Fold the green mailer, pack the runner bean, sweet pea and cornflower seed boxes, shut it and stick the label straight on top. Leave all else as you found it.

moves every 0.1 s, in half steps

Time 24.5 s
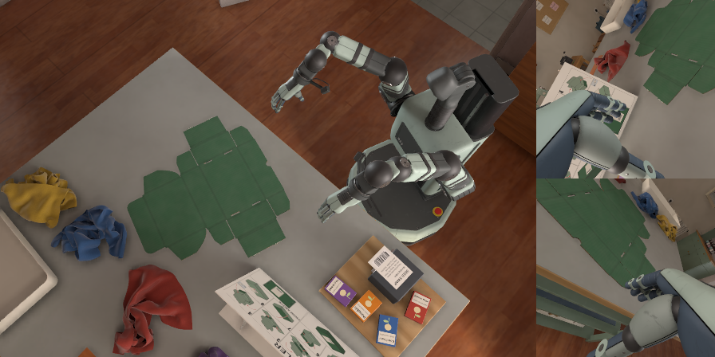C568 R502833456500600499408500461080t513490603i518589604m503590605r489590602e585802463 L532807350499600500592501539080t513510603i518411604m503411605r489410602e613803380

R502498500 L502500500
Rm500499500
Ri498500500m500484499r500491501
R502500502i496500500m500463488r500464495 L504498502
Ri496500500m501453468r502446473
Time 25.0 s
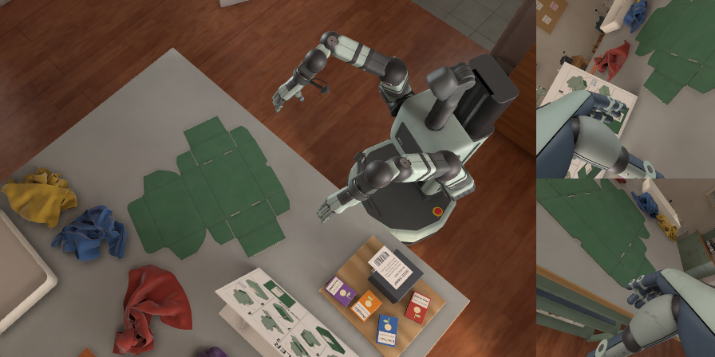C568 R502833456500600499408500461073t513490603i515589604m503562599r489565601e585802463 L532807350499600500592500539080t513510603i518411604m503411605r489410602e613803380

Ri497500500m502464463r502457456
Rm501484473r502480461
Rm501496488r501497479
Rm500499495
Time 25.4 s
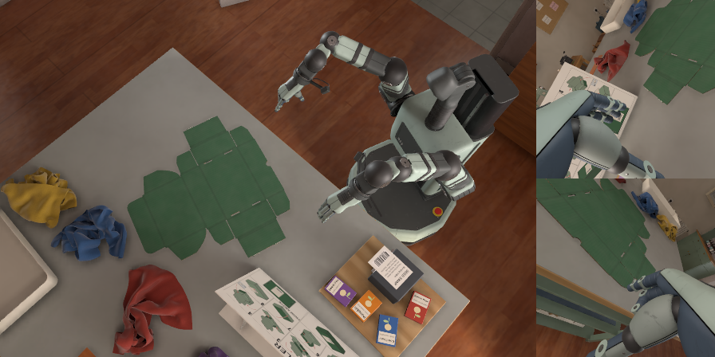C568 R502833456500600499408500461060t513489603i513589604m505537566r492533558e585802463 L532807350499600500592500539080t513510603i518411604m503411605r489410602e614803380

Rm500500496r500500497
Rm500500497 Lm500501500
Li498500500m500516499r500509501
Li496500500m500537488r500536496
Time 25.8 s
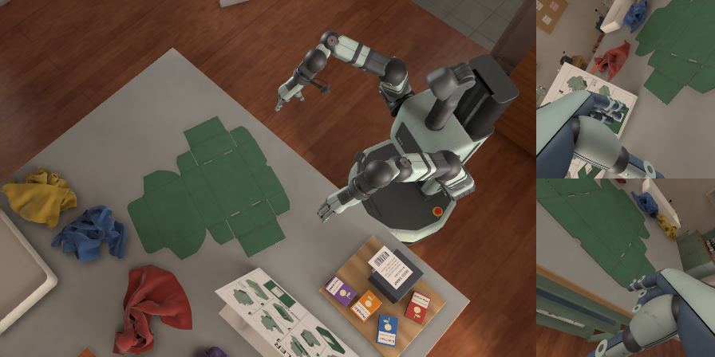C568 R502833456500600499408500461061t513489603i513589604m505537563r492533556e585802463 L532807350499600500592500539080t513510603i517411604m503420605r489416603e614803380

Li496500500m501547468r502554473
Li497500500m502535463r502544457
Lr502521462
hold
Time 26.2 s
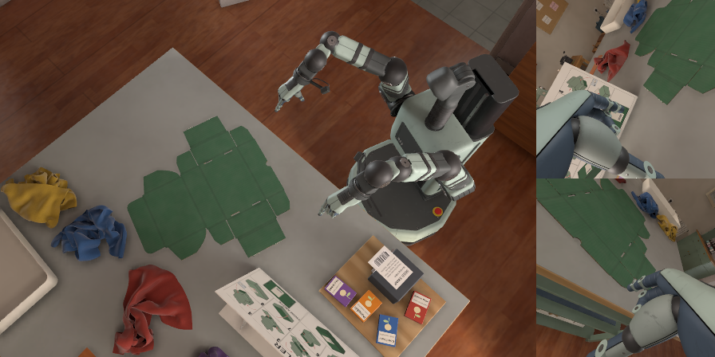C568 R502833456500600499408500461061t513489603i513589604m505536562r491533556e585802463 L532807350499600500592500539060t513510603i513411604m505463568r491467561e614803380

Lm500501494
Lm500500496r500499496
R502496500 L502498500m500500497
R502492500e498494500 L502492500e496496498
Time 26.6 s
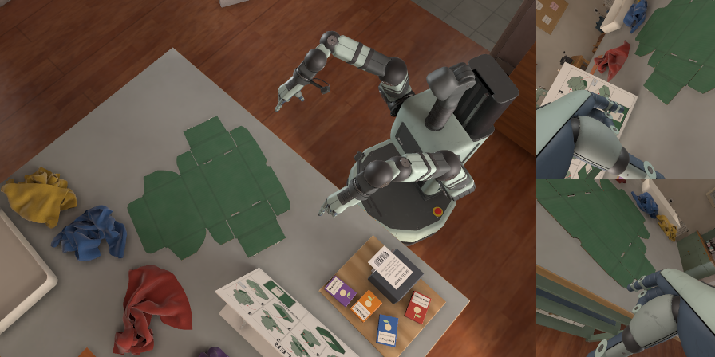C568 R502833456500600499408500461061t513489603i513589604m505536562r491533556e585802463 L532806350499600500592500539060t513511603i513411604m505463563r491466556e613803380

R502484500e498486498 L502484500r500500499e496486498
R502476502e498478498 L502476502e498476500
R502470502e498470500 L502470502e498470500
R502462502e498464500 L502462502e498464498
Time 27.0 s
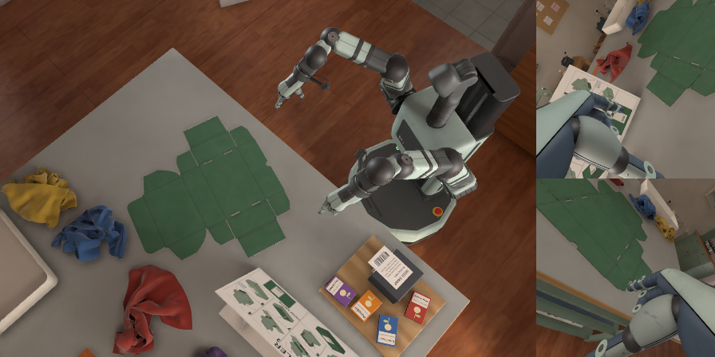C568 R502828456500600499408500461061t513489603i513589604m505536562r491533556e585797463 L532801350499600500592500539060t513511603i513411604m505463563r491467556e613799380

R502456500e496458500 L502456500e496460498
R502448500e496456502 L502450500e490460496
R502444500e494454508 L502444502e484464494
R502446502e496454506 L502446502e488464494
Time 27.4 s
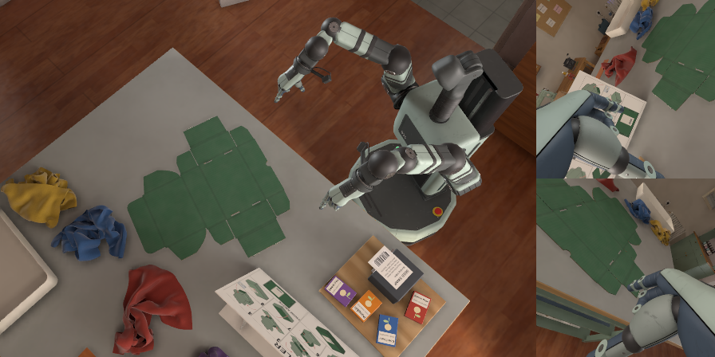C568 R502817456500600500408500461061t513489603i513589604m505536562r491533556e585788464 L532790350499600500592500539060t513511603i513411604m505463563r491467556e612790380

R502452500e496456504 L502452500e492462496
R502454500e498458500 L504454500e496460498
R502454500e498458500 L504456500e496460498
R502458502e498458498 L504458502e500458500
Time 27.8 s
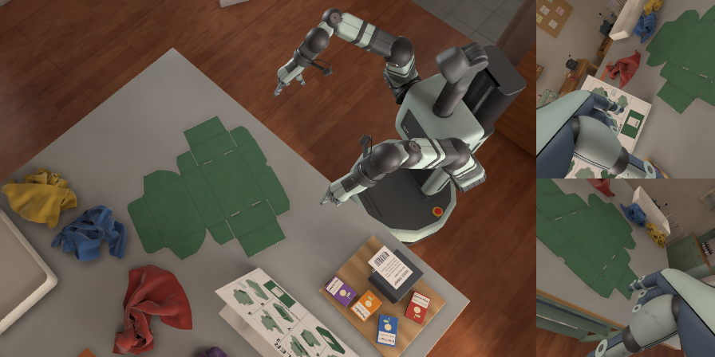C568 R502807456500600500408500461061t513489603i513589604m505536562r491533556e585779465 L532781350499600500592500539060t513511603i513411604m505463563r491467556e612782379

R502456502e498458498 L502456502e498458500
R502454502e496458500 L502454502e496458498
R502456500e498456498 L502456500e496458498
R502456500e498456500 L504456500e496458498
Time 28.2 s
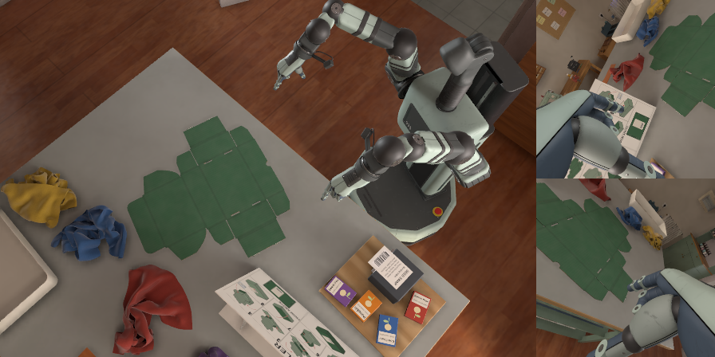C568 R502799456500600500408500461061t513489603i513589604m505536562r491533556e585770464 L532772350500600500592500539060t513511603i513411604m505463563r491467556e612773379

R504456500e498458498 L504456500e498458500
R504454502e496458500 L502454502e494460498
R502456500e496458500 L502456502e496460498
R502456500e496458500 L502458500e498458498
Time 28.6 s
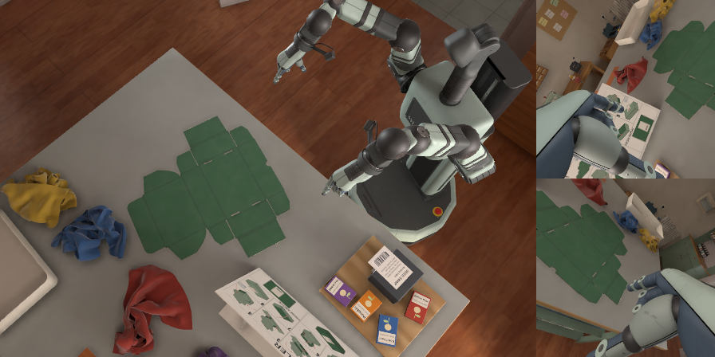C568 R502789456500600499408500461061t513489603i513589604m505536562r491533556e585761464 L532763350499600500592500539060t513511603i513411604m505463563r491467556e612763379

R502454500e496458502 L504456500e496460498
R502454502e496458502 L504454502e494460498
R502456502e498458500 L502456502e496458500
R502456502e498456498 L502456502e496456498
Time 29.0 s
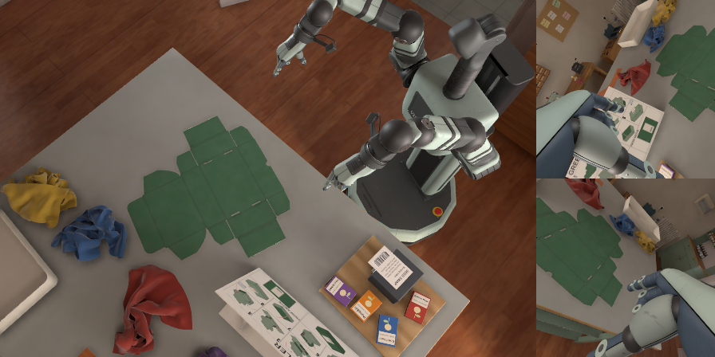C568 R502780456500600500408500461061t513489603i513589604m505536562r491533556e585752465 L532754350499600500592500540060t513511603i513411604m505463563r491467556e612754379

R502454500e498456500 L504454502e496458498
R502456500e496458500 L504456500e498458498
R504456500e496458500 L504456500e496460498
R504454502e496458500 L502454500e494460498
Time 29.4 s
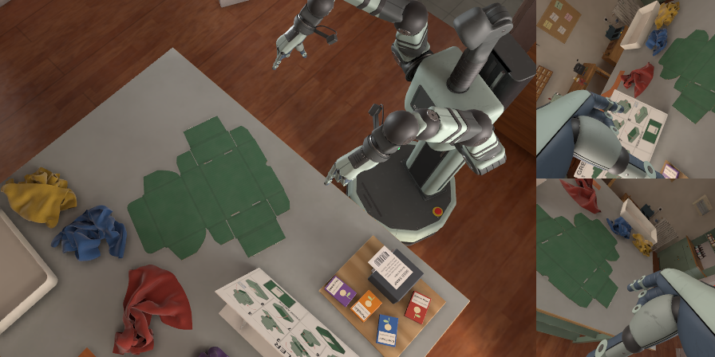C568 R502771456500600499408500461061t513489603i513589604m505536562r491533556e585742464 L532744350499600500592500540060t513511603i513411604m505463563r491467556e612745379

R502454502e496456500 L502454502e496458498
R502456502e496456498 L502458502e498456500
R502456500e498456500 L504456500e498456498
R504454500e498456500 L504454502e496458498
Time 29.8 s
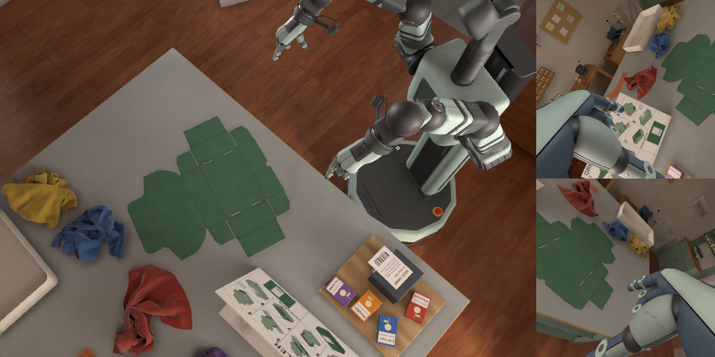C568 R502762456500600500408500461061t513489603i513589604m505536562r491533556e585733464 L532735350499600500592500539060t513511603i513411604m505463563r491467556e612736379

R504452500e496456502 L504452500e494460498
R502454500e496458500 L504454502e494460498
R502456502e496458500 L502458502e498458498
R502458502e496458500 L502458502e498458498
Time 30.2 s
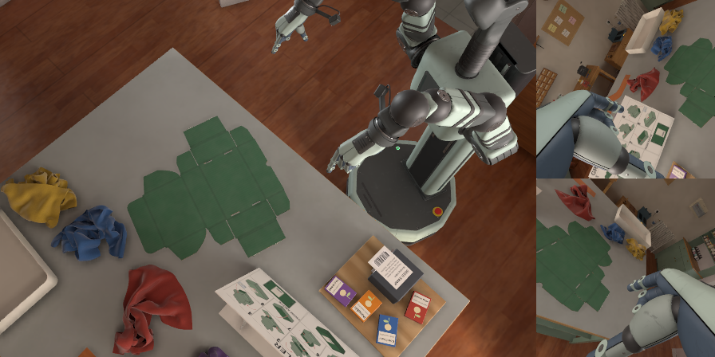C568 R502753456500600500408500461061t513489603i513589604m505536562r491533556e585724464 L532726350500600500592500539060t513511603i513411604m505463563r491467556e612727379

R502458502e498458498 L504458500e498456500
R504464500e498460494 L504464500e504454502
R504470500e498466492 L504472502e508458502
R502478500e498476494 L504478502e502472500
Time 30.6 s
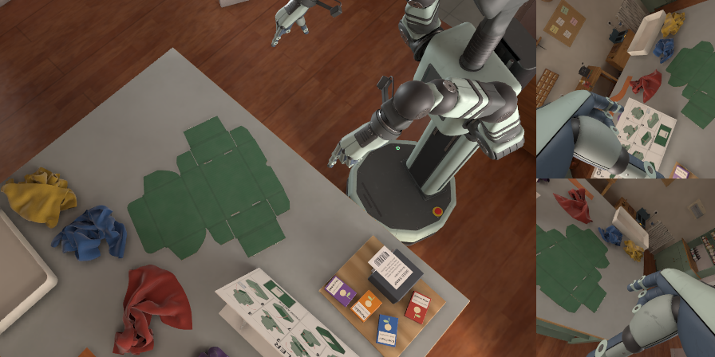C568 R502746456500600499408500461061t513489603i513589604m505536562r491533556e586715463 L532719350499600500592500539060t513511603i513411604m505463563r491467556e613717380

R502486500e496486500 L504486500e496488498
hold
R502498502
L502498502
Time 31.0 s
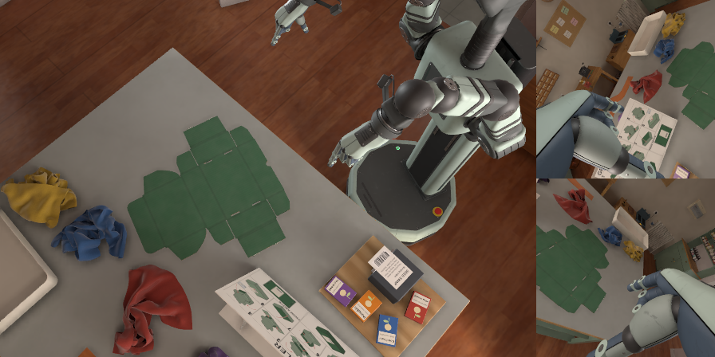C568 R502745455500600500408500461061t513489603i513589604m505536562r491533556e586714463 L532718350499600500592500539060t513511603i513411604m505463563r491467556e614715380

hold
hold
hold
Re504494510
R502498502e511490520
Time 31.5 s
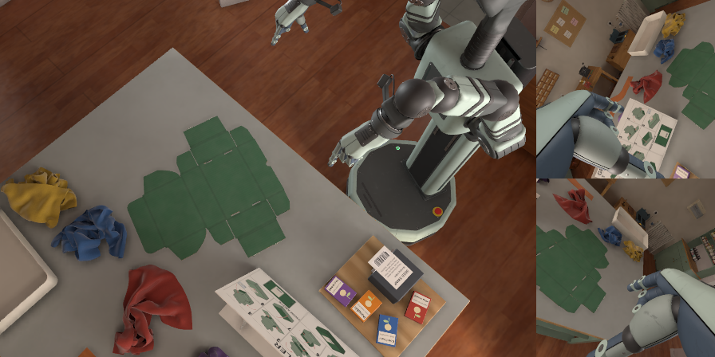C568 R502745455500600500408500461061t513489603i513589604m505536562r491533556e586713464 L532718350499600500592500539060t513511603i513411604m505463563r491467556e613715380

Re515488524
Re513490522
hold
hold
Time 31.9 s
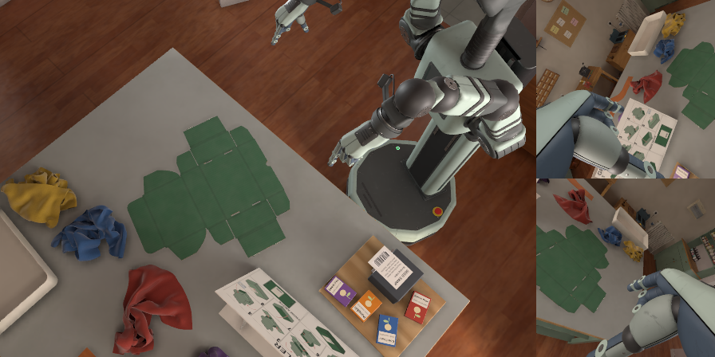C568 R502745456500600499408500461061t513489603i513589604m505536562r491533556e589711468 L532718350499600500592500539060t513511603i513411604m505463563r491467556e614715380

hold
hold
B505497502
B513492504
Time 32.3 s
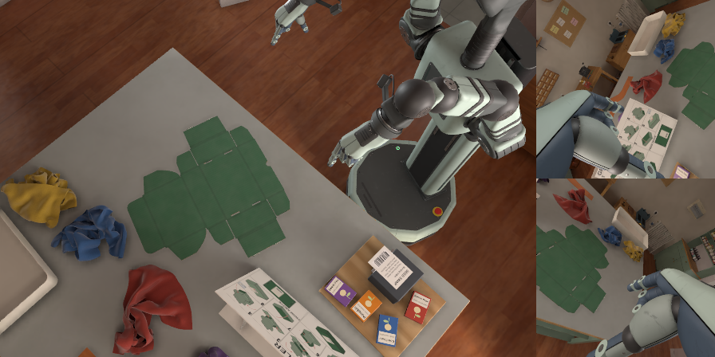C568 R502745455500600499408500461061t513489603i513589604m505536562r491533556e588711468 L532718350499600500592501540060t513511603i513411604m505463563r491467556e613715380

B523486507
B533481510
B541477513
B547474515
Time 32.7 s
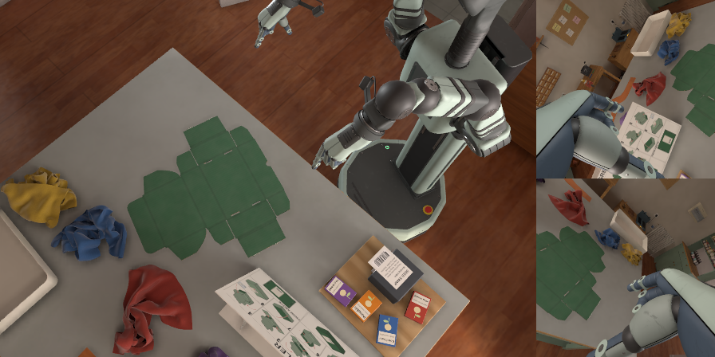C568 R487744453500600499409500459061t513489603i513589604m505536562r491533556e573711468 L520718349499600500591501542060t513511603i513411604m505463563r491467556e600715381

B550471516
B553470517
B554469518
B552471517
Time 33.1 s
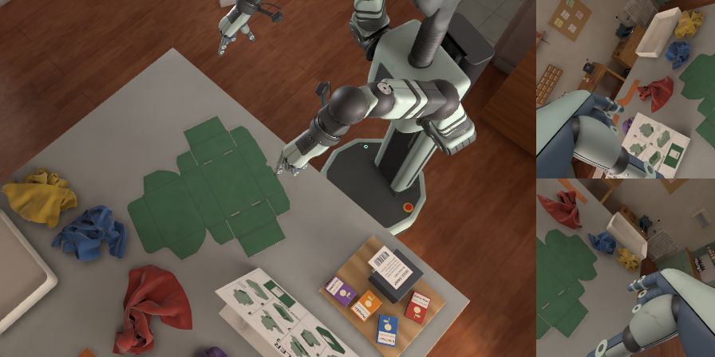C568 R462745448500600499411500454061t513489603i513589604m505536562r491533556e548711467 L500718346499600500589501546060t513511603i513411604m505463563r491467556e579715382

B548472515
B543475513
B536479512
B528484509
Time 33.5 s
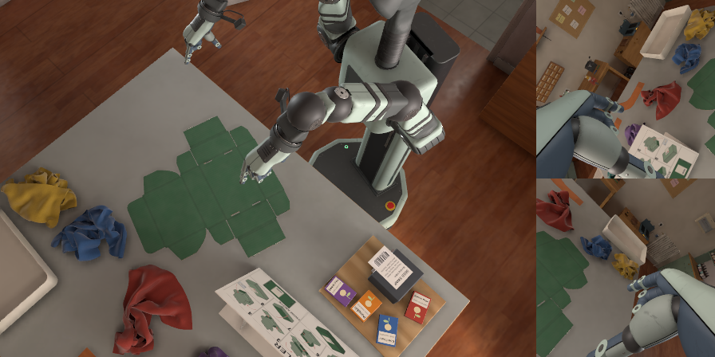C568 R440745444501600499413500451061t513489603i513589604m505536562r491533556e527711466 L482718343500600500587500550060t513511603i513411604m505463563r491467556e561715382

B519489506
hold
hold
hold
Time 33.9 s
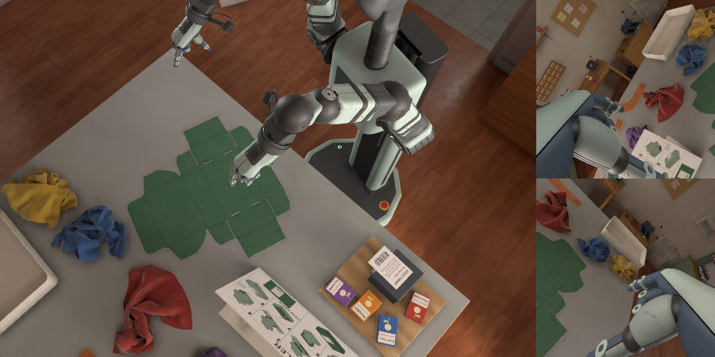C568 R435745442500600499414500450061t513489603i513589604m505536562r491533556e521711465 L478718342500600500586500551060t513511603i513411604m505463563r491467556e557714382

hold
hold
hold
hold
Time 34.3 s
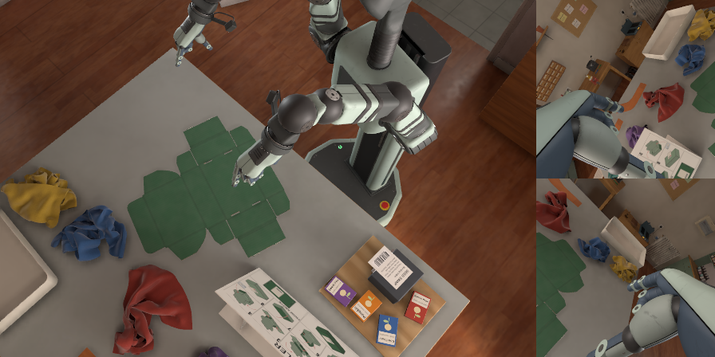C568 R436745442500600500414500450061t513489603i513589604m505536562r491533556e521711465 L479718341499600500586500551060t513511603i513411604m505463563r491467556e556715381

hold
hold
R506524492500490500500t500501500i500499500 L510526514500502502500t500499500i500501500
R503554480502480500500 L509558524498506504500t500496501i500504501
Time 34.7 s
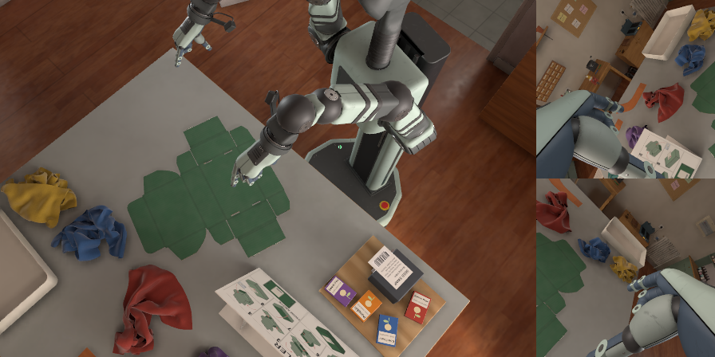C568 R436746441500600499415500448060t513490603i513588604m505536562r491533556e520711465 L479720342499600500586501550060t513510603i513412604m505463563r491467556e558714383

R501562476502478500500t500511503i500490503m500500499r500500499 L507566528t500493501i500507501
R502546482500482500500t500503501i500498501m501500500r500501500 L507550520498504502500t500491498i500509497
R502534488500486500500m501500500 L504536516500504502500t500489493i500510492
R502530490500488500500m500500501 L502532514500504504500t500489488i500510488e520496493
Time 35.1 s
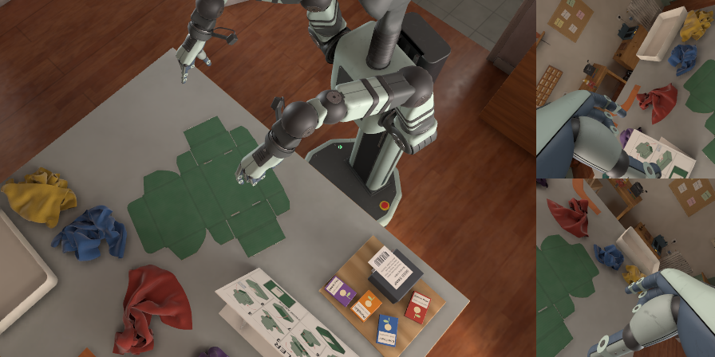C568 R436757437501600500423501436053t513495605i513584605m506536562r491534555e519713461 L480731347497600499588503547043t513499602i513423602m505463563r491467556e567709387

R504530490500490500500 L504530516t500490490i500507492e519498475
R504530488500490500500t500499500m499500500r500499500 L508532516500502500500t500493499i500507498m500500499r500500499e517500472
R504530488500488500500 L508532514500504500500t500500499i500500499r500499500e515500476
R502540484500484500500 L506544518498504502500t500499498i500499500e519502471
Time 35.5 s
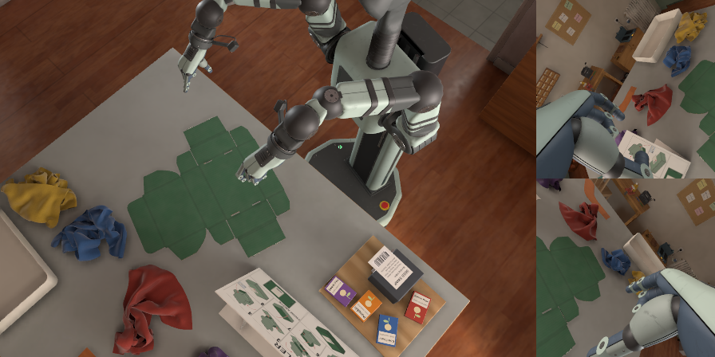C568 R436763435501600501428501431055t513493604i513585605m505536563r492534556e517714459 L480738349496600500589504545030t513490595i513432595m505463562r491466555e572709383

R501570474502474500500 L509574532498506504500t500493497i501507498m500500499r500500499e531506451
R503600462502464500500 L513604546498510504500t501484497i502516496m500500497r500500497e534512435
R505614456502458500500 L513618550498512506500t500501498i500499497m500500501r500501500e526522421
R503614456502458498500e442532486 L511620550498512506500i499493499r500500501e508534412
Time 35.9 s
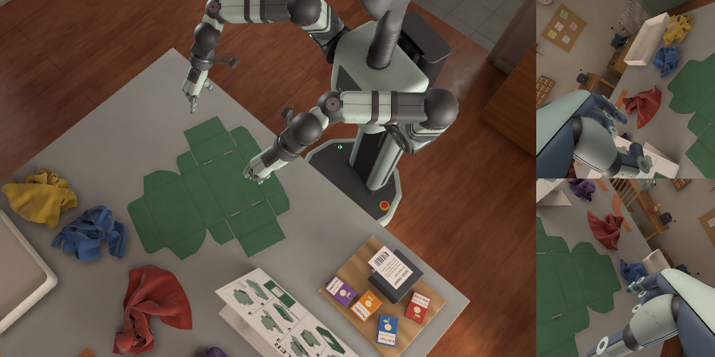C568 R436781427500600502446502416055t513493604i513585605m505536562r492533556e509719454 L482757358492600498591508540016t514481592i514441591m505463560r491466554e579711371

R503616456502458498500e434532498 L513620550498512506500e492544412
R503614456502458500500e432538498 L513620552498512506500e482538434
R503612458502458500500 L511618552496512506500e473528461
R505612458502458500500 L511620554498512506500
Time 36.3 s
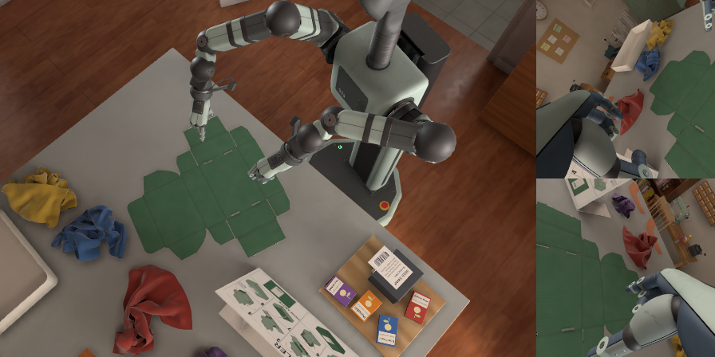C568 R436805418500600504474504404055t513493604i513585605m505536562r492533556e496727452 L484783367488599497594512532029t513489591i513431591m505463563r491466555e576718357

R505614458502458500500 L511620554498510506500
R503614458500458500500 L511620552498510506500
R503608458500458500500 L511620552498512508500
R503600462502462500500 L511620552498512508500
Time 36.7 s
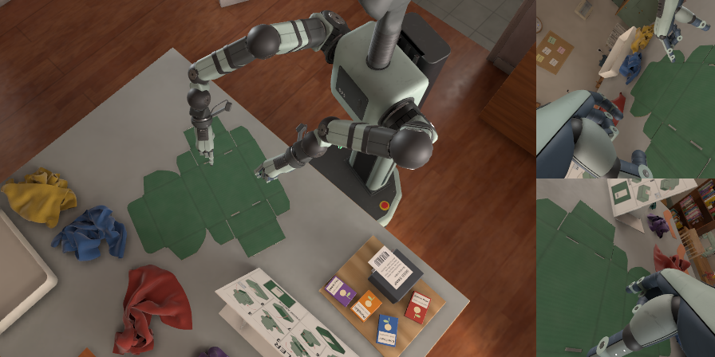C568 R436829409499600505504506400055t513493604i513585605m505536562r492533556e483744448 L485808378483598497596517524029t513490591i513431591m505463563r491466555e563723356

R503588466502468500500 L513620552498512506500
R505578472500472500500 L513618554498512506500
R503562476500476500500 L511614550498512508500
R504548482500482500500 L511606548498510508500
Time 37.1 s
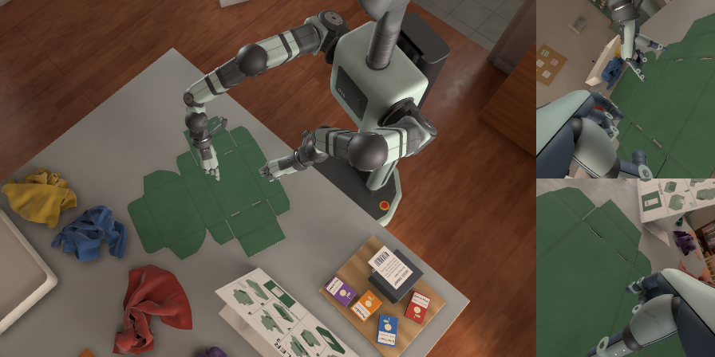C568 R436846402498600507525507403055t513493604i513585605m505536562r492533556e475760447 L487832388478598497596522516029t513490591i513431591m505463563r491466555e542734360

R504526490500490500500 L511596542498508506500
L509582538498508504500
L509568532500508504500
L509552526500506504500
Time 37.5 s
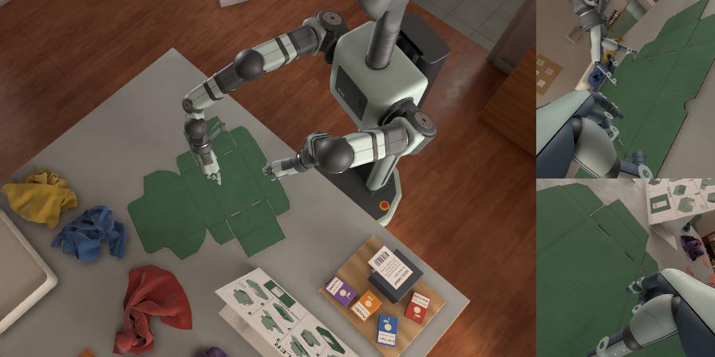C568 R436849401498600507529507405055t513493604i513585605m505536562r492533556e474764447 L488850396475597498596525510029t513490591i513431591m505463563r491466555e527750366

L506528514
L502508506
hold
hold
hold
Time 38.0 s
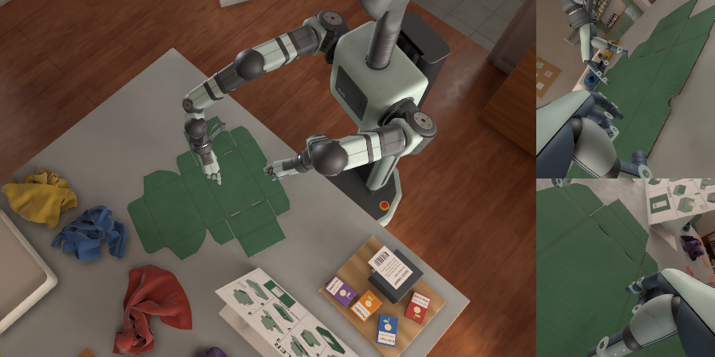C568 R436849401498600507529507405055t513493604i513585605m505536562r492533555e474764447 L489854397474597498596526509029t513490591i513431591m505463563r491466555e525754367

hold
R504498502 L504496502
R506496502
hold
R504498500
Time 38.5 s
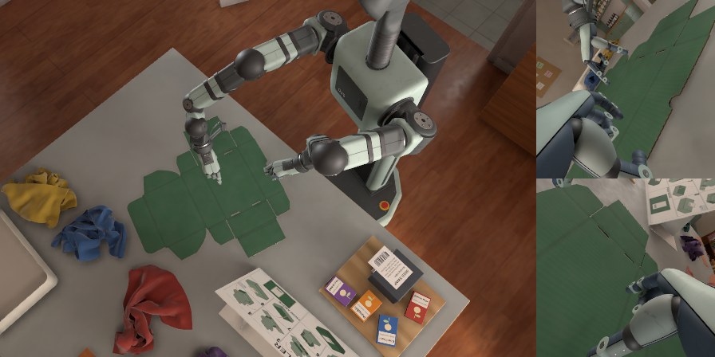C568 R436849401498600507529507405055t513493604i513585605m505536562r492533556e474764447 L489854397474597498596526509029t513490591i513431591m505463563r491466555e525754367

hold
hold
R498514500
R494532500
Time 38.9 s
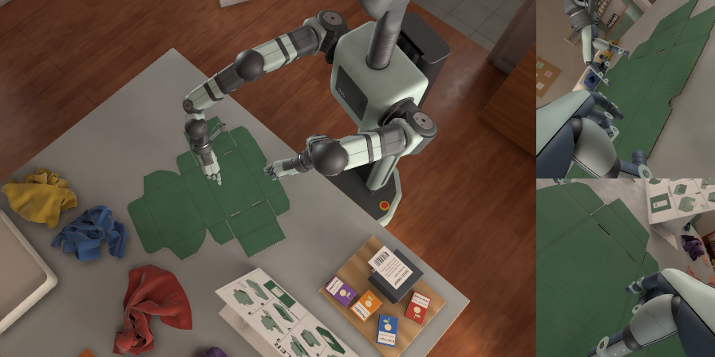C568 R436851401498600507529507405055t513493604i513585605m505536562r492533556e474765447 L489854397474597498596526509029t513490591i513431591m505463563r491466555e525754367

R492544500500498500500 L494512500500500494500
R492542500 L482532496502498484500
R494534500 L482544494502498484500
R498524500 L490544496
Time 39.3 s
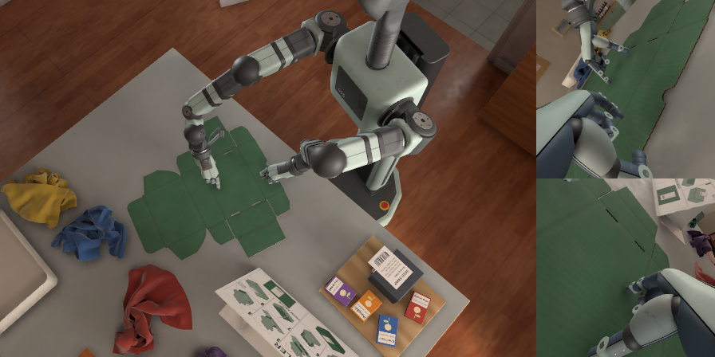C568 R433859401498600507530507405055t513493604i513586605m505536562r492533556e471774449 L486861396483598498598517510029t513490591i513431591m505463563r491466555e524756366

R504520500 L496530498
R506526502i499500500 L492514496
R504528502 L486506492
L482506488
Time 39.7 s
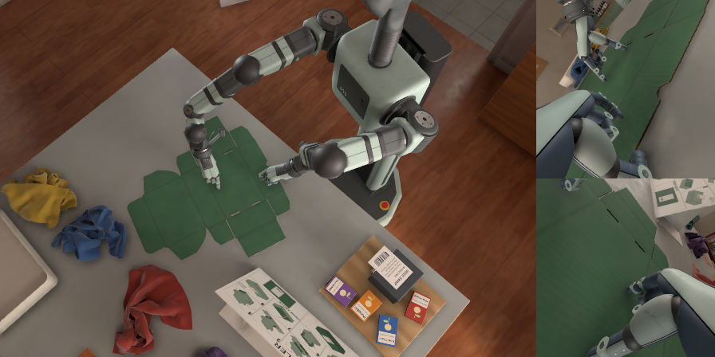C568 R434860401498600503530504405056t513493604i512587604m505536562r492533556e470777450 L485863396483599498598517510029t513490591i513431591m505463563r491466555e523759365

L484506488
R504524498i501498501 Lt500501500
hold
hold
Ri501498501 L498504498500500504500
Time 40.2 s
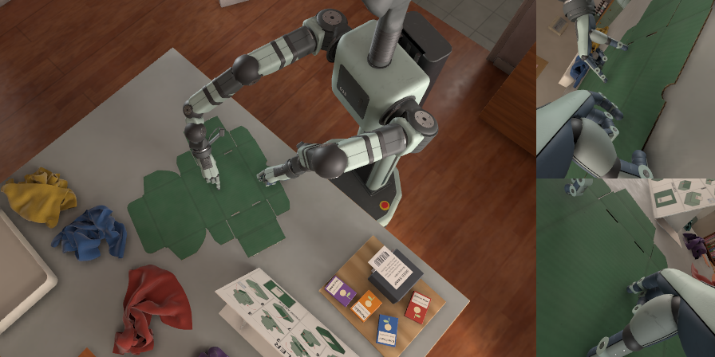C568 R434860401498600502531503405056t513493604i512586605m505536562r492533556e469777451 L483863396483599498598517510030t513490591i513431591m505463563r491466555e524759365

L498500500500500506500
Ri501498501 L500498500498500512500
Ri501498501 L500496500498500518500
L502494500499500520500
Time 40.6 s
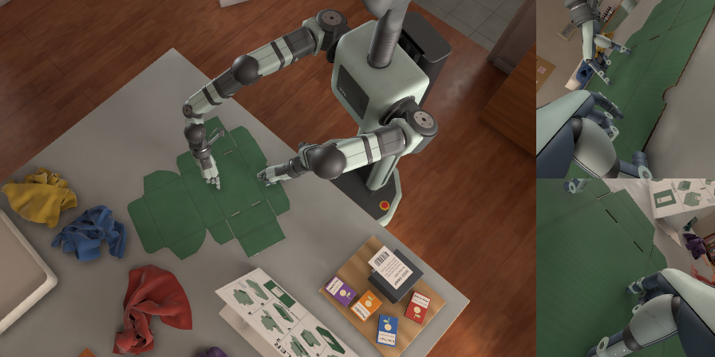C568 R433860401499600502531503405055t513493604i513585605m505536562r492533556e469777451 L483862396476597497597524510030t513491591i513431591m505463563r491466555e523760365

L502492498499500520500
L500490498498500516500t500499500e496506504
L500490496498500512500e498500504
L500488496e502494500
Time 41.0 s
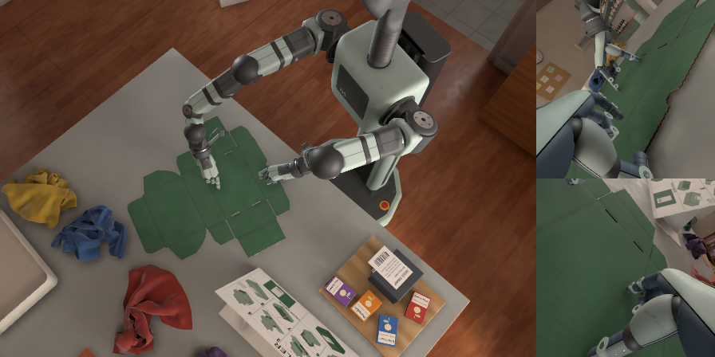C568 R433860401499600502531503405055t513493604i513585605m505536562r492533556e469777451 L483860396465594496593535509031t513491591i513431591m505463563r491466555e522762366

L498488496e504490498
L496486496e508490490
L496486498502500496500e512488484
Ri500498500 L496482496e514486484
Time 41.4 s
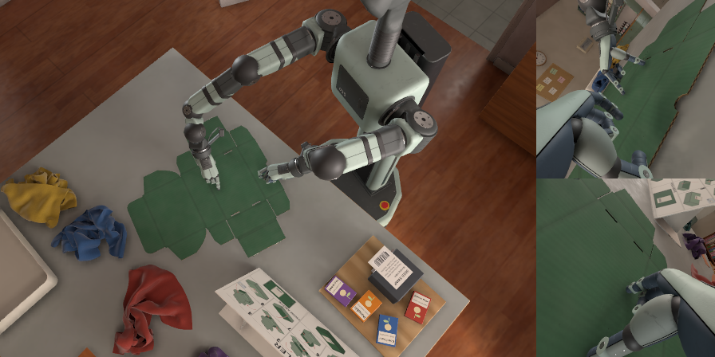C568 R433860401499600502531503405055t513493604i513585605m505536562r492533556e469777451 L483858396465594496593535509030t513490591i513431591m505463563r491466555e524760364

L494480494502500496500
L490478492500500494500
Ri500498501 L488478492500500494500
L486476490500500494500
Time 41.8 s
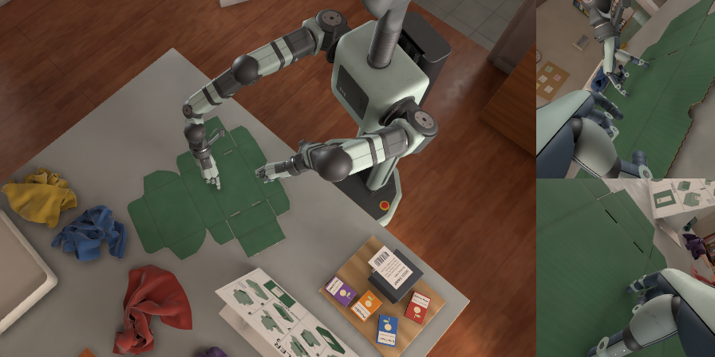C568 R433860401499600502531502405055t513493604i513586605m505536562r492533556e470777451 L481853395469595496594532509030t513490591i513431591m505463563r491466555e526755362

L484478488
L478476485502500496500
Ri500497501 L476478485502500494500
L472480485
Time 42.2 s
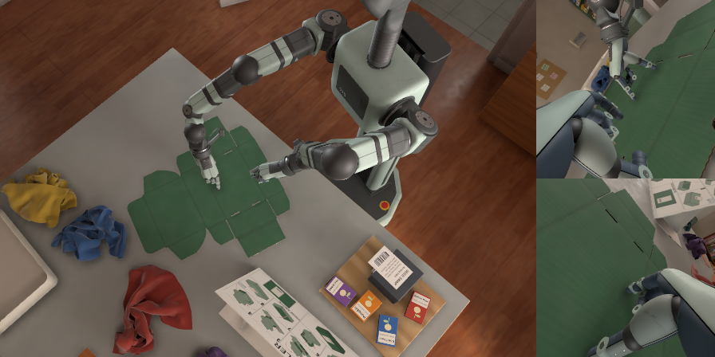C568 R433860401499600502531503405055t513493604i513585605m505536562r492533556e470777451 L477848393472596497595528510030t513490591i513431591m505463563r491466555e530750361

L469484481500500496500
L465488479
L463490479
L467502479
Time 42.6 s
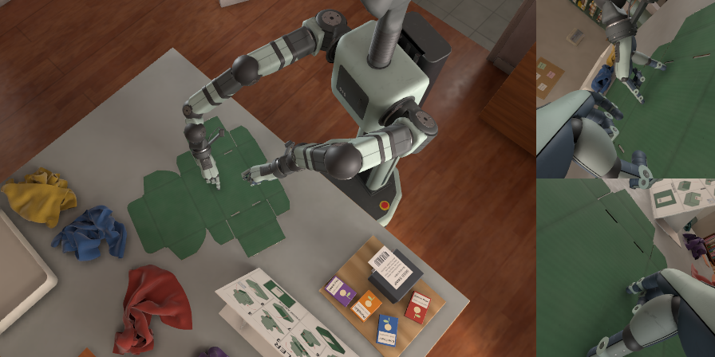C568 R433860401499600502531503405055t513493604i513585605m505536562r492533556e470777450 L470845389474596497596526509030t513490591i513431591m505463563r491466555e531748360

L469512479
L467520479
L461520479
L461520479
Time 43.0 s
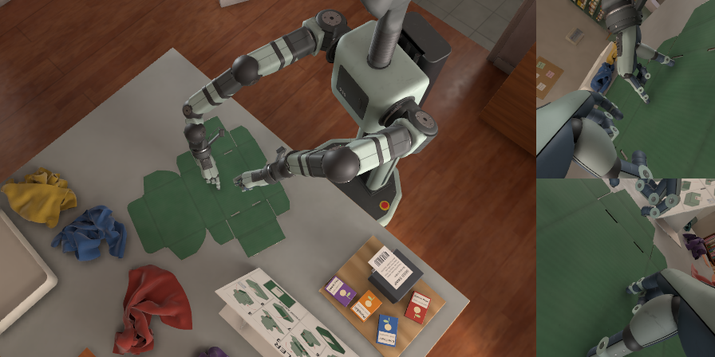C568 R433860401499600502531503405055t513493604i513585605m505536562r492533556e470777450 L463848385474596497596526509030t513490591i513431591m505463563r491466555e530752360

Ri500498500 L467520481
L476518485
L486514490
L494506494
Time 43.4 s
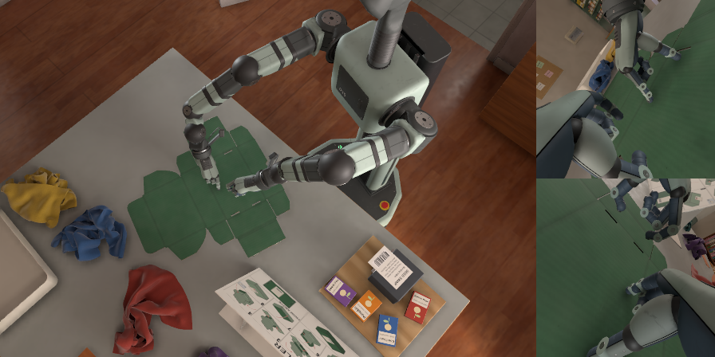C568 R434860400499600502531503405054t513493604i513584605m505536562r492533556e470777450 L458852382474596497596526509030t513490591i513431591m505463563r491466555e528756360

Ri500501500 L500502498
L512492504
L524482511e512482494
L539474519e516474494
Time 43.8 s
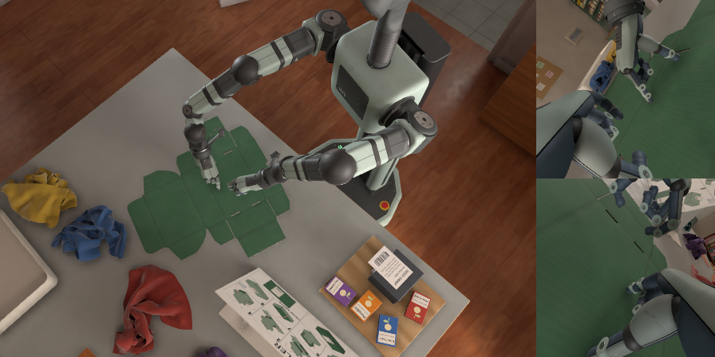C568 R433860401499600502531503405055t513493604i513586605m505536562r492533556e470777450 L460850383474596497596527509030t513490591i513431591m505463563r491466555e529754359

L551472519
L556460501
L557450476504500498500
L575456460526506497500
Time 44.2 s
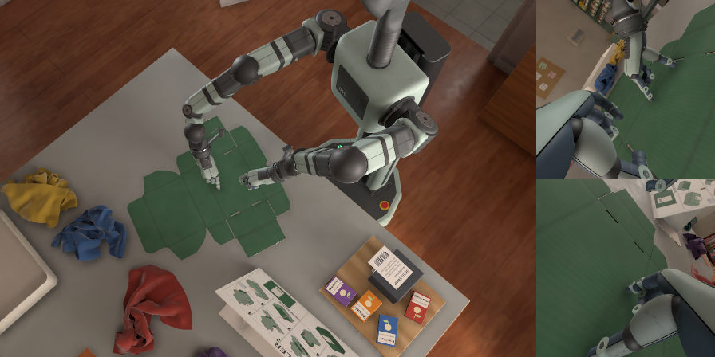C568 R433860401499600502531503405055t513493604i513586605m505536562r492533556e470777450 L471842384474596498596526510030t513490591i513431591m505463563r491466555e536746356

L595474457548514497500
Ri501498500 L607492459564518500500e666558358
Ri501498500 L607508465568520500500e665584382
Ri501499500 L601534475568518498500
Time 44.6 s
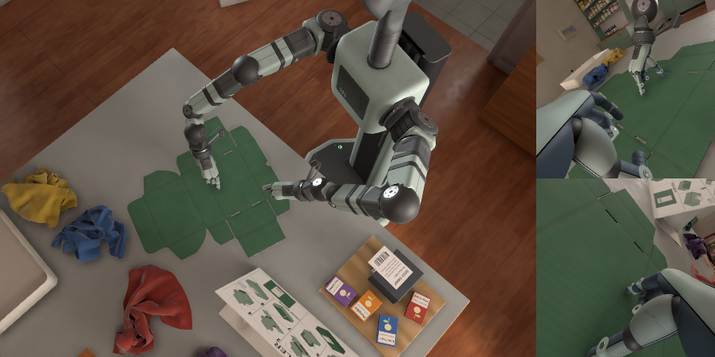C568 R434860400498600503531503405054t513493604i513584605m505536562r492533556e470777450 L492839378477590538597522509030t513490591i513431591m505463563r491466555e566754330

L590558486564516494500
L562576492550512495500
Ri501502499 L526578497532508497500
Ri501503499 L498572500516504498500
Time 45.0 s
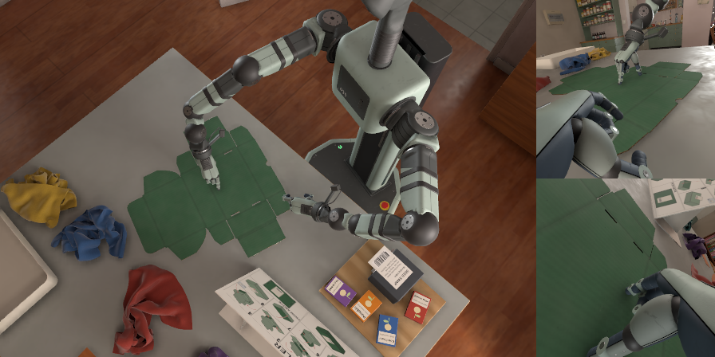C568 R434860400498600503531503405054t513493604i513583606m505536562r492533556e470777450 L505852377483571568598517507030t513490591i513431591m505463563r491466555e577772324

L484556504
Ri501503498 L486532504
Ri500504498
Ri500504498 L498502498
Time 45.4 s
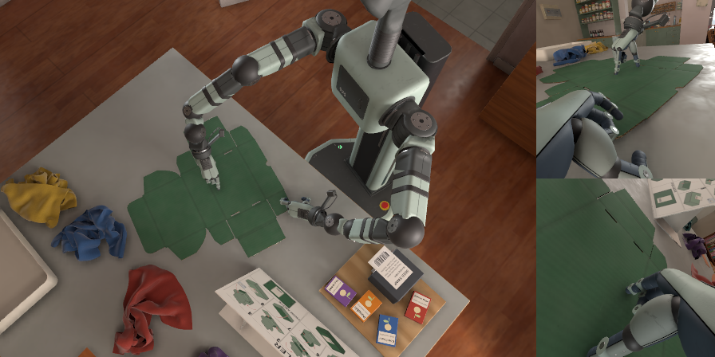C568 R433860400499600502531503405055t513493604i513584605m505536562r492533556e470777450 L503859377484570570599516506030t513490591i513431591m505463563r491466555e571778324

Ri500505498
Ri501505498 L496498502496498500500
Ri501505497 L483486522476494499500
Ri501506497 L467474543454490495500
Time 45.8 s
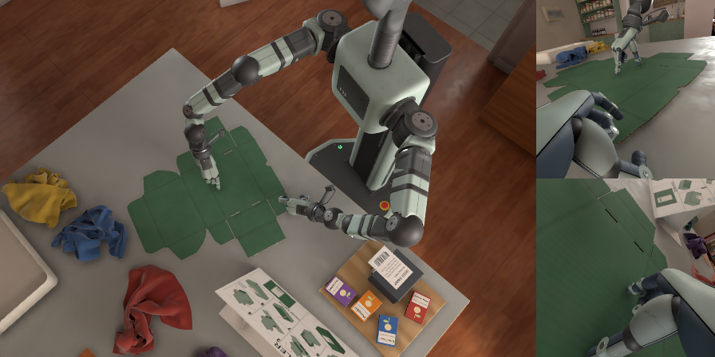C568 R433860400498600503530503405055t513493604i513585605m505536562r492533556e470777451 L501858380483577561598516508030t513490591i513431591m505463563r491466555e570776325

L459472553442490496500
R504524502508500502500i501506497 L459480555438488496500
Ri501506497 L457498553440488496500
Ri500506497 L455512549444488495500
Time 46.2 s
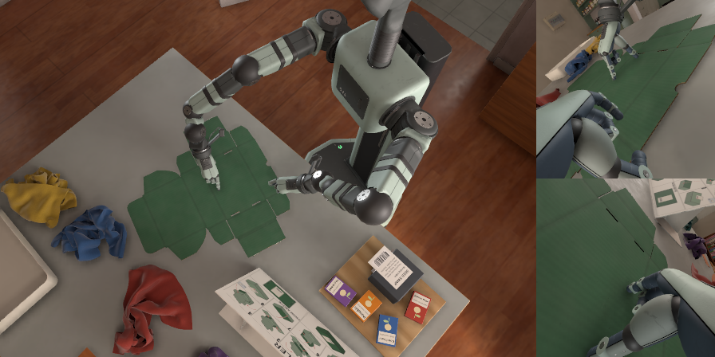C568 R433860401498600502531503405056t513493604i513587604m505536562r492533556e470777450 L492856390483596523598515509030t513490591i513431591m505463563r491466555e549763335

Ri500506497 L455518545450490497500e365468630
Ri500506497 L461516537458492501500
L477510521476494501500
Ri500505497
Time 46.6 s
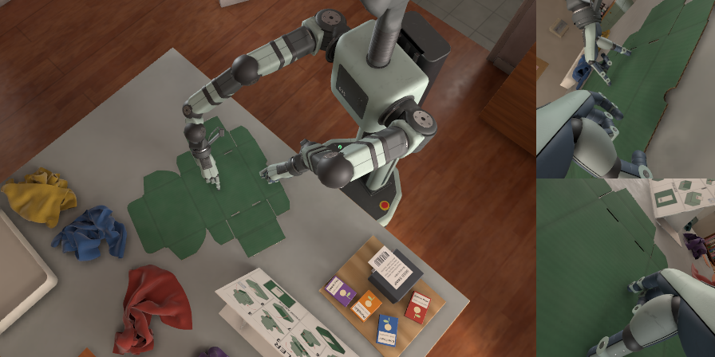C568 R433860401498600502531503405056t513494604i513588604m505536562r492533556e470777450 L486859396483598499598517509030t513490591i513431591m505463563r491466555e527759358

hold
hold
hold
hold
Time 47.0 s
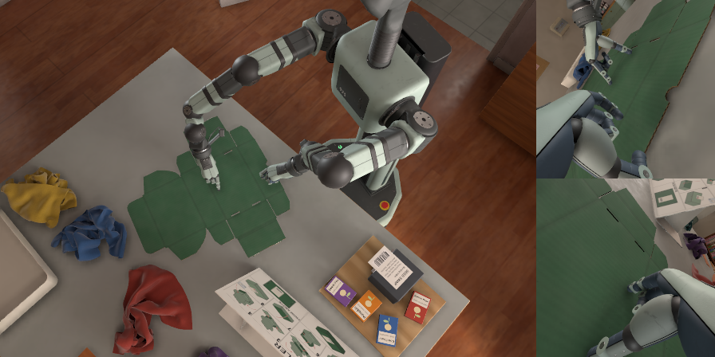C568 R433860401498600503531503405056t513493604i513588604m505536562r492533556e470777450 L486859396483599499598517510030t513490591i513431591m505463563r491466555e527759359

L498502496
Rt499499500i500504498 L498504494
Ri500504498
Ri500504498
Rt500501500i500502499
Rt500506502i500494502m500500499r500501499
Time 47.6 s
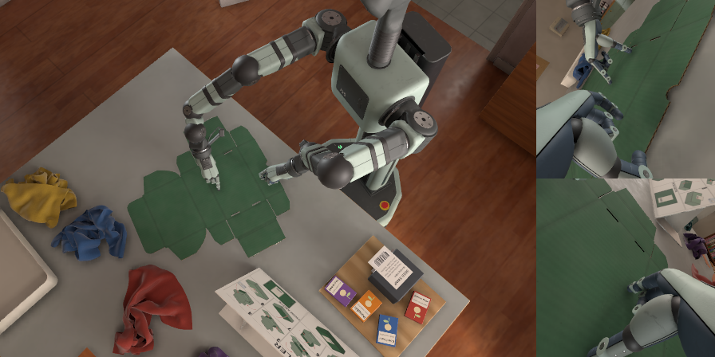C568 R433860401498600503531503405057t512493604i512588604m505536562r492533556e470777450 L485859395483599498598517510030t513490591i513431591m505463563r491466555e527759359

Rt500508502i500492502m501500497r500500497 L500504498
Rt500505501i500493502 L498520500500500502500
Rt500502500i500495501m500500497r500500498 L496534502
Rm500500498r500501498 L492528498
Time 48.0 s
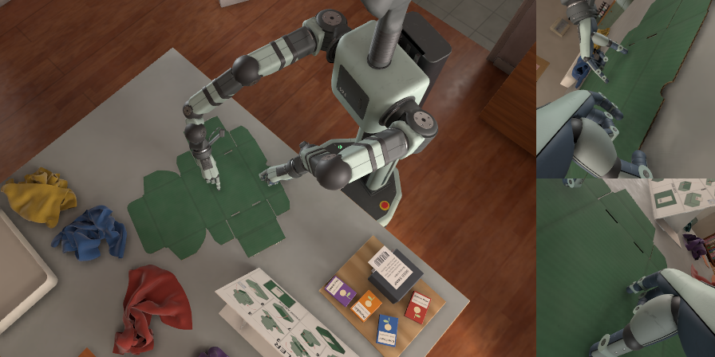C568 R434860400498600502531503405051t512497605i512586605m506537559r492534553e470777450 L485863396482598498598518510030t513490591i513431591m505463563r491466555e526763359

Rt500499500i500497501r500501499 L488512492
Rt501498500 L484510488
Rt501498500i501497501m500500501r500500501 L482510488
L488510490
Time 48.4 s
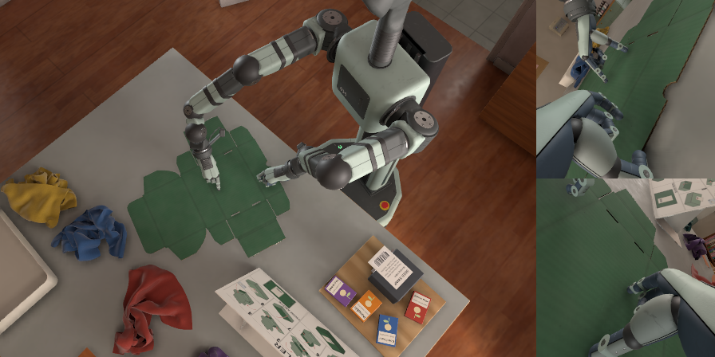C568 R434860400498600502531503405052t512496605i511586605m505537558r491534552e470777450 L483863395483599499598517510030t514490591i513431591m505463563r491466555e526762359

Ri501498501m500500502r500500502
Rt500499500
Rt500499500 Lt498499500
Rm500500501
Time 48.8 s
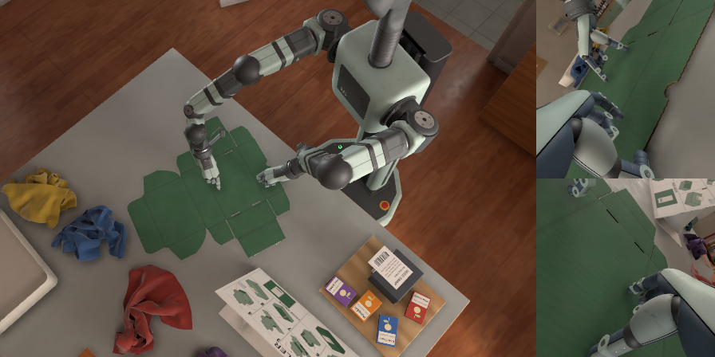C568 R434860401498600502531503405054t512495605i511586605m505537560r491534554e470777450 L483863395483599499598517510031t514491591i513431591m505463563r491466555e526762359

Ri501498501 L492506494498500504500
L492502494498500506500t497498500
L494500494498500512500
L496498494498500518500
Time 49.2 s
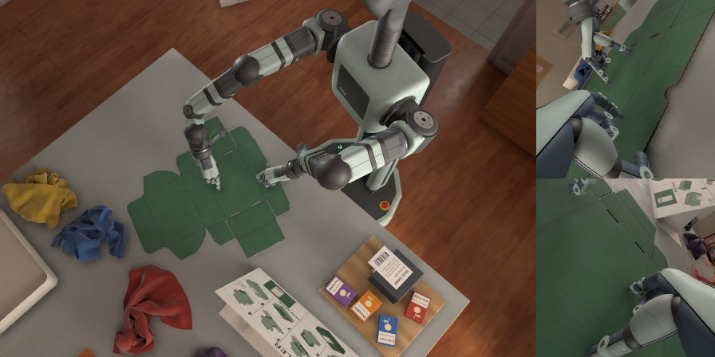C568 R433860400498600502531503405054t512495605i511587604m505536561r491534554e470777450 L483862395478598498597522509031t513491591i513431591m505463563r491466555e526762359

Rt500501500i501495501 L496496496499500522500t497497499
Rt500503501i501494502m500500499r500500499 L496494496499500522500
Rt500504501i501493502m500500498r500500498 L496492496498498518500
Rt501502501i502494502 L496490496498498514500t498497499
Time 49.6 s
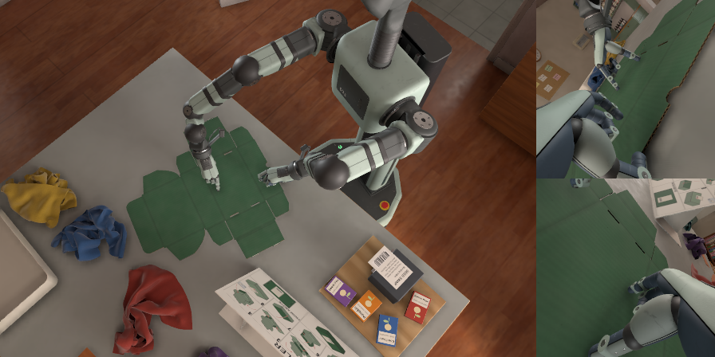C568 R433860400498600502531503405053t512496605i511587604m505537560r491535552e470777450 L483861394466594497594534510030t512491591i513431591m505463563r491466555e525764360

Rt500503501i502493503m500500498 L496488496
Rt500506501i502490503m500500498r500500498 L494486496
Rt500504501i502492503m500500498 L492484496500500500500t499497499
Rm500500498 L492482496500500498500
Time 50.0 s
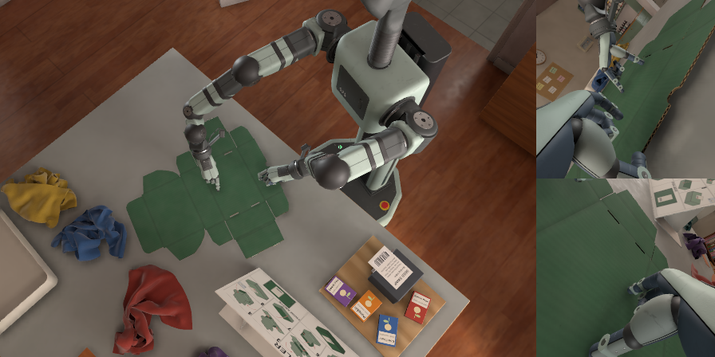C568 R433860400498600503531503405052t512497605i511586605m505537557r491535550e470777450 L482859394465594496593535510030t512491591i513431591m505463563r491466555e525763360

Rt500501500i502495502 L490480496500500496500t500497499
Rt501500500i502496502 L488478494502500496500t500497498
Rt500499500i502497501m500500501r500500501 L484474492502500496500
Ri502497501m500500502r500500502 L480472493500500496500e516480488
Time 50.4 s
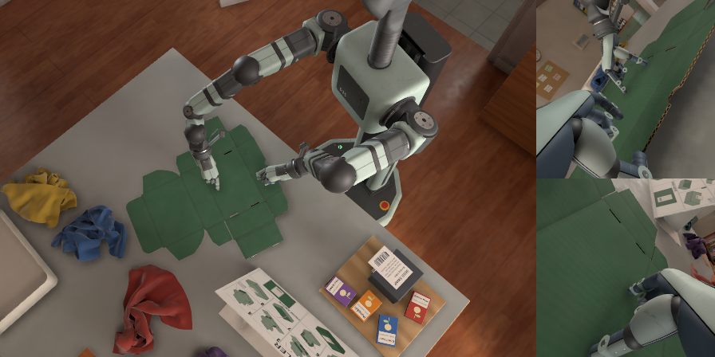C568 R433860400497600502530503405053t512496605i510586604m505537557r492534551e470777450 L482855393469595497594531510030t513491591i513431591m505463563r491466555e528760356

Rt500499500i502498501m500500503 L476470491500500496500
Rr500500502 L474470489500498496500
Rt501499500m500500502 L470472487500498496500t499496498
L468474487500500496500
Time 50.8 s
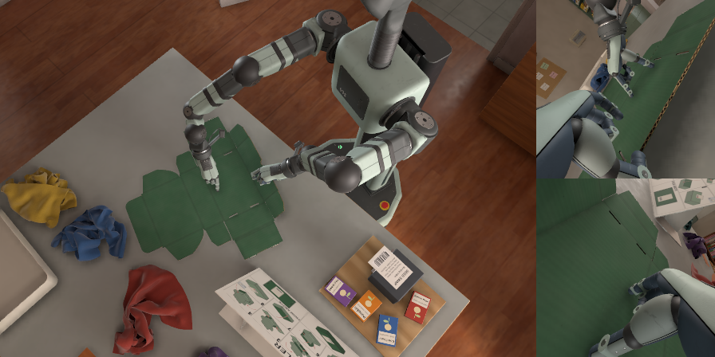C568 R433860400497600503530503405053t512496605i509587604m505536560r491534553e470777450 L478850391472596497595528510029t512489591i513431591m505463563r491466555e531756355

Rm500500501r500500501 L466474485500500496500t500497498
Rm500500501 L461478481
L457484481500500498500
L459490479t500500499
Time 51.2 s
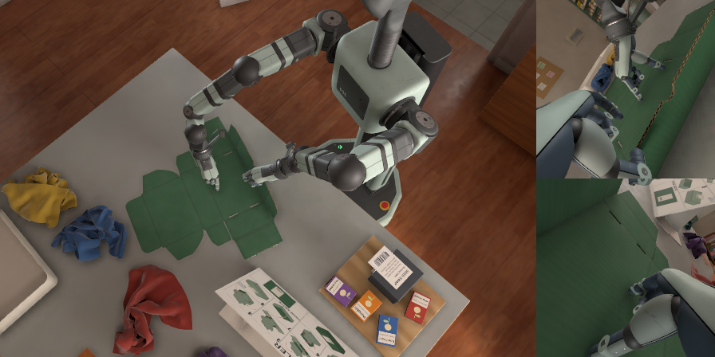C568 R433860400497600503530503405053t512496605i509587604m505536561r491534554e470777450 L471846388474597497596526509027t512487590i513431591m505463563r491466555e533752355

Ri503496502 L472494487
Rm500500499
Rt501500500 Lt500501500
Rt500501500i503495502r500500499 Lt500502500
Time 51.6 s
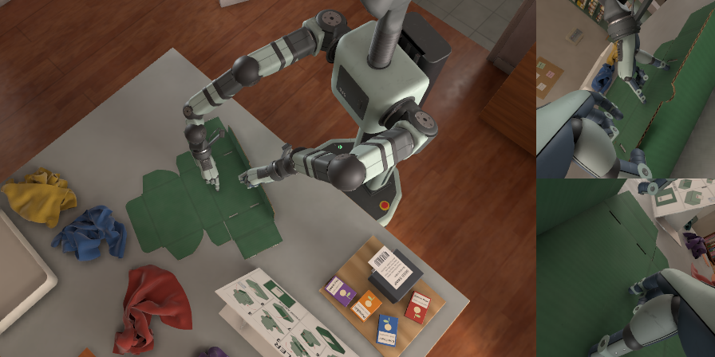C568 R433860400497600503530503405053t512496605i509587604m505536560r491534554e470777450 L469845387474597497596526509028t513488590i513431591m505463563r491466555e533752355

Rm500500499 L496500496
L486506488500502500500
Rm500500499r500500499 L473512481500506500500
Rt501500500i503495502 L461516477t499500499
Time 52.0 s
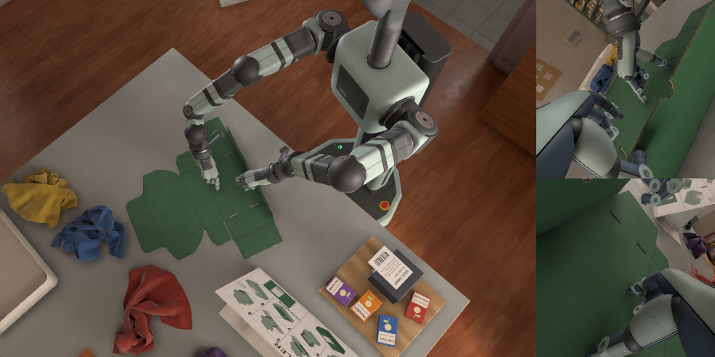C568 R433860400497600503530503405053t512496605i509587604m505536559r491534552e470777450 L465847385474597498596526507030t514490591i513431591m505463563r491466555e533753354

Rt500499500i503496502 L457518475
Rm500500501r500500501 L459520479
L463520481
Rt500501500i503495502 L474518485
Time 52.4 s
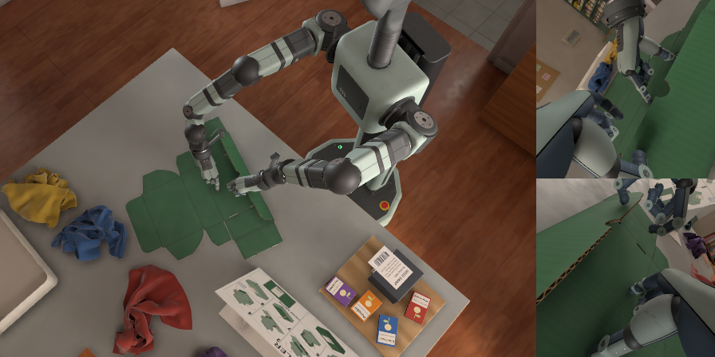C568 R433860400497600503530503405053t512496605i509588604m505536560r491534553e470777450 L458850381474597498596526507030t514490591i513431591m505463563r491466555e531757354

Rt500503501i503493503m500500499r500500499 L482514488t498500499
Ri503492503m500500498r500500498 L490508492
L498502496
Rm500500498r500500498 L508494502
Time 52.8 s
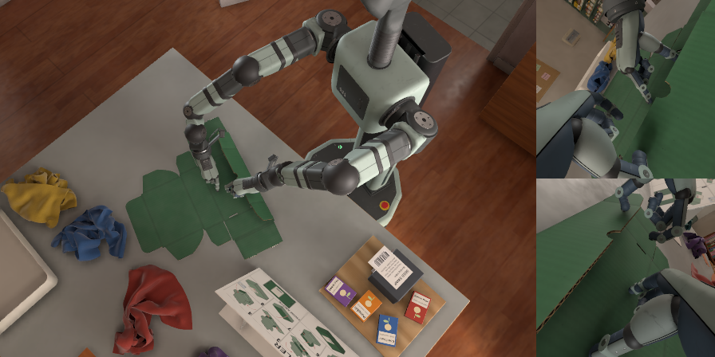C568 R433860400497600503530503405053t512496605i509587604m505536558r491534551e470777450 L457851381474597498596526507030t513490591i513431591m505463563r491466555e530759354

Rt501503501 L522484507e512490490
L540476517e518480488
L553472519e522470489
Rt500502500i503493502 L554458501
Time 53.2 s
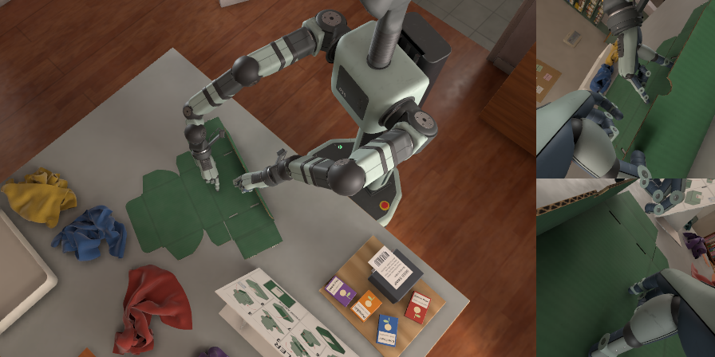C568 R433860400497600503530503405052t512497605i510587604m505536557r492534550e470776450 L465846384474597498596526507029t512489590i513431591m505463563r491466555e533755353

Ri503494502 L555448477504502500500
Rt500501500 L573456460526506499500
Rt500501500i503496502m500500501r500500501 L595474457550512497500t501501500
Rt500500501 L607492459564518496500
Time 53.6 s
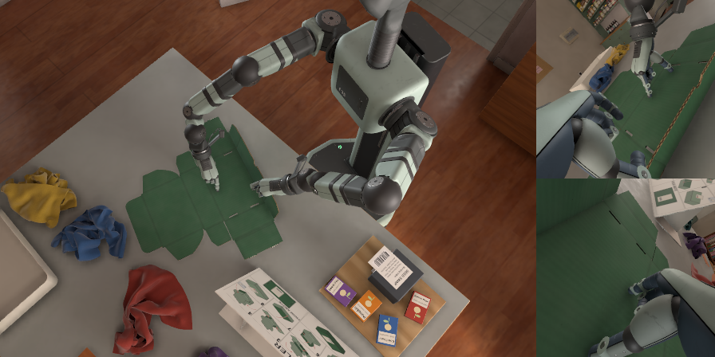C568 R433860400498600503530503405053t512496605i510587604m505536557r492534551e470776450 L482838378476595521597523507029t512490591i513431591m505463563r491466555e553750338

Ri503497501m500500502r500500502 L607506465568520498500
Rt500499500m500500502 L601532475566518496500
Rr500500502 L590556484562516492500
Ri503498501m500500502 L560574490548512493500
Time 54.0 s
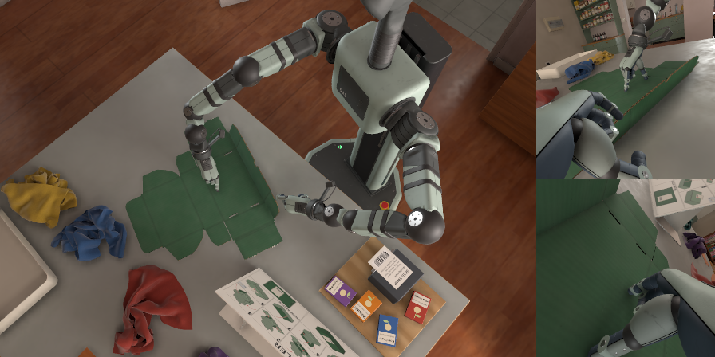C568 R433860400497600503530503405054t512495605i509586604m505536559r491534553e470777450 L502846374483576562598518505030t513490591i513431591m505463563r491466555e580766324

L528578497532508495500
Ri503499501r500500501 L498570502516504498500
L484558504
L484534504
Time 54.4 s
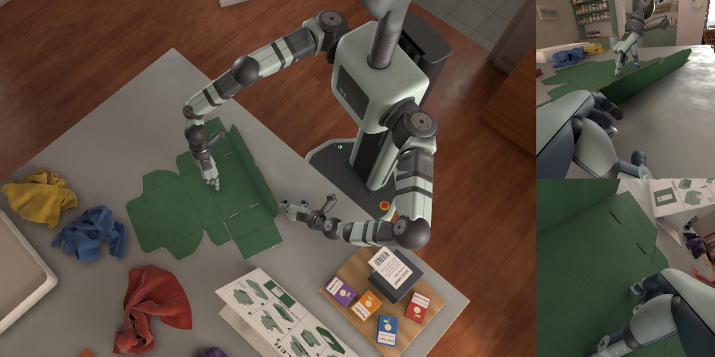C568 R433860400498600502530503405054t512495605i509587604m505536561r491534554e470776450 L502859374486570570599516504030t513490591i513431591m505463563r491466555e575778323

hold
Rt500502500i503495502
Rt500503501i503493503m500500499r500500499
Rm500500498r500500498
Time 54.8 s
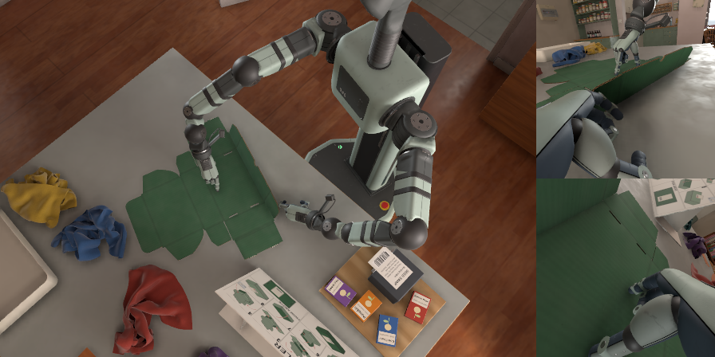C568 R433860400497600503530503405053t512496605i510587604m505536560r491534553e470776450 L502859374486570570599516504030t513490591i513431591m505463563r491466555e574779324

Ri503494502
Rt500501500i503496502m500500498r500500498
Rm500500499r500500499 L500500502
Rt501500500i503497501r500500501
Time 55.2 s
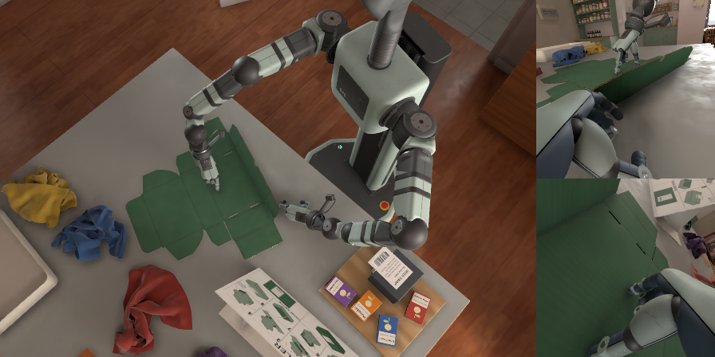C568 R433860400497600503530503405053t512496605i510587604m505536558r491534551e470776450 L502859374486570570599516504030t513490591i513431591m505463563r491466555e574779324

Ri503497501m500500501
Rt500499500m500500502
Ri503498501r500500501
R506524508 L492500496
R506526508m500500501r500500501 L482504488
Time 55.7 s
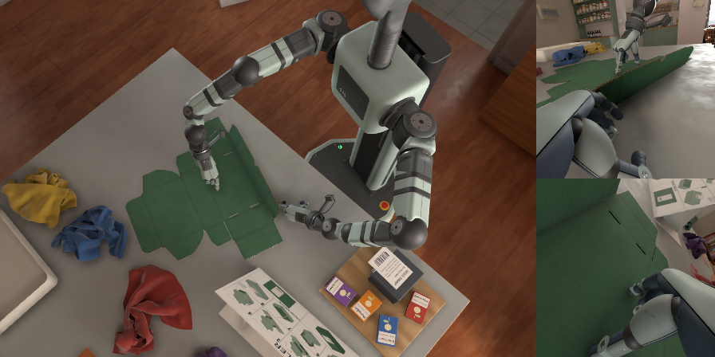C568 R433860400497600502530503405054t512495605i510586604m505536560r491534553e470776450 L501859374486570570599516504030t513490591i513431591m505463563r491466555e573779324

R506528508 L467506481502500498500
Rm500500501 L457504477
L455500477500500500500
Rr500499501 L464494483500498500500
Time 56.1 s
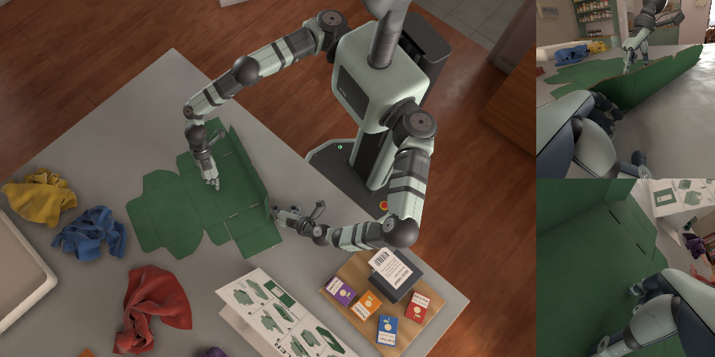C568 R433860400497600502530503405054t512495605i510586604m505536561r491534554e470777450 L493860369486570571599516504030t513490591i513432592m505463563r491466555e568780325

L468490487498494500500e492500500
L466486493496490500500
L464486499492488500500
L460484507488486498500
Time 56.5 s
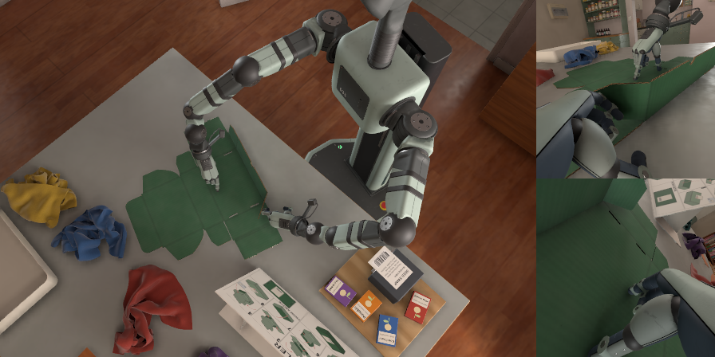C568 R433860400497600502530503405054t512494605i510586604m505536561r491533555e470777450 L486857368481572567598516510030t513490591i513432592m505463563r491466555e566779325

L462484517480482497500i499499500
L467484529472478495500
L477482539464478493500
L485482542458478491500
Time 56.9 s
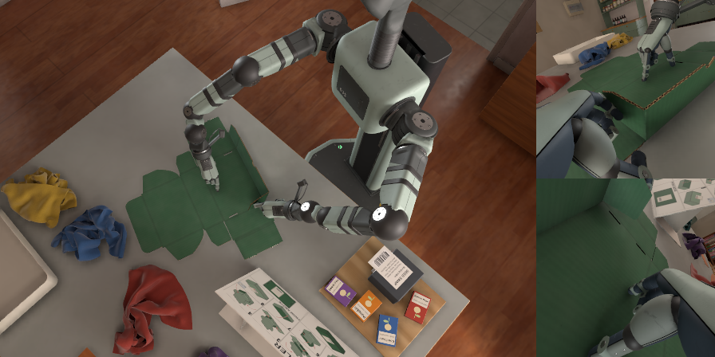C568 R433860400497600502530503405054t512494605i510586604m505536561r491533555e470777450 L480854373476585547596515522030t513490591i513431592m505463563r491466555e560772328

L491484540456482487500t501497500i501504500
L493486534456488485500t500497500i500503499m500500499
L491488528460496483500t500492499i501508498m500500498r500500498
L487492522467500481500t501485497i502514496m500500497e434452566
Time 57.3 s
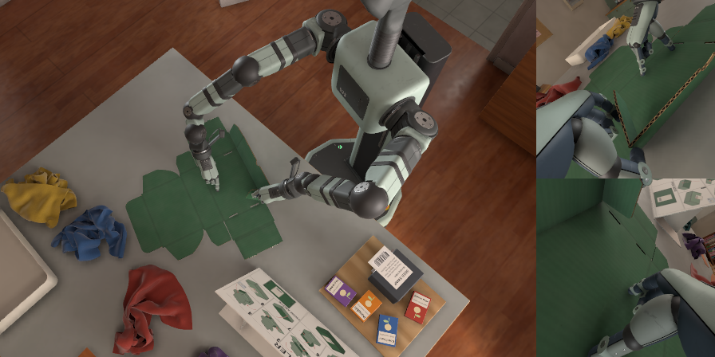C568 R433860400497600502530503405054t512495605i510586604m505536561r491533555e470777450 L479851379483597518596512525022t513485590i514437590m505463561r491466554e546759339

L484496518478500483500t501486497i502514496m500500497r500500497
L486502514490500488500t502483495i502515494m500500497
L488504510498500492500i502509497m500500497r500500498
L490504508502500494500t502488496i501509498r500500498
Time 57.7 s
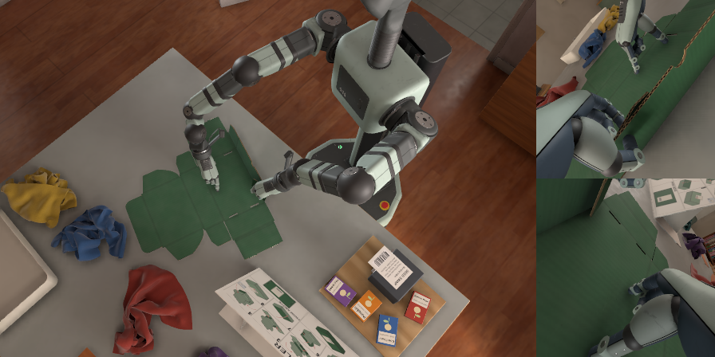C568 R433860400497600502530503405054t512495605i509586604m505536561r491533555e470777450 L477852381490599512597506524001t514472587i516452586m505463558r491466552e539755347

L488502508502500494500t502492498i500504501m500500498r500500498
L488502508t502490497i500505501m500500498r500500498
L490504510502500496500t502488495i501506499m500500498r500499498
L492504510t502487494i501508497m500500498r500499498
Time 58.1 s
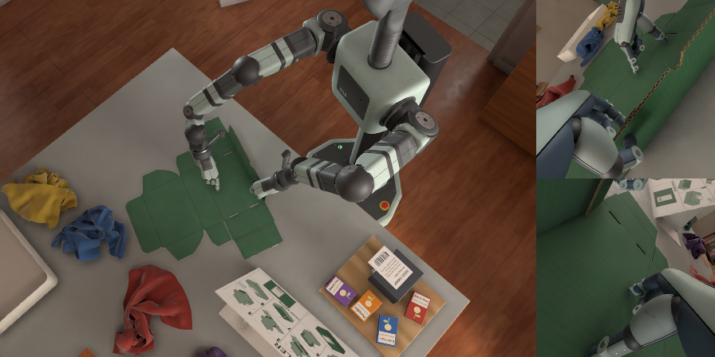C568 R433860400497600502530503405054t512494605i509586604m505536561r491533555e470777450 L476851382493599512597504525000t514470589i516453588m505462555r491465549e537754348

L492506512t503487493i502509496m500500498r500499498
Lt503488494m500500498
R504522506 L492506514t503487493m500500498r500499499
R502514506510502500500 Lr500499499
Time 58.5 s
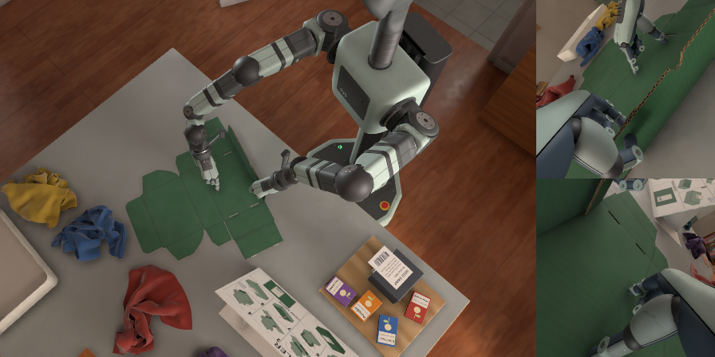C568 R433860400497600502530503405054t512494605i509585605m505536561r491533555e470777450 L475851382493599513597504525000t514471589i516453588m505462553r491464547e537754349

R500504504510504500500t501500500 L492506512t502487493
R500496502
R500492504t501499499i503501500m500500501r500500501 L500506510500500498500
R502494508504498500500t500499500 L506506514500498498500
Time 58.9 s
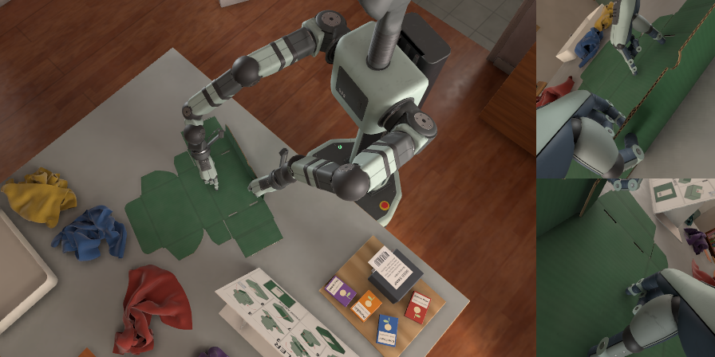C568 R432859400498600506528506404053t513494604i512583606m505536561r492533555e470775449 L474851384493599513597504525000t515470589i516453589m505462552r491464547e536754350

R506496510502496500500m500500501 L508506518500496500500t501486493i502510495
R506498512502494500500t500499500i501503499 L509504522500494500500
R506502508i501504499 L508500516t500493497i501505497
R504512506i500503499 L506492506t500501500i500501500
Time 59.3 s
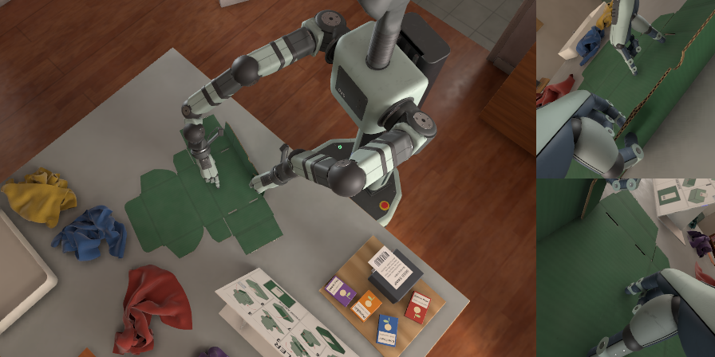C568 R433859402498600506531507405055t513493604i513584606m505536562r491533556e470774449 L475851387492599513596504528000t515470590i516452590m505462553r491464547e534754352

R504520504 L506476496500508500500i500500499
R504526502i499502499 L510456492500522502500t500502499i500500499
R504530500 L505446474498532504500t500501499i500499499
L493444446494534510500t500501499i500498500
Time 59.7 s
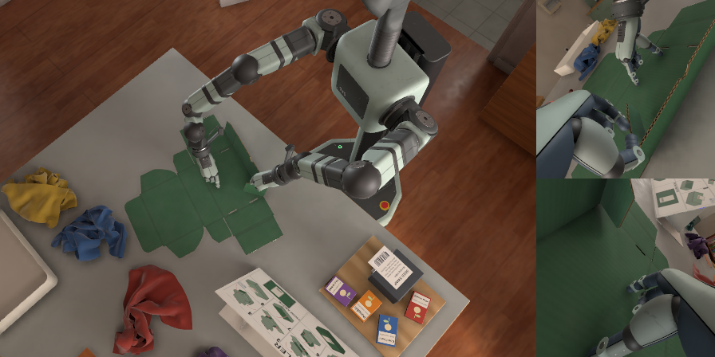C568 R433860402498600503532504405056t513493604i513587604m505536562r491533556e469777451 L477842384492599512599507512002t515472589i516452589m505462553r491464547e541749348

R504528498 L478458415488536516500t500505501i499494501m500501504r500501503
Ri500499500 L467482393485542524500t499509502i498490502m500502506r500502505e568532436
L459506381481550529500t499509501i498490502m500501507r500502506e554556441
L455526379479554531500m500500505r500501505
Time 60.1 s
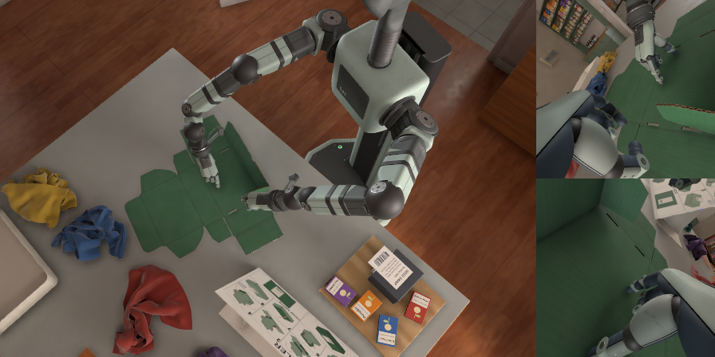C568 R433860402498600502532503405055t513493604i513585605m505536562r491533556e469778452 L469839362477597505595523480015t514480591i514442591m505464559r491466552e554753336

L445538389481550531500m500499504r500500504
L434548408483544528500
L440544442489532520500i500499500
Ri499500500 L467526475
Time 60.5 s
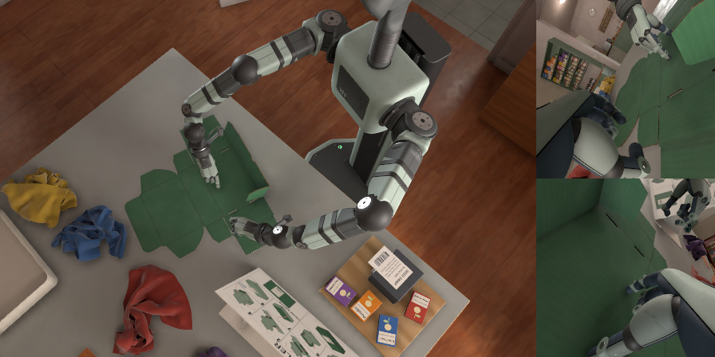C568 R433860401498600502532502405055t513493604i513585605m505536562r491533556e469777452 L458848346463593503581534452018t514482590i514440591m505463562r491466555e550769333

Ri499499500
Ri499497501
R500500498500500500500i499496501 L500502498500500500500
Ri500494501
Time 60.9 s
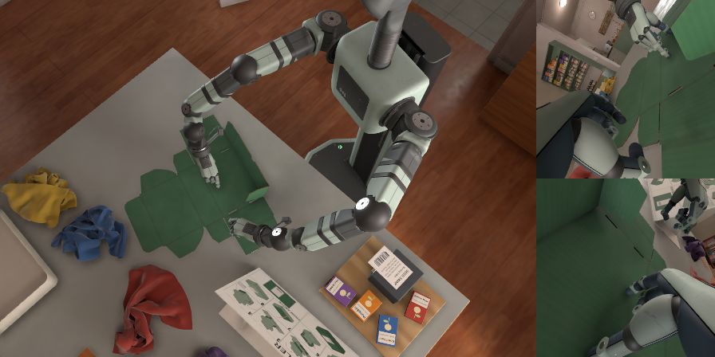C568 R433859401500600500532500405054t513493604i512582605m505536562r491533556e469778452 L457848345462593503581534452018t514482590i514439591m505463562r491466555e550771333

Ri500494501
Ri500500501
Ri500502500
hold
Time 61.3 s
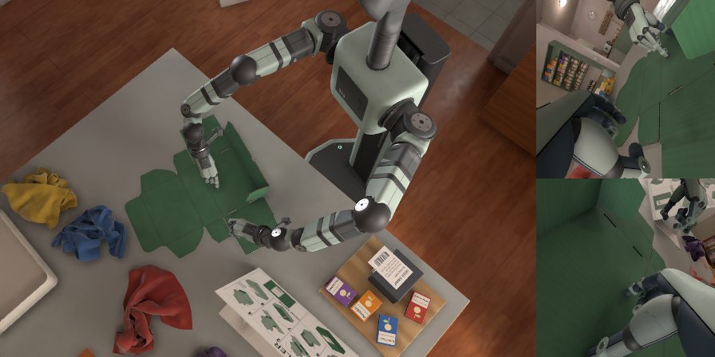C568 R433859401499600501532501405053t513493604i512582606m505536562r491533556e469777452 L457848345462593503581534452018t514482590i514439591m505463562r491466555e550770333

R502508504 L484508498498502502500
R504514504 L462520495496508504500
R504520504i501499500 L450528493496510506500
R502526502i501498500 L448532491496510506500
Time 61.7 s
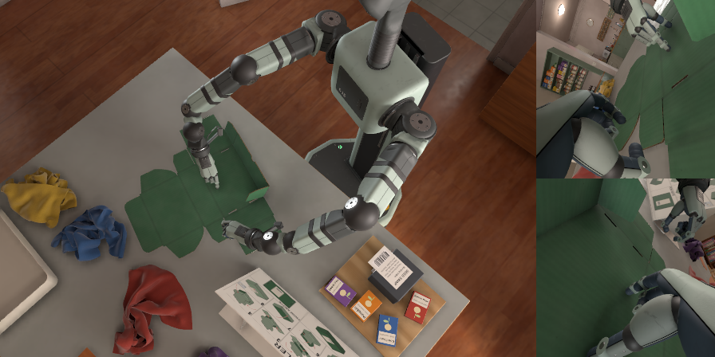C568 R432860401499600500532500405054t513493604i512583605m505536562r491533556e469777452 L449852344460591503577535447018t514482590i514439591m505463562r491466555e544776336

R502528502i501497501 L452528491496508506500
Ri501496501 L458524491496506506500
Ri501495501 L470518495498504504500
Rt499501500i501494501 L486510496
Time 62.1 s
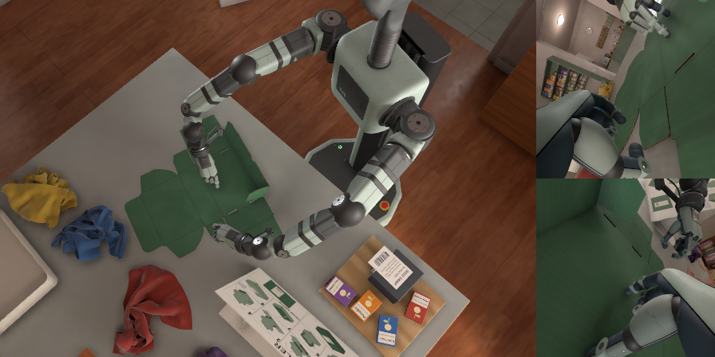C568 R432860401499600498533499405055t513492604i513582605m505536562r491533556e468779453 L442856343457590503573537443018t514482590i514439591m505463562r491466555e538788342

Ri501494501
Ri501493502
Rt499503501i501492502
Ri501491502 L498510498498500498500
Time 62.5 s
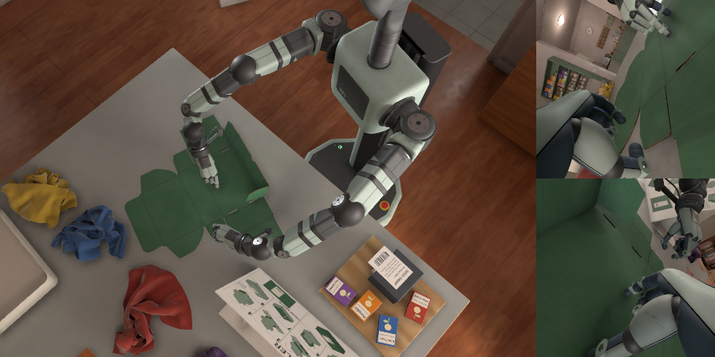C568 R432860401499600498533498405054t513491604i513581606m505536562r491533556e468779453 L442856342457590502573537443018t514482590i514439591m505463562r491466555e537788342

Rt499503501 L496522498496500494500
Ri501491501 L496530498496498492500
Rt499504501 L494530498496498492500
L494522502
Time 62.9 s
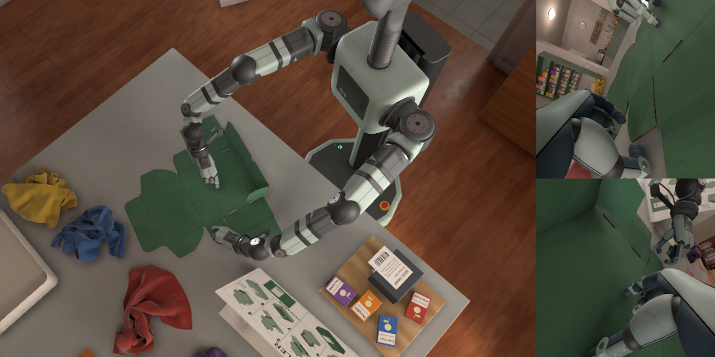C568 R432860400499600498533498405054t513492604i513580606m505536562r491533556e468779453 L441862342461592499575531442018t514482590i514439591m505463562r491466555e535792345

L494510510498500498500
Rt499504501i501491501 L494506514
L492506516
Rt499504501 L492504512
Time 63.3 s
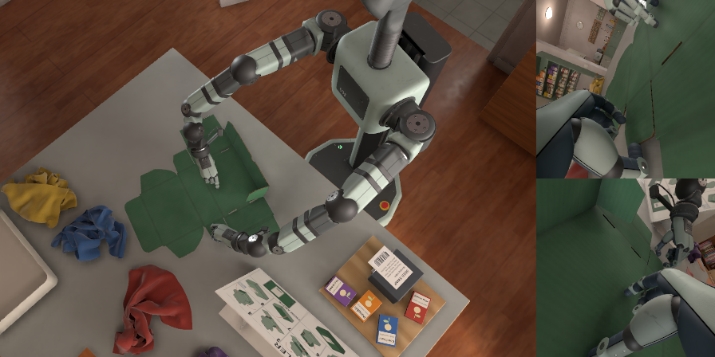C568 R433860400499600498533498405053t512493604i513580606m505536562r491533556e468779453 L440862344462592499576530442018t513482590i514439591m505463562r491466555e534792346

hold
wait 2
R502528508 L496506506t502500501
Rt500503501 L494506510
hold
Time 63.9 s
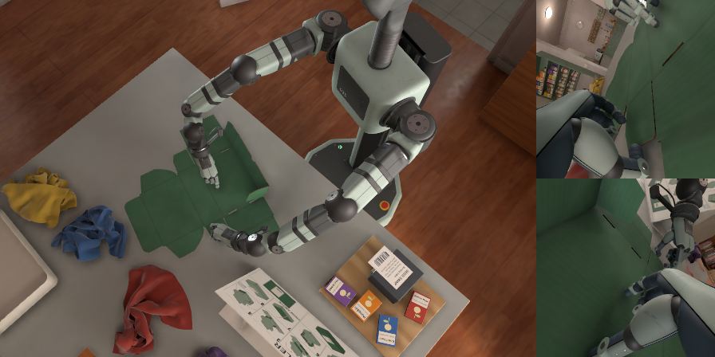C568 R433860400499600498533498405052t512493604i512579606m505536562r491533556e468779453 L440862344462592498576530442019t513483591i514439591m505463562r491466555e533792347

Rt501503501 Lt502498500
Ri502492502
hold
L496506508
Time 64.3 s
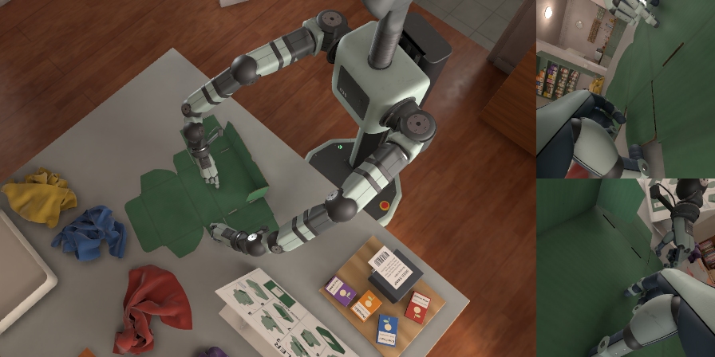C568 R433860400499600498533499405051t512494605i512579606m505536562r491533556e468779453 L440862344462592498576530442019t513483591i514439591m505463562r491466555e533792347

L496504508t503497500
Rt501502501i502492501 L496502506
L496500506506502506500t503496500
Ri502493501 L498498506510502514500
Rt501502500 L498496508512504518500
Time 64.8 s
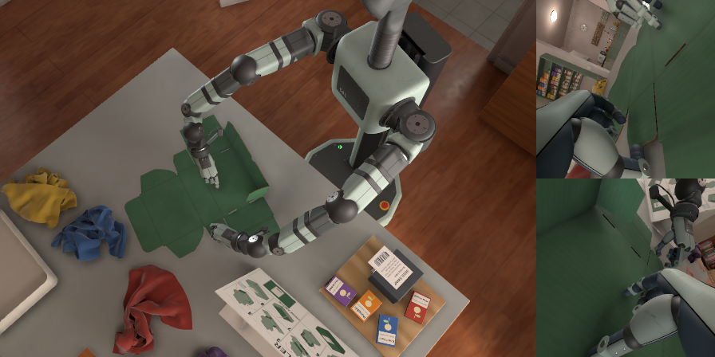C568 R432860400499600498533498405052t512494605i513580606m505536562r491533556e468779453 L440861344458591501574535443020t514484591i514439591m505463562r491466555e534793346

Ri502493501 L498496508510504516500t503495499
L498494508508504514500
L498494508506504510500t503494498
Rt501501501 L496492508504502506500t503493498
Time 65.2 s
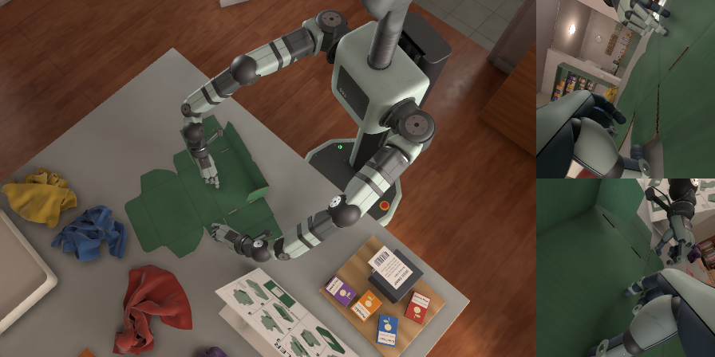C568 R432860400499600498533498405052t513494604i513580606m505536562r491533556e468779453 L440860344450587507569544443020t514484591i514439591m505463562r491466555e536798345

L496488510
Rt501502500 L494484512t502493498
Rt501502500 L494484512500500498500t502492498
Ri502493501 L492482514498500496500
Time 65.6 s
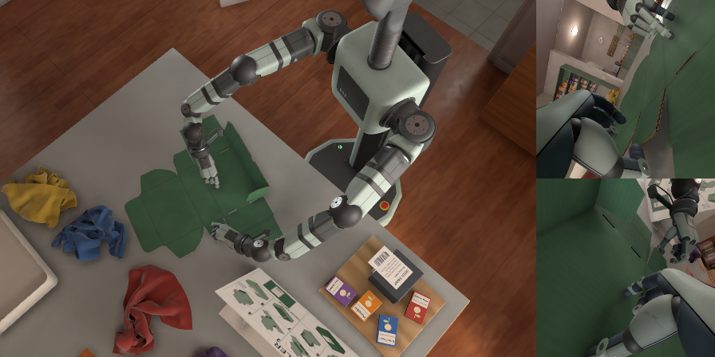C568 R432860400499600498532499405051t513494604i513579606m505536562r491533556e468779453 L440857345450586507569545443019t513483590i514439591m505463562r491466555e537795344

L490478516498500496500
Rt500502500i501492501 L488476518498500496500
Rt500503500 L489478520t503493499
Rt500503501 L487478524498498496500
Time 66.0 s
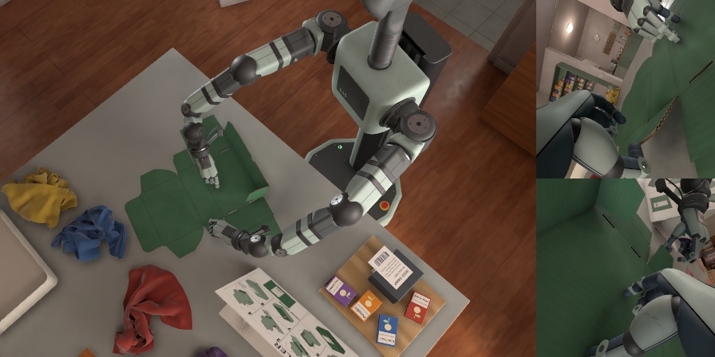C568 R433860400499600498532498405051t513494604i513579606m505536562r491533556e468779453 L439852346452588506570542443018t514482589i514439591m505463562r491466555e536789343

Rt501504501 L487480526t503494500
L485480530498500496500
L483482532498500494500t502497501
Rt501504500 L479484535t502499502
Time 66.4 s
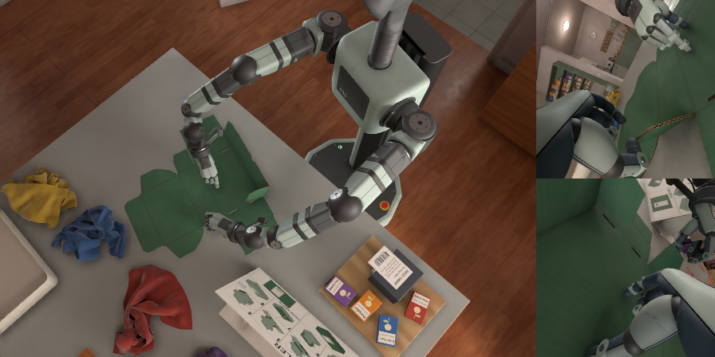C568 R433860400499600498532499405051t513495604i513580606m505536562r491533556e468779453 L436847351455589504572539442013t515477588i514439591m505463562r491466555e534782345

Rt501503500 L475488533498498496500t502501503
L475492535t501502503
L477496537t500504503
L487502524t499505503
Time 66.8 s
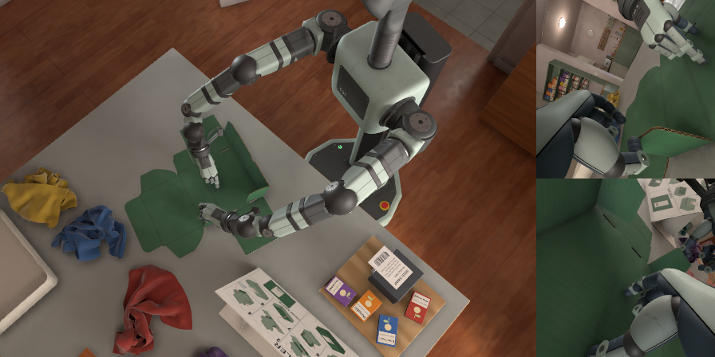C568 R433860400499600498533499405050t513495604i513580606m505536562r491533556e468779453 L432844357456590503573537443013t516477590i514439591m505463562r491466555e531779348

L494506510t499505503
Ri502491501 Lt499506503
Lt498506502
Lt498506502
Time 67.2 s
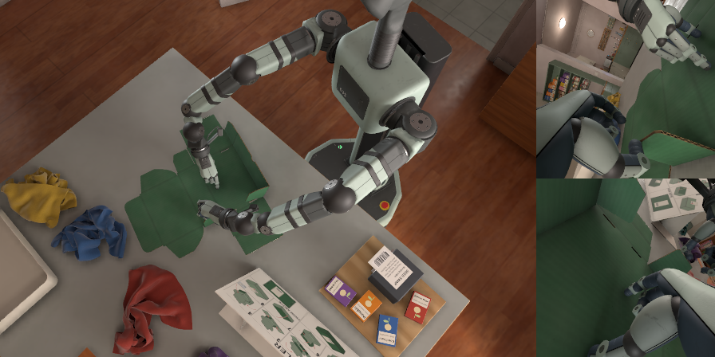C568 R432860400499600498533499405051t513495604i513580606m505536562r491533556e468779453 L431843359456590503573537443016t515480590i514439591m505463562r491466555e530779349

Ri502491502 Lt498506502
hold
hold
hold
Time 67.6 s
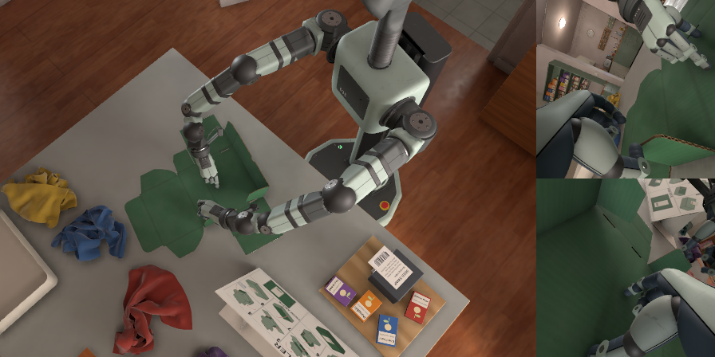C568 R432860400499600498532499405050t513495604i513580606m505536562r491533556e468779453 L431843359456590502573537443018t513482591i514439591m505463562r491466555e530779349

Lt500504502
L498510502
Rt501502500 L492512512
L485512526t500503502
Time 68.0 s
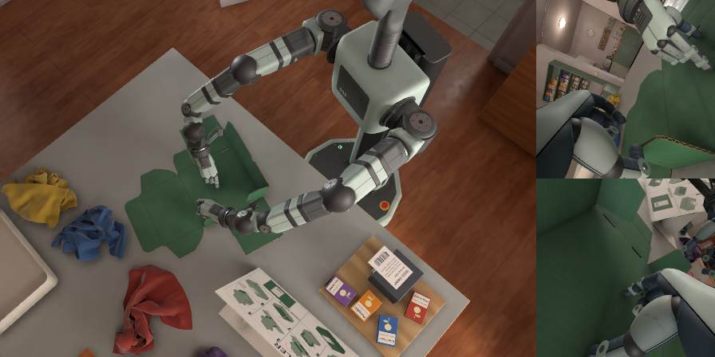C568 R432860400499600498532499405050t513495604i513580606m505536562r491533556e468779453 L430843360456590502573537443019t513483591i514439591m505463562r491466555e530779349

L479518537
Rt502501500 L479522539
Ri502491501 L479526537
Rt503501500 L481520533t501500500
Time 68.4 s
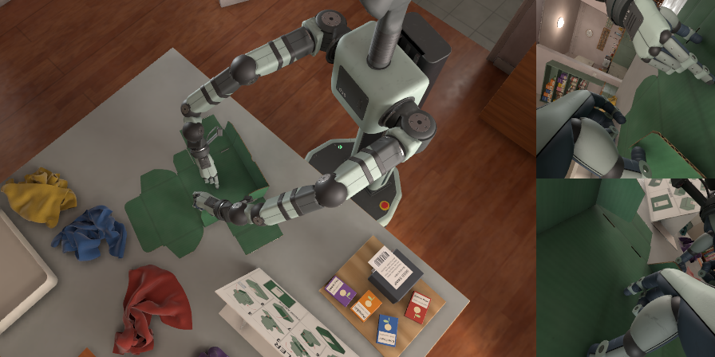C568 R432860400499600498533499405050t514495604i514580606m505536562r491533556e468779453 L426847368456590503573537443022t513486592i514439591m505463562r491466555e526782354

L487524520500500500500t501498499
L492526510
L494532506t501497499
Rt503501500 L494536508
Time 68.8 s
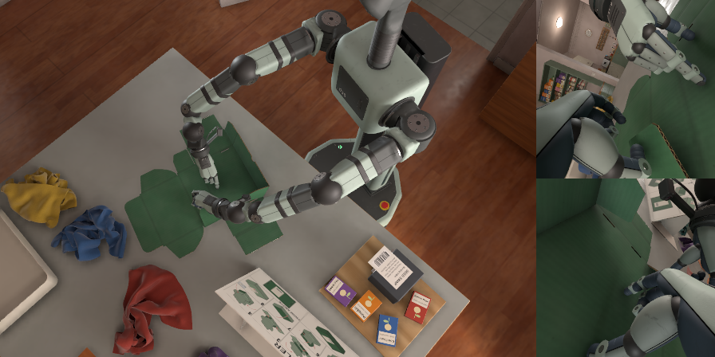C568 R432860400499600498533499405050t514496603i514580606m505536562r491533556e468779453 L424853370457590502573537442019t514483591i514439591m505463562r491466555e524787358

L496536508t500498499
Ri501490501 L496528508
L498518504
Rt503501500i500490501
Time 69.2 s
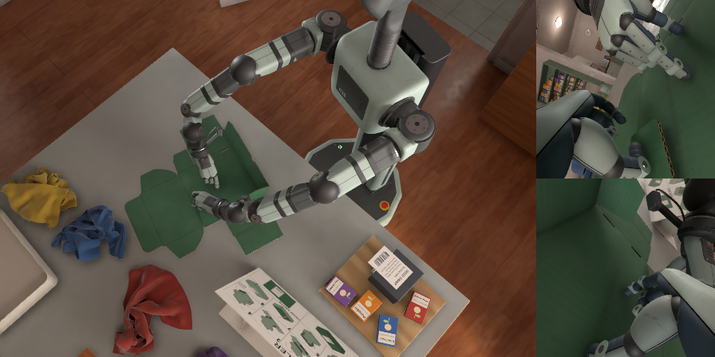C568 R432860400499600498533499406050t515495603i514581606m505536562r491533556e468779453 L424858372457590502573537442018t514481590i514439591m505463562r491466555e523793361

L502492496
L506478490t500501500
L509466480
R504520506508504500500t501502502i500495501 L515462474
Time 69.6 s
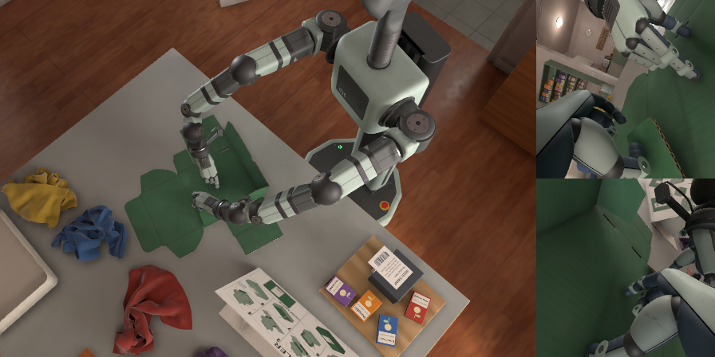C568 R432860400499600498533499406050t515495603i513580606m505536562r491533556e468779453 L425853369456590502573537443018t514482590i514439591m505463562r491466555e524789358

R504486506508516500500t499506498i500494494 L517462466e519470465
R504446512506528500500t499510492i500492490 L519460465500502494500t500503500i500498500
R507406528500536502500t498512486i500491486 L521438477501508478500t499506500i499494500
R515392554496540502500t499512493i500495498 L528414495501512462500t499509501i499491501
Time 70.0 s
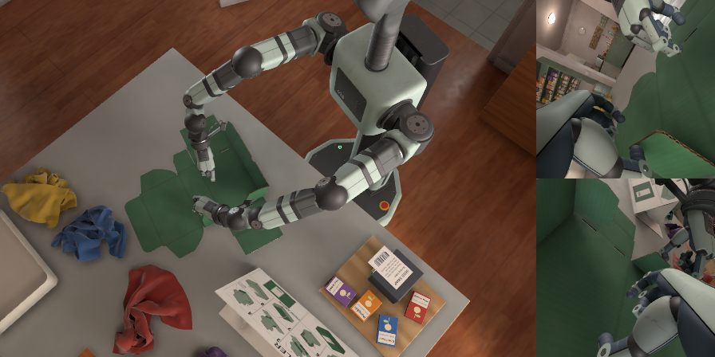C568 R433847404499600500513500401032t513508595i513570594m505536562r491533556e473763449 L428843363466594505574530440024t513486590i513435591m505463562r491466555e527779353

R524404583496542500500t500515498i501487498m500500498r500500498 L550416505499516450500
R529424603496542498500t500498499i500500497m500500501r500501500 L568438514497516450500t500501500i500499500
R531440609494540492500t500497496m500500501 L559474534495516464500t500502501i500498501
R537456609490538484500t500500496i500501496m500500501r500500501 L542504563491518478500t500505505i500495505
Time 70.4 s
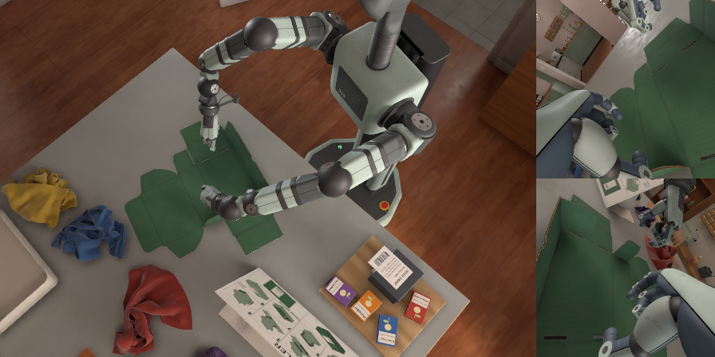C568 R439832424501600495483495402028t513511592i513567592m505536562r491534555e483740453 L441833368495600504572507431031t513491592i513430593m505463562r491466555e527765356

R547480609481536466500t500498498i500502499 L534522587488520484500t500509509i500491509
R557500611471536453500 L532528593486520486500t500510511i500490511
R561514608465534447500e437518634 L528550579488516490500t500511508i500491508
R563526604465532447500e440538654 L521568555492512494500t501508505i500493504
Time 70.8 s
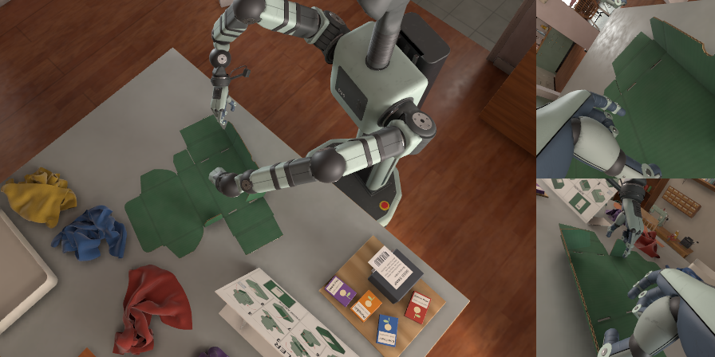C568 R451832446528591470455485412030t513510591i513568591m505536562r491534556e475737475 L446841385503600495563494423052t513504604i513416605m505463562r491466555e524760364

R562552588469524449500e444570658 L513576528t500504502
R558578567473516455500e449602633 L506572508t499501500
R541596539479510465500e454622587 L504564498t499500500
R522600513487506476500 L504552496
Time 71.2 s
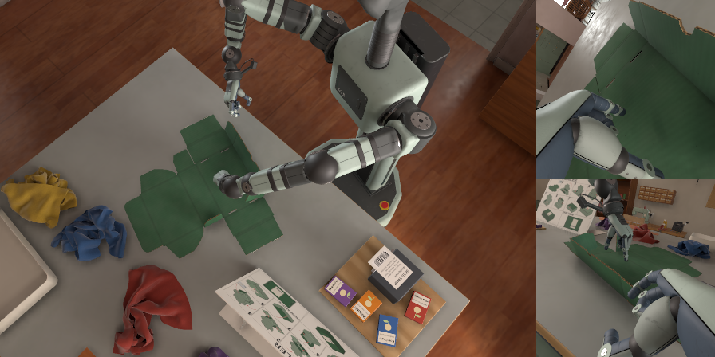C568 R461848457548573451442485420030t513510591i513568591m505536562r491534556e465755502 L447855387504600494562493422054t513507604i513416605m505463562r491466555e521769366

R506590492494504488500 L504538498
R497572480 L504526500
R498538484 L504520500
R500512494 L504520500
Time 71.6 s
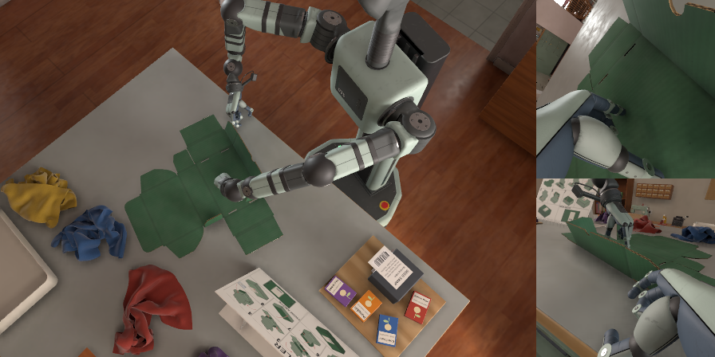C568 R461860455550570449440485421030t513510591i513568591m505536562r491534556e461771503 L447860387503600495562495422054t512507604i513416605m505463562r491466555e520773366

R500500498
Li500498499
hold
hold
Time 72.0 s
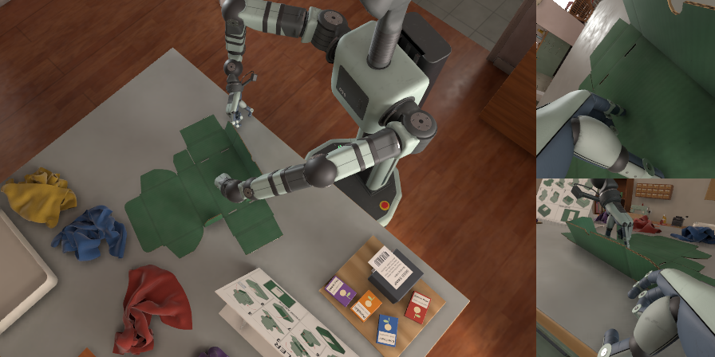C568 R461860454550570449440485421030t513510591i513568591m505536562r491534556e461772503 L447860387502600496562496421054t512507604i513417606m505463562r491466555e520774366

Li500496499
L506518500
R500500498
R498500498 Li499496499
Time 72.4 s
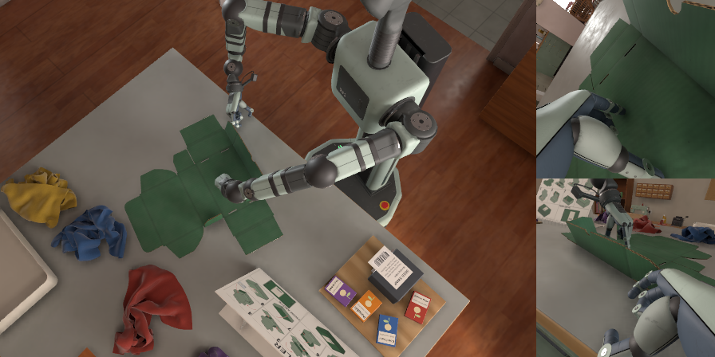C568 R461860454550570449440485421030t513510591i513568591m505536562r491534556e461772503 L447860386501600496562496421055t512507604i513415605m505463562r491466555e520774366

hold
hold
R498500498
R488500488498500500500 L504522502
R477500477498502500500 L504526502
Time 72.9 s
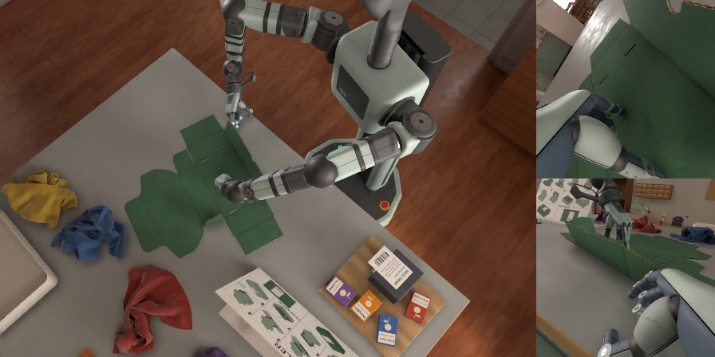C568 R460860453550570449440485421030t513510591i513568591m505536562r491534556e461772503 L447860386501600497562496421055t512507604i513415605m505463562r491466555e520775366

R465500473 L504528502
R455500473
R457498477500502500500 Li499496499
R468494483500504500500i499501500
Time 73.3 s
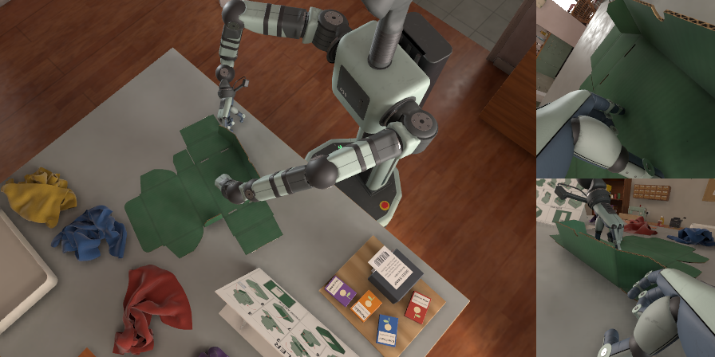C568 R452860448549570448439485422030t513510591i513568592m505536562r491534556e461773501 L447860386500600497562498421056t512507604i512413604m505463562r491466555e520775365

R473490481500508502500 Li500499499
R473488475502510504500 Lt500499501i501500500
R477488467506514508500 Lt500493502i501509503m500500499r500500499
R485486462510518512500 Lt500490502i501513504m500500497r500500497
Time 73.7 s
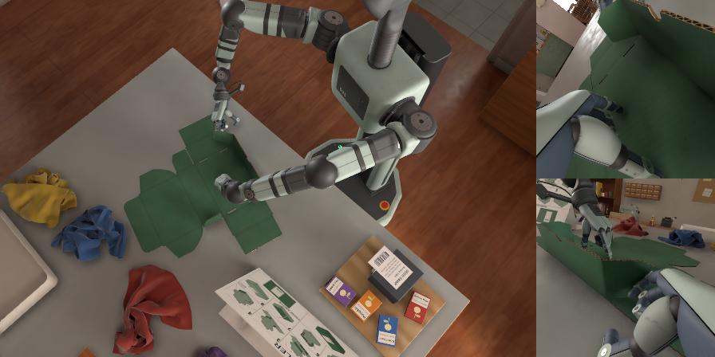C568 R447857443543572446434484426030t513510591i513568592m505536562r491534556e461770499 L447860387500600497562498421056t513506605i512411604m505463562r491466555e520775365

R499486458516520518500 Lt500493501i501510503
R511482458525520521500 Lt500494501i501510503m500500497
R521480461531522527500 Lt500492502i501513503m500500497r500500498
R527482467535520531500i500499500 Lr500500498
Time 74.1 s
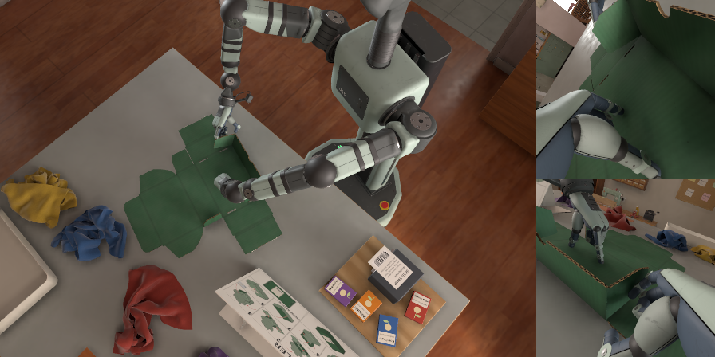C568 R448854435524585453426485435030t513510591i513568592m505536562r491534556e463757488 L446860387500600497562498421049t512501605i512414605m505463558r491466552e520775366

R525484473537514529500t500504499i501497500 Lt500495501i501511503m500500497r500500498
R521486475539508523500i501495500 Lt501498500i501509502r500500498
R515490476534502517500i501495500 Lt501499500i501508502m500500498r500499498
R509494474530500511500t500504500i500495500 Lt501500500i501505502
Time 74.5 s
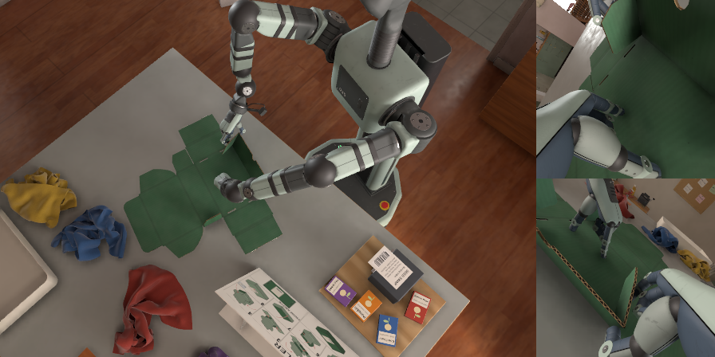C568 R451852431505597476424488437025t513513590i513564592m505536562r491534556e472743470 L446860387501600497562497421049t512501606i511415605m505463555r491465549e520775366

R505498478520500503500t500502500i500497500 Lt501501500i501503501m500500501r500499500
R503500480510500500500t500506499i501493498m500500499r500500499 Lt500502500m500500502r500500501
R504502484504500496500t501514497i502487495m500500497r500500497 Lt500503500i501502501m500500503r500501502
R504502486504500496500t502516496i503486493 Lt501503499m500500503r500501503
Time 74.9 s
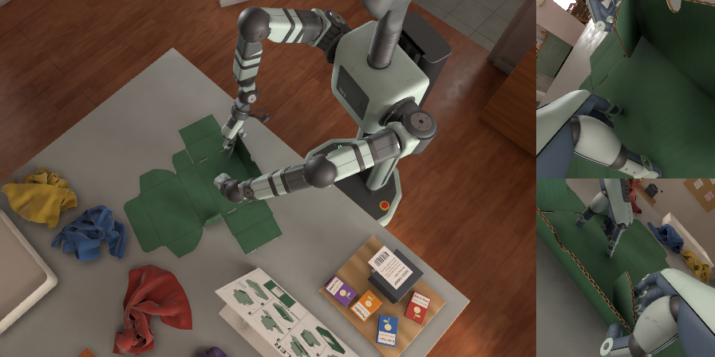C568 R453852428504599485424494436016t513518590i514557590m505536561r492534554e478740461 L446860387501600497562497421050t512502606i511414605m505463557r491465550e520775366

R502502490504500496500t501508498i501495498m500500497 Lt501503499i501502501
R502502490t501505499i500498501m500500497r500500498 Li501502501m500500502r500500502
R502500492t501503500r500500498 Lt500503500r500500502
R502500494t501506499i500496500m500500497r500500498 L508524500m500500502
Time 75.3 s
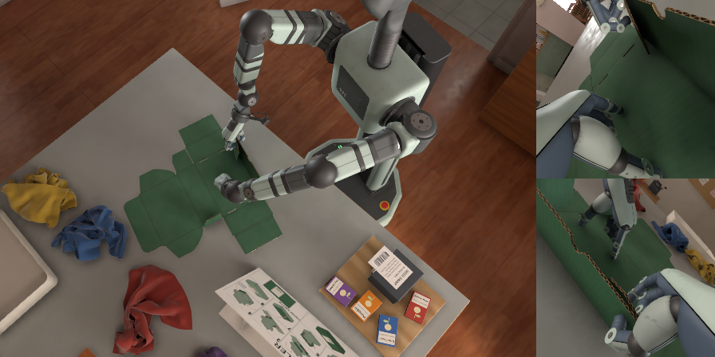C568 R453852426506599487424496435005t514526589i515550589m505537558r492534552e479739459 L447860387501600497562497421054t512504605i511412604m505463559r491466553e520775366

Rt501508497i501494498r500500498
R500500496t501506497i501496498m500500497r500500498 Lt500497501i501507502
R500500496500500498500t501508496i501496498r500501498 Lt500494501i501510503m500500498r500500498
R498500494t502512494i502492496r500501498
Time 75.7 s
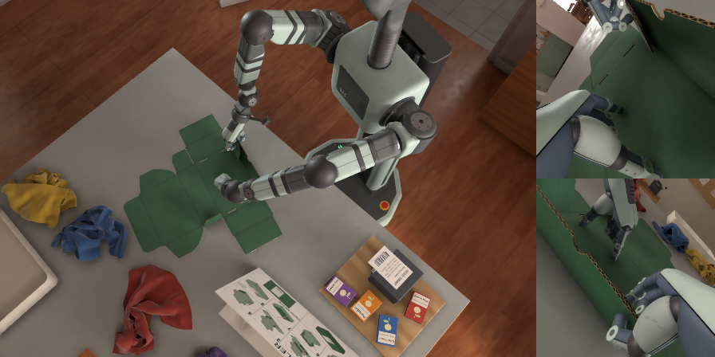C568 R454852426506599487424496435002t514528589i516547588m505537556r492534549e479739458 L447860387500600497562497421054t512504605i511412604m505463560r491466553e520775366

R498500494500500500500m500500498 Lt501490502i502514504m500500497r500500498
R500500496t502512495i501489495 Lt501490502i502515504m500500497r500500498
R502494496t499504498i497496498m500501500 Lt501494501i502511503r500500498
R500484500500496500500t499500499i498500499m500500501r500500501 Lt500499500i501507502m500500498r500500498
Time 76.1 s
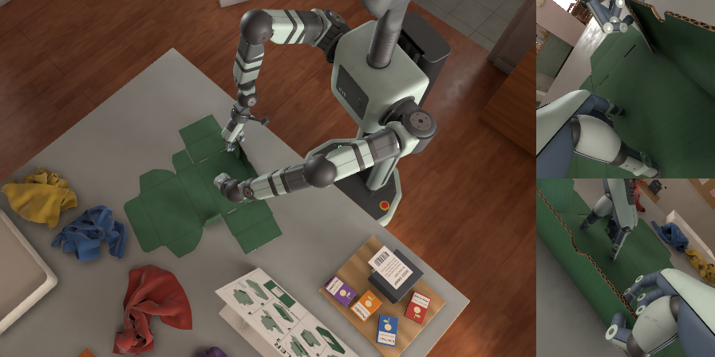C568 R453852426506599487424496436002t515528589i517547589m505538554r492535548e480739458 L446860387500600497562497421048t512499606i512415605m505463556r491466551e520775366

R496466506500484500500t500499499i500501499 Lt500501500i501505502m500500498r500499498
R490448512498470502500i500502499 Lt500503499i501504501m500500499r500499499
R467440521496464508500t499499500 Li501504501m500500501r500500501
R437446528494464514500t499497500i500503500 Lm500500502
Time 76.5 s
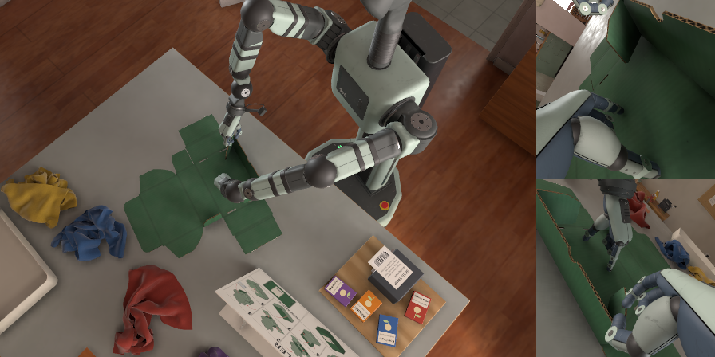C568 R450843428506599486436493424004t515526589i516549588m505537555r491535549e480733467 L446860387501600497562497421049t512500606i512412604m505463555r491465549e520775366

R409468528491456522500t499493501i499509502m500499504r500499503 Lt501501500i501508502
R389492527487448528500t499493502i498510503m500500505r500499504 Lt501501500i501507502
R379516527485442532500t500495501i498508503m500500505r500499505 Lt501502500i501506502m500500501r500500501
R379532523485442532500m500500504r500500504 Lt501503500i501505502
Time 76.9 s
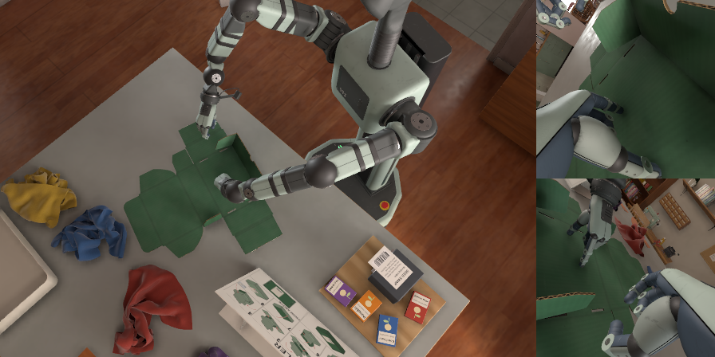C568 R429839433493597478469477408016t514519590i515558591m505537559r492534553e470743481 L447860387501600497562497421051t512501606i512412604m505463557r491465550e520775366

R394542507487450530500t500499500i499502501e439634546 Lm500500502r500500502
R410544490491460524500e455636539 Lt500503499i501504501
R423544476493470520500m500500501e469638521 Lt500501500i501506502m500500502r500500502
R435546464492478514500e484644506 Lt500496501i501509503m500500499r500500499
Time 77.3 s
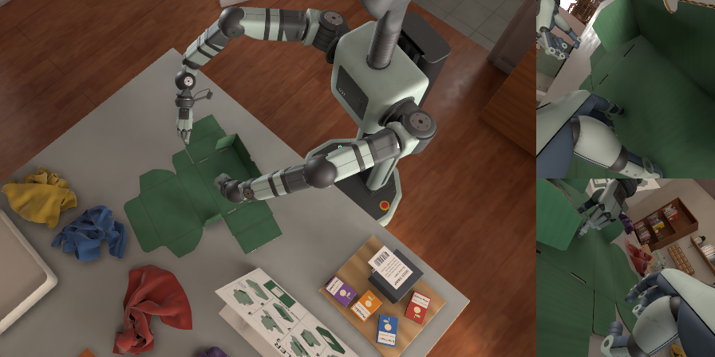C568 R409848432484593468505468405018t514518590i514560592m505537562r492534555e460771489 L446860387500600497562497421052t512503605i512413604m505463559r491465552e520775366

R451544459494484512500e498640492 Lt500499501i501506502
R461534467496490508500e510624486 Lt501500500i501504501
R471526471498492508500e519610473 Lt500501500
R478520483498496504500 Lt500501500i501504501m500500501r500500501
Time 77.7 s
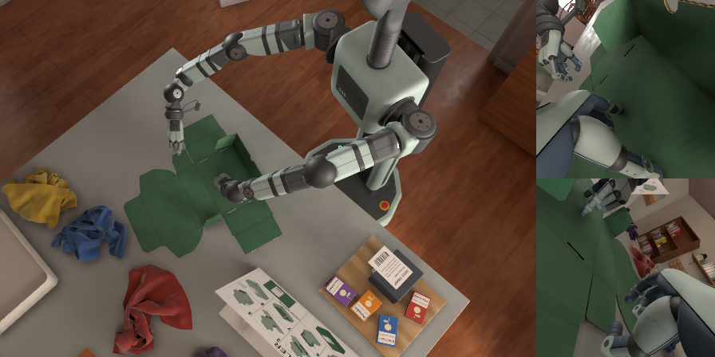C568 R400856425482591464516466407018t514518590i514560592m505537562r492534555e461797486 L446860387500600497562497421052t512503605i512414605m505463558r491465551e520775366

R490512492 Lt500502500i501503501
Li501502501m500500502
Lr500500501
R502498498 Li501502501r500501502
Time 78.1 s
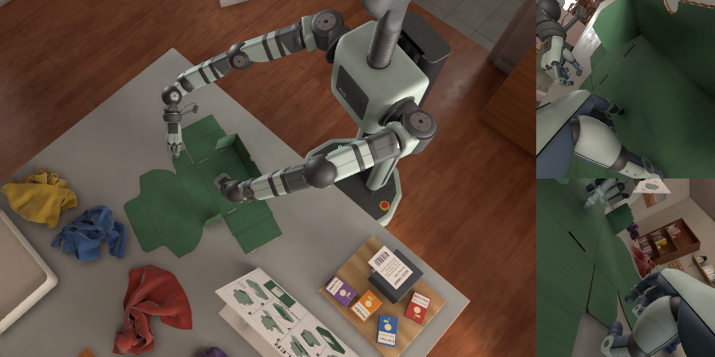C568 R399857425481591463517466408018t514518590i514560592m505537562r492534555e463802484 L446860387500600497562497421053t512504605i512413604m505463559r491465552e520775366

R500504498 Lt500502500i501502501m500500501
R498514496504500502500 Lt501500500i501505501r500500501
R496524496508500502500 Lt500497501i501507502m500500499r500500499
R494524494510500502500 Lt500494501i501510503m500500498r500500498
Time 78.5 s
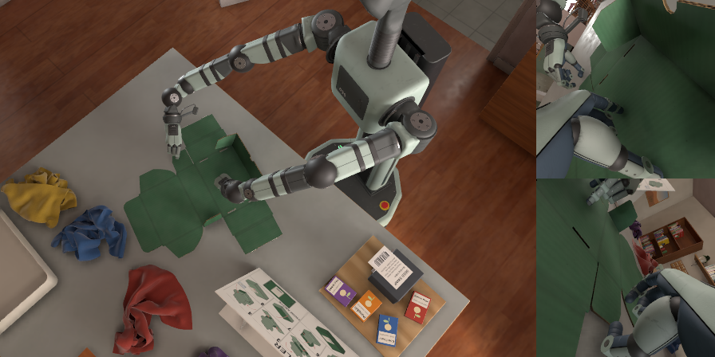C568 R398860424481592465518468407018t514518590i514560592m505537562r492534555e463804482 L447860387500600497562497421054t512504605i512412604m505463560r491466554e520775365

R498522494508502502500 Lt500496501i501509503m500500497r500500498
R504510490 Lt500498500i501507502r500500498
R510506488502500500500 Lt500495501i501511503m500500498r500499498
R512506484 Lt501494501m500500497r500500498
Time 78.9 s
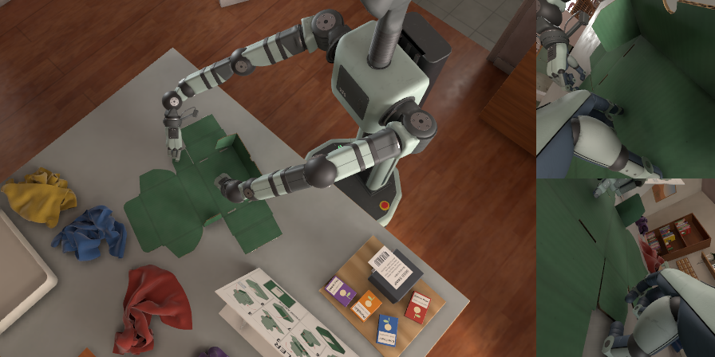C568 R398862423479593469517472406017t513518590i514560592m505537562r492534555e464805480 L446860387500600497562497421052t512503605i511414604m505463557r491466551e520775366

R510506486t501499501 Lt501496501i502508502r500499498
R508506490t502499501 Lt501499500i502505502
Rt502500501 Lt500501500i501504501m500500501r500499500
R508506492 Lt500502500i501503501m500500502r500500501
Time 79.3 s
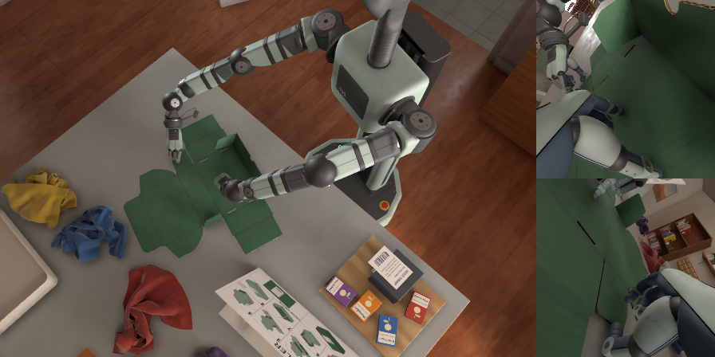C568 R398862422479593469517473405018t513517590i514560592m505537562r492534555e464804479 L446860387500600497562497421051t512502605i511414605m505463555r491465549e520775366

Li501502501m500500503r500501502
Rt503501501 Lt501502500m500500503r500501502
R508506492 Lt501503500i502501501m500500503r500501502
R506502492 Lr500500502
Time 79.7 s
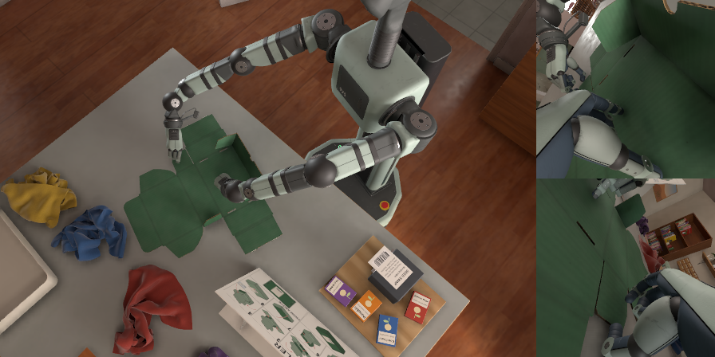C568 R398862422479593469517473405019t513517591i514560592m505537562r492534555e464804479 L447860387500600497562497421053t512504605i511413604m505463559r491466552e520775366

R506500492496498498500 Lt500499500i501505502
R506498492488496498500t503502500 Lt500497501i501506502
R506498494482496496500 Li501507502m500500499r500500499
R506498496480496497500t503504499 Lt500496501i501508503m500500498r500500498
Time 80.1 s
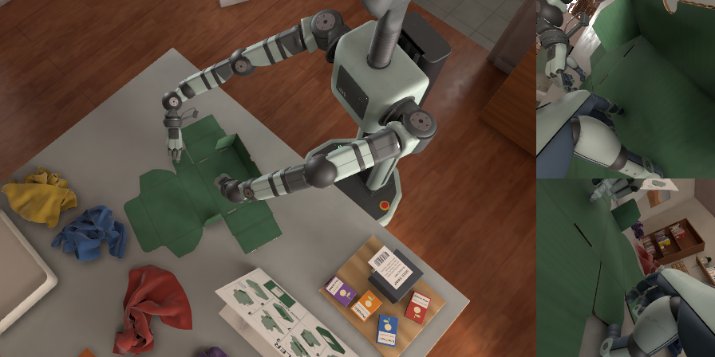C568 R398861421481591463519466408020t513515592i514560592m505537562r492534555e464806480 L446860387500600497562497421053t513504605i511413604m505463559r491466553e520775365

R508496496482496496500 Lm500500497
R508494494486496498500t503505498 Lt500495501i501509503r500500498
R508492494490496498500t503506498 Lt500496501i501507502m500500498r500499498
R508488492 Lt500499500i501505501
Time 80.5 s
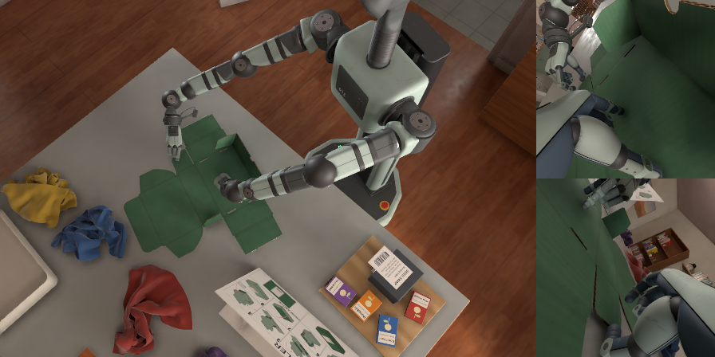C568 R398859422483587454521457412020t513516591i514560592m505537562r492534555e465808480 L446860387500600497562497421051t513502606i511414605m505463556r491466550e520775366

R508488490t504506498 Lt500501500i501504502r500499500
R508486488502502500500t504507498 Lm500500501r500500501
R508482486504502500500 Lt500502500i501504502m500500502r500501502
R510480484504500500500t504507498 Lm500500503r500501502
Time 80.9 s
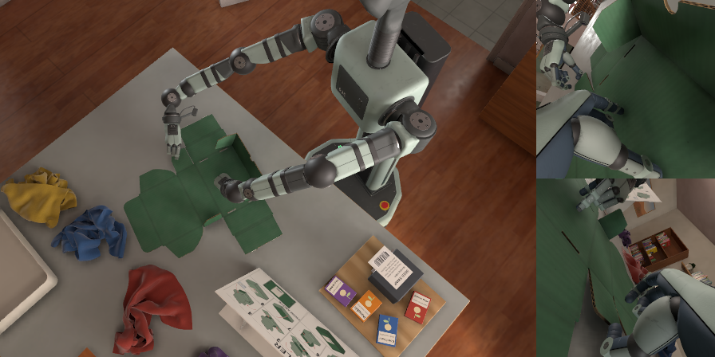C568 R398856421482587455520458411019t513516591i514560592m505537562r492534555e464805482 L446860387500600497562497421052t513503605i511413604m505463557r491465550e520775365

R512478482504500500500t504507498e494480500 Lt500502499i501503501r500501502
R513478480504500500500e492476498 Lt500499500i501505502
R515478476504500500500e492470498 Lt501500500i501504501
R515478474504500500500t503506499 Lt500501500i501503501
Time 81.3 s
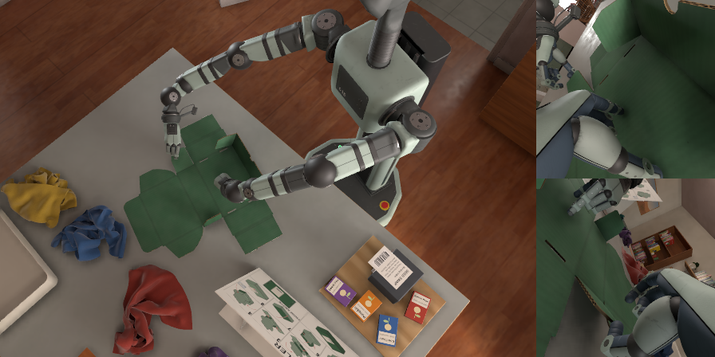C568 R399851419481589458520461410017t514519589i514560592m505537562r492534555e462800483 L446860387500600497562497421052t512503605i511413604m505463559r491466552e520775365

R517480472504500498500t503505500
R519482469504500498500 Lm500500501r500500501
R519484467504502498500 Lt500501500i501504502
R517486466504502500500t502501502 Li501504501m500500501
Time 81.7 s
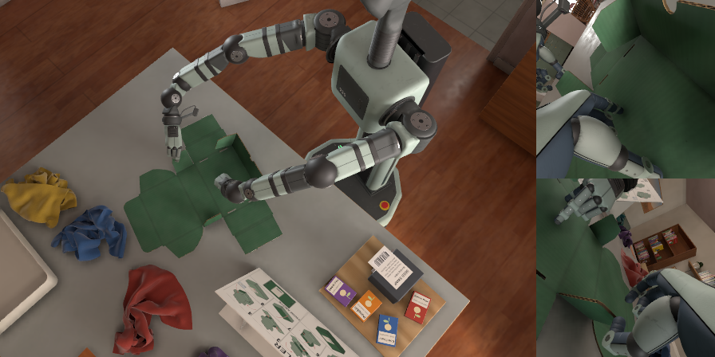C568 R402846414481590461519464409013t515523587i514560592m505537562r492534555e460789481 L447860387500600497562497421054t512504605i511412604m505463559r491466553e520775365

R517490464504500500500t502499503 Li501505502m500500501r500500501
R519492461t501497504 Lt500496501i501509503r500499500
R517496468t500496504 Lt501495501m500500497r500500498
R512502482t499495504 Lm500500497
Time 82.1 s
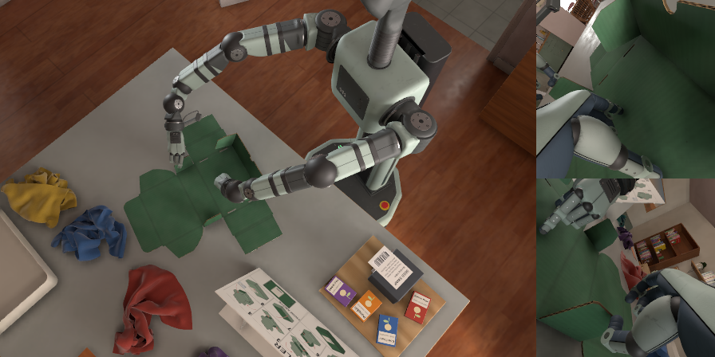C568 R405844407481591462519466408013t517523590i514560592m505537562r492534555e460782477 L447860387500600497562497421052t512503605i511413604m505463560r491466553e520775366

Rt498495503 Lt500497501r500500498
Rt498494503 Li501508503m500500498r500500498
R500506500t497493503 Lr500499498
Rt497493502
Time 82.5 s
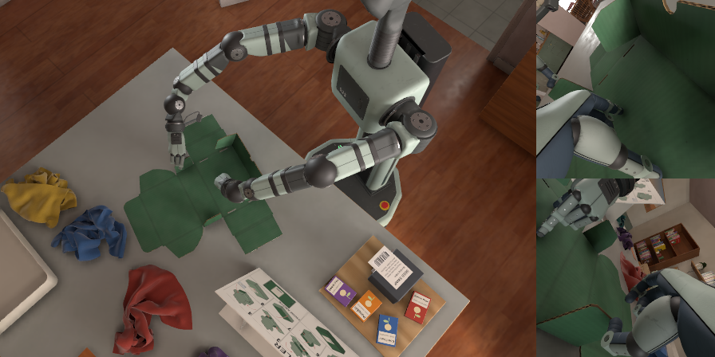C568 R406843407481591462519466408015t515521591i514560592m505537562r492534555e460781477 L447860387501600497562497421052t512503605i511413604m505463556r491466550e520775366

Lt501498500i502507502
Rt498495501 Lt501499500i502505502
Lm500500501r500500501
Rt500500499 Lt500501500i501504501m500500502
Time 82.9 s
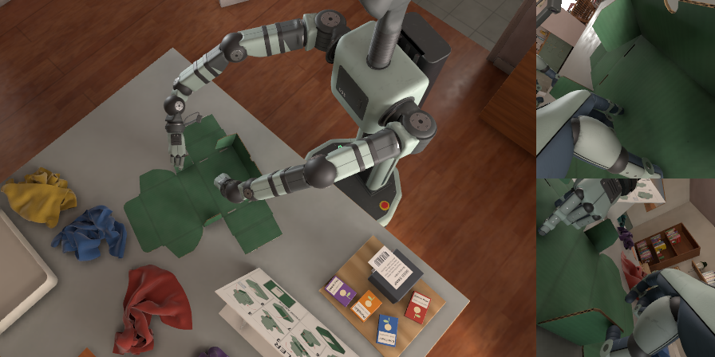C568 R406844407481591462519466408022t512514592i514560592m505537562r492534555e460782477 L446860387500600497562497421053t513503605i512413604m505463556r491465550e520775366

Rt501501499 Li501504501r500501502
R506500492t501502499 Lt500502500i501503501m500500502r500501502
R511502480t501503499 Lm500500502r500501502
R519504467t501503499 Lm500500502r500500502
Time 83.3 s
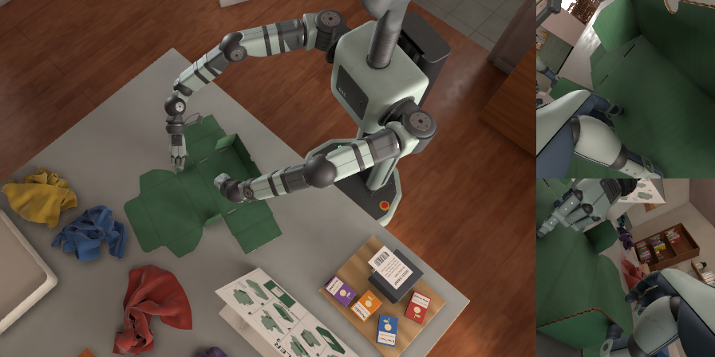C568 R407844405481591462519466408021t513515591i514560592m505537562r492534555e460781476 L446860387500600497562497421053t513505605i511414604m505463559r491466552e520775366

R521508463t501503499 Lm500500502
R523514461t501503499 Li501502501
R521520463t501503499 Lr500500501
R517524470t501502499
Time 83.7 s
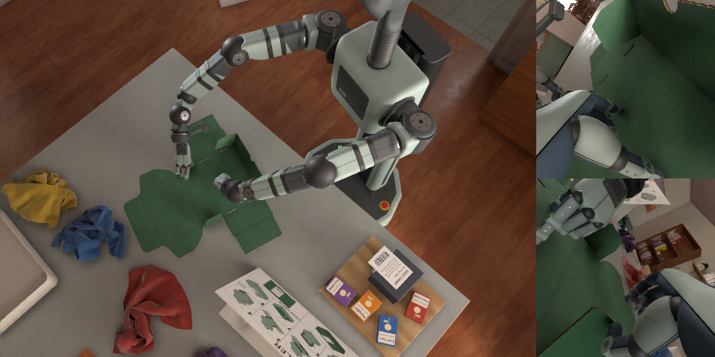C568 R411847397481591462519466408018t514518590i514560592m505537562r492534555e461781471 L446860387500600497562497421054t513505605i511412604m505463561r491466554e520775366

R506528482 Lt500499500i501505501
R502530488 Lt500496501i501508503m500500499r500500499
R504536492 Lt500495501i501510503m500500497r500500498
R506536492 Lt500493501i501512503
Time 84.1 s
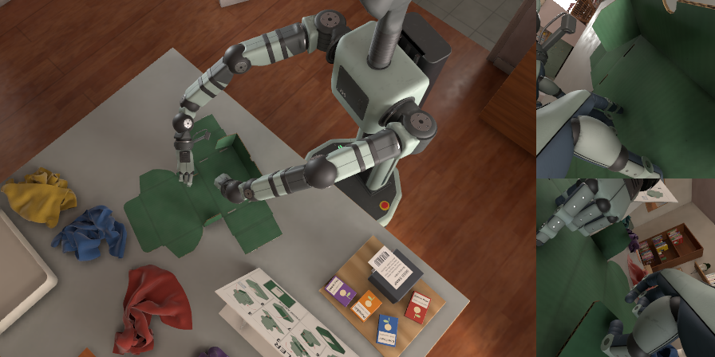C568 R412853394481591462519466408017t514519590i514560592m505537562r492534555e462787468 L447860387500600497562497421053t513503605i511412604m505463559r491466553e520775366

R506534492 Lt500496501i501510503m500500497r500500498
R504524492 Lt500494501i501512503m500500497r500500498
R502514496t500499501 Lt500493501i501513503r500500498
R500500500t499499501 Lt500494501i501512503m500500498r500500498
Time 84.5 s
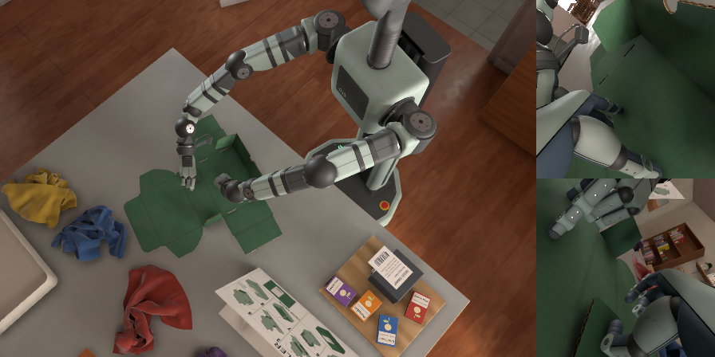C568 R413858393481591462519466408017t514519590i514560592m505537562r492534555e463793467 L446860387501600497562497421051t512501606i511412604m505463556r491466551e520775366

R498486506 Lm500500498r500499498
R492472514t499499501 Lt500498501i501509503r500499498
R489462520 Lt501500500i501507502
R485460528t500499500 Lt500502500i501506502m500500501r500500501
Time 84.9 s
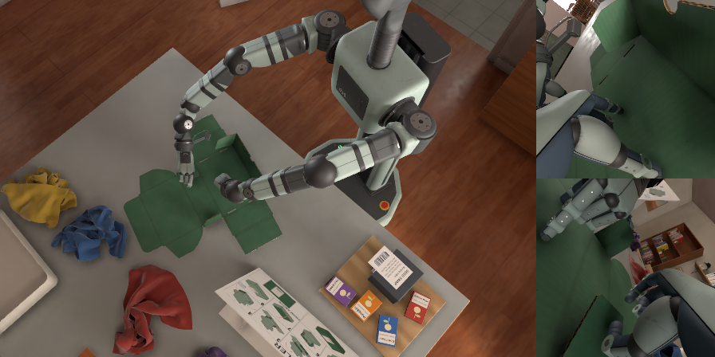C568 R411853395481591462519466408017t513518591i514560592m505537562r492534555e462788469 L446860387501600497562497421050t512501606i511413604m505463554r491465548e520775366

R479462537t500499500 Lt500497501i501510503m500500502
R475472539 Lt500493501i501514503m500500501r500499500
R469482537 Lm500499499r500499499
R471496529504500500500t501504500i501496500 Lt501496501i502511503r500499498
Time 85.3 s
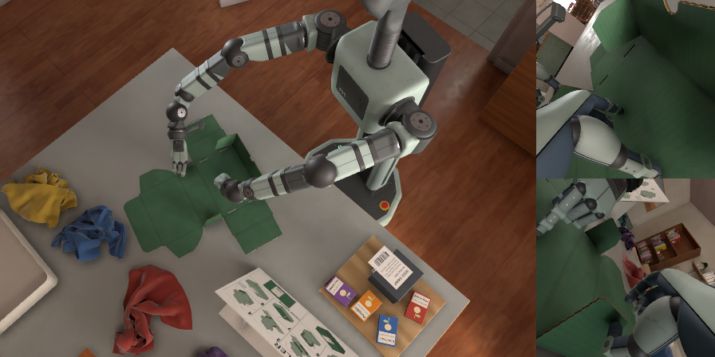C568 R406847403481591462519466408018t513518591i514560592m505537562r492534555e461786474 L446860387501600497562497421049t512500606i511413604m505463555r491464549e520775366

R478510519510500502500t501505500i501495500 Lt501499500i502509502
R488516506512500502500i501495500 Lt501501500i502507502
R494516500514498502500t500503500i500495500 Lt500502500i501506502m500501501r500501501
R496514502516498502500t500502500i500495500 Lt500503500i501505502m500501502r500501502
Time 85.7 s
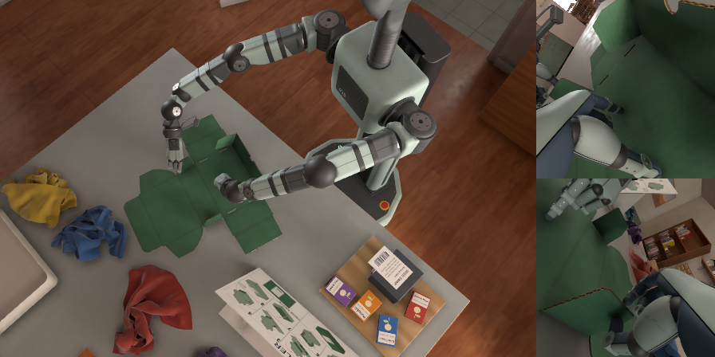C568 R402849406480593469520473406010t514522591i515555592m505537562r492534555e462791473 L446860387500600497562497421050t513500606i512413604m505462554r491464548e520775366

R496510502516498504500t500502500i500495500 Lt500504499i501504501m500501503r500501503
R498508504516500504500t501503500i501495500 Lt500502500i501506502m500500503r500501503
R498504504514500504500t501503500i501495500 Lt500501500i501506502
R500502504514500504500t500504500i500495500 Lt500501500i501505502
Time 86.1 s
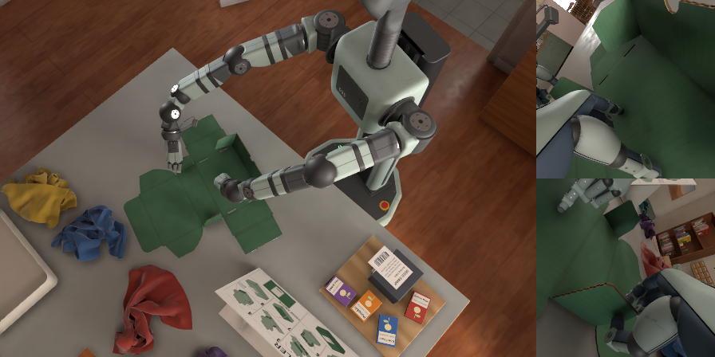C568 R401851407479596480521484403004t515525591i516549592m505537562r492534555e462790470 L446860387501600497562497421050t512501606i511414605m505463557r491466551e520775366

R502502504516498504500i501495500 Lt500502499i501504501
R502502504512498502500t500499499 Lt500503499i501503501m500500501
Rt500501498i500498498 Lr500500501
R502502500502500500500t501507497i501494497m500500497r500500498 Lt500503499m500500502
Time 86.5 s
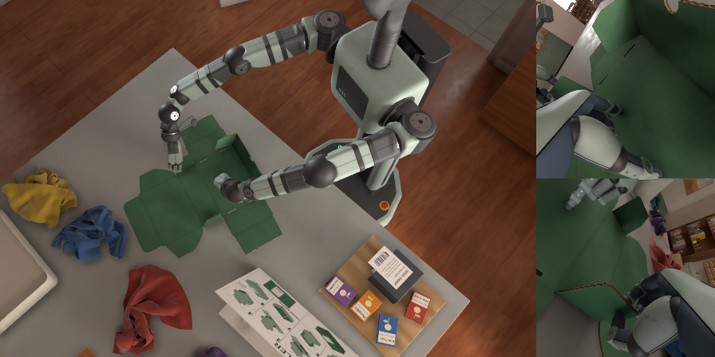C568 R401851408477597487522492403001t515527590i516544592m505537562r492534555e462788468 L446860387501600497562497421051t512502605i511414604m505463558r491466552e520775366

Rt501510496i501492495 Li501502501r500500502
Rt501509496r500500498 Lt500503500
Rt501510496i501492495m500500497r500500498 Lm500500501
R502500502r500500498
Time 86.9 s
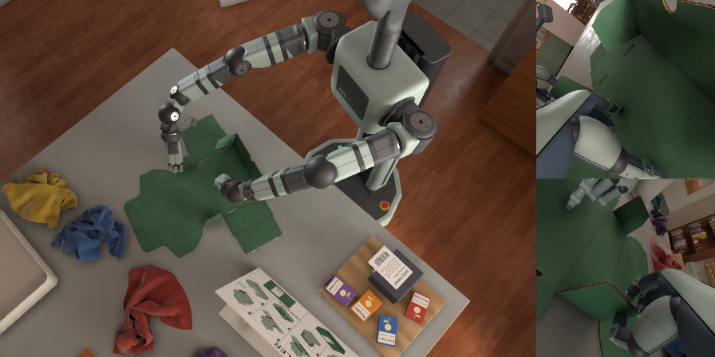C568 R401851407477597488522493403000t515529590i518542590m505537560r492534553e462788468 L447860387500600497562497421055t512505605i511412604m505463560r491466553e520775366

R502500502r500500498 Lt501500500
Rm500500497r500500498 Lt500498501i501507502
Rr500500498 Lt500497501m500500498r500500499
Lt500496501i501508503r500500498
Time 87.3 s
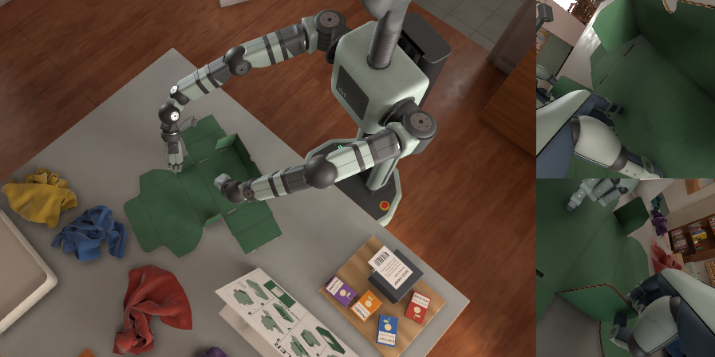C568 R401851408478597488522493403000t514529590i516542591m505538558r492534550e462788468 L447860387500600497562497421054t512504605i511412604m505463560r491466553e520775366

Rm500500498r500501498 Lt500492501i501513503m500500497
R500502500 Lm500500497r500500498
Lt501491502i502513504r500500498
R502502500m500500498r500501499 Lt501496501i502508502m500500498r500500498
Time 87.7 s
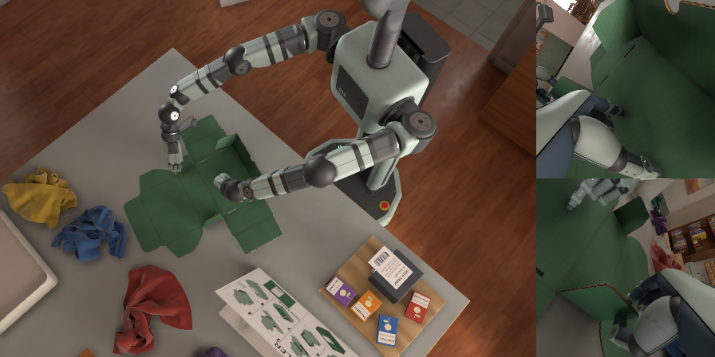C568 R401851408478597487522492403000t514529590i516542591m505539557r492535548e462788468 L446860387500600497562497421049t512501606i511415605m505463556r491466551e520775366

Lt501499500i502506502m500500498r500499498
Lt500502500i501505502m500500499
Lt500503499i501505501m500500501r500499500
R504500500 Lt500504499i501503501m500500502r500500502
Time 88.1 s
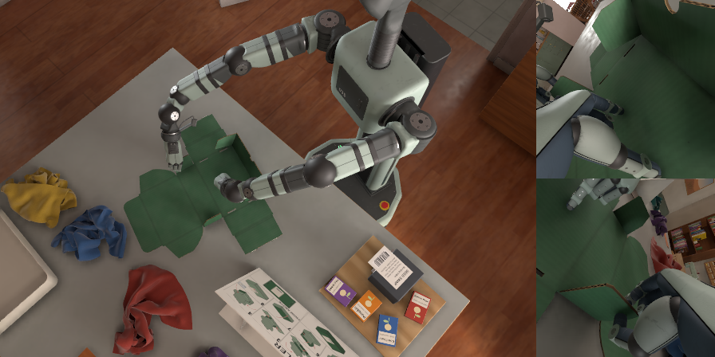C568 R401851408477597487522493403000t514529590i516542591m505539556r492536548e462788468 L446860387501600496562497421049t512500606i512414605m505463555r491465549e520775366

R512492502 Lt500504499m500500503r500501503
R524486505500498502500 Lt500504499i501502501m500500503r500501503
R532482511502496502500 Li501502501m500500503
R538482515502494500500 Lr500500502
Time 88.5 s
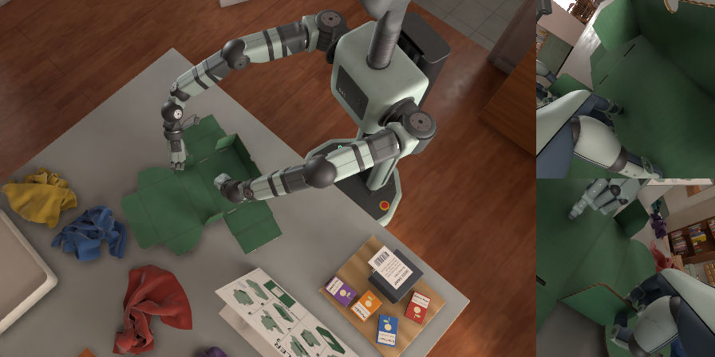C568 R405849408477596487523493403000t513530590i516542591m505539555r492536548e462778468 L446860387501600497562497421053t512503605i512412604m505463559r491466552e520775366

R545484521502494500500t504510495m500499498r500501499
R549488523502494500500 Lt501500500i501506502
R551498525502494500500 Lm500500499r500500499
R551506527502494500500
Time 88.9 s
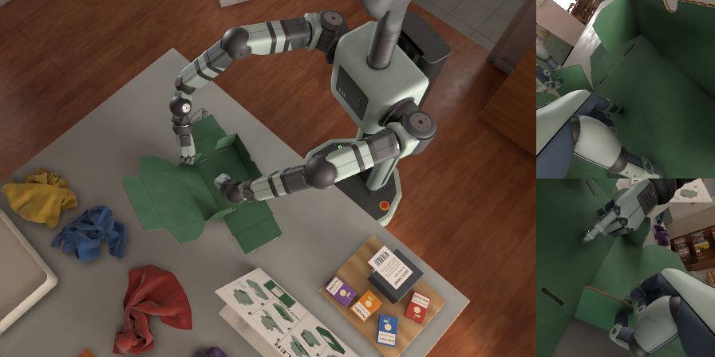C568 R413846412476596487527494404000t513530590i516542591m505538553r491537547e464764467 L446860387501600497562497421053t512503605i512412604m505463560r491466553e520775366

R549514529502494500500
R547522527504494500500
R539526523504494500500
R533528519
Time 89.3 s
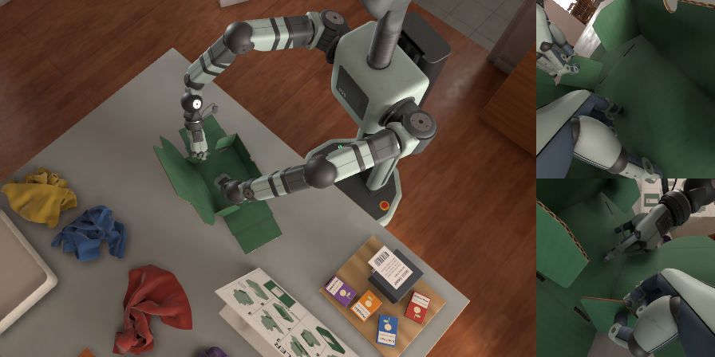C568 R422849417476596487531495405000t514530590i516542591m505538553r491537547e466758466 L446860387500600497562497421053t512503605i512412604m505463559r491466552e520775366

R522526515502496498500
R516522510
R508514506
hold
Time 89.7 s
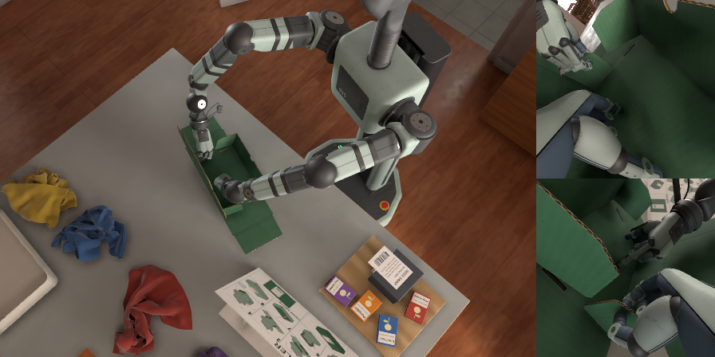C568 R426852419477596487533495406000t515530590i516542591m505538553r491537547e466759466 L446860387500600497562497421053t512503605i512412604m505463559r491466552e520775366

R500506502500500500500
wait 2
R500510502t502511494i502490493
R500516502t504517490i504485489r500499501
R500522502t504518488i504484487
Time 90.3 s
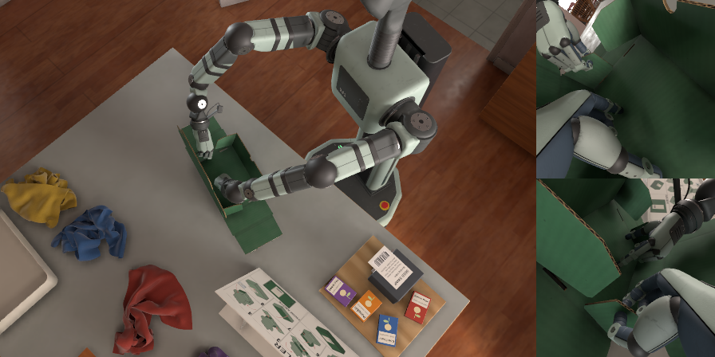C568 R426852419476596486533495406000t515530590i516542591m505538553r492536547e466759466 L447860387500600497562497421053t512503605i511412604m505463559r491466552e520775366

R500526502t504519489
R500528502t503519489r500500499
hold
hold
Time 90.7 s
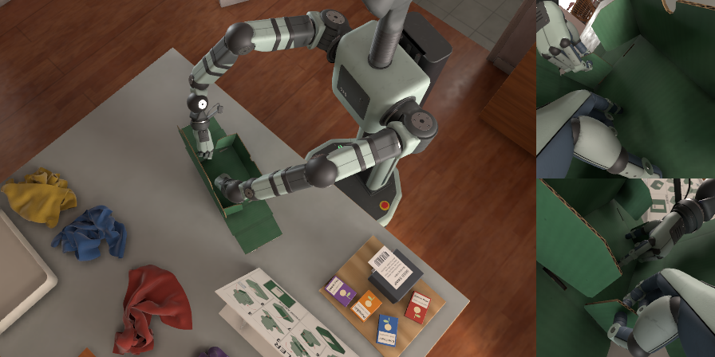C568 R426853419476596486533495406000t514530589i516542590m505538552r492536547e466760466 L447860387500600496562497422053t512503605i511412604m505463559r491466552e520776366

L506484498504490492500i502506502
L508444496514480494500t501503499i502503501m500500502r500500501
L506400486522470497500t500506499i501498500m500500503r500501503e541434447
L517384474526466499500t500507498i500495498m500500503
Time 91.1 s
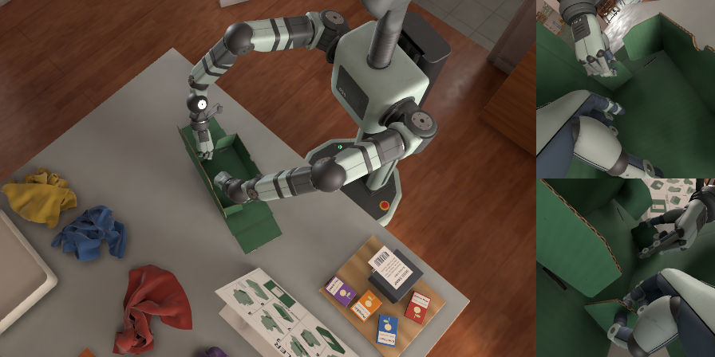C568 R426853419476596486533495406000t514530589i516542590m505538552r492536546e466759466 L448847386502600509573504432056t513507604i513413605m505463561r491466554e524768360

L539398447528464501500
L558426420530464503500
R502526504 L572448404530464503500i500497499
L576460406532464501500
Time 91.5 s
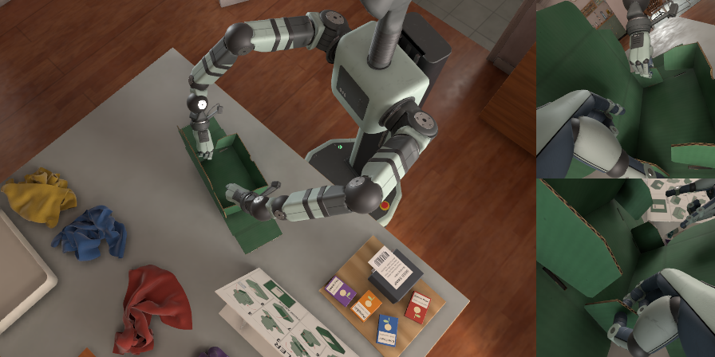C568 R426853419476596486533495406000t514530589i516542590m505538552r492536546e466759466 L461832370495596529588518456059t513511603i513414605m505463562r491467555e543758342

L566486434536458501500
L553510465542450503500
L542530491546446505500
L534538503546444505500
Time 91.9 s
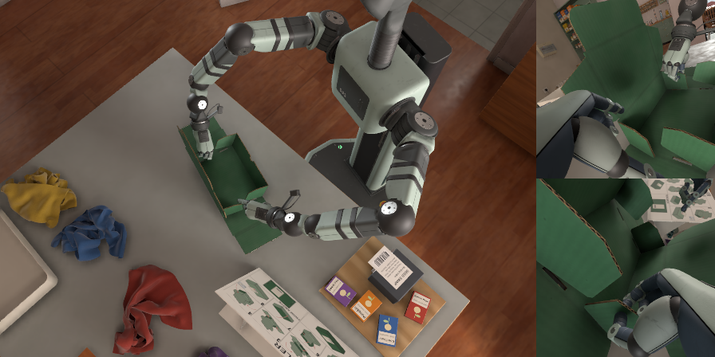C568 R426853419476596486533495406000t514530589i516542590m505538552r492536546e466759466 L471834364477582552596528497060t513511603i513412604m505463562r491467555e562764329

L530544511546446505500
L528544517546446505500
L531546519546446505500
L528544517544448503500
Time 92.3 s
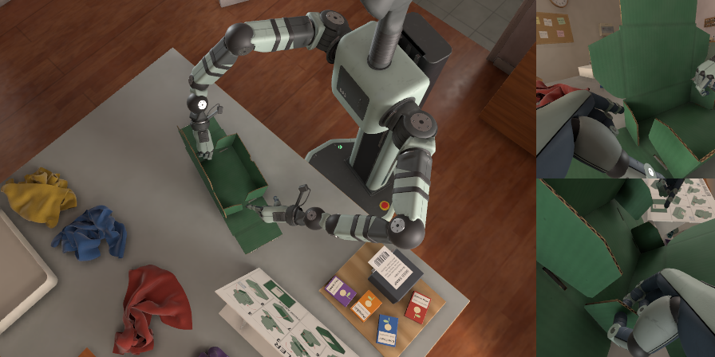C568 R426853419476596486533495406000t514530589i516542590m505538552r492536546e466759466 L477842367452562562587525542060t513511603i513412604m505463562r491467555e571778324

L518530512528466501500
hold
hold
L498502502500500500500
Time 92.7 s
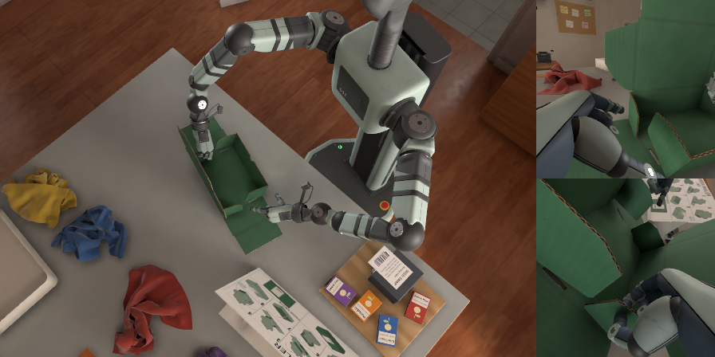C568 R426853418476596486533495406000t514530589i516542590m505538552r492536546e466759466 L479844368445556562582521553060t513511603i513412604m505463562r491467555e573784324

hold
hold
L498500500
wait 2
Li500498499
Lt500504499i501493497m500498508r500500503
Lt499511494i503485492m498485525r499496519
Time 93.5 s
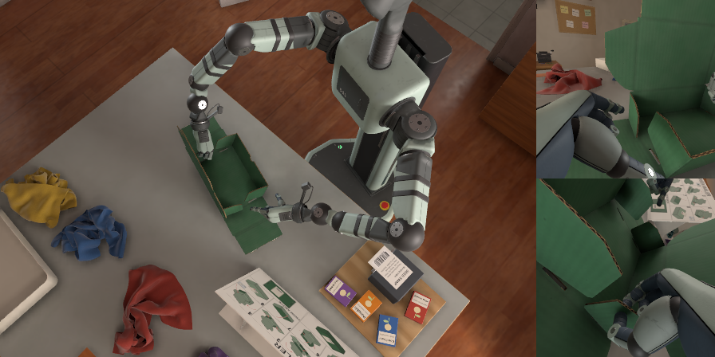C568 R426853418476596486533495406000t514530589i516542590m505538552r492536546e466759466 L479844368445556562582521553063t513513602i513411604m505462567r491467557e573784324

Lt499516490i504480488m498451534r498467540
Lt499516488i504480486m498432520r498435533
Lt501510492i503488491r499432514
Li501493493m501472494r500456495
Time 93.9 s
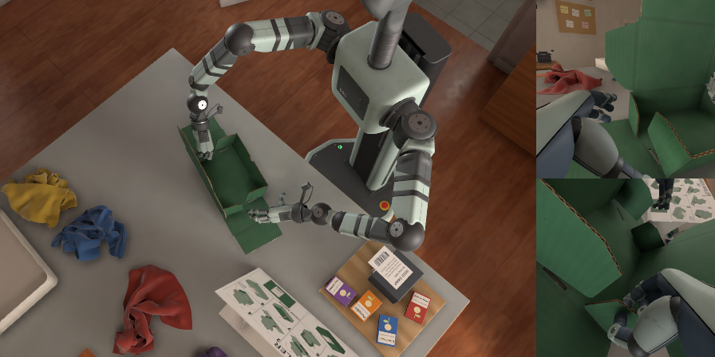C568 R426853418476596486533495406000t514530589i516542590m505538552r492536546e466759466 L479844368445556562582521553080t512530591i517392594m503397594r489403595e573784324

Lt501502498i501495495m501488495
Lt500501498i500495494r500490494
Lt499500499i500496495
Lt500500499i500497496m500499499
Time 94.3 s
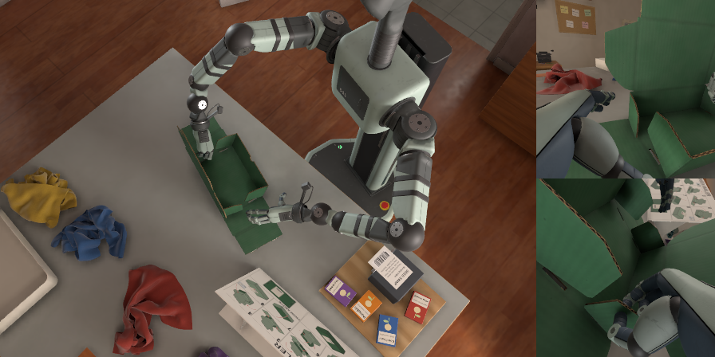C568 R426853418476596486533495406000t514530589i516542590m505538552r492536546e466759466 L479844368445556562582521553080t512531589i517390592m504389591r489389588e573784324

Li501498497r500499499
Li501498497
Li500498496
hold
hold
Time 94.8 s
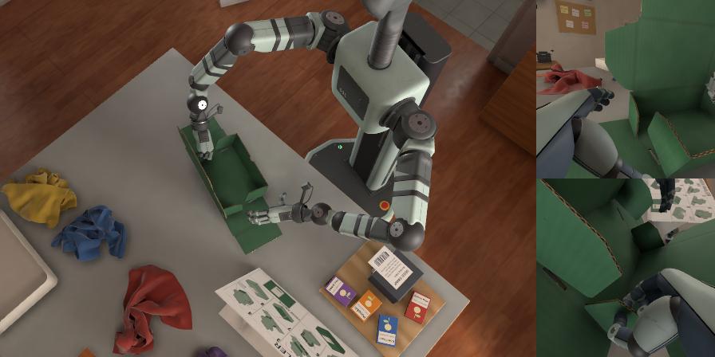C568 R426853418476596486533495406000t514530589i516542590m505538552r492536546e466759466 L479844368445556562582521553080t513531589i517389589m504389591r489389587e573784324

L483508530i500501500e474516507
L467516557e446528515
L462516569e436524520
L465508557e444516519
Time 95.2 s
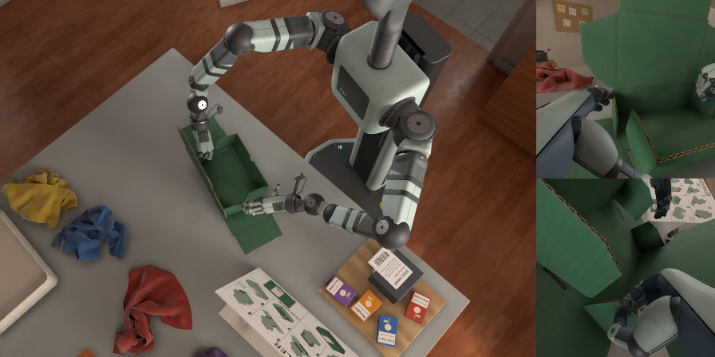C568 R426853418476596486533495406000t514530589i516542590m505538552r492536546e466759466 L473847378445556562582521553080t513531589i517390590m504389591r489389587e565788326

L469500531e466510513
L472498503e478502509
L474498487
L474498485
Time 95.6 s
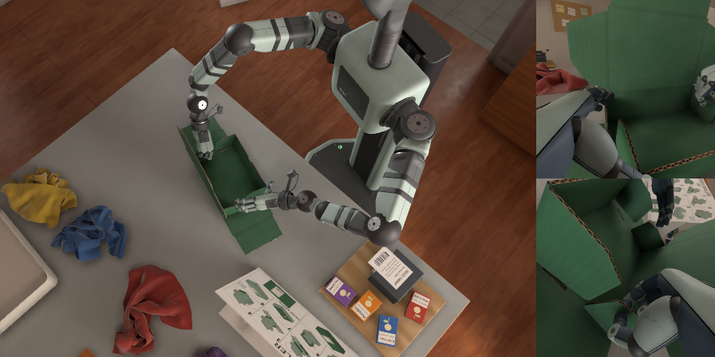C568 R426853418476596486533495406000t514530589i516542590m505538552r492536546e466759465 L467846379445556562582521553080t513531588i517390590m504389591r489389587e559788328

L474498487
L474498489
L478500501
L484502512
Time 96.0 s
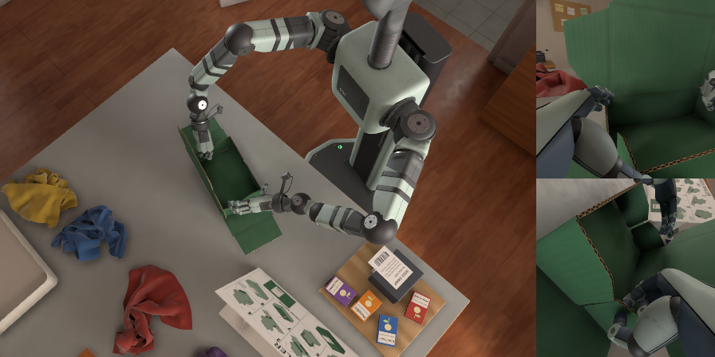C568 R426853418476596486533495406000t514530589i516542590m505538552r492536546e466759466 L463846378446556562582521553080t512531588i517390590m504389591r489389587e557788329

L490508514
L494516508t500500501
L496520506
L496520506
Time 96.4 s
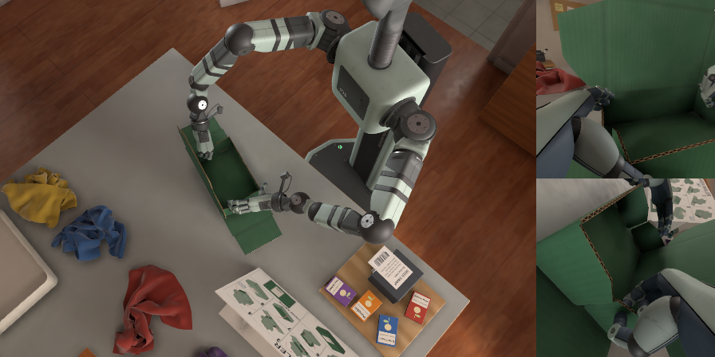C568 R426853418476596487533495406000t514530589i516542590m505538552r492536546e466759466 L463849379445556562582521553080t513531589i517390590m504389591r489388586e555789330

Lr500501501
L496510504
Lr500502502
Lt499500500m498501501
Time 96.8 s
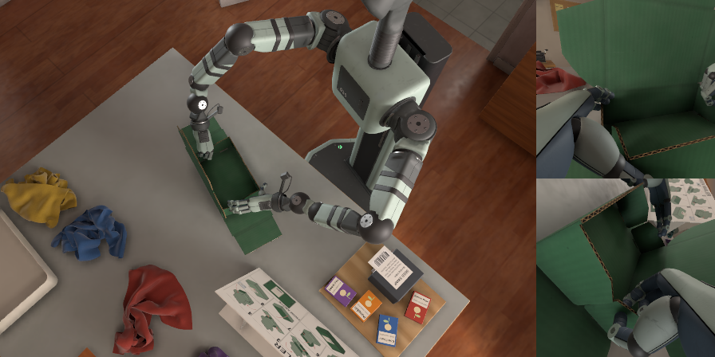C568 R426853418476596486533495406000t514530589i516542590m505538552r492536546e466759466 L463849379445556562582521553080t513531589i517390590m505388590r489387586e555790331

Lr501503503
L496512502t499500500
L496516504t498500500m497501501
L496516504m497502501r501504503
Lt498499499m496502501
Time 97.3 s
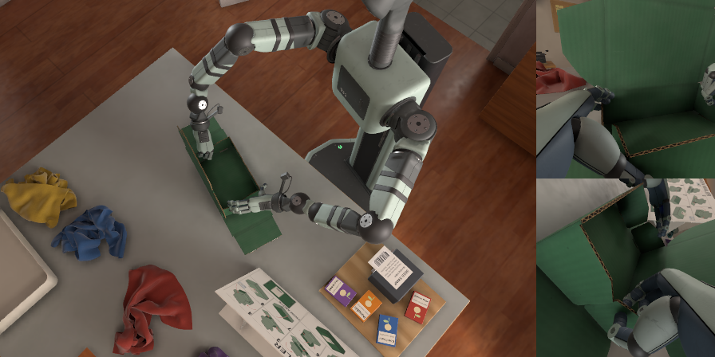C568 R426853418476596487533495406000t514530589i516542590m505538552r492536546e466760466 L463850379445556562582522553080t512532589i517390590m506388590r490387587e554791331

Lm495502501
Lt498499499
R502524506t502515492i503487492m500500501 Lt499499500m494502501r500505503
R502518506t501505498i501495498 Lt500499500
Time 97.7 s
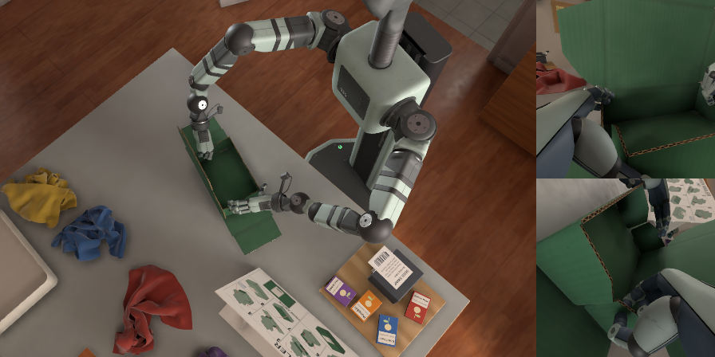C568 R426853418476596487533495406000t514530589i516542590m505539552r492536546e466760466 L462850379444556561581523554080t512531588i517390590m506389590r489388587e554791331

R500510506t500499500i501500500 Lt501500500m493503501
R500504506i500501500 Lr501505503
R500496504t500498500
R500486504i499502500 Lt500499501m492503502r501505503
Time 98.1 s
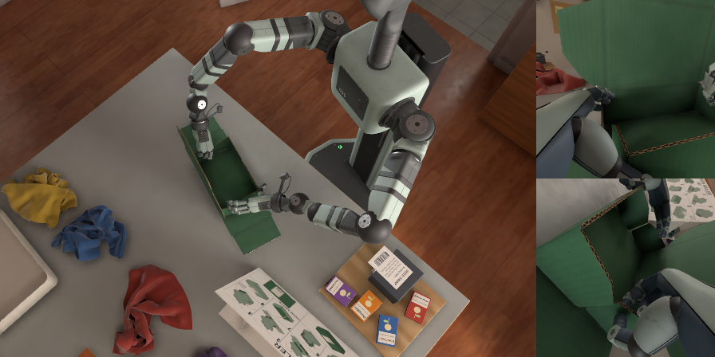C568 R426852419477597488533496406000t514528589i517543590m505539553r492536546e466759466 L462850379444556561582523553080t514532588i517390590m506389590r489388587e554791331

R500474502t500497501i499504500
R502456502t500494501i498509500m500499503r500499503 Lm491503502r501505504
R500444506t501498501i499505501m500500503r500498505 Lt499499501r502505504
R493448532498502494500t500497500i499506501m500499506r500498506
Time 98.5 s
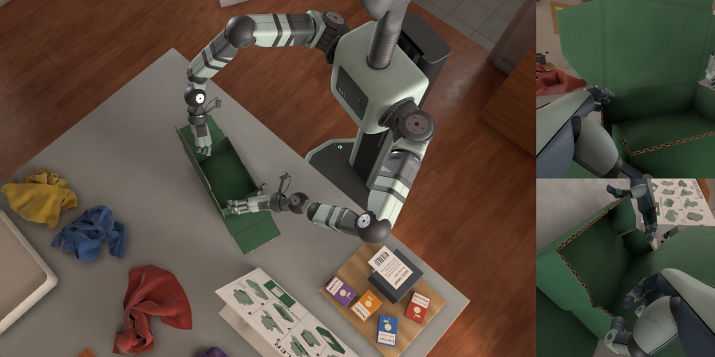C568 R426843420477596487533495406007t514524590i515550591m505538555r492534550e468752467 L462850379444556561581523553080t514531588i517390590m505389591r488388587e554791331

R484462562494506484500t500495500i499507501m500500503r500499505 Lt498499502m491503502
R470484589491510478500t499491500i499510500m500498504r500500504 Lt498499501r503506504
R463504599489512476500t499490501i499511500m500499503 Lm490504501
R460536591491512478500t499489501i499511500m500499504
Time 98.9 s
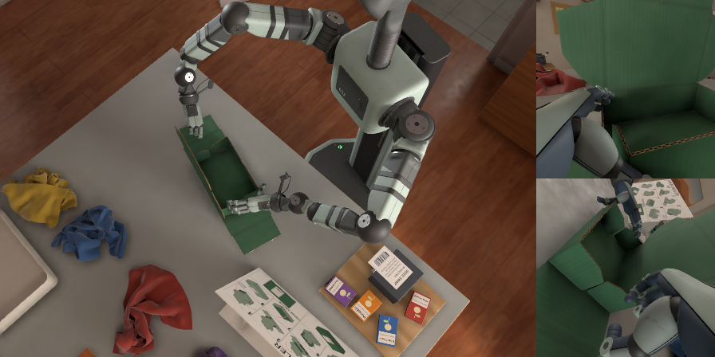C568 R420841438491598482525485404021t513515591i514561591m505536560r492534555e464755482 L461850379444556561581523553080t512531589i517390590m505389591r488389588e554791331

R462560571496510482500t499491502i499509500r500500501
R465566557498508484500t499495501
R469560551498508486500t500499500 Lm490503501
R475550543496506490500t500501499 Lr504506504
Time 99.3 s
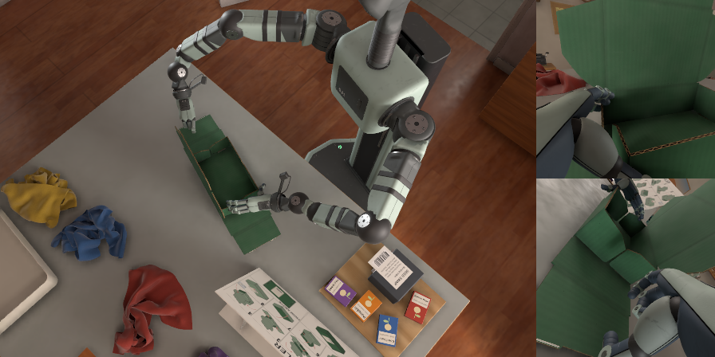C568 R413854450501598480518481403031t513509592i513568591m505536562r492534555e460776494 L461850379444556561581523553080t512531589i517390590m504389591r488389588e554791331

R481540537498506492500t500502499
R489522522t500501499 Lm489503501
R496508508 Lr505506504
R502500498
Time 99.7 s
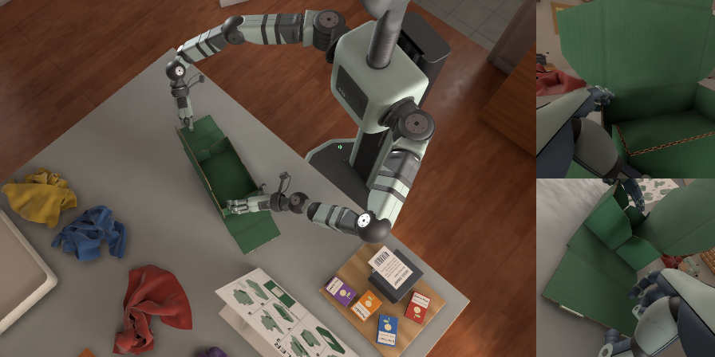C568 R411858454503598480515480403029t513510591i513568591m505536562r492534555e460788499 L461850379444556561581523553080t512531589i517390590m504389591r488389587e554791331

Lt500500501m489504501
hold
Lr506507504
Lt500500499
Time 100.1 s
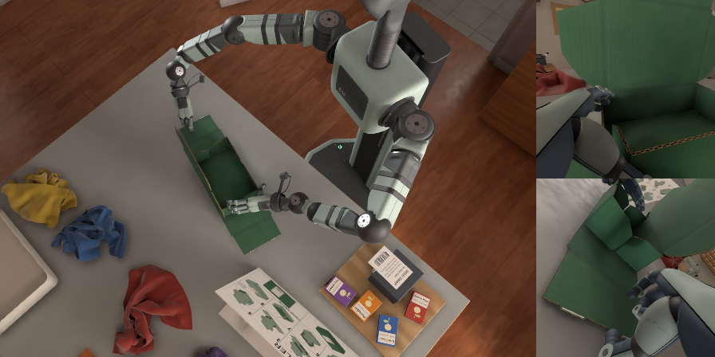C568 R411858454503598480515480403029t513510591i513568591m505536562r492534555e460788499 L461850379444556561581524553080t512531590i517390590m504390591r488389588e554791331

R504498498 Lt499500499
Lt500500499m488503501
R504498498 Lt501500500
Lr507507503
hold
Lr507507504
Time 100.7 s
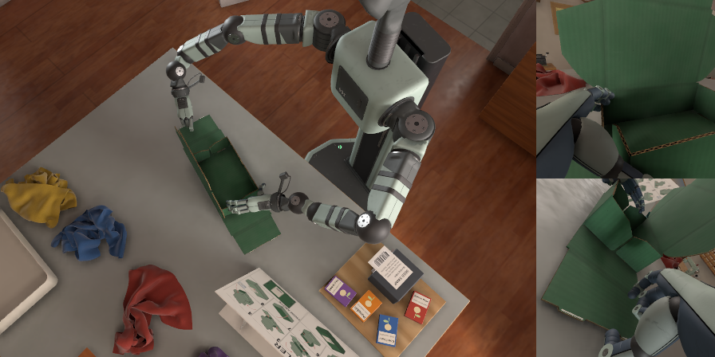C568 R411858453503598480515480403029t513510591i513568591m505536562r492534555e460787498 L461850379444556561581524553080t513531589i517390590m504389591r489389587e554791331

R502504498 Lm487504501
R500514496504500500500 Lt499500500
R498522494508500500500
R496524494510498502500
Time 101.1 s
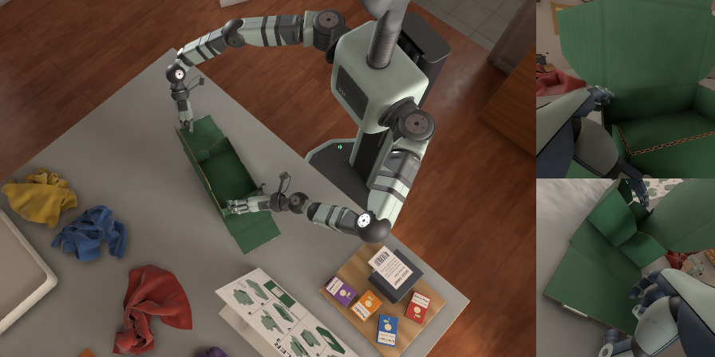C568 R410861453503599483515483403029t513510591i513568591m505536562r492534555e460790497 L461850379444556561581524553080t513531589i517390590m504389591r489389587e554791331

R500518492508498502500 Lr507507504
R506510488 Lr508507505
R512504484
R514504484
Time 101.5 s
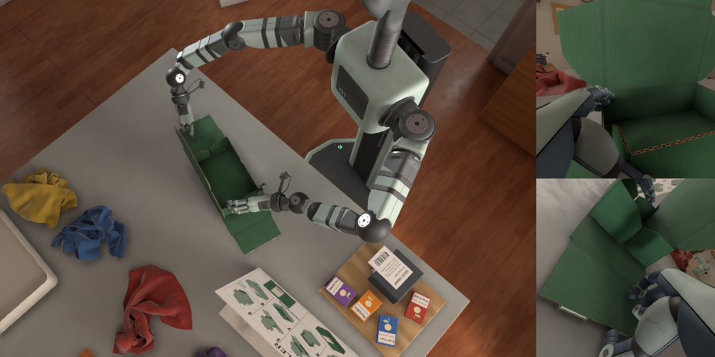C568 R411863451502599486516486402029t512510591i513568591m505536562r492534555e460790495 L462850379444556561581524553080t512531589i517390590m504389591r489388588e554791331

R512504486 Lr508508504
Lm486504500
Rt501501500
hold
Rt502502500
R506504494498500498500
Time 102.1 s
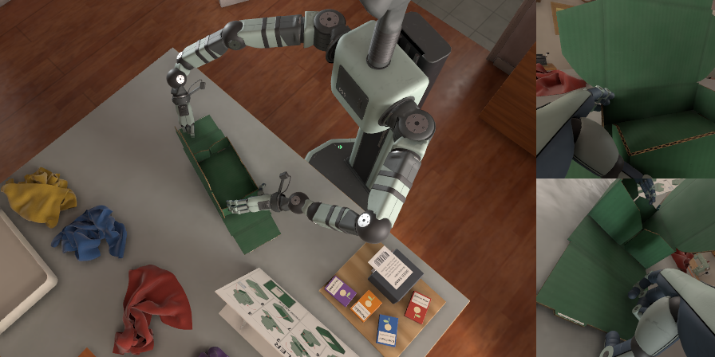C568 R411862450502599486516486402031t512509591i513568591m505536562r492534555e460788494 L461850379444556561581524553080t512531589i517390590m504390591r489389587e554791331

R506500494496500498500 Lr509508504
R508498494492500498500 Lt501500500
R508496494484500496500t502503499 Lm485504501
R506494494480500495500 Lr509509505
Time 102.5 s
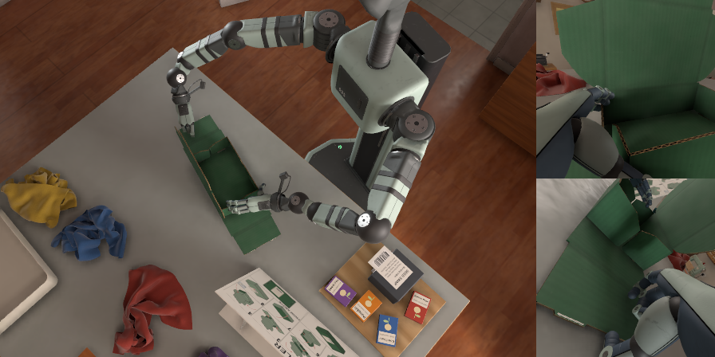C568 R411862450503598481516481403031t512509591i513568591m505536562r492534555e460791496 L461850379444556561581524554080t513531589i517390590m504390591r489389587e554791331

R506492496480500497500
R506490496480500497500
R506488496482500496500t502504498
R504488496484500496500
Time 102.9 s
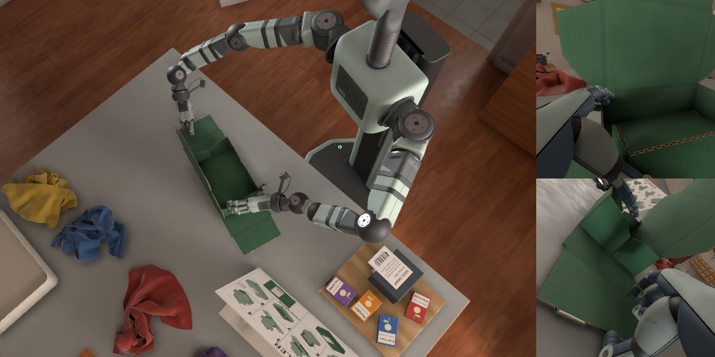C568 R411860450506595469516468406030t512509591i513568591m505536562r492534555e462798500 L461850379444556561581524553080t513531589i517390590m504389591r489389587e555791331

R504486494488500498500
R506484492490500498500 Lr510509505
R508480490492500498500
R508480488494500500500t502502499
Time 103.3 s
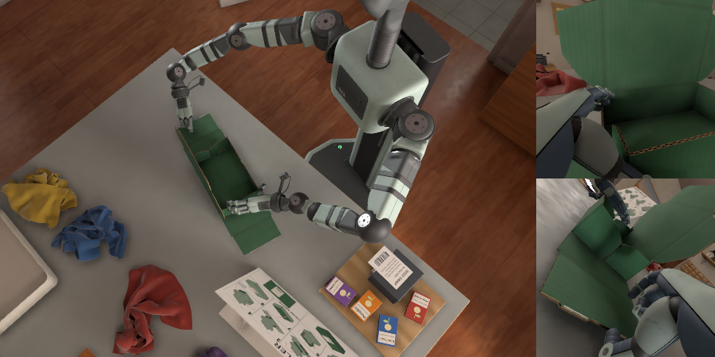C568 R411857450507593463515462409029t513511590i513568591m505536562r492534555e463799502 L461850379444556561581524553080t513531589i517390590m504389591r489388587e555791331

R508478486496500500500 Lm484504501r510510506
R508478488
R510476486t501501499 Lt500500499m484504500
R510480486500500500500t501500499
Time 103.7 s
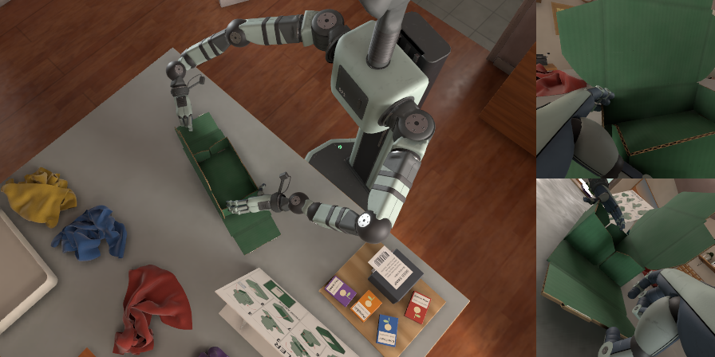C568 R412853449506592461515461409028t514512590i513568591m505536562r492534555e462795502 L461850379444556561581524554080t513531589i517390590m504389591r489388588e554791331

R510488488502500500500
R506502492506500500500 Lt501500500
R500516500510500502500t501500500
R498528506512500502500 Lt502500501r511511505
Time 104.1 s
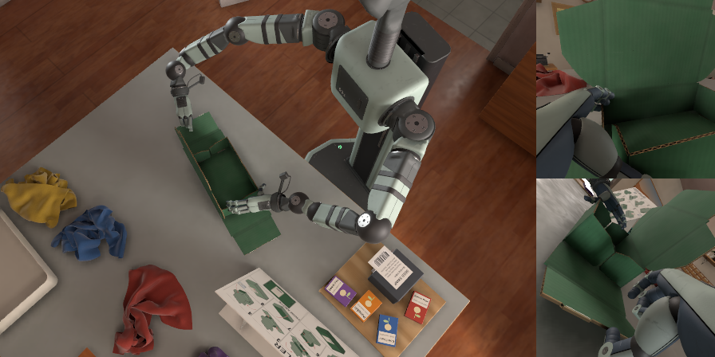C568 R412853449506594465515465408028t514511590i513568591m505536562r492534555e461792501 L461850379443556561581524554080t513531588i517390590m504389591r489388588e554791331

R498536508514500502500t500499500
R498536506514500502500 Lt500500501
R500532502512500502500
R504520498508500502500
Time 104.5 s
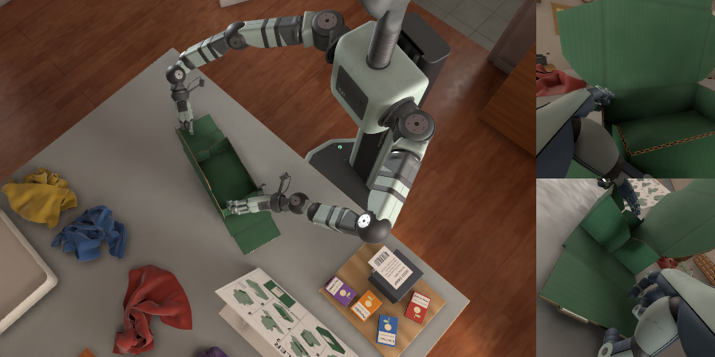C568 R411861450505597474516474405029t514510591i513568591m505536562r492534555e461795499 L461850379444556561581524553080t513531589i517390590m504389591r489389588e554791331

R506508494
R508498490496500500500t499500500 Lm483504500
R508490492488500498500
R506484496482500496500
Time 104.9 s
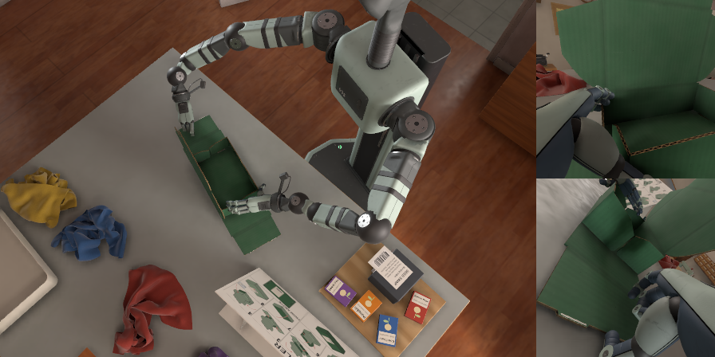C568 R412861450505596473516472405031t512509591i513568591m505536562r492534555e462795499 L461850379444556561581524553080t512531589i517390590m504389591r489389587e554791331

R504476496480500497500
R506470494482500498500t501502499
R506466492486500498500 Lt500499500r512511505
R508462490490500498500t502502499 Lt500499499
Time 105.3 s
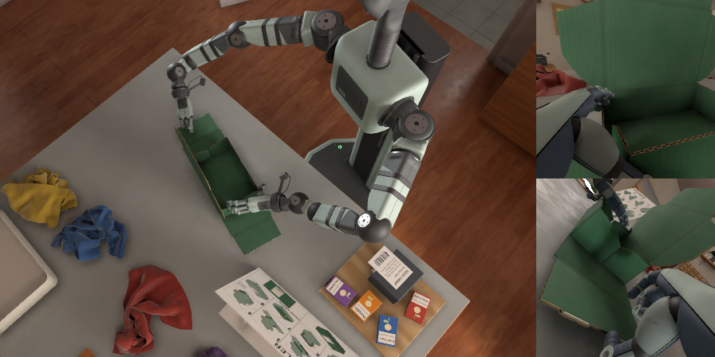C568 R412856449507592462515461409030t512509591i513568591m505536562r492534555e462797502 L461850379444556561581524554080t512531589i517390590m504389591r489389587e554791331

R508460488492500498500
R510460484t502502499
R512460482 Lt501499500m483504499
R513458478e490456488 Lt502499500
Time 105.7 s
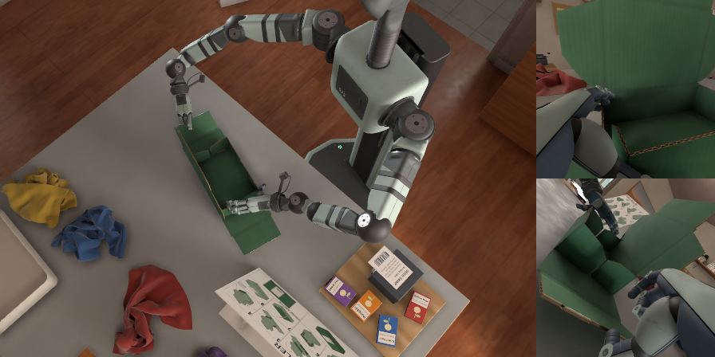C568 R413848447507591459515458410029t513510591i513568591m505536562r492534555e461790503 L461850379444556561581524554080t513531588i517390590m504389591r489389587e554791331

R515456474502500500500 Lr512512506
R517456470
R521454467504500502500 Lm482504500
R523456465504500502500 Lt502500501
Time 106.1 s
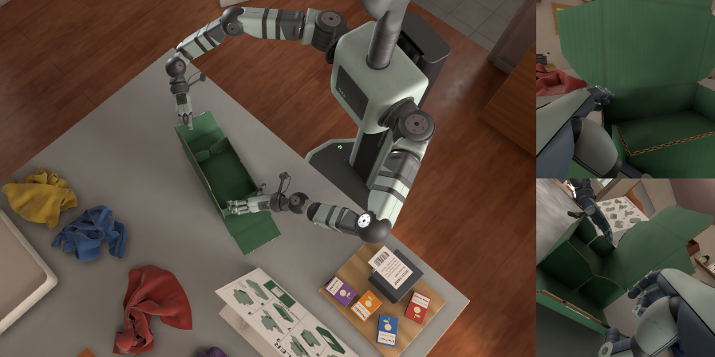C568 R416840442507592460515460410028t514511590i513568591m505536562r492534555e460777500 L461850379444556561581524554080t513531588i517390590m504389590r489388587e554791331

R525454461504500502500
R527460459504500500500t500499500 Lr513512506
R529464455 Lt500500501m482504500
R533468447t500499500 Lr513512506
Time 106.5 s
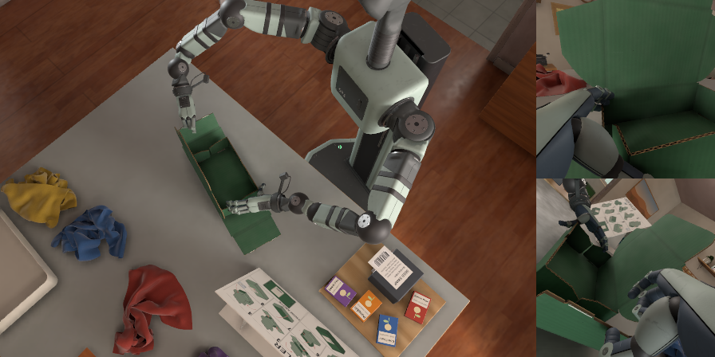C568 R421831434506593463515462409029t513511591i513568591m505536562r492534555e462763494 L461850379444556561581524553080t514531589i517390590m504389591r489389588e554791331

R534474441t500499500
R536482437 Lt500500499
R538490435 Lt499500500
R521494467498500502500 Lt500500499r513513505
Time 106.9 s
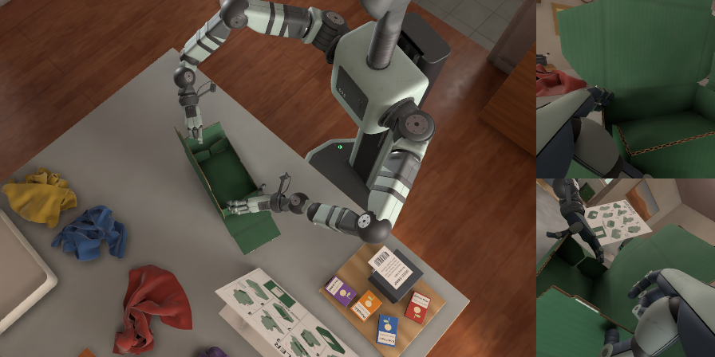C568 R428827421506593463515462409030t513510591i513568591m505536562r492534555e464755486 L461850379444556561581524553080t513531589i517390590m504389591r489389588e554791331

R489492524492500508500
R460492577486500514500
R445498607482502516500 Lm481504499
R441510612480502517500t499500500
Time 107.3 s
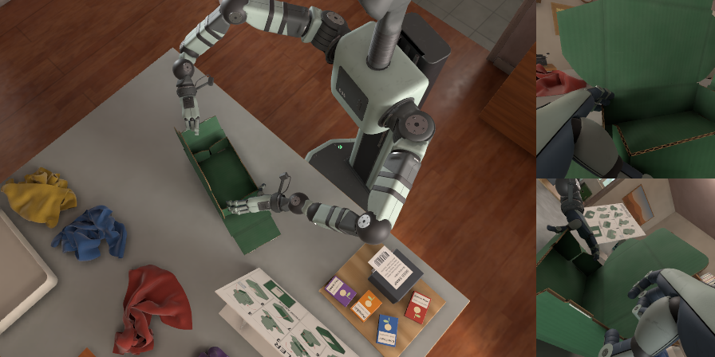C568 R421826432498589455518456412030t513510591i513568591m505536562r492534555e463758495 L461850379444556561581524553080t513531588i517390590m504390591r489389587e554791331

R443524604480502517500
R448530593484500516500e498606576
R458528579486500514500e508604568
R464522567488502510500 Lt499499501
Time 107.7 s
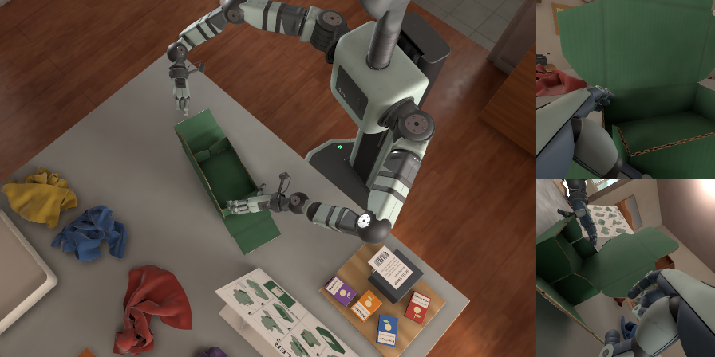C568 R410831451489583445523448418030t512510591i513568591m505536562r492534555e463778510 L461850379443556561581524554080t513531588i517390590m504390591r489389587e554791331

R469522557490502508500t501500500 Lr513512506
R475518547492502508500e515572522
R487508528
R498498508
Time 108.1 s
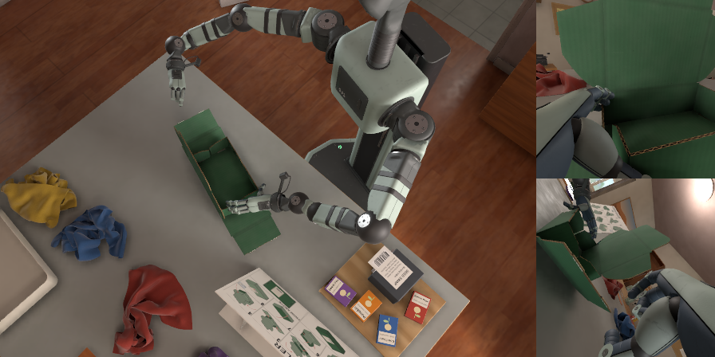C568 R405835462484579441525445420030t513510591i513568591m505536562r492534555e465792516 L461850379443556561581524554080t512531589i517390590m504390591r489389587e554791331

hold
Lm481503499
Lr513513506
hold
Rt500500501i500501502
Rt501497506i500506508m499501510r500499504
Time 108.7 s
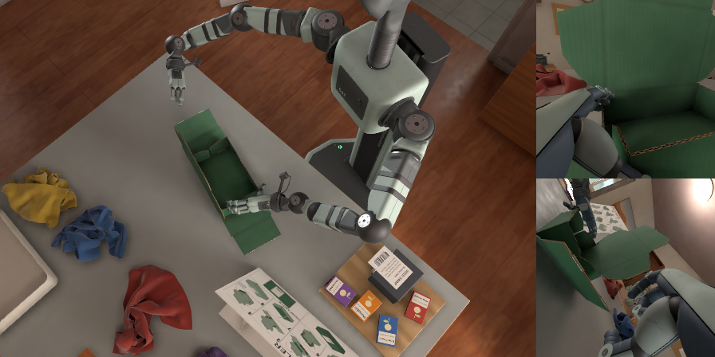C568 R405835461483579441525445420030t513510591i513569593m505536563r492534556e465792516 L461850379443556561581524554080t512531589i517390590m504389591r489389587e554791331

Rt502491511i502513512m499510527r500501521 Lr514513506
Rt499484511i503516510m498534539r498523542
Rt500484506i504511505m499550531r497546542
Rt499490502m499537516r497554524 Lt501500500m480504499
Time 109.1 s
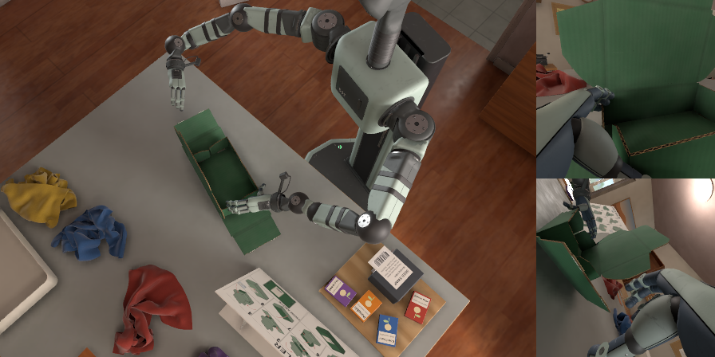C568 R405835461483579441525445420075t514493603i516587605m503574605r489563602e465792516 L461850379443556561581524554080t512531589i517390590m504389591r489389587e554791331

Rt499496500i502503500m500521502r500532506
Rt499498500m500510500r501515498
Rr501507498
Rm500504500
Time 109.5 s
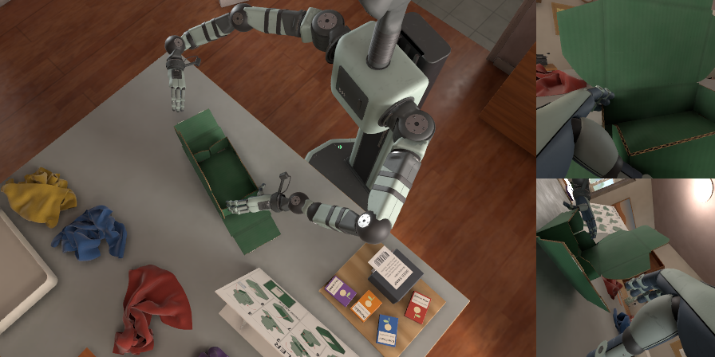C568 R405835461483579441525445420080t513490603i518589604m503589606r490589602e465792516 L461850379443556561581524554080t513531589i517390590m504389591r489389588e554791331

Lr514514506
R502500500t500504501i500499500r500499500
R500522498t500508501i500496501m500496500r500495500
R498550494498502502500t500511501i500493501m500492500r500492500
R502568484t500512500i500491501m500490500r500490500
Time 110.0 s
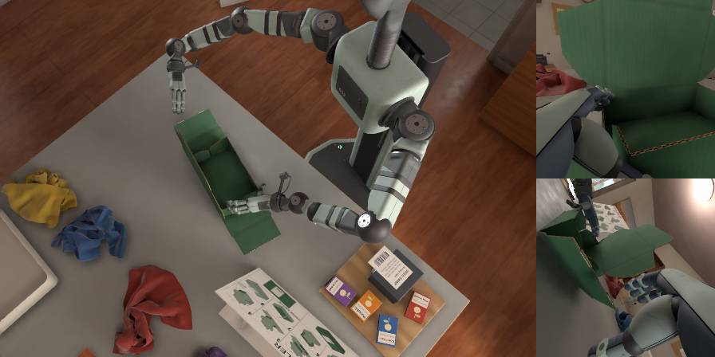C568 R404839461483579440525445420076t513497604i518585605m503586605r490585602e466796514 L461850379443556561581524554080t513531589i517390590m504389591r489389588e554791331

R509568478t500511500i500490500m500489500r500489500
R519542461t500505500i500490500m500489500r500489500 Lt499500500
R529508447t500504500i500496500m500495500r500495500e488464492
R533484443i500495500m500497500r500496500e484432500 Lm480504498
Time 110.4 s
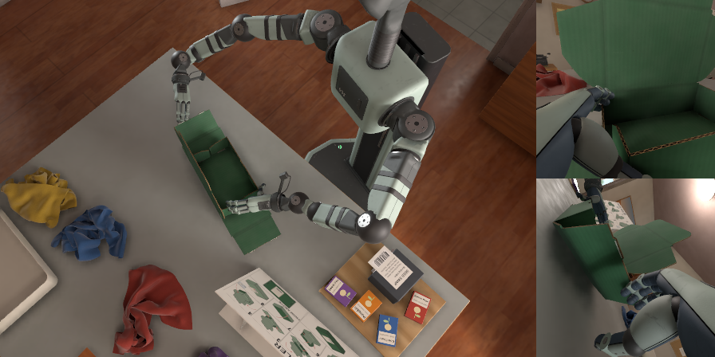C568 R407848454482578440525444421053t513506604i517573605m503572605r490573602e465798512 L461850379443556560581524554080t512531589i517390590m504389591r489389587e554791331

R533478447498498502500t500506500i500499500m501500500e484430496
R529472453496498504500t500509500i500497500m501498500
R527468457496498504500t500499500i500499500m501498500
R529468449496500506500
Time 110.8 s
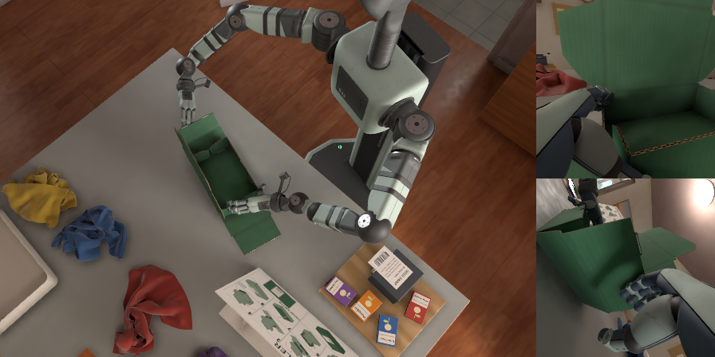C568 R413842444481576437527443423045t513513605i517570605m503571605r490571602e463786511 L461850379443556561581524554080t512531589i517390590m504390591r489389588e554791331

R538476435496500510500m500499500
R542486429496498512500 Lt501500500m479504499
R540494435496498512500
R535500443496498510500
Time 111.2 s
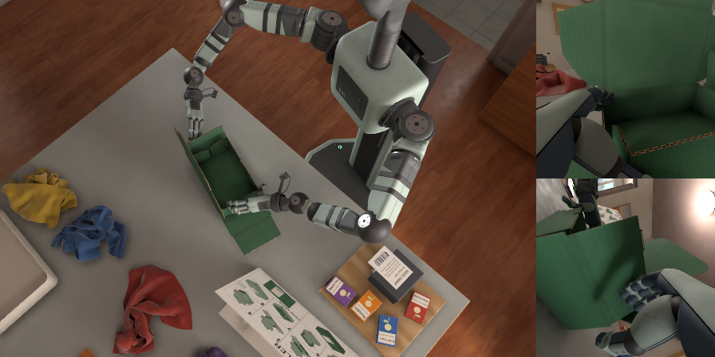C568 R420839431476572435531442424049t513508604i517570605m503570605r490571602e462776507 L461850379444556561581524554080t513531589i517390590m504390591r489389588e554791331

R529502451496498510500i501501500
R523506459498498512500
R521510465502498516500i501503500
R517512470512498516500i501504500 Lt501500500
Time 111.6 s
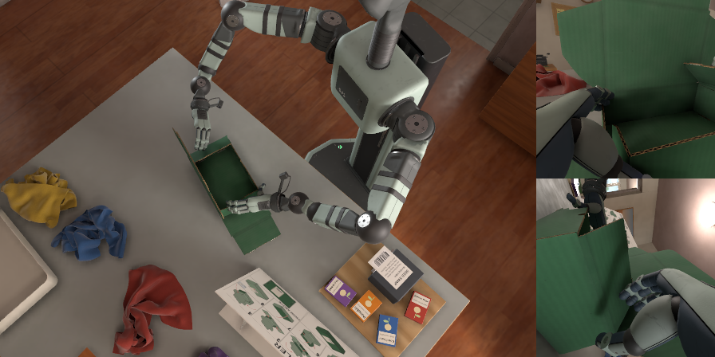C568 R424840422470569434537445425048t513508604i517568605m503570605r490571602e461774502 L461850379443556561581524554080t513531589i517390590m504389591r490389587e554791331

R515514474522498515500t500501500r500499500
R512514482528498515500
R506514490532500517500 Lt501500500
R502516494530500515500t500503500i501497500m500497500r500497500
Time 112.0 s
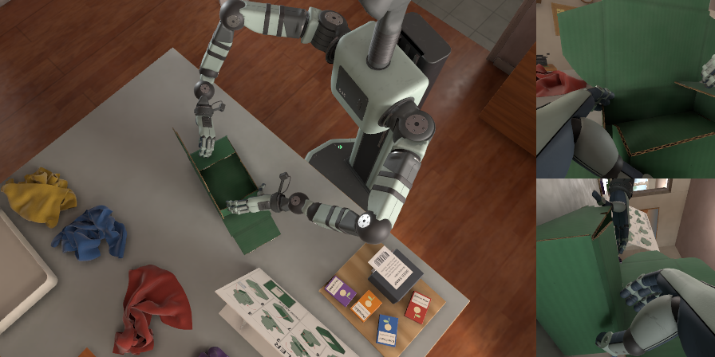C568 R426843418462576446543463418049t513509604i517571605m503570605r490570602e461765495 L461850379443556561581524553080t514531589i517390590m504389591r490389587e554791331

R502520494526500513500t500507500i500495500m500498500r500496500 Lt501500500
R502524496522500511500t501517498i500490500m500496499
R502528496522500511500t502527494i500484498m500492498r500497500 Lr513514507
R502530498520500509500t501515497i500489499m500495499r500496500 L504506504t501500500
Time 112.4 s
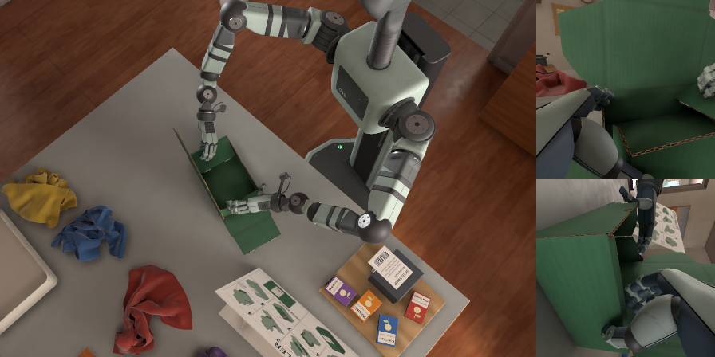C568 R426847418455580459545481413033t512519604i517565605m503565604r490566602e462759488 L461850379443556561581524553080t514531589i517390590m504389591r490389587e554791331

R502530496520500509500t502506499i500493499m500497500r500495500 L504494504
R504530494518500508500t503503500i500497500m500500501r500495500 L502488506r513515506
R506528496516500508500t503500501i501501501m500501501e501502476 L502486510
R506522500512500506500t503504500i501500501 L506478506m482502497
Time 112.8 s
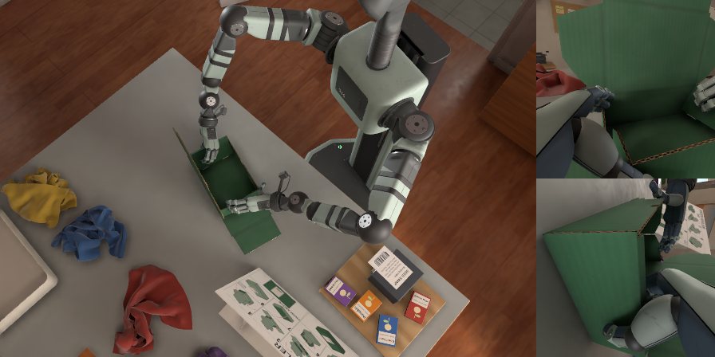C568 R426853418450581470546496411031t512519604i517562605m503563605r490561602e463758482 L461848379445556561582522553080t514531589i517390590m500392593r488390588e555789330

R504514502t503508499i500496500m500497500r500498500 L514466494t501500501i500502501m486502498r513512505
R500508504504500502500t503518495i500490498m500494499r500497500 L523462469488514498500t499500501i500505504m499502502r505506504
R500506504502500500500t503522493i500487497m500493498 L535466443468536499500i500508506m503504504r502506506
R500502502i500488497 L538476425456550499500i500510508m504506506r501508507
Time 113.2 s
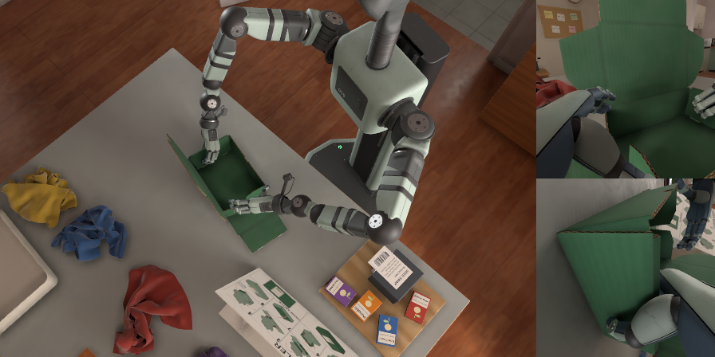C568 R426855419449582473546500411016t514529602i518558605m503558604r490558602e463758480 L466841373452563561587526542080t514531589i517394593m500396596r490395592e561780327

R500498504t502513496i499487497m500494499r500496500 L538486419452552497500i500511508m503509507r500509507e540448489
R498496506i499487496m500494499r500496500 L532496419452552497500i500511508m502511507r500510506e518460498
R498496506t501510497i499487496m500493499r500496500 L526506419450552499500t499499500i500506503m501501500r500507504
R498498506t502512496i500488496m500494499r500496500 L522514421452552497500t500488508i500508502m500503500r500505503
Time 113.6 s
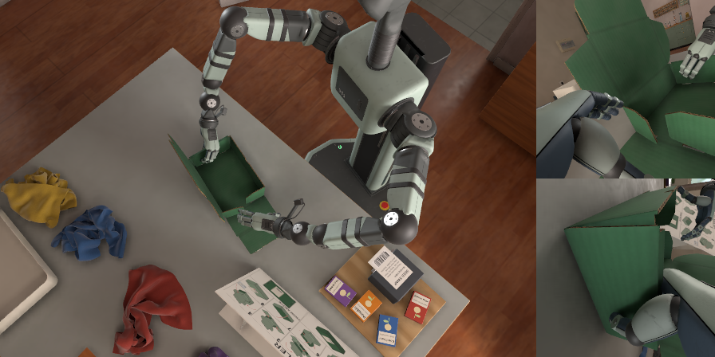C568 R425855419449582473546500411008t513533601i517553604m503554604r490555602e463758481 L473841356474583549595532497080t513531590i517407602m503407603r490406600e566771326

R498498506r500497499 L520514423454550497500t500499501i500503502m500502501r499501501
Rt502513495i500488496m500494498r500496499 L517510446466536499500t500498502i500502502r500503502
R500498504t502515494i499488496m500494498 L509504476484518500500t500498501m500503502
Rt502518492i499486495m501493497r500496499 Lt500492506m500502502r500502501
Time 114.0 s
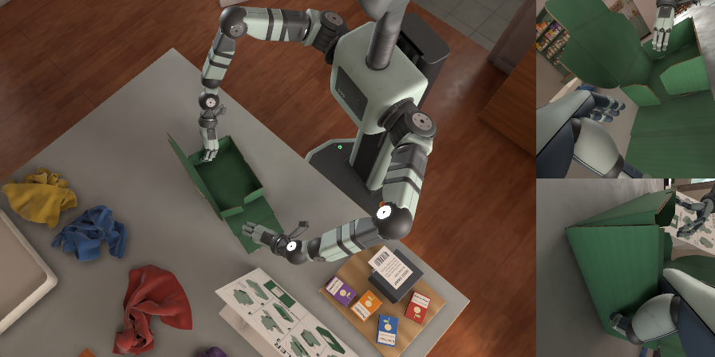C568 R425855420449582473546500411006t513533602i517551604m503553604r490553602e463758481 L476844344485593533590527466080t513527594i517410604m503409604r490409602e563767328

Rt503520490i499485494m501493497r500496498 Lt500489506m500502501
Rt503521490i500484494m501492497r501495498 L502500502t500489506
Ri500483493m500491496 L502500502t500490504i500503501m500502500
Rt503521490i500482493 Lt500483504i500511503m500506501
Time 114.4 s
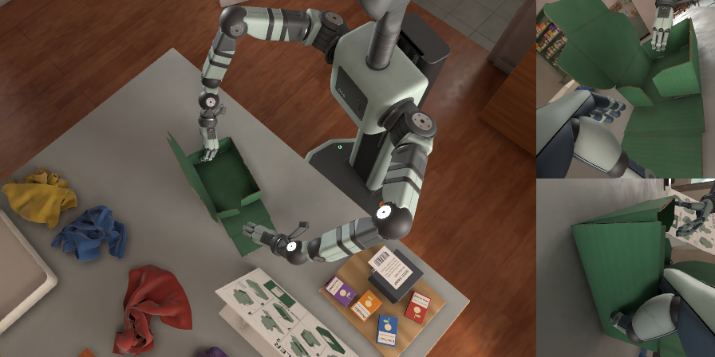C568 R425854420449582473546500411004t514535602i517551604m504552604r490552602e463758481 L476844344485593533590526466080t513514602i517411604m503411605r490410602e562767328

Rt503522489m500490496r500497499 Lt500499501i501500500m500499500
Lt500499501i500499500m500499500
Lt500504499i500494498m500497499
Rt502519491i503484493m500492497 Lt500501500m500499500
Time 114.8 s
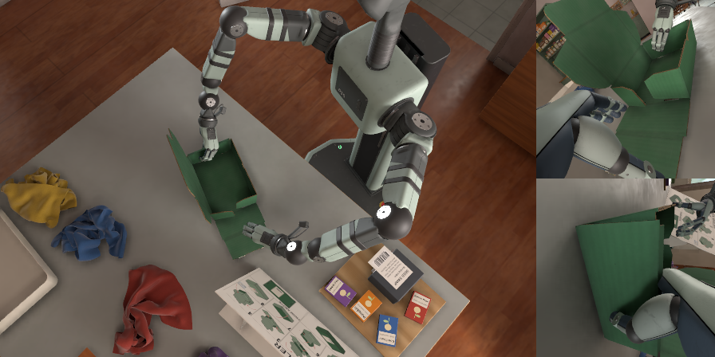C568 R425855420449582473546500411003t513534602i514550604m503550604r490550601e463758481 L476844344485593533590526466080t513509603i517413605m503411605r490410602e562767328

Rt503522489i503482492m500492496
hold
R502498504t501515494i502486495m501494497r500499500 L504498504
hold
R502498504t502518492i502484494m501493497
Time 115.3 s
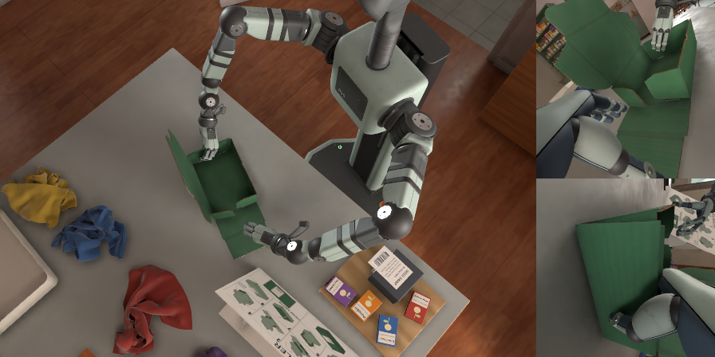C568 R425855420449582473546500411004t514534602i517551605m504550604r490551601e463758482 L476844344485593533590527466080t513511603i517414605m503410605r490410602e563767328

Rt500514494i500487495m500494497
hold
R502500502t499511496i499489496
R500506502t499507498i500491497m500496498
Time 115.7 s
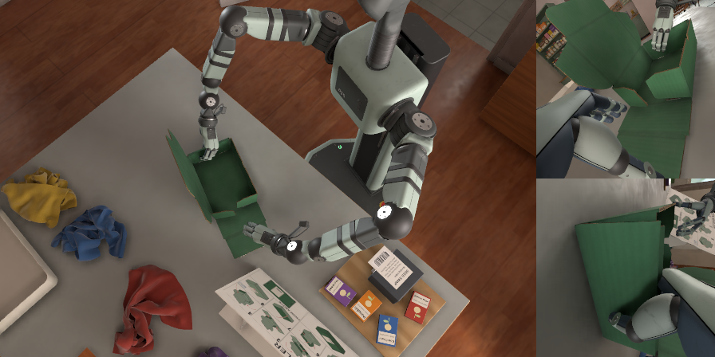C568 R425855420449582473546500411005t514533603i517551605m503550604r490550602e463758482 L476844344485593533590527466080t513511603i517414605m503410605r490410602e563767328

R498514504t498505498i500492497r499500500
R498522504t499505499i500493498m500497499
R498528504t499506498i499494498m501498499r500499500
R498532506t501509498i499494498m501497500
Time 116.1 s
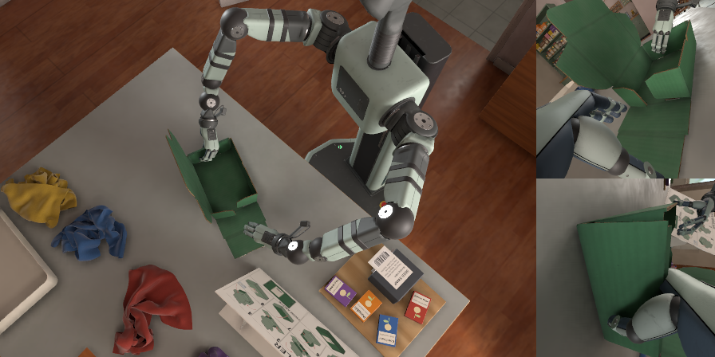C568 R425856420449581472546499411006t512530604i517549605m504549603r489550601e462760481 L477844344485593533590527466080t513511603i517414605m503410605r490410602e563767328

R498534506t501507498i500496499m500498500
R498534506t501503499i501499500m499500500r500501500
R500526502t501501499i501501500
R502524500t501501499i500502500m500502500r499502500
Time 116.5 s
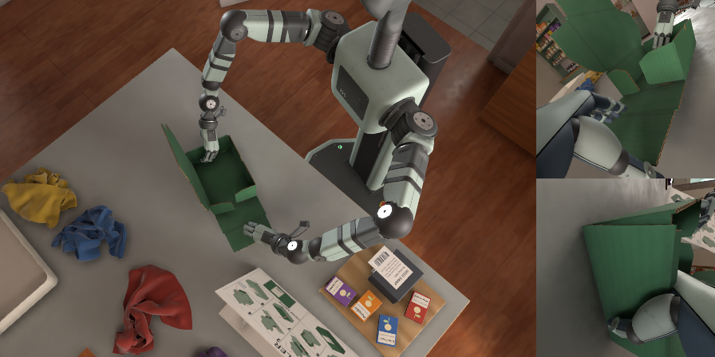C568 R425858420450582473546499411009t511528604i518550605m503549604r489550601e462762481 L477844345485593533590527466080t513511603i517414605m503410605r490410602e562767328

R504526498t501501500m500502500
R504528496t501501500i500502500m500503500r500502500
R504530496t501500499i500504500m500504500r500504500
Rt501501499r500504500
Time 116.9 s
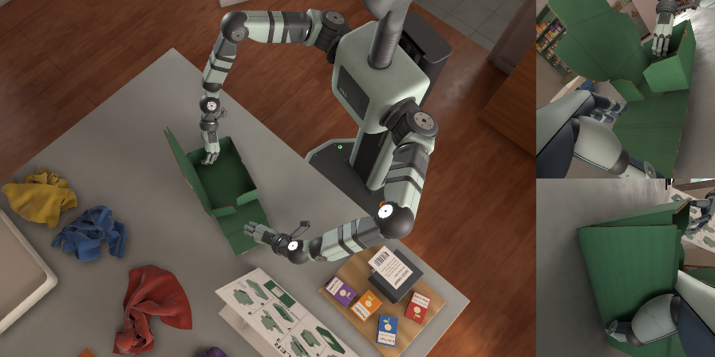C568 R426858418450583474546499411018t511522605i518553605m503553604r489554601e462762479 L477844344485593533590527466080t513511603i517414605m503410605r490410602e562767328

hold
Rt501505498
Rt502506498
Rt502507498
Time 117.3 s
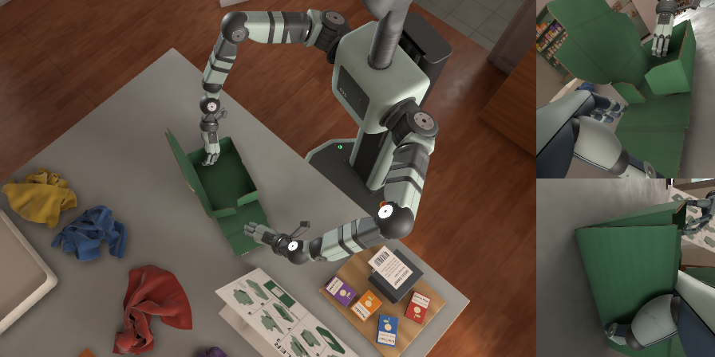C568 R426858418450583474546500411020t511521604i518554605m503554604r489556601e462762479 L477844344485593533590527466080t513511603i517414605m503410605r490410602e562767328

hold
R500530506t502508498
R500532506t502509498
hold
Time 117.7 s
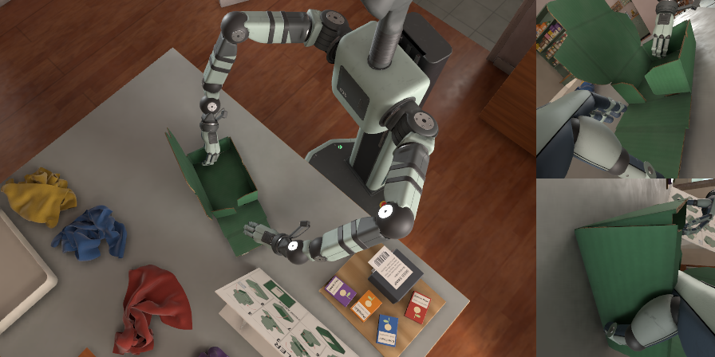C568 R426858418450583474545500411020t512522604i518554605m503554604r489556601e462762479 L477844344485593533590527466080t513511603i517414605m503410605r490410602e562767328

R500532506t502510498
Rt502511498
Rt502512498
hold
Rt503513498 Lm500507500r500502500
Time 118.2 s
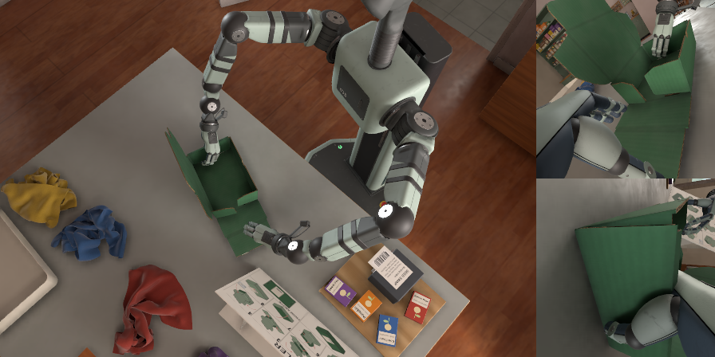C568 R426858418450583475545500411019t511523604i518554605m503554604r489556601e462762479 L477844344485593533590527466080t513511603i517414605m503411605r490410602e562767328

Rt503513497 Li498497499m500530494r500521500
Rt503513497 Li496497499m501547476r501547486
Rt503513496 Li496498499m502542462r502550465
Rt503514496 Lm502523468r502533458
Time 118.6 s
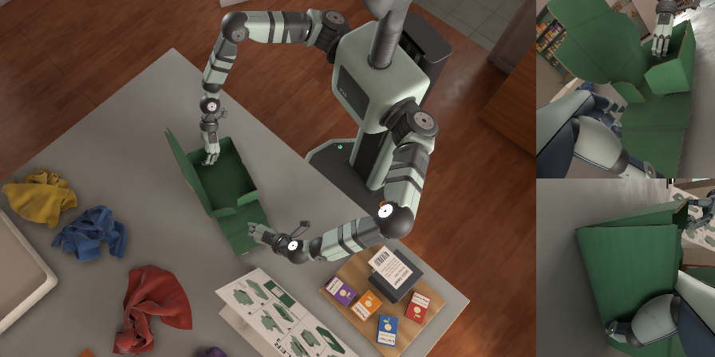C568 R425858418450583475545500411018t512523604i518554605m503554604r489556601e462762479 L477844344485593533590527466062t513511603i514411604m504460576r491462579e562767328

Lm501507483r501512470
Rt503514496 Lm500502494
Rt503515496 Lm500500495r500501494
L496506496496506500500t500498501i500502501r500499496
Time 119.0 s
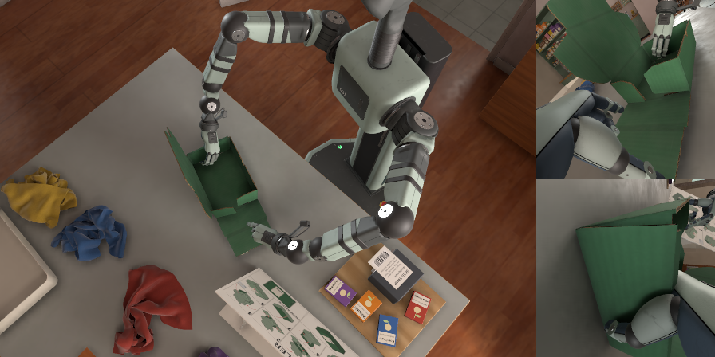C568 R425858418450583475545500411018t512524604i518554605m503554604r489556601e462762479 L477844344485593533590527466060t513511603i513411604m505464564r491467558e562767328

R504528500 L484530482482526504500t500495501i500505501
R504524496 L473552469470544511500t500492501i500508500
R504524496t503516495 L469560465466548513500t500490497i500510495
L475550471470542511500t500490494i500510491
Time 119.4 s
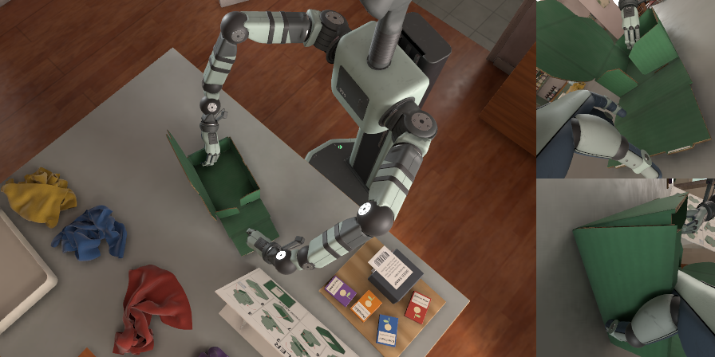C568 R426858418450583475545500411016t512525604i518554605m503554604r489556601e462761478 L472854338486597518574523437046t512502603i513423602m505463563r491466556e552774332

L486528484482524506500t500493494i500509488
L496510496494508502500i499503494
L500500500i499503495
Lt499505491i500502498
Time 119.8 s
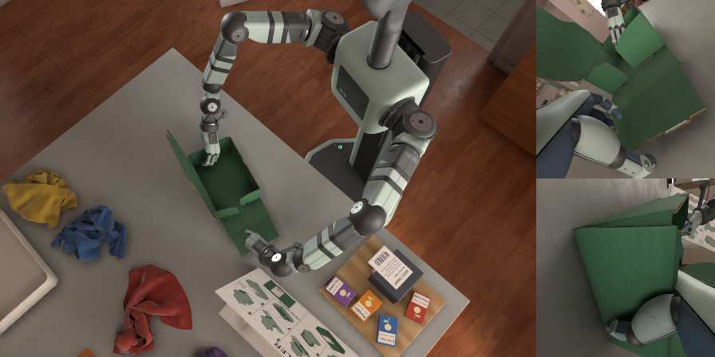C568 R426858418450583475545500411016t512525604i518554605m503554604r489556601e462761478 L471856336485598514569520431034t513494602i512430593m505463563r491466556e548777334

Rt503514495 Lt499501488
Lt499498492
L498502498t500496494
L496502498t500499500i500502499
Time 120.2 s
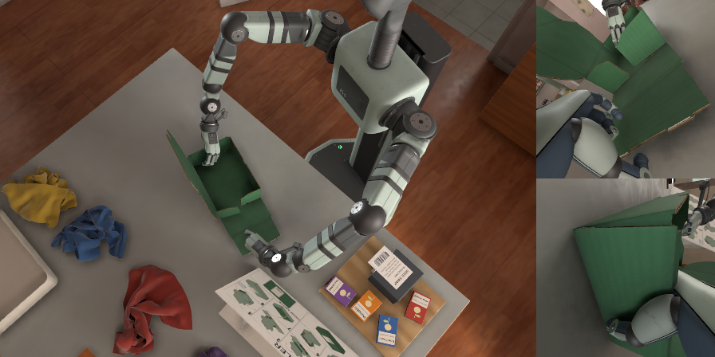C568 R426858418450583475545500411015t512526604i518554605m503554604r489556601e462761478 L471856336485598514569520431032t513492592i513431592m505463563r491466556e548777334

Lt501494501i501506499m500500498r500500498
Lt500499500i500501500m500500499r501500500
Lt500499498i500498501m500500501r500500501
Lm500500501r500500501
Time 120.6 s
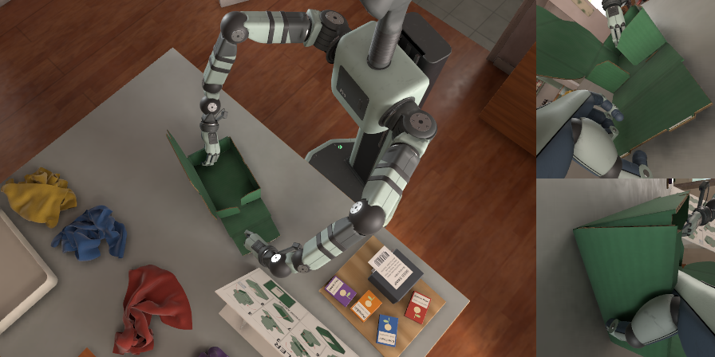C568 R426858418450583475545500411015t512526603i518554605m503554604r489556601e462761478 L471856336485598514569520431029t513490592i513432592m505463562r492466556e548778334

L506508502510496510500i500498500
L518518506527492525500
L516520516529492527500
Rt503513496 L499510526514494516500
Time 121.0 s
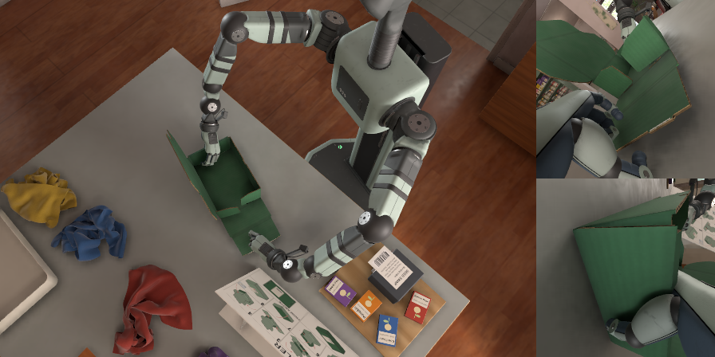C568 R426858417450583475545500411015t512526603i518554605m503554604r489556601e462761478 L473859338471592527568540438030t513490591i513431592m505463562r492466556e554785330

L485494530504498506500
L489484522
R502524504 L494468514
Rt503511496 L494452510
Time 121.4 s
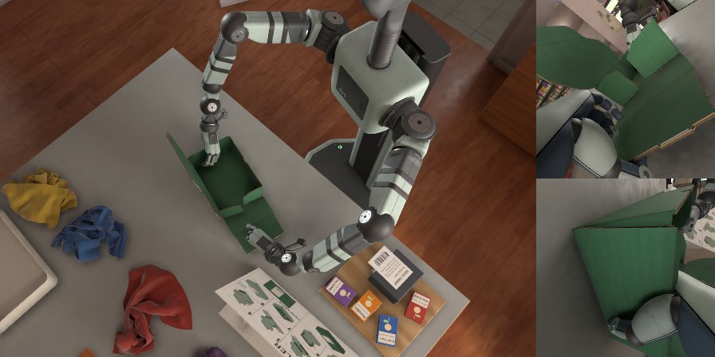C568 R426858417450583474545500411013t512528603i518554605m503554604r489556601e462761478 L470854343470591527568541439030t513490591i513431592m505463562r492466556e554783330

R504524500t503510497 L490442514
R506524498t502509497 L489440520
L483438530
R506524496 L477436541
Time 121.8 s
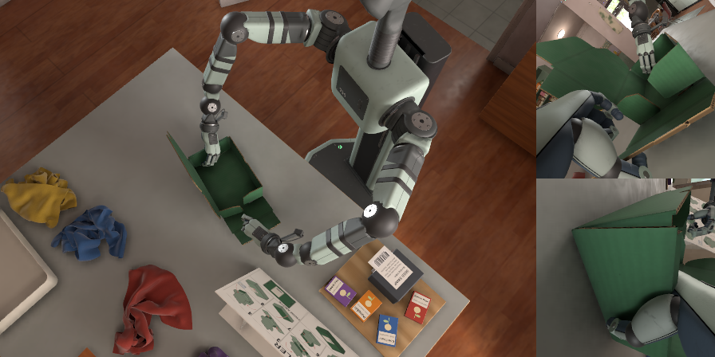C568 R426858417450583474546499411014t512527603i518554605m503554604r489556601e462761478 L468841348470591527568541439030t513490591i513431592m505463562r492466556e555773330

R506524496t502509497 L473438551e494460508
L471446555t500499499
L468456559
Rt503509497 L464462565
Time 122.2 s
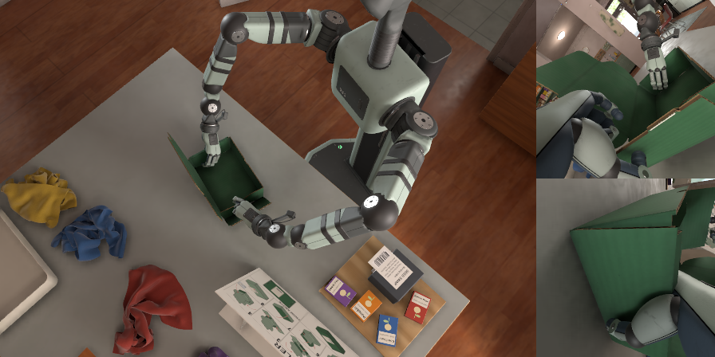C568 R426858417450583474546499411015t512526603i518554605m503554604r489556601e462761478 L462831359470591527568541439030t513490591i513431592m505463562r492466556e553765333

L464472567
L466482563
L485488524498500504500
L511488466496498510500
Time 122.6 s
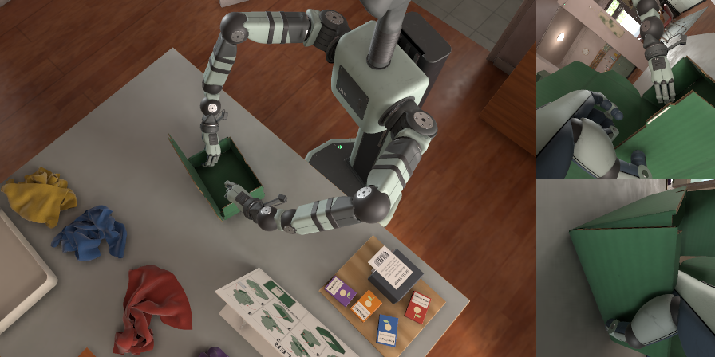C568 R426858416450583474546499411016t512526603i518554605m503554604r489556601e462761478 L457826368468591527567541438029t513489591i513431592m505463562r492466556e548762336

Rt502510498 L536492415494498518500
L549502393495498522500
L553516389493498522500
L551528395493498522500
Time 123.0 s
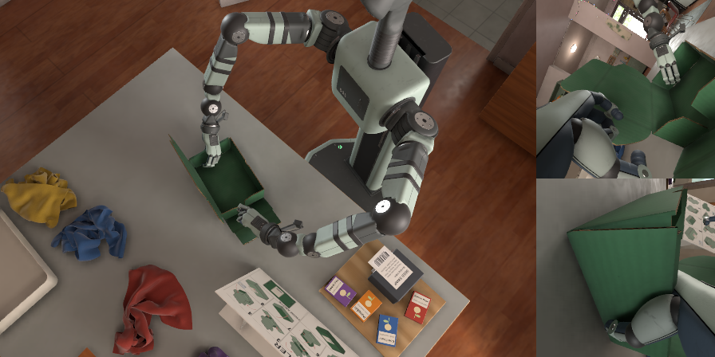C568 R427858416450583474546500411017t512525604i518554605m503554604r489556601e462761477 L466827346454586522561548437029t513489590i513431592m505463562r492466556e560764330

L548534407495498520500
L542532419494500518500t500501500
L536528433494500516500
Rt503511497 L529524443496498512500
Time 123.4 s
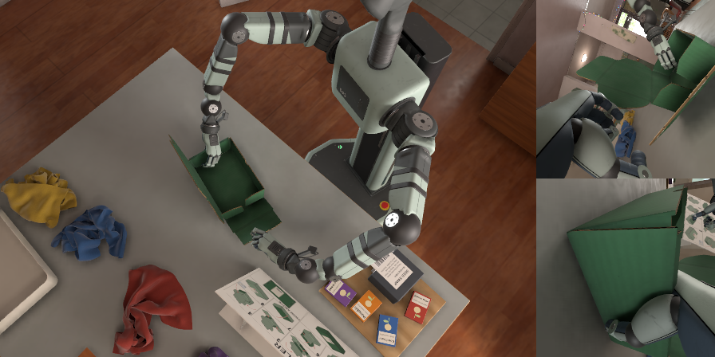C568 R426858416450583475545500411016t512525604i518554605m503554604r489556601e462761477 L475833330443580518555553436030t513490591i513431592m505463562r492466556e568773325

L519516461498498508500
hold
hold
Rt503512496
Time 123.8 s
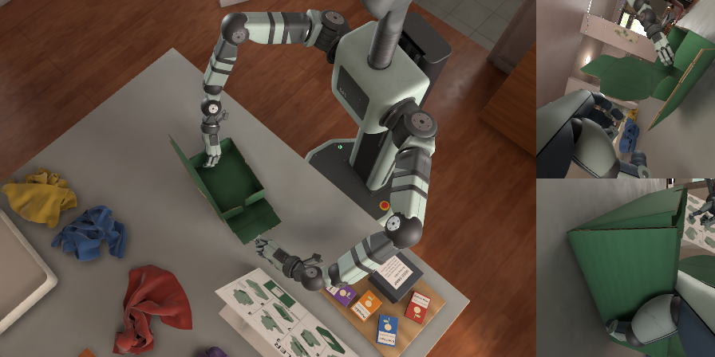C568 R426858416450583474545500411016t512525604i518554605m503554604r489556601e462761477 L477835326441579517554554436030t513490591i513431592m505463562r492466556e570776325

L498502502
hold
hold
Lt501502504i500497505m500500505r500500501
Lt502507510i501490511m499497519r500502513
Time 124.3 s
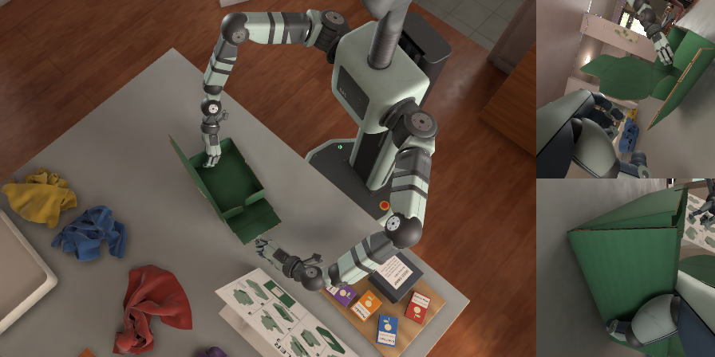C568 R426858416450583475545500411016t512525604i518554605m503554604r489556601e463761477 L477835326441579517554554436031t513490591i513430593m505463564r492466556e569776325

Lt500514512i502484512m498478536r499490534
Lt500517509i504485507m498458536r497458544
Lt501513503i504493502m499451522r498444532
Lt500506500i503497500m500471507r499455512
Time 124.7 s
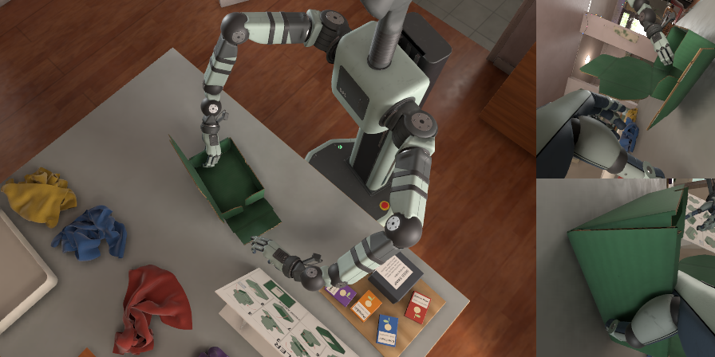C568 R426858416450583475545500411016t512525604i518554605m503554604r489556601e463761477 L477835326441579517554554436076t514508604i516412604m503427605r489433603e569776325

Lt499503499m500484500r500481500
Lr500493498
Lt499501500r500496499
hold
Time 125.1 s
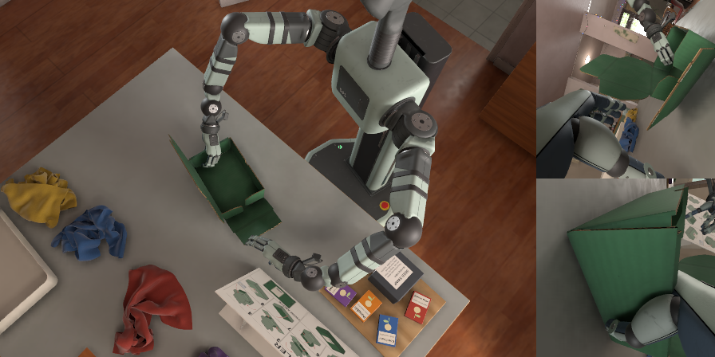C568 R426858416450583475545500411016t512525604i518554605m503554604r489556601e463761477 L477835326441579517554554436080t513511603i518411604m503411605r489411602e569776325

L500504502t500493502i500502501m500502500r500502500
L510526506500496500500t500489501i500505501m500506500r500507500e510512498
Rt502512496 L518548510500494500500t500487501i500508501m500509500r500510500e514522496
L522558513500492500500i500510500m500510500r500510500
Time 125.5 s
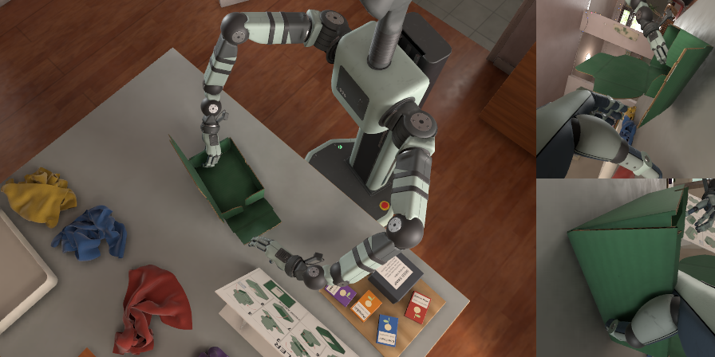C568 R426858416450583475545500411016t512526604i518554605m503554604r489556601e463761477 L479840327441579516556554437073t512502604i518416605m503416605r489417602e571778324

L516556516500492500500i500510500m500511500r500510500
L503550526i500510500m500506500r500505500
L487536536t500498498i500505500m500505500r500505500
L473512545t500503500i500501500m500501500r500504500
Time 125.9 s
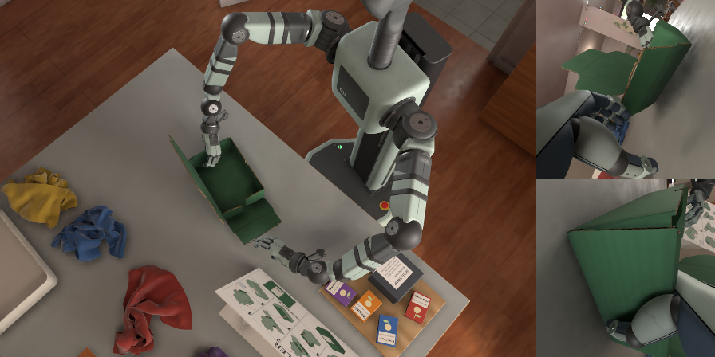C568 R426858416450583475545500411016t512525603i518554605m503554604r489556601e462761477 L480850332440579514558555439056t513496605i518428605m503426605r489426602e570783324

Rt503512497 L469488549t500491500i500506500m500505500
L465480557498502502500t501479498i500513499m501505500
L464482561498504502500t502472496i500515498m502506500
L462482559496504502500t500504499i500494500m502495501
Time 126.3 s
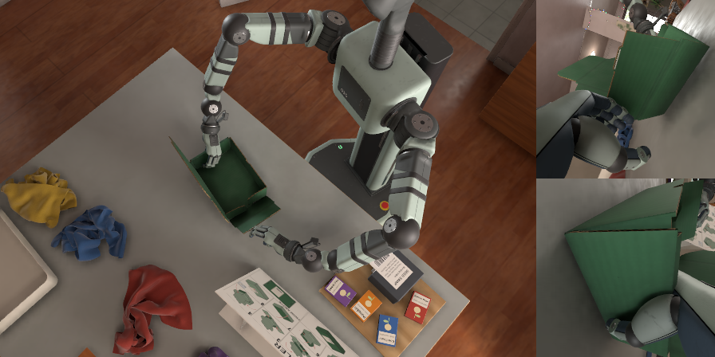C568 R427858416450583474546500411014t512527603i518554605m503554604r489556601e462762477 L474846341437577514556557440028t513478604i517440605m503435605r489429602e567780325

L465466549496502506500t499514501m501493501
L465470557496500506500m501492501
Rt502507497 L460478567494502508500m501495500e468492511
L458490567492502508500e464502513
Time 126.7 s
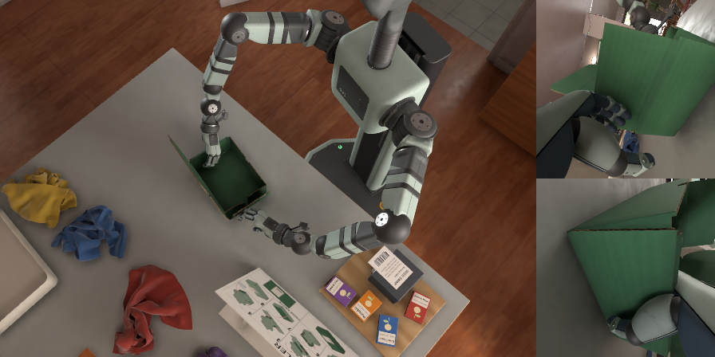C568 R426858416450583474546500411013t513529603i518554605m503554604r489556601e462761478 L466840352434574513552558437049t512491605i517430605m504428606r489429602e562776327

Rt502506498 L462498563492502508500
L467504553492502510500
Rt502506498 L473504545492502510500m499501500
L477508539488502506500i501496500m499503500
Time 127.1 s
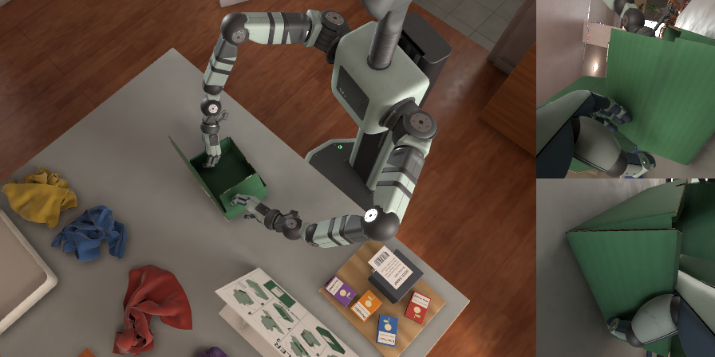C568 R427858416450583474546500411014t512527603i518554605m503554604r489556601e462761478 L460840362429570509548557434048t512492605i516436605m504427605r489429602e555778330

Rt502506498 L477512537482502500500i502492501
L481516533476502491500i502489501
L485518524472500485500t500499500m500502500r500501500
Rt502506499 L490516512471500481500i502495500
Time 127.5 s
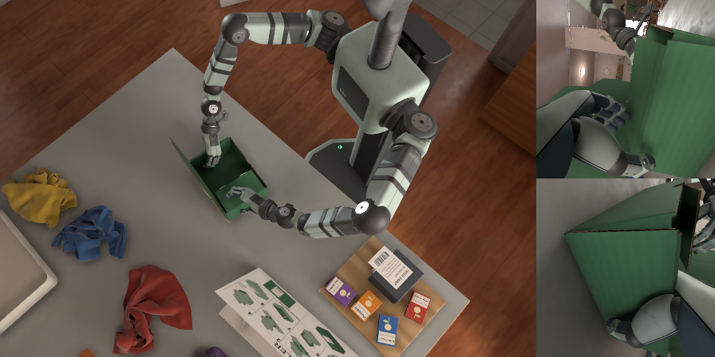C568 R427858416450583474546500411015t512526603i518554605m503554604r489556601e463761477 L456842368432573499549545425050t512492605i517428605m503429605r489429602e549773333

L494516504471500481500t500498500i501501500m500502500r500502500
L494518504474500483500t500497500i500504500m500503500r500503500
L494522506478500485500t500496500i500505500m500504500r500504500
L496528504480500485500i500505500
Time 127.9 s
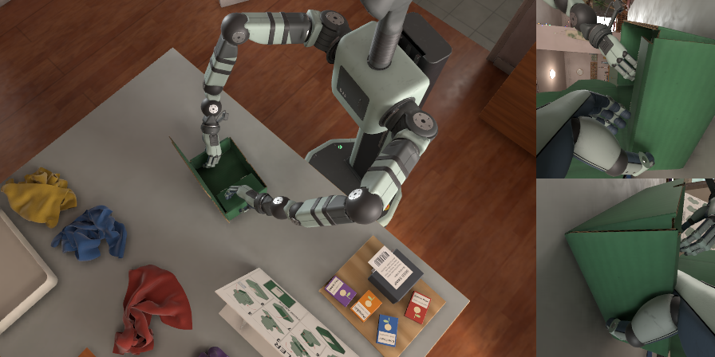C568 R427858416450583474546500411015t512527604i518554605m503554604r489556601e463761477 L455845369440579486553525419046t513489605i517429605m503433605r489432602e544766338

Rt501505499 L496532502480500485500t500497500i501505500m500503500r500503500
L496534502482500486500i501502500m500501500r500503500
L498532502482500488500t500494499i501504500m500501499r500503500e475502521
Rt502504499 L500528500484498488500e480502517
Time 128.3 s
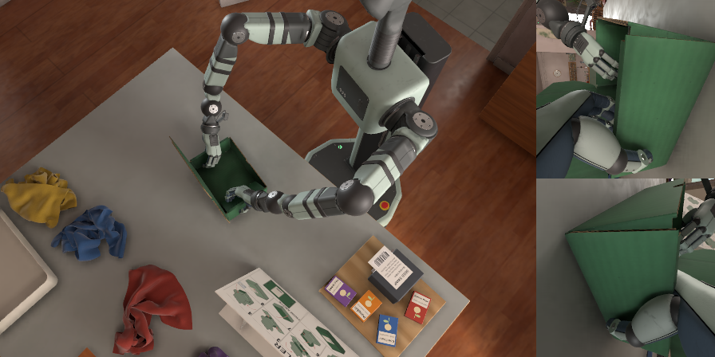C568 R427858416450583474546500411015t512527604i518554605m503554604r489556601e463761477 L455851369448581475554510417040t513486604i517431605m503435605r489436602e539764343

L500524500486500490500t500494499i500505500m500503500r500503500
L500518500490500494500i500505500r500503500
L500512500494500496500t501495500i500505500m500503500r500503500
L500508498t501493500i500505500m500503500r500503500
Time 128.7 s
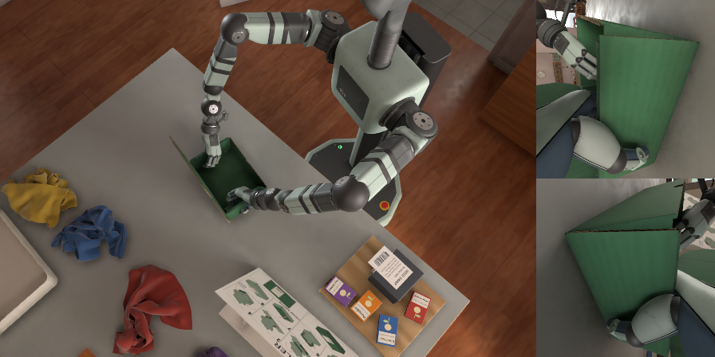C568 R427858416450583474546500411015t512526604i518554605m503554604r489556601e463761477 L455855369452582469555501417033t512482604i517435605m503438605r489439602e536764345

Rt502503499 L502504496t501492499i500506500m500503500
L502502494t501491498i500506499m500504499r500503500
L502500494t501490498i500507499m500505499r500503500
L502498494t501490498i500508499m500505499r500503500
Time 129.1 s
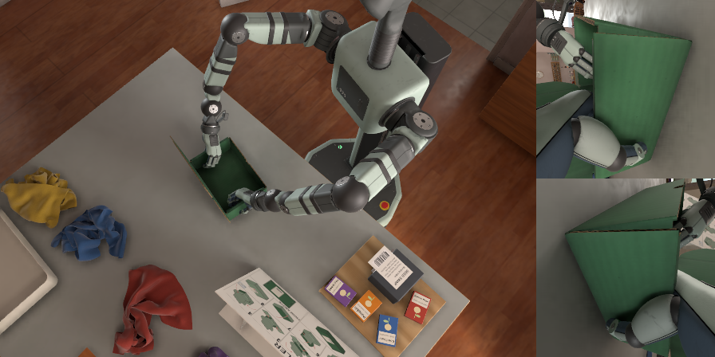C568 R427858416450583474546500411015t512526603i518554605m503554604r489556601e462761477 L456855368452582469555500417024t512476603i517438605m503441604r489443602e536764345

L502498496t501490498i500508499m500505500
L502498496t502490497i500508498m500505499r500503500
Lt502489497i500509498m500506499
Lt501488497i500510498m500507498r500503500
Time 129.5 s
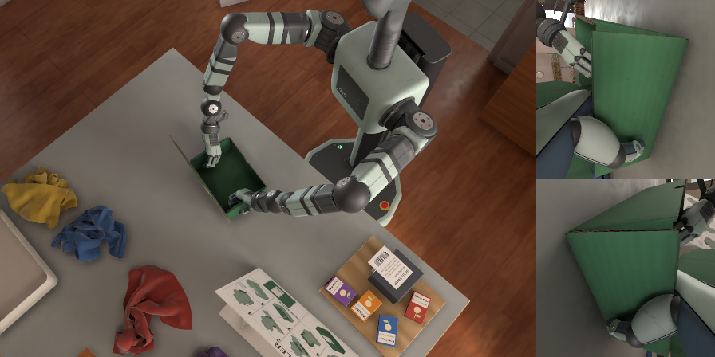C568 R427858416450583474546500411015t512526603i518554605m503554604r489556601e462761477 L456855367452582469555500416018t513473603i517441605m503443605r489445602e537764345

Rt501502500 Lt501487496i500511498m500508498r500503499
Lt502485495i500512497r500504499
Lt502484494i500513496m501509497
Lt502483493
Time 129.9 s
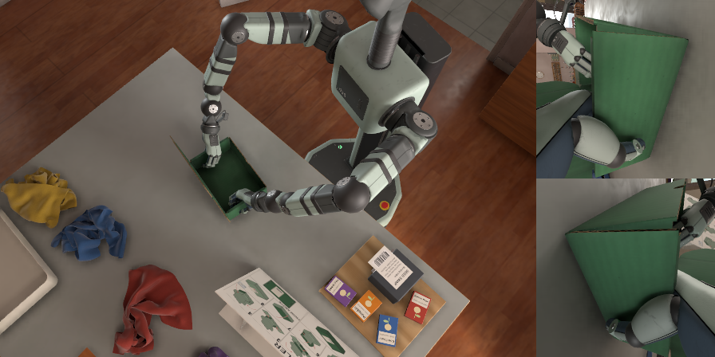C568 R427858416450583474546500411015t512526604i518554605m503554604r489556601e462761477 L456855367452582469555500416016t513472603i518443605m503445605r489447602e537764344

Lt502482493i499512496
Lt502481493i499512497r501503499
Lm500508497
L500500500t502480492i500512496r501504499
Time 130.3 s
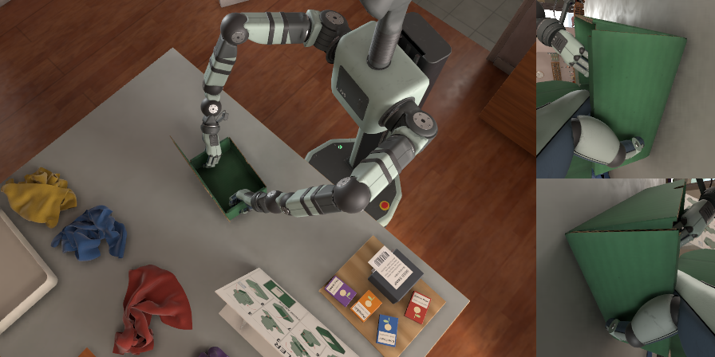C568 R427858416450583474546500411015t512526604i518554605m503554604r489556601e462761477 L457855367452582469555500416011t513470603i517446604m504447604r490448602e537764344

Lt502479491i500513496m500509497
Lt502478490m500509497
Lt503478490i499511496m500508497r500504499
R500522506t501502499 Lt503478489i499511496m500508497r500503499
hold
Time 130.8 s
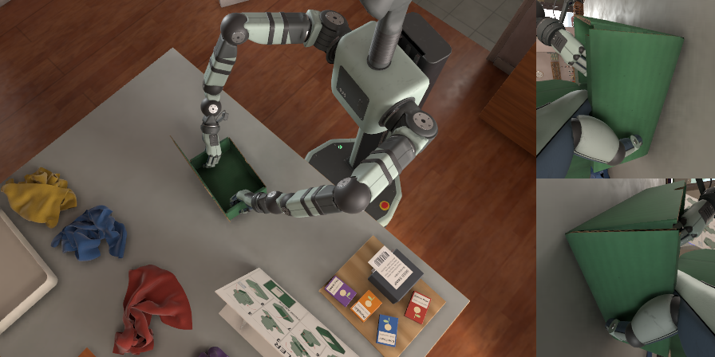C568 R427858416450583474546499411016t512526604i518554605m503554604r489556601e462761477 L457855366452582468555500417004t513467602i517451603m503451604r490450602e537764344

L502500508t501489496i500505499m500504499r500501500
Rt501502500 L508502514t501500500i501500500m500499500r500499500
L508502516t500501500i501499500
L502500516m500499499r500499500
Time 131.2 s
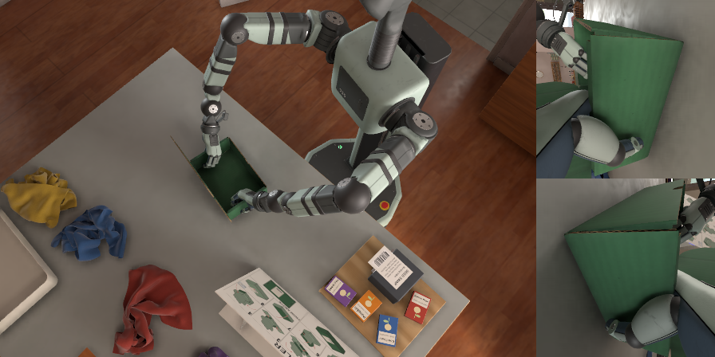C568 R427858416450583474546499411016t512526604i518554605m503554604r489556601e462761477 L458855368452582468555500417008t512471603i518450604m503450604r490450602e537764344

L498498512500498500500t501499499i500498500m500498500r500498500
L498494510500494500500t501496499i499500500m501500500r501500500
L500494508500494500500t502498498i500497500m500497500r500497500
L500496504t502496498i500498500m500498500r500498500
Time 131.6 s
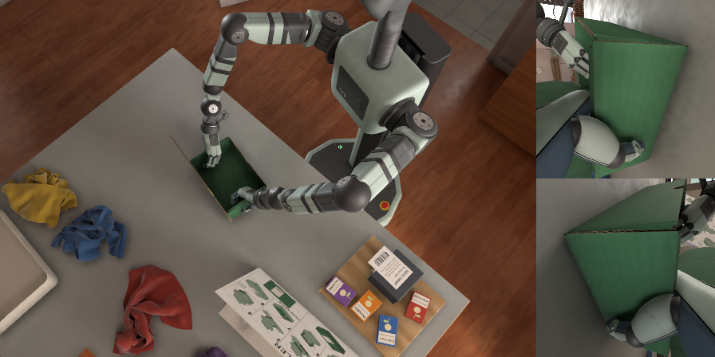C568 R427858416450583474546499411016t512526604i518554605m503554604r489556601e462761478 L458855369453582467558500418012t511474604i517449604m504449604r490448602e537763345

L500498500t502495498i500499500m500499500r500499500
L502498498t502497499i500497501m500497501r499499501
L502498498t501503502i500499502m500500502r499500501
L502498496t500500501i500498501m500498501r499502500
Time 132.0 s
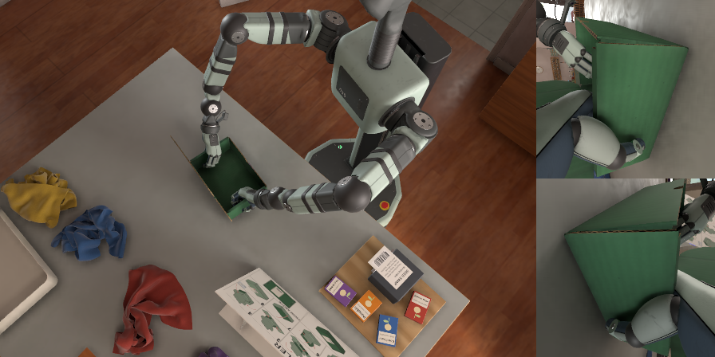C568 R427858416450583474546499411015t512526604i518554605m503554604r489556601e462761478 L459854368453582467558500418015t513473603i517446605m503446605r490446602e538763344

L502500496t501490498i500505499m500502499r500503500
L504500496t502477491i500512495m500507497r500503500
Lt499502501i500501500m500501500
L500500500t499507502i500496501m500500501
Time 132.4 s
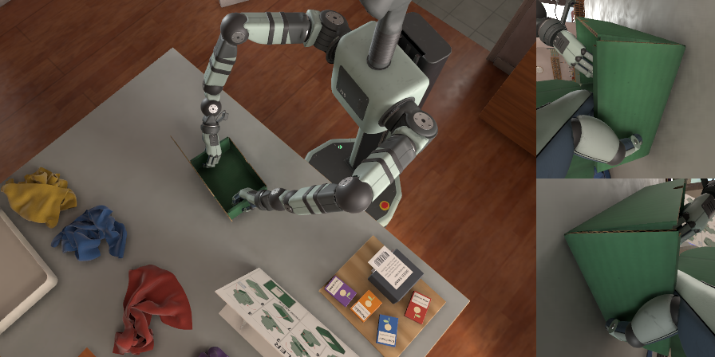C568 R427858416450583474546499411015t512526604i518554605m503554604r489556601e462761477 L459854367453582467558500418006t513467602i518449604m503449604r489449603e538762344

Rt501501500 Lt501494498i500504499m500501500r501503499
Lt503479491i499512496m500505498r501505498
Rt500501500 Lt504470484i499518493m501509496r501506498
Lt503474486r500506498
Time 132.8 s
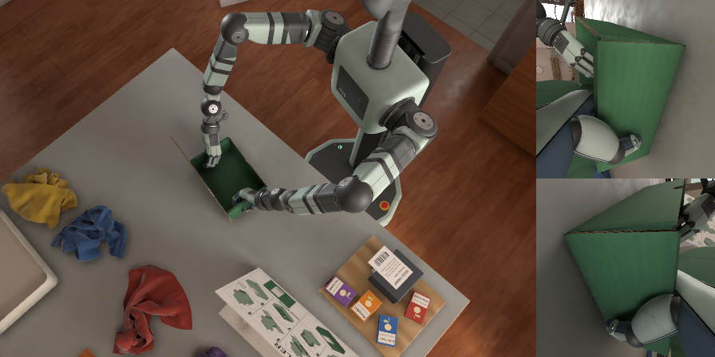C568 R427858416450583474546499411016t512525604i518554605m503554604r489556601e462761477 L459854367453582467558500418004t513466602i517450604m504449604r490450602e538762344

Li500516493
Lm500508497
Lr501506498
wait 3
L500510498500502500500t503477488i498514494m500507497
L500522496500506500500t502482492i498511496m500505498r500505498
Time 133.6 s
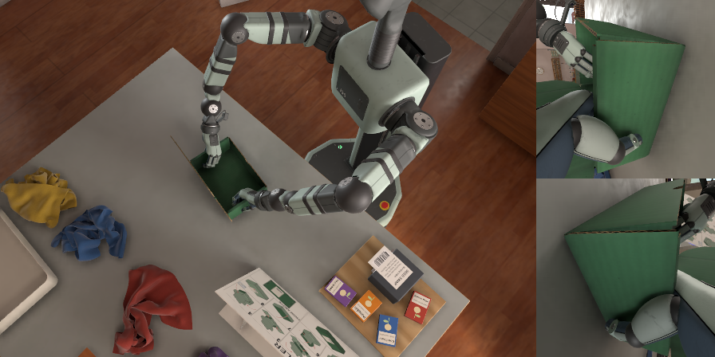C568 R427858416450583474546499411016t512525604i518554605m503554604r489556601e462761477 L459855367452582468557501418003t513467602i517450604m503450604r490450602e538763344

L500530496500506498500t502485494i499509497m500504499
L500536496t502488496i500507498m500503499r500504499
L500540498t502489496i501506498m500502499r500502499
L500534498t502492497i500504499m500501499r500501500
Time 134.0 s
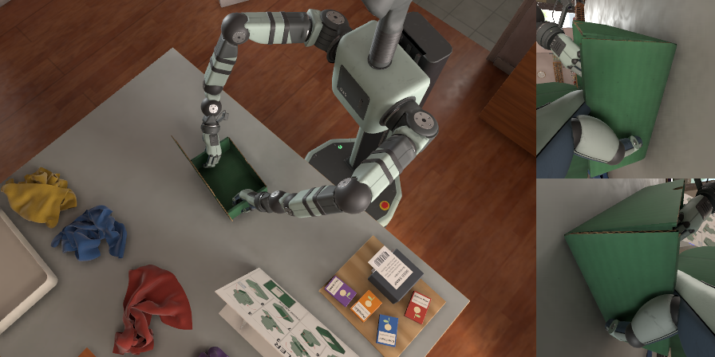C568 R427858416450583474546500411016t512525604i518554605m503554604r489556601e462762477 L459857368451582469555501417005t511468603i517451604m503451604r489451602e537765344

L500536498t501496499i500501500m500500501
L500536498t501499499i499499500m500499500r500499500
L500534500t501499499i500498500m500499500
L498534502t501498499m500498500r500498500
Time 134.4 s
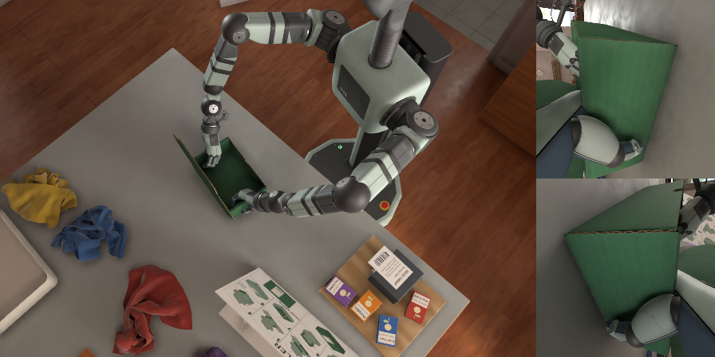C568 R427858416450583474546499411016t512525604i518554605m503554604r489556601e462762477 L458858368453583470556501417010t511473604i517450604m503450604r489450602e536766345

L498534502t501497499i500497500m500498500r500498500
L498534502t501498499i500496500m500496500r500496500
Lr500496500
Rt501502499 L502532500t502496498
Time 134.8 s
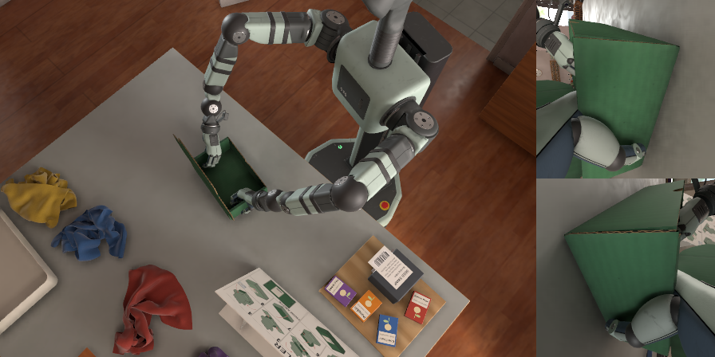C568 R427858416450583474546499411016t512525604i518554605m503554604r489556601e462762477 L457859369454583469556500417018t510477604i517446604m503446604r489446602e535766346

Lt502494498i500501500
Lt503492498i500501500r500499500
Lt503491498
Rt500501500 L502532498t503490498
L502536498
Lt503489497
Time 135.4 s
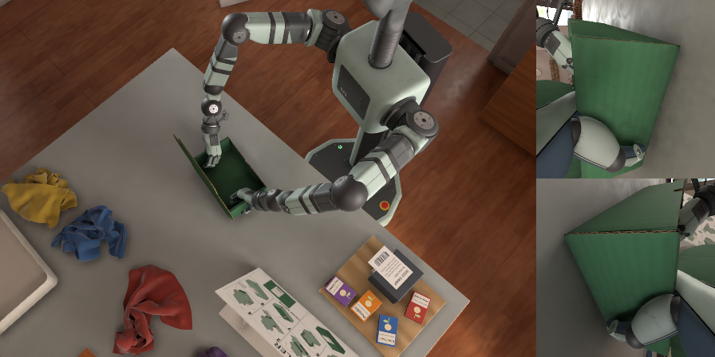C568 R427858416450583474546500411016t512526603i518554605m503554604r489556601e462762477 L457859369454583469556500417019t510478603i517447604m503445604r489445602e535766346

Lt504487497
hold
Lt504486496
Lt504485496
R498528506 Lt504484496
R498532506 Lt505484496
Lt505483495
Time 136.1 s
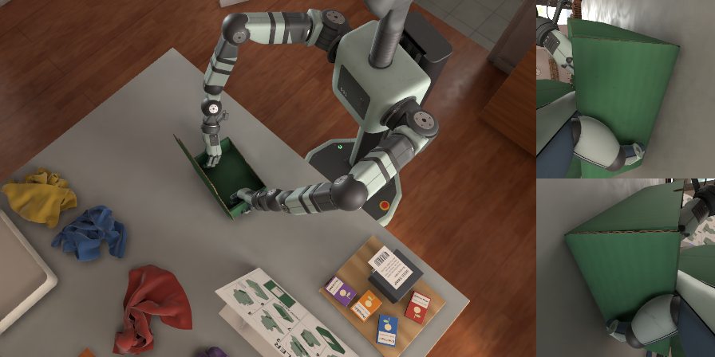C568 R427858416450583474546499411016t512525603i518554605m503554604r489556601e462762477 L457859369454583468556500417017t511476604i517447604m503445604r489445602e535766346

L504532500t505487497i500497501m500497501r500496500
R498526504 L506510496t505492498i500493501m500493501r500493500
R498520504t501499500i500502500m500502500r500502500 L510484496t506498500i500489501m500490501r500490500
Rt501493501i500506500m500507501r500506500 L518466502t505501500i501491500e526474483
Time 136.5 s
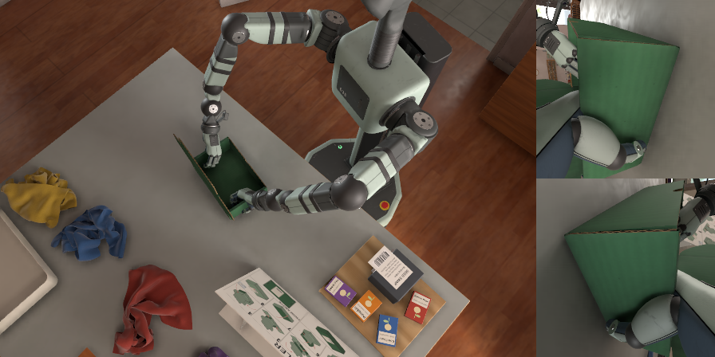C568 R427858416451583474546499411017t512525603i518555605m503554604r489556601e463762477 L458858369455583468556498417022t514474603i517440605m503439605r489438602e536764346

Rt501490501i500507500m500508501r501507501 L524454511t503505501m500495500
Rt501490501m500506501 L528454517t498510501
R498520506t501492501i500503501 L525454519t496510501i500499500
Rr500501500 L527446525t496508500
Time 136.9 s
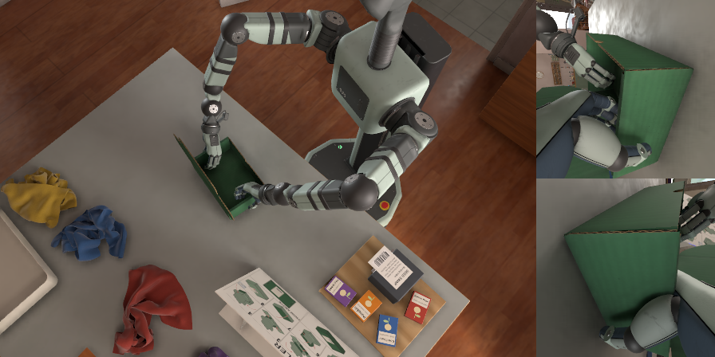C568 R427858416450583474546499411035t513514605i518562605m503562605r490563602e462761477 L464848371452582469555500417035t515482604i518435605m503434605r489434602e541756344

L525438531502498498500
L507450536514482488500
Rt500501500 L483470536527466473500
Rt500502499 L465482541537458467500
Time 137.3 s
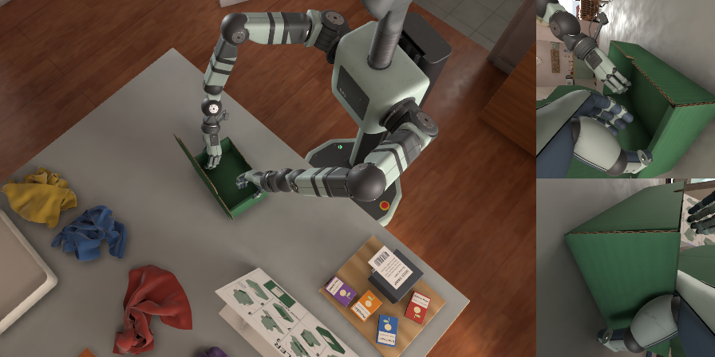C568 R427858416450583474546499411038t513512605i518562606m503562605r489563602e462762477 L466838378463589472564503424039t513487604i518435605m503434605r489434602e542747347

Rt500503499 L457486541539456465500
Rt499503499 L459494539539456465500
L461500537537458467500
Rt499502500 L467524535527466475500e462544517
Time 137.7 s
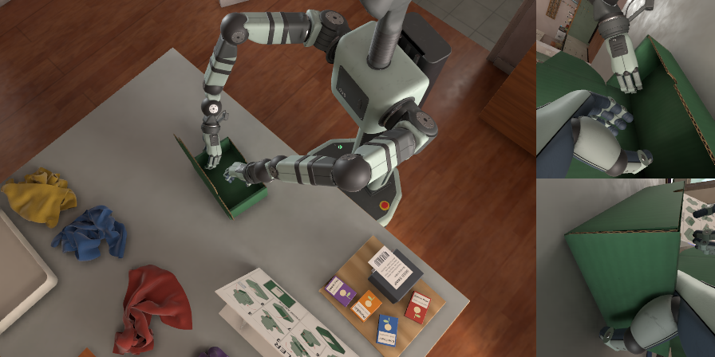C568 R427858416450583474546499411034t513515604i518562606m503562605r489563602e462761477 L458837387492599492585502448039t513487604i518435605m503434605r489434602e535750354

L473550529518478484500e460556515
L481570521510488492500
Rt500501500 L486576512
R498520506 L492570508
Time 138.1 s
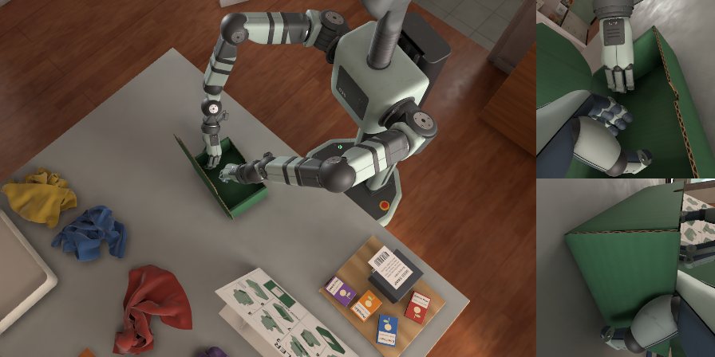C568 R427858416450583474546499411033t512516604i518562606m503562605r489563602e462761477 L454849392501600500591499457039t513487604i518435605m503434605r489434602e528761357

R498516506t500499501i500502500m500503501r500502500 L496560506
R498500504t500497501i500503500m500504501r500503500 L498544504
R500482504m500503500 L500532502
R510464506t501498500 L502524500
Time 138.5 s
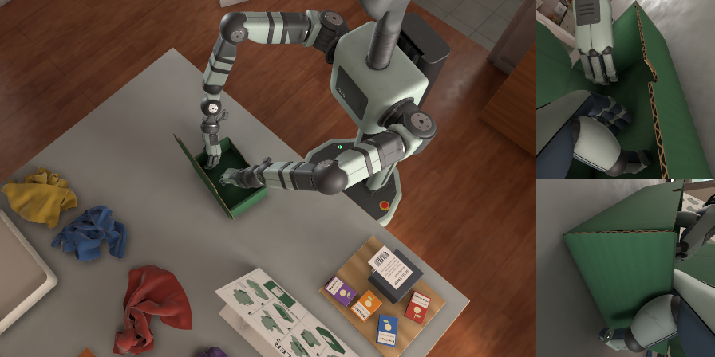C568 R426857416450583474546500411039t512514605i518565606m503565606r489565602e463760478 L453859393501600500590499457039t513487604i518435605m503434605r489434602e525768358

R524452511t501498500 L504520502
R530452515t500499500 L508520500i500498501
R528454515t500503500i500497500m500498500r500498500 Li500497501m500498501
R528444517t500506499i500494499m500495500r500495500
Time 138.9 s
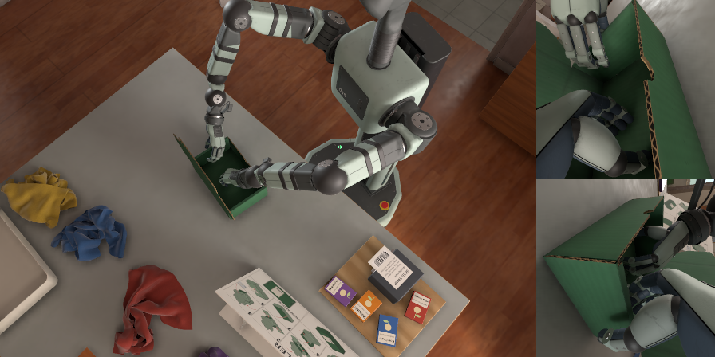C568 R432847419449582473546499411039t513513605i518565606m503565605r489566602e466750481 L453860393499600500591501457038t512487604i517436605m503435605r489434602e525768358

R531432519500502496500r500495500 Lt501500501i500497501m500498501
R514432518501514476500m500499500r500496500 Li500496501
R494442512501526454500t500511498i500494499m500498499 Li501495501m500497501
R476450509502534442500t500501500i500500501m500499500e505492534
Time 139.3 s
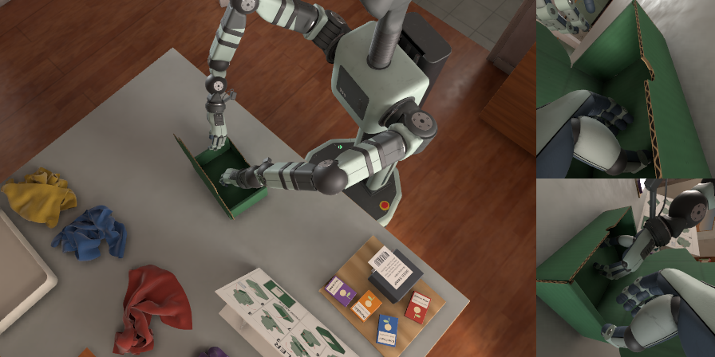C568 R436834423460589477537493407027t513520604i518558605m503561605r489560602e472739487 L453860393499600500590501457038t512486605i517436605m503435605r489434602e525768358

R470452507502536438500t500504500i500498500m500497500 Li501495501
R468450509500536440500t500496501i500503501m500499501 Lt501501500m500497501
R470452509500536440500 Li500494500
R470452509500536440500
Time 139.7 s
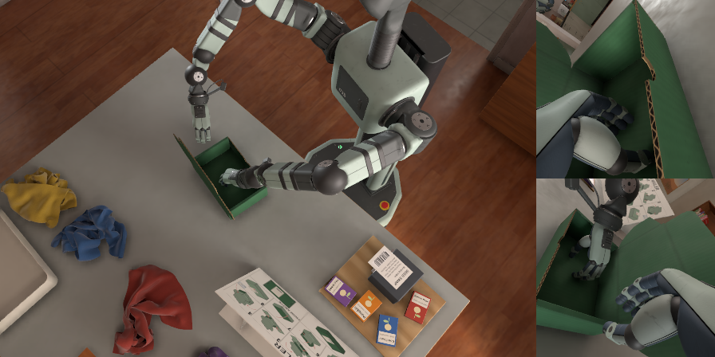C568 R431824425497599484507484402026t513520604i518559605m503559605r489560602e471741494 L452860393499600500590501457038t512487605i518437605m503435605r489434602e525768358

R470454509500536440500 Li500493500
R470454511502536440500
R470456509502534440500 Lm500497501
R470458505500534440500
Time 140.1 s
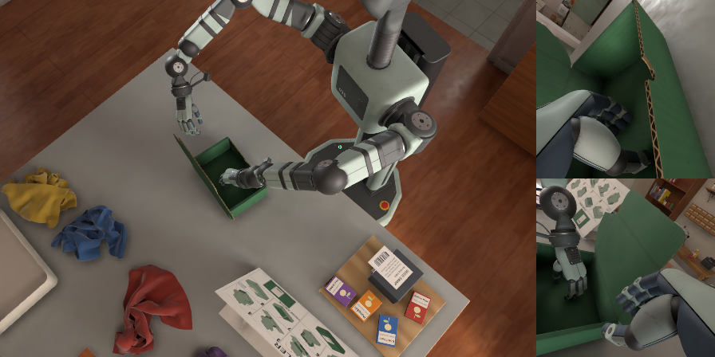C568 R426814427535592481476489404028t513519604i518560606m503559606r489560602e467748498 L452860393499600500590501457039t512487604i518434605m503435605r489434602e525768358

R470458499498536440500 Lm500496501
R468452489493542446500
R463444479485548454500
R461438465479552463500 Lt501501501i500495501
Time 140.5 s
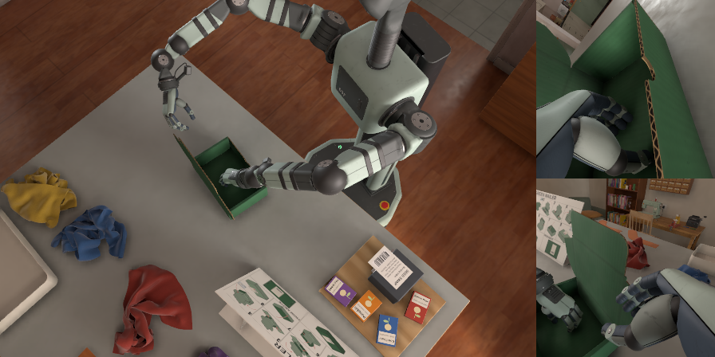C568 R419804425559572462447499415028t513519604i518560606m503559606r489560602e464757502 L452860393499600500590501457039t512487604i518434605m503435605r489434602e525768358

R461438455475554465500
R463442449475552467500
R469452451479546471500
R491478456488530482500 Lt502501500
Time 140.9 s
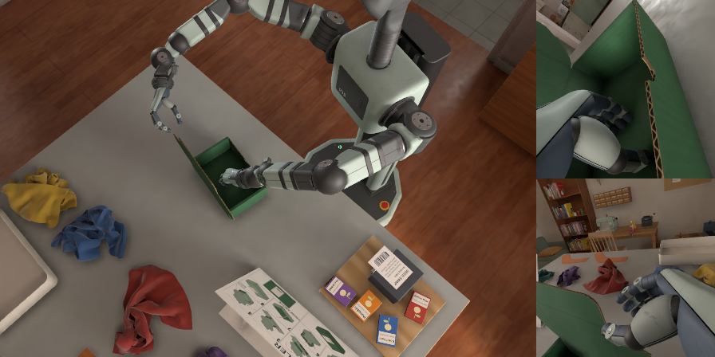C568 R411791414554549432421503439028t513519604i518560606m503559606r489560602e464759504 L452860393499600500590501457040t512487605i517435606m503434605r489434602e525768358

R513504460
R525520463
R527524463 Lt502501500
R527524465
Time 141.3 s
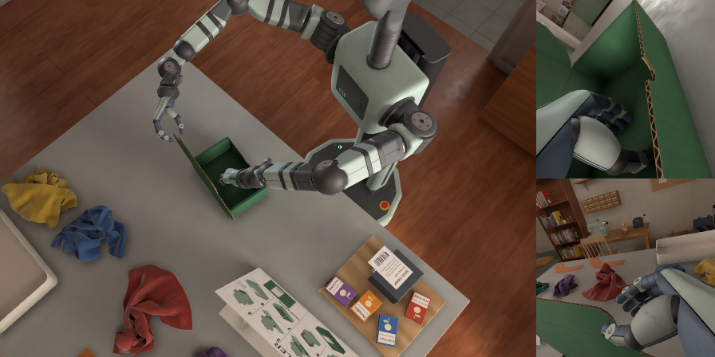C568 R415793406552546428417504444028t513519604i518560606m503559606r489560602e464759502 L452860393499600500590501457040t512487605i517435606m503434605r489434602e525768358

R523520467 Li501494500
R515514478 Lm500498501
hold
hold
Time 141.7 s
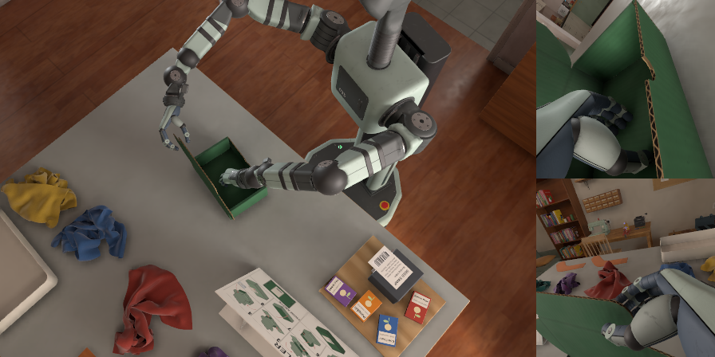C568 R418796402551546428417504444028t513519604i518560606m503559606r489560602e463759501 L452860393499600500590501457041t513487604i518433605m504434605r489434602e525768358

Li500496500
hold
Li500497500
R500500498
Lm500498501
R500502498 Li500498500
Li500499500
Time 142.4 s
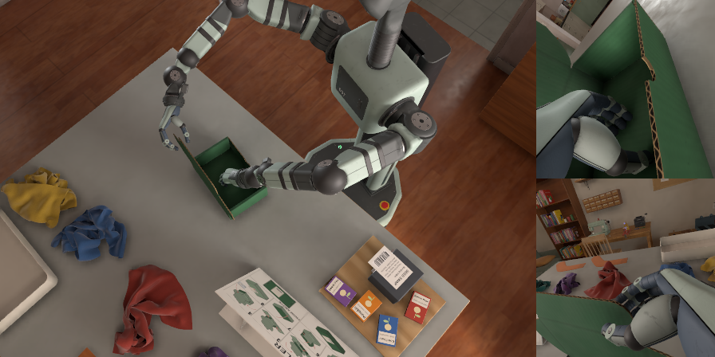C568 R418796402551546428417503444028t513519604i518560606m503559606r489560602e463759500 L452860393499600500590501457041t512487604i518432605m503434605r489434602e525768358

Lm500498502
Li499500501
Rt500503500i500495500m500496500r500496500
Rt500505500i500494500m500494500r500495500
Ri500493500m500494500r500495500 Lt502499500
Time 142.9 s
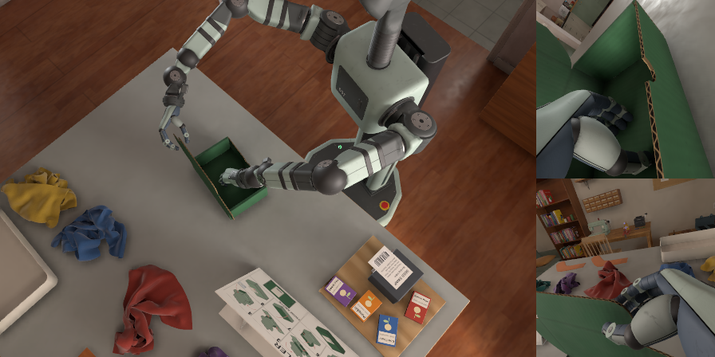C568 R418796402551546428418504444022t513521604i518556606m503556606r489557602e463759500 L452860393499600500590501457041t512488605i518433606m503435606r489434602e525768358

Rt500504500i500493499m500494499r500494500
Rt500504500i500493499m500494499r500494500 Li499500500m500497501
Ri500494500m500495500r500494500 Lt502498500
Rt500504500i500496500m500495500r500494500
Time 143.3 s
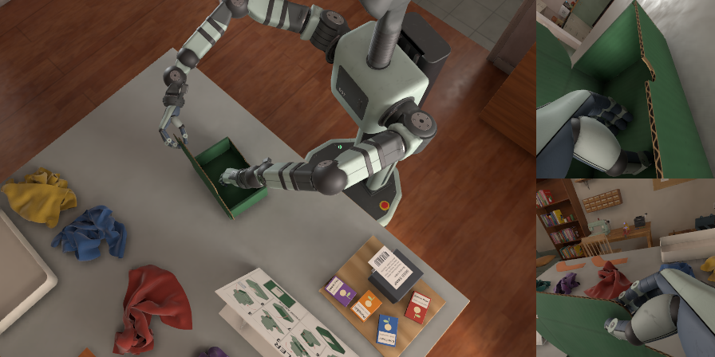C568 R418796402551546428418503444010t513526604i518548605m503549605r489550602e463759500 L452860393498600500590502457041t512488604i518433606m503435605r489434602e525768358

Rt500504500i500495500m500495500r500494500 Li500501500
Rt500504500i500495500m500495500r500494500
Rt500505500i500496500m500495500
Rt499505500
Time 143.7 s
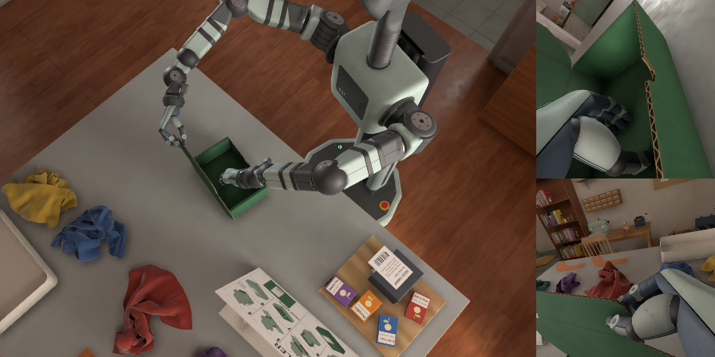C568 R418796402551546428417503444001t513530605i518543606m503544606r489544603e463759500 L452860393499600500590501457041t512488604i518433606m503435605r489434602e525768358

Rt500507498i499496498m501499499r500496499 Lt503497501m500497501
Rt502519492i499489495m501495497r501496498 Li500502500m500496501
Rt504530484i498482491m501492495r501494497 Lt503497500i500502499
Rt504532481i498481490m501491494
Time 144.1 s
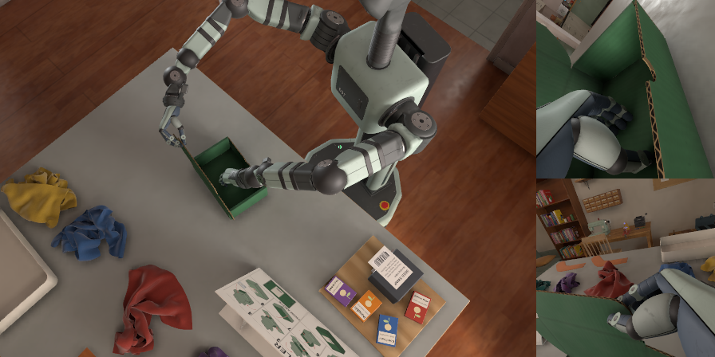C568 R418796402552546428418503444000t513532604i518542605m504543605r489542602e463759500 L452860393499600500590501457041t512487605i518434605m503434605r489434602e525768358

Rt504532482i497480490m501490495 Li499503499
Rm500490495e496512502 Lt503497500m500497501
Re494524508 Li500500501
Re494530510 Li501499501
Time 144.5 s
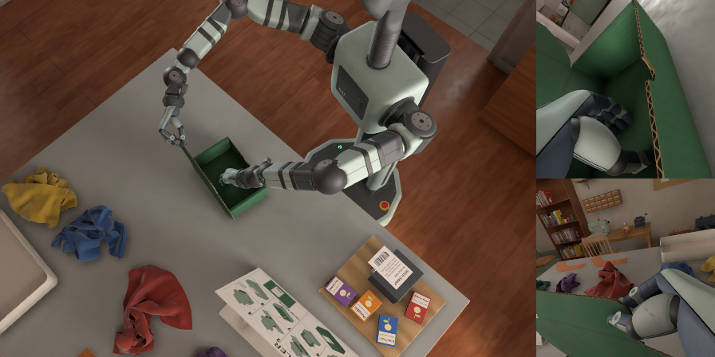C568 R418796402551546427418503444000t513532604i517541605m507542605r489542602e463761502 L452860393499600500590500457040t513487604i517436605m504434605r489434602e525768359

Re494532508
Re494530504 Li501498500
Re494530502
R502500498e494532500
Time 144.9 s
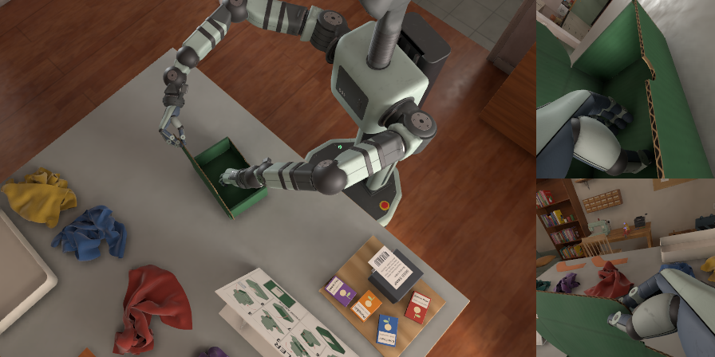C568 R418796402551546427417503444000t513532604i517541605m506542605r489542602e462768504 L452860393499600500590501457040t513487604i518435605m504434605r489434602e525768358

Rt505532482m498490494r502494497e494534496
Re496530498 Li500498500m499498501
Re496532492 Lt502497500i500498501
Rm501492496r501495498e496532490 Li500497501m499498502
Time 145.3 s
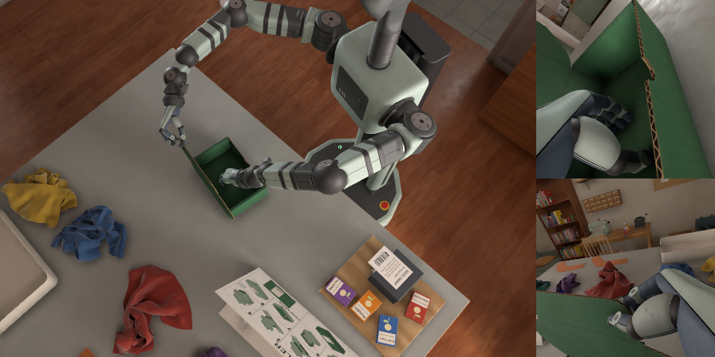C568 R418796402551546427417503444000t513532604i517541605m502542605r490542602e461774504 L452860393499600500590500457040t513487604i518435605m503433605r489434602e525768359

Re496528490
Re498532486 L508520498500500498500m500499502
Re494534484
R506500500498498502500
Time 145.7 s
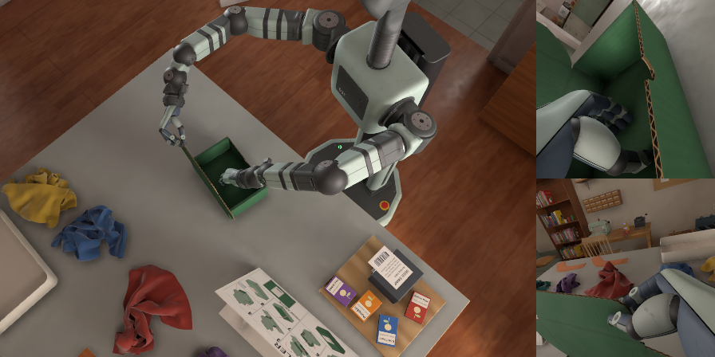C568 R418796402551546427417503444000t513532604i517541605m502542605r490542602e461781502 L452860393499600500590501457040t513487604i518435606m503434605r489434602e525768358

R514498502494498508500
R516496504488498516500 Li500497500
R514498502485500522500 Lt502497500
R514500502479500531500 Lm500498501
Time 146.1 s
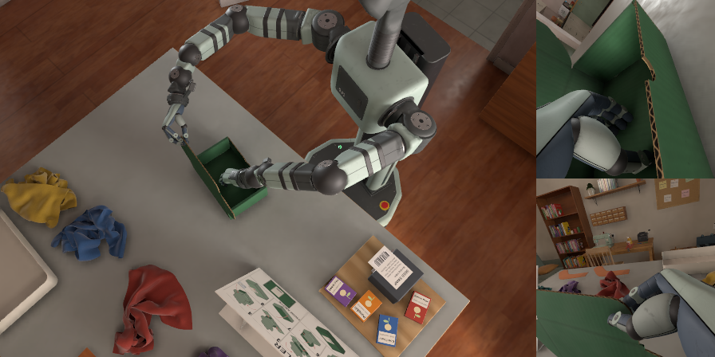C568 R420796403546546424418487444000t513532604i517542605m502541605r490541602e462785507 L452860393499600500590501457041t513488605i518434606m503435605r489434602e525768358

R516502504473500539500e513544534
R518506506465500547500e519554536
R518512506461500553500e521560527
R518518506460500559500i498478488m502494496r500499500e520564515 Li500499500m499498501
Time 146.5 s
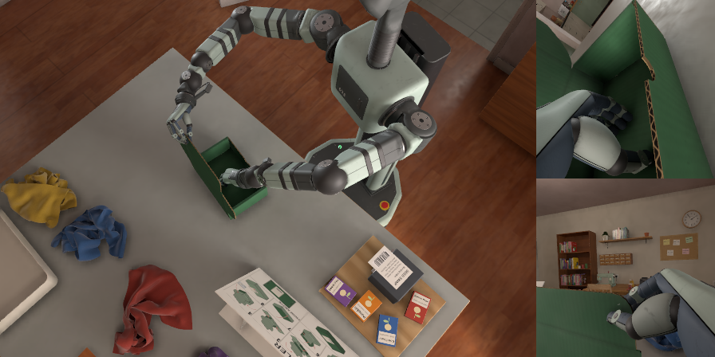C568 R422796405531539413430448452000t515533604i517544606m503540604r491538601e466795515 L452860393499600500590501457041t513487604i518433605m503434605r489434602e525768358

R516524504458500561500
R516532502456498563500t501530483r500499499 Lt502497500
R516540502454498565500 Li500501500m500499501
R514544500454500565500t498527484i497474486
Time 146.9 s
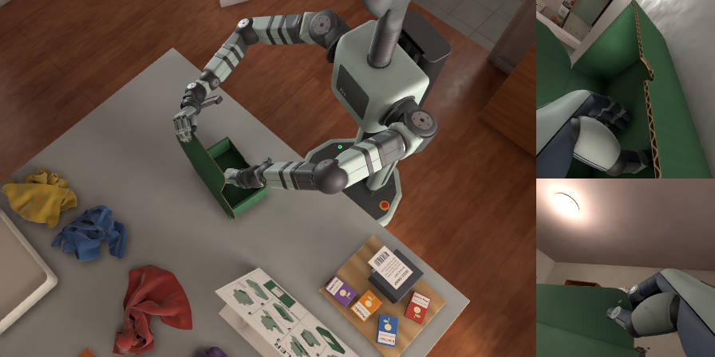C568 R425799407518520404464410475000t519536603i518546607m505541604r491537600e468807512 L452860393499600500590501457041t512487604i517433605m503434605r489434602e525769358

R510548498454502563500
R506548496456502561500t497525485i497473486m499491495
R504548494458500559500 Li500502500
R502544492463500555500e522546359
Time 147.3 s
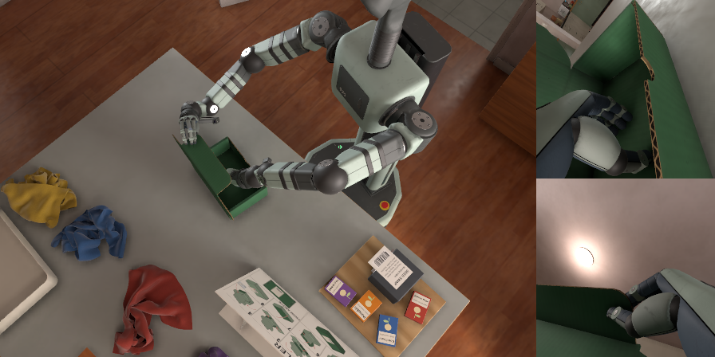C568 R425805407513495401507400505000t518536603i518545606m507543605r490540601e471820493 L452860393499600500590501457041t513487604i518433605m503434605r489434602e525769358

R500542492469500547500t499522488i497478489m497488493r500496498e516514362 Li500503500
R506524494486498518500t498511495i499489496m498494497r500497499e510506436 Lm500499501
R512502500512498484500t501501500i500501500m501500500r501499499e499506542
R514482502531498457500t501501500i500502500r501499499e485488622 L508520500i500503500m500499501
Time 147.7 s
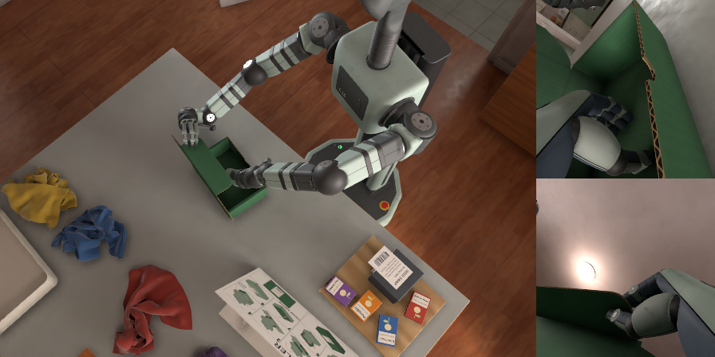C568 R426807407513493401513401509000t518534604i519546607m507544606r490542602e473823482 L452860393499600500590501457041t513488604i518434605m503435605r489434602e525768358

R512474500540498441500t501501499m501500500r501499499e478454643
R504472494548498431500t500500499i499501500m500500499r500500499e477426631
R498470490554498423500t499498500i499502500m500502499r500503500e481412609 Li500503500
R494472504556502429500t498496500i499505499m500503499r500505500e490410594
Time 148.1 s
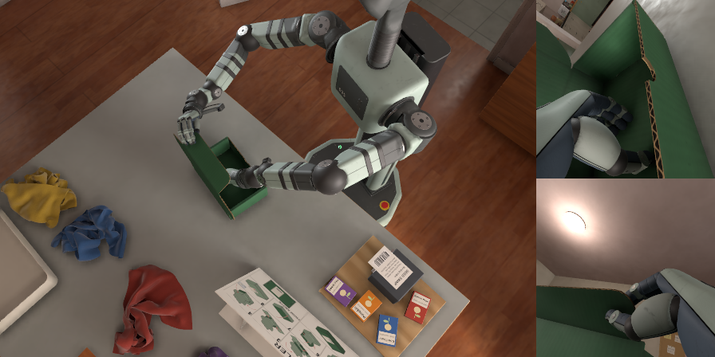C568 R426801406517519403464410476002t517533603i518548606m508546605r490543601e469810509 L452860393499600500590501457041t513488604i518434605m503435605r489434602e525768358

R491476536553506445500t497491501i500508499m499507500r500511500 Lt502496500
R484480558551508459500t497489501i500509499m498509500r500511500
R476486563549508461500t497490501i500509500m498509500r500509500 Lt502495500
R465494549549508461500r500507501
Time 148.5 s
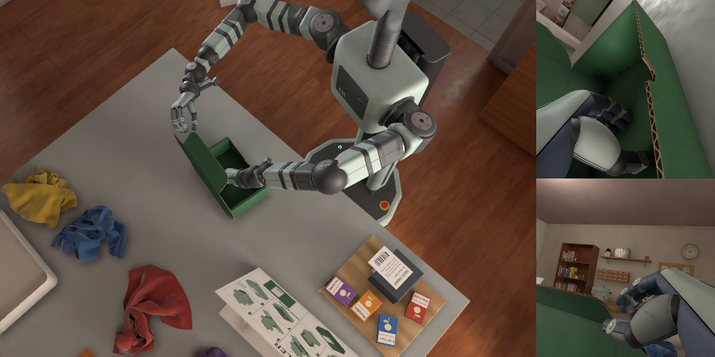C568 R422799418523545414437439452022t514522604i518558605m506556605r490555601e470793525 L452860393499600500590501457041t513488605i518434605m503435605r489434602e525768358

R455510531549508461500i500502500m498504500
R444520517549506461500t499499500 Li500504499m500498500
R436530512551506461500
R436530508549508463500m499500500
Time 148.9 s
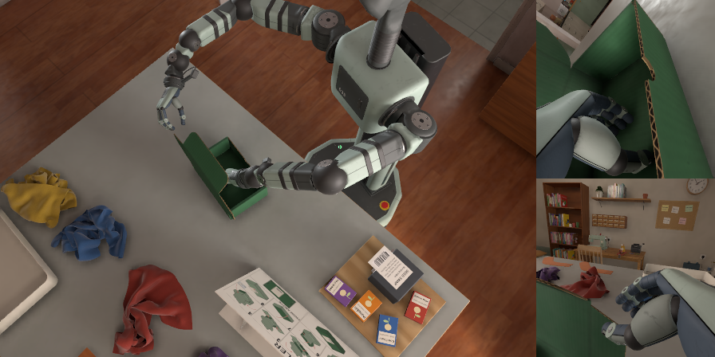C568 R410804423534564431422478441026t513520604i518559605m504559605r490559602e466783519 L452860393499600500590500457039t513487604i518437605m503434605r489434602e525768358

R442532504545508465500
R454530499539506469500 Li500498500m500499501
R482528490524504483500 Li500498501
R509528480 Li500497501
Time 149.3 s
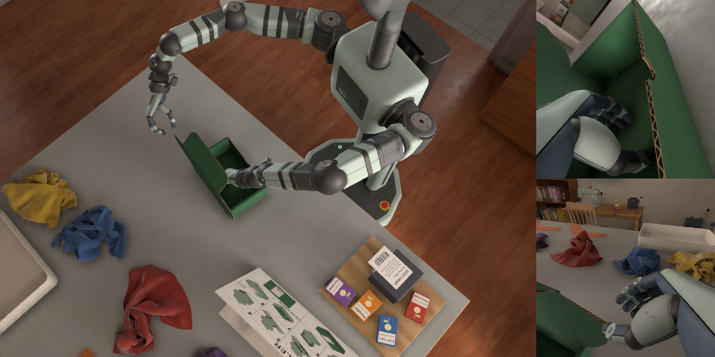C568 R403810422544571445419505442026t513520604i518559605m503559605r490559602e460773500 L452860393500600500590500457039t513487604i518437605m503434605r489434602e525768359

R521536477 L508520500i500497501
R521536475
R521534473 Lm500500501
R519530473 Li500496500
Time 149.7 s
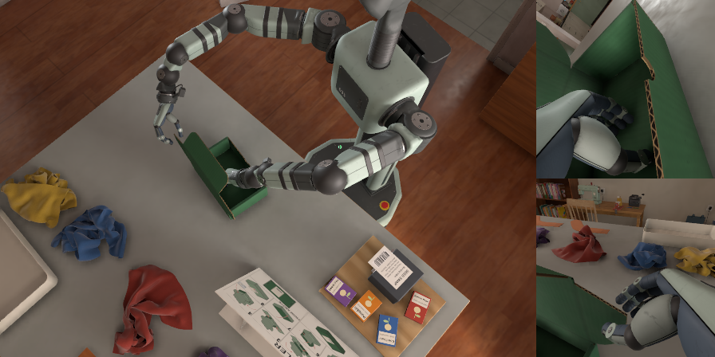C568 R408817417544571445419505442026t513520604i518559605m503559605r490559602e460778501 L452860393499600500590501457039t513487604i517437605m503434605r489434602e525768358

R512518486
Li500495500
Lt501497500
R502500498 Li501498501
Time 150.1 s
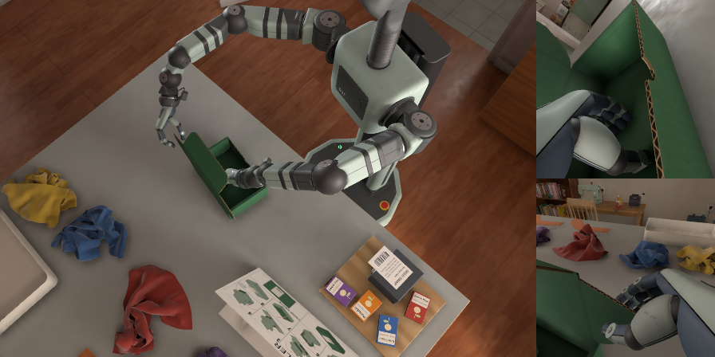C568 R408819416544571445419505442026t513520604i518559605m503559605r490559602e460779502 L452860393499600500590501457041t513487605i518433605m503434605r489434602e525768358

R502502498t500502500i500498500m500498500r500497500 Lm500500502
R504502502496504504500t500505500i500495500m500495500r500495500
R506502506494510508500r500495500
R508500508496512506500t500504500i500495500m500495500r500495500 Lt501496500i500499500m500500501
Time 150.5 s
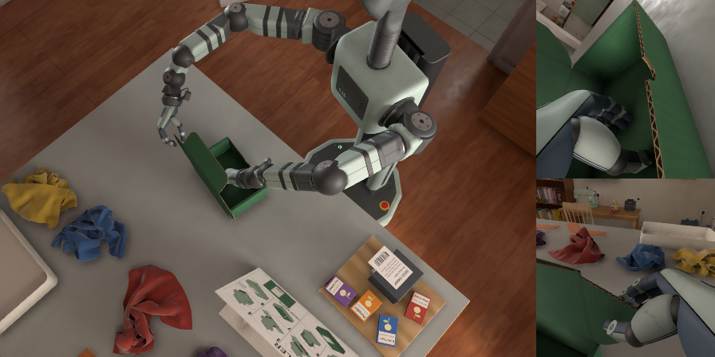C568 R409819416539571441416501446017t513524604i518554605m503554605r490554602e461781505 L452860393499600500590501457040t513487605i518434606m504434606r489434602e525768358

R508500506500516502500t500504500i500495500m500495500r500495500
R510500504500522502500t499504500i500495500m500495500r500495500
R514500506500532502500t499504500i500495500m500495500r500494500
R520500507500544500500t500504500i500495500m500495500r500494500 Lm500499501
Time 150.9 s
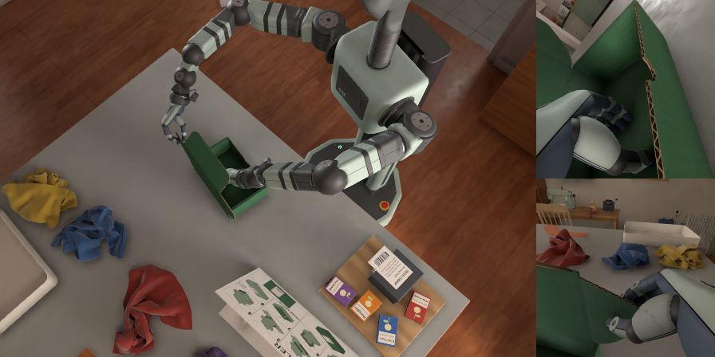C568 R411819417526571435407500463007t512529604i518548605m503548605r490548603e463782513 L452860393499600500590501457040t513488605i518434606m504435605r489434602e525768358

R526500507500554500500t500504500i500495500m500495500r500500499
R532500503502564500500t500504500i500494500m500495500r500501499 Lt501495500i500499500
R536500499502570500500t500503499i499498499m500499499r500498499e492498486 Li500499500
R538500495500572500500t502515494i499492496m500496497r500496498e485498452 Li500500499
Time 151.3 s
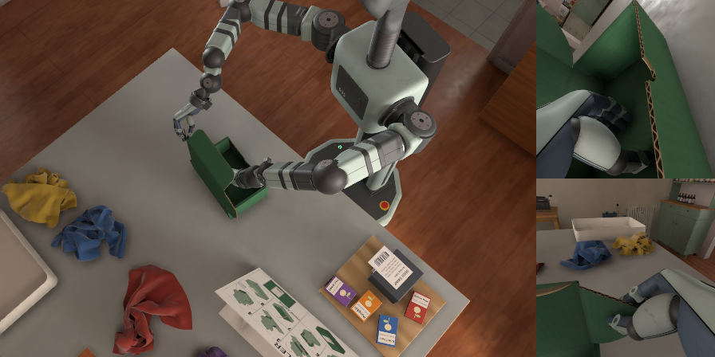C568 R416819419495571430400501508001t511531604i518543606m503547606r489550603e465782516 L452860393499600500590501457040t513488605i518434605m503435605r489434602e525768358

R534500491500566502500t505526487i498486492m501492495r501493497 Li500500499
R526496487500552502500t506530483i499484490m501489494r501492497 Li500501500
R518494488502538502500r501493497
R516496488500530500500i495483490m501488494r501495498e486474418 Lm500498501
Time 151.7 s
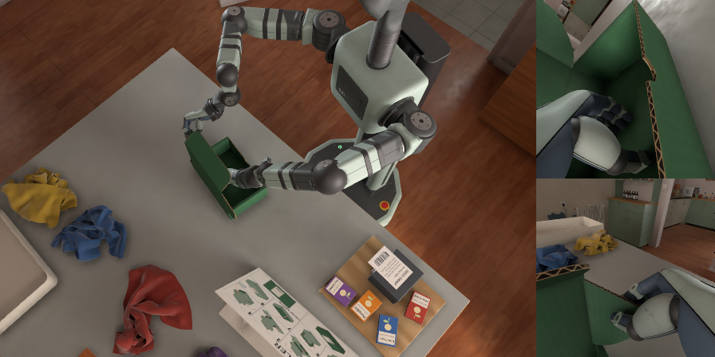C568 R420819417471571436409500541000t512535603i518543605m504546605r490548602e460780501 L452860393499600500590501457040t513488605i518434605m504435605r489434602e525768358

R518496486500526500500i498482490e494442416 Lt500494499
R516496488500526500500t504521490i499485493m499491496r500497499e506406416
R514494490502522500500t501507497i499495498m497497498r500499500e514404426
R514494494502514500500t500499500i501500500m498501500r499502501e517432444
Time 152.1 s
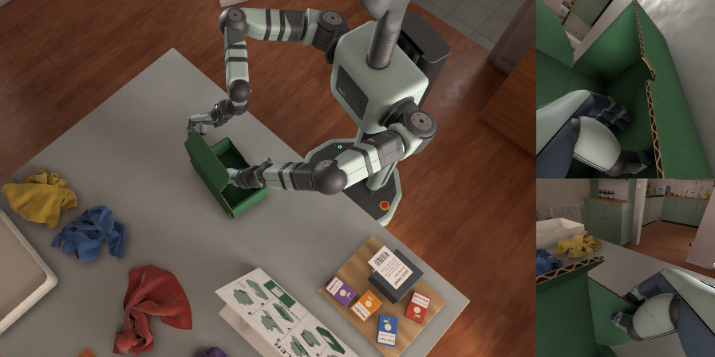C568 R422819416461571441417500555000t511534603i517545605m504546605r490547601e461765486 L452860393499600500590501457040t513487604i518434605m503434605r489434602e525768358

R516496496502504500500m500501500e511462472
R518498496500494500500r500501500e508474492
R518504498502480498500r500501500e503484528
R520512499502466498500t500498500i499498498m499501499r500503500e502492560
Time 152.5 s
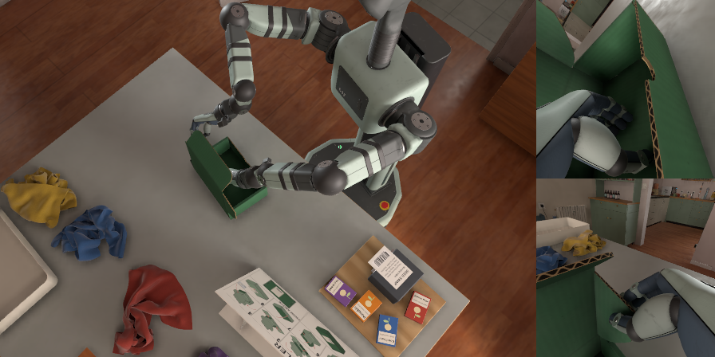C568 R426820416466571438413500548002t512533603i518549606m504547605r489548602e462759485 L452860393499600500590501457040t513487604i518434605m503434605r489434602e525768358

R520518503502454498500t500494500i499502498m499505499r500506500 Li500501500
R520520503500446498500t500496500i499500498m500502500r500502500
R518522502500438498500t500494500i500502498m500504500r500504500 Lt500496500i500502500
R516522498500432498500t500495501i500501499m500503501r500503500
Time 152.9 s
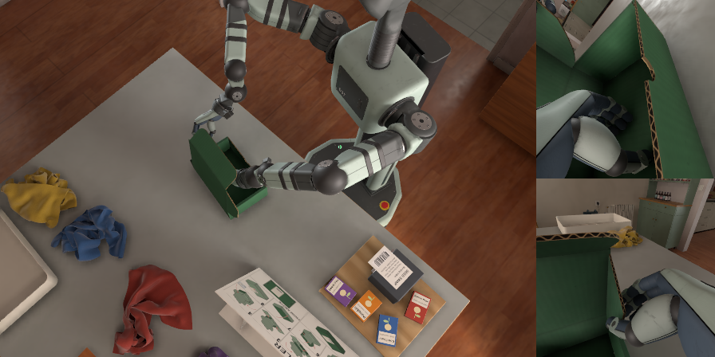C568 R430824416492571430401500512015t513526603i518556605m504551605r489553602e464763507 L452860393499600500590501457040t513487604i517434605m503435605r489434602e525769358

R514522492500430500500t500492501i500503498m500507500r500507500
R514524486500430500500t499494501i500500499m500505501r500505500 Lm500498501
R509518478498432500500t499493500i500503499m500507500r500507500
R503506472498438500500t500497500i500502500m500503500r500503500
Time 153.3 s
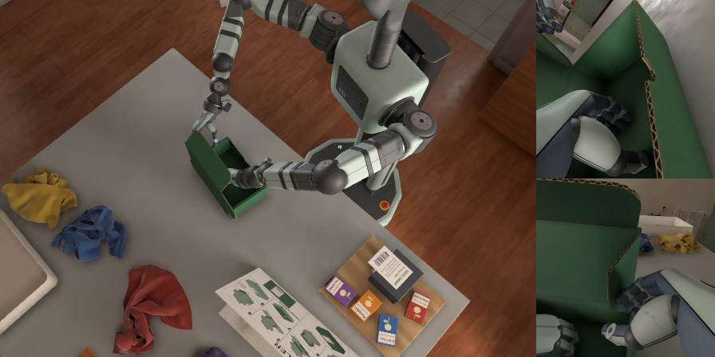C568 R433827414525571434407500465028t512518604i517559604m504558605r489560602e466770517 L452860393499600500590501457040t512487604i517434605m503434605r489434602e525769358

R497500468500448500500t500496500i500506500m500505500r500505500 Lm500498501
R495498462500458498500t500494500i500509501m500507500r500507500
R493500462500476498500t500491500i500514501m500510500r500510500 Lt501495500
R489500464500490500500i501514500m500508500
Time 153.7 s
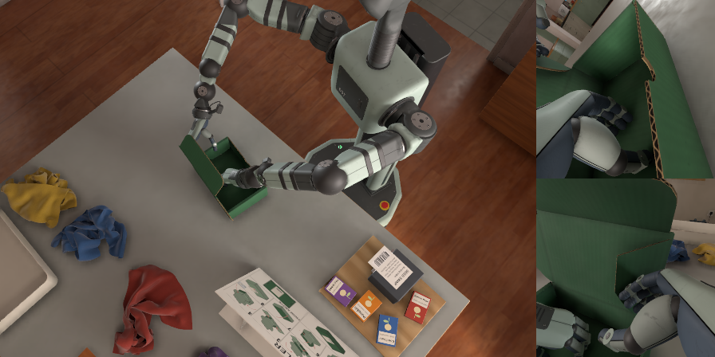C568 R432827407540571442418500443044t512511604i517569605m503567605r489569602e463770510 L452860393499600500590501457040t513487604i517434605m503434605r489434602e525769358

R487500472i501510500m500505500r500503500
R485500476i501506500m500503500
R475508477i501503500m500503500 Lm500498501
R467512475i501500500 Li501502500
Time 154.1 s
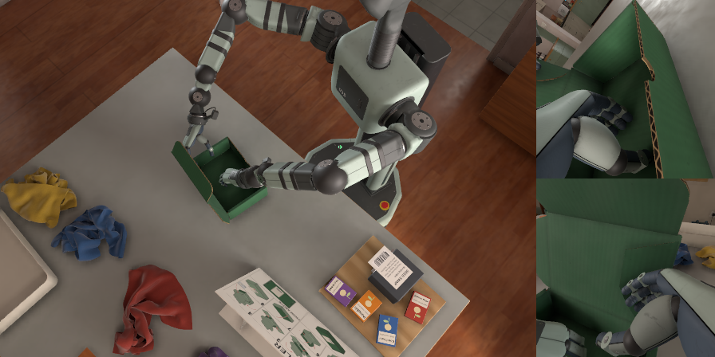C568 R428828402540571442418500442052t512508604i518577605m504569605r489571602e462770504 L452860393499600500590501457040t513486604i517434605m503434605r489434602e525769358

R476512483i500495500 Lt501496500
R488508492i500494501m500504500 Li501503500
hold
Ri500497500r500502500
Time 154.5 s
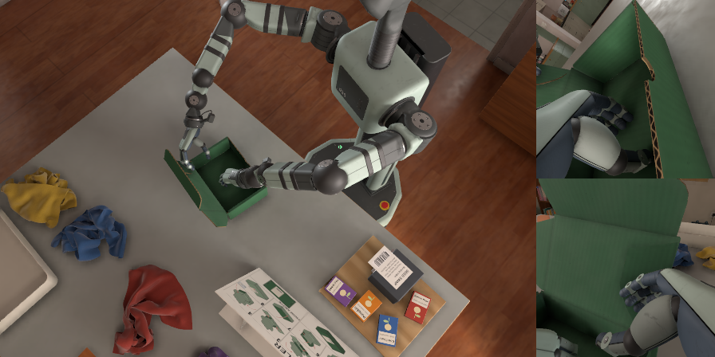C568 R426829401540571442418499442049t512508604i518571605m504569605r490569602e461771500 L452860393499600500590501457039t513486604i518434605m503434605r489434602e525769358

Rm499505500 Lt501497501
hold
Rr500503501
Lt501498500i499501500
Li499499500
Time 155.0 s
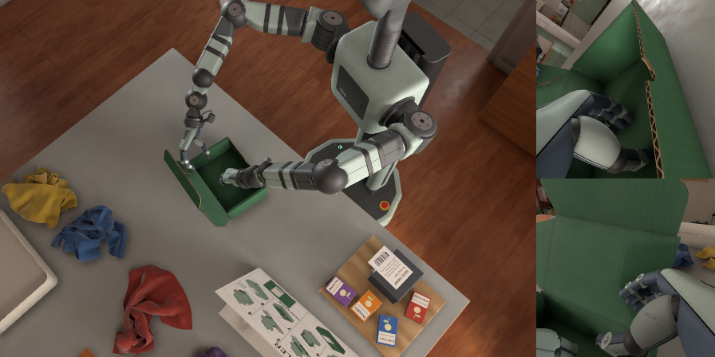C568 R426829401540571442418499442049t512508604i518570605m504570605r490571603e461771500 L452859393500600500590500457038t513486605i518436605m503434605r489434602e525768359

Rm499505501 Li499498500m501499501
Lt501499500
Rr500501499 Li500497500
R498502500
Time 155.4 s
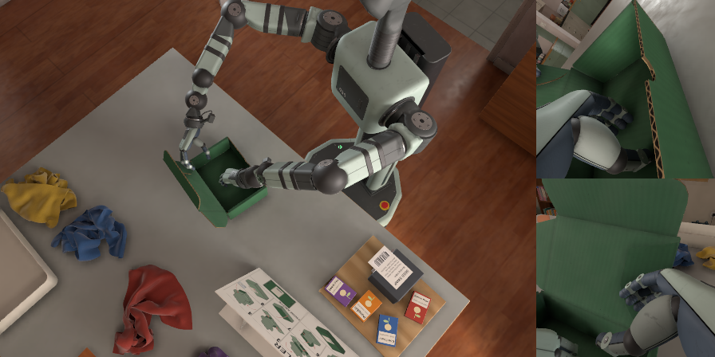C568 R426829401540571442418500442049t512508604i518570605m503571606r490571603e461771500 L452860393499600500590501457039t513486605i517435605m504434605r489434602e525768359

R502500504
R525492523e507500536 Lm500499501
R547484547m499503500 Lt500499499
R544486561r500499500
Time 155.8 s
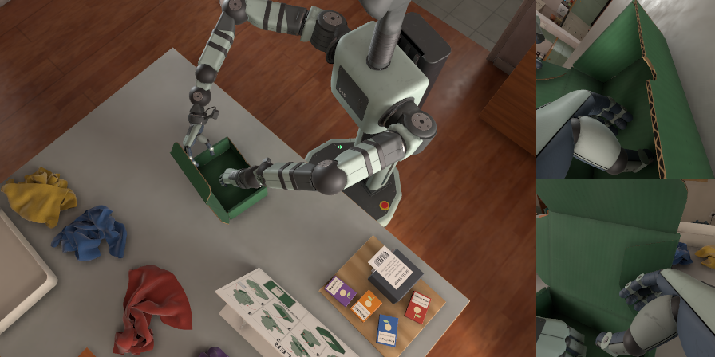C568 R431827405540571442418500442050t512508604i518570605m503573606r490572602e462771507 L452860393499600500590501457040t513487605i518434605m504434605r489434602e525768359

R526494563 L508516500
R504500562m501499499 L508492498t500499500
R490500558m501497499 L508460498t500498501i500501501m500501501r500502500
R479498551m501497500 L504424498506492498500t500496501i500505501m500505500r500505500
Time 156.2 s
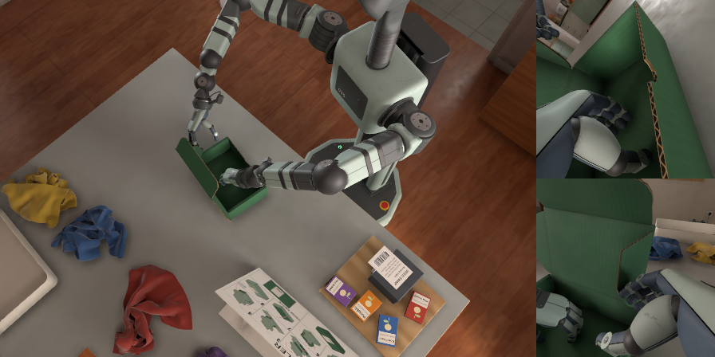C568 R432827418540571442418500443050t512508604i518570605m503572605r490571602e467771519 L453857393500600500590500457040t513486604i518433605m504433606r489434602e526766358

R479494545502496502500t500502500i500498500m500499500r500498500 L508402496512482498500t500496500i500505500m500506499
R497490546514480514500t500505500i500496500m500496500r500495500 L521396479518476496500t500495499i500506499m500506499r500505500e543446467
R519488546529462527500t500504500i500498500m500499500 L535392459520472493500t500493499i500506499m500503499e561448452
R535486531531450535500t501514499i499493500m500496500 L552402437520470493500t501482495i500511497m500505498
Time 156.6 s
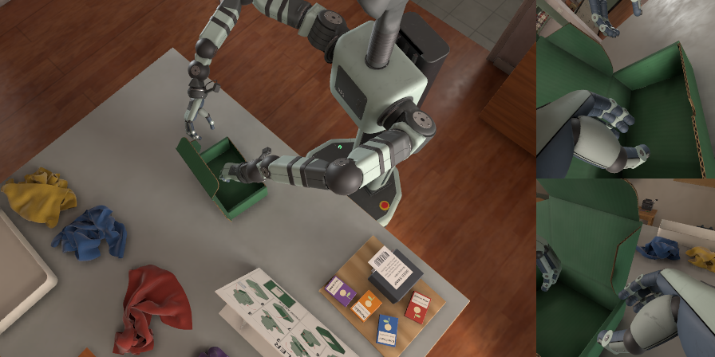C568 R431826428540580455427499432043t513512604i518567605m503569605r490567602e469767522 L456836389502599511596501472027t513480604i517441605m504440605r489440602e535754351

R540492511529446535500t500501500i500499500m500498500 L566418422520470493500t500500501i500501500m500501500
R544500489523444535500t500505500i500497500m500497500 L566430414524468495500t500497500i500502500m500502500
R543506473519442536500t500495500i500502500 L558434410528464499500t499509502i500495501m500499501
R541510463517440536500 L544444411534454503500i500497501
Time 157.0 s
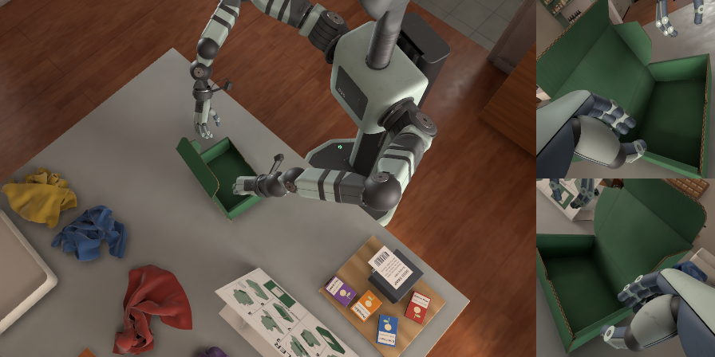C568 R438826428529594484459497409036t513517604i518564605m503566605r490566602e468759516 L468820373500596529600502496019t513475604i517444605m504442605r489441602e556747338

R539514451515442536500e484472428 L530452409538446507500
R534524423509448534500e480486409 L522456409540442509500
R529538401505454530500e477502393 L516458412540442509500
R523560403501462524500 L494468420538444507500
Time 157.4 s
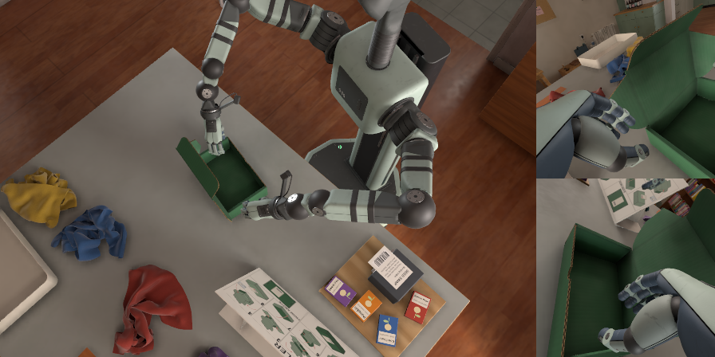C568 R444831414508600499497499400040t513513604i518566605m503566605r490566602e464756499 L473810355478584550593503536026t512480604i518441606m504442605r489441602e574752329

R518578426500474518500 L464482431536446503500
R509588458498486510500 L437498454528454499500
R506586482498496504500 L423508478520464497500
R504576496 L440520506510480498500
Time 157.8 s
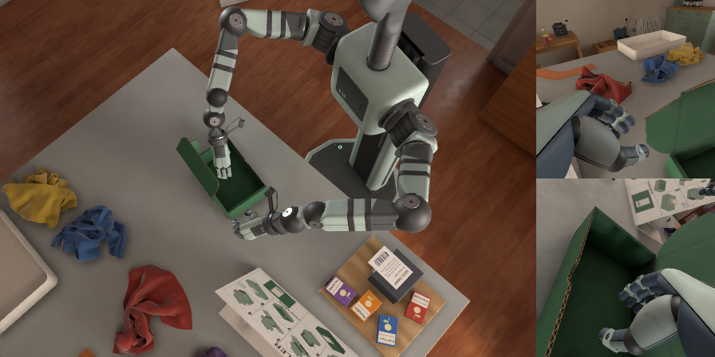C568 R446848402500600500510500400040t513513604i518566605m503566605r490566602e461764484 L461809344460572557577492564026t512480604i518441606m504442605r489441602e568754330

R506560498 L467528523
R506542498 L483532526
R506530500 L487532528e468524503
R502524500 L485532528e468522505
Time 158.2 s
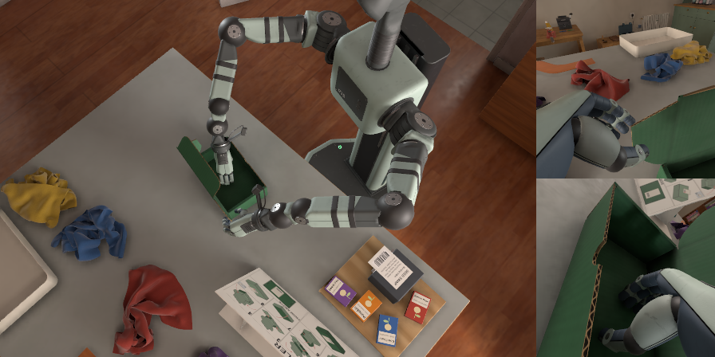C568 R447859402500600500509500400040t513513604i518566605m503566605r490566602e460770481 L455815349458571557575491566026t512480604i518441606m504442605r489441602e561757331

R500522502 L483532528
R502516504 L488520518
L494508508
Rt499501501 L498502500
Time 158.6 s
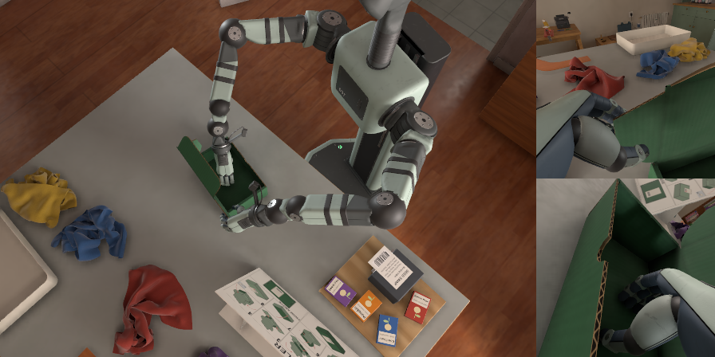C568 R447859401499600499509499400040t513512604i518565605m503565605r490566602e460771481 L453819352458571556575491566026t512480604i518441606m504441605r489441602e557759332

Ri500502501m500501501
Lt500498500i500503500m500501500r500502500
R500520506m500502501 L490500494504506496500t500495500i500506500m500505500r500505500
R500522506 L484502490506512494500i500506500
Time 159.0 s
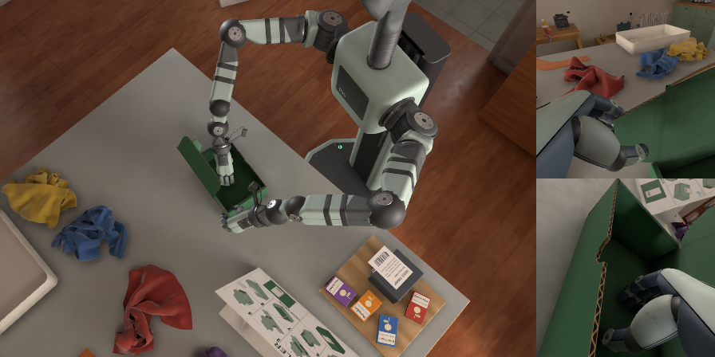C568 R447859401499600499509499400039t513512605i518564605m503565605r490566602e460771481 L452820352460571558576490565022t512479604i518444606m504443605r489443602e556760332

Rt499502500 L488502494504506496500t500495500i500506500m500505500r500505500
Ri500504500 L498502502500494498500t500496500i500506500m500505500r500505500
L506500508498480500500t500496500i500506500m500505500r500505500
Rm500503500 L510498512496470500500t500496500i500507499m500505500r500505500
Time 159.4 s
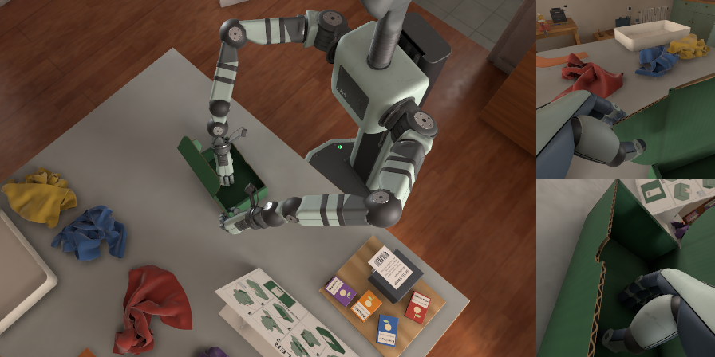C568 R447859401499600499509499400040t513512605i518565605m504565605r490566602e460771480 L451820352459571557573488567010t513473604i518451606m504449605r489449602e555760333

Rt498503500i500504501 L516498518494458500500t500496500i500507499m500505500r500505500
L519498524492448500500t500496500m500505500r501500500
Ri500504501m500502501 L521498531490438502500t500496500i500503500m500505500
Rt498504500 L519500536490432502500t501495498i500502499m500501499r501502499
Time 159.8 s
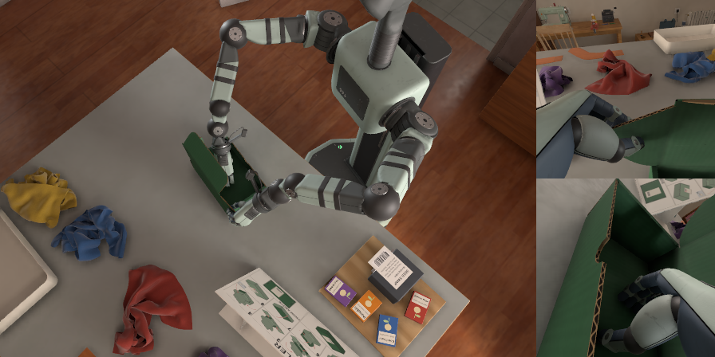C568 R447859401499600499509499400041t513512605i518564605m503567605r490566602e460771480 L455820355442573536545492589001t512470605i518457605m503454606r489449603e551754338

Rm500499500 L515500542490428502500t502483493i499509496m500505497r500505498
Ri500505500 L509500546490428504500t505472485i499515491m501509494r500507497e382480635
Rt498505500i500506500 L505500544490428506500t505471483i498518490m501511494r501508497e392480663
L501500540492432506500t504478489i499514493m500508496r501504498e414488666
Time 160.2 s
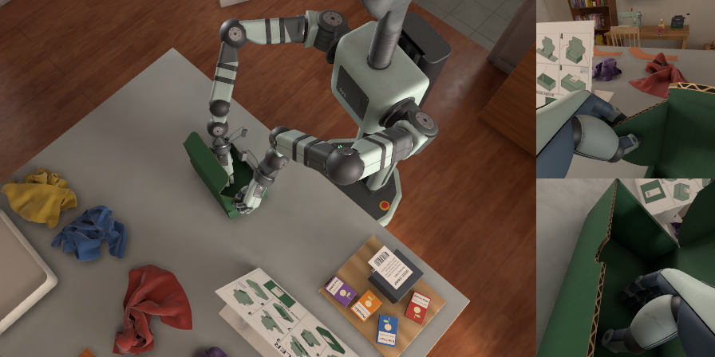C568 R447859401499600499509499400042t513511605i518565605m504567605r490566602e460771480 L457820361431572499497498600000t512465603i517457605m504454605r489452602e530749363

Rm500499500 L501500534496452504500t501493498i500506498m499502499r500500501e447498623
Rt497505499 L501500526498474502500t499502501i499501500m499499501r499497501e474502573
Rt497505499m500498500 L502500518500494500500i499501500m500498501e493496536
L502500518500506500500t499500500i499503499m500500501r500499500e503488520
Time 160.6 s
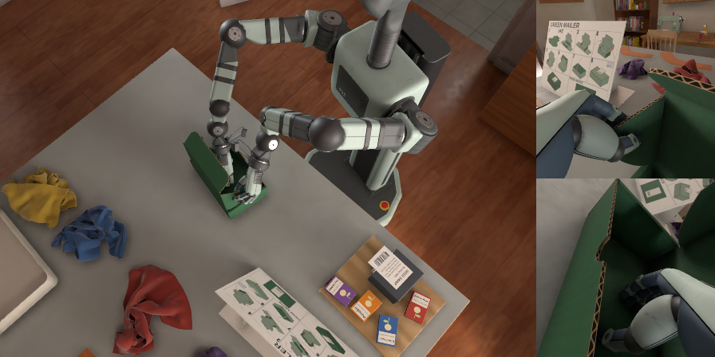C568 R447859401499600499509499400042t513512604i518567605m503567605r490566602e460771480 L457820366431570482476500597001t512467604i518453606m503453606r489451602e523748380

R502522506t499506500i500499500m500499500 L502506518500520500500i500503499m500500499r500499500e510478504
Rt500509499i500496500m500498500 L504514518500534500500t500501499m500500499e518472490
Rt500511499i500495500 L508518518502546498500t500505500i500501498m500496500r500495500e525472467
L510522516502556498500t500502499i499504497m500498500r500499500
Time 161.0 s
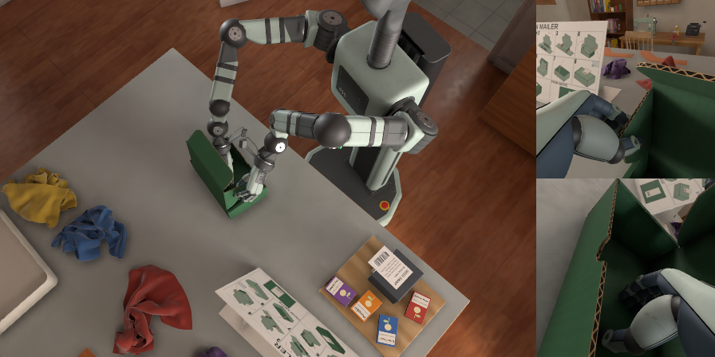C568 R447859401499600499509499400041t513512604i518567605m503566605r490566602e460771480 L458821370429570497497501600005t512469604i518450607m503452605r489449602e526743378

Rt500510499m500498500 L506524516502564498500t499504500i499502497m500496500r500496500
Rt500509500 L504526516502568498500m500498500r500498500
Rt500507500i500496500 L496530518502570498500t499506500i500501497m500495500r500495500
Rt500505500i500497500 L491530520502570498500i501505496r500497500
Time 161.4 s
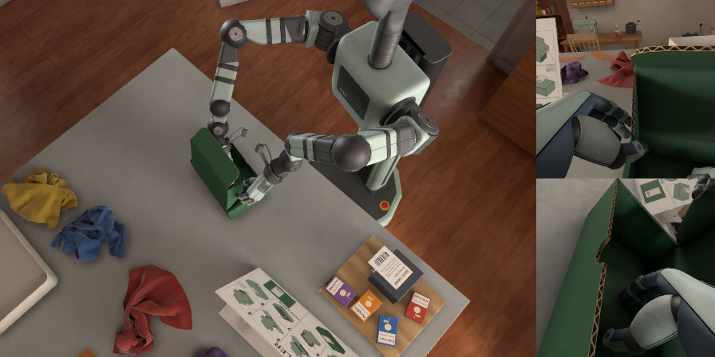C568 R447859401499600499509499400040t513513605i517566605m503564605r490566602e460771480 L461826373436571528540500591020t514478604i516441606m503448605r489445602e536741361

Rt500504500i500498500 L481520521502568500500t498505500i501503497m500494500r500495500
Rt500504500m500501500 L474504513502562500500t500503500i501499499
Rt500503500i500499500 L468496507502554502500t500505500i501493500m500494500r500494500
Rt500502500 L466498505502544502500t500507500i501489501m500492500r500492500
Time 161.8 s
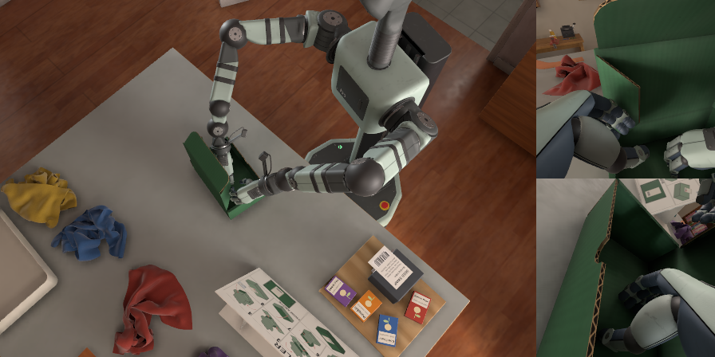C568 R447859401499600499509499400040t513513605i517566605m503565605r490566602e460771480 L456828377453571553575500566025t512482604i517445603m503442605r489440602e543746348

L464498503500526500500t500510500i501484501m500490500r500490500
L464500501500510500500t500509500i501484501m500490500r500491500
L468500499i501486500m500494500r500495500
L472502495t500502500i501490500m500496500r500499500
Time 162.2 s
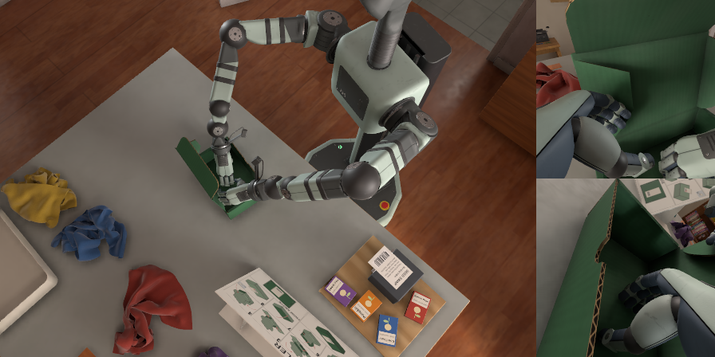C568 R447859401499600499509499400040t513513604i517566605m503565605r490566602e460771480 L450828377460571558582500557049t512491604i518427604m503432605r489429602e540749348

L470506483m501497500
L467512475i500498501m501497500
L477512481i499504501
Li499507501m500496500
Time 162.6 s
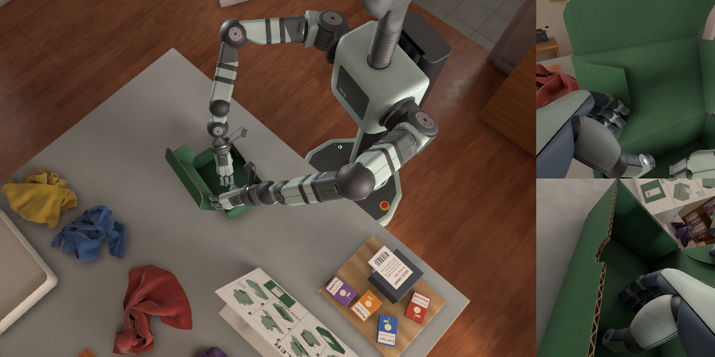C568 R447859401499600499509499400040t513513604i517566605m503565605r490566602e460771480 L444829374459570558582500557052t512492604i518423604m504432605r489431602e538753349

Li499507501m500495500r500498500
hold
L498504496
Lm499494500r500497500
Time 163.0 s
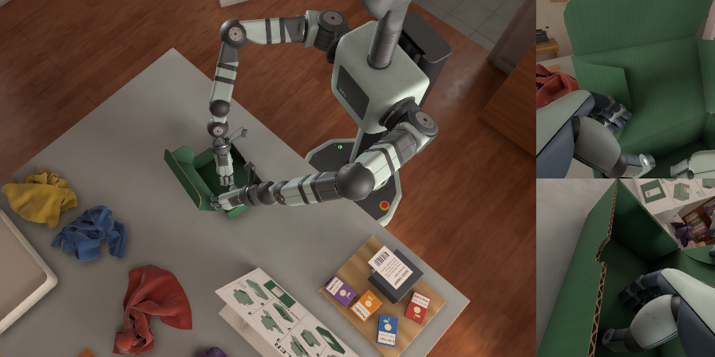C568 R447859401499600499509499400040t513513604i517566605m503565605r490566602e460771480 L444829374459571558582500557048t512492604i517430605m504431605r490431602e538753349

Lm499494501
hold
hold
hold
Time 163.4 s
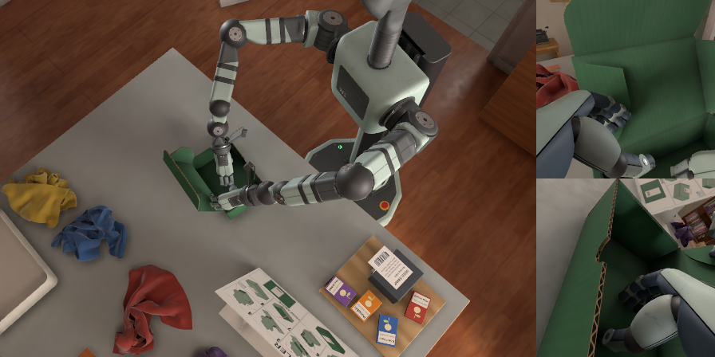C568 R447859401499600499509499400040t513513604i517566605m503565605r490566602e460771480 L444829374459571558582500557049t512492604i517430605m504430606r490429602e538753349

Lr500498499
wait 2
L504500500r500498500
L530492513m499496500
L559484526
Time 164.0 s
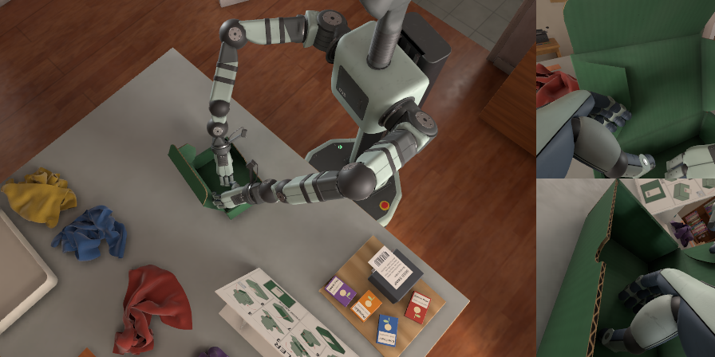C568 R447859401499600499509499400040t513513604i518566605m503565605r490566602e460771480 L448828376459570558582500557050t512492604i517430605m503428606r490428602e539751348

L571488520r500501500
Rt499503500 L568494502
L560500480m500501500
R502518508 L551502469m501503500
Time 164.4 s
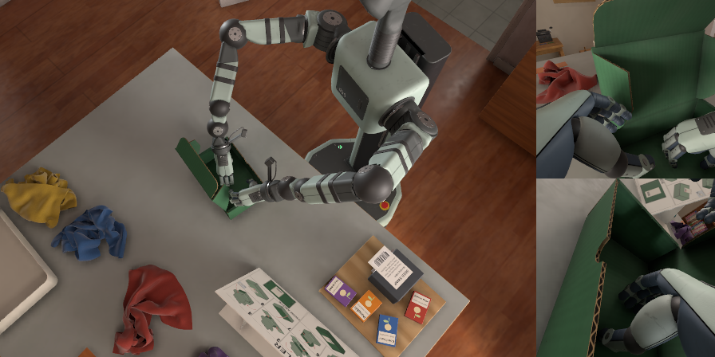C568 R447859401499600499509499400040t513513604i517566605m503565605r490566602e460771480 L461827375459571558582501557051t512492604i517430605m503427606r490429602e547746344

R502494508 L539502461
R502462508t500506500i500497500m500499500r500494500e502478516 L531498459498500496500t501502501i500498500m501500500r500498501
R500424504496500500500t501516497i500491499m500496499e503466530 L533482465484500488500t501505501i500494500m500496500r500495501
R502400508490500500500t502527492i500485497m500492498r500495500e507452542 L543468473467502479500t500507500i500492500m500493500r500493500
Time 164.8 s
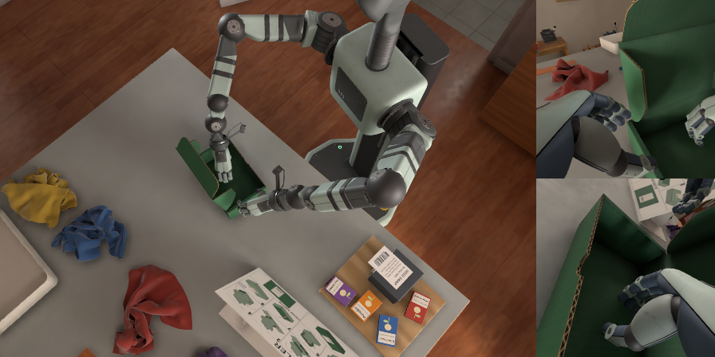C568 R447850401500600498509498400025t513524603i517560605m503563604r490561602e461767484 L468826367463576553582500557056t513495605i517426606m504426606r490426603e555743341

R499398532486500498500t500498500i501500500m500500501r500499500e510454562 L545460479461502473500
R492408558486500498500t499492502i500502501m500499501r500497500e512468582 L542464481463500473500
R480428583488502498500t499491504i500501502m500497501r500495500 L526476485476498483500
R477450597488500498500
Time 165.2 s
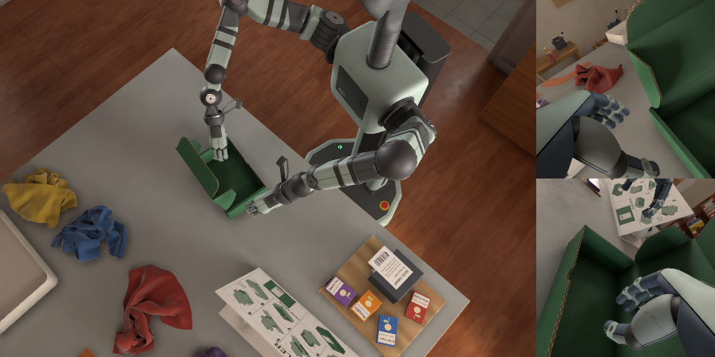C568 R444832414500599488508488401023t513523604i518558606m503559605r490557602e463759501 L475820363476590535582500557064t512499604i517422606m503422606r490422602e559729352

R473466601486498496500t500503501i500495500m500495500r500495500 L500502498498500498500
R468472593484492496500t500504500i500494500m500495500r500495500
R466482573474478493500t500505500i500494500m500495500r500495500
R461490555464464489500t500505500i500494500m500495500r500495500
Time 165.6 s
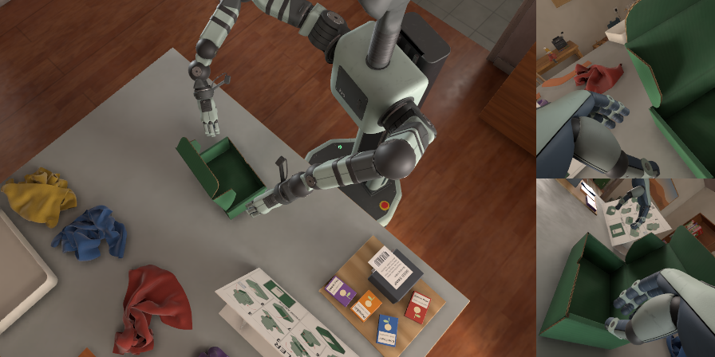C568 R438827431506596473518472406012t513527604i518551606m503553605r490551602e468762519 L475820363476591535582500557064t512499604i517422606m503422606r490422602e558729352

R455500545456458487500t500504500i500494500m500495500r500495500
R455502539458458489500t500504500i500494500m500495500r500495500
R473504527474472493500t500504500i500493500m500495500r500495500
Rt500505500m500495500r500495500
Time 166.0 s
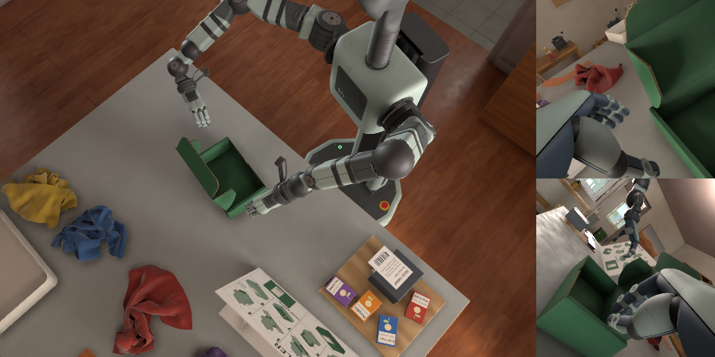C568 R430828438521587454536450421001t513532605i518544606m503547605r490545602e465773517 L474821363476591535582500557064t512499604i517422606m503422606r490422602e558729352

Rt500505500i500496499m500495500r500496500
Rt500505499i500496499m500499500
Rt501517493i499489496m500495498
Rt502521490i498487494m500494497
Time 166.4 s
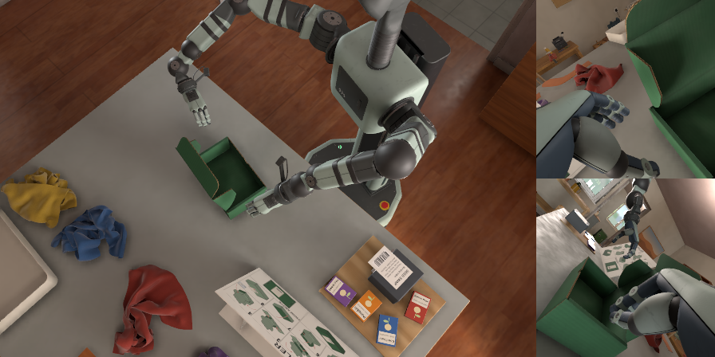C568 R431827438521587454536450421000t512537604i518542605m503543605r490542602e465773517 L475820363476591535582500557064t512499604i517422606m503422606r490422602e558729352

Rt501511496i499492497m500497499 L502500500
Rt501501500i498498499m501500500
Rm501500500 L506498500
Rt501499500i499500500m500499500
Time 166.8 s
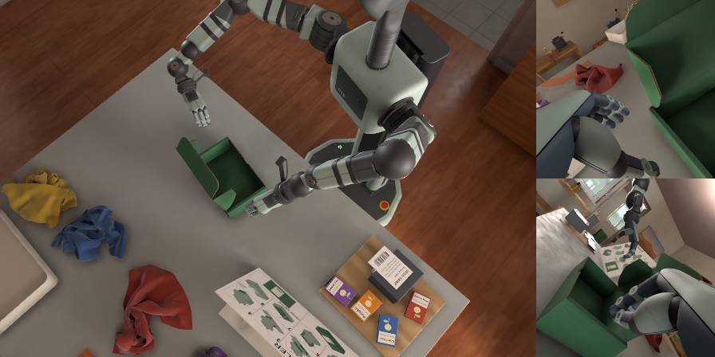C568 R430827438521587454536450421000t511538604i518542605m504544605r490542602e465773516 L475820363476591535582500557064t512499604i517422606m503422606r490422602e558729352

Rt501501499i500498499
Ri500498499
L509500480498498498500t500503500i500497500m500497500r500497500
Ri500499500 L521498447494496496500
L530496415492494494500
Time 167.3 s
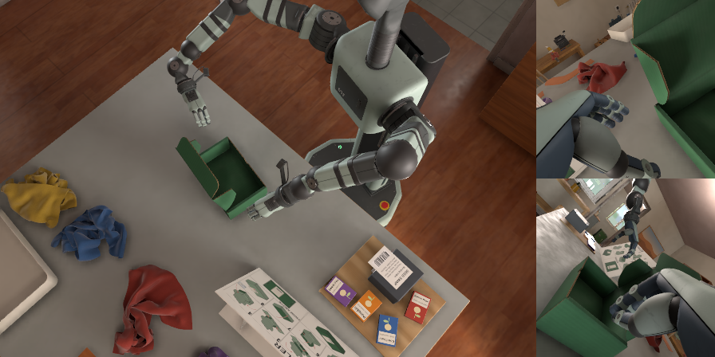C568 R430828438521586454536450421000t511537603i518542605m503543605r490542602e465773516 L477820358477592533581500558069t512501604i518419606m503420606r489419602e560728351

L537498395490494492500
L541498387490492490500
L543498383488492488500
L549498389488492488500
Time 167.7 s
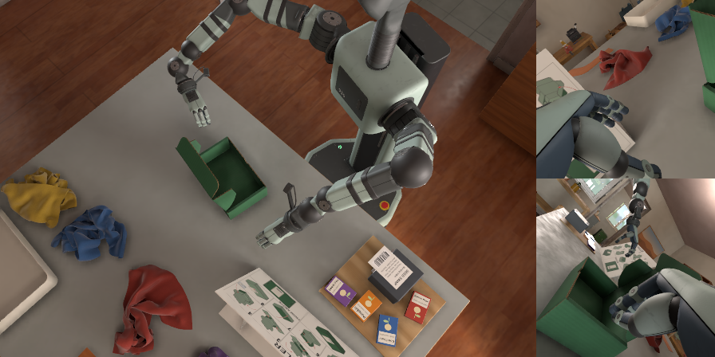C568 R431827438521587454536450421000t511537603i519542605m503543605r490542602e465773516 L485820336482595525578499562070t512502604i518419606m503419606r489419602e567729347

L559498394488490488500
Rm500499499 L576496406488490490500
Rt501501499 L592496420486492488500
L604496437486492488500e560494494
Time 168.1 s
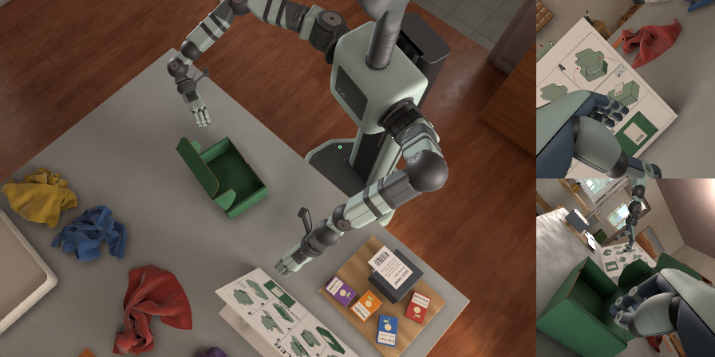C568 R430828438521587454536450421000t511537603i519542605m503543605r490542602e465773516 L499820315488598515574499567070t512502604i518419606m503419606r489419602e576729345

L613498449488490490500e568492500
L615500457488490490500e566492506
L619500457488492488500e562490510
Ri500499500 L605518463490492488500e546498503
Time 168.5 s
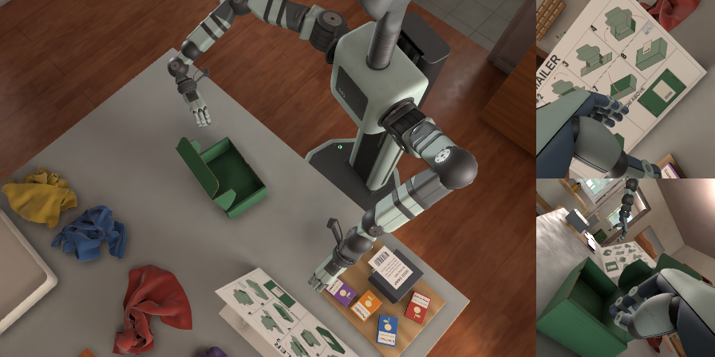C568 R431827438521587454536450421000t511537603i518542605m503543605r490542602e465774516 L523820305495600506570499572070t512502604i518419606m503419606r489419602e591727346

L585548470492494490500e506504496
L558574480494496494500e464512487
L528582489494498496500e451526471
L508576498
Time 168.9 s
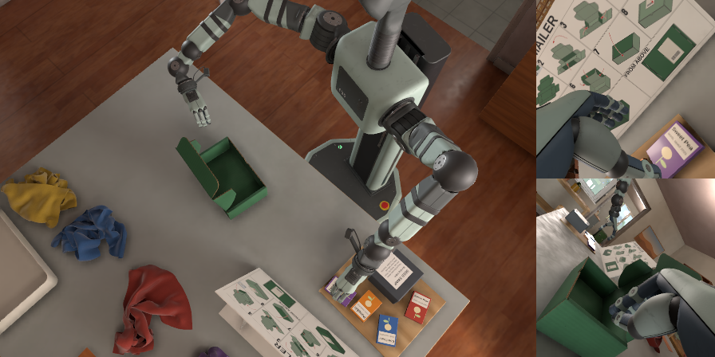C568 R431827438521587454536450421000t511537603i519541605m503543605r490542602e465774516 L536834300500600501567500574070t512502604i518419606m503419606r489419602e588729343

L502566502
L504546502500498500500
Rt501501500 L504522502
hold
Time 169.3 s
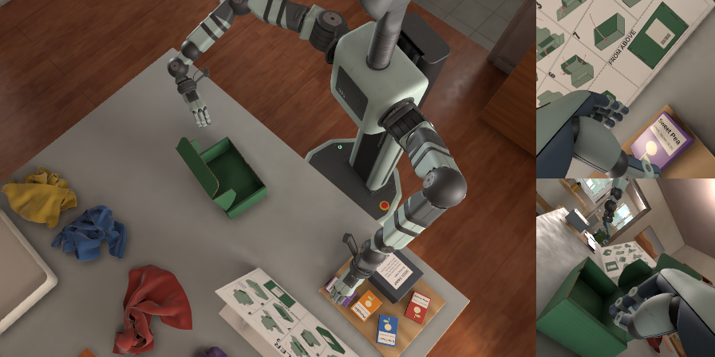C568 R431827437521587455536450421000t511537603i519541605m503543605r490542602e465773516 L536844300500600500566500575070t512502604i518419606m503419606r489419602e585735338

hold
hold
hold
hold
L502498502
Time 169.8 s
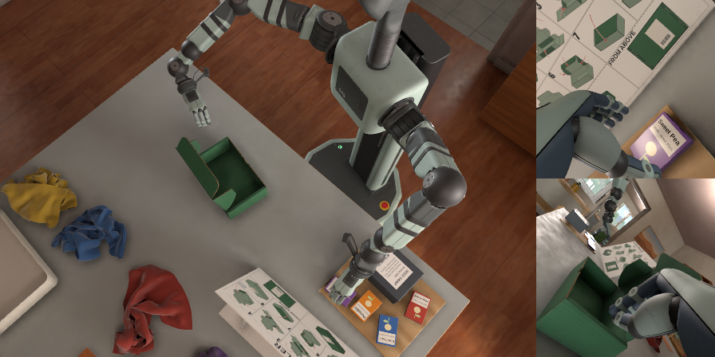C568 R431827437521587454536450421000t511536603i519541605m503543605r490542602e465774516 L536844300500600500566500575070t512502604i518419606m503419606r489419602e585735338

hold
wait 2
L502522498500502500500
L502546498498504500500
Ri501500500 L502556498500504500500
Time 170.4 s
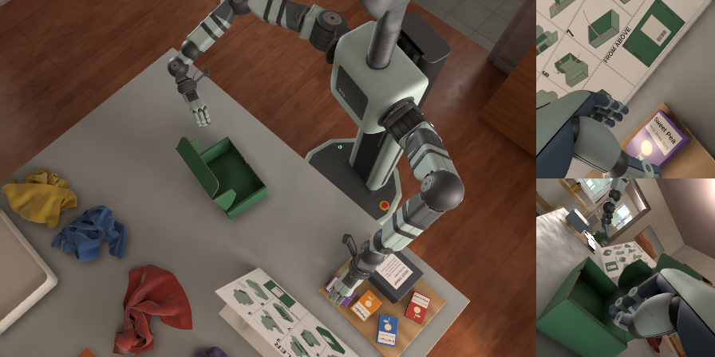C568 R431827438521587454536450421000t511536603i519541605m503543605r490542602e465774516 L536848300500600500567500574070t512502604i518419606m503419606r489419602e584739335

Rt500501499 L502548498
L502540500
L502532502
L502518502
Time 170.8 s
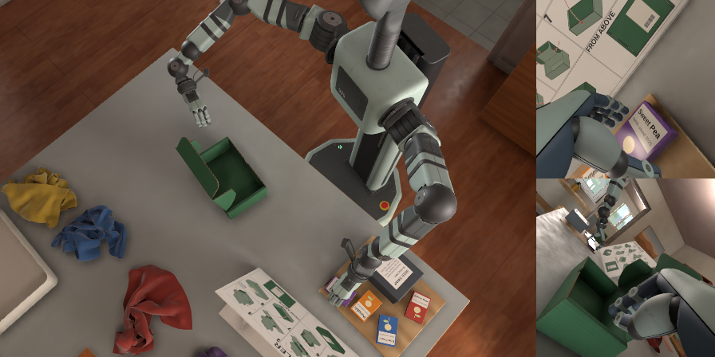C568 R431827437521587455536450421000t511536602i520541605m503543605r490542602e465773516 L536857300500600500568500573070t512502604i518419606m503419606r489419602e582746331

hold
Rt501501500
Ri499501500 Lt500498500i500501500m500501500r500502500
Lt500494500i500504500m500504500r500506500
Lt500491500i500508500m500508500r500509500
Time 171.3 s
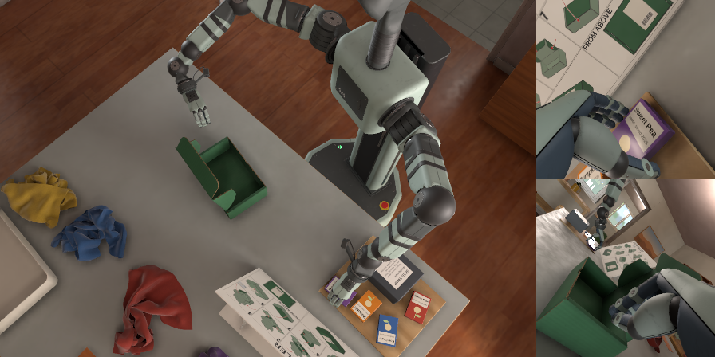C568 R431827438521587454536450421000t511536603i518540605m503543605r490542602e465773516 L536858300500600500568500573064t512498604i517422606m503421606r490423602e582747331

Lt500490500i500510500m500510500r500511500
Lt500495500i500511500m500511500r500505500
Lt500499500i500504500m500505500r500505500
Lt500495500i500501500m500500499r500501500
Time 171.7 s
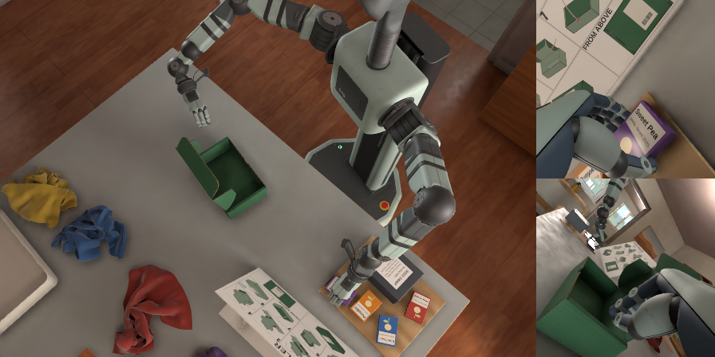C568 R431827438521587454536450421000t511536603i518540605m503543605r490542602e465774516 L536858300500600500568500573053t512496604i517430606m503430606r490430602e582747331

Lt501483499i500504500m500501499r500502500
Rt500502499i501502500 Lt502473497i500510499m500504499r500503500
Lt501472496i500513499m500507499r500504500
Lt501473495i500516498m500509499
Rt501501500
Lr501505500
Lt500474495
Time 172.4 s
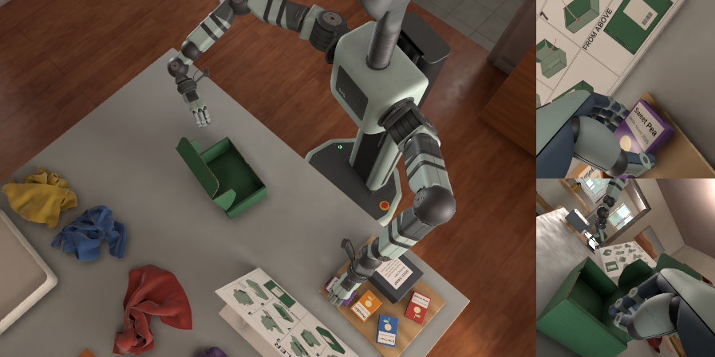C568 R431827437521587454536450421000t511536603i519540605m503543605r490542602e465774516 L536858300500600500568500573049t513492605i518429605m503429605r490430602e582747331

hold
L502494502
L500464504498502500500
L494428508
L481404523500504500500
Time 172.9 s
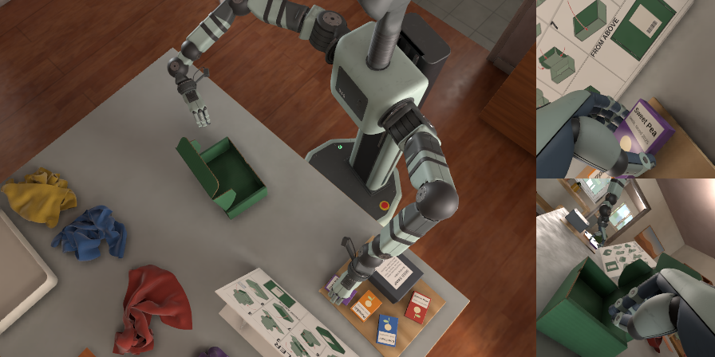C568 R431827437521587455536450421000t511536603i519540605m503543605r490542602e465773516 L535851300500600499569500573049t513492605i518429605m503429605r490430602e583741334

L467406541500508500500
L448436563500512500500e479454541
L430470580500514500500
L420494588502514500500
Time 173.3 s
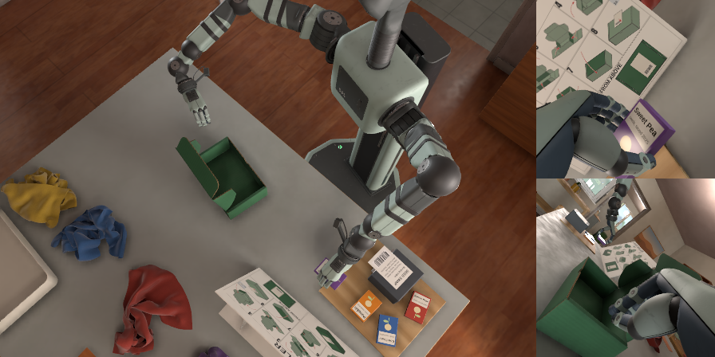C568 R431827438521587454536450421000t511536603i519540605m503543605r490542602e465774516 L525837312500600499574500568049t513492605i518429605m503429605r490430602e579730343

L416500590500516500500
L418500592500516500500
L420498592500514500500
L422498592502514502500
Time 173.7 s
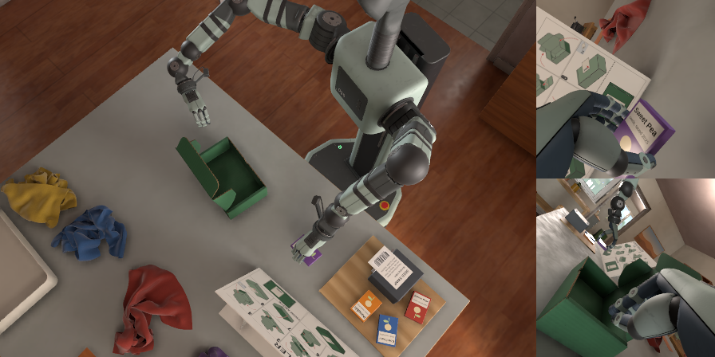C568 R430828438521587455536450421000t511536603i519540605m503543605r490542602e465774516 L507837331500600499580500559049t513492605i518429605m503429605r490430602e563728350

L420500592502514502500
L420500590500514500500
L418500590500516500500t499473495
Rt500501499 L420500590500516500500
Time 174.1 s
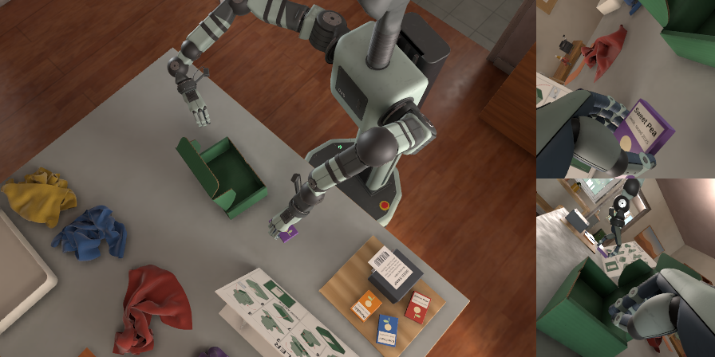C568 R430828438521587454536450421000t511536603i519540605m503543605r490542602e465773516 L490837349500600500586500551049t513492605i518429605m503429605r490430602e547729362

L422500590500514502500
L422498592500514502500
L422498590500514500500
L422498588500516500500
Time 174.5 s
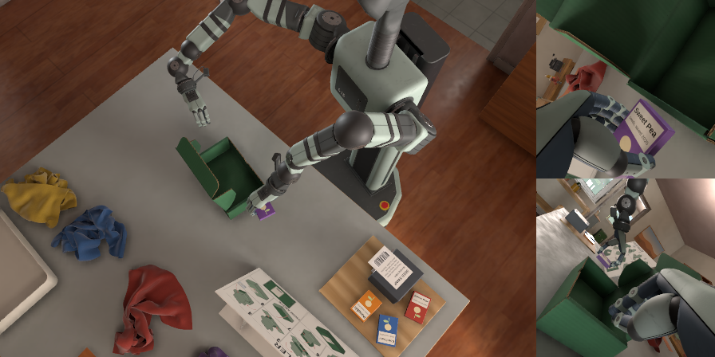C568 R430828438521587454536450421000t510536602i519540605m503543605r490542602e465773516 L473837368500600500591500542049t512492605i518429605m503429605r490430602e536732374

L420500590500516502500
L420500590502514502500
L422498588502514502500e459546525
Rt501502500 L428498584500514500500e460556503
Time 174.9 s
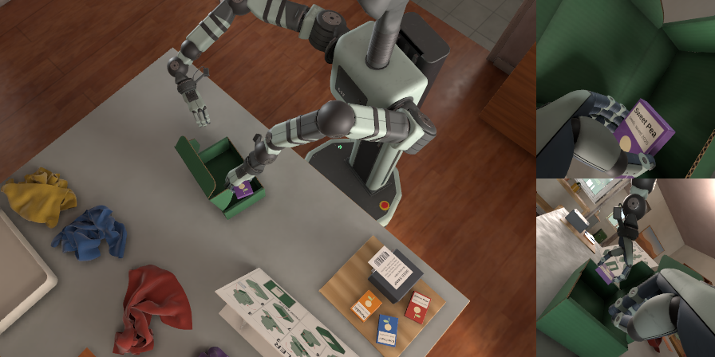C568 R430828438521587454536450421000t510536602i519540605m503543605r490542602e465773516 L456838387500600500595500531049t512492605i518429605m503429605r490430602e528738384

L438504572500512500500e462562499
L463530543e466564497
L488556516e472566487
Ri500501500 L502564502e478558487
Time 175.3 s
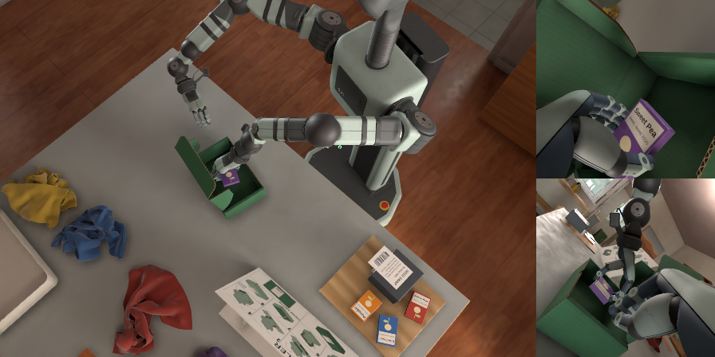C568 R430828438521587454536450421000t511536603i519541605m503543605r490542602e465773516 L447844397500600500596500526049t512492605i518429605m503429605r490430602e521751382

L504560498500502502500e482550492
L504550500e484548492
L504542500e488546488
L504534498e488542492
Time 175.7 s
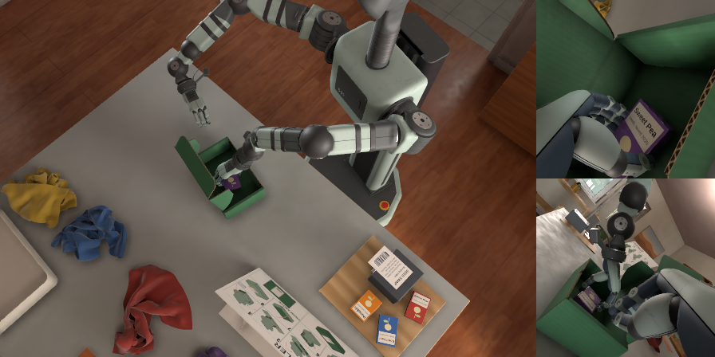C568 R430828438521587454536450421000t511536603i519540605m503543605r490542602e465773516 L447855397500600500597500526049t512492605i518429605m503429605r490430602e518760380

L504528500t500480497i500511499m501506499r500504499
L504516500t500493500i500504500m500502500r500501500
Lt500501500i500499500m500499500r500499500
hold
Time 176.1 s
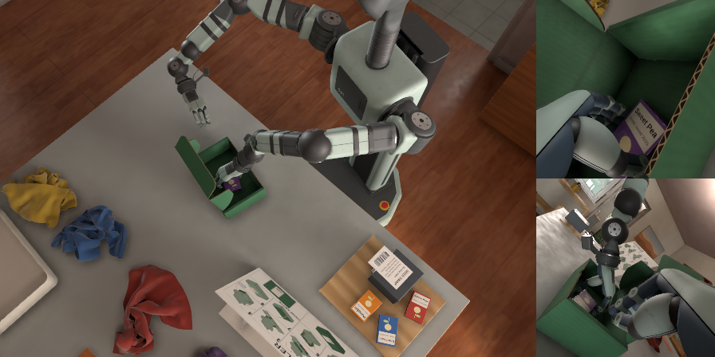C568 R430827438521587454536450421000t511536603i519540605m503543605r490542602e465773516 L447859397500600500597500526052t512494605i518429605m504429606r490429602e517763380

Li500499500m500499500r500499500
Lt500500499i500499500m500499500r500499500
Lt500502500i500497500m500497500r500497500
Rt500501499 Lt500507500i500493500m500494500r500494500
R504498500 Lt500508500i500493500m500493500r500493500
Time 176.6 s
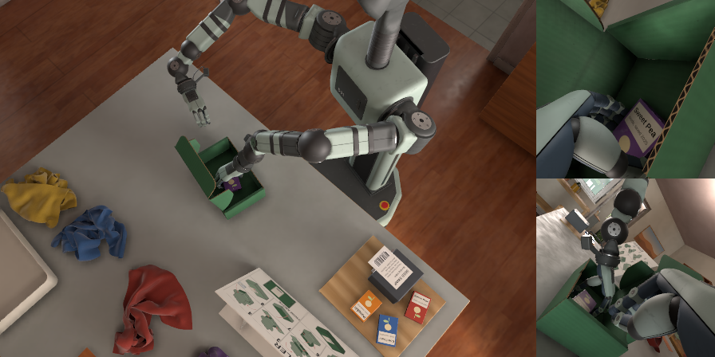C568 R430828438521587454536450421000t510536603i519540605m503543605r490542602e465773516 L447859397500600500597500526063t512498605i518422606m503423606r490424602e517763380

Lt500504500i500496500m500496500
Li499500500
Li500501500
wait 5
L504498498
hold
hold
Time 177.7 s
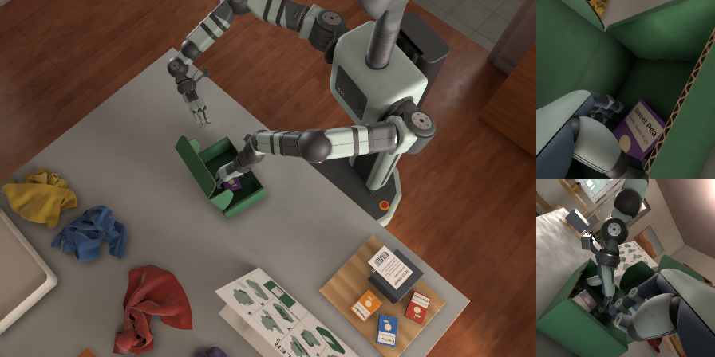C568 R430828438521587454536450421000t510535602i519540605m503543605r490542602e465773517 L447859397500600500597500526067t512501604i518421605m503421606r490420602e517763379

hold
L504462498t501502500i500498500m500498500r500498500
L508422494
Rt501502500 L514392486500502500500
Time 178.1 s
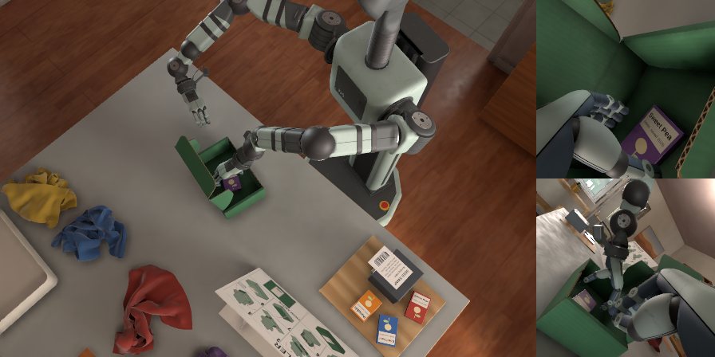C568 R430828438521586454536450421000t510535602i519540605m503543605r490542602e465773517 L448849396500600500597500525071t513503604i518419605m503419606r490419602e519758379

L525390475
L547410455500506500500
L566442432500508500500
L582470414500510500500
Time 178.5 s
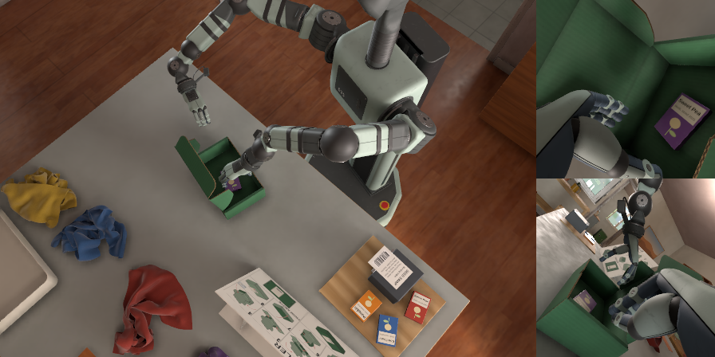C568 R430828438521586454536450421000t511536603i519540605m503543605r490542602e465773516 L458833386499600499598501521071t513503604i518419605m503419606r490419602e530742369

L588488410500510500500e574478410
L590498410500510498500
L590500410500510498500
L588498410500510500500
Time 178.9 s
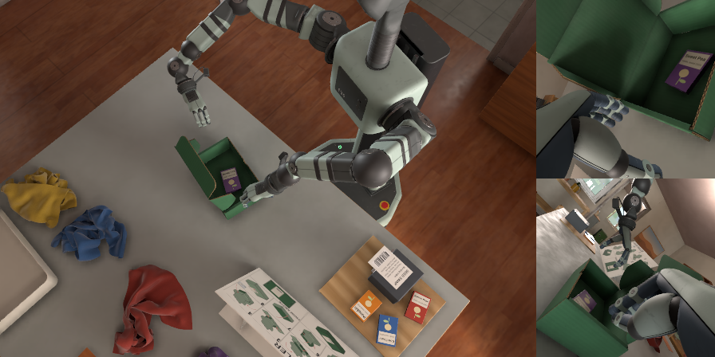C568 R430828438521587454536450421000t511536603i519541605m503543605r490542602e465774516 L476832367500600499599501514071t513503604i518419605m503419606r490419602e547738351

L590500412500508500500
L590500410502508498500
L590498410502510498500
L590498408500510500500e619528447
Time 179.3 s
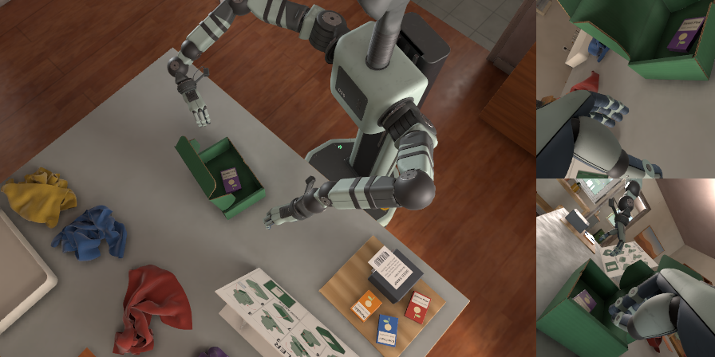C568 R430828438521587454536450421000t511536603i519541605m503543605r490542602e465774517 L494832348500600500600500507071t513503604i518419605m503419606r490419602e570739338

L590498410500508500500e617534459
L590498410500508500500e613536473
L590498410498510498500e610536485
L590498410498510498500
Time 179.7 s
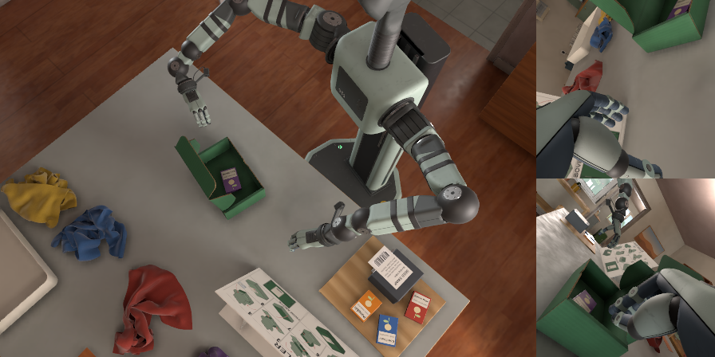C568 R431827438521587454536450421000t511536603i519541605m503543605r490542602e465774516 L512832330500600500600500500071t513503604i518419605m503419606r490419602e595747331

L586498414500508498500
L576498424500508500500
L564498438500506500500e534496511
L561500442500506498500e497452522
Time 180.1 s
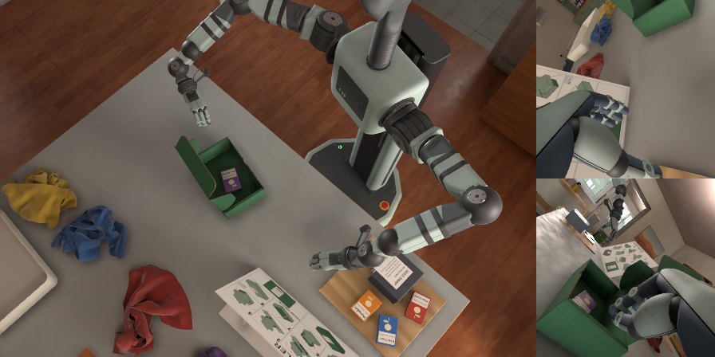C568 R431827437521587455536450421000t511536603i519541605m503543605r490542602e465774516 L527833315499600500600501495071t513503604i518419605m503419606r490419602e610752332

L568496432498506498500e477436525
L580498420500508500500e474454519
L588496414500508500500e474474507
L592500412500510500500e470494495
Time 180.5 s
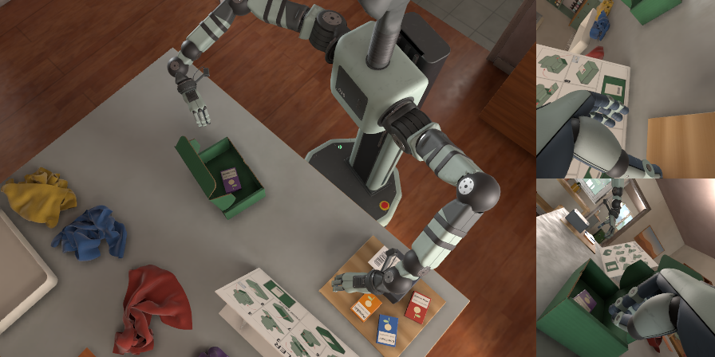C568 R431827438521587454536450421000t511536603i519541605m503543605r490542602e465774516 L543832298500600500599500489071t513503604i518419605m503419606r490419602e606742336

Rt501502500 L588498412500510500500e472512485
L586500414500510500500e483534476
L584498416500508500500
L580500420500508500500
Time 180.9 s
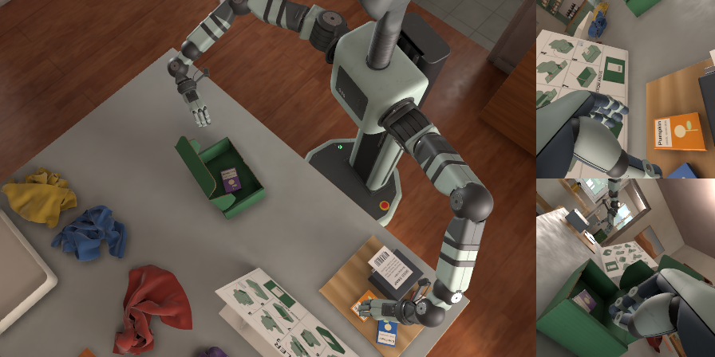C568 R431827437521587455536450421000t511536603i519541605m503543605r490542602e465774516 L561832280500600500598500482071t513503604i518419605m503419606r490419602e604747332

L568516434500508500500
L551534451500508500500
L529548473
L510550490498502500500
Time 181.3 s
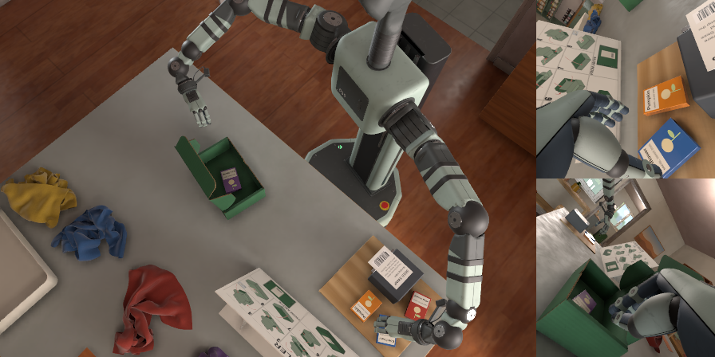C568 R431827437521587455536450421000t511537603i519541605m503543605r490542602e465774516 L570840271500600501598500478071t513503604i518419605m503419606r490419602e606763327

L500532502498502500500
L500512504
hold
hold
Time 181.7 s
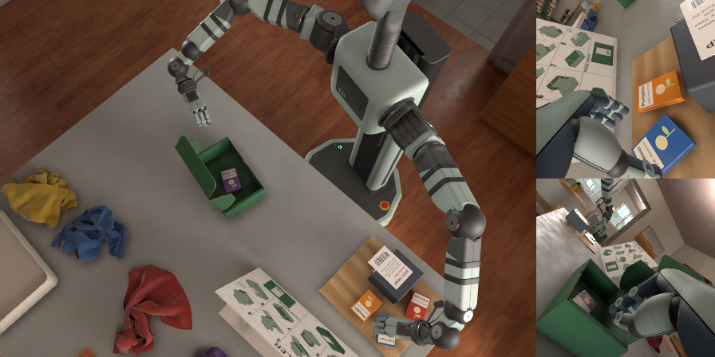C568 R431827437521587455536450421000t511537603i519541605m503543605r490542602e465774516 L570843271500600500597500477071t513503604i518419605m503419606r490419602e605766326

hold
Ri500499500
L500496504
L498496506
Ri499499500
hold
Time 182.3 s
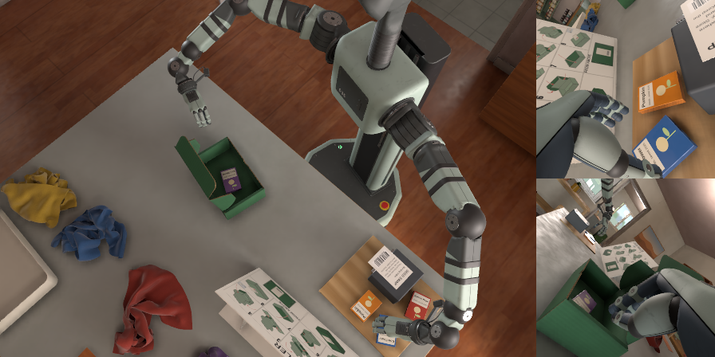C568 R431827437521587455536450421000t511537603i519542605m503543605r490542602e465774516 L570843271500600500597500477071t513503604i518419605m503419606r490419602e605765326

hold
L504522500
L506546498
L506558498
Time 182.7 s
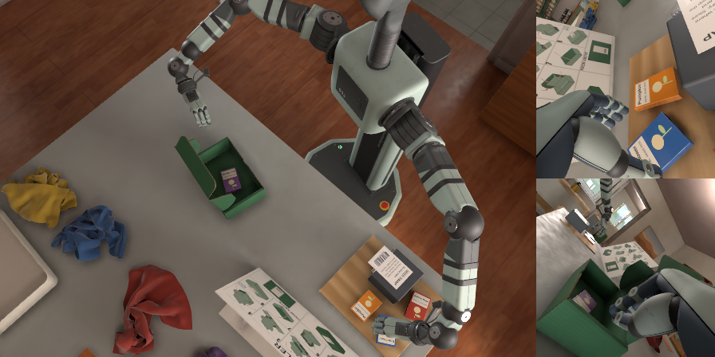C568 R431827438521587454536450421000t511537603i519541605m503543605r490542602e465774516 L570848271500600500597500477071t513503604i518419605m503419606r490419602e605769325

L504550498500498500500
L504542502
L502532504
L502516504
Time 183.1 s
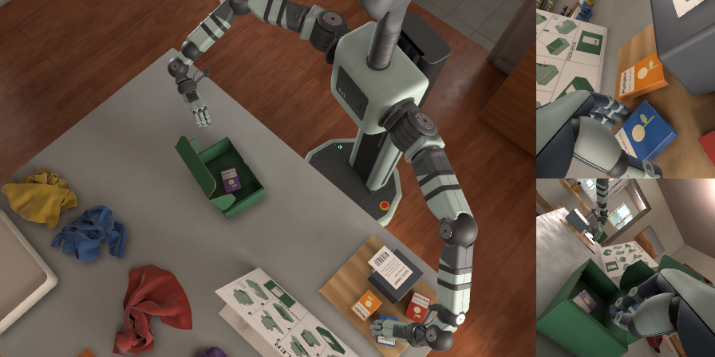C568 R431827437521587455536450421000t511537603i519541605m503543605r490542602e465773516 L571857270500600500598500478071t513503604i518419605m503419606r490419602e604777324

L502504504
hold
Lt500498500i500501500m500501500r500501500
Lt500494500i500505500m500505500r500505500
Lt500491500i500508500m500508500r500508500
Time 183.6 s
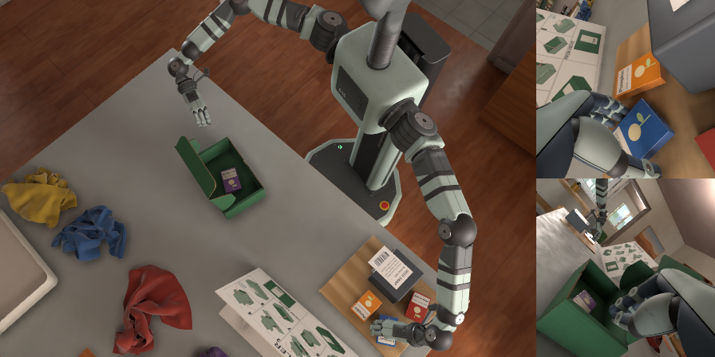C568 R431827437521587455536450421000t511537603i519541605m503543605r490542602e465774516 L571858270500600500598500478067t513501605i518421606m503420606r490420602e604777324

Lt500490500i500510500m500510500r500510500
Lt500489500i500510500m500511500r500511500
Lt500496500i500501500m500501500r500505500
Lt500486499i500504500m500501499r500501500
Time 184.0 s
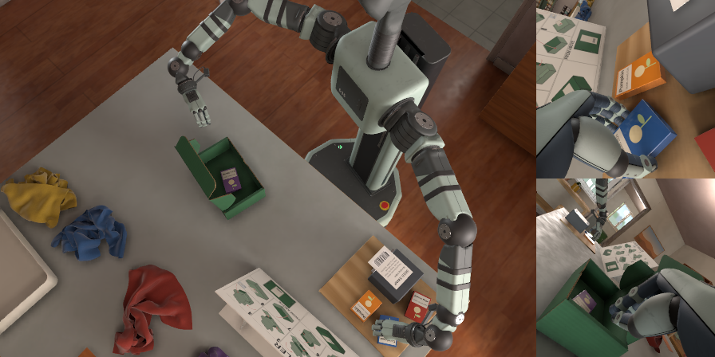C568 R431827437521587455536450421000t511537603i519541605m503543605r490542602e465774516 L571858270500600500598500478052t513494605i518429606m503429606r490430602e604777324

Lt501476497i499509499m500503499r500502500
Lt501473496i499513499m500506499
Lt501473495i500516498m500509499
Lt500474495i500517498m500510499
Ri501500500 Lr500504499
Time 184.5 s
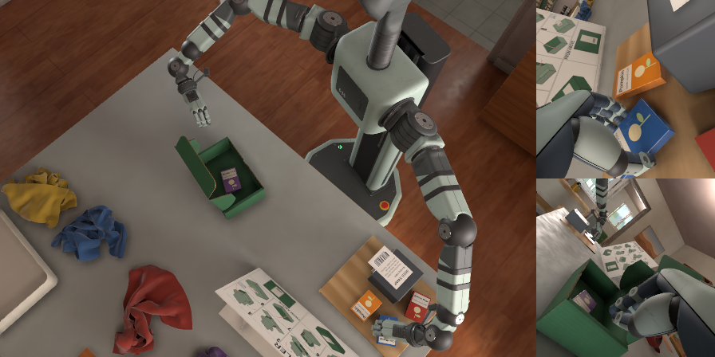C568 R431827437521587455536450421000t511537603i519541605m503543605r490542602e465774516 L571858270500600500598500478049t514491605i518429605m503429605r489429602e604777324

hold
L500492504
L496460504
L492426508
L479406525
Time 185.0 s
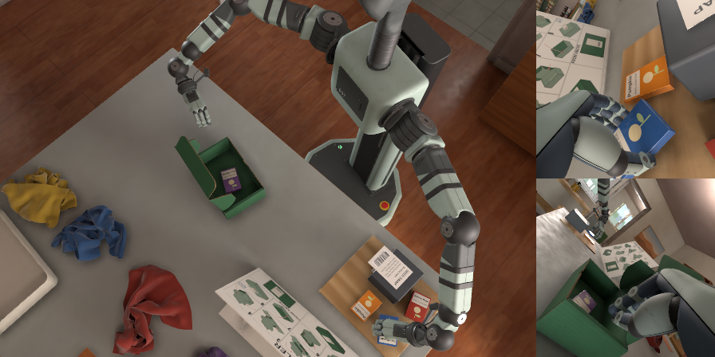C568 R431827437521587455536450421000t511537603i520541605m503543605r490542602e465774516 L570851270500600500598500478049t514491605i517429605m503429605r489429602e604771325

Ri499500500 L465406543
L446428563e471400523
L428464580t499473494r501504500e455414523
L416492592e449428523
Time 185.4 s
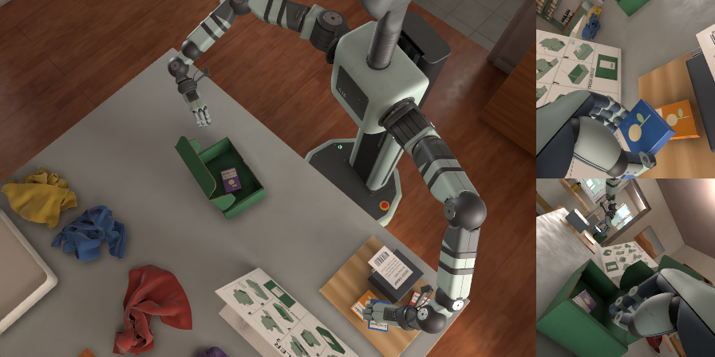C568 R431827438521587454536450421000t511537603i519542606m503543605r490542602e465774516 L559837282500600500598500478049t514491605i517429605m503429605r489429602e600751329

L412500594500500500500e451440523
L414498592
L414498592
L412500594
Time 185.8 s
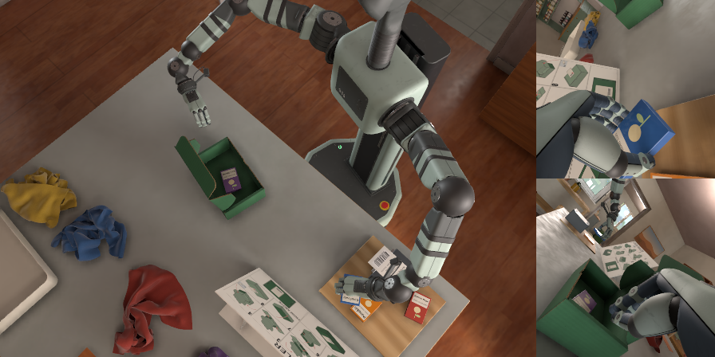C568 R431827437521587455536450421000t511537603i519542606m503543605r490542602e465774516 L541837301500600500598500478049t513491604i517429605m503429605r490429602e589740334

L412500594500500500500
L412498594
L414498592
L414498592
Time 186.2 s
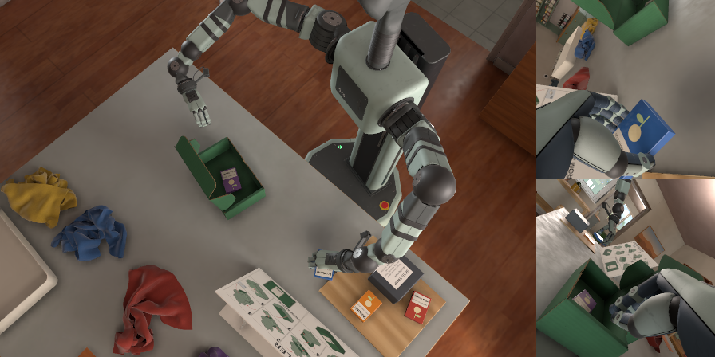C568 R431828438521587455536450421000t511537603i519542606m503543605r490542602e465773516 L522837320500600500598500479049t513491604i517429605m503429605r490429602e578734339

L412500592e446494517
L414500592e446498517
L414500590e437500524
L414498592
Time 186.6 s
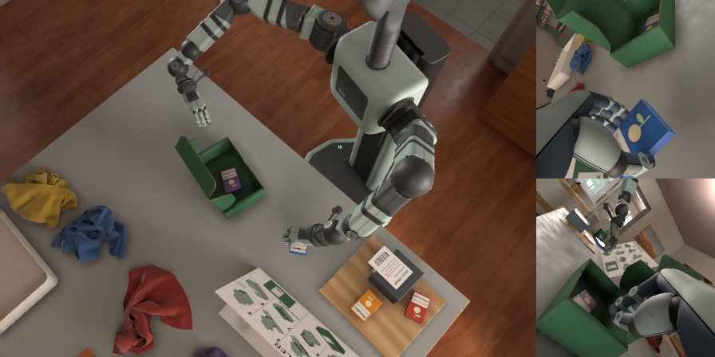C568 R431827438521587454536450421000t511537603i519542606m503543605r490542602e465774516 L504838339500600500598500479049t513491604i517429605m503429605r490429602e566733344

L414498592
L412498592
L412500592
L414500590
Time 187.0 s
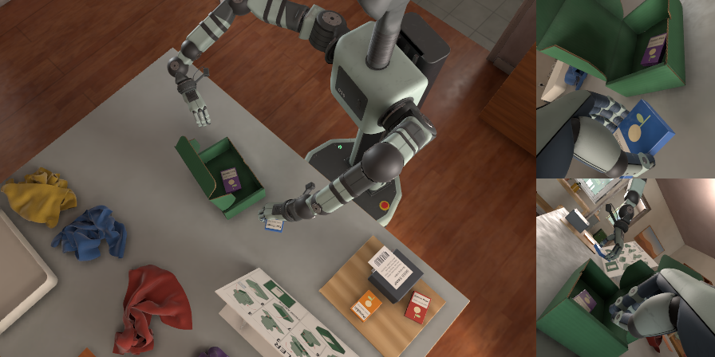C568 R430828438521587454536450421000t511537603i519542606m503543605r490542602e465774517 L485838357501600500598499479049t513491604i517429605m503429605r490429602e550733354

L414498590
L416498590500498502500
L416498590
L414498590
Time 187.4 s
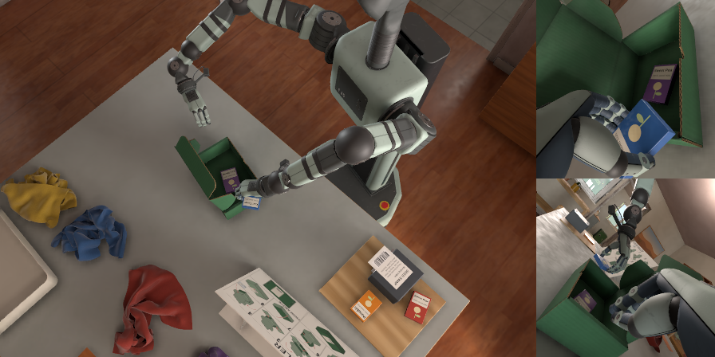C568 R430828438521587454536450421000t511537603i519542606m503543605r490542602e465773517 L467838377500600500598500479049t513491604i517429605m503429605r490429602e536736367

L416498588
Ri500498500 L422500586
L428500580
L453526551
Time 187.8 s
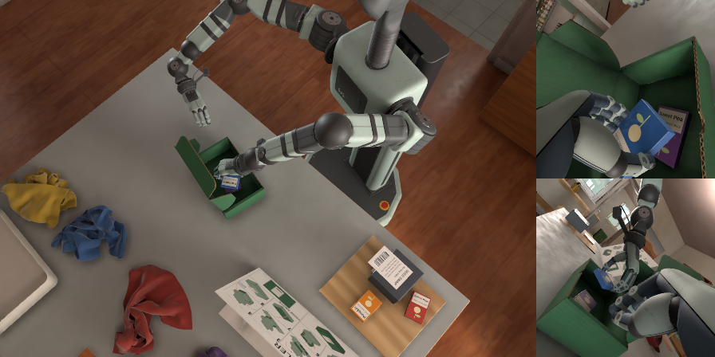C568 R430828438521587454536450421000t511537603i519542605m503543605r490542602e465773517 L450838394500600500598499479049t513491604i517429605m503429605r490429602e526742380

L483558520
L502572500e472560489
L504562496e480554483
L504546498
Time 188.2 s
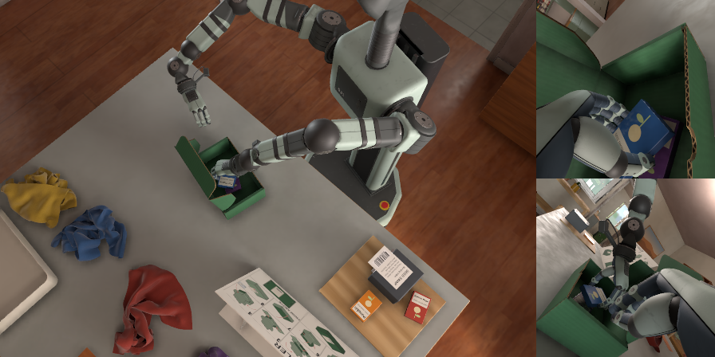C568 R430828438521587454536450421000t511537603i519542605m503543605r490542602e465773516 L447850397500600500598500479049t513491604i517429605m503429605r490429602e521753379

Rt501502500 L504534500t500477496i500513499m501507499r500503500
L504518502t500490500i500506500m500503500r500501500
Lt500501500i500499500m499500500r500499500
Lm500499500
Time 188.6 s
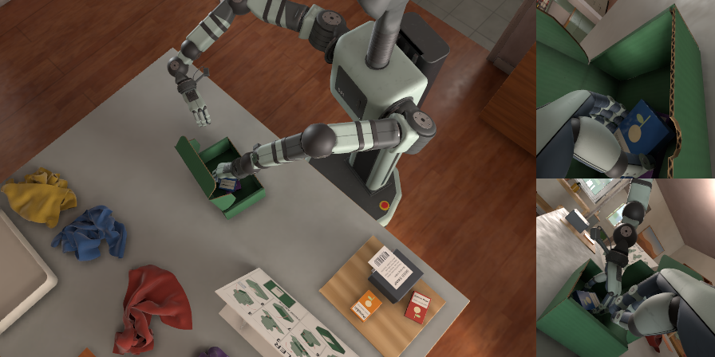C568 R430828438521587454536450421000t511537604i519542605m503543605r490542602e465773517 L447855397500600500598500479053t512494605i517428605m503428606r490428602e519756379

Rt501502499i499498499 Li500499500m500499500r500499500
L502500498t500499500i500499500m500499500r500499500
Lt500501500i500498500m500498500r500498500
Lt500506500i500494500m500494500r500494500
Lt500510500i500492500m500492500r500492500
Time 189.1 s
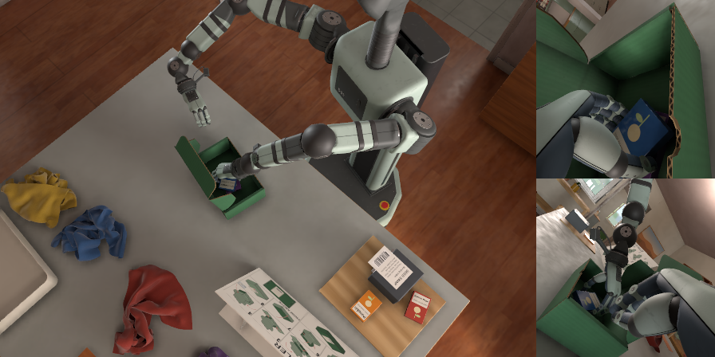C568 R430828438521587454536450421000t511537603i519542605m503543605r490542602e465773517 L447855397500600500598500479058t512495604i518425605m503425606r490425602e519757379

Lt500507500i500495500m500495500r500495500
Lt500502500i500499500
L504498500m501501500
Li500501500
Ri500498500 Lt500499500
hold
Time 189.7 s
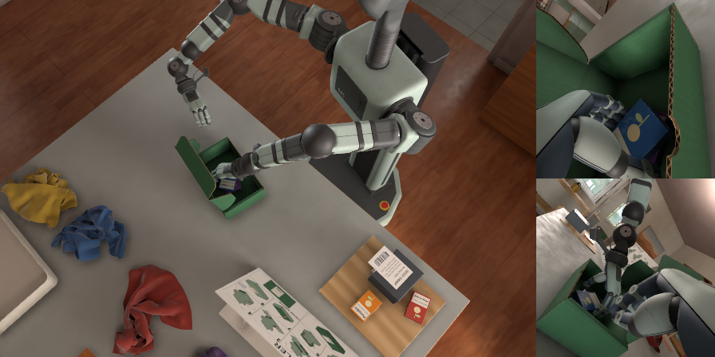C568 R430828438521587454536450421000t511537603i519542605m503543605r490542602e465773517 L447855397500600500598500479068t512501605i518421605m504421606r489420602e519757379

hold
hold
hold
L504500496
hold
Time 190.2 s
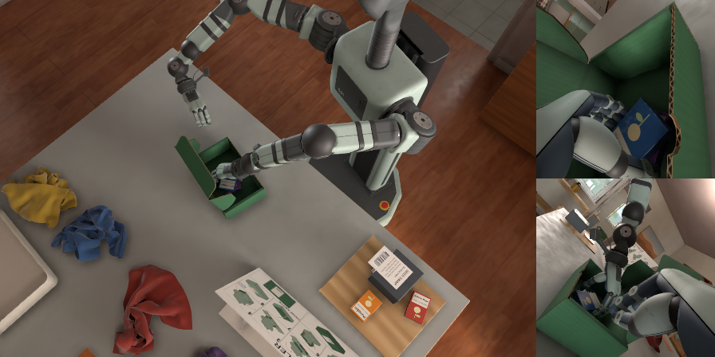C568 R430828438521587454536450421000t511537603i519542606m503543605r490542602e465773517 L447856396500600500598500479067t512501605i518421605m504421606r489420602e519757379

hold
hold
L506460498t500502500i500498500m500498500r500499500
L508418496
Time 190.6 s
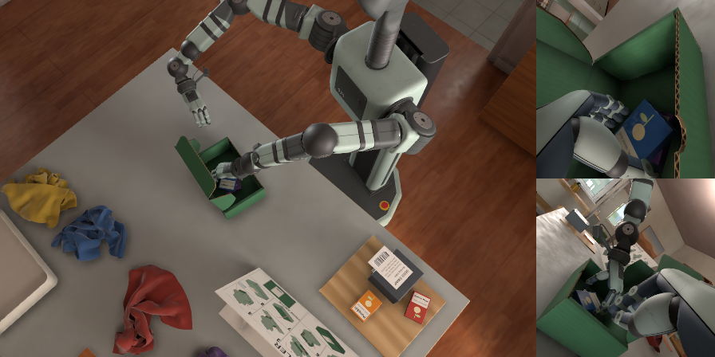C568 R430828438521587454536450421000t511537603i519542606m503543605r490542602e465773517 L447851396500600500598500479069t512502605i518420605m504420606r489420602e520755379

L512386492
L520384487500502500500r500499500
L541396469500504500500
L569420448500504498500
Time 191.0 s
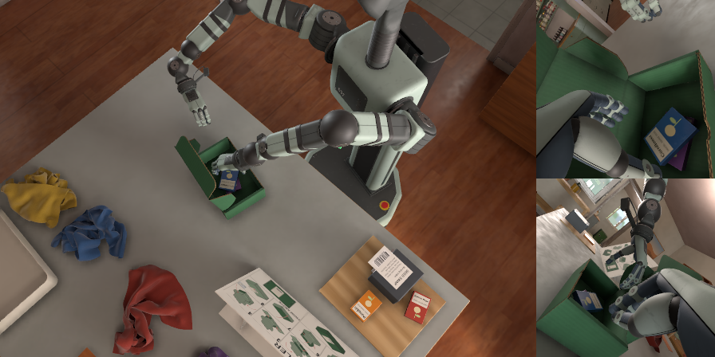C568 R430828438521586454536450421000t511537603i519542606m503543605r490542602e465773517 L453829392500600500597500478071t512503605i518419605m504419606r489419602e530738377

L590456432500504498500
L602482425500506500500
L606498423500506500500
L604498423500506500500
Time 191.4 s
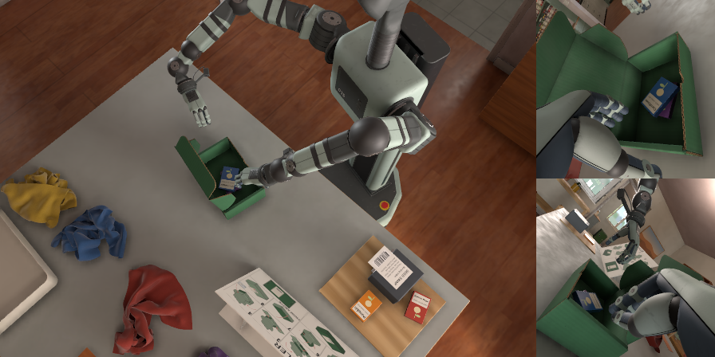C568 R431827438521587454536450421000t511537603i519542606m503543605r490542602e465773516 L474825377499600499597500474071t512503605i518419605m504419606r489418602e545727367

L606498423500506498500
L606498423
L606500423500504498500
L606500423500506500500
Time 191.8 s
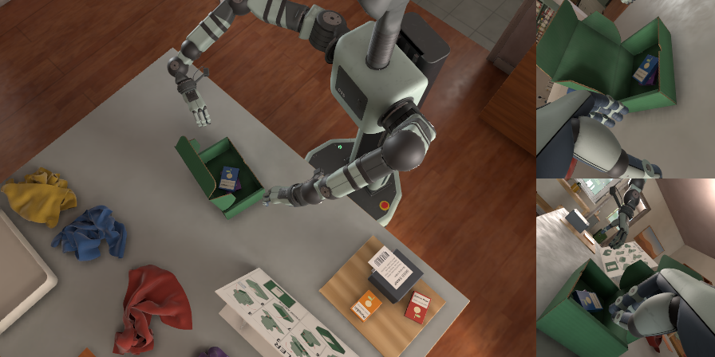C568 R430828438521586454536450421000t511537603i519542606m503543605r490542602e465774517 L495825361500600499596500471071t512503605i518419605m504419606r489418602e563724355

L606498423500506500500
L606498423500504498500e599506461
Ri499498499 L606498423500504498500e597510471
L606498423500506498500e588508484
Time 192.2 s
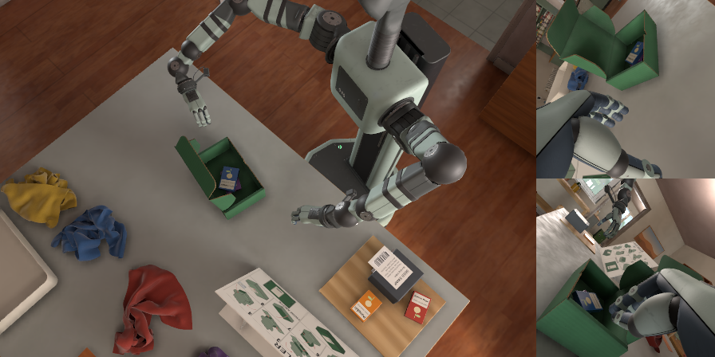C568 R431828438521587454536450421000t511537603i519542605m503543605r490542602e465774516 L517825346500600500594500467071t512503605i518419605m504419606r489418602e583725347

L606498423500506500500e562498502
L606498425500506500500e522488515
L604500425500504498500e490484518
L604498423500504498500e472492507
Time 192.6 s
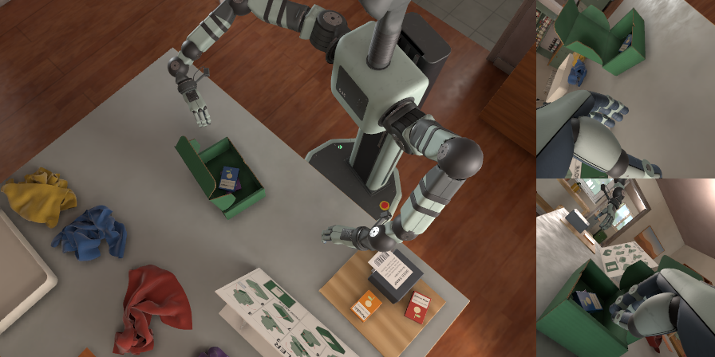C568 R431827438521587454536450421000t511537603i519542605m503543605r490542602e465774516 L538825330499600500593501464071t512503605i518419605m504419606r489418602e591723350

L604500423500504498500e468506493
L606500423500506500500e471520477
L606500425500506500500e481534462
L608498425500506500500e505542456
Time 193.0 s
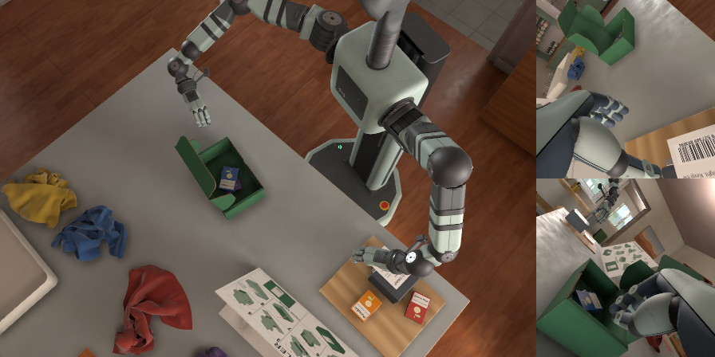C568 R431827438521587454536450421000t511537603i519542605m503543605r490542602e465774516 L560825314500600500592500460071t512503605i518419605m504419606r489418602e586726346

L604498425500504498500e539546457
L604498425500504500500e557554456
L604498425500504500500
L604502427500506500500
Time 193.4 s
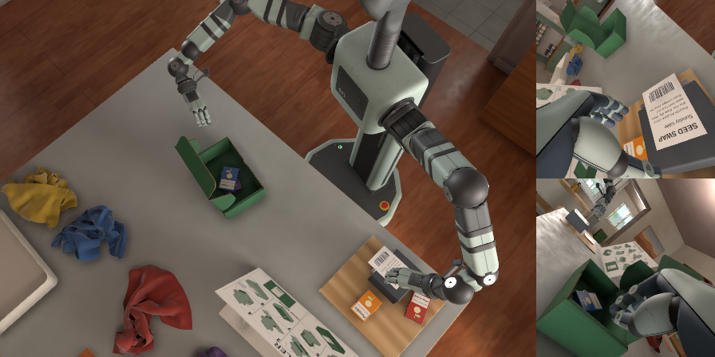C568 R431827438521587454536450421000t511537603i519542605m503543605r490542602e465774516 L581825298500600500590500457071t512503605i518419605m504419606r489418602e597737337

L600512429500506500500e595592469
L590526436e585608474
L561550456498502498500
L527568479498502500500
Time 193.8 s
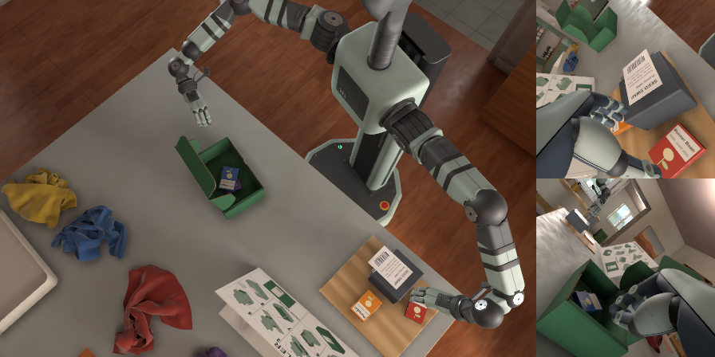C568 R431827437521587455536450421000t511537603i519542605m503543605r490542602e465774516 L597833287500600500589500454071t512503605i518419605m504419606r489418602e615757332

L508570496
L500560500
L500532502
L502510502
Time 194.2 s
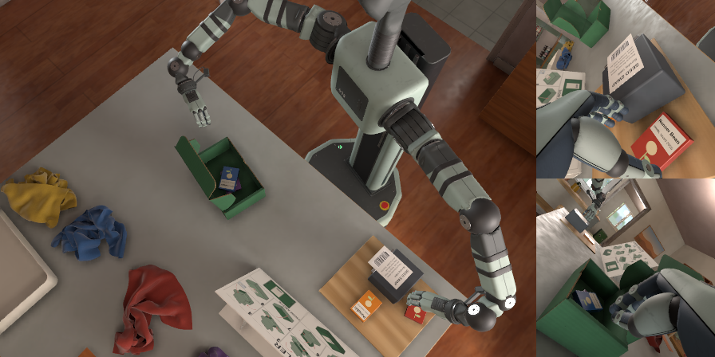C568 R431827437521587455536450421000t511537603i519542605m503543605r490542602e465774516 L597843287500600500588500453071t512503605i518419605m504419606r489418602e614765329

L502498502
L500498502500502500500
Ri500499500
hold
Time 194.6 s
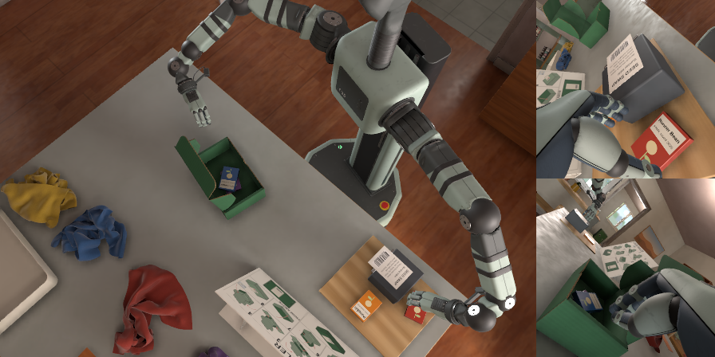C568 R431827437521587455536450421000t511537603i519543606m503543605r490542602e465774516 L597843287500600500588500453071t512503605i518419605m504419606r489418602e614765329

hold
Rt501501499
Ri499498499 L502496506
L500496508
Rt501502500
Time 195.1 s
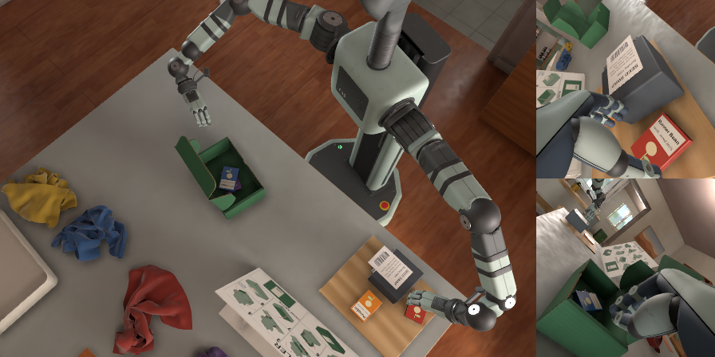C568 R431827437521587455536450421000t511537603i518542605m503543605r490542602e465774516 L597843287500600500588500453071t512503605i518419605m504419606r489418602e614765329

hold
hold
hold
L500524500500498500500
L498548500
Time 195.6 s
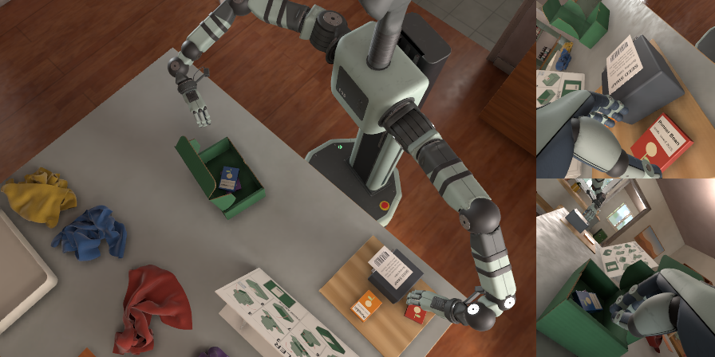C568 R431827437521587455536450421000t511537603i518543605m503543605r490542602e465774516 L597845287500600500588500453071t512503605i518419605m504419606r489418602e614765329

L498556500500498498500
L498548500
L498542502
L500534504
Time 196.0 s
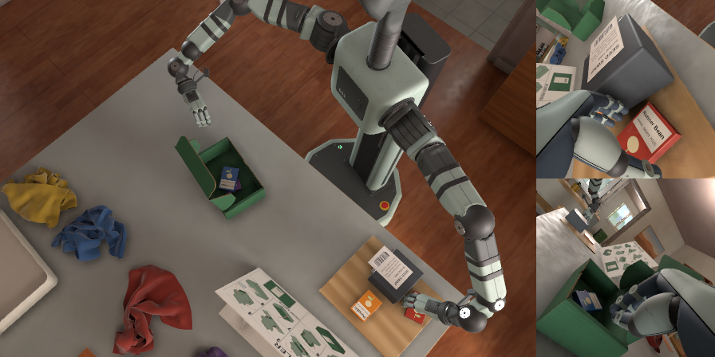C568 R431827437521587455536450421000t511537603i518543605m503543605r490542602e465774516 L596856287501600500589500454071t512503605i518419605m504419606r489418602e613772328

L502518502
L502504502
hold
Lt500498500i500502500m500501500r500502500
Lt500495500i500505500m500504500r500505500
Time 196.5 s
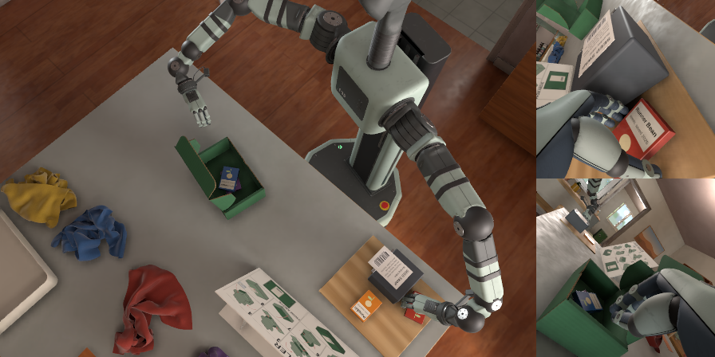C568 R431827437521587455536450421000t511537603i518543605m503543605r490542602e465774516 L596858287501600500589500454070t512502605i518419605m504419606r489419602e613773327

Lt500492500i500508500m500508500r500508500
Lt500490500i500510500m500510500r500510500
Lt500489500i500511500m500511500r500511500
Lt500496500i500502500m500501499r500505500
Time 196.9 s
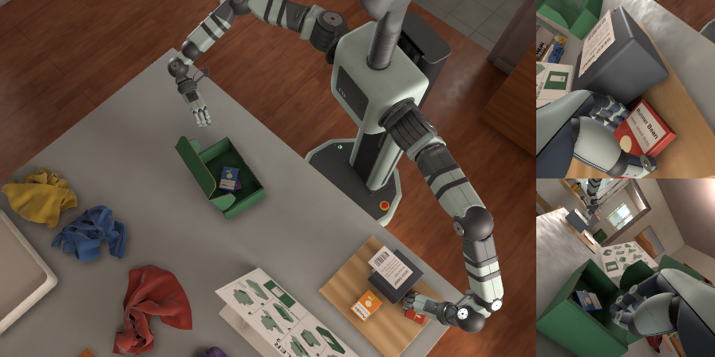C568 R431827437521587455536450421000t511537603i518543605m503543605r490542602e465774516 L596858287501600500589500454053t513494605i518429605m504429606r489429602e613773327

Rt501501499 Lt500487499i500505500m500501499r500501500
Lt501476497i500510499m500503499r500502500
Lt501473496i500513499m500505499
Lt501473495i500516498m500509499
Li500517498
Lr501504499
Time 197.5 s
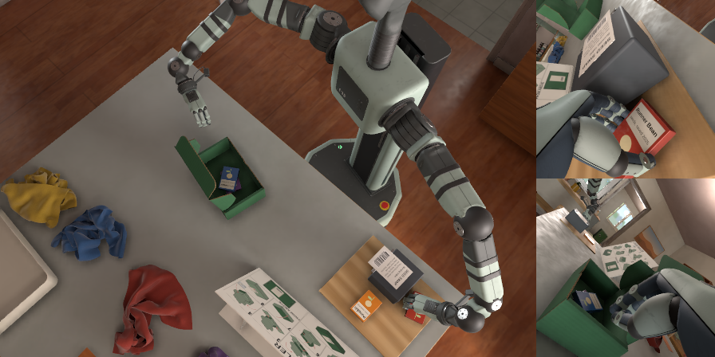C568 R431827437521587455536450421000t511537603i518542605m503543605r490542602e465774516 L596858287501600500589500454050t513491605i518429605m504429605r489429602e613773327

hold
L500492504
L498458504
L494420506
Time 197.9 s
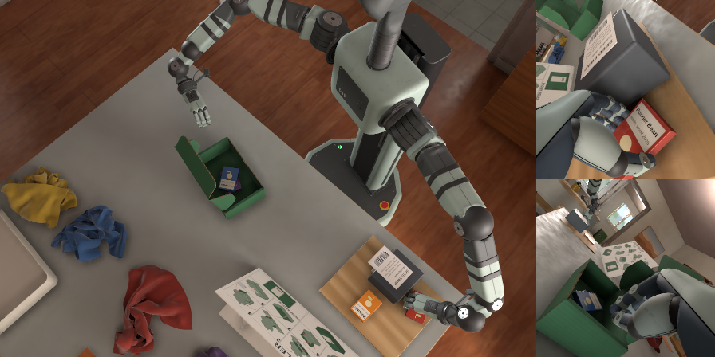C568 R431827437521587455536450421000t511537603i518542605m503543605r490542602e465774516 L596856287501600500589500454050t513492605i518429605m504429605r490429602e613771327

Rt501502500 L482394514498498500500
L471392527
L443414548500496500500
L418448566502496500500e411402522
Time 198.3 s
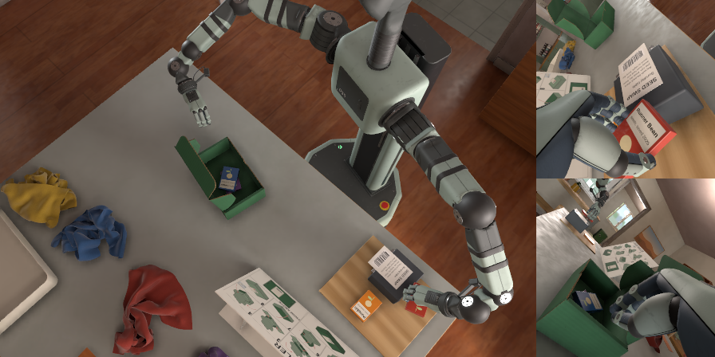C568 R431827437521587455536450421000t511537603i518543605m503543605r490542602e465774516 L589835292500600499590499455050t513492605i518430605m504429605r490429602e605752330

L400478577502494500500
L396492579
L396500581500496502500
L400500579500496502500
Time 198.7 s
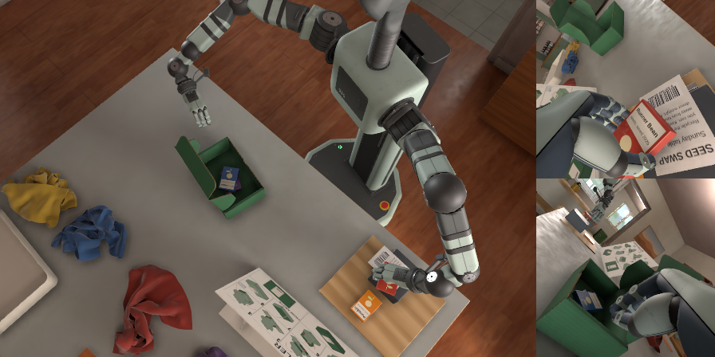C568 R430828437521587455536450421000t511537603i518543605m503543605r490542602e465774516 L568833307501600499591499459049t513492605i518430605m504429605r490429602e583738336

L400500579500494500500
L400500579500494500500
L398500579
L398500579502496500500
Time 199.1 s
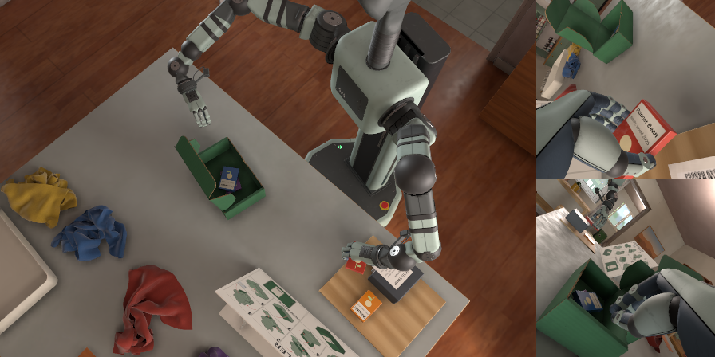C568 R431828438521587455536450421000t511537603i518543605m503543605r490542602e465774516 L547833323501600499593499462049t513492605i518430605m504429605r490429602e567731345

L400500577500494500500
L400498577500494502500
L400498577500494502500
L400498577
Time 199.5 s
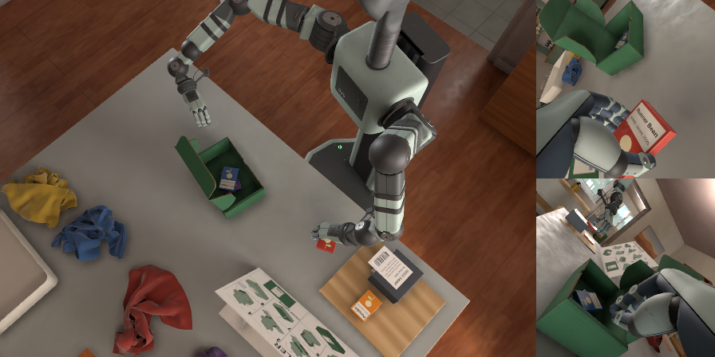C568 R431828438521587454536450421000t511537603i518543605m503543605r490542602e465774516 L525833339501600500594499466049t513492605i518430605m504429605r490429602e554727357

L400500577500496500500t500473495i499516498r500504500
L398500577500494502500
L398500577500494502500
L400498577500496502500
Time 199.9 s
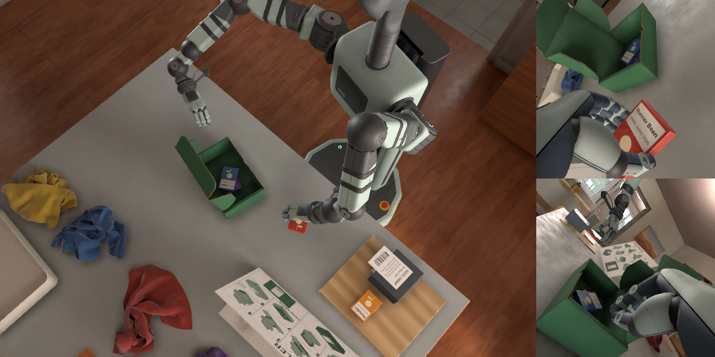C568 R430828438521587454536450421000t511537603i518543605m503543605r490542602e465774516 L504833355501600500595499470049t513492605i517430605m504429605r490429602e542727371

L400500577500496502500
Ri500498500 L402500575500494500500e477506543
L400500575500494500500e492504512
L400496573500494502500e490508500
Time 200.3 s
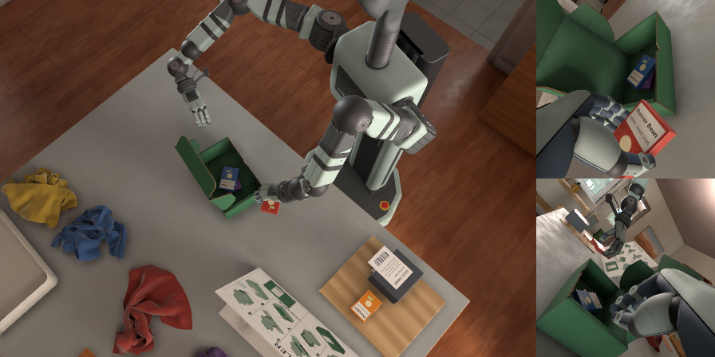C568 R430828438521586454536450421000t511537603i519543606m503543605r490542602e465773517 L482833371501600500596499473049t513492605i517430605m504429605r490429602e537728381

L400498575500494502500e478520505
L400498577500494502500e470530507
L398498579e466538505
L402500575500496502500e460548501
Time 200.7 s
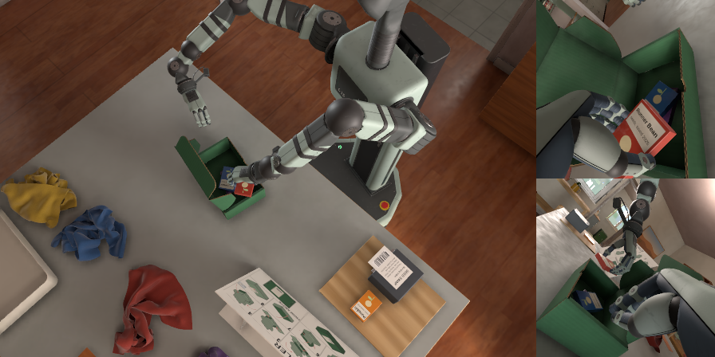C568 R430828438521587454536450421000t511537603i519543606m503543605r490542602e465773516 L461833386501600500597499476049t513492605i517430605m504429605r490429602e532733382

L420518564500494502500e458558495
L443536546500494502500e458562497
L471552523e466562489
L492556508e474554485
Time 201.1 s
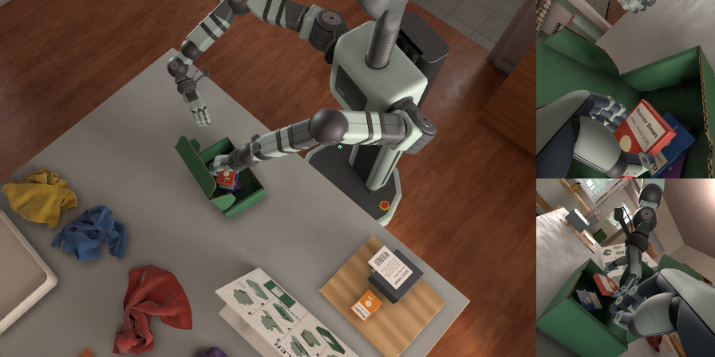C568 R430828438521587454536450421000t511537603i519543606m503543605r490542602e465773517 L447839396501600500598499480049t513492605i517430605m504429605r490429602e524745381

L504554500e480546489
L504544498e482538496
L504538500e486532498
L502528502t499480497i500512499m500506500r500503500
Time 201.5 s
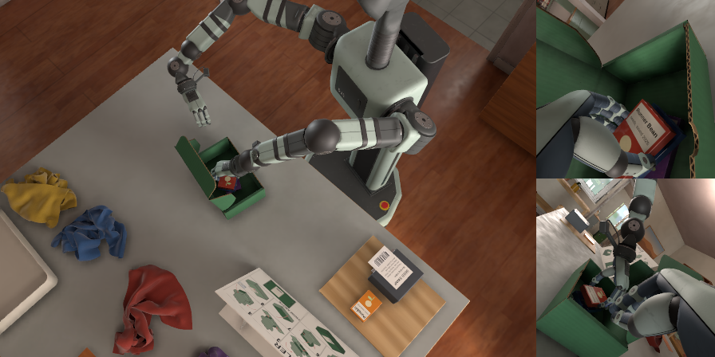C568 R430827438521587454536450421000t511537603i519543606m503543605r490542602e465773517 L447850396500600500598500480049t513492605i517430605m504429605r490429602e521752380

L504516500t500493500i500504500m500502500r500501500
Lt500501500i500499500m500499500r500499500
hold
Li500499500m500499500r500499500
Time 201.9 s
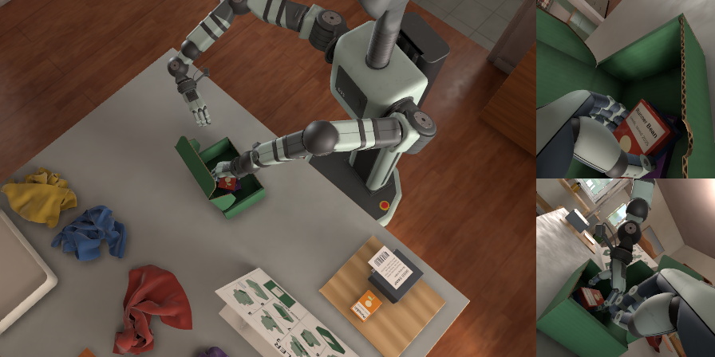C568 R431828438521587454536450421000t511537603i519543606m503543605r490542602e465773517 L447852396500600500598500480053t513494605i517428605m503428605r489428602e520754380

Lt500501500i500499500m500499500r500499500
Lt500502500i500497500m500497500r500497500
Lt500507500i500493500m500493500r500494500
L502498500t500507500i500493500m500493500r500493500
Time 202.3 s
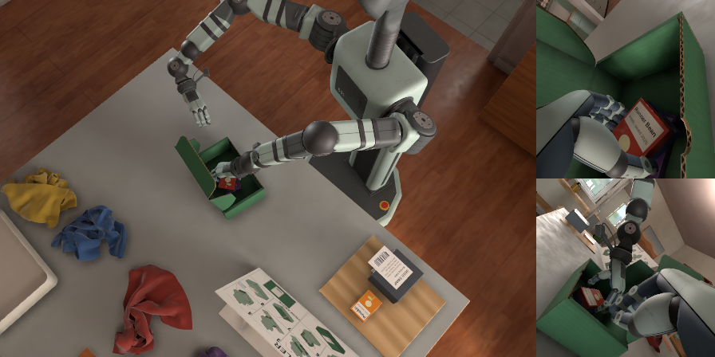C568 R430828438521587454536450421000t511537603i519543606m503543605r490542602e465773516 L447852396500600500598500480063t513498605i517422606m503423605r489423602e520754380

Lt500505500i500496500m500496500r500496500
Lt500501500i500499500
Ri499497499 Li500501500m500501500
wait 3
Ri500498499
L504498496
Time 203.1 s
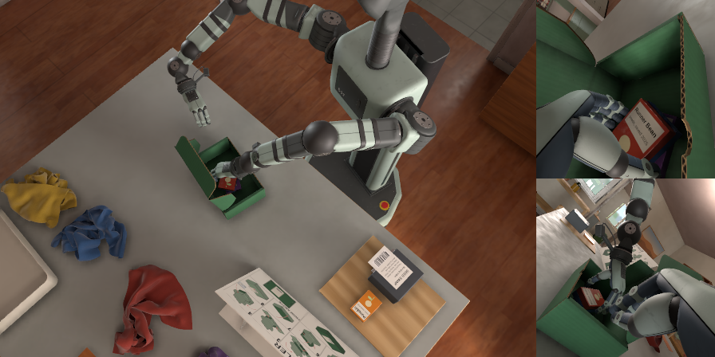C568 R430828438521587454536450421000t511537603i518542605m503543605r490542602e465773517 L447852396500600500598500480067t512501605i517421605m503421605r489421602e520754380

hold
hold
hold
R503514474490494494500 L504480498
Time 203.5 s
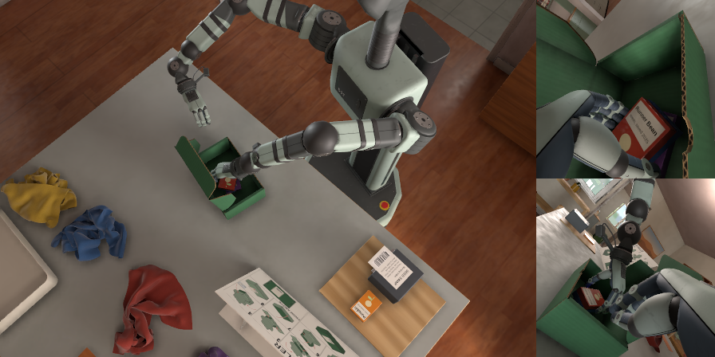C568 R430827437521586454536449422000t511537603i519542605m503543605r490542602e465773517 L447852396500600500598500480067t512501605i517421605m503421605r489421602e520754380

R505528452480488491500 L504458498500498500500t500499500
R507540444478486489500 L506432496504494500500t500496500i500502500m500501500
R505540452482488490500 L516418490508490502500t500499500i500501500
R507540468488492492500 L551422467510486504500
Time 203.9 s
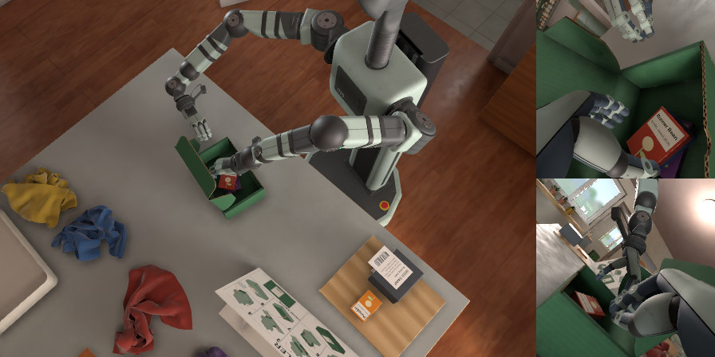C568 R431836427532577445539436433000t511537603i519542605m503543605r490542602e462787506 L449838394499600503599501485064t513499605i517422605m503422605r489421602e525745378

R512536484 L587442446512486504500t500499500i500501500m500501500r500502500
R512528492 L606456433514486504500t500496500i500504500m500505500r500505500
R510524492 L606464427516484502500r500505500
R506518494 L584470424526474501500t500496500i500504500m500505500r500505500
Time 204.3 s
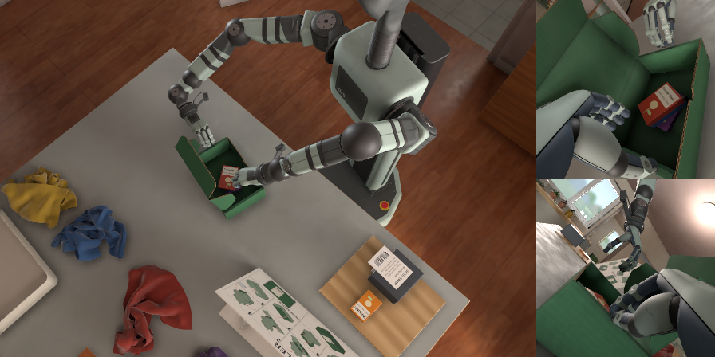C568 R432842425533576444539435435000t511537603i519542605m503543605r490542602e462794502 L470829381496599514600505497057t513496605i517426605m503426605r489425602e541732366

R504516498 L558474422538466501500t500496500i500504500m500504500r500505500
R502514498i499495499r500496500 L530478423548458499500t500499500i500501500m500501500
R502518498t502505499i499494498m501497500 L510482426552454501500t500491500i500505500m500503500
R502518498i499493498 L480488436552452507500t500499500i500501500m500501500
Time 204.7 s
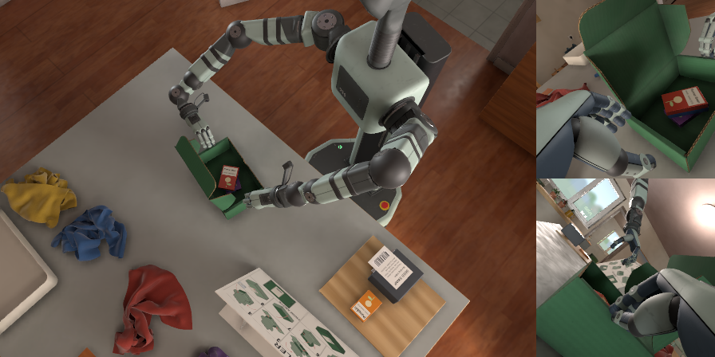C568 R432842425532576443540435435000t511538603i519542606m503545605r490539602e462795501 L475824367485589544596502528048t513490605i517430605m504429605r489429602e555734349

Rm500496499 L457496449548454513500t500498500i500502500m500502500
Rt502505499m500496499 L445500465540458515500t500502500
Ri498494498 L447502475532464515500
L464500489518480510500
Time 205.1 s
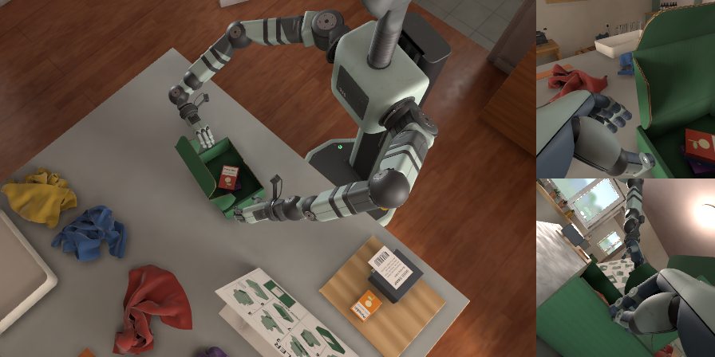C568 R432842425533576443540435436000t511538604i519541605m503545605r490538602e462796500 L464823361463572559584499554048t513491605i517430605m504430605r489429602e556744340

hold
L498500500
L502500500500500500500
L500500502
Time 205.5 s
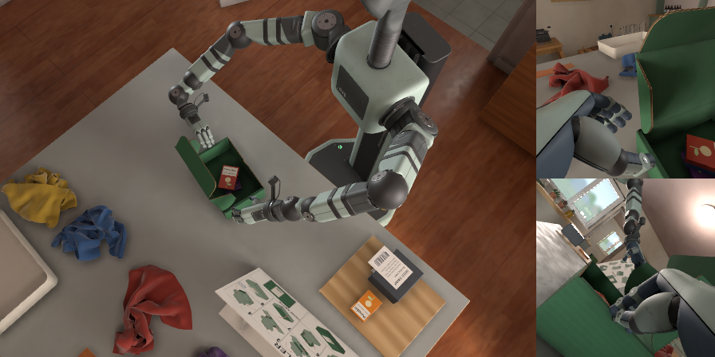C568 R432842425533576443540435436000t511538604i518541605m503546605r490538602e462796500 L463823361462571559584499554048t513491605i517430605m504430605r489429602e555745340

L493502524500498502500
L485502546
L481504551
L479504545
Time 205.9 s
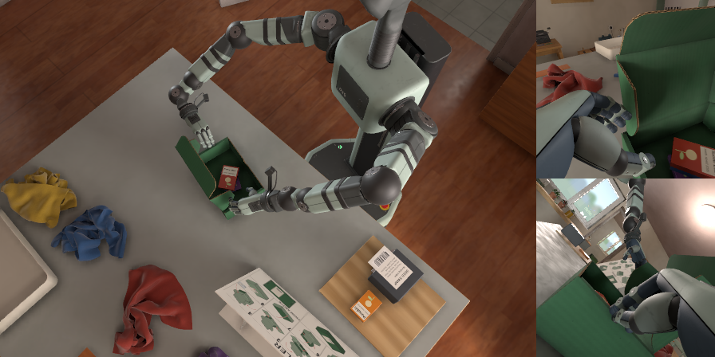C568 R432842425533576443540435436000t511538604i518542605m503546605r490538602e462796500 L460824369461571559583500555048t513491605i517430605m504430605r489429602e551745342

L473508539
L465508533i501500500
L459510525
L454510517i501499500
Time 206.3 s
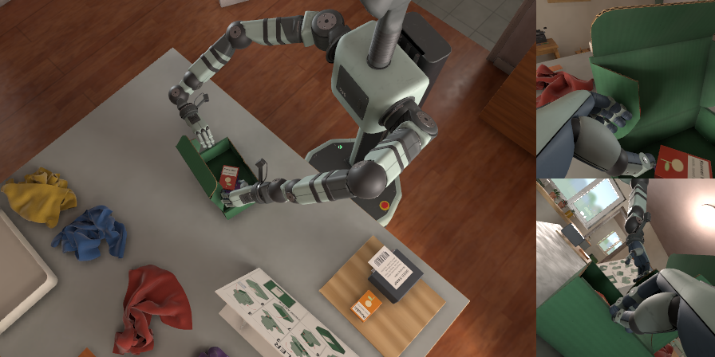C568 R432842425533576443540435436000t511538604i518542605m503546605r490538602e462796500 L452825375461571559583500555048t513491605i518431605m504430605r489429602e544746347

L454510507
L456510499
L462514487m500498500
L467520481i499500500
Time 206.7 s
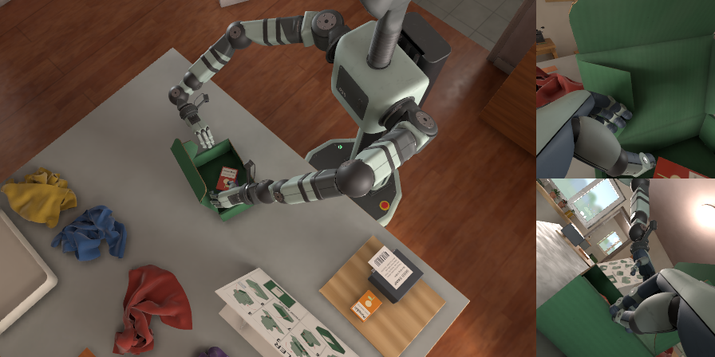C568 R432843424533576443540435436000t510538604i518541605m503548606r490538602e462796500 L444828374461571559583500555048t513491605i518430605m504431605r489429602e538751350

L480514487
hold
L500500498m500497500
hold
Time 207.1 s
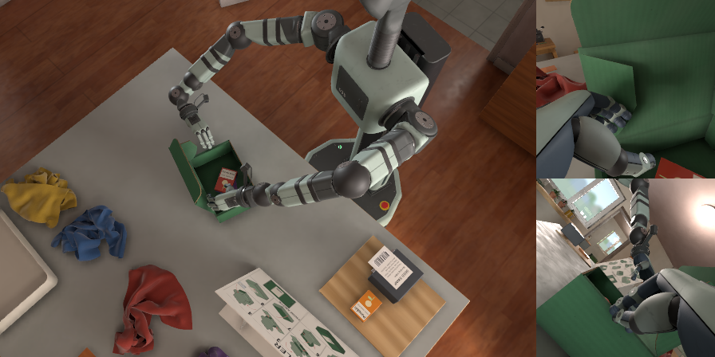C568 R432843424533575443540434436000t510538604i518541605m503549607r490538602e462796500 L442829373461571559583500555048t513491605i517430605m504431605r489429602e536753350

hold
Rt503502499i499496498m500493498
Lm500497500
hold
Rt502502499i500496499
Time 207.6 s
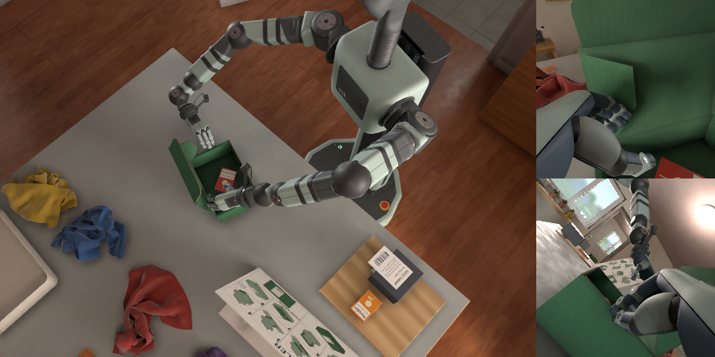C568 R432843425533575443540434436000t510538603i518541605m503549607r490538602e462796500 L442829373461571559583500555048t513491605i517430605m504430605r489429602e536753350

Lm499497500
hold
Lm499497500
Ri500497499 Lm500497500
L506500502
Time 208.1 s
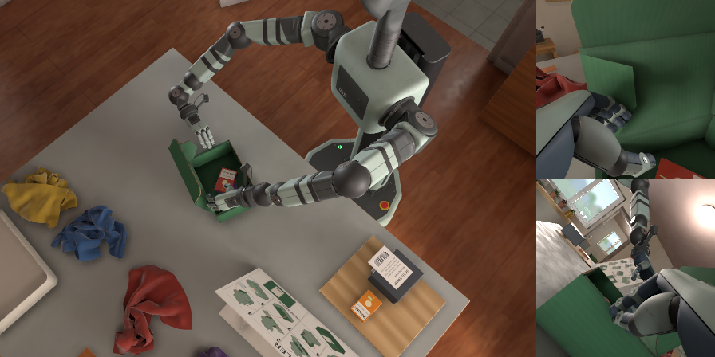C568 R432843425533575443540434436000t510537603i518541605m503549607r490538602e462796500 L442829373461571559583500555049t513491605i517430605m503430605r489429602e536753350

Rt502502500 L532490515
L561482528
Rt502502499 L571486520e541470479
Rt502502499 L566496498m500502500
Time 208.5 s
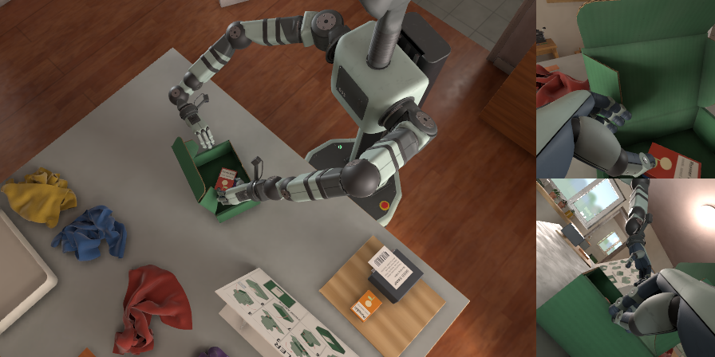C568 R432843425533575443540434436000t510537604i519540605m503549607r490538602e462796500 L452827377461571559583500555050t513491605i517430605m503427605r489429602e542747348

L557500476
L549500465
L539500459
L533498463498502498500t500503500i500498500m500498500r500498500
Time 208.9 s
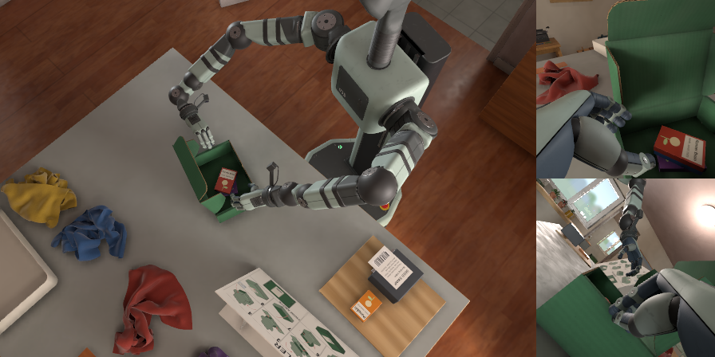C568 R432843425533575443540434436000t510537603i519540605m503549607r490538602e462796500 L462827371461571559583500555049t513491605i517430605m503429605r489429602e551746342

L544478489488508492500t500506500i500494500m500495500r500494500
L557454525478514487500t500509500i500491500m500491500r500491500
L554428559462522483500t500511500i500489500m500490500r500490500
L540416577450530483500t500511499i500490500m500489500r500491500
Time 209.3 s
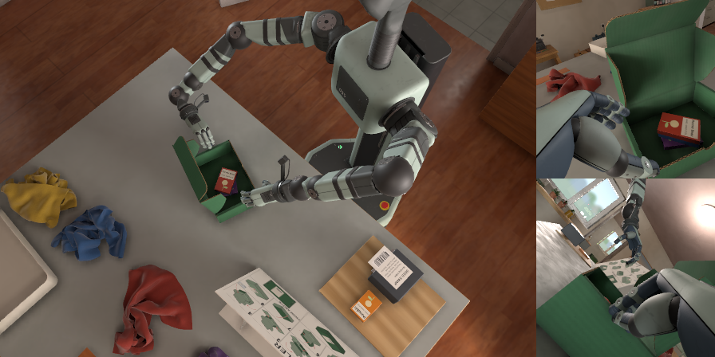C568 R432843424533576443540435436000t510537603i519540605m503548606r490538602e462796500 L473819374472581551588501547067t512500605i517421606m503421605r489421602e558733348

L514410590444534483500t500510498i500490499m500489500r500491500
L490416592444534485500
L460426589448532489500r500495500
L440438582456528495500
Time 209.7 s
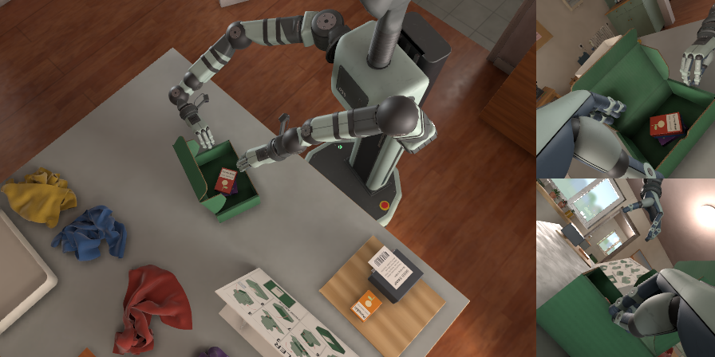C568 R432843425533575443540434436000t510537603i519540605m503549607r490538602e462796500 L472802392489598519597507523080t512510603i517413605m503410605r489412602e558716376

L434452572464522497500
L441464558472516499500
L465480533484510500500
L486492510
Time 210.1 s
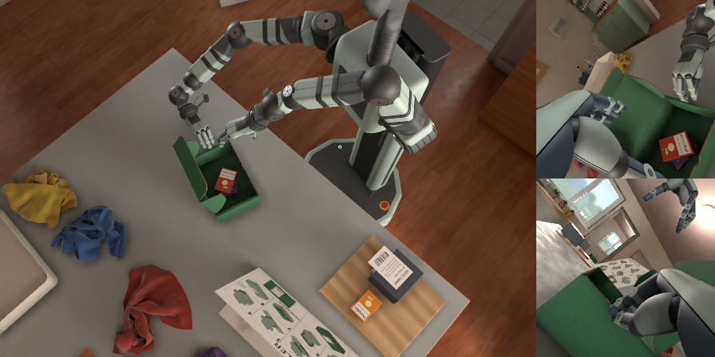C568 R432843425533575443540434436000t510537603i519540605m503550607r490538602e462796500 L461794404491600499599509509080t512510603i517413605m503410605r489410602e551716393

L500498496
hold
hold
hold
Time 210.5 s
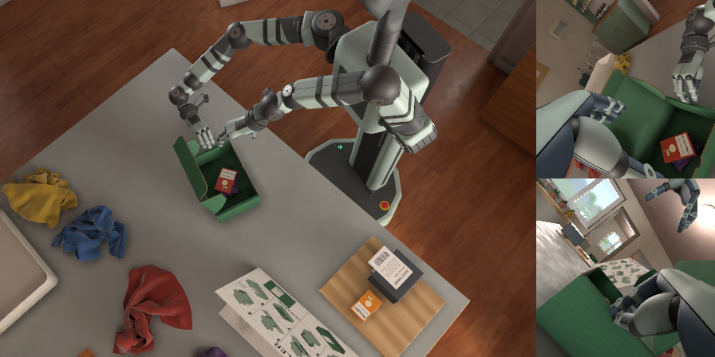C568 R432843425533575443540434436000t510537603i519540605m503549607r490538602e462796500 L461794403491600500599509509080t512510603i517412605m503410605r489410602e551716393

L498500500
L498502498
hold
hold
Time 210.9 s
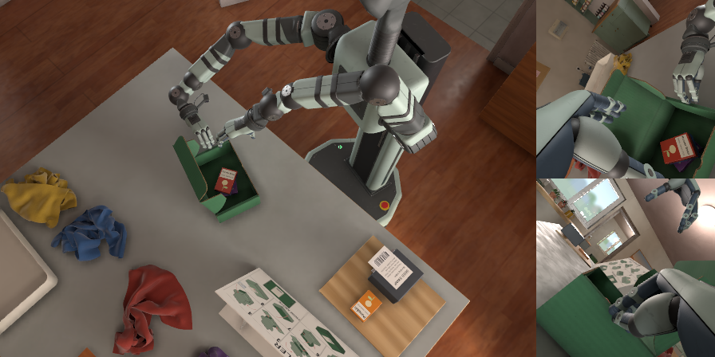C568 R432843425533575443540434436000t510537603i519540605m503549607r490538602e462796500 L460794404491600500599509509080t512510603i517412605m503410605r489410602e551716393

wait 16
Rt502501499
hold
hold
hold
Ri500498499
hold
hold
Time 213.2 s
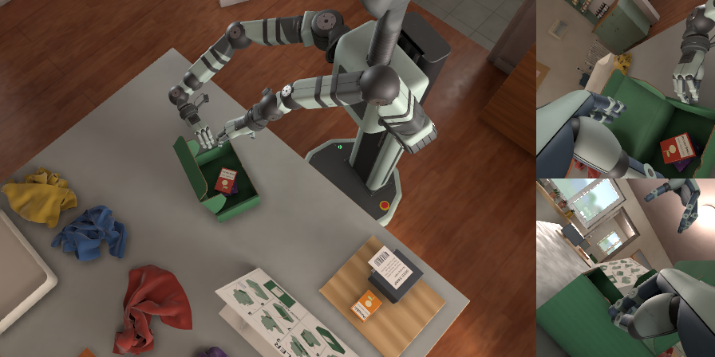C568 R432843425533575443540434436000t510536603i519538604m503549607r490538602e462796500 L460794404491600500599509509080t512510603i517412605m503410605r489410602e551716392

hold
hold
hold
hold
Rt501502500
hold
Ri500501500
Rt502503499
hold
hold
hold
hold
hold
hold
hold
hold
hold
hold
hold
hold
Rt501502499i501501500
hold
hold
hold
Rt502502500
hold
hold
hold
Ri500501500
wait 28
Ri500501500
hold
hold
hold
hold
hold
hold
hold
hold
hold
hold
hold
hold
hold
hold
hold
Le494506484
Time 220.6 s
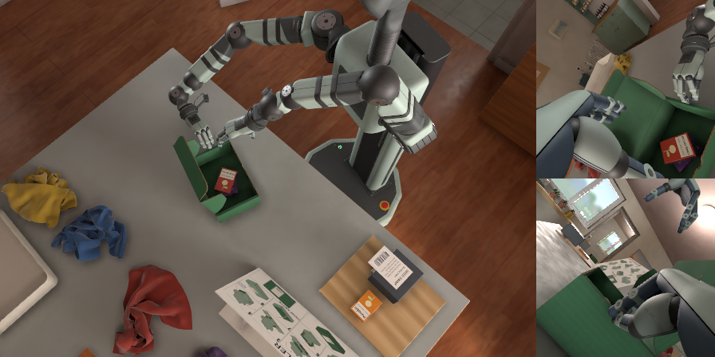C568 R432843425533575443540434436000t510536603i519538604m503549607r490538602e462796500 L460794404491600499599509509080t512510603i517412605m503410605r489410602e551716392

Le489510462
Le485516446
Le482522442
L502500500e481526446
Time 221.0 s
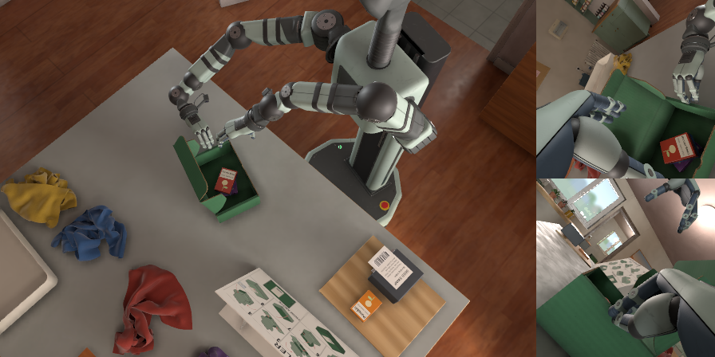C568 R432843425533575443540434436000t510536603i519538604m503549607r490538602e462796500 L460794403491600500599509509080t512510603i517412605m503410605r489410602e549719383

R504506500 L484486490500500498500e477524463
R504496500 L453466477500502496500e474522489
R504488498504508500500 L429456466500502494500e464524511
R506482496502520500500 L419458462500500492500
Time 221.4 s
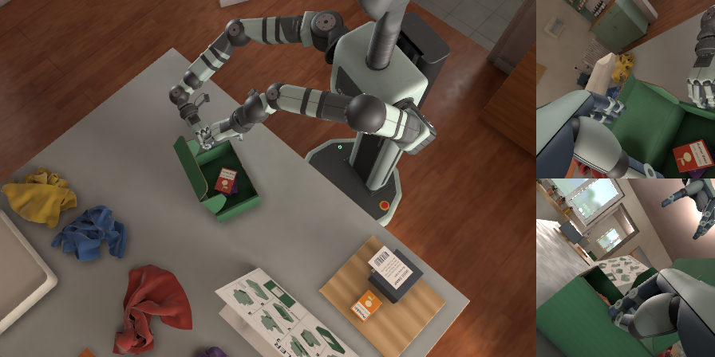C568 R432842424531576443537435433000t510536603i519538604m503544606r490538602e462794502 L449788398495600500599506509080t512510603i517412605m503410605r489410602e544723379

R508486496502522500500i500503501r500503500 L413470462500498492500
R510500494r500504500 L409486462502496492500
R508510494 L421514468502496494500
R504516494 L441548476502498494500
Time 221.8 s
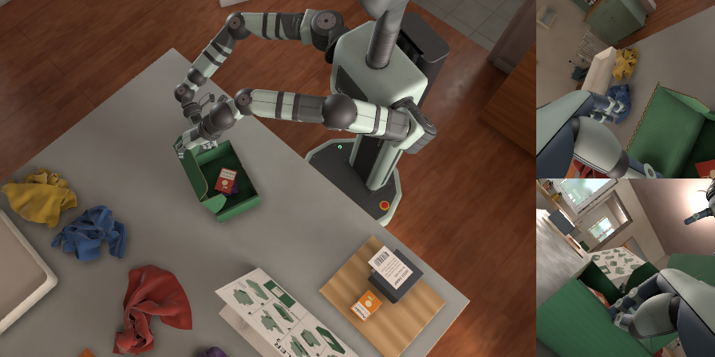C568 R433842423527576441531435430000t510536603i519539605m503544606r490542602e462792507 L432788391501600500599499511080t512510603i517412605m503410605r489410602e529735387

R504516496 L466564483500498496500
R504520498i500499499r500496500 L486564490500498496500
R504522498 L496546496
R504522498 L500524496500500500500
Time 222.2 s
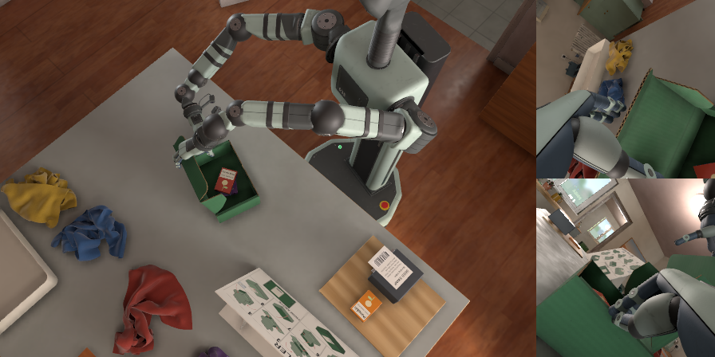C568 R433842423526576440532435431000t510536603i519539604m503545605r490539602e462793506 L429799390504600500599496511080t512510603i517412605m503410605r489410602e523745389

hold
hold
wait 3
L500500496
hold
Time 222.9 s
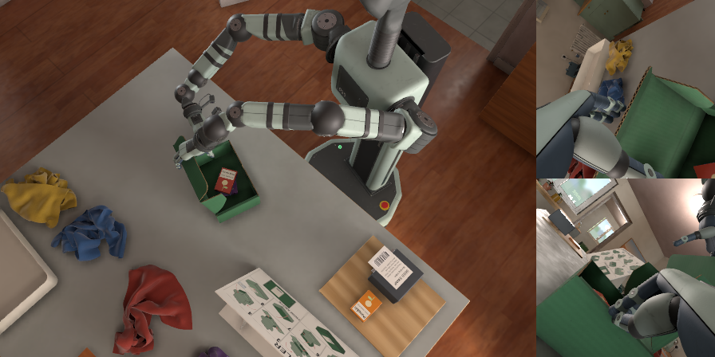C568 R433842423526576440532435431000t510536603i519539604m503545605r490538602e462794506 L429799390504600500599496511080t512510603i517412605m503410605r489410602e523745389

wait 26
Rt502502499
hold
hold
Rt502502500
hold
hold
hold
hold
hold
hold
hold
hold
hold
hold
hold
hold
Ri499498499
hold
hold
hold
hold
hold
hold
hold
hold
Ri500499499
hold
hold
hold
hold
hold
Ri500499500
hold
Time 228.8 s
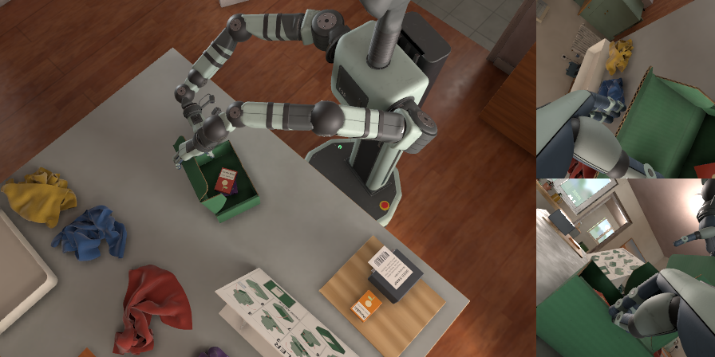C568 R432842423526576440532435431000t510537603i519540605m503545605r490538602e462793506 L429799389504600500599496511080t512510603i517412605m503410605r489410602e523745388

hold
Rt501501499
hold
hold
hold
Rt502502500
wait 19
L510508498500500498500
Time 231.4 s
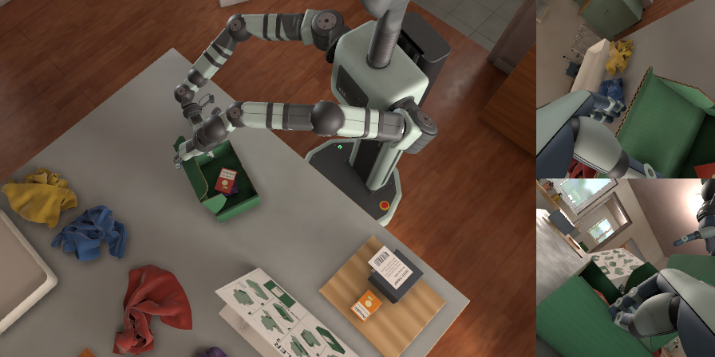C568 R432842423526576440532435431000t510537603i519540605m503546606r490538602e462793506 L429799390504600500599496511080t512510603i517412605m503410605r489410602e523745388

L520514501500500496500
L534510509502500496500
L549506519502500494500
L567508528502500490500
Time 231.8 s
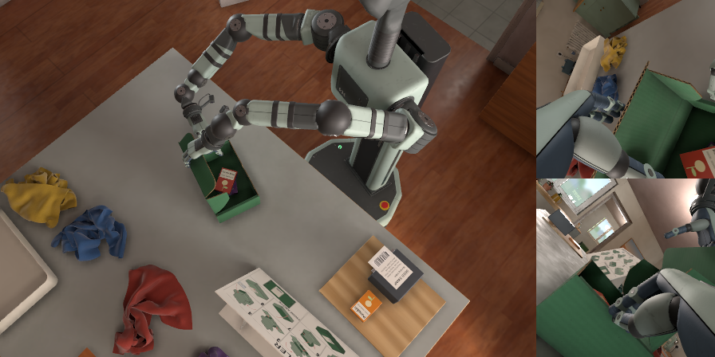C568 R432842423526576440532435431000t510537603i519540605m503546606r490538602e462793506 L436801393507600501599493511080t512510603i517411604m503410605r489410602e526740386

Rt502502500 L575520536502500488500i501499500
Ri499497499 L563538530502500486500
L545554521502500488500
L537564519502500488500
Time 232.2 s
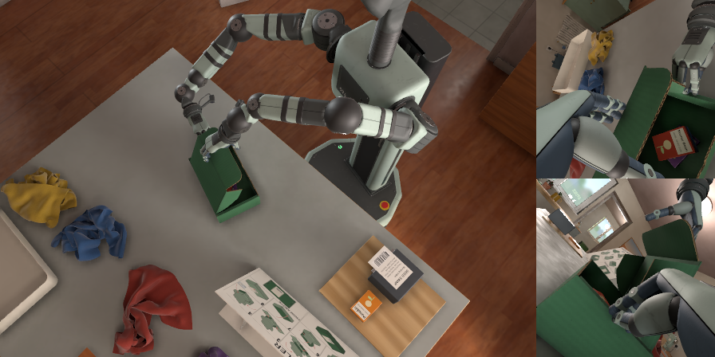C568 R432842423526576440532435431000t510537603i519540605m503546606r490538602e462794505 L449807399513599502599487511080t512510603i518410604m504418605r489410602e531734384

L539576519500500488500
L534578515498500506500m499491500
L534560515497500528500t500499501i500504501m500499500r500502500
L524544507497500540500i500504501r500501500
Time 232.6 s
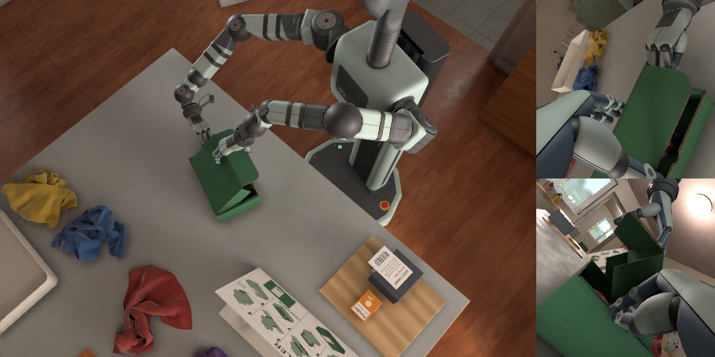C568 R432842423526576440532435431000t510537603i519541605m503546606r490538602e462794506 L455821403503600500599497512080t513511603i518409604m503410605r489411602e531735380

L508534500497502542500t500497501i500506502m500503500r500502500
L498528494497504540500i500506502m500503500
L492524492497508536500t500494502i500507503m500504500r500502500
L490520490497510528500m500502500
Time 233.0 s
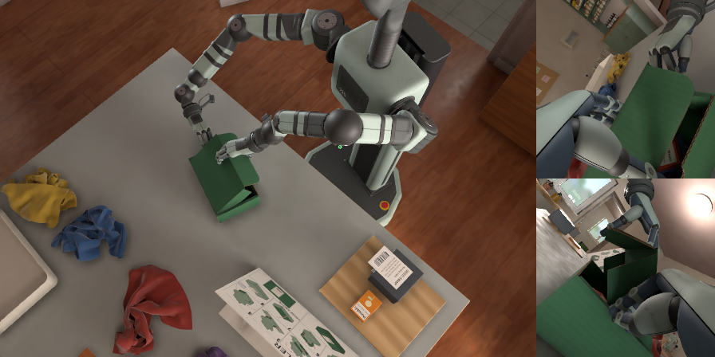C568 R432842423526576440532435431000t510537603i519541605m503546606r490538602e462794506 L454826403476597498597525508080t514511603i518412605m503413605r489413602e531736377

L488516490499510520500t499493502i500504501
L486514490500510516500t499497501i500501500r500504500
L484516488500510514500t498487503i500504501m500504500r500505500
L486516486498510514500t498473504i500512502m500508500
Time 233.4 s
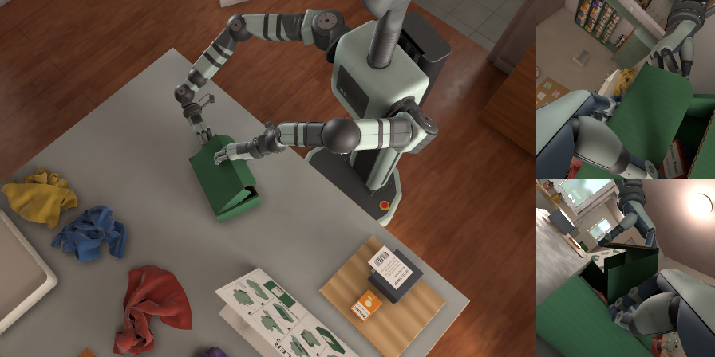C568 R432842423526576440532435431000t510537603i519541605m503546606r490538602e462794505 L452828401464593500593536501080t515510603i517415605m503416605r489417602e530740373

L486516486498510516500t499459502i500519503m500511500
L488516486500512518500i500520503
L492516486501512522500i500515500m500507500r500502500
L500520490501510520500t499492499i500509498r500506500
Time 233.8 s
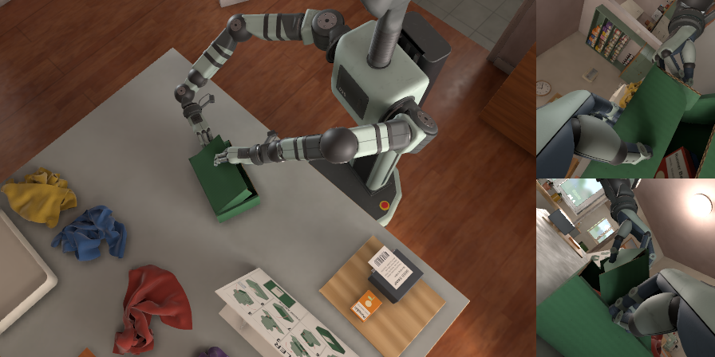C568 R432842423526576440532435431000t510537603i519541605m503546606r490538602e462794505 L450830400451587504587549495041t515481607i518429608m503427605r489419602e529744369

Ri500497499 L506526494500510516500t499492497i500515497m500511499r500505500
L508528498500512510500t500499500i500505500m500502500r500499500
L512524500500514504500t500502500i500500501m500495500r500495500
L514520502498516496500m500491500r500495500
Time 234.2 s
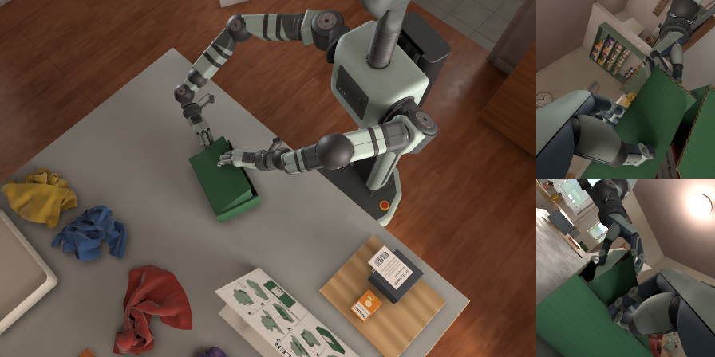C568 R432842423526576440532435431000t510537603i519540605m503546606r490538602e462794506 L452834401446584508583554489045t517485607i517426608m503428605r489419602e527749368

L510518502496514490500t498501500i500500501r500496500
L504512502498510492500t495514498i501492498m500502500r500501500
Lt495508499r500505500
R508522496 Lt496504499i501493498r500507500
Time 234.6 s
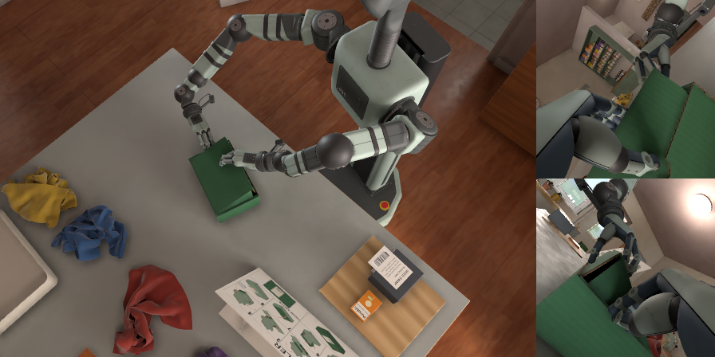C568 R432842423526576440532435431000t510537603i519540605m503545606r490538602e462794506 L454836402450586510585551484058t516495606i517421607m503427605r489421602e527749368

Lt498497500r500506500
L500502498498502498500i500496499
Ri499497499 L510502508496502486500i500498500
L518506518493500476500t499497500
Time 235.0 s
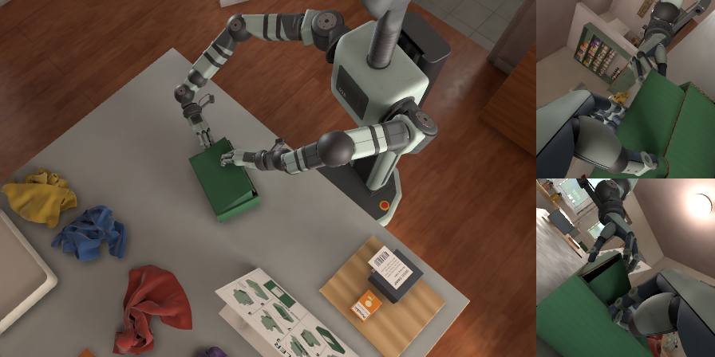C568 R432842423526576440532435431000t510537603i519540605m503545606r490538602e462794506 L455836402455589509587546482058t515493606i517418606m502424605r489425602e527747369

L520514517t498499500m501504500
R506518500 L518524510500500496500
R500496512t502498500i500501500m500500499r499505501 L516534502502502504500m501506500
R495470528t502490501i500508501m500505499r500509500 L512536498502502508500
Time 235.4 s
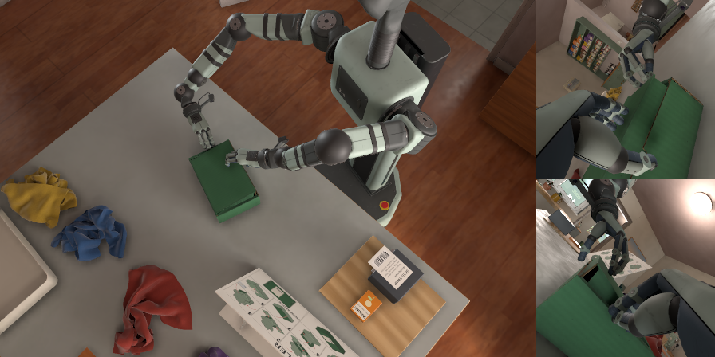C568 R432842425527576441531435430000t510536603i519540605m503546605r489540603e463793506 L458841404457590509588543482057t514492606i517418606m503426605r489425602e526748370

R489446538t502486501i500515501m500507499r499516500 L508532500
R491436542t502487501i500516501m500509500r500511500 L508526502
R493444538t500493500i499509499r500508500 L506516504t499498499i500501500r500501500
R493454528t500498500i499505499r501505500 L504502500t500497500i500502501m501500500r500499500
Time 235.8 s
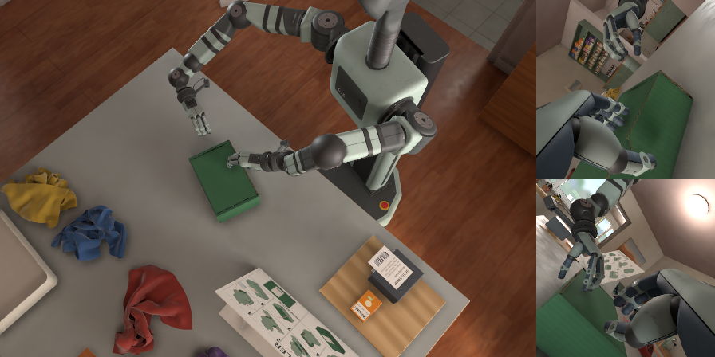C568 R429830433526576441531436430019t512523604i518554606m503555605r489554602e464786513 L458846405456589509587545482055t513491605i517419607m503427605r489426602e524753370

R496474514500500500500 L502468498t500495500i500503501
R500490504r500502500 L500434496t500506499i500505499m500497500r500498500
L502414498
L504422500
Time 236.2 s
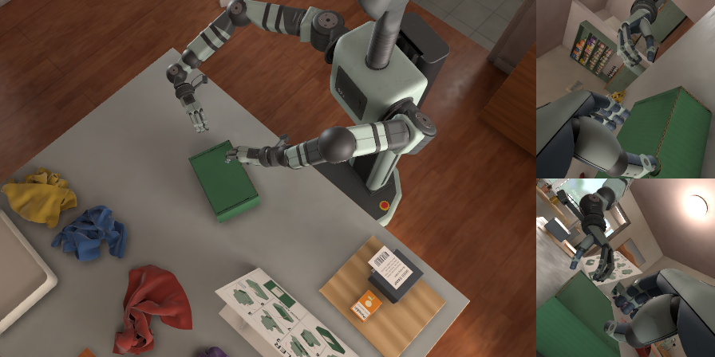C568 R429828434526576441531435430020t512523604i518556605m503555605r489556602e464784515 L458833404456589509587545482057t513495605i517425606m503425605r489424602e529744370

L504450500
hold
Lt500501500
L500500500
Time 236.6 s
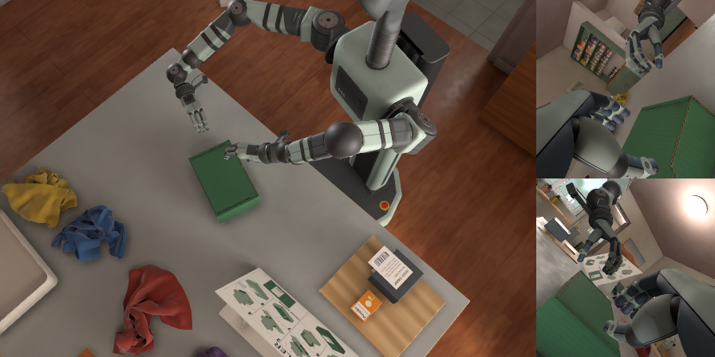C568 R429828434526576441531435430020t512523604i518556605m503555605r489556602e464785515 L458829404456589509588545482060t513497604i517424606m503425605r489424602e532739370

L502498500
hold
hold
R506496500 L506498500
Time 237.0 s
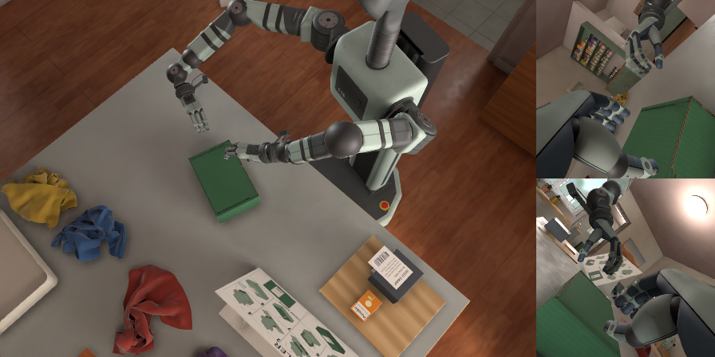C568 R429828434526576441531435430020t512523604i518556605m503555605r489556602e464785515 L458828404456589509587545482060t513497604i517424606m503425605r489424602e532739371

R506496500 L506498500
R506496500
hold
hold
hold
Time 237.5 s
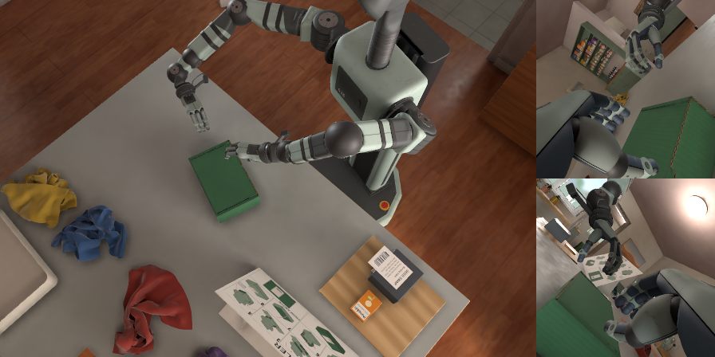C568 R429828434526576441531435430020t512523604i518556605m503555605r489556602e464784515 L459828404456589509587545482060t513497604i517424606m503425605r489424602e532738371

L519498469500492504500t500496500i500502500m500503500r500503500e509504476
L538498435500486506500t500492500i500505500m500507500r500506500
L554500409500482508500t500489500i500508500m500510500r500509500
L559498396498482508500t500488500i500510500m500511500r500510500
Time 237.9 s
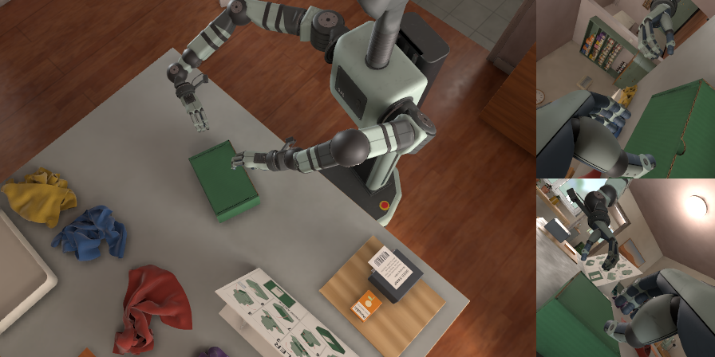C568 R429828434526576441531435430020t512523604i518556605m503555605r489556602e464784515 L464828393452588505587548489048t513490604i517429606m503431605r489429602e537738363

L561498394498480508500t500496500i500511500m500505500r500505500
L559498394500478510500t500497500i501504500m500505500r500505500
L559500394500478510500t500497500i501504500r500504500
L561500392500480508500t500494499i500504499
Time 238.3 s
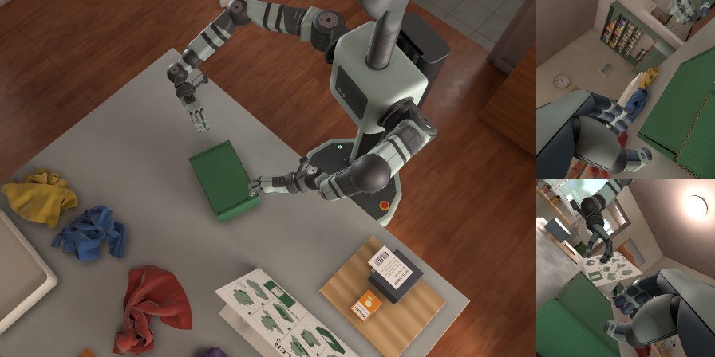C568 R429828434526576441531435430020t512523604i518556605m503555605r489556602e464784515 L476828371447585497585553502033t513484604i518437606m503438605r489437602e548742347

L561500394498480508500t500501500i500502500
L561500392498478510500t500501500i500501500
L561500394498478510500t500501501i500499500
L559498396498480510500
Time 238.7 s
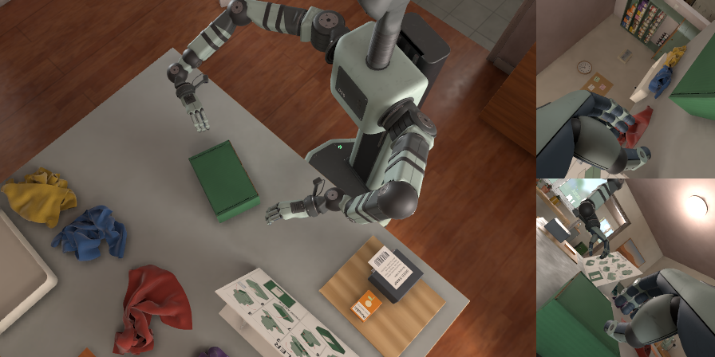C568 R429828434526576441531435430020t512523604i518556605m503555605r489556602e464784515 L489828349443581488580558514031t513483604i518440605m503439605r489439602e564749334

L555498401498480508500t500499500
L552498407500480508500
L548500417500484508500
L540498431498486506500
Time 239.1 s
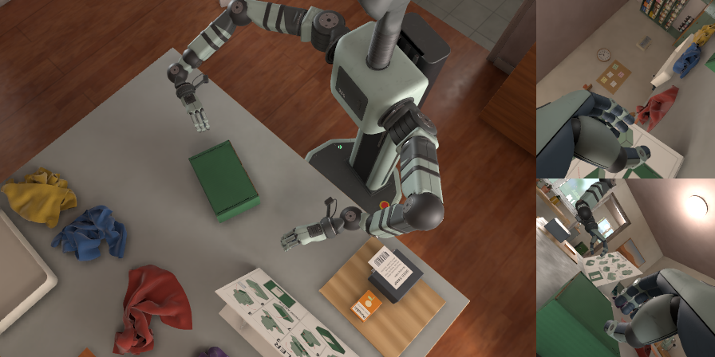C568 R429828434526576441531435430020t512523604i518556605m503555605r489556602e464784515 L499828329440578481574563524030t513482604i518439605m503439605r489439602e578752329

L525500457
hold
hold
hold
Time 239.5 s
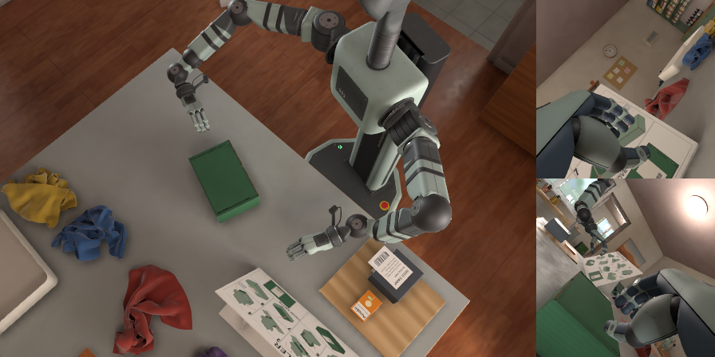C568 R429828434526576441531435430020t512523604i518556605m503555605r489556602e464784515 L502828324440577478572564526030t513482604i518439605m503439605r489439602e581753328

L502498502
hold
B500496503
B501488509
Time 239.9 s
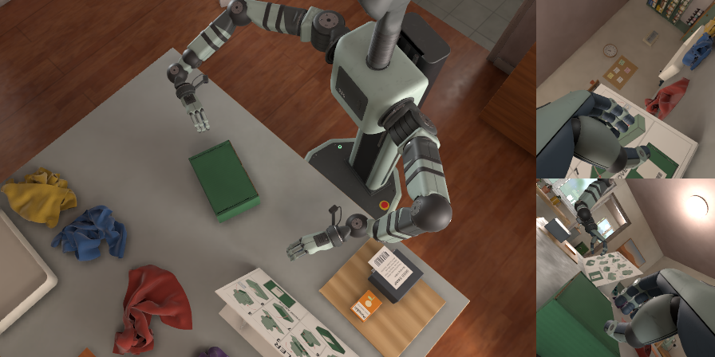C568 R429828434527577441532436430020t512523604i518556605m503555605r489556602e464784515 L502828324440577477572564527030t513482604i518439605m503439605r489439602e581753329

B502478516
B502469522
B503461528
B504453534
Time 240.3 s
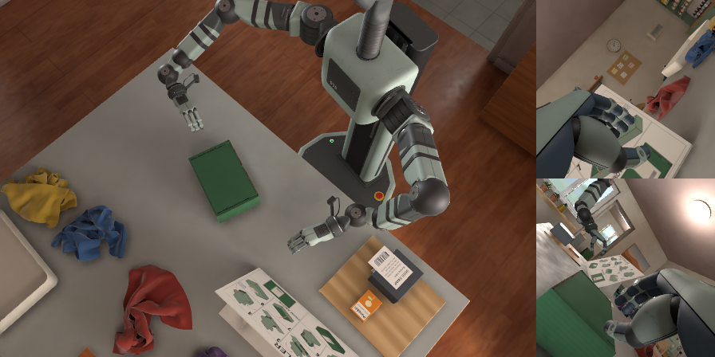C568 R423828435531576443536436433020t512523604i518556605m503555605r489556602e454784518 L503828330442577473570564532030t513482604i518439605m503439605r489439602e582753339

B505447539
B505442542
B506437546
B506434548
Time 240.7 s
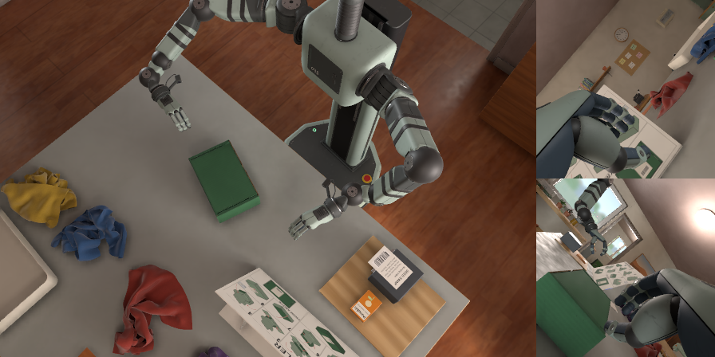C568 R411828435537576448544436438020t512523604i518556605m503555605r489556602e432784522 L504828342446577466566564540030t513482604i518439605m503439605r489439602e581753359

B507432550
B507432550
B507433549
B506434548
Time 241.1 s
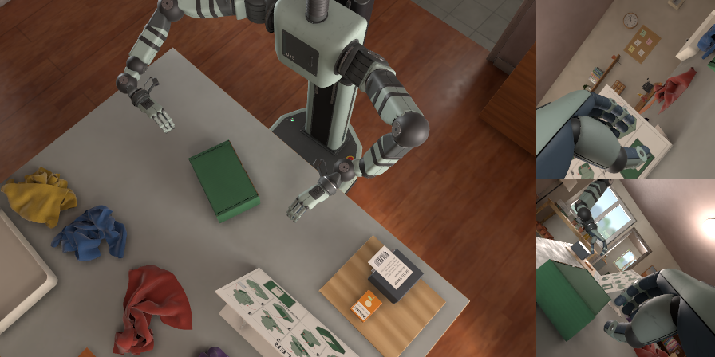C568 R397828435545576453553435445020t512523604i518556605m503555605r489556602e406784523 L503828356451577459559564549030t513482604i518439605m503439605r489439602e577753383

B506438546
B505441544
B505446539
B504453533
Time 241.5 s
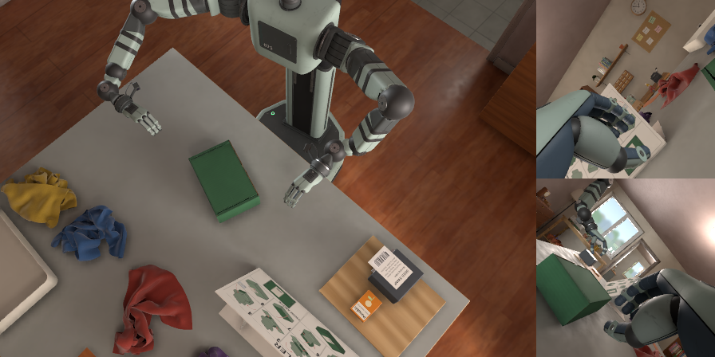C568 R386828433550576459559435452020t512523604i518556605m503555605r489556602e384784521 L500827367457577453553564556030t513482604i518439605m503439605r489439602e570753404

B503460529
B502469523
B502477517
B501486510
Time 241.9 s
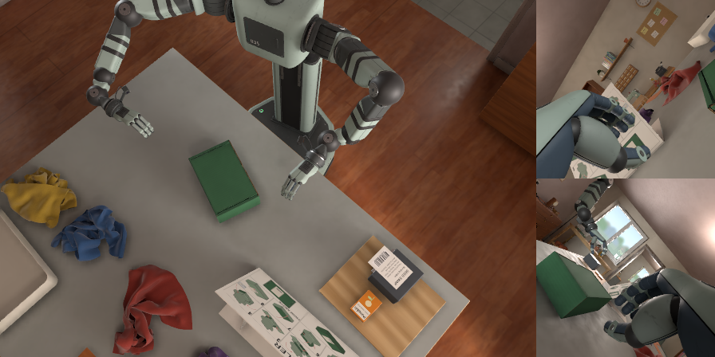C568 R380828431552576462562435455020t512523604i518556605m503555605r489556602e371784519 L499828372460577450549564559030t513482604i518439605m503439605r489439602e566753415

hold
hold
hold
hold
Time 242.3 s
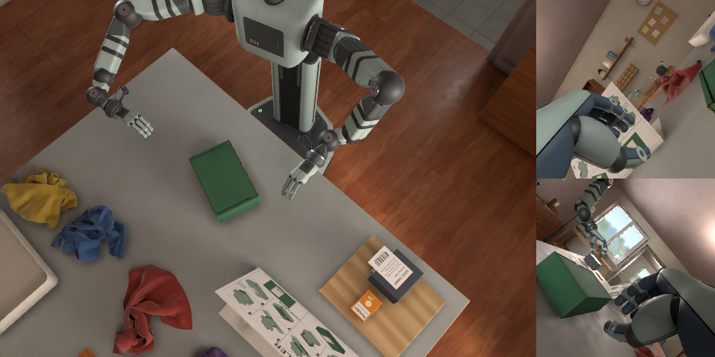C568 R381828430552576462562436456020t512523604i518556605m503555605r489556602e370784518 L499828372460577450549564559030t513482604i518439605m503439605r489439602e565753416

hold
hold
L528498483502480500500
L559498460506458500500
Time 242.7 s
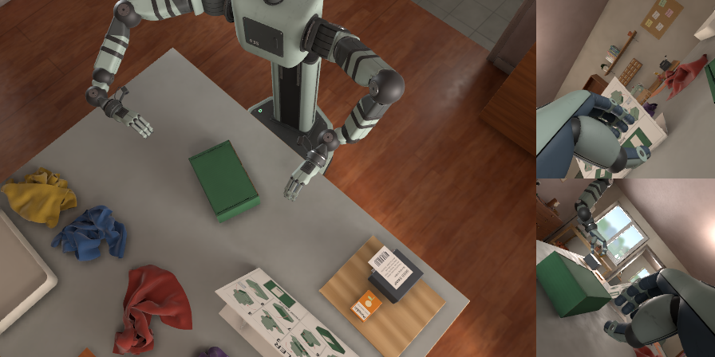C568 R380828431553576462562435455020t512523604i518556605m503555605r489556602e370784518 L502828370464578448544563564030t513482604i518439605m503439605r489439602e565752416

L579498448510442500500
L583498444510438500500
L573496452506446500500
L559496460504456500500e496472514
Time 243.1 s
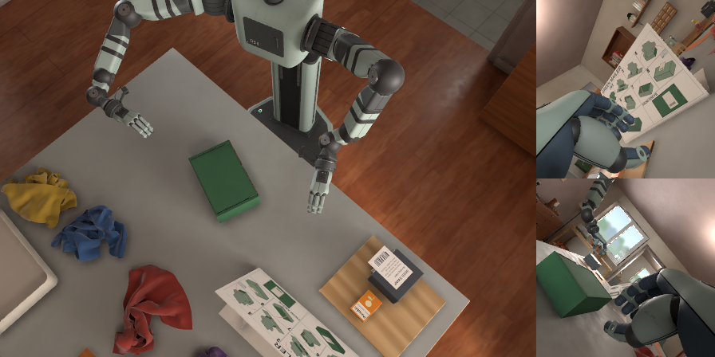C568 R380828431552576462562435456020t512523604i518556605m503555605r489556602e370784518 L518828359485581443515558580030t513482604i518439605m503439605r489439602e564745419

L551496467504462500500e510490512
L549496469504464498500e530516505
L551498469506464500500
L555498465506462500500
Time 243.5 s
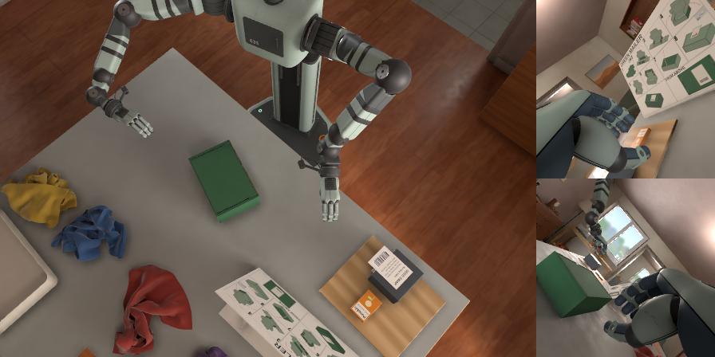C568 R380828431552576462562435456020t512523604i518556605m503555605r489556602e370784518 L528828352499583444494555583030t513482604i518439605m503439605r489439602e569747421

L557498462506462500500e499542478
L561498458506456498500e463524469
L569498450508448498500e443520461
L577498446510442498500
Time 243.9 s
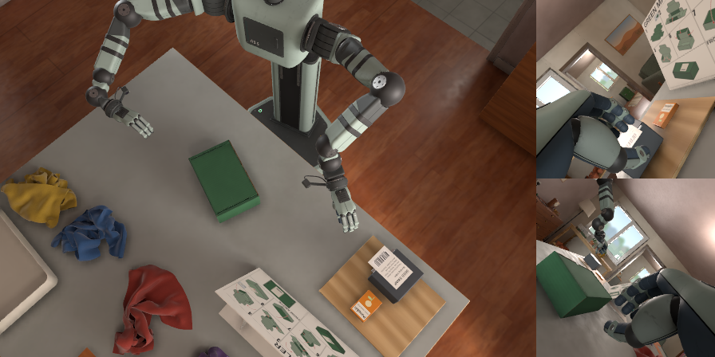C568 R380828431552576462562435455020t512523604i518556605m503555605r489556602e370784518 L542827342516586451467551579030t513482604i518439605m503439605r489439602e566754416

L575498448510444500500
L567500456508450500500
L555500465506458498500
L539498473504470498500
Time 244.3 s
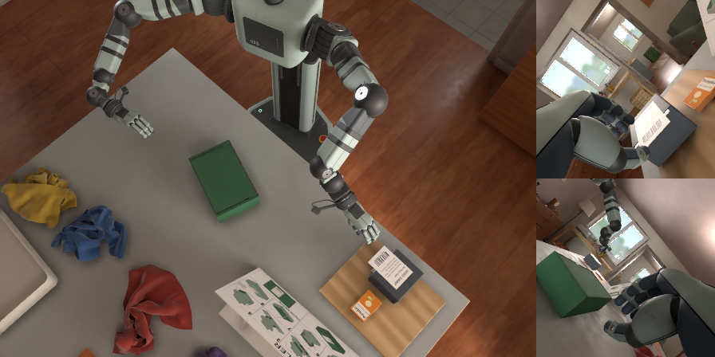C568 R381828431552576462562436456020t512523604i518556605m503555605r489556602e370784518 L555828333531588464442547566030t513482604i518439605m503439605r489439602e555758410

L520498487502486500500
hold
hold
hold
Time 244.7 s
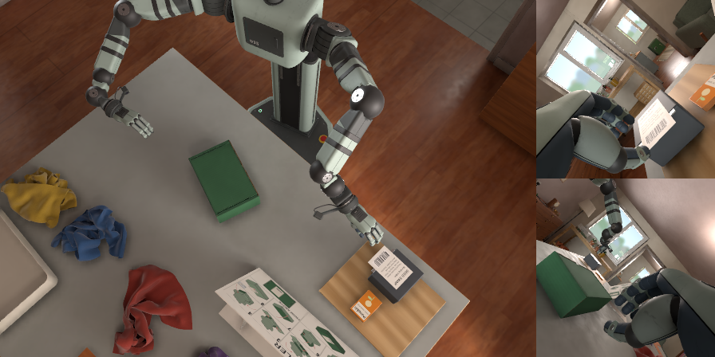C568 R381828431552576462562435456020t512523604i518556605m503555605r489556602e370784519 L557827332532588466440547565030t513482604i518439605m503439605r489439602e553759409

hold
hold
L498498502
L498498502
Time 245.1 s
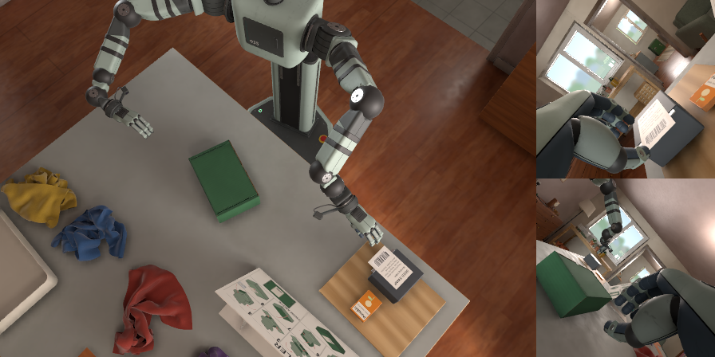C568 R380828431552576462562435456020t512523604i518556605m503555605r489556602e370784518 L556827332532588466440547565030t513482604i518439605m503439605r489439602e552759409

hold
hold
L506526498482500482500r500502500
L510554494463500465500t500495500i500502500m500501500
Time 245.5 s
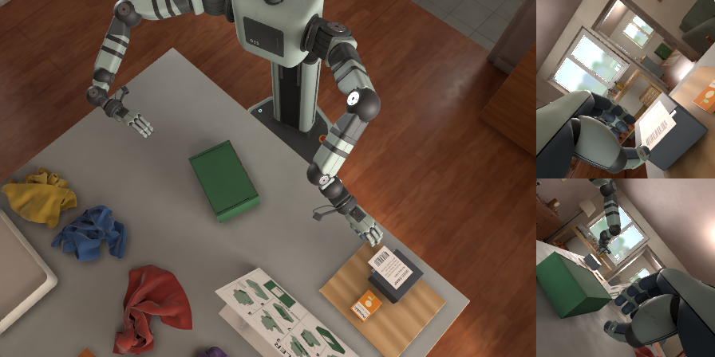C568 R381828431552576462562435456020t512523604i518556605m503555605r489556602e370784518 L557831332539582459444557561030t513482604i518439605m503439605r489440602e550760408

L510570492453500457500t500499500i500501500
L510564488455502459500t500498500i500501500m500501500
L520550483469502473500t500493498i500505499m500503499
L529528475484500486500t500499500i500501500m500501500
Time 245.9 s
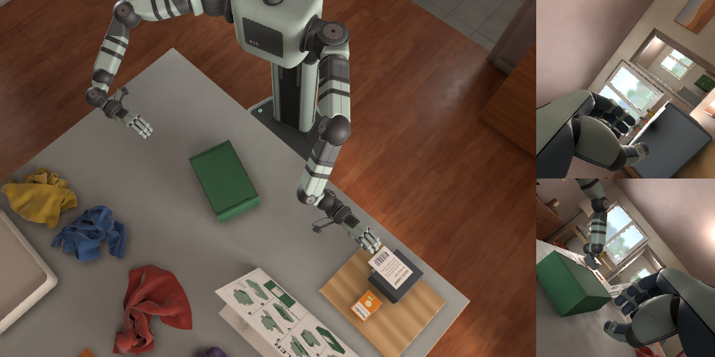C568 R380828430553576463562435455020t512523604i518556605m503555605r489556602e370784518 L561841327555558440461582542022t513477604i518443605m503442605r489441602e533785404

L533508473t500501500
L527502477t500502501i500500501m500501501r500502500
L516500486500502500500t500497500i500504500m500505500r500506500
Li500505500
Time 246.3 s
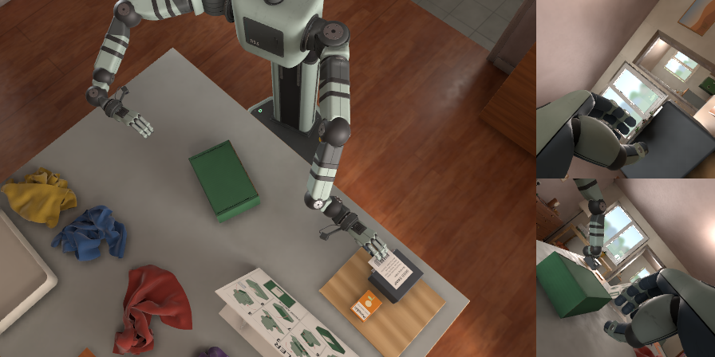C568 R380828431552576462562435456020t512523604i518556605m503555605r489556602e370784519 L565842322556556439462583541020t513477604i518444605m503444605r489444602e533789405

Lt500496500i500506500m500506500r500506500
Lt500497500i500505500m500505500r500506500
Lt500497500i500505500m500505500r500506500
Lt500497500i500506500m500505500r500506500
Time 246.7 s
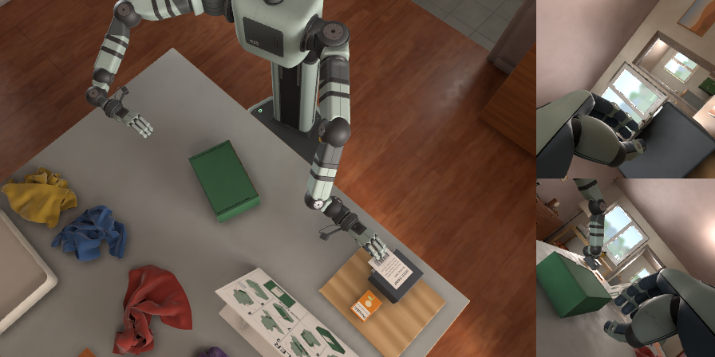C568 R380828431552576462562435456020t512523604i518556605m503555605r489556602e370784519 L565842322556556439462583541010t513473604i518450605m503451605r489451603e534789405

Lt500497500i500505500m500505500r500506500
Lt499497500i500506500m500505500r500506500
Lt499496500i500501499m500501499
Lt500496500i500500499m500500499
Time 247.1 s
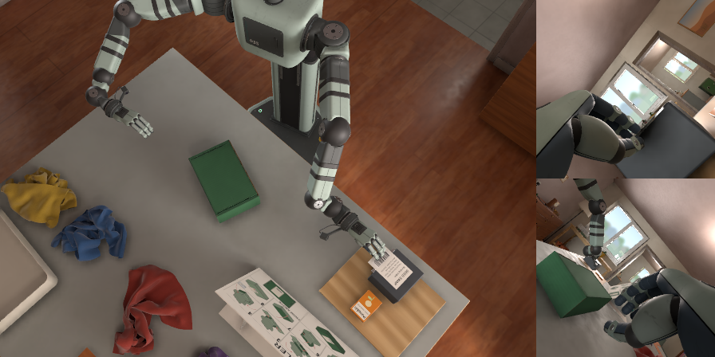C568 R380828431552576462562435456020t512523604i518556605m503555605r489556602e370784519 L565842322556556439462583541003t512470604i518454606m503454605r489457603e534789404

Lt500496500r500501499
Lt500495500
Lt500499500r500503499
Lt501494498i500504499m500502500r501503499
Lt502489496i499507498m500503499r501504498
Lt502485494i499508497m500504498r501504498
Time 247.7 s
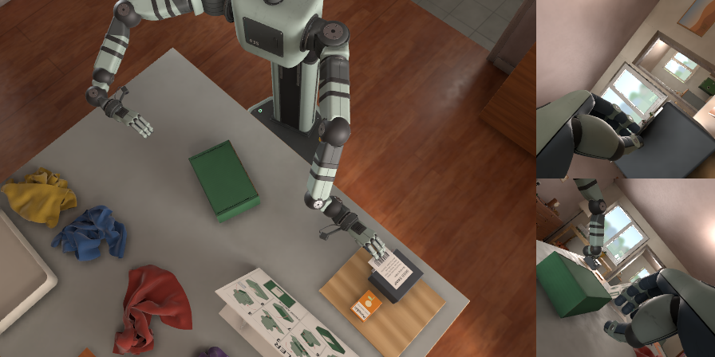C568 R380828431553576462562435456020t512523604i518556605m503555605r489556602e370784518 L565842323556556439463583541001t513468605i518455605m503453605r489456603e534789405

Li499506497
L502500502i500507498m501505498
L502496502i500507498
L502492504
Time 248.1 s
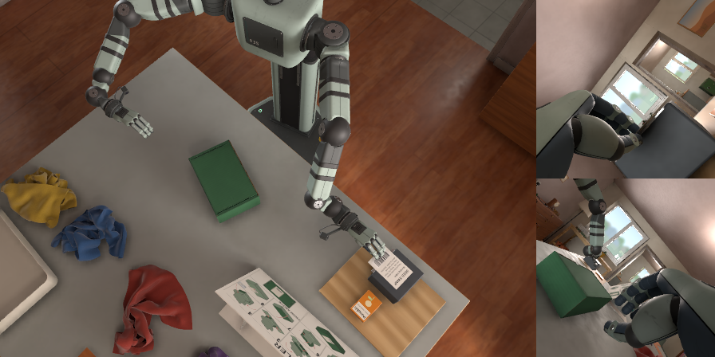C568 R380828431553576462562435456020t512523604i518556605m503555605r489556602e370784518 L565841323556556439463583541000t513466604i518455605m504454605r489457603e534789404

L500484506
L496476508t501488496i499507497
L492462512
L486450516
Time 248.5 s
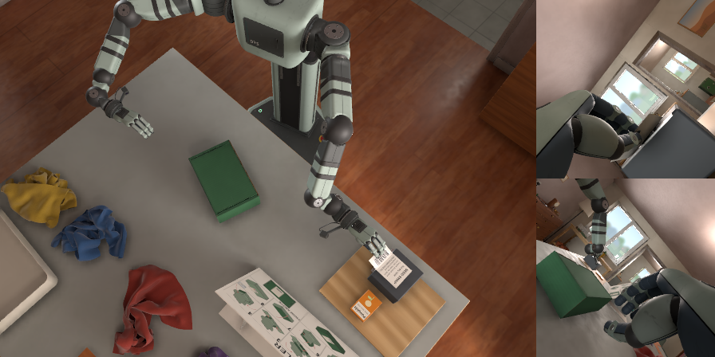C568 R381828430552576463562436456020t512523604i518556605m503555605r489556602e370784519 L565837323556556439462583542000t513464604i517456605m504456604r489458602e535784404

L483436520
L481432525
L479424525e476432507
L481424525e450428511
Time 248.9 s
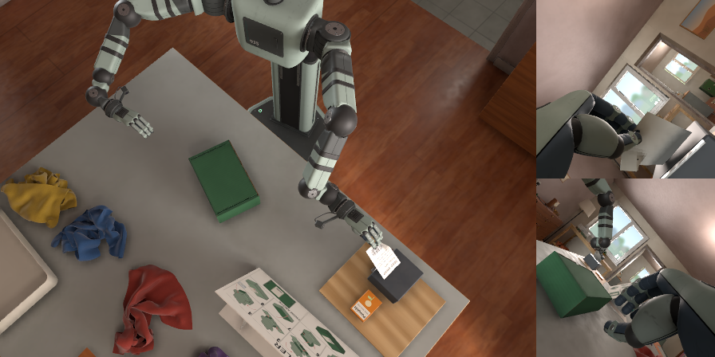C568 R381828431552576462562435456020t512523604i518556605m503555605r489556602e370784519 L560824328556556439462583542000t513464604i517455605m504456605r490460601e535771405

L488444518e456452509
L498476510
hold
hold
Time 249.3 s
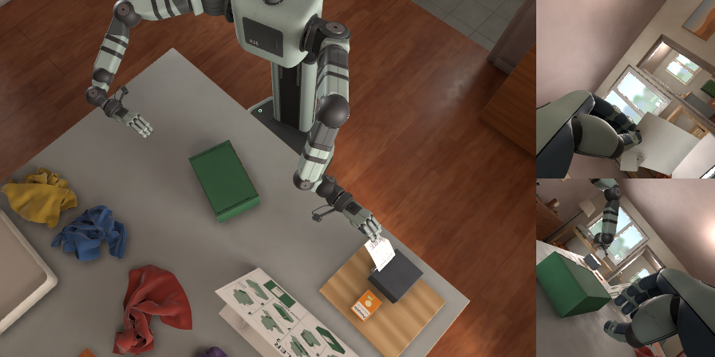C568 R380828431553576462562435456020t512523604i518556605m503555605r489556602e370784519 L558817330556556439462583542000t513464604i517455605m504456605r490460601e530764406

Lt500491496i500508496
hold
R518496494506506504500 L498478504498502500500e490484504
R547496479520516511500 L494440506498506500500e480446517
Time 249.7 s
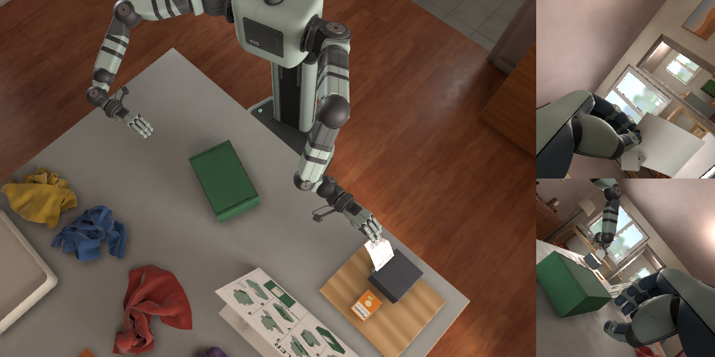C568 R381828430551577463562437454020t512523604i518556605m503555605r489556602e370783519 L558816330556556439462583542000t513464603i518456604m504456605r490460601e530763406

R577494464533526519500 L476410513498516500500e469412533
R593496460541532525500 L455406523498528500500e457400549
R595496457543534527500 L427430532498538500500e435418554
R593496456543534527500 L401464537498544500500e429448546
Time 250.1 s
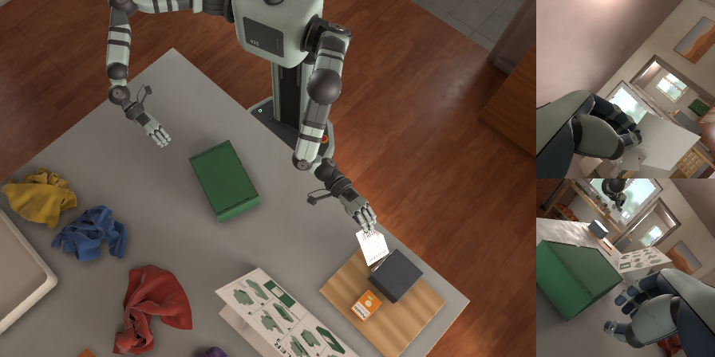C568 R398828422532592477557462427020t512523604i518556605m503555605r489556602e371769516 L549799334543555429470583546000t513464603i518456604m504456605r490460601e521744416

R585498456539532525500 L385490537498548500500e443474534
R577498458533530523500 L383502537498552502500
R567496466529526519500 L385502539496552502500
R561494472524522515500 L383500541496552502500
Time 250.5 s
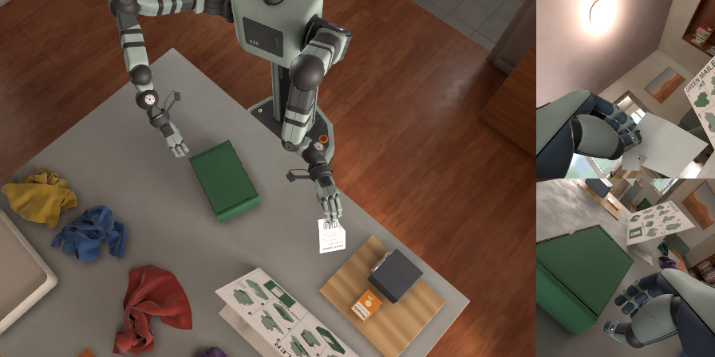C568 R413828414514599497543491410020t512523604i518556605m503555605r489556602e379757501 L523798341515554417488584552000t513464603i518456604m504456605r490460601e511739422

R542496481516514512500 L383502543496552500500
R520498491508506506500 L383500545498552500500
L385502553498552500500
L392500563496552502500e484494510
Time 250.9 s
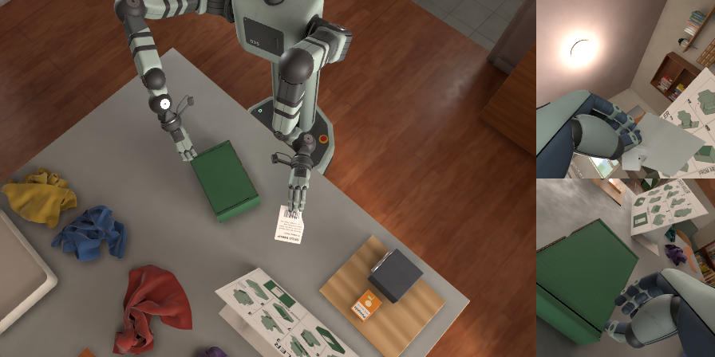C568 R419828411509599504537500407020t512523604i518556605m503555605r489556602e385753494 L498798349483552416507585551000t513464603i518456604m504456605r490460601e504738426

L400502573496552502500e498488508
L408500582496552502500e492486512
L414500590496552502500e473492521
L416502592498552500500e455506525
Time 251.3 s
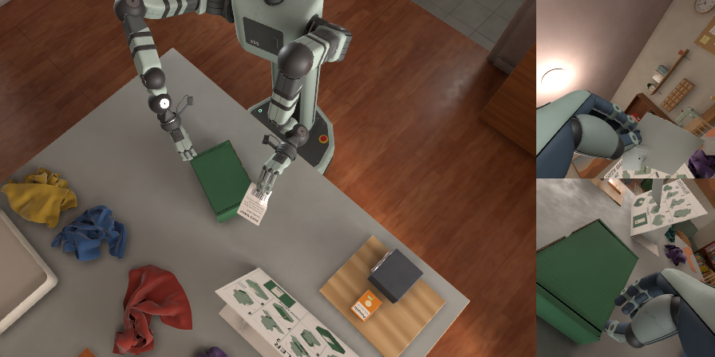C568 R419828411509599504537500407020t512523604i518556605m503555605r489556602e384753494 L477798365453549427524587543000t513464603i518456604m504456605r490460601e504735429

L414502594498552500500e445512529
L412502594498554500500e443516532
R500500502 L416506588496552502500e449524523
L422520584496552502500e446536515
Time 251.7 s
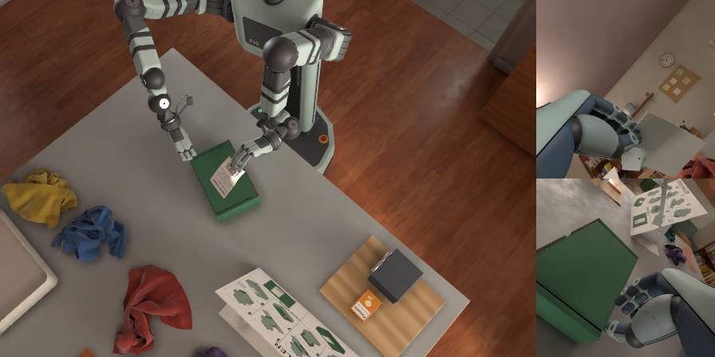C568 R418828411510599504537500407020t512523604i518556605m503555605r489556602e384753494 L458798385430548448538588530000t513464603i518456604m504456605r490460601e494737435

L440542566498546502500e454552499
L465566539498530502500
L488576516500516502500
L500570504500510500500e476564483
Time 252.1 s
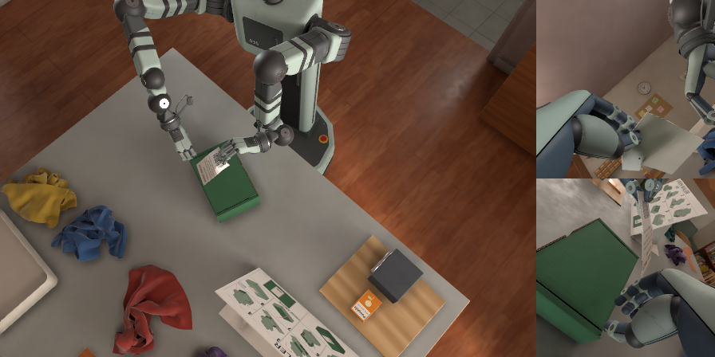C568 R418828411510599504537500407020t512523604i518556605m503555605r489556602e384753494 L448810394419547465543588519000t513464603i518456604m504456605r490460601e488749431

L504550502e468550503
L502522504500504500500e478526509
Le490510504
L504498502500500500500
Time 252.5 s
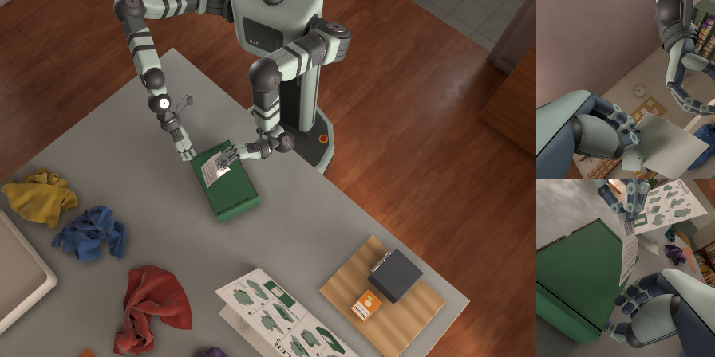C568 R418828411509599504537500407020t512523604i518556605m503555605r489556602e384753494 L448817395418547468543588517000t513464603i518456604m504456605r490460601e484755431

L504500500
hold
hold
hold
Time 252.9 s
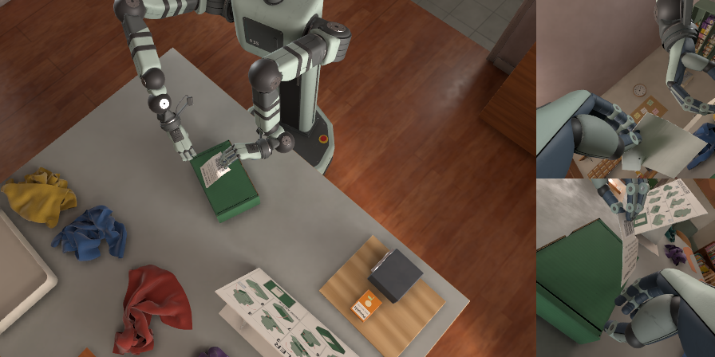C568 R418828411509599504537500407020t512523604i518556605m503555605r489556602e384753494 L448817394418547468544588518000t513464603i518456604m504456605r490460601e484755431

L504496502
R502500500
hold
Lt499491497i499507498m500504498
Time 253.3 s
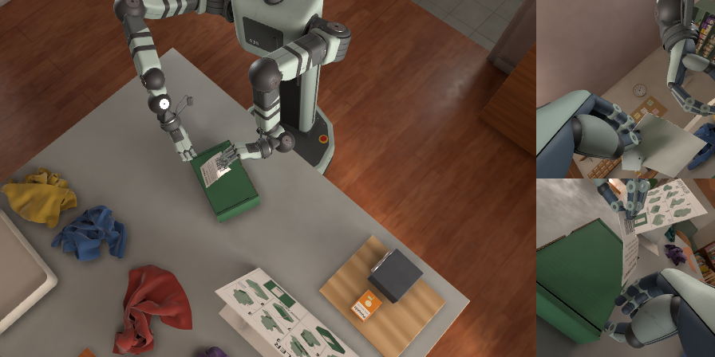C568 R418828411509599504537500407020t512523604i518556605m503555605r489556602e384753493 L448817394418547468544588518000t513464603i518456604m504456605r490460601e484755431

R502498502
hold
R502498500 L502500500 B499501499
R500498498 L502500498500498500500 B498502497
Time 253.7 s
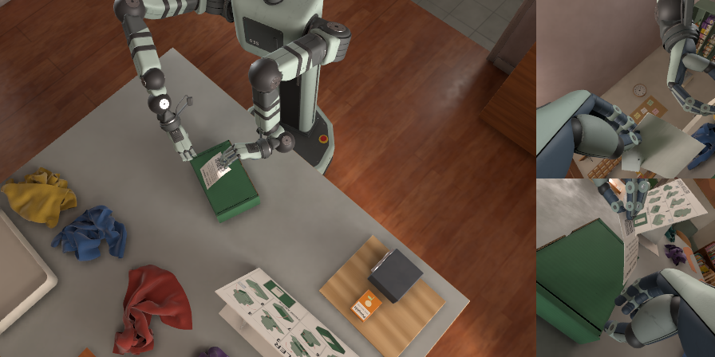C568 R418828411510599504537500407020t512523604i518556605m503555605r489556602e385753494 L448817394418547468544588518000t513465604i518456605m504456604r490460601e485755431

R500498494500498500500 L502500498 B497504495
R500498492 L500498496500498500500 B496506494
R500500490500496500500 L500498494500496500500 B494507492
R498498486500496500500 L500498490 B493508490
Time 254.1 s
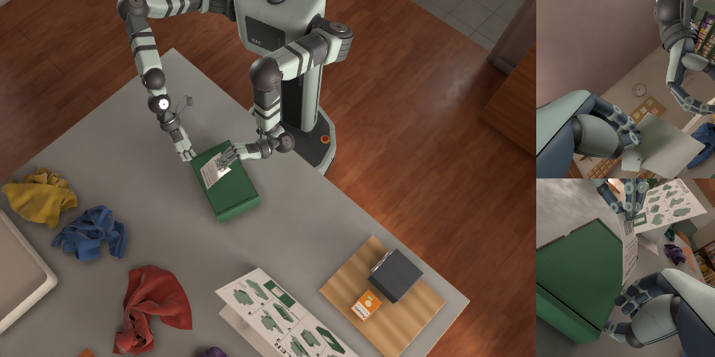C568 R418828411510599504537500407020t512523604i518556605m503555605r489556602e387754495 L448817394418547468544588518000t513465604i518456605m504456604r490460601e485755432

R496498484500496500500 L500498490498494502500 B492510489
R494498482500494500500 L498498490498494500500 B492511488
R495500480500494500500 L498500488500494500500 B491512486
R495500480500494500500 L498498486500494500500t500490496i499508496 B490512485
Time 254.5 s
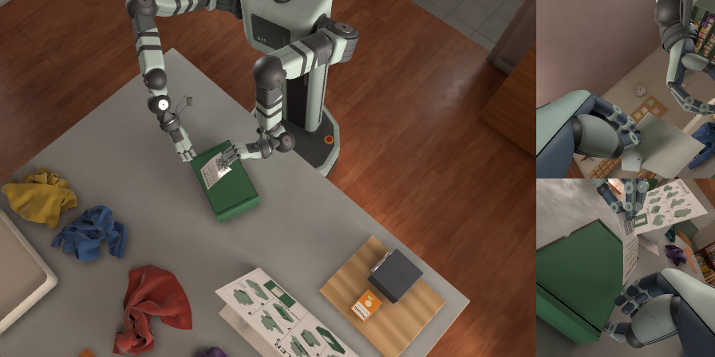C568 R418828411510599504537500407020t512523604i518556605m503555605r489556602e394755496 L448817394418547467544588517000t513465604i518456605m504456604r490460601e487755434

R493500480500494500500 L496498486500494500500 B490513485
R493498480500494500500 L498498488500494500500 B490513485
R491498478500494500500 L496500486500494500500 B490513484
R493498476500494500500 L498500484500494500500 B489513485
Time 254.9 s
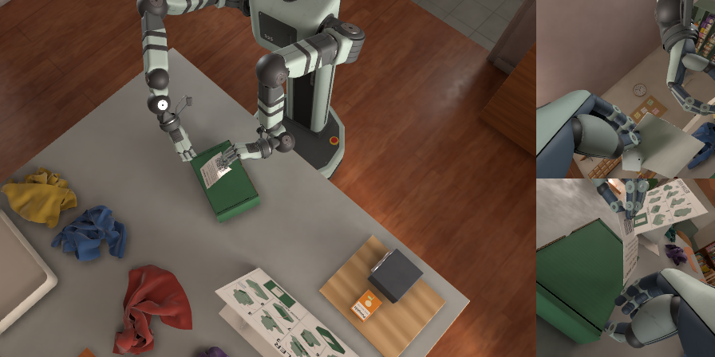C568 R418828411510599504537500407020t512523604i518556605m503555605r489556602e402756498 L448817394418547467544588518000t512464604i517456605m504456604r490460601e490756436

R495498480498494500500 L498498488500494500500 B490513486
R496500482 L498498490500494502500 B490512486
R496498482500496500500 L498498490500494502500 B491511486
R494498482500496500500 L496500488500494500500 B492510488
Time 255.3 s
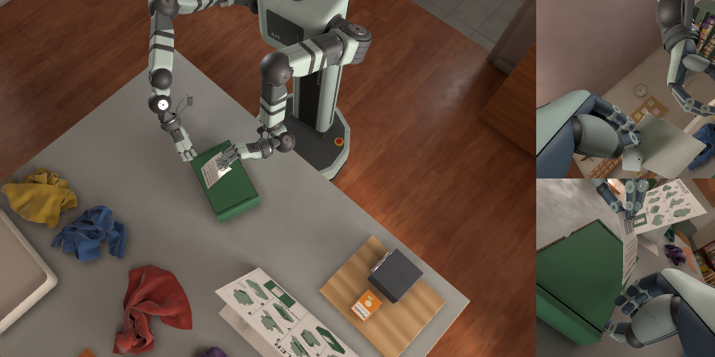C568 R419828411510599504537500407020t512523604i518556605m503555605r489556602e409758498 L449817395418547467543589518000t512464604i517456605m504456604r490460601e492756438

R494498486500496500500 L496500490 B493509489
R496500488500496500500 L498500492500496500500 B494508491
R498500492500496500500 L500498496 B495507492
R500498494 L502496498 B496505494
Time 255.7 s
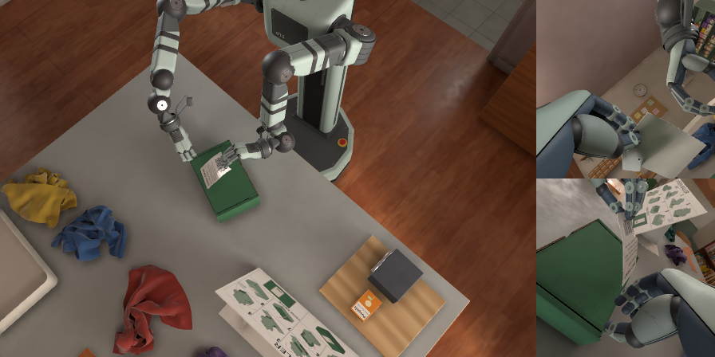C568 R418828411510599504537500407020t512523604i518556605m503555605r489556602e415759498 L448817394418547467543588518000t512464604i517456605m504456604r490460601e494757439

R502498496 L502498498500498500500
B499501499
hold
hold
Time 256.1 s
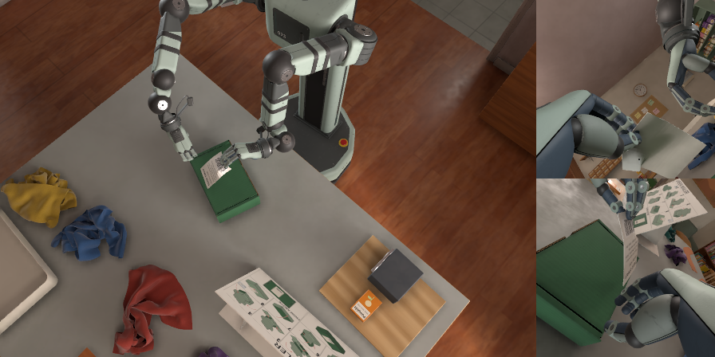C568 R418828411510599504537500407020t512523604i518556605m503555605r489556602e416759498 L448817394418547467543588518000t512464604i517456605m504456604r490460601e494757439

R502498502
hold
hold
Lt500491497r500502499
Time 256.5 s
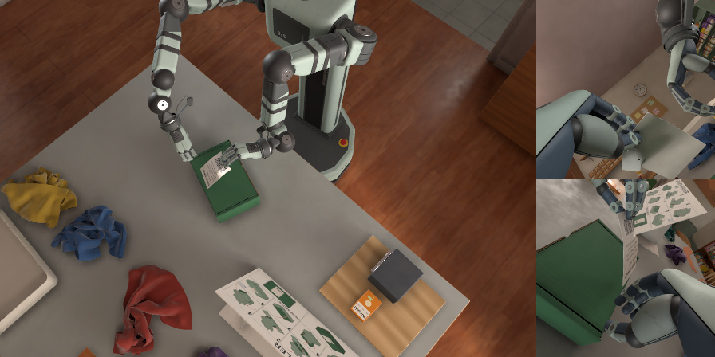C568 R418828411510599504537500407020t512523604i518556605m503555605r489556602e416759498 L449817394418547467543588518000t512464604i517456605m504456604r490460601e494757439

hold
hold
L502520502500494500500
L500540502500490500500
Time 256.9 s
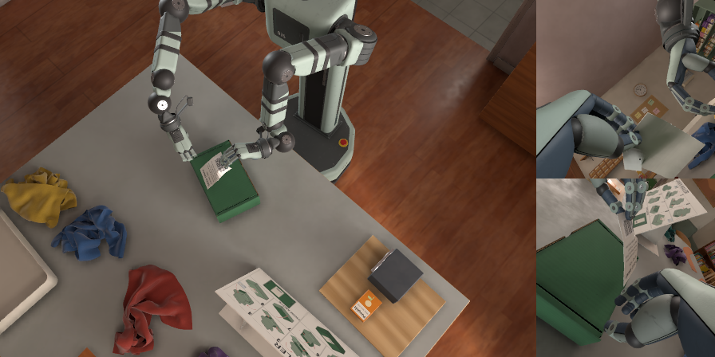C568 R418828411510599504537500407020t512523604i518556605m503555605r489556602e416759498 L448818394418547466543588518000t512465604i517456605m504456604r490461601e494758438

L500544502500488500500
L502536502500490500500
L510530506498494502500
L516526510
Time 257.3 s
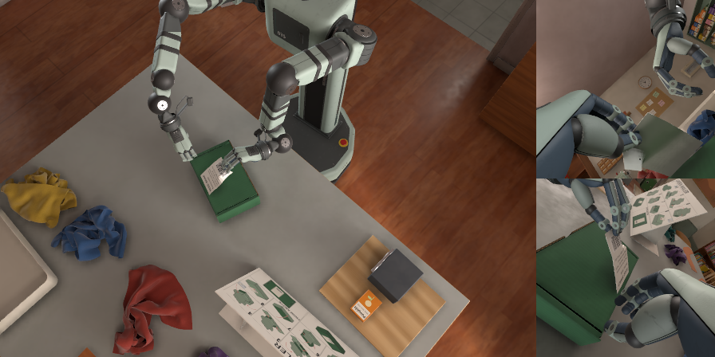C568 R418828411510599504537500407020t512523604i518556605m503555605r489556602e416759498 L449826394421546460541589521000t512465604i517456605m504456604r490461601e497763432

L520526511498500504500
L522528511498502506500
L520532511
L518532510498500504500
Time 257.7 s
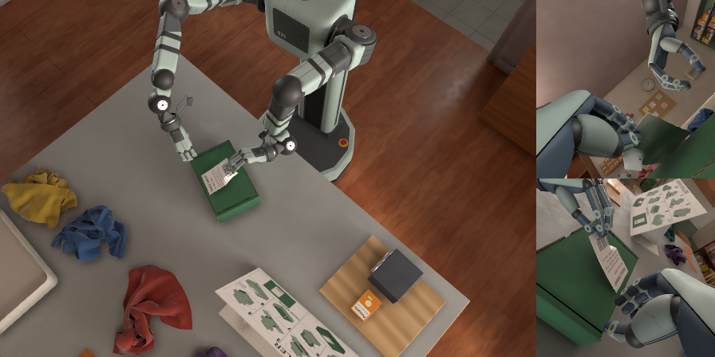C568 R418828411510599504537500407020t512523604i518556605m503555605r489556602e416759498 L452832396419544460539590520000t512465604i517456605m504456604r490461601e500769426

L510520506
hold
hold
hold
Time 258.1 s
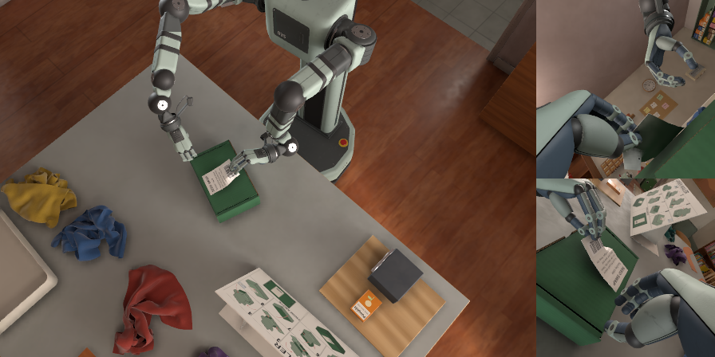C568 R418828411510599504537500407020t512523604i518556605m503555605r489556602e416759498 L453835397419542459538591519000t512465604i517456605m504456604r490461601e501772424

L502498502
hold
L506500506
L510504508498500502500
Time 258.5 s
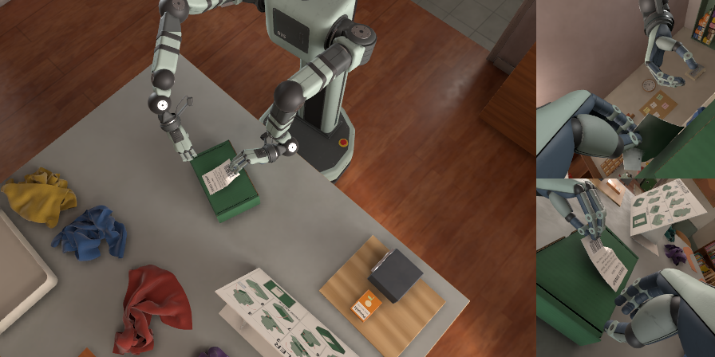C568 R418828411510599504537500407020t512523604i518556605m503555605r489556602e416759498 L454835397419542459538591519000t512465604i517456605m504456604r490461601e501771424

L512506510
L512504508498500502500
L508502506500500502500
hold
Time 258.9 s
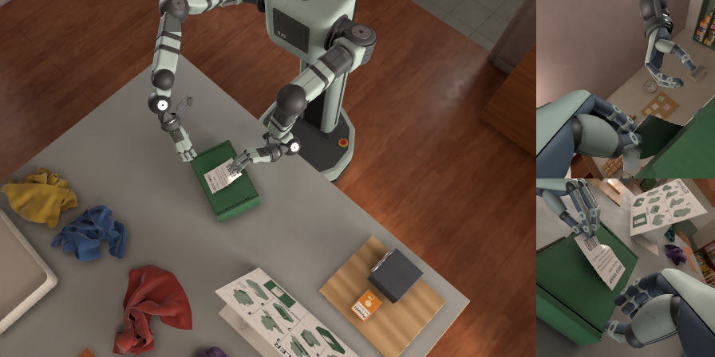C568 R419828411510599504537500407020t512523604i518556605m503555605r489556602e416759498 L455836398418541459536591518000t512465604i517456605m504456604r490461601e503773422

hold
hold
R528508481504502502500
R553518461508502504500
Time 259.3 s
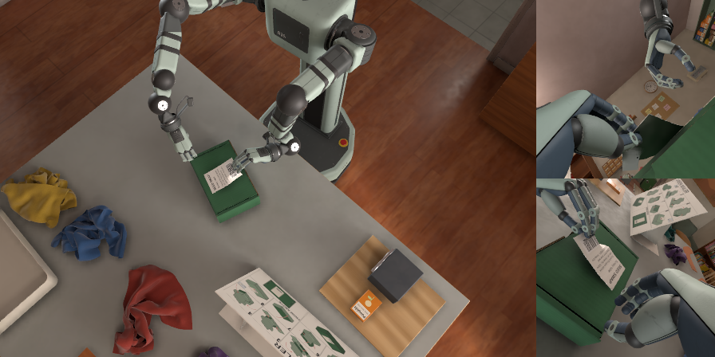C568 R420829410510599505536501407020t512523604i518556605m503555605r489556602e417760497 L455836399418541459536591518000t512465604i517456605m504456604r490461601e503773422

R569524448510502504500
R567524448510502506500
R559524454508502504500
R547524463506502504500
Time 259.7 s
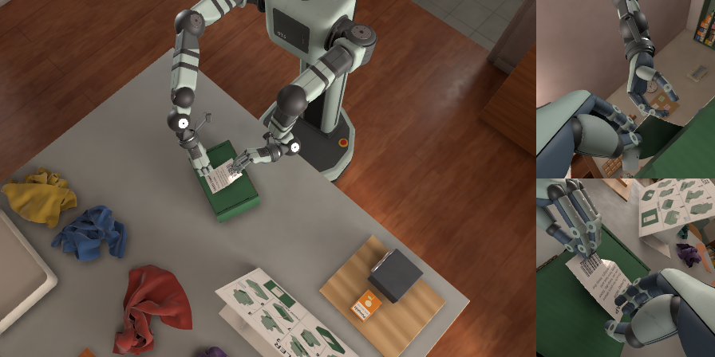C568 R433834399507599512535509407020t512523604i518556605m503555605r489556602e429764484 L456836398418541459536591519000t512465604i517456605m504456604r490461601e503773422

R529526473504502502500
R518526482
R508526494
R502522500
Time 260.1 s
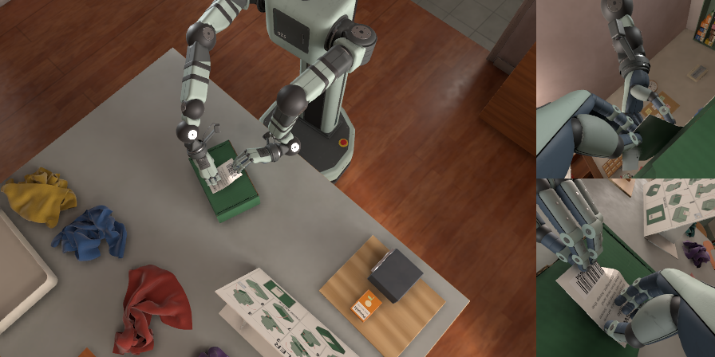C568 R437839394506599514534511407020t512523604i518556605m503555605r489556602e436770478 L456836398418541459536591519000t512465604i517456605m504456604r490461601e503773422

R500518504
R502514506
R502512506m500502501
R500512506
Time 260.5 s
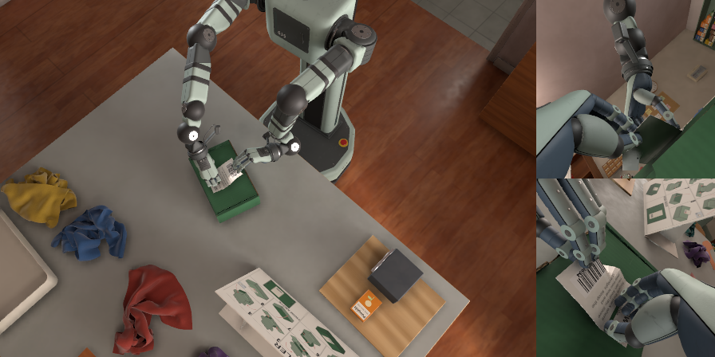C568 R437841394506599512534510407018t512523604i518555605m503554604r489555602e436771478 L456836398418541459536591518000t512465604i517457604m504456604r490461601e503773422

Rm501503502 Lt500490496i500507498m500503499
Ri499501501
Ri499502501m500504502 Lt500492497i500505498m500502499
Rm500505502r500502501 L502498502t500497499i500502499m500501499
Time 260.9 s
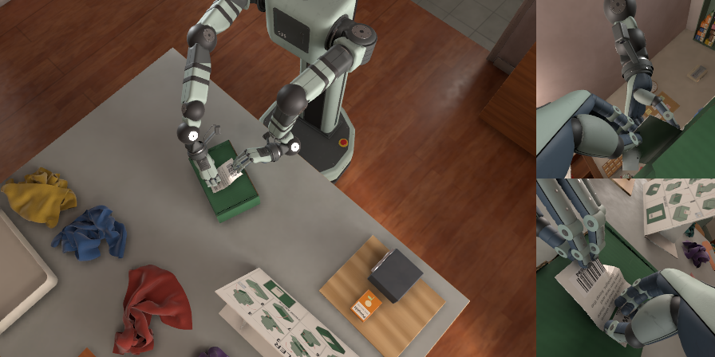C568 R437841394506599512534509407018t512523604i517555605m504553604r490555602e436771478 L456836398418541459536591518000t512465604i517457605m504456605r490461601e503773422

L502496502t500501500i500500499m500500499r500499500
Rm500506503 L502492502i500499500m500499500
Ri500502500 L502492502t500501500r500498500
Rm500507503r500502501 Li500498500m500498500
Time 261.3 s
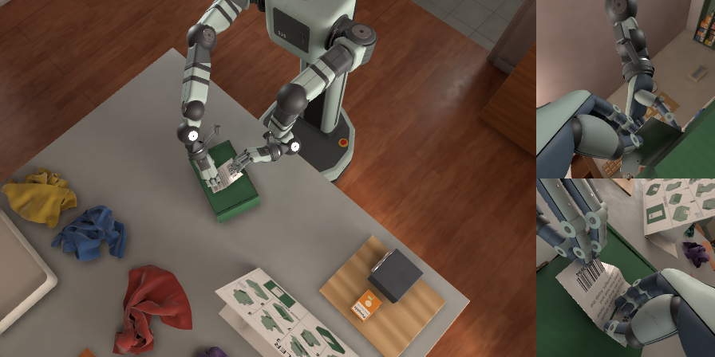C568 R437841394506599512534509407018t512523604i517555605m504554604r490555602e436771478 L456835399418541459536591518000t512468605i517456605m504455604r490460601e503772422

L502496502t500502500i500496500m500496500r500497500
Ri501502500m499507503 L504496502t500507499i500492500m500493500r500493500
Rm499508503r499503501 L508498504t501508499m500493501r500488501
Rm499508504 L510498506t501507499i500495501
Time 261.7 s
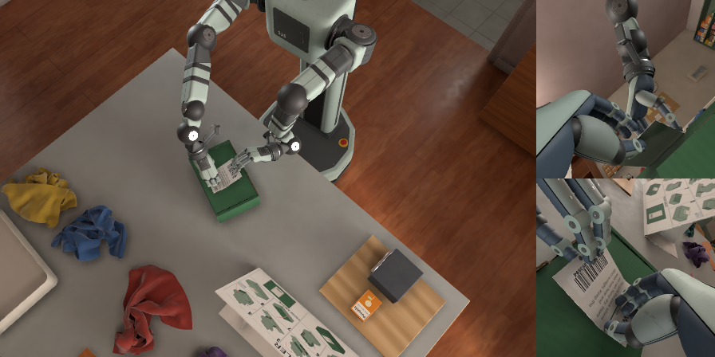C568 R437841394506599512534509407019t512523604i518557605m504554604r490555602e436771478 L456835399418541459536591518014t512476605i517449605m504449605r489453601e503772422

Ri500501501m499509504 L514498508i500497501r500493501
Ri500500501 L518498512m500499500e498490502
Ri500499500m499509504 L524496513t500498499e486484516
Ri500499500m499510504 L526496515t500497499e473480533
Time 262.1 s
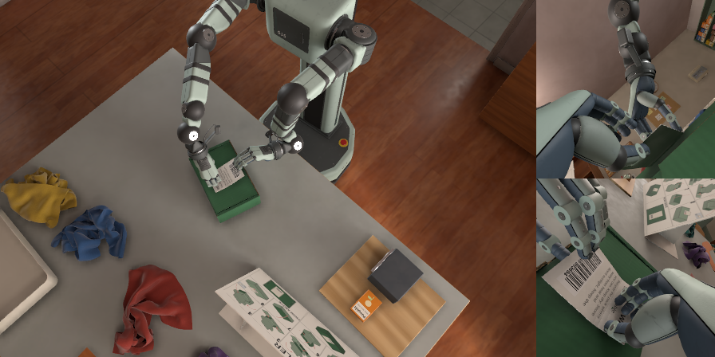C568 R437841394506599512535509407019t512523604i518557606m503554605r489557603e436771478 L459835400418540459536592518021t513480605i517446606m504446605r489446602e503771423

Rr500501500 L526496513t499496499e467482541
L518494508e475486533
Rr501499500 Lt500498500
Rm499509503 Lt500499501i501500500
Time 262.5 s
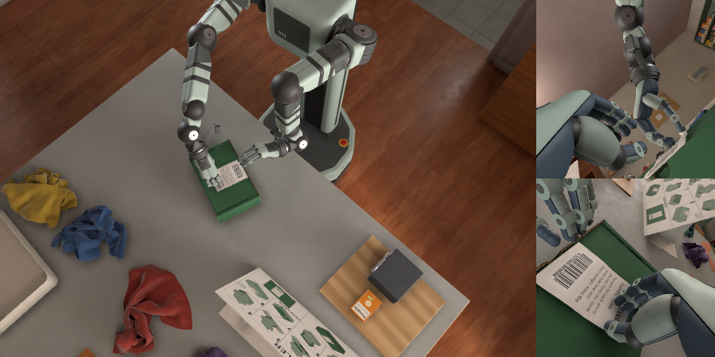C568 R437841394506599512534509407020t512523604i518556606m503555605r489558603e436771478 L462834402418540459536591519017t513476604i517446606m504446605r489446602e499768428

Lt500499501
Rm499510503r500499499
hold
Rm500510504 L498502502
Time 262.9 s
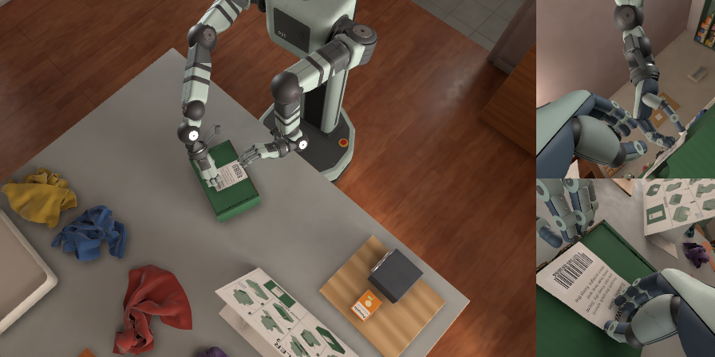C568 R437841394506599512535509407020t512523604i518556606m503555605r490556602e436771478 L462834401418540459536591519016t513476605i518446606m504446605r489446602e499768428

Rm500510504
Ri500499499m500510504
hold
Rm499511504
hold
L508498486500504498500t500496500i500504500m500503500r500503500
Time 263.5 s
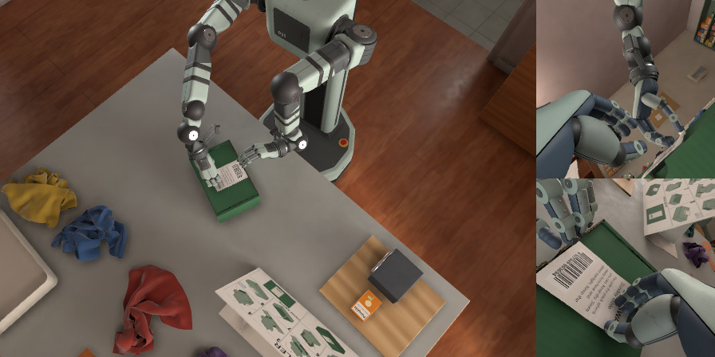C568 R437841394506599512534509407019t512523604i518555605m503555605r490556602e436771478 L462835402418541459536591518016t513475605i518446606m504446605r489446602e498768428

L523494457502508492500t500497499i500502499m499500500r500504500
L528492429504512488500t500492498i499505499m500502500
Rm499511504 L522492413506516484500t500498500i500502500m500502500r500501500
Rm499511505 L502496412508518482500t500498500i500502500m500501500r500501500e473552529
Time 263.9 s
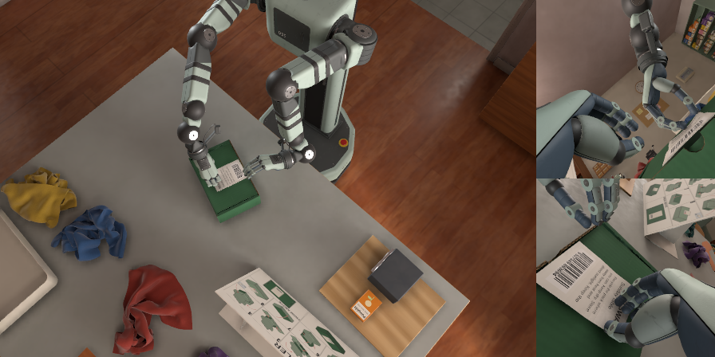C568 R437841394506599512534509407019t512523604i518555605m503556605r490556602e436771478 L467834389419548467545588517007t513470604i518451605m504448605r489449602e494771433

L478502423508518482500t501494498i500504498m500502499e479568523
L468514443506514486500t500501500i500501500m499500500
L475528467504508490500t500498500i500502500m500501500
L486534484502504494500t500495498i500503499m500502499
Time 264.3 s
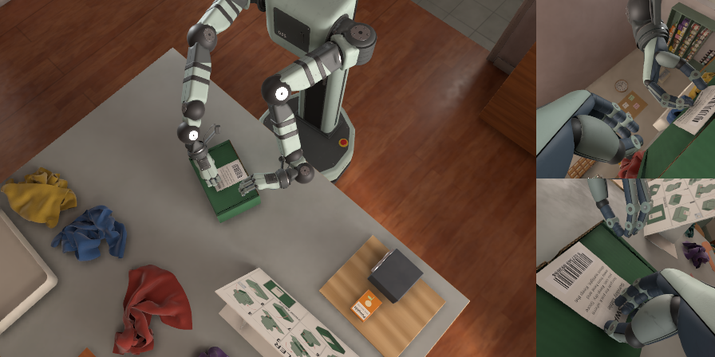C568 R437841394506599512534509407019t512523604i518555605m503555605r490556602e436771478 L462836377421558478556582515005t513468603i518452605m503449605r489450602e491784437

L496528494t500503501i500498500m500501500
Rm499512504 L500520498i500497501
L500518500
R498514506 L500514502
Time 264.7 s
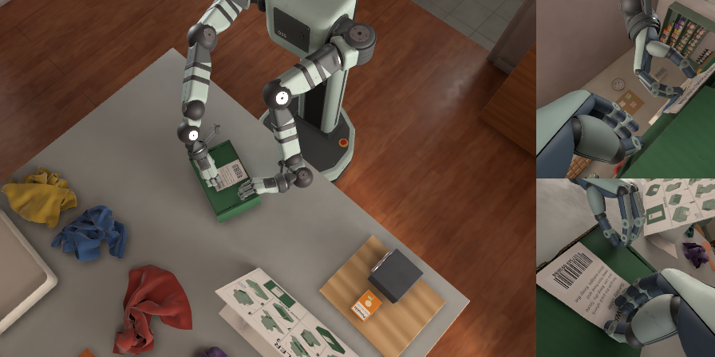C568 R437841394506599512534509407019t512523604i518555605m503555605r490556602e436771478 L462841376422559479557581515006t513469604i518451605m503450605r489450602e492789436

R494514502m499512504
R490514500
R486514498m499513504 Lt500505502
R486514500 L498504500t500506502
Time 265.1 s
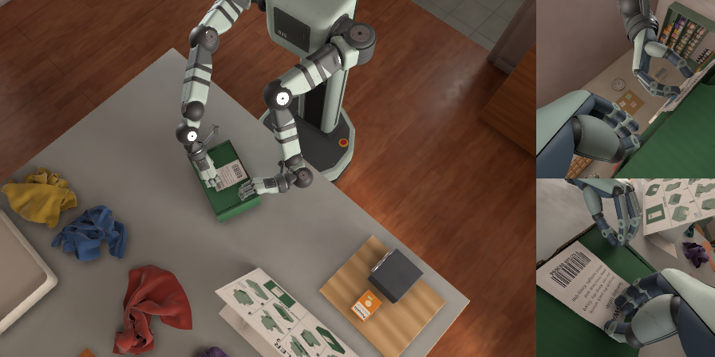C568 R436840393506599512535509407019t512523604i518555605m504555605r490556602e437773477 L462842376422559479557581515003t513467603i518451605m503450605r489450602e492789436

Lt500507502
Lt499508502
Lt499509502
Lt499510502
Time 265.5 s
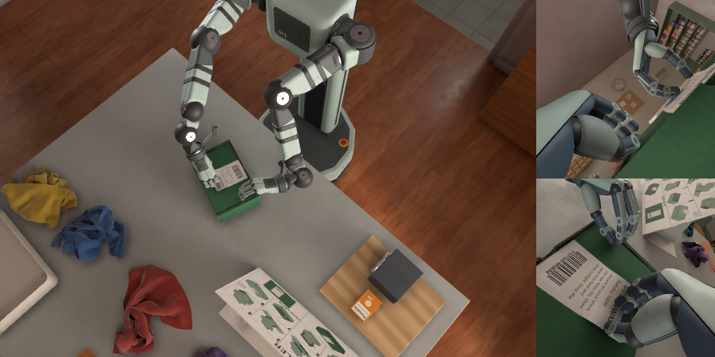C568 R435840393506599512535509407020t512523604i518555605m504556606r490556602e437773477 L462841376422559479557581515004t513467604i518451605m503450605r489450602e492789436

R498510506m499512503
R504500508 L498508500t499511502
R510494510 Lt499511502
R520496511m499509502 Lt498512502
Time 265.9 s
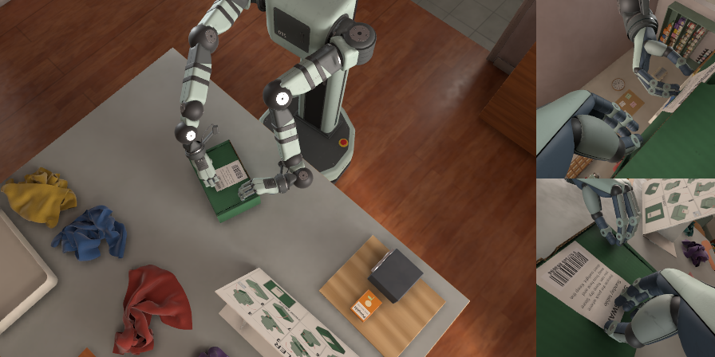C568 R436840394506599513534510407023t512523604i518555605m503563607r490556602e437771477 L462842376422559479557581515003t514467603i518451605m503450605r489450602e492789436

R520504511m500503501 Lt498514503
R514514508m500499500 Lt498515503
R508516498m501497500 Lt497515503
R512516486m501496500 Lt497516503
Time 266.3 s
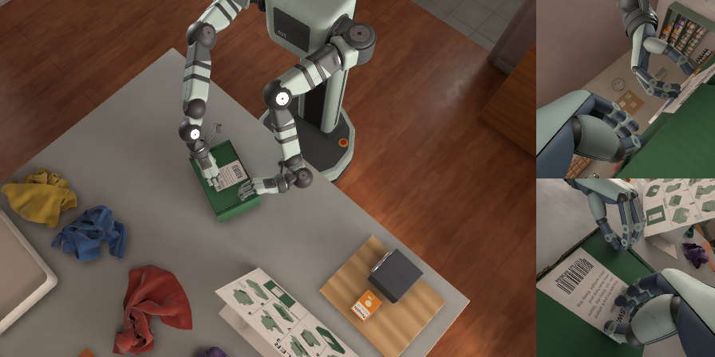C568 R438840394506599512534509406023t512523604i518555605m502563607r490556602e436770478 L462841376422559479557581515004t513468604i518451605m503450605r489450602e492789436

R515514478m501496500 L500508502
R519512473m501499501 Lt498517503
R512508486
R498506514m500506503 Lt498517502
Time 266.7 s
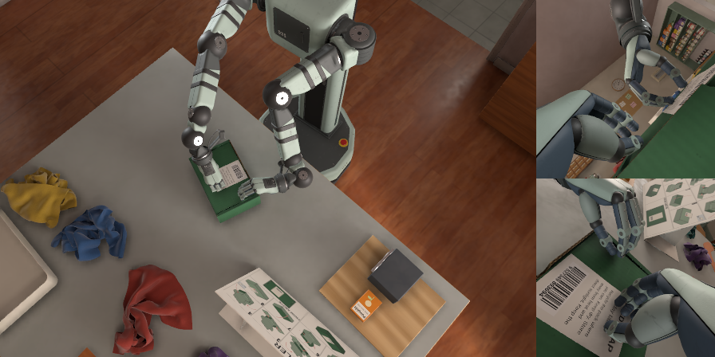C568 R441841389506599513534510407017t512523604i518554605m504552604r490556601e443776474 L462841376422559479557581515005t513468604i518451605m503450605r489450602e492789436

R485504538i500501501m500507503r500501501 Lt498518502
R479506549m500507503 Lt497519502
R477508551e447486533
R477508549m499502501e455490531 Lt497520503
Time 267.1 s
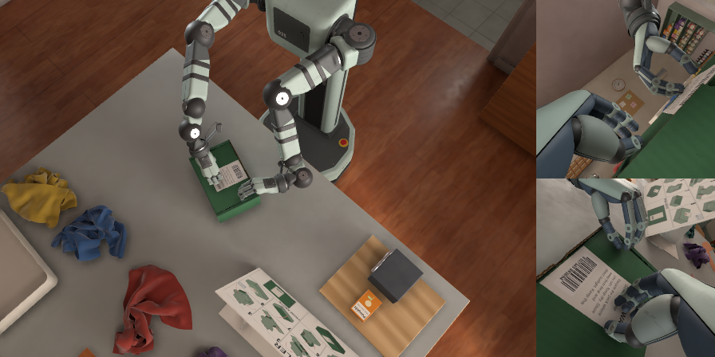C568 R438840397506599512534509407021t512523604i518556606m504559606r490557602e433769480 L462841376422558479557581515005t513469604i518451605m503450605r489450602e492789436

R491510544m499500501
R515512536m499498500 Lt498520503
R535510529m500498500 Lt498521503
R545510525m500498500
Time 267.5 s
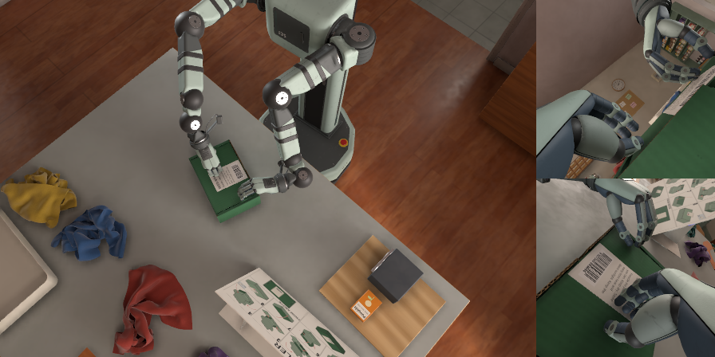C568 R439841403506599512534509406020t512523604i518555606m503556605r490557602e427765485 L462841376422559479557581515006t512469604i518451605m503450605r489450602e492789436

R540508509 Lt498521502
R532506485 Lt498522502
R527504465
R525504459m500504502
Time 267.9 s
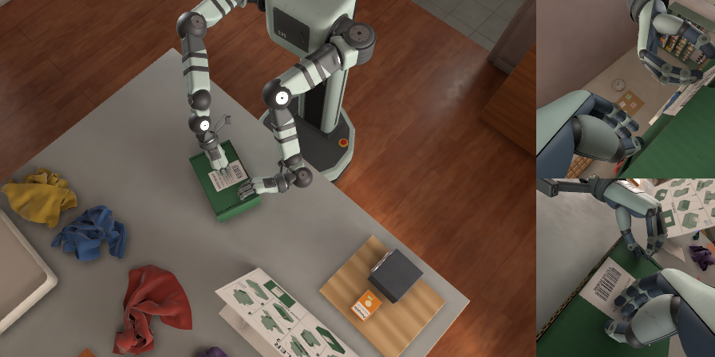C568 R446841402506599513534510407018t512523604i518555606m503553604r490556602e430766483 L461841376422559479557581514006t512470604i518451605m503450605r489450602e492789436

R523504457m501505502 Lt498522502
R521504457
R525504471m501506503 Lt498523502
R534504493m500506503
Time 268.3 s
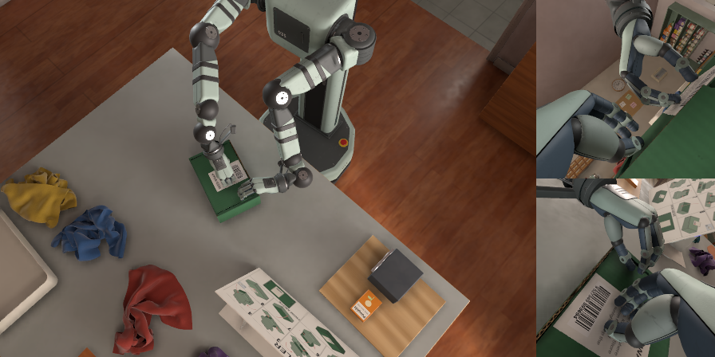C568 R450841394506599513534510407018t512523604i518555606m504553605r490556602e439769477 L462841376422558479557581515006t513470604i518451605m503450605r489450602e492789436

R540506513m500507503
R541506521
R529506527 Lt498524501
R507506536m500506502
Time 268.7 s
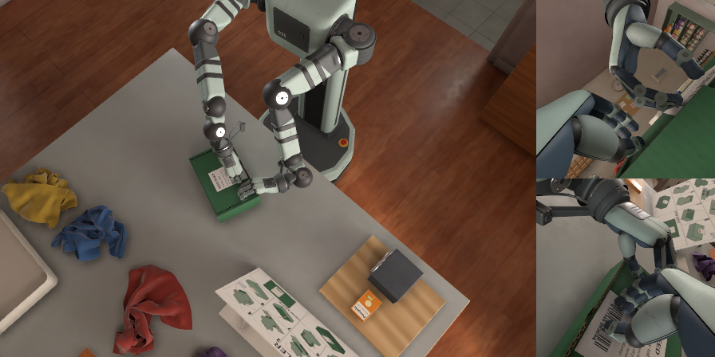C568 R457841396506599513534510406020t512523604i518555606m504556606r490556602e437766478 L462841376422558479557581515007t513470604i518451605m503450605r489450602e492789436

R489506542
R479508547m499502501e457496529
R477508547m499500500 Lt497524502
R477510549m499498500
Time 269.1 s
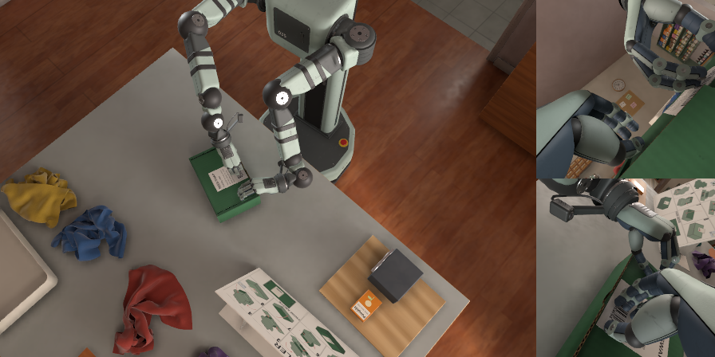C568 R455841404507599512534509407022t512523604i518555606m503561606r490556602e429764484 L461841376422558479557581515007t513471603i518451605m503450605r489450602e492789436

R481508539m500497500
R489508522m500497500
Rm500497500 Lt497523503
Rm500497500
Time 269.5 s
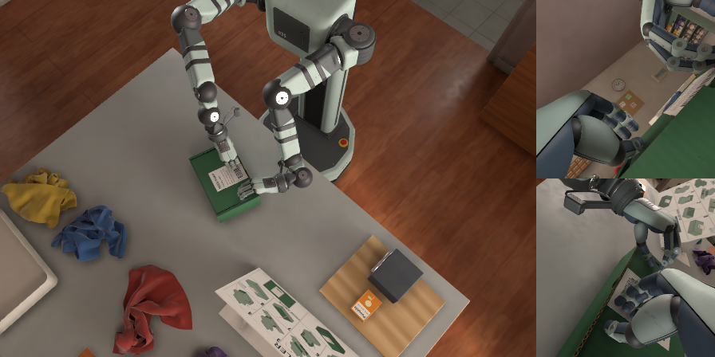C568 R452841409507599512534509407020t512523604i518555606m503558605r490556602e425762488 L461841376422558479557581515007t513471604i518451605m503450605r489450602e492789436

R500506502
R500496502 L500502500
R498476502 L500484500
R498452506498508502500t500496500i500504500m500503500r500503500 L504460498500500504500t498526500i500496500m500496500r500496500
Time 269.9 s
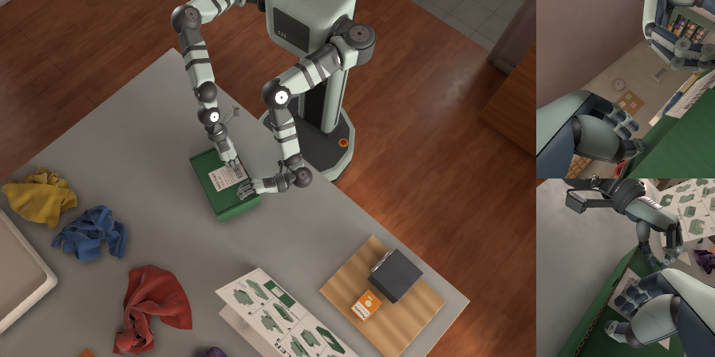C568 R452840409507599513534510407019t512523604i518555606m503555606r490556602e425761488 L461839376422559479557581515013t513476606i518451605m503450605r489450602e491787437

R498432518492522506500t500493500i500507500m500507500r500507500 L510438496496500512500t498525498i500493500m500493500r500493500
R499428544486534508500t500490500i500510500m500510500r500509500 L520420485495500520500t499517497i500490500m500490500r500491500
R494434576482542508500t501490500i500509500m500510500r500509500 L529410473493500526500t501497499i500489500m500489501r500490500
R488442594482544508500e462452581 L533412463493500526500t502488500r500492500
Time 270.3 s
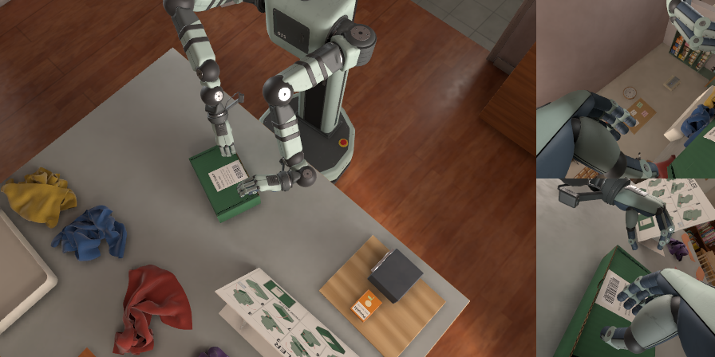C568 R451827417504600504513503401038t512514604i518565606m503565606r490565602e420750499 L464824372415548477546588513045t511499604i518441605m503440605r489441602e494777433

R487446598482546508500 L531420461493500524500t502487500m500496500
R488450592484542508500 L527432465495500520500t501492500
R492454582484538508500 L525440471496500518500e525478471
R494460574488534508500 L519456479498500512500e521484479
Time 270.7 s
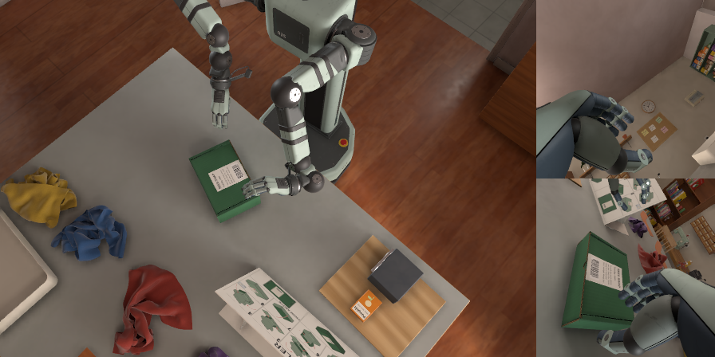C568 R448816436498600491483490402044t513511604i518567606m503568606r490568602e418739513 L470809365409533476532594509036t513486605i518437605m503436605r489436602e500770426

R496466564490528506500 L510478492498500506500
R497476546492520504500
R499490524 L500500502
R500498506500504500500
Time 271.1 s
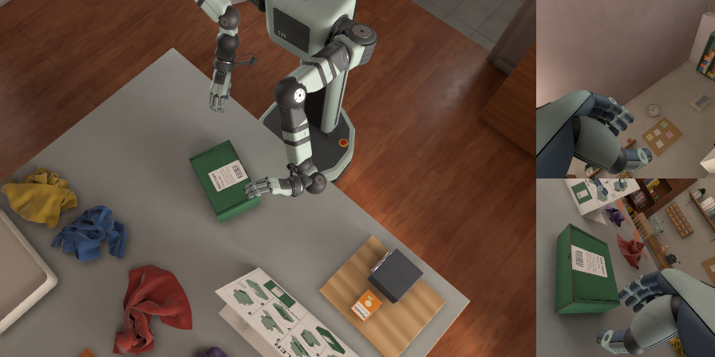C568 R447811445493599485469484406045t513511604i518567606m503568606r490568602e421733518 L471806364408531475530595508036t513485605i518437605m503436605r489436602e501769425

hold
hold
hold
hold
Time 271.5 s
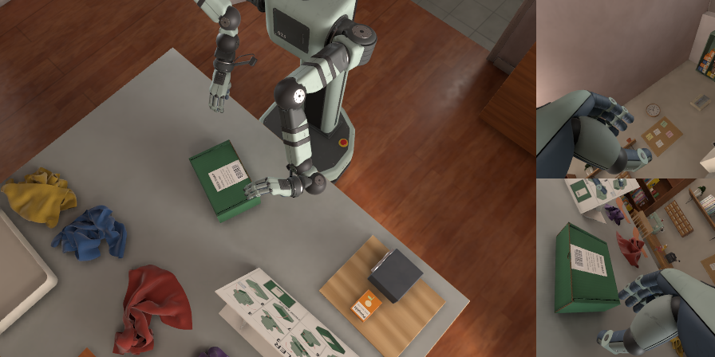C568 R447811445493599486468484407045t513511604i518567606m503568606r490568602e421732518 L471807363408531475530595508036t513485605i518437605m503436605r489436602e501769425

R502500504
R502500504 L502496504
R502500504
hold
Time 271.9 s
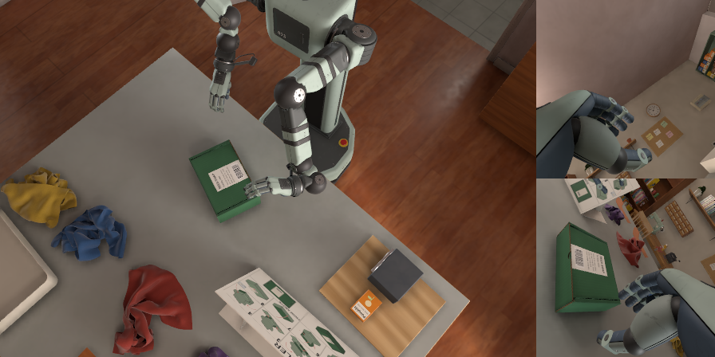C568 R447811445493599486468484406045t513511604i518567606m503568606r490568602e421732518 L471806364408531475530595508036t513485605i518437605m503436605r489436602e501769425

hold
hold
R497510470506488498500t500504500i500496500m500496500r500496500
R492524434512474496500t500508500i500493500m500492500r500493500
R488536406514466494500t500511500i500490500m500490500r500490500
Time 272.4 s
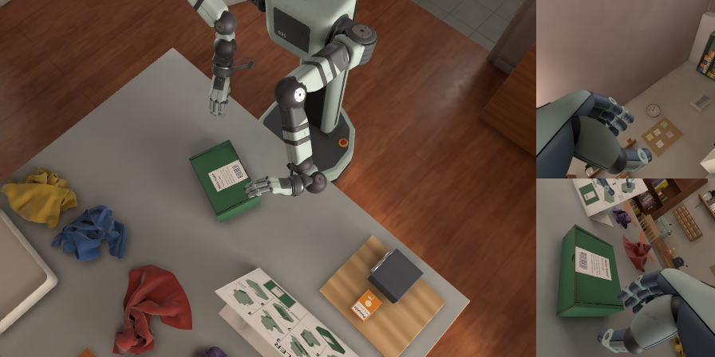C568 R447813439495599490476489404038t513514604i518564606m503564606r490565602e419736515 L471806364408531475530595508036t513485605i518437605m503436605r489436602e501769425

R487540394514462492500t500507500i500494500m500494500r500495500
R489540388516458492500i500495500m500495500r500494500
R491538388516458492500t500503500
R493536392514460492500t500505499i500495499m500497499
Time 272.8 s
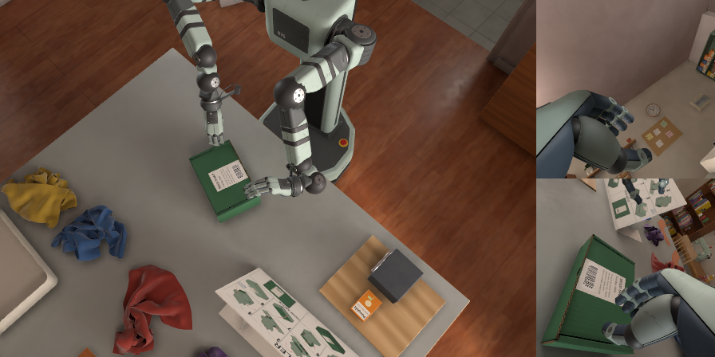C568 R444822416502600501504501400023t513521604i518557606m503557606r490557603e419748501 L471806364408531475530595508036t513485605i518437605m503436605r489436602e501769425

R493536400514462492500t499500500i500499500m500499500
R494534412512466494500t499501500
R494530426510472494500e576558416
R494528438506478496500e578560428
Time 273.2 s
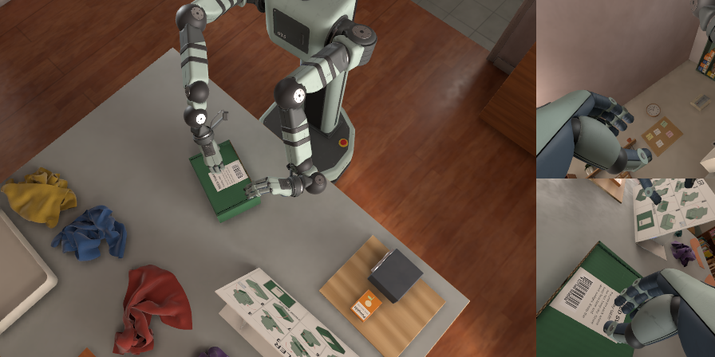C568 R442829397506599512529510405020t512523604i518555606m503556606r490556602e432759483 L471806364408531475530595508036t513485605i518437605m503436605r489436602e501768425

R495534448502486498500e568574440
R499542460e561588454
R499540472e551588465
R500536482e547582477
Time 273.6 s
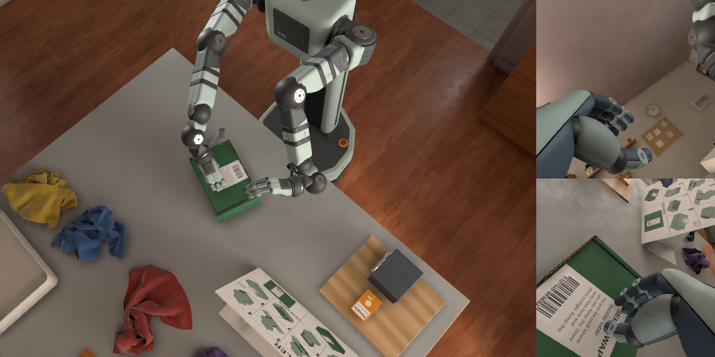C568 R442837388506599514535511407020t512523604i518556606m503556606r490556602e445774473 L471806364408531475530595508036t513485605i518437605m503436605r489436602e501768425

R500530494e532560487
R502526504e512536494
R500518508e504522500
R498518510e502520500
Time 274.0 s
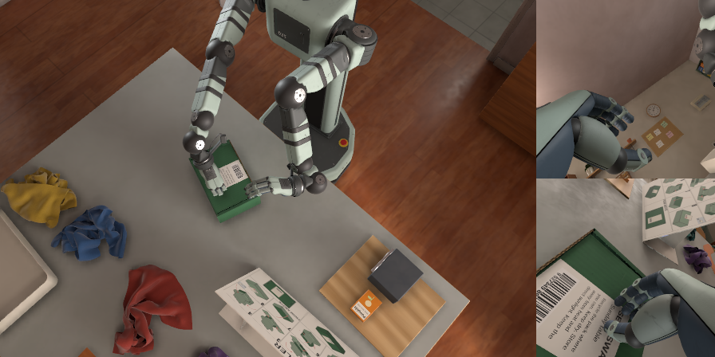C568 R442841386505599512535510407019t512523604i518555605m503554604r490555602e449781471 L471806364408531475530595508036t513485605i518437605m503436605r489436602e501768425

R498518510r500501500e500516500
Rm500503502e498512502
Rm500504502
Ri499502500m500505502r500502500
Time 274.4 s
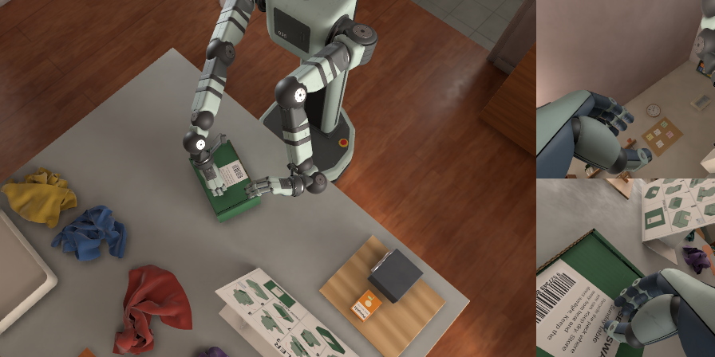C568 R442841385505599512535509407018t512523604i518554605m503553604r490555602e448782471 L471806364408531475530595508036t513485605i518437605m503436605r489436602e501769425

R498512512
R498494512m500506503
R496476512502504498500t500497500i499505500m500509503r499505500
R499460522498510500500t500494500i500507500m500512502r500506500
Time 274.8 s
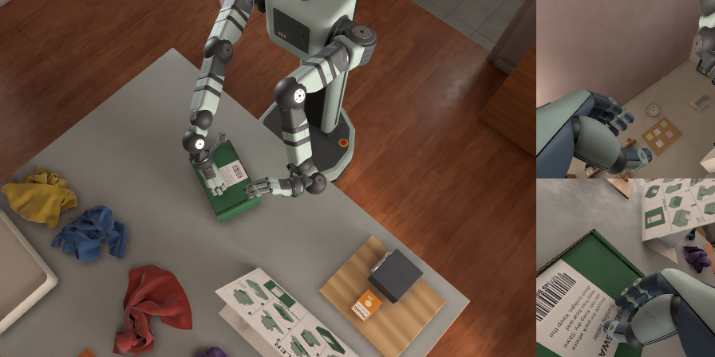C568 R441840386506599513534510407022t512523604i517557605m503558606r490558602e447778472 L471807363408531475530595508036t513485605i518437605m503436605r489436602e501769425

R503448532496516504500t500491500i501509500r500508500 L502496506
R505444542494518506500t500490500i501509500m500507499r500509500
R505456556492520504500m500503499e437434554
R508468568492520504500
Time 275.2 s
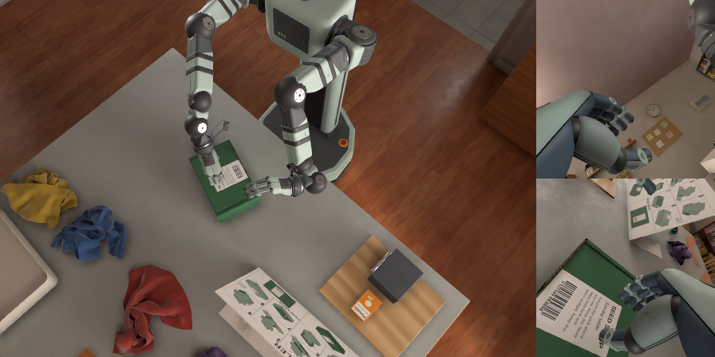C568 R442830393505600508521506403042t512512604i518567605m503568606r489568602e434760481 L471806364408531475530595508036t513485605i518437605m503436605r489436602e501768425

R508474576492520504500
R508470588490524504500
R511466604488530506500
R515460616486532506500
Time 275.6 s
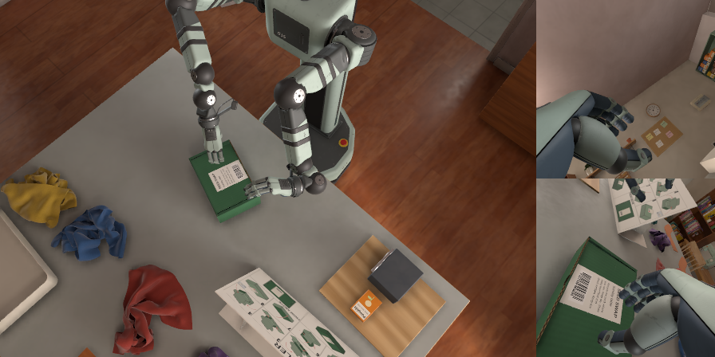C568 R443824410502600499503499400044t512511604i518568605m503568606r489569602e423748497 L471806364408531475530595508036t513485605i518437605m503436605r489436602e501769425

R515460622486534506500
R513462618488532506500
R513466606490530506500e499456556
R512470592492526504500
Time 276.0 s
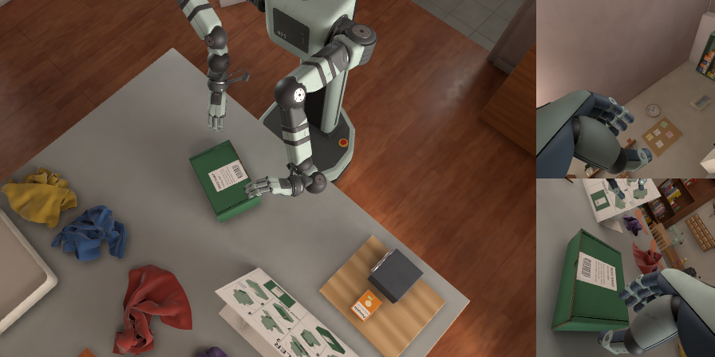C568 R446816434497599489480489403044t512511604i518568605m503568606r489569602e420737513 L471806364408531475530595508036t513485605i518437605m503436605r489436602e501769425

R510474580492524504500
R508482558494518504500
R505492530
hold
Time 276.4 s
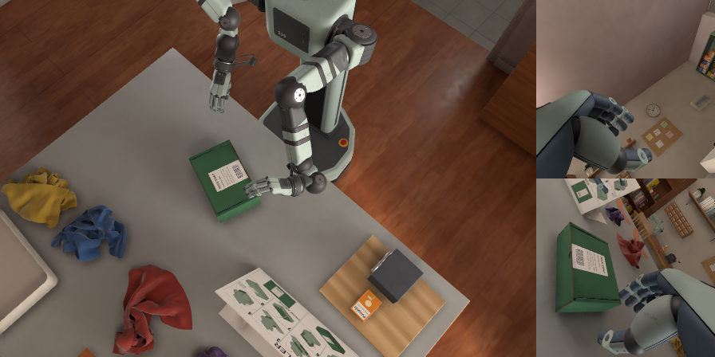C568 R447812445493599485469484406045t512511604i518568605m503568606r489569602e423730518 L471806364408531475530595508036t513485605i518437605m503436605r489436602e501769425

hold
hold
hold
hold
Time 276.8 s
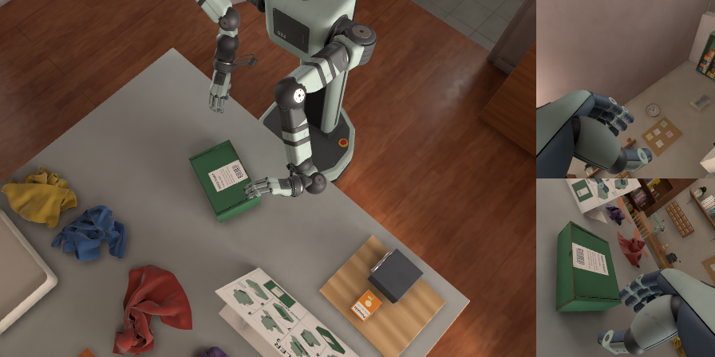C568 R447812445493599486469484406045t512511604i518568605m503568606r489569602e423730518 L471806364408531475530595508036t513485605i518437605m503436605r489436602e501769425

hold
hold
hold
hold
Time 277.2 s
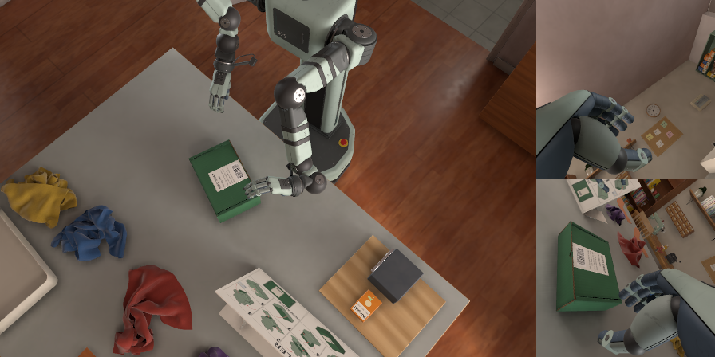C568 R447812445493599486469484406045t512511604i518568605m503568606r489569602e423730518 L471806364408531475530595508036t513485605i518437605m503436605r489436602e501769425

hold
hold
hold
hold
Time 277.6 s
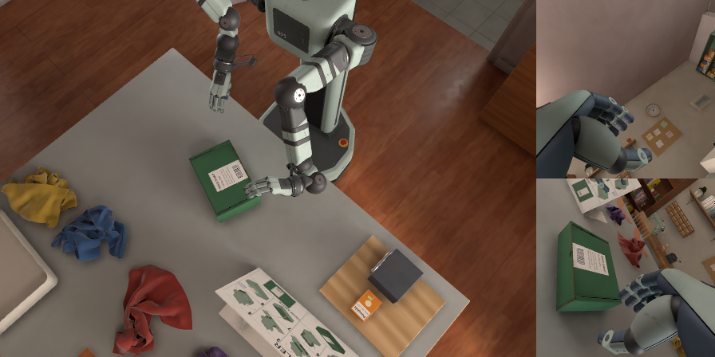C568 R447812445493599486469485406045t512511604i518568605m503568606r489569602e423730518 L471806364408531475530595508036t513485605i518437605m503436605r489436602e501769425

done
